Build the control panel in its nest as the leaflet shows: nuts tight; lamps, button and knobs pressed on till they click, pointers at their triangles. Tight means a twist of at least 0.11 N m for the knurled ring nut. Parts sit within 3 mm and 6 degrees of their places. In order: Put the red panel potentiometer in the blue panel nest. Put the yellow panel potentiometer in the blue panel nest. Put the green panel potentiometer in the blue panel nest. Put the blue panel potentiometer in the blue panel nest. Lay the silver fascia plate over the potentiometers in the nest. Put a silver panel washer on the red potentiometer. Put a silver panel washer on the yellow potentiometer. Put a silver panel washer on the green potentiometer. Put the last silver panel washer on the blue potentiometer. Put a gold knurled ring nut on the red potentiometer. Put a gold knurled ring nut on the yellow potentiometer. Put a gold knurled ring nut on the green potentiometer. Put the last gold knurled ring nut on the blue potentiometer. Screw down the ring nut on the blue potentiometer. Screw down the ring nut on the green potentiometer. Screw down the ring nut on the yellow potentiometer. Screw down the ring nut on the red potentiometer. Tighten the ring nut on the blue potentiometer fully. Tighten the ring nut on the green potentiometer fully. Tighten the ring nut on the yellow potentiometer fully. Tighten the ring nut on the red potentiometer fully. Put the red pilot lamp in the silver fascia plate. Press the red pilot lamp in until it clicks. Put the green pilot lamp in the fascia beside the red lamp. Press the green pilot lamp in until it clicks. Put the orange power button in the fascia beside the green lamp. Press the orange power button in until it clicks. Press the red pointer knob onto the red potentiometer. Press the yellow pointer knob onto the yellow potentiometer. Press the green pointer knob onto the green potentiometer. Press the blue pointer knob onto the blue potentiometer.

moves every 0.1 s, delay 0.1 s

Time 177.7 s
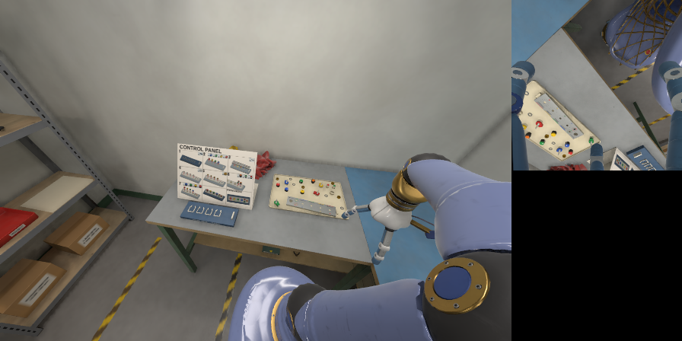C542 R589618312500600500402500480142t500418647i571541647m429541647e543532249

hold
B504500500
B513500500
B524501500
B532501500
B536501500
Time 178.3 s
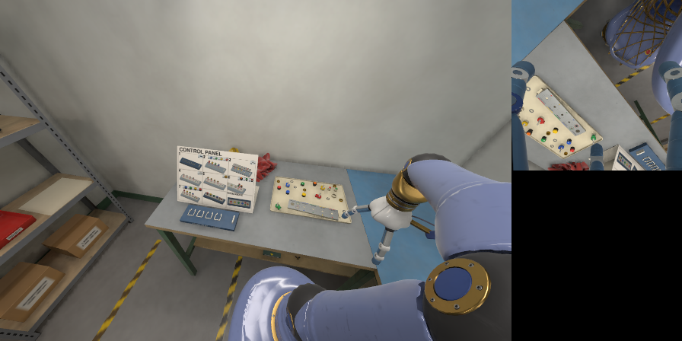C542 R590618312500600500402500480142t500418647i571541647m429541647e543532247

B535501500
B529501500
B518500500
hold
hold
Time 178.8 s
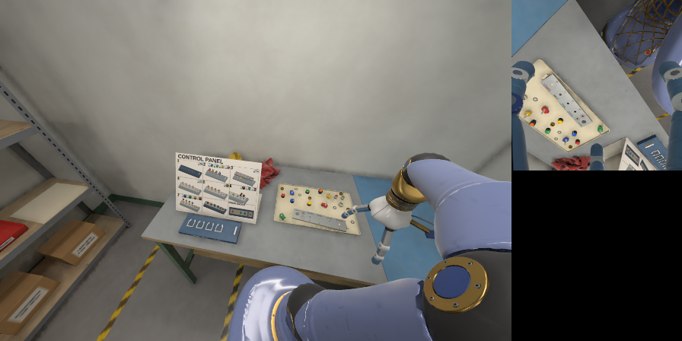C542 R589618312500600500402500480142t500418647i571541647m429541647e543532249

hold
hold
hold
hold
R500504506500501500500t500502500i499499500m501499500
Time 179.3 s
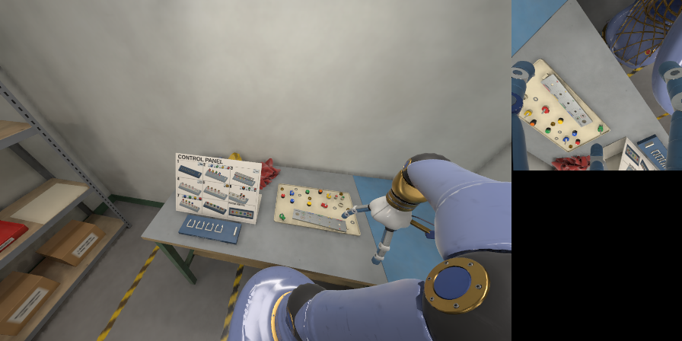C542 R589618312500600500402500480142t500418647i571541647m429541647e543532249

R501508513500503500500t500507500i494497500m506497500
R501513521500505500500t500512500i490494500m510494500
R501518527500507500500t500511500i490495500m510495500
R501523534500511500500t500509500i491495500m509495500
R502526540501514500500t500506500i491495500m509495500
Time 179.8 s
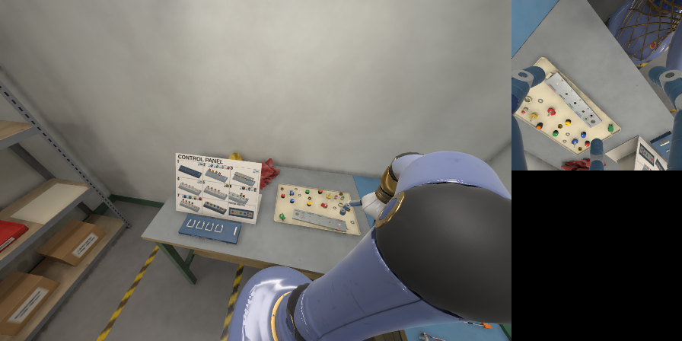C542 R590626324499600499400499492121t500432647i559534647m441534647e539531271

R502528542501517500500t500505500i491494500m509494500
R502530543501519500500t500505500i491495500m509495500
R502530544501520499500t500506500i491495500m509495500
R502530545501521499500t500507500i491495500m509495500
R502529544501521500500t500508500i490494500m510494500
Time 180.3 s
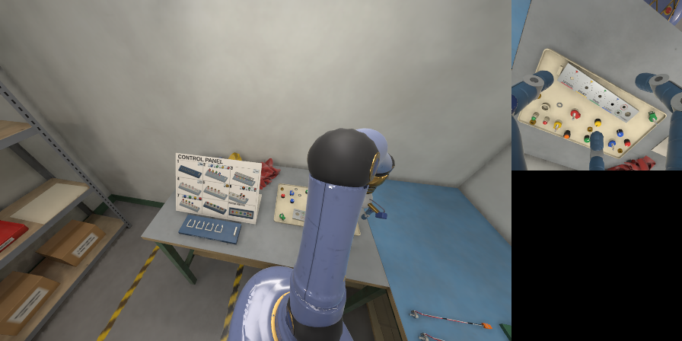C542 R591642347500600499403500526094t500441647i546527647m454527647e534540304

R502529544501521500500t500508500i490494500m510494500
R502529544501520500500t500508500i490494500m510494500
R502530544501519500500t500508500i490494500m510494500e501533539
R502528541502517500500t500509500i489494500m511494500e501533534
R501526537502514500500t500512500i489494500m511494500
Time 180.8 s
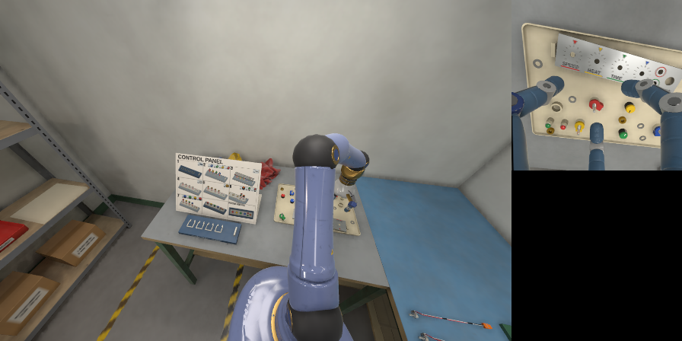C542 R593657369499600499418500558064t500453647i531518647m469518647e535558326

R501524531501511500500t500512500i493496500m507496500
R501522525501508500500t500513499i495497499m505497499
R501518517502506500500t500513499i496498499m504498499
R500513510t500507498i490494496m510494496
R500507504501502500500t500501500i498499500m502499500
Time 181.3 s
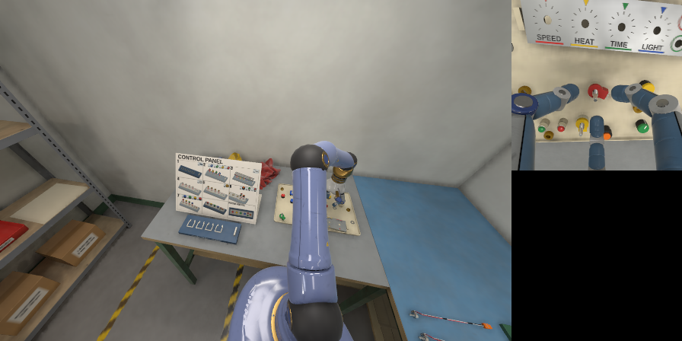C542 R593668381499600500427500568036t500472646i522513646m478513646e537569335

Rt500503501
R500500500t500509498i492495497m508495497
Rt500501500i502501501m498501501
R501501500500499499500t500500501
R502507502500496499500t500497501
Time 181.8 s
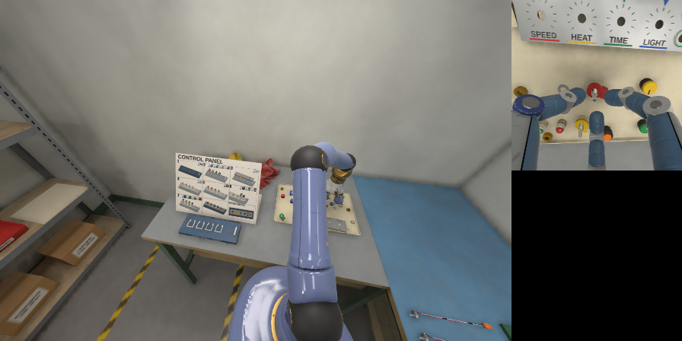C542 R593669381500600500427500569030t500475646i519511646m481511646e537569335

R503514504500494500500
R503518503
R501517501
R500514499
R500510500
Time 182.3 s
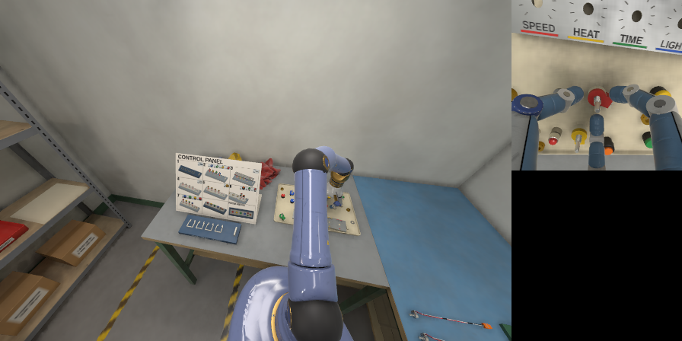C542 R594677382500600500424500565035t500474646i522513647m478513647e540574338

R500505500
hold
hold
R500500500t500502501i497498500m503498500
Rt500504501i496497500m504497500
Rt500504500i495497500m505497500
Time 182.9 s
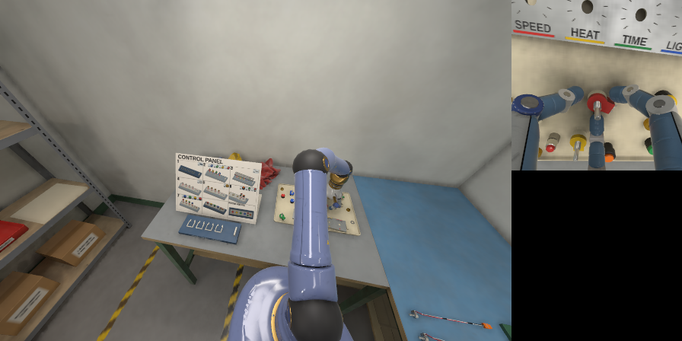C542 R594679382500600500424500565031t500476647i520511647m480511647e540574338

Rt500506500i495497500m505497500
Rt500506500i495498500m505497500
Rt500505500i495497500m505497500
Rt500501499i498499499m502499499
Rt500505497i493496496m507496496
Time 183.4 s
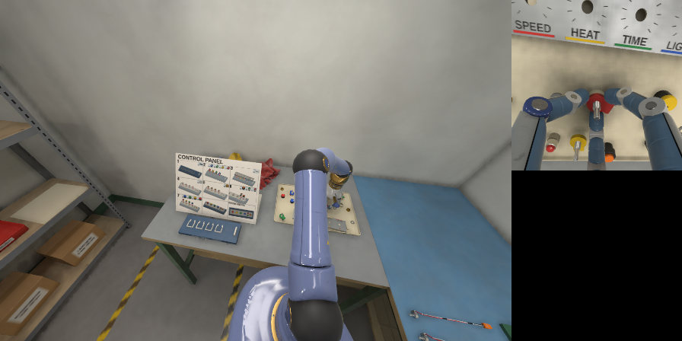C542 R594679382500600500424500565021t500481647i516509647m484509647e540574338

Rt500509495i488493493m512493493
Rt500512495i485492492m515492492
Rt500511495
hold
hold
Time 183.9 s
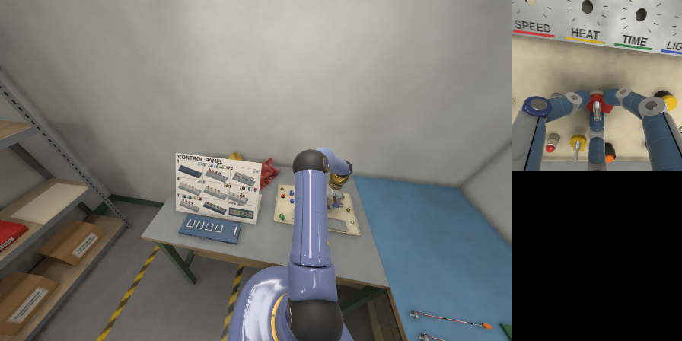C542 R594679382500600500424500565018t500483646i515508646m485509646e540574338

R500491500
R500481500e495492496
R498472499e492488494
R494469498500502500500
R482474492500505500500
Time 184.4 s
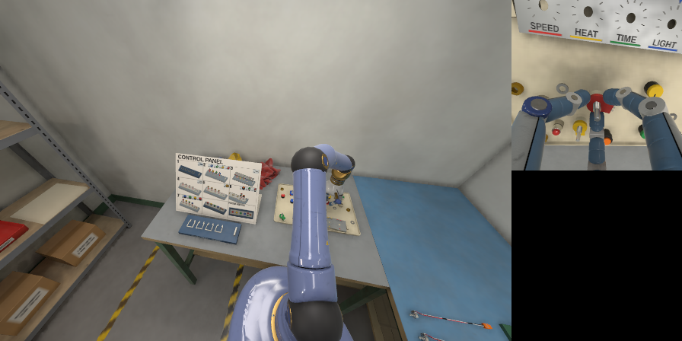C542 R593668382500600500424500565018t500483646i515508646m485509646e537569335

R468483485499507500500
R453491479499510500500
R445496475499513500500e460478477
R441499473499516501500e457480475
R440500473499518501500e459483473
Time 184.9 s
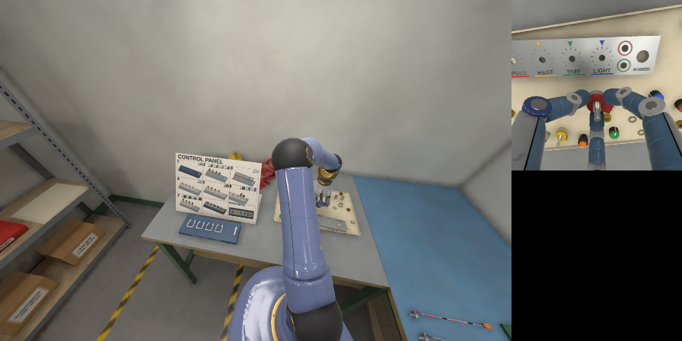C542 R569663371500600501440499580018t500483646i515508646m485509646e519556324

R441500473499519500500e461484470
R440500474499520500500e463487468
R438500476499520500500t500509496i485494492m513491492e464490468
R438500480499520501500e465495468
R437500485499520501500e465500470
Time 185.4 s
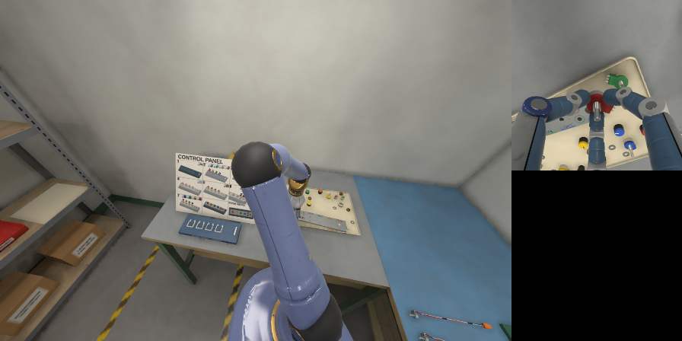C542 R536663359500600501472499596018t500483646i515508646m485508646e499550306

R436500489499520501500e465504471
R436500494499519500500
R435501498499519500500
R436500499500517501500
R435500500500516501500i486493493m515493493e471515479
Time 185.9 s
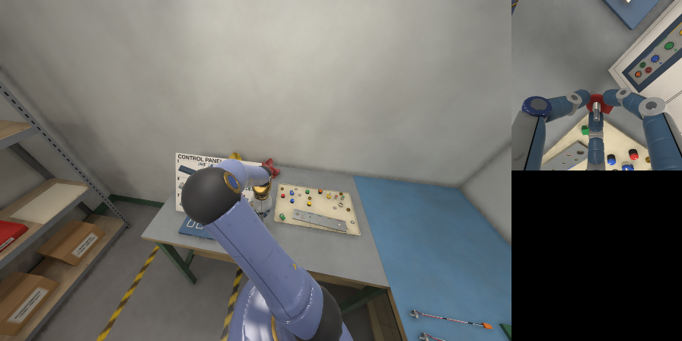C542 R502663356501600500507500600018t500483646i515508646m485508646e481554292

R434500499500514501500e471518480
R435501500500511501500e475519483
R435500500500507501500e479518486
R435500500e482518489
R435500500e483519492
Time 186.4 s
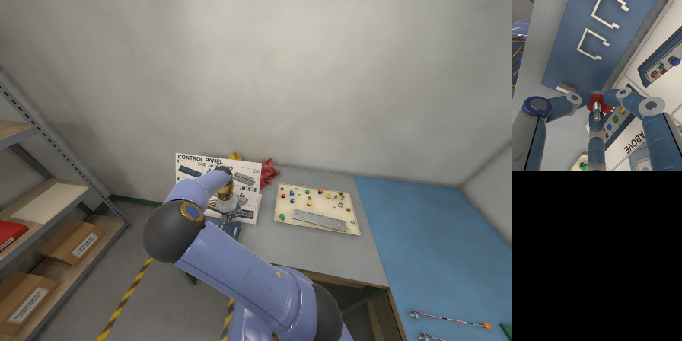C542 R466663356501600500524500597018t500483646i515508646m485508647e467564283

R436500500e484521496
R436501500e485522499
R438503500e486524503
R447507500
R458512501
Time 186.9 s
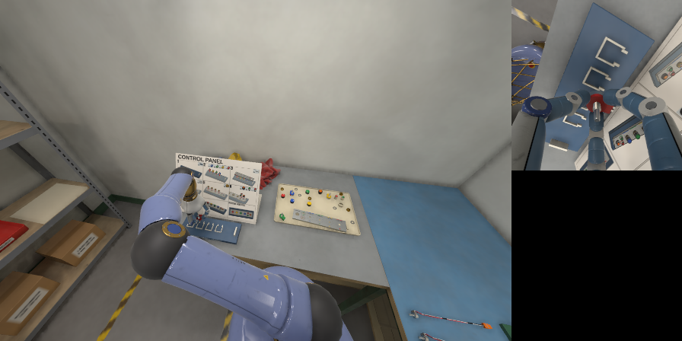C542 R434665355501600500524500597018t500483646i515508646m485508647e459577282

R473516502
R487517502
R496510502
hold
R500500500
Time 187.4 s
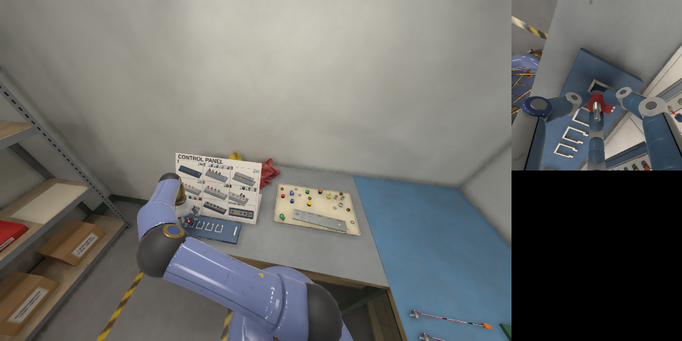C542 R426671356500600500524500597018t500483646i515508646m485508647e457583285

R501500500
R501501500500501500500
R501505502500505500500
R501508504500508500500
R501508503500507500500
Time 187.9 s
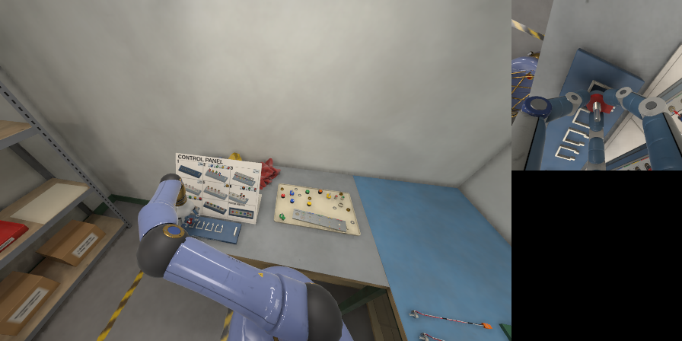C542 R426673357500600500530500595018t500483646i515508646m485508647e457584285

R501506501
R501504500
R501503500
hold
R500501500
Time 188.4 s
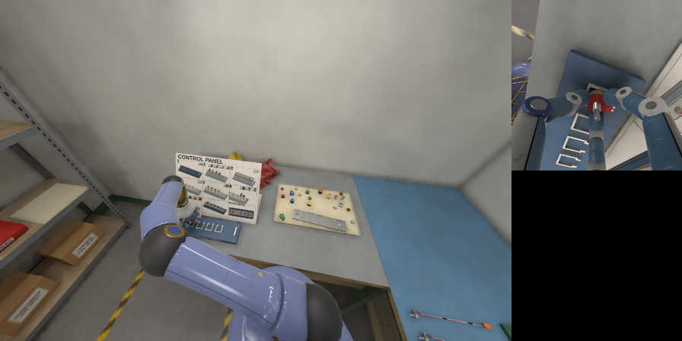C542 R426675357500600500533500595018t500483646i515508646m485508646e456585286

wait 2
Rt500505498i492497496m508496496
Rt500501500i499500500m501500500
Rt500499500i501500500m499500500
Rt500498500i501501500m498501500
Rt500498499i502501500m498501500
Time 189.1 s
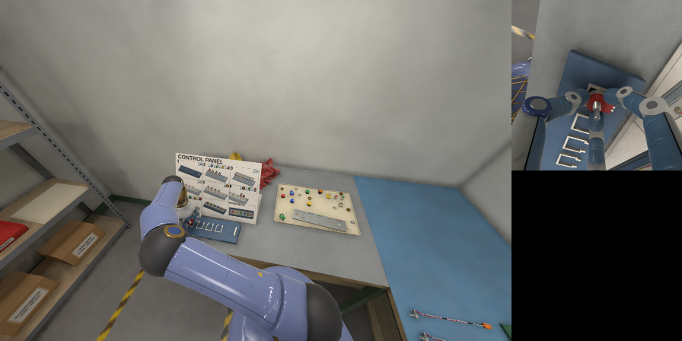C542 R426675357500600500533500595021t500481647i516508647m484508647e456585286

Rt500498499i502502500m497502500
Rt500498499i503502500m497502500
Rt500499500i503502500m496502500
Ri503502501m497502501
Ri503503501m499501500
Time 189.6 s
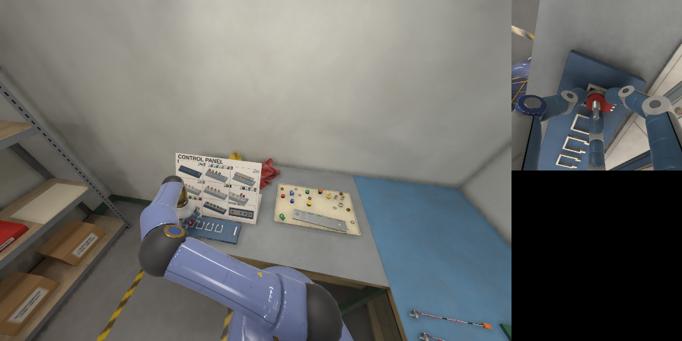C542 R426675357500600500533500595027t500478646i518509646m481510646e456585286

Ri503503501
Ri504503501m501500500
hold
R500495500
R500486500e501496497
R502476500500499500500i500500501m499500500e503490496
R505470499500498500500t500499500i498499500e506484495
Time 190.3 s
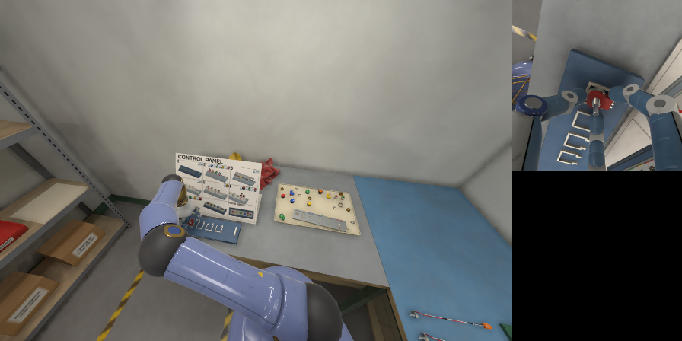C542 R426671357500600500532500595030t500479646i522512646m481511646e457583285

R517472499500496500500t500499501e508479494
R534482498500495500500m500501500e510476492
R548490496500493500500e513472491
R559495495500490499500e516471493
R564498495499488499500e518472497
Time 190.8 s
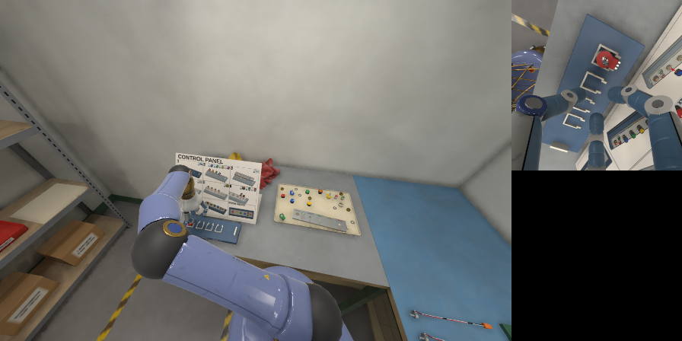C542 R443661355499600501523499597030t500477647i520511647m480512646e464569280

R565500495499487499500e519474501
R565500495500486499500e522475504
R566500495500485499500e524475507
R565500495500485499500e525477510
R567500495500484499500e527478512
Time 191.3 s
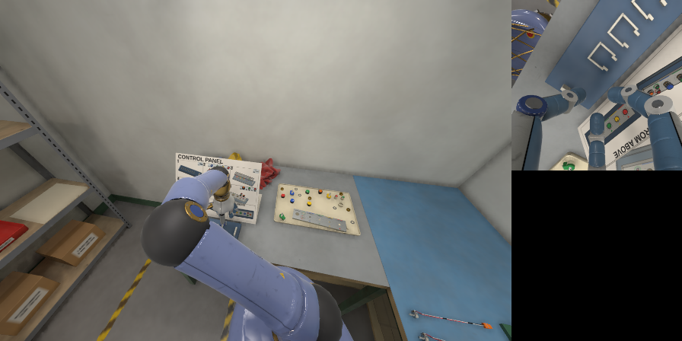C542 R477661353499600501498499600030t500478647i520511647m481512646e476554283

R566500495500483499500e529481514
R565499497500482498500e530483516
R566499501500482498500e530487521
R566500507500482499500e529492526
R563500515500482499500e528498531
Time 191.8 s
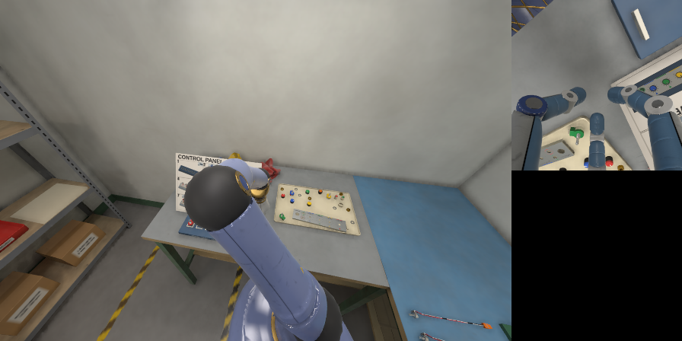C542 R512661351499600500466499594030t500478647i520511647m481512646e493546293

R561500523500482499500e527503535
R560500528500483499500e526508537
R558500530500483499500e526512538
R556500531501483499500e527514537
R556500533501484499500e530516535
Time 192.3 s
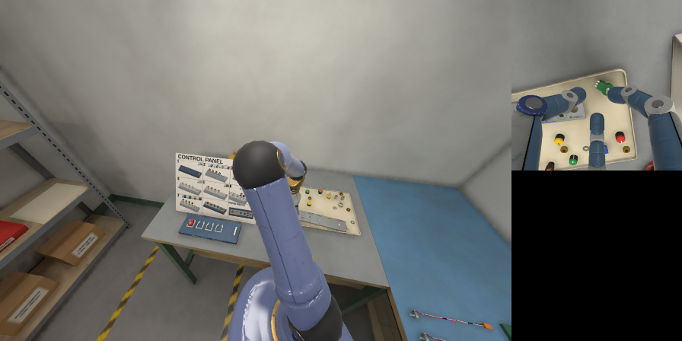C542 R544661364499600499438500578030t500478647i520511647m481512646e508550313

R557500533501484499500e533518534
R557499533501484500500e535520532
R557499533501485500500e537522530
R557500533501487499500e539525527
R556501532501488499500e541528524
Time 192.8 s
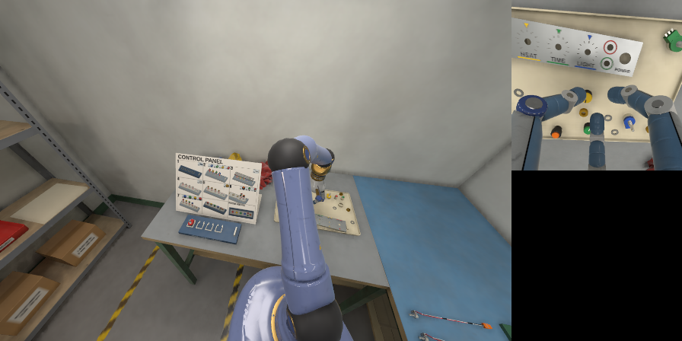C542 R574661381499600499418500557030t500478647i520511647m481512646e527562330

R555501532502488500500e544531522
R550504530502490500500
R542510525502493500500
R531515518502495500500
R517517511501497499500
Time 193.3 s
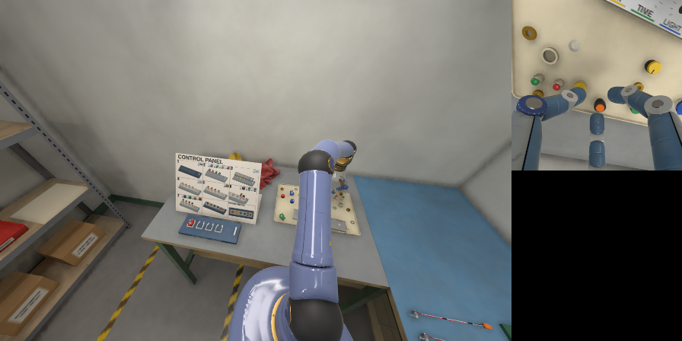C542 R600664395499600499409500541030t500478647i520511647m481512646e549579339

R507514506501498499500
R501507503
hold
hold
hold
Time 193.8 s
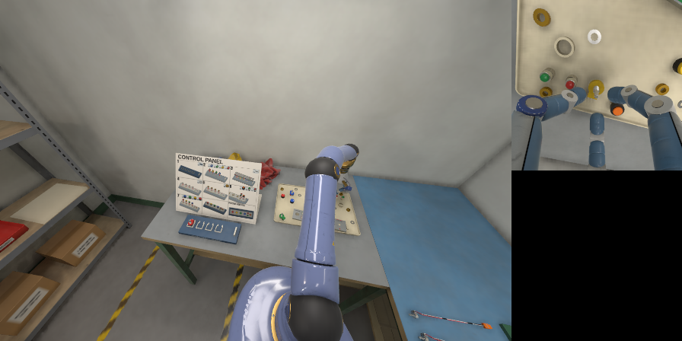C542 R604668398500600500408500539030t500478647i520511647m481512646e551583340

hold
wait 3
R500508500
R500516500
R500519500
R500518500
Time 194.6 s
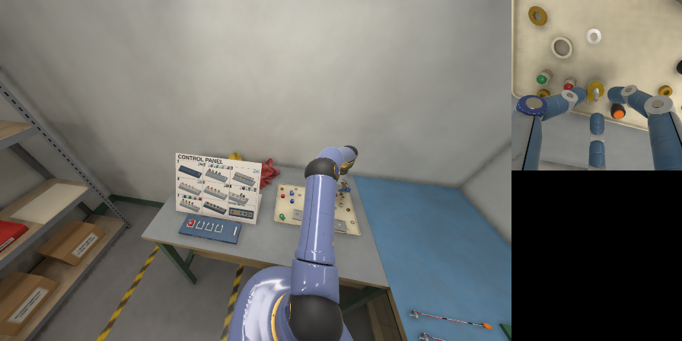C542 R604673398500600500408500539030t500478647i520511647m481512646e551585341

R499515500
R500511500
hold
R500504499m498500501
Rt500505500i496498500m502498501
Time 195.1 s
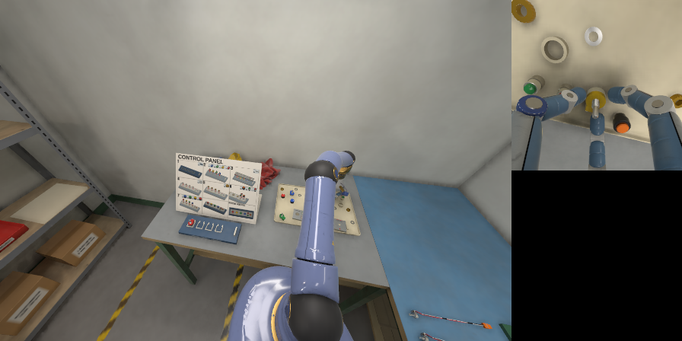C542 R604678398500600500408500539029t500478647i520511647m482512645e552587342

hold
Rt500505500i496498500
Rt500500499i496498500m502498501
Ri496497500
Ri499500500
Rm503498501
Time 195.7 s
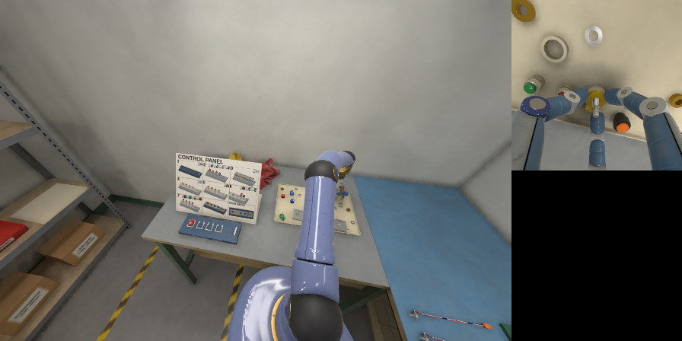C542 R604678398500600501408500539024t500479646i516509647m483511646e552587342

Ri500500499m503498501
hold
R500500498m504497500
R500492498
R498479498i499499500m501499500e495491498
R495465496t500505498i493496497m505497497e491482495
R485463491t500509497i488494495m509494495e483472491
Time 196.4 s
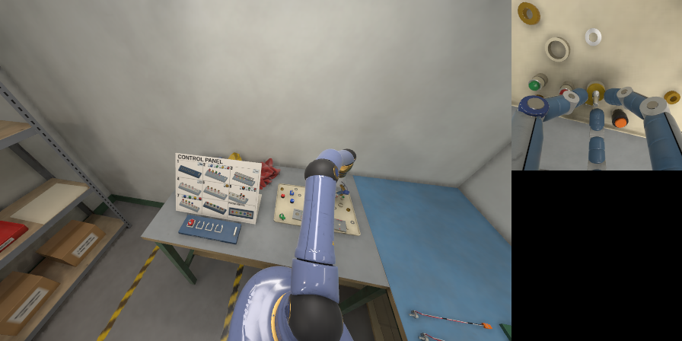C542 R603671398500600500408500539020t500480646i516509647m486508647e549582340

R471469484500499500500t500503500i497498500m503498500e471464487
R458480476t500501502i499500502e462461483
R449489471t500500502i501501503m499501503e459462479
R444496468t500503501i498499501m502499501e459465476
R443499467t500505500i496498500e462469474
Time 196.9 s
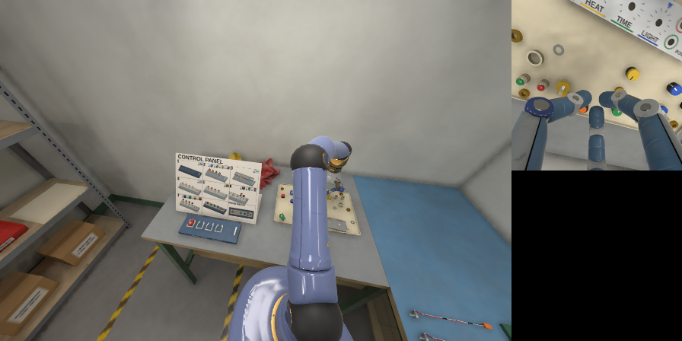C542 R583660387500600501408500538009t500485646i510506646m490506646e530562330

R443500467498499501500t500505500i496497500m504498500e466473472
R443500468t500505500i496497500m504498500e469476470
R443500467499499500500t500505500i496498500m504498500e471478468
R443500467499499500500t500505500m504498500e474480466
R442500467t500503499i495498498m504498498e477482465
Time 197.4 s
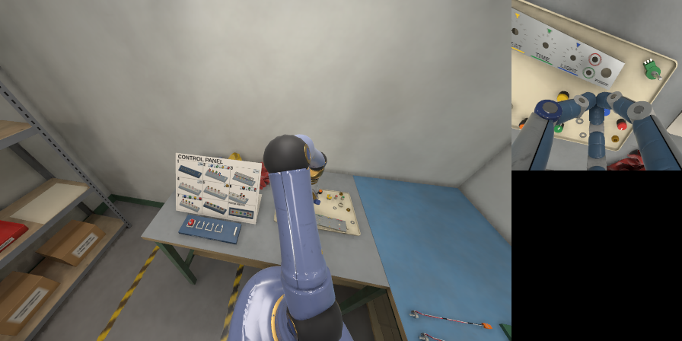C542 R553660369500600501407500537000t500491647i507504648m493504648e514548313

R444500468t500507496i489494494m511494494e480484466
R443500469499499500500t500512494i484491490m516491490e482486466
R442500472t500513493i483490489m517490489e483489468
R439500476e483494472
R438500483499499501500e481498478
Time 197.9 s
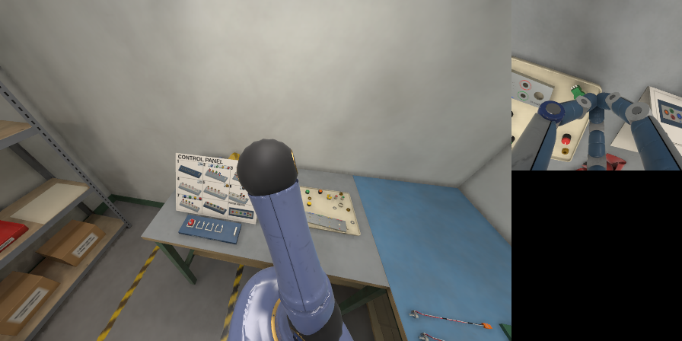C542 R522660354501600501407500536000t500493647i506503648m494503647e504541295

R437500491e478503484
R437500498e476508489
R435500501e474512493
R435500503499499501500e474514495
R436500504e473516497
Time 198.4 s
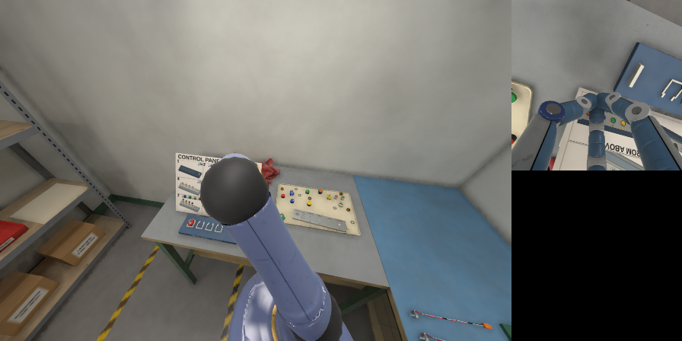C542 R488660351500600500406500535000t500493647i506503648m494503647e490546288

R436500505e473517497
R436500505e473519498
R436501504
R439502504
R444505504501499501500
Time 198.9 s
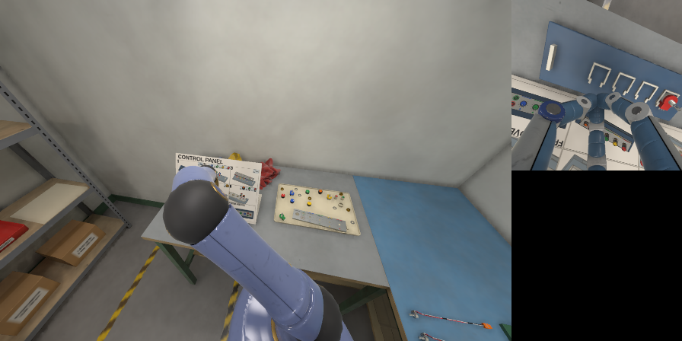C542 R454660353501600499406501535000t500493647i506503648m494503647e475557287

R458512504
R473521503
R487524503e488518506
R496523502e491514505
R499516501500500501500
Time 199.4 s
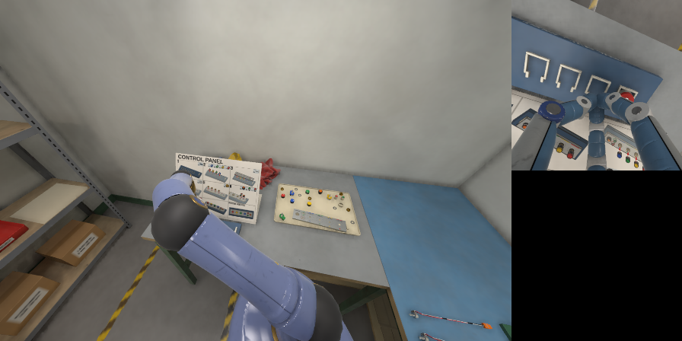C542 R437669354501600500406501534000t500493647i506503648m494503647e467567290

R501508500
hold
hold
hold
R500490501500499500500
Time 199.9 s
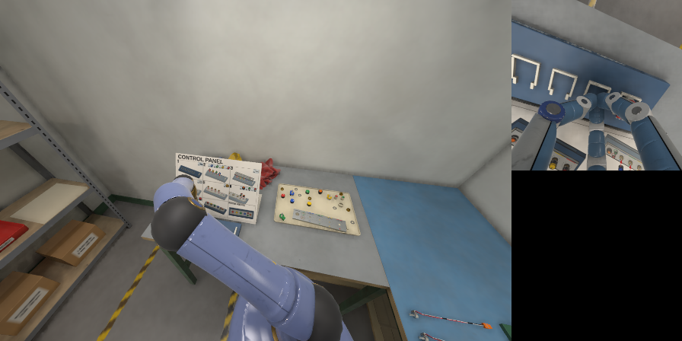C542 R437672354500600500406500534000t500493647i506503648m494503647e467568291

R502480501500498500500t500511494m516491490
R509476500500492500500t500505496i491495493m509495493
R519477500500484500500t500493499i504503498m496503498
R534484501500474500500t500485500i513508499m487508499
R546491501500464500500t500485500i514508500m486508500e527475504
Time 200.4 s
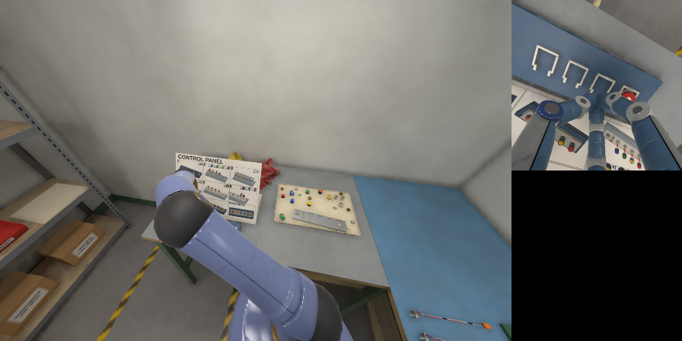C542 R443662355499600500401499517002t500490646i507504646m493504646e475558290

R553496501500458500500t500490501e530475506
R556498501500459499500e533477509
R561499502500468499500e534479509
R564499502500480499500e531483507
R565500501500490499500e529486505
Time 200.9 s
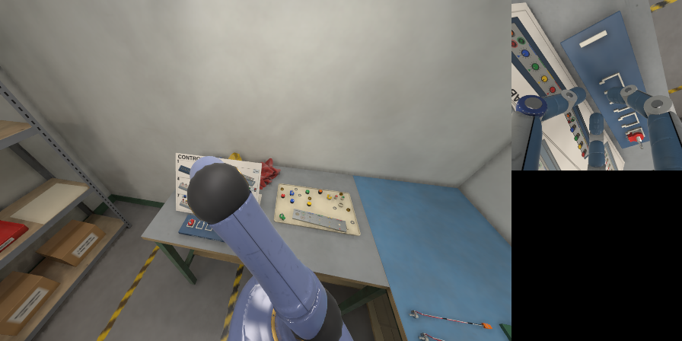C542 R476661355499600500413500451030t500477647i520511647m480511646e492546294

R565500501e528488505
R566500502e526490506
R566500502e525492507
R566500501e525494508
R564499502e523496509
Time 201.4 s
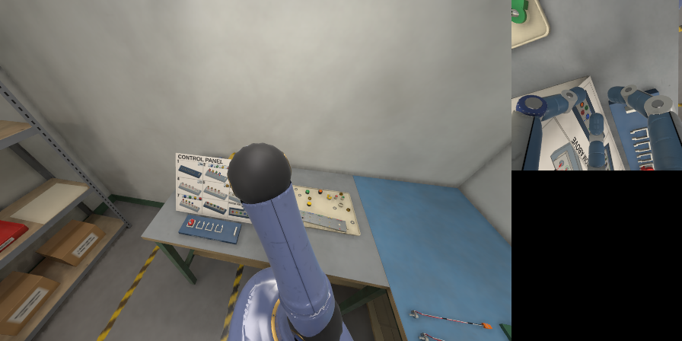C542 R508661355499600500414499449030t500477647i520511647m480511647e508541297

R564500503e522499512
R564500506e522502515
R563500512e520506520
R562500519e519510525
R560500526e520515530
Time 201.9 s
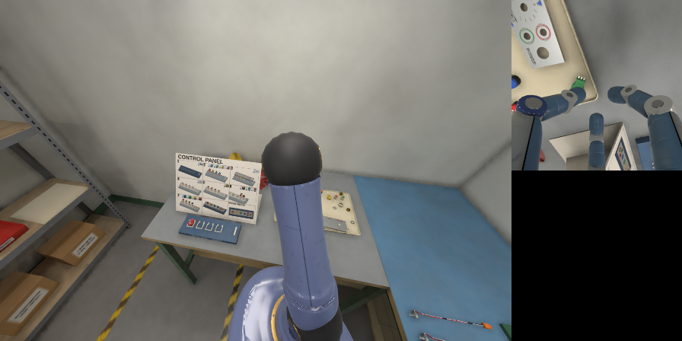C542 R542661359499600500414499449030t500477647i520511647m480511647e519543307

R557500531e521518532
R554500534e522522533
R555500536
R554500536e534524527
R554500537
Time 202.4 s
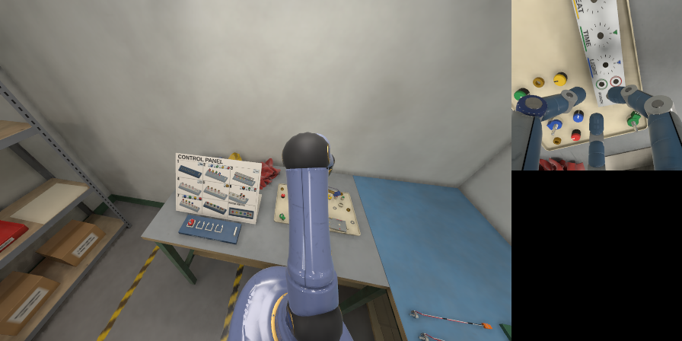C542 R576661378500600499414499449030t500477647i520511647m480511647e534555324

R553500536
R551502535
R545507531
R535513525
R522516516
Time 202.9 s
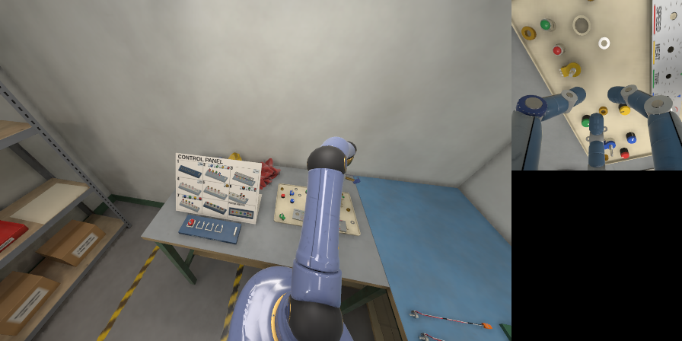C542 R599663393500600498414499449030t500477647i520511647m480511647e552574335

R511517509
R503511504
hold
hold
hold
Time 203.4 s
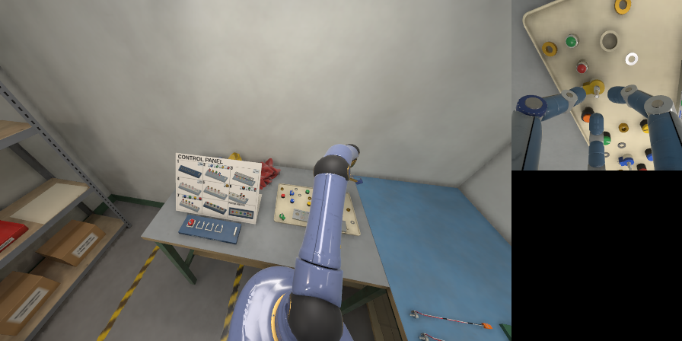C542 R604668396500600499414500449030t500477647i520511647m480511647e555578337

R498508501500506500500
R498516501500511500500
R498519501500508500500e497510506
R499518500e498510505
R500515500e500507503
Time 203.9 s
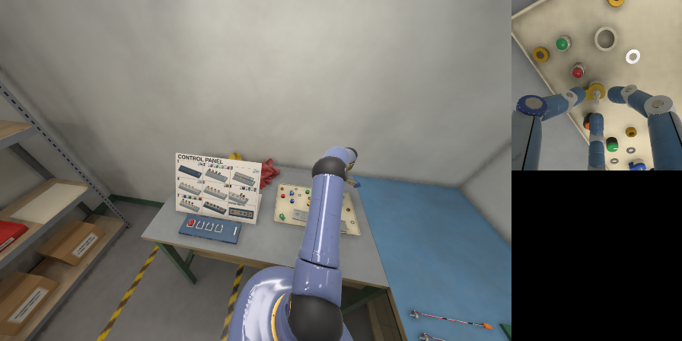C542 R603675397500600499409500458030t500477647i520511647m480511647e555582339

R500511500e501505502
R500505500e500502501
Re499501500
hold
Rt500504500i497499500m502499500
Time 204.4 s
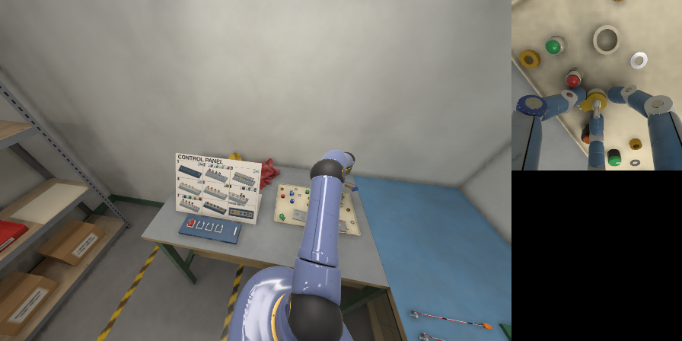C542 R603679397500600499409500458030t500477647i520511647m480511647e555584340

Rt500506500i495498500m504498500
Rt500506500m504498500
Rt500506500i495497500m504498500
Rt500501500i498498500m504498500
Rt500504498i496497498m504498498
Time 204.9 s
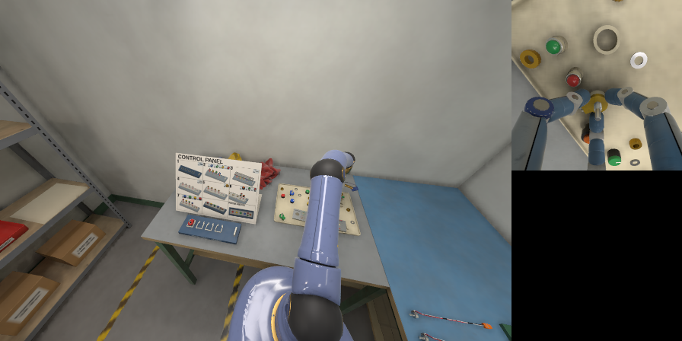C542 R603679397500600500409500458021t500483648i516510647m483510647e555584340

Rt500507496i491494495m509495495
Rt500512494i486492492m513492492
Ri486492492m513492493
R500498500
R500491500
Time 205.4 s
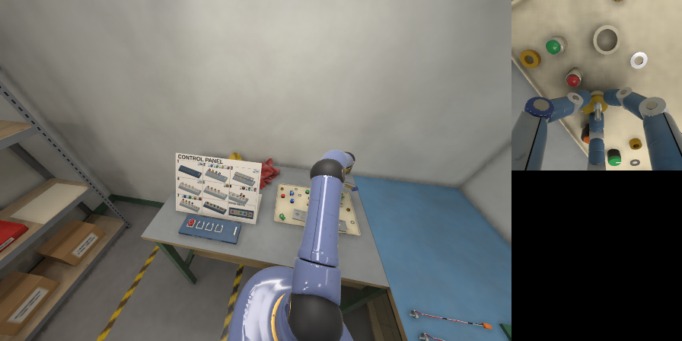C542 R603678397500600499409500458018t500484646i515509646m484509646e555584340

R500482500i487493493
R497471498
R491464495
R478466488
R465474481
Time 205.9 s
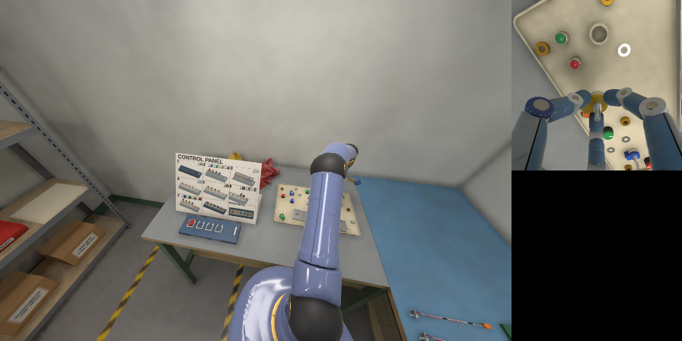C542 R599664394500600500409500458018t500484646i515509646m484509646e550572335

R453484475e464462481
R446493472e461465479
R443498470499499500500e463468476
R443500469e467472474
R442500469499499501500e470475473
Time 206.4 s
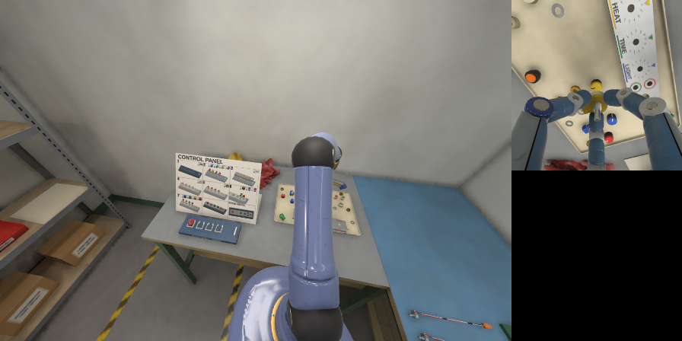C542 R568660378501600501410501457018t500484646i515509646m484509646e531554323

R443500469e473478472
R442500469e475480471
R443500470499499500500e477483471
R442500471e479485471
R442500473e481488473
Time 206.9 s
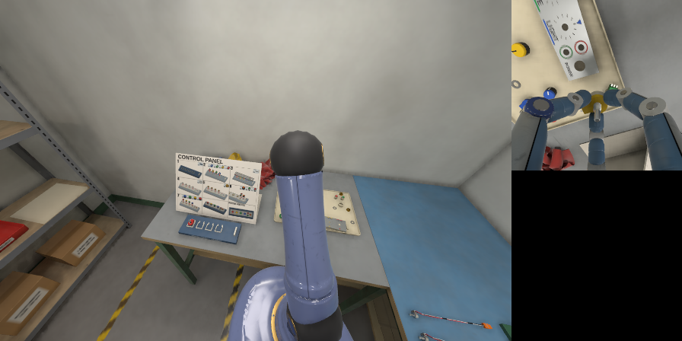C542 R541660364500600501410501456018t500484646i515509646m484509646e518543307

R440500477499499501500e481491477
R439500482e481495481
R438500489499499500500
R436500493
R437500496499499501500
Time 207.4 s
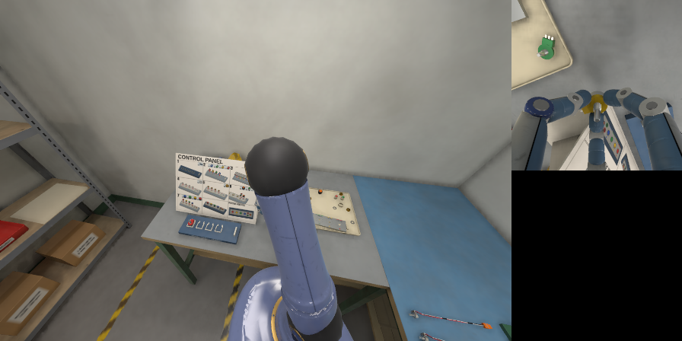C542 R508660356501600500411501455018t500484646i515509646m484509646e507541297

R437500497
R436500498e472510495
R435500499500499501500
R435500498
R436500498
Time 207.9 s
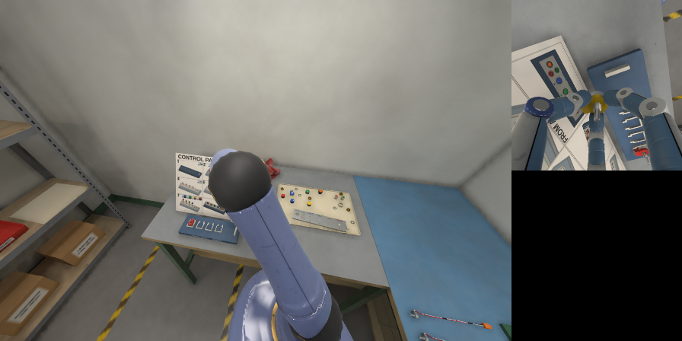C542 R473660355501600499411500454018t500484646i515509646m484509646e493546295

R437500498
R438501499e471520498
R444503499500499501500
R451507499
R467516500
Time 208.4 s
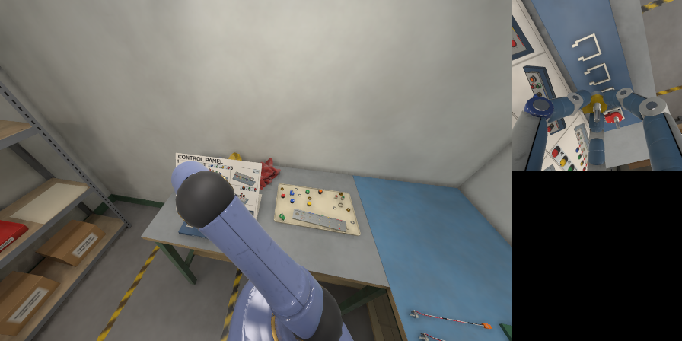C542 R442661355501600499412500453018t500484646i514509646m484509646e478557295

R482523500
R493524500
R498520500
R501512501
hold
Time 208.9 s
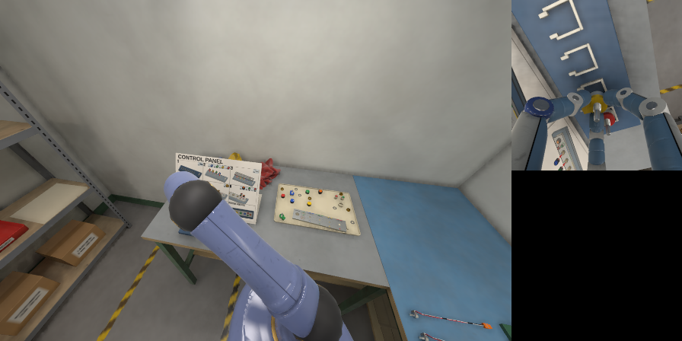C542 R437672355500600499412500453018t500484646i514509646m484509646e474564298

hold
hold
R501503500
R503505500
R502506500
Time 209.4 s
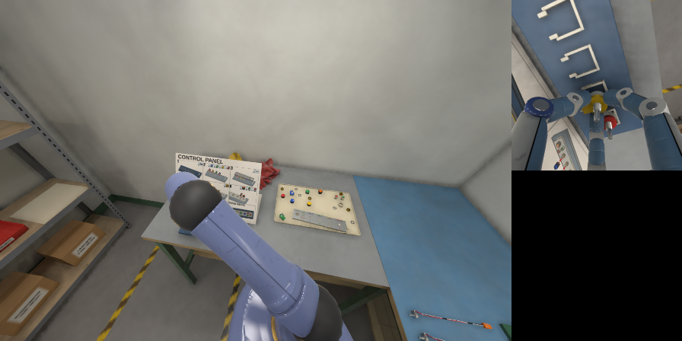C542 R438673355500600500412500453018t500484646i514509646m484509646e474564298

R501505500
R500504500
R500503500
hold
hold
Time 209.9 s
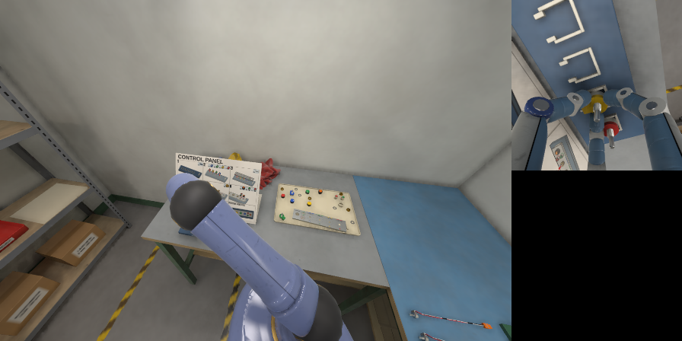C542 R438675355500600500412500453018t500484646i514509646m484509646e473565299

Rt500508497i491495496m510493495
Rt500503499i497498499m504498499
Rt500499500i501500500m499500500
Rt500499500i501501500m499501500
Rt500498500i501501500m498501500
Rt500497500i502501500
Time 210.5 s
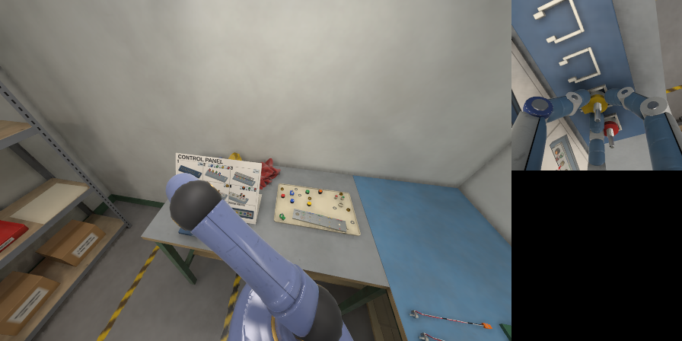C542 R438675355500600500412500453022t500483647i516510647m482510647e473565299

Rt500496500i503501500m497502500
Rt500496500m497502500
Rt500496500i501501500
Ri501500500m499500500
Ri501500500m501499500
hold
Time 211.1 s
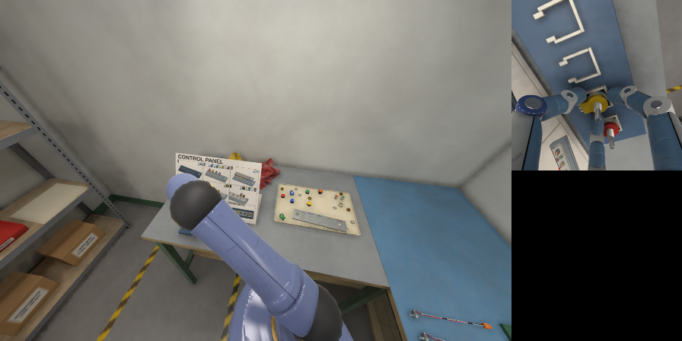C542 R438675355500600499412500453030t500477646i519511647m480511647e473565299

hold
R501490500
R501480500e503491492
R503473499500503500500
R507471499500507500500
R521477497500514499500
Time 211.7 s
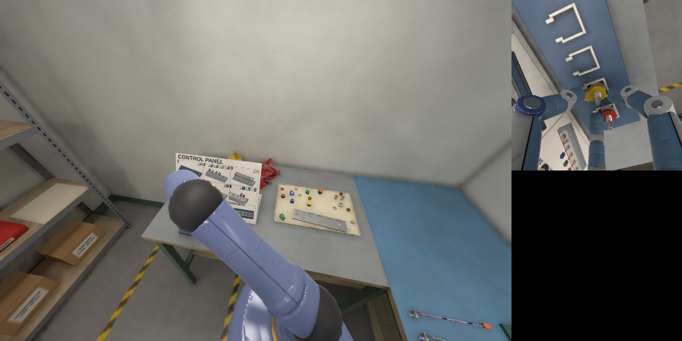C542 R439665354499600500410499457029t500477646i520511647m481511647e476560295

R537485495500521499500
R550493493500530500500
R558497492499538500500e519480487
R560499491499542499500e516484488
R557500491499543499500e514486490
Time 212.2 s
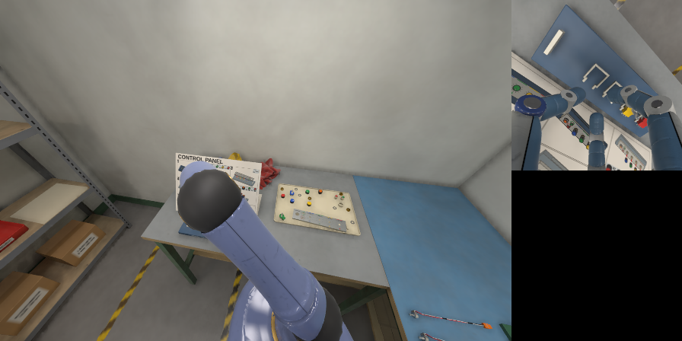C542 R465661351499600500401499514029t500477646i520511647m481511647e486548289

R554500492499544499500
R552500493500545499500
R551500493500544499500
R551500493499545499500e507495497
R551500497499544499500e503499500
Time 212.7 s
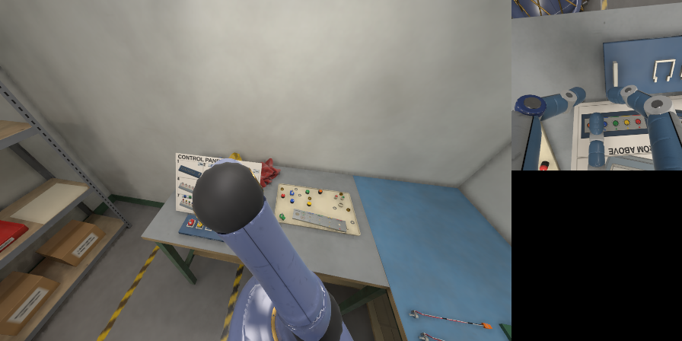C542 R493661346498600500444499583029t500477646i520511647m481511647e493543286

R551501501499544499500e501502506
R552500509499544499500
R552500519499545499500
R549501531500543499500
R545502538500540499500
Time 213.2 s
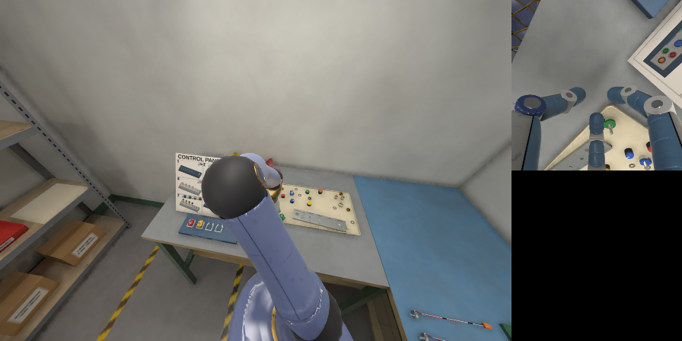C542 R523661355499600500529500596029t500477646i520511647m481511647e493547296

R537507537500533499500e494528542
R529513531500525499500
R518517520501516499500
R509517510501509500500
R503510504501504500500
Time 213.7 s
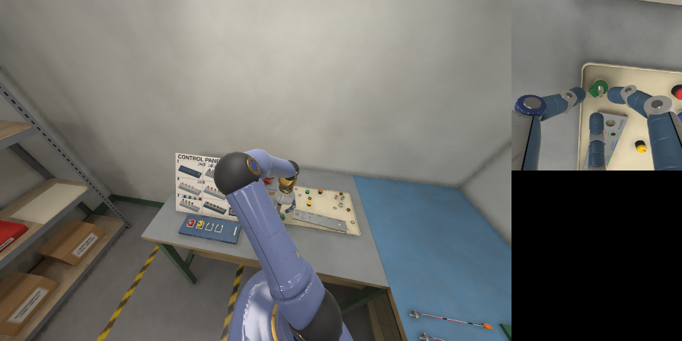C542 R534668367500600500561501579029t500477646i520511647m481511647e492559314

hold
hold
hold
R501508501500488500500
R503516501500479500500
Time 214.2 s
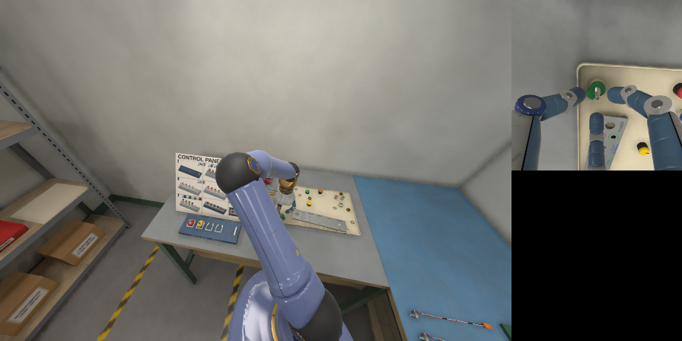C542 R535670368500600500556500583029t500477646i520511647m481511647e493560315

R503519501500484500500
R501517500
R499514500
R500510500t500502500i498499500m502499500e498506504
R500505500t500504500i496498500m504498500e497504502
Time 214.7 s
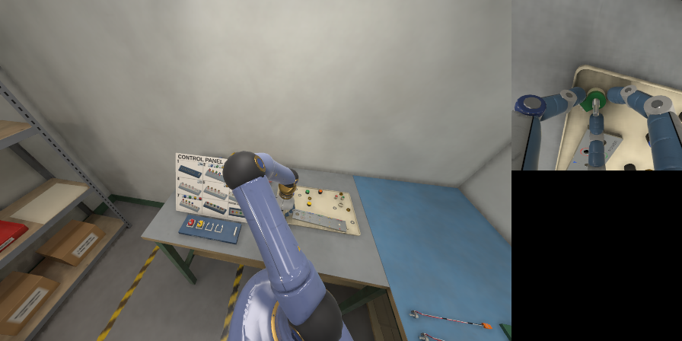C542 R535678368500600500544500590029t500477646i519511647m481511647e495563320

R500501500t500504500i496498500m504498500
Rt500504500i496498500m504498500
Rt500504500i496498500m504497500
Rt500501500i498499499m502499499
Rt500505497i493496496m507496496
Rt500509495i488493493m512493493
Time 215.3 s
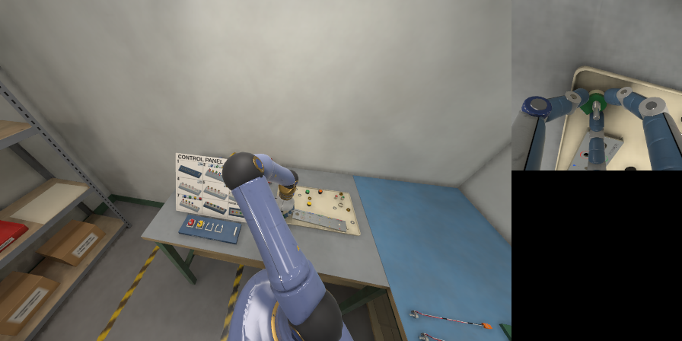C542 R535678368500600500544500590021t500481647i516509647m484509647e495564320

Rt500511495i486492493m514492493
Ri487493493m513492493
hold
hold
R500491500
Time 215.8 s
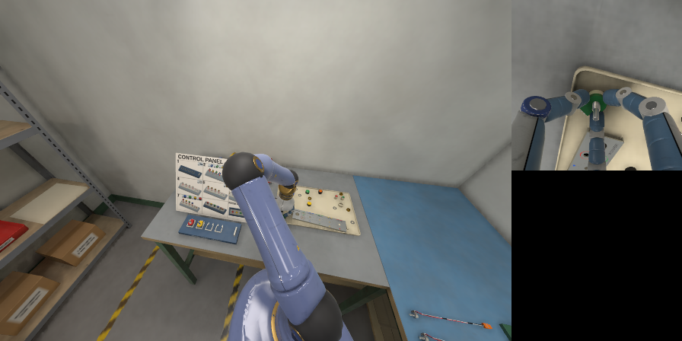C542 R535679368500600500544500590018t500482646i515508646m486509646e495564320

R500481499500498500500
R498470495501493500500
R496463487500487500500
R490467472500481500500e502470463
R484475458499475500500
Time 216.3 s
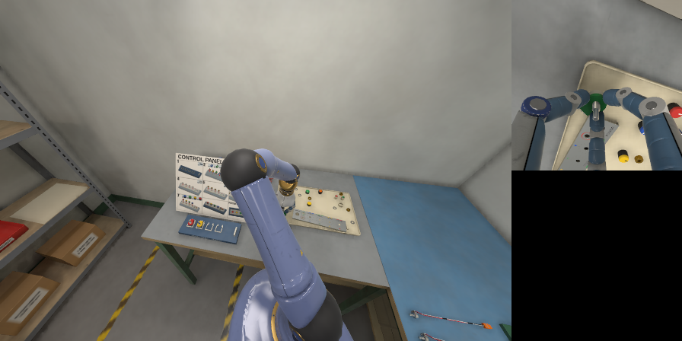C542 R534665364500600501531499595018t500482646i515508646m486509646e496552307

R478487448499469500500
R474495445499465499500
R465499452499462499500
R455500465499462500500
R446500485499459500500e498496480
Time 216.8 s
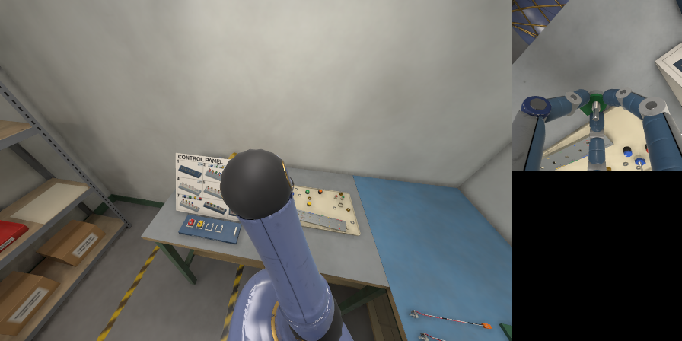C542 R519660339500600501471499596018t500482646i515508646m486509646e504537283

R440500501499458500500e485504493
R436500511499456500500e480509502
R437500516499457501500e479512507
R437500518500458501500e478514510
R437500518500460501500e477515511
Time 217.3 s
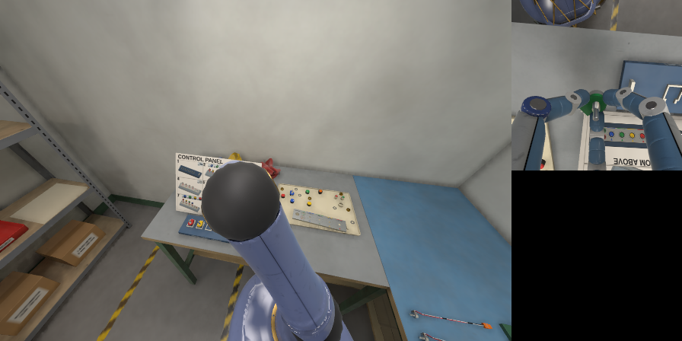C542 R484660343501600500409501541018t500482646i515508646m486509646e493542283

R436500517500463502500e477517513
R439501517500467502500e477519514
R445504516500473501500i488494494m512491493
R454508513500479501500
R469515509501486502500
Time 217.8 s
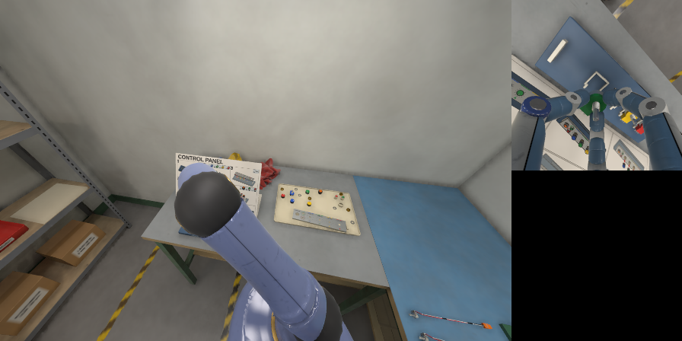C542 R453662351501600499401501485018t500482646i515508646m485508646e481553290

R483522506501491502500
R493524503
R498521501500499501500
R500512500
R500504500
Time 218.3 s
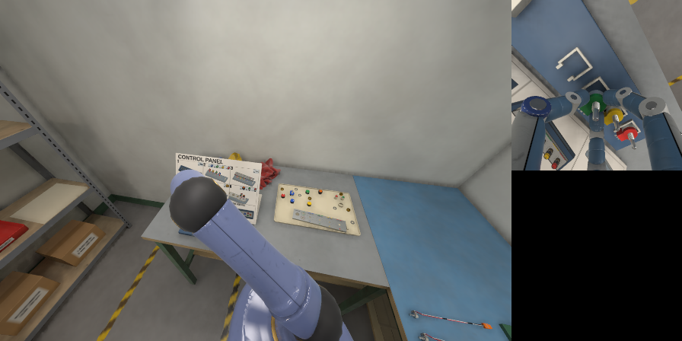C542 R449672352500600500403500477018t500482646i515508646m485508646e477559295

hold
hold
R500502500500501500500
R500504500500502500500
R500505500
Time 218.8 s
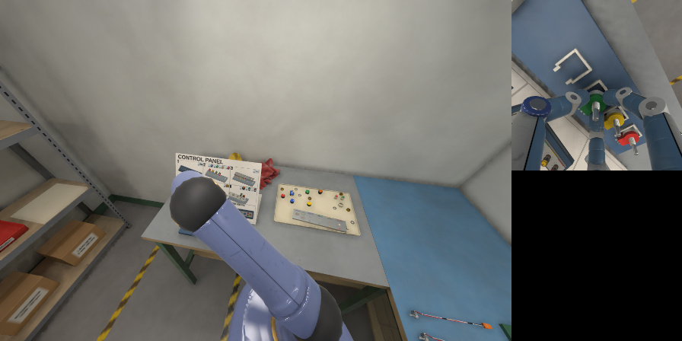C542 R449673352500600500402500478018t500482646i515508646m485508646e476560295

R501505500
R500504500
R500503500
hold
hold
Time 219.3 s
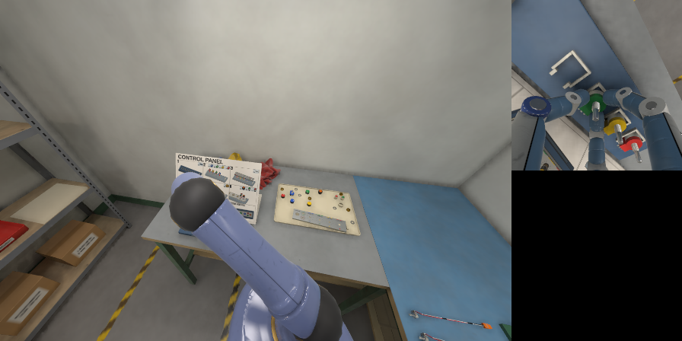C542 R449675352500600500402500479018t500482646i515508646m485508646e476560296

Rt500507497i491495496m509493495
R500500500t500503499i497498499m503498499
Rt500499500i501500500m499500500
Rt500499500i501501500m499501500
Rt500498500i501501500m498501500
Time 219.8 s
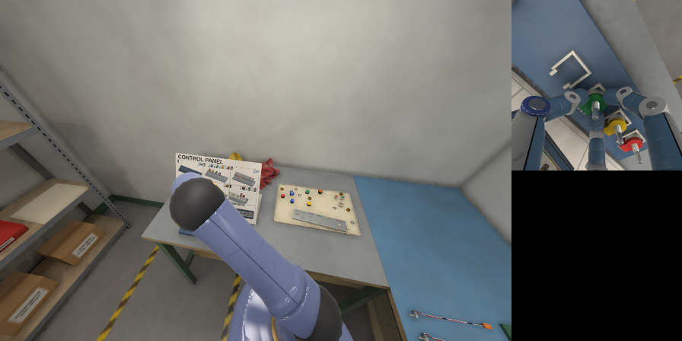C542 R449675352500600500402500479022t500480647i516509646m484509646e476560296

Rt500498500i502502500m498501500
Rt500498499m497502500
hold
Rt500500499
Rt500501500m498501500
hold
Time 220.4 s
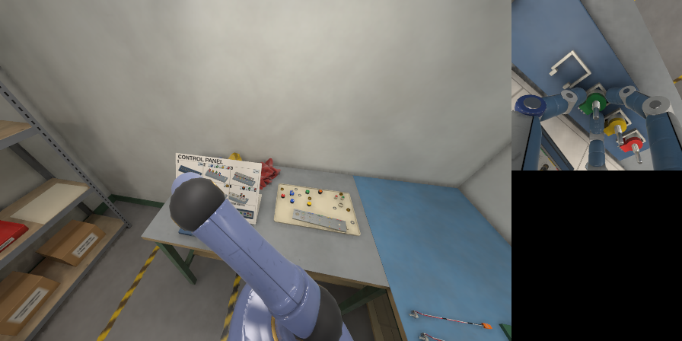C542 R449675352500600500402500479027t500479646i518510646m481511646e476560296

hold
R500490500m500500501
R501480500t500497500i503502499m498501500e504492492
R503473500i503502500
R507471499500499500500t500496501i503502500m498501500
R522477500
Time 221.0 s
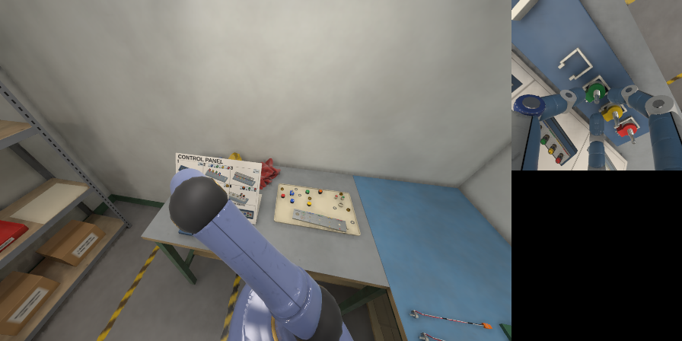C542 R450665352500600500402500478032t500476646i521512646m479512646e480555292

R538485499500498500500m499501501
R552492498500497500500
R560497498500497499500e527482499
R565499498499496499500e527484500
R564500497499496499500e528486502
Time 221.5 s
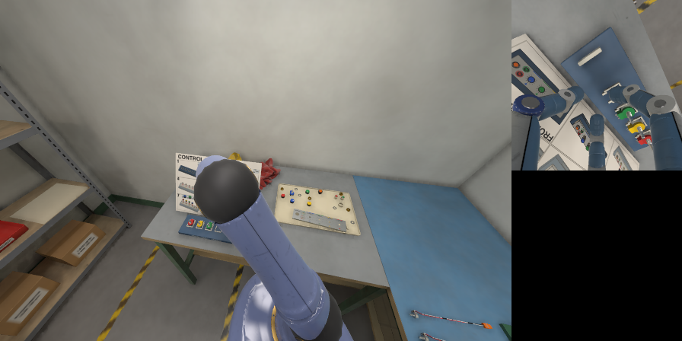C542 R478661351499600500404499473034t500475647i521512646m478513647e494544291

R564500498500496499500e529487503
R565500499500495499500e528489505
R563500504500495499500e524493509
R562500512500495499500e521498514
R558500525500495499500e515505523
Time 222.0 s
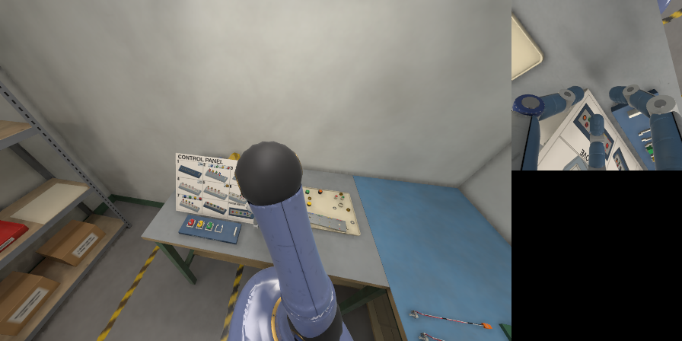C542 R515661354499600500407499464034t500475647i521512646m478513647e509540295

R552500537500495499500e511512531
R544500546500495499500
R538500552500495499500
R535500554501496499500
R535500555501496500500
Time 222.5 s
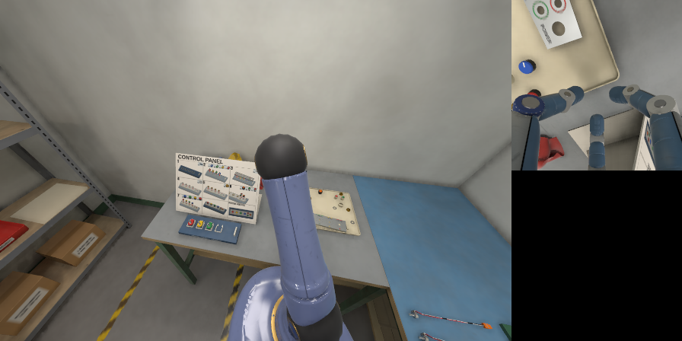C542 R535661376500600499410500456034t500475647i521512646m478513647e515549315

R534501554501496500500
R533502552501497500500e516533536
R528507545501498500500
R522513536502498500500
R514517523
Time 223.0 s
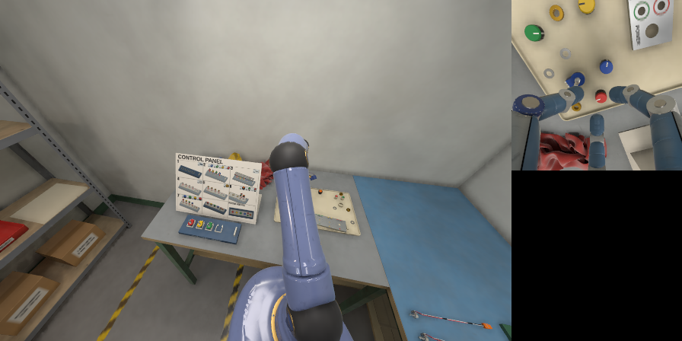C542 R552664401500600498413499451034t500475647i521512646m478513647e524567333

R506516512
R501510505501500500500
hold
hold
hold
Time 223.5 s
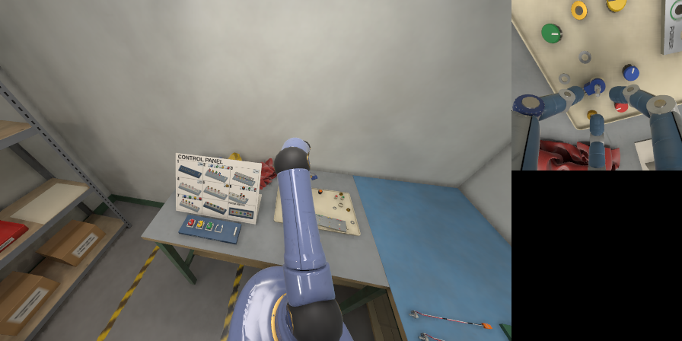C542 R554668404500600500413500451034t500475647i521512646m478513647e526571336

hold
R500509499500503500500t500502500i499499501m502499500
R500518499500505500500t500504499i497498499m504497498
R500520499500504500500t500502500i499499500m501499500
R500518500
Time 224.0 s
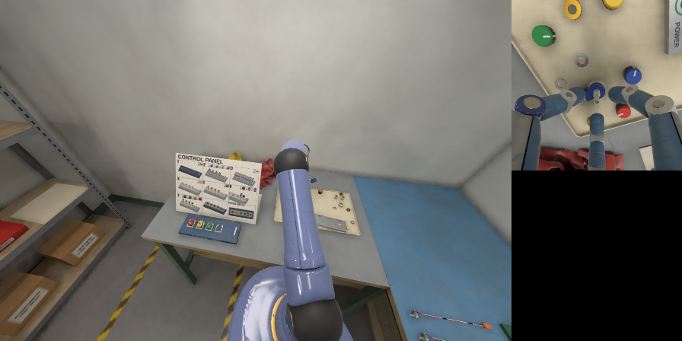C542 R554674404500600499411500455029t500477646i520511646m481511646e526573338

R499514500
R499510500
R500505499
hold
R500500500
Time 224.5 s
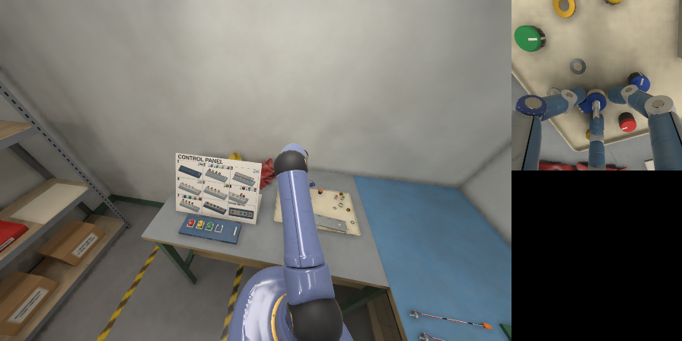C542 R554679404500600500411500455030t500477647i520511646m480512647e526576339

Rt500503500i498499500m503498500
R500500500t500505500i496498500m505497500
Rt500505500
Rt500505500i496498500m505497500
Ri496498500m505497500
Rt500502499i498498499m503498498
Rt500506497i492495496m508495495
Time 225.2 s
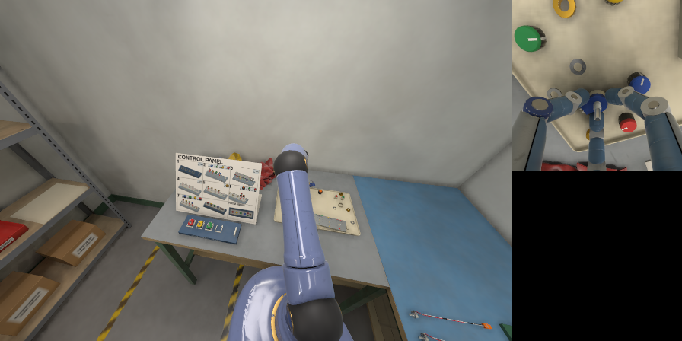C542 R554679404500600500411500455021t500482647i517510647m484509648e526576339

Rt500510495i487493493m513493492
Rt500512494i486492492m514493492
Rt500511495m513493493
hold
hold
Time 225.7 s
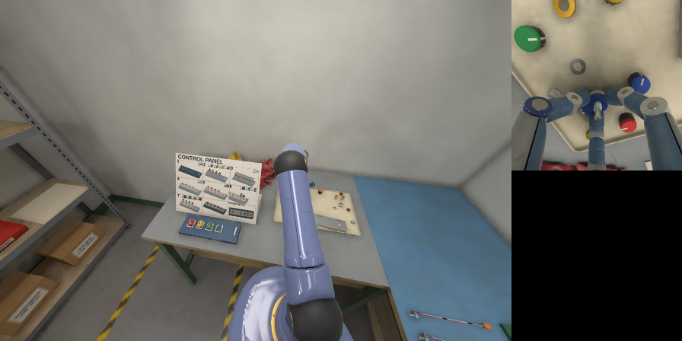C542 R554679404500600500411500455019t500483646i516509646m486508646e526576339

R500491500
R500481499e496492495
R498470496
R494463491500501500500
R488465478
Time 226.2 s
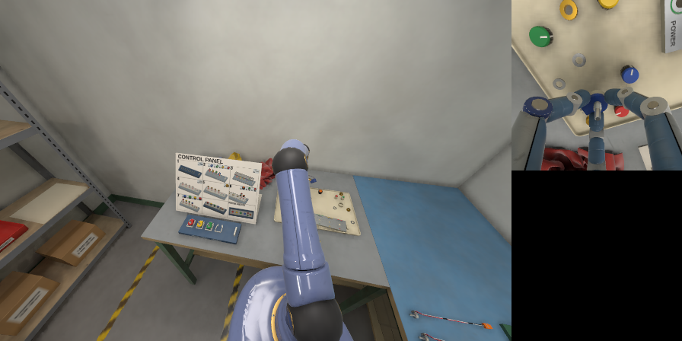C542 R553667402500600500410500456019t500483646i516509646m486508646e524568334

R480473465499501500500
R474484454499501500500
R470493447499502500500e480465462
R468498443499502500500e481469461
R468500444499502500500
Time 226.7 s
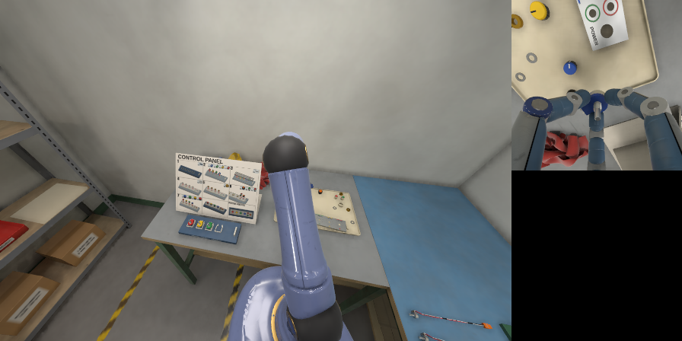C542 R539660378500600501409500459019t500483646i516509646m486508646e516550316

R464500447499502500500
R458500454499502500500i487491493m512494494
R450500463498502499500
R444500472498502500500
R439500482499502500500e477500482
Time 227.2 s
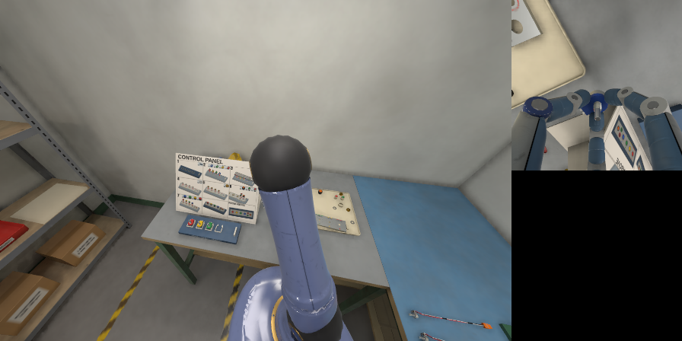C542 R515660356500600500407500462019t500483646i516509646m486508646e510540298

R437500489499502500500e474504487
R437500492499502500500e474506491
R437500494499502501500e475508493
R437500494500502501500e475510493
R439501494500502501500e475511494
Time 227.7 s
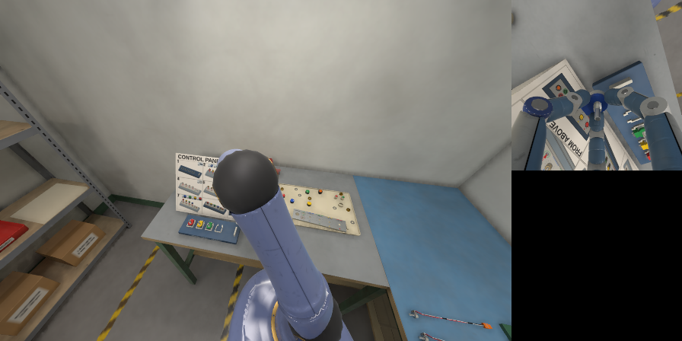C542 R481660352501600500406501466019t500483646i516509646m486508646e495544292

R445504494e475512497
R455509495500501501500e478514499
R470517497e482514503
R484523498
R494524500
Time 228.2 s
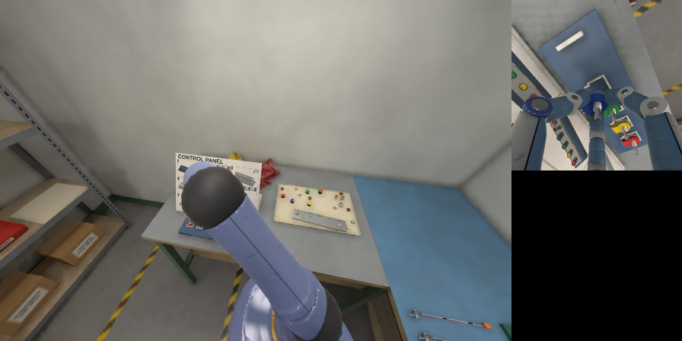C542 R460666350501600500405500468019t500483646i516509646m486508646e484551292

R499520500
R501512500
hold
hold
hold
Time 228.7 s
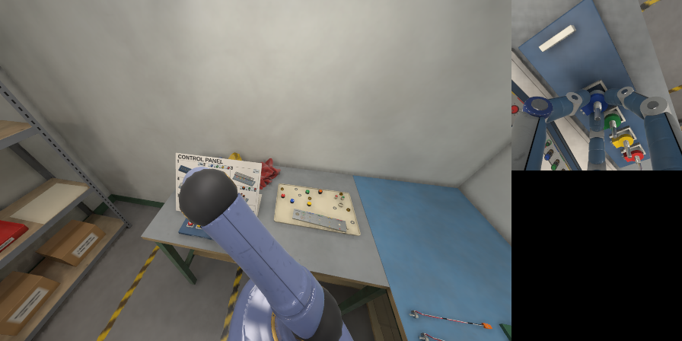C542 R460672350500600500405500468019t500483646i516509646m486508646e482554295

R500502501500502500500
R500504501500504500500
R501505501
R501505500
R500504500
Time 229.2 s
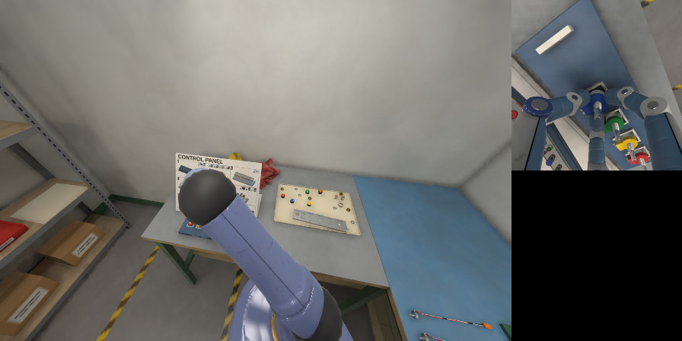C542 R460675350500600500404500471019t500483646i516509646m486508646e481555295

R500503500
R500502500
hold
hold
Rt500505498i493495497m506497498
Rt500501500i499500500m501500500
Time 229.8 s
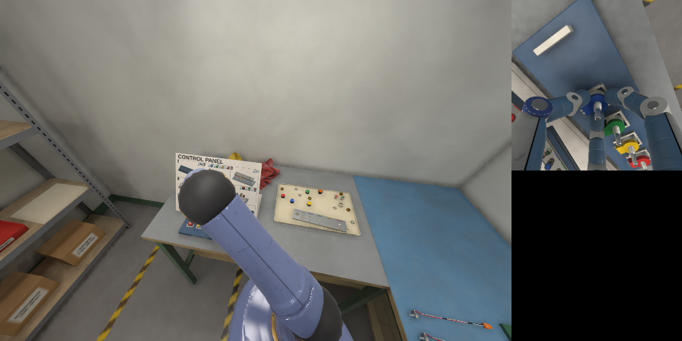C542 R460675350500600500404500471019t500483646i516509646m486508646e481555296

Rt500499500i501500500m499500500
Rt500498500i501501500m499501500
Rt500497500i501500500m498501500
Rt500497500i502501499m497501500
Rt500497500i502501499m496502500
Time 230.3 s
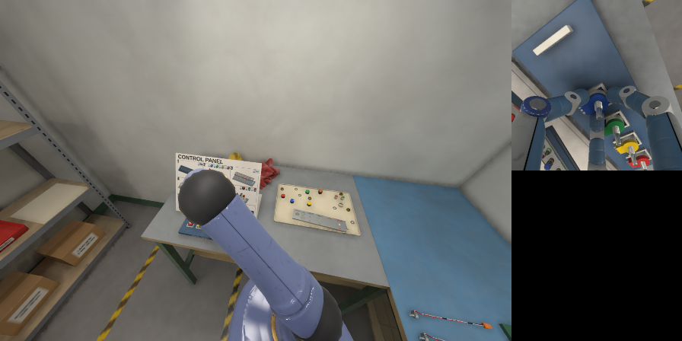C542 R460675350500600500404500471023t500480646i519511647m485509646e481555296

hold
Ri500499500
Ri499500500m497501500
hold
hold
R500491500m499501501
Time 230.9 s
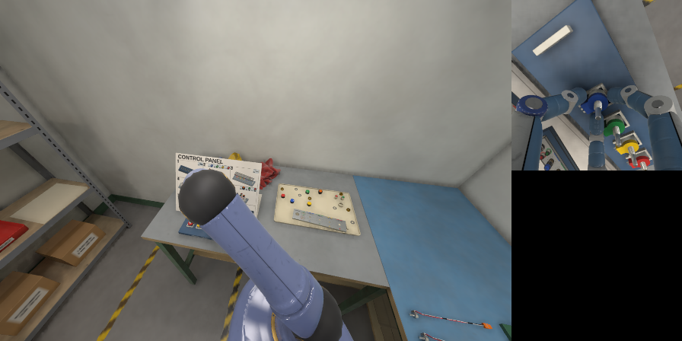C542 R460675350500600500404500471028t500478646i519511646m480511646e481555296

R500481500500501500500t500497500i503501500m496503501
R502473500500502500500t500491500i508504500m492505501
R506471500500504500500t500485500i513507500m488507500
R518477498500508500500t500482500i515509500m486508500e512486488
R533485496500512500500t500482500i516510500m484509500
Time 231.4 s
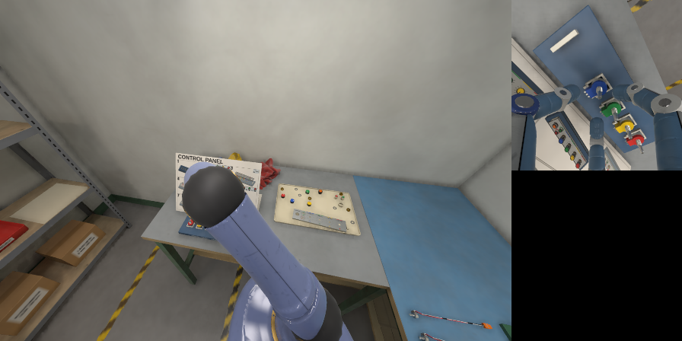C542 R464663350499600500403500478054t500464646i530517646m470518646e487549291

R547492494499518499500t500485500i514508500m486508500
R556496493499523499500
R561498492500527499500
R562499493500530499500e520489496
R562500495500532499500e516492499
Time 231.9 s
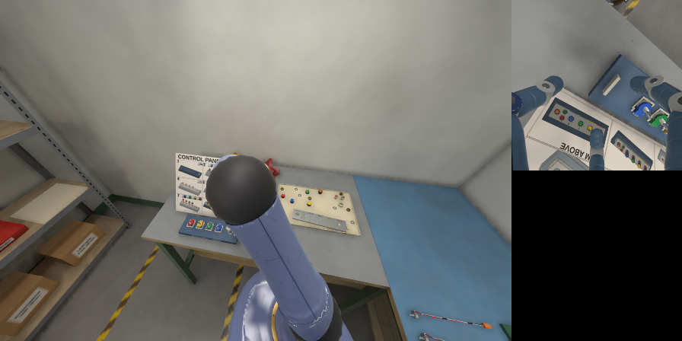C542 R492660346499600501402499521085t500450646i544525646m456525646e499541288

R563501498500535499500e514495503
R563500503500536499500e511498509
R562500508500537500500e508502515
R561501514500537499500
R561501519500537499500
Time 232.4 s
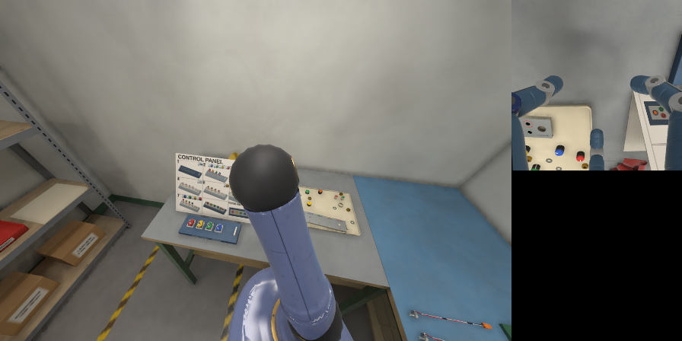C542 R525661348499600501436499577085t500449646i544525646m456525646e505540294

R560500521500536499500
R560500521500535499500e505517535
R558500521501533500500e508519536
R557500522501531500500e513521537
R557503521501528500500e517522537
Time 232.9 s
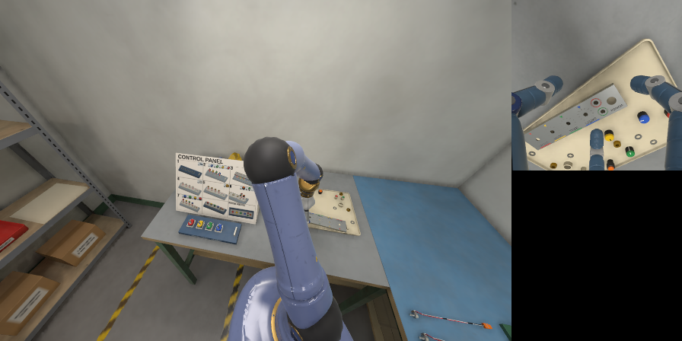C542 R557661359500600501494499600085t500449646i544525646m456525646e510550313

R554507520501525499500
R543515516501520499500
R531522511501514500500
R518522507501509500500
R507519503501505499500
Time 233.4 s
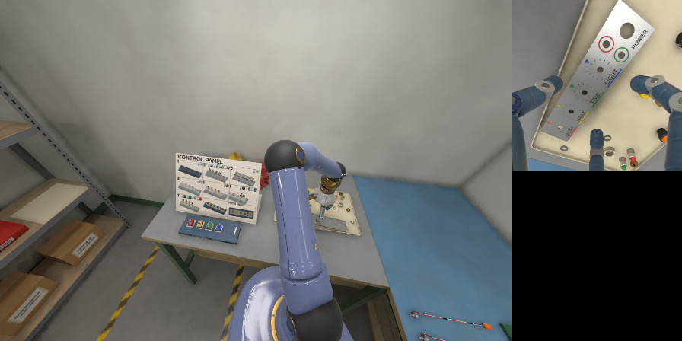C542 R578669367500600501528499596085t500449646i544525646m456525646e520562329

R501511500501502499500
hold
hold
hold
R499507500
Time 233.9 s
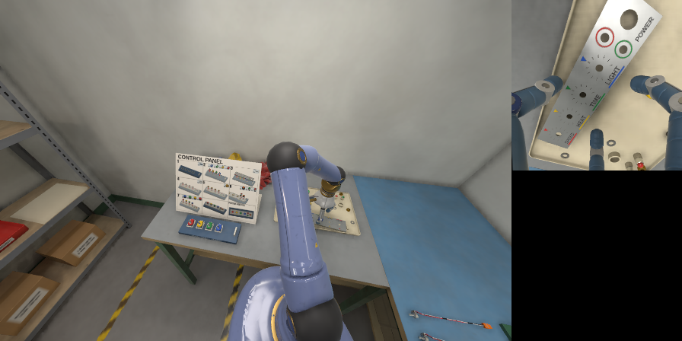C542 R578672367501600502529498596085t500449646i544525646m456525646e521563330

R498513500500501500500
R498515500
R499514500e500509506
R500511500e500508505
R500508500e500505504
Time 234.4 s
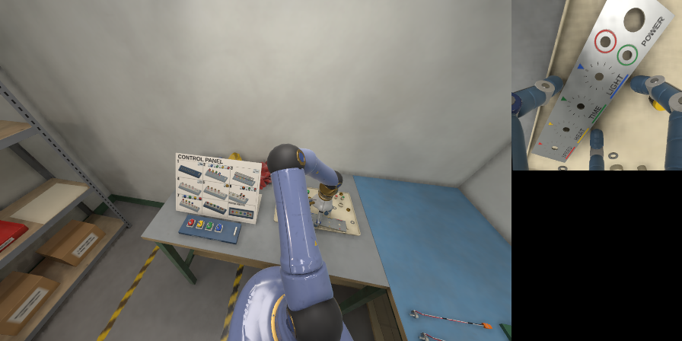C542 R578679367501600502530498595085t500449646i544525646m456525646e521567333

hold
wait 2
Rt500505500i495497500m504497500
hold
hold
Rt500501500i500500501m504498500
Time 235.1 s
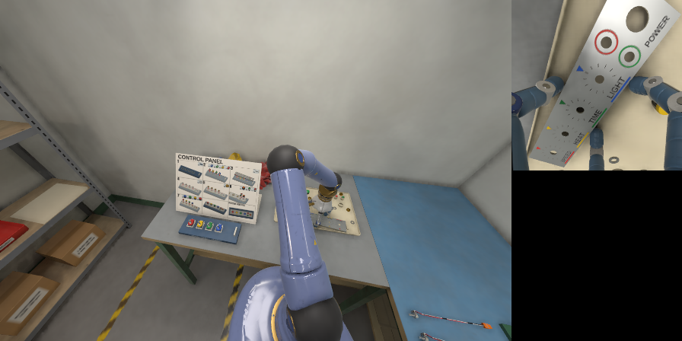C542 R578680367501600502530498595079t500451646i540523646m458524646e521568334

Rm504498500
Rm504498500
Rm504497500
Rm504497500
Rm504497500
R499501500m504497500
Rm504497500
Rm504497500
Rm504497500
hold
Rm504497500
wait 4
Rm501499499
Rt500510499i488493497m512493497
Rt500520496i476486493m524486492
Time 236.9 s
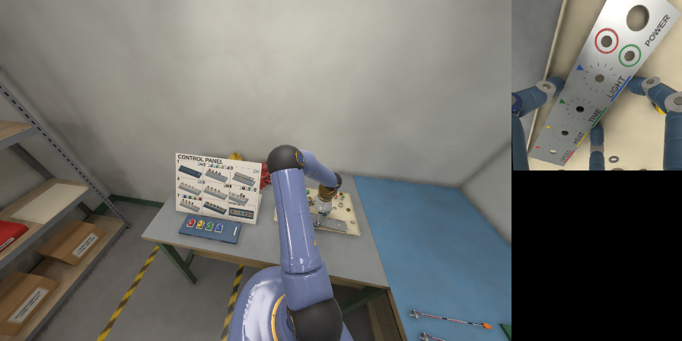C542 R578680367501600502530498595072t500452646i536522646m466522646e521567333

Rt500527494i468482488m531481488
Ri475484490
Rt500531492i482484492m518482491
Rt500532492i490484495m512482493
Rt500531492i492483495m510482493
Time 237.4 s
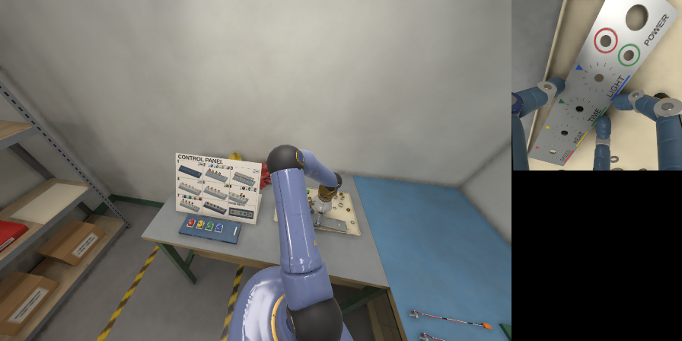C542 R578679367501600502530497595050t500453646i517519642m484519642e521567333

Ri493482495m509481494
Ri493481494m509480493
R500501500
R500500500i494480494m508479492
R499498500
R499495500i495480494m507479493
R500492500
R501492500i496480494m506478493
hold
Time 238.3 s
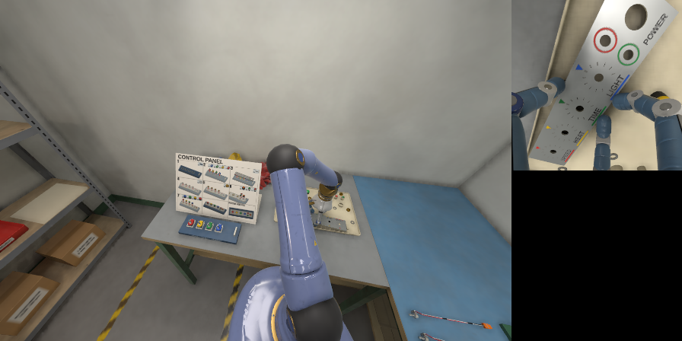C542 R578677367501600502530498595049t500452646i517519643m485519643e521566332

R500498500
Ri497479494m505478493
hold
R500496500500499500500i498479495m504477493
R500487500500498500500
R498476498500495500500
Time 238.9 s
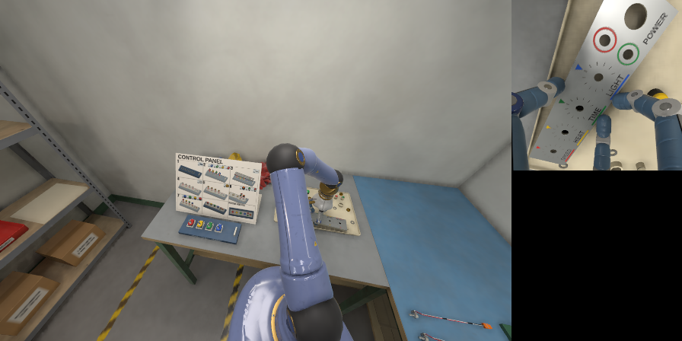C542 R578675367500600502529498596049t500452646i518519643m485519643e520564331

R492467494500489500500i499479495m502477493
R482466487499483500500
R469472477499477500500e482471465
R460481470499472499500i500478495m501476494
R455492467498469499500
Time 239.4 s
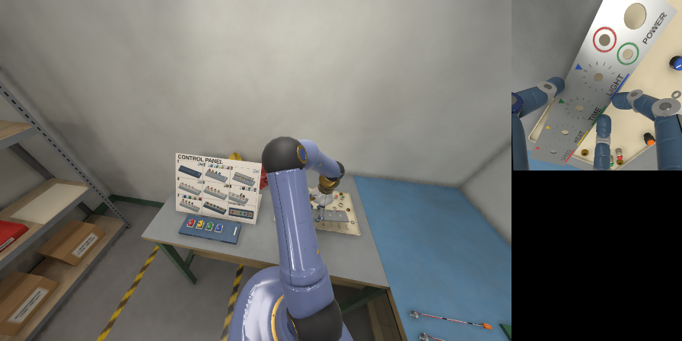C542 R568660360500600502501498600049t500452646i518518643m485519643e514549314

R454498466498467500500
R456500467498466501500i501478495m500476494
R458500469498466500500
R460500471498465500500e502484465
R462499472498466501500e506487468
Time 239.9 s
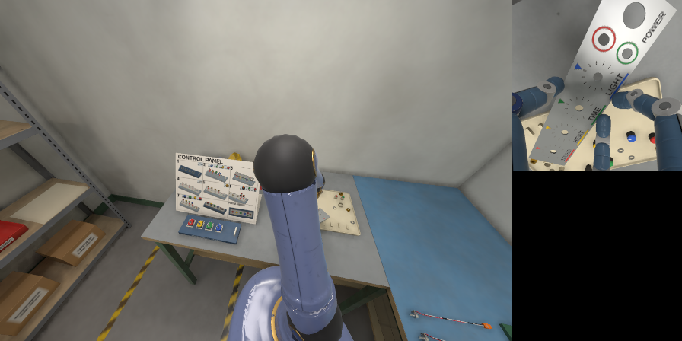C542 R544659343500600501443500582049t500451646i518518643m485518643e513537293

R463499472498467501500
R463499475498466501500
R463500481499467501500
R461500486499467501500
R458499487498467501500
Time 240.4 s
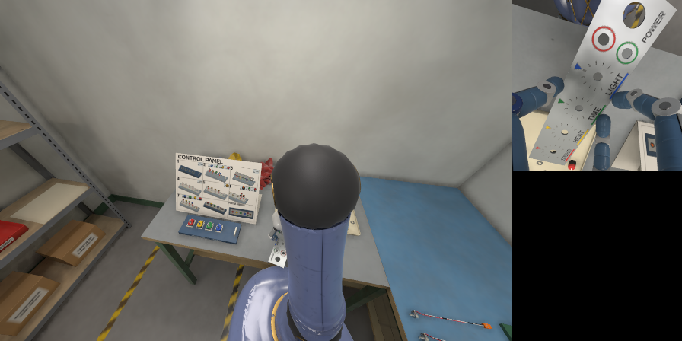C542 R522659330500600498404500526049t500451646i518518643m485518643e519533280

R457499487499466501500
R457499485499467502500
R457499485499467502500
R457499490499466502500
R457500498499466502500e479505502
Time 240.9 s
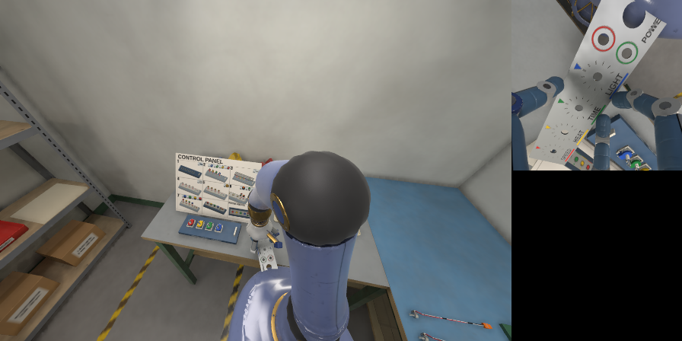C542 R501659323500600497404499471049t500451646i518517643m485518643e516533277

R454500507499466503500e472508506
R450500513499467503500
R448499516499467503500
R446499516499468503500
R444500516499469503500
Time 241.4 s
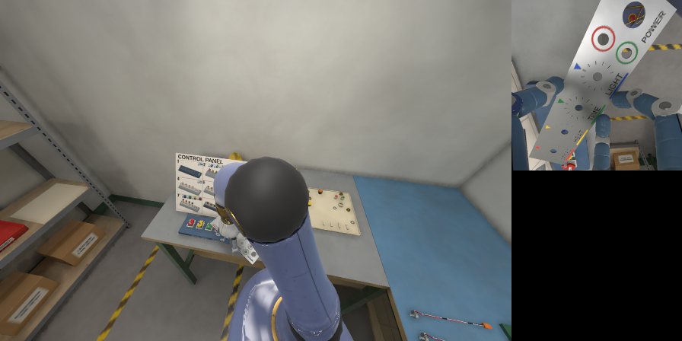C542 R475659328500600495440496420049t500451646i519517643m485518643e500538282

R445503516500472503500
R453506514500479503500
R465509511500485502500e477517511
R478513508500491502500
R489512504500496502500
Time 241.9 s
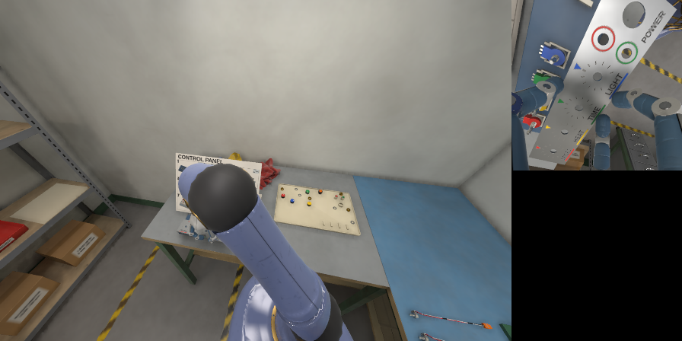C542 R451662335500600494478494403049t500451646i519517643m485518643e487548289

R497506502500499501500
hold
hold
R501500507
R503500514
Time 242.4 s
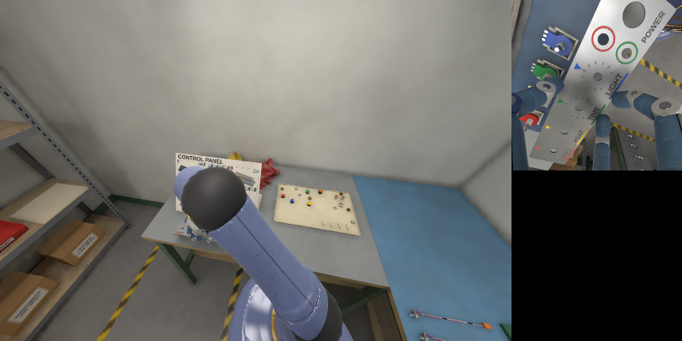C542 R450665336499600493480493402049t500451646i519517643m485518643e486549290

R505500521501501501500
R505500525
R504501521
R503504515500501500500
R502506508i500479495m499477494
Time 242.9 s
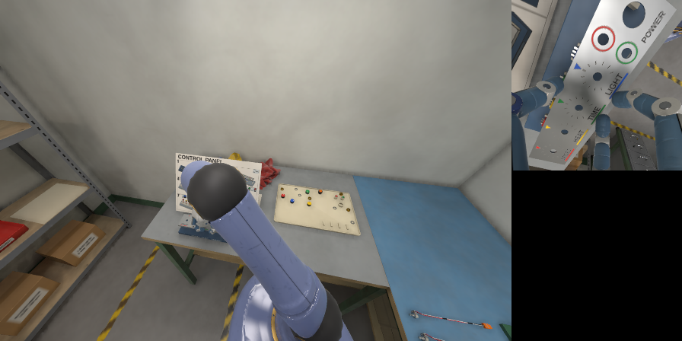C542 R452665346499600494479494402049t500451646i519517643m485518643e486552296

R501508503
hold
R500502500
hold
hold
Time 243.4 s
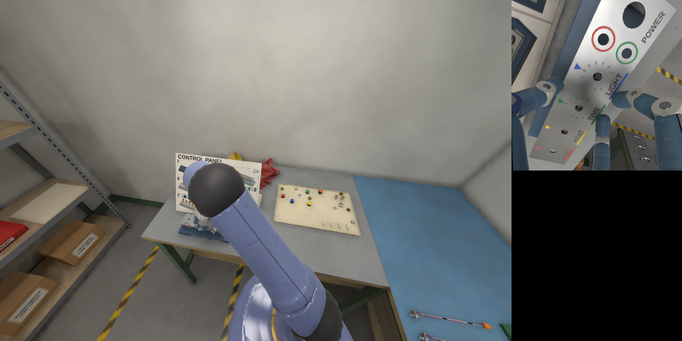C542 R452668348499600494479494403049t500451646i519517643m485518643e485553298

hold
R501500500
R501501500499500500500
R500503500
R500504500
R500505499
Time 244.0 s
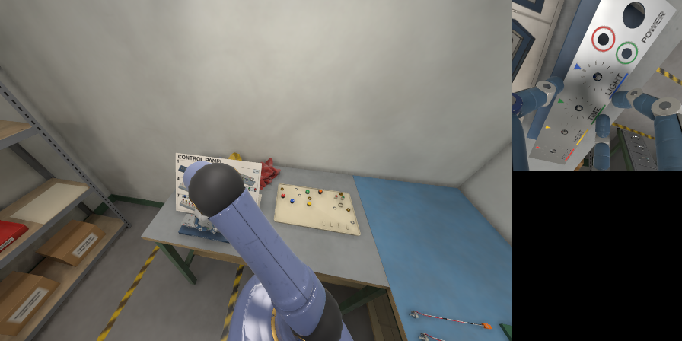C542 R452669348499600493479493403049t500451646i519517643m485518643e485554299

R500506499
R500506500
R500505500
R500504500
R500503500e496503498
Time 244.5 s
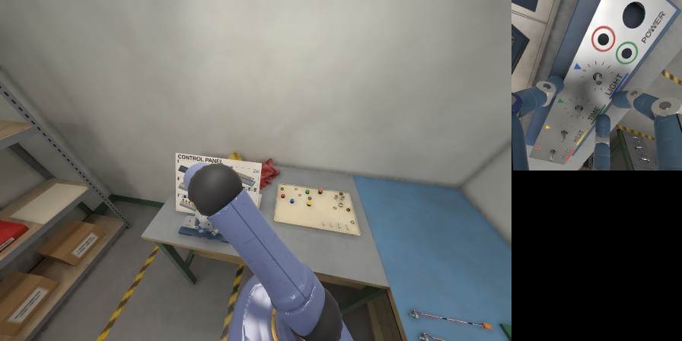C542 R452672348499600493479493403049t500451646i519517643m484518643e484555300

R500503500e496502498
R500502500
R501502500
R500502500
R500502500
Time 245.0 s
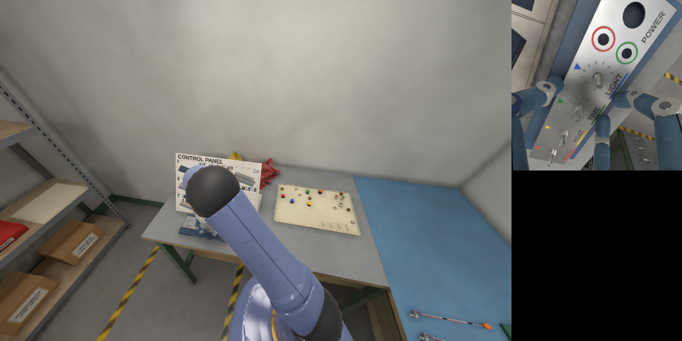C542 R452674348499600493479493403049t500451646i519517643m484518643e483556300

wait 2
Rt500517498i499490498m502492498
Rt500501500i500500501m501500500
Rt500499500i501500500m499500500
Rt500498500i502501500m498501500
Rt500498500i503501500m497501500
Rt500498500i504501500m497501500
Rt500492500i515505502m485505502
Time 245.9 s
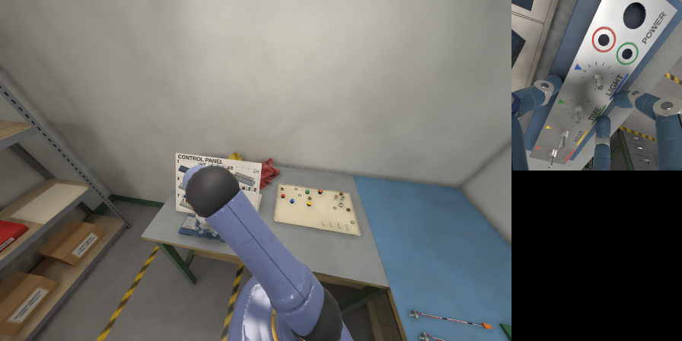C542 R452674348499600493479493403055t500448646i521519643m482520643e482557300

Rt500490500i522508503m476508503
Rt500494500i520507503m477507503
Rt500499500i513504501m484504501
Rt500503500i507501500
Rt500504500m496500500
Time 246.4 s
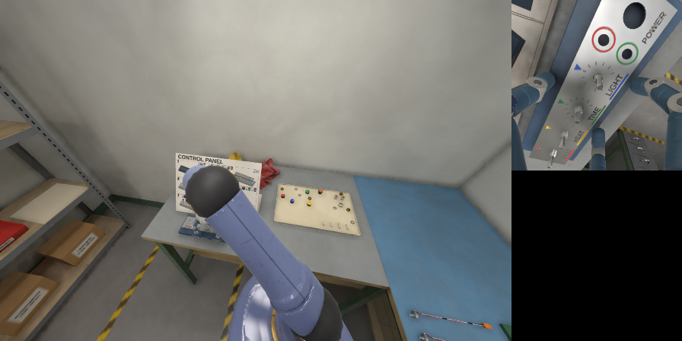C542 R452674348499600493479493403091t500441646i543526646m457527646e482557300

Rt500505500
Rt500505500
hold
R500499500
R500498500501500499500
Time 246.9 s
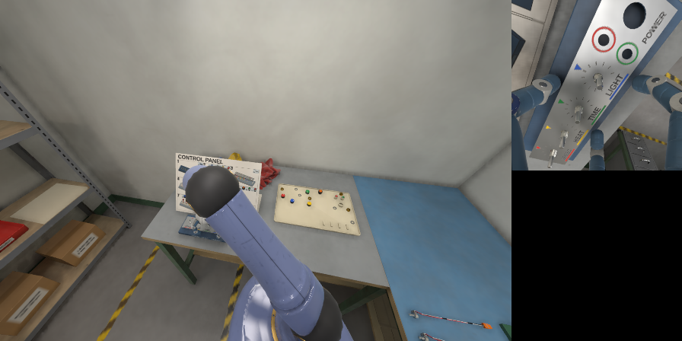C542 R452674348499600493479493403089t500447646i545526646m455526646e482557300

R500496500503500499500
R500496499503500500500
hold
hold
hold
R500491500
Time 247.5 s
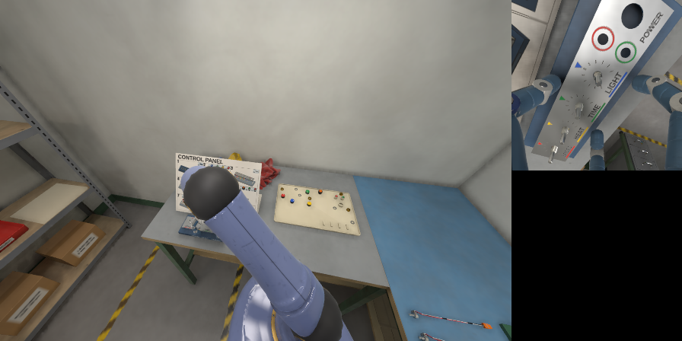C542 R452673348499600496479496402089t500447646i545526646m455526646e483555298

R502481500t500503500i497499500m502498500
R506475500t500508500i493496500m507495500
R514475499t500512500i489494500m510494500
R530481498500500499500t500512500i490494500m510494500
R545489497t500512500i490494500m510494500
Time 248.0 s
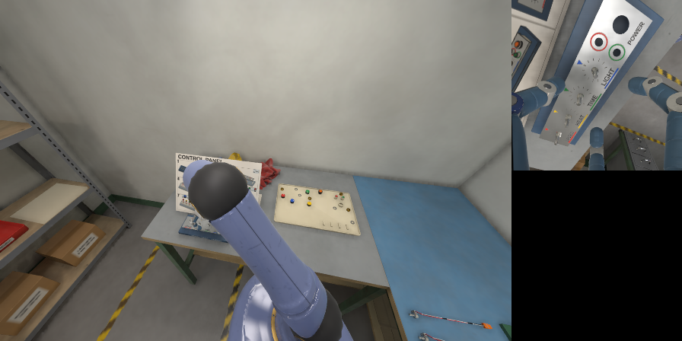C542 R457663348499600497479496402072t500456646i538522646m462522646e490548294

R555495497t500512500i490494500m510494500e526483494
R561498496t500512500i490494500m510494500e527484495
R564499496t500512500i490494500m510494500e528486497
R564500497t500512500i490494500m510494500e528488498
R564500500500503499500t500512500i490494500m510494500e525491500
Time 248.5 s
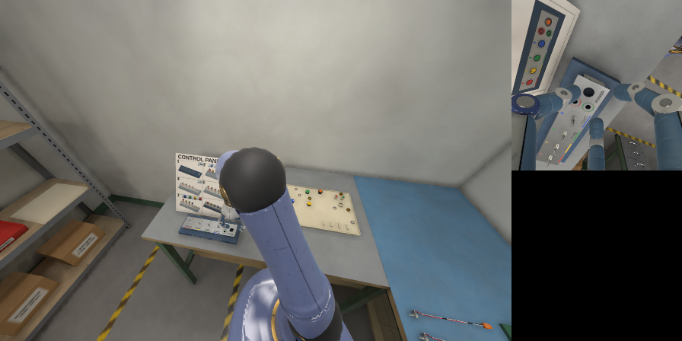C542 R487661345499600497479496402038t500474647i524514647m476514647e506540292

R562500506500507499500t500511500i490494500m511494500
R559500518500511499500t500503499i496498499m504498499
R554500530500513498500t500510495i487492493m513493493e519505522
R548500541501515498500t500502500i497498500m503498500e516510530
R542500548501517499500t500505498i493496497m507496497
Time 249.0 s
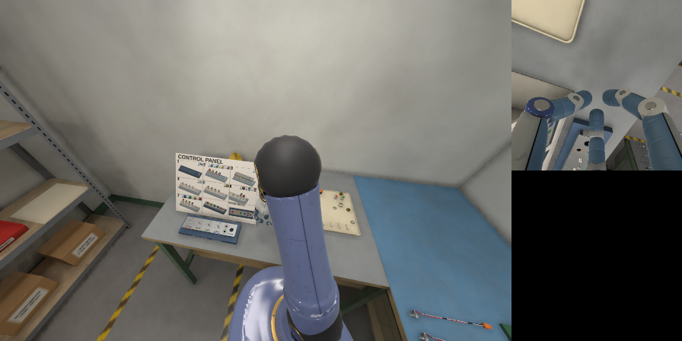C542 R519660354499600497462497407007t500488644i510506644m490506644e516540301

R537500552501518499500t500510495i488493492m513493492
R536500553501519499500t500497501i502502501m498501501
R536500553501519499500t500503499i495497498m505497498
R537500554502519499500t500496503i505503504m495503504
R536501554502518499500t500502499i497498499m503498499
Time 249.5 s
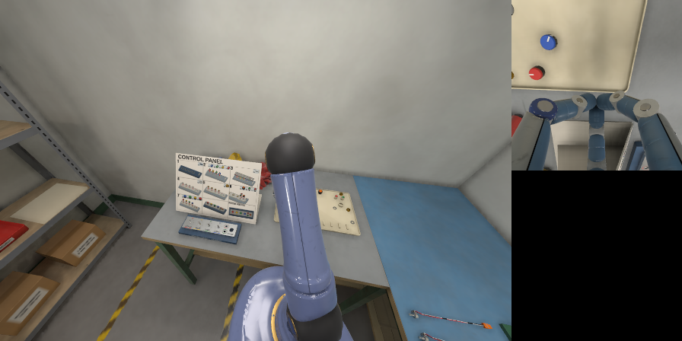C542 R539661381500600497433498425001t500491644i507504643m493504643e520553321

R535501553502518500500t500510495i487493492m513493492e513536536
R535504553502516500500t500498502i503502502m497502502
R533508549502514500500
R527517540502512500500
R519525529502509500500
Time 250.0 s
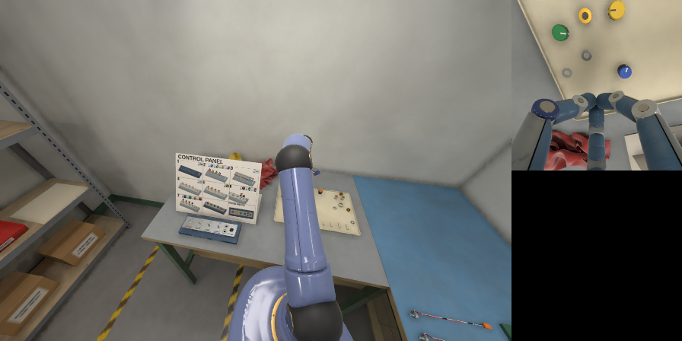C542 R558663408500600498415499448006t500489646i510505646m491505646e530575339

R509525517501506500500t500499500
R503521508
R500512503502501499500
hold
hold
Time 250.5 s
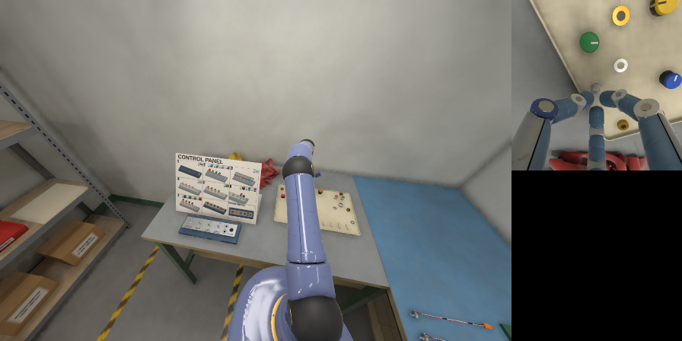C542 R562673414500600500411500455009t500487647i511506646m489506647e533583343

R499503500500500500500
R499508500
R500513500
R500515499
R500512499
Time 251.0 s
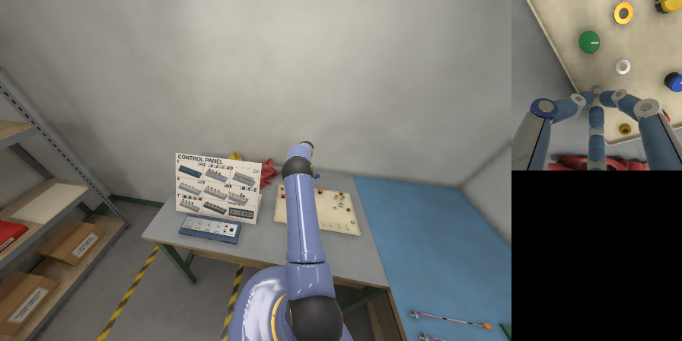C542 R562677414500600500411500455009t500487647i511506646m489506647e534586344

R500507500
R500504500
R500503500
hold
Rt500502500i498499500m502499500
Rt500505500i496498500m504498500
hold
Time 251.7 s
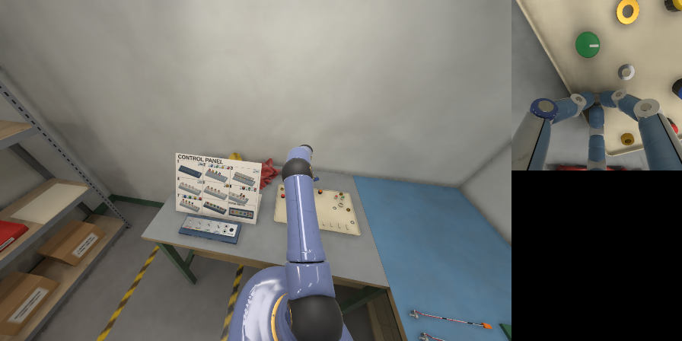C542 R562680414500600500411500455006t500490646i510505646m491505646e534587344

Rt500505500i496498500m504498500
Ri499500500m501500500
Rt500502499i497499498m503498498
hold
Ri497498498m503498498
hold
R500501500
R500495500
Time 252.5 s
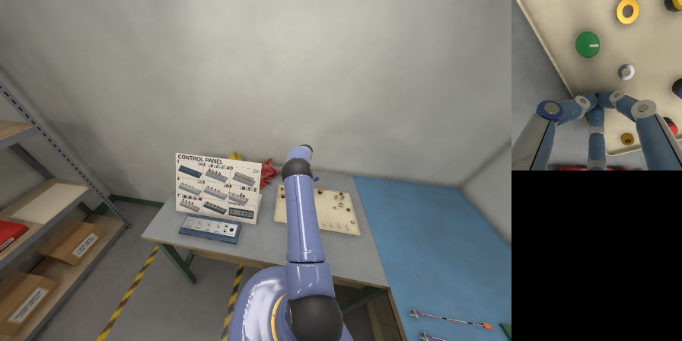C542 R562680414500600500411500455003t500492647i509505647m491505647e534587344

R500486499
R498471497500497500500e495484494
R495462493500495500500e492476490
R486463482500492500500e486464483
R478469469500490500500e480455475
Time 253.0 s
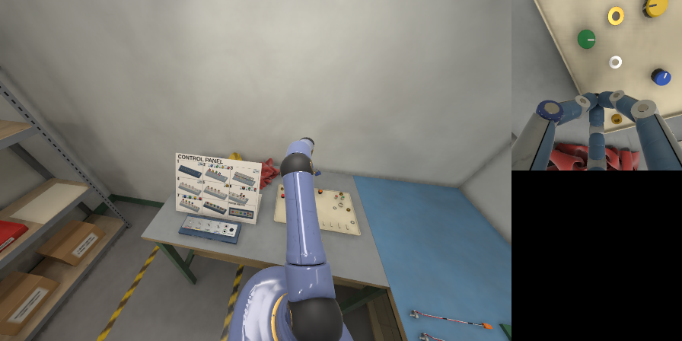C542 R559666410500600501414500448003t500492647i509505647m492505647e530575339

R469482458499489500500
R463492451499489500500
R461498448499493500500
R461499446499497500500
R462500446e480472464
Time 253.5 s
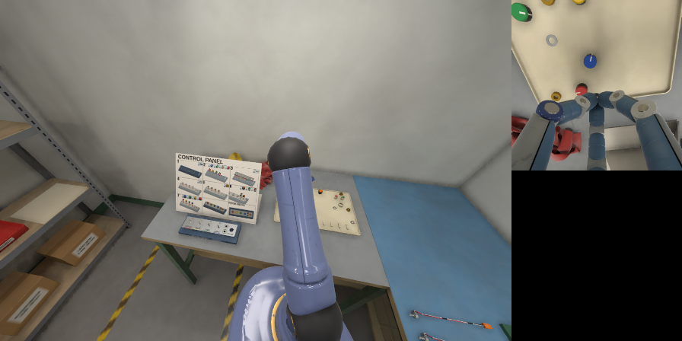C542 R540661385500600501423501437003t500492647i509505647m492505647e519553320

R461500447
R458500450498500500500
R455500454
R448501462
R442500472
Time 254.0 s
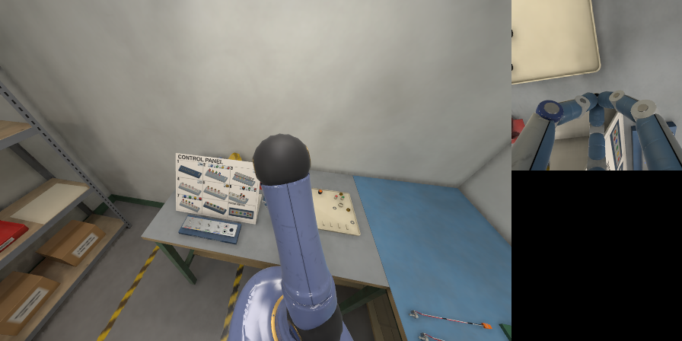C542 R517661361500600501423500436003t500492647i509505647m492505647e511542302

R438500484e476501485
R435500493e472507491
R435500498e472510495
R436500499e473511497
R436500500e472513498
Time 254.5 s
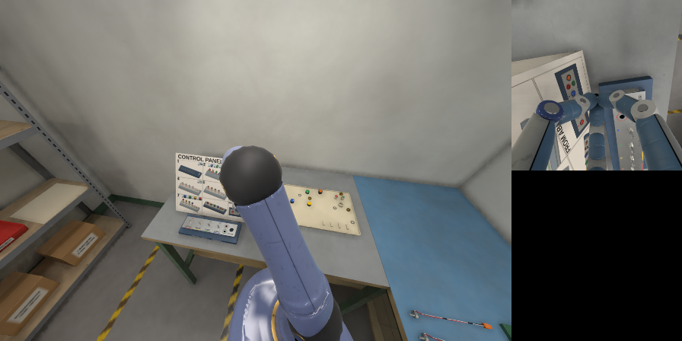C542 R483660357501600500423500437003t500492647i509505647m492505647e497545296

R434500500
R436500499
R436500499
R436501500e471523500
R438501500e471526501
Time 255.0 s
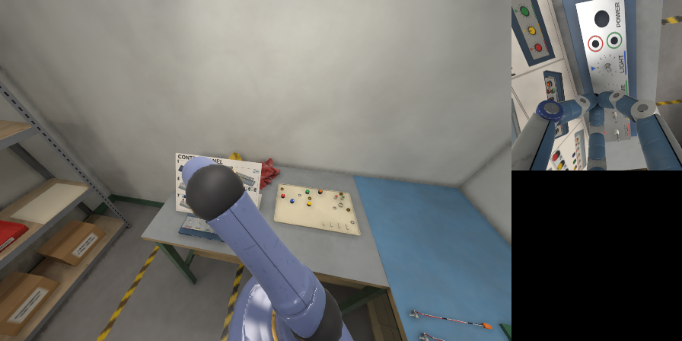C542 R448661357501600499423500436003t500492647i509505647m492505647e481555296

R446503500e476525503
R456505501e480523504
R469509501
R481511500
R492507500
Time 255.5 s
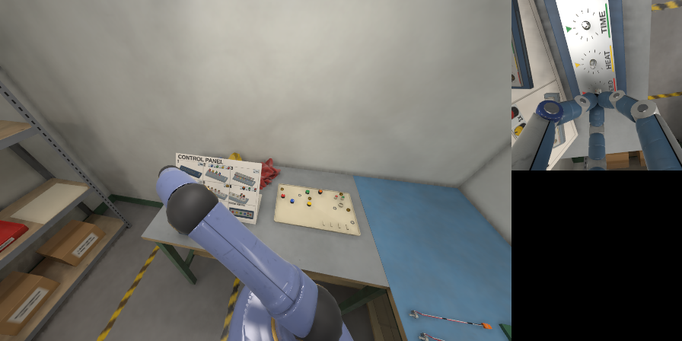C542 R427664357501600500423500436003t500492647i509505647m492505647e471567298

R498502501
hold
hold
R500503500
R500505500
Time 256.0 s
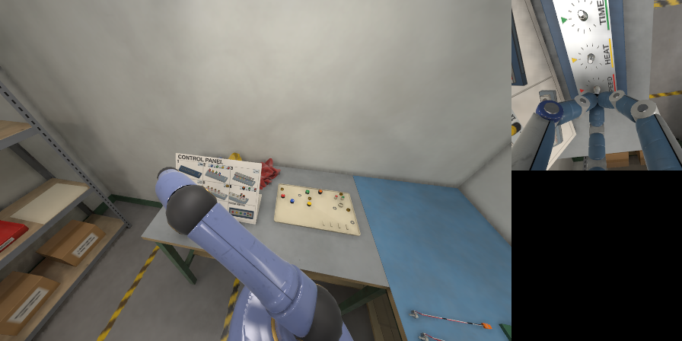C542 R426666357500600500423500436003t500492647i509505647m492505647e471568298

R500506500
R500505500
R500503500
hold
hold
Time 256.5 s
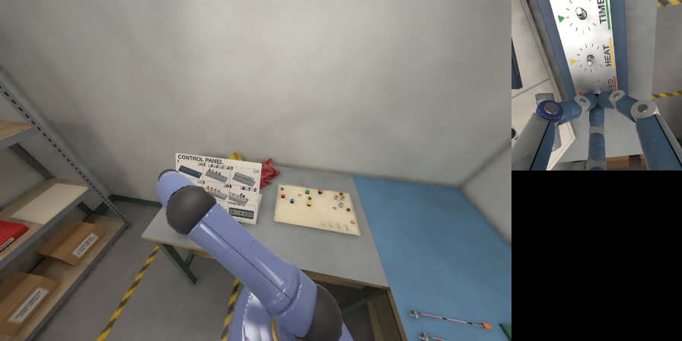C542 R426668357500600500423500436003t500492647i509505647m492505647e470569299

hold
Rt500500499i498499499m501499499
Rt500497500i501501500m499501500
Rt500495500i503502500m497502500
Rt500495500m496502500
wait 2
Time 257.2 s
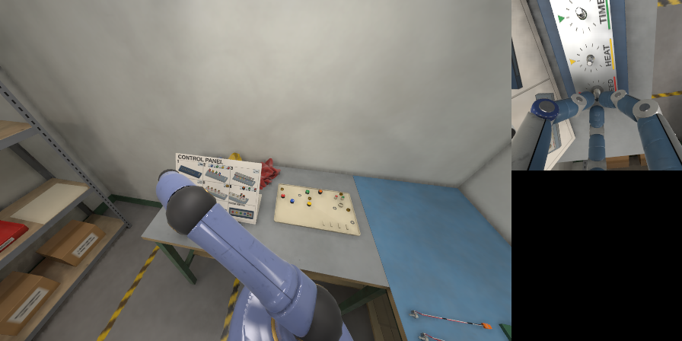C542 R426668357500600500423500436010t500487647i511506646m489506646e470569299

hold
hold
hold
R503492500500501500500t500502499i497499499m503499499
R509484499500502500500
R523483498500504500500t500501500i498499499m502499499
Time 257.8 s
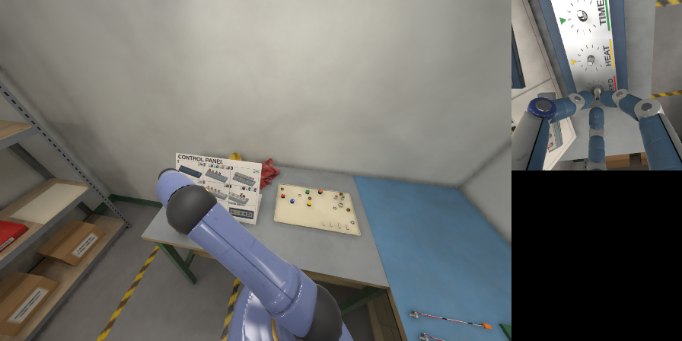C542 R428665357500600500422500437009t500487646i510506646m489506646e472566298

R538487498500507500500t500501500i498499499m502499499
R552493497500510500500e522473491
R560497495499512499500e523474491
R563498494499513499500t500499501i502501501m499501501e525476493
R564499495500515499500e525478495
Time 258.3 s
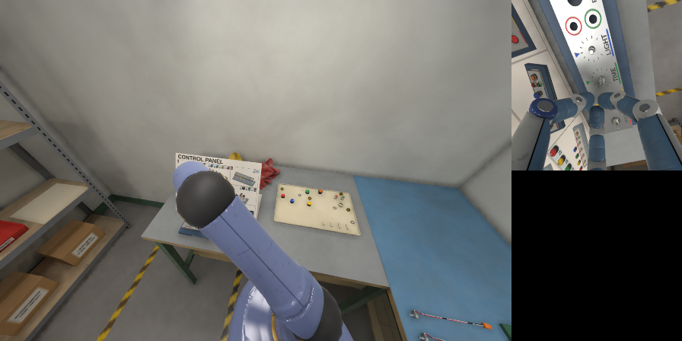C542 R455661354499600500412499453006t500488646i509505645m491506645e484552293

R564500495500516499500e525481496
R565500496499517499500e524484497
R564500496499518499500
R564500495500519499500
R564500495500520499500
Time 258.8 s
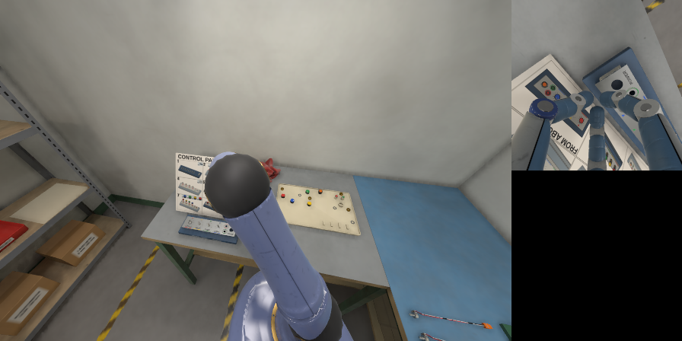C542 R489661351499600500401499483009t500487647i510506646m490506646e498543292

R563499496499520499500
R564499498499521499500e518494505
R564500500499521499500e515497507
R565500502500521499500e515499511
R565500504500521499500e515502515
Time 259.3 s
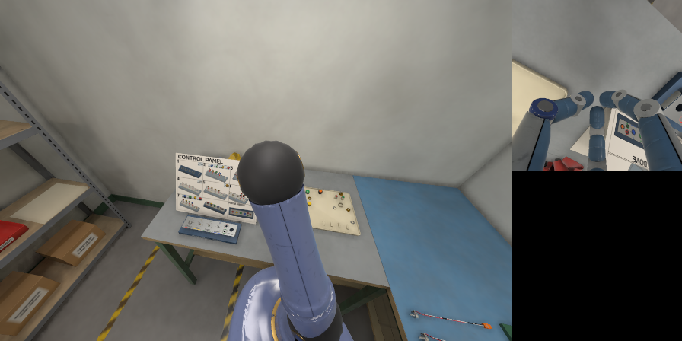C542 R523661350499600500402499521009t500487647i510506646m490506646e509539295

R564500505500521499500e513504519
R563500507500521499500
R564500508500521499500
R563500508500520499500
R563500507500519499500
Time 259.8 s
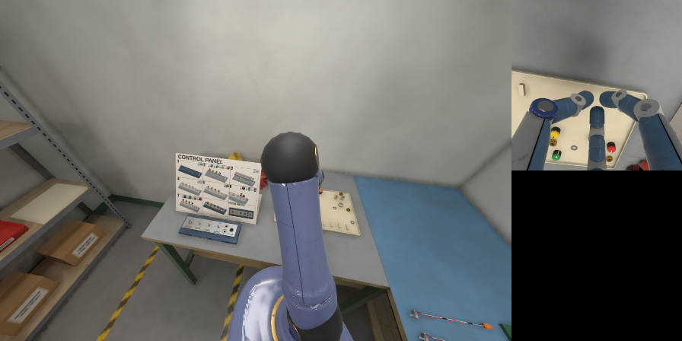C542 R557661353499600500418499557009t500487647i510506646m490506646e518543307

R564500507500519499500e520517529
R564500507500519499500e522519530
R563500507500518499500e527520528
R563500507500516499500e532521525
R562501507501515499500e534523523
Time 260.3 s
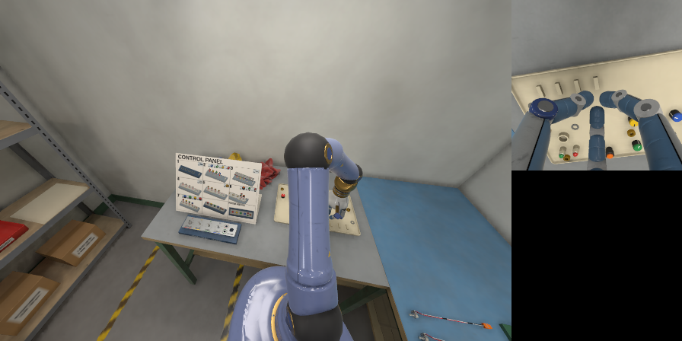C542 R591661357499600499441500581009t500487647i510506646m490506646e532553322

R562503507501514499500e537525522
R559507506501513499500e538527519
R548516505501511499500
R534524504501508499500
R518524503501505499500
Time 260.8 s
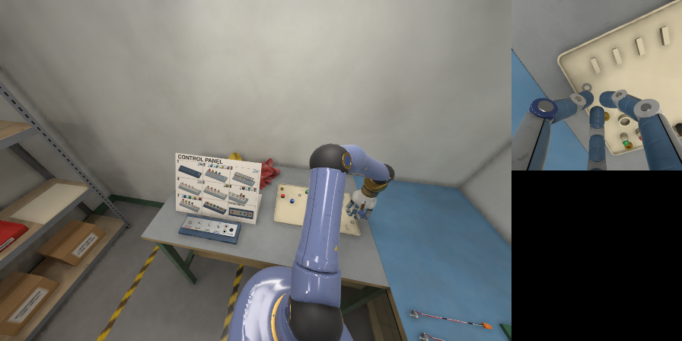C542 R618667359499600499460500592009t500487647i510506646m490506646e551568332

R507520501
R501511501501501500500
hold
hold
R500500500500500499500
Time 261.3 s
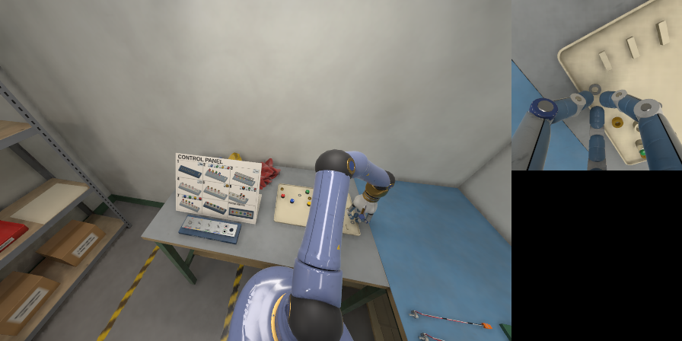C542 R620673360499600500462500593009t500487647i510506646m490506646e554571333

R500500500
hold
R500500500
R501503499
R501508498
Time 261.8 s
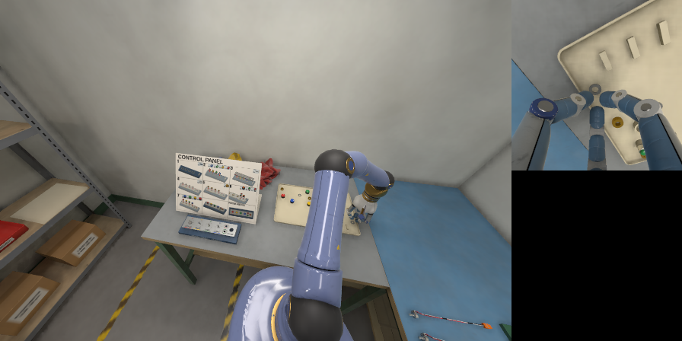C542 R620673360500600500462500593009t500487647i510506646m490506646e554571334

R501513499
R501515500
R500512500
R500507499
R500504499
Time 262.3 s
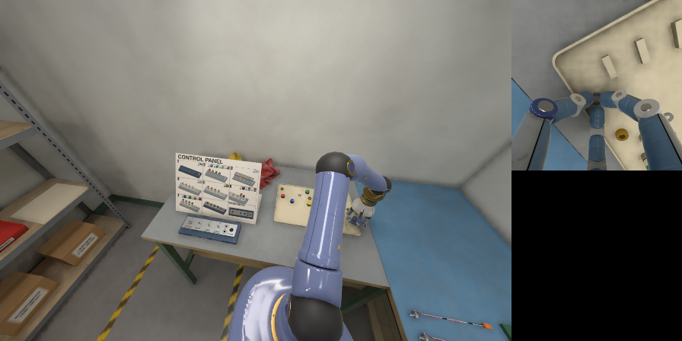C542 R621679359500600500462500593009t500487647i510506646m490506646e555574335

R500502500
hold
Rt500503500i498499500m501499500
Rt500505500i496498500m503498500
Rt500505500
Rt500505500i496497500m504498500
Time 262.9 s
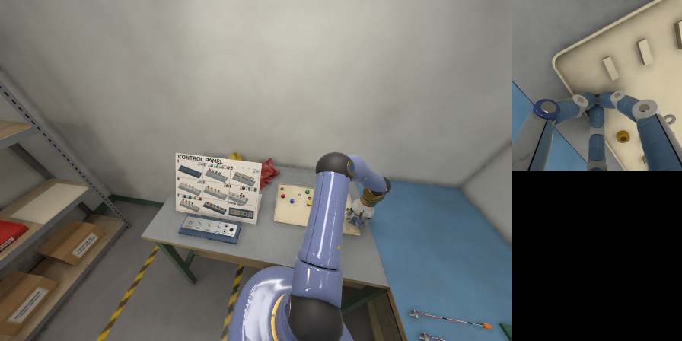C542 R621680359500600500462500593003t500492647i509505647m491505647e556574335

R500502500t500501500i499499500m501499500
Rt500501499i497498498m503498498
hold
hold
Rt500502499
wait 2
R500495500
R499486500e494495499
R496472500
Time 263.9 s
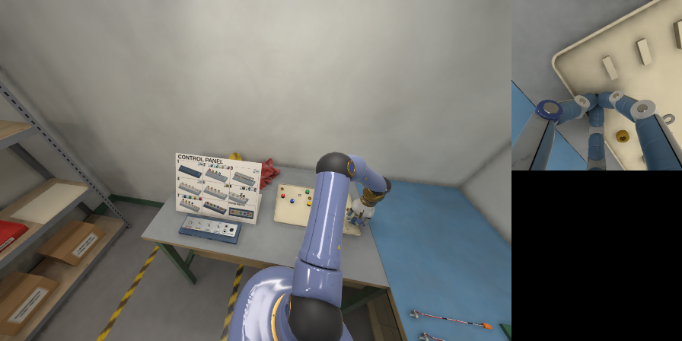C542 R621678359500600500462500593003t500492647i509505647m491505647e554573334

R490463499
R478464499
R464470499
R450482498e461476488
R441492498e457479487
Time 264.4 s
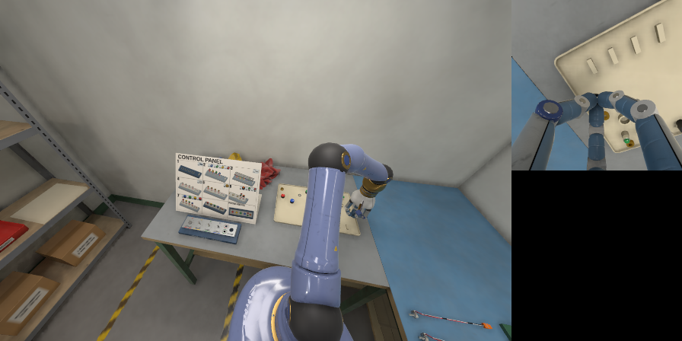C542 R606661359500600501462499593003t500492647i509505647m491505647e540560328

R437498498e457481484
R436499497e459483482
R437500497e462486480
R436500497499501501500e464488479
R436500497499504501500e464490478
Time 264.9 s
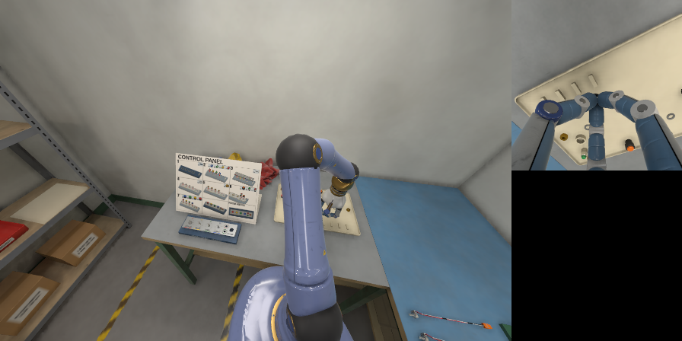C542 R572660358500600501463499593003t500492647i509504647m491505647e519550317

R436500497499508501500e465492478
R438500498499510501500e466495478
R438500498499511501500e467497477
R438500498500512501500e467500476
R438500497500513500500
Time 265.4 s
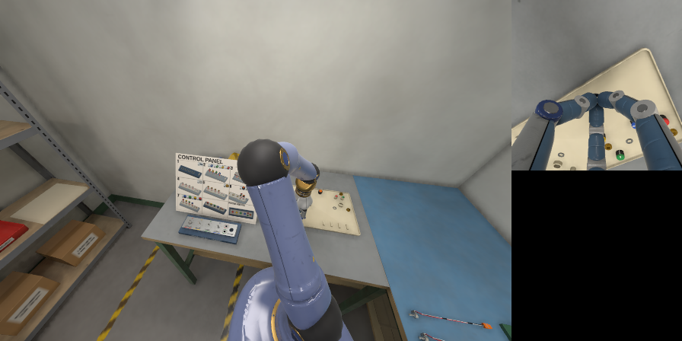C542 R542660357500600500478500598003t500492647i509504647m491505647e500548305

R438500497500514500500
R438500498500514501500
R438500498499515501500e470509479
R438500498499516501500e468513479
R437501498500516501500e470514479
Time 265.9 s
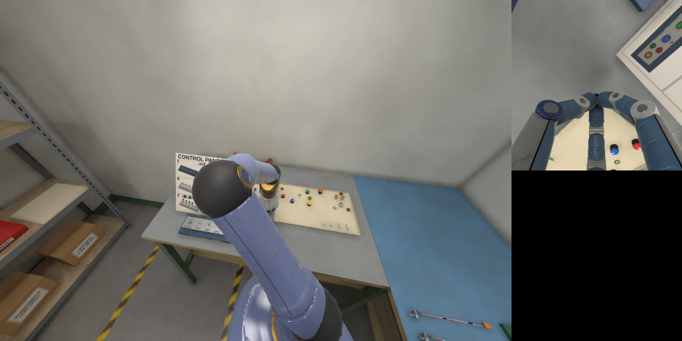C542 R508660356501600500505500600003t500492647i509504647m491505647e482552292

R438501498500515501500e474515480
R438500498500515501500e475516481
R438500499500515501500e477518483
R438500499500514501500e479519486
R437500498500513501500e480520488
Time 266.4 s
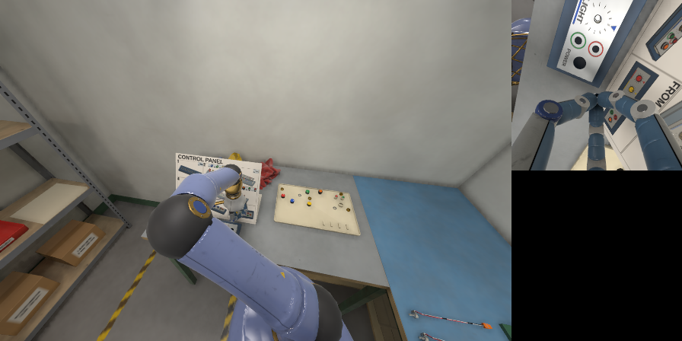C542 R475660355501600500533500595003t500492647i509504647m491505647e469562282

R439500499500512501500e482520491
R442501499500511501500e484521495
R449503499500509501500e487520498
R458505500500506501500e489518501
R470508501500504501500
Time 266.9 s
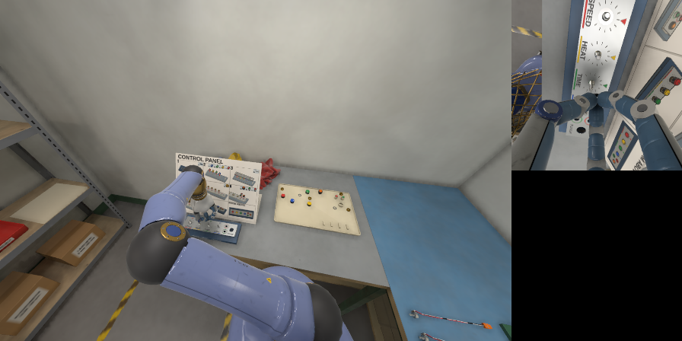C542 R444661354501600500550500586003t500492647i509504647m491505647e460573279

R483510501
R493507501501501501500
hold
R500500500500500501500
hold
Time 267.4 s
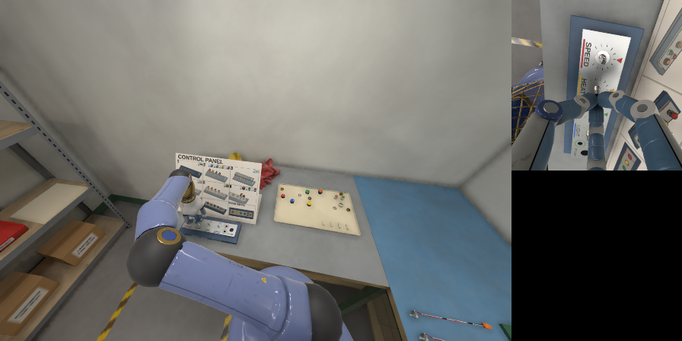C542 R437665354500600500553500585003t500492647i509504647m491505647e459576280

hold
R501503500
R501505501
R501506501
R500505500
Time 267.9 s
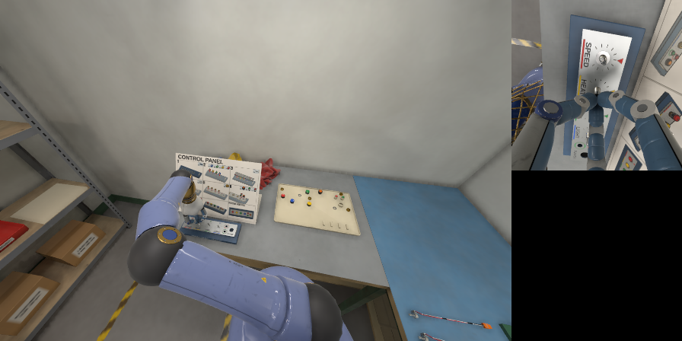C542 R437666355500600500553500585003t500492647i509504647m491505647e459577280

R500503500
hold
hold
hold
Rt500501499i498499499m502499499
Rt500498499i500501499m500500499
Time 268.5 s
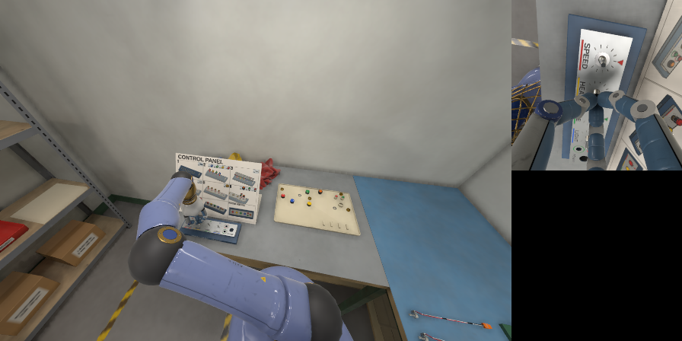C542 R437667355500600500553500585003t500492646i509504647m491505647e458577280

Rt500495500i502502500m498502500
Ri503503500m497502500
Rt500496501
hold
Ri501500500
hold
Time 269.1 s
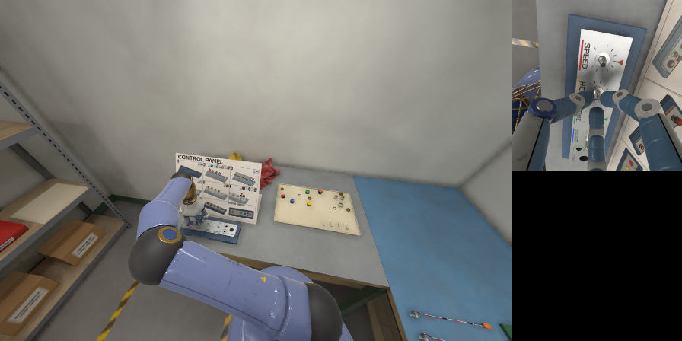C542 R437667355500600500553500585012t500486647i512507646m488507646e458577280

hold
R500496500
R500492500
R500490500
R500491500
R500494500
hold
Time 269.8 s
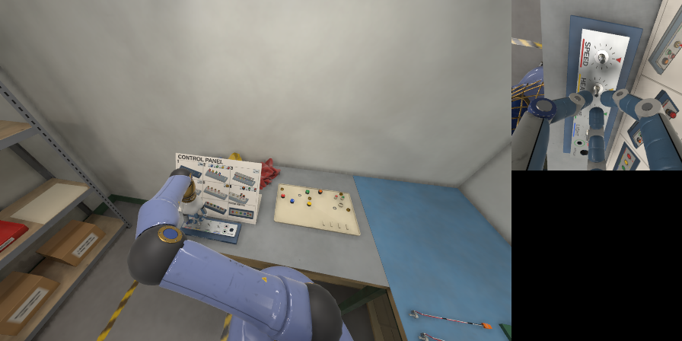C542 R437664355500600500553500585012t500486647i512507646m488507646e459575280

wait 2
Rt500497501i503502501m497502501
Rt500480506i517510506m483510506
Rt500459506i538522506m462522506
Rt500447501i551529500m449529500
Rt500453495i544526495m456526495
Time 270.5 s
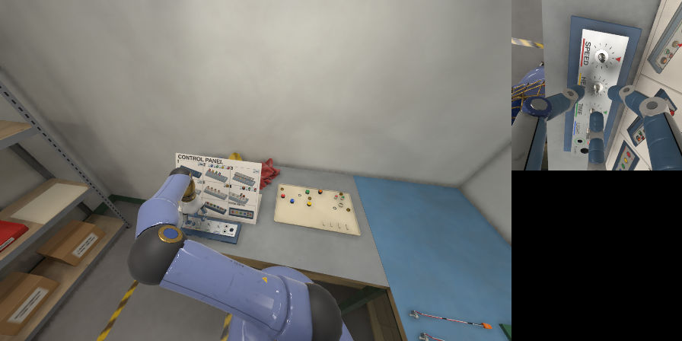C542 R437663355500600500553500585066t500458653i535520653m465520653e459575280

Rt500469493m473516493
Rt500484495
hold
hold
hold
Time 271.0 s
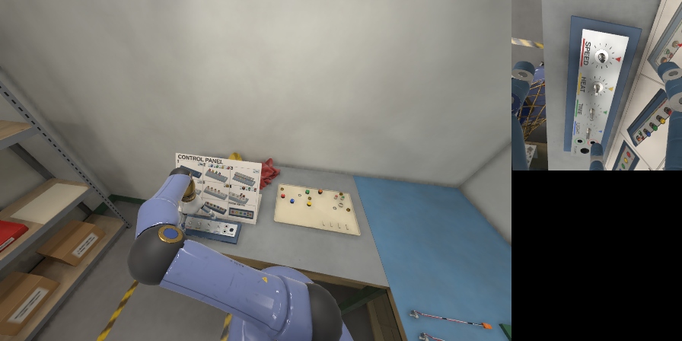C542 R437663355500600500553500585142t500417646i570541647m430541647e459575280

Rt500501500
R505498499t500510500i496497499m505497500
R512495497t500514500i491494499m510494500
R524493495t500512500i491494499m510494500
R538494493500501500500t500508500i491494500m510494500e508484490
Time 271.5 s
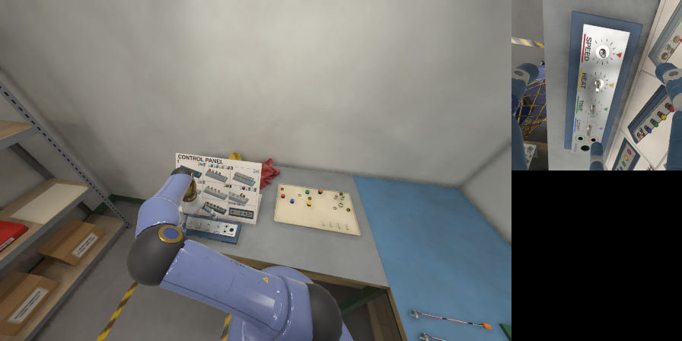C542 R441662354500600500553500585130t500428646i564537647m437537647e461572278

R549497490t500506500i490494500m510494500
R558498488t500505500i489494500m510494500
R562499487500501499500t500505500i490494500m510494500e517477495
R564500487t500506500i489494500m510494500e517479497
R563500487500501499500t500507500i489494500m510494500e517481501
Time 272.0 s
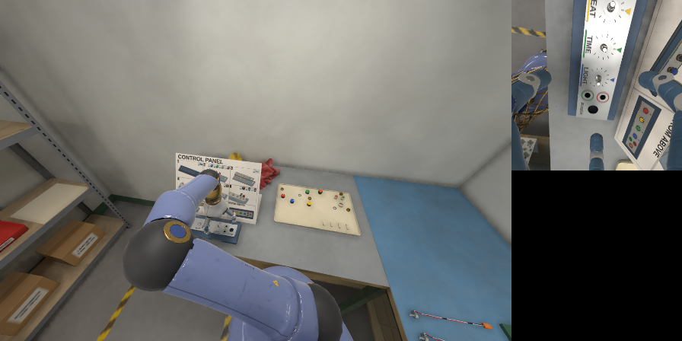C542 R473661347499600501554500584098t500438647i548527647m452527647e469559275

R563499487499502499500t500508500i489494499m510494499
R564499487t500509500i489494494m510494494
R564500489500501498500t500509500i490494490m511494490
R563500496500501498500t500509500i489494487m511494487e519489518
R562500506500502499500t500510497i490494491m510494491e517495529
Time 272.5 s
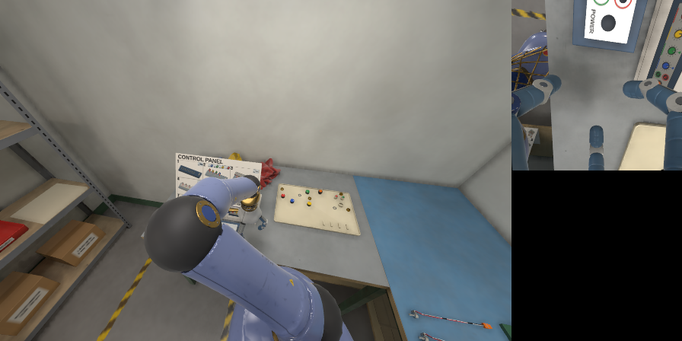C542 R506661341499600500556500583063t500452647i531518637m469518638e481549281

R559499521t500512492i490494495m510495495e516501541
R553499535500502499500t500512489i491495499m509495499e514509549
R546500545t500512489i491495500m510495500e513516552
R540500549500502499500t500510493i496498500m505497500e514520551
R539500552t500508497i496498500m504497500e517523550
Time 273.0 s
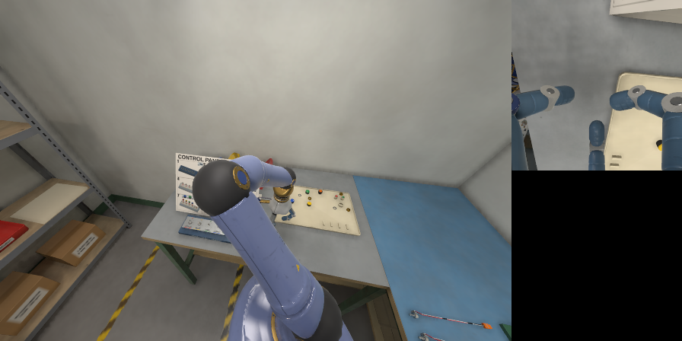C542 R531661356499600500558501581034t500469634i519511633m481511633e490555306

R538500553t500506499e521524546
R539500553501501500500t500505500e525526544
R538499553501502500500t500505500
R537501552t500502499i499499499m501500499
R538504552502501500500t500502499i498498498m502499498
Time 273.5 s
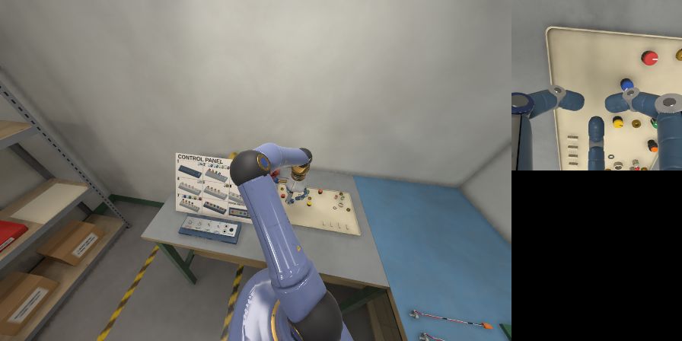C542 R552660384500600499561501580023t500478633i516509633m484509633e504569329

R533512545502501500500t500502500i500499500m500500499
R525521535t500501500i499499499m502499499
R515524523t500501500i499500500
R507523512e507519510
R502516504t500501500m500500501
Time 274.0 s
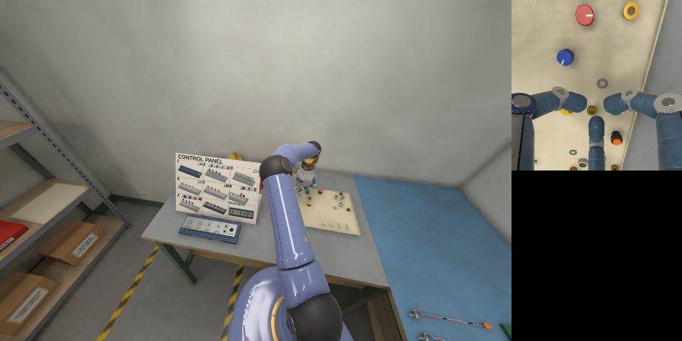C542 R565670402500600499561501579019t500480632i515508632m486508631e517584341

R500507501t500502500i501501501m498501501
hold
hold
R498510501500501500500
R497520501
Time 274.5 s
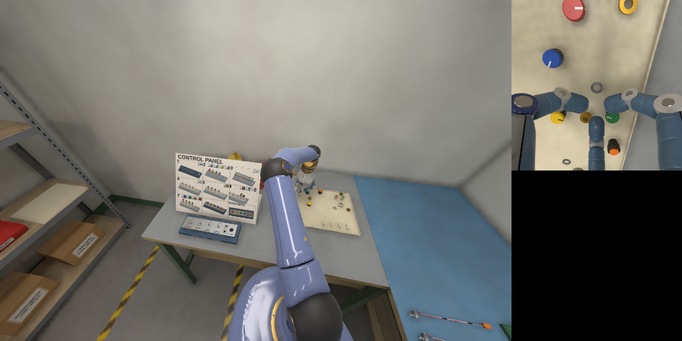C542 R565674403500600500562500579020t500482632i515509632m484509632e517586342

R498522501
R499517500
R500512499
R500507500
R500504500
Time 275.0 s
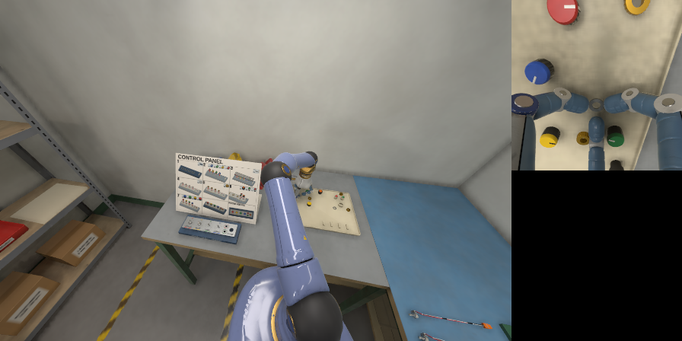C542 R565683403500600500562500579020t500482632i515509632m484509632e518590344

R500503500
hold
hold
Rt500502500i498499500m502499500
Rt500505500i496497500m504498500
hold
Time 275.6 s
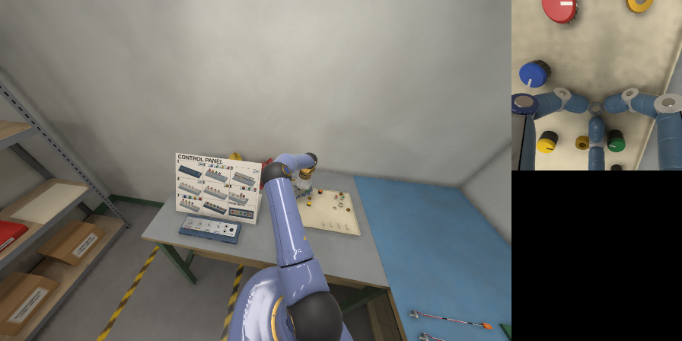C542 R565684403500600500562500579018t500483632i514509632m485508632e518590344

Rt500504500i496497500m504498500
Rt500504500i496498500m504498500
Rt500500499i498499499m501499499
Rt500500499i498499498m502499498
hold
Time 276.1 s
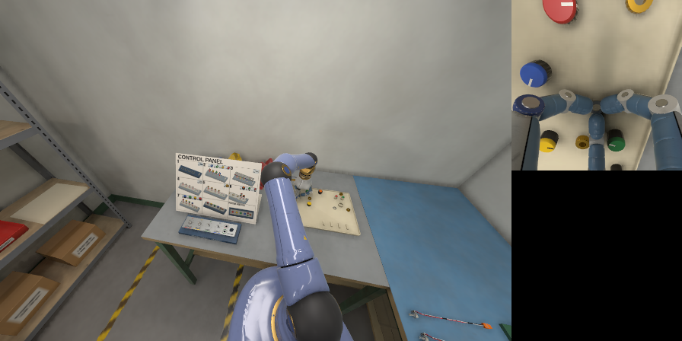C542 R565683403500600500562500579012t500486633i512506633m488507633e518590344

hold
hold
R500493500
R500484499
R499472498e495486494
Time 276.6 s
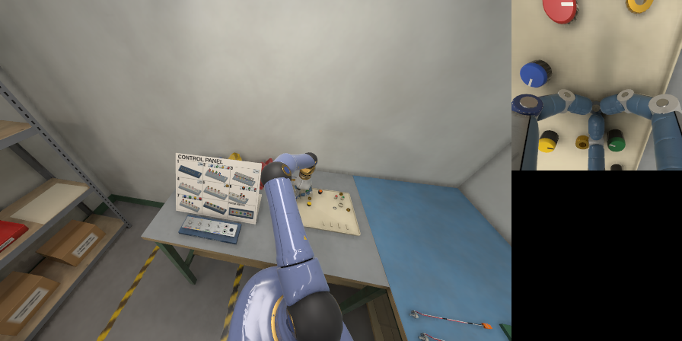C542 R564682403500600500562500579012t500486632i512506632m488507632e517588343

R497463496500499500500e492480490
R488464486500498500500e484473485
R479470475500497500500e475469479
R468481464500496500500
R462491457499496500500
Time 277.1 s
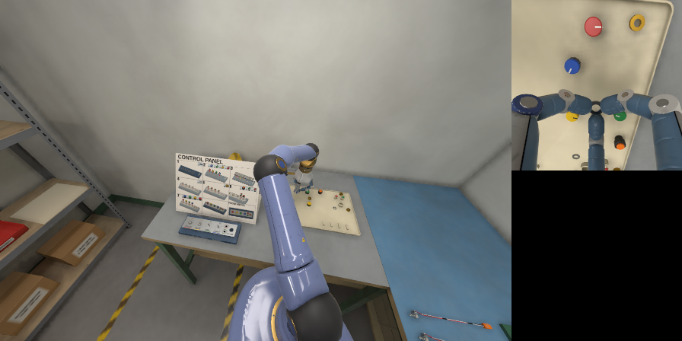C542 R558665395500600501559499581012t500486632i512506632m488507632e507573333

R459496453499495500500
R459499453499494500500e468475462
R459500452498494500500
R458500451498494499500
R459500452498494499500
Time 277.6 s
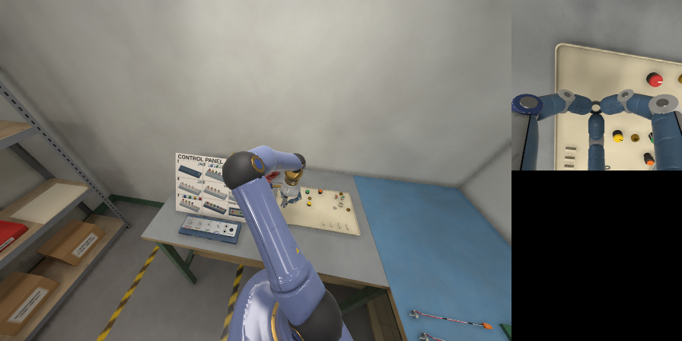C542 R536663371500600501551499586012t500486632i512506632m488507632e492558312

R457500452499494500500e482480454
R454501456499493500500m501500499e483484454
R451500462499493500500e485489456
R446500473499494500500e484495461
R442500484499494500500i499499499e483502469
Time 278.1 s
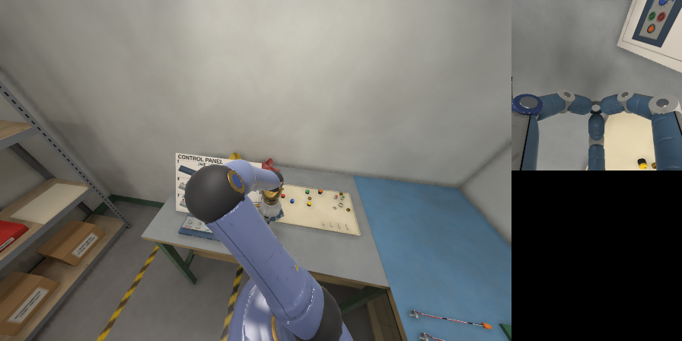C542 R511664348500600501541499591012t500486632i512506632m488507632e483550288

R439501496499494500500e481509478
R438500503499494501500e480514485
R438500507499494501500
R438500508500495501500
R439501509500496501500
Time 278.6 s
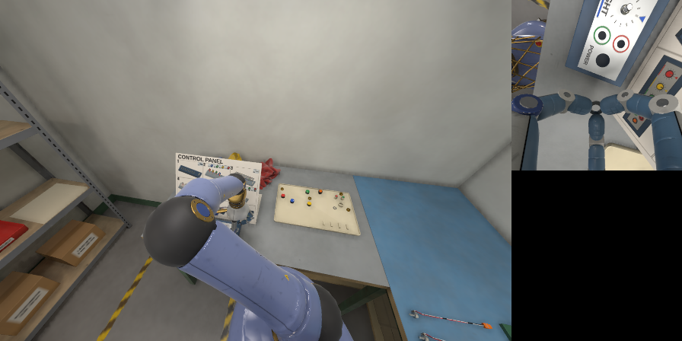C542 R479664348501600500530500595012t500486632i512506632m488507632e472557279

R441501508500496501500e482520499
R448504508500496501500m501499500e483521501
R458507506e486519504
R471510505500498501500e491515505
R483511504e494511505
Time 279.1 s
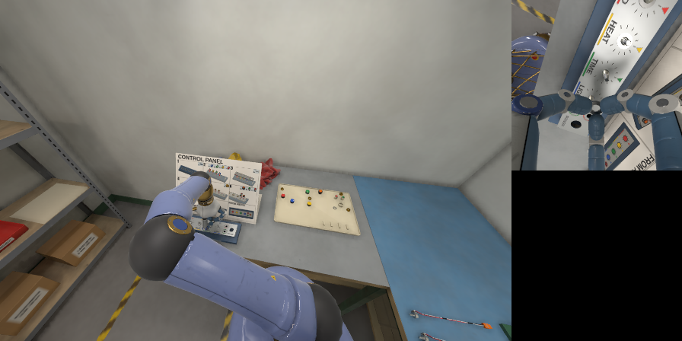C542 R451666352501600500524500597012t500486632i512506632m488507632e464568280

R492508502e497506503
Re499501501
hold
R501500501500500501500
hold
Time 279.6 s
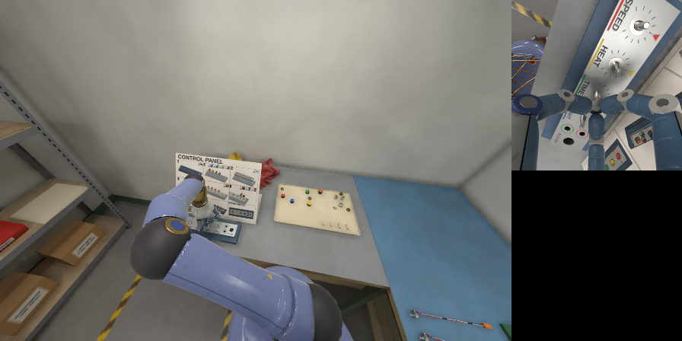C542 R449669352500600500524500597012t500486632i512506632m488507633e463569281

hold
R500502501
R500505501
R500506501
R500506500
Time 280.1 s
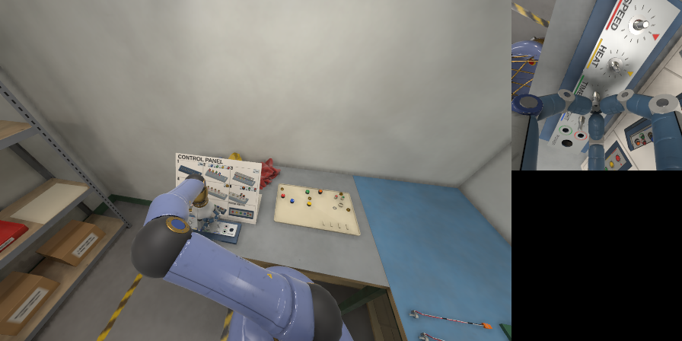C542 R449670353500600500524500597012t500486632i512506632m488507633e463570281

R500507500
R501508500
R500507500
R500506500
R500505500
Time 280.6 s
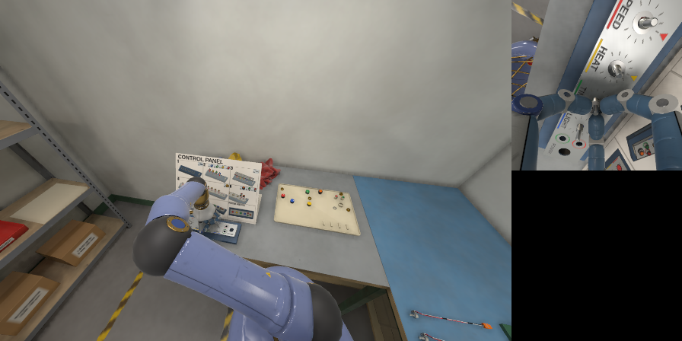C542 R449674353500600500524500597012t500486632i512506632m488507633e462572282

R500504500
R500502500
hold
hold
Ri499500500
Ri499500500m500499500
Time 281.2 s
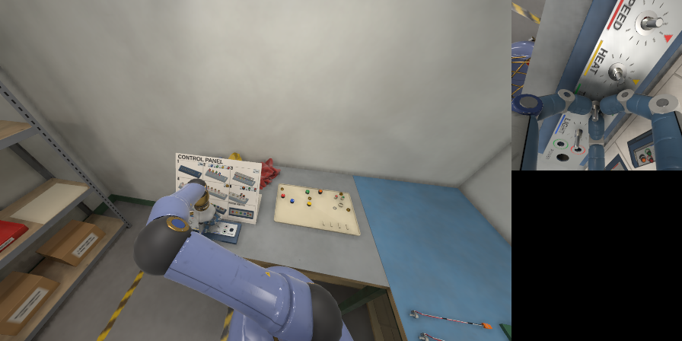C542 R449675353500600500524500597012t500486632i512506632m488507633e462573283

Rt500499500i501501500m499501500
Rt500498500i502501500m498501500
Rt500497500i503501500m497502500
Ri503502500
hold
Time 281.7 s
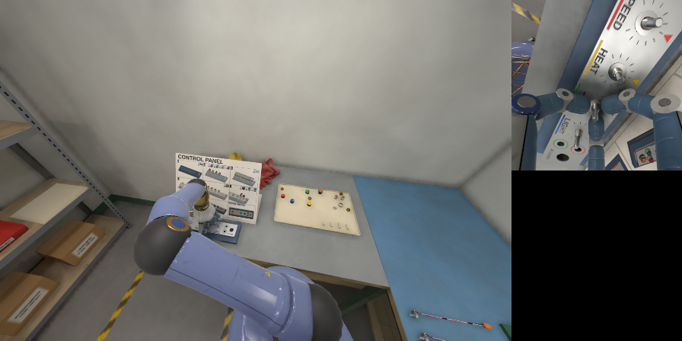C542 R449675353500600500524500597018t500483632i514508632m485508633e462573283

hold
Ri501501500
R500498500
R500496500
R501494500
R501494500
hold
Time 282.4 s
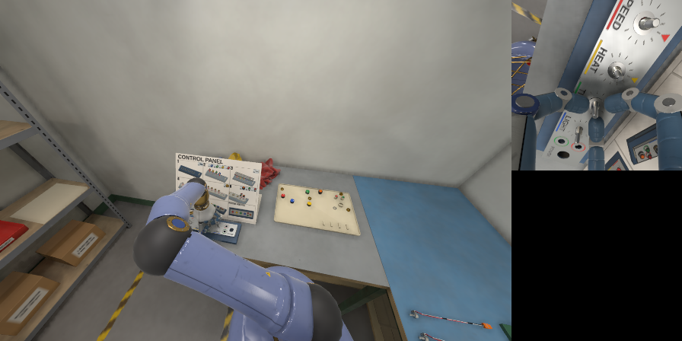C542 R449673353500600500524500597020t500482632i516509632m484509633e462571282

hold
hold
R500490500
R501480500
R506474500e506488493
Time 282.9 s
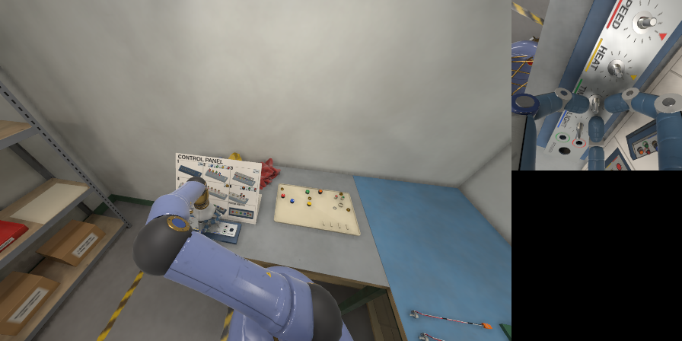C542 R449670353500600500524500597020t500482632i516509632m484509633e464569281

R515475500
R531482502
R548489503
R559495503e517482506
R564498503e517484509
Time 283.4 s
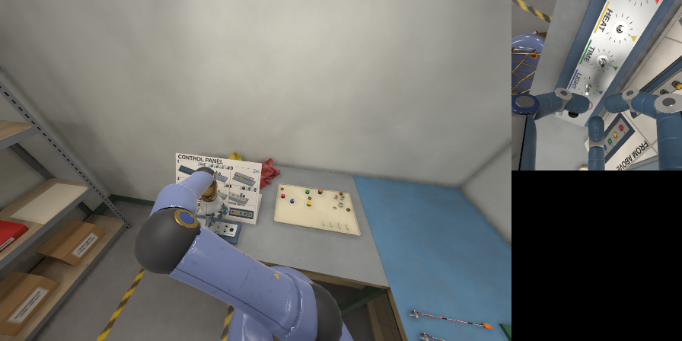C542 R464661353499600500524500597020t500482632i516509632m484509633e471560281

R565499503e519485513
R565500504e520486516
R566500503500500499500e521488519
R566500503e522489521
R567500504e523492523
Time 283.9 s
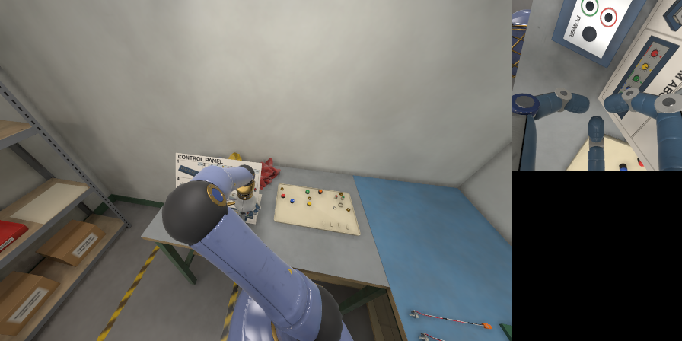C542 R499661355499600500524500597020t500482632i516509632m484509633e482552291

R566500504e523494525
R565500506e523497527
R565499508e525500530
R564500512500502499500e525505532
R564500515500504499500e526509535
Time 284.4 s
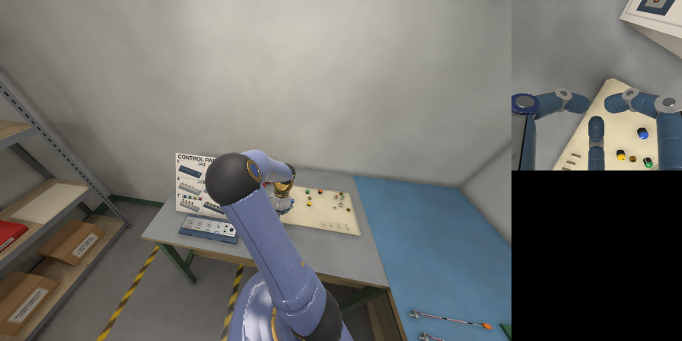C542 R538661358499600500525500597020t500482632i516509632m484509633e496551306

R563500519500508499500e527513536
R561500520501510499500e528516536
R561500521501512499500e530519535
R562500521501514499500e534522534
R562500522501515500500e537524532
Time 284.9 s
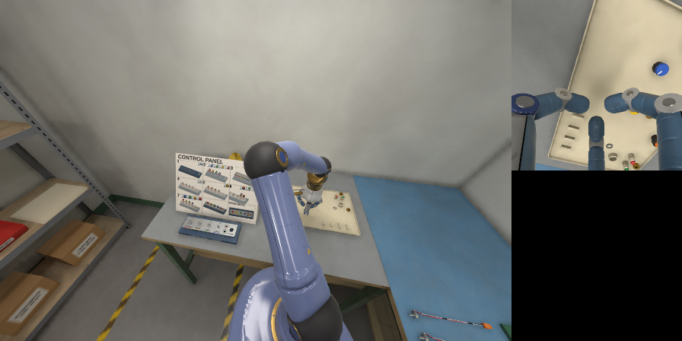C542 R568661367500600500540501591020t500482632i516509632m484509633e513560326

R561500522501515500500e540525529
R561502521501515499500e543527526
R557507520501513499500e543529522
R547516517501510499500
R535524513501508499500
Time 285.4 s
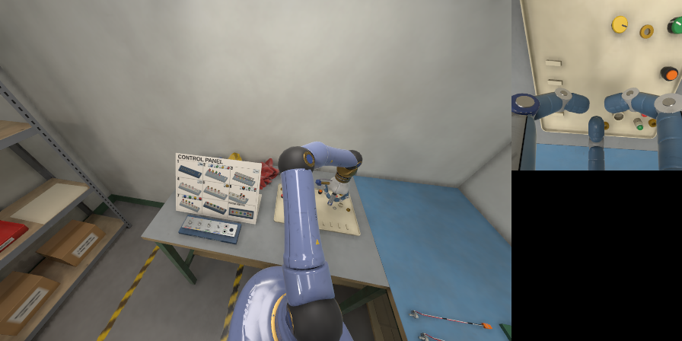C542 R600663378499600499562501578020t500482632i516509632m484509633e536576339

R519525508501505499500
R507521504501503500500
R501512502
hold
R499500500501500499500
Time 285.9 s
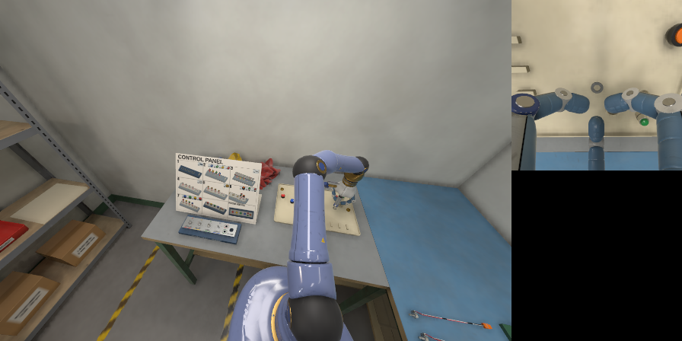C542 R607673381499600500567501574020t500482632i516509632m484509633e541582342

hold
hold
R498509500
R497519500
R498521500
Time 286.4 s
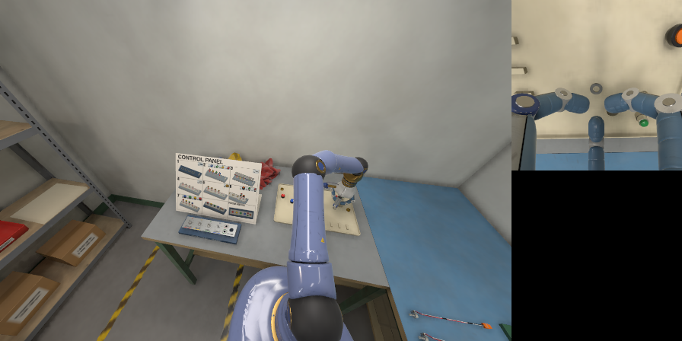C542 R606676381500600500567500574020t500482632i516509632m484509633e541584342

R499518500
R500512500e500509503
R500508500
R500504500
R500502500
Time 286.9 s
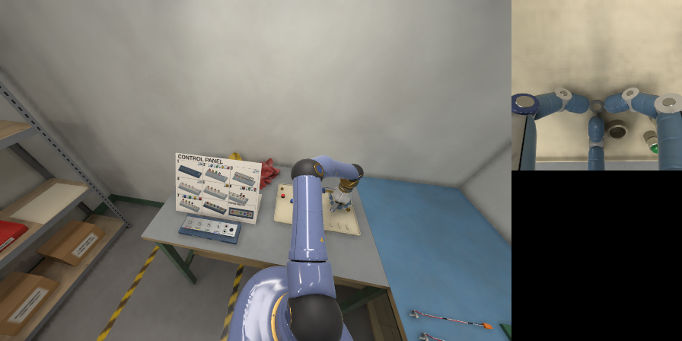C542 R606683381500600500567500574020t500482632i516509632m484509633e541587344

R500501500
hold
Rt500502500i498499500m503499500
Rt500505500i496498500m505498500
hold
Rt500504500i496498500m504497500
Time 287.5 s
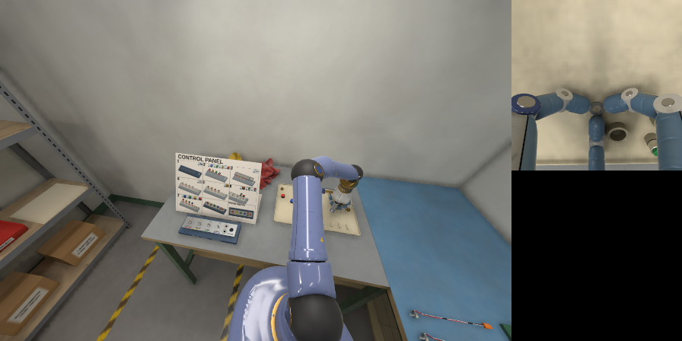C542 R606683381500600500567500574014t500486632i513508633m487507633e541587344

Rt500504500i496497500m504497500
Rt500500499i498499498m502499498
hold
hold
hold
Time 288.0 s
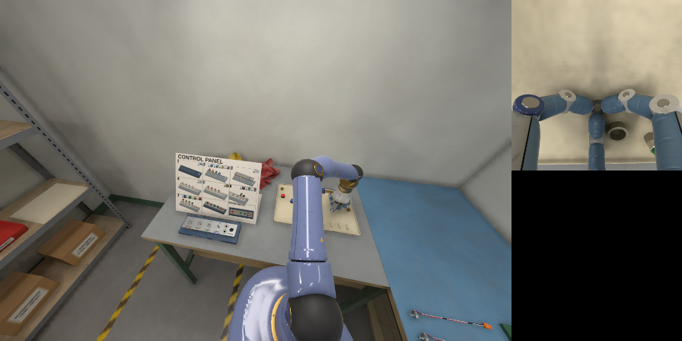C542 R606683381500600500567500574012t500486632i513507633m488507633e541587344

Rm502499499
Ri499499500
hold
hold
R500493500
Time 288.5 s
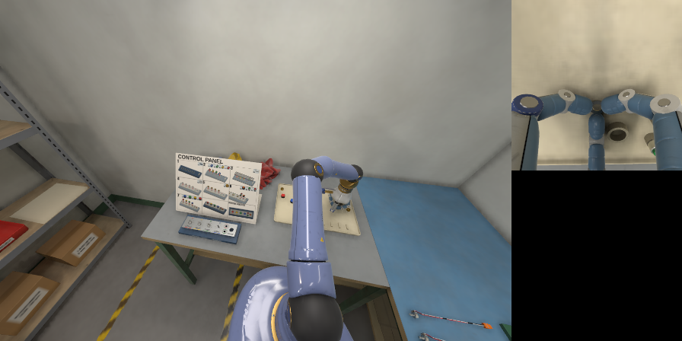C542 R606683381500600500567500574012t500486632i513507633m488507633e541587344

R500484500
R498473499
R495465498500499500500
R484464494500498500500e482476491
R471469489499497500500e471474489
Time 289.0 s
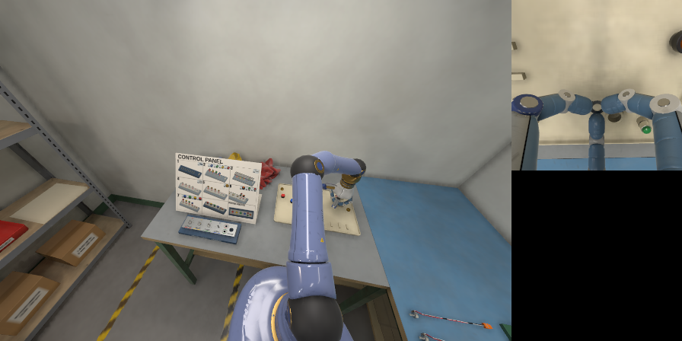C542 R603669380500600501566499575012t500486632i513507633m489507633e537578340

R457480485499496500500e462473485
R447491482499496500500e457474482
R443497479499495501500i498499498m501499499e456476479
R441499478499494501500e458478476
R440500478499494500500e459479472
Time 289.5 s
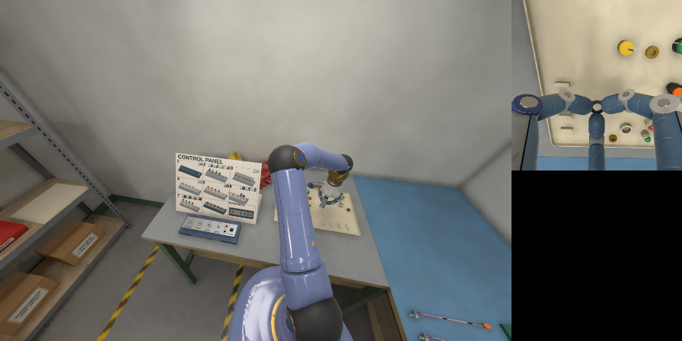C542 R579664371500600501561499580012t500486632i513507633m488506633e515564329

R441500478499494500500e463482470
R440500478499494501500e465483468
R442500478499494501500e468485466
R441501479499493500500e470486465
R442500479499493500500e473488464
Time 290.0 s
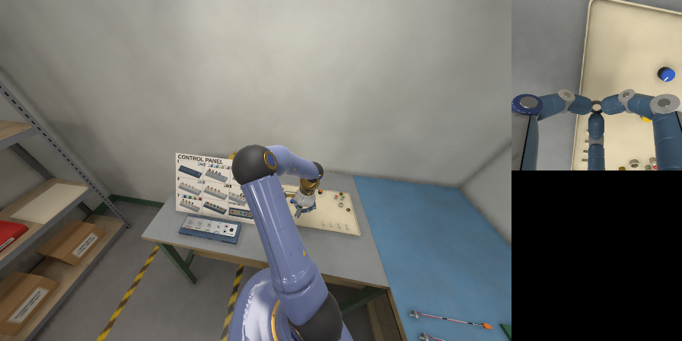C542 R548663360500600501551499586012t500486632i512507632m488506633e496554311

R441500480499493501500e475490463
R441500481499493501500e478493463
R441500485499493500500e479496465
R440500488499493500500e479500468
R439500493499494501500e480504473
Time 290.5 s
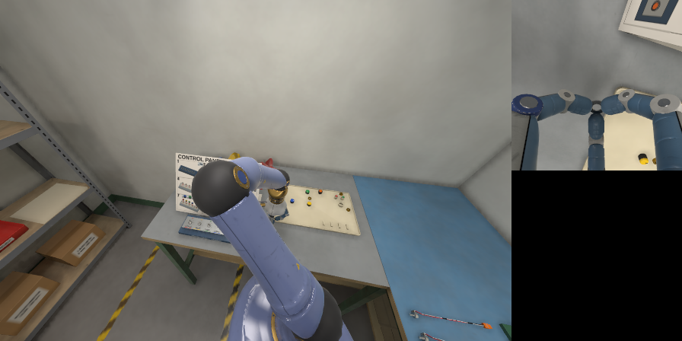C542 R516664351501600501540499592012t500486632i512507632m488506632e484551292

R438500497500494501500e481507477
R438500499500494501500e481509480
R439500500500495501500e482511484
R440501501500495501500e483513487
R442501501500495501500e483514490
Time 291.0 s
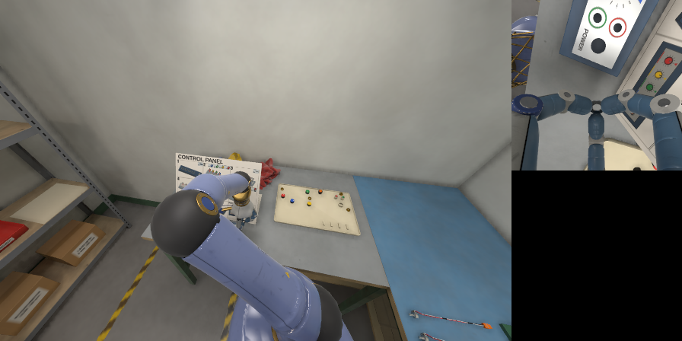C542 R483664350501600500530499595012t500486632i512507632m488506632e473557281

R449503500i499499500e485514494
R459506501500498501500e488514497
R471510501500498501500
R484511501
R494508500
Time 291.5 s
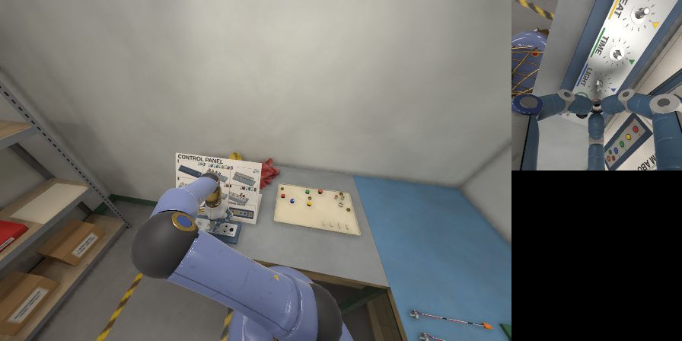C542 R461667350501600500525500597012t500486632i513507633m488506632e466564279

hold
R500500500
hold
hold
R501502500
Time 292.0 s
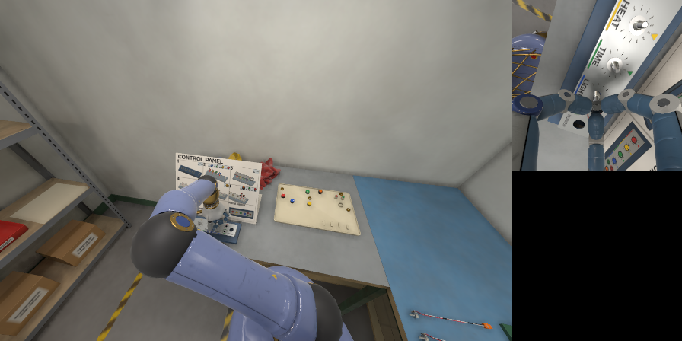C542 R460668350500600500525500597012t500486632i513507633m488506632e466564280

R501505500
R501506501
R500505501
R500506500
R500508500
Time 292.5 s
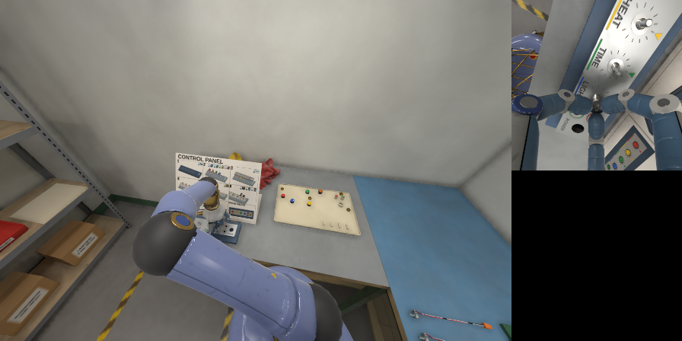C542 R460671350500600500525500597012t500486632i513507633m488506632e466566281

R500508500
R500506500i499499499m501500500
R500505500
R500504500
R500502500
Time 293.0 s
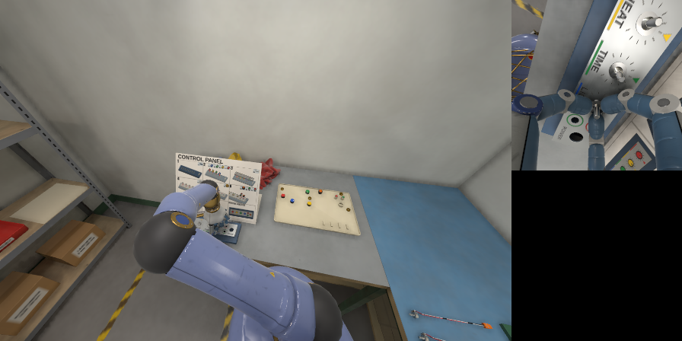C542 R460675350500600500525500597012t500486632i512507632m488506633e465567282

hold
Rm501499499
R500500500
hold
Rm501500500
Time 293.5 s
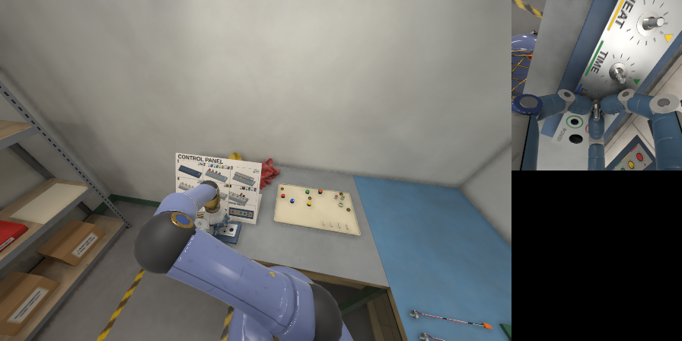C542 R460675350500600500525500597012t500486632i512507632m488506633e465567282

Rt500499500i501500500m499500500
Rt500498500i501501500m499501500
Rt500497500i502501500m498501500
Ri503502500m496502500
Rm497502500
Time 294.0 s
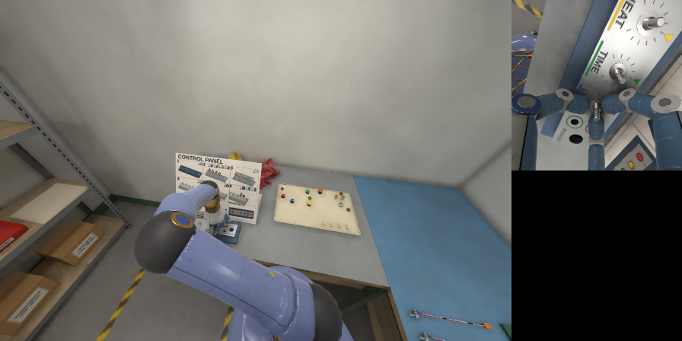C542 R460675350500600500525500597016t500483632i514507632m486507633e465567282

hold
hold
R501498500t500499501
R501497500
R500495500
R500494500
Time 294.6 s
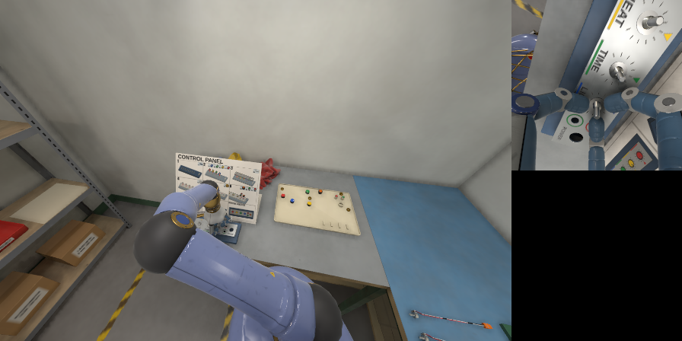C542 R460674350500600500525500597020t500482633i516508632m484509633e465567282

R500496500
hold
hold
R500490500
R501480500500499500500e504492494
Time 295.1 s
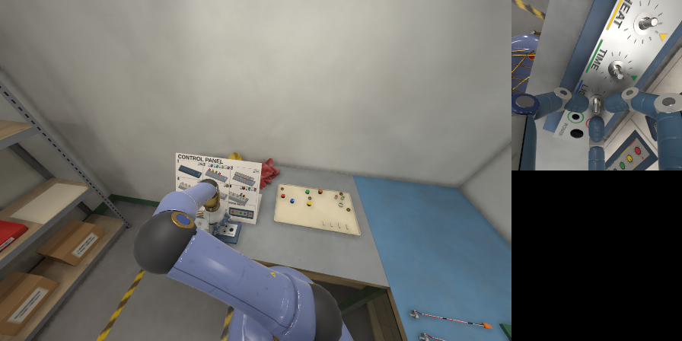C542 R460673350500600500525500597020t500482633i516508632m484509633e466565281

R506475500500498500500e507489493
R513476502500497500500e510486496
R529482504500494500500e515483503
R544489505500490500500e519482509
R555494507500487500500e522482515
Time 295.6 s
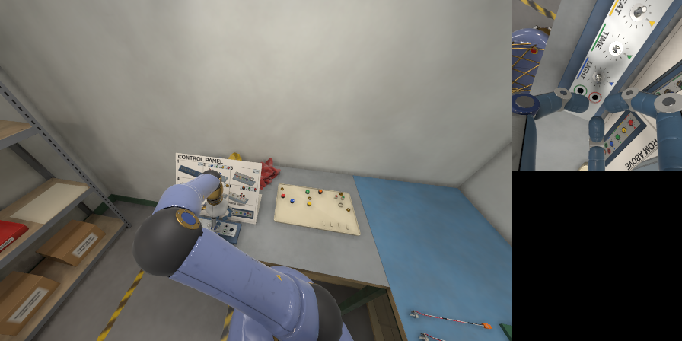C542 R469662351499600501518499598020t500482633i516508632m484509633e473557281

R561498507500485499500e524483519
R564499507500483499500e526484522
R564500508500483499500e527487523
R563500510500485499500e526491526
R563500513500487499500e526494528
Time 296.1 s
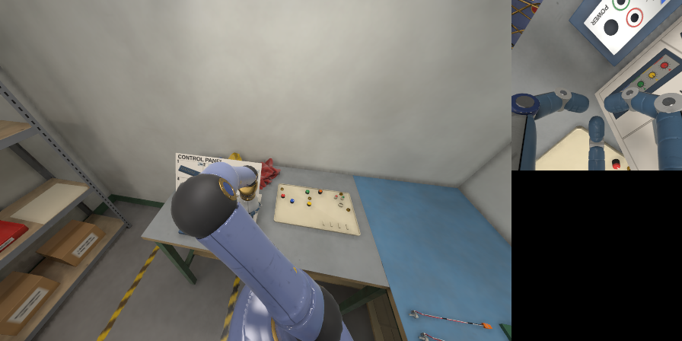C542 R501661355499600501489499599020t500482633i516508632m484509633e487549292

R561499518500491499500e524500531
R558499523500495499500e521506534
R557500529e520511537
R554500533e521515539
R553500535e523518539
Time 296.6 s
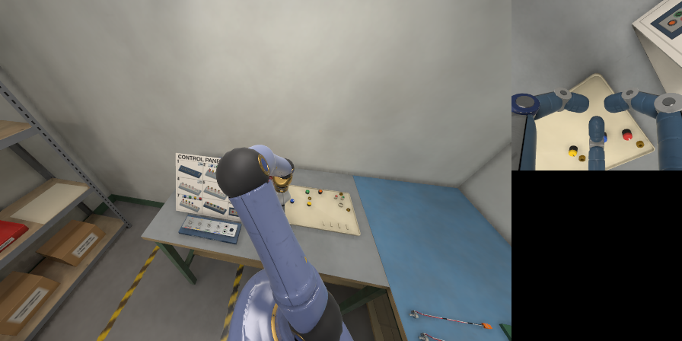C542 R533661367500600500477500597020t500482633i516508632m484509633e500553311

R552500536e526520538
R552500537501500500500e529522536
R552500537e532524534
R551503536e534527532
R548508534e535529529
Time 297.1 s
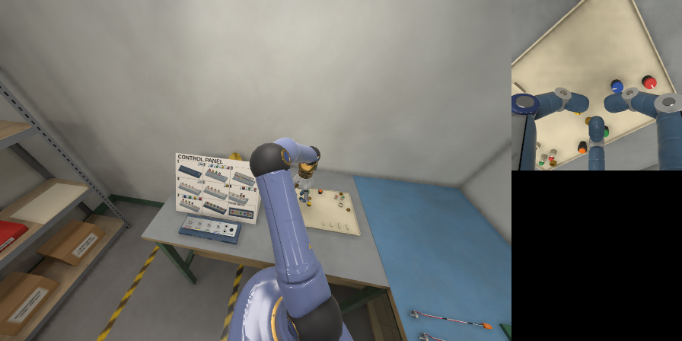C542 R564661387499600499477501597020t500482633i516508632m484509633e516566331

R539516528e531529525
R527523520
R514524511
R506521505
R500512502
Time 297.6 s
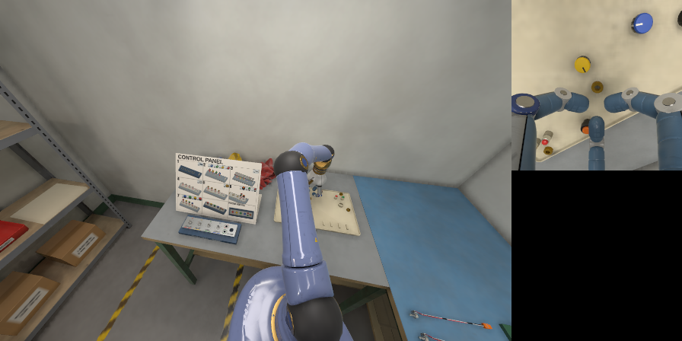C542 R577671396499600499477501597020t500482633i516508632m484509633e527578340

hold
hold
hold
R499507500
R499514500
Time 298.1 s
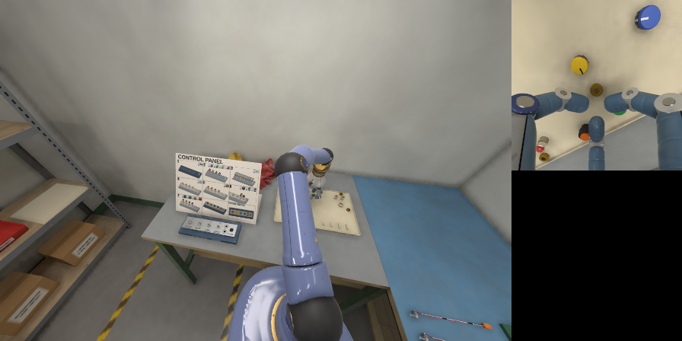C542 R577674397500600500477500597020t500482633i516508632m484509633e527579341

R500517500
R500517500
R500514500
R500510500
R499505500
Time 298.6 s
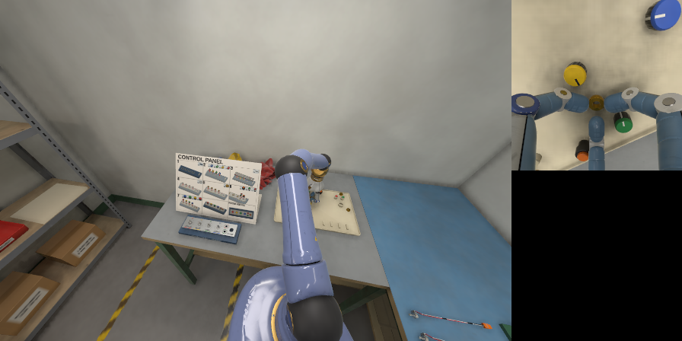C542 R577682397500600500477500597020t500482633i516508632m484509633e528583342

hold
hold
Rt500503500i497499500m503499500
Rt500506500i496498500m505497500
Ri496498500
Rt500505500i496498500m505497500
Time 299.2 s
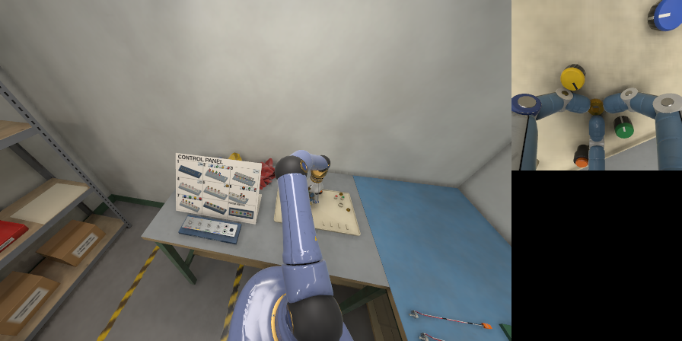C542 R577682397500600500477500597014t500485633i513507633m487508633e528583342

Rt500499499i496498500m500500499
Rt500503498i497498498m504497497
Rt500504497i495497496m506496495
Rt500505497
Ri494497495m507496495
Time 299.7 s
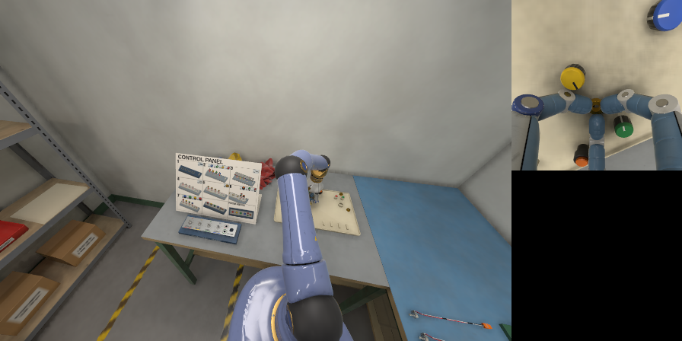C542 R577682397500600500477500597013t500486633i512507633m487508633e528583342

R500499500t500506497m508495495
R500492500t500506496i493496494m509495494
R500482499t500507496i492495494m509494494
R497469497m510494493e493485493
R492463494t500508495i491494493m511493492
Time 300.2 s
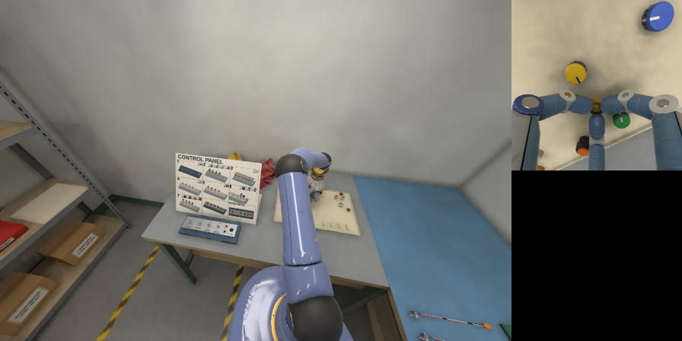C542 R576675396500600500477500597012t500486633i512507633m487508633e527579340

R480465484
R468474474t500509494i490494492m512493491
R457485466i489493491m513493490
R451493461e463471468
R449498459t500510493i488492490m514492489e464475466
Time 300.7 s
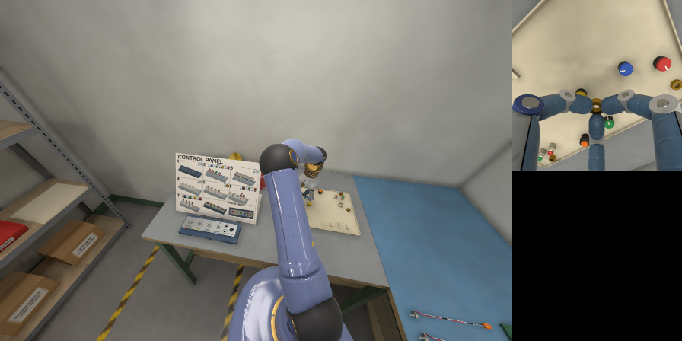C542 R559663382500600501477499597012t500486633i512507632m487507633e512562327

R448500458e467476464
R449500459498502500500e472479463
R448500461498503500500e474482461
R444500466499505500500e474486461
R441500473499507500500e473492464
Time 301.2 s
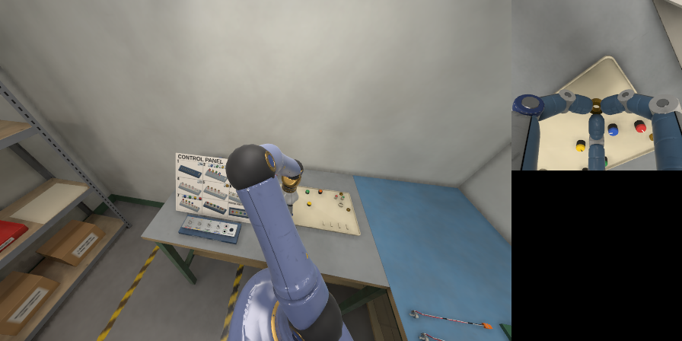C542 R531663362500600501481499598012t500486633i512507632m487507633e497551306

R438501481499508500500e472498469
R436501489499508501500e472504473
R436500495499509501500e472509477
R435500498499510500500e472512480
R435500499499510500500e473514482
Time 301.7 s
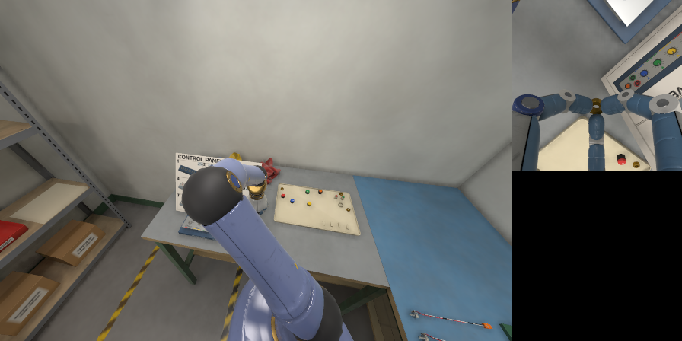C542 R496663356501600500498500600012t500486633i512507632m487507633e481553291

R436500500500510501500e475516484
R435500500500510501500e476518485
R436500500500510501500e477520488
R435500500500510501500t500511492i487492489m515493489e478521490
R435500500500509501500e480523493
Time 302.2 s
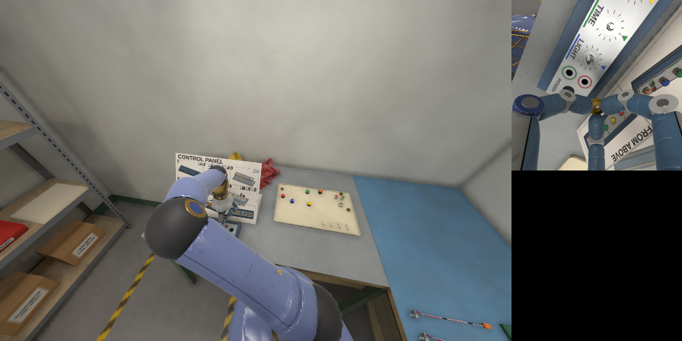C542 R462663356501600500517500599012t500486633i512507632m487507633e468564284

R437501500500508501500e482524497
R439501501501507501500e485524500
R445503501501506502500e487523503
R455505501500505502500
R469508501500503501500
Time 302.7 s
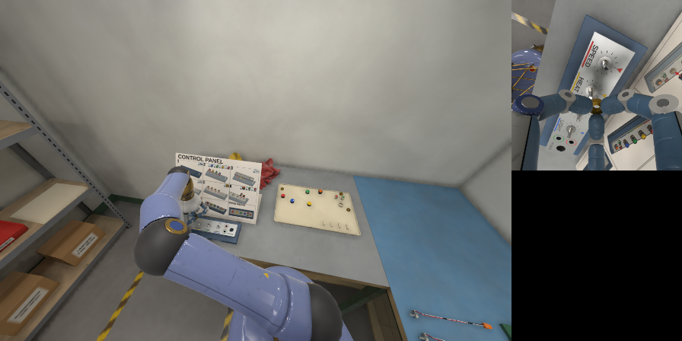C542 R431664356501600500529500596012t500486633i512507633m487507633e460577284

R481510502
R491507502
R498502501t500509494i489493491m514494491
Rt500507495i491494492m512495492
hold
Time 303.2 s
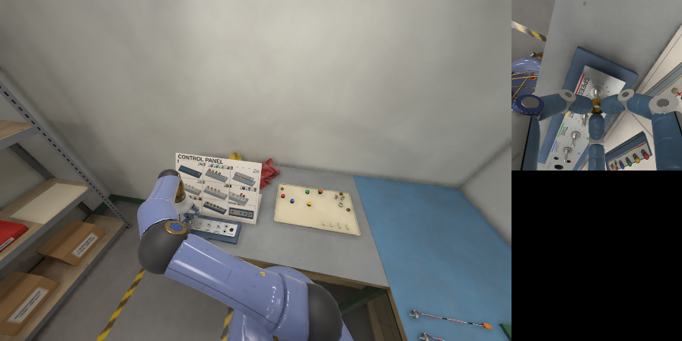C542 R426667357500600500530500596012t500486633i512507633m487507634e458581286

hold
R500502501
R499504501
R500505501
R500505500
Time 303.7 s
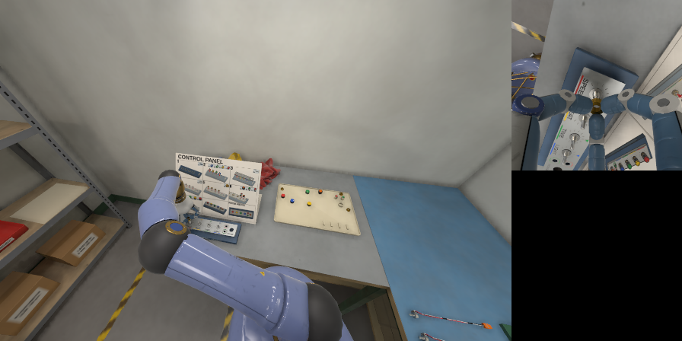C542 R426669357500600500530500596012t500486633i512507632m487507633e458581286

R500506500
R500507500
R501507500
R501507500
R500506500
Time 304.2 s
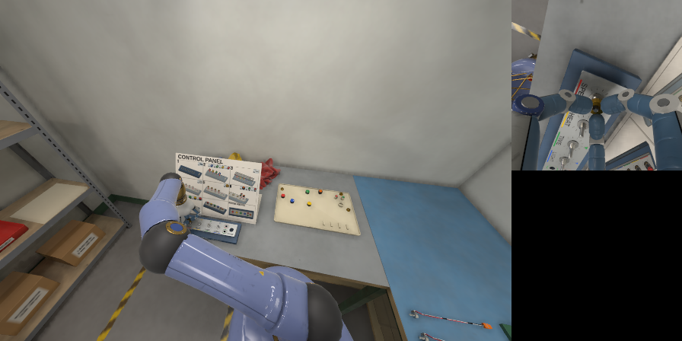C542 R426672357500600500530500596012t500486633i512507632m487507633e457583286

R500505500
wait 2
Rt500508495i490494492m512495492
Rt500505497i493496495m508497495
Rt500501499i499499499m502499499
Rt500499500i501500500m499500500
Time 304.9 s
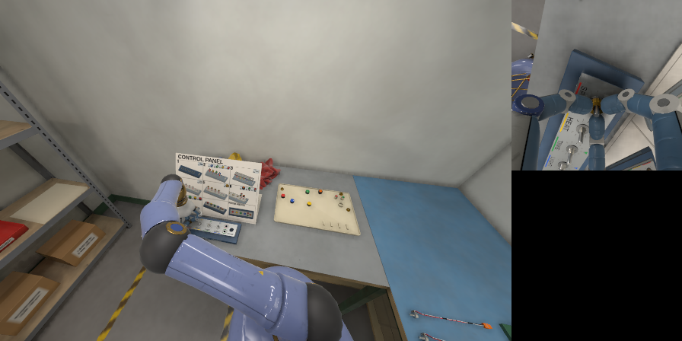C542 R426674357500600500530500596013t500486633i512507632m487508633e457583287

Rt500498500i502501500m498501500
Rt500497500
Rt500496500i503502500m497502500
hold
hold
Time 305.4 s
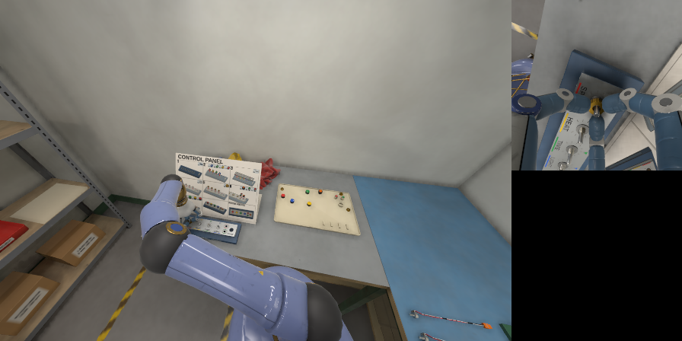C542 R426674357500600500530500596019t500483633i515508632m485509633e457583287

hold
Rm500500499
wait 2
Rt500501500
R500496500
R500488500
R502479500i499500500m501499500
R508473500t500503498i496498498m504498498e505486494
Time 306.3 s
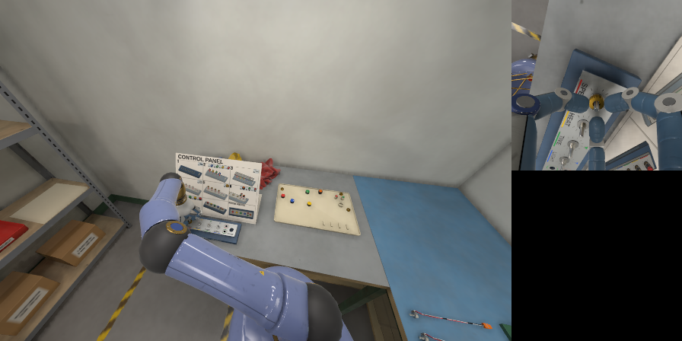C542 R426669357500600500530500596020t500482633i516509632m484509632e458581286

R518474500500499500500t500501500i499500500m501500500e506483492
R534482500500498500500
R549490500500497500500m499500501
R558496500500496500500m499500501
R562499500500496499500e516477499
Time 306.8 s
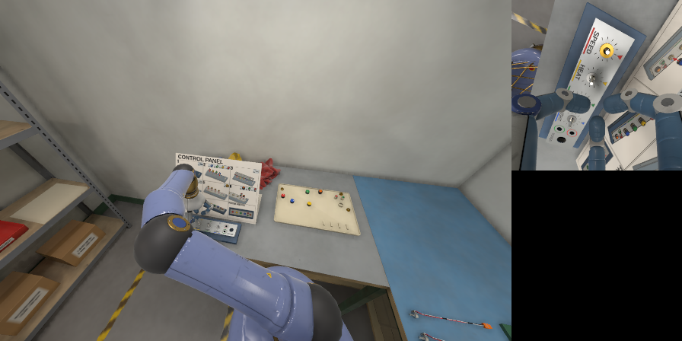C542 R446661357499600501525500597018t500483633i515508632m485509632e465568283

R564500500499496499500e516480502
R564500500499495499500e517480506
R565500500500494499500e519480509
R565500500500494499500e521482511
R565500500500494499500e522484514
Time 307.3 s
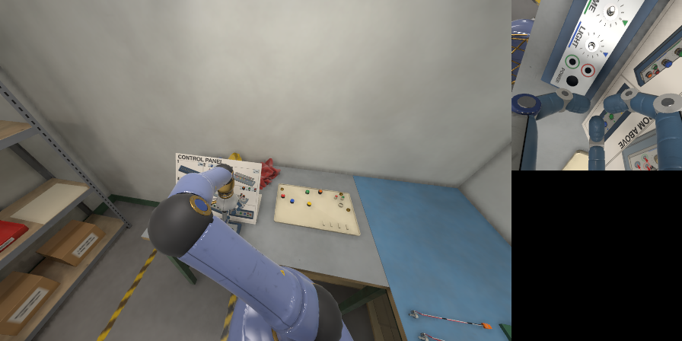C542 R480661356498600501516500599018t500483633i515508632m485509633e475557286

R566500501500494498500e523486516
R564500501500494498500e524488518
R565500500500494499500e525489520
R566499501500493499500e526491521
R565499502500493499500e527494523
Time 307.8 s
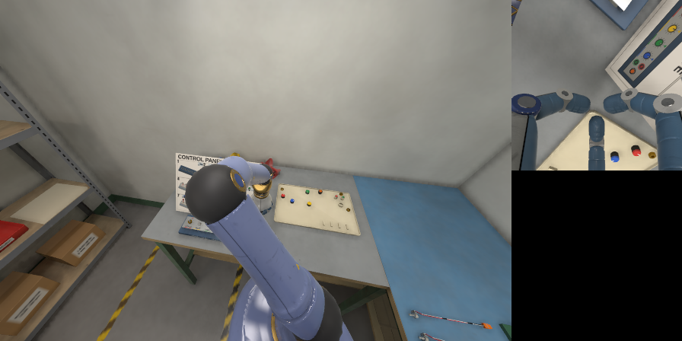C542 R515661356499600500504500600018t500483633i515508632m485509633e489549296

R565500504500493499500e528497525
R563500506500494499500e528500527
R564500509500494499500e529503530
R563500512500493499500e530507531
R563500514500493499500e531510531
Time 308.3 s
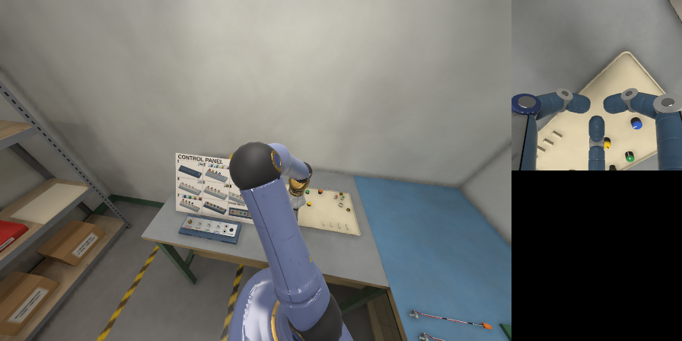C542 R549661360499600500492500600018t500483633i515508632m485509633e505550311

R563499516500494499500e533512530
R562499516501494500500e535514529
R562500516501494500500
R562500515501495499500
R562500515501495499500
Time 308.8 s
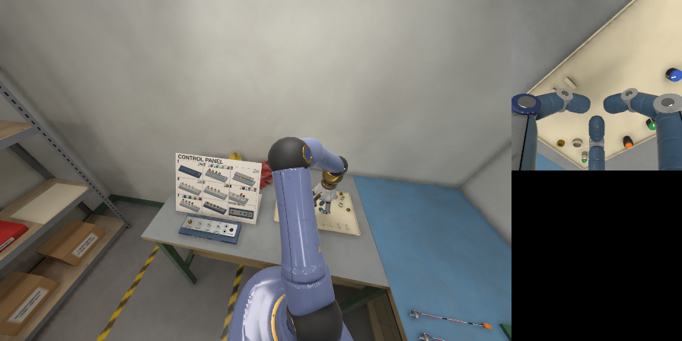C542 R582661368499600499480500598018t500483633i515508632m485509633e525558326

R562500516501495499500e542523520
R562501516501495499500e543526518
R560504516501496499500e545528515
R554509514501497499500e544529512
R543518511501497500500e537530509
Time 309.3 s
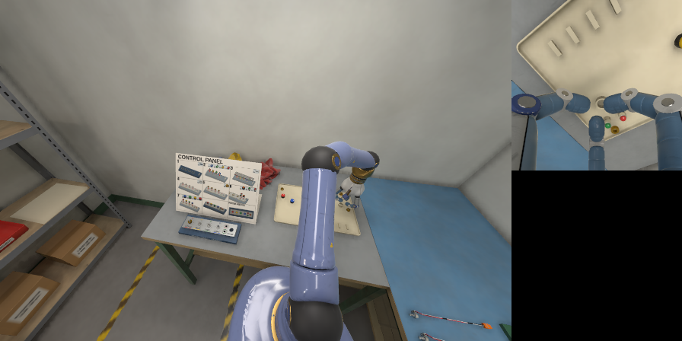C542 R615663375499600499472501596018t500483633i515508632m485509633e549573336

R528524508
R515524505502499499500
R505519503
hold
hold
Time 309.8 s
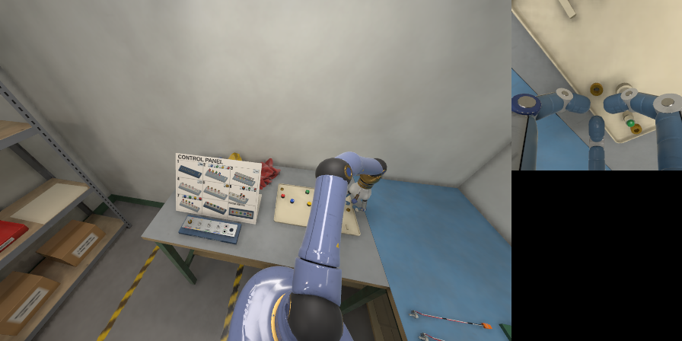C542 R623673377499600500470500595018t500483633i515508632m485509633e558582338

hold
hold
R500507500
R500514500500499500500
R500517500
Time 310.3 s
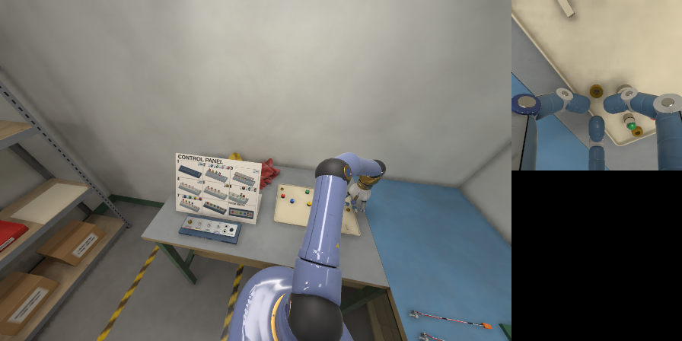C542 R623676377500600500470500595018t500483633i515508632m485509633e558583338

R500517500
R500514500
R500510500
R499505500
hold
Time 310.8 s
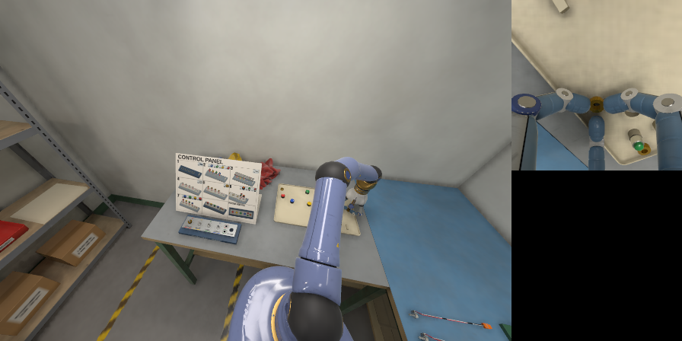C542 R623682377500600500469500595018t500483633i515508632m485509633e559586339

R500500500
Rt500503500i498499501m503499500
Rt500505500i496498501m504497500
Rt500505500i496498500m504497500
Rt500505500i495497500m504497500
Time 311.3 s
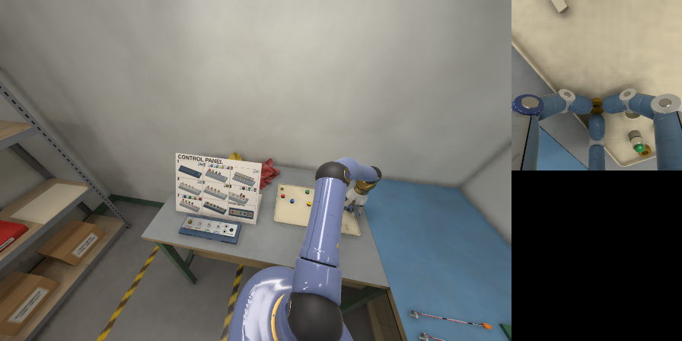C542 R623682377500600500469500595013t500487633i513507634m487507633e559586339

Rt500502498i496498497m503498497
Rt500506495i491495493m509495493
Rt500509492i487492488m513492488
Rt500510492i486492488m514492488
hold
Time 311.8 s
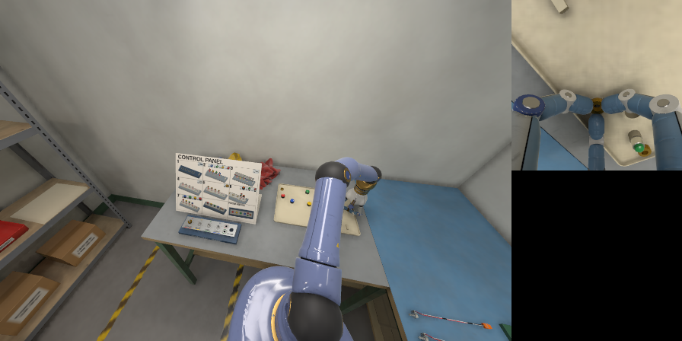C542 R623682377500600500469500595012t500487633i513507633m487507633e559586339

Rm514492489
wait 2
R500492500
R499482500
R496470499
R491462497e486479495
R478465492
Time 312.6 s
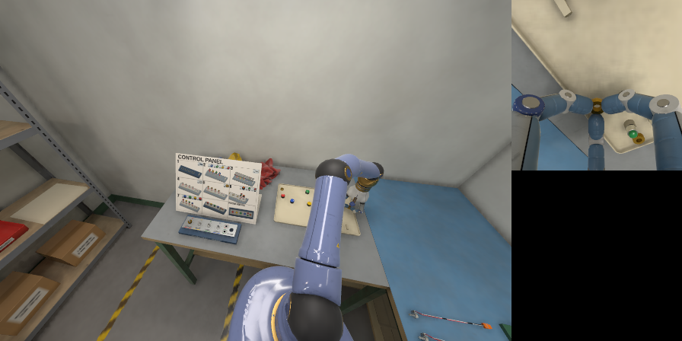C542 R622673377500600501469499595012t500487633i512507633m487507633e556579337

R462473489
R449484485499500500500
R442493482
R438498480e454473484
R438500480i487491489m515493489e456477482
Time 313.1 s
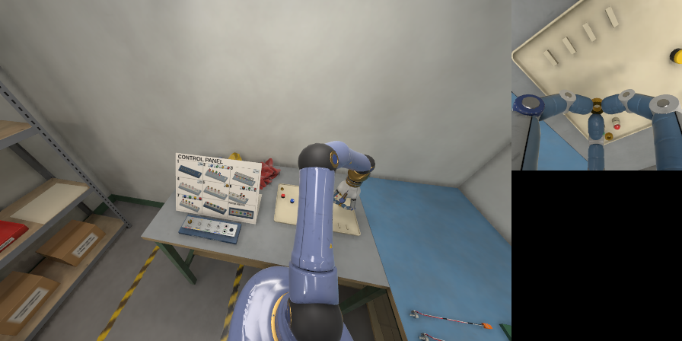C542 R595663369500600501469499595012t500487633i512507633m487507633e534561330

R438500481e459478478
R437500481499501501500e462479474
R437500481499503501500e464482473
R437501482499505501500e464485472
R437500485499506500500
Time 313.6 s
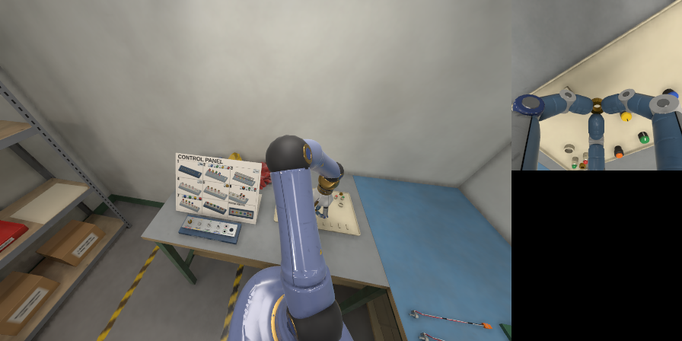C542 R565663360500600501472499596012t500487633i513507633m487507633e513550315

R437500488499507500500
R435500491499509501500
R436500494499509501500e467500476
R437500497499509501500e466504478
R436500499499510501500
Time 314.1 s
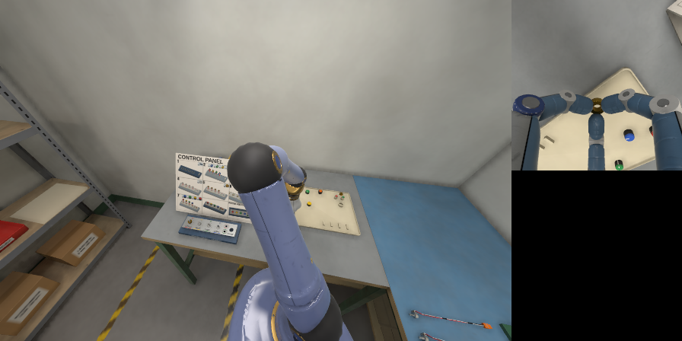C542 R531663355500600501487499599012t500487633i513507633m487507633e495548301

R436500499499511501500
R436500499500511500500
R436500499500511500500e471512478
R437500498500511501500e472515480
R437500499500510501500e474515482
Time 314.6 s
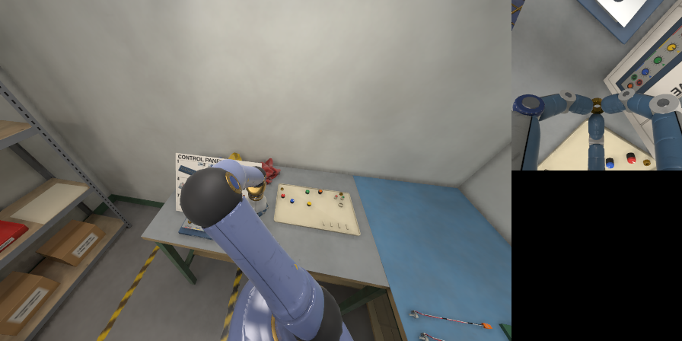C542 R493663355501600500509500600012t500487633i513507633m487507633e479554289

R436500499500510501500e476517484
R436501499500510501500e477518486
R438500499500509501500e479520489
R438500500500508501500e480521492
R440501500500508501500e482522495
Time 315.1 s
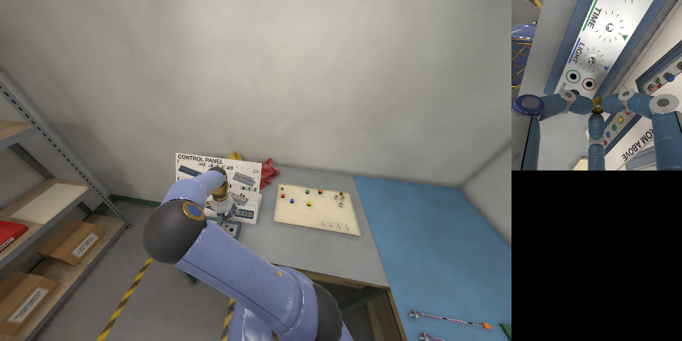C542 R462663355501600500525500597012t500487633i513507633m487507633e467564282

R447503499500506501500e485520498
R456505500500504501500e488518500
R469508501501503501500i486492489m515494488
R482510501
R492506501
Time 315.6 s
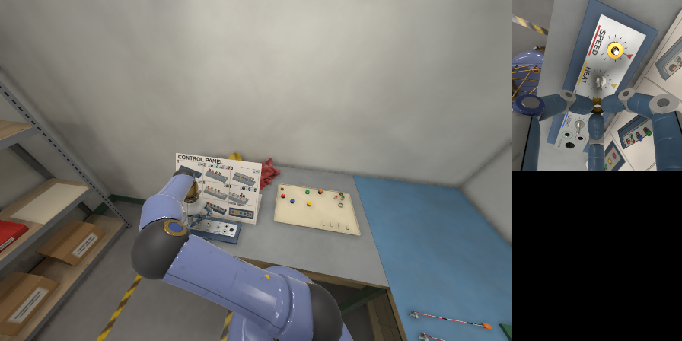C542 R439666354501600500534499594012t500487633i513507633m488507633e460574281

R498502501
R500500501500500501500
hold
R501500500t500510493i484493488m513492489
R501503499
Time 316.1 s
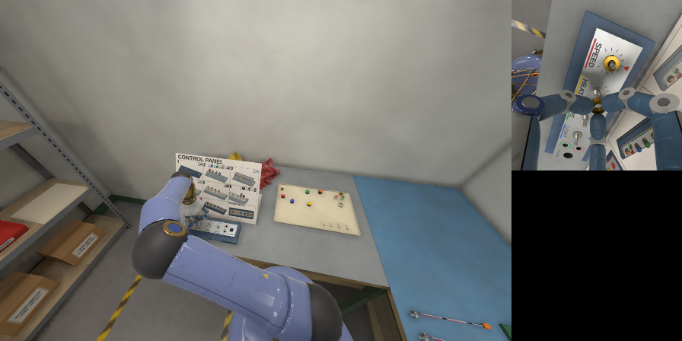C542 R437667355500600500534500594012t500487633i514506634m489508633e460575282

R501505499
R501506500
R501505500
R500506500
R500507500
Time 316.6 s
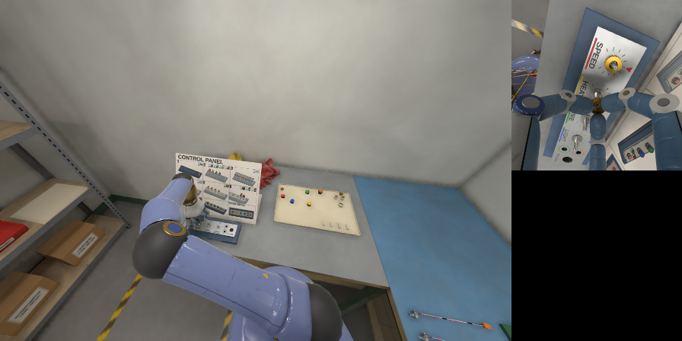C542 R437670354500600500534500594012t500487633i514507634m488508633e460576282

R500507500i483494488m513491490
R500507500
R500506500
R501504500
R501502500
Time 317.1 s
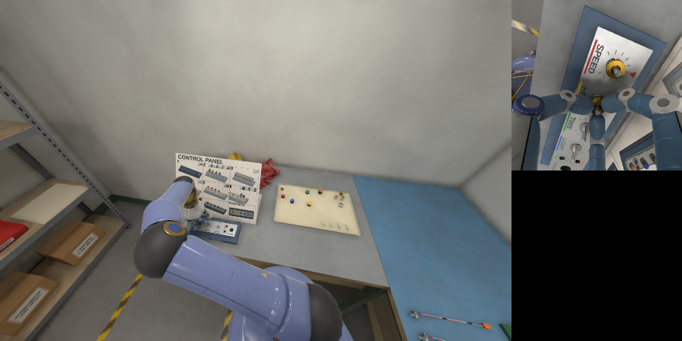C542 R437674354500600500534500594012t500487633i513507634m487507633e459577283

hold
hold
Rt500508494i487494490m513493490
Rt500503498i494497497m506497497
Rt500499500i500500501m500500501
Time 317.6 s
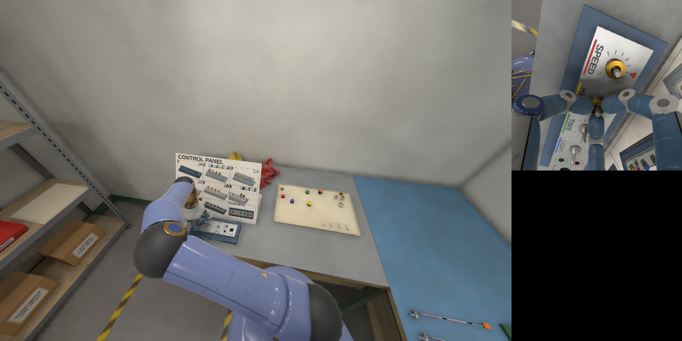C542 R437674354500600501534500594012t500487633i513507633m487507633e459577283

Rt500499500i501501500m499501500
Rt500498500i502502500m498502500
Rt500497500i503502500m497502500
Rt500496500i504502500m497502500
Ri502501500
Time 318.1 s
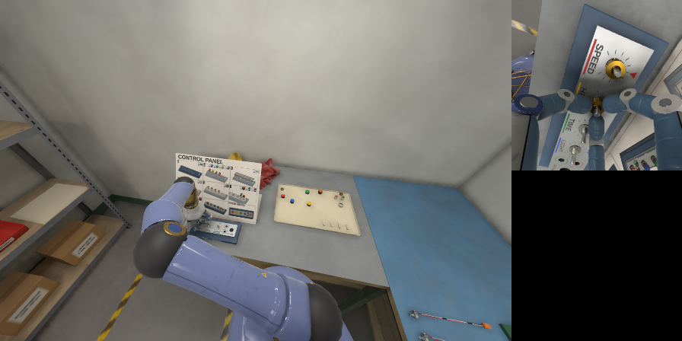C542 R437674354500600500534500594019t500483633i515509633m485509633e459577283

hold
Ri499500499m500500499
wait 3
R500490500
R501480500t500501500
R505474500t500503498i497498498m503498498e506488494
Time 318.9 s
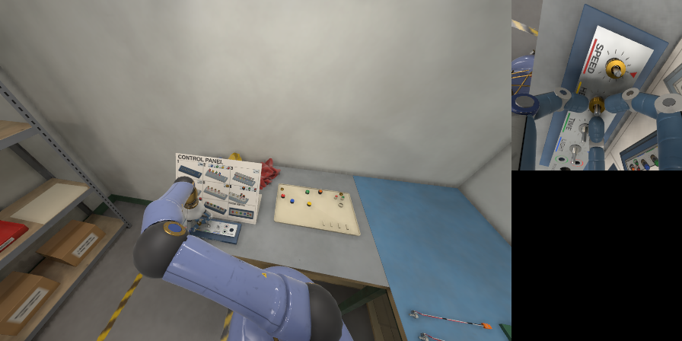C542 R438671354500600500534500594020t500482633i516509633m484509632e460575282

R512474500t500501500i499499500m501500500e507486494
R527480500e510482496
R543487501e513479498
R556494502e516479501
R562498502e517479505
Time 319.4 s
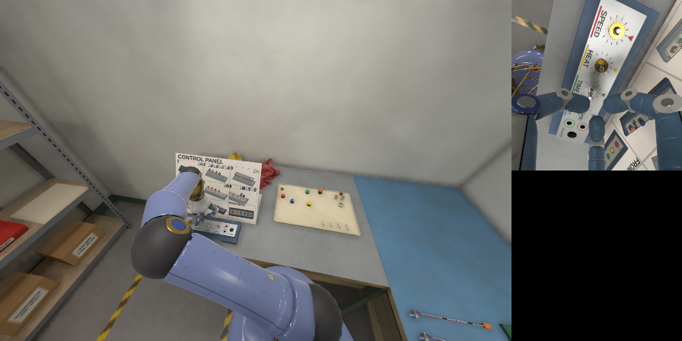C542 R452661355499600501534500594018t500483633i515508632m485509632e466565280

R564499502e518481508
R565500502e518483511
R565500501e519485513
R564500502e519486515
R565500502e521488518
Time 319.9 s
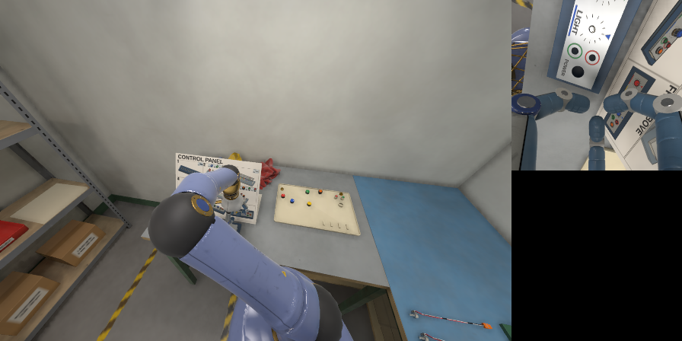C542 R489661355499600500534500594018t500483633i515508632m485509632e477555287

R566500502e522490520
R565500502e522491522
R565500502e523493524
R564500505e523497527
R560499510e523502529
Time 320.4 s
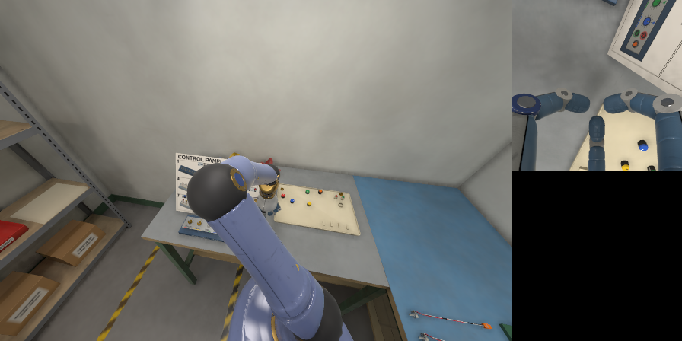C542 R520661356499600500534500594018t500483633i515508632m485509632e490551299

R550499523e520509534
R538500536e515517538
R523500550e510524539
R510500560501501500500e508530538
R502500565501504500500e508534537
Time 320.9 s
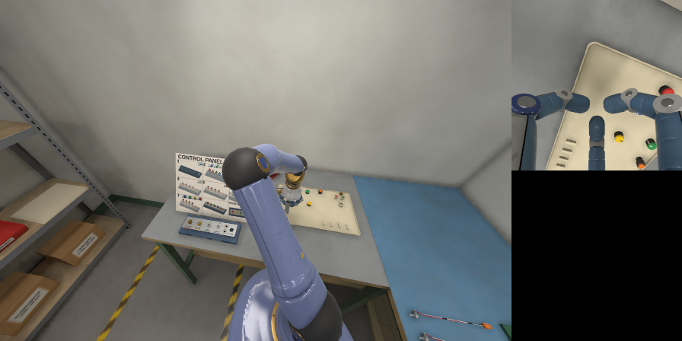C542 R541661373500600499534501594018t500483633i515508632m485509632e498561319

R499501566501507500500e511536537
R499503565501515500500e514540536
R499507560502522500500e517542533
R498516549502522500500
R498524536502518500500
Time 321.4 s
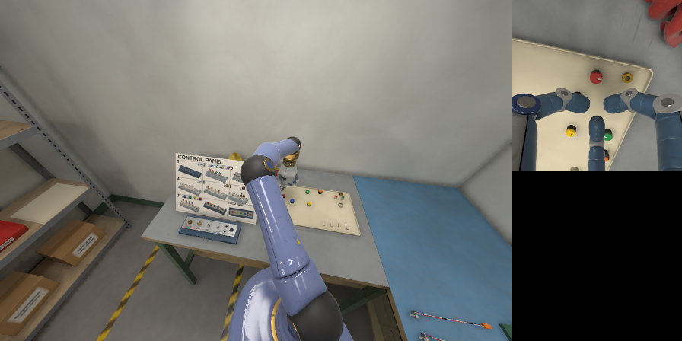C542 R542663406500600499556501583018t500483633i515508632m485509632e506582338

R498525521502512501500
R498521509502507501500
R498512503
hold
hold
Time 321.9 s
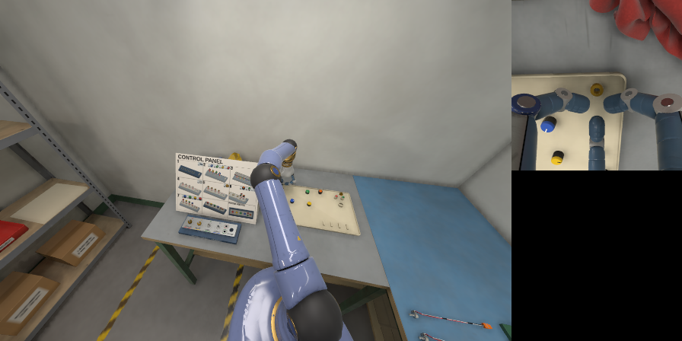C542 R542673414500600500568500573018t500483633i515508632m485509632e510590342

hold
R500506500
R500513499
R500517499
R500517500
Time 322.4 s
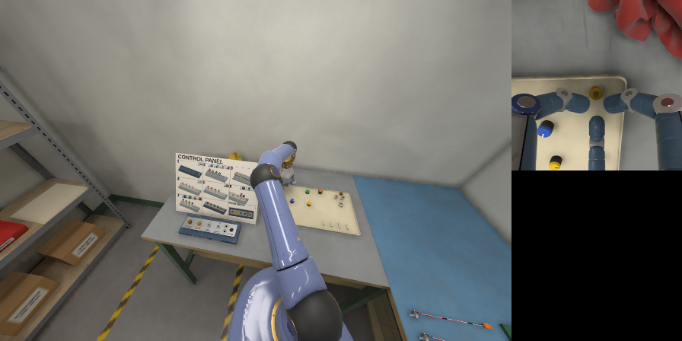C542 R541676414500600500568500573018t500483633i515508632m485509632e509592342

R500514500
R500511500
R500505500
hold
hold
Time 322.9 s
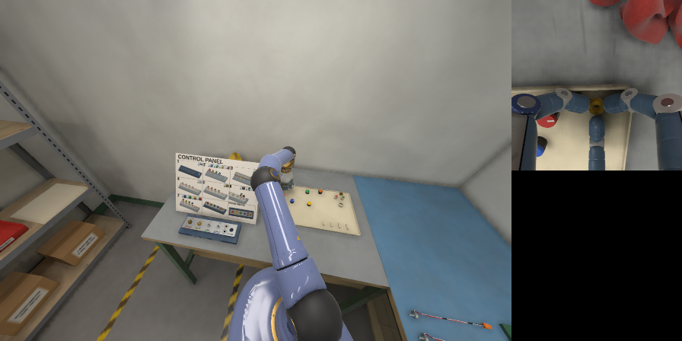C542 R541682414500600500568500573018t500483633i515508632m485509632e510594343

Rt500505500i496498500m504498500
hold
Rt500505500i496498500m504497500
R500500500t500500499i499500500m500499500
Rt500504497i494497496m505497496
Rt500508494i490494492m510494492
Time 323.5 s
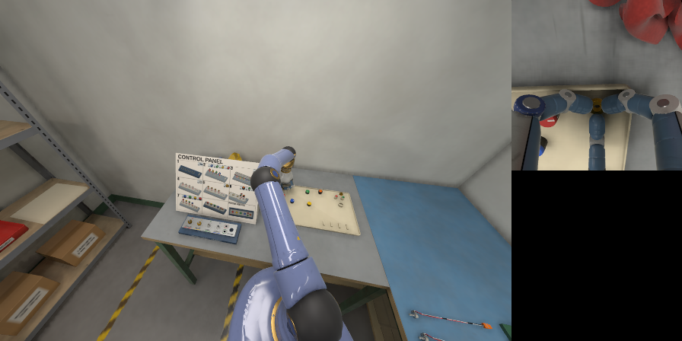C542 R541682414500600500568500573013t500486633i512507633m487507633e510594343

Rt500511492i486492489m514492489
Ri487492489
Rt500510493
hold
hold
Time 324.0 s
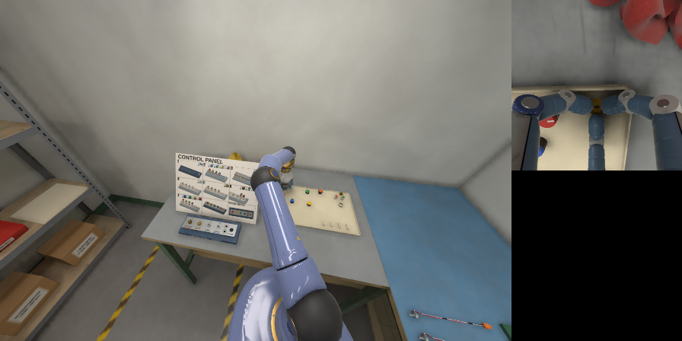C542 R541682414500600500568500573012t500486633i512508633m487507633e510594343

R500492500
R500482499500501500500e496493497
R500469495500505500500
R499462489500509500500
R499465474500513500500
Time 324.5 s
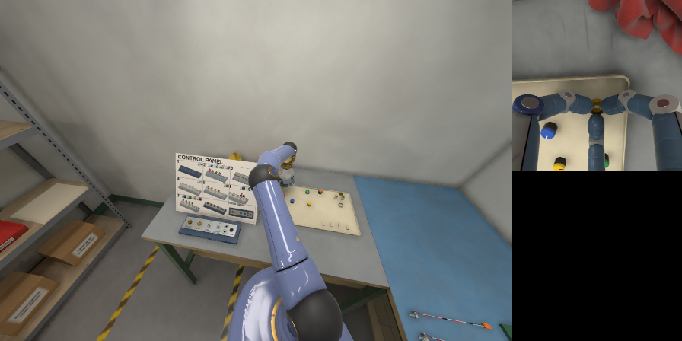C542 R541671412500600501573500568012t500486633i512508633m487507633e507588340

R498473459499516500500
R497484447499516499500e470468470
R497494440499514499500e470471467
R496499436498509500500e476471466
R497500435498504500500e482471465
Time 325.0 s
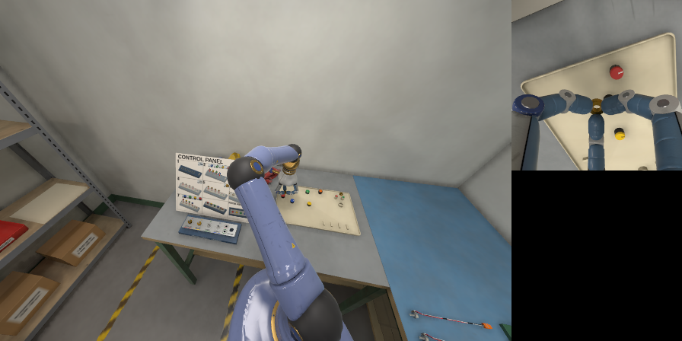C542 R540663384500600502588499548012t500486633i512508633m487507633e493569324

R497500435e485472464
R496500435e489473463
R494500436i487491490m515494489e491474462
R490500440e492477461
R478500453e488484461
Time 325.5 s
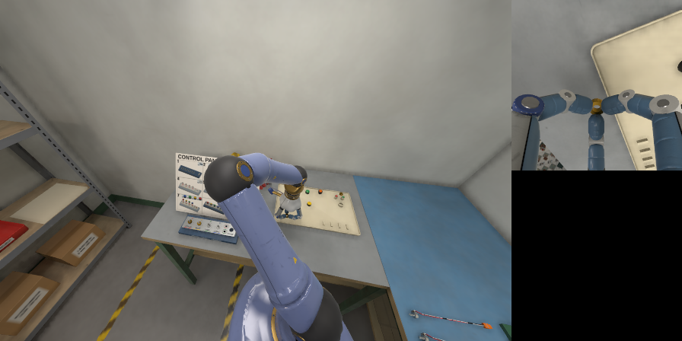C542 R536663351500600502588500547012t500486633i512507633m487507633e488554303

R465500466e482491460
R451500483e476500463
R442500497e474508468
R438500505e475513473
R437500508e477514477
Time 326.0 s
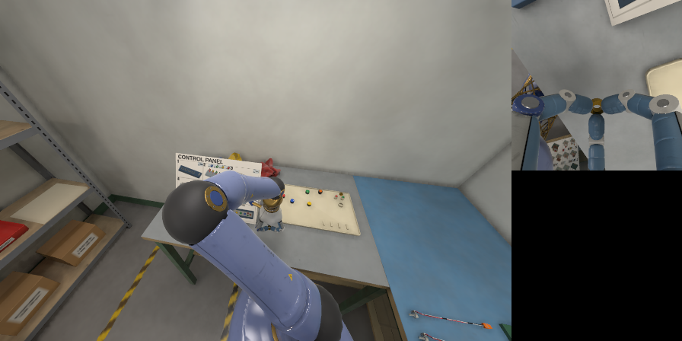C542 R510663343501600501588499547012t500486633i512507633m487507633e476555284

R437500509e479515481
R436500510e481516484
R436501509e483517487
R436500509e484518491
R437500510e485519495
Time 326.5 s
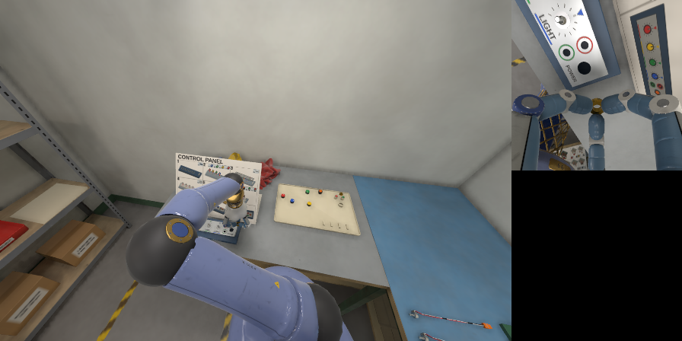C542 R477663348501600500588499547012t500486633i512507633m488507633e466564275

R439501510i487491489e487519499
R447503508e488518502
R457505507
R468508505
R481510504500500501500
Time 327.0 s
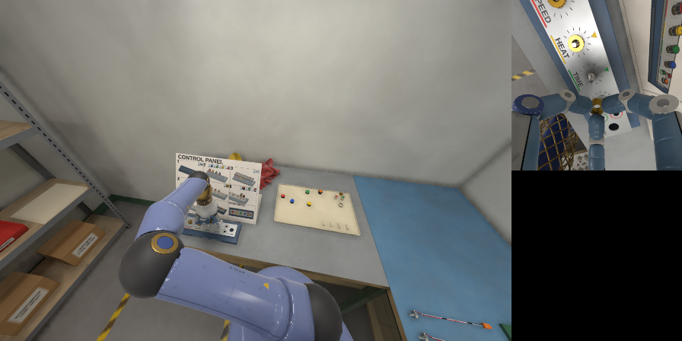C542 R451665352501600500588499547012t500486633i513507633m488507633e459574276

R491506502
R497502501
hold
Ri486490488
R500500501
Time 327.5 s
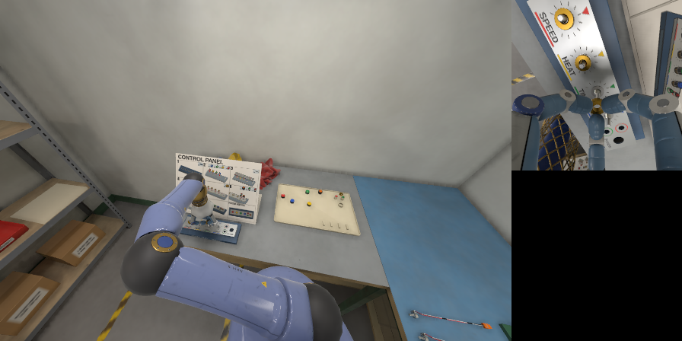C542 R449667352500600500588500547012t500486633i513507633m488507633e459575277

R500503501
R500506500
R501506500
R501505500
R500506500
R500507500
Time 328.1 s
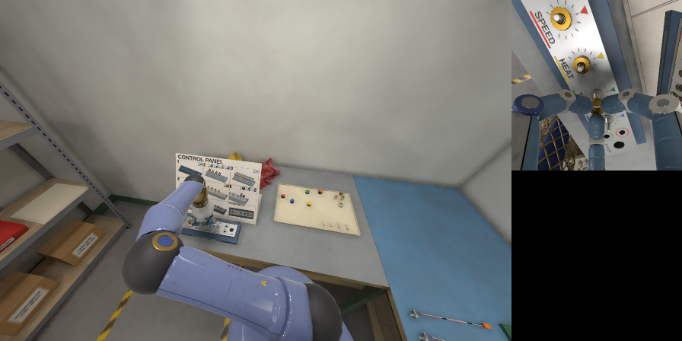C542 R448670352500600500588500547012t500486633i513507633m488507633e458576277

R500507500
R500507500
R500506500
R500504500
R500502500
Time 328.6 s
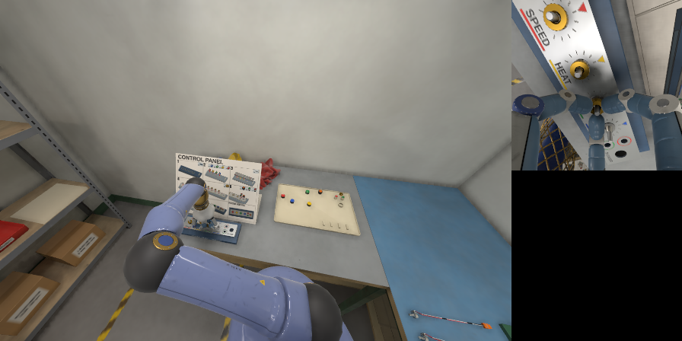C542 R448674352500600500588500547012t500486633i513507633m488507633e458578278

hold
Rm514495490
hold
Rt500508495i489492491m511496493
Rt500503499i496497498m504499498
Rt500499500i501500500m499500500
R500501500t500498500i501501500m499501500
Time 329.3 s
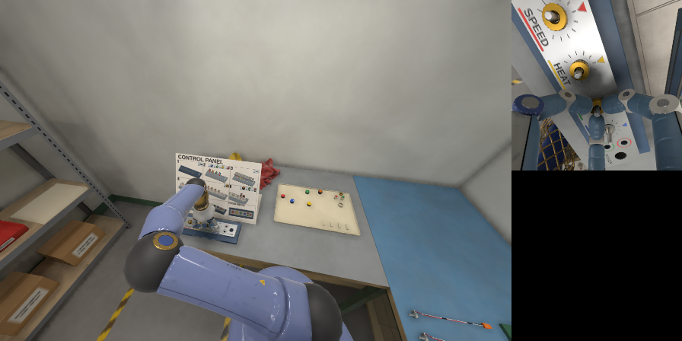C542 R448674352500600500588500547013t500486633i513507633m488507633e457578278

Rt500497500i502501500m498501500
Rt500497500i503502500m497502500
Rt500497500i503502500m497502500
Ri502501500m498501500
hold
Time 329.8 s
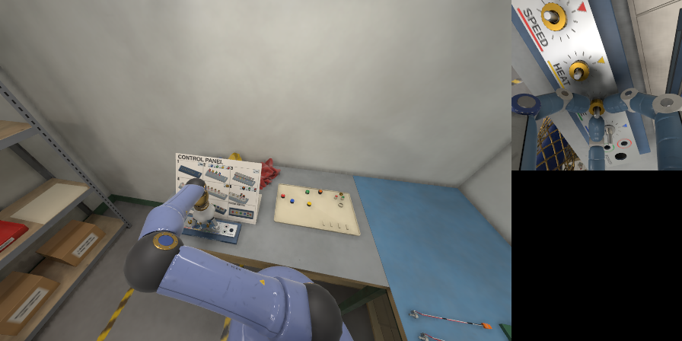C542 R448674352500600500588500547020t500482633i515509633m485509633e458578278

hold
R500494500
R500487500e501497496
R500482500
R500480500
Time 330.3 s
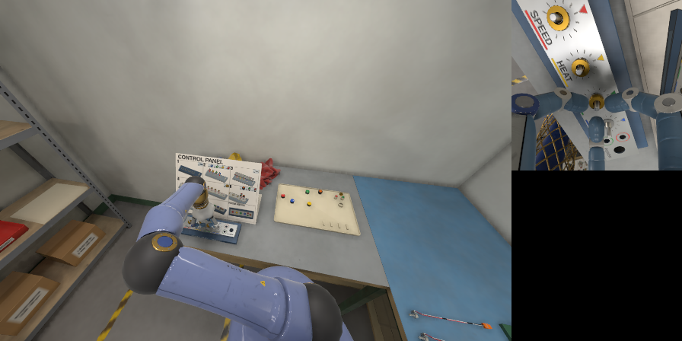C542 R448669352500600500588500547021t500482633i516509633m484509633e458576277

R501482500
R501486500
R500492500
hold
hold
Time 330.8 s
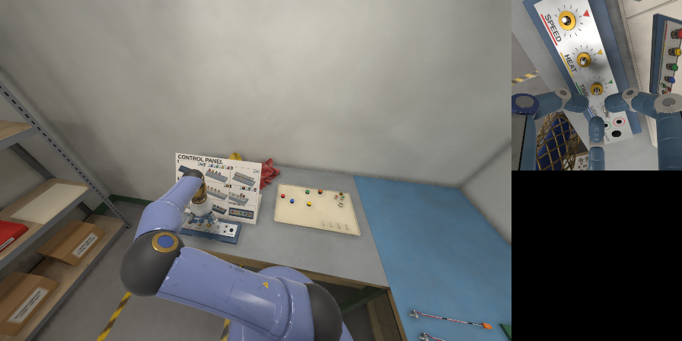C542 R449663352500600500588500547021t500482633i516509633m484509633e460573276

hold
Rt500498502i502501502m498501502
Rt500484511i513508511m486508511
Rt500462516i534520516m466520517
Rt500450512i548528512m452528512
Rt500454503i543525503m458525503
Rt500470497i526515497m474515497
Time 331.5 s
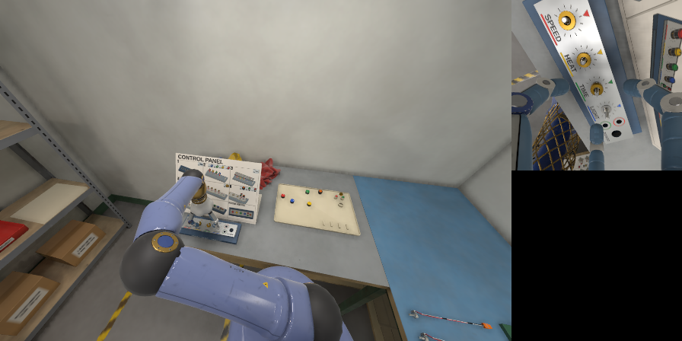C542 R449663352500600500588500547107t500439650i554531650m446531650e460573276

Rt500486497
hold
hold
R507496496500496500500t500509500i496498500m504498500
R516493491500491500500t500508500
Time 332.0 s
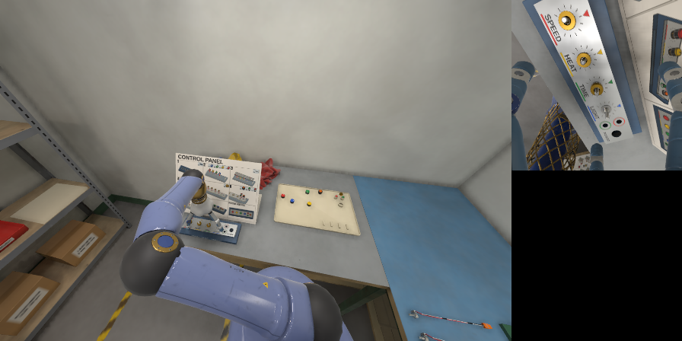C542 R449663352500600500588500548142t500418646i571541647m429541647e460572275

R528493483501482500500t500505500m504498500
R538496478501473499500t500502500i497498500m503498500e516474482
R545497474502464498500t500502500i497498499m503498499
R549499472502459497500i497498500m503498500
R553499470501461497500t500502500i497498500m503498500
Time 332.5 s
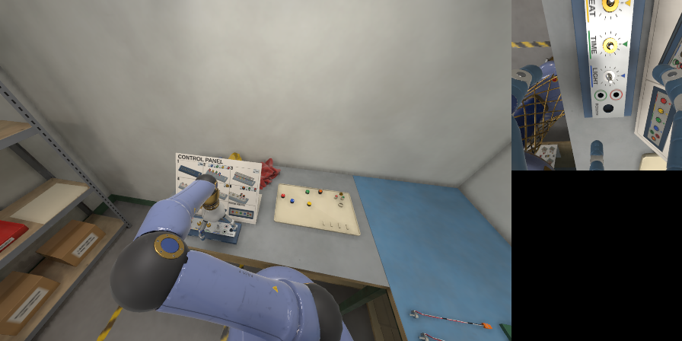C542 R467661342500600503557497582131t500427647i564537647m436537647e471556268

R556499470500466497500t500502500i496498500m504498500e537466492
R559500478500479497500t500503500m504498500e534473498
R562500489500492498500t500503500i497498500m504498500e530480508
R563500504t500503500i497498500m504498500e524486522
R560500518i496498500m504498500e517493533
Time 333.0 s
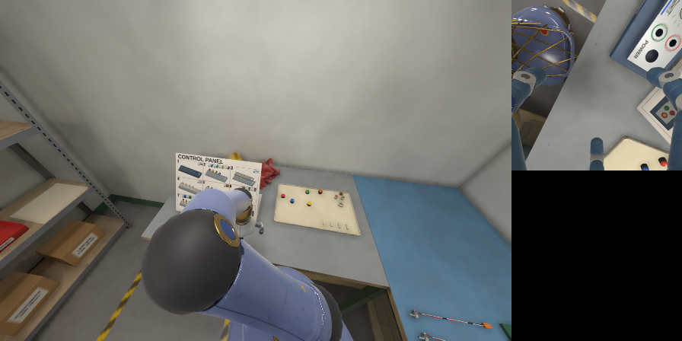C542 R498661331501600505519495598121t500431647i559534647m441534647e490542270

R558500528t500503500i496498500m504498500e512499541
R557499533t500503500i496498500m504498500e510504544
R556499535t500503500i496498500m504498500e511507546
R556500536t500503500i496498500m504497500e513510546
R555500535t500503500i496498500m504497500e516512545
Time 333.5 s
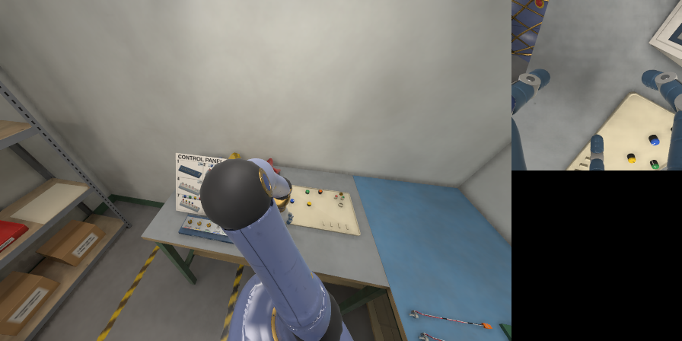C542 R529661346502600504519496598109t500436647i554531647m447531647e497544294

R556500535t500504500i496497500m504497500e519514545
R556499535t500504500i496497500m504498500e521516544
R556499535t500504500i496497500m504498500e524518542
R555500535t500504500i496498500m504498500e527520539
R555500535t500504500i496498500m504497500e530522537
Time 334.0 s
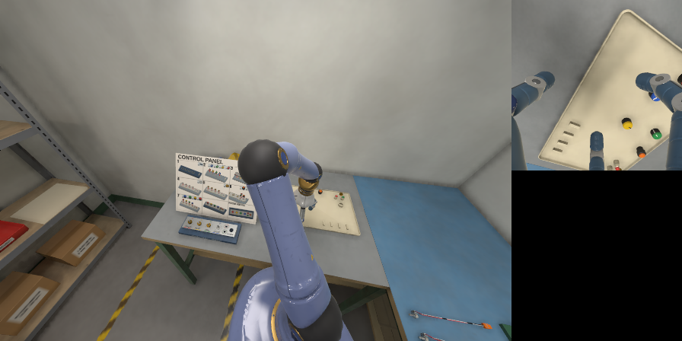C542 R561661366502600503519496598095t500442647i547527647m453527647e510553317

R556500535t500504500i496498500m504497500e533524535
R555499534t500504500i496498500m504497500e535525531
R555499534t500504500i496498500m504498500e539527529
R555500535t500503500i496497500m504498500e542529525
R555500535t500504500i496497500m504498500e546533522
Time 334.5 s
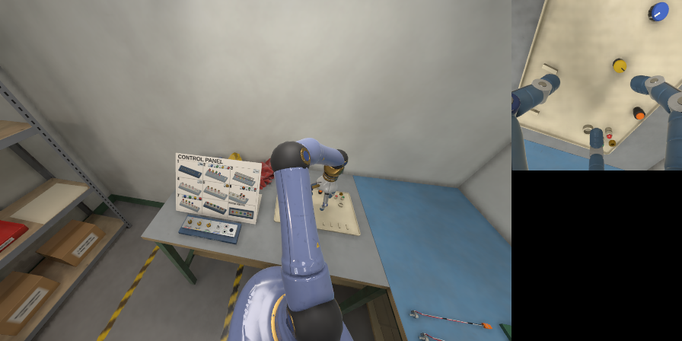C542 R588661382502600503519497598084t500447647i543525647m458524647e530568335

R555500535t500505500i496497500m504498500e550536518
R554502535t500505500i496498500m504498500e555540513
R553505534t500505500i495498500m504498500e559547507
R544513528t500505500i495498500m504497500
R533521521t500505500i495497500m504497500
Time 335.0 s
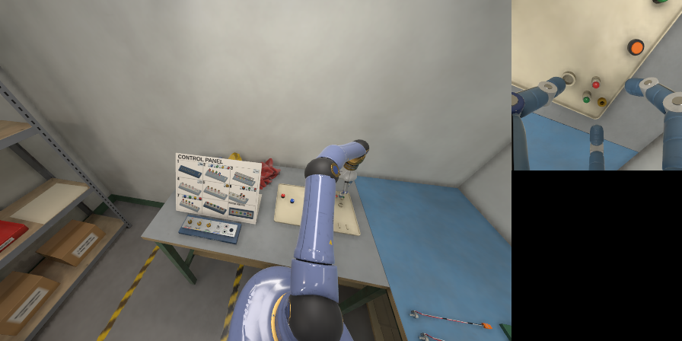C542 R618663400502600502519497598070t500455647i536521647m464521647e560592341

R519523513t500505500i496497500m505497500
R508520506t500505500i495497500m505498500
R501511503502500500500t500505500i495497500m505498500
Rt500505500i495497500m505497500
R500500501t500505500i495497500m505497500
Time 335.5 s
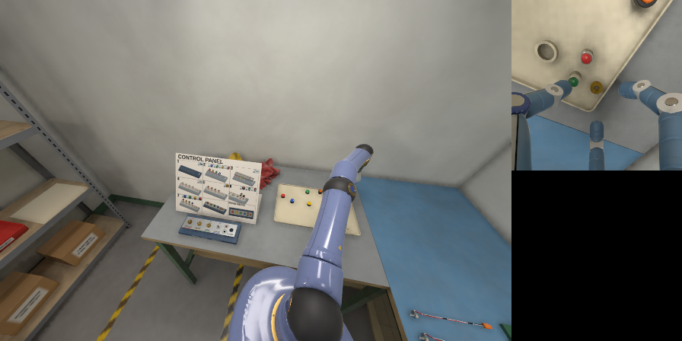C542 R623672403502600504519496598056t500462647i530517647m470518647e569602339

Rt500505500i495497500m505497500
Rt500505500i495497500m505497500
Rt500505500i495497500m505497500
Rt500505500i495497500m505497500
Rt500505500i495497500m505497500
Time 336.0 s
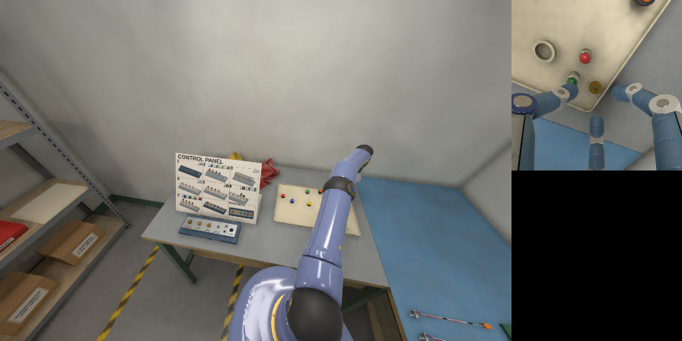C542 R623672404502600504519496598040t500469647i523513647m477513647e569602339

Rt500505500i495497500m505497500
Rt500505500i495497500m505497500
Rt500505500i495497500m505497500
Rt500505500i495497500m505497500
Rt500505500i495497500m505497500
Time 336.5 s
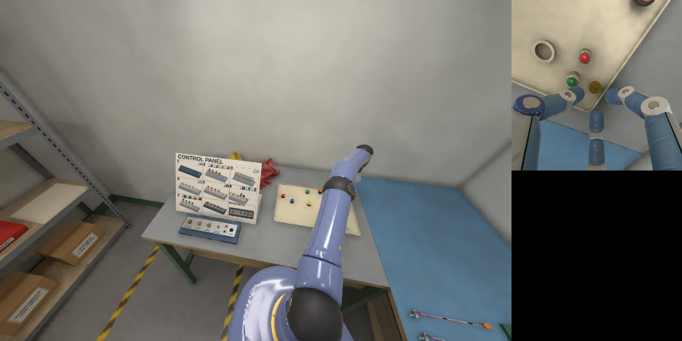C542 R623672404502600504519496598024t500477647i516509647m484509647e569602339

Rt500505500i495497500m505497500
Rt500505500i495497500m505497500
Rt500505500i495497500m505497500
Rt500505500i495497500m505497500
Rt500505500i494497499m506497499
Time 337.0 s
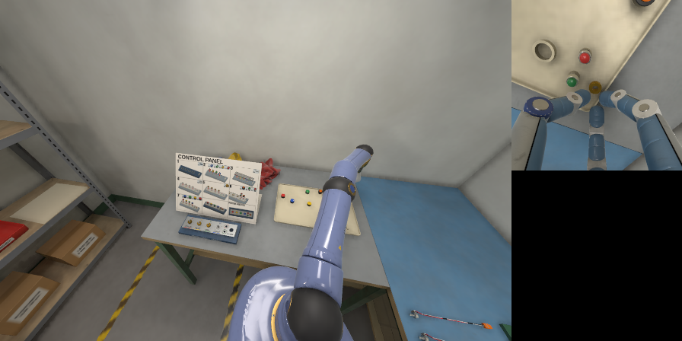C542 R623672404502600504519496598008t500485647i509505647m491505647e569602339

Rt500505500i495497499m505497499
Rt500505500
Rt500505500
R500500500t500506500
R500504500t500502499i496498498m504498498
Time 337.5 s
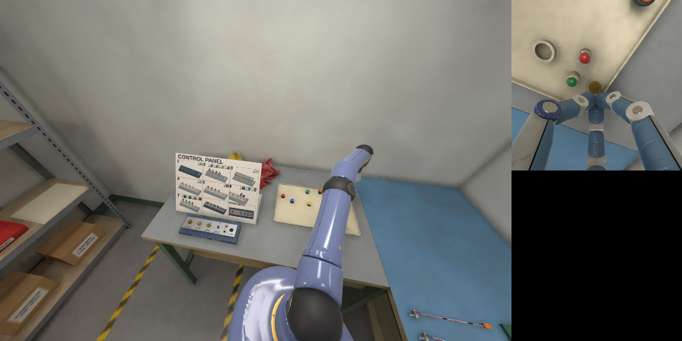C542 R623672404502600504519496598000t500491647i507503648m493503648e569602339

R500509499t500506497i491495495m509495495
R500512499t500510494i486492491m514492491
R500511500t500513493i483491489m517491489
R500510500
R500507500
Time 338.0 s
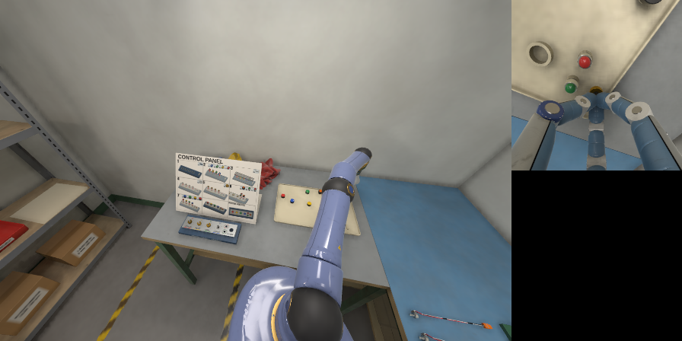C542 R623676404502600504519496598000t500493647i506503647m494503647e569605340

R500504500
R500502500
R496502500
R492502501
R488502502499500501500i483491490m517491490
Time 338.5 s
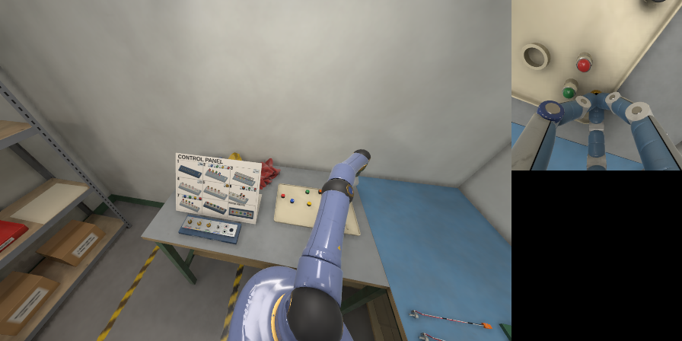C542 R622678404502600504519495598000t500493647i505503647m494503647e567604341

R487502502
R486502502499500501500
R486502502498500501500m517491489
R486502502
R486502501
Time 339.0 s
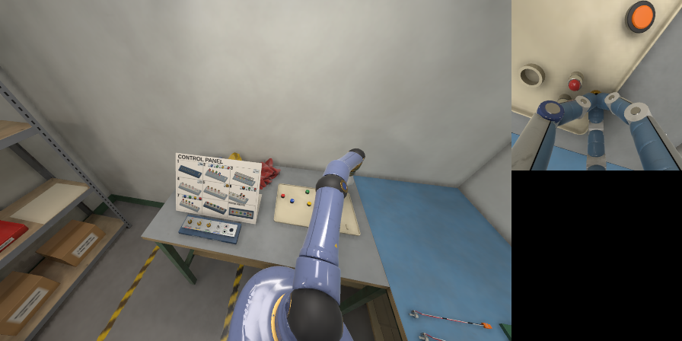C542 R616678405501600502519497598000t500493647i505503648m494502648e562602342

R486502500499500501500
R486502499498500501500
R487502497
R488502496499500501500
R492500497
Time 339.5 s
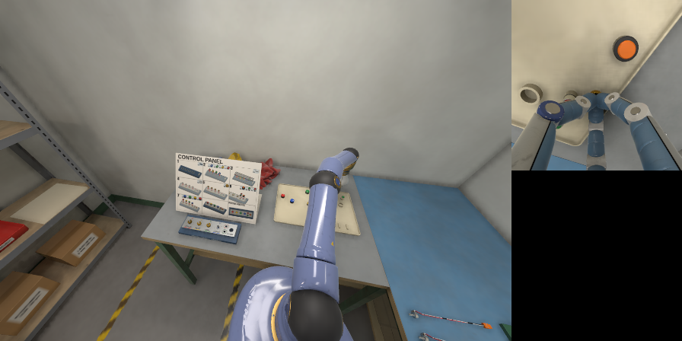C542 R609678404501600501519499598000t500493647i505503648m494502648e556598344

R496498498i483491489
R499492499i484491489e497498501
R500486500
R500484500
R500484500
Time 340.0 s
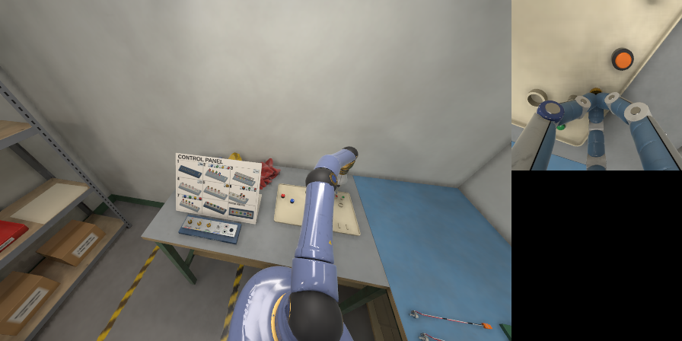C542 R608674404500600501519499598000t500493647i505503648m494503648e555595343

R500488500
hold
hold
hold
hold
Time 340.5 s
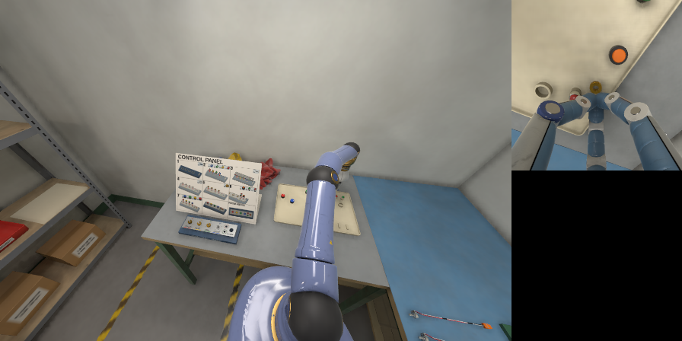C542 R608670404500600500519500598000t500493647i505503648m494503648e555594343

hold
Rt500505498i490495494m510495494
Rt500482506i512507504m489507504
Rt500453507i542525506m465521507
Rt500434501i557534501m444533501
Rt500450497i548528498m449530498
Rt500470494i528517495
Rt500485495i517510494m481511494
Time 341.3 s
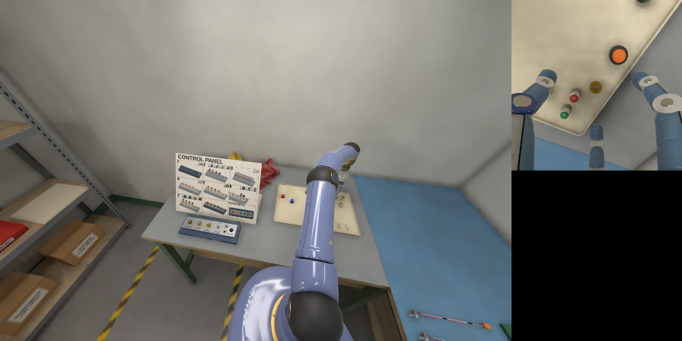C542 R608670404500600500519500598121t500429651i558533651m442533652e555594343

Rt500490496i510506496
hold
Rt500503500i501500499m499501499
Rt500514500i495497499m505497499
Rt500514500i491494499m509495499
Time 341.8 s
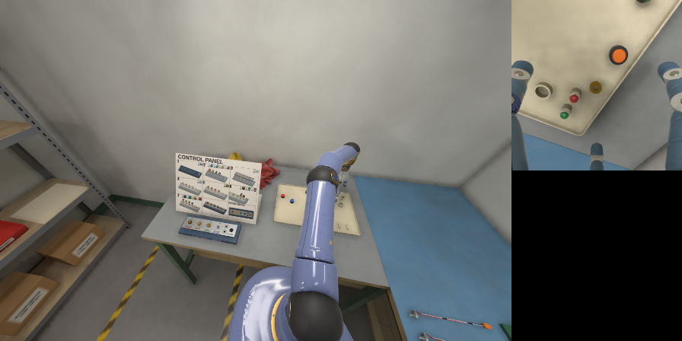C542 R608670404500600500519500598142t500419647i569540647m430540647e555594343

Rt500511499i491495499m509495499
Rt500506500i490494500m509495500
Rt500505500i489494500m510494500
Rt500504500i489494500m511494500
Rt500505500i490494500m510494500
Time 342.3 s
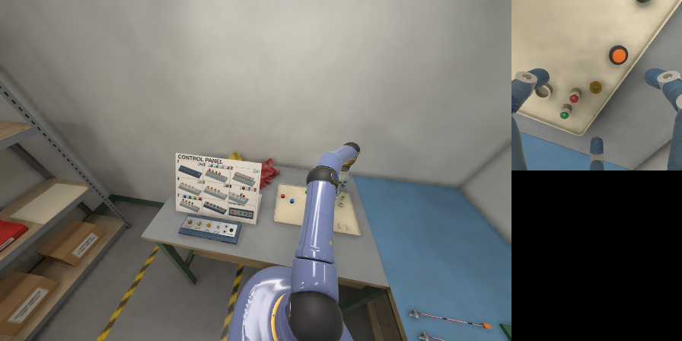C542 R608670404500600500519500598110t500436647i554531647m445532647e555594343

Rt500506500i489494500m510494500
Rt500507500i489494500m510494500
Rt500508500i490494497m510494499
Rt500509500i490494493m510494495
Rt500509500i490494489m510494491
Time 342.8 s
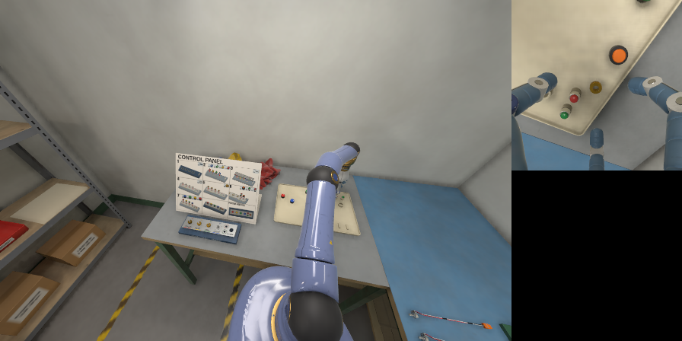C542 R608670404500600500519500598080t500445647i538522645m460523646e555594343

Rt500509500i489494489m511494487
Rt500511495i490494493m510494491
Rt500512490i491495496m509495494
Rt500512487i492495498m509495498
Rt500511490i495497499m510494499
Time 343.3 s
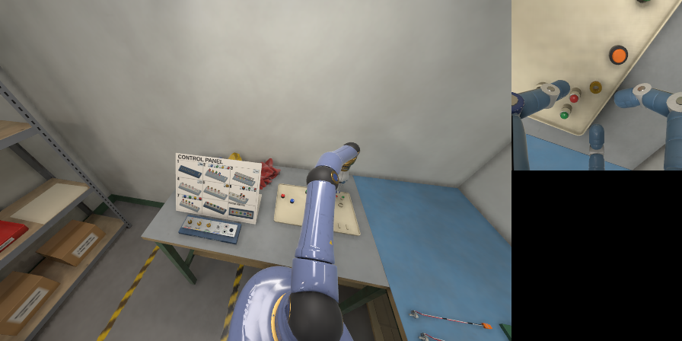C542 R608670404500600500519500598045t500463640i523513633m476514633e555594343

Rt500509495i495497500m505497500
Rt500507498i496498500m504498500
Rt500506500m502499500
Rt500505500i498499500
Rt500505500
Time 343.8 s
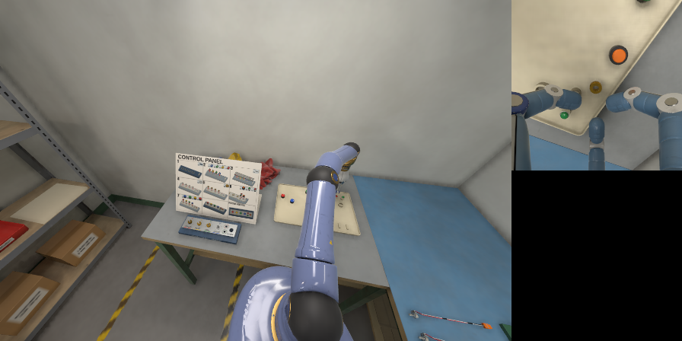C542 R608670404500600500519500598026t500475633i516510632m484510633e555594343

Rt500506500
Rt500501499i498499499m502499499
Rt500503498i495497497m505497497
Rt500500499i499500500m501500500
R500501500t500503499i497498498m503498498
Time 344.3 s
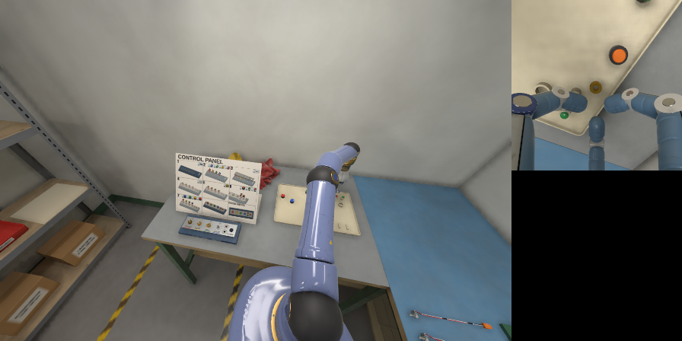C542 R608670404500600500519500598018t500480631i513508631m487508631e555594343

Rt500501502i503501502m497501502
Rt500501501i502501501
R500501499
hold
R500501500
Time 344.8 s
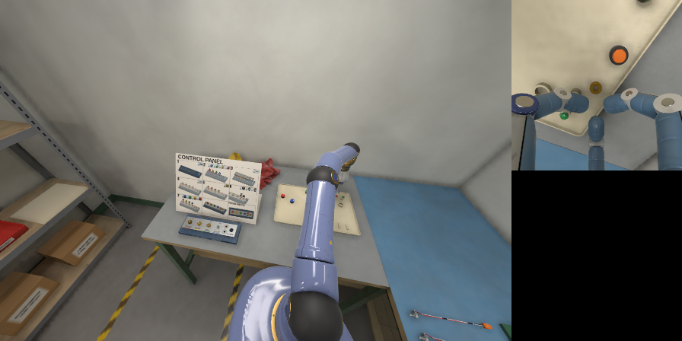C542 R608671403500600500520500598019t500482632i515509632m485508633e555594343

hold
R500501500
R500501500
R500502500
hold
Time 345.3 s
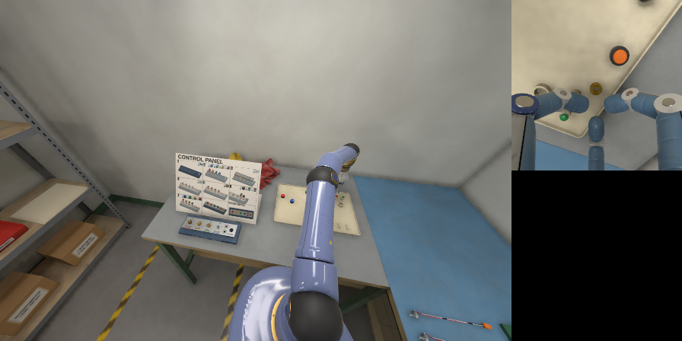C542 R608672404500600500519500598020t500482632i515509632m484509633e555595343

R500501500
R500501500
hold
R500501500
hold
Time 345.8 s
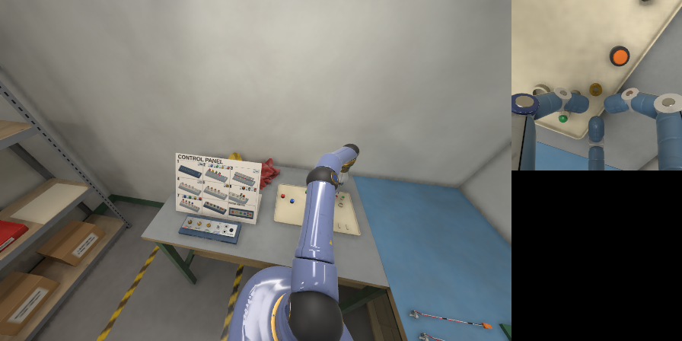C542 R608672404500600500519500598020t500482632i515509632m484509633e555595343

R500501500
hold
hold
R500501499
hold
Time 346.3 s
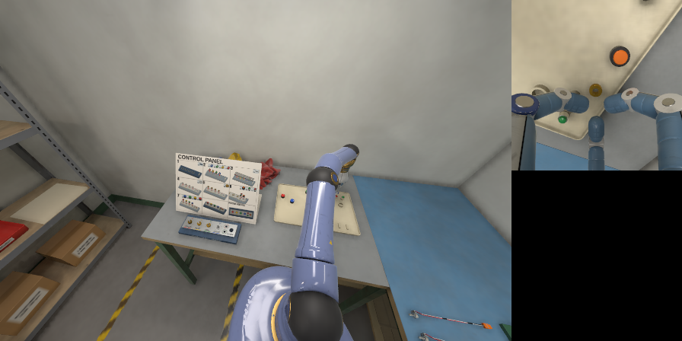C542 R608673404500600500519500598020t500482632i515509632m484509633e555595343

R500500500
hold
hold
R500507500
R500514500
R501517500
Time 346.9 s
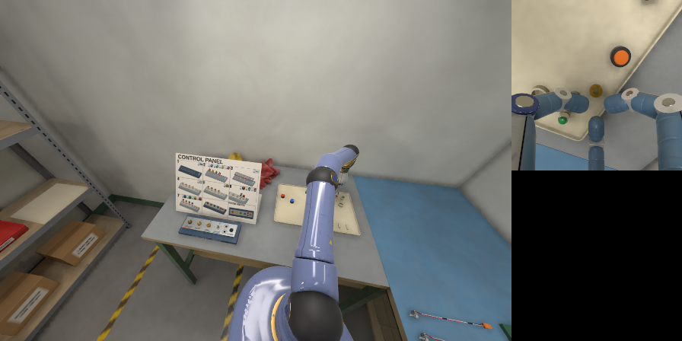C542 R608675404500600500519500598020t500482632i515509632m484509633e555597344

R500517500
R500514500
R500511500
hold
hold
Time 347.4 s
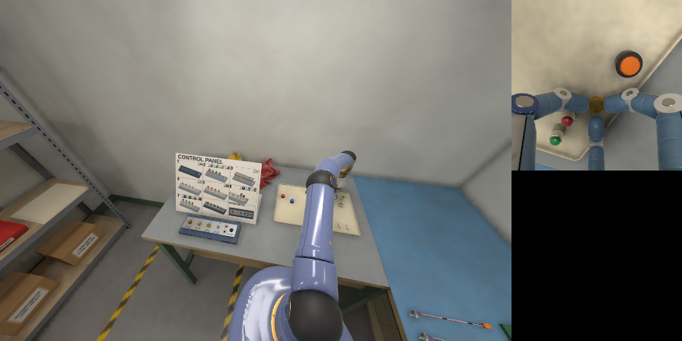C542 R608682404500600500519500598020t500482632i515509632m484509633e556600344

hold
R500500500t500505500i496498500m505498500
hold
Rt500505500i496498500
Rt500502500i496498500m501500499
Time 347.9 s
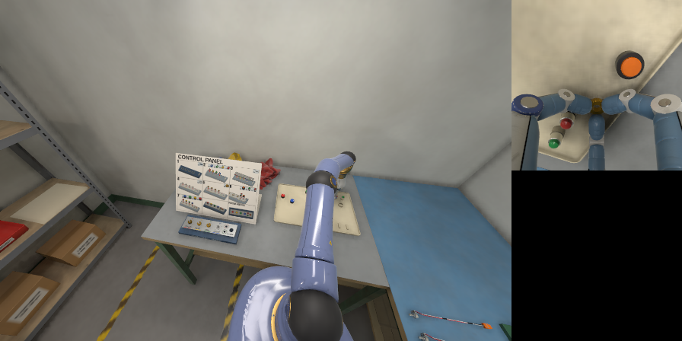C542 R608682404500600500519500598013t500486633i513507633m488507633e556600344

Rt500502498i497498497m504498497
Rt500505496i492495494m508495494
Rt500507495i491494492m510494493
hold
Ri490495493
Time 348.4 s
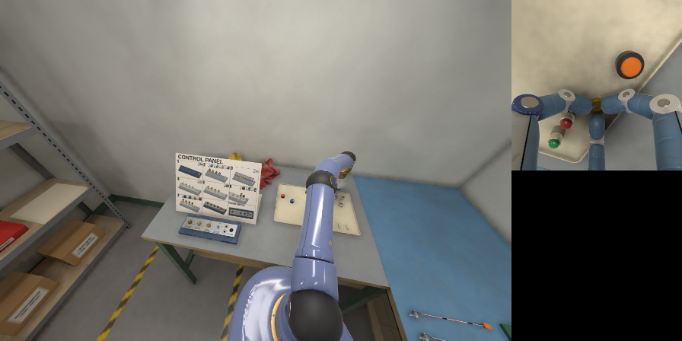C542 R608682404500600500519500598013t500486633i513507633m488507633e556600344

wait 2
R500491500t500508495i489494492m511493493
R499481499m511493492
R496470498500501500500t500508494
R492463495i488494491e486477498
R479465487499502500500t500509494m512492491
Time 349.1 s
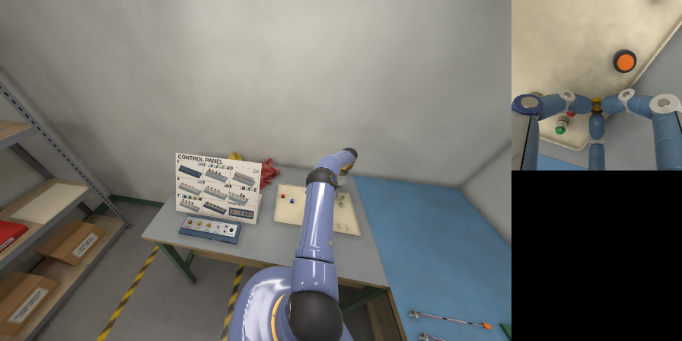C542 R607673403500600501520499598012t500486633i513507633m488507633e552592343

R465474479499502500500t500510493i487493490m513492490
R453485472499503500500
R446494467499503500500
R443498466499504500500i486493490e447466481
R444499466499504500500e451472478
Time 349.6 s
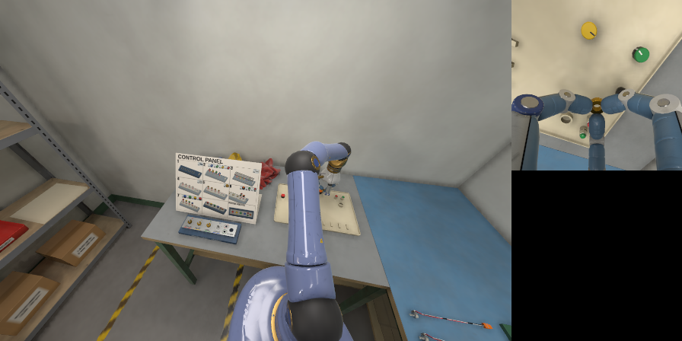C542 R585663390500600501525499597012t500486633i513507633m488507633e526571336

R444500465498504500500e455474475
R444500465498504500500e459476472
R444500466498505501500e462478469
R444501466499505501500e465481466
R445500466499505500500e467483464
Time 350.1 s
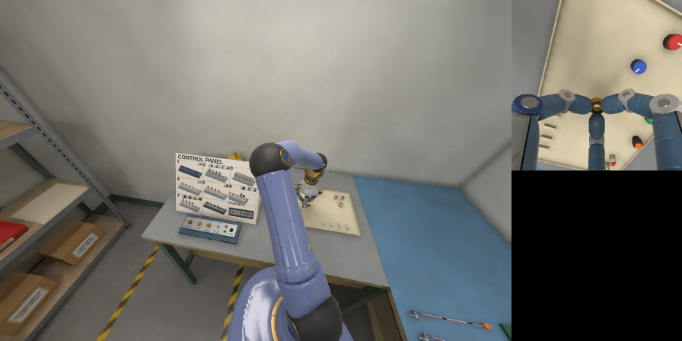C542 R556663372500600501533499594012t500486633i513507633m488507633e505557320

R445500466498505500500e469484462
R444500467498505500500e472486461
R443500468499505500500e474488460
R442500472499504500500e475492460
R440500478499504501500e475497463
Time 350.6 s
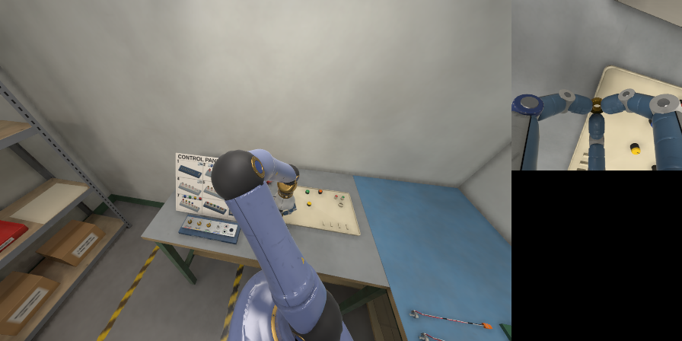C542 R523663354501600501542499591012t500486633i513507633m488507633e490550298

R437501485499505501500e475503467
R436500491499505500500e475507471
R436500496500504500500e476511476
R436500499500503501500e476514480
R437500500500503501500
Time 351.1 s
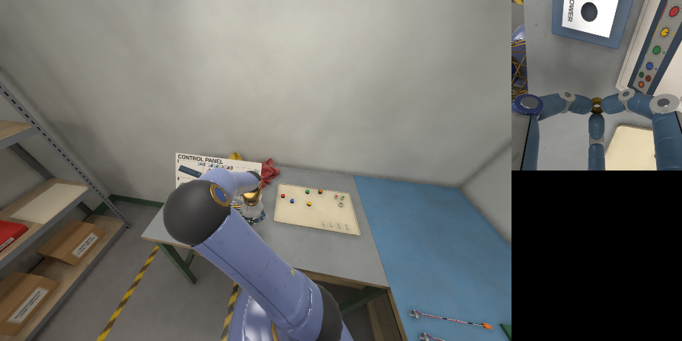C542 R492663350501600501549499587012t500486633i513507633m488507633e476555283

R439501501500503501500
R445503501500503501500
R456505501
R469508501500501501500e488514498
R481510500e490512500
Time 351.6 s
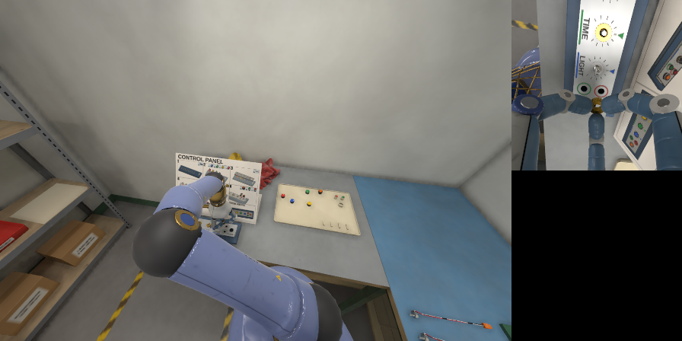C542 R463665350501600500553499585012t500486633i513507633m488507633e467563278

R491506500
R498502501500500501500
hold
hold
R501502500
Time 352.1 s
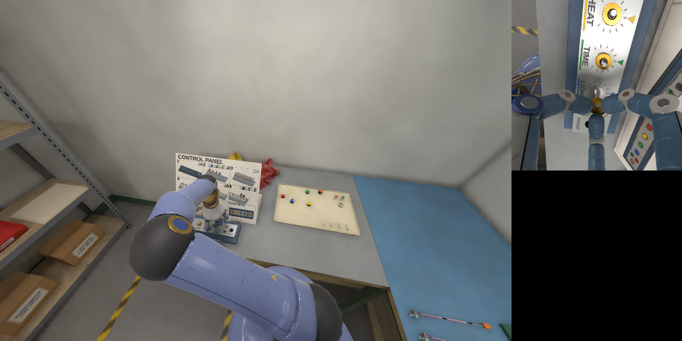C542 R460668350500600500553500585012t500486633i513507633m488507633e466565279

R501505500
R501506500
R500505500
R500505500i485494489
R500507500
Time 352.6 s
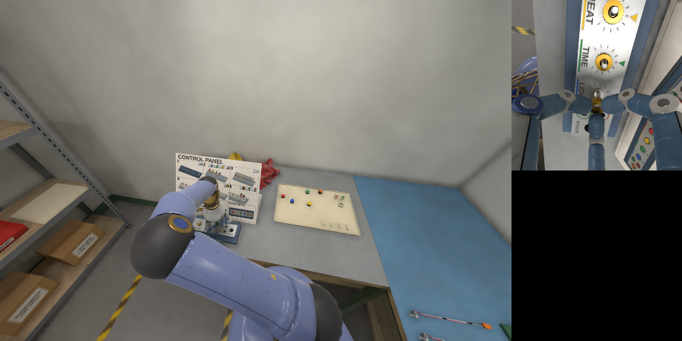C542 R460670350500600500553500585012t500486633i513507633m488507633e465566280

R500508500
R500507500
R500505500
R501504500
hold
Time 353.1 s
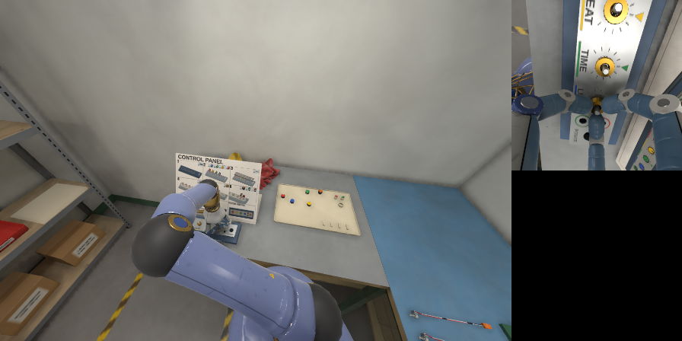C542 R460674350500600500553500585012t500486633i513507633m488507633e464568281

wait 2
Rt500506496i491496494m508495495
Rt500501499i498499499m502499499
Rt500499500i501500500m499500500
Rt500498500i502501500m498501500
Rt500497500i502502500
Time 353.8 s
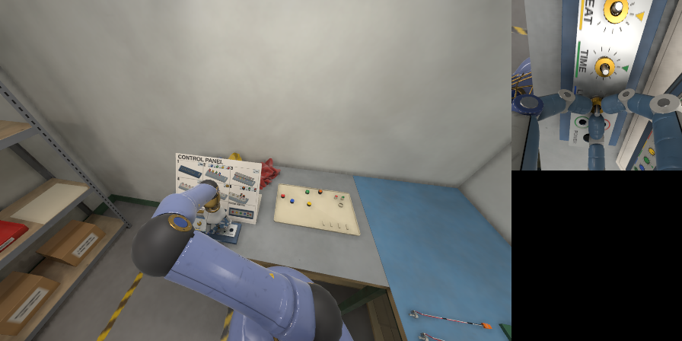C542 R460674350500600500553500585013t500485633i513507633m488507633e464568281

Rt500497500i503502500m497502500
R500500500m497502500
Ri501501500m498501500
hold
hold
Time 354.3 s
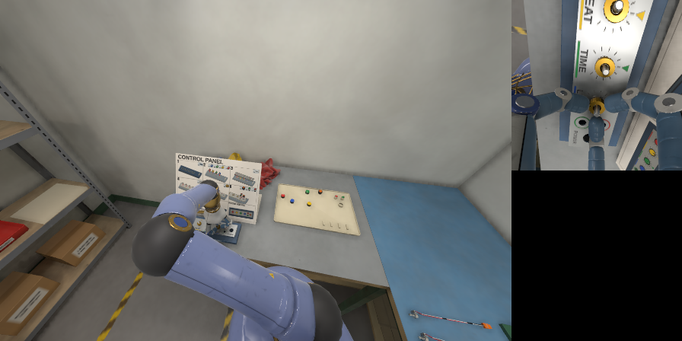C542 R460674350500600500553500585020t500482633i516509633m484509633e464568281

R500494500
R500487500
R500481500
R500479500
R500482500e504494493
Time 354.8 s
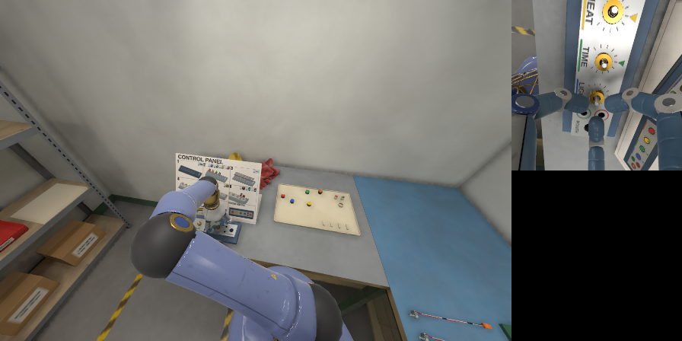C542 R460667350500600500553500585020t500482633i516509633m484509633e466564279

R500486500e502497495
R500492500
hold
hold
hold
hold
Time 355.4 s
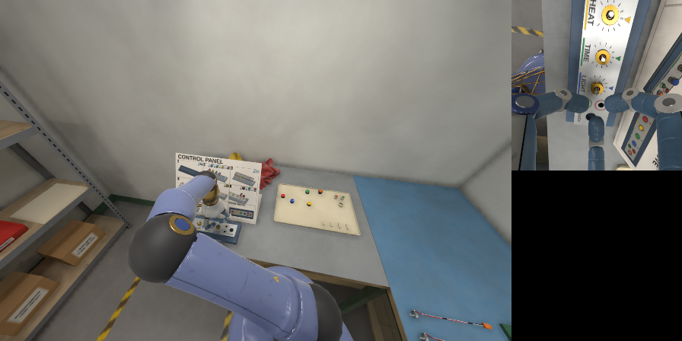C542 R460663350500600500553500585020t500482633i516509633m484509633e467563278

hold
Rt500492506i506504506m494504506
Rt500477514i523513515m477514515
Rt500456516i540523516m460523516
Rt500450509i547527508m453527508
Rt500463501i533519500m468519500
Rt500476497i520511497m481511496
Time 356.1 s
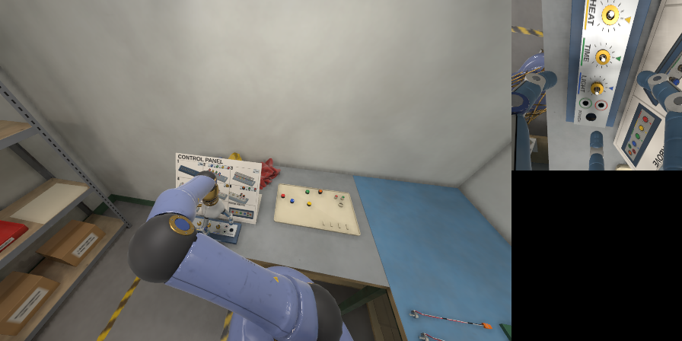C542 R460663350500600500553500585128t500429649i563536649m437536649e467563278

Rm492505497
Ri504502499
Rt500498499
R501500499500499500500t500506500i498499500m502499500
R506500492500494500500t500512500i493496500m507496500
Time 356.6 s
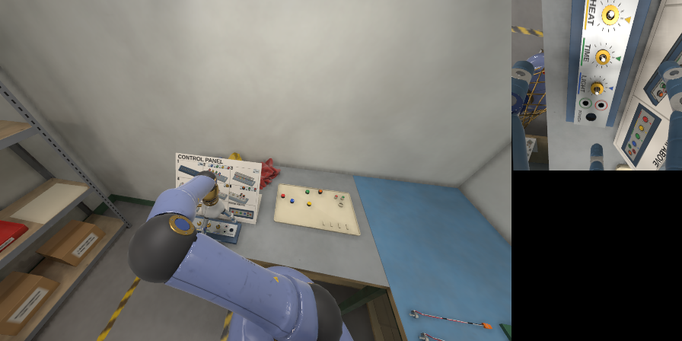C542 R460663350500600500553500585142t500419647i570540647m430541647e467563278

R512500484500486500500t500512500i490495500m510494500
R519499475500473500500t500510499i491495499m510494499
R525500468500461500500t500506499i492495499m509495499e526471487
R527500465500452500500t500505500i491495500m510494500e531470489
R526500466500448500500t500505500i490494500m511494500
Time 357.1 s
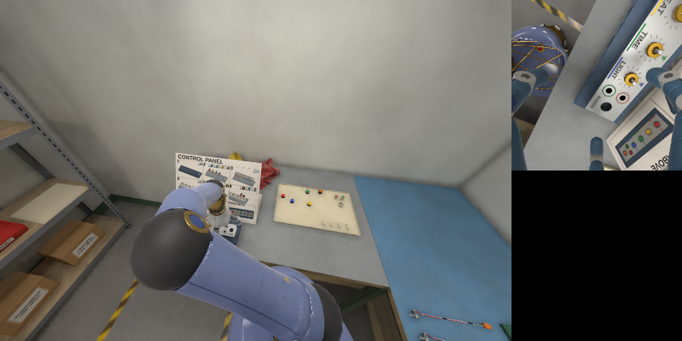C542 R470663336499600501499499600114t500434646i557533647m444532646e478550272

R524499468500447499500t500506500i490494500m511494500
R523499470500448499500t500507500i490494500m511494500
R522500472499447499500t500507500i490494500m511494500
R521500474499448499500t500508500i490494500m511494500e532484500
R517500478500455499500t500508500i490494500m510494500
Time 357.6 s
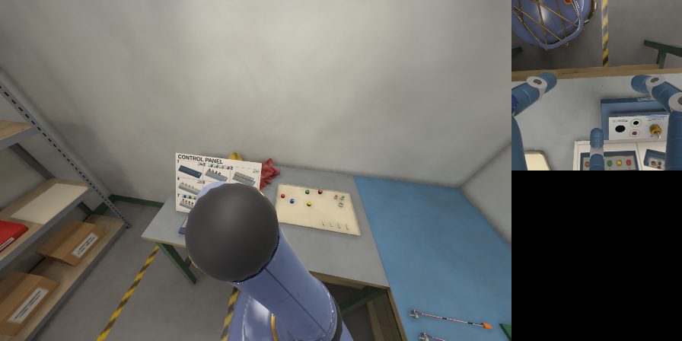C542 R483664320499600500416499555084t500444647i542524647m461523646e499537271

R512500483500461499500t500509500i490494500m510494500
R501500499500462499500t500508500i489494500m510494500
R489500514499460500500t500512500i489494500m510494500
R482500523499455500500t500512500i489494500m510494500
R480500527500450500500t500512500i489494500m510494500e485509517
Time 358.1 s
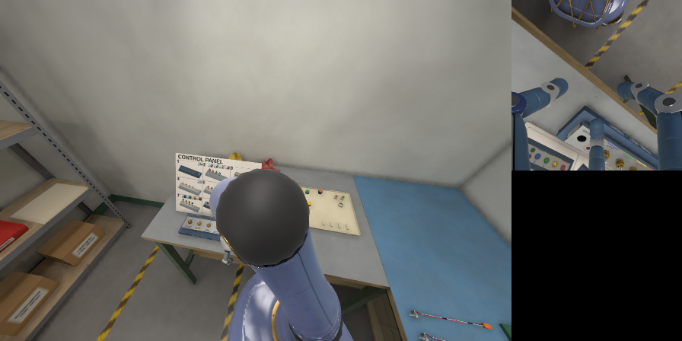C542 R481664321500600499402500481051t500460647i527515647m475515647e502537276

R479500529501448500500t500512500i493496500m504497500e485510518
R477499530501447501500t500512500i495497500m504497500e487510520
R476499531500448501500t500512500i496498500m503498500
R475500533500448500500t500502499i495497498m505498498
R475501533501453501500t500506497i489493495m511494495
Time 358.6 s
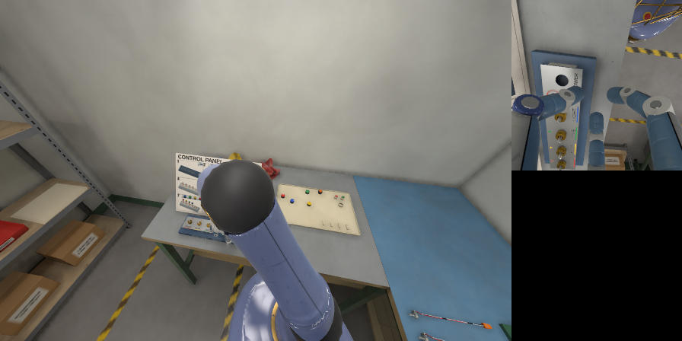C542 R469664338501600499460500408027t500476647i518510647m482510646e495543288

R475501532501458501500t500504500i499500500m501500500
R480501526501470501500t500507499i495497498m505497498
R486502519500482501500t500510497i491495495m509495496
R493501510500492501500t500500501i504502502m496502502
hold
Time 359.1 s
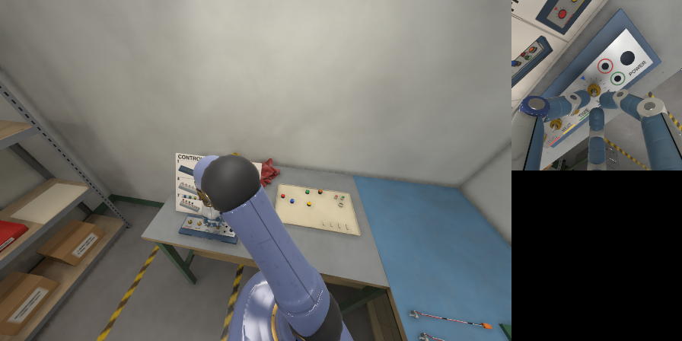C542 R460665350501600499508499400007t500485644i508505642m491505643e492549297

Ri509505504
hold
R501501500
R501505499
R500509499
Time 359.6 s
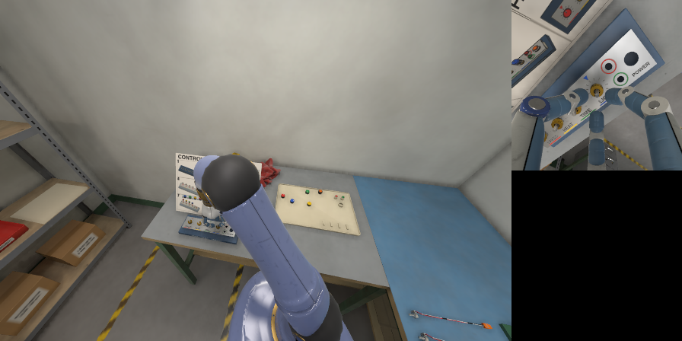C542 R460666350500600499508499400023t500480647i517510646m483510647e491549298

R500512500e493505501
R500512500
R500510499
R500508500
R500505500
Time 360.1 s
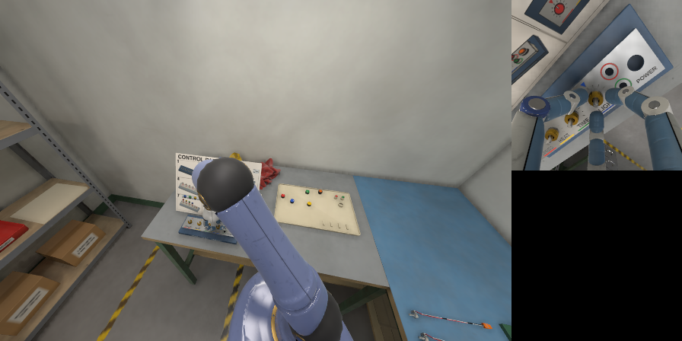C542 R460671350500600499508499400024t500480647i517510646m483510647e489552299

hold
hold
Rt500503500i498499500m503499500
Rt500505500i496498500m504498500
Rt500505500m505497500
Rt500500499i496498500m505497500
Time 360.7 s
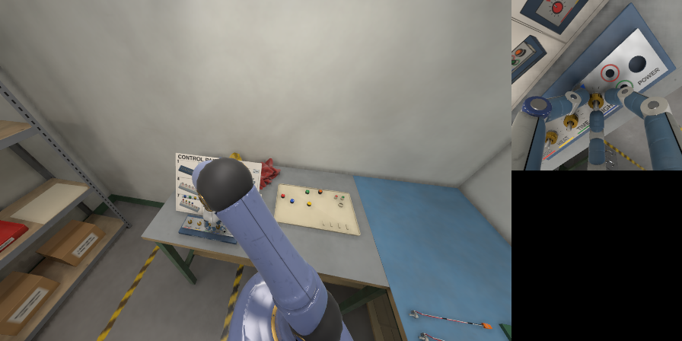C542 R460672350500600499508499400018t500483647i515509647m485509647e489552299

Rt500499500i496498500m505497500
Rt500502499i499500499m502499499
Rt500507498i496498497m505497497
Rt500509496i492495495m509495494
Rt500508497
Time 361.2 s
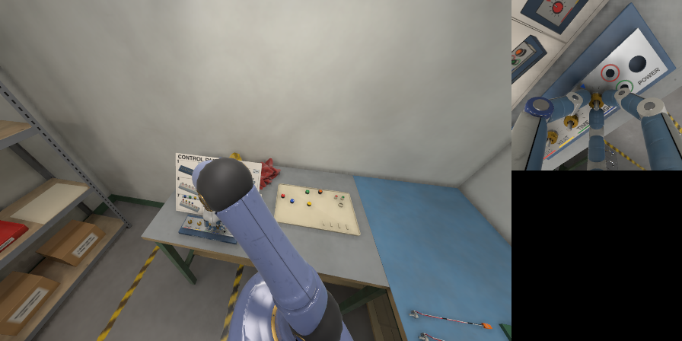C542 R460672350500600499508499400014t500485646i513507646m488507646e489552299

hold
Ri492496496m508496496
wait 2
R500500500500516500500
R500500500500532500500
R500501500500544500500
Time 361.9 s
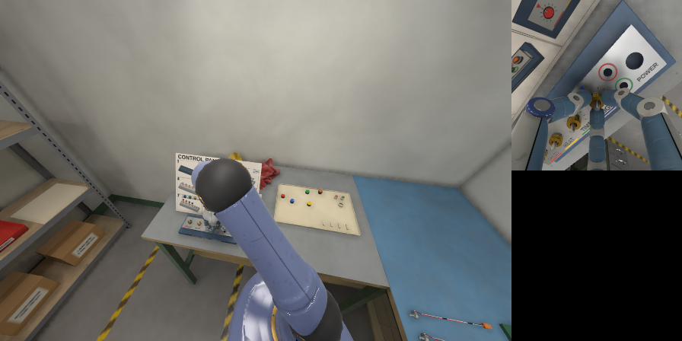C542 R460672350500600500485500401013t500485647i513507646m489508646e487552298

R500501500500551500500e486505489
R500501500500554499500i491498496m507495496
R500501499500555499500
R500500500500554500500e486507488
R500501500500554500500
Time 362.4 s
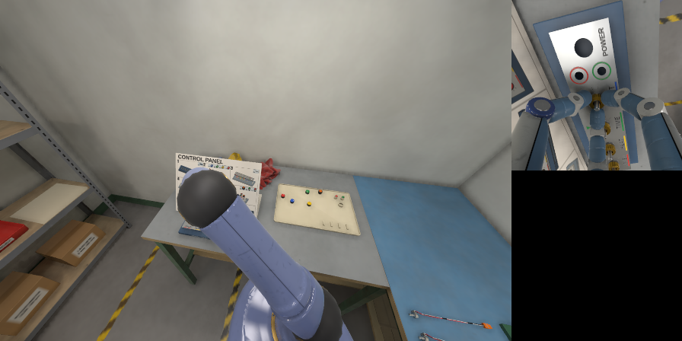C542 R460672350500600500409500458014t500485646i513507646m488508646e480554292

R500501500499554500500
R500501500499555500500e485509489
R500500500500555500500
R499500500500555499500
R500500500500554500500e485511489
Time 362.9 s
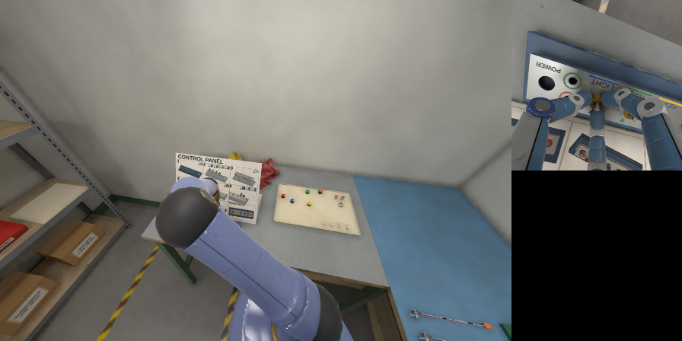C542 R460671350500600500416500555013t500485646i513508646m488508647e473559287

R500501500500554500500
R500500500500555500500
R500500500500555500500i492498497e486514489
R500501500500555500500
R500501500500555500500
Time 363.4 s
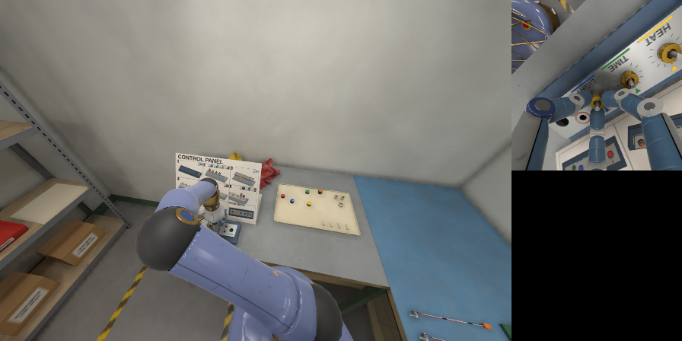C542 R460671350500600500502500600013t500485646i513508646m488508647e466566281

R500501499499555500500e487516490
R500501499499554499500
R501501499500555499500
R501501499500555500500e490515492
R501501499500554500500t500506497i492499497m508494496
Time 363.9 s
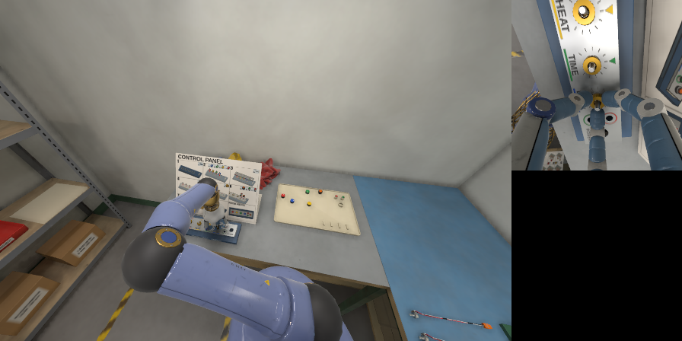C542 R460671350500600500586500550013t500486646i513508646m488508646e460573276

R501501499500553499500
R501501499500550499500e492514495
R501501500500542500500t500505498i494499498m506496497
R501501499499525500500t500502499i498499499m502499499
R501501499499510500500t500499500i501500500m500501500
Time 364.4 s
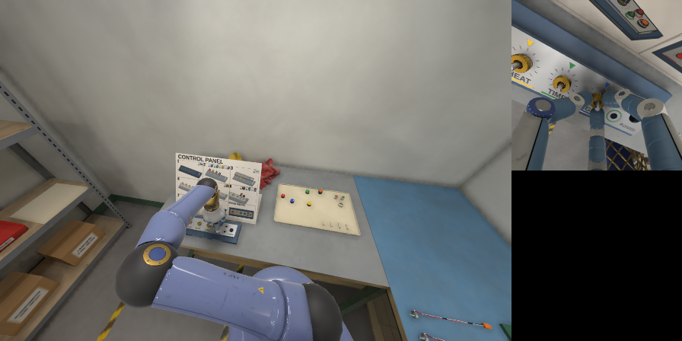C542 R460671350500600500597500474013t500485646i513508646m488508647e456579273

R501501499500500500500t500499500i501501500m499501500
R501501499500492500500t500498500i501502500m498501500e499501499
R501501500500478500500t500498500i502502500m497501500
R500501500500464500500t500498500i502502500m497502500
R500500500500453500500m498501500e507488505
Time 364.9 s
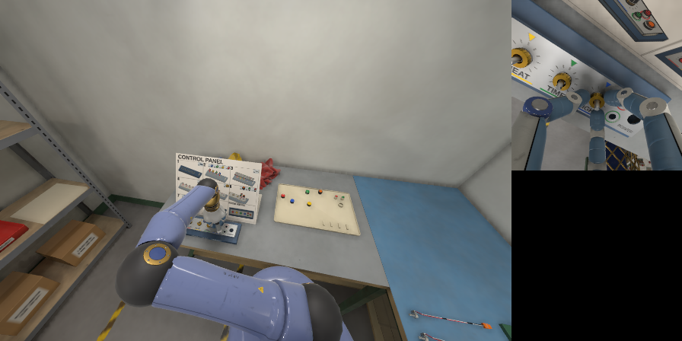C542 R460672350500600500600500502020t500482647i516510646m485509647e457577274

R500499500500446500500t500498500i501500500m498501500
R500499501500443500500e509486507
R500499501500442501500
R500499501500442501500i501500500m499500500e511485509
R500499501500442500500
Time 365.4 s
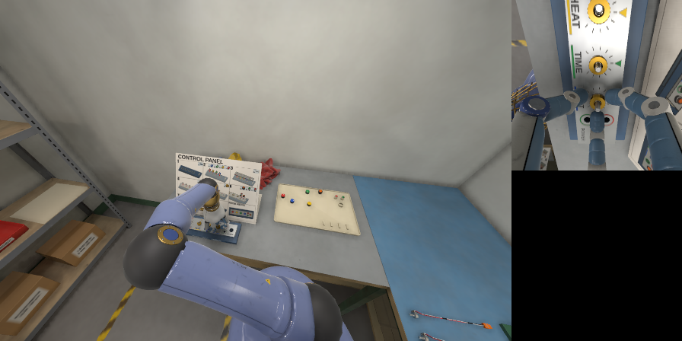C542 R460672350500600500548500588023t500480647i517510646m483510647e463569278

R500500500500441500500
R500500500500441500500e513485510
R501499500500441500500
R500499500500442501500e513488510
R500500500500442501500
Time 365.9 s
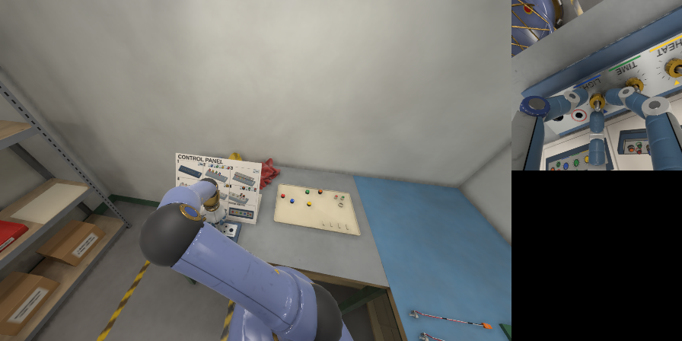C542 R460672350500600500445500583024t500480647i517510646m483510647e470562284

R500500500500442500500
R500500500500441500500
R500500500500441500500e513491511
R500499500500442500500
R500499500500442500500
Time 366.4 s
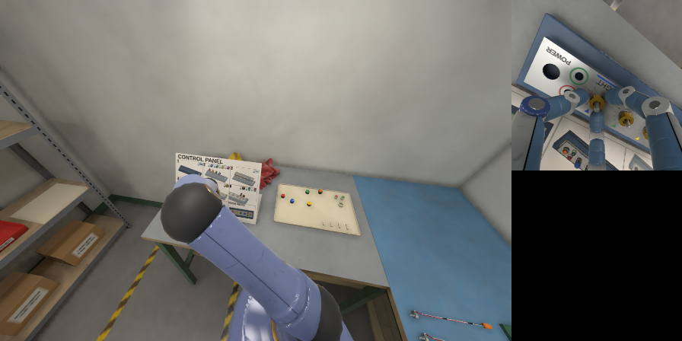C542 R460672350500600500402500478024t500480647i517510646m483510647e478556291

R500499500500442501500e514492511
R500500500500443501500
R500500499501442500500
R500499500501443500500
R500499500500448500500e511496509
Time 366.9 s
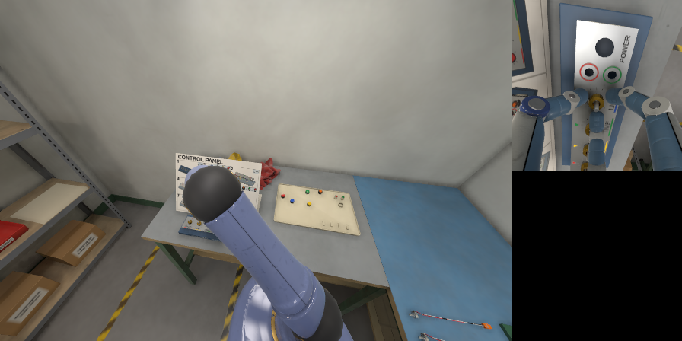C542 R460672350500600500462500408024t500480647i517510646m483510647e485552297

R500499500500455500500t500503500i498499500m502499500
R500500500500472500500t500505500i496498500m504497500
R501500500500486500500t500505500
Rt500505500i496498500m504497500
Rt500501500i496497500m501500500
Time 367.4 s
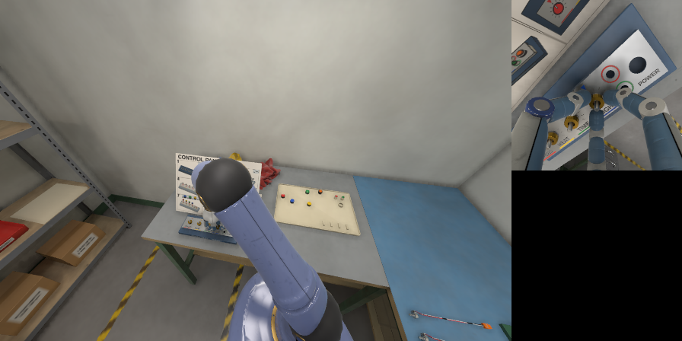C542 R460672350500600500508500400016t500484647i514508646m486508647e488552299

Ri496497500
Rt500504498i498498499m505498498
Rt500508496i494497496m509495495
Rt500507497i495497496m508495496
Ri495497497
R500501499m506496497
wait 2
R500500500500515500500t500507497i494496497m508495496
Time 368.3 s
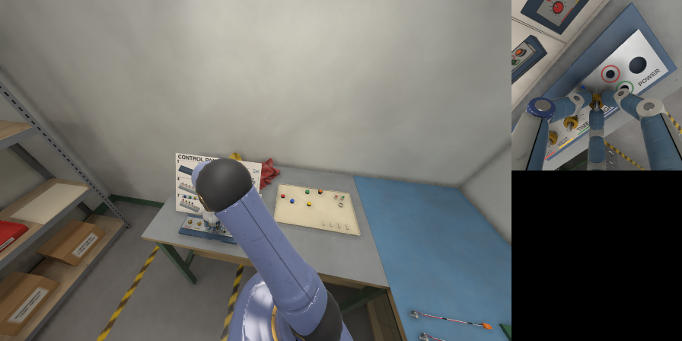C542 R460672350500600500508500400014t500485647i513507646m487507646e488552299

R499501499500532500500t500508497i493496496
R499501499500545500500m508494496e488505490
R500501499499552500500
R500501500500555500500e485506489
R500501500500555500500
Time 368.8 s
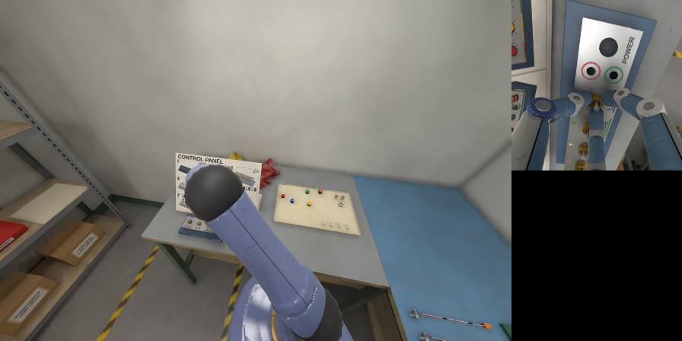C542 R460672350500600500433500425013t500485647i513507646m487507646e483553295

R500501499500555500500e485507488
R500502499499555500500
R500501499499554500500
R500501500500555500500e484510488
R500501500500555499500
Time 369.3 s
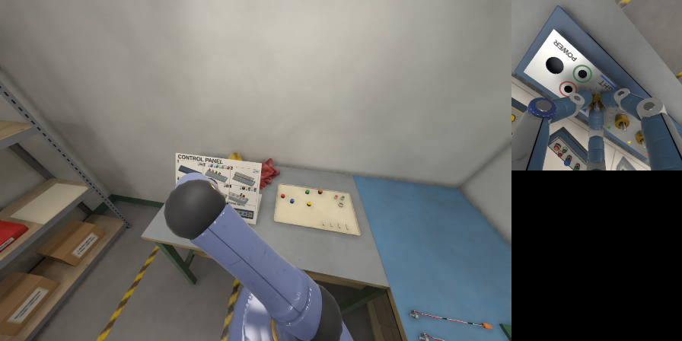C542 R460672350499600500401499517013t500485647i513507646m487507646e475557289

R500501499500555499500
R500501499500555500500e486512489
R500501500500555500500
R499501500500555500500e485514489
R499501500500555500500
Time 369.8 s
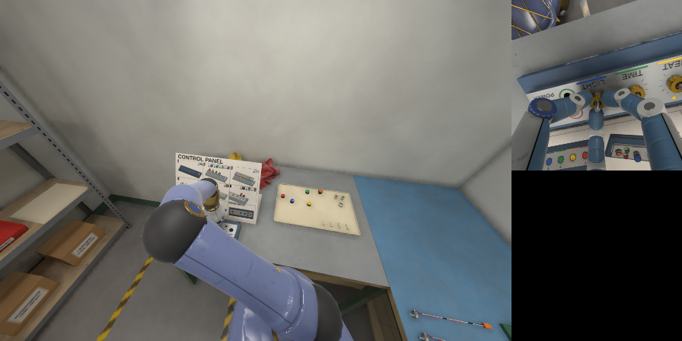C542 R460672350500600500462500593013t500486647i513508646m487507646e468563283

R499501499500555500500e486515490
R500501499500555500500
R500501499500555500500e487516490
R500501500500555500500
R500501500500555500500
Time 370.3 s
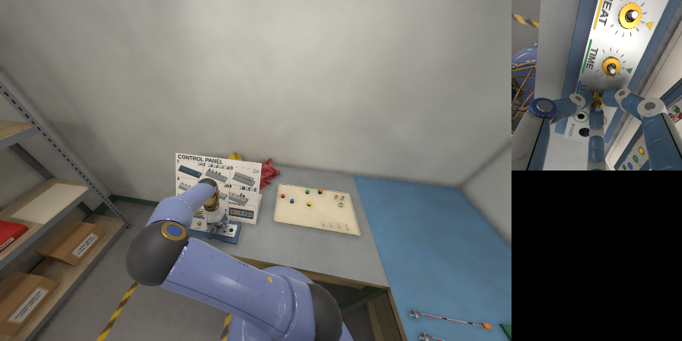C542 R460672350500600500559500581013t500486647i513508646m487507646e461571277

R500501499500555500500e490516492
R500501499500555500500
R500501499500555500500
R501501500500550500500e491515495
R501502500499541499500t500505497i493497497m505497497
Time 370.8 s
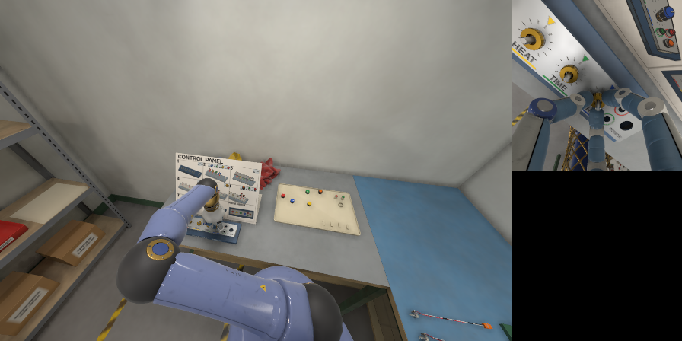C542 R460671350500600501600500495013t500486647i514507646m488506646e457578274

R500501499499526499500t500502499i498499499m502499499
R501501499500511500500t500500499i500501500m499501500
R501501499500499500500t500499500i501501500m498501500
R501501500500492500500t500499500i501502500m498501500
R500501500500479500500t500498500i501502500m497501500
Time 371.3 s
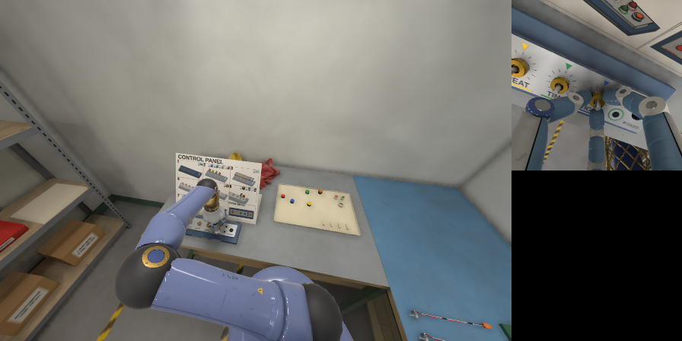C542 R460672349500600500597500477017t500484647i516508646m487508646e456580273

R500500500500465500500t500497500i503502500m497502500e504493503
R500499500500453500500t500496500
R500499500500445501500i502501500m498501500e508487506
R500499501500442501500i499500500
R500500501500442500500
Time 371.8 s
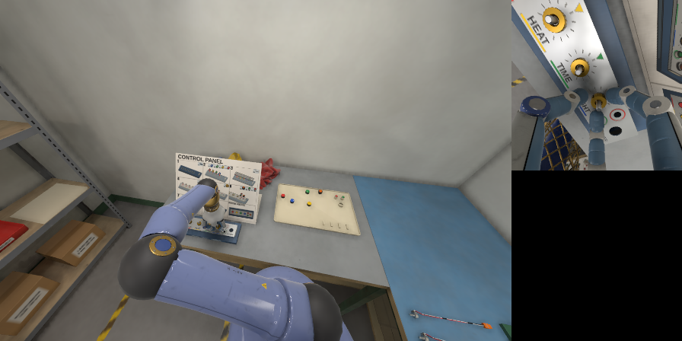C542 R460672350500600500581500559024t500480647i518510646m484509646e460573276

R500500501500441500500m499501500e511485509
R500499500500442500500
R500499500500441501500e512485509
R500499501500441501500
R500500500500442500500
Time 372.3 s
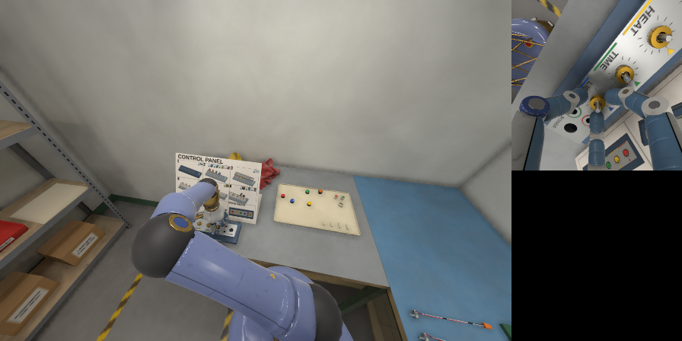C542 R460672350500600500485500599024t500480647i517510646m483510646e466565281

R500500500500442500500e513487510
R500500500500442500500i501500501
R500500500500441500500e513489511
R500500500500441501500
R500500500500442500500
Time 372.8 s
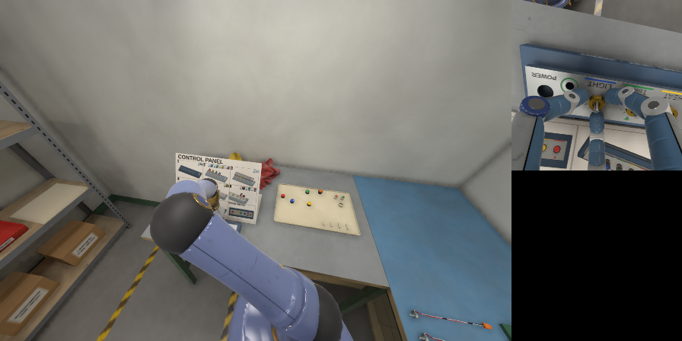C542 R460672350500600500403500522024t500480647i517510647m483510646e474558288

R500500500500442500500e513491511
R500500500500441500500i501500500
R500500499500441500500
R500499500500442500500e514493510
R500499500500442501500i501500500
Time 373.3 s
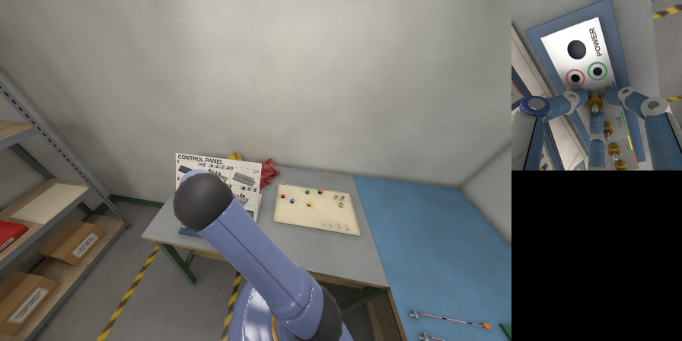C542 R460672350500600500427500432024t500480647i517510647m483509646e481554294

R500500500500443501500
R501500500500448500500m499501501e511496509
R500499500501456500500t500503500i497498500m501499501
R500499500501471500500t500505500i495497500m503498501
R501500500500486500500t500505500m504497500
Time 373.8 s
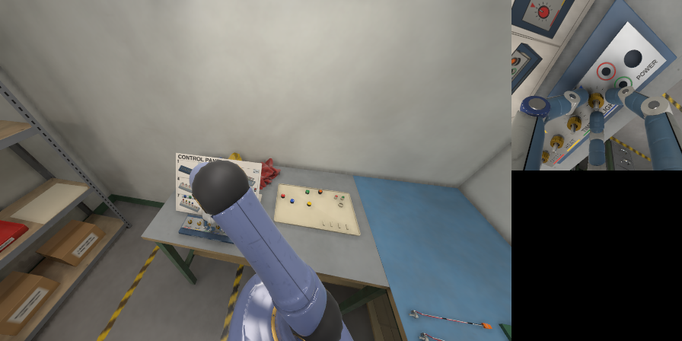C542 R460672350500600500506500400019t500483647i515508647m484509647e487552299

R500500500500495500500t500505500i495497500m505497500
Rt500500499i499500500m505497500
Rt500500499m505497499
Rt500505498i495497497m504498497
R500500500500503500500t500508498i492495496m505497496
R500500500499516500500
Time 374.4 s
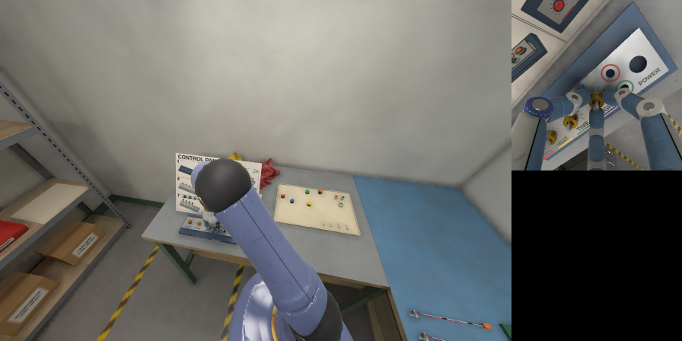C542 R460672350500600500508500400015t500484647i514508647m488507647e488552299

R500501500499532500500
R500501500500544500500m505496497e488504490
R501501500500551500500t500507497i492495496m506495497
R500501500500554500500i491494495m506494496
R500501500500555500500t500508496m507494496e485507488
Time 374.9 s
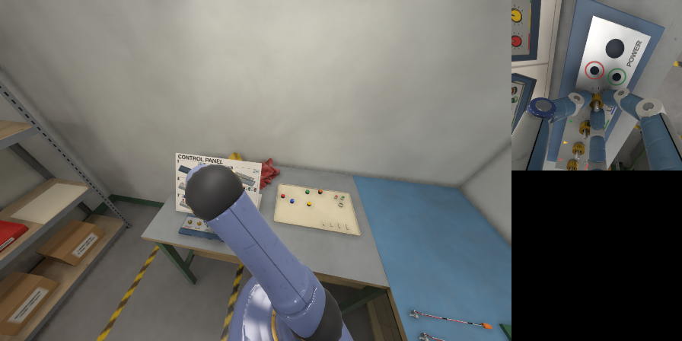C542 R460672350500600500442500419014t500485647i513507647m488508646e483554295

R501501499499555500500
R501501499499555500500
R501501500499555499500e484509488
R500501500500554499500
R500500500500555500500
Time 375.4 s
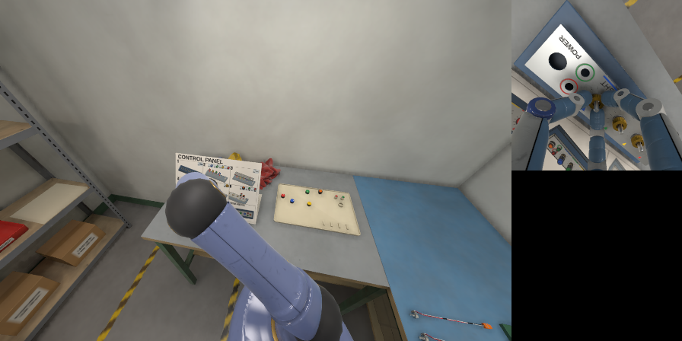C542 R460672350500600500400500507013t500485647i512508646m488508646e475558288

R501500499500555500500e486511488
R500500500499555500500
R500500500500554500500m506493496e485513489
R501500500500555500500
R500500499500555500500
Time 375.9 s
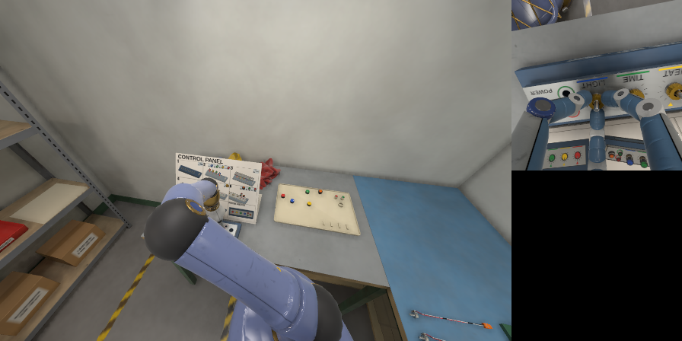C542 R460672350500600500454500589013t500485647i512508646m488508646e467564282

R500500499500554500500e487514489
R500500500500554499500
R500501499500554499500
R500501499500555500500e489515491
R500500499500555500500
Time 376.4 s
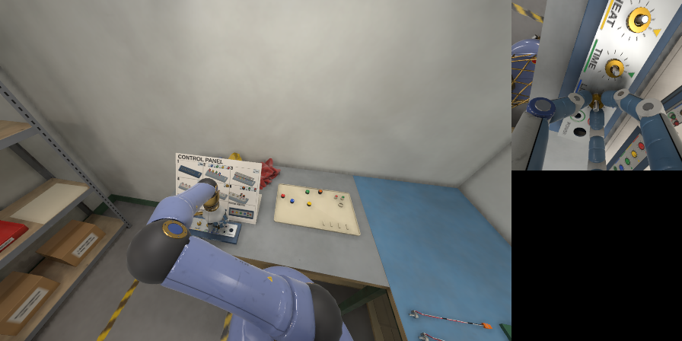C542 R460672350500600500560500580013t500485647i512508646m488508646e461571277

R500501499500554500500e490516492
R500501499500555500500
R500501499500554500500e491515494
R500501500500548500500
R500501499500541500500t500506497i494495497m505495497
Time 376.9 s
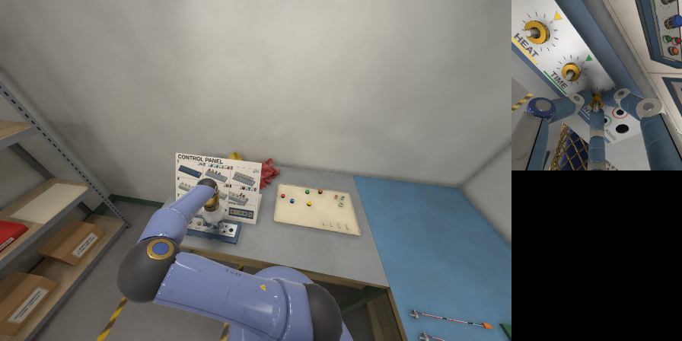C542 R460672350500600500600500503013t500485647i513507646m488507646e457579274

R500501499500526500500t500502499i498498499m502498499
Rt500499500i500501500m499500500e497506499
R500500500499499500500t500499500i501501500m498501500
R500500500500492500500t500498500i501501500
R500501500500478500500t500498500i501501500m497501500
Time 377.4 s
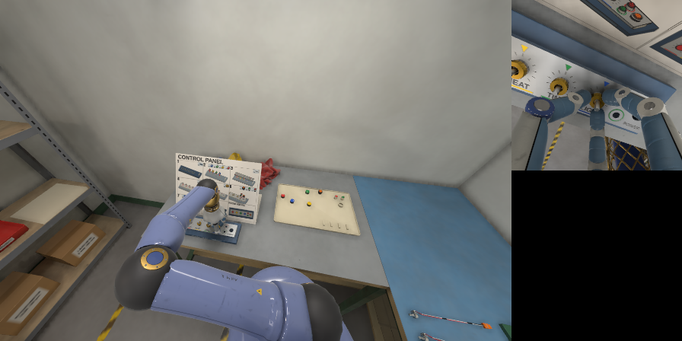C542 R460672350500600500597500477017t500483647i515509647m487508646e456580273

R500500500500464500500t500497500i502502500m497501500
R500500500500453500500i503501500e507489505
R500500500500445500500
R500500500500443500500i502500500e509486507
R500500501500442500500t500499500
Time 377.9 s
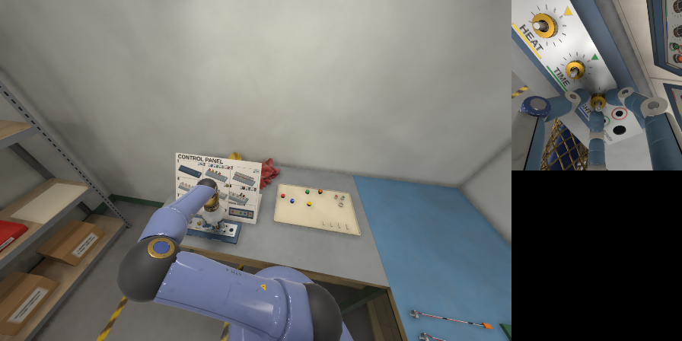C542 R460672350500600500586500551023t500481647i517510647m484509646e460573276

R500500501500442500500e510485509
R500499501500441501500
R500499500500441501500e511486510
R500500500500441500500
R500500500500442500500
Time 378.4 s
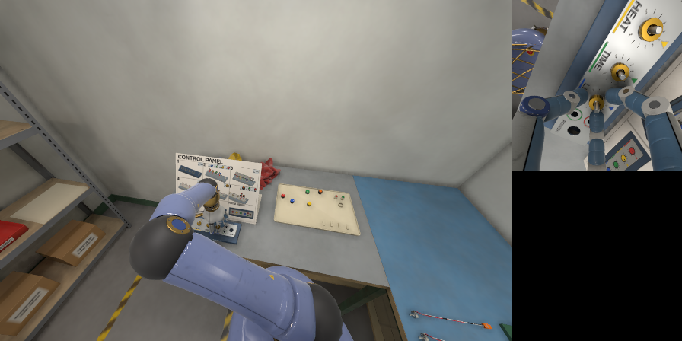C542 R460672350500600500495500600023t500480647i517510646m484509646e466566281

R501500500500442500500e514487511
R500500500500442500500m499501500
R500500500500441500500
R500500501500442500500e513490512
R500500500500441500500
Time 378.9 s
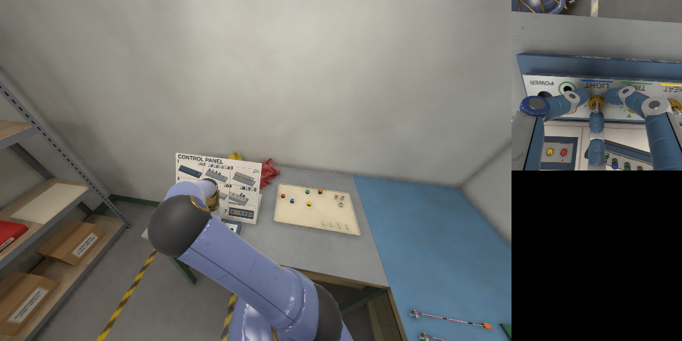C542 R460672350500600500409500542024t500480646i517510646m483510646e474559287

R500500499500442500500e513491511
R500500500500442501500
R500500500500442500500
R500500500500442500500e513494511
R500499500500442500500
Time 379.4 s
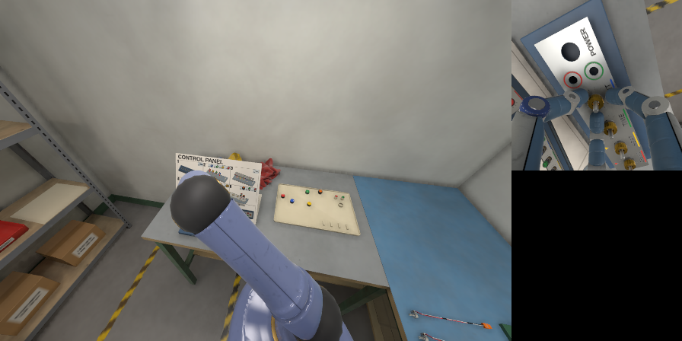C542 R460672350500600500420500440024t500480646i517510646m483510646e481554294

R500499500500443501500
R500500500500448501500m499501501e512496510
R500500500500456500500t500503500i498499500m501499501
R499500499500471500500t500505500i496498500m503498500
R500500500500486500500t500505500m504497500
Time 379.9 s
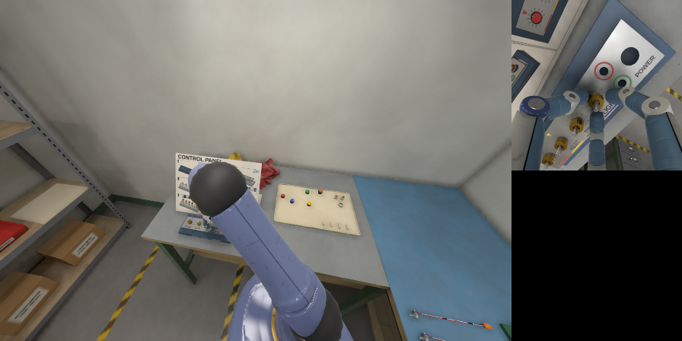C542 R460672350500600500501500400023t500481647i517510647m483510647e487552299

R501500500500495500500t500503500i496497500m505497500
Rt500499500i500499500m504498500
Rm505498500
Rt500503499i497498499m502499499
R500500500t500507497i492496496m505497496
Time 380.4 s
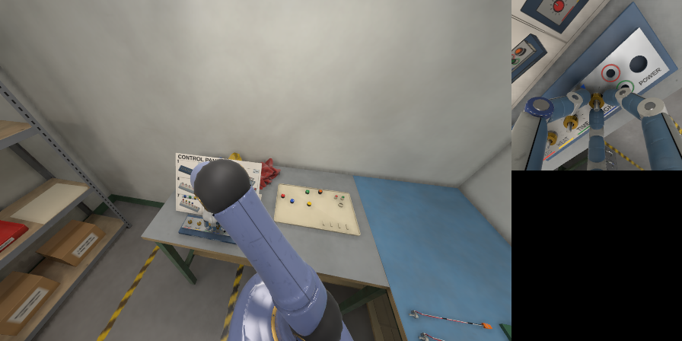C542 R460672350500600500508500400017t500482647i515508647m488507647e487552299

Rm505497497
R500500500500507500500i493496497
R500500500500522500500
R500500500500537500500m505496497
R501501500500547500500t500506498i493496497m506495497e488504489
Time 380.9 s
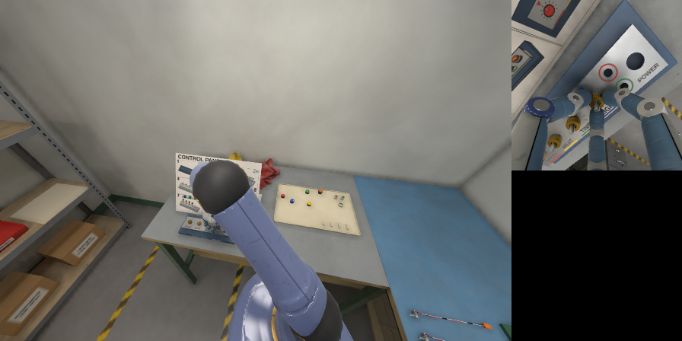C542 R460672350500600500487500401014t500484646i514508647m488507647e486553298

R501501500500553500500t500507497i492496496m507495496
R500500500500554500500i491496496m508494496
R500501500500555500500e485507488
R500501500499554500500
R500501500499555499500
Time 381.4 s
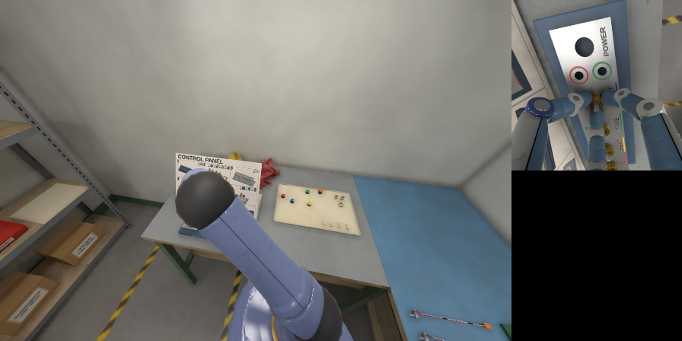C542 R460672350500600500410500456014t500485646i513508646m488507646e479556292

R501501500500554499500e485509488
R501500499500554500500
R501500499500554500500e485510488
R500501500499555500500
R500501500500554500500m507493496
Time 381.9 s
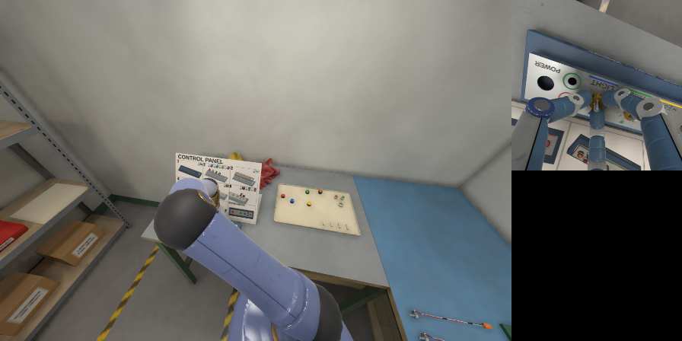C542 R460672350500600500416500554013t500485646i513508647m488508647e471561285

R500500499500554500500e486513488
R500500499500555499500
R500500500499554499500
R500501500500554500500e487515491
R500501499500555500500
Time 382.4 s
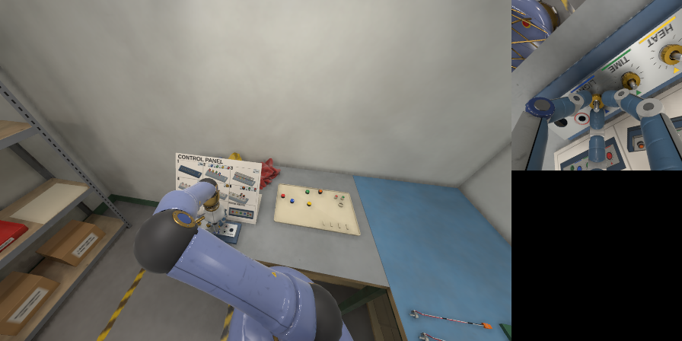C542 R460672350500600500501500600013t500485646i513508647m488507647e464568280

R500500499500554500500m507492495e488515489
R500501499500554500500
R500501499500555500500
R500501499500555500500e491515493
R500501499500554500500
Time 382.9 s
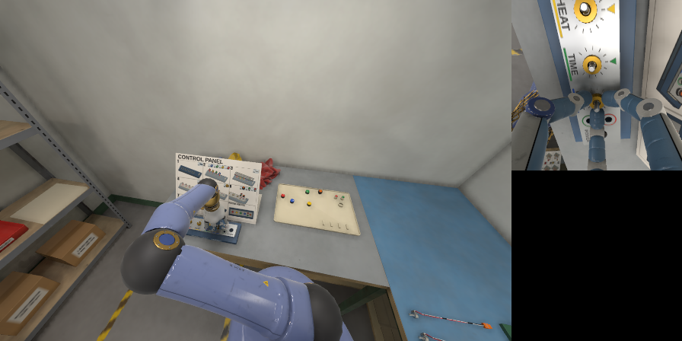C542 R460672350500600500590500543013t500485646i513508647m489507646e458575275

R500501499500552500500e491516494
R500501499500547500500
R500501499500535499500
R500501500500517500500
R500501500500505500500t500506498i490498496m504491496
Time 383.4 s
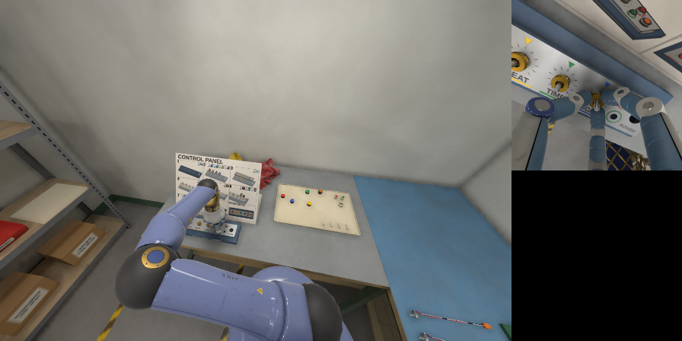C542 R460672350500600501597500475013t500485646i514506647m490508646e456580273

hold
Ri489499495m504490496
Rt500503499i494499498m503497499
Rt500500499i499499500m501503501
Rt500499500i501500500m500504501
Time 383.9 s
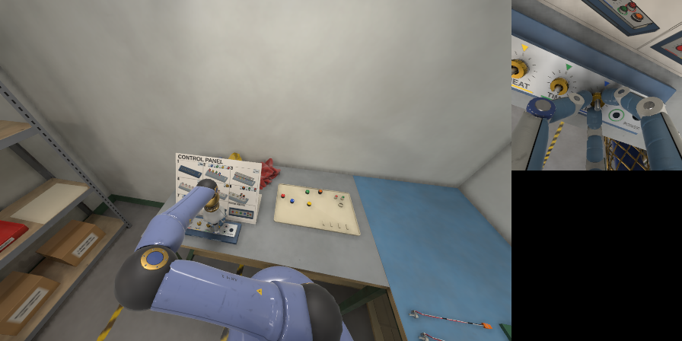C542 R460672350500600501596500473014t500485646i515506647m488505646e456581273

Rt500498500m499504500
Rt500497500i501501500
Rt500497500i502502500m498503500
Rt500497500i503502500m498502500
Rt500499500
Rt500499500i503503501
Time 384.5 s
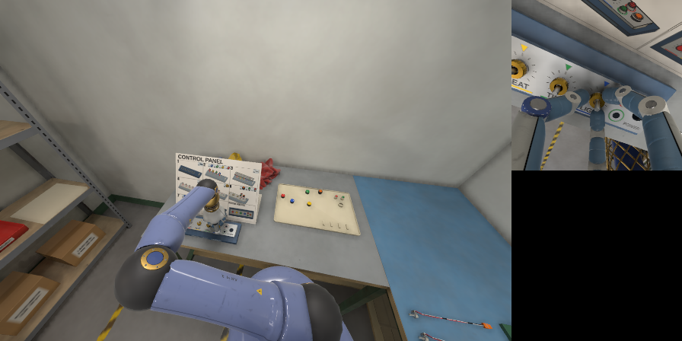C542 R460672349500600501596500473021t500481646i517507646m486510646e456581273

Ri503502501
R500498501499490500500t500499500i503502501
R500493501499469500500i503502501e505491503
R500490500500452500500i501501500m499500500e508485502
R500490499500445501500i498501500m498500500e510481502
R500491500500443501500e511480504
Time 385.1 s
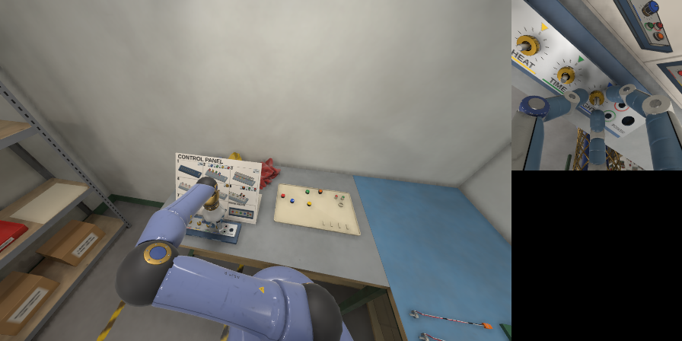C542 R460669349500600500597500524024t500480646i520509647m485510646e459574274

R500491501500443500500
R499492501500442500500
R497494501500442500500e513482507
R495495501500442500500e511486507
R494496501500442500500m499500501e512487508
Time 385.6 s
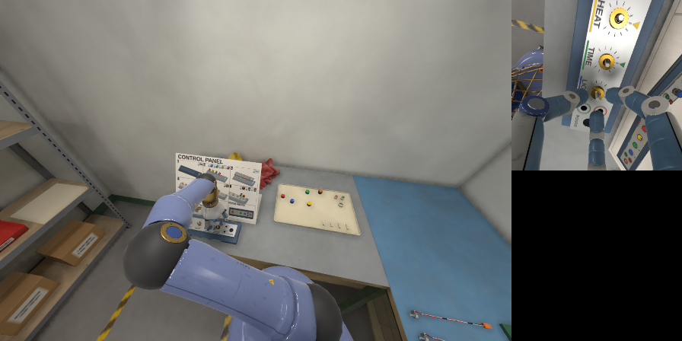C542 R459666350500600500526500597024t500480646i518510647m483510646e465565278

R494498501500443501500e512487509
R494498501500442501500e512488511
R493499501500442500500e512489511
R494499501500443500500e512491511
R494499502500443500500e512492512
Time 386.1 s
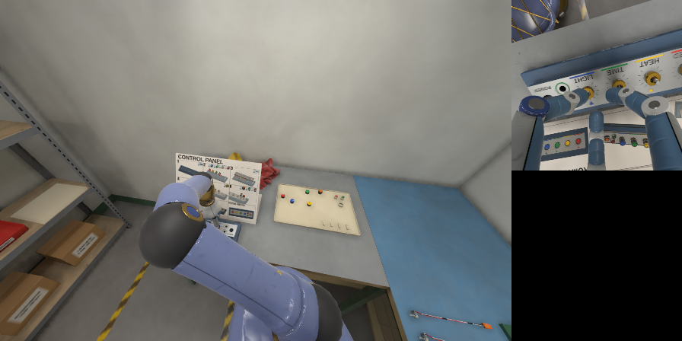C542 R455665351500600500428500569024t500480646i518510647m482510647e472559283

R494499502500443500500e511492512
R494500502500443501500e511493512
R493500501500443501500e511494512
R493500501500443500500e510496512
R493500501500443500500e509497512
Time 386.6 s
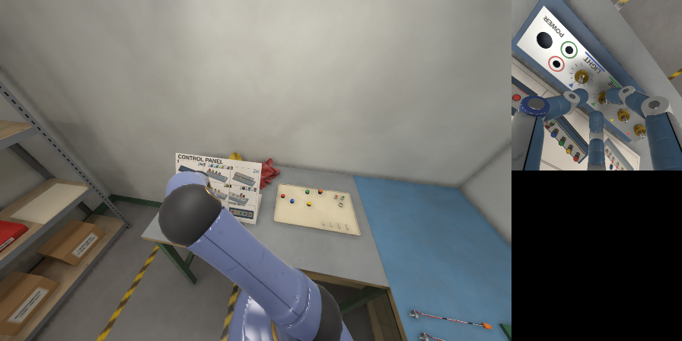C542 R452665351500600500405500470024t500480646i518510647m482510647e478556290

R493502502500443500500e509498512
R493504502500442501500e509499513
R495506501500443501500e508499513
R497508500501443501500
R499511500501453500500
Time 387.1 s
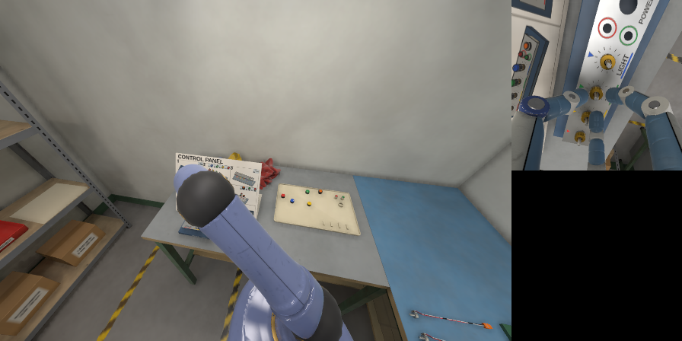C542 R449667352500600499480500402024t500480646i518510647m482510647e482555297

R500513500500475500500
R500511500500492500500t500504501i495497500m505497500
R501506500
Rt500505500i495497499m506497499
Rt500506499i495497499m506497499
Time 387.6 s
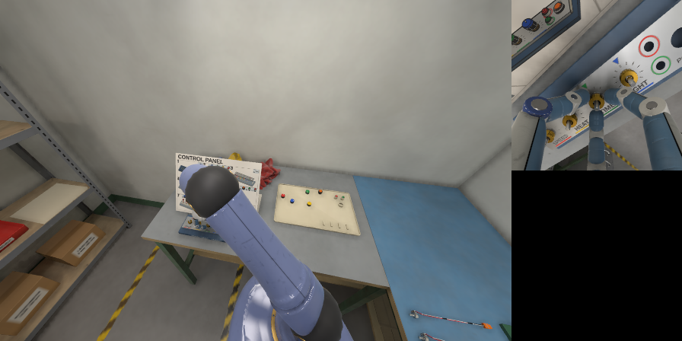C542 R449672352501600500514500401017t500484647i514508647m486508647e482557300

Rt500502499i498499499m503499499
Rt500505498i494497497m507496497
Rt500507496i490495495m510494494
Ri491495495
Rt500505498i494496497m507496496
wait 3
R500500500500515500500
R500500500500532500500e492503492
R500500500500544500500
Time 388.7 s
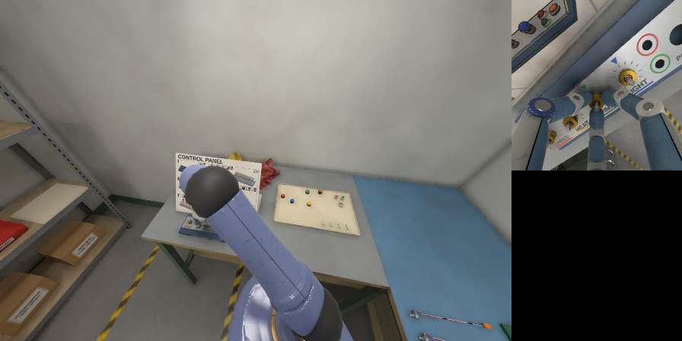C542 R449672352500600500499500400014t500485647i513507647m487508647e481557298

R500500499500552500500t500506497i492497496m507495496
R500500499500554500500t500507497m508494496e487505488
R501500500499554500500i491496496
R501500500499554500500e487508488
R501500500500555500500m509494495
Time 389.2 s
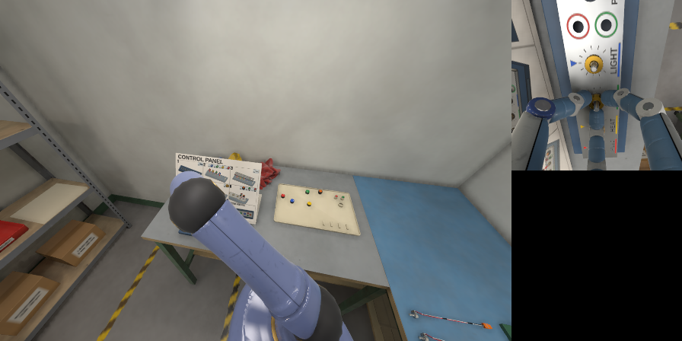C542 R449672352500600499418500443014t500485647i513507646m487507647e475560293

R500501499500555499500
R500500500500555500500e487509489
R500500500500555500500
R500500499500555500500
R500500500499554500500e487511489
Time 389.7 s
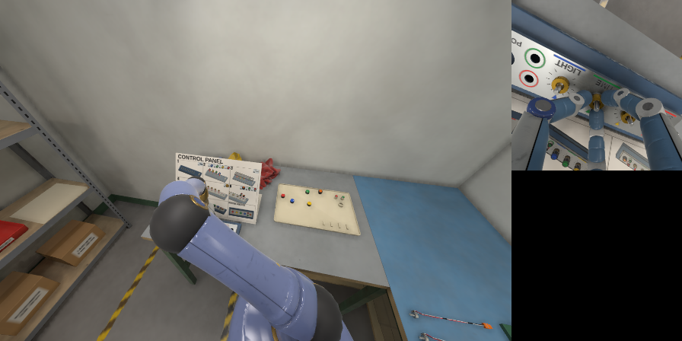C542 R449672352500600500413500550014t500485647i513507647m487507647e468564286

R500500500499555500500
R500500500500554499500
R500500500500554499500e489513489
R500500499500555500500
R500500499500555500500e490513490
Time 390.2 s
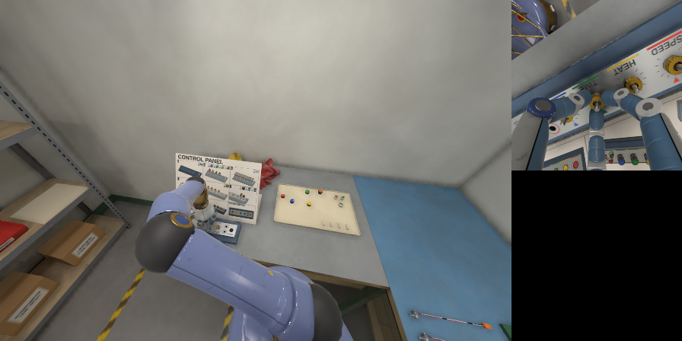C542 R448672352500600500487500599014t500485647i513507647m487507647e462571281

R500500499500554500500
R500500499500554500500e491513491
R500500499500554500500
R500500500500554499500e491515492
R500500500500554500500
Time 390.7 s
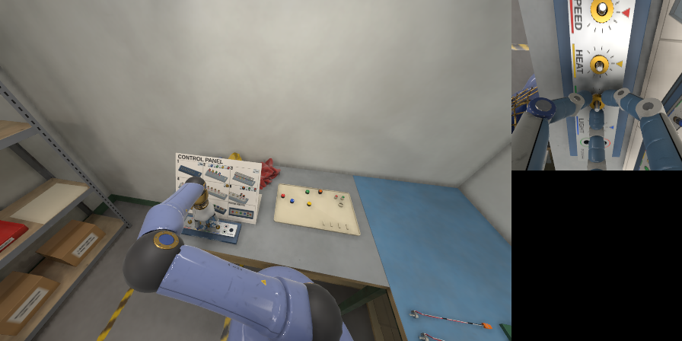C542 R448672352500600500577500564014t500486647i513507647m487507647e457578277

R500500499500554500500
R501500499500549500500e494512495
R501500500500542500500t500505498i493497497m506496497
R500499500500526500500t500502499i497499499m502499499
R501499500500510500500t500499500i500501500m499500500
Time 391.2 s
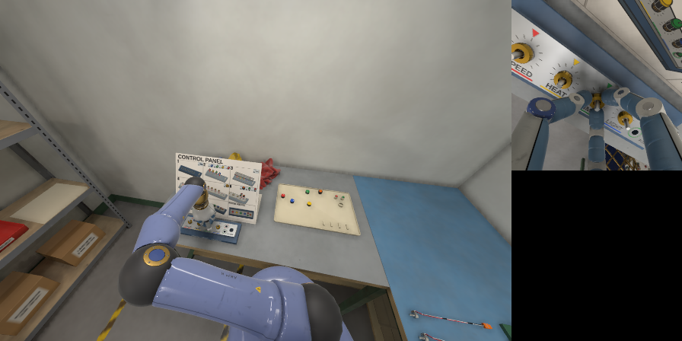C542 R448672352500600500598500482014t500485647i514507647m488507647e455583274

R500500500500499500500t500499500i501501500m498501500
R500500500500492500500t500499500i501501500m498501500
R500500500500478500500t500498500i502502500m497501500e501498501
R501500500500464500500t500496500i503502500m497502500
R500500500500453500500
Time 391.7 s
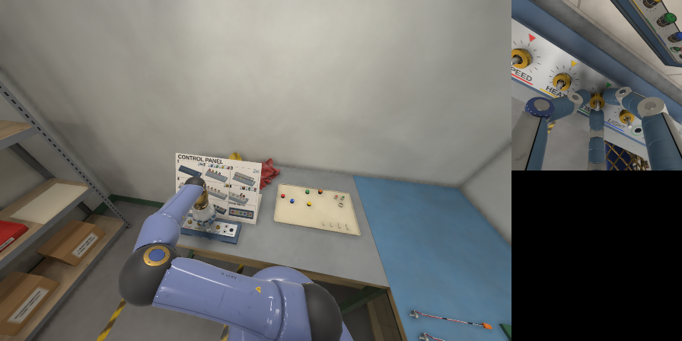C542 R448672352500600500600500501019t500482647i516509647m485508647e455582275

R500499500500446500500m498501500e506488506
R500499500500442500500i501501500
R500500500500442500500
R500500501500441500500e509487508
R500499501500441501500i499500499m500501500
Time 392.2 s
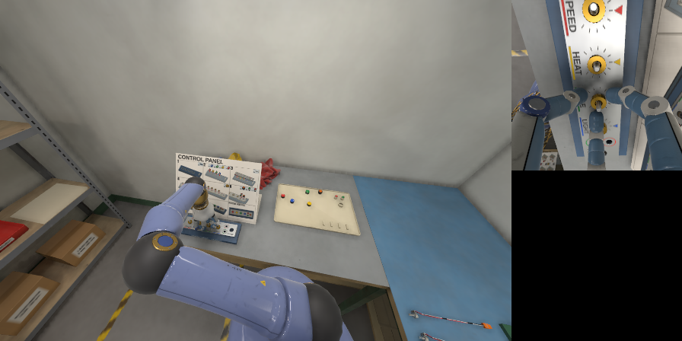C542 R448672352500600500552500586024t500480647i518510647m483509647e460575279

R500499501500442501500e510487509
R501499501500442500500
R500500500500441500500
R500500500500441500500e511487510
R500500500500442500500
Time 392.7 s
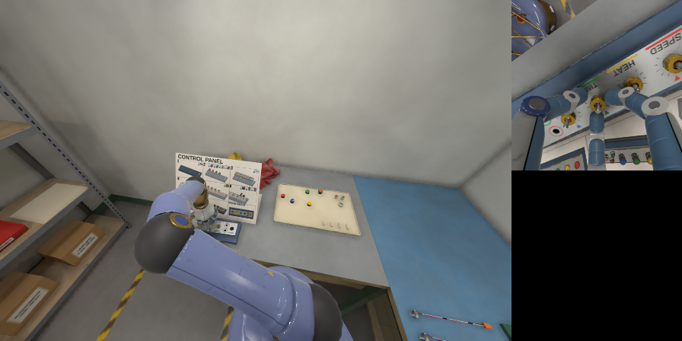C542 R448672352500600500440500580024t500480647i517510646m483510647e465567284

R500500500500442500500e511489510
R500500500500442501500
R501500499500442500500e512490511
R501499500500441500500
R500499500500442500500e512492511
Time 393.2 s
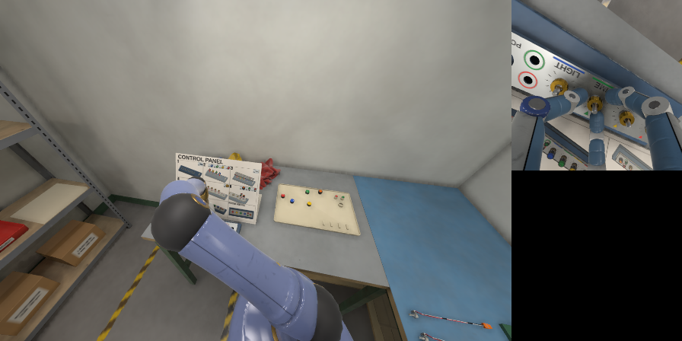C542 R449672352500600500400500494024t500480647i517510646m483510647e472561290

R500500500500442501500
R500500500500442500500
R500499500501442500500e512494511
R499499500500443500500
R500499500500448500500
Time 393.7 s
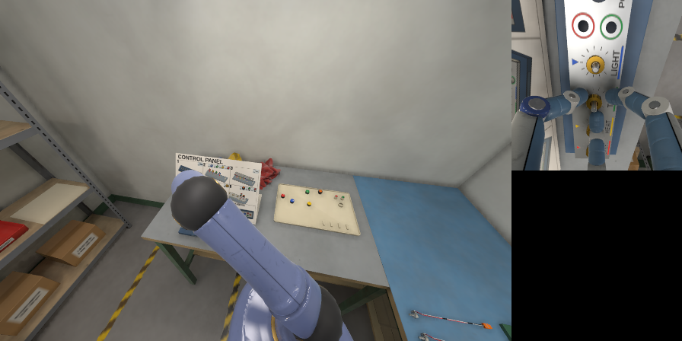C542 R449672352500600500458500409024t500480647i517510646m483510647e479558297

R500499500500456501500t500502499i499499500m502499500e509496508
R500500499500471501500i497498500m504497500
R500500500500486500500
Ri496498500m504497500
R500500500500499500500i496498500m505498500
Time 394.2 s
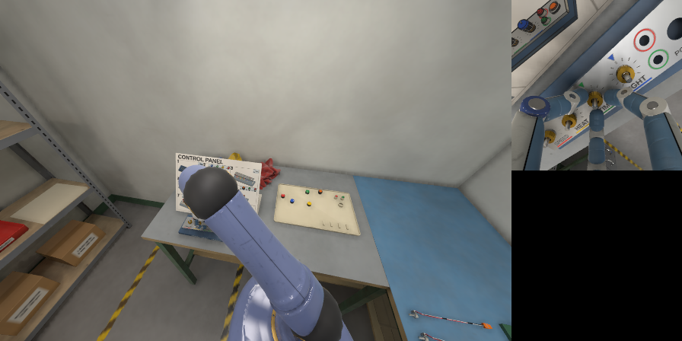C542 R449672352500600500514500401019t500481646i515509646m486508647e482557299

Ri496498500m505498500
Ri501500500m505498500
R500500500500503500500i499499499m502499499
R501500501500516500500t500504499i494496497m505497497
R501500502500531500500t500505498m505496496
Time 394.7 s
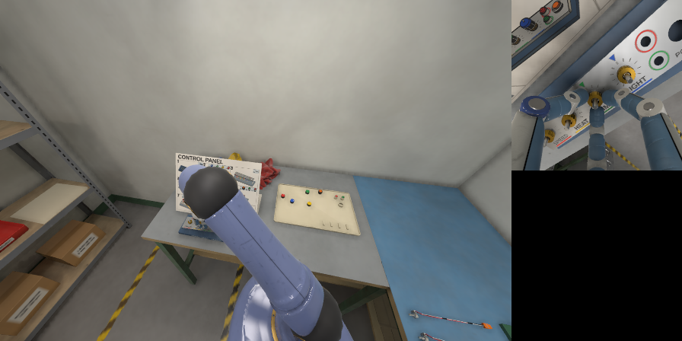C542 R449672352500600500510500401015t500481646i514508647m490506647e481557299

R501501502500544500500i493497497m506496496
R501501501500551500500t500505498i493497497m506495496e487506489
R501501500500555500500t500505498i493496496m507495496
R501501500500555500500m507494496
R501500500499555499500e487508489
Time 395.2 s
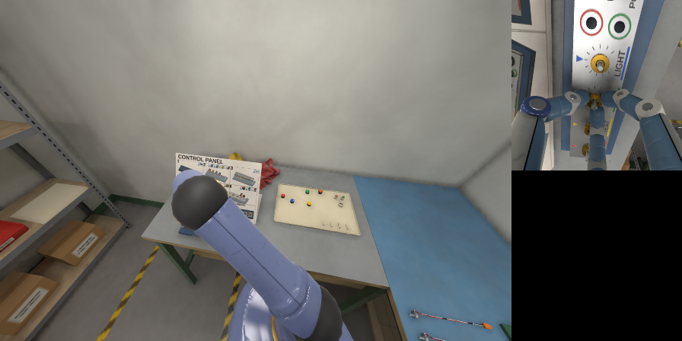C542 R449672353500600500430500428013t500482646i511507646m490506646e476559294

R501501500499555499500t500506498
R501501500500554500500e486510488
R502501500500555500500
R501501499499555500500
R501501499499554499500e487511489
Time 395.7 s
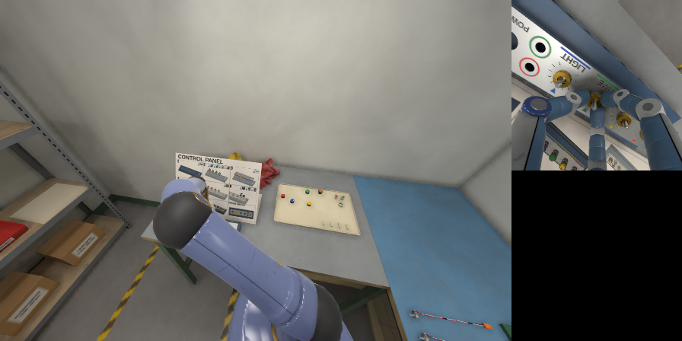C542 R449672353499600500402499522013t500482646i511507646m490507646e469564288

R501500499499554499500
R501501499500554500500e488512489
R501500500500554500500
R500500499500555500500
R500500499500555500500e489513490
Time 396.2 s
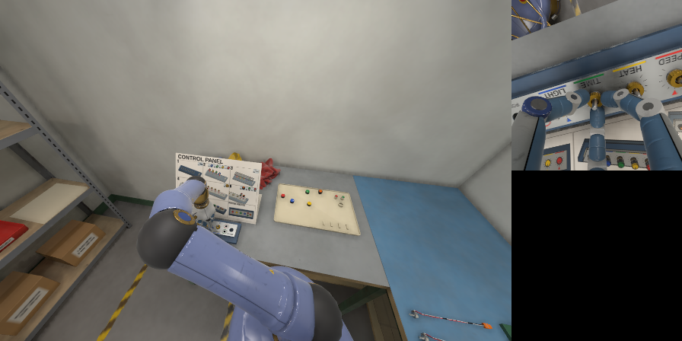C542 R449672353500600500466500594013t500482646i512507646m491506646e463570282

R500500499500555500500
R500501499500555499500m506493495e489515491
R500501500500555500500
R499500500500554500500e491514492
R499500499500554500500
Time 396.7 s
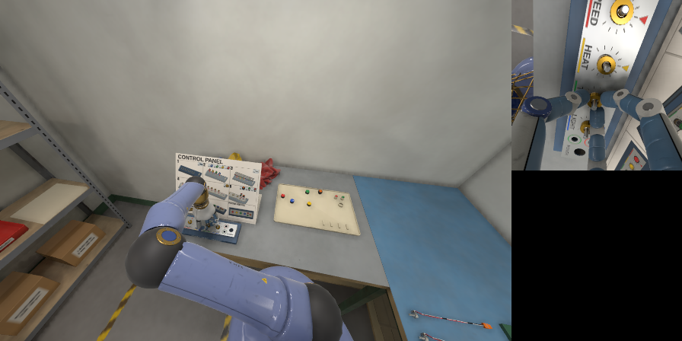C542 R449672353500600500563500578013t500482646i511507645m490506646e458577278

R499500500500554500500e492515493
R500500500500554500500
R499500500500549500500i495496498
R499500500500542500500t500504498i496497498m506495497e495510496
R499500501500526500500t500501499i499499499m502498499
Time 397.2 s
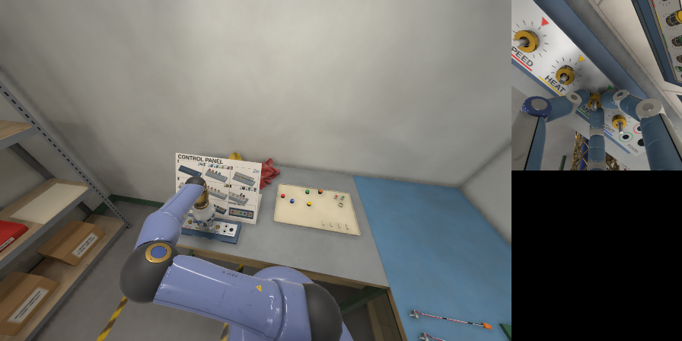C542 R449672352500600500600500494013t500483646i511508646m489506646e454584275

R500500501500511500500t500499500i500500499m499500500
R500500501500499500500t500498501i501500500m499500500
R499500500500491500500t500498501i501500500m498500500
R499500500500478500500t500497500i502501500m498500500
R500500500500465500500t500499499m498500499e504492503
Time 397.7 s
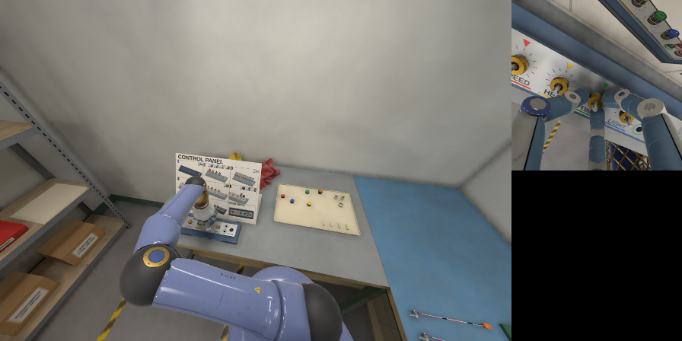C542 R449672352500600500599500487017t500481647i512509646m487508647e455583275

R500500501500453500500t500501499
R500500500500445500500t500501500e506488505
R501499501500442501500
R501499501500442501500m501500500e508487507
R500499501500441500500i502500500m498502500
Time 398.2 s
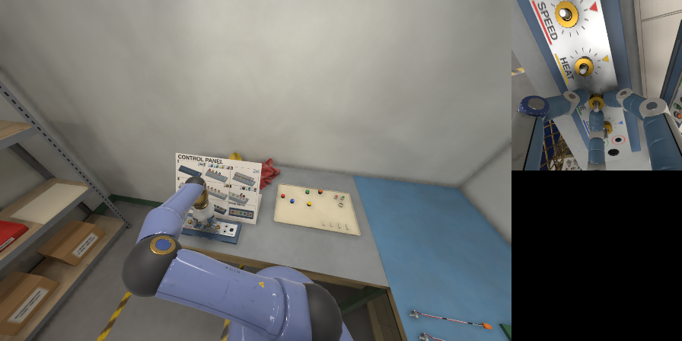C542 R449672353500600500560500580019t500480646i514509646m486508646e458576278

R500500500500442500500
R500500500500442501500i503501500e510486508
R500499500500442501500i502501501m498501501
R500499500500442500500
R500500500500442500500e510488509
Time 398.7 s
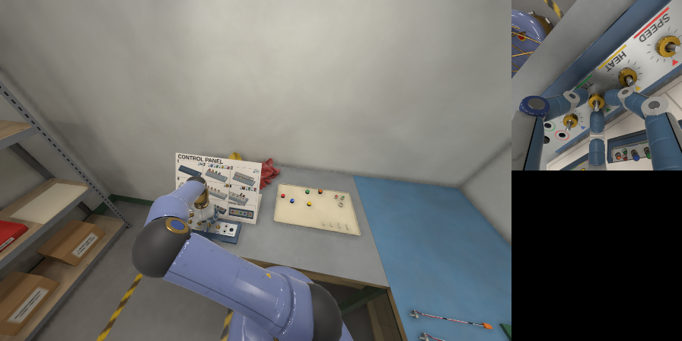C542 R449672353500600500468500595023t500480646i516510646m483510646e464569283

R500500500500442500500
R500500500500442500500
R500500500500441500500e512489511
R500500500500441501500
R500500499500442501500e512491510
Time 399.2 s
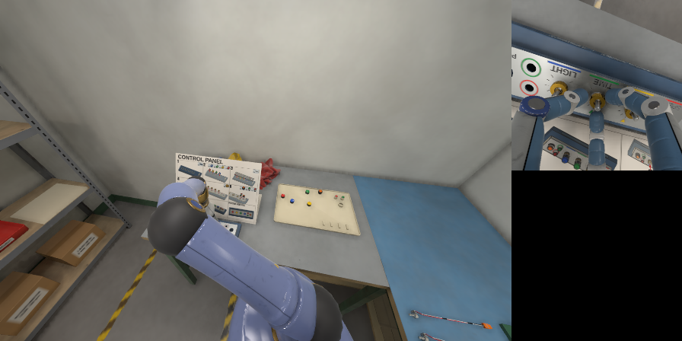C542 R449672353500600500401500516024t500480646i517510647m483510647e471563289

R501500500500442500500
R500499500501442500500
R500499500500442500500
R500499500500443500500e512494511
R500500500500443500500
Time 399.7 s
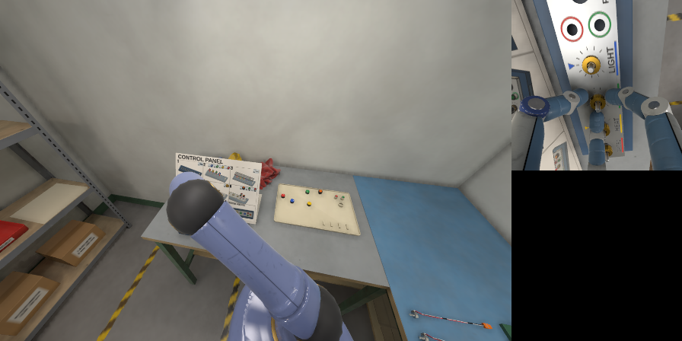C542 R449672353500600500439500420023t500480646i517510647m483510647e477559296

R500500500500448500500
R501499500500455501500t500502500i498498500m503498500e509496508
R500499500500470501500t500504500i496497500m505497500
R500500499500486500500t500504500i496497500
R500500500500496500500t500504500i495497500m505497500
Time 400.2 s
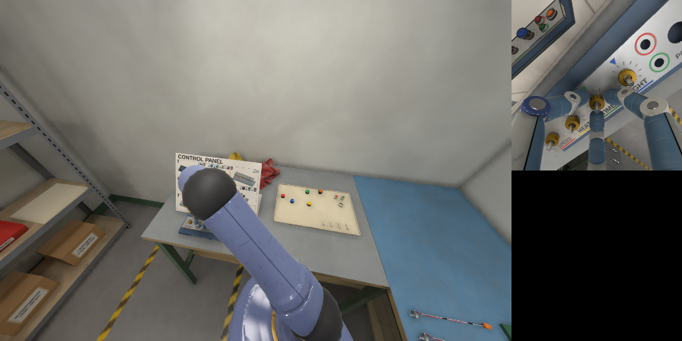C542 R449672353500600500512500401018t500483646i515509647m485509647e481557299

Rt500504500i495497500m501499499
Rt500502499i497498498m505497497
Rt500504497i493496495m509495495
R500500500500503500500t500503498i494497496m508496496
R500500499500516500500
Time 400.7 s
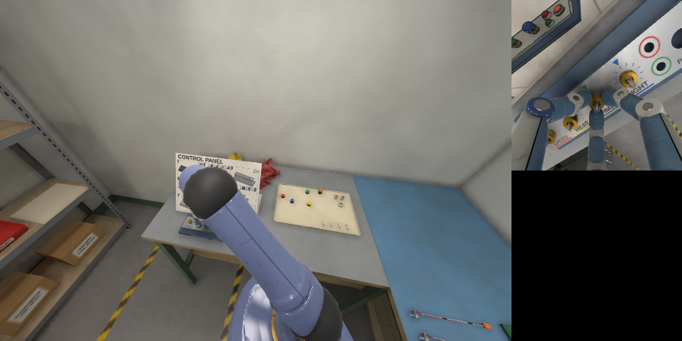C542 R449672353500600500512500401014t500485646i513507646m487508647e482557299

R500500499500531500500
R500501499500544500500t500504498
R500501499500551500500t500505498i493499497m507495497e487506488
R500500499500554499500i492498496m508495496
R500500500499555499500t500506498i491498496m508494496
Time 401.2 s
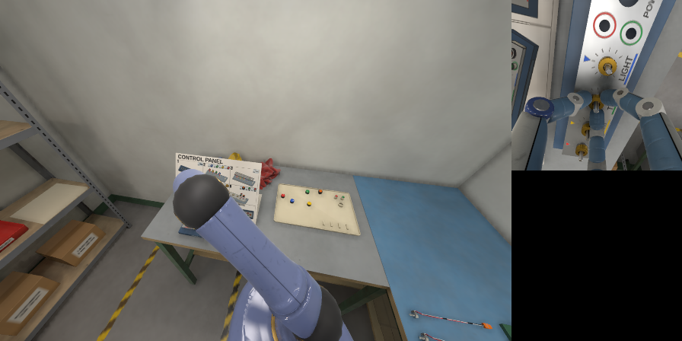C542 R449672352500600500438500421014t500485646i513506646m487508647e476559294

R500501500500555500500e487508489
R500501500500555500500
R500500500500555500500e486509488
R500501501499554500500
R500500500500555500500
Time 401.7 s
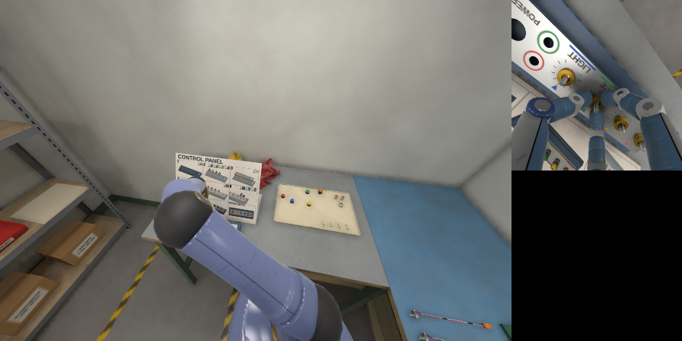C542 R449672352500600500401500511013t500485646i513506646m487508647e470563288

R501500500500555499500e487511488
R501500500500555499500
R500501500500555500500
R501500500500554500500e489513490
R501500500500554500500
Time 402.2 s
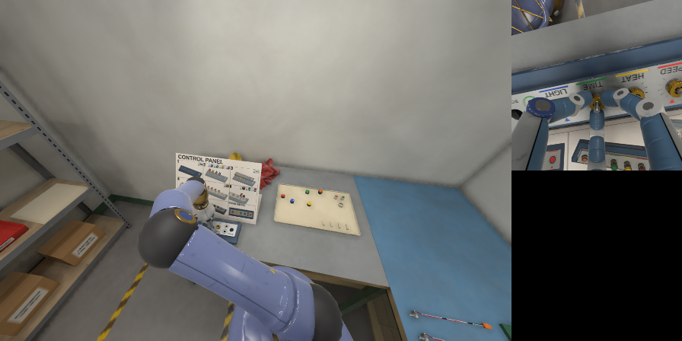C542 R448672352500600500457500590013t500486646i513507646m487508647e464569283

R500501500500555500500i491499496m509493495
R501500500500554500500e489514491
R501500500500555500500
R500501499500555500500
R501501499500555500500e491515493
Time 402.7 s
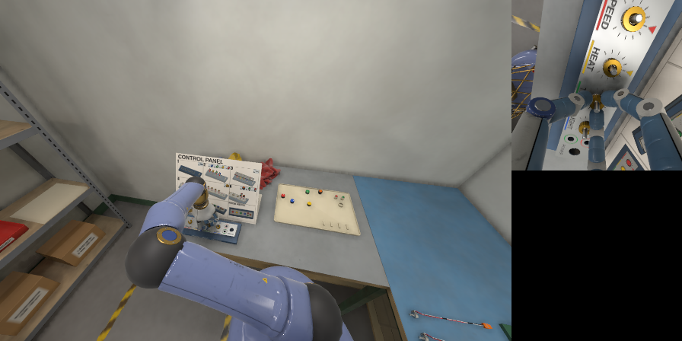C542 R448672352500600500554500584013t500486646i512507646m487508647e459576278

R501500499499555499500
R501501499499555499500
R501501499500554500500e493514493
R500500499500549500500
R500500499500540500500t500504498i494499498m507495497
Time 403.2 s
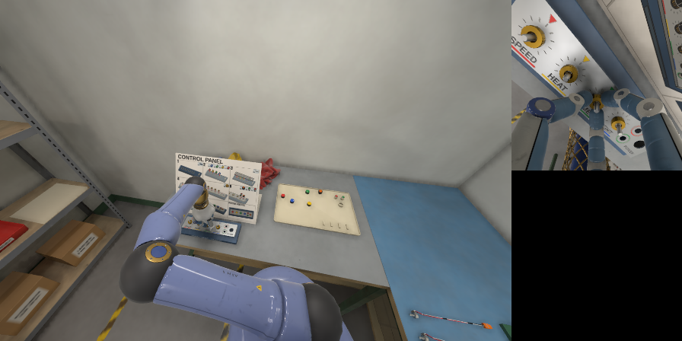C542 R448671352500600500600500502013t500486646i513507646m487507647e455583275

R501501500500526500500t500501499i498500499m502498499
R501500499500510499500t500499500i501500500m499500500
R500500499500500499500t500499500i501501500m499501500
R500500500500492500500t500499500i501502500m498501500e499501500
R500500500500478501500t500498500i501502500m498501500
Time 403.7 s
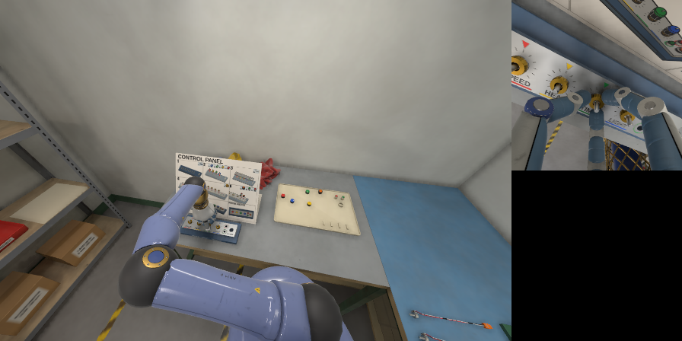C542 R449672352500600500599500487018t500483647i515508646m485508647e454584274

R500500500500465500500t500497500i502502500m497502500
R500500500500453500500e505490504
R500500500500445500500
R501500501500443501500m498501500e507487506
R500500501500442501500
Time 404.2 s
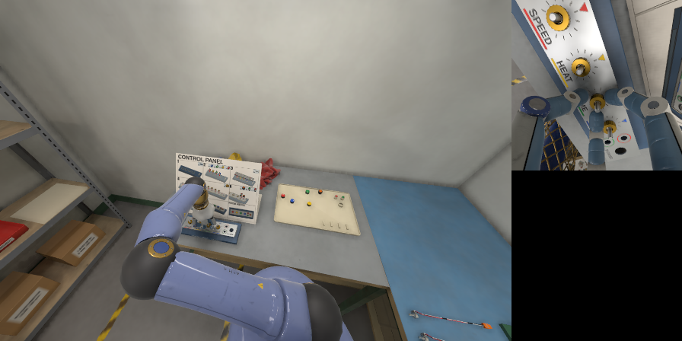C542 R449672352500600500569500572023t500481647i516510646m483509647e457578277

R500500500500441500500
R500499501500442500500e509487508
R500499501500441501500m499502500
R500500500500442501500m500501500e510487509
R500500500500441500500
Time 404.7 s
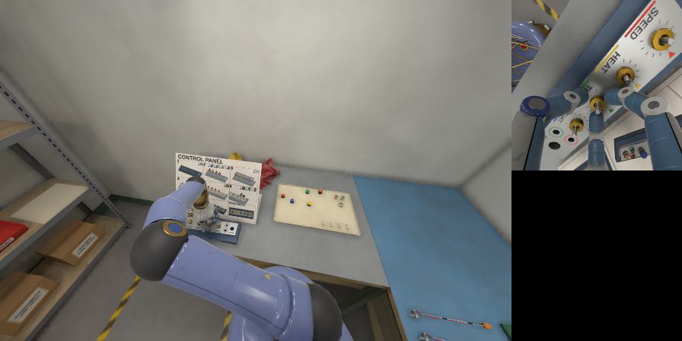C542 R449672352499600500479500598023t500481647i516510646m482510647e462571281

R500500500500442500500i501500500
R500500500500441500500e511488510
R501500500500442500500
R500500499500442500500
R500500500500441501500e512490511
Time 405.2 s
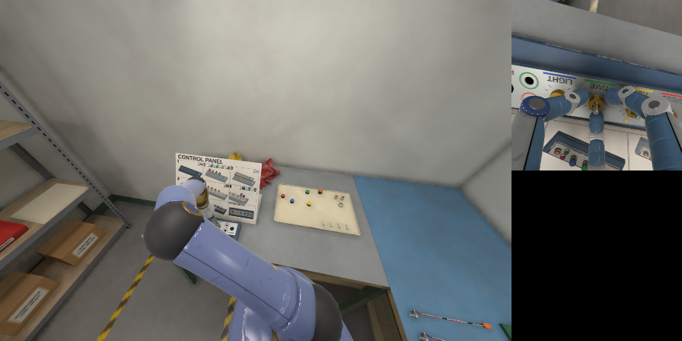C542 R449672352500600500404500527024t500481646i517510646m482510646e469564288

R500500500500442501500t500499500
R500500500500441500500
R500500500500442500500
R500500500500443500500e512493510
R500499500501442500500
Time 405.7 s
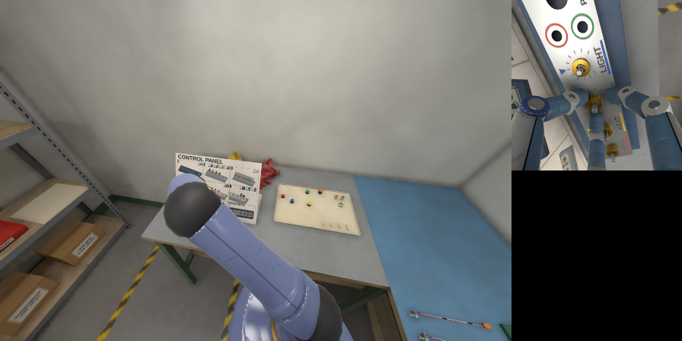C542 R449672352500600500432500427024t500480646i517510646m483510646e476560294

R499499499500443500500
R500499500500447500500e511495510
R500500500500455501500t500502500i498499500m502499500
R500500499500471501500t500504500i496498500m504498500
R500500500500486500500t500505500
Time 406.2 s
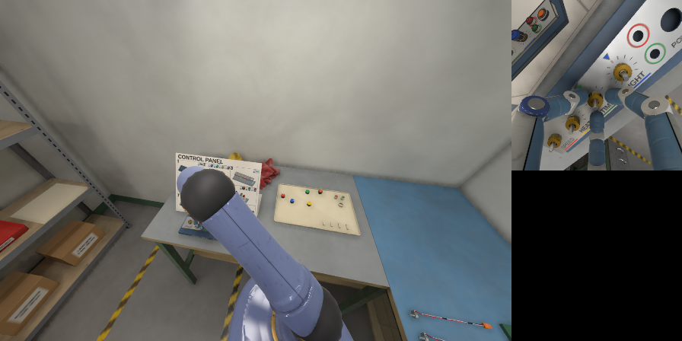C542 R449672352500600500510500400021t500481647i516509646m484510647e481557299

R500500500500495500500t500502500i496498500m504497500
R500500500t500499500i496498500m504497500
Ri501500500m504497500
Rt500501500i499499500m501500500
R500500500t500505498i495497497m505498497
R500500500500506500500t500506498i493496497m506497497
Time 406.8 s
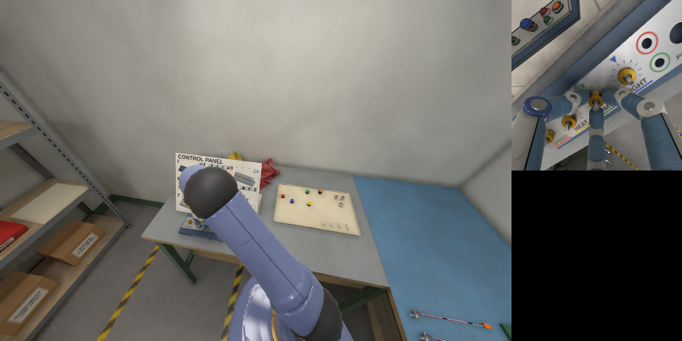C542 R449672352500600500514500401016t500482647i514508647m488507647e482557299

R500500501500521500500m506497497
R500500501500535500500m505497497e490504492
R501500501500546500500i493497497
R501501500500552499500t500505498i492496496m506496496
R501501500499555499500t500506497i491496495m507495496e486508488
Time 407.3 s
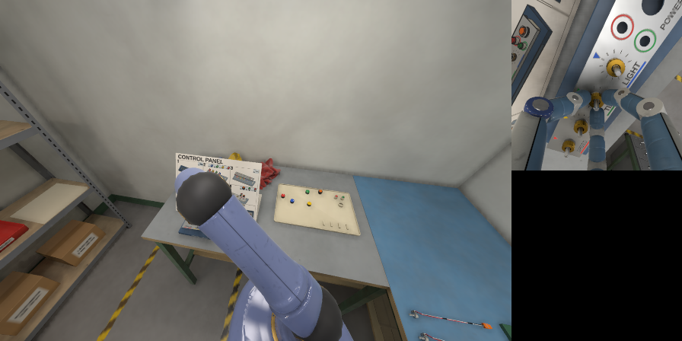C542 R449672352500600500450500414014t500484646i513507646m488507646e477559295

R500501500500554500500m508495496
R500501500500555500500i492495496
R501500500500554500500e487509489
R501500500499555500500
R500500500500555500500
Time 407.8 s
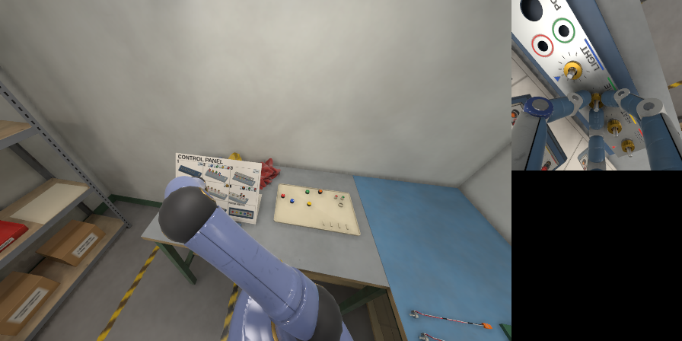C542 R449672353500600500401500487014t500484646i513508646m488507646e471563289

R500500500500554500500e487511488
R500500500500554500500
R500500500499555499500
R501500500499555500500e488512490
R500500500500555500500
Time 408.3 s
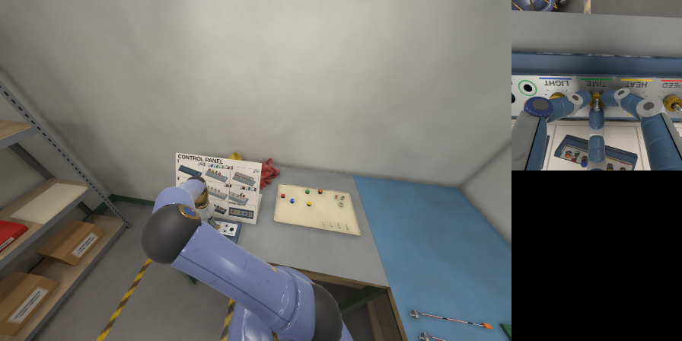C542 R449672353500600500445500583013t500484646i513507646m489506646e464569283

R500500500500555500500
R500500500500554500500i491496496m507497497e490513490
R500500500500555499500
R500500499500555499500
R500501500500554500500e491514492
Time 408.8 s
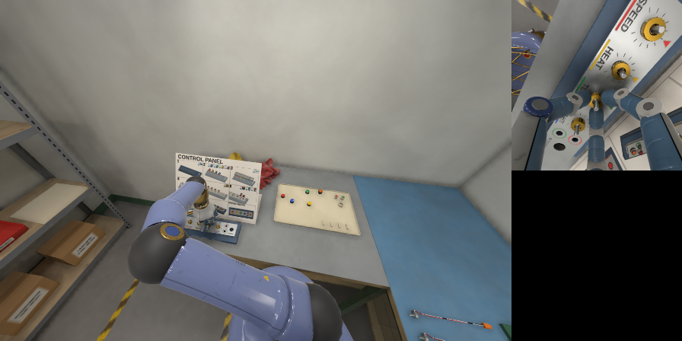C542 R449672352500600500542500591013t500484646i513507646m488507646e459575279

R500501500500555500500
R499501500500555500500
R500501500500555500500e493514493
R500500500500553500500
R500501500500547499500t500505498m508495495
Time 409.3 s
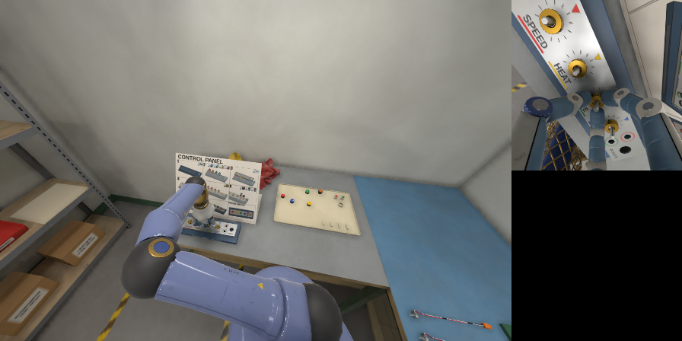C542 R449671352500600500599500513013t500485645i513506646m489509647e455582275

R500501500500537500500i490498496m507493496e495510497
R500501500500520500500i489500496
Rm505492496
hold
Rm505491496
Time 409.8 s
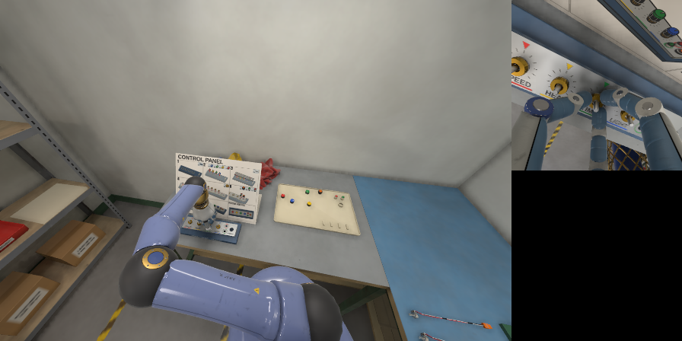C542 R448672352500600500598500479012t500485645i512507646m490509646e454585275

Rt500502500i495499498m503494498
Rt500501500i499499500m501499500
Rt500499500i501500500m499501500
Ri502501500m499501500
Rt500498500m498501500
Rt500497500i502501500m497501500
Ri502501500
Rt500499500
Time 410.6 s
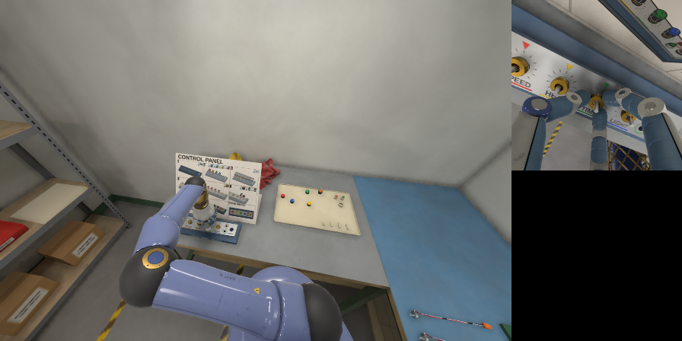C542 R448672352500600500598500479018t500482646i514508646m488511646e454585274

Rt500501500m498500500
hold
R500498500500492500500
R500494500500472500500
R500490500500454500500t500499500i502501500m498500500e507485502
R501489500500445500500e508483503
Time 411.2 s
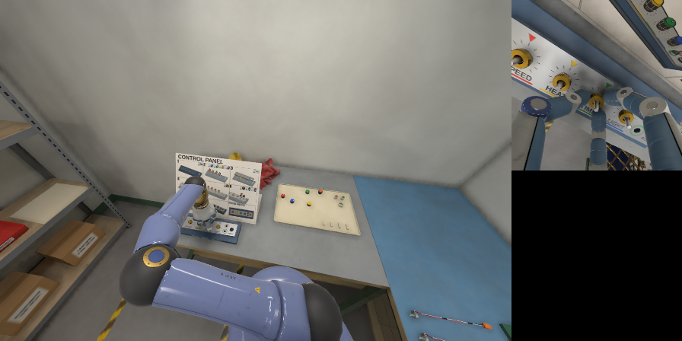C542 R448671352500600500600500506020t500482646i515509646m486511646e456581275

R500490500500443500500t500498500m498499500e509482504
R500491500500443501500m498499500e509483505
R499492501500443501500
R497494501500443500500
R495496501500443500500e510486508
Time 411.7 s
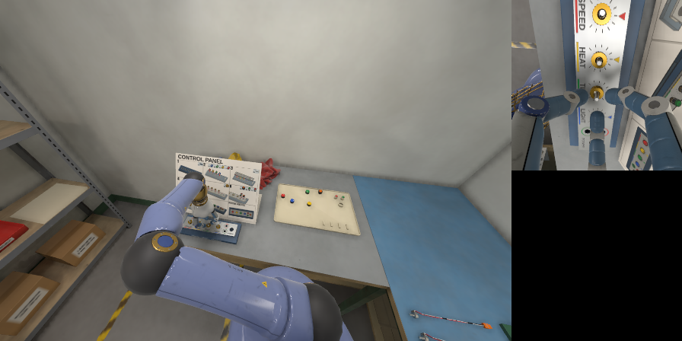C542 R448666352500600500543500590024t500480646i517510646m483510646e461572278

R494497501500443500500e509489508
R494497501500442500500e509489509
R494498501500442500500e510489509
R494499501500443501500e510490510
R493499501500442501500e510491511
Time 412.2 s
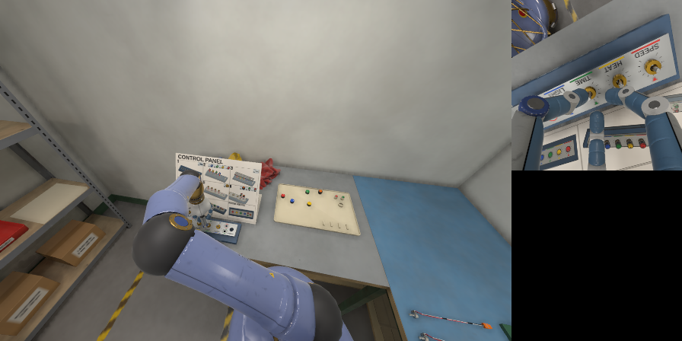C542 R445665353500600500442500581024t500480646i517510646m483510646e466566283

R494499501500443500500e509492511
R494499501500443500500e509493511
R493499502500442500500e509494512
R494500501500443501500e509494512
R494500501500443501500e509495512
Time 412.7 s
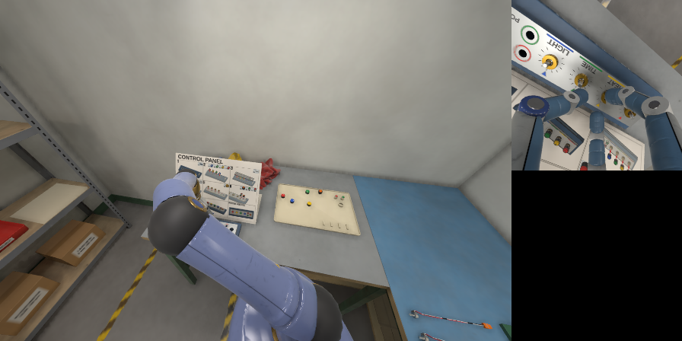C542 R441664354500600500401500487024t500480646i517510646m483510646e471562289

R493501501501444500500e509496512
R493502501501443500500e508498512
R493503501500442500500e507499513
R495505501500442501500e507499513
R497509501500443501500
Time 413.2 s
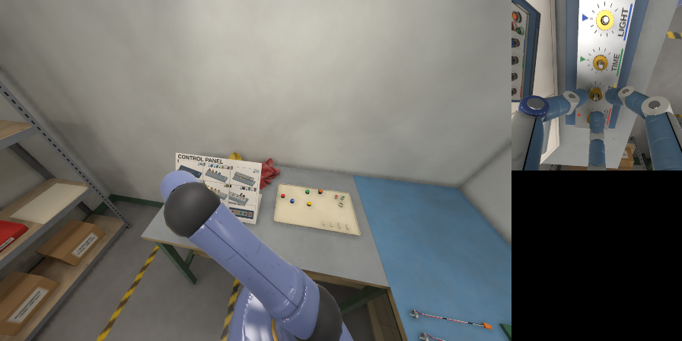C542 R438666354500600500473500404024t500480646i517510646m483510646e475561296

R499511500500452500500
R500512500500472500500
R500511500500490501500t500503500i497498500m503498500
Ri496498500m504498500
Rt500503500m504498500
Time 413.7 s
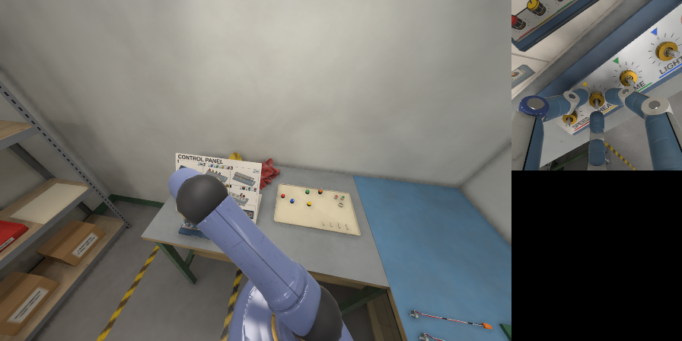C542 R437672354500600499520499402021t500482646i516509646m484510646e477563300

Rt500503501i496498500m504498500
Rt500504501i496498500m504497500
Rt500499500i499500500m502499500
Rt500502498i496497497m504497497
Rt500506496i492495495m508495495
hold
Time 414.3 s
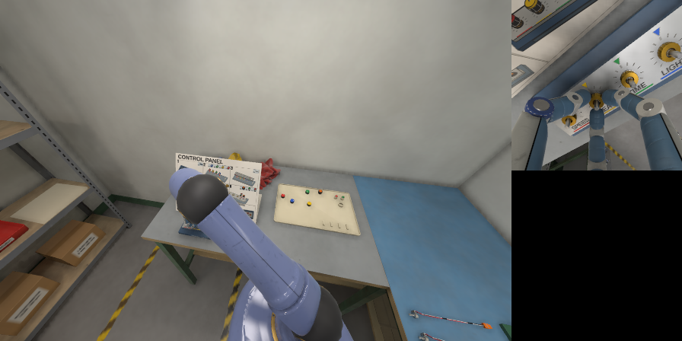C542 R437672354500600500519500402014t500484646i513507646m488507646e477562300

hold
R500501500500516500500m507497497
R500501500500533499500
R500501500500545499500e488506488
R500501500500552500500m506495496
R500501500500554500500
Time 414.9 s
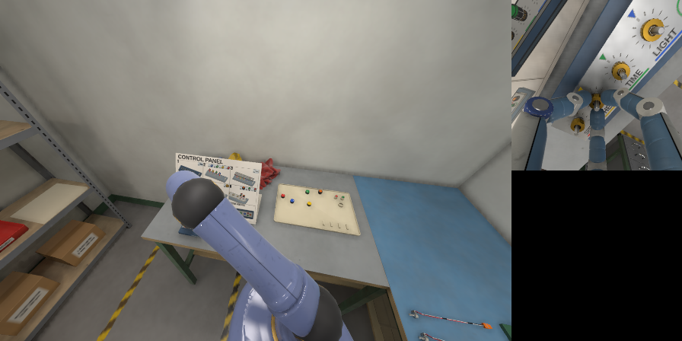C542 R437672355500600500469500405014t500484646i513506646m488508646e473564296

R501501500500555500500e488507488
R500501500500556500500
R500501499499555500500i491498496m506495497
R501501500499554500500e489510490
R500501500500555499500
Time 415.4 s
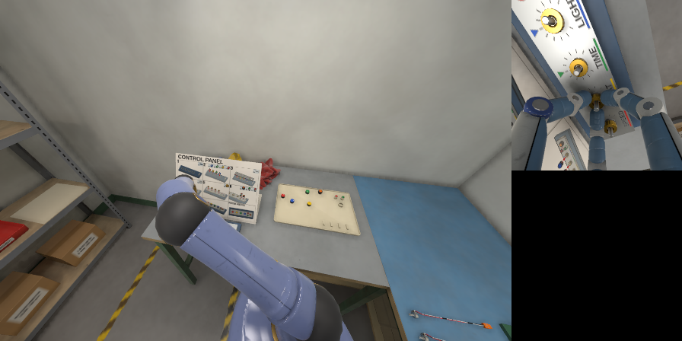C542 R437672354499600500403499476014t500485646i513507646m488508646e467568291

R500501500500555499500
R500500500499555500500e489510490
R500501500500555500500
R500501500500555500500
R501500500500555500500e491511491
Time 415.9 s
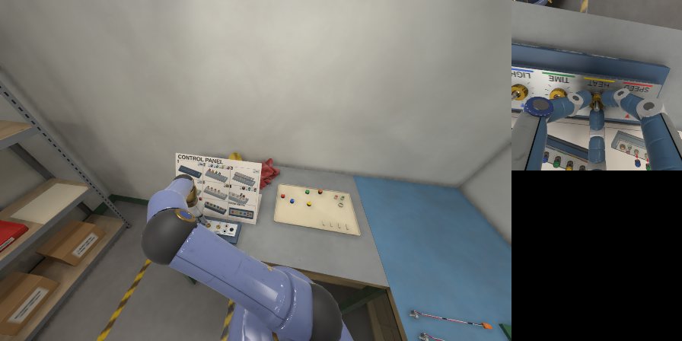C542 R437672355500600500436500577014t500485646i512507646m487507646e462573285

R500500500500555500500
R500501499500555500500
R501501500500555500500e492513492
R500500499499555500500
R500501499499554500500e492514493
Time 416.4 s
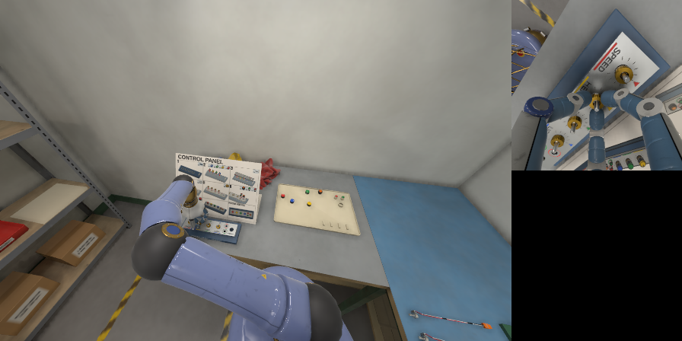C542 R437671355500600501522500597013t500485646i512507646m487507646e458579281

R501501499500554500500
R500501499500554499500
R501501499500556499500e494512494
R501501499500554500500
R500501499500549500500e495511495
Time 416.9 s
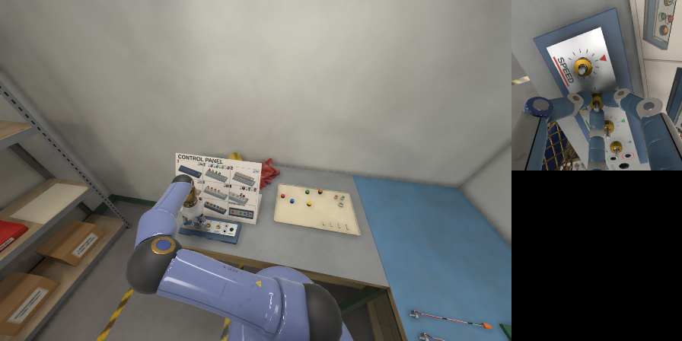C542 R437671354500600501597500523013t500485645i513507646m488507646e454585278

R500501500499541500500t500503499i494498498m505496498
R500501500500525500500t500501499i498499499m502499499
R501500499500510500500t500499500i501500500m499500500
R501500499500499500500t500499500i501501500m499501500
R500500500500492500500t500498500i501502500m498501500
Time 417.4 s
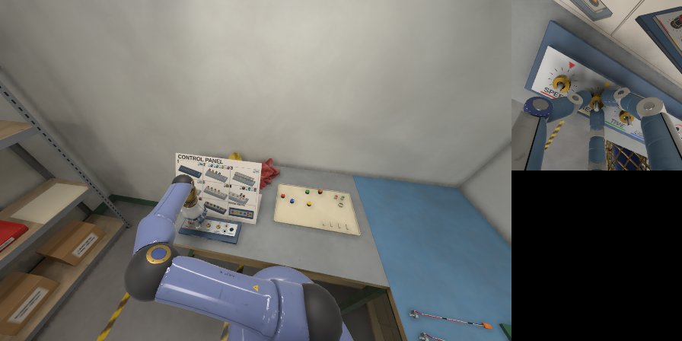C542 R437671354500600500599500483016t500484646i514507646m487508646e454587277

R500500500500479500500i501502500m498501500e500500501
R500500499500465500500
R500500500500452500500
R500500500500445500500i501501500m498501500e505489506
R500500500500442500500
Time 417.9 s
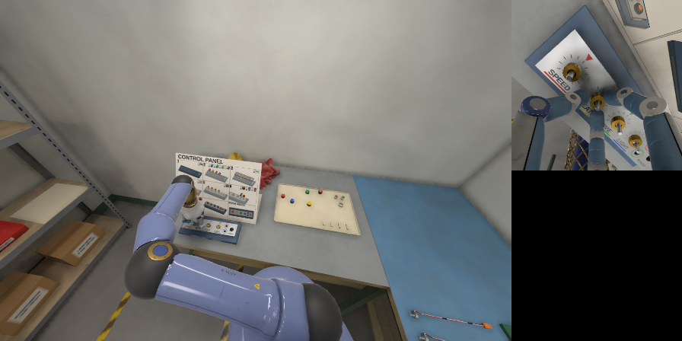C542 R437672354500600500591500541020t500482646i515509646m485509646e455584278

R500500500500441501500i501500500e506488506
R501499501500442501500t500499500
R501499501500442500500i501500500
R500499500500442500500t500499501e507489507
R500500500500442500500t500499501i501501500m499500500
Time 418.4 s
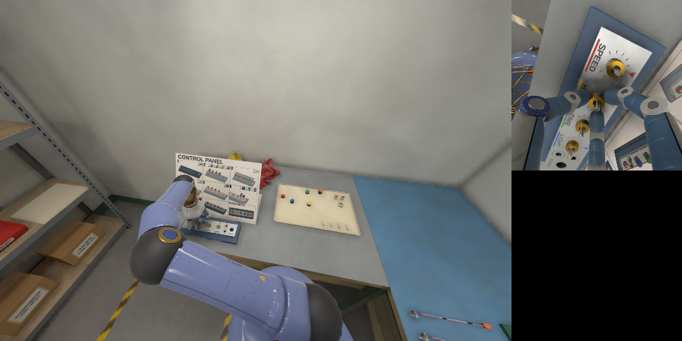C542 R437672354500600500506500600022t500481646i516509646m484510646e459577282

R500500501500442500500
R500499501500442501500e509489509
R500500500500442500500
R500500499500441500500
R500500500500442500500e510490510
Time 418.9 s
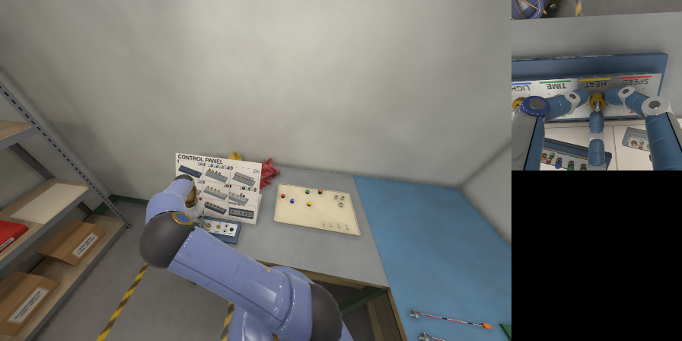C542 R437672354500600500410500543023t500481647i517510646m483510646e464571287

R500500500500441500500
R500499500500442500500
R500499500500441501500e511491510
R500499500500441501500
R500500499500443500500
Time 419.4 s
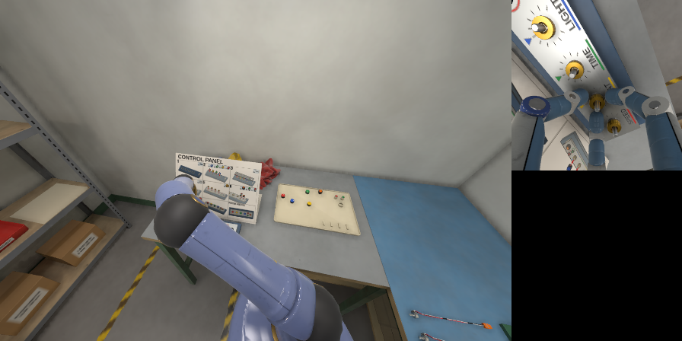C542 R437672354500600500415500448024t500481647i517510646m483510646e470566293

R500499500501443500500e511493511
R500499500500442500500
R500499500500447500500
R500500500500456501500t500503500i498499500m502500500e507496508
R500500500500472500500t500505500i497498500m503498500
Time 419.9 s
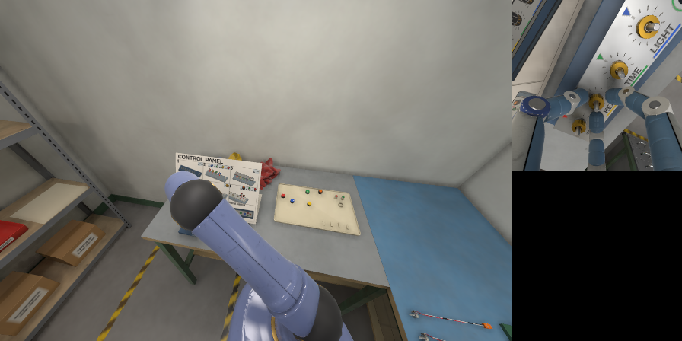C542 R437672354500600500499500400023t500481647i517510646m483510646e475563299

R500500500500486500500t500505500i496498500
R501500500500495500500t500505500i496498500m503498500
Rt500499500i496498501m504498501
Ri496497500m500501500
Rt500504498i498498498m503499498
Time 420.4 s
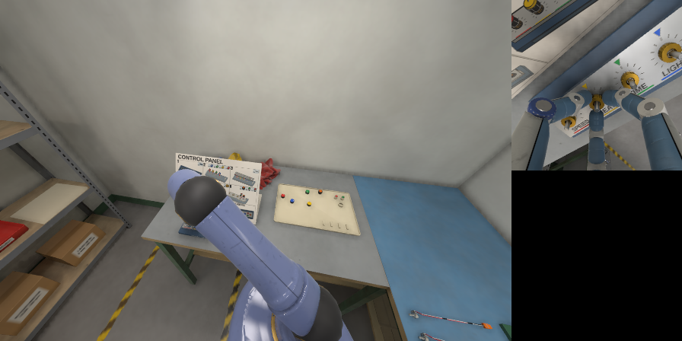C542 R437672354500600500519500402016t500484647i513508647m486508647e476563300

R500500500500503500500t500509497i494497496m506497496
R500500500500516500500t500508497i496498497m506497497
R500500499500531500500t500506498
R500500499500544500500i495497497m505496498
R500500499500551500500t500506497i494496496m506495497e489506488
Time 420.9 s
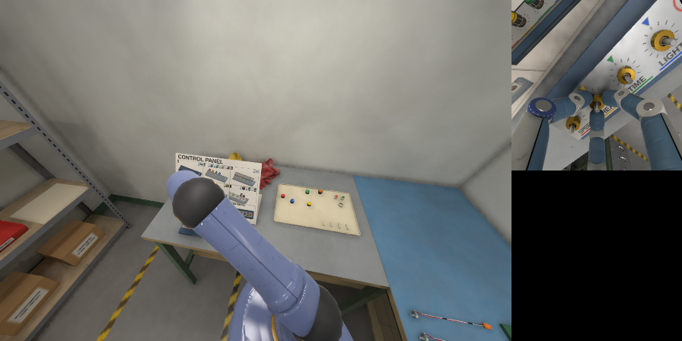C542 R437672354500600500487500401014t500485647i513508646m486508646e474564298

R500501500500554500500t500507497i492496496
R500501500500554500500t500508496
R500500500499555500500t500508497e488508489
R500500500499555500500
R500500499500555499500t500507497m507495496
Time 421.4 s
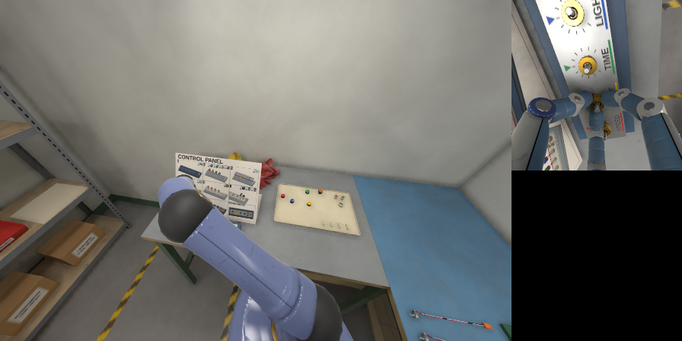C542 R437672354500600500409499458014t500486647i513508646m486507646e468567291

R500500500500554499500e489509489
R500500500500555500500
R500500500500554500500e490510490
R500500500500554500500
R500500500500555500500e490512490
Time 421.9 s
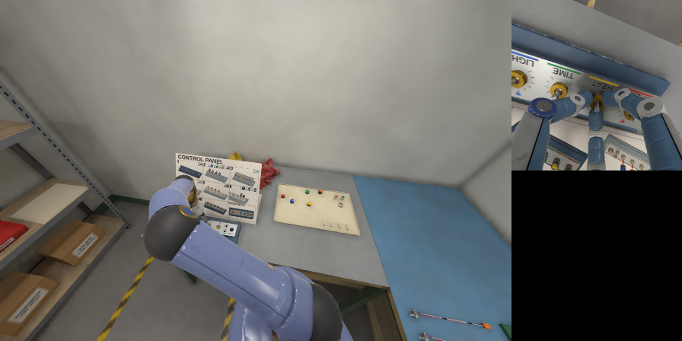C542 R437672354500600500416500554014t500486647i513508646m487507646e462572286

R500500500500555500500
R500500500500555500500i492495496m506497497
R500500500500555500500e492512492
R500500500500555500500
R500500500500555500500e492513492
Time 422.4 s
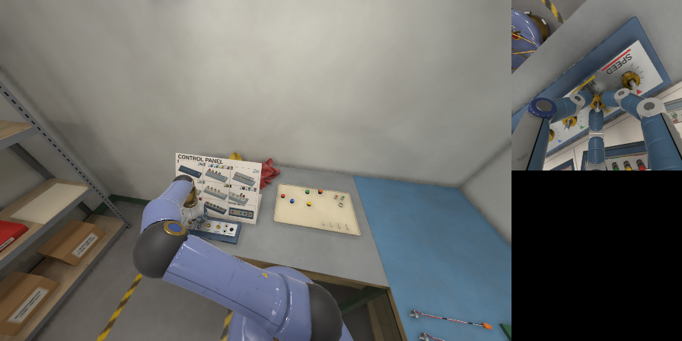C542 R437672354500600500502500600014t500486647i513507646m487507646e458578281

R500500500500555500500
R500500500500555500500
R501500500500554500500e493512494
R501500500499555500500
R501500499499554500500e494513495
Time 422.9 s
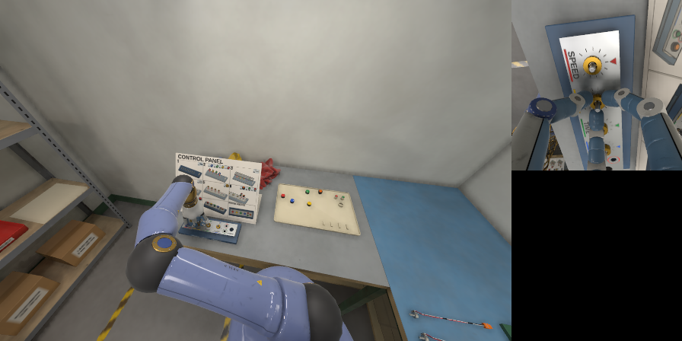C542 R437672354500600500586500551013t500486647i513507646m487507646e455585278

R501500500500549499500
R501500500500542499500t500505498i494497497m504497498
R500500500500525500500t500502499i498499499m501499499
R501500500500510500500t500499500i501500500m499500500
R500500500500500500500t500499500i501501500m499501500
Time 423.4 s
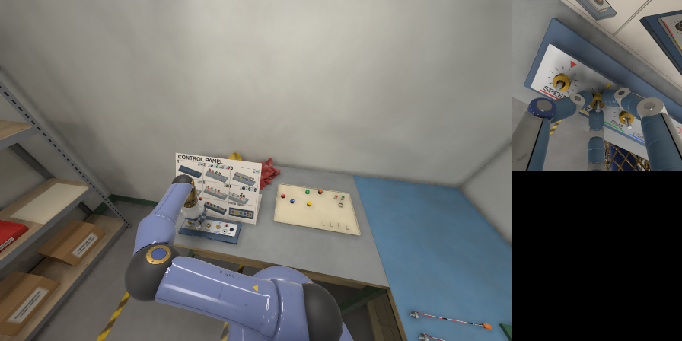C542 R437672354500600500599500484015t500485647i514508646m487507646e453588277

R500500500500492500500t500498500i501501500m498501500
R500500500500478500500t500498500i502502500m498502500e501498500
R501500499500465500500t500497500m497502500
R500500500500453500500t500497500m498501501
R500499500500445501500t500497500m499500501e505489504
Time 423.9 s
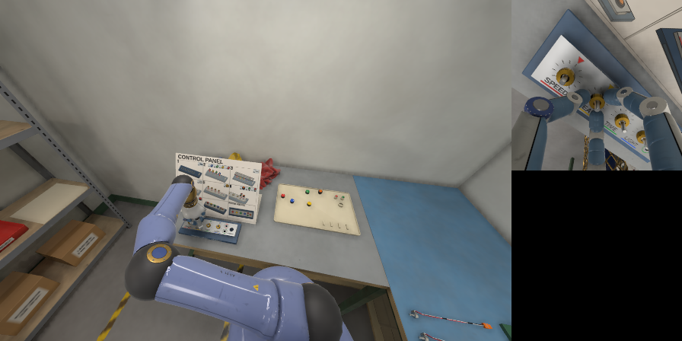C542 R437672354500600500595500531022t500481647i517509647m483509646e454585278

R500499500500442501500
R500500500500442500500
R500500501500442500500m500501500e506489506
R501499501500441500500
R500499500500441501500
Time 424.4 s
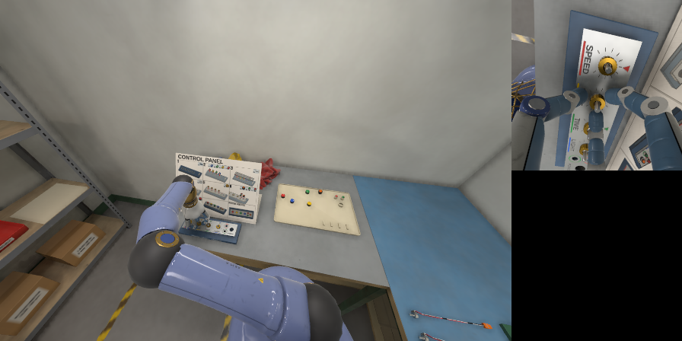C542 R437672354500600500527500596023t500480647i517510647m483509647e458579281

R500500500500442501500e508489508
R500500501500442500500
R500499500500442500500
R500500500500442501500e509489509
R501500500500442501500
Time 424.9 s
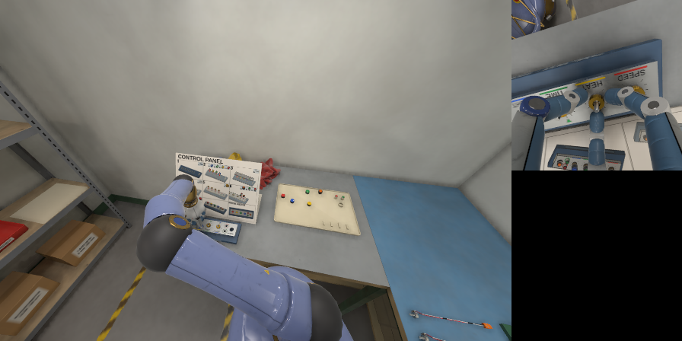C542 R437672354500600500428500569023t500480647i517510646m483510647e463572286

R500500500500442500500
R500500501501442500500e509491510
R500500500501441500500
R500500499500442500500
R500499500500441500500e511492511
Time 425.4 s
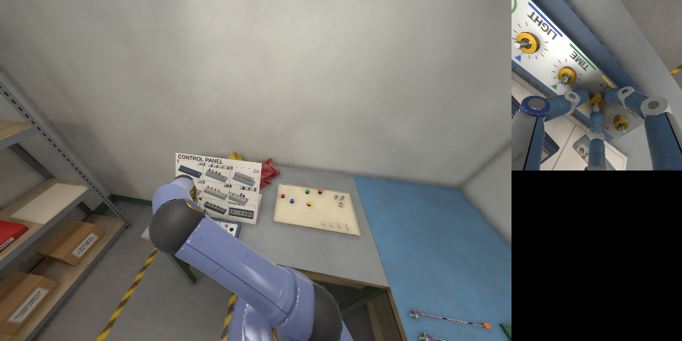C542 R437672354500600500405500469023t500480647i517510646m483510647e468567292

R500499500500441500500
R500499500500442500500
R500500500500443501500e510494511
R500499500500448501500
R500499500500456500500t500504500i498499500m502499500
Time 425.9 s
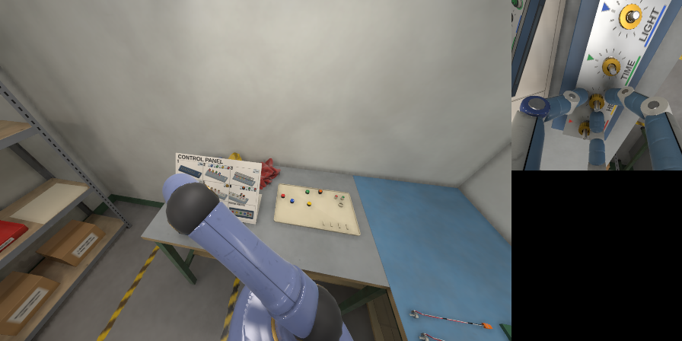C542 R437672354500600500482500402023t500480647i517510646m483510646e474564298

R500500500500471500500t500506500i496498500m504497500
R500500500500486500500
R500500500500495500500t500506500i496498500m504497500
Rt500501499i500499500m504498500
Rt500504498i496497498m503498498
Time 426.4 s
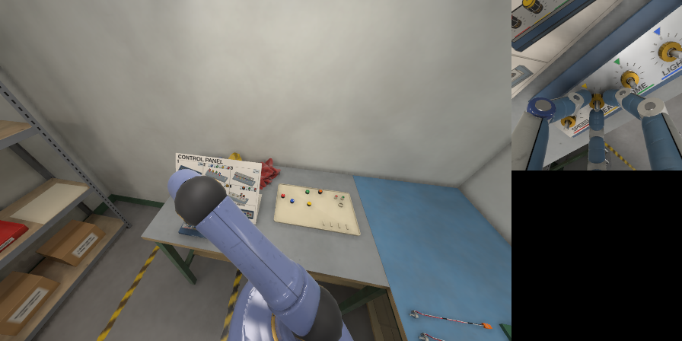C542 R437672354500600500519500402016t500485648i514509647m486508647e476563300

R500500499t500506497i492495496m507496496
R501500500500503500500i493496496m505497496
R500500500500516500500m505497497
R500500500500531500500e492503491
R500500500500544500500
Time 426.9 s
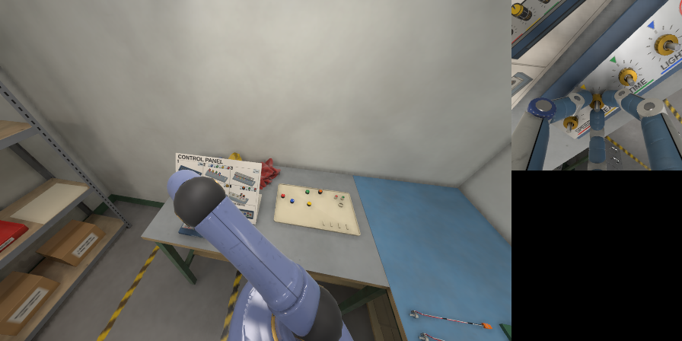C542 R437672354500600500496500400014t500485647i513508646m488508646e474564298

R500500499500551500500t500506497i493496497m506495497
R501500500500554500500t500507496i492495496e488507488
R501501500500554499500m507494496
R500500500500554499500t500507497
R500500500500554500500
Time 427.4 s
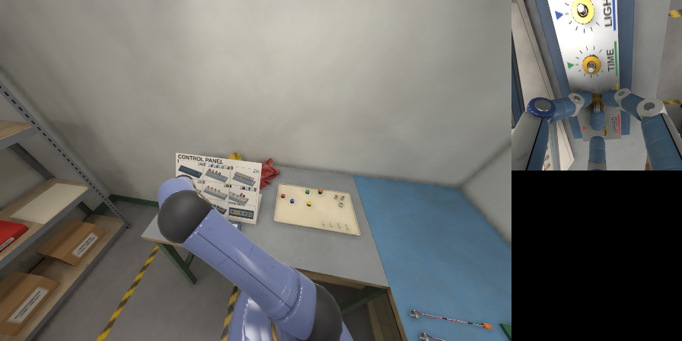C542 R437672354500600500414500448014t500485646i513508646m488508646e469567292

R501500500500554500500e489509489
R501500500499555500500
R500500500500554500500
R500500500500555500500e490510489
R500500499500555500500
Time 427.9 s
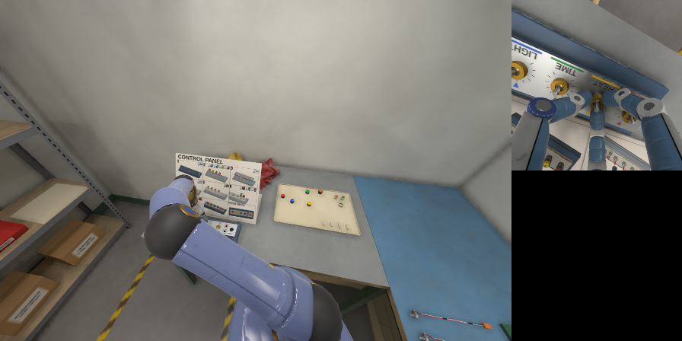C542 R437672355500600500411500546014t500485647i513508646m488508646e463572287

R500500500500554500500
R500500500499555500500e491512491
R500500500499555500500
R500500499500554500500m506493496
R500500499500554500500e492512491
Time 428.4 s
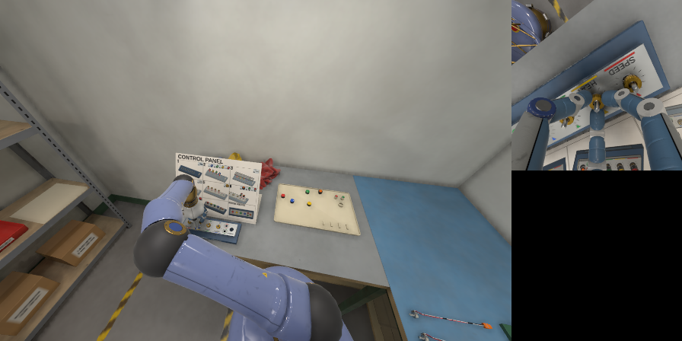C542 R437672354500600500492500600013t500485647i513508646m488508646e459577282

R500500499500554499500
R500500499500554499500
R500500499500555500500e493512493
R500500499500555500500
R500500500500555500500
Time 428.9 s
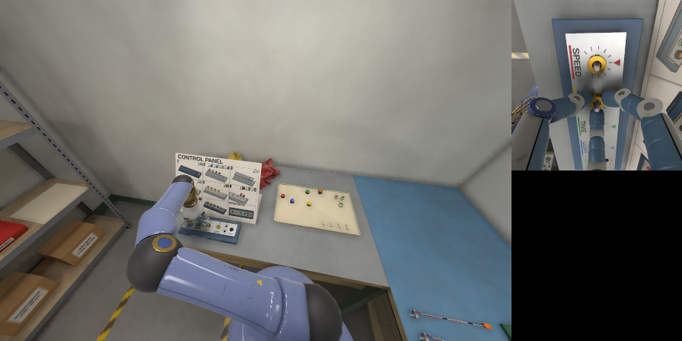C542 R437672354500600500580500560013t500486647i513508646m488507646e455584279

R500500500500554500500e495511495
R500500499500549500500
R500500500500542500500t500506497i495496497m504495497
R501500500500526500500t500502499i498499499m501498499e497507498
R501500500500510500500t500499500i500501500m499500500
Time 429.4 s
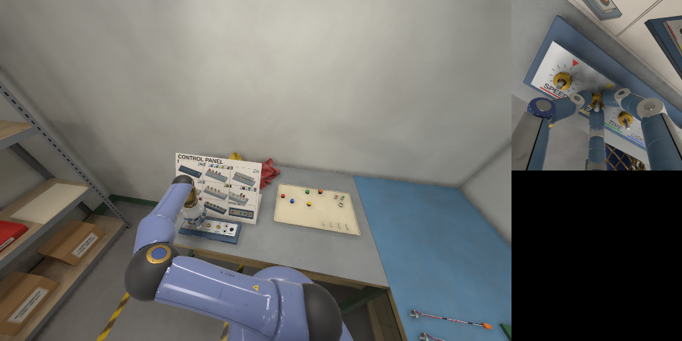C542 R437672354500600500599500485014t500485647i513508646m487507646e453588277

R500500500500500500500t500499500i501501500m499501500
R500500500500492500500t500498500i501501500m498501500
R500500500500478500500t500498500i502501500m498501500
R500500500500465500500t500497500i503502500m497502500
R500500500500453500500t500497500m498501500e504492503
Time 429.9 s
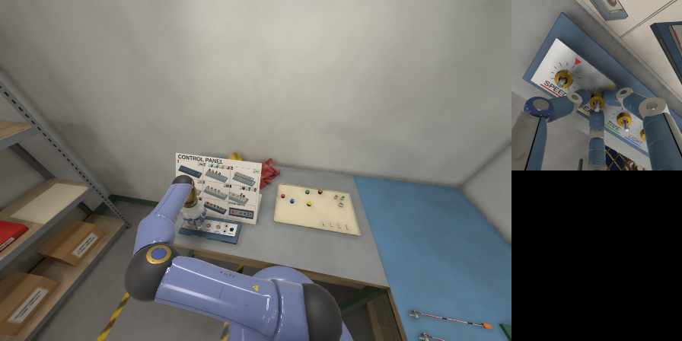C542 R437672354500600500599500513020t500482647i516510647m485509646e454587277

R500499500500445500500i501501500
R500500500500442500500t500498500e505489505
R500500500500442500500
R500500501500441501500e506489506
R501499501500442501500m499501501
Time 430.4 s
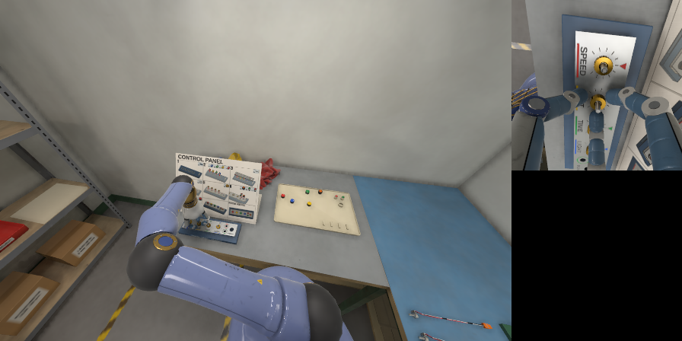C542 R437672354500600500538500592023t500480647i517511646m484509646e457581280

R501499500500441500500t500501500
R500500500500441500500e508488508
R500500501500441500500
R500500500500442500500i501499500e508489508
R500500500500442501500
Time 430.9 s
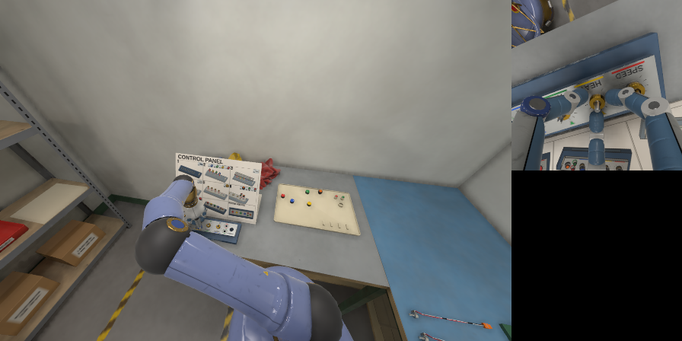C542 R437672354500600500435500576023t500481647i516510646m483509647e461574285

R500500500500442501500t500499500e509490509
R500500500500443500500
R500500500500442500500
R500500500500442500500m499501500e511490511
R500500500500441500500
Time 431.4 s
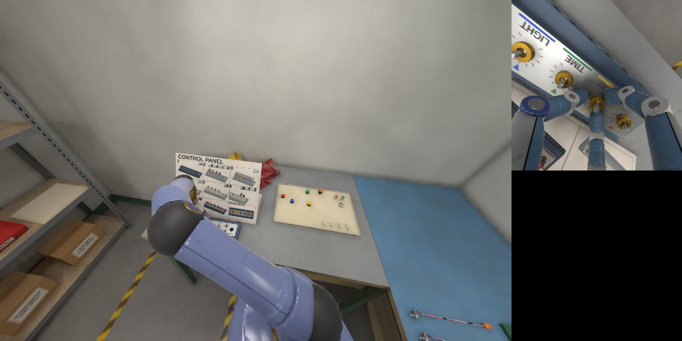C542 R437672354500600500402500479023t500480647i517510646m483509647e467568290

R499500499500442500500e510492510
R500500500500442501500
R500499500500442501500e511493510
R500499500500443500500
R500499500501447500500
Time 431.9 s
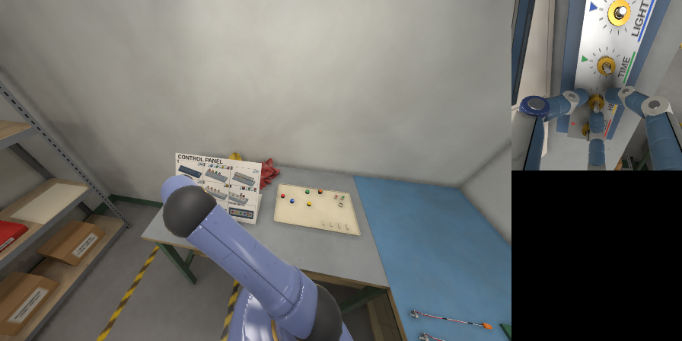C542 R437672354500600499472500404024t500480647i517510646m483510646e473564296

R500500500500456501500t500503500i498499500m502499500
R500500500500471500500t500505500i496498500m504498500
R500500500500486500500t500505500i496498500
R500500500500495500500t500505500i496498500m504498500
Rt500500499i495498500m504497500
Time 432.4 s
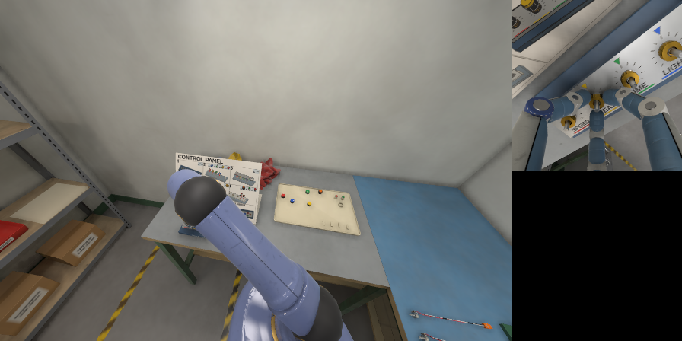C542 R437672354500600500519500402017t500484647i514508647m486508647e476563300

Ri499500500m504497500
Rt500504498i497498498m503498498
R500500500500503500500t500508497i493496496m506497496e497500497
R501500500500516500500i492496496m506497496e494502494
R501500500500531500500t500506498i494497497m505497497
R500501499500544500500i494497497m505496497
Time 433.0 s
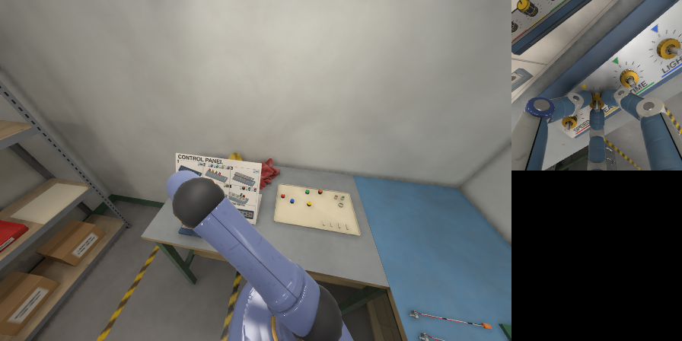C542 R437672354500600500504500400014t500485646i513507646m487508646e474564298

R500501500500552500500t500506498i493497496m506495496
R500501500500554500500i492497496m507495496e488507488
R500501500500554500500t500507497i491497496m508494496
R500500500499554500500
R500501500499555500500m507494496e488510489
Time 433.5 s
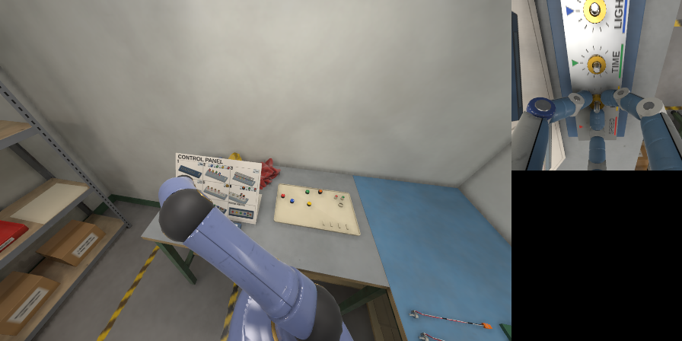C542 R437672354500600500420500440013t500486646i513507646m487508646e469567293

R500501500500555499500
R500500500500554499500
R500500500500554500500e490510490
R500501500500555500500
R500500500500555500500
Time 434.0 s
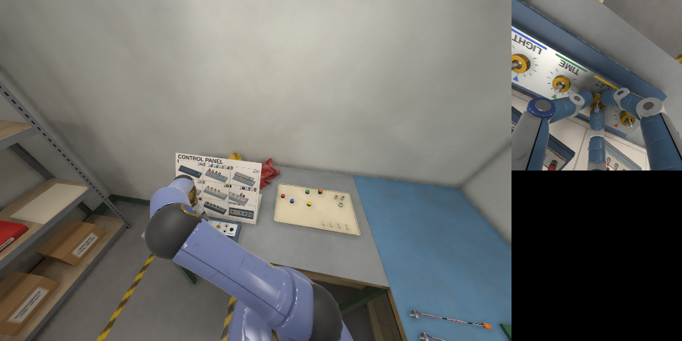C542 R437672354500600500407500536013t500486646i513507646m487508646e463572286

R501500501500554500500e490511491
R501500500500554500500
R500501500500555500500
R501501500499555500500e492513492
R500500500500554500500
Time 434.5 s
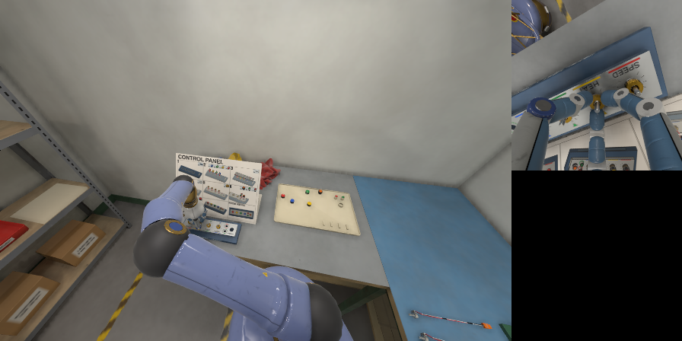C542 R437672354500600500481500598013t500486646i513507646m487508646e458578282

R500501499500555500500
R501501499500555500500e493512493
R501501499500554499500
R501500499499555499500t500505498i491498496e493514494
R501500499500555500500
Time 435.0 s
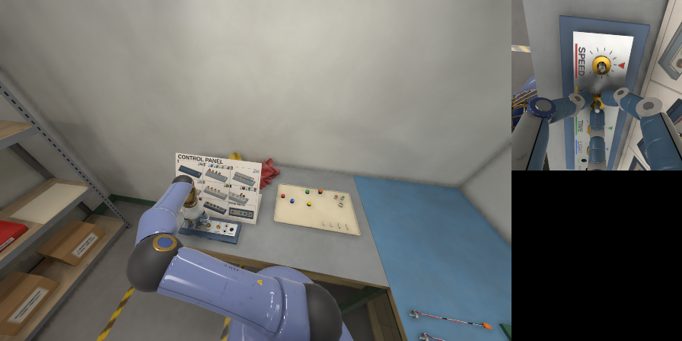C542 R437672354500600501574499568013t500486646i513506646m488508646e455584278

R501501499500554500500
R501501499500549500500i490499496m506493496e496510497
R501501500500541500500
R500501499500524500500
R500501500499509500500
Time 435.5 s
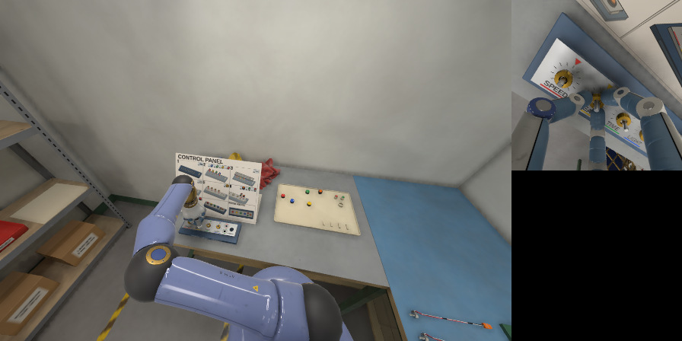C542 R437672354500600501599500488013t500486647i514506646m489508646e453588277

hold
Ri489500496
Rt500505498i492499497m504494497
Rt500502499i497500499m501498499
Rt500499500i501499500m499500500
Rt500499500i502500500m499501500
Rt500498500i502501500m498501500
Rt500498500i502501500m498501500
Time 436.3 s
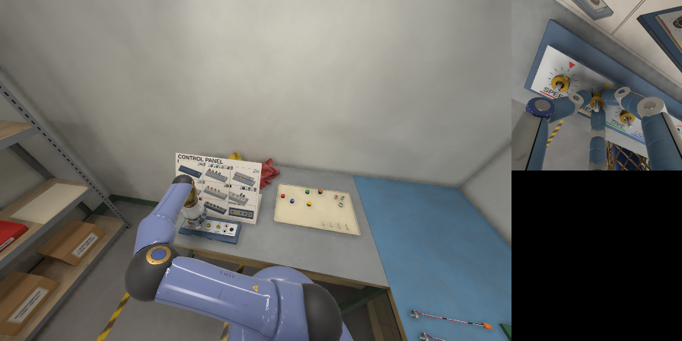C542 R437672354500600500599500484016t500484647i515507646m488509646e453588277

Rt500497500i502501500m497501500
Rt500497500i502501500
Rt500497500i502501500m499500500
Rt500497500i502501500
R501499500500496500500i501501500
R501495500501478500500e501496499
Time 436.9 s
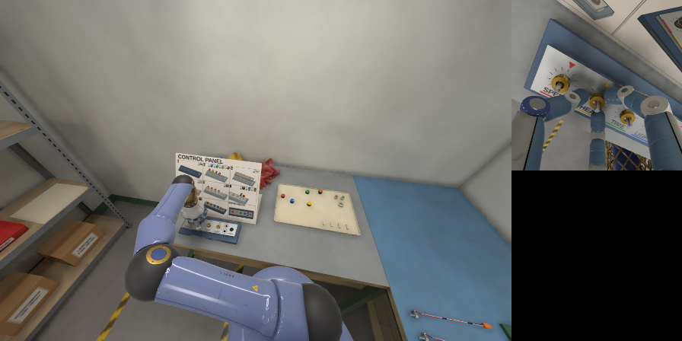C542 R437672354500600500599500485023t500480646i518509646m485510646e453588277

R500491500501459500500i499500500m499500500e503490500
R500489499500448500500t500501500i499500500e506485502
R500490500500443500500i499501500m498500501e507484504
R500491500500443500500e507485505
R499492500500442500500e508484506
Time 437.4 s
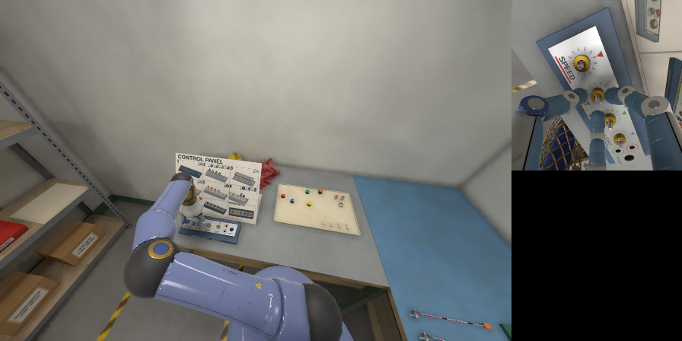C542 R437668354500600501578500563023t500480646i517509646m484510646e456581278

R497493501500442500500e508486507
R495495501500443500500e508488508
R495496501500443500500e507489508
R495497501500442500500e507490509
R494498501500443501500e508490510
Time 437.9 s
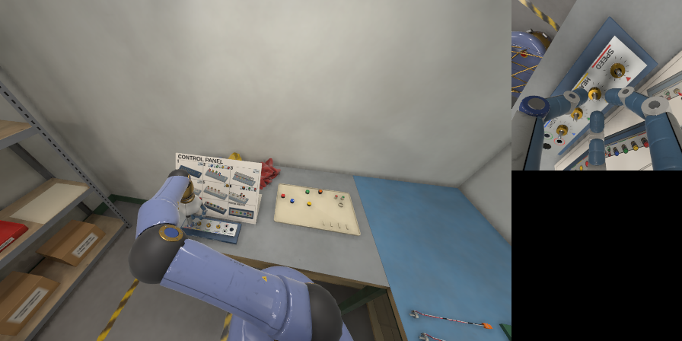C542 R435665355500600500471500596024t500480646i517510646m483510647e460574282

R493499501500443501500e508492511
R493499502500443500500e507493511
R494499502500442500500e507494511
R494499502500442500500e507494511
R494500501500442500500e507495511
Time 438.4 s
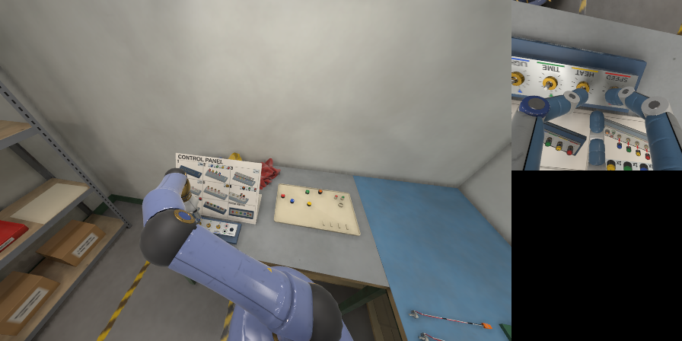C542 R432665355500600500405500532024t500480646i517510646m483510647e464571288

R493500501500442500500e508495511
R493500501500443501500e507496511
R493500501500444501500e507497511
R493501501500443500500e507498512
R494503502500442500500e506499512
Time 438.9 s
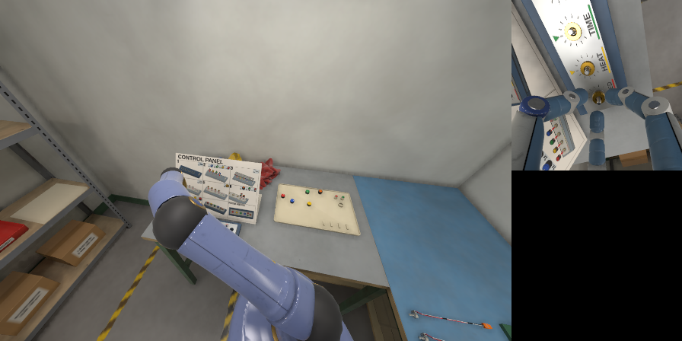C542 R428665356500600500426500433024t500480646i517510646m483510647e468569294

R495505502500443501500e506500512
R496507501500443501500e506500511
R498510500501446501500
R500512500501465500500
R501513500500486500500t500502500i498499500m502498500
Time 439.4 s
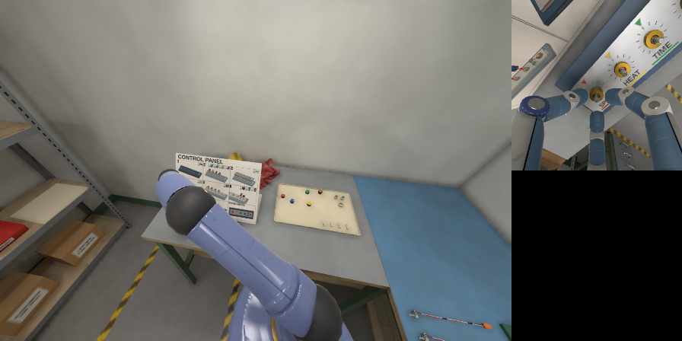C542 R426669357500600500518500402024t500480646i517510646m483510647e471569300

R500508499t500505500i497498500m504497500
R500503500i497498500m504497500
Rt500505500i496498500m505497500
Rt500499500i496498501m501500500
Ri496498500
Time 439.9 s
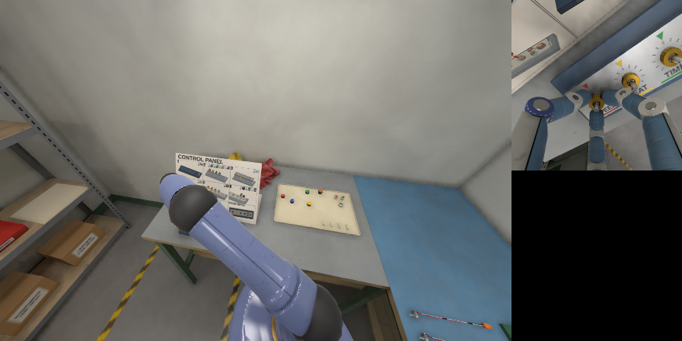C542 R426672357500600500523500403016t500484647i514508647m486508647e470570300

Rt500504498i497498498m505497497
Rt500508497i494496495m510494495
Rt500506498i497498497m507496497
Ri496497497m507496497
Rt500505498i495497497
hold
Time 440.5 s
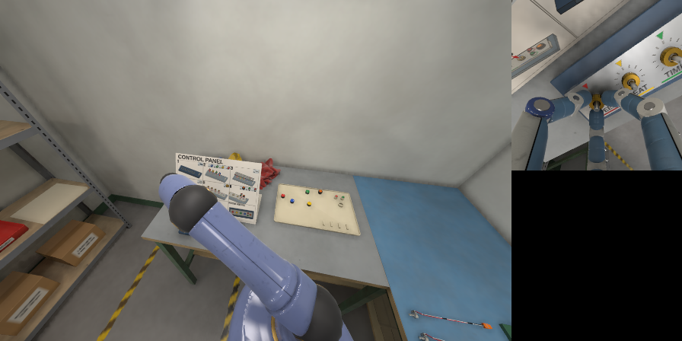C542 R426672357500600500523500403014t500485646i513507646m487507647e470570300

Rm507497497
R500499500500502500500
R500500499500516500500
R500500499500531500500
R500500499500543500500i494498498m507496497e492505491
R500500500500551500500t500506497i492498497m507495496
R500500500500554500500t500507497i491498497m508494496
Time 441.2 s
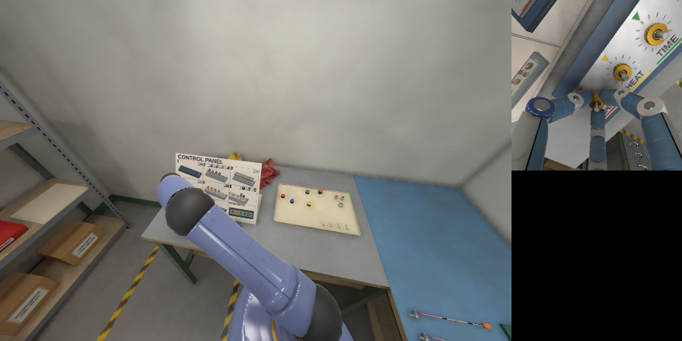C542 R426672357500600500473500404014t500485646i514506646m488509647e468572297

R500500500500555500500e490507490
R500500499499554499500
R500500500499554500500i491498496
R500500500500555500500e491508490
R500501500500555499500
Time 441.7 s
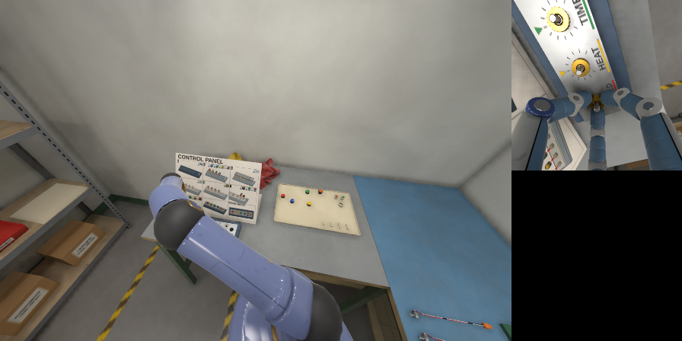C542 R426672357500600500404499472014t500485646i513507646m488509647e463575292

R500500500500554499500
R500500500500555500500i492499497m509493495e492509491
R500500500500555500500
R500500500500555500500
R500500500500554500500e493509492
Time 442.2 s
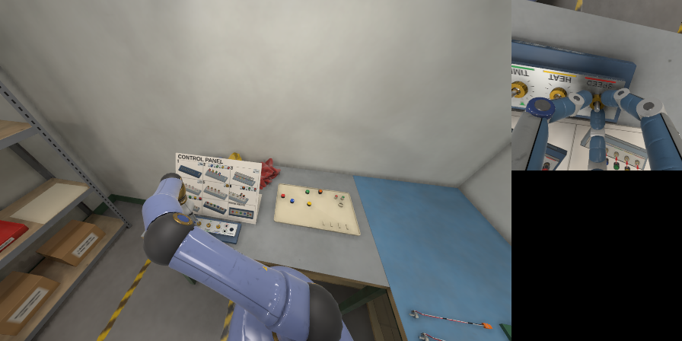C542 R426672357500600500426500567014t500485646i513507646m488508647e459580288

R500500500500554500500
R500500500500554500500
R501500500500555500500e494510493
R500500500500555500500
R500500499500555500500t501507497i492500497
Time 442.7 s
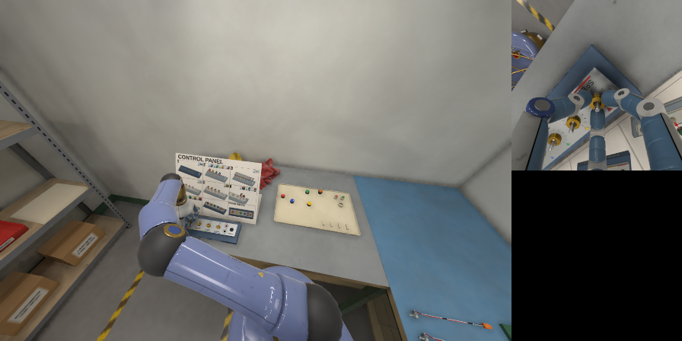C542 R426672356500600500517500598014t500485646i513508646m488508647e456585284

R501500499500554500500t501506497i491499496e495509494
R500500499500555500500
R500500500500555500500e495511495
R501500500500555500500
R501500500500549499500
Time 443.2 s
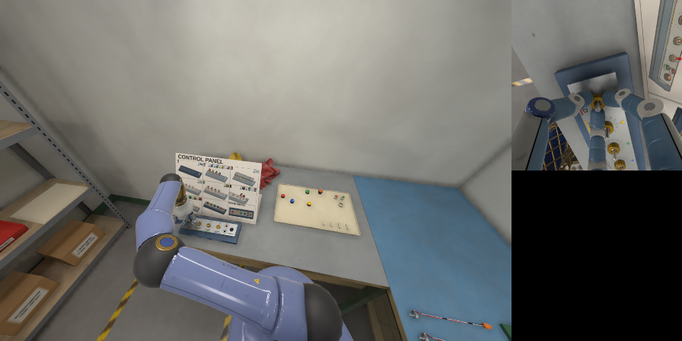C542 R426672356500600501593500537014t500486646i513509646m488508647e453590281

R500500500499541500500t501505498i493498497m507495496e498507498
R500500500500525500500t500502499i498499499m502499499
R501500499500510500500t500499500i501500500m500501500
R501499499500499500500t500499500i501501500m499501500
R500499500500492500500t500498500i501502500m498501500
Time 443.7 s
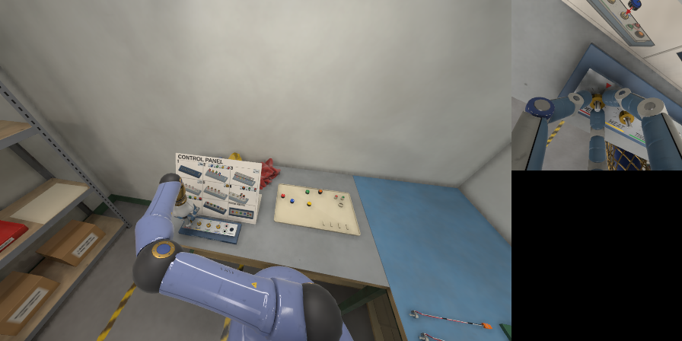C542 R426672356500600500599500488016t500484646i515508647m487509647e453592281

R500500500500479500500t500498500i501502500m497501500
R500500500500465500500t500497500i502502500m497501500e502495502
R500500500500453500500t500499500
R500500500500445500500t500499500i501500500m498501500e503493503
R501499500500442500500
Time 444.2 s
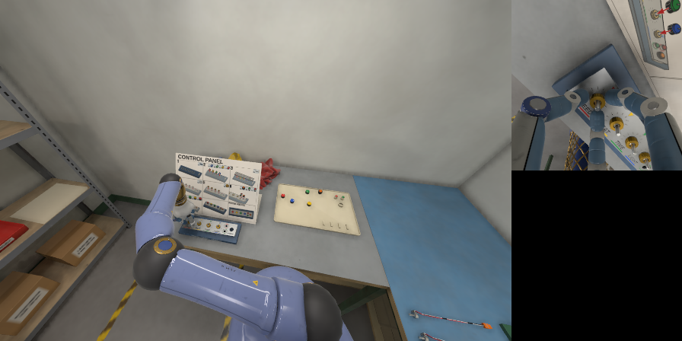C542 R426672356500600500589500545022t500481647i516511647m484510647e454589282

R501499500500442501500t500499500i501499500
R500500500500441501500e505490505
R500500501500441500500m499500500
R500499501500442500500
R501499501500441500500e506490507
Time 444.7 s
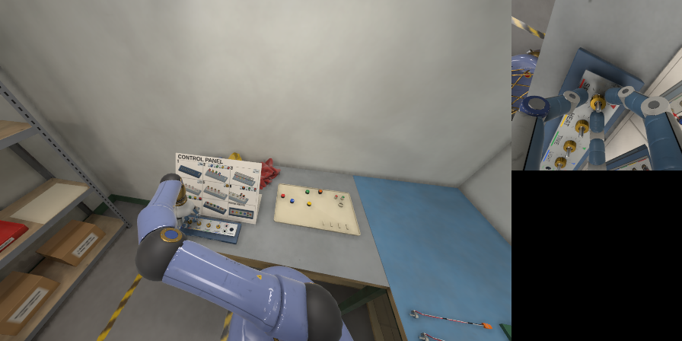C542 R426672357500600500491500600024t500480647i517510647m483510647e457583286

R501500500500441500500
R500500500500442500500e506492506
R500499500500442501500
R500500499500442500500
R500500500500442500500e507492508
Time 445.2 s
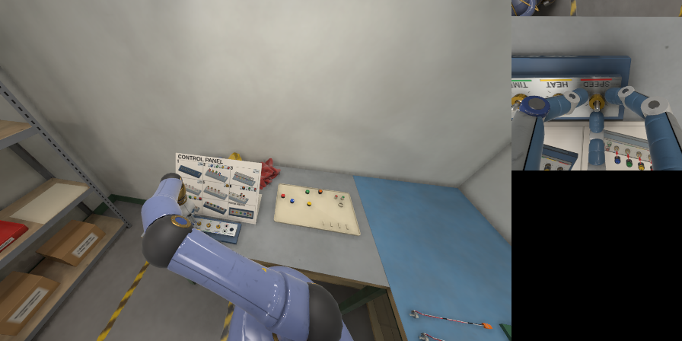C542 R426672357500600500412500548024t500480647i517510647m483510647e461578290

R500500500500442500500
R500499500500442500500
R500499500500441500500e508492509
R500499500500441501500
R500500500500442500500e508494508
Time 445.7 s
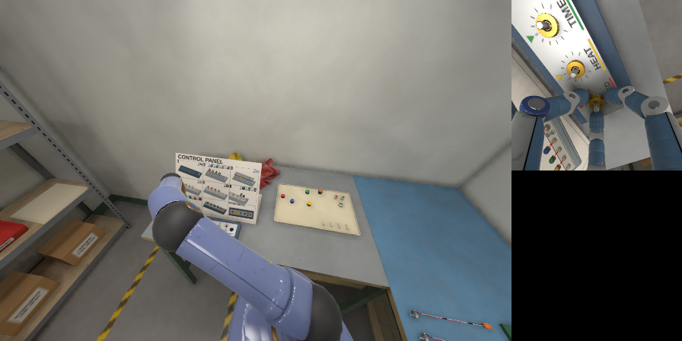C542 R426672357500600500417500444024t500480647i517510647m483510647e465574295

R501500500500443500500
R500500499500443500500
R500499500500448501500e508494508
R500499500500456501500t500503500i497499500m503498500
R500500500501471500500t500505500i495498500m505497500
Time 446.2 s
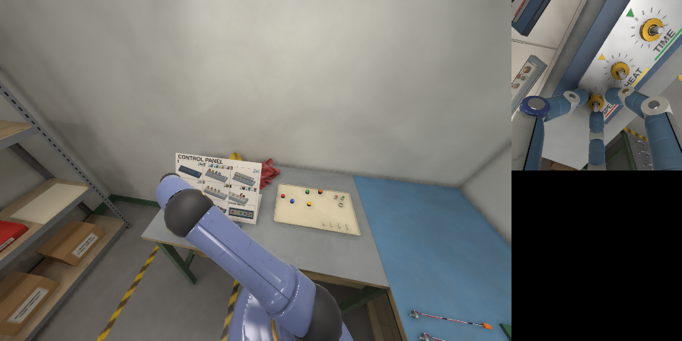C542 R426672356500600499504499400024t500480647i517510647m483510647e469571299

R500500500501486500500
R500500500500495500500t500505500i495497500m505497500
Rt500501500i499499500m502499500
Rt500504498i495497497m506497497
Rt500507496i491494494m510495494
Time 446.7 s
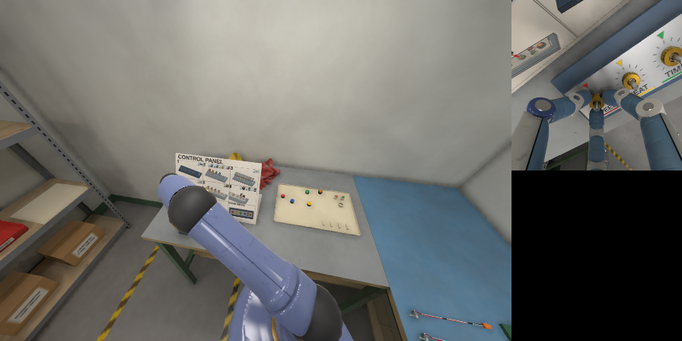C542 R426672357500600500524500403015t500484647i514508647m487508648e470570300

R501500500500503500500i491495495
R501500500500516500500m508495495
R500500500500531500500t500506497i493495496
R500500500500544500500e492505491
R500500500500551500500
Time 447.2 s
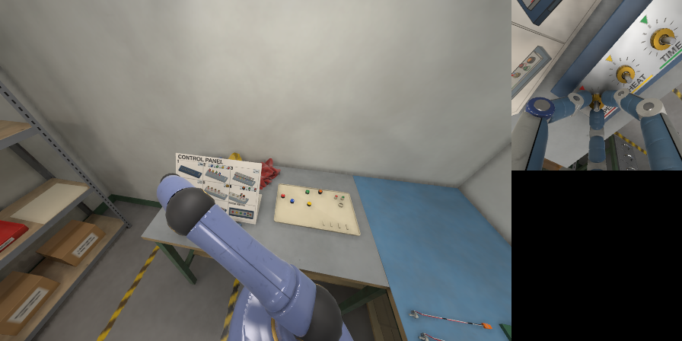C542 R426672357500600500473500404014t500485646i513507646m488507646e468571298

R501500500500554500500
R501500500499555500500e491507490
R501500500499554500500
R500500500500555499500
R501500500500555499500e491509490
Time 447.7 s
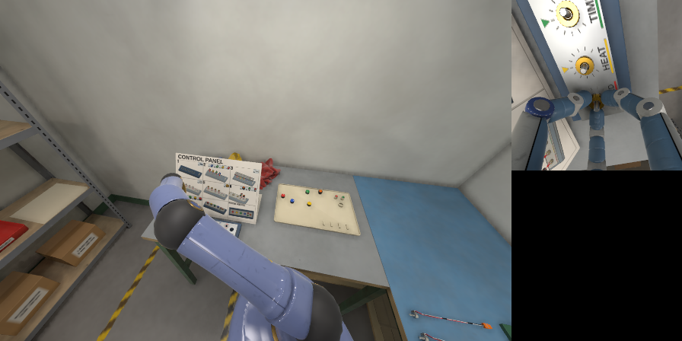C542 R426672357500600500408500462014t500485646i513507646m488507646e464575293

R500500500500555500500i492497496m507494496
R500500499500555500500
R501500500500554500500e492509491
R500500500500554500500
R500500500499555500500
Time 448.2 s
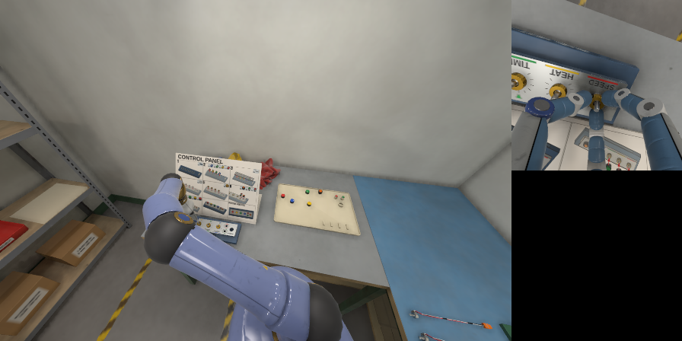C542 R426672357500600500419500558014t500485646i513508646m487507646e460579288

R500499499499555500500e493510493
R500499499500555500500
R500499499500554500500
R500500500500555500500e494510493
R500500500500555499500
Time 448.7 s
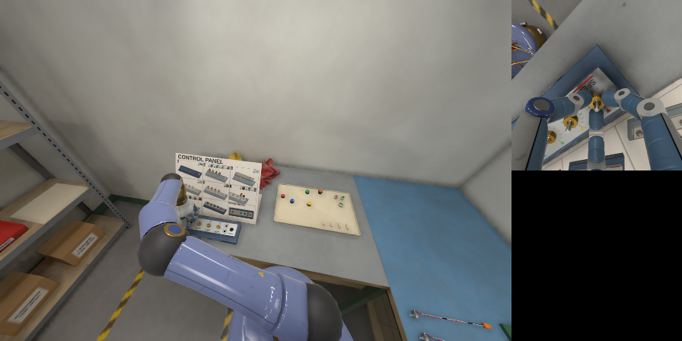C542 R426672356500600500508500600014t500485646i513508646m487507646e456585285

R500500499500555499500
R500499499500555500500e495509494
R500499499500554500500
R500500499500554500500i492495496m508496496
R500500500500554500500e496510496
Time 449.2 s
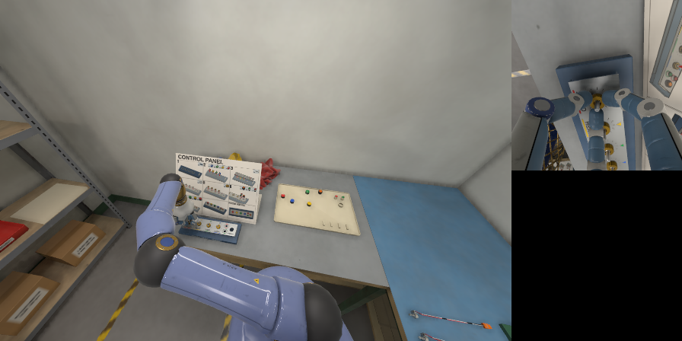C542 R426672356500600500589500546014t500485646i513508646m487507646e454589282

R500499500500549500500
R500499500500542500500t500504498i493496497m505496497
R500499500500526500500t500501499i497499499m502498499
R500499500500510499500t500499500i500501500m499500500
R500499500500499500500t500499500i501501500m498501500
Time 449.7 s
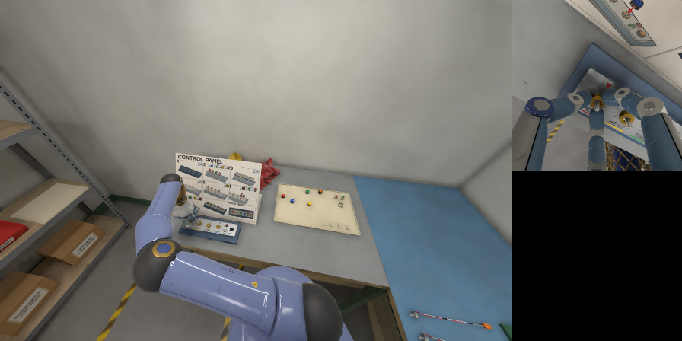C542 R426672356500600500599500487015t500484646i515508647m487508646e453592281

R501500500500492500500t500498500i501501500m498501500
R501500500500479500500t500498500i502501500m498501500e501498500
R500500500500465500500t500498500m498501500
R500500500500453500500m498501500e502495503
R500500500500445500500t500499500m498501500
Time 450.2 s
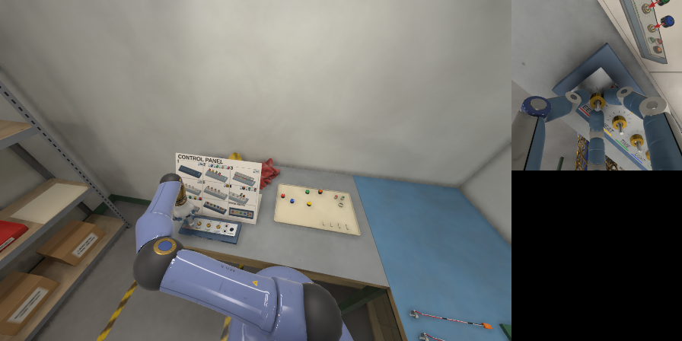C542 R426672356500600500593500536021t500482646i517509647m484509646e453590282

R500499500500442501500t500499500e504491503
R500499500500441501500i501501499
R501500500500441500500
R501500501500441500500i500501500e505490506
R500499501500442500500t500499500
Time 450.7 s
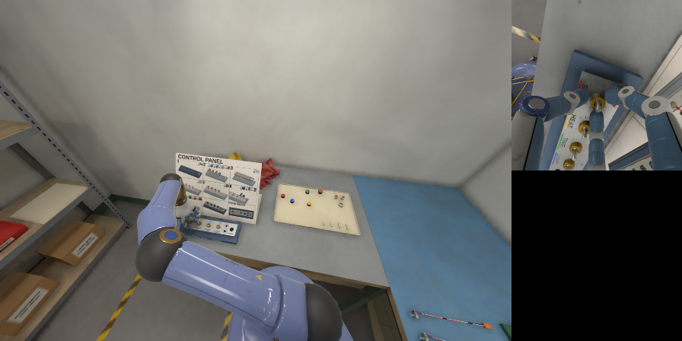C542 R426672356500600500512500599023t500481646i517510646m483510646e456585284

R500499500500442501500
R500500500500441501500e506491506
R501500500500442500500
R500500500500441500500
R500499500500442500500e507491508
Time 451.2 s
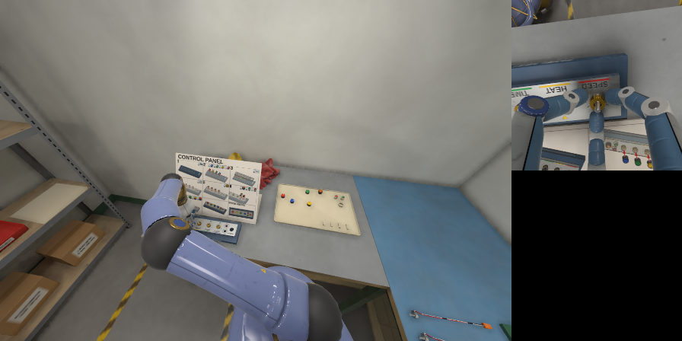C542 R426672357500600500418500558024t500480646i517510647m483510646e460579289

R500499500500441500500
R500500500500442500500
R500500500500441501500e508492508
R500500500500443501500
R500499499500441500500
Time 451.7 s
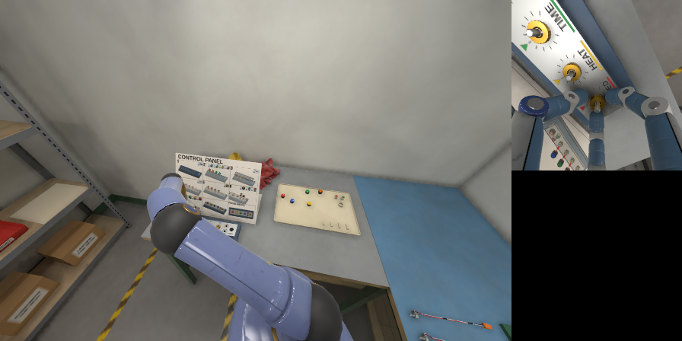C542 R426672356500600499411499455023t500480646i517510647m483510646e464575293

R500499501501441500500e508493509
R500499500501442500500
R500500499500443500500
R501500500500448500500e508495509
R500499500500456500500t500502500i498498500m502499500
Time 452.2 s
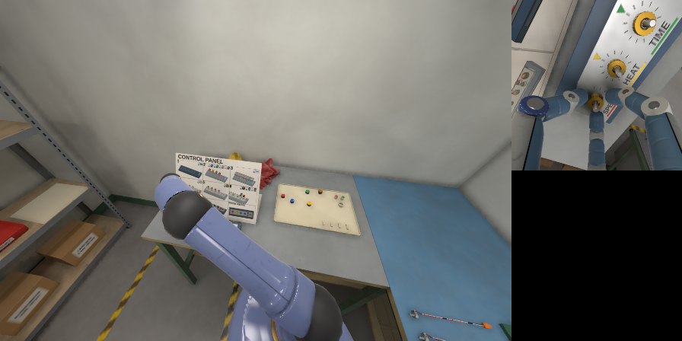C542 R426672356500600500495500400024t500480646i517510647m483510646e468571298

R500499499500471500500t500504500i496497500m504498500
R501500500500486501500i496497500
Rt500504500i495497500m504498500
R500500500500499500500t500499500i495497500m504498500
Rt500501500i499499499m501500500
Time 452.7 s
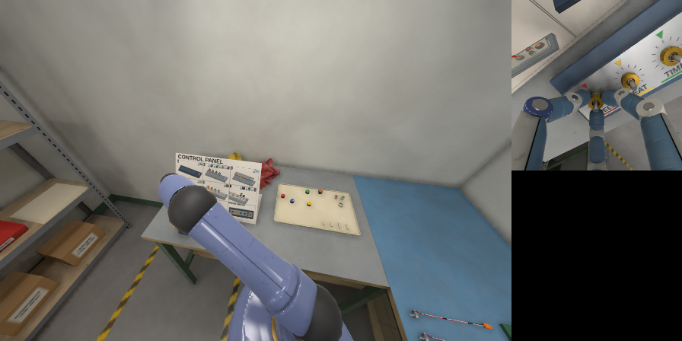C542 R426672356500600500523500403016t500483647i513508648m487508647e470570300

Rt500504498i495497496m505497497
R500500500500503500500t500507497i491495494m508495495
R500500500500516500500
R500500500500531500500t500505498i493496497m506496497
R500500501500543500500t500504499i494497498m504497498e491506491
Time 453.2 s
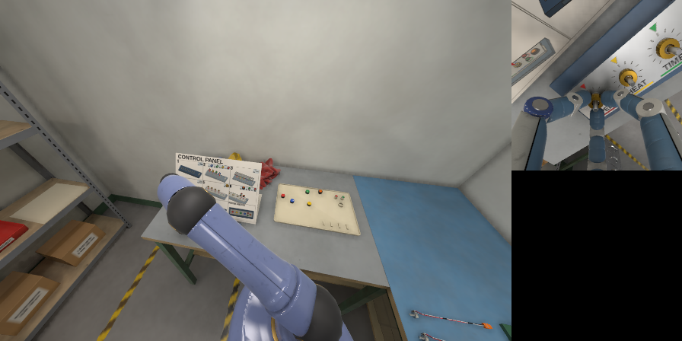C542 R426672356500600500501500400013t500484646i512507646m488508646e469571299

R500500500500551500500t500505498i494496497m505496497
R500500500500555500500i493495496m506495496
R501501500499555500500t500506497i492495496m506494496e490508490
R501501500499555499500i492496496
R500500500500554499500
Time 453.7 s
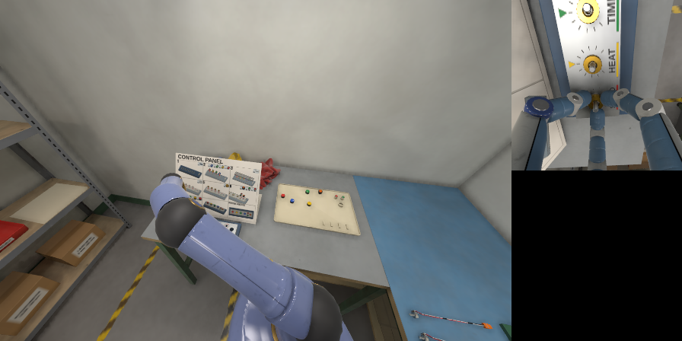C542 R426672357500600500417500444013t500484646i512507646m488508646e464574294

R501501500500555500500
R501501500500555500500e492508491
R501500500499555500500
R501500500500555500500
R501500500500554500500e492510491
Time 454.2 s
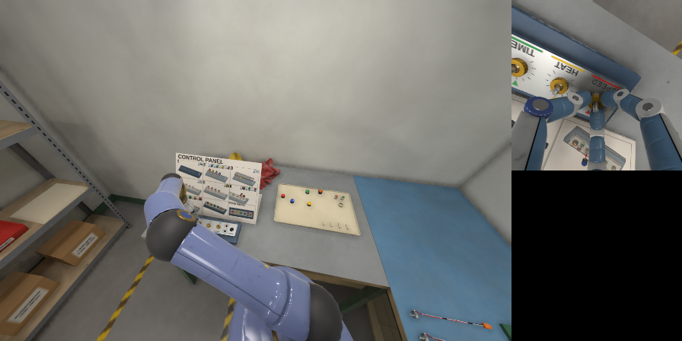C542 R426672357499600500414499550013t500484646i512507646m488508646e460578289

R501500500499554499500
R500500500499555499500
R500500500500555500500e493510492
R500500499500555500500
R500501499500555500500
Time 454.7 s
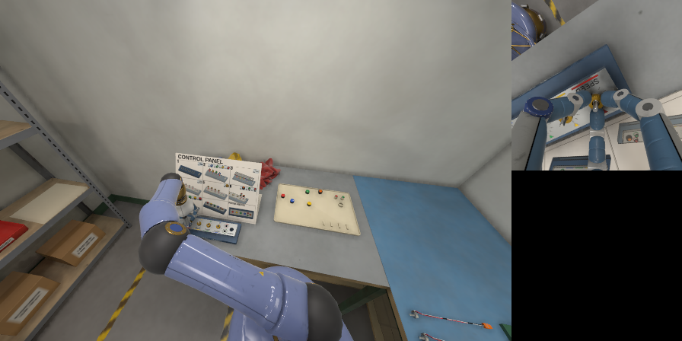C542 R426672357500600500487500599013t500485646i512507646m488508646e457584285

R500500499500555500500e494510493
R500500499500555500500
R500500499500555500500
R500500499500554499500i493495497m506493497e495511495
R499500499500554499500
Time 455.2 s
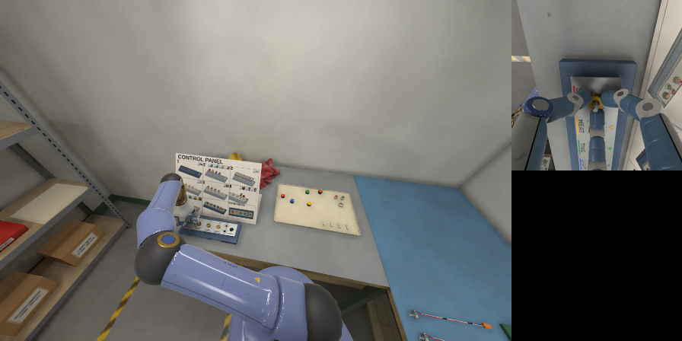C542 R426672356500600500578500563013t500485646i512507646m488508646e454589282

R499500499500553500500
R500500499500550500500e497508496
R500500500500542500500t500504499i494496497m504495497
R499501500500526500500t500501499i498499499m501499499
R499500500500510500500t500499500i500501500m499501500
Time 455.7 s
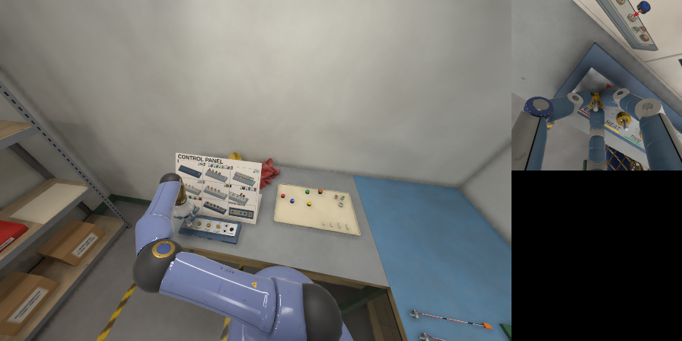C542 R426672356500600500599500489014t500484646i513507647m488508646e453592281

R500500499500499500500i501501500m499501500
R500500499500492500500t500498500i501501500m498500500
R500500500500479500500t500497500i502501500m497501500
R500500500500465500500i501501499e501496502
R500500500500452501500t500500499i501500499
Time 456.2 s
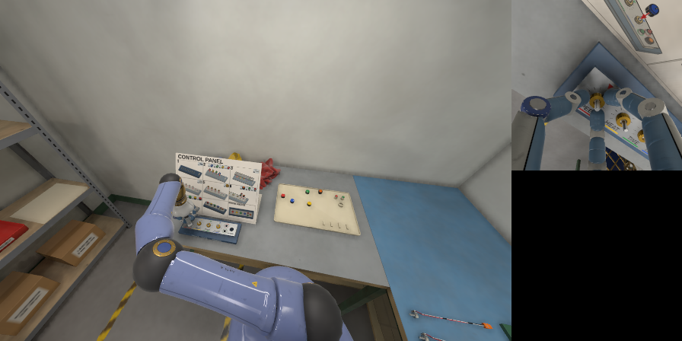C542 R426672356500600500599499517020t500481646i515510647m485509646e453591281

R500500500500445501500t500501500e503492503
R501499501500443500500
R500499501500442500500
R500500500500441500500e505491505
R500500500500442501500i502501500m499500500
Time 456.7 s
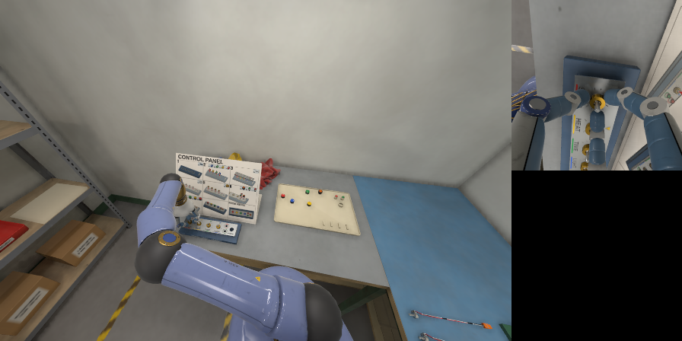C542 R426672356500600500533500594020t500482646i516509646m485510646e455586284

R501500500500442500500t500499500m498500500e505491505
R501499501500442500500
R500500500500442500500e505491507
R500500500500441501500t500499501
R500500500500442500500e507491507
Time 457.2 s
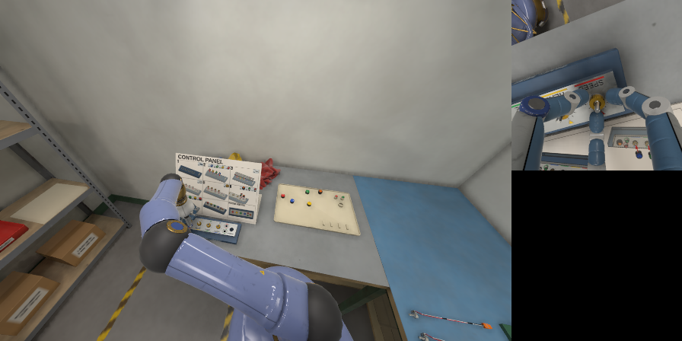C542 R426672357500600500425500566023t500481646i517510646m483509646e459581287

R500499500500442500500
R500500500500442500500e507492508
R500500500500442501500
R500500500500442500500e507492508
R500500501500441500500t500499500
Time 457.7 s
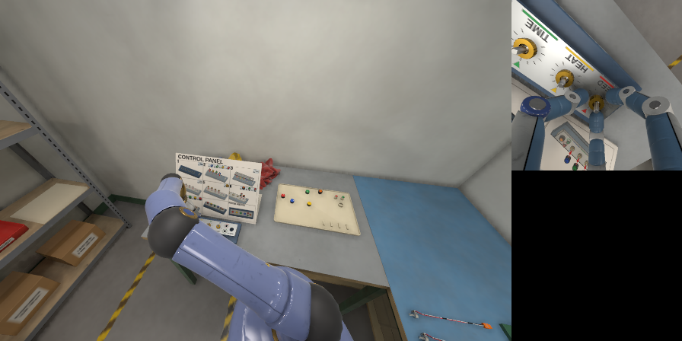C542 R426672357500600500403500474024t500481647i517510646m483510646e463576292

R500500500500442500500
R500499500500442501500e509493509
R500499500500442501500
R500499500501443500500
R501499500501447500500e507494508
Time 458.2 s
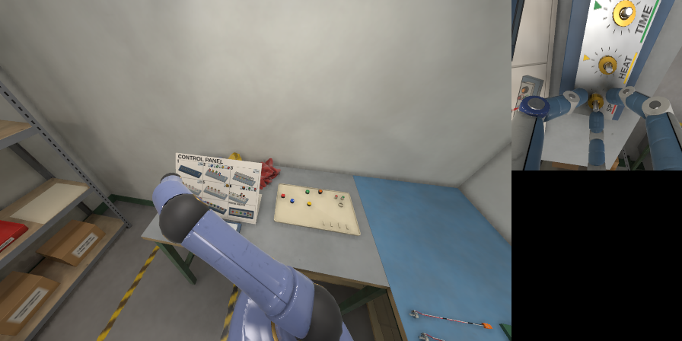C542 R426672357500600500477500403024t500480647i517510646m483510646e468572297

R500500499500456500500t500503500i498499500m502499500
R500500500500471500500t500505500i496498500m504498500
R501500501500486500500t500505500
Rt500505500i496497500m504498500
Rt500500499i496497500m504498500
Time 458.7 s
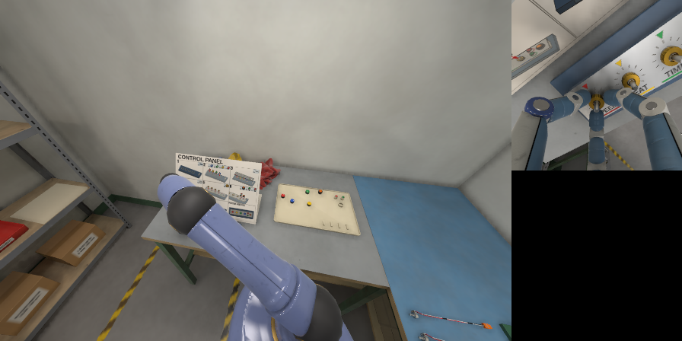C542 R426672357500600500523500403016t500484647i514509647m486508647e470571300

R500500499500500500500t500500499i496497500m500501500
Rt500504498i497498498m503498498
R500500500500503500500t500509497i493497496m507496496
R500500500500516500500t500507498i495498497m506496497
R500500499500531500500
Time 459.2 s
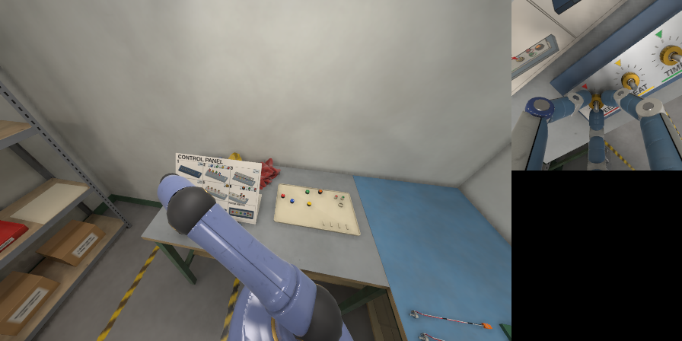C542 R426672357500600500514500401014t500485646i513507646m487508646e469571299

R500501499500544500500i495498497e491506490
R500501500500551500500t500506498i493498497m506495497
R500500500500554500500t500507497i493497496m507494496
R500501500499554500500i492497496e491507491
R500501500499555500500
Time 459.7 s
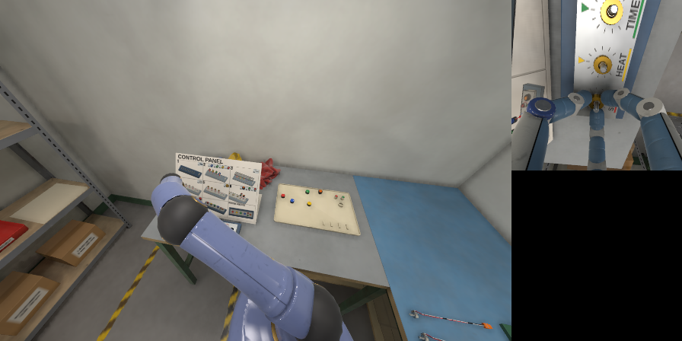C542 R426672357500600500430500429013t500485647i513507646m487508646e465574294

R500501500500554500500
R500501500500555499500i492498497e492509490
R500501500500555499500
R500500500500555500500e491510490
R501500500500554500500
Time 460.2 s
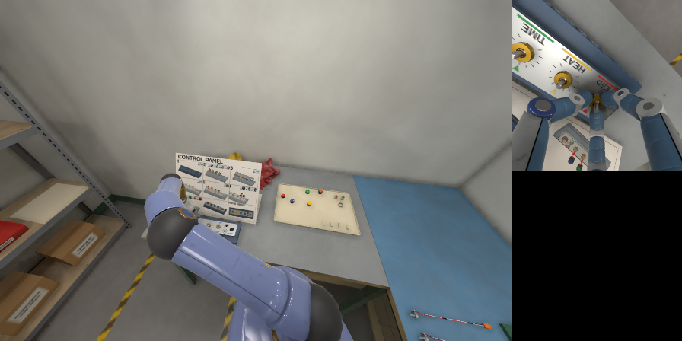C542 R426672356500600500403500522013t500486646i513507646m487508646e461578289

R500501500499554500500
R500501500500554500500e493510493
R500500500500554500500
R500500500500555500500e493511493
R501500500500555500500
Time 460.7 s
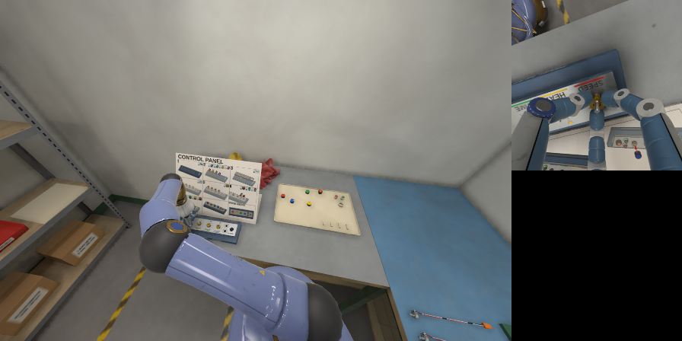C542 R426672356500600500467500595013t500486646i512507646m487508646e457583286

R501501500500555500500
R501501500500554500500e494510495
R501501500500555500500m508493495
R500500499500554500500e495510494
R501501499499555500500
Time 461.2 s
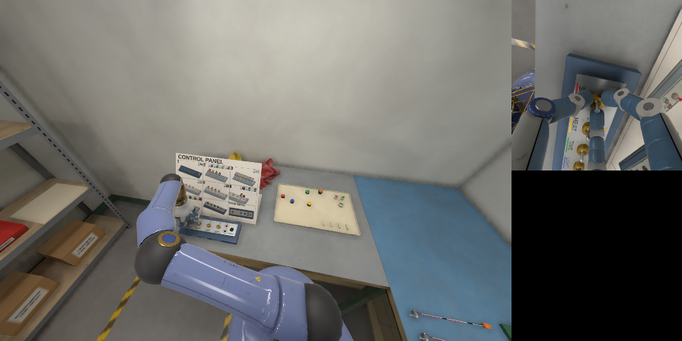C542 R426672356500600501563500578013t500486646i513507646m487508646e454588282

R501501499499555499500
R500500499500554499500i491498496m507493496e495512496
R500500499500550500500
R500501499500541500500
R500501499500524500500
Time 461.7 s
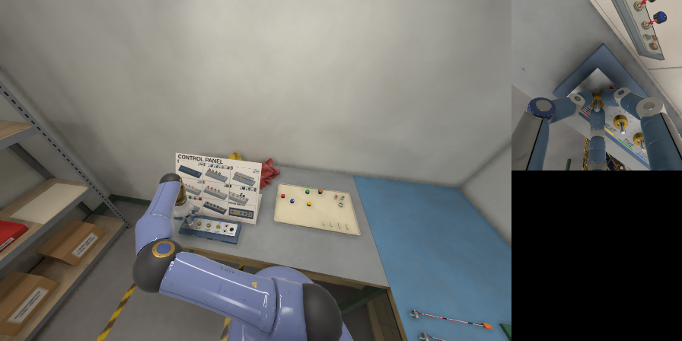C542 R426672356500600500600500496013t500486646i514507646m489508646e453592281

R500501499500508500500i490499496m505492497
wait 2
Rt500503499i495499498m502496498
Rt500501500i501499500m500500499
Rt500499500i501500500m499501500
Rt500498500i502500500m498501500
Rt500498500i501501500m498500500
Rt500497500i502501500m497501500
Ri502501500m497501500
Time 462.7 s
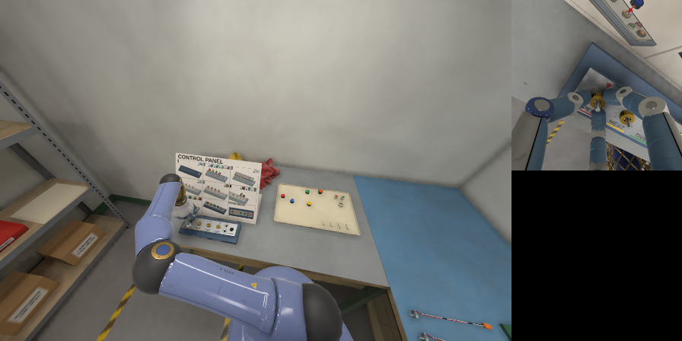C542 R426672356500600500599500489018t500483647i516508647m487510646e453592281

Rt500497500i502501500m498501500
Ri502501500
hold
R501495500i501500500
R501487500t500499499
R500481500t500499500i499500500m499500500
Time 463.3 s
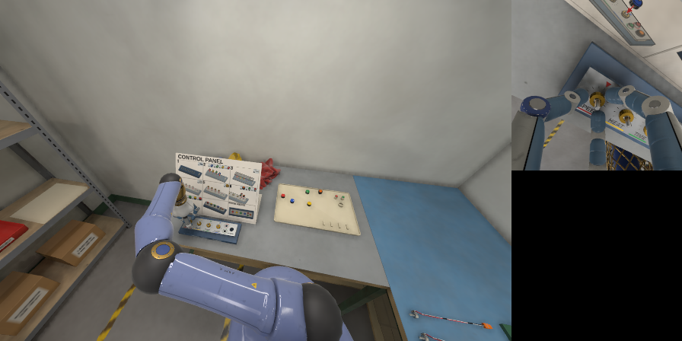C542 R426669356500600500599500489023t500480647i518509646m485511646e453591280

R499480501m498500501e502493500
R500485501e501496500
R501492500e500499500
hold
hold
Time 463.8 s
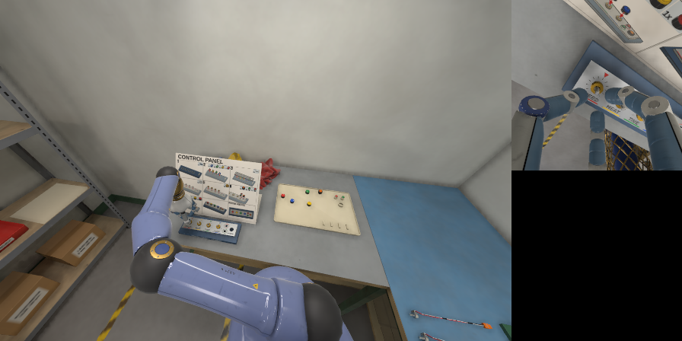C542 R426663356500600500599500489024t500480647i517509646m483511647e454589280

hold
Rt500497501i503502501m497501501
Rt500483505i515509505m484508505
Rt500460505i535521505m465519505
Rt500449500i546527500m454526500
Rt500456495i540523495m460523495
hold
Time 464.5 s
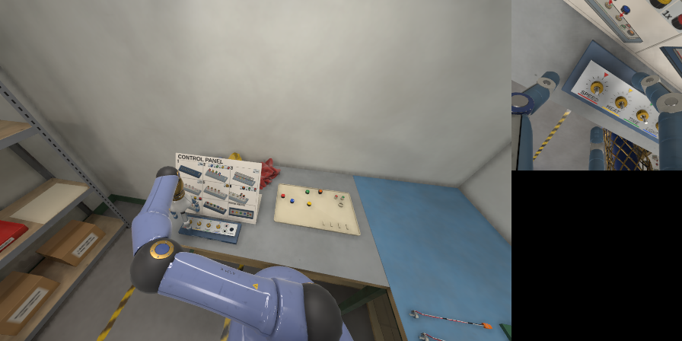C542 R426663356500600500599500489123t500429650i560535650m441534650e454589280

Rt500489497
Rt500496499
hold
Ri501501500m499501500
Rt500504500i498499500m502499500
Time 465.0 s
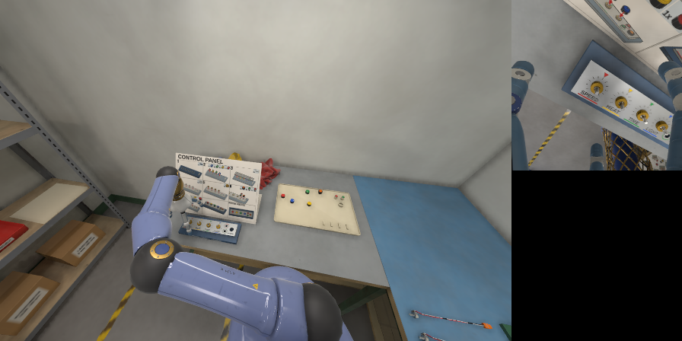C542 R426663356500600500599500489142t500417647i571541646m430541646e454589280

R505500499500493500500t500511500i493496500m507496500
R512500498499484501500t500512500i489494500m511494500
R516500497499476502500t500510500i490494500m510494500
R518501497500469503500t500507500i490494500m510494500
R517500497500466503500t500506500i490494500m510494500e505486498
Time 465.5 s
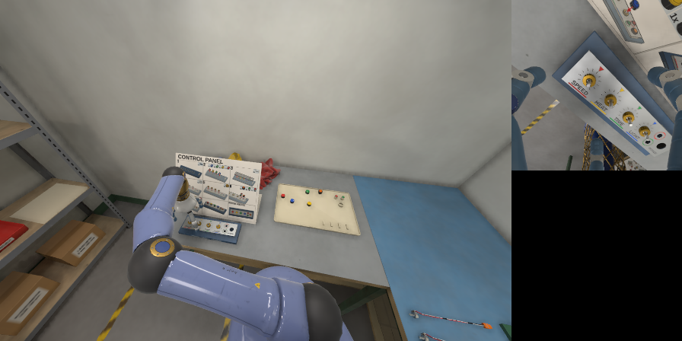C542 R432664355497600499597503522119t500432647i558533647m442533647e455583279

R516500497500465503500t500505500i490494500m510494500
R515500498500465503500t500506500i490494500m510494500
R515500498501466503500t500507500i490494500m510494500
R514500498501465503500t500508500i490494500m510494500e507487502
R513500498501465503500t500508500i490494497m510494497e507488503
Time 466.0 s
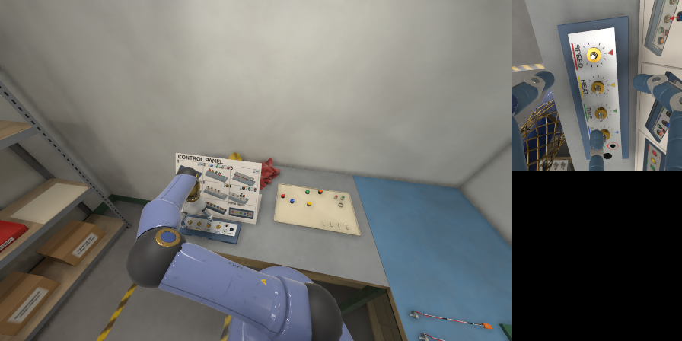C542 R440664354493600497564507577089t500442647i543525647m457525647e459575280

R513500499502465503500t500509500i489494493m510494493e509487505
R514500498502465504500t500509500i489494489m510494489e510485505
R514500498502465504500t500508500i489494489m511494489e511485506
R513501498502465504500t500511494i491495492m510495492e511486507
R513501498503465504500t500512490i491495496m509495496e512487507
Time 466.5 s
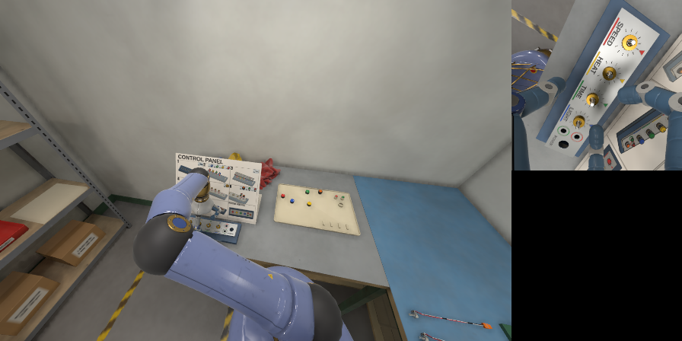C542 R447665353488599495498505600051t500458644i526515633m475515633e465568283

R514500498503465505500t500512488i492496499m508495499e512486507
R515501498504466505500t500512491i491495500m507496500
R515501498504466505500t500509495i495497500
R516502497504465505500t500507498i496497500m505497500
R518503497504465505500t500505499e514489510
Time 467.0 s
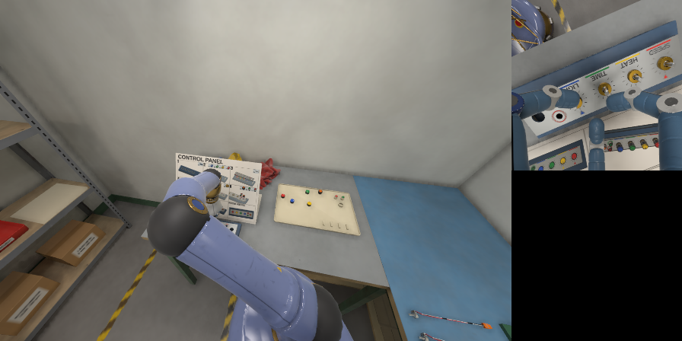C542 R455665351483598493443496582028t500473633i517510633m483510633e472560287

R516505498504471504500t500505500
R512506498503478503500t500507500
R508505499502487502500
Rt500501499i499500499m501500499
Rt500501498i496498497m504498497
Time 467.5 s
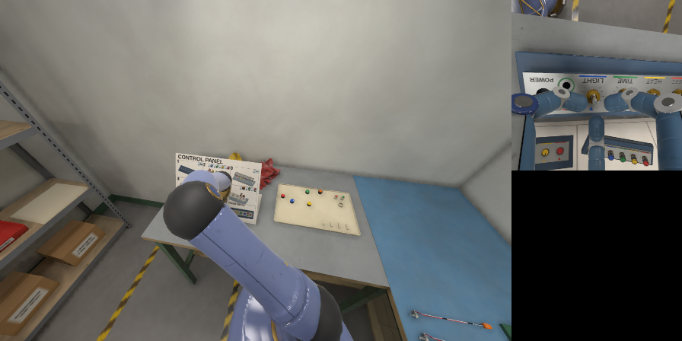C542 R460668350481598491419489558020t500480633i515509633m485508633e476557291

Rt500502500i499500500m500501500
R500500500m499501501
R500503500501500498500i502501501m498501501
R500507499501500497500
R499509499501500498500
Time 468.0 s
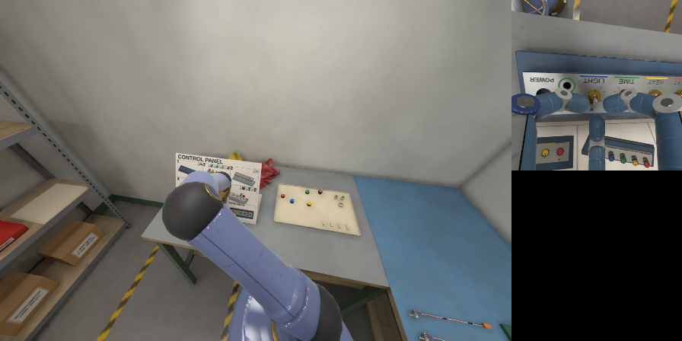C542 R460669350483598492419491558019t500483633i515508632m485509633e475558290

R500510500
R501510500
R500509500
R500506500
R500504500
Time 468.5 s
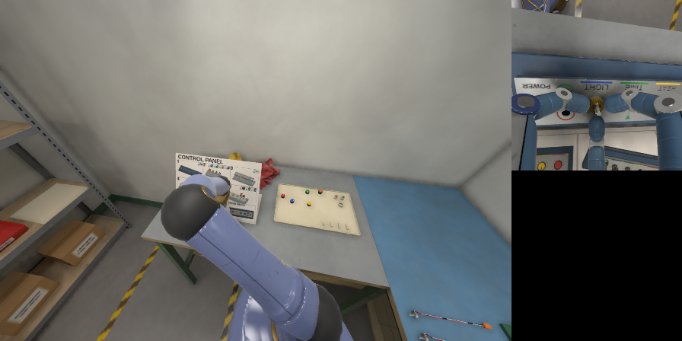C542 R460674350484598493419491558019t500483633i515509632m485509632e474561292

hold
hold
R500500500
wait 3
R501500500t500502500i499499500m501499500
Rt500505500i496498500m504498500
Rt500505500
Rt500505500i496498500m504498500
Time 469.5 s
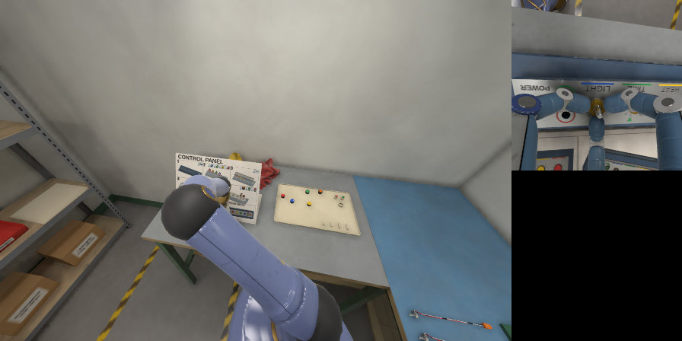C542 R460675350484598493419491558014t500485633i514508632m487508633e474561292

Rt500501498i497499498m502498498
Rt500508494i488493491m511493491
Rt500514489i481489483m519489483
Rt500517487i478487479m522487479
hold
R500500500500506500500
R500500500500513500500e496501494
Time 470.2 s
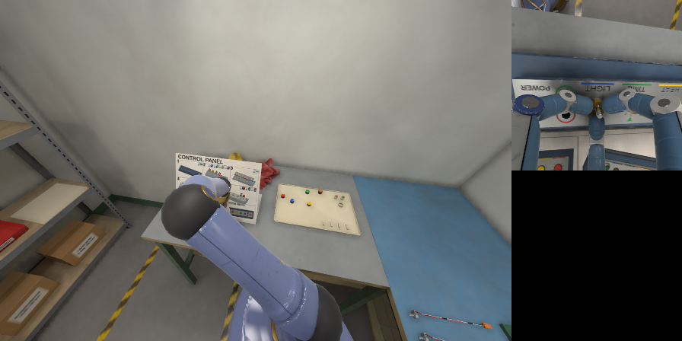C542 R460675350483598493421491561013t500487633i513507633m488507633e474561292

R500500499500516500500
R500500499500517499500
R500500500500517500500
R500500499500517500500
R500500499500518500500i476488478
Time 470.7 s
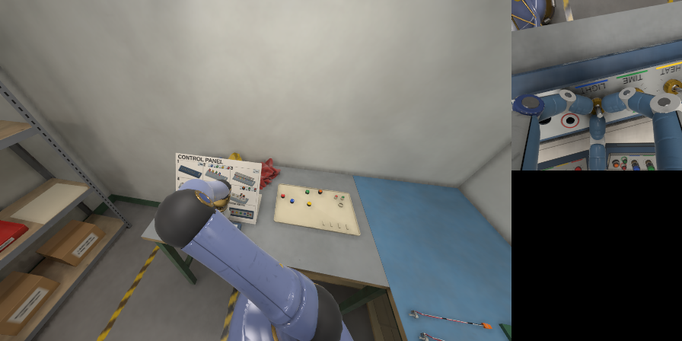C542 R460675350482598498443491582013t500487633i514506633m488508633e472561288

R500500499500518500500e495502491
R500500499500517500500
R500500499500517499500
R500500499500517500500
R500500500500517500500i475490478
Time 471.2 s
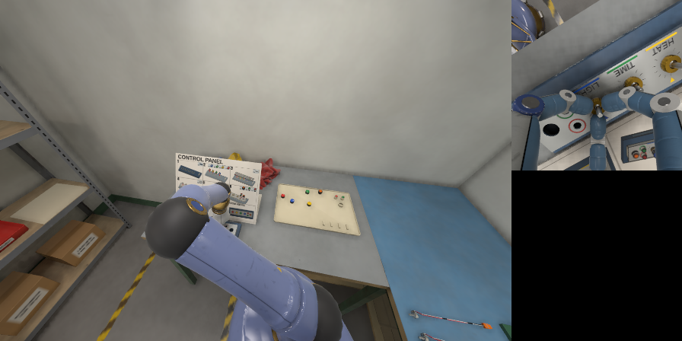C542 R460675350483598504472491596013t500487633i515506633m489508633e470561284

R499500500500518500500
R499500499500518500500
R499500499500517500500e493505490
R500500500500517499500
R500500500500517499500t500516488i474491477m520485480
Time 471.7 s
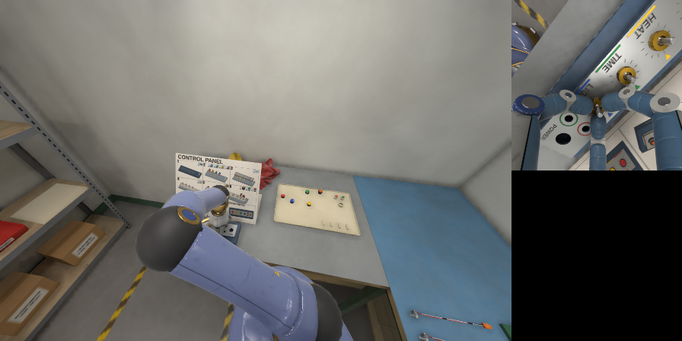C542 R460675350485598509504491600013t500487633i515506633m489508633e467563280

R500500500500518500500
R500501500500518500500
R500501500500517500500t500514490i477492481m518487483
R500500500500512500500t500506496i489496493m508494494
Rt500499500i500500501m500500501
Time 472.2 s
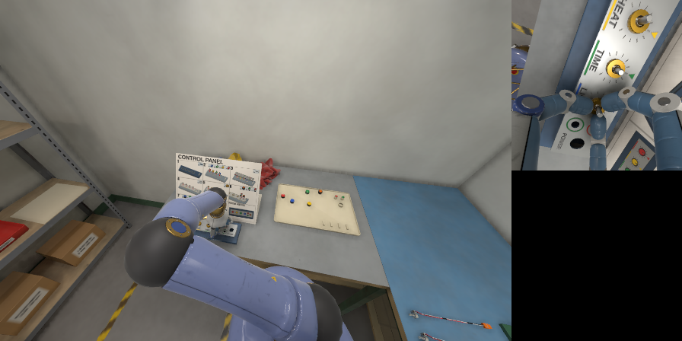C542 R460675350488598513533491594013t500487633i515506633m489509633e466564276

Ri501501500m499500500
Rt500498500m498501500
Rt500497500i502502500m497501500
Ri501501500
hold
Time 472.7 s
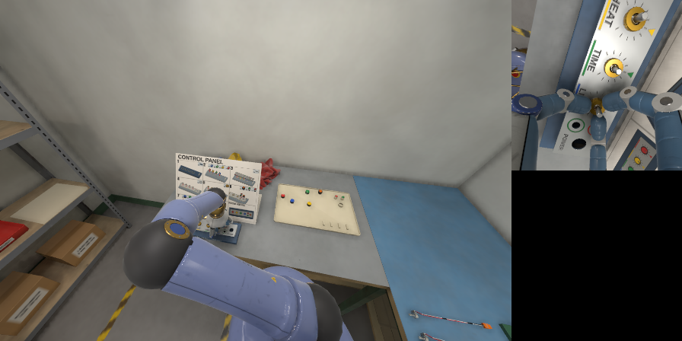C542 R460675350488598513533491594018t500483633i516507633m487510633e465565276

Rt500499500i500501500m498500500
R500499500501493500500i499501499
R500498500502484501500e506494505
R501498500501472502500i499501499
R501498501501461502500m500499500e513490519
R500498502501455501500i500501500
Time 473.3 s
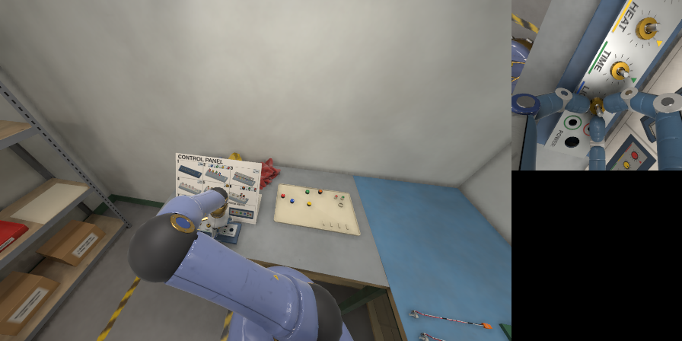C542 R460674350482598509496490599019t500483633i515508632m485509633e469561281

R500499501500452501500
R501500501499454500500e507501521
R500501501500457499500
R499502500501466498500
R500502500500476498500
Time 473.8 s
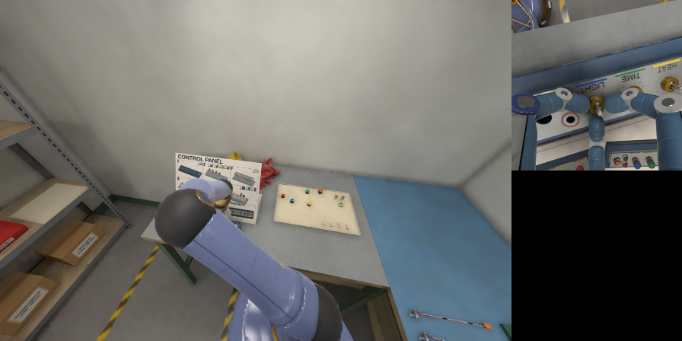C542 R460674350482598495426490567019t500483633i515509632m485509633e473561290

R501501500500488498500
R500500500500496499500
hold
hold
hold
Rt500503500i498499500m503498500
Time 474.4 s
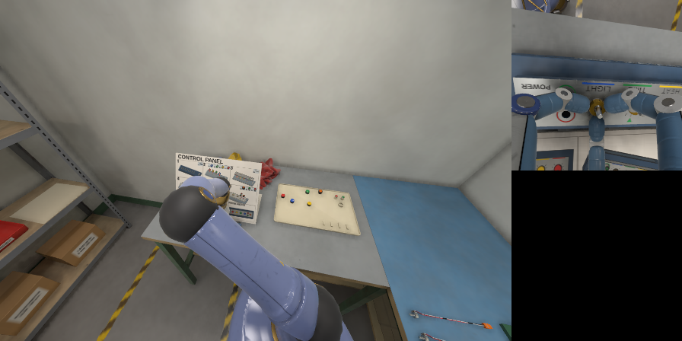C542 R460674350484598493419491558019t500483633i515509632m485509633e473561291

Rt500505500i496498500m505497500
hold
Rt500504500i496497500m501500499
Rt500503498i496497497m505497496
R500500500500505500500t500509493i487492490m514492489
R499500500500509500500t500514488i480489481m521488481
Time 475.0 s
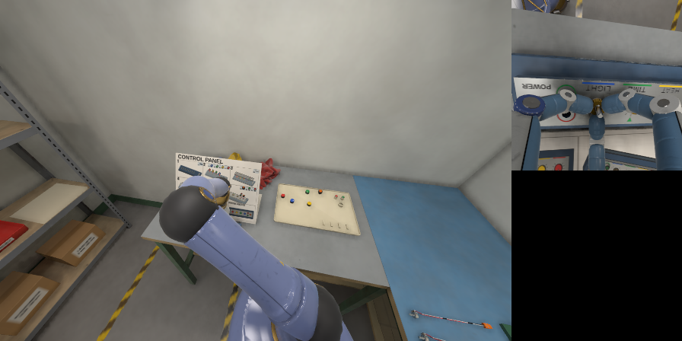C542 R460674350484598493421491560013t500486633i513507633m488507633e473561291

R500500500500511500500t500512491i483491485m518489485
R500500500500512500500t500513490i481491484e496501495
R500500500500512500500t500514489i479490481m519488482
R499500500500512500500t500516488i476489479m520486480
R499500500500512500500t500517487i475489477m521485479
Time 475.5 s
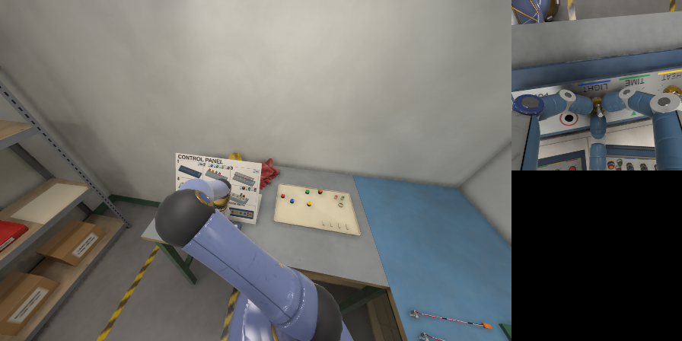C542 R460675350483598497437491577013t500486633i515506633m489508633e472561289

R499500500500512500500
R499500500500512500500
R499500500500512500500
R499500500500512500500
R499500500500512500500i474490476m520485479e495502492
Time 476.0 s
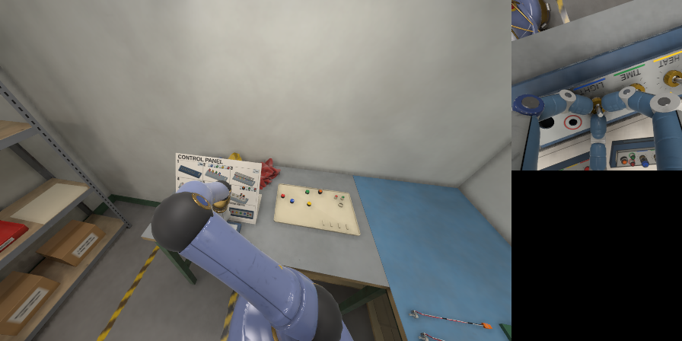C542 R460675350482598500454491588013t500486633i515506634m490508633e471561287

R499500500500512500500
R499500500500512500500
R499500500500512500500
R499500500500513499500
R499500500500513499500m519484479
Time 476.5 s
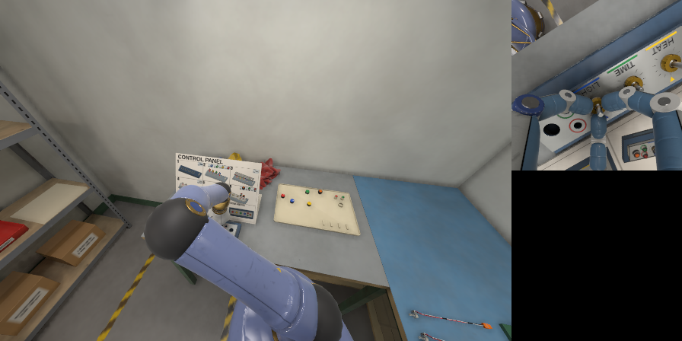C542 R460675350483598504472491596013t500487633i515506634m490508633e470562284

R499500500500512500500i473491475
R499500500500512500500
R499500500500513500500
R499500500500513500500t500516488i472493475m519482479
R499501500500512500500e495504493
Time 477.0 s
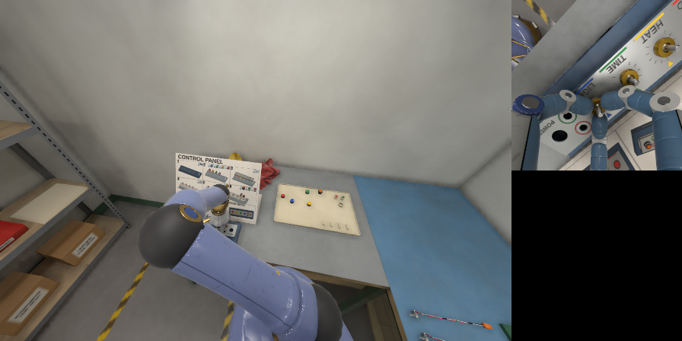C542 R460674350484598508493491599013t500487632i516504634m490510633e468562281

R499501500500512500500
R499500500500512500500i471495475m518480479
R499501500500513500500
R499501500500513500500
R499501500500512500500i470496474m518479478
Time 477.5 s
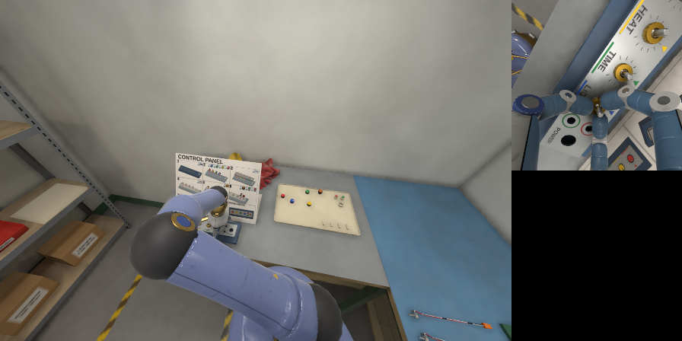C542 R460674350486598511514491599013t500487632i516504633m490510633e467563278

R500501501500513500500
R500501501500513500500
R500501500500512500500e494506494
R500501500500508500500t501515489i470497473m517478478
hold
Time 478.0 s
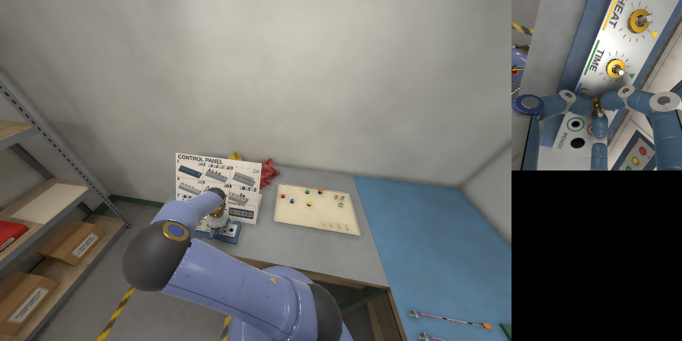C542 R460675350489598513532491594013t500487632i516504633m490510633e465565275

hold
Rt501512492i475494479m516483483
Rt500504498i491498495m505494496
Rt500499500i501500500m499500500
Rt500498500m499501500
Rt500498500i502501500m498501500
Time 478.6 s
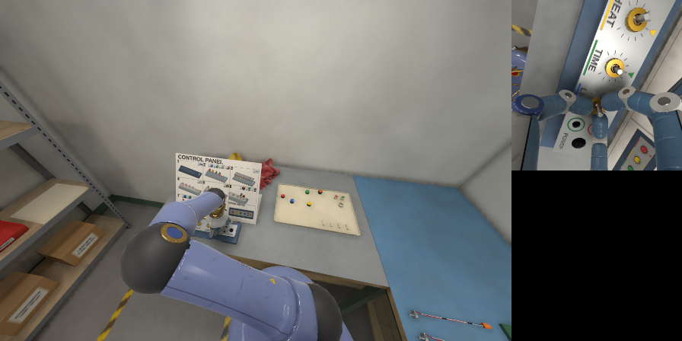C542 R460675350489598514533491594014t500486632i515505633m490510633e464566275

Rt500497500i503501500m497502500
R500500500i503501500
Ri501501500m497501500
R500498500i499502500m497499500
R500492500i498502499m498498499
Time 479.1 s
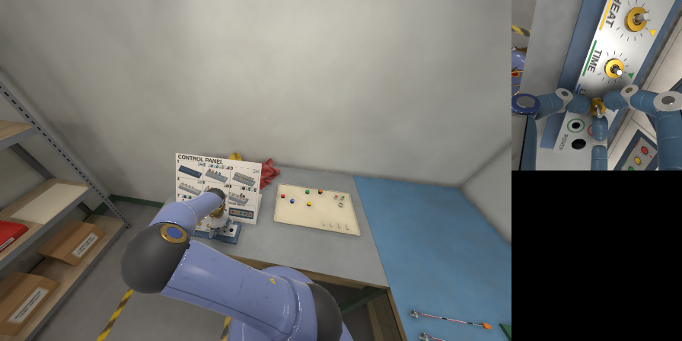C542 R460675350489598514533491594020t500483632i518507634m487512633e465566275

R500486500500498500500m499498499
R496485501499487499500i498501499m500498499
R492488503499475498500t500499501
R489493504499466498500m500499500e505497512
R489497503499462499500e505499515
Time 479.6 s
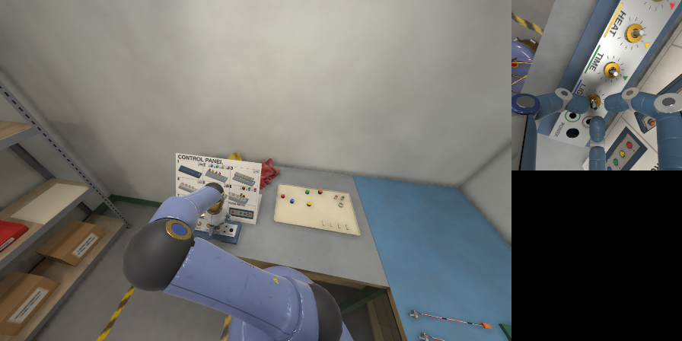C542 R458669351488599510509491599019t500483632i515509633m485509632e468562277

R489499503499460500500e506499518
R489499503499461500500e506499519
R489500503499461501500e505500519
R489502502499462502500e504502519
R490507503500467503500e503505518
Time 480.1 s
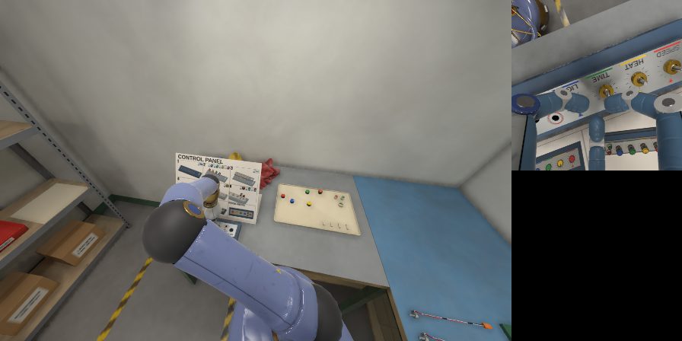C542 R451668352485599498440493580019t500482633i515509633m485509632e470562286

R492512502500475503500e501507516
R496514501500487502500e498507511
R499512500500495501500
R500507500
R501503500
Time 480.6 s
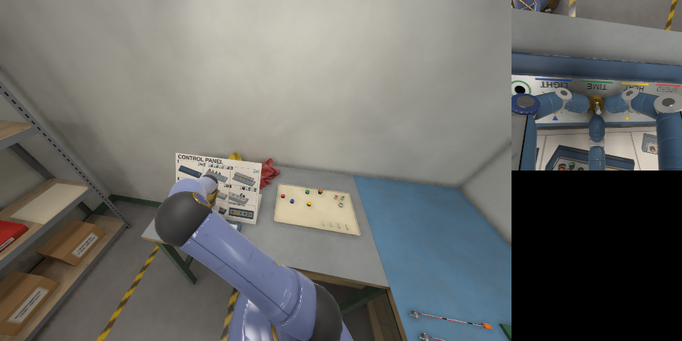C542 R449675352484598493419491557019t500482633i515509633m485509632e470565292

R501500500500501500500
hold
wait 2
Rt500503500i498498500m502499500
Rt500505500i496497500m504497500
Rt500505500
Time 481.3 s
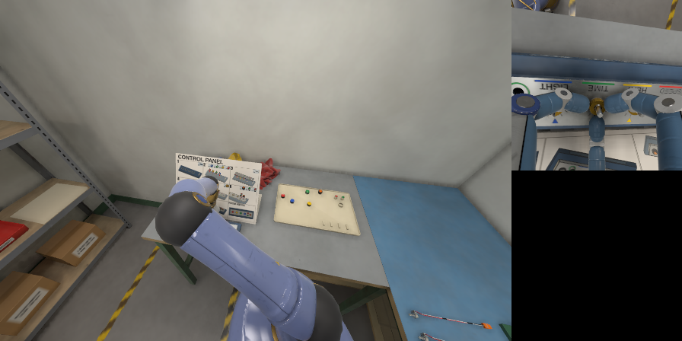C542 R449675352484598493419491558015t500485633i514508633m487508633e470565292

Rt500505500i498499500m504497500
R500500500500501500500t500500499i498499499m501500499
R500500500500507500500t500507495i490494492m509495493
R499500500500514500500t500513490i481489484m517490485
R500500500500517500500t500515489i479489481m519489483
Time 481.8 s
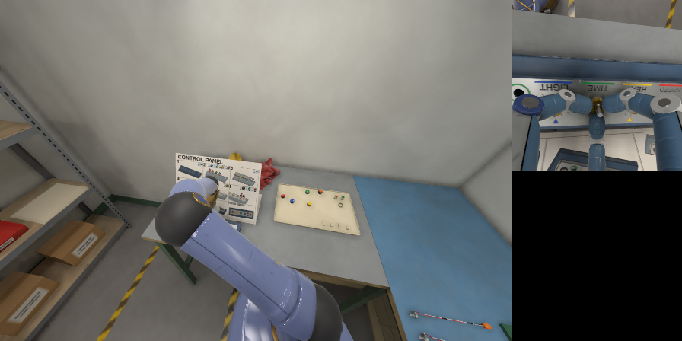C542 R449675352483598494423491564013t500486633i514507633m489507632e470565291

R500500500500517500500i478489481
R500500500500517500500t500516488i477488480m519488482
R500500500500517500500i477488479e496502491
R500500500500518500500t500516487i476488478m520487481
R499500500500518500500t500517487i476487477m521487480
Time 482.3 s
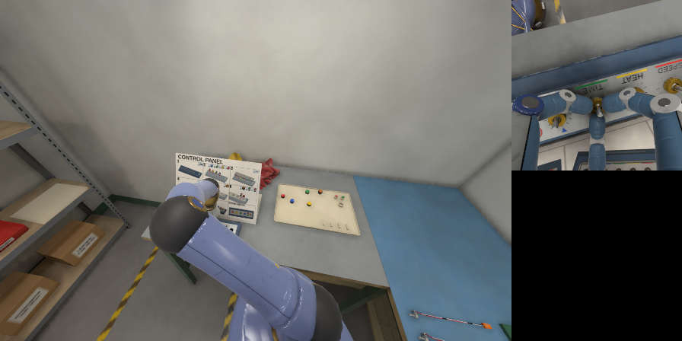C542 R449674352482598499447491585013t500486633i514507633m489507632e468565287

R499500500500517500500
R500500500500517500500
R500500500500518500500
R499500500500518500500e494504490
R499500500500517499500
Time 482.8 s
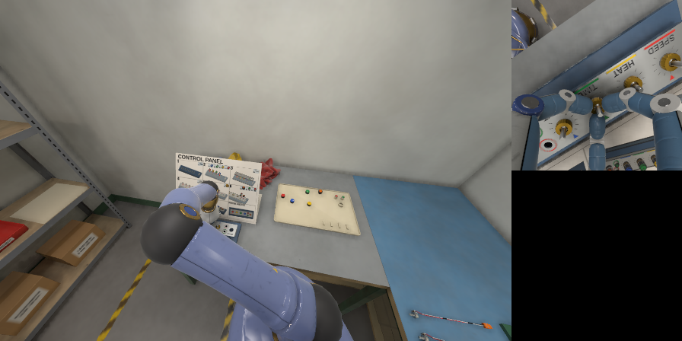C542 R449674352483598505480491598013t500486633i514507634m489507632e466565283

R499500500500517499500
R499500500500517500500
R499500500500517500500
R499500500500518500500
R499500500500518500500
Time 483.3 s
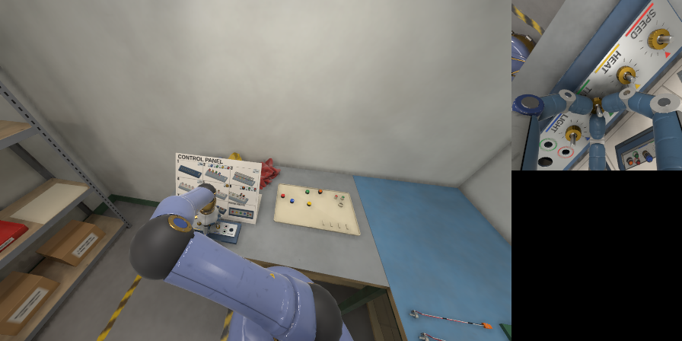C542 R449674352486598510508491599013t500486633i514507634m489507632e464567278

R500500500500518500500i475488476e493507490
R499501500500516500500t500513491i480491484m516489486
R499500500500510500500t500505497i492497495m506496496
Rt500499500i500501500m499500500
Rt500498500i501501500
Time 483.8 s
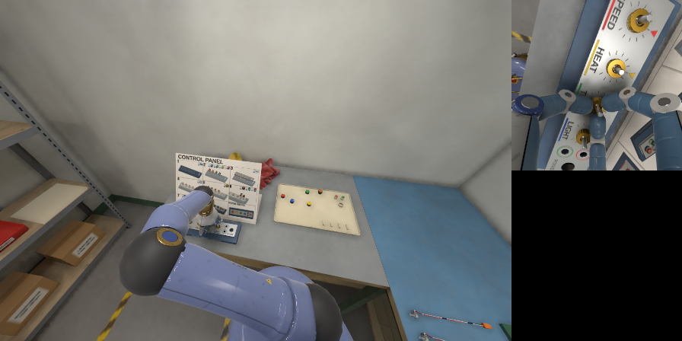C542 R449674352488598513533492594013t500486633i515506634m489508633e462569275

Rt500497500i502502500m498501500
Rt500497500m498501500
Rm498501500
Rm498501500
R501500500500499500500i500500499m498500500
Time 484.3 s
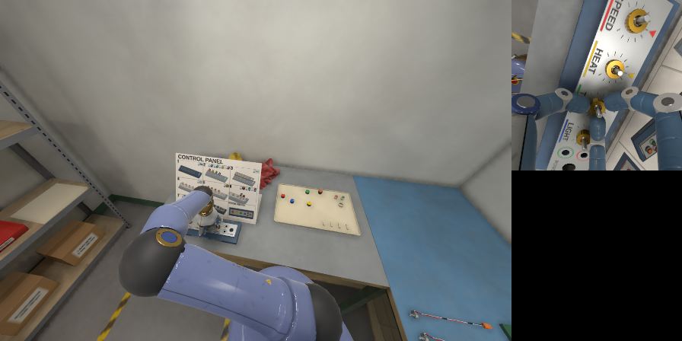C542 R448674352488598513533491594018t500483633i516508634m487509633e462569275

R501499500501492501500i499500499
R500498500502482501500
R501497501502470502500e511489514
R501498501501460502500
R501499501500454501500
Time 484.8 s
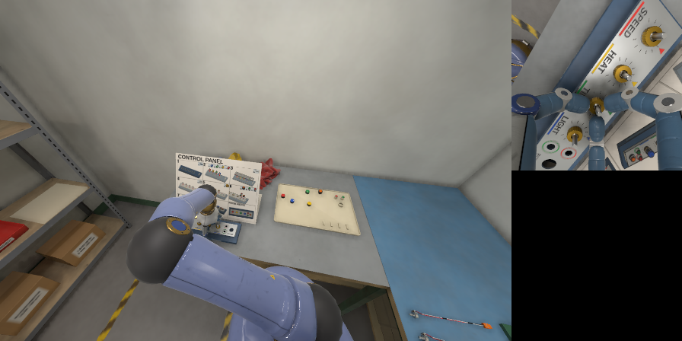C542 R449674352481598509492489599019t500483632i516508633m485509633e466565281

R501499501500453500500e510496524
R500500502500455499500
R500501501500459499500
R500502501500468498500e501505512
R500501500500478498500
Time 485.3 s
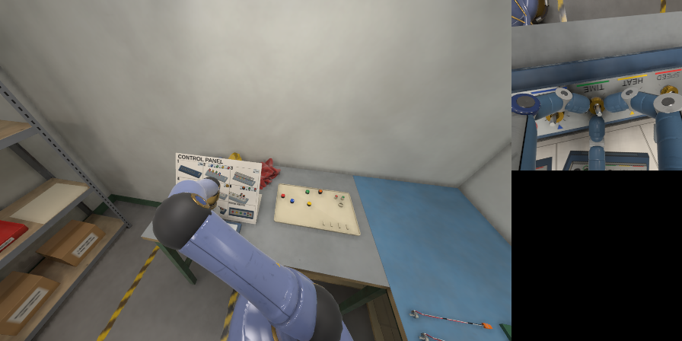C542 R449674352482598494425490565019t500483632i516508633m485509633e470565291

R500501499500489499500
hold
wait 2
R500500501
R500500501500501500500t500503500i497499500m502498500
Rt500505500i495498500m504497500
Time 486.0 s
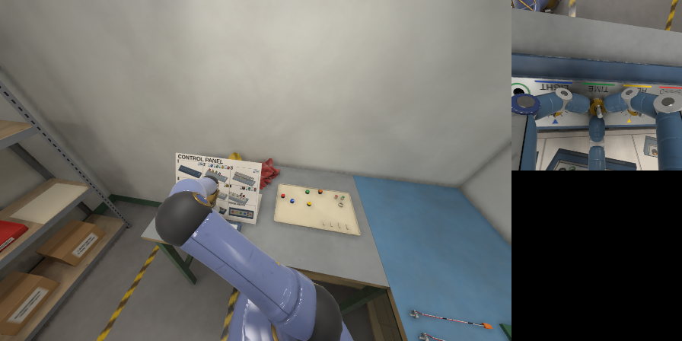C542 R449674352484598492419491558019t500483632i516508633m485509633e470565292

hold
Rt500504500i495497500m505498500
Rt500503498i495497496m505498497
Rt500509493i486492488m513493489
Rt500515487i479488479m520489480
Rt500517486i476487477m522487478
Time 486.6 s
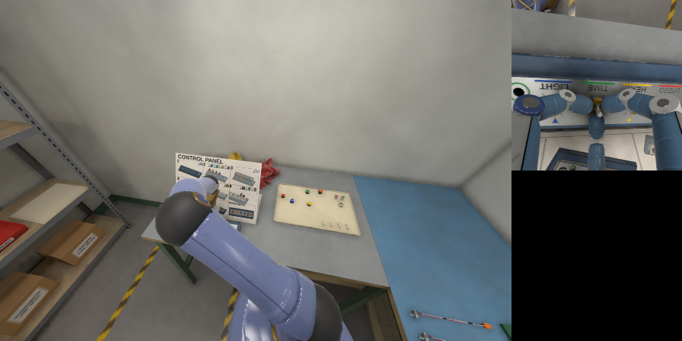C542 R449674352484598493419491558013t500486633i513507634m488507633e470565292

Rt500515488i478487479m521488481
R500500500500505500500t500512491i482490485m517491486
R500500500500509500500
R500500500500511500500i482490484
R500500500500512500500m516490486
R499500500500512500500
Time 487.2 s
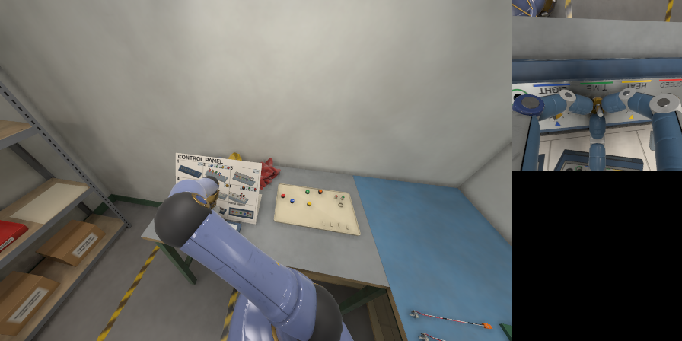C542 R449674352483598495428491568012t500486633i514507634m489508633e469565290

R499500500500512500500t500514490i478490481m517488484e495502493
R499500499500512500500t500516488i476489478m518487481
R499500499500512499500t500517486i474488476m519486479
R499500500500512500500
R499500500500512500500
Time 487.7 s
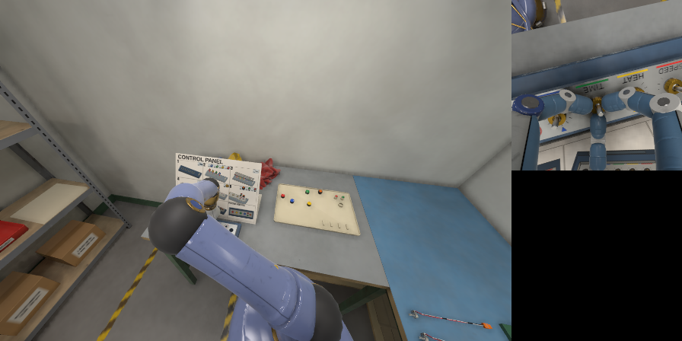C542 R449675352483598498444492582012t500486633i515506634m490508633e468565288

R499500500500512500500t500517487m519485480
R499500500501512500500
R499500500501512500500
R499500500500512500500
R499500500500512500500
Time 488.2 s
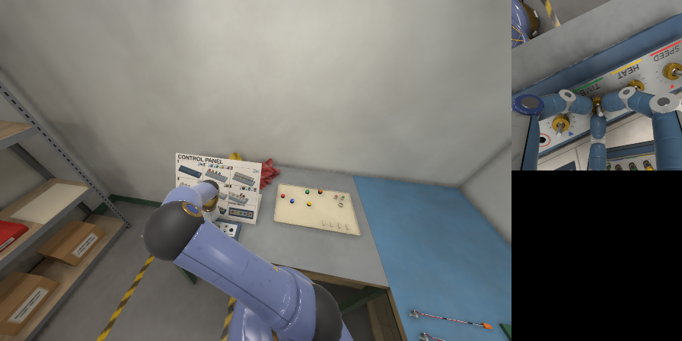C542 R449675352482598502462491592012t500486633i515506634m490508633e467565285

R499500500500512500500i474489477
R499500500500513500500e494505492
R499500500500513499500
R499500500500513499500i473490476m518484480
R499501500500512500500
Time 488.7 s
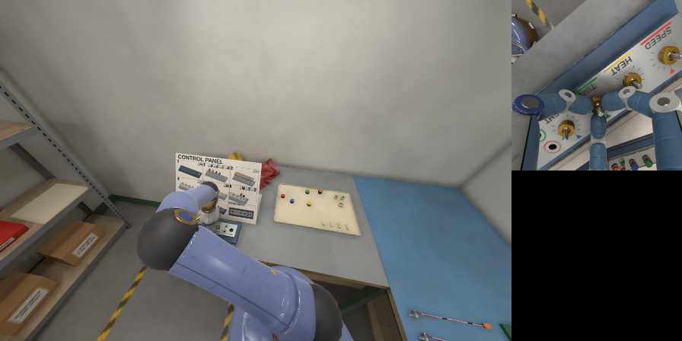C542 R449674352484598506483491598013t500486633i515506634m490508633e465566282

R499501500500512500500
R499501500500512500500
R499501500500512500500
R499501500500513500500i472492476m517482480
R499501501500513500500
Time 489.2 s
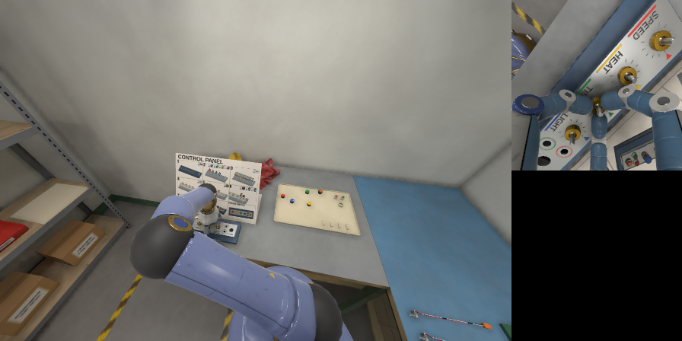C542 R449674352485598509504492600013t500486633i516505634m490509633e464567279

R499501501500512499500i471492475m517481480
R499501501500513499500
R499501501500513500500
R499501501500512500500e495506492
R499501501500512500500i471493475m516480480
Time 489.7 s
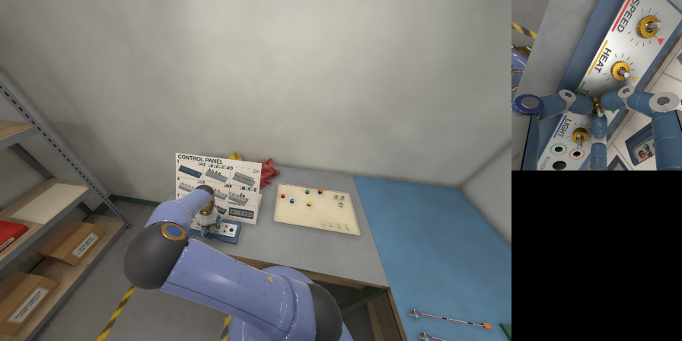C542 R449674352487598512525492596013t500486633i516505634m490509633e462569276

R499501501500508500500
hold
Rt501516487i470494474
hold
Rt501513491i476493480m515485484
Rt500505497i491498495m505494496
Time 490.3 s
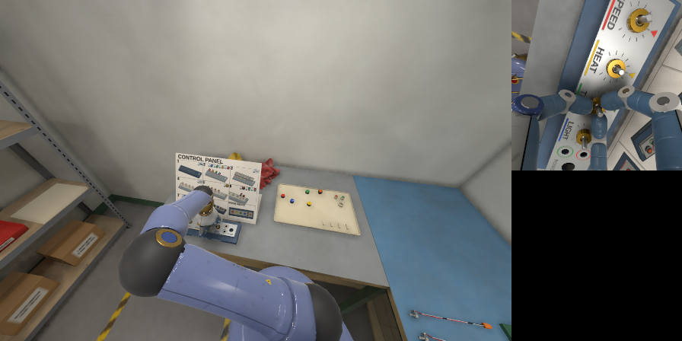C542 R449674352488598513532492594013t500486632i515505634m490509633e462570275

Rt500499500i501500500m499500500
Rt500498500i501501500m499501500
R500501501500501500500t500498500i502502500m498501500
Rt500497500i503502500m497502500
Rt500497500
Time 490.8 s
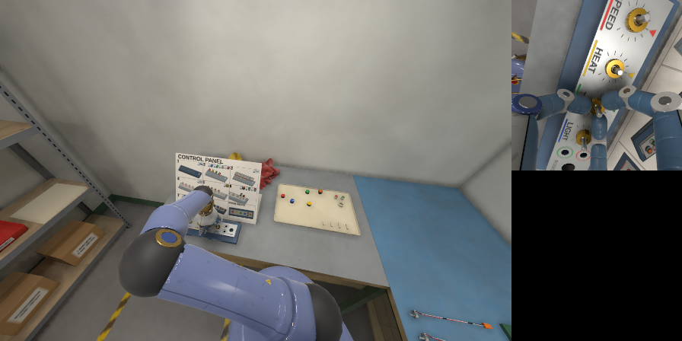C542 R449674352488598513534492594017t500484632i517506634m489510633e462570275

R500500500i502501500
R500499500t500499500i500501499m498500500
R500492500i498502499m498499500
R499485500500498500500i497502499m498498500
R496485501500487499500
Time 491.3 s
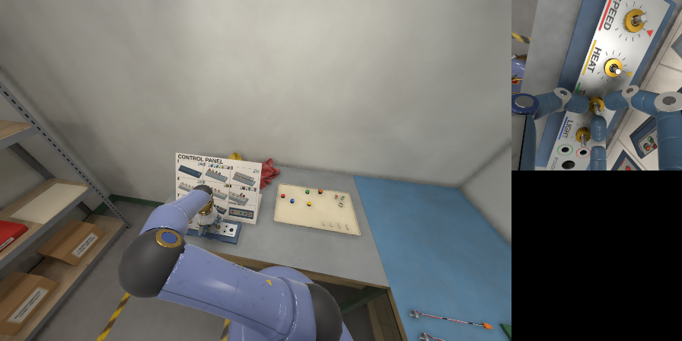C542 R448671352488598513533491594020t500482632i517508633m486510633e463568274

R492489502499475498500e504495508
R490493503499467498500e504497513
R489496503499462499500e505497517
R489498503499461500500
R490500504499461500500
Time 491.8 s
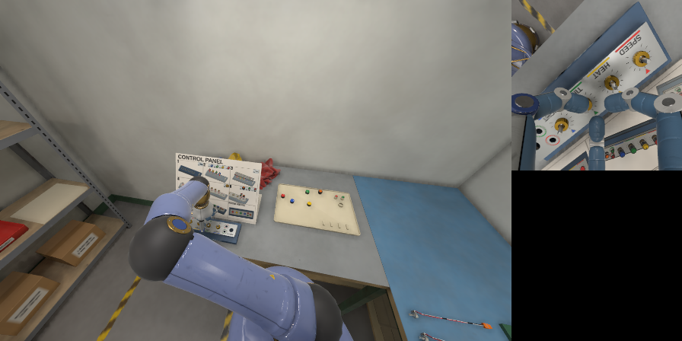C542 R443668353486599504473493596020t500482632i516509633m485509633e465566281

R489501504499460501500
R489502503500462502500e504503519
R490506502500468503500e502506516
R492511502500475503500e500508515
R496514501500486502500
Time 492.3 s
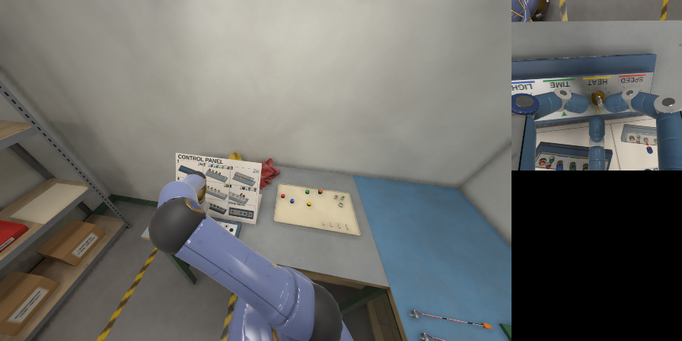C542 R438672355484599493420491559020t500482632i516509633m485509633e467568291

R499513500500495501500
hold
R501502500
hold
R500500500
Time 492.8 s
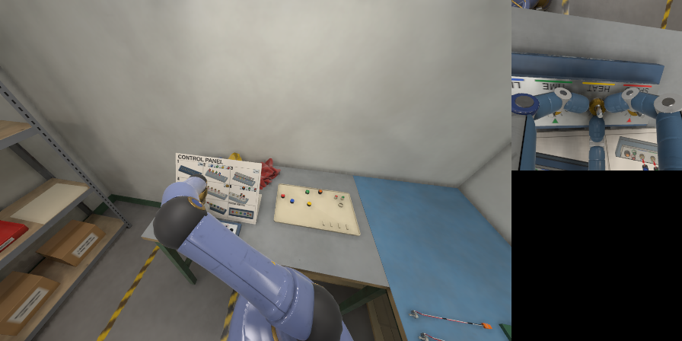C542 R438675355484598493419491558020t500482632i516509633m485509633e467570292

Rt500502501i497499500m503498500
Rt500505501i495497500m504497500
Rt500505500m504497500
Rt500505500i495497500m505497500
Rt500503498i495497497m505498497
Rt500509493i486492489m513493489
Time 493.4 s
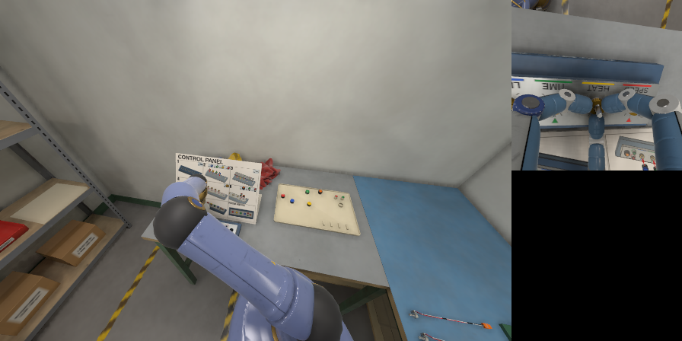C542 R437675355484598493419491558012t500486633i513507634m488507634e467570292

Rt500515487i479488479m520488480
Rt500517486i476487476m523487477
R500500500500501500500m523487478
R500500500500507500500
R500500500500514500500t500513490i480489482m519489483
R500500500500517500500t500512492i481490484m517490486
R500501500500518500500m517490485
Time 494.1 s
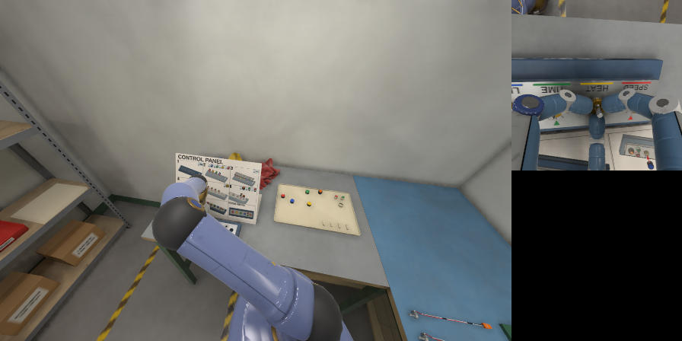C542 R437675355483598495428491568012t500486633i513507634m488507633e466569291

R500501499500517500500t500512491i481490483e496502491
R500501499500517500500t500513490i480489481m518489483
R500501499500518499500t500514489i478488479m520488481
R500501499499518499500t500516487i476487476m522487478
R500501499500517500500i475487476
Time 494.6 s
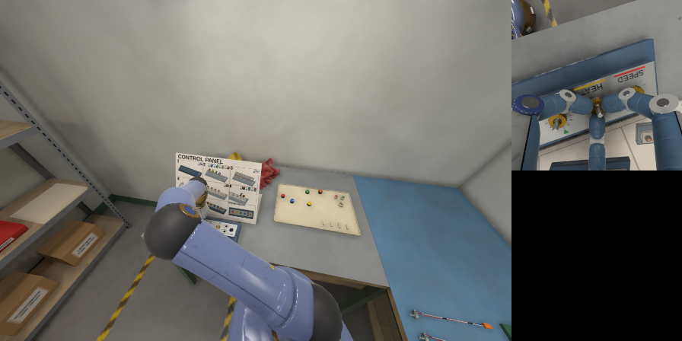C542 R437674355483598501456491589012t500486633i513507634m488507633e465570287

R500501499500517500500
R500500499500518500500
R500500499500518500500e494505490
R500501499500518500500
R500501499500518500500
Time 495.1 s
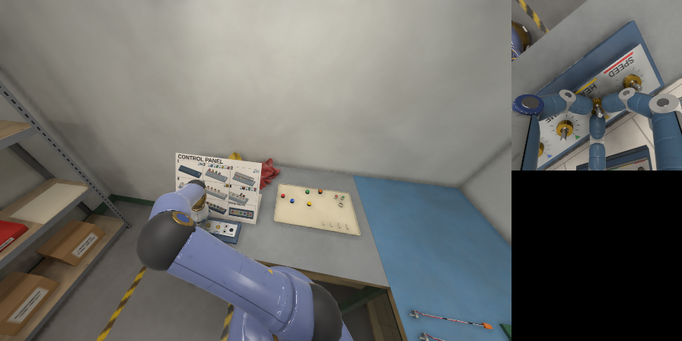C542 R437674355483598506483491598012t500487633i514507634m489508633e463571282

R500501499499518500500
R499500499499517499500
R499500499500517499500t500516488i474489475m521485478
R499501499500517500500
R499501500500518500500e493508491
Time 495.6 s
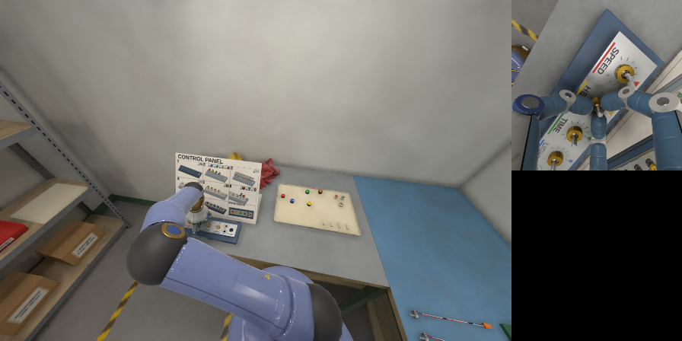C542 R437674355486598511515491598013t500487632i515505634m490509633e461572278

R499501500500517500500t500512492i479491483m516487484
R499500500500511500500t500504497i491497495m506495495
Rt500499500i500501500m499500500
Ri501501500m499501500
Rt500498500i502502500m498501500
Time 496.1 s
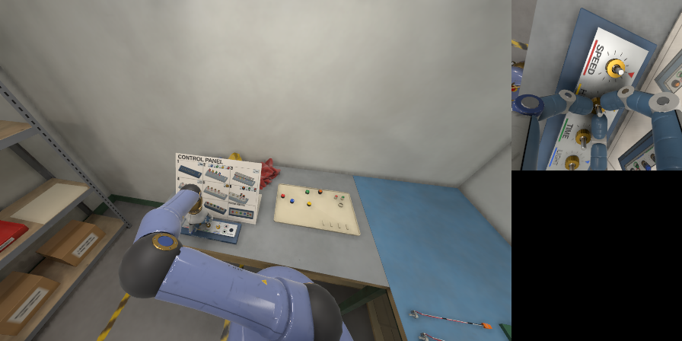C542 R437674355488598513534491594013t500486632i515505634m489510633e459574275

Rt500497500i503502500m497501500
hold
Rm498501500
R501500500500499500500t500499500i500501499m498500499
R501499500501491500500i499502499m499499499
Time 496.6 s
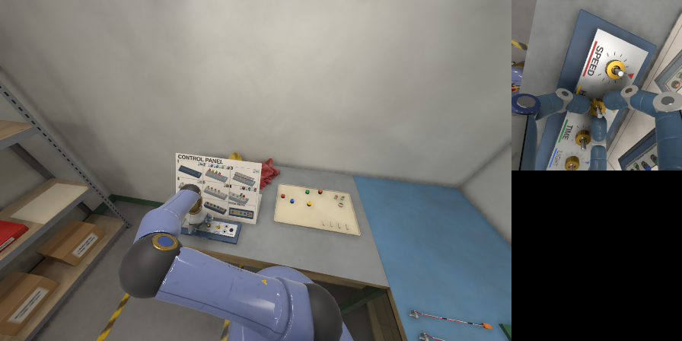C542 R437675355488598513533491594019t500483632i518507634m486511633e459574276

R501498500501482501500i498502499
R501497500501470502500m499498500e510488513
R501498501501460502500
R500499501501455501500
R500499502500453501500e510495525
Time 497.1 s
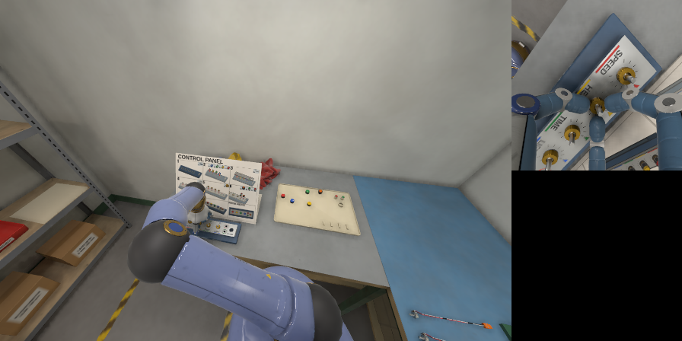C542 R437674355481598507484489598019t500483632i516509633m485509633e464569283

R501500502500454500500
R501502501500458498500
R500502500500468498500
R500501500500479498500
R500500500500489499500
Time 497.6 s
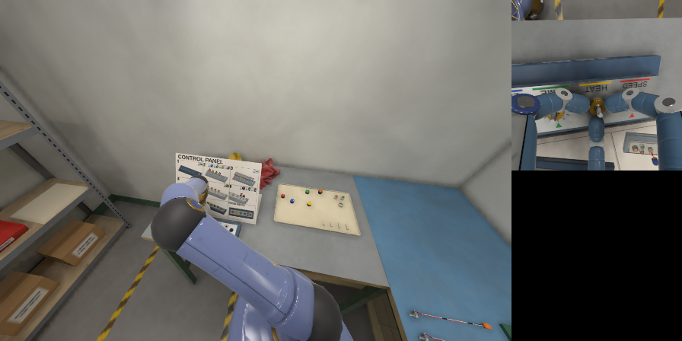C542 R438675355483598494423491563019t500483632i516509633m485509633e467569292

hold
hold
hold
R500500501t500502500i497498500m502499500
Rt500504500i495497500m504498500
Rt500504500m504498500
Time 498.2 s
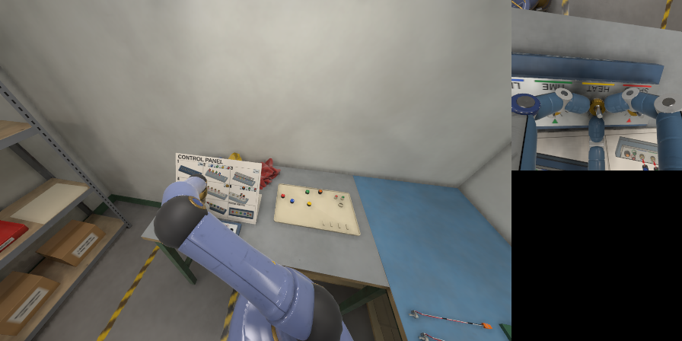C542 R437675355484598493419491558017t500484632i515508633m485508633e467570293

Rt500504501i495497500m504498500
Rt500499500i499500499m504498500
Rt500503498i494497496m504497497
Rt500509493i485492488m513492489
R500501499t500513491i481490484m516491485
R500501499500501500500m516491486e497503497
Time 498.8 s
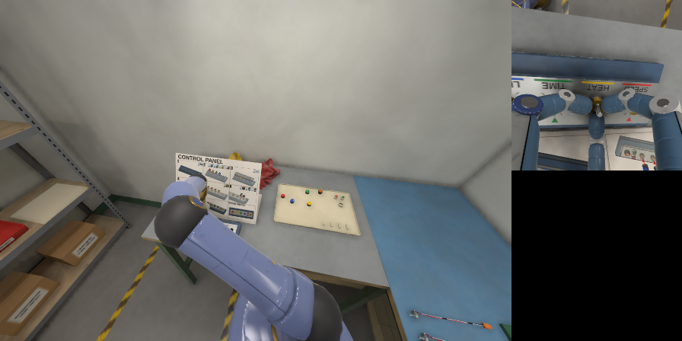C542 R437675355484598493419491558012t500486632i513507634m488507633e467570293

R500501499500505500500t500513491i481489483m517490485
R500501499500509500500t500515489i479488480m519489482
R500501499500511500500t500516488i477487478m521487480
R500500499500512500500i475486477m521487479
R499500499500512500500i474487476
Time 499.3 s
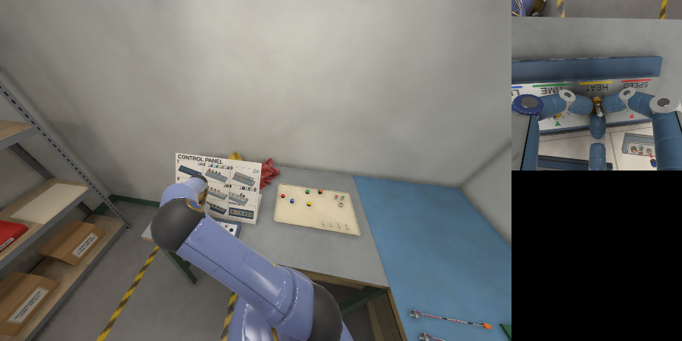C542 R438674355483598495429491570012t500486632i515507634m490508633e466570291

R499501499500512500500t500517487m520486479
R499501499500512499500
R499501499500512499500
R499501499500513500500
R499501499500513500500
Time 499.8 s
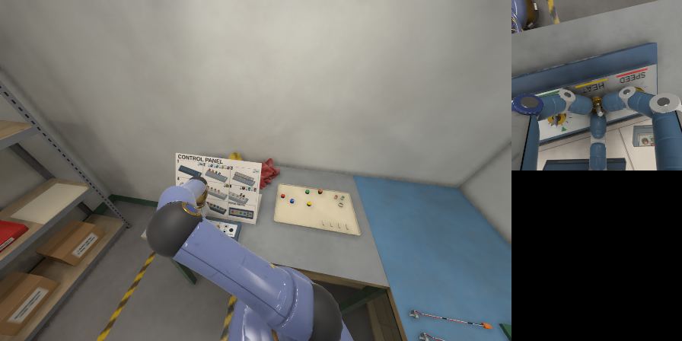C542 R437674355482598499445491583012t500486632i515506634m490508633e465569288

R499501499500512500500e495503492
R499501499500512500500
R499501499500512499500
R499501499500513499500
R499501499500513500500i473489476m519485480
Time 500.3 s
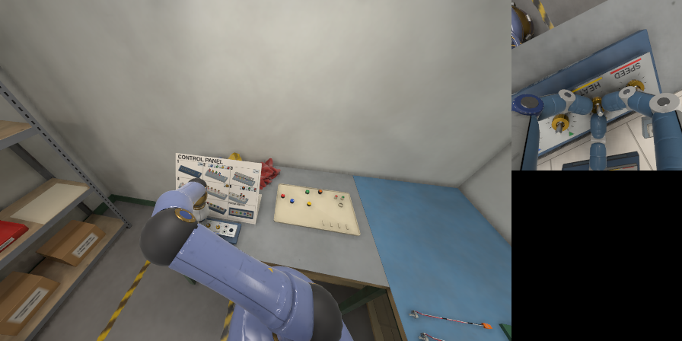C542 R438674355483598503464491593013t500486632i515506634m490508633e463570285

R499501499500513500500
R499501499500513500500
R499501499500512500500t500516488i472491475m518483479
R499501499499512500500
R499501499499513500500i471492474
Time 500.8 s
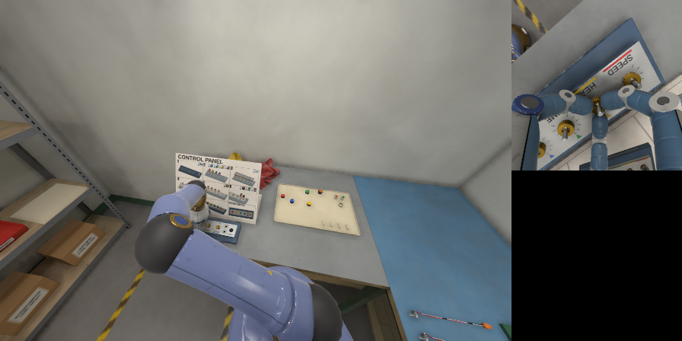C542 R438674355483598506485491598013t500487632i516504634m491510633e463570282

R499501499500513500500
R499501499500512499500i470493474m517481478e494506492
R499501499500512499500
R499501499500513500500
R499501499500513500500
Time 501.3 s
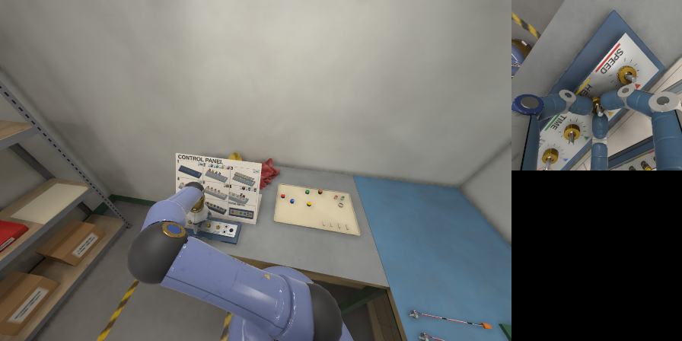C542 R438675355485598510506491599013t500487632i516504634m491510633e461572279

R499501500500513500500t501515489i469494474m517479478
R499501500500513500500
R499501500499513500500
R499501499499513500500
R499501499500512500500t501515489i469495473
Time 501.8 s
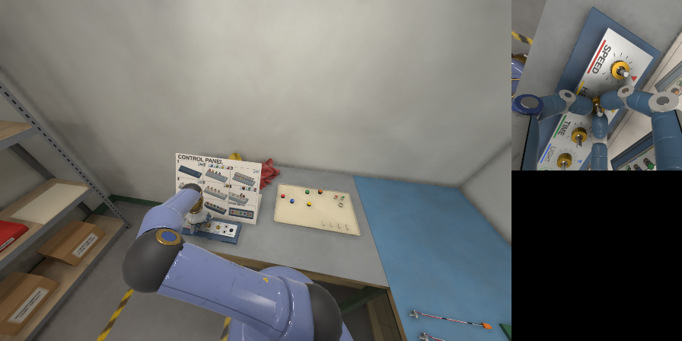C542 R437675355488598512527491596013t500487632i516504634m490510633e459574276

R499501500500508500500e496506494
Rt501515489i468496473m516478477
hold
hold
Rt500508495i481498488m511488489
Rt500499500i500499500m501500500
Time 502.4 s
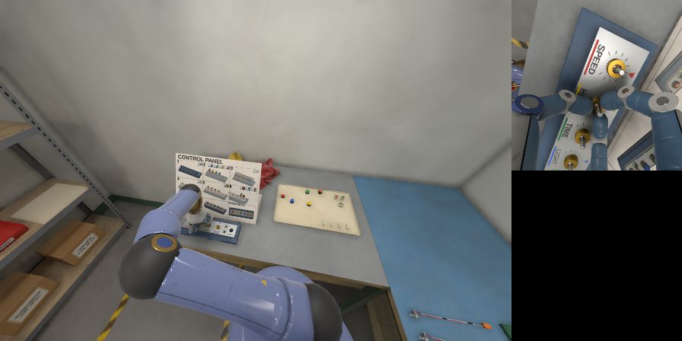C542 R437674355488598513532491594013t500487632i515504634m490510633e459575275

Ri501500500m499500500
Rt500498500i502501500m498501500
Rt500497500i503502500
Ri503502500m497502500
hold
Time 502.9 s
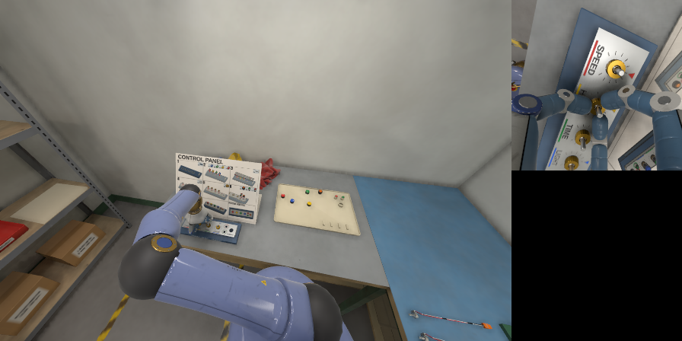C542 R437675355489598513533491594017t500484632i517505634m489511633e458575275

Ri501501500m497501500
R500496500i499502499m498499500
R501489500i498502499m498498500
R498485500500493499500t500500501i497502499m499498500
R493486501500480496500m499498500
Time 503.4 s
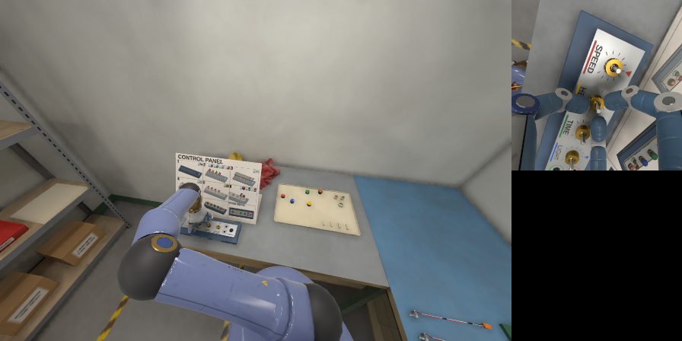C542 R437671355489599513530491595020t500483632i517508633m485510633e459573275

R490491503500469494500
R489496504500463493500e500504512
R489498503499460493500e500506513
R488499502499460494500e501504515
R489500503498460495500e501505516
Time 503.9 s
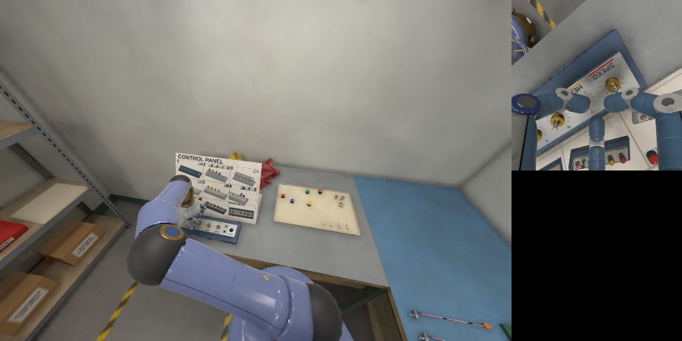C542 R431668356494600506464492593019t500483633i516508633m485509633e460574281

R488501504497460495500
R488504503497464496500
R491509502498470497500
R494512501499480499500
R497514501499491500500
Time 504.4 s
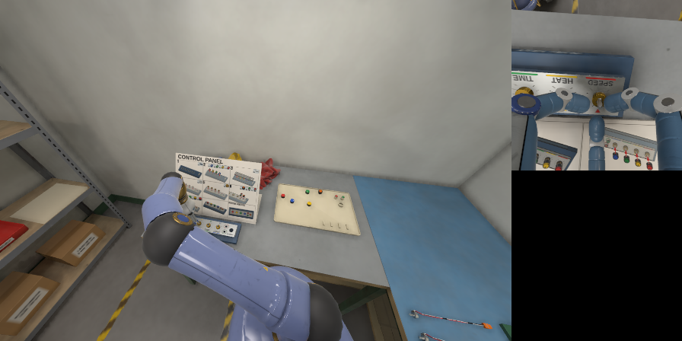C542 R426673357500600500417500555019t500483633i516508633m485509633e460578289

R499511500
R501505500
hold
hold
hold
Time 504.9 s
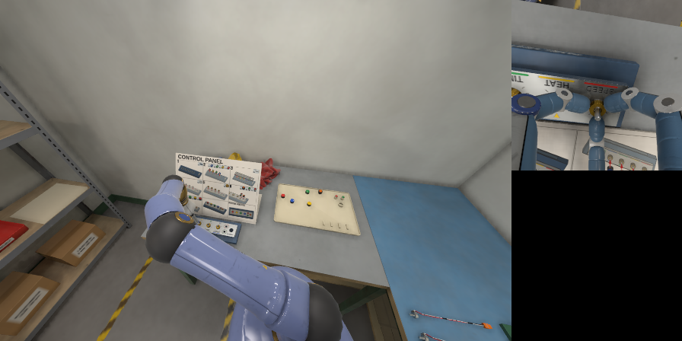C542 R426675357500600500416500555019t500483633i516508633m485509633e460580290

hold
R500499501t500503500i497499500m503498500
Rt500505500i495498500m505497500
Ri495498500
Rt500500499i498499500m505497500
Rt500503497i495497496m505497496
Rm505497495
R500501499500501500500
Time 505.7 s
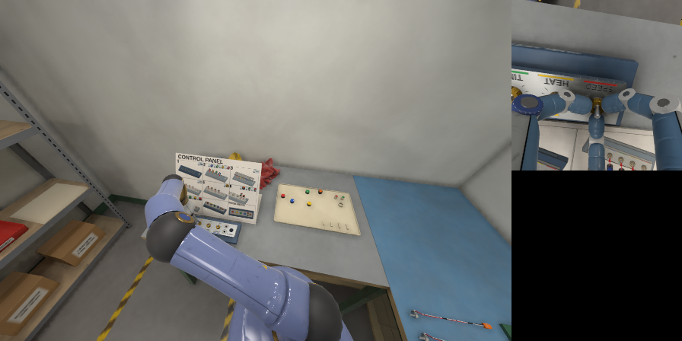C542 R426674357500600500417500555013t500486632i513507633m488507633e460580290

R500500499500507500500
R500500499500513500500
R500500499500516500500i494497495m505497496e496505495
R500500499500517500500t500504498i493497495m506496496
R500500499500517500500i492497495m507494495
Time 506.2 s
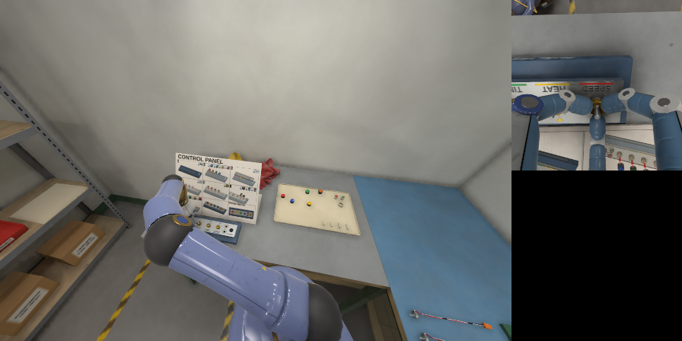C542 R426674357500600500431500572013t500486632i513506633m488509633e459581289

R500500499500517500500t500505498i491498495
R500500499500517500500t500505497i490498494m508492494
R500500499500517500500i489498493m508491493
R500501499500517500500t500506496i488497492m509491492
R500500499500517500500i487497492m510490492
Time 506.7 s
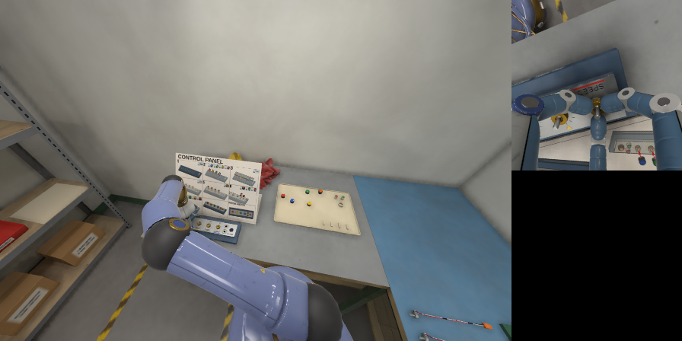C542 R426674357500600500457500590013t500487632i514506633m488509633e458582287

R500500499500517500500t500507495m510490491
R500500500500517500500i486497491m511489491
R500500500500517500500t500508495i485497490m511488490e496506497
R500500500500517500500
R500500499500517500500t500509494i483496489m512487488
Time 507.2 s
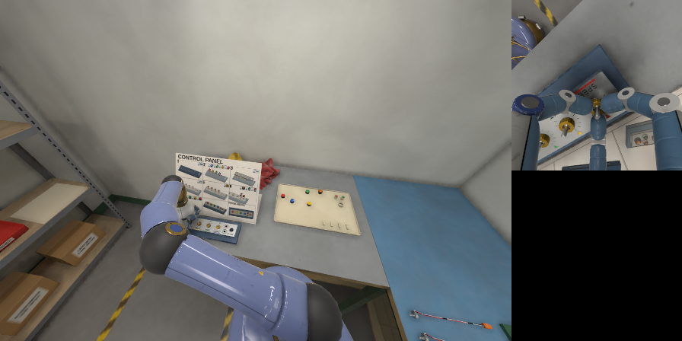C542 R426675357500600500490500599013t500487632i514506633m488509633e457584286

R500500499500518500500
R500500500500518500500t500510493i482496487m514486487
R500500500500517500500
R500500500500517500500t500511493i480496486m515485486
R500500499500517500500
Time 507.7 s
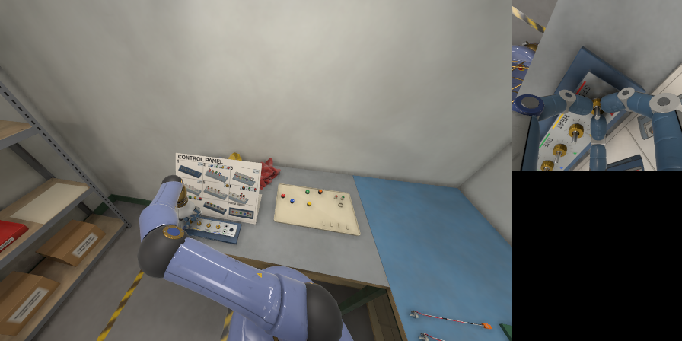C542 R426674357500600500522500598013t500487632i514506633m488509633e456585285

R500500499500517500500t500512492i479495485m516484484
R500500500500516500500t500509494i483496489m513489489e497506497
R500500500500511500500t500503498i494499497m505495497
Rt500499500i500501500m499500500
Rt500498500i501501500
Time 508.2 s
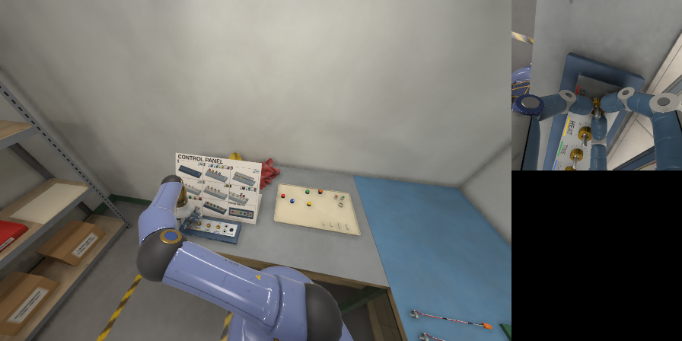C542 R426674357500600500539500592013t500487632i514505633m488510633e455587284

Rt500497500i502502500m497500500
Rm498501500
Rm498501500
Rt500499500m499500500
R501499500500498500500t500499500i500501500m499499500
R501498500500490500500
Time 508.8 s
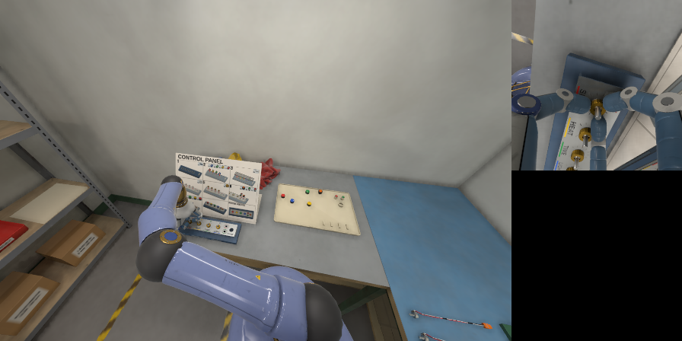C542 R426674357500600500539500592018t500484632i516507633m486510633e455587284

R500498500500481500500m499499500
R500498500500468500500
R500498500500457500500i500501500e504493505
R501499500500451500500
R500500500500448500500
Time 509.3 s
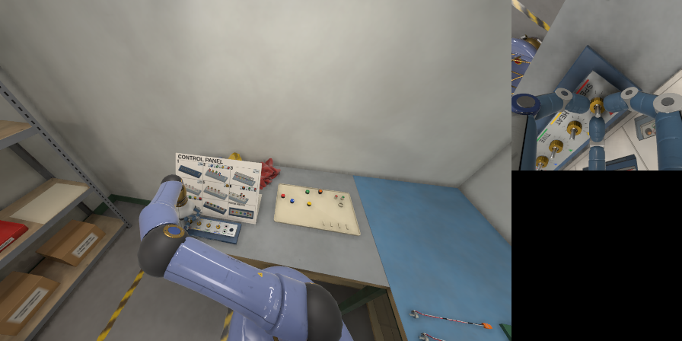C542 R426674357500600500486500599019t500483632i516508633m485509633e457583286

R500500500500451500500e505492506
R500501500500456500500
R500502500500466500500
R500501501500477500500
R500500500500488500500
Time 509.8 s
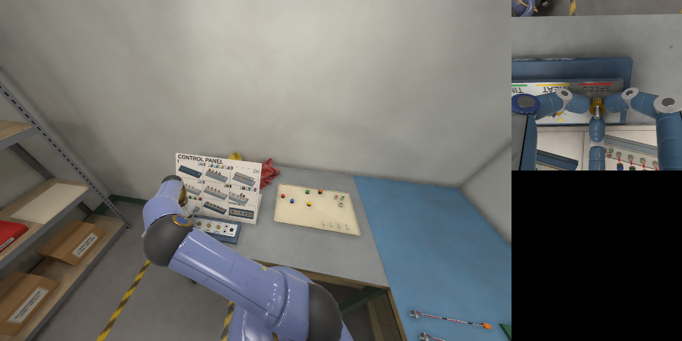C542 R426675357500600500420500560019t500483632i516509633m485509633e460580289

hold
hold
hold
R501500500500500500500
Rt500502500i497499499m503498499
Rt500505500i495497499m505497499
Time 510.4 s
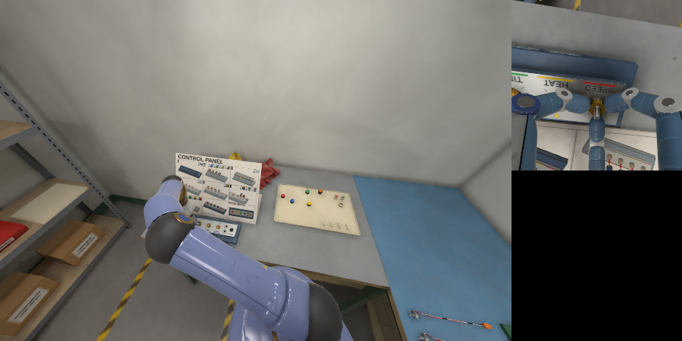C542 R426675357500600500416500555019t500483632i515509633m485509633e460580290

R500500500i495497500m505497500
Rt500504500i496498500m500499500
Rt500502498i496498497m505497497
Ri495497496m505497496
hold
R500501500500505500500e498503498
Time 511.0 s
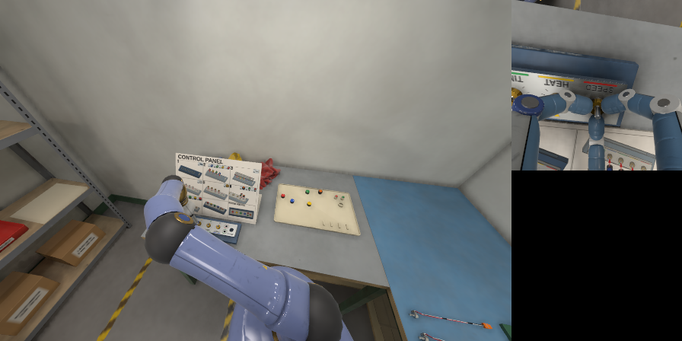C542 R426675357500600500416500555013t500486632i513507633m487507633e460580290

R500500500500509500500t500503498i496498497e497504497
R500500499500511500500
R500501499500512500500i494498497
R500501500500512500500t500504498i493498496m506496496
R500501500499511500500
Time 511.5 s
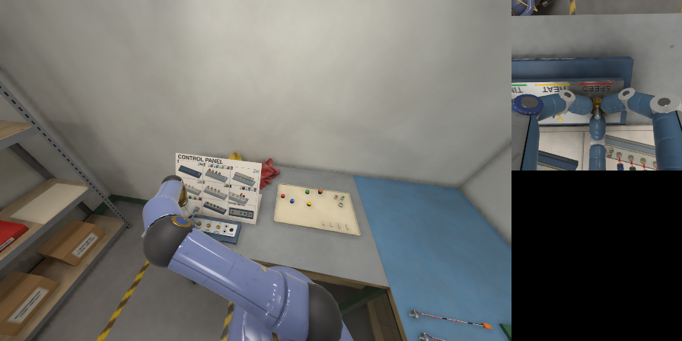C542 R426675357500600500429500570013t500486632i514506633m488508633e459581289

R500501500500511500500t500505497i491498495m507494495
R500501500500512500500i490498494
R500501499500512500500t500506496i489498493m507493494
R501501500500512500500i488498493m508492493
R501501500500512500500t500507496i487498492m508491493
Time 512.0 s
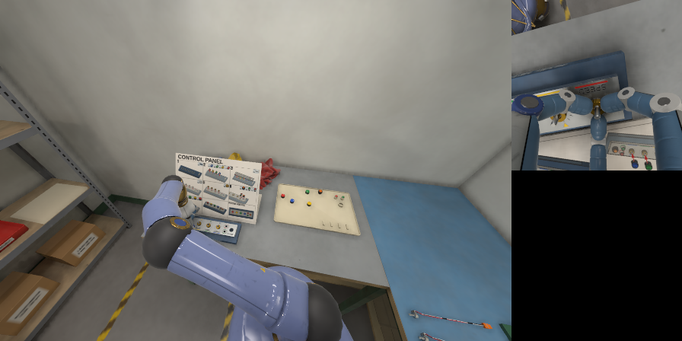C542 R426675357500600500445500584013t500486632i514505632m489509632e458582288

R500501499500512500500i486498492m509490493
R500501499500512500500t500508495i485498491m509489492e497505497
R501501499500512500500m510488491
R501501499500512500500i484498489m510487490
R500501500499512500500t500509494i483498489m510486490
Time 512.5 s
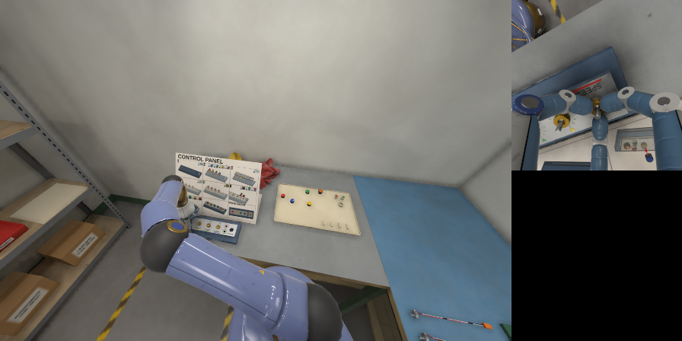C542 R426674357500600501464499593013t500487632i514505632m489511632e458583287

R500501500499512500500i482498488m510484489
R500501499500512500500
R500501499500512500500t500511493i480498487m511483488
R501500499500512500500t500511492i480498486m512482487
R501500499500512500500i479497486m512482486
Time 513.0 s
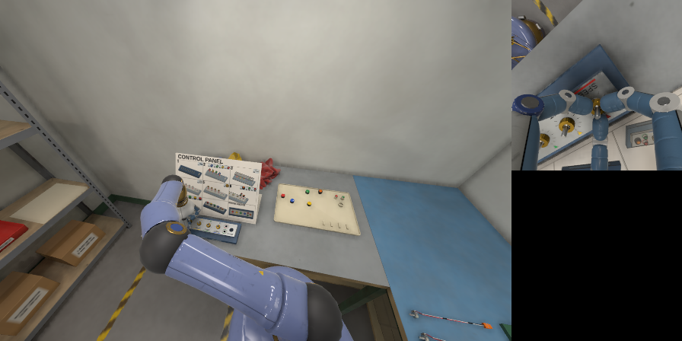C542 R426674357500600500484500599013t500487632i514505632m489511632e457583286

R501501499500512500500t500512491i478497484m513481485
R500501499500512500500
R500501499500513500500t500513491i477497483m513480484e497504497
R501500499500513500500t500513490i476497482m514479483
R501500499500512500500
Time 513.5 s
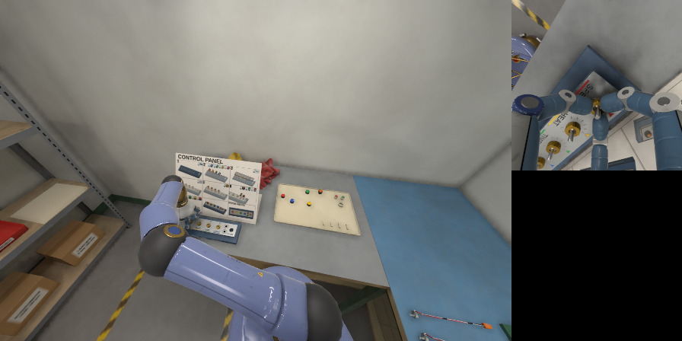C542 R426675357500600501506499600013t500487632i514505632m489511632e456585285

R501501499499512500500t500514489i475497481m515478481
R501501499499513500500
R501500499500513500500t500515488i474496480m515477480
R501500499500512499500
R501501499500508499500t501516488i473496479m516476479
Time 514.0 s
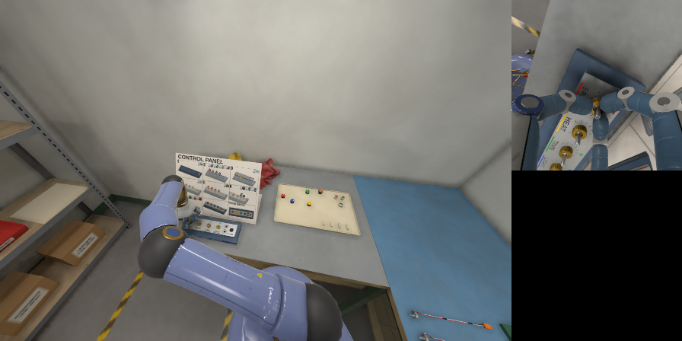C542 R426674357500600500526500596013t500487632i514505632m489511632e456586285

hold
hold
Rt500513491i478495484m515481484
Rt500504497i492499496m505494496
Rt500499500i501500500m499500500
Rt500498500i501501500m499501500
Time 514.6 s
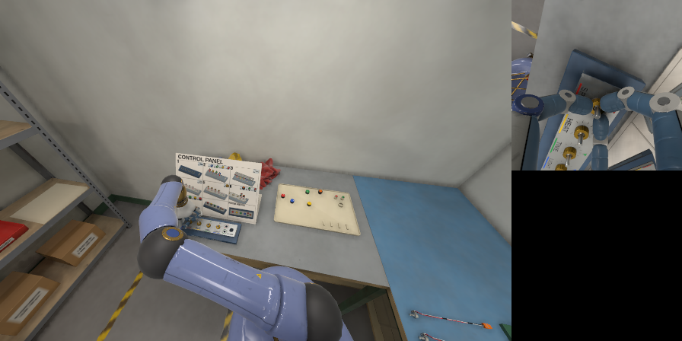C542 R426674357500600500529500596014t500486632i514505632m490511633e456586285

Rt500497500i502501500m497501500
Ri502502500
R500500500
Ri501501501
Rt500499500
Ri499501500m499498500
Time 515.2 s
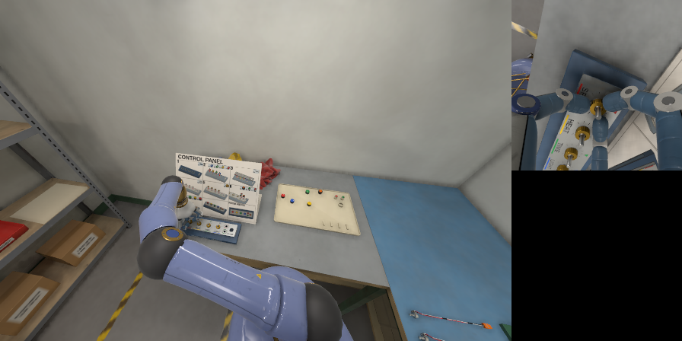C542 R426675357500600500529500596019t500483632i517507633m487512633e456586285

Ri499502500m498497500
hold
Ri499501500m499498500
R500499500
R500493500
R500487500e501496497
R500481500e502493496
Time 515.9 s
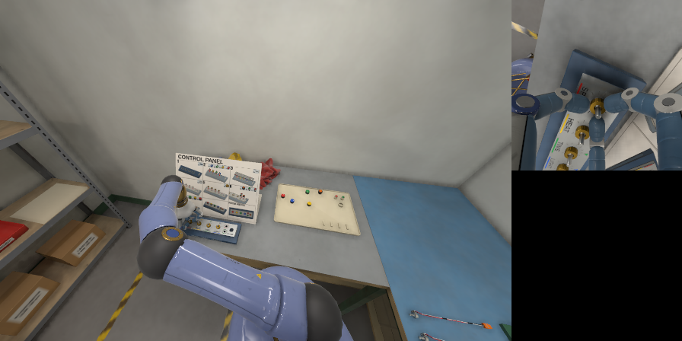C542 R426673357500600500529500596019t500483632i515509632m485509633e456585284

R500479500e503491497
R501480500e503491498
R501485500e503494499
R500492500
hold
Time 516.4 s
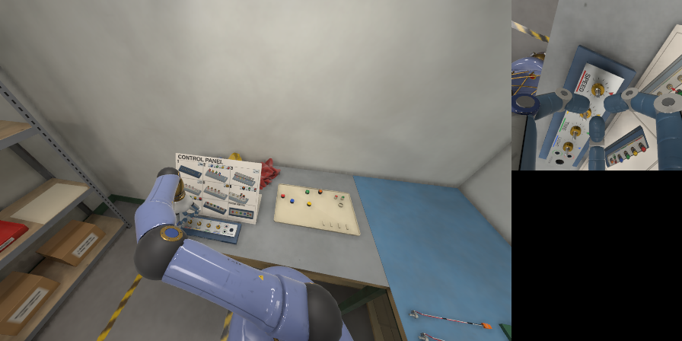C542 R426663356500600500529500596019t500483632i515508632m485509633e457581284

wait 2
Rt500497502i502502502m498501502
Rt500484511i514508511m486508511
Rt500463517i534520517m466520517
Rt500445512i548528512m452528512
Rt500453504i543525503m457525503
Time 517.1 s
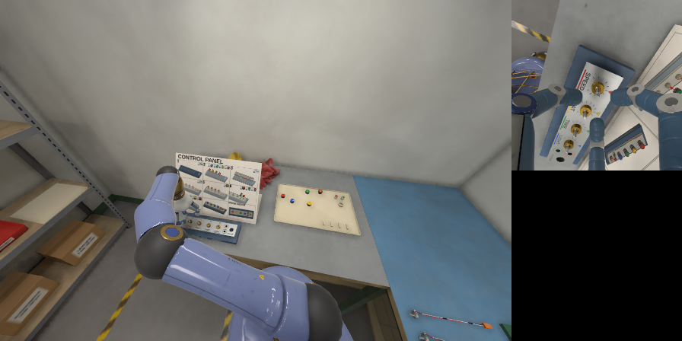C542 R426663357500600500529500596067t500458647i536521647m464521647e457581284

Rt500470497m473515497
hold
hold
hold
R508496499t500511500i495497500m504497500
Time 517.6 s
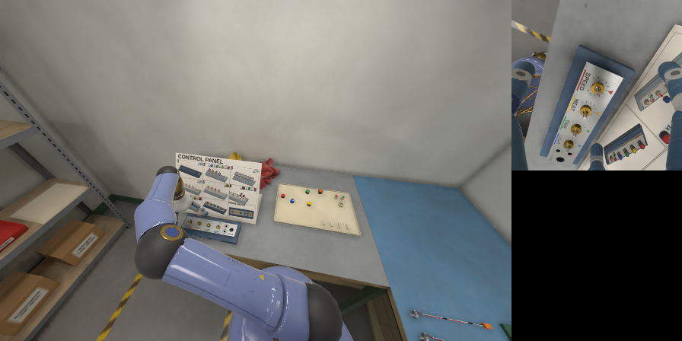C542 R426663357500600500529500596142t500418646i571541647m429541647e457581284

R519493498t500515500i490494500m509495500
R532493496i490494500m510494500
R544496495t500507500i490494500m509495500e508479489
R555498495500499500500t500504500i490494500m509495499e510477490
R562499494t500504500i490494500m509495499e513476492
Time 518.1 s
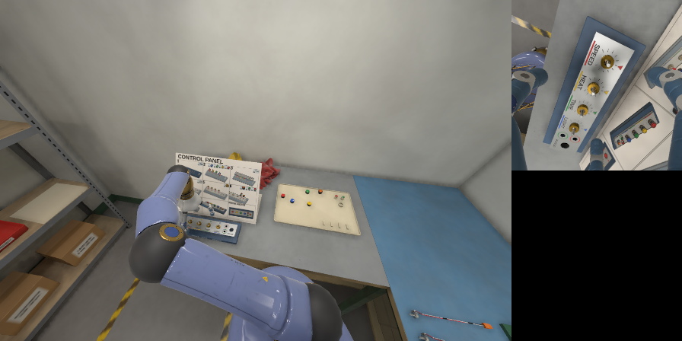C542 R441661355499600500529500596118t500434647i558534647m441534647e461571279

R564499493t500505500i490494500m509495500e515477496
R564500493t500506500i490494500m510494500e516478500
R564500493499499499500t500507500i490494500m511494500e517480504
R565500493t500508500i490494500m510494500e518481507
R565499494500499499500t500508500i490494500m510494500e518482509
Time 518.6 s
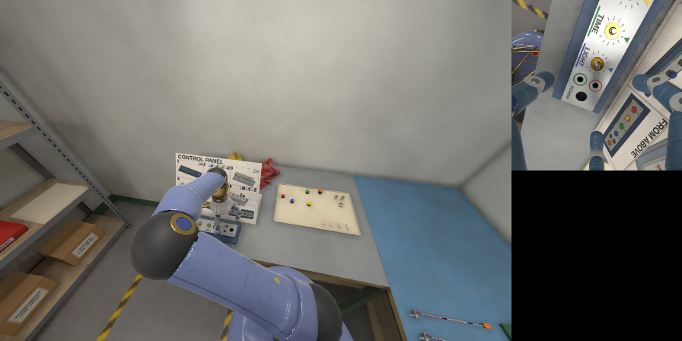C542 R475661351498600500528500596090t500442647i543525647m456526647e471559280

R564499494500499499500t500508500i490494500m510494500e519483512
R564500494500499498500t500508500i489494500m510494500e521485515
R565500495500499498500t500510500i489494500m511494500e522487518
R565499498500499499500t500512500i489494500m511494500e523490524
R564499504t500512500i489494500m511494500e523494529
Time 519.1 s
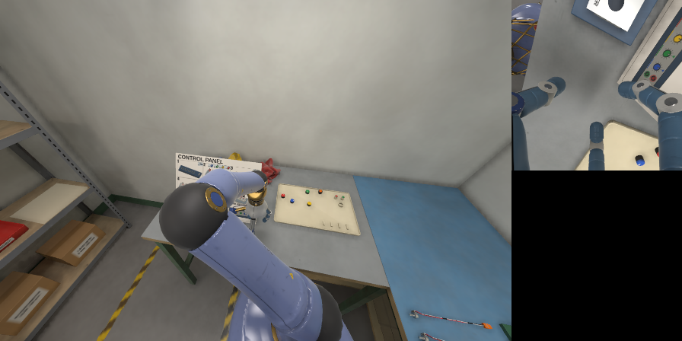C542 R509661348499600501526500597058t500456647i528516647m470517647e483551289

R563500512499499499500t500512500i489494500m511494500e523499536
R562500519t500512500i495497500m509495500e524504541
R559500525500499499500t500512500i496497500m505497500e525509543
R557499529501499499500t500512500m503498500e525513542
R557499532501499499500t500506498i490494496m509494496e528516542
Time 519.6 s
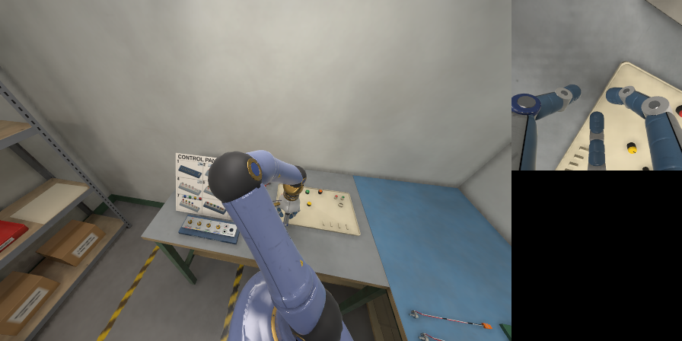C542 R542661356499600500524500597028t500475647i518510647m483510647e497553310

R556500533t500502500i499500500m501499500e531518541
R556500533501499499500t500503499i497498498m503498498e534520538
R556500533501498500500t500512495i489494493m512494493e537522535
R555500533t500501501i502502501m498502501e539523531
R555500533t500501500i499500500m501500500e542525528
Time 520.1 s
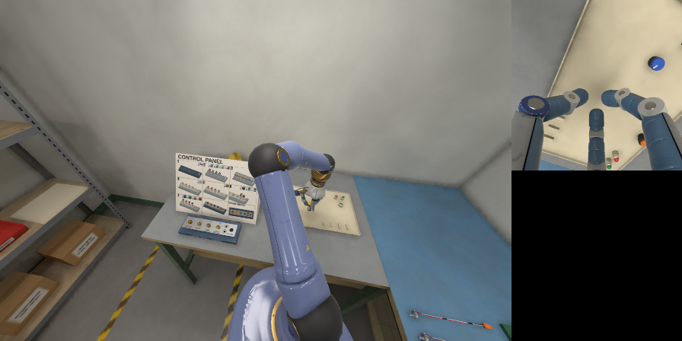C542 R572661373499600499521501598006t500486644i508505643m492505642e516565330

R556499533t500495503i508505504m491505504e545527525
R555500533501499499500e547528521
R555502533e551532518
R552506531m498501501e553535513
R542514525502499500500e546535508
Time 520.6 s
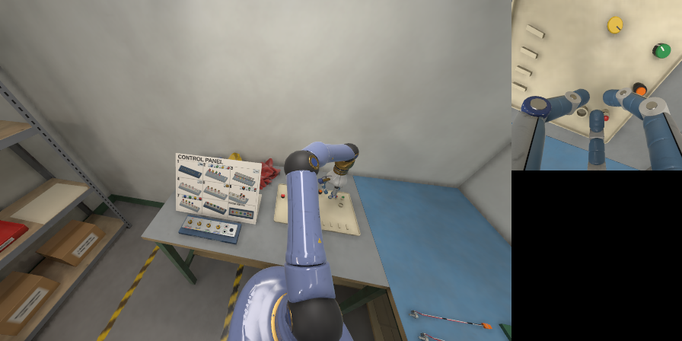C542 R604662391500600498520502598020t500482646i515509646m484509646e543582341

R531521520
R517522512
R507520506
R501511503
R500504501
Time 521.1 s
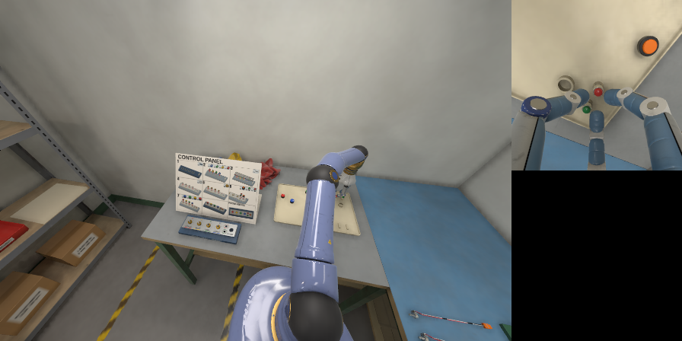C542 R613672397499600499519501598021t500482646i515509646m484509646e555594343

hold
hold
hold
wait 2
R500499501
hold
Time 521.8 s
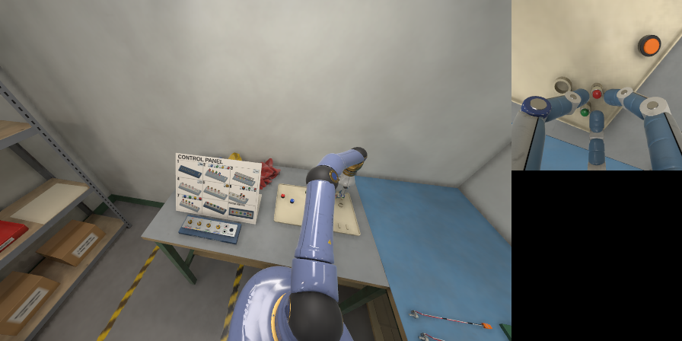C542 R613672397500600500519500598021t500482646i515509646m484509646e554593343

hold
hold
R499500499
R499501499
R499507500
R500514500
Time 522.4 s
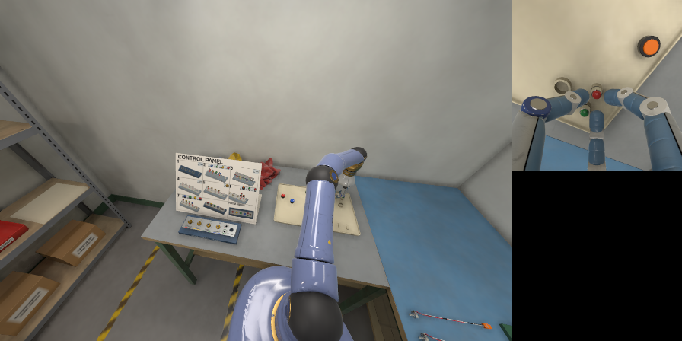C542 R613673397500600500519500598021t500482646i515509646m484509646e554594343

R500514500
R500510500
R500505500
hold
hold
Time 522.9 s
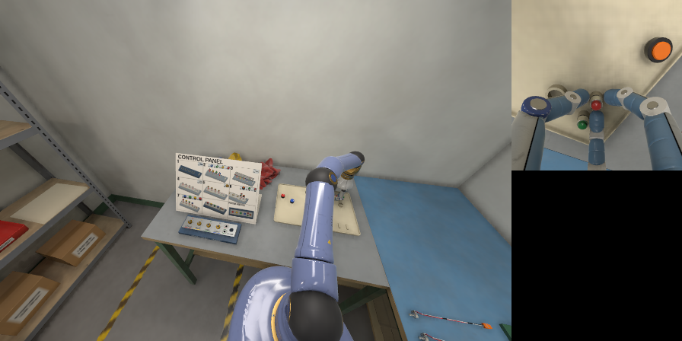C542 R613678397500600500519500598021t500482646i515509646m484509646e554596344

Rt500505500i497498500m504498500
hold
Rt500505500i496498500m504498500
Rt500505500i496498500m504497500
Rt500501500i496498500m500499500
Rt500502498i497498498m503498498
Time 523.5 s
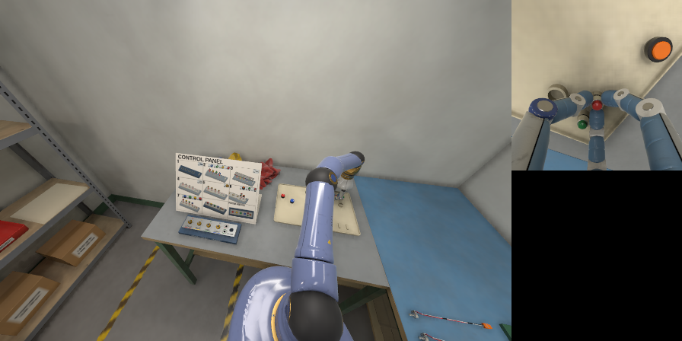C542 R613678397500600500519500598012t500487647i512507647m487507647e554596344

Rt500506496i493496495m508495495
Rt500510495i489494493m513493493
Ri489494494m513493493
hold
hold
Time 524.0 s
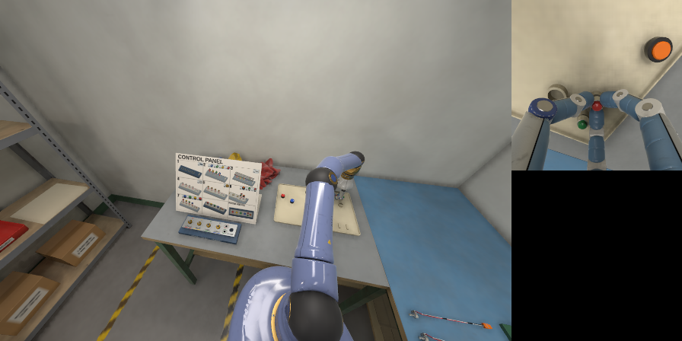C542 R613678397500600500519500598010t500488646i511507646m488507646e554596344

R500493500
R500483499
R497472498
R492465496
R478466491e473471496
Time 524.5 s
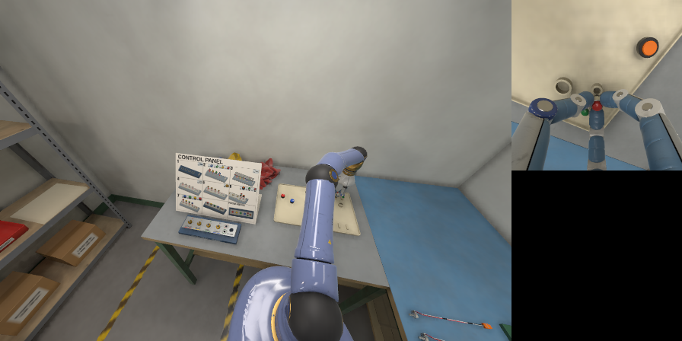C542 R611667396500600500519500598010t500488646i511507646m488507646e552589342

R464473485e458467495
R451483480e448466491
R445493475e446468487
R442499474e448471483
R440500474e450473479
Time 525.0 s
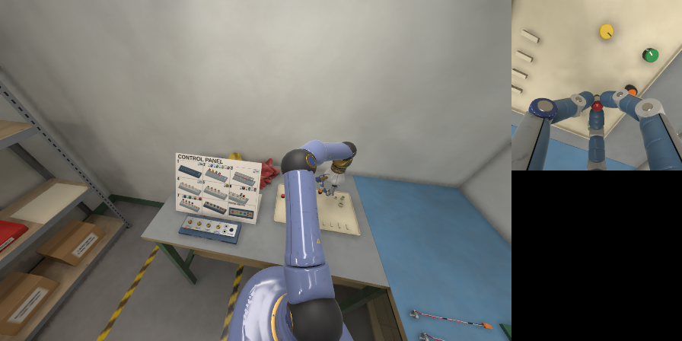C542 R587659386500600501520499598010t500488646i511507646m488507646e526571336

R440500474e454477476
R441500474e457479473
R441500474e460481470
R441500474e462482468
R441500474e465485466
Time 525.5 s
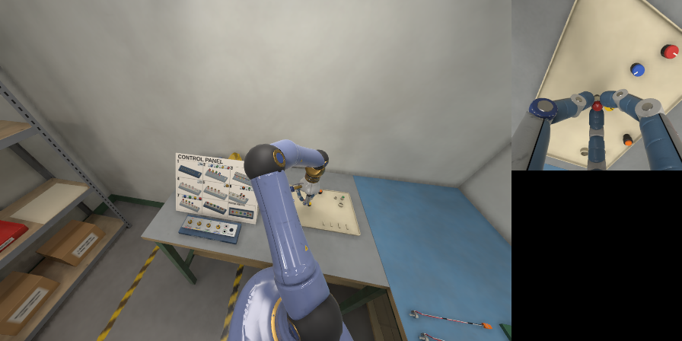C542 R555659372500600501520499598010t500488646i511507646m488507646e503559320

R442500474e467487464
R441500474
R441500476
R439500478e473495463
R438500481e474499464
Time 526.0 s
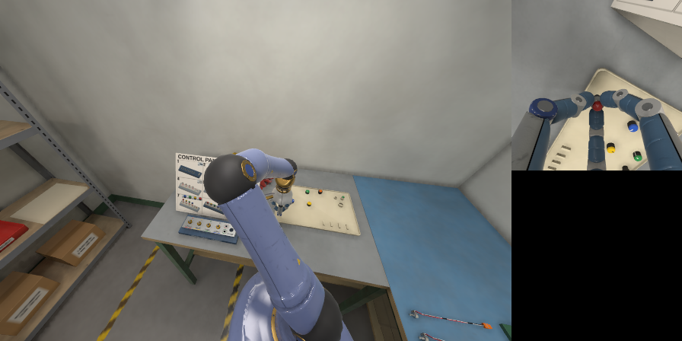C542 R523659359500600501520499598010t500488646i511507646m488507646e487553300

R438501485499500500500e476503468
R438500489499501500500e478506471
R438500492499506501500e477510474
R437500493499512501500i489494494m513495493
R439502494500517501500
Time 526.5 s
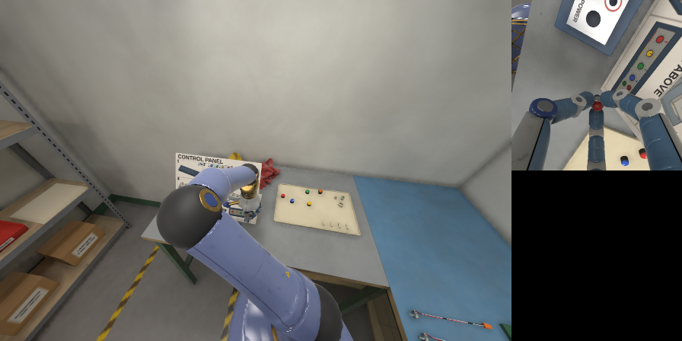C542 R490659354500600500528500596010t500488646i511507646m488507646e474557284

R444505494500518501500
R456510495500515501500e481519489
R470515497500511501500
R484519499500506501500
R495519500500502501500
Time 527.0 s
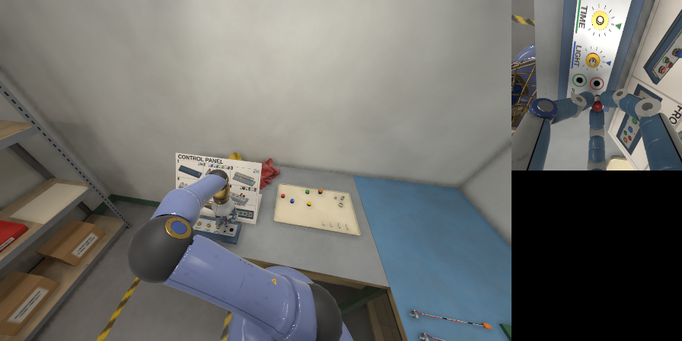C542 R469665351500600500550500587010t500488646i512506646m488507646e465566279

R500511501
hold
hold
hold
hold
R501503500
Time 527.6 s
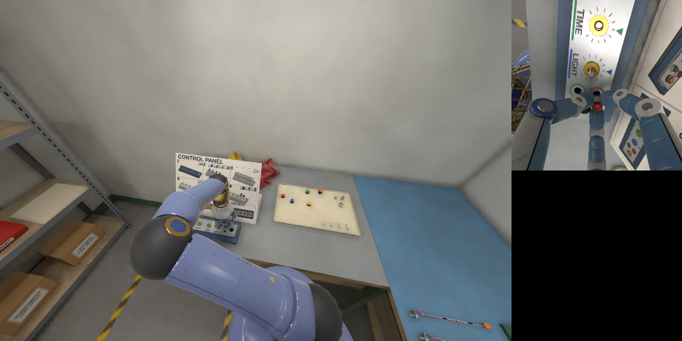C542 R469668352500600500550500586010t500488646i512506646m488507646e464567280

R501506499
R501506499
R500505500i488495493
R500504500
R500503500
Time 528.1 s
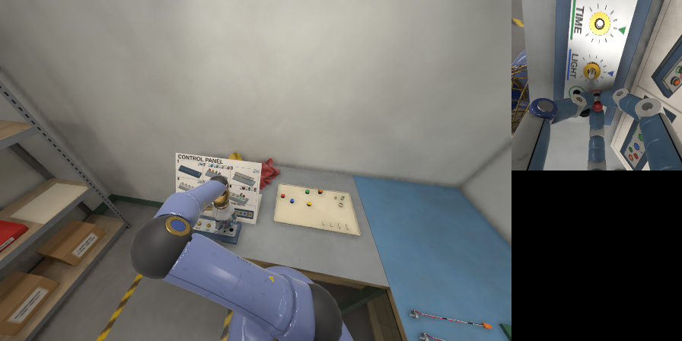C542 R469671352500600500550500586010t500488646i512506646m488507646e464568281

hold
hold
hold
Rt500504498i494498497m507497497
Rt500501500i499500500m501500500
Rt500499500i501500500m499500500
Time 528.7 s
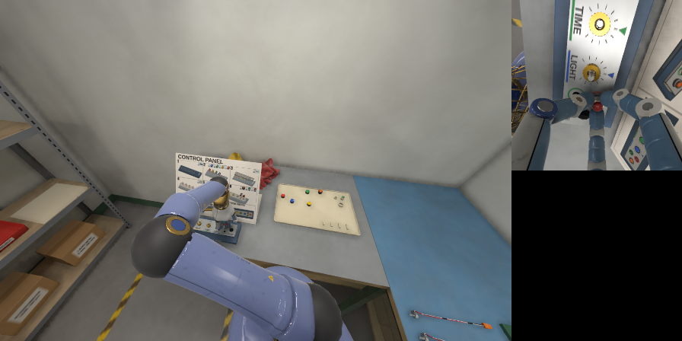C542 R469671351500600500550500586011t500488646i512507646m488507646e464568281

Rt500498500i501501500m499501500
Rt500498499i502501499m498501499
Rt500498500
Rt500498500
Rt500498500i501501500
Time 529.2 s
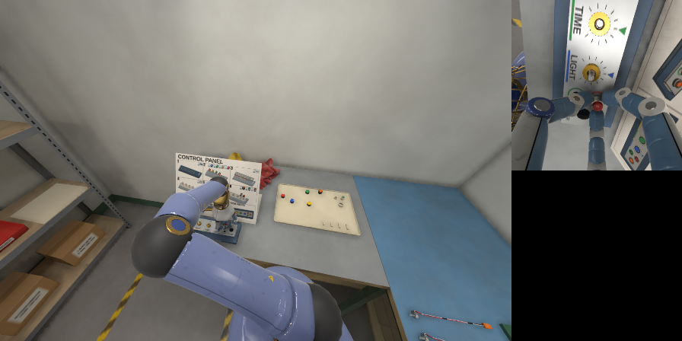C542 R469671352500600500550500586016t500485646i514508645m486508646e464568281

Rt500497501i501501501m499501501
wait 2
R500496500t500499500
R500491501
R500490500
R500493500
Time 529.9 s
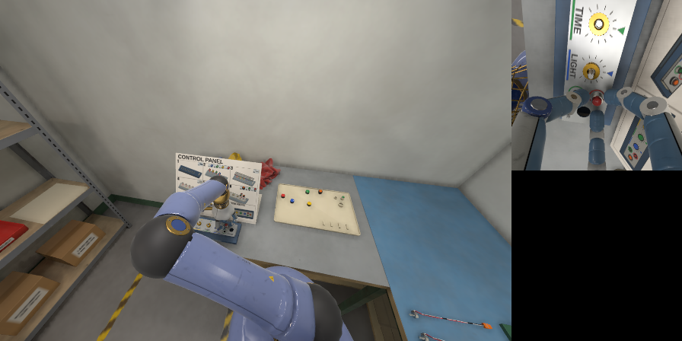C542 R469669352500600500550500586020t500482647i516509646m484509647e465567280

hold
hold
R500499500t500503500i498499500m503498500
Rt500505500i496498500m504497500
Rt500505500m505497500
Rt500505500i496498500m505497500
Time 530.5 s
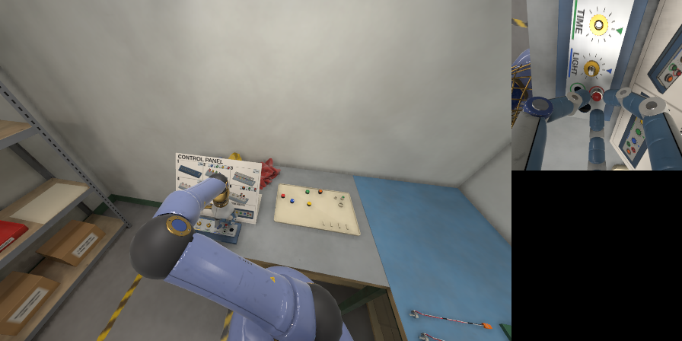C542 R469668352500600500550500586015t500485647i514508646m487508647e465566280

Rt500505500i496498500m505497500
Rt500505500i496498500m505497500
Rt500505500i496498500m505497499
Rt500505500i496498500m505497499
Rt500504500i496497500
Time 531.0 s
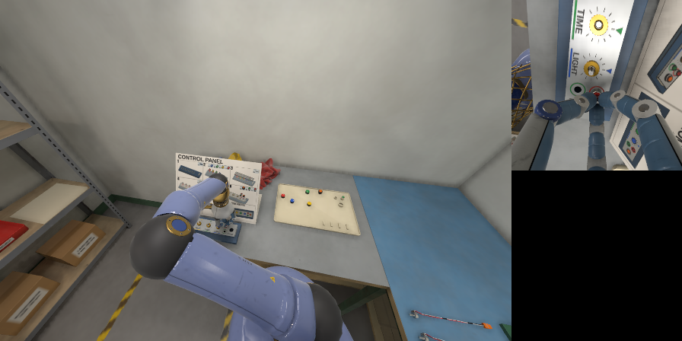C542 R469668352500600500550500586001t500492647i508505647m493504647e465566280

Ri496497500
Rt500505497i495497497m506496496
Rt500512493i486492491m515491490
R500501500t500519488i478487483m524486482
R500503500t500523485i474485478m528483477
R500504500
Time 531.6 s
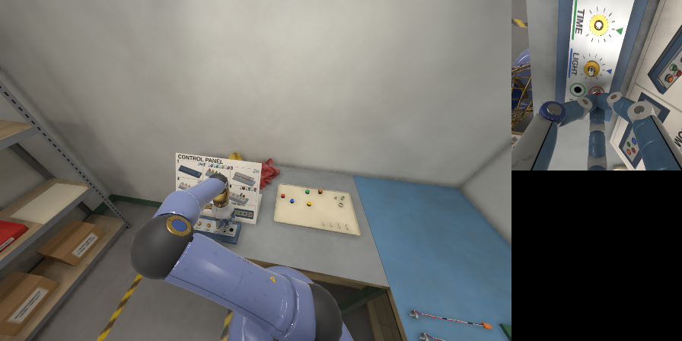C542 R469669352500600500550500586000t500495646i506504646m495504647e465567280

R501504500t500522486e496505500
R500504500t500519489i478487483m524486482e496505499
R500504500t500515492i482490488m519488487e498503500
R500504500t500511494i488493492m514491491e499502501
Rt500507497i493496496m509494495e499502501
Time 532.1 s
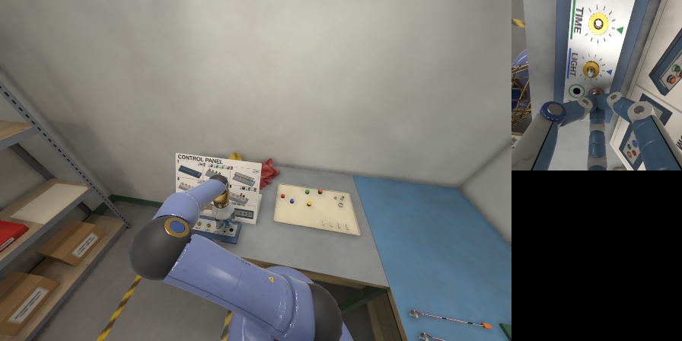C542 R469670352500600500550500586000t500495647i506504646m495504647e464568280

hold
hold
R500494500t500505497i494496496m507495495
R502485500t500498499i500499498m500499498
R512480499t500490500i507503500m492503499
R525482499t500488500i509505500m490505500
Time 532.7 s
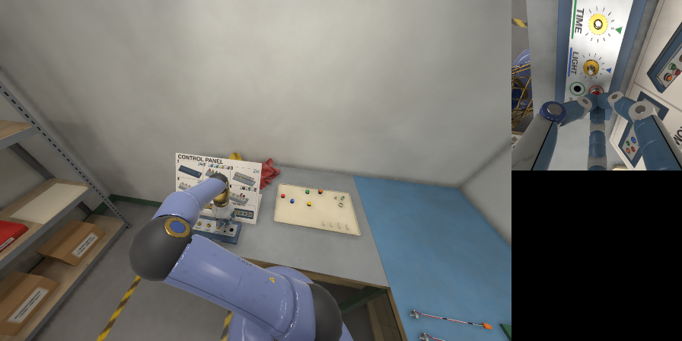C542 R470665352500600500550500586000t500492647i508504646m494504647e466565279

R541488499
R553493498e515485508
R560497497m498501500e516486513
R562499498e518487518
R563500501e519489523
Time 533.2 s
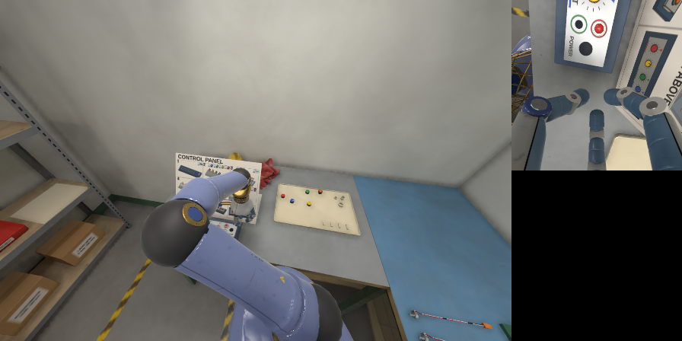C542 R495661350499600500550500586021t500481647i516509647m484509647e475556285

R564500504e521492528
R563500509e522496533
R561500514e522500537
R560499520500499499500e524504541
R559500524e526508542
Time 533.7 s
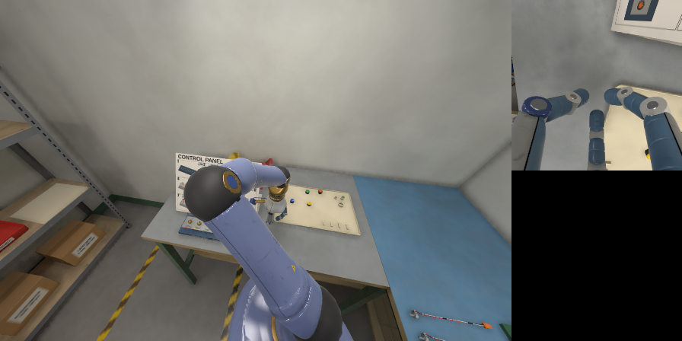C542 R529661355499600500550501586021t500481647i516509647m484509647e488554303

R557500525e528511541
R559500527e531513540
R558500527e534515537
R558500527e536517535
R557499526e538517531
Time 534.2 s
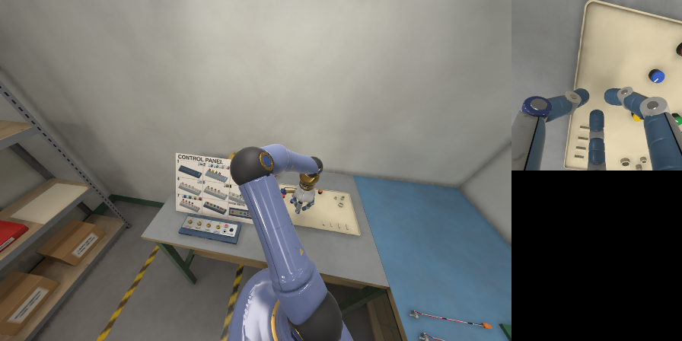C542 R560661368499600499550501587021t500481647i516509647m484509647e506562325

R558500526e541519529
R557500526e543521526
R557500527e545523523
R557500527502499500500e548525519
R558500527e552528515
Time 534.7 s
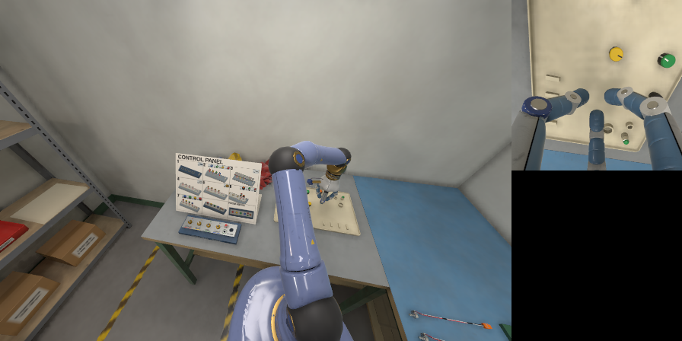C542 R594661383499600499549501587021t500481647i516509647m484509647e530575339

R557502526e555532511
R553506525
R544514521
R532521516502500499500
R517523510
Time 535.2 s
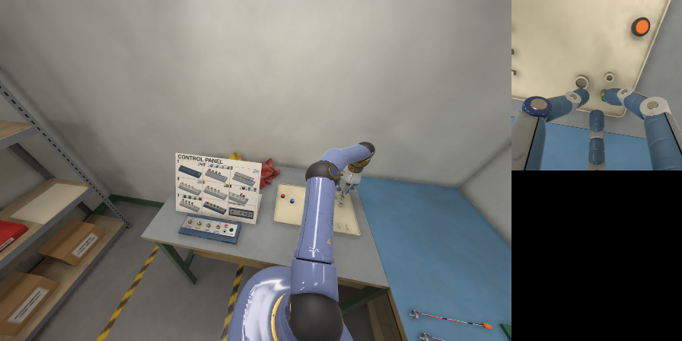C542 R618665393499600499549502587021t500481647i516509647m484509647e559593341

R507520505
R501511503
hold
R499500501
hold
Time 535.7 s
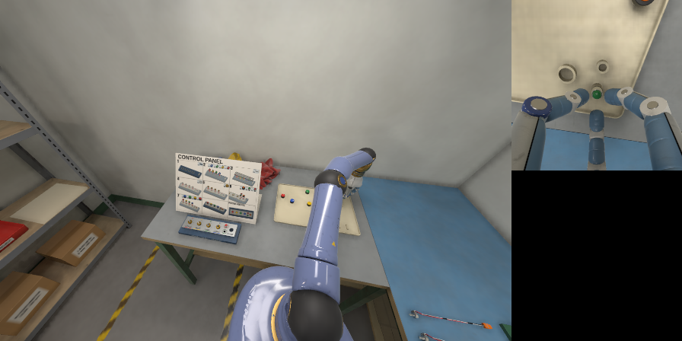C542 R621672395500600500549500587021t500481647i516509647m484509647e561597342

hold
hold
R500502500
R500508500
R500514500
R500514500
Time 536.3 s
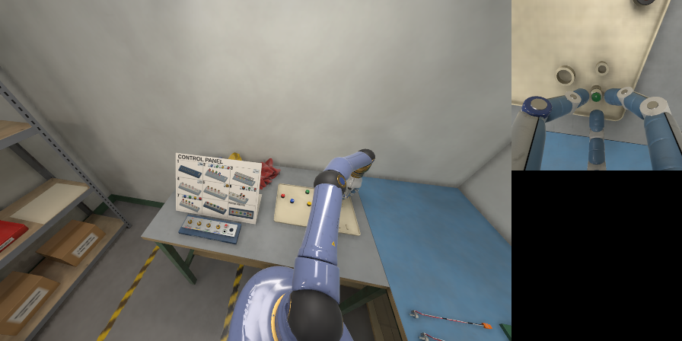C542 R621675395500600500549500587021t500481647i516509647m484509647e561598342

R500511500
hold
hold
hold
R500500500t500506500i496497500m505497500
hold
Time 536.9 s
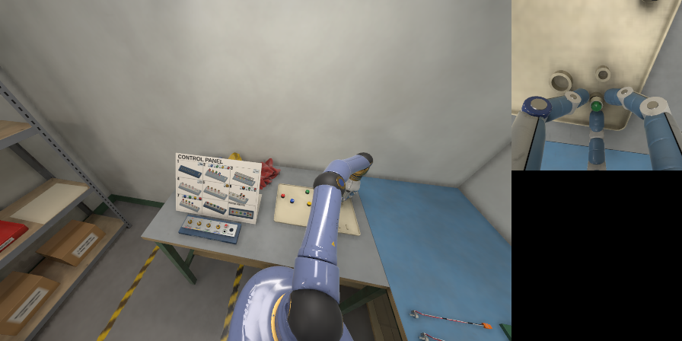C542 R621678395500600500549500587020t500482647i516509647m485509647e561599342

Rt500506500i496497500
Rt500506500i495498500
Rt500501499i495498500m501500499
Rt500504498i495498498m506496497
Rt500508495i492495494m511493494
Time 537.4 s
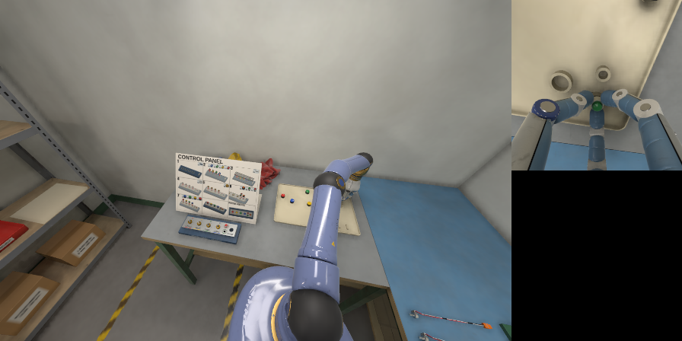C542 R621678395500600500549500587011t500487647i511507647m488507647e561599342

Ri492495494
hold
R500496500
R500489500
R498478499
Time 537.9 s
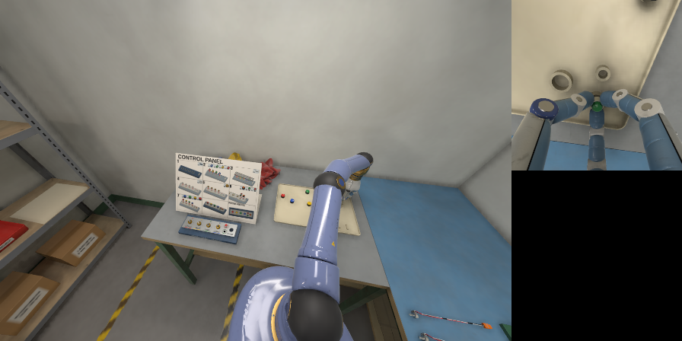C542 R621676395500600500549500587010t500488647i511507646m489507647e561598342

R496467498
R487465495e482477500
R474468489
R459477484t500508496i491494495m511493494
R448487478t500509496i490493494m512493493
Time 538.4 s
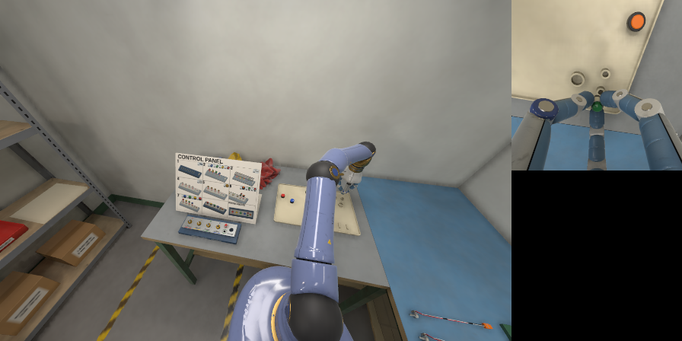C542 R611660391500600501549499587010t500488647i511506646m489507647e547583341

R443495475t500510495i488493493m513492492e442468491
R441499475498499500500e444474488
R440500476e448476483
R441500476e452477479
R441500475e455479476
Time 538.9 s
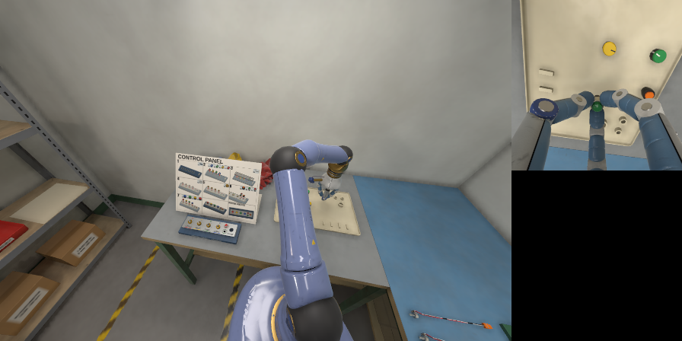C542 R580659379501600501548499588009t500488647i511506646m489507646e518567333

R442501475e458481473
R442501475e460483470
R441500475e462484467
R441500475e465486465
R441500475e467488463
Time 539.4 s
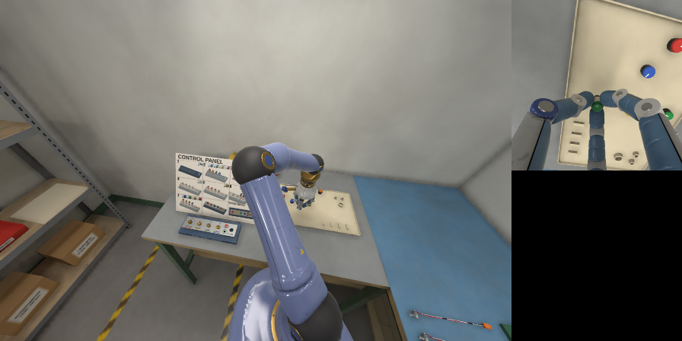C542 R549659366501600501548499588009t500488647i511506646m489507646e497558315

R441500477499499501500e470491462
R441500478e472493461
R440500480e473496461
R439500483499500500500
R440500486
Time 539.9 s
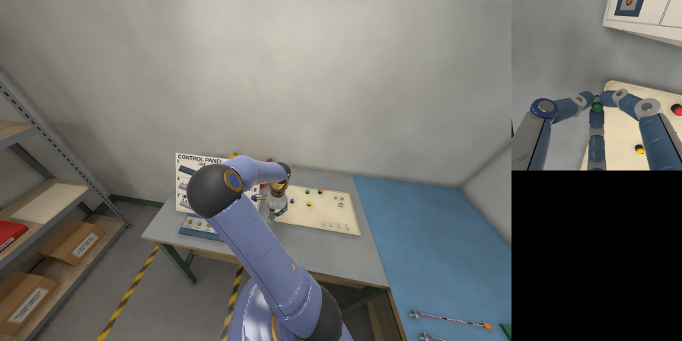C542 R517659355500600501547499588009t500488647i512506646m489506646e482554294

R439500487e480504467
R439500487e480507469
R438500488e482509471
R441501488e485509475
R444503489500499501500e486511479
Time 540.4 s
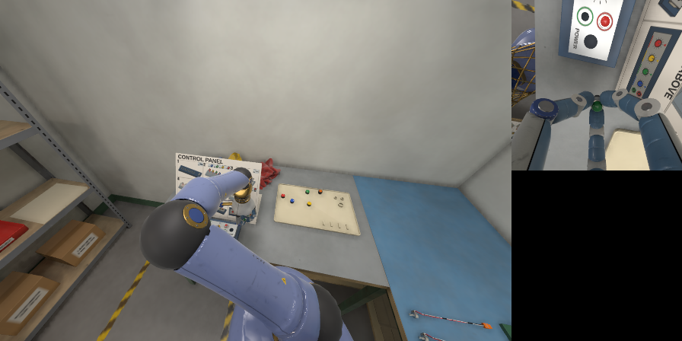C542 R484659348501600500547499588009t500488647i512506646m489506646e471558277

R452507491e487512485
R463514493
R478518496
R492519499
R499515500
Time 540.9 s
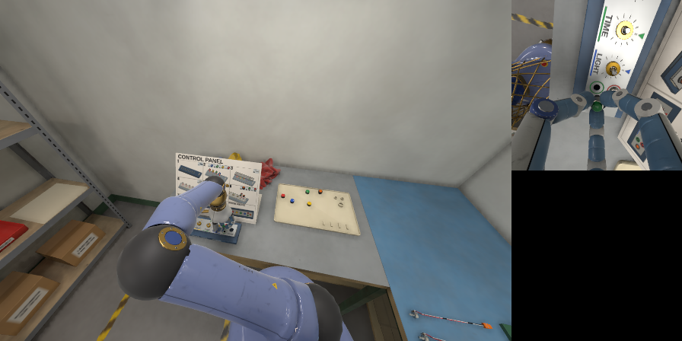C542 R468667345500600500547499588009t500488647i512506646m489506646e465564274

hold
Rt500507497i491495496m509495496
hold
hold
R501503500i491495495
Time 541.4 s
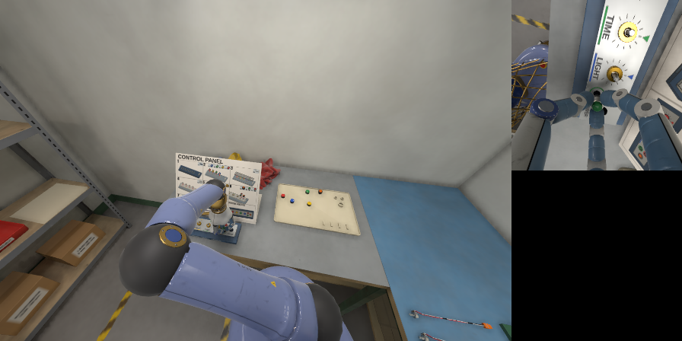C542 R468668345500600501547500588010t500488647i512506647m489507647e465565274

R501507500
R501507500
R500505500
R500503500
R500503500
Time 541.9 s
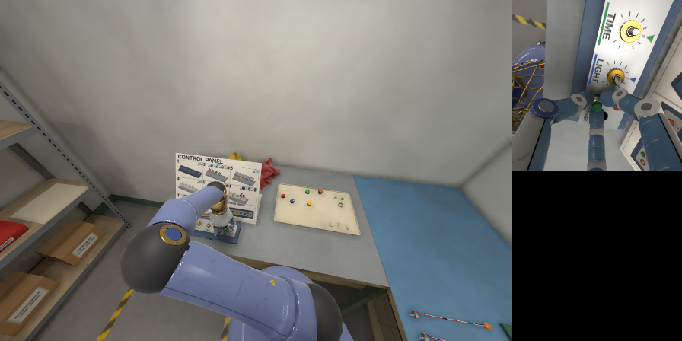C542 R468671345500600500547500588010t500488647i512506646m489507647e464566275

hold
hold
hold
Rt500504499i495498498m505497498
Rt500499500i499500500m501500500
Ri501500500m499501500
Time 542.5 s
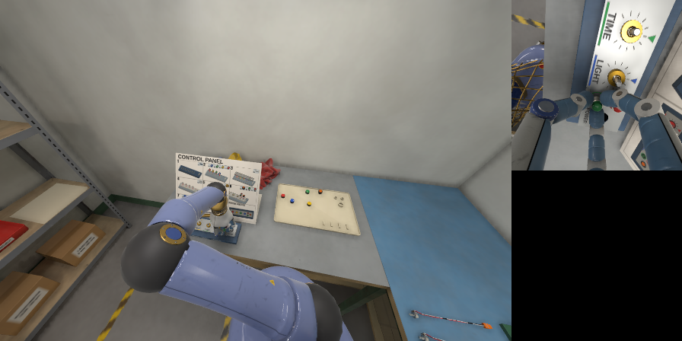C542 R468672345500600501547500588011t500487647i512507647m488507647e464566275

Rt500498500i501501500m498501500
Rt500498500i502501500m498501500
Rt500497500i502502500m497502500
Rt500496500i503502500m496502500
Ri502501500m496502500
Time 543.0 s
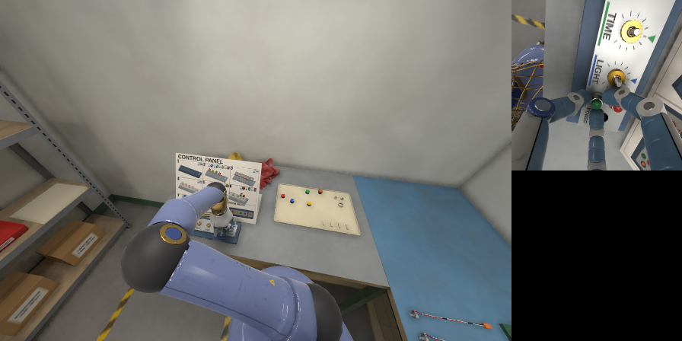C542 R468672345500600501547500588019t500482647i515508647m485509647e464566275

Rm498501500
hold
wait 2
R500495500
R500490500
R500489500
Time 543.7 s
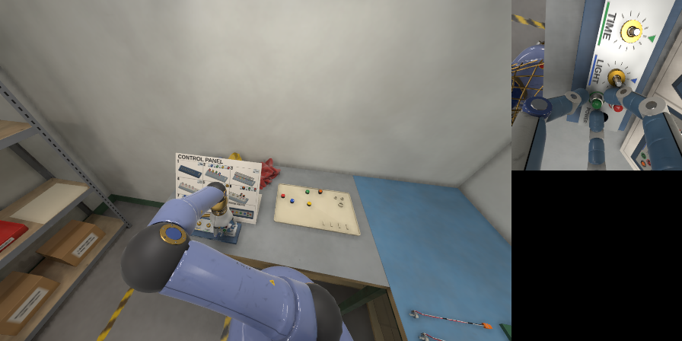C542 R468670345500600501547500588021t500481647i516509647m484509647e465565275

R500493501e499500497
R500496501
hold
hold
Rt500504500i496499500m503498500
Rt500506500i494498500m505497500
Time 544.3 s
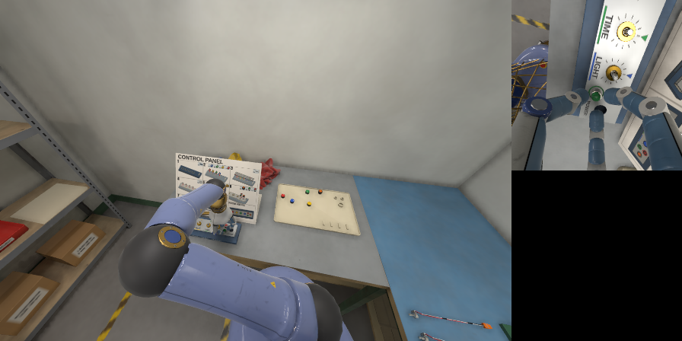C542 R468668345500600501547500588021t500481647i516509647m484509647e465565274

R500499500t500506500i494497500
Rt500507499i494497499m505497499
Rt500506499i495497499m505497499
Rt500506500i495497500m505497500
Rt500505500i496497500m504498500
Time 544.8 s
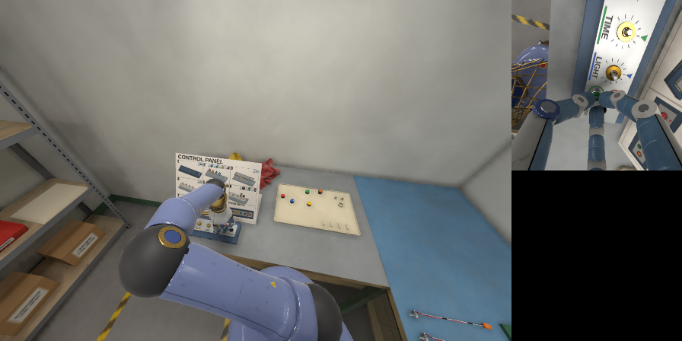C542 R468668345500600501547500588003t500491646i508505647m491505646e465565274

Rt500504500i496497500m504498500
Rt500504498i496497497m504498498
Rt500511494i487492491m513493492
Rt500518489i478487483m522487484
R500501500t500523485i473484477m527484478
Ri473484478
R500503500t500522486
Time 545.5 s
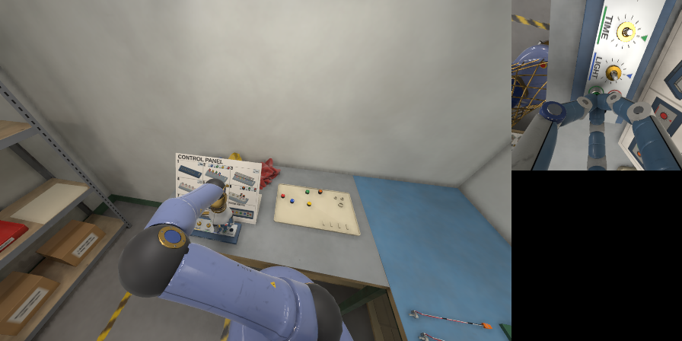C542 R468668345500600501547500588000t500495646i505504646m494504646e465565274

R500504500
R501504500
R501503500t500519488i476485481m523486482
R500503500t500515492i481488487m518489488
R500504500t500511494i486491491m513492492
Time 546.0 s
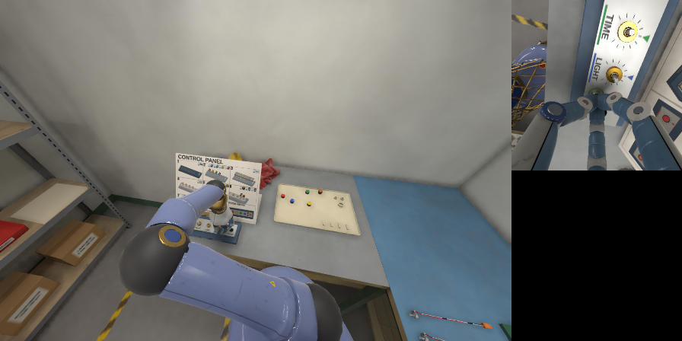C542 R468669346500600501547500588000t500495646i505504646m494504646e464566275

Rt500507497i491494495m508495496
Rt500506497i492494495m507495496
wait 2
R500494500t500504498i494495496m505496496
R502485500t500495499i502500498m498500498
R512481501t500486499i511505499m489506499
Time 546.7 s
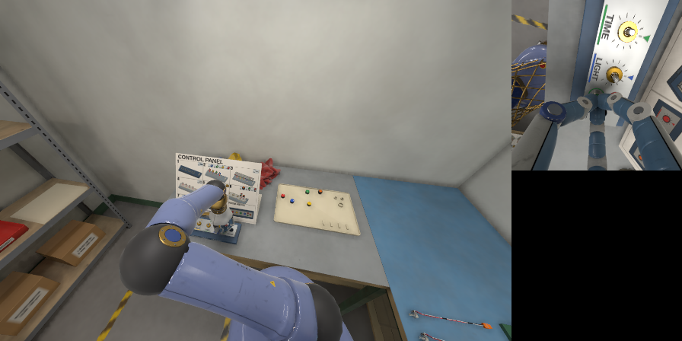C542 R468667345500600501547500588000t500493647i506504647m493504646e466564274

R524481502t500485500i514507500m487508500
R538487503t500487501e512487506
R550493504i507504501e513488513
R558497505i503502500e516488519
R561499506e517489524
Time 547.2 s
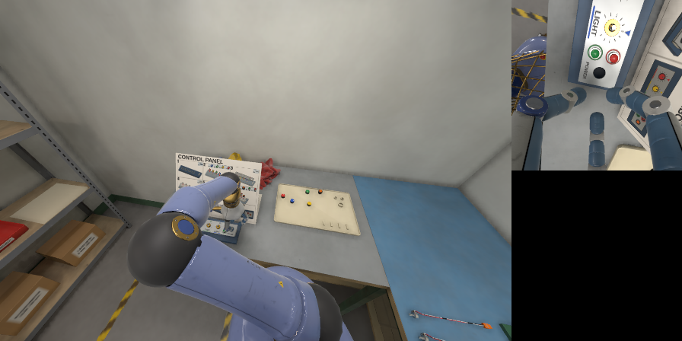C542 R486661347499600501547500588030t500477647i519511647m480512646e473556279

R562500508e518491528
R561500511e519494532
R559500517e519499537
R557499523e520503541
R555500529e521508544
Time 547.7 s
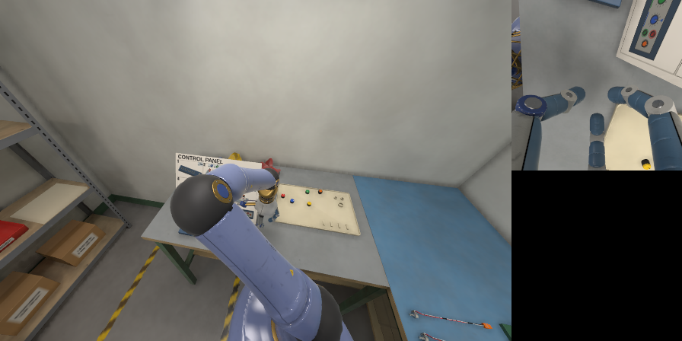C542 R518661353499600500547500588031t500476647i520512646m480512647e484554297

R553500534e522512545
R551500536e524515544
R550500537e527517542
R550500538e530519540
R549499538e533520537
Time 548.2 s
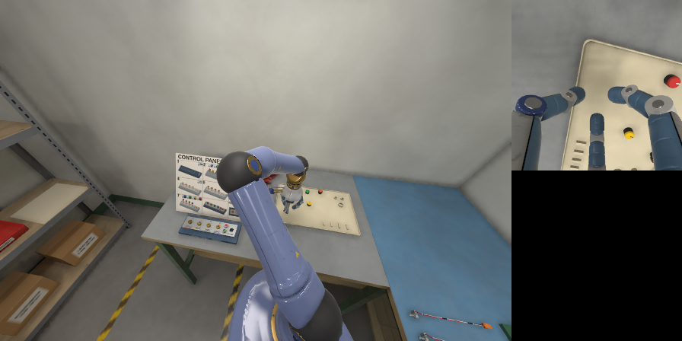C542 R549661373500600499547501589031t500476647i520512647m480512647e498562321

R549499538e536522535
R549500538e538523532
R550500539e542525530
R549500538e545527526
R548502537502499500500e548530523
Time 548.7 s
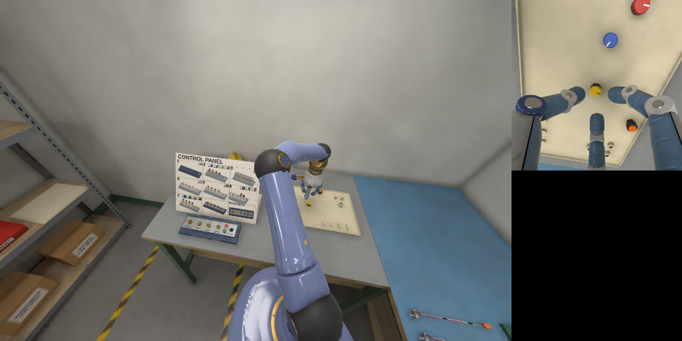C542 R573661391500600499547501588031t500476647i520512647m480512647e520576338

R545507536
R536515529
R526522521
R515522513
R505519507
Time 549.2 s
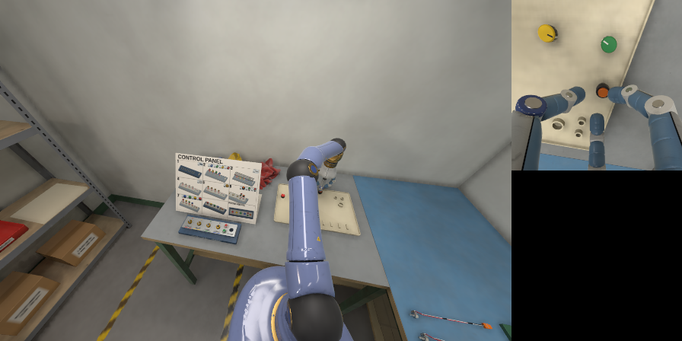C542 R593668405500600499546501589031t500476647i520512647m480512647e542592345

R500510503
hold
hold
hold
hold
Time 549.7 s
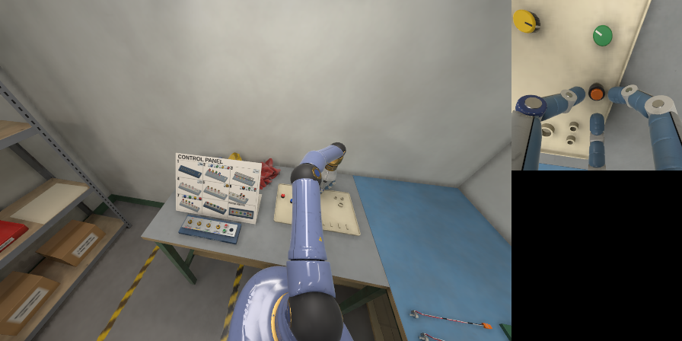C542 R594672406500600500546500589031t500476647i520512647m480512647e542593345

R499501500
R499508500
R499514500
R500514500
R500510500
R500505500500501500500
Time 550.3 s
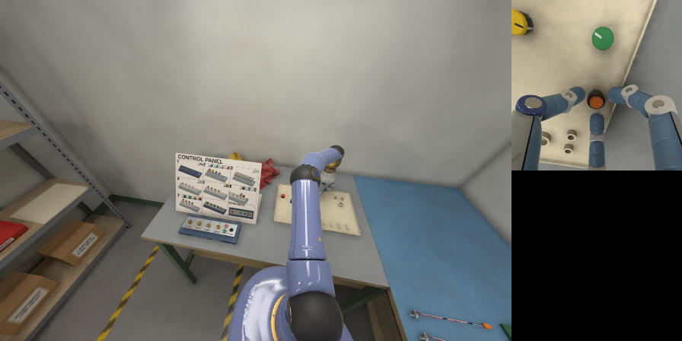C542 R594677406500600500546500589031t500476647i520512647m480512647e542596346

R500502500
hold
Rt500504499i498499500m502498500
Rt500506499i496498500m504497500
Rt500506500
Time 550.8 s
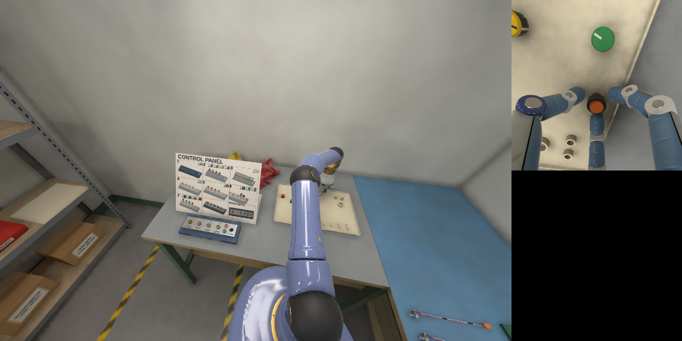C542 R594678406500600500546500589029t500478647i520511647m481511647e542596346

Rt500505500i496498500m504498500
Rt500504500i496497500m504498500
Rt500501500i496497500m505497500
Rt500502499i497498498m503498498
Rt500506497i493496496m507496496
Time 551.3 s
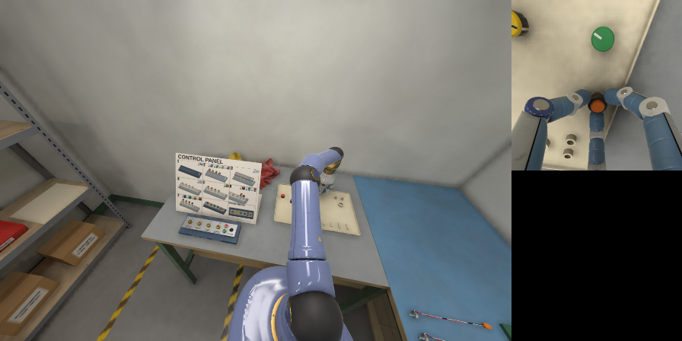C542 R594678406500600500546500589020t500483647i516509647m484509648e542596346

Rt500510496i489495494m510494494
hold
hold
Rt500508496m510493494
hold
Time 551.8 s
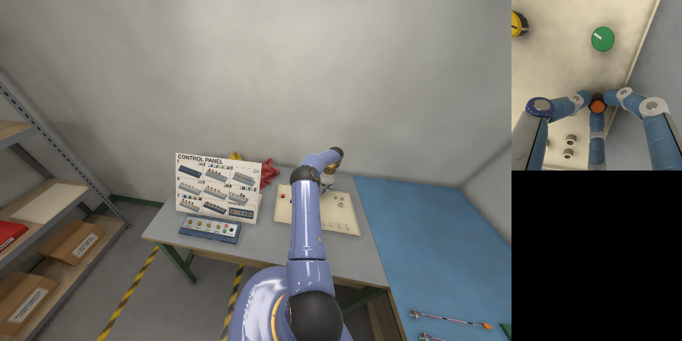C542 R594678406500600500546500589018t500485647i515509646m485509646e542596346

hold
R500492500
R499483500
R497473497e492487497
R492466494
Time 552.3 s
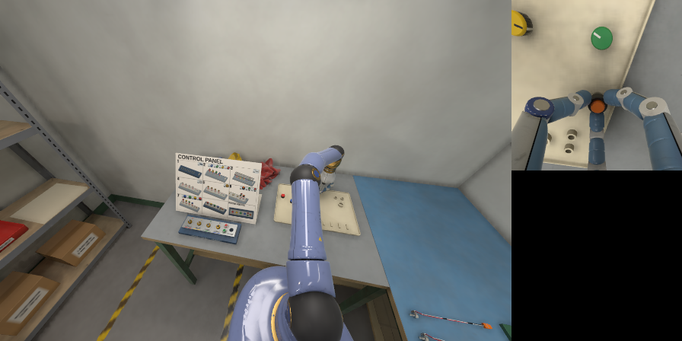C542 R593671406500600501546500589018t500485646i515509646m485509646e540592345

R481466486500501500500
R470472477499502500500
R459482469499502500500
R452492465499503500500e449468479
R449498462499503500500e449473476
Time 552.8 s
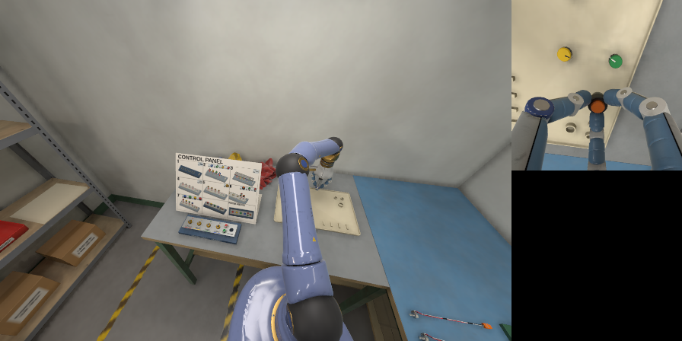C542 R579659395500600501549499587018t500485646i515509646m485509646e520574337

R449500462498503500500e453476473
R449500461498503500500e457477469
R449500461498503500500e460479466
R450500461498503500500e463481464
R450500462499504500500e466483462
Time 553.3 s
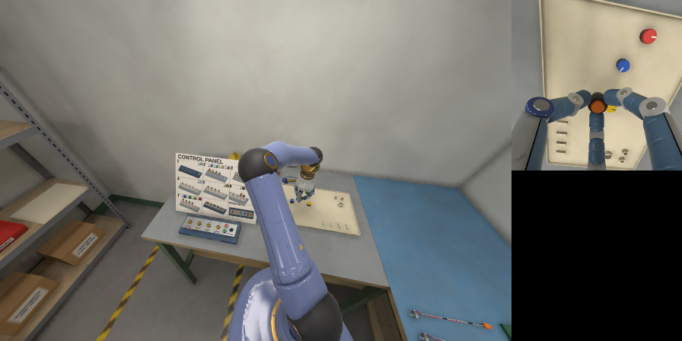C542 R552659375500600501554499584018t500485646i515509646m485509646e497562320

R448501463499504500500e468485458
R447501465498503500500e471488458
R445500470498503500500e472492458
R443500475499504500500i490494494m510494495e473496459
R441500480e475501461
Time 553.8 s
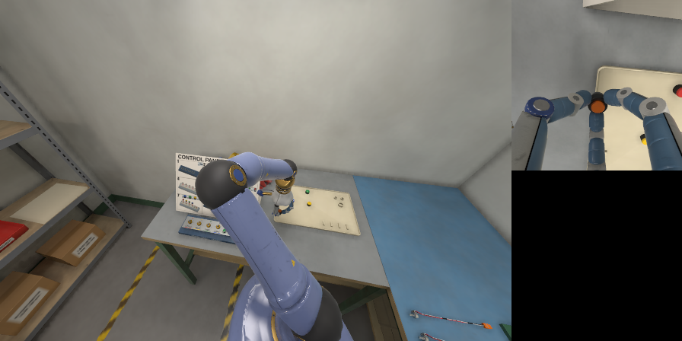C542 R523659358500600501559499580018t500485646i515509646m485508646e481556297

R441500484499503501500e477504464
R440500487499503501500e479507467
R439501488499503501500e481508469
R443502488e484509473
R448505490500502500500
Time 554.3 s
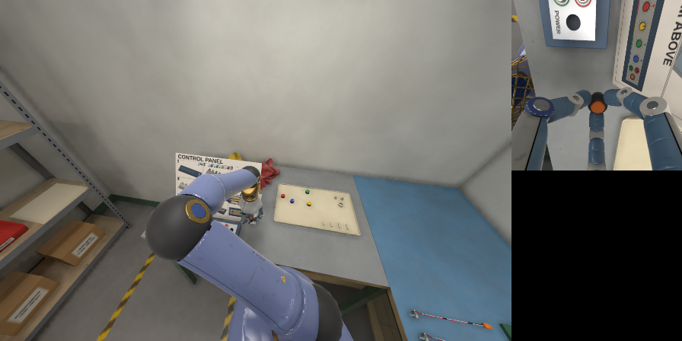C542 R491659350500600500564500577017t500485646i515509646m485508646e470560279

R459510492
R472516495500501501500
R486519498
R496518499
R500511500
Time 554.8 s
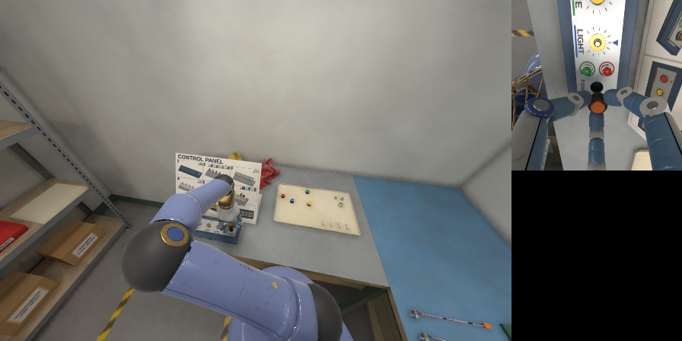C542 R475666347501600500565500576017t500485646i515509646m485508646e465565276

hold
hold
hold
R500502500
R499505499
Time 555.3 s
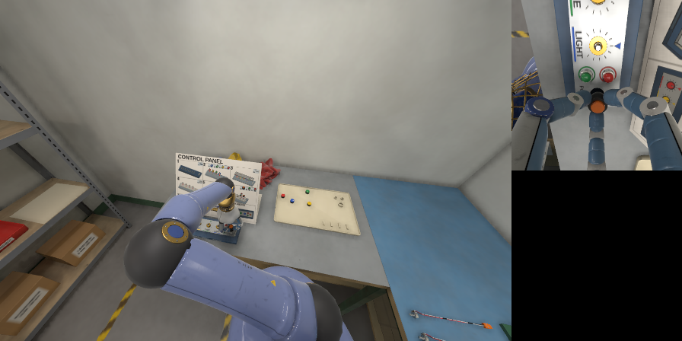C542 R475669347500600500565500576017t500485646i515509646m485508646e465565277

R499506499
R500505500
R500503500
R500503500
hold
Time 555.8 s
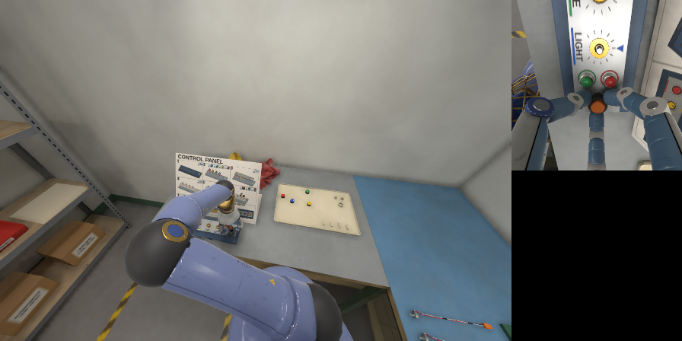C542 R475671347500600500565500576017t500485646i515509646m485508646e464567277

hold
hold
Rt500504498i495497498m505497498
Rt500501500i499500500m501500500
Rt500499500i501500500m499500500
Rt500498500i501501500m499501500
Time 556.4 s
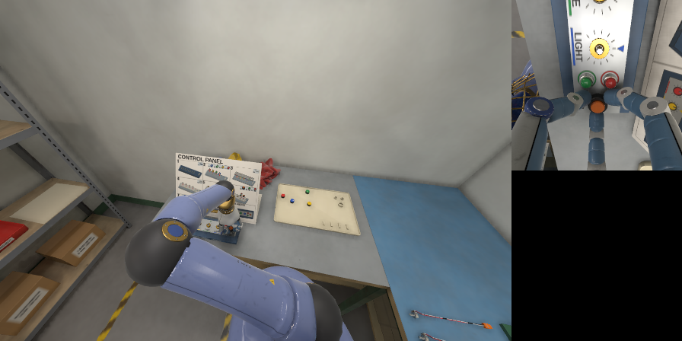C542 R475672347500600500565500576019t500484647i516509646m484509647e464567277

Rt500498499i502501499m498501499
Rt500497500m498501500
Rt500498500i502501500m498501500
Rt500497500i501500500
Rt500498500i500500501
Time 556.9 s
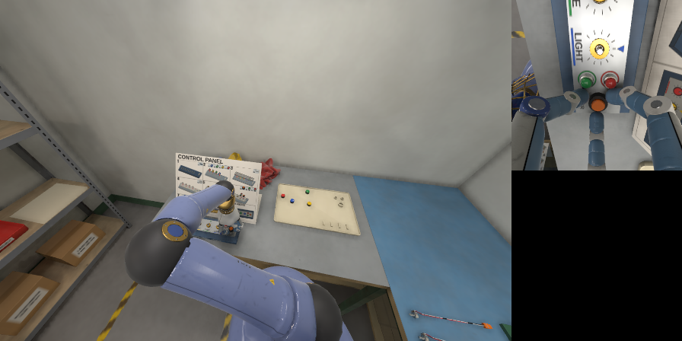C542 R475672347500600500565500576026t500479646i518510646m482511646e464567277

Ri500500501
hold
Rt500499500
hold
R501497500e498501498
R502492501i501500500
R502489501
R501491501
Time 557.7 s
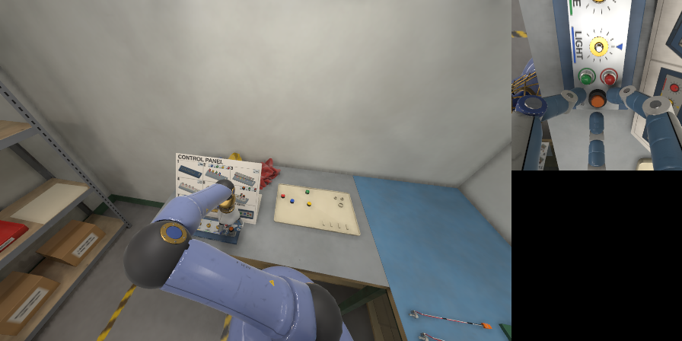C542 R475669347500600500565500576028t500478646i519510647m481511646e464566277

R500494500
hold
R500499500
Rt500502500i497499500m502499500
Rt500504500i495498500m504498500
R500499500t500504500
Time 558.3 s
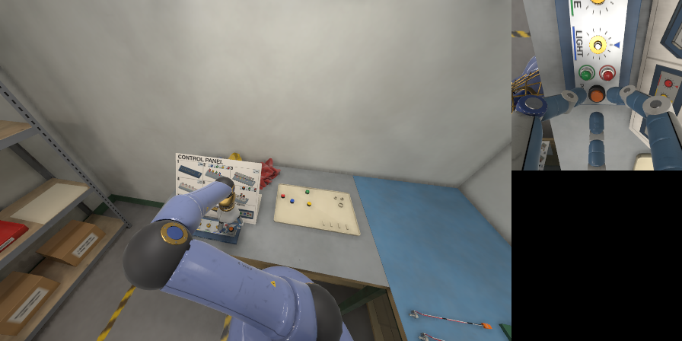C542 R475668347500600500565500576024t500480646i517510647m483510646e465565276

Rt500504500i495497500m504498500
Rt500504500i495497500m504498500
Rt500504500i495497500m504498500
Rt500504500i495497499m504498500
Rt500504500i495497499m504497500
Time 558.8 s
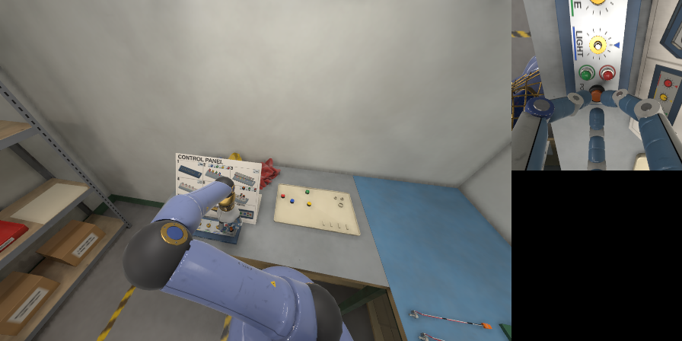C542 R475667347500600500565500576009t500486646i510506647m489507647e465565276

Rt500504500i495497500m504497500
Rt500504500m504497500
Rt500504500i496498500m505498500
Rt500504500m505498500
Rt500505500
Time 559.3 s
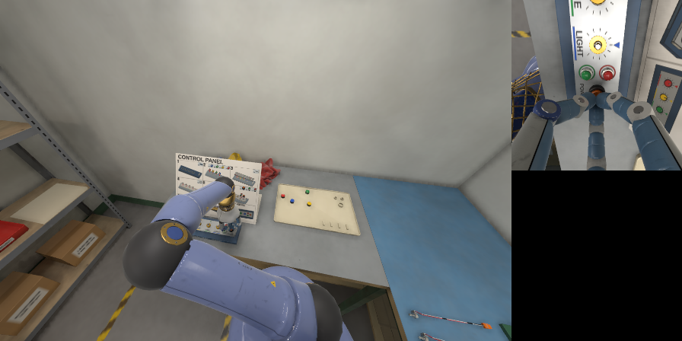C542 R475667347500600500565500576000t500491647i506504647m493504648e465565276

Rt500502500m503499499
Rt500507496i489494494m510494494
R500501500t500514492i480489487m519489487
Rt500521487i473484478m527484478
R500503500t500521487i472484477m528484477
R500504500t500521487
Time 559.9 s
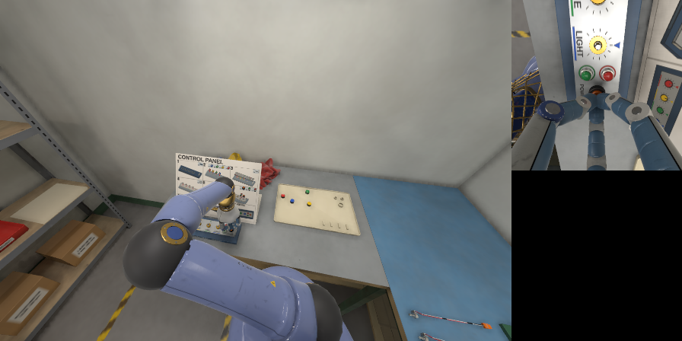C542 R475668347500600500565500576000t500494646i505503647m494503647e465566276

R500504500
R500503500
R500503500
R500504500
hold
hold
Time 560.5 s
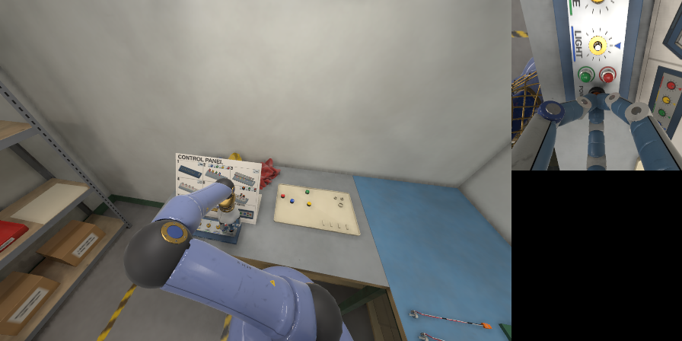C542 R475669347500600500565500576000t500494646i505503647m495503647e464566277

R500495500t500517489i476486481m524487481
R502486501t500504495i491495491m510495491
R513482502t500489499i509505498m492505498
R526484503500501500500t500484501i515509500m485509500e509490503
R540490506e510491511
R552495508500501500500e513491520
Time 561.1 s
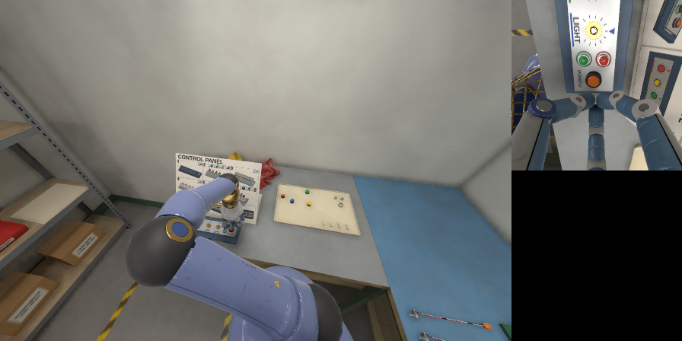C542 R483662348500600500566500576017t500482646i514508646m486508645e469561278

R559498509500501500500t500497500e516490527
R562499509500502499500e518492531
R562499509500502499500e519494533
R562500509500502499500e521497534
R561500512500502499500e523500537
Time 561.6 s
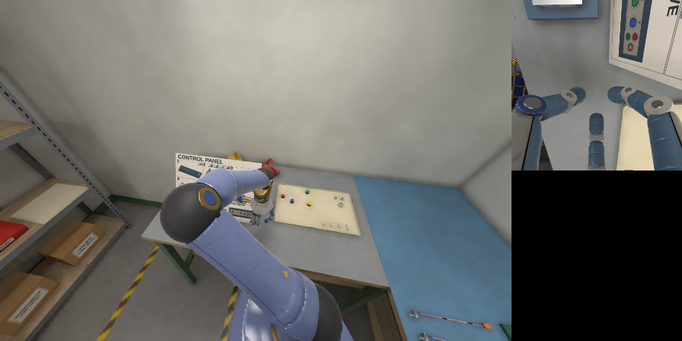C542 R518662353499600500568500573031t500477647i520512647m479512647e479557295

R559500518500502499500e524504540
R547499530500502499500e522511541
R535500541e519518541
R520500553500502500500e515524540
R508500560501502500500e513528537
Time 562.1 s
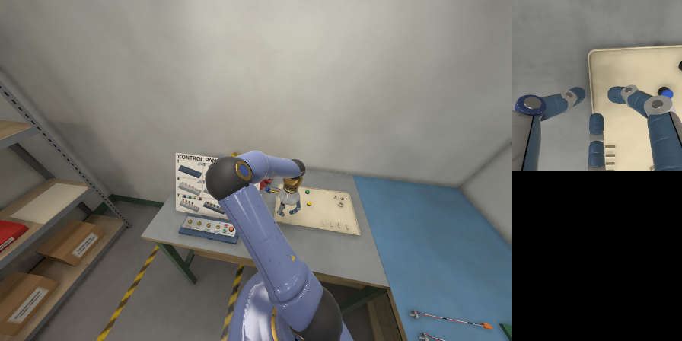C542 R540661368500600499570501571031t500477647i520512647m479512647e491564317

R501503562e513530534
R498507560501501500500e515532532
R498515549e514531528
R498523536502501500500
R497523520
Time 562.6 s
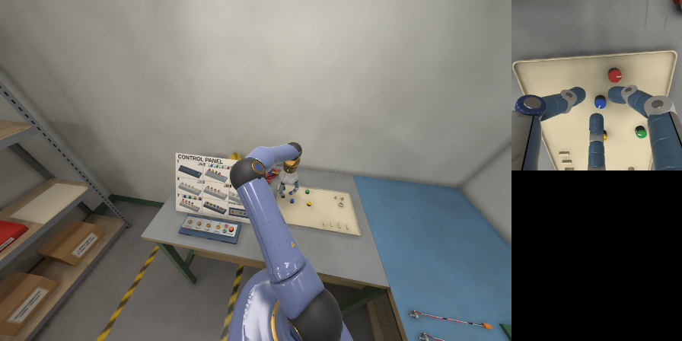C542 R542666396500600498572501570031t500477646i520512647m479512647e498580333

R497520509
R498512503
hold
R499500500
hold
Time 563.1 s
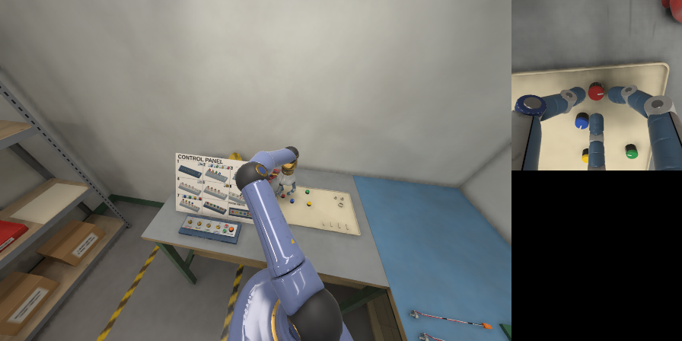C542 R541673400500600500572500570031t500477646i520512647m479512647e499584335

hold
R499500500500501500500
R499502500
R499508500
R500514500
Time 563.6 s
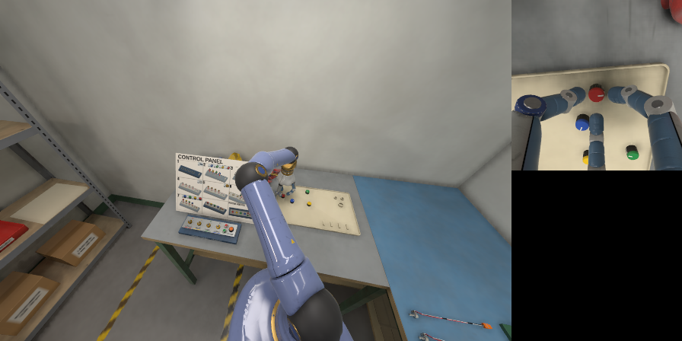C542 R541674400500600500572500569031t500477646i520512647m479512647e499584336

R500514500
R500511500
hold
hold
R500500499
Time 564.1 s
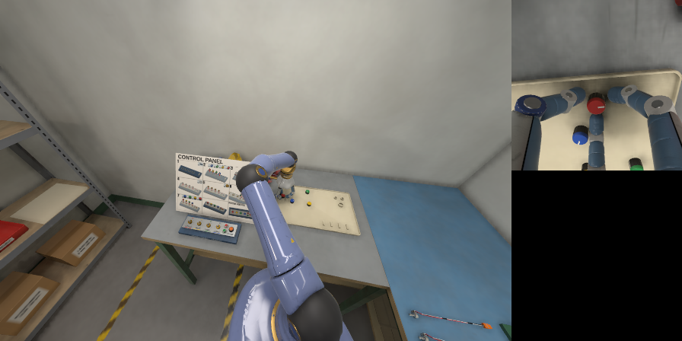C542 R541679400500600500572500569031t500477646i520512647m479512647e499586337

Rt500505500i495497500m505497500
R500500500
Rt500505500i495497500m505497500
Rt500505500i495497500m505497500
Rt500505500i495497500m505497500
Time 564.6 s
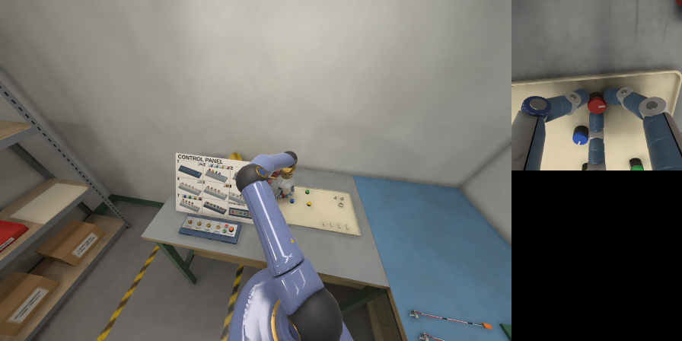C542 R541679400500600500572500569020t500482647i515509647m484509647e499586337

Rt500501500i498499499m502499499
Rt500504498i493496496m507496496
Rt500508496i488493493m512493493
Rt500511494i485492491m514492491
Ri486492492m514493492
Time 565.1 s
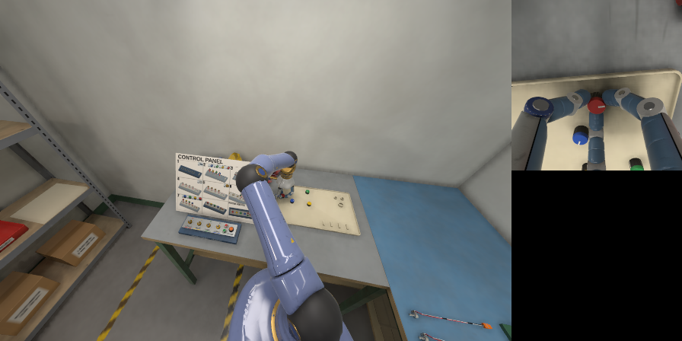C542 R541679400500600500572500569016t500484646i514508647m486507646e499586337

Rm513493493
hold
hold
R500491500m513494493
R500482499
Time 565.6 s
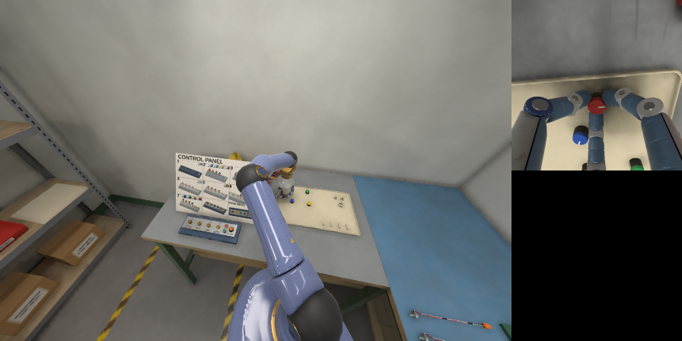C542 R541678400500600500572500569016t500484646i514508646m486507646e499586336

R501471495e497485492
R502464488e495478487
R502466474e491471480
R504474459e488469475
R505485447e486469471
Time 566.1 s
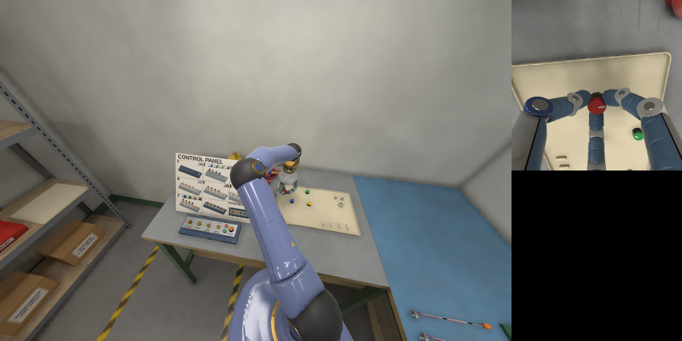C542 R542662390500600501573499569016t500484646i514508646m486507646e495573327

R505494441e488471469
R505499438e491472469
R505500437e493474469
R505500437e496475469
R503500439e498477468
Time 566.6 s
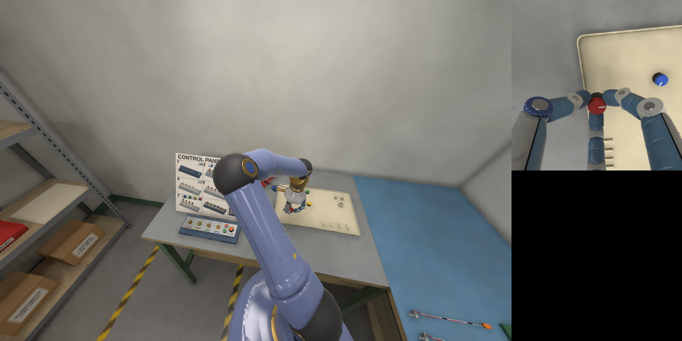C542 R544661357500600502573499569016t500484646i514508646m486507646e491557310

R495500445e495481467
R484500457
R468500473
R455500487
R446500499e471510469
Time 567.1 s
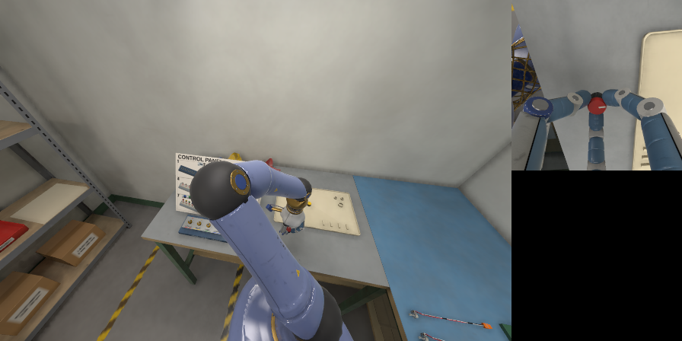C542 R532661338500600501573499569016t500484646i514508646m486507646e485550291

R441500507499501500500
R438500510
R437501511
R437500511e480516482
R438500511e480518485
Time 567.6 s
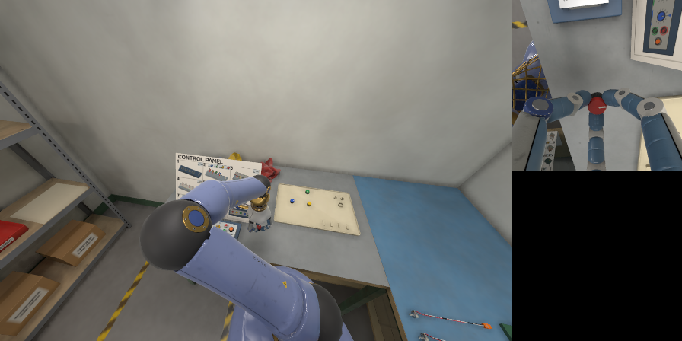C542 R496661344501600500573499568016t500484646i514508646m486507646e471558277

R438500511e483518488
R438500512500501501500e485517492
R438500512e486518496
R438501512e487519499
R438501511i486491492m513495494e488520502
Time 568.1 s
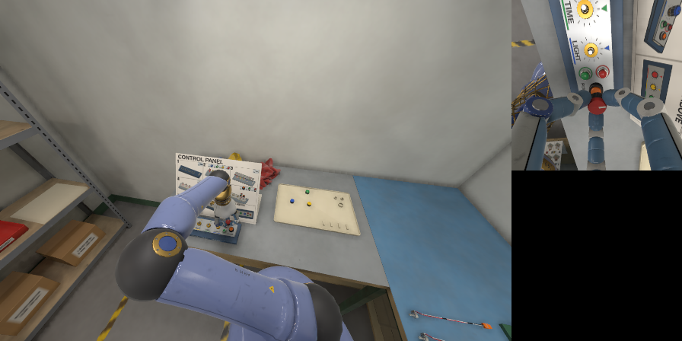C542 R466661349501600500574499568016t500484646i514508646m486507646e462569273

R439500511e489520506
R439500512e489521510
R441501512e490522513
R449503510e493520514
R458505508e495518514
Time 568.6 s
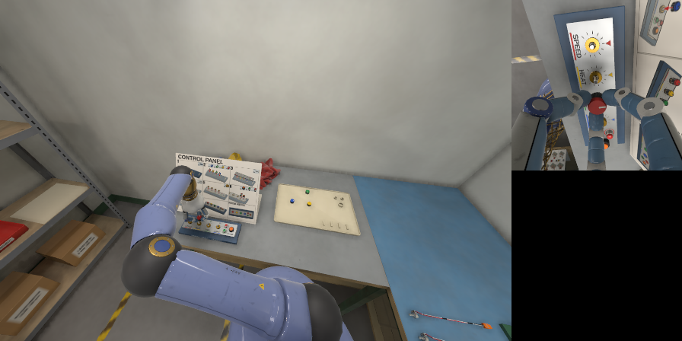C542 R435661355502600500574499568016t500484646i514507647m486507646e456580278

R471507507
R481509505
R491507503
Rt500508496i488493493m511497495
Rt500506497i490494494m509498496
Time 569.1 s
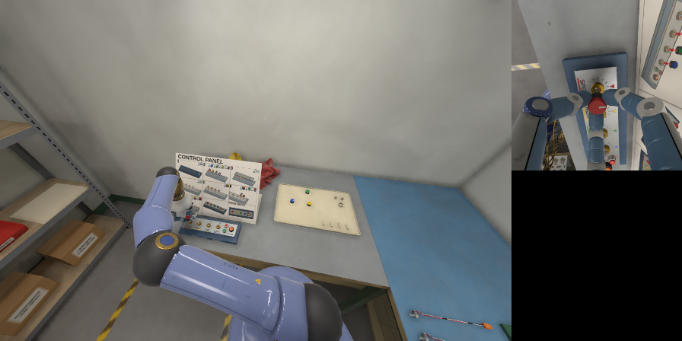C542 R426664357501600500574499568016t500484646i514508647m486507646e455586282

hold
R500500500500501501500
R500503500500503501500i489494494
R501507500500505500500
R501507500500504500500
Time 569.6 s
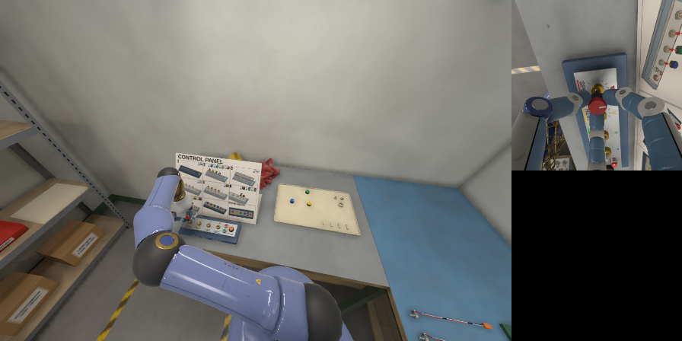C542 R426666357500600500576500564016t500484646i515508646m487508646e455586282

R500505500500502500500
R500503500
R500503500
hold
hold
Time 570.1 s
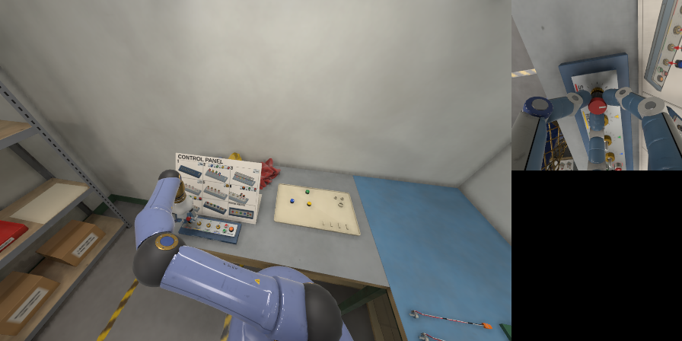C542 R426668357500600500578500563016t500484646i515508646m487508646e455587282

hold
R500501500500501500500
R500503500500502500500
R500504500500502500500
R500504499
R501503499
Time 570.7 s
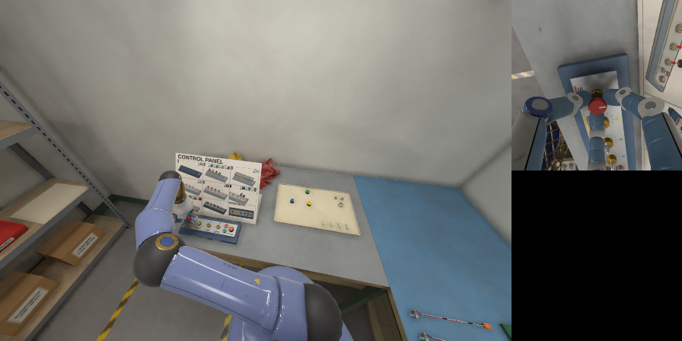C542 R426669357500600500579500561016t500484646i515508646m487508646e454588282

R501503500
R500503500t501507497i486493493m509496496
R500503500t501508496i485493492m510495495
R500503500t501509496i484492491m512494494
Rt501509496i485492492
Rt501509496
Rt501509496
Rt500507497i488494494m509496496
Rt500502499i496498498m503499499
Rt500499500i501500500m499500500
Rt500499500i501501500m499501500
Rt500498500i501501500m498501500
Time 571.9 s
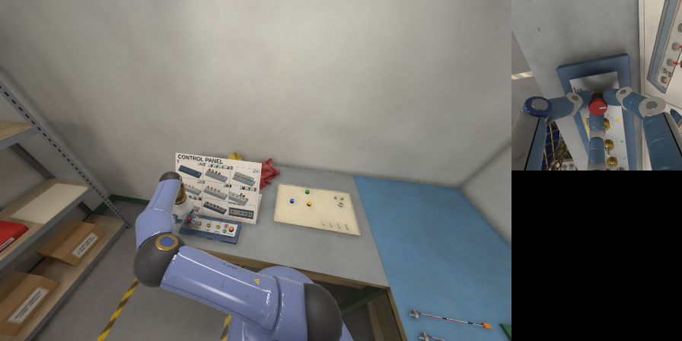C542 R426670357500600500579500561018t500484645i516508646m486508646e454588282

Rt500498500i501501500
hold
hold
Rm499501500
Rt500499500i501501500m498501500
Rt500498501
hold
Rm499501501
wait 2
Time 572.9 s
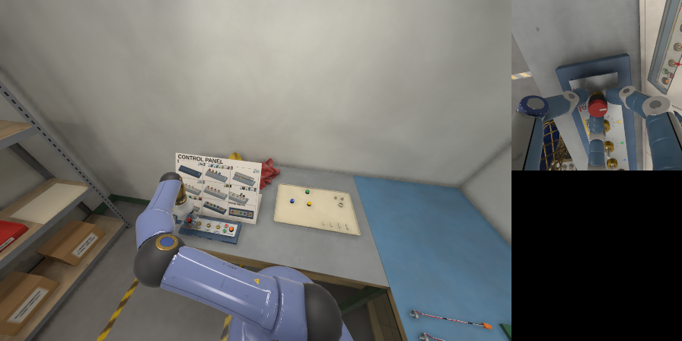C542 R426671357500600500579500561026t500480646i518510646m482511647e454588282

hold
R500491500
R502481500t500497500i502501500m498501499
R509476499e503488494
R519478498m498501500
R534484497500499500500
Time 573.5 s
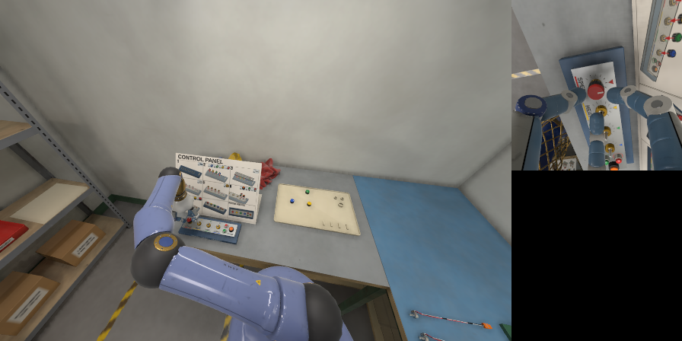C542 R432661356499600500579500562030t500477646i520511646m480512646e456583280

R549491496
R558496496500499499500e509479491
R562499496500498499500e509482494
R564500495e510482498
R564500495499498499500e512481502
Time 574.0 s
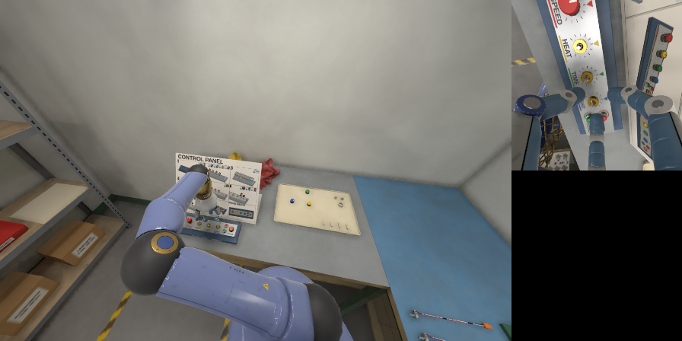C542 R460660354499600501578501563031t500477646i520511646m480512647e461571276

R564500495e513482506
R563500496500498498500e513484509
R564499496500498498500e514484512
R564500496500498499500e516485516
R564500498500498499500e517487521
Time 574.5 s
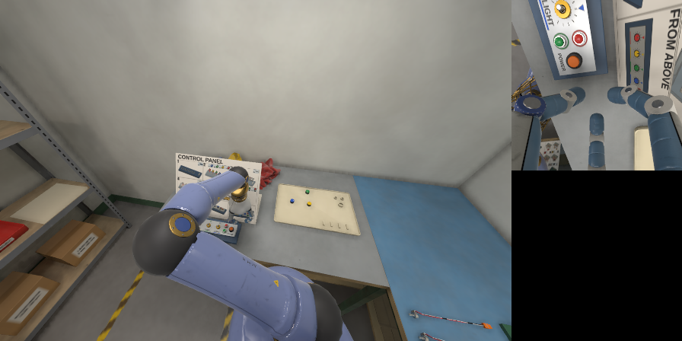C542 R493660351499600501575500566031t500477646i520511646m480512647e469561282

R565500500500498499500e519489527
R563500507500498499500e520493533
R561500515500498499500e523498540
R559499523500498499500e524503544
R557499529500498499500
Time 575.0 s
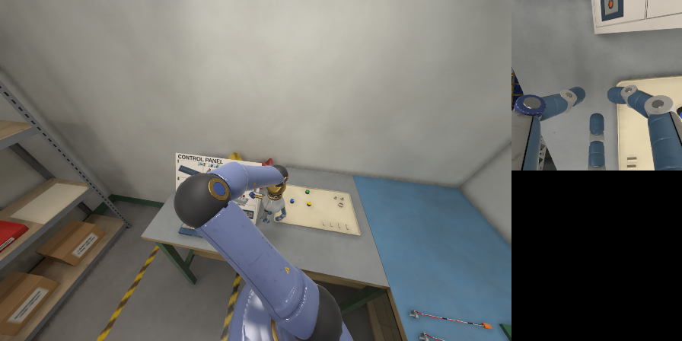C542 R530660358499600500572501569031t500477646i520511646m480512647e482558301

R555500533500498499500
R553500535e530514544
R553500535501499499500e532517542
R553500536501498499500e536518539
R553503535e539520537
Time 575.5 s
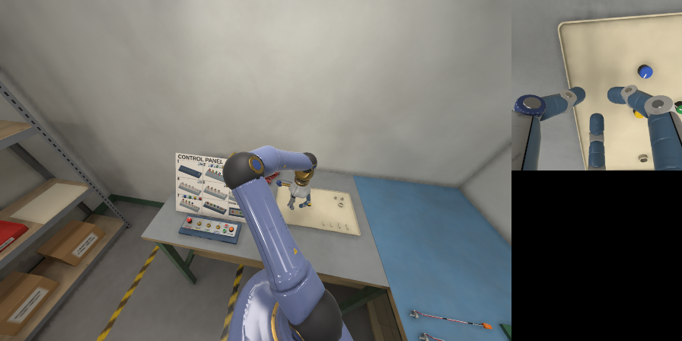C542 R556660374500600499570501571031t500477646i520511646m480512647e499566325

R548509532501499500500e538523533
R539518526e532524528
R527526519502499500500
R514525511
R505521505
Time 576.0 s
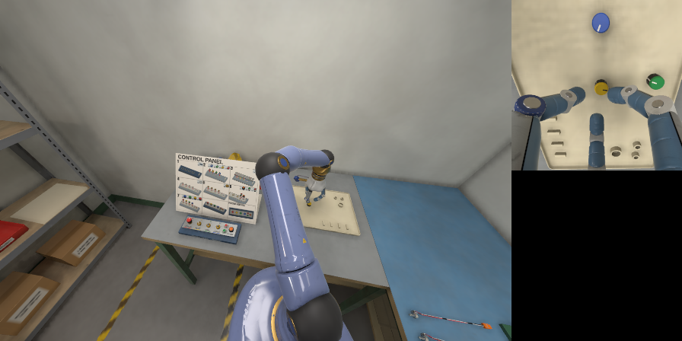C542 R574670386499600499569501572031t500477646i520511646m480512647e515578338

R500512502
hold
hold
hold
R499501500
R499503500
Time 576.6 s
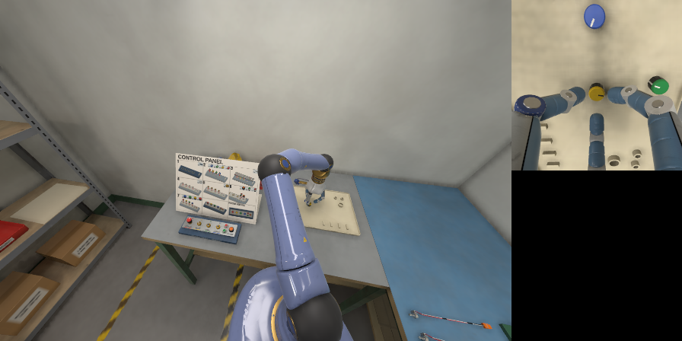C542 R574673386500600500569500572031t500477646i520511646m480512647e515579339

R500509500
R500514500
R500514500
R500510500
R500505500
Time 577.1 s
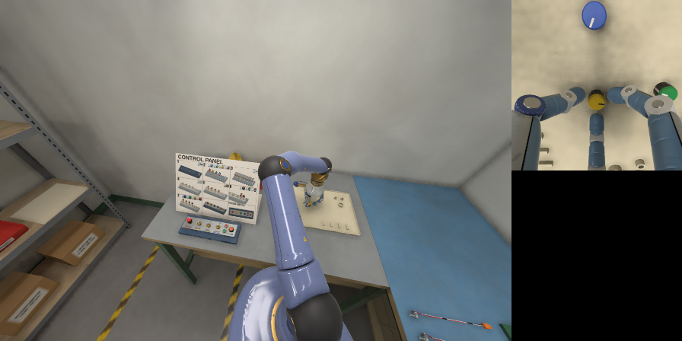C542 R574679386500600500569500572031t500477646i520511646m480512647e516582340

hold
hold
Rt500502500i498499500m503498500
Rt500505500i496498500m505497500
hold
Rt500505500i496498500m505497500
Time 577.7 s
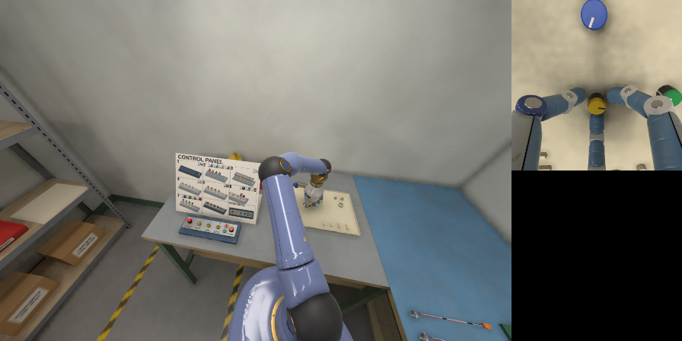C542 R574679386500600501569500572025t500480646i518510646m482510647e516582340

Rt500505500i496498500m505497500
Ri496498500m505497500
Rt500501499i498499499m503498498
Rt500505497i493496496m508495495
Rt500509495i488493493m512493492
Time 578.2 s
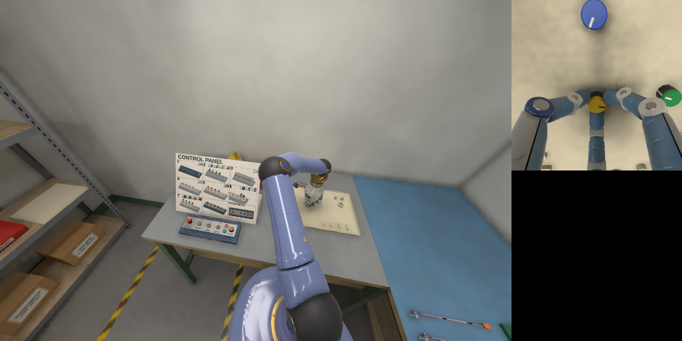C542 R574679386500600501569500572018t500483647i515509647m486508647e516582340

Rt500511495i487492492m514492492
Rm513493493
R500499500i488493493
R500492500i488493494
R500482499e496494496
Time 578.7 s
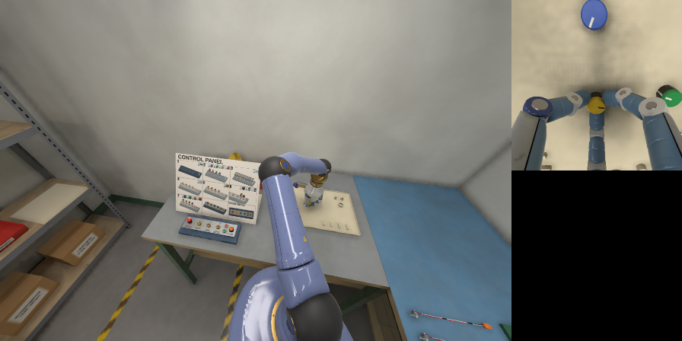C542 R574679386500600500569500572016t500484646i514508645m487508646e516581340

R497470497500499500500
R490462494
R478464485499499500500
R466472477499498500500
R456484471e464476469
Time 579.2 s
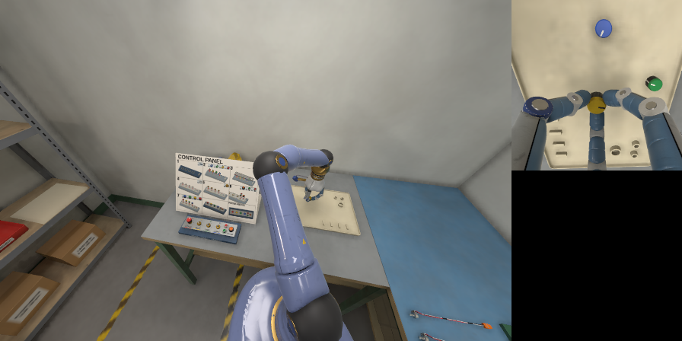C542 R567662382500600501568499573016t500484646i514508646m487508646e507569330

R450494466499498500500e460481466
R447499465499497500500e462482462
R445500464e466483458
R446500464498498500500m511492493e469485456
R446500465498497500500e472487455
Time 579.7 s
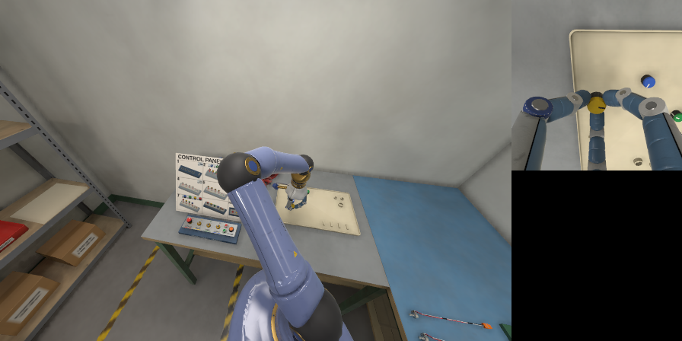C542 R540659364500600501565499576016t500484646i514508646m487508646e488558309

R444501469499497500500e474490454
R441501473499497500500e475495455
R440500481499497500500e477501461
R438500489499497501500e479505466
R437500496499497501500e481509473
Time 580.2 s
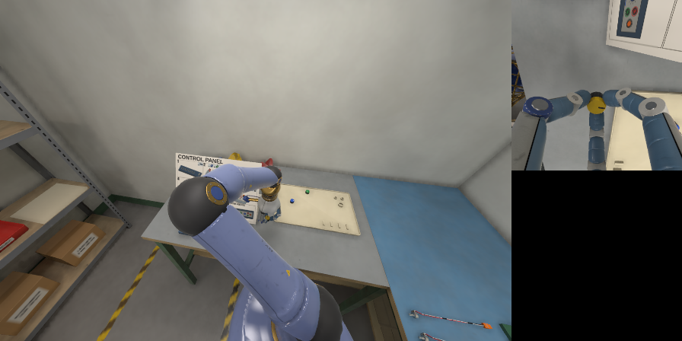C542 R509660351501600501561499579016t500484646i514508646m487507646e475557286

R437500501499497501500e482512479
R436501503500497501500i489492493m511493494e483514484
R435501504500497501500e484515487
R435500505500497501500e485516491
R437500505500498501500e487517495
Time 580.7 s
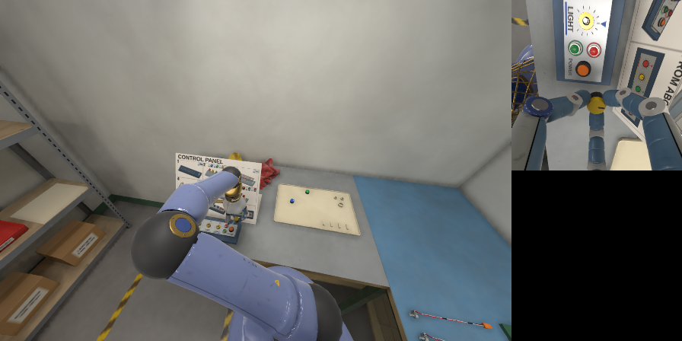C542 R475660352501600500556499583016t500484646i514508645m487507646e465565277

R438500504500498501500e487518498
R440501504500498501500e488519501
R447504503500498501500e489519504
R457507503e491518506
R470510503
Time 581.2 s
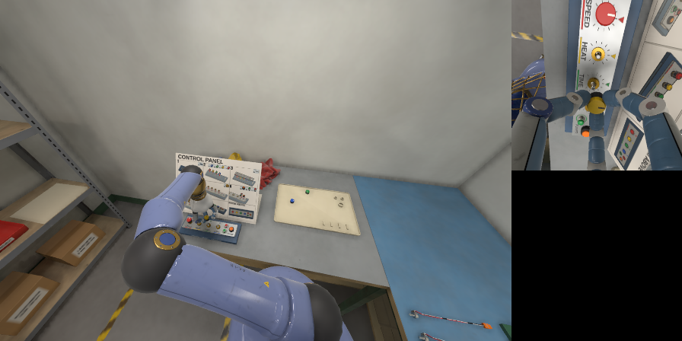C542 R442661354501600500553499585016t500484646i514508645m487507646e459575278

R482512503
R492508502
hold
hold
hold
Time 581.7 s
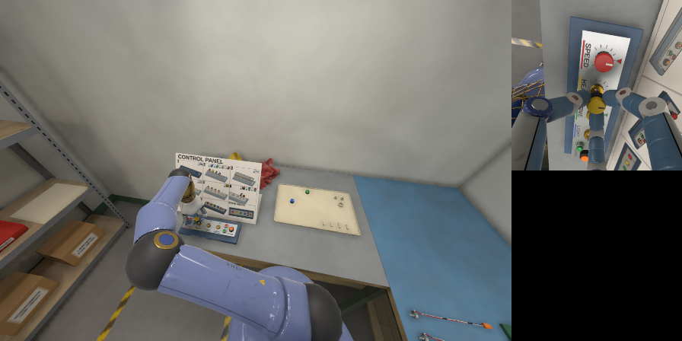C542 R437664354500600500553500585016t500484646i514508645m487507646e458578279

Rt500511495i489491494
hold
R501502500
R502505500
R502507500
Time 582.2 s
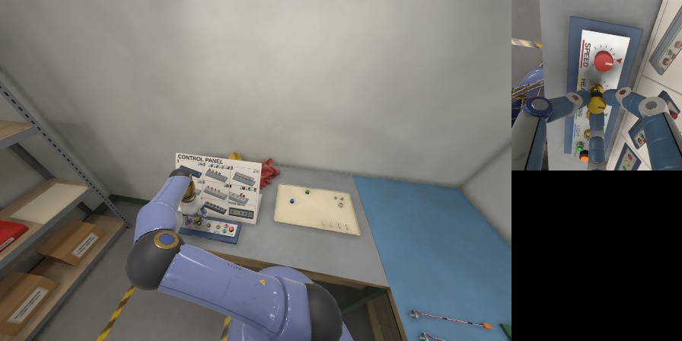C542 R437665354500600500553500585016t500484646i515508646m487508646e458578279

R501506501
R500504501
R500503500m510492495
R500502500t500507496i493494496m506494497
R500501500
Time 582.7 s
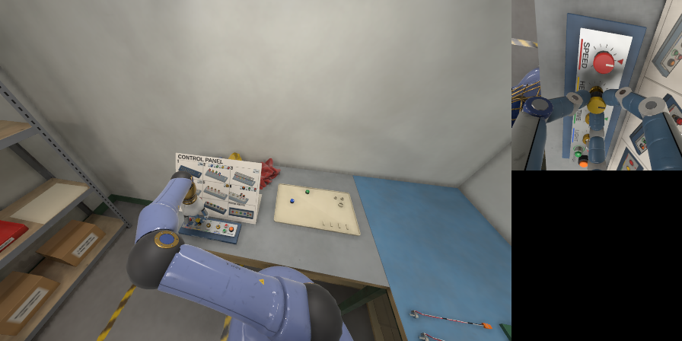C542 R438668355500600500553500585016t500484646i515508646m487507646e457579280

Rt500508496
Rm506495497
hold
R500501500500501500500
R500502500500503500500
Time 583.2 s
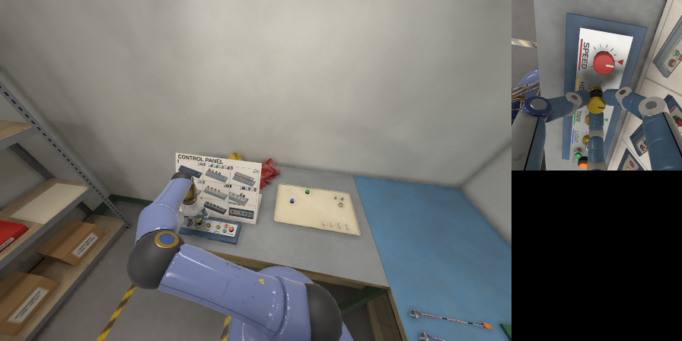C542 R437668355500600500553500585016t500483646i515508646m487507646e457580280

R500503500500504500500
R500503500
R500503500
R501503500
R501503500
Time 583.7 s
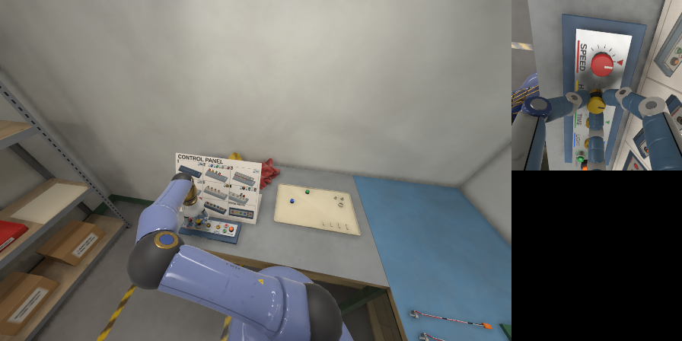C542 R437669355500600500557500582016t500483646i514508646m487507646e457580280

R500503500t500509496i492494496m508494496
R500503500t500510496i490493495m509494495
Rt500512495i489492494m511493494
Rm510493494
Rt500511495
hold
hold
R500503500
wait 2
Rt500506498i495496498m505496498
Rt500499500i499500500m501500500
Ri501500500m499500500
Rt500498500i501501500m499501500
Ri502501500m498501500
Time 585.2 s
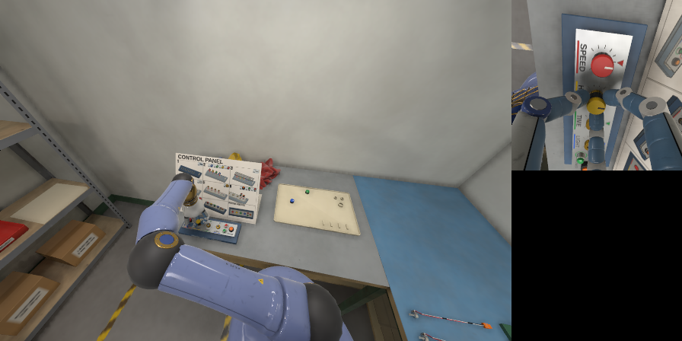C542 R437670355500600500557500582019t500482646i515508646m486508646e457581280

Rt500499500
hold
Rm499501500
Rt500499500m498501500
Ri501501500
Rm498501500
Rt500499501i501501501
hold
R501495500
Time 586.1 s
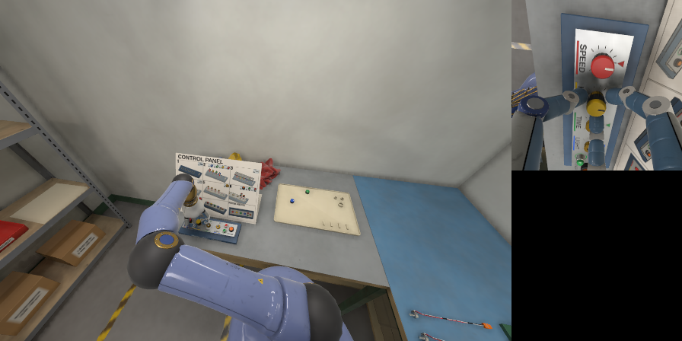C542 R437671355500600500557500582026t500479647i518510647m482510646e457581280

R501486500
R505479500t500497500i502501500m498502501e504490496
R513477499e505487494
R527481498e508483494
R543487497m499500500e511479494
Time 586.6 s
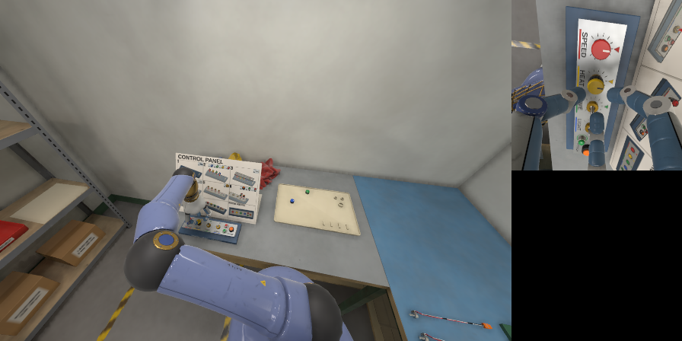C542 R444661354500600500557500582030t500476647i520511647m481512647e459574277

R555494497e512479497
R561498496e513479500
R563499496500499499500e514481504
R565500496e515482507
R566500497e516483511
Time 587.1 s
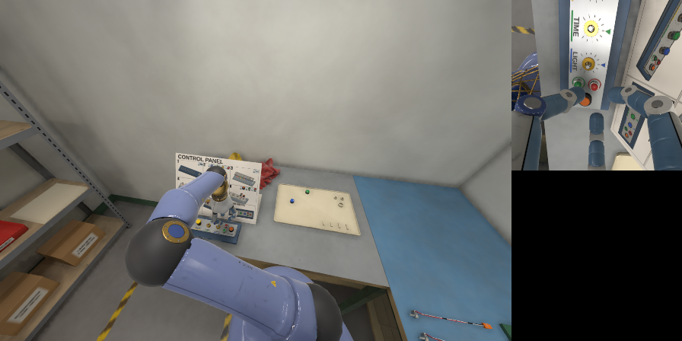C542 R475660352499600501556500583031t500476647i520511647m480511647e467563278

R565500496e517484514
R565500497e518486518
R564500499e518489522
R563500506500499499500e519493530
R562499515e521497538
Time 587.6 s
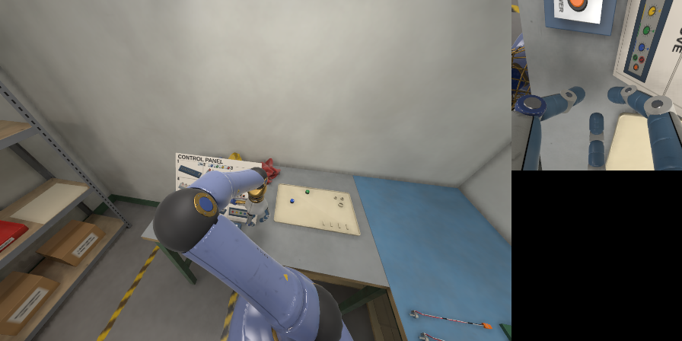C542 R510660352499600501556500583031t500476647i520511647m480511647e477556289

R558500526e521504544
R554500535e522511549
R549500541e523516548
R547499544e526518547
R547500545501500500500e529520545
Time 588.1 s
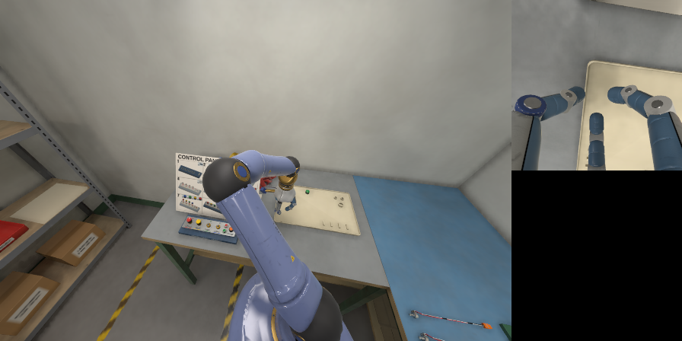C542 R538660370500600499555500583031t500476647i520512647m480511647e490561314

R546500546e532522543
R546500547e536524540
R546500547e540525537
R545502545e542528533
R544505544e546531530
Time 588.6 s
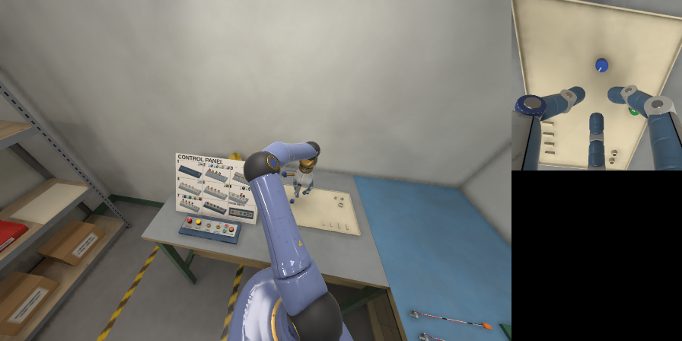C542 R563660394500600499555501583031t500476647i520512647m480511647e511575336

R537513539502499500500e543532525
R529523530
R517527519
R508524510
R502517504
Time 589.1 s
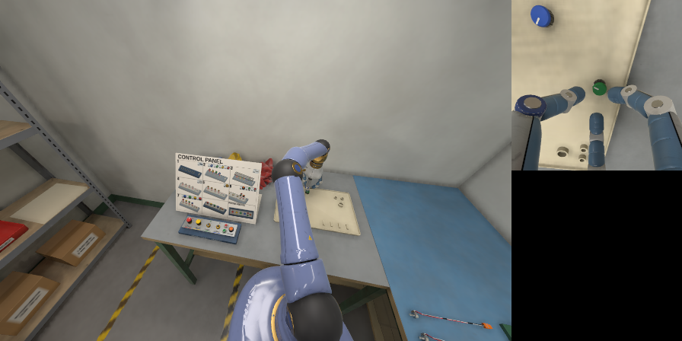C542 R576671407500600499554501584031t500476647i520512647m480511647e527590345

hold
hold
hold
R500501500
R500504500
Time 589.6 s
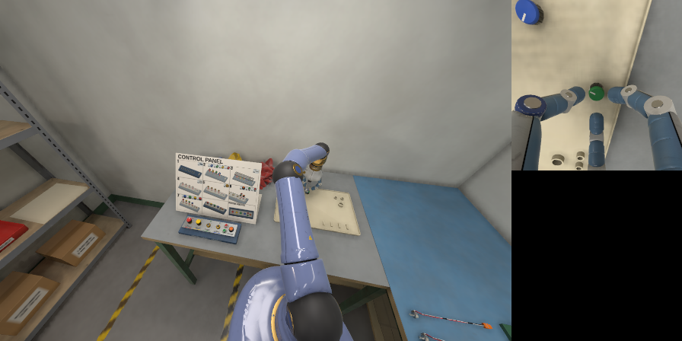C542 R576673407500600500554500584031t500476647i520512647m480511647e527590345

R500509500
R499514500
R499514500
R500511500
hold
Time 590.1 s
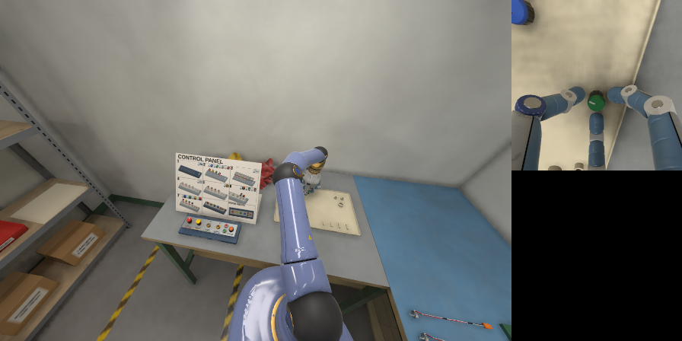C542 R576679407500600500554500584031t500476647i520512647m480511647e527593346

R500501500
R500500500t500504500i497498500m503498500
Rt500506500i495497500m505497500
Rt500506500
Rt500506500i495497500m505497500
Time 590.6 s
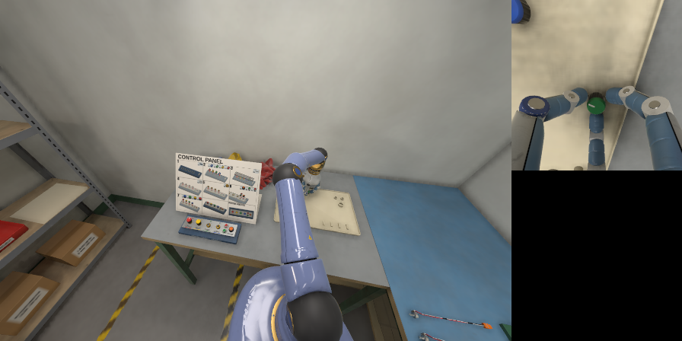C542 R576679407500600500554500584022t500481647i516509647m484509647e527593346

Rt500506500i495497500m505497500
Rt500502499i499499499m502499499
Rt500505497i494496496m507496496
Rt500509495i488493493m512493493
Rt500512494i485492491m515491491
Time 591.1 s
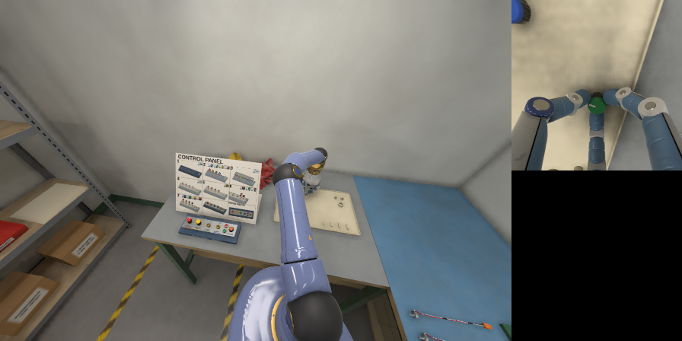C542 R576679407500600500554500584017t500484647i515508646m486508647e527593346

Ri486493493m514492492
hold
Rt500510495
hold
R500498500
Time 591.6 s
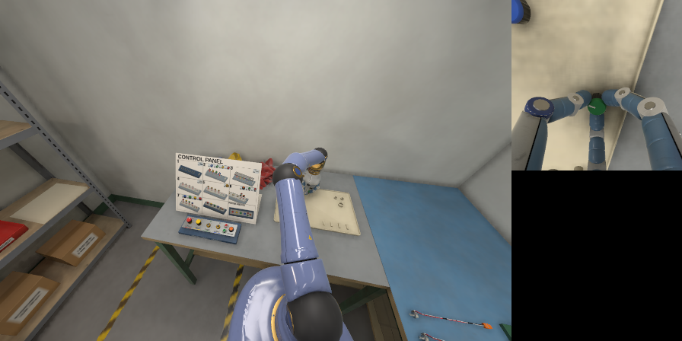C542 R576679407500600500554500584016t500485646i514507646m486508646e527593346

R500491500
R499483499500498500500
R497472496500493500500e494485495
R493463493500487500500e489478492
R482464483499481500500
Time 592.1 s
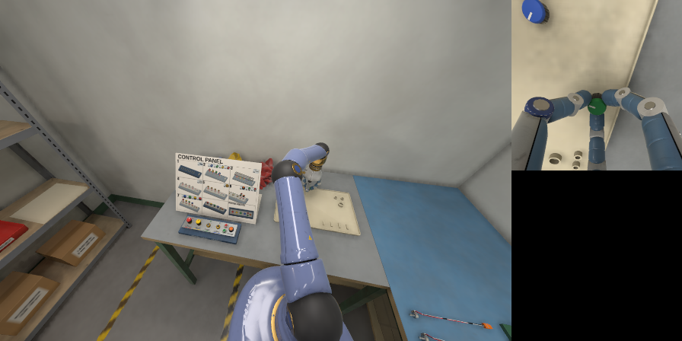C542 R575668406500600501545499589016t500485646i514507646m486508646e524586343

R473472473499476500500
R463483464499470500500
R457492458499465500500i486495493m514491492
R456498456499462500500e468464465
R455500455499459500500
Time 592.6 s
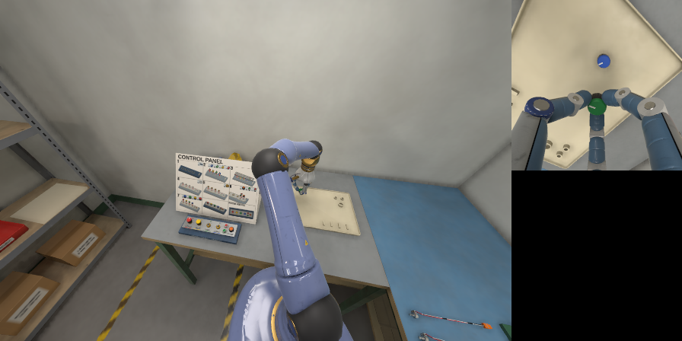C542 R556660387500600501490499600016t500485646i514508646m486508647e508565328

R456500456499458499500
R457500458499457499500
R458500459499457500500e493471461
R459500460499457500500e496475462
R459500462499457500500
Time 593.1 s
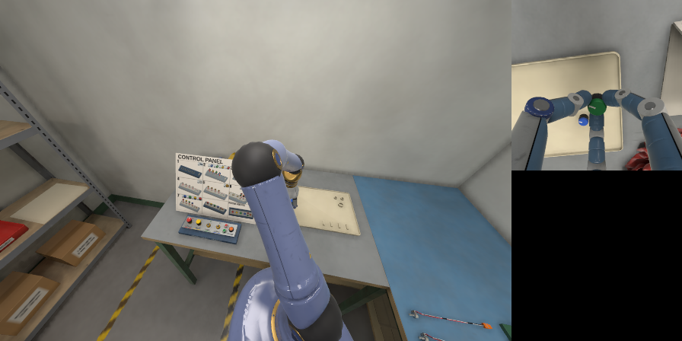C542 R531660363500600501418499557016t500485646i514508646m486508647e502548306

R458499465499457500500
R454499470499457500500
R451500476499457499500
R447500485499457499500e493496484
R445500492499458500500e489501491
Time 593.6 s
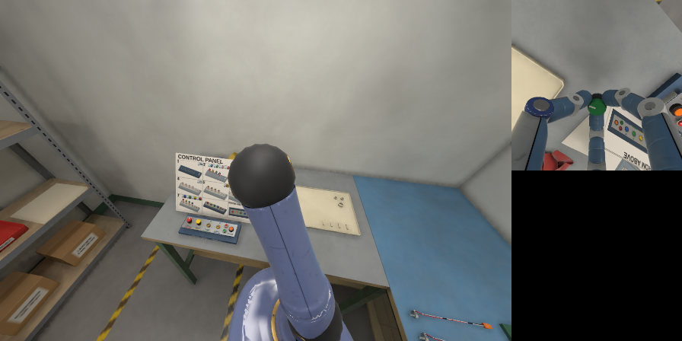C542 R505660351501600500402501481016t500485646i514508646m486508647e503541292

R442500498499458501500e487504497
R440500501499459501500e485507500
R438500502500460501500e483509502
R437500502500461501500
R439500502500465501500
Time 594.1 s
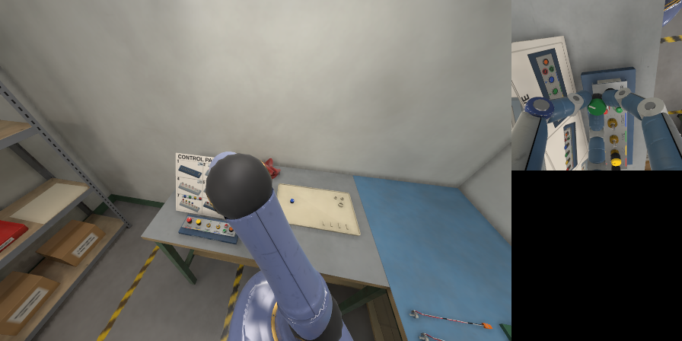C542 R475660351501600500436500423016t500485646i514508646m486508647e494545292

R441501503500469501500
R448504502500476501500
R458507502500482501500e482515505
R472510502500488502500e485513505
R484512501500493502500
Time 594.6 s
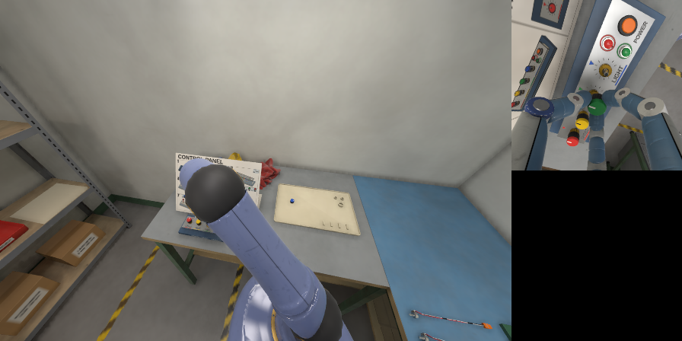C542 R450663352501600499474500404016t500485646i514508646m486508647e484553295

R494508501
hold
R500500500
hold
hold
R501503501501504500500
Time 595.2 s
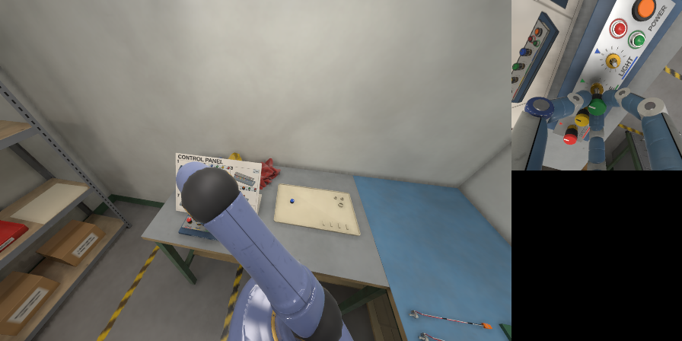C542 R448665352500600499476499403016t500485646i514508646m486508647e483554296

R502507501500507500500
R501507500500505500500t500509496i486496493
R500504500
R500503500
R500503500
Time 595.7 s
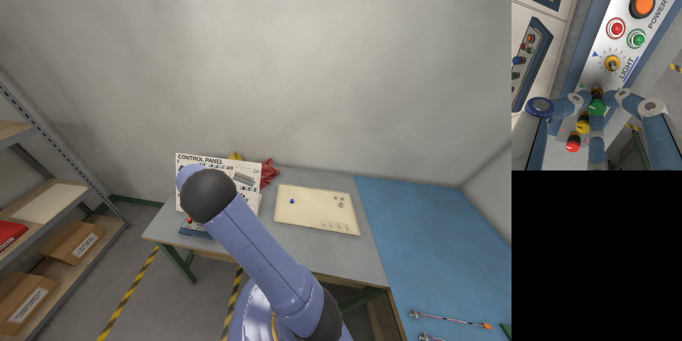C542 R449668353500600500470500405016t500485646i513508646m485508647e481555297

hold
hold
hold
R500502501500498500500
R500503501500497500500
R500503500500497500500
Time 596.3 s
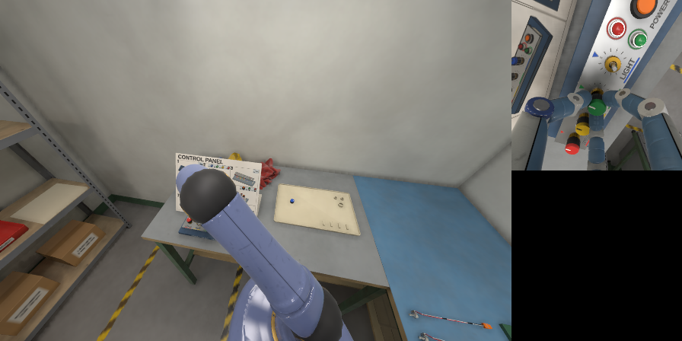C542 R449669353500600500471500404016t500485646i513508646m485508647e481556297

R500503500
R500504500
R500503500i487495494m516491491
R500503500
R500503500
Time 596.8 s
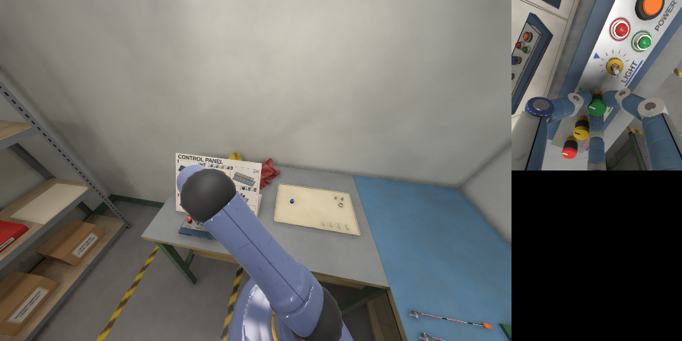C542 R449670353500600500473500404016t500485646i513508646m486508647e481557298

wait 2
Rt500504498i493497497m508496496
Rt500501500i499500500m501500500
Rt500499500i501500500m499500500
Rt500498500i501501500m499501500
Rt500497500i502501500m498501500
Rt500497500i502502500m498501500
Ri502502500
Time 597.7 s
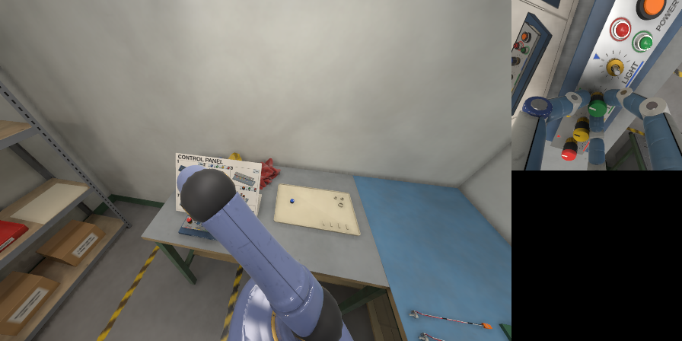C542 R449671353500600500473500404021t500482646i516510646m483509647e481557298

Ri501501500
Rt500499500i501500500
Rt500499500i501500500
hold
Ri501500500
Rt500499500
R500495500
R500486500500501500500
R505479500500502500500t500497500i502501500m498502499
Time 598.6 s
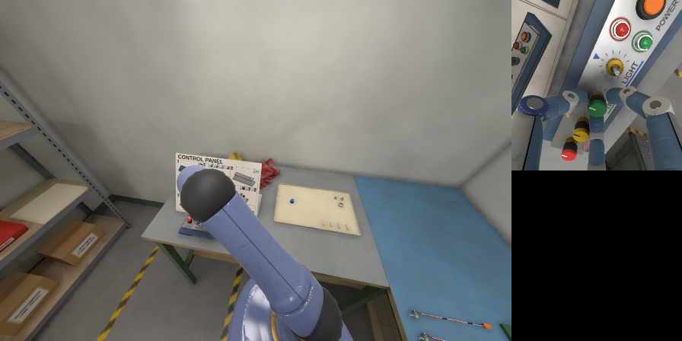C542 R449669353500600500473500404026t500479646i518511646m482510647e482556297

R513477499500503500500
R527481499500507500500i502501500m498501500
R543488499500511499500e520483492
R556494498499514499500e523483493
R562497497499517500500e524484495
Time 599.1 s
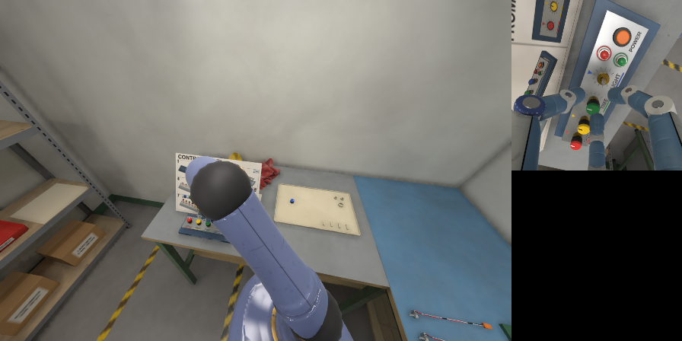C542 R463660352500600500461500408031t500476646i520512646m480511647e492546293

R565499498500520500500
R565500498500522499500
R566500498499523499500
R566500499499524499500
R565500506500525499500e515497507
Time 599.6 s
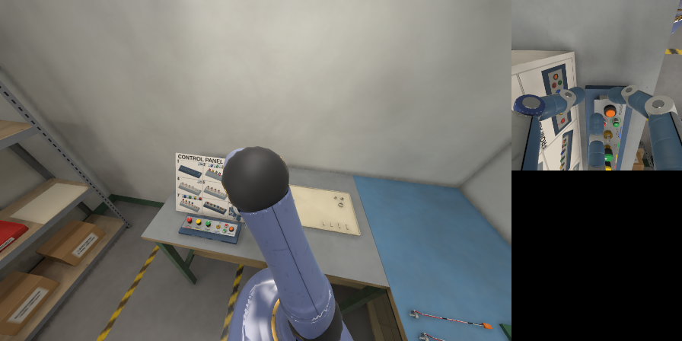C542 R497660350499600500429499430031t500476646i520512646m480511647e506540292

R563500515500526499500e509503515
R558500527499525499500
R551501538499524499500
R546501546500524499500
R544500549500523499500
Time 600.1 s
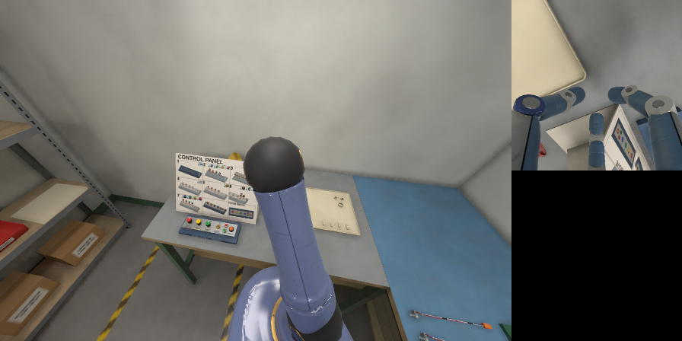C542 R528660363499600499405499469031t500476646i520512646m480511647e510545307

R541502550501521499500e504529541
R540506549501519499500e508532541
R534514543501516500500e511533538
R526523532501513500500
R515527520501509500500
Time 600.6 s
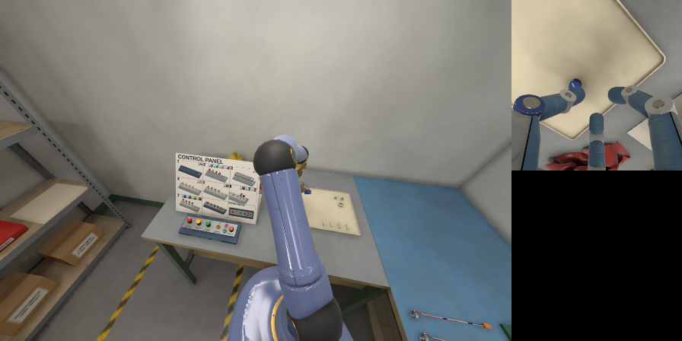C542 R549664387500600499400500504031t500476646i520512646m480511647e514562328

R506525510502505500500
R502517504502503500500
R500508501
hold
hold
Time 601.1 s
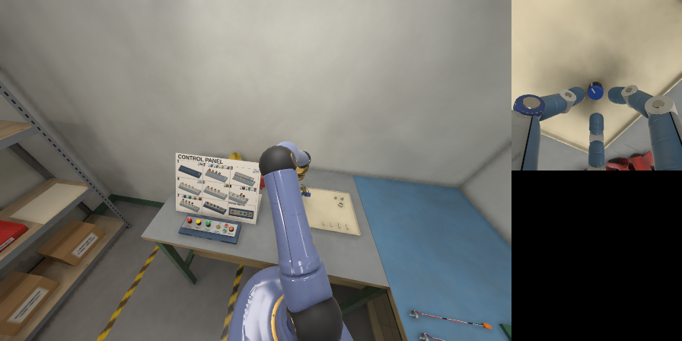C542 R552673391500600500401500512031t500476646i520512646m480511647e516567332

hold
R501500500
R501502499
R501509499
R501515500
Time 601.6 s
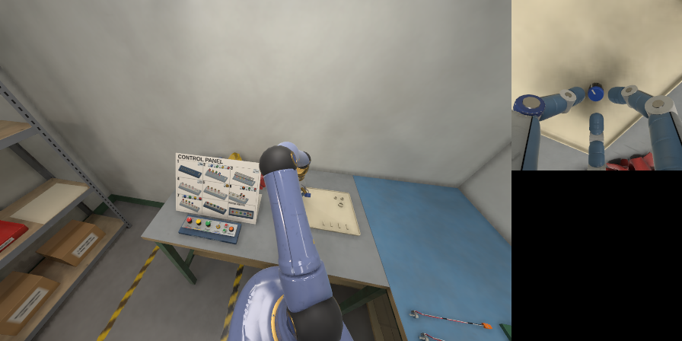C542 R552675391500600500401500511031t500476646i520512646m480511647e516568333

R500514500
R500510500
R500505500
hold
hold
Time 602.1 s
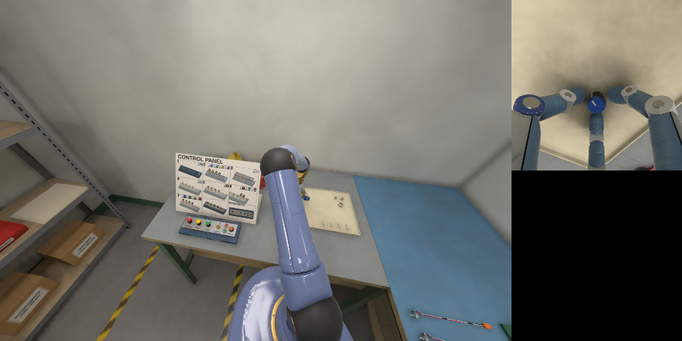C542 R552679391500600500401500511031t500476646i520512646m480511647e517570334

Rt500504500i496498500m505498500
hold
Rt500504500i496497500m505498500
Rt500504500i496497500m505497500
Rt500504500i496497500m504497500
Rt500504500i496498500m505497500
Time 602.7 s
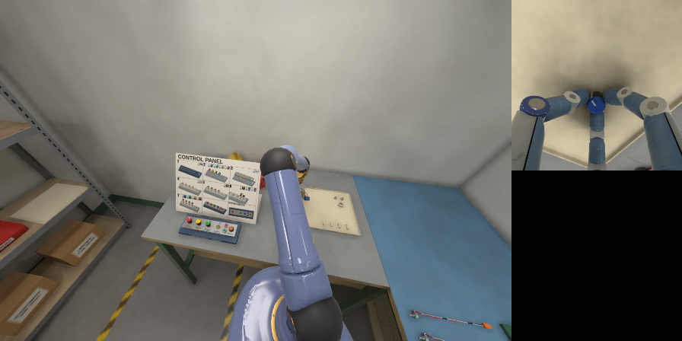C542 R552679391500600500401500511019t500482647i515509647m486508647e517570334

Rt500502499i497498498m504498498
Rt500506497i492495495m509495495
Rt500510495i487492492m513492491
Rt500510495i486493492m513492492
Ri487493493
R500495500500499500500m511493493
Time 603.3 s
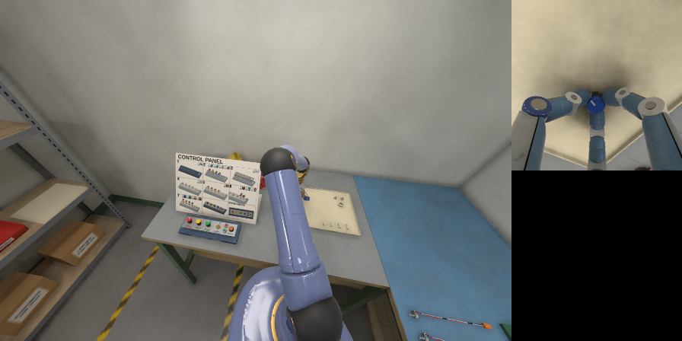C542 R552679391500600500401500511016t500483646i514508646m488508646e517570334

R500487500m511492494
R498476497500496500500e495487490
R495464493500490500500
R488462484500485500500
R480467472499480500500
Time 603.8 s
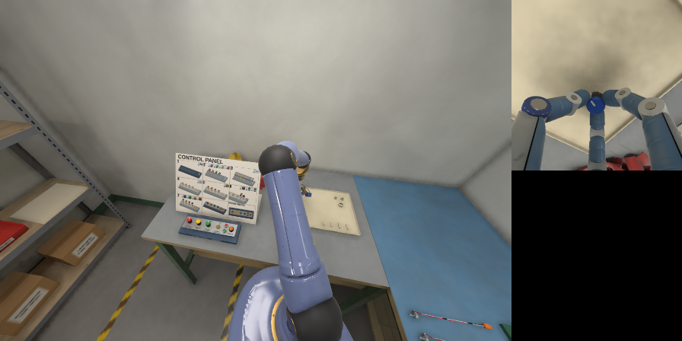C542 R551668389500600500400500501016t500483646i514508646m488508646e515561327

R472478460499475500500
R465489452499470500500
R460496450499466499500e492471458
R455499452499464499500e493476460
R449500459499462500500e495481465
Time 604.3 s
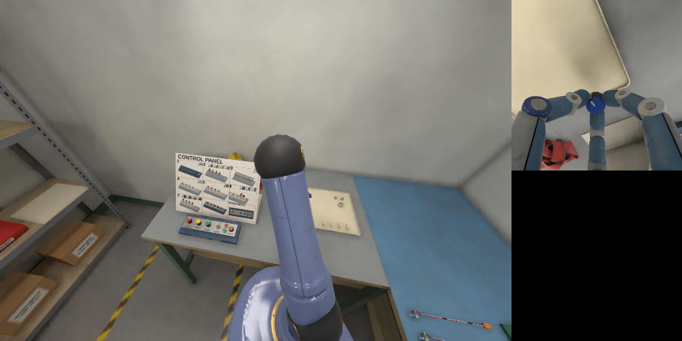C542 R533660367500600501413501451016t500483646i513508646m488508646e512544305

R444500468499461500500i489493494m511492493e495487472
R440500478499461500500e491494481
R437500487499462500500e487499489
R436500491499463501500e485502494
R436500493499464501500
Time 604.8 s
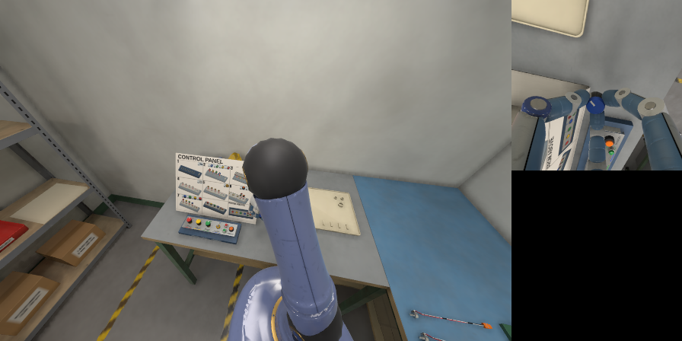C542 R498660354501600500473500404015t500482646i514507646m488508646e506541295

R437500493500467501500
R436500493500470501500e487507504
R441502494500474501500t500510495i489493494m510491494e490509509
R451505496500480501500e489510511
R462509497500486501500e491510512
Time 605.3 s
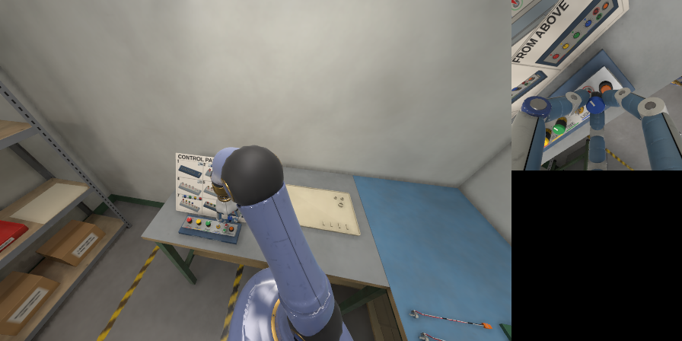C542 R467661351501600500524499403016t500482646i514507646m488507646e499545298

R475512498500492501500e494509513
R489511499500496501500e499506510
hold
R500501500
hold
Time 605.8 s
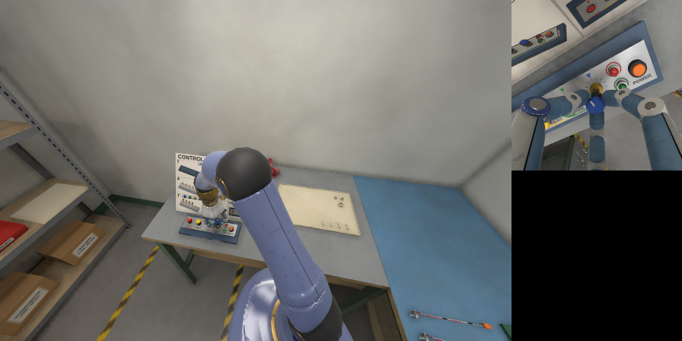C542 R460665350501600500533500405016t500482646i513507646m488507646e497548302

hold
R500504499500504501500
R500507498500507501500t500511495i490492494m510491494
R500507499
R500505500
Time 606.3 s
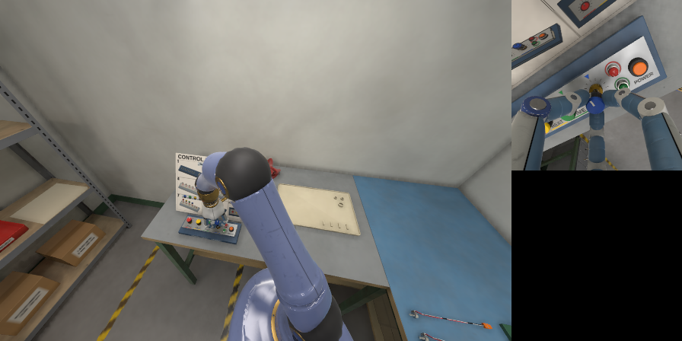C542 R460667350500600500527500404016t500482646i514507646m488507646e496549302

R500503500
R500503500
hold
hold
hold
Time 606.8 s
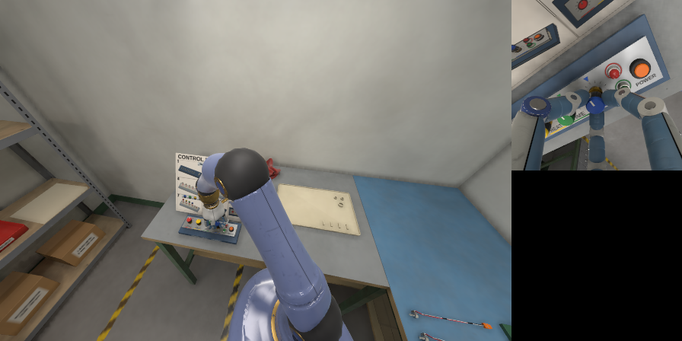C542 R460668350500600500527500404015t500482646i514507646m488507646e496549303

R500502500
R500504500500501499500
R500504500
R500503499
R500503500
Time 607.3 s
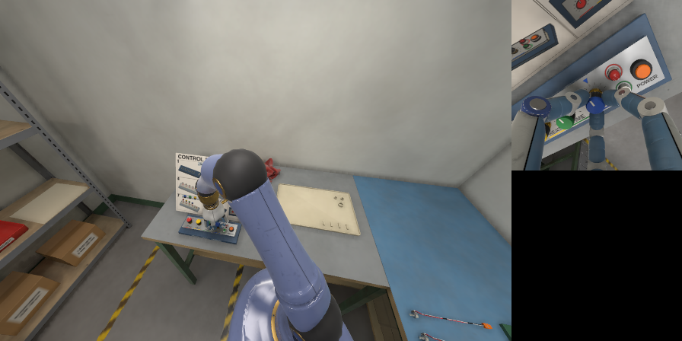C542 R460670350501600500526500403015t500482646i514507646m488507646e495550303

R500503500
R500503500
R500503500m509490494
hold
R500503500
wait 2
Rt500506498i495496498m504495498
Rt500501500i499500500m501500500
Rt500499500i501500500m499500500
Rt500498500i501501500m498501500
Ri502501500
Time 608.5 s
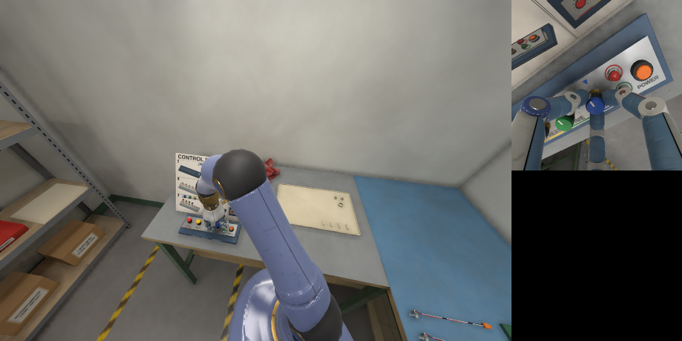C542 R460671350501600500526500403018t500481646i515508646m487508646e494550304

Rt500499500
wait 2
Rm499500500
Ri501501500m497502500
Rm496502500
Ri502501500
hold
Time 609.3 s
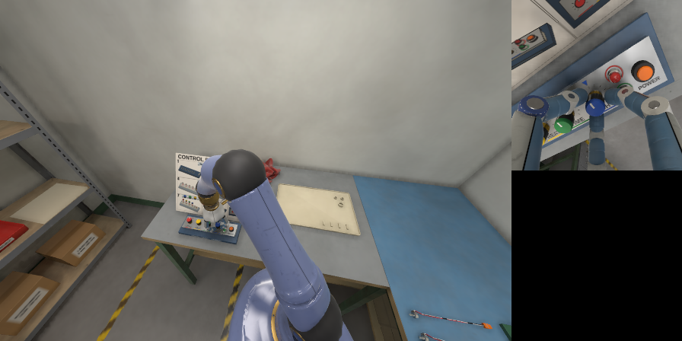C542 R460671350501600500526500403024t500480646i517509646m483510646e494551304

R500496500
R500489500
R501480499t500493500i505504500m495503500
R501472499t500488500i510506500m490506500
R503467497t500483500i514509500m486508500
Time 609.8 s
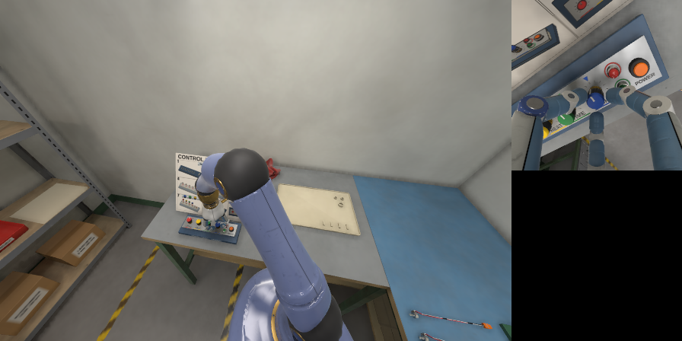C542 R460665349500600500526500403031t500476646i520511646m480511646e498547301

R505466494t500483500i516509500m484509500
R509469490500500500500
R511474488i507504500
R512480487
R510486488
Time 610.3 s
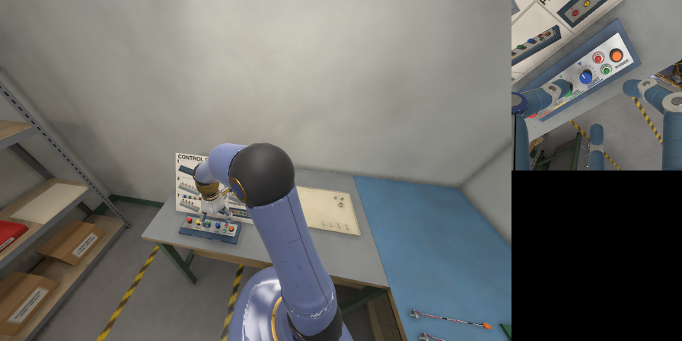C542 R464649345500600501526501403070t500457646i537521646m463521646e507539292

R507493492
R503497496
hold
R500500500
hold
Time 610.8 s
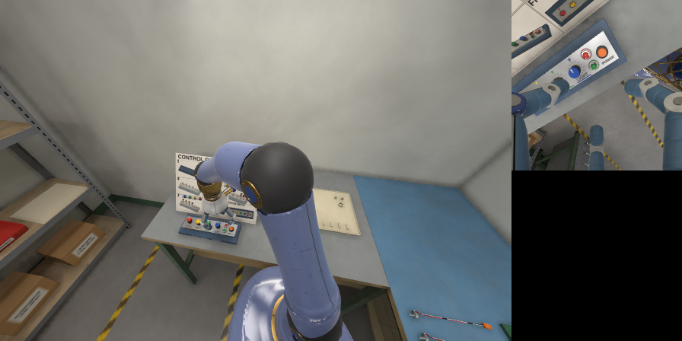C542 R466646342500600500526500403070t500457646i537522646m463521646e509538289

hold
hold
hold
hold
hold
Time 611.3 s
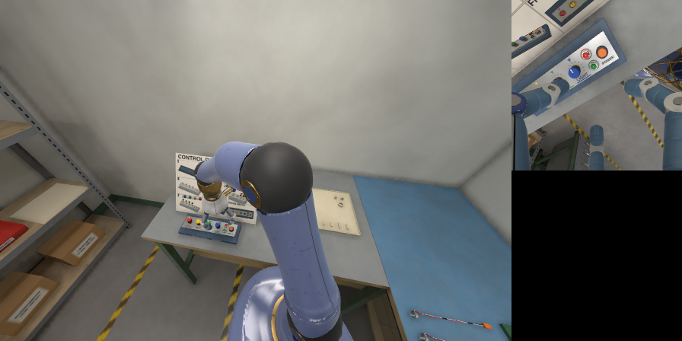C542 R466646342500600500526500403070t500457646i537522646m463521646e509538289

hold
hold
hold
hold
hold
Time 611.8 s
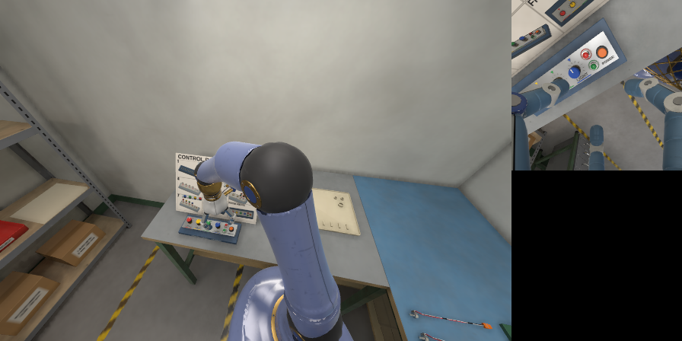C542 R466646342500600500526500403070t500457646i537522646m463521646e509538290

done
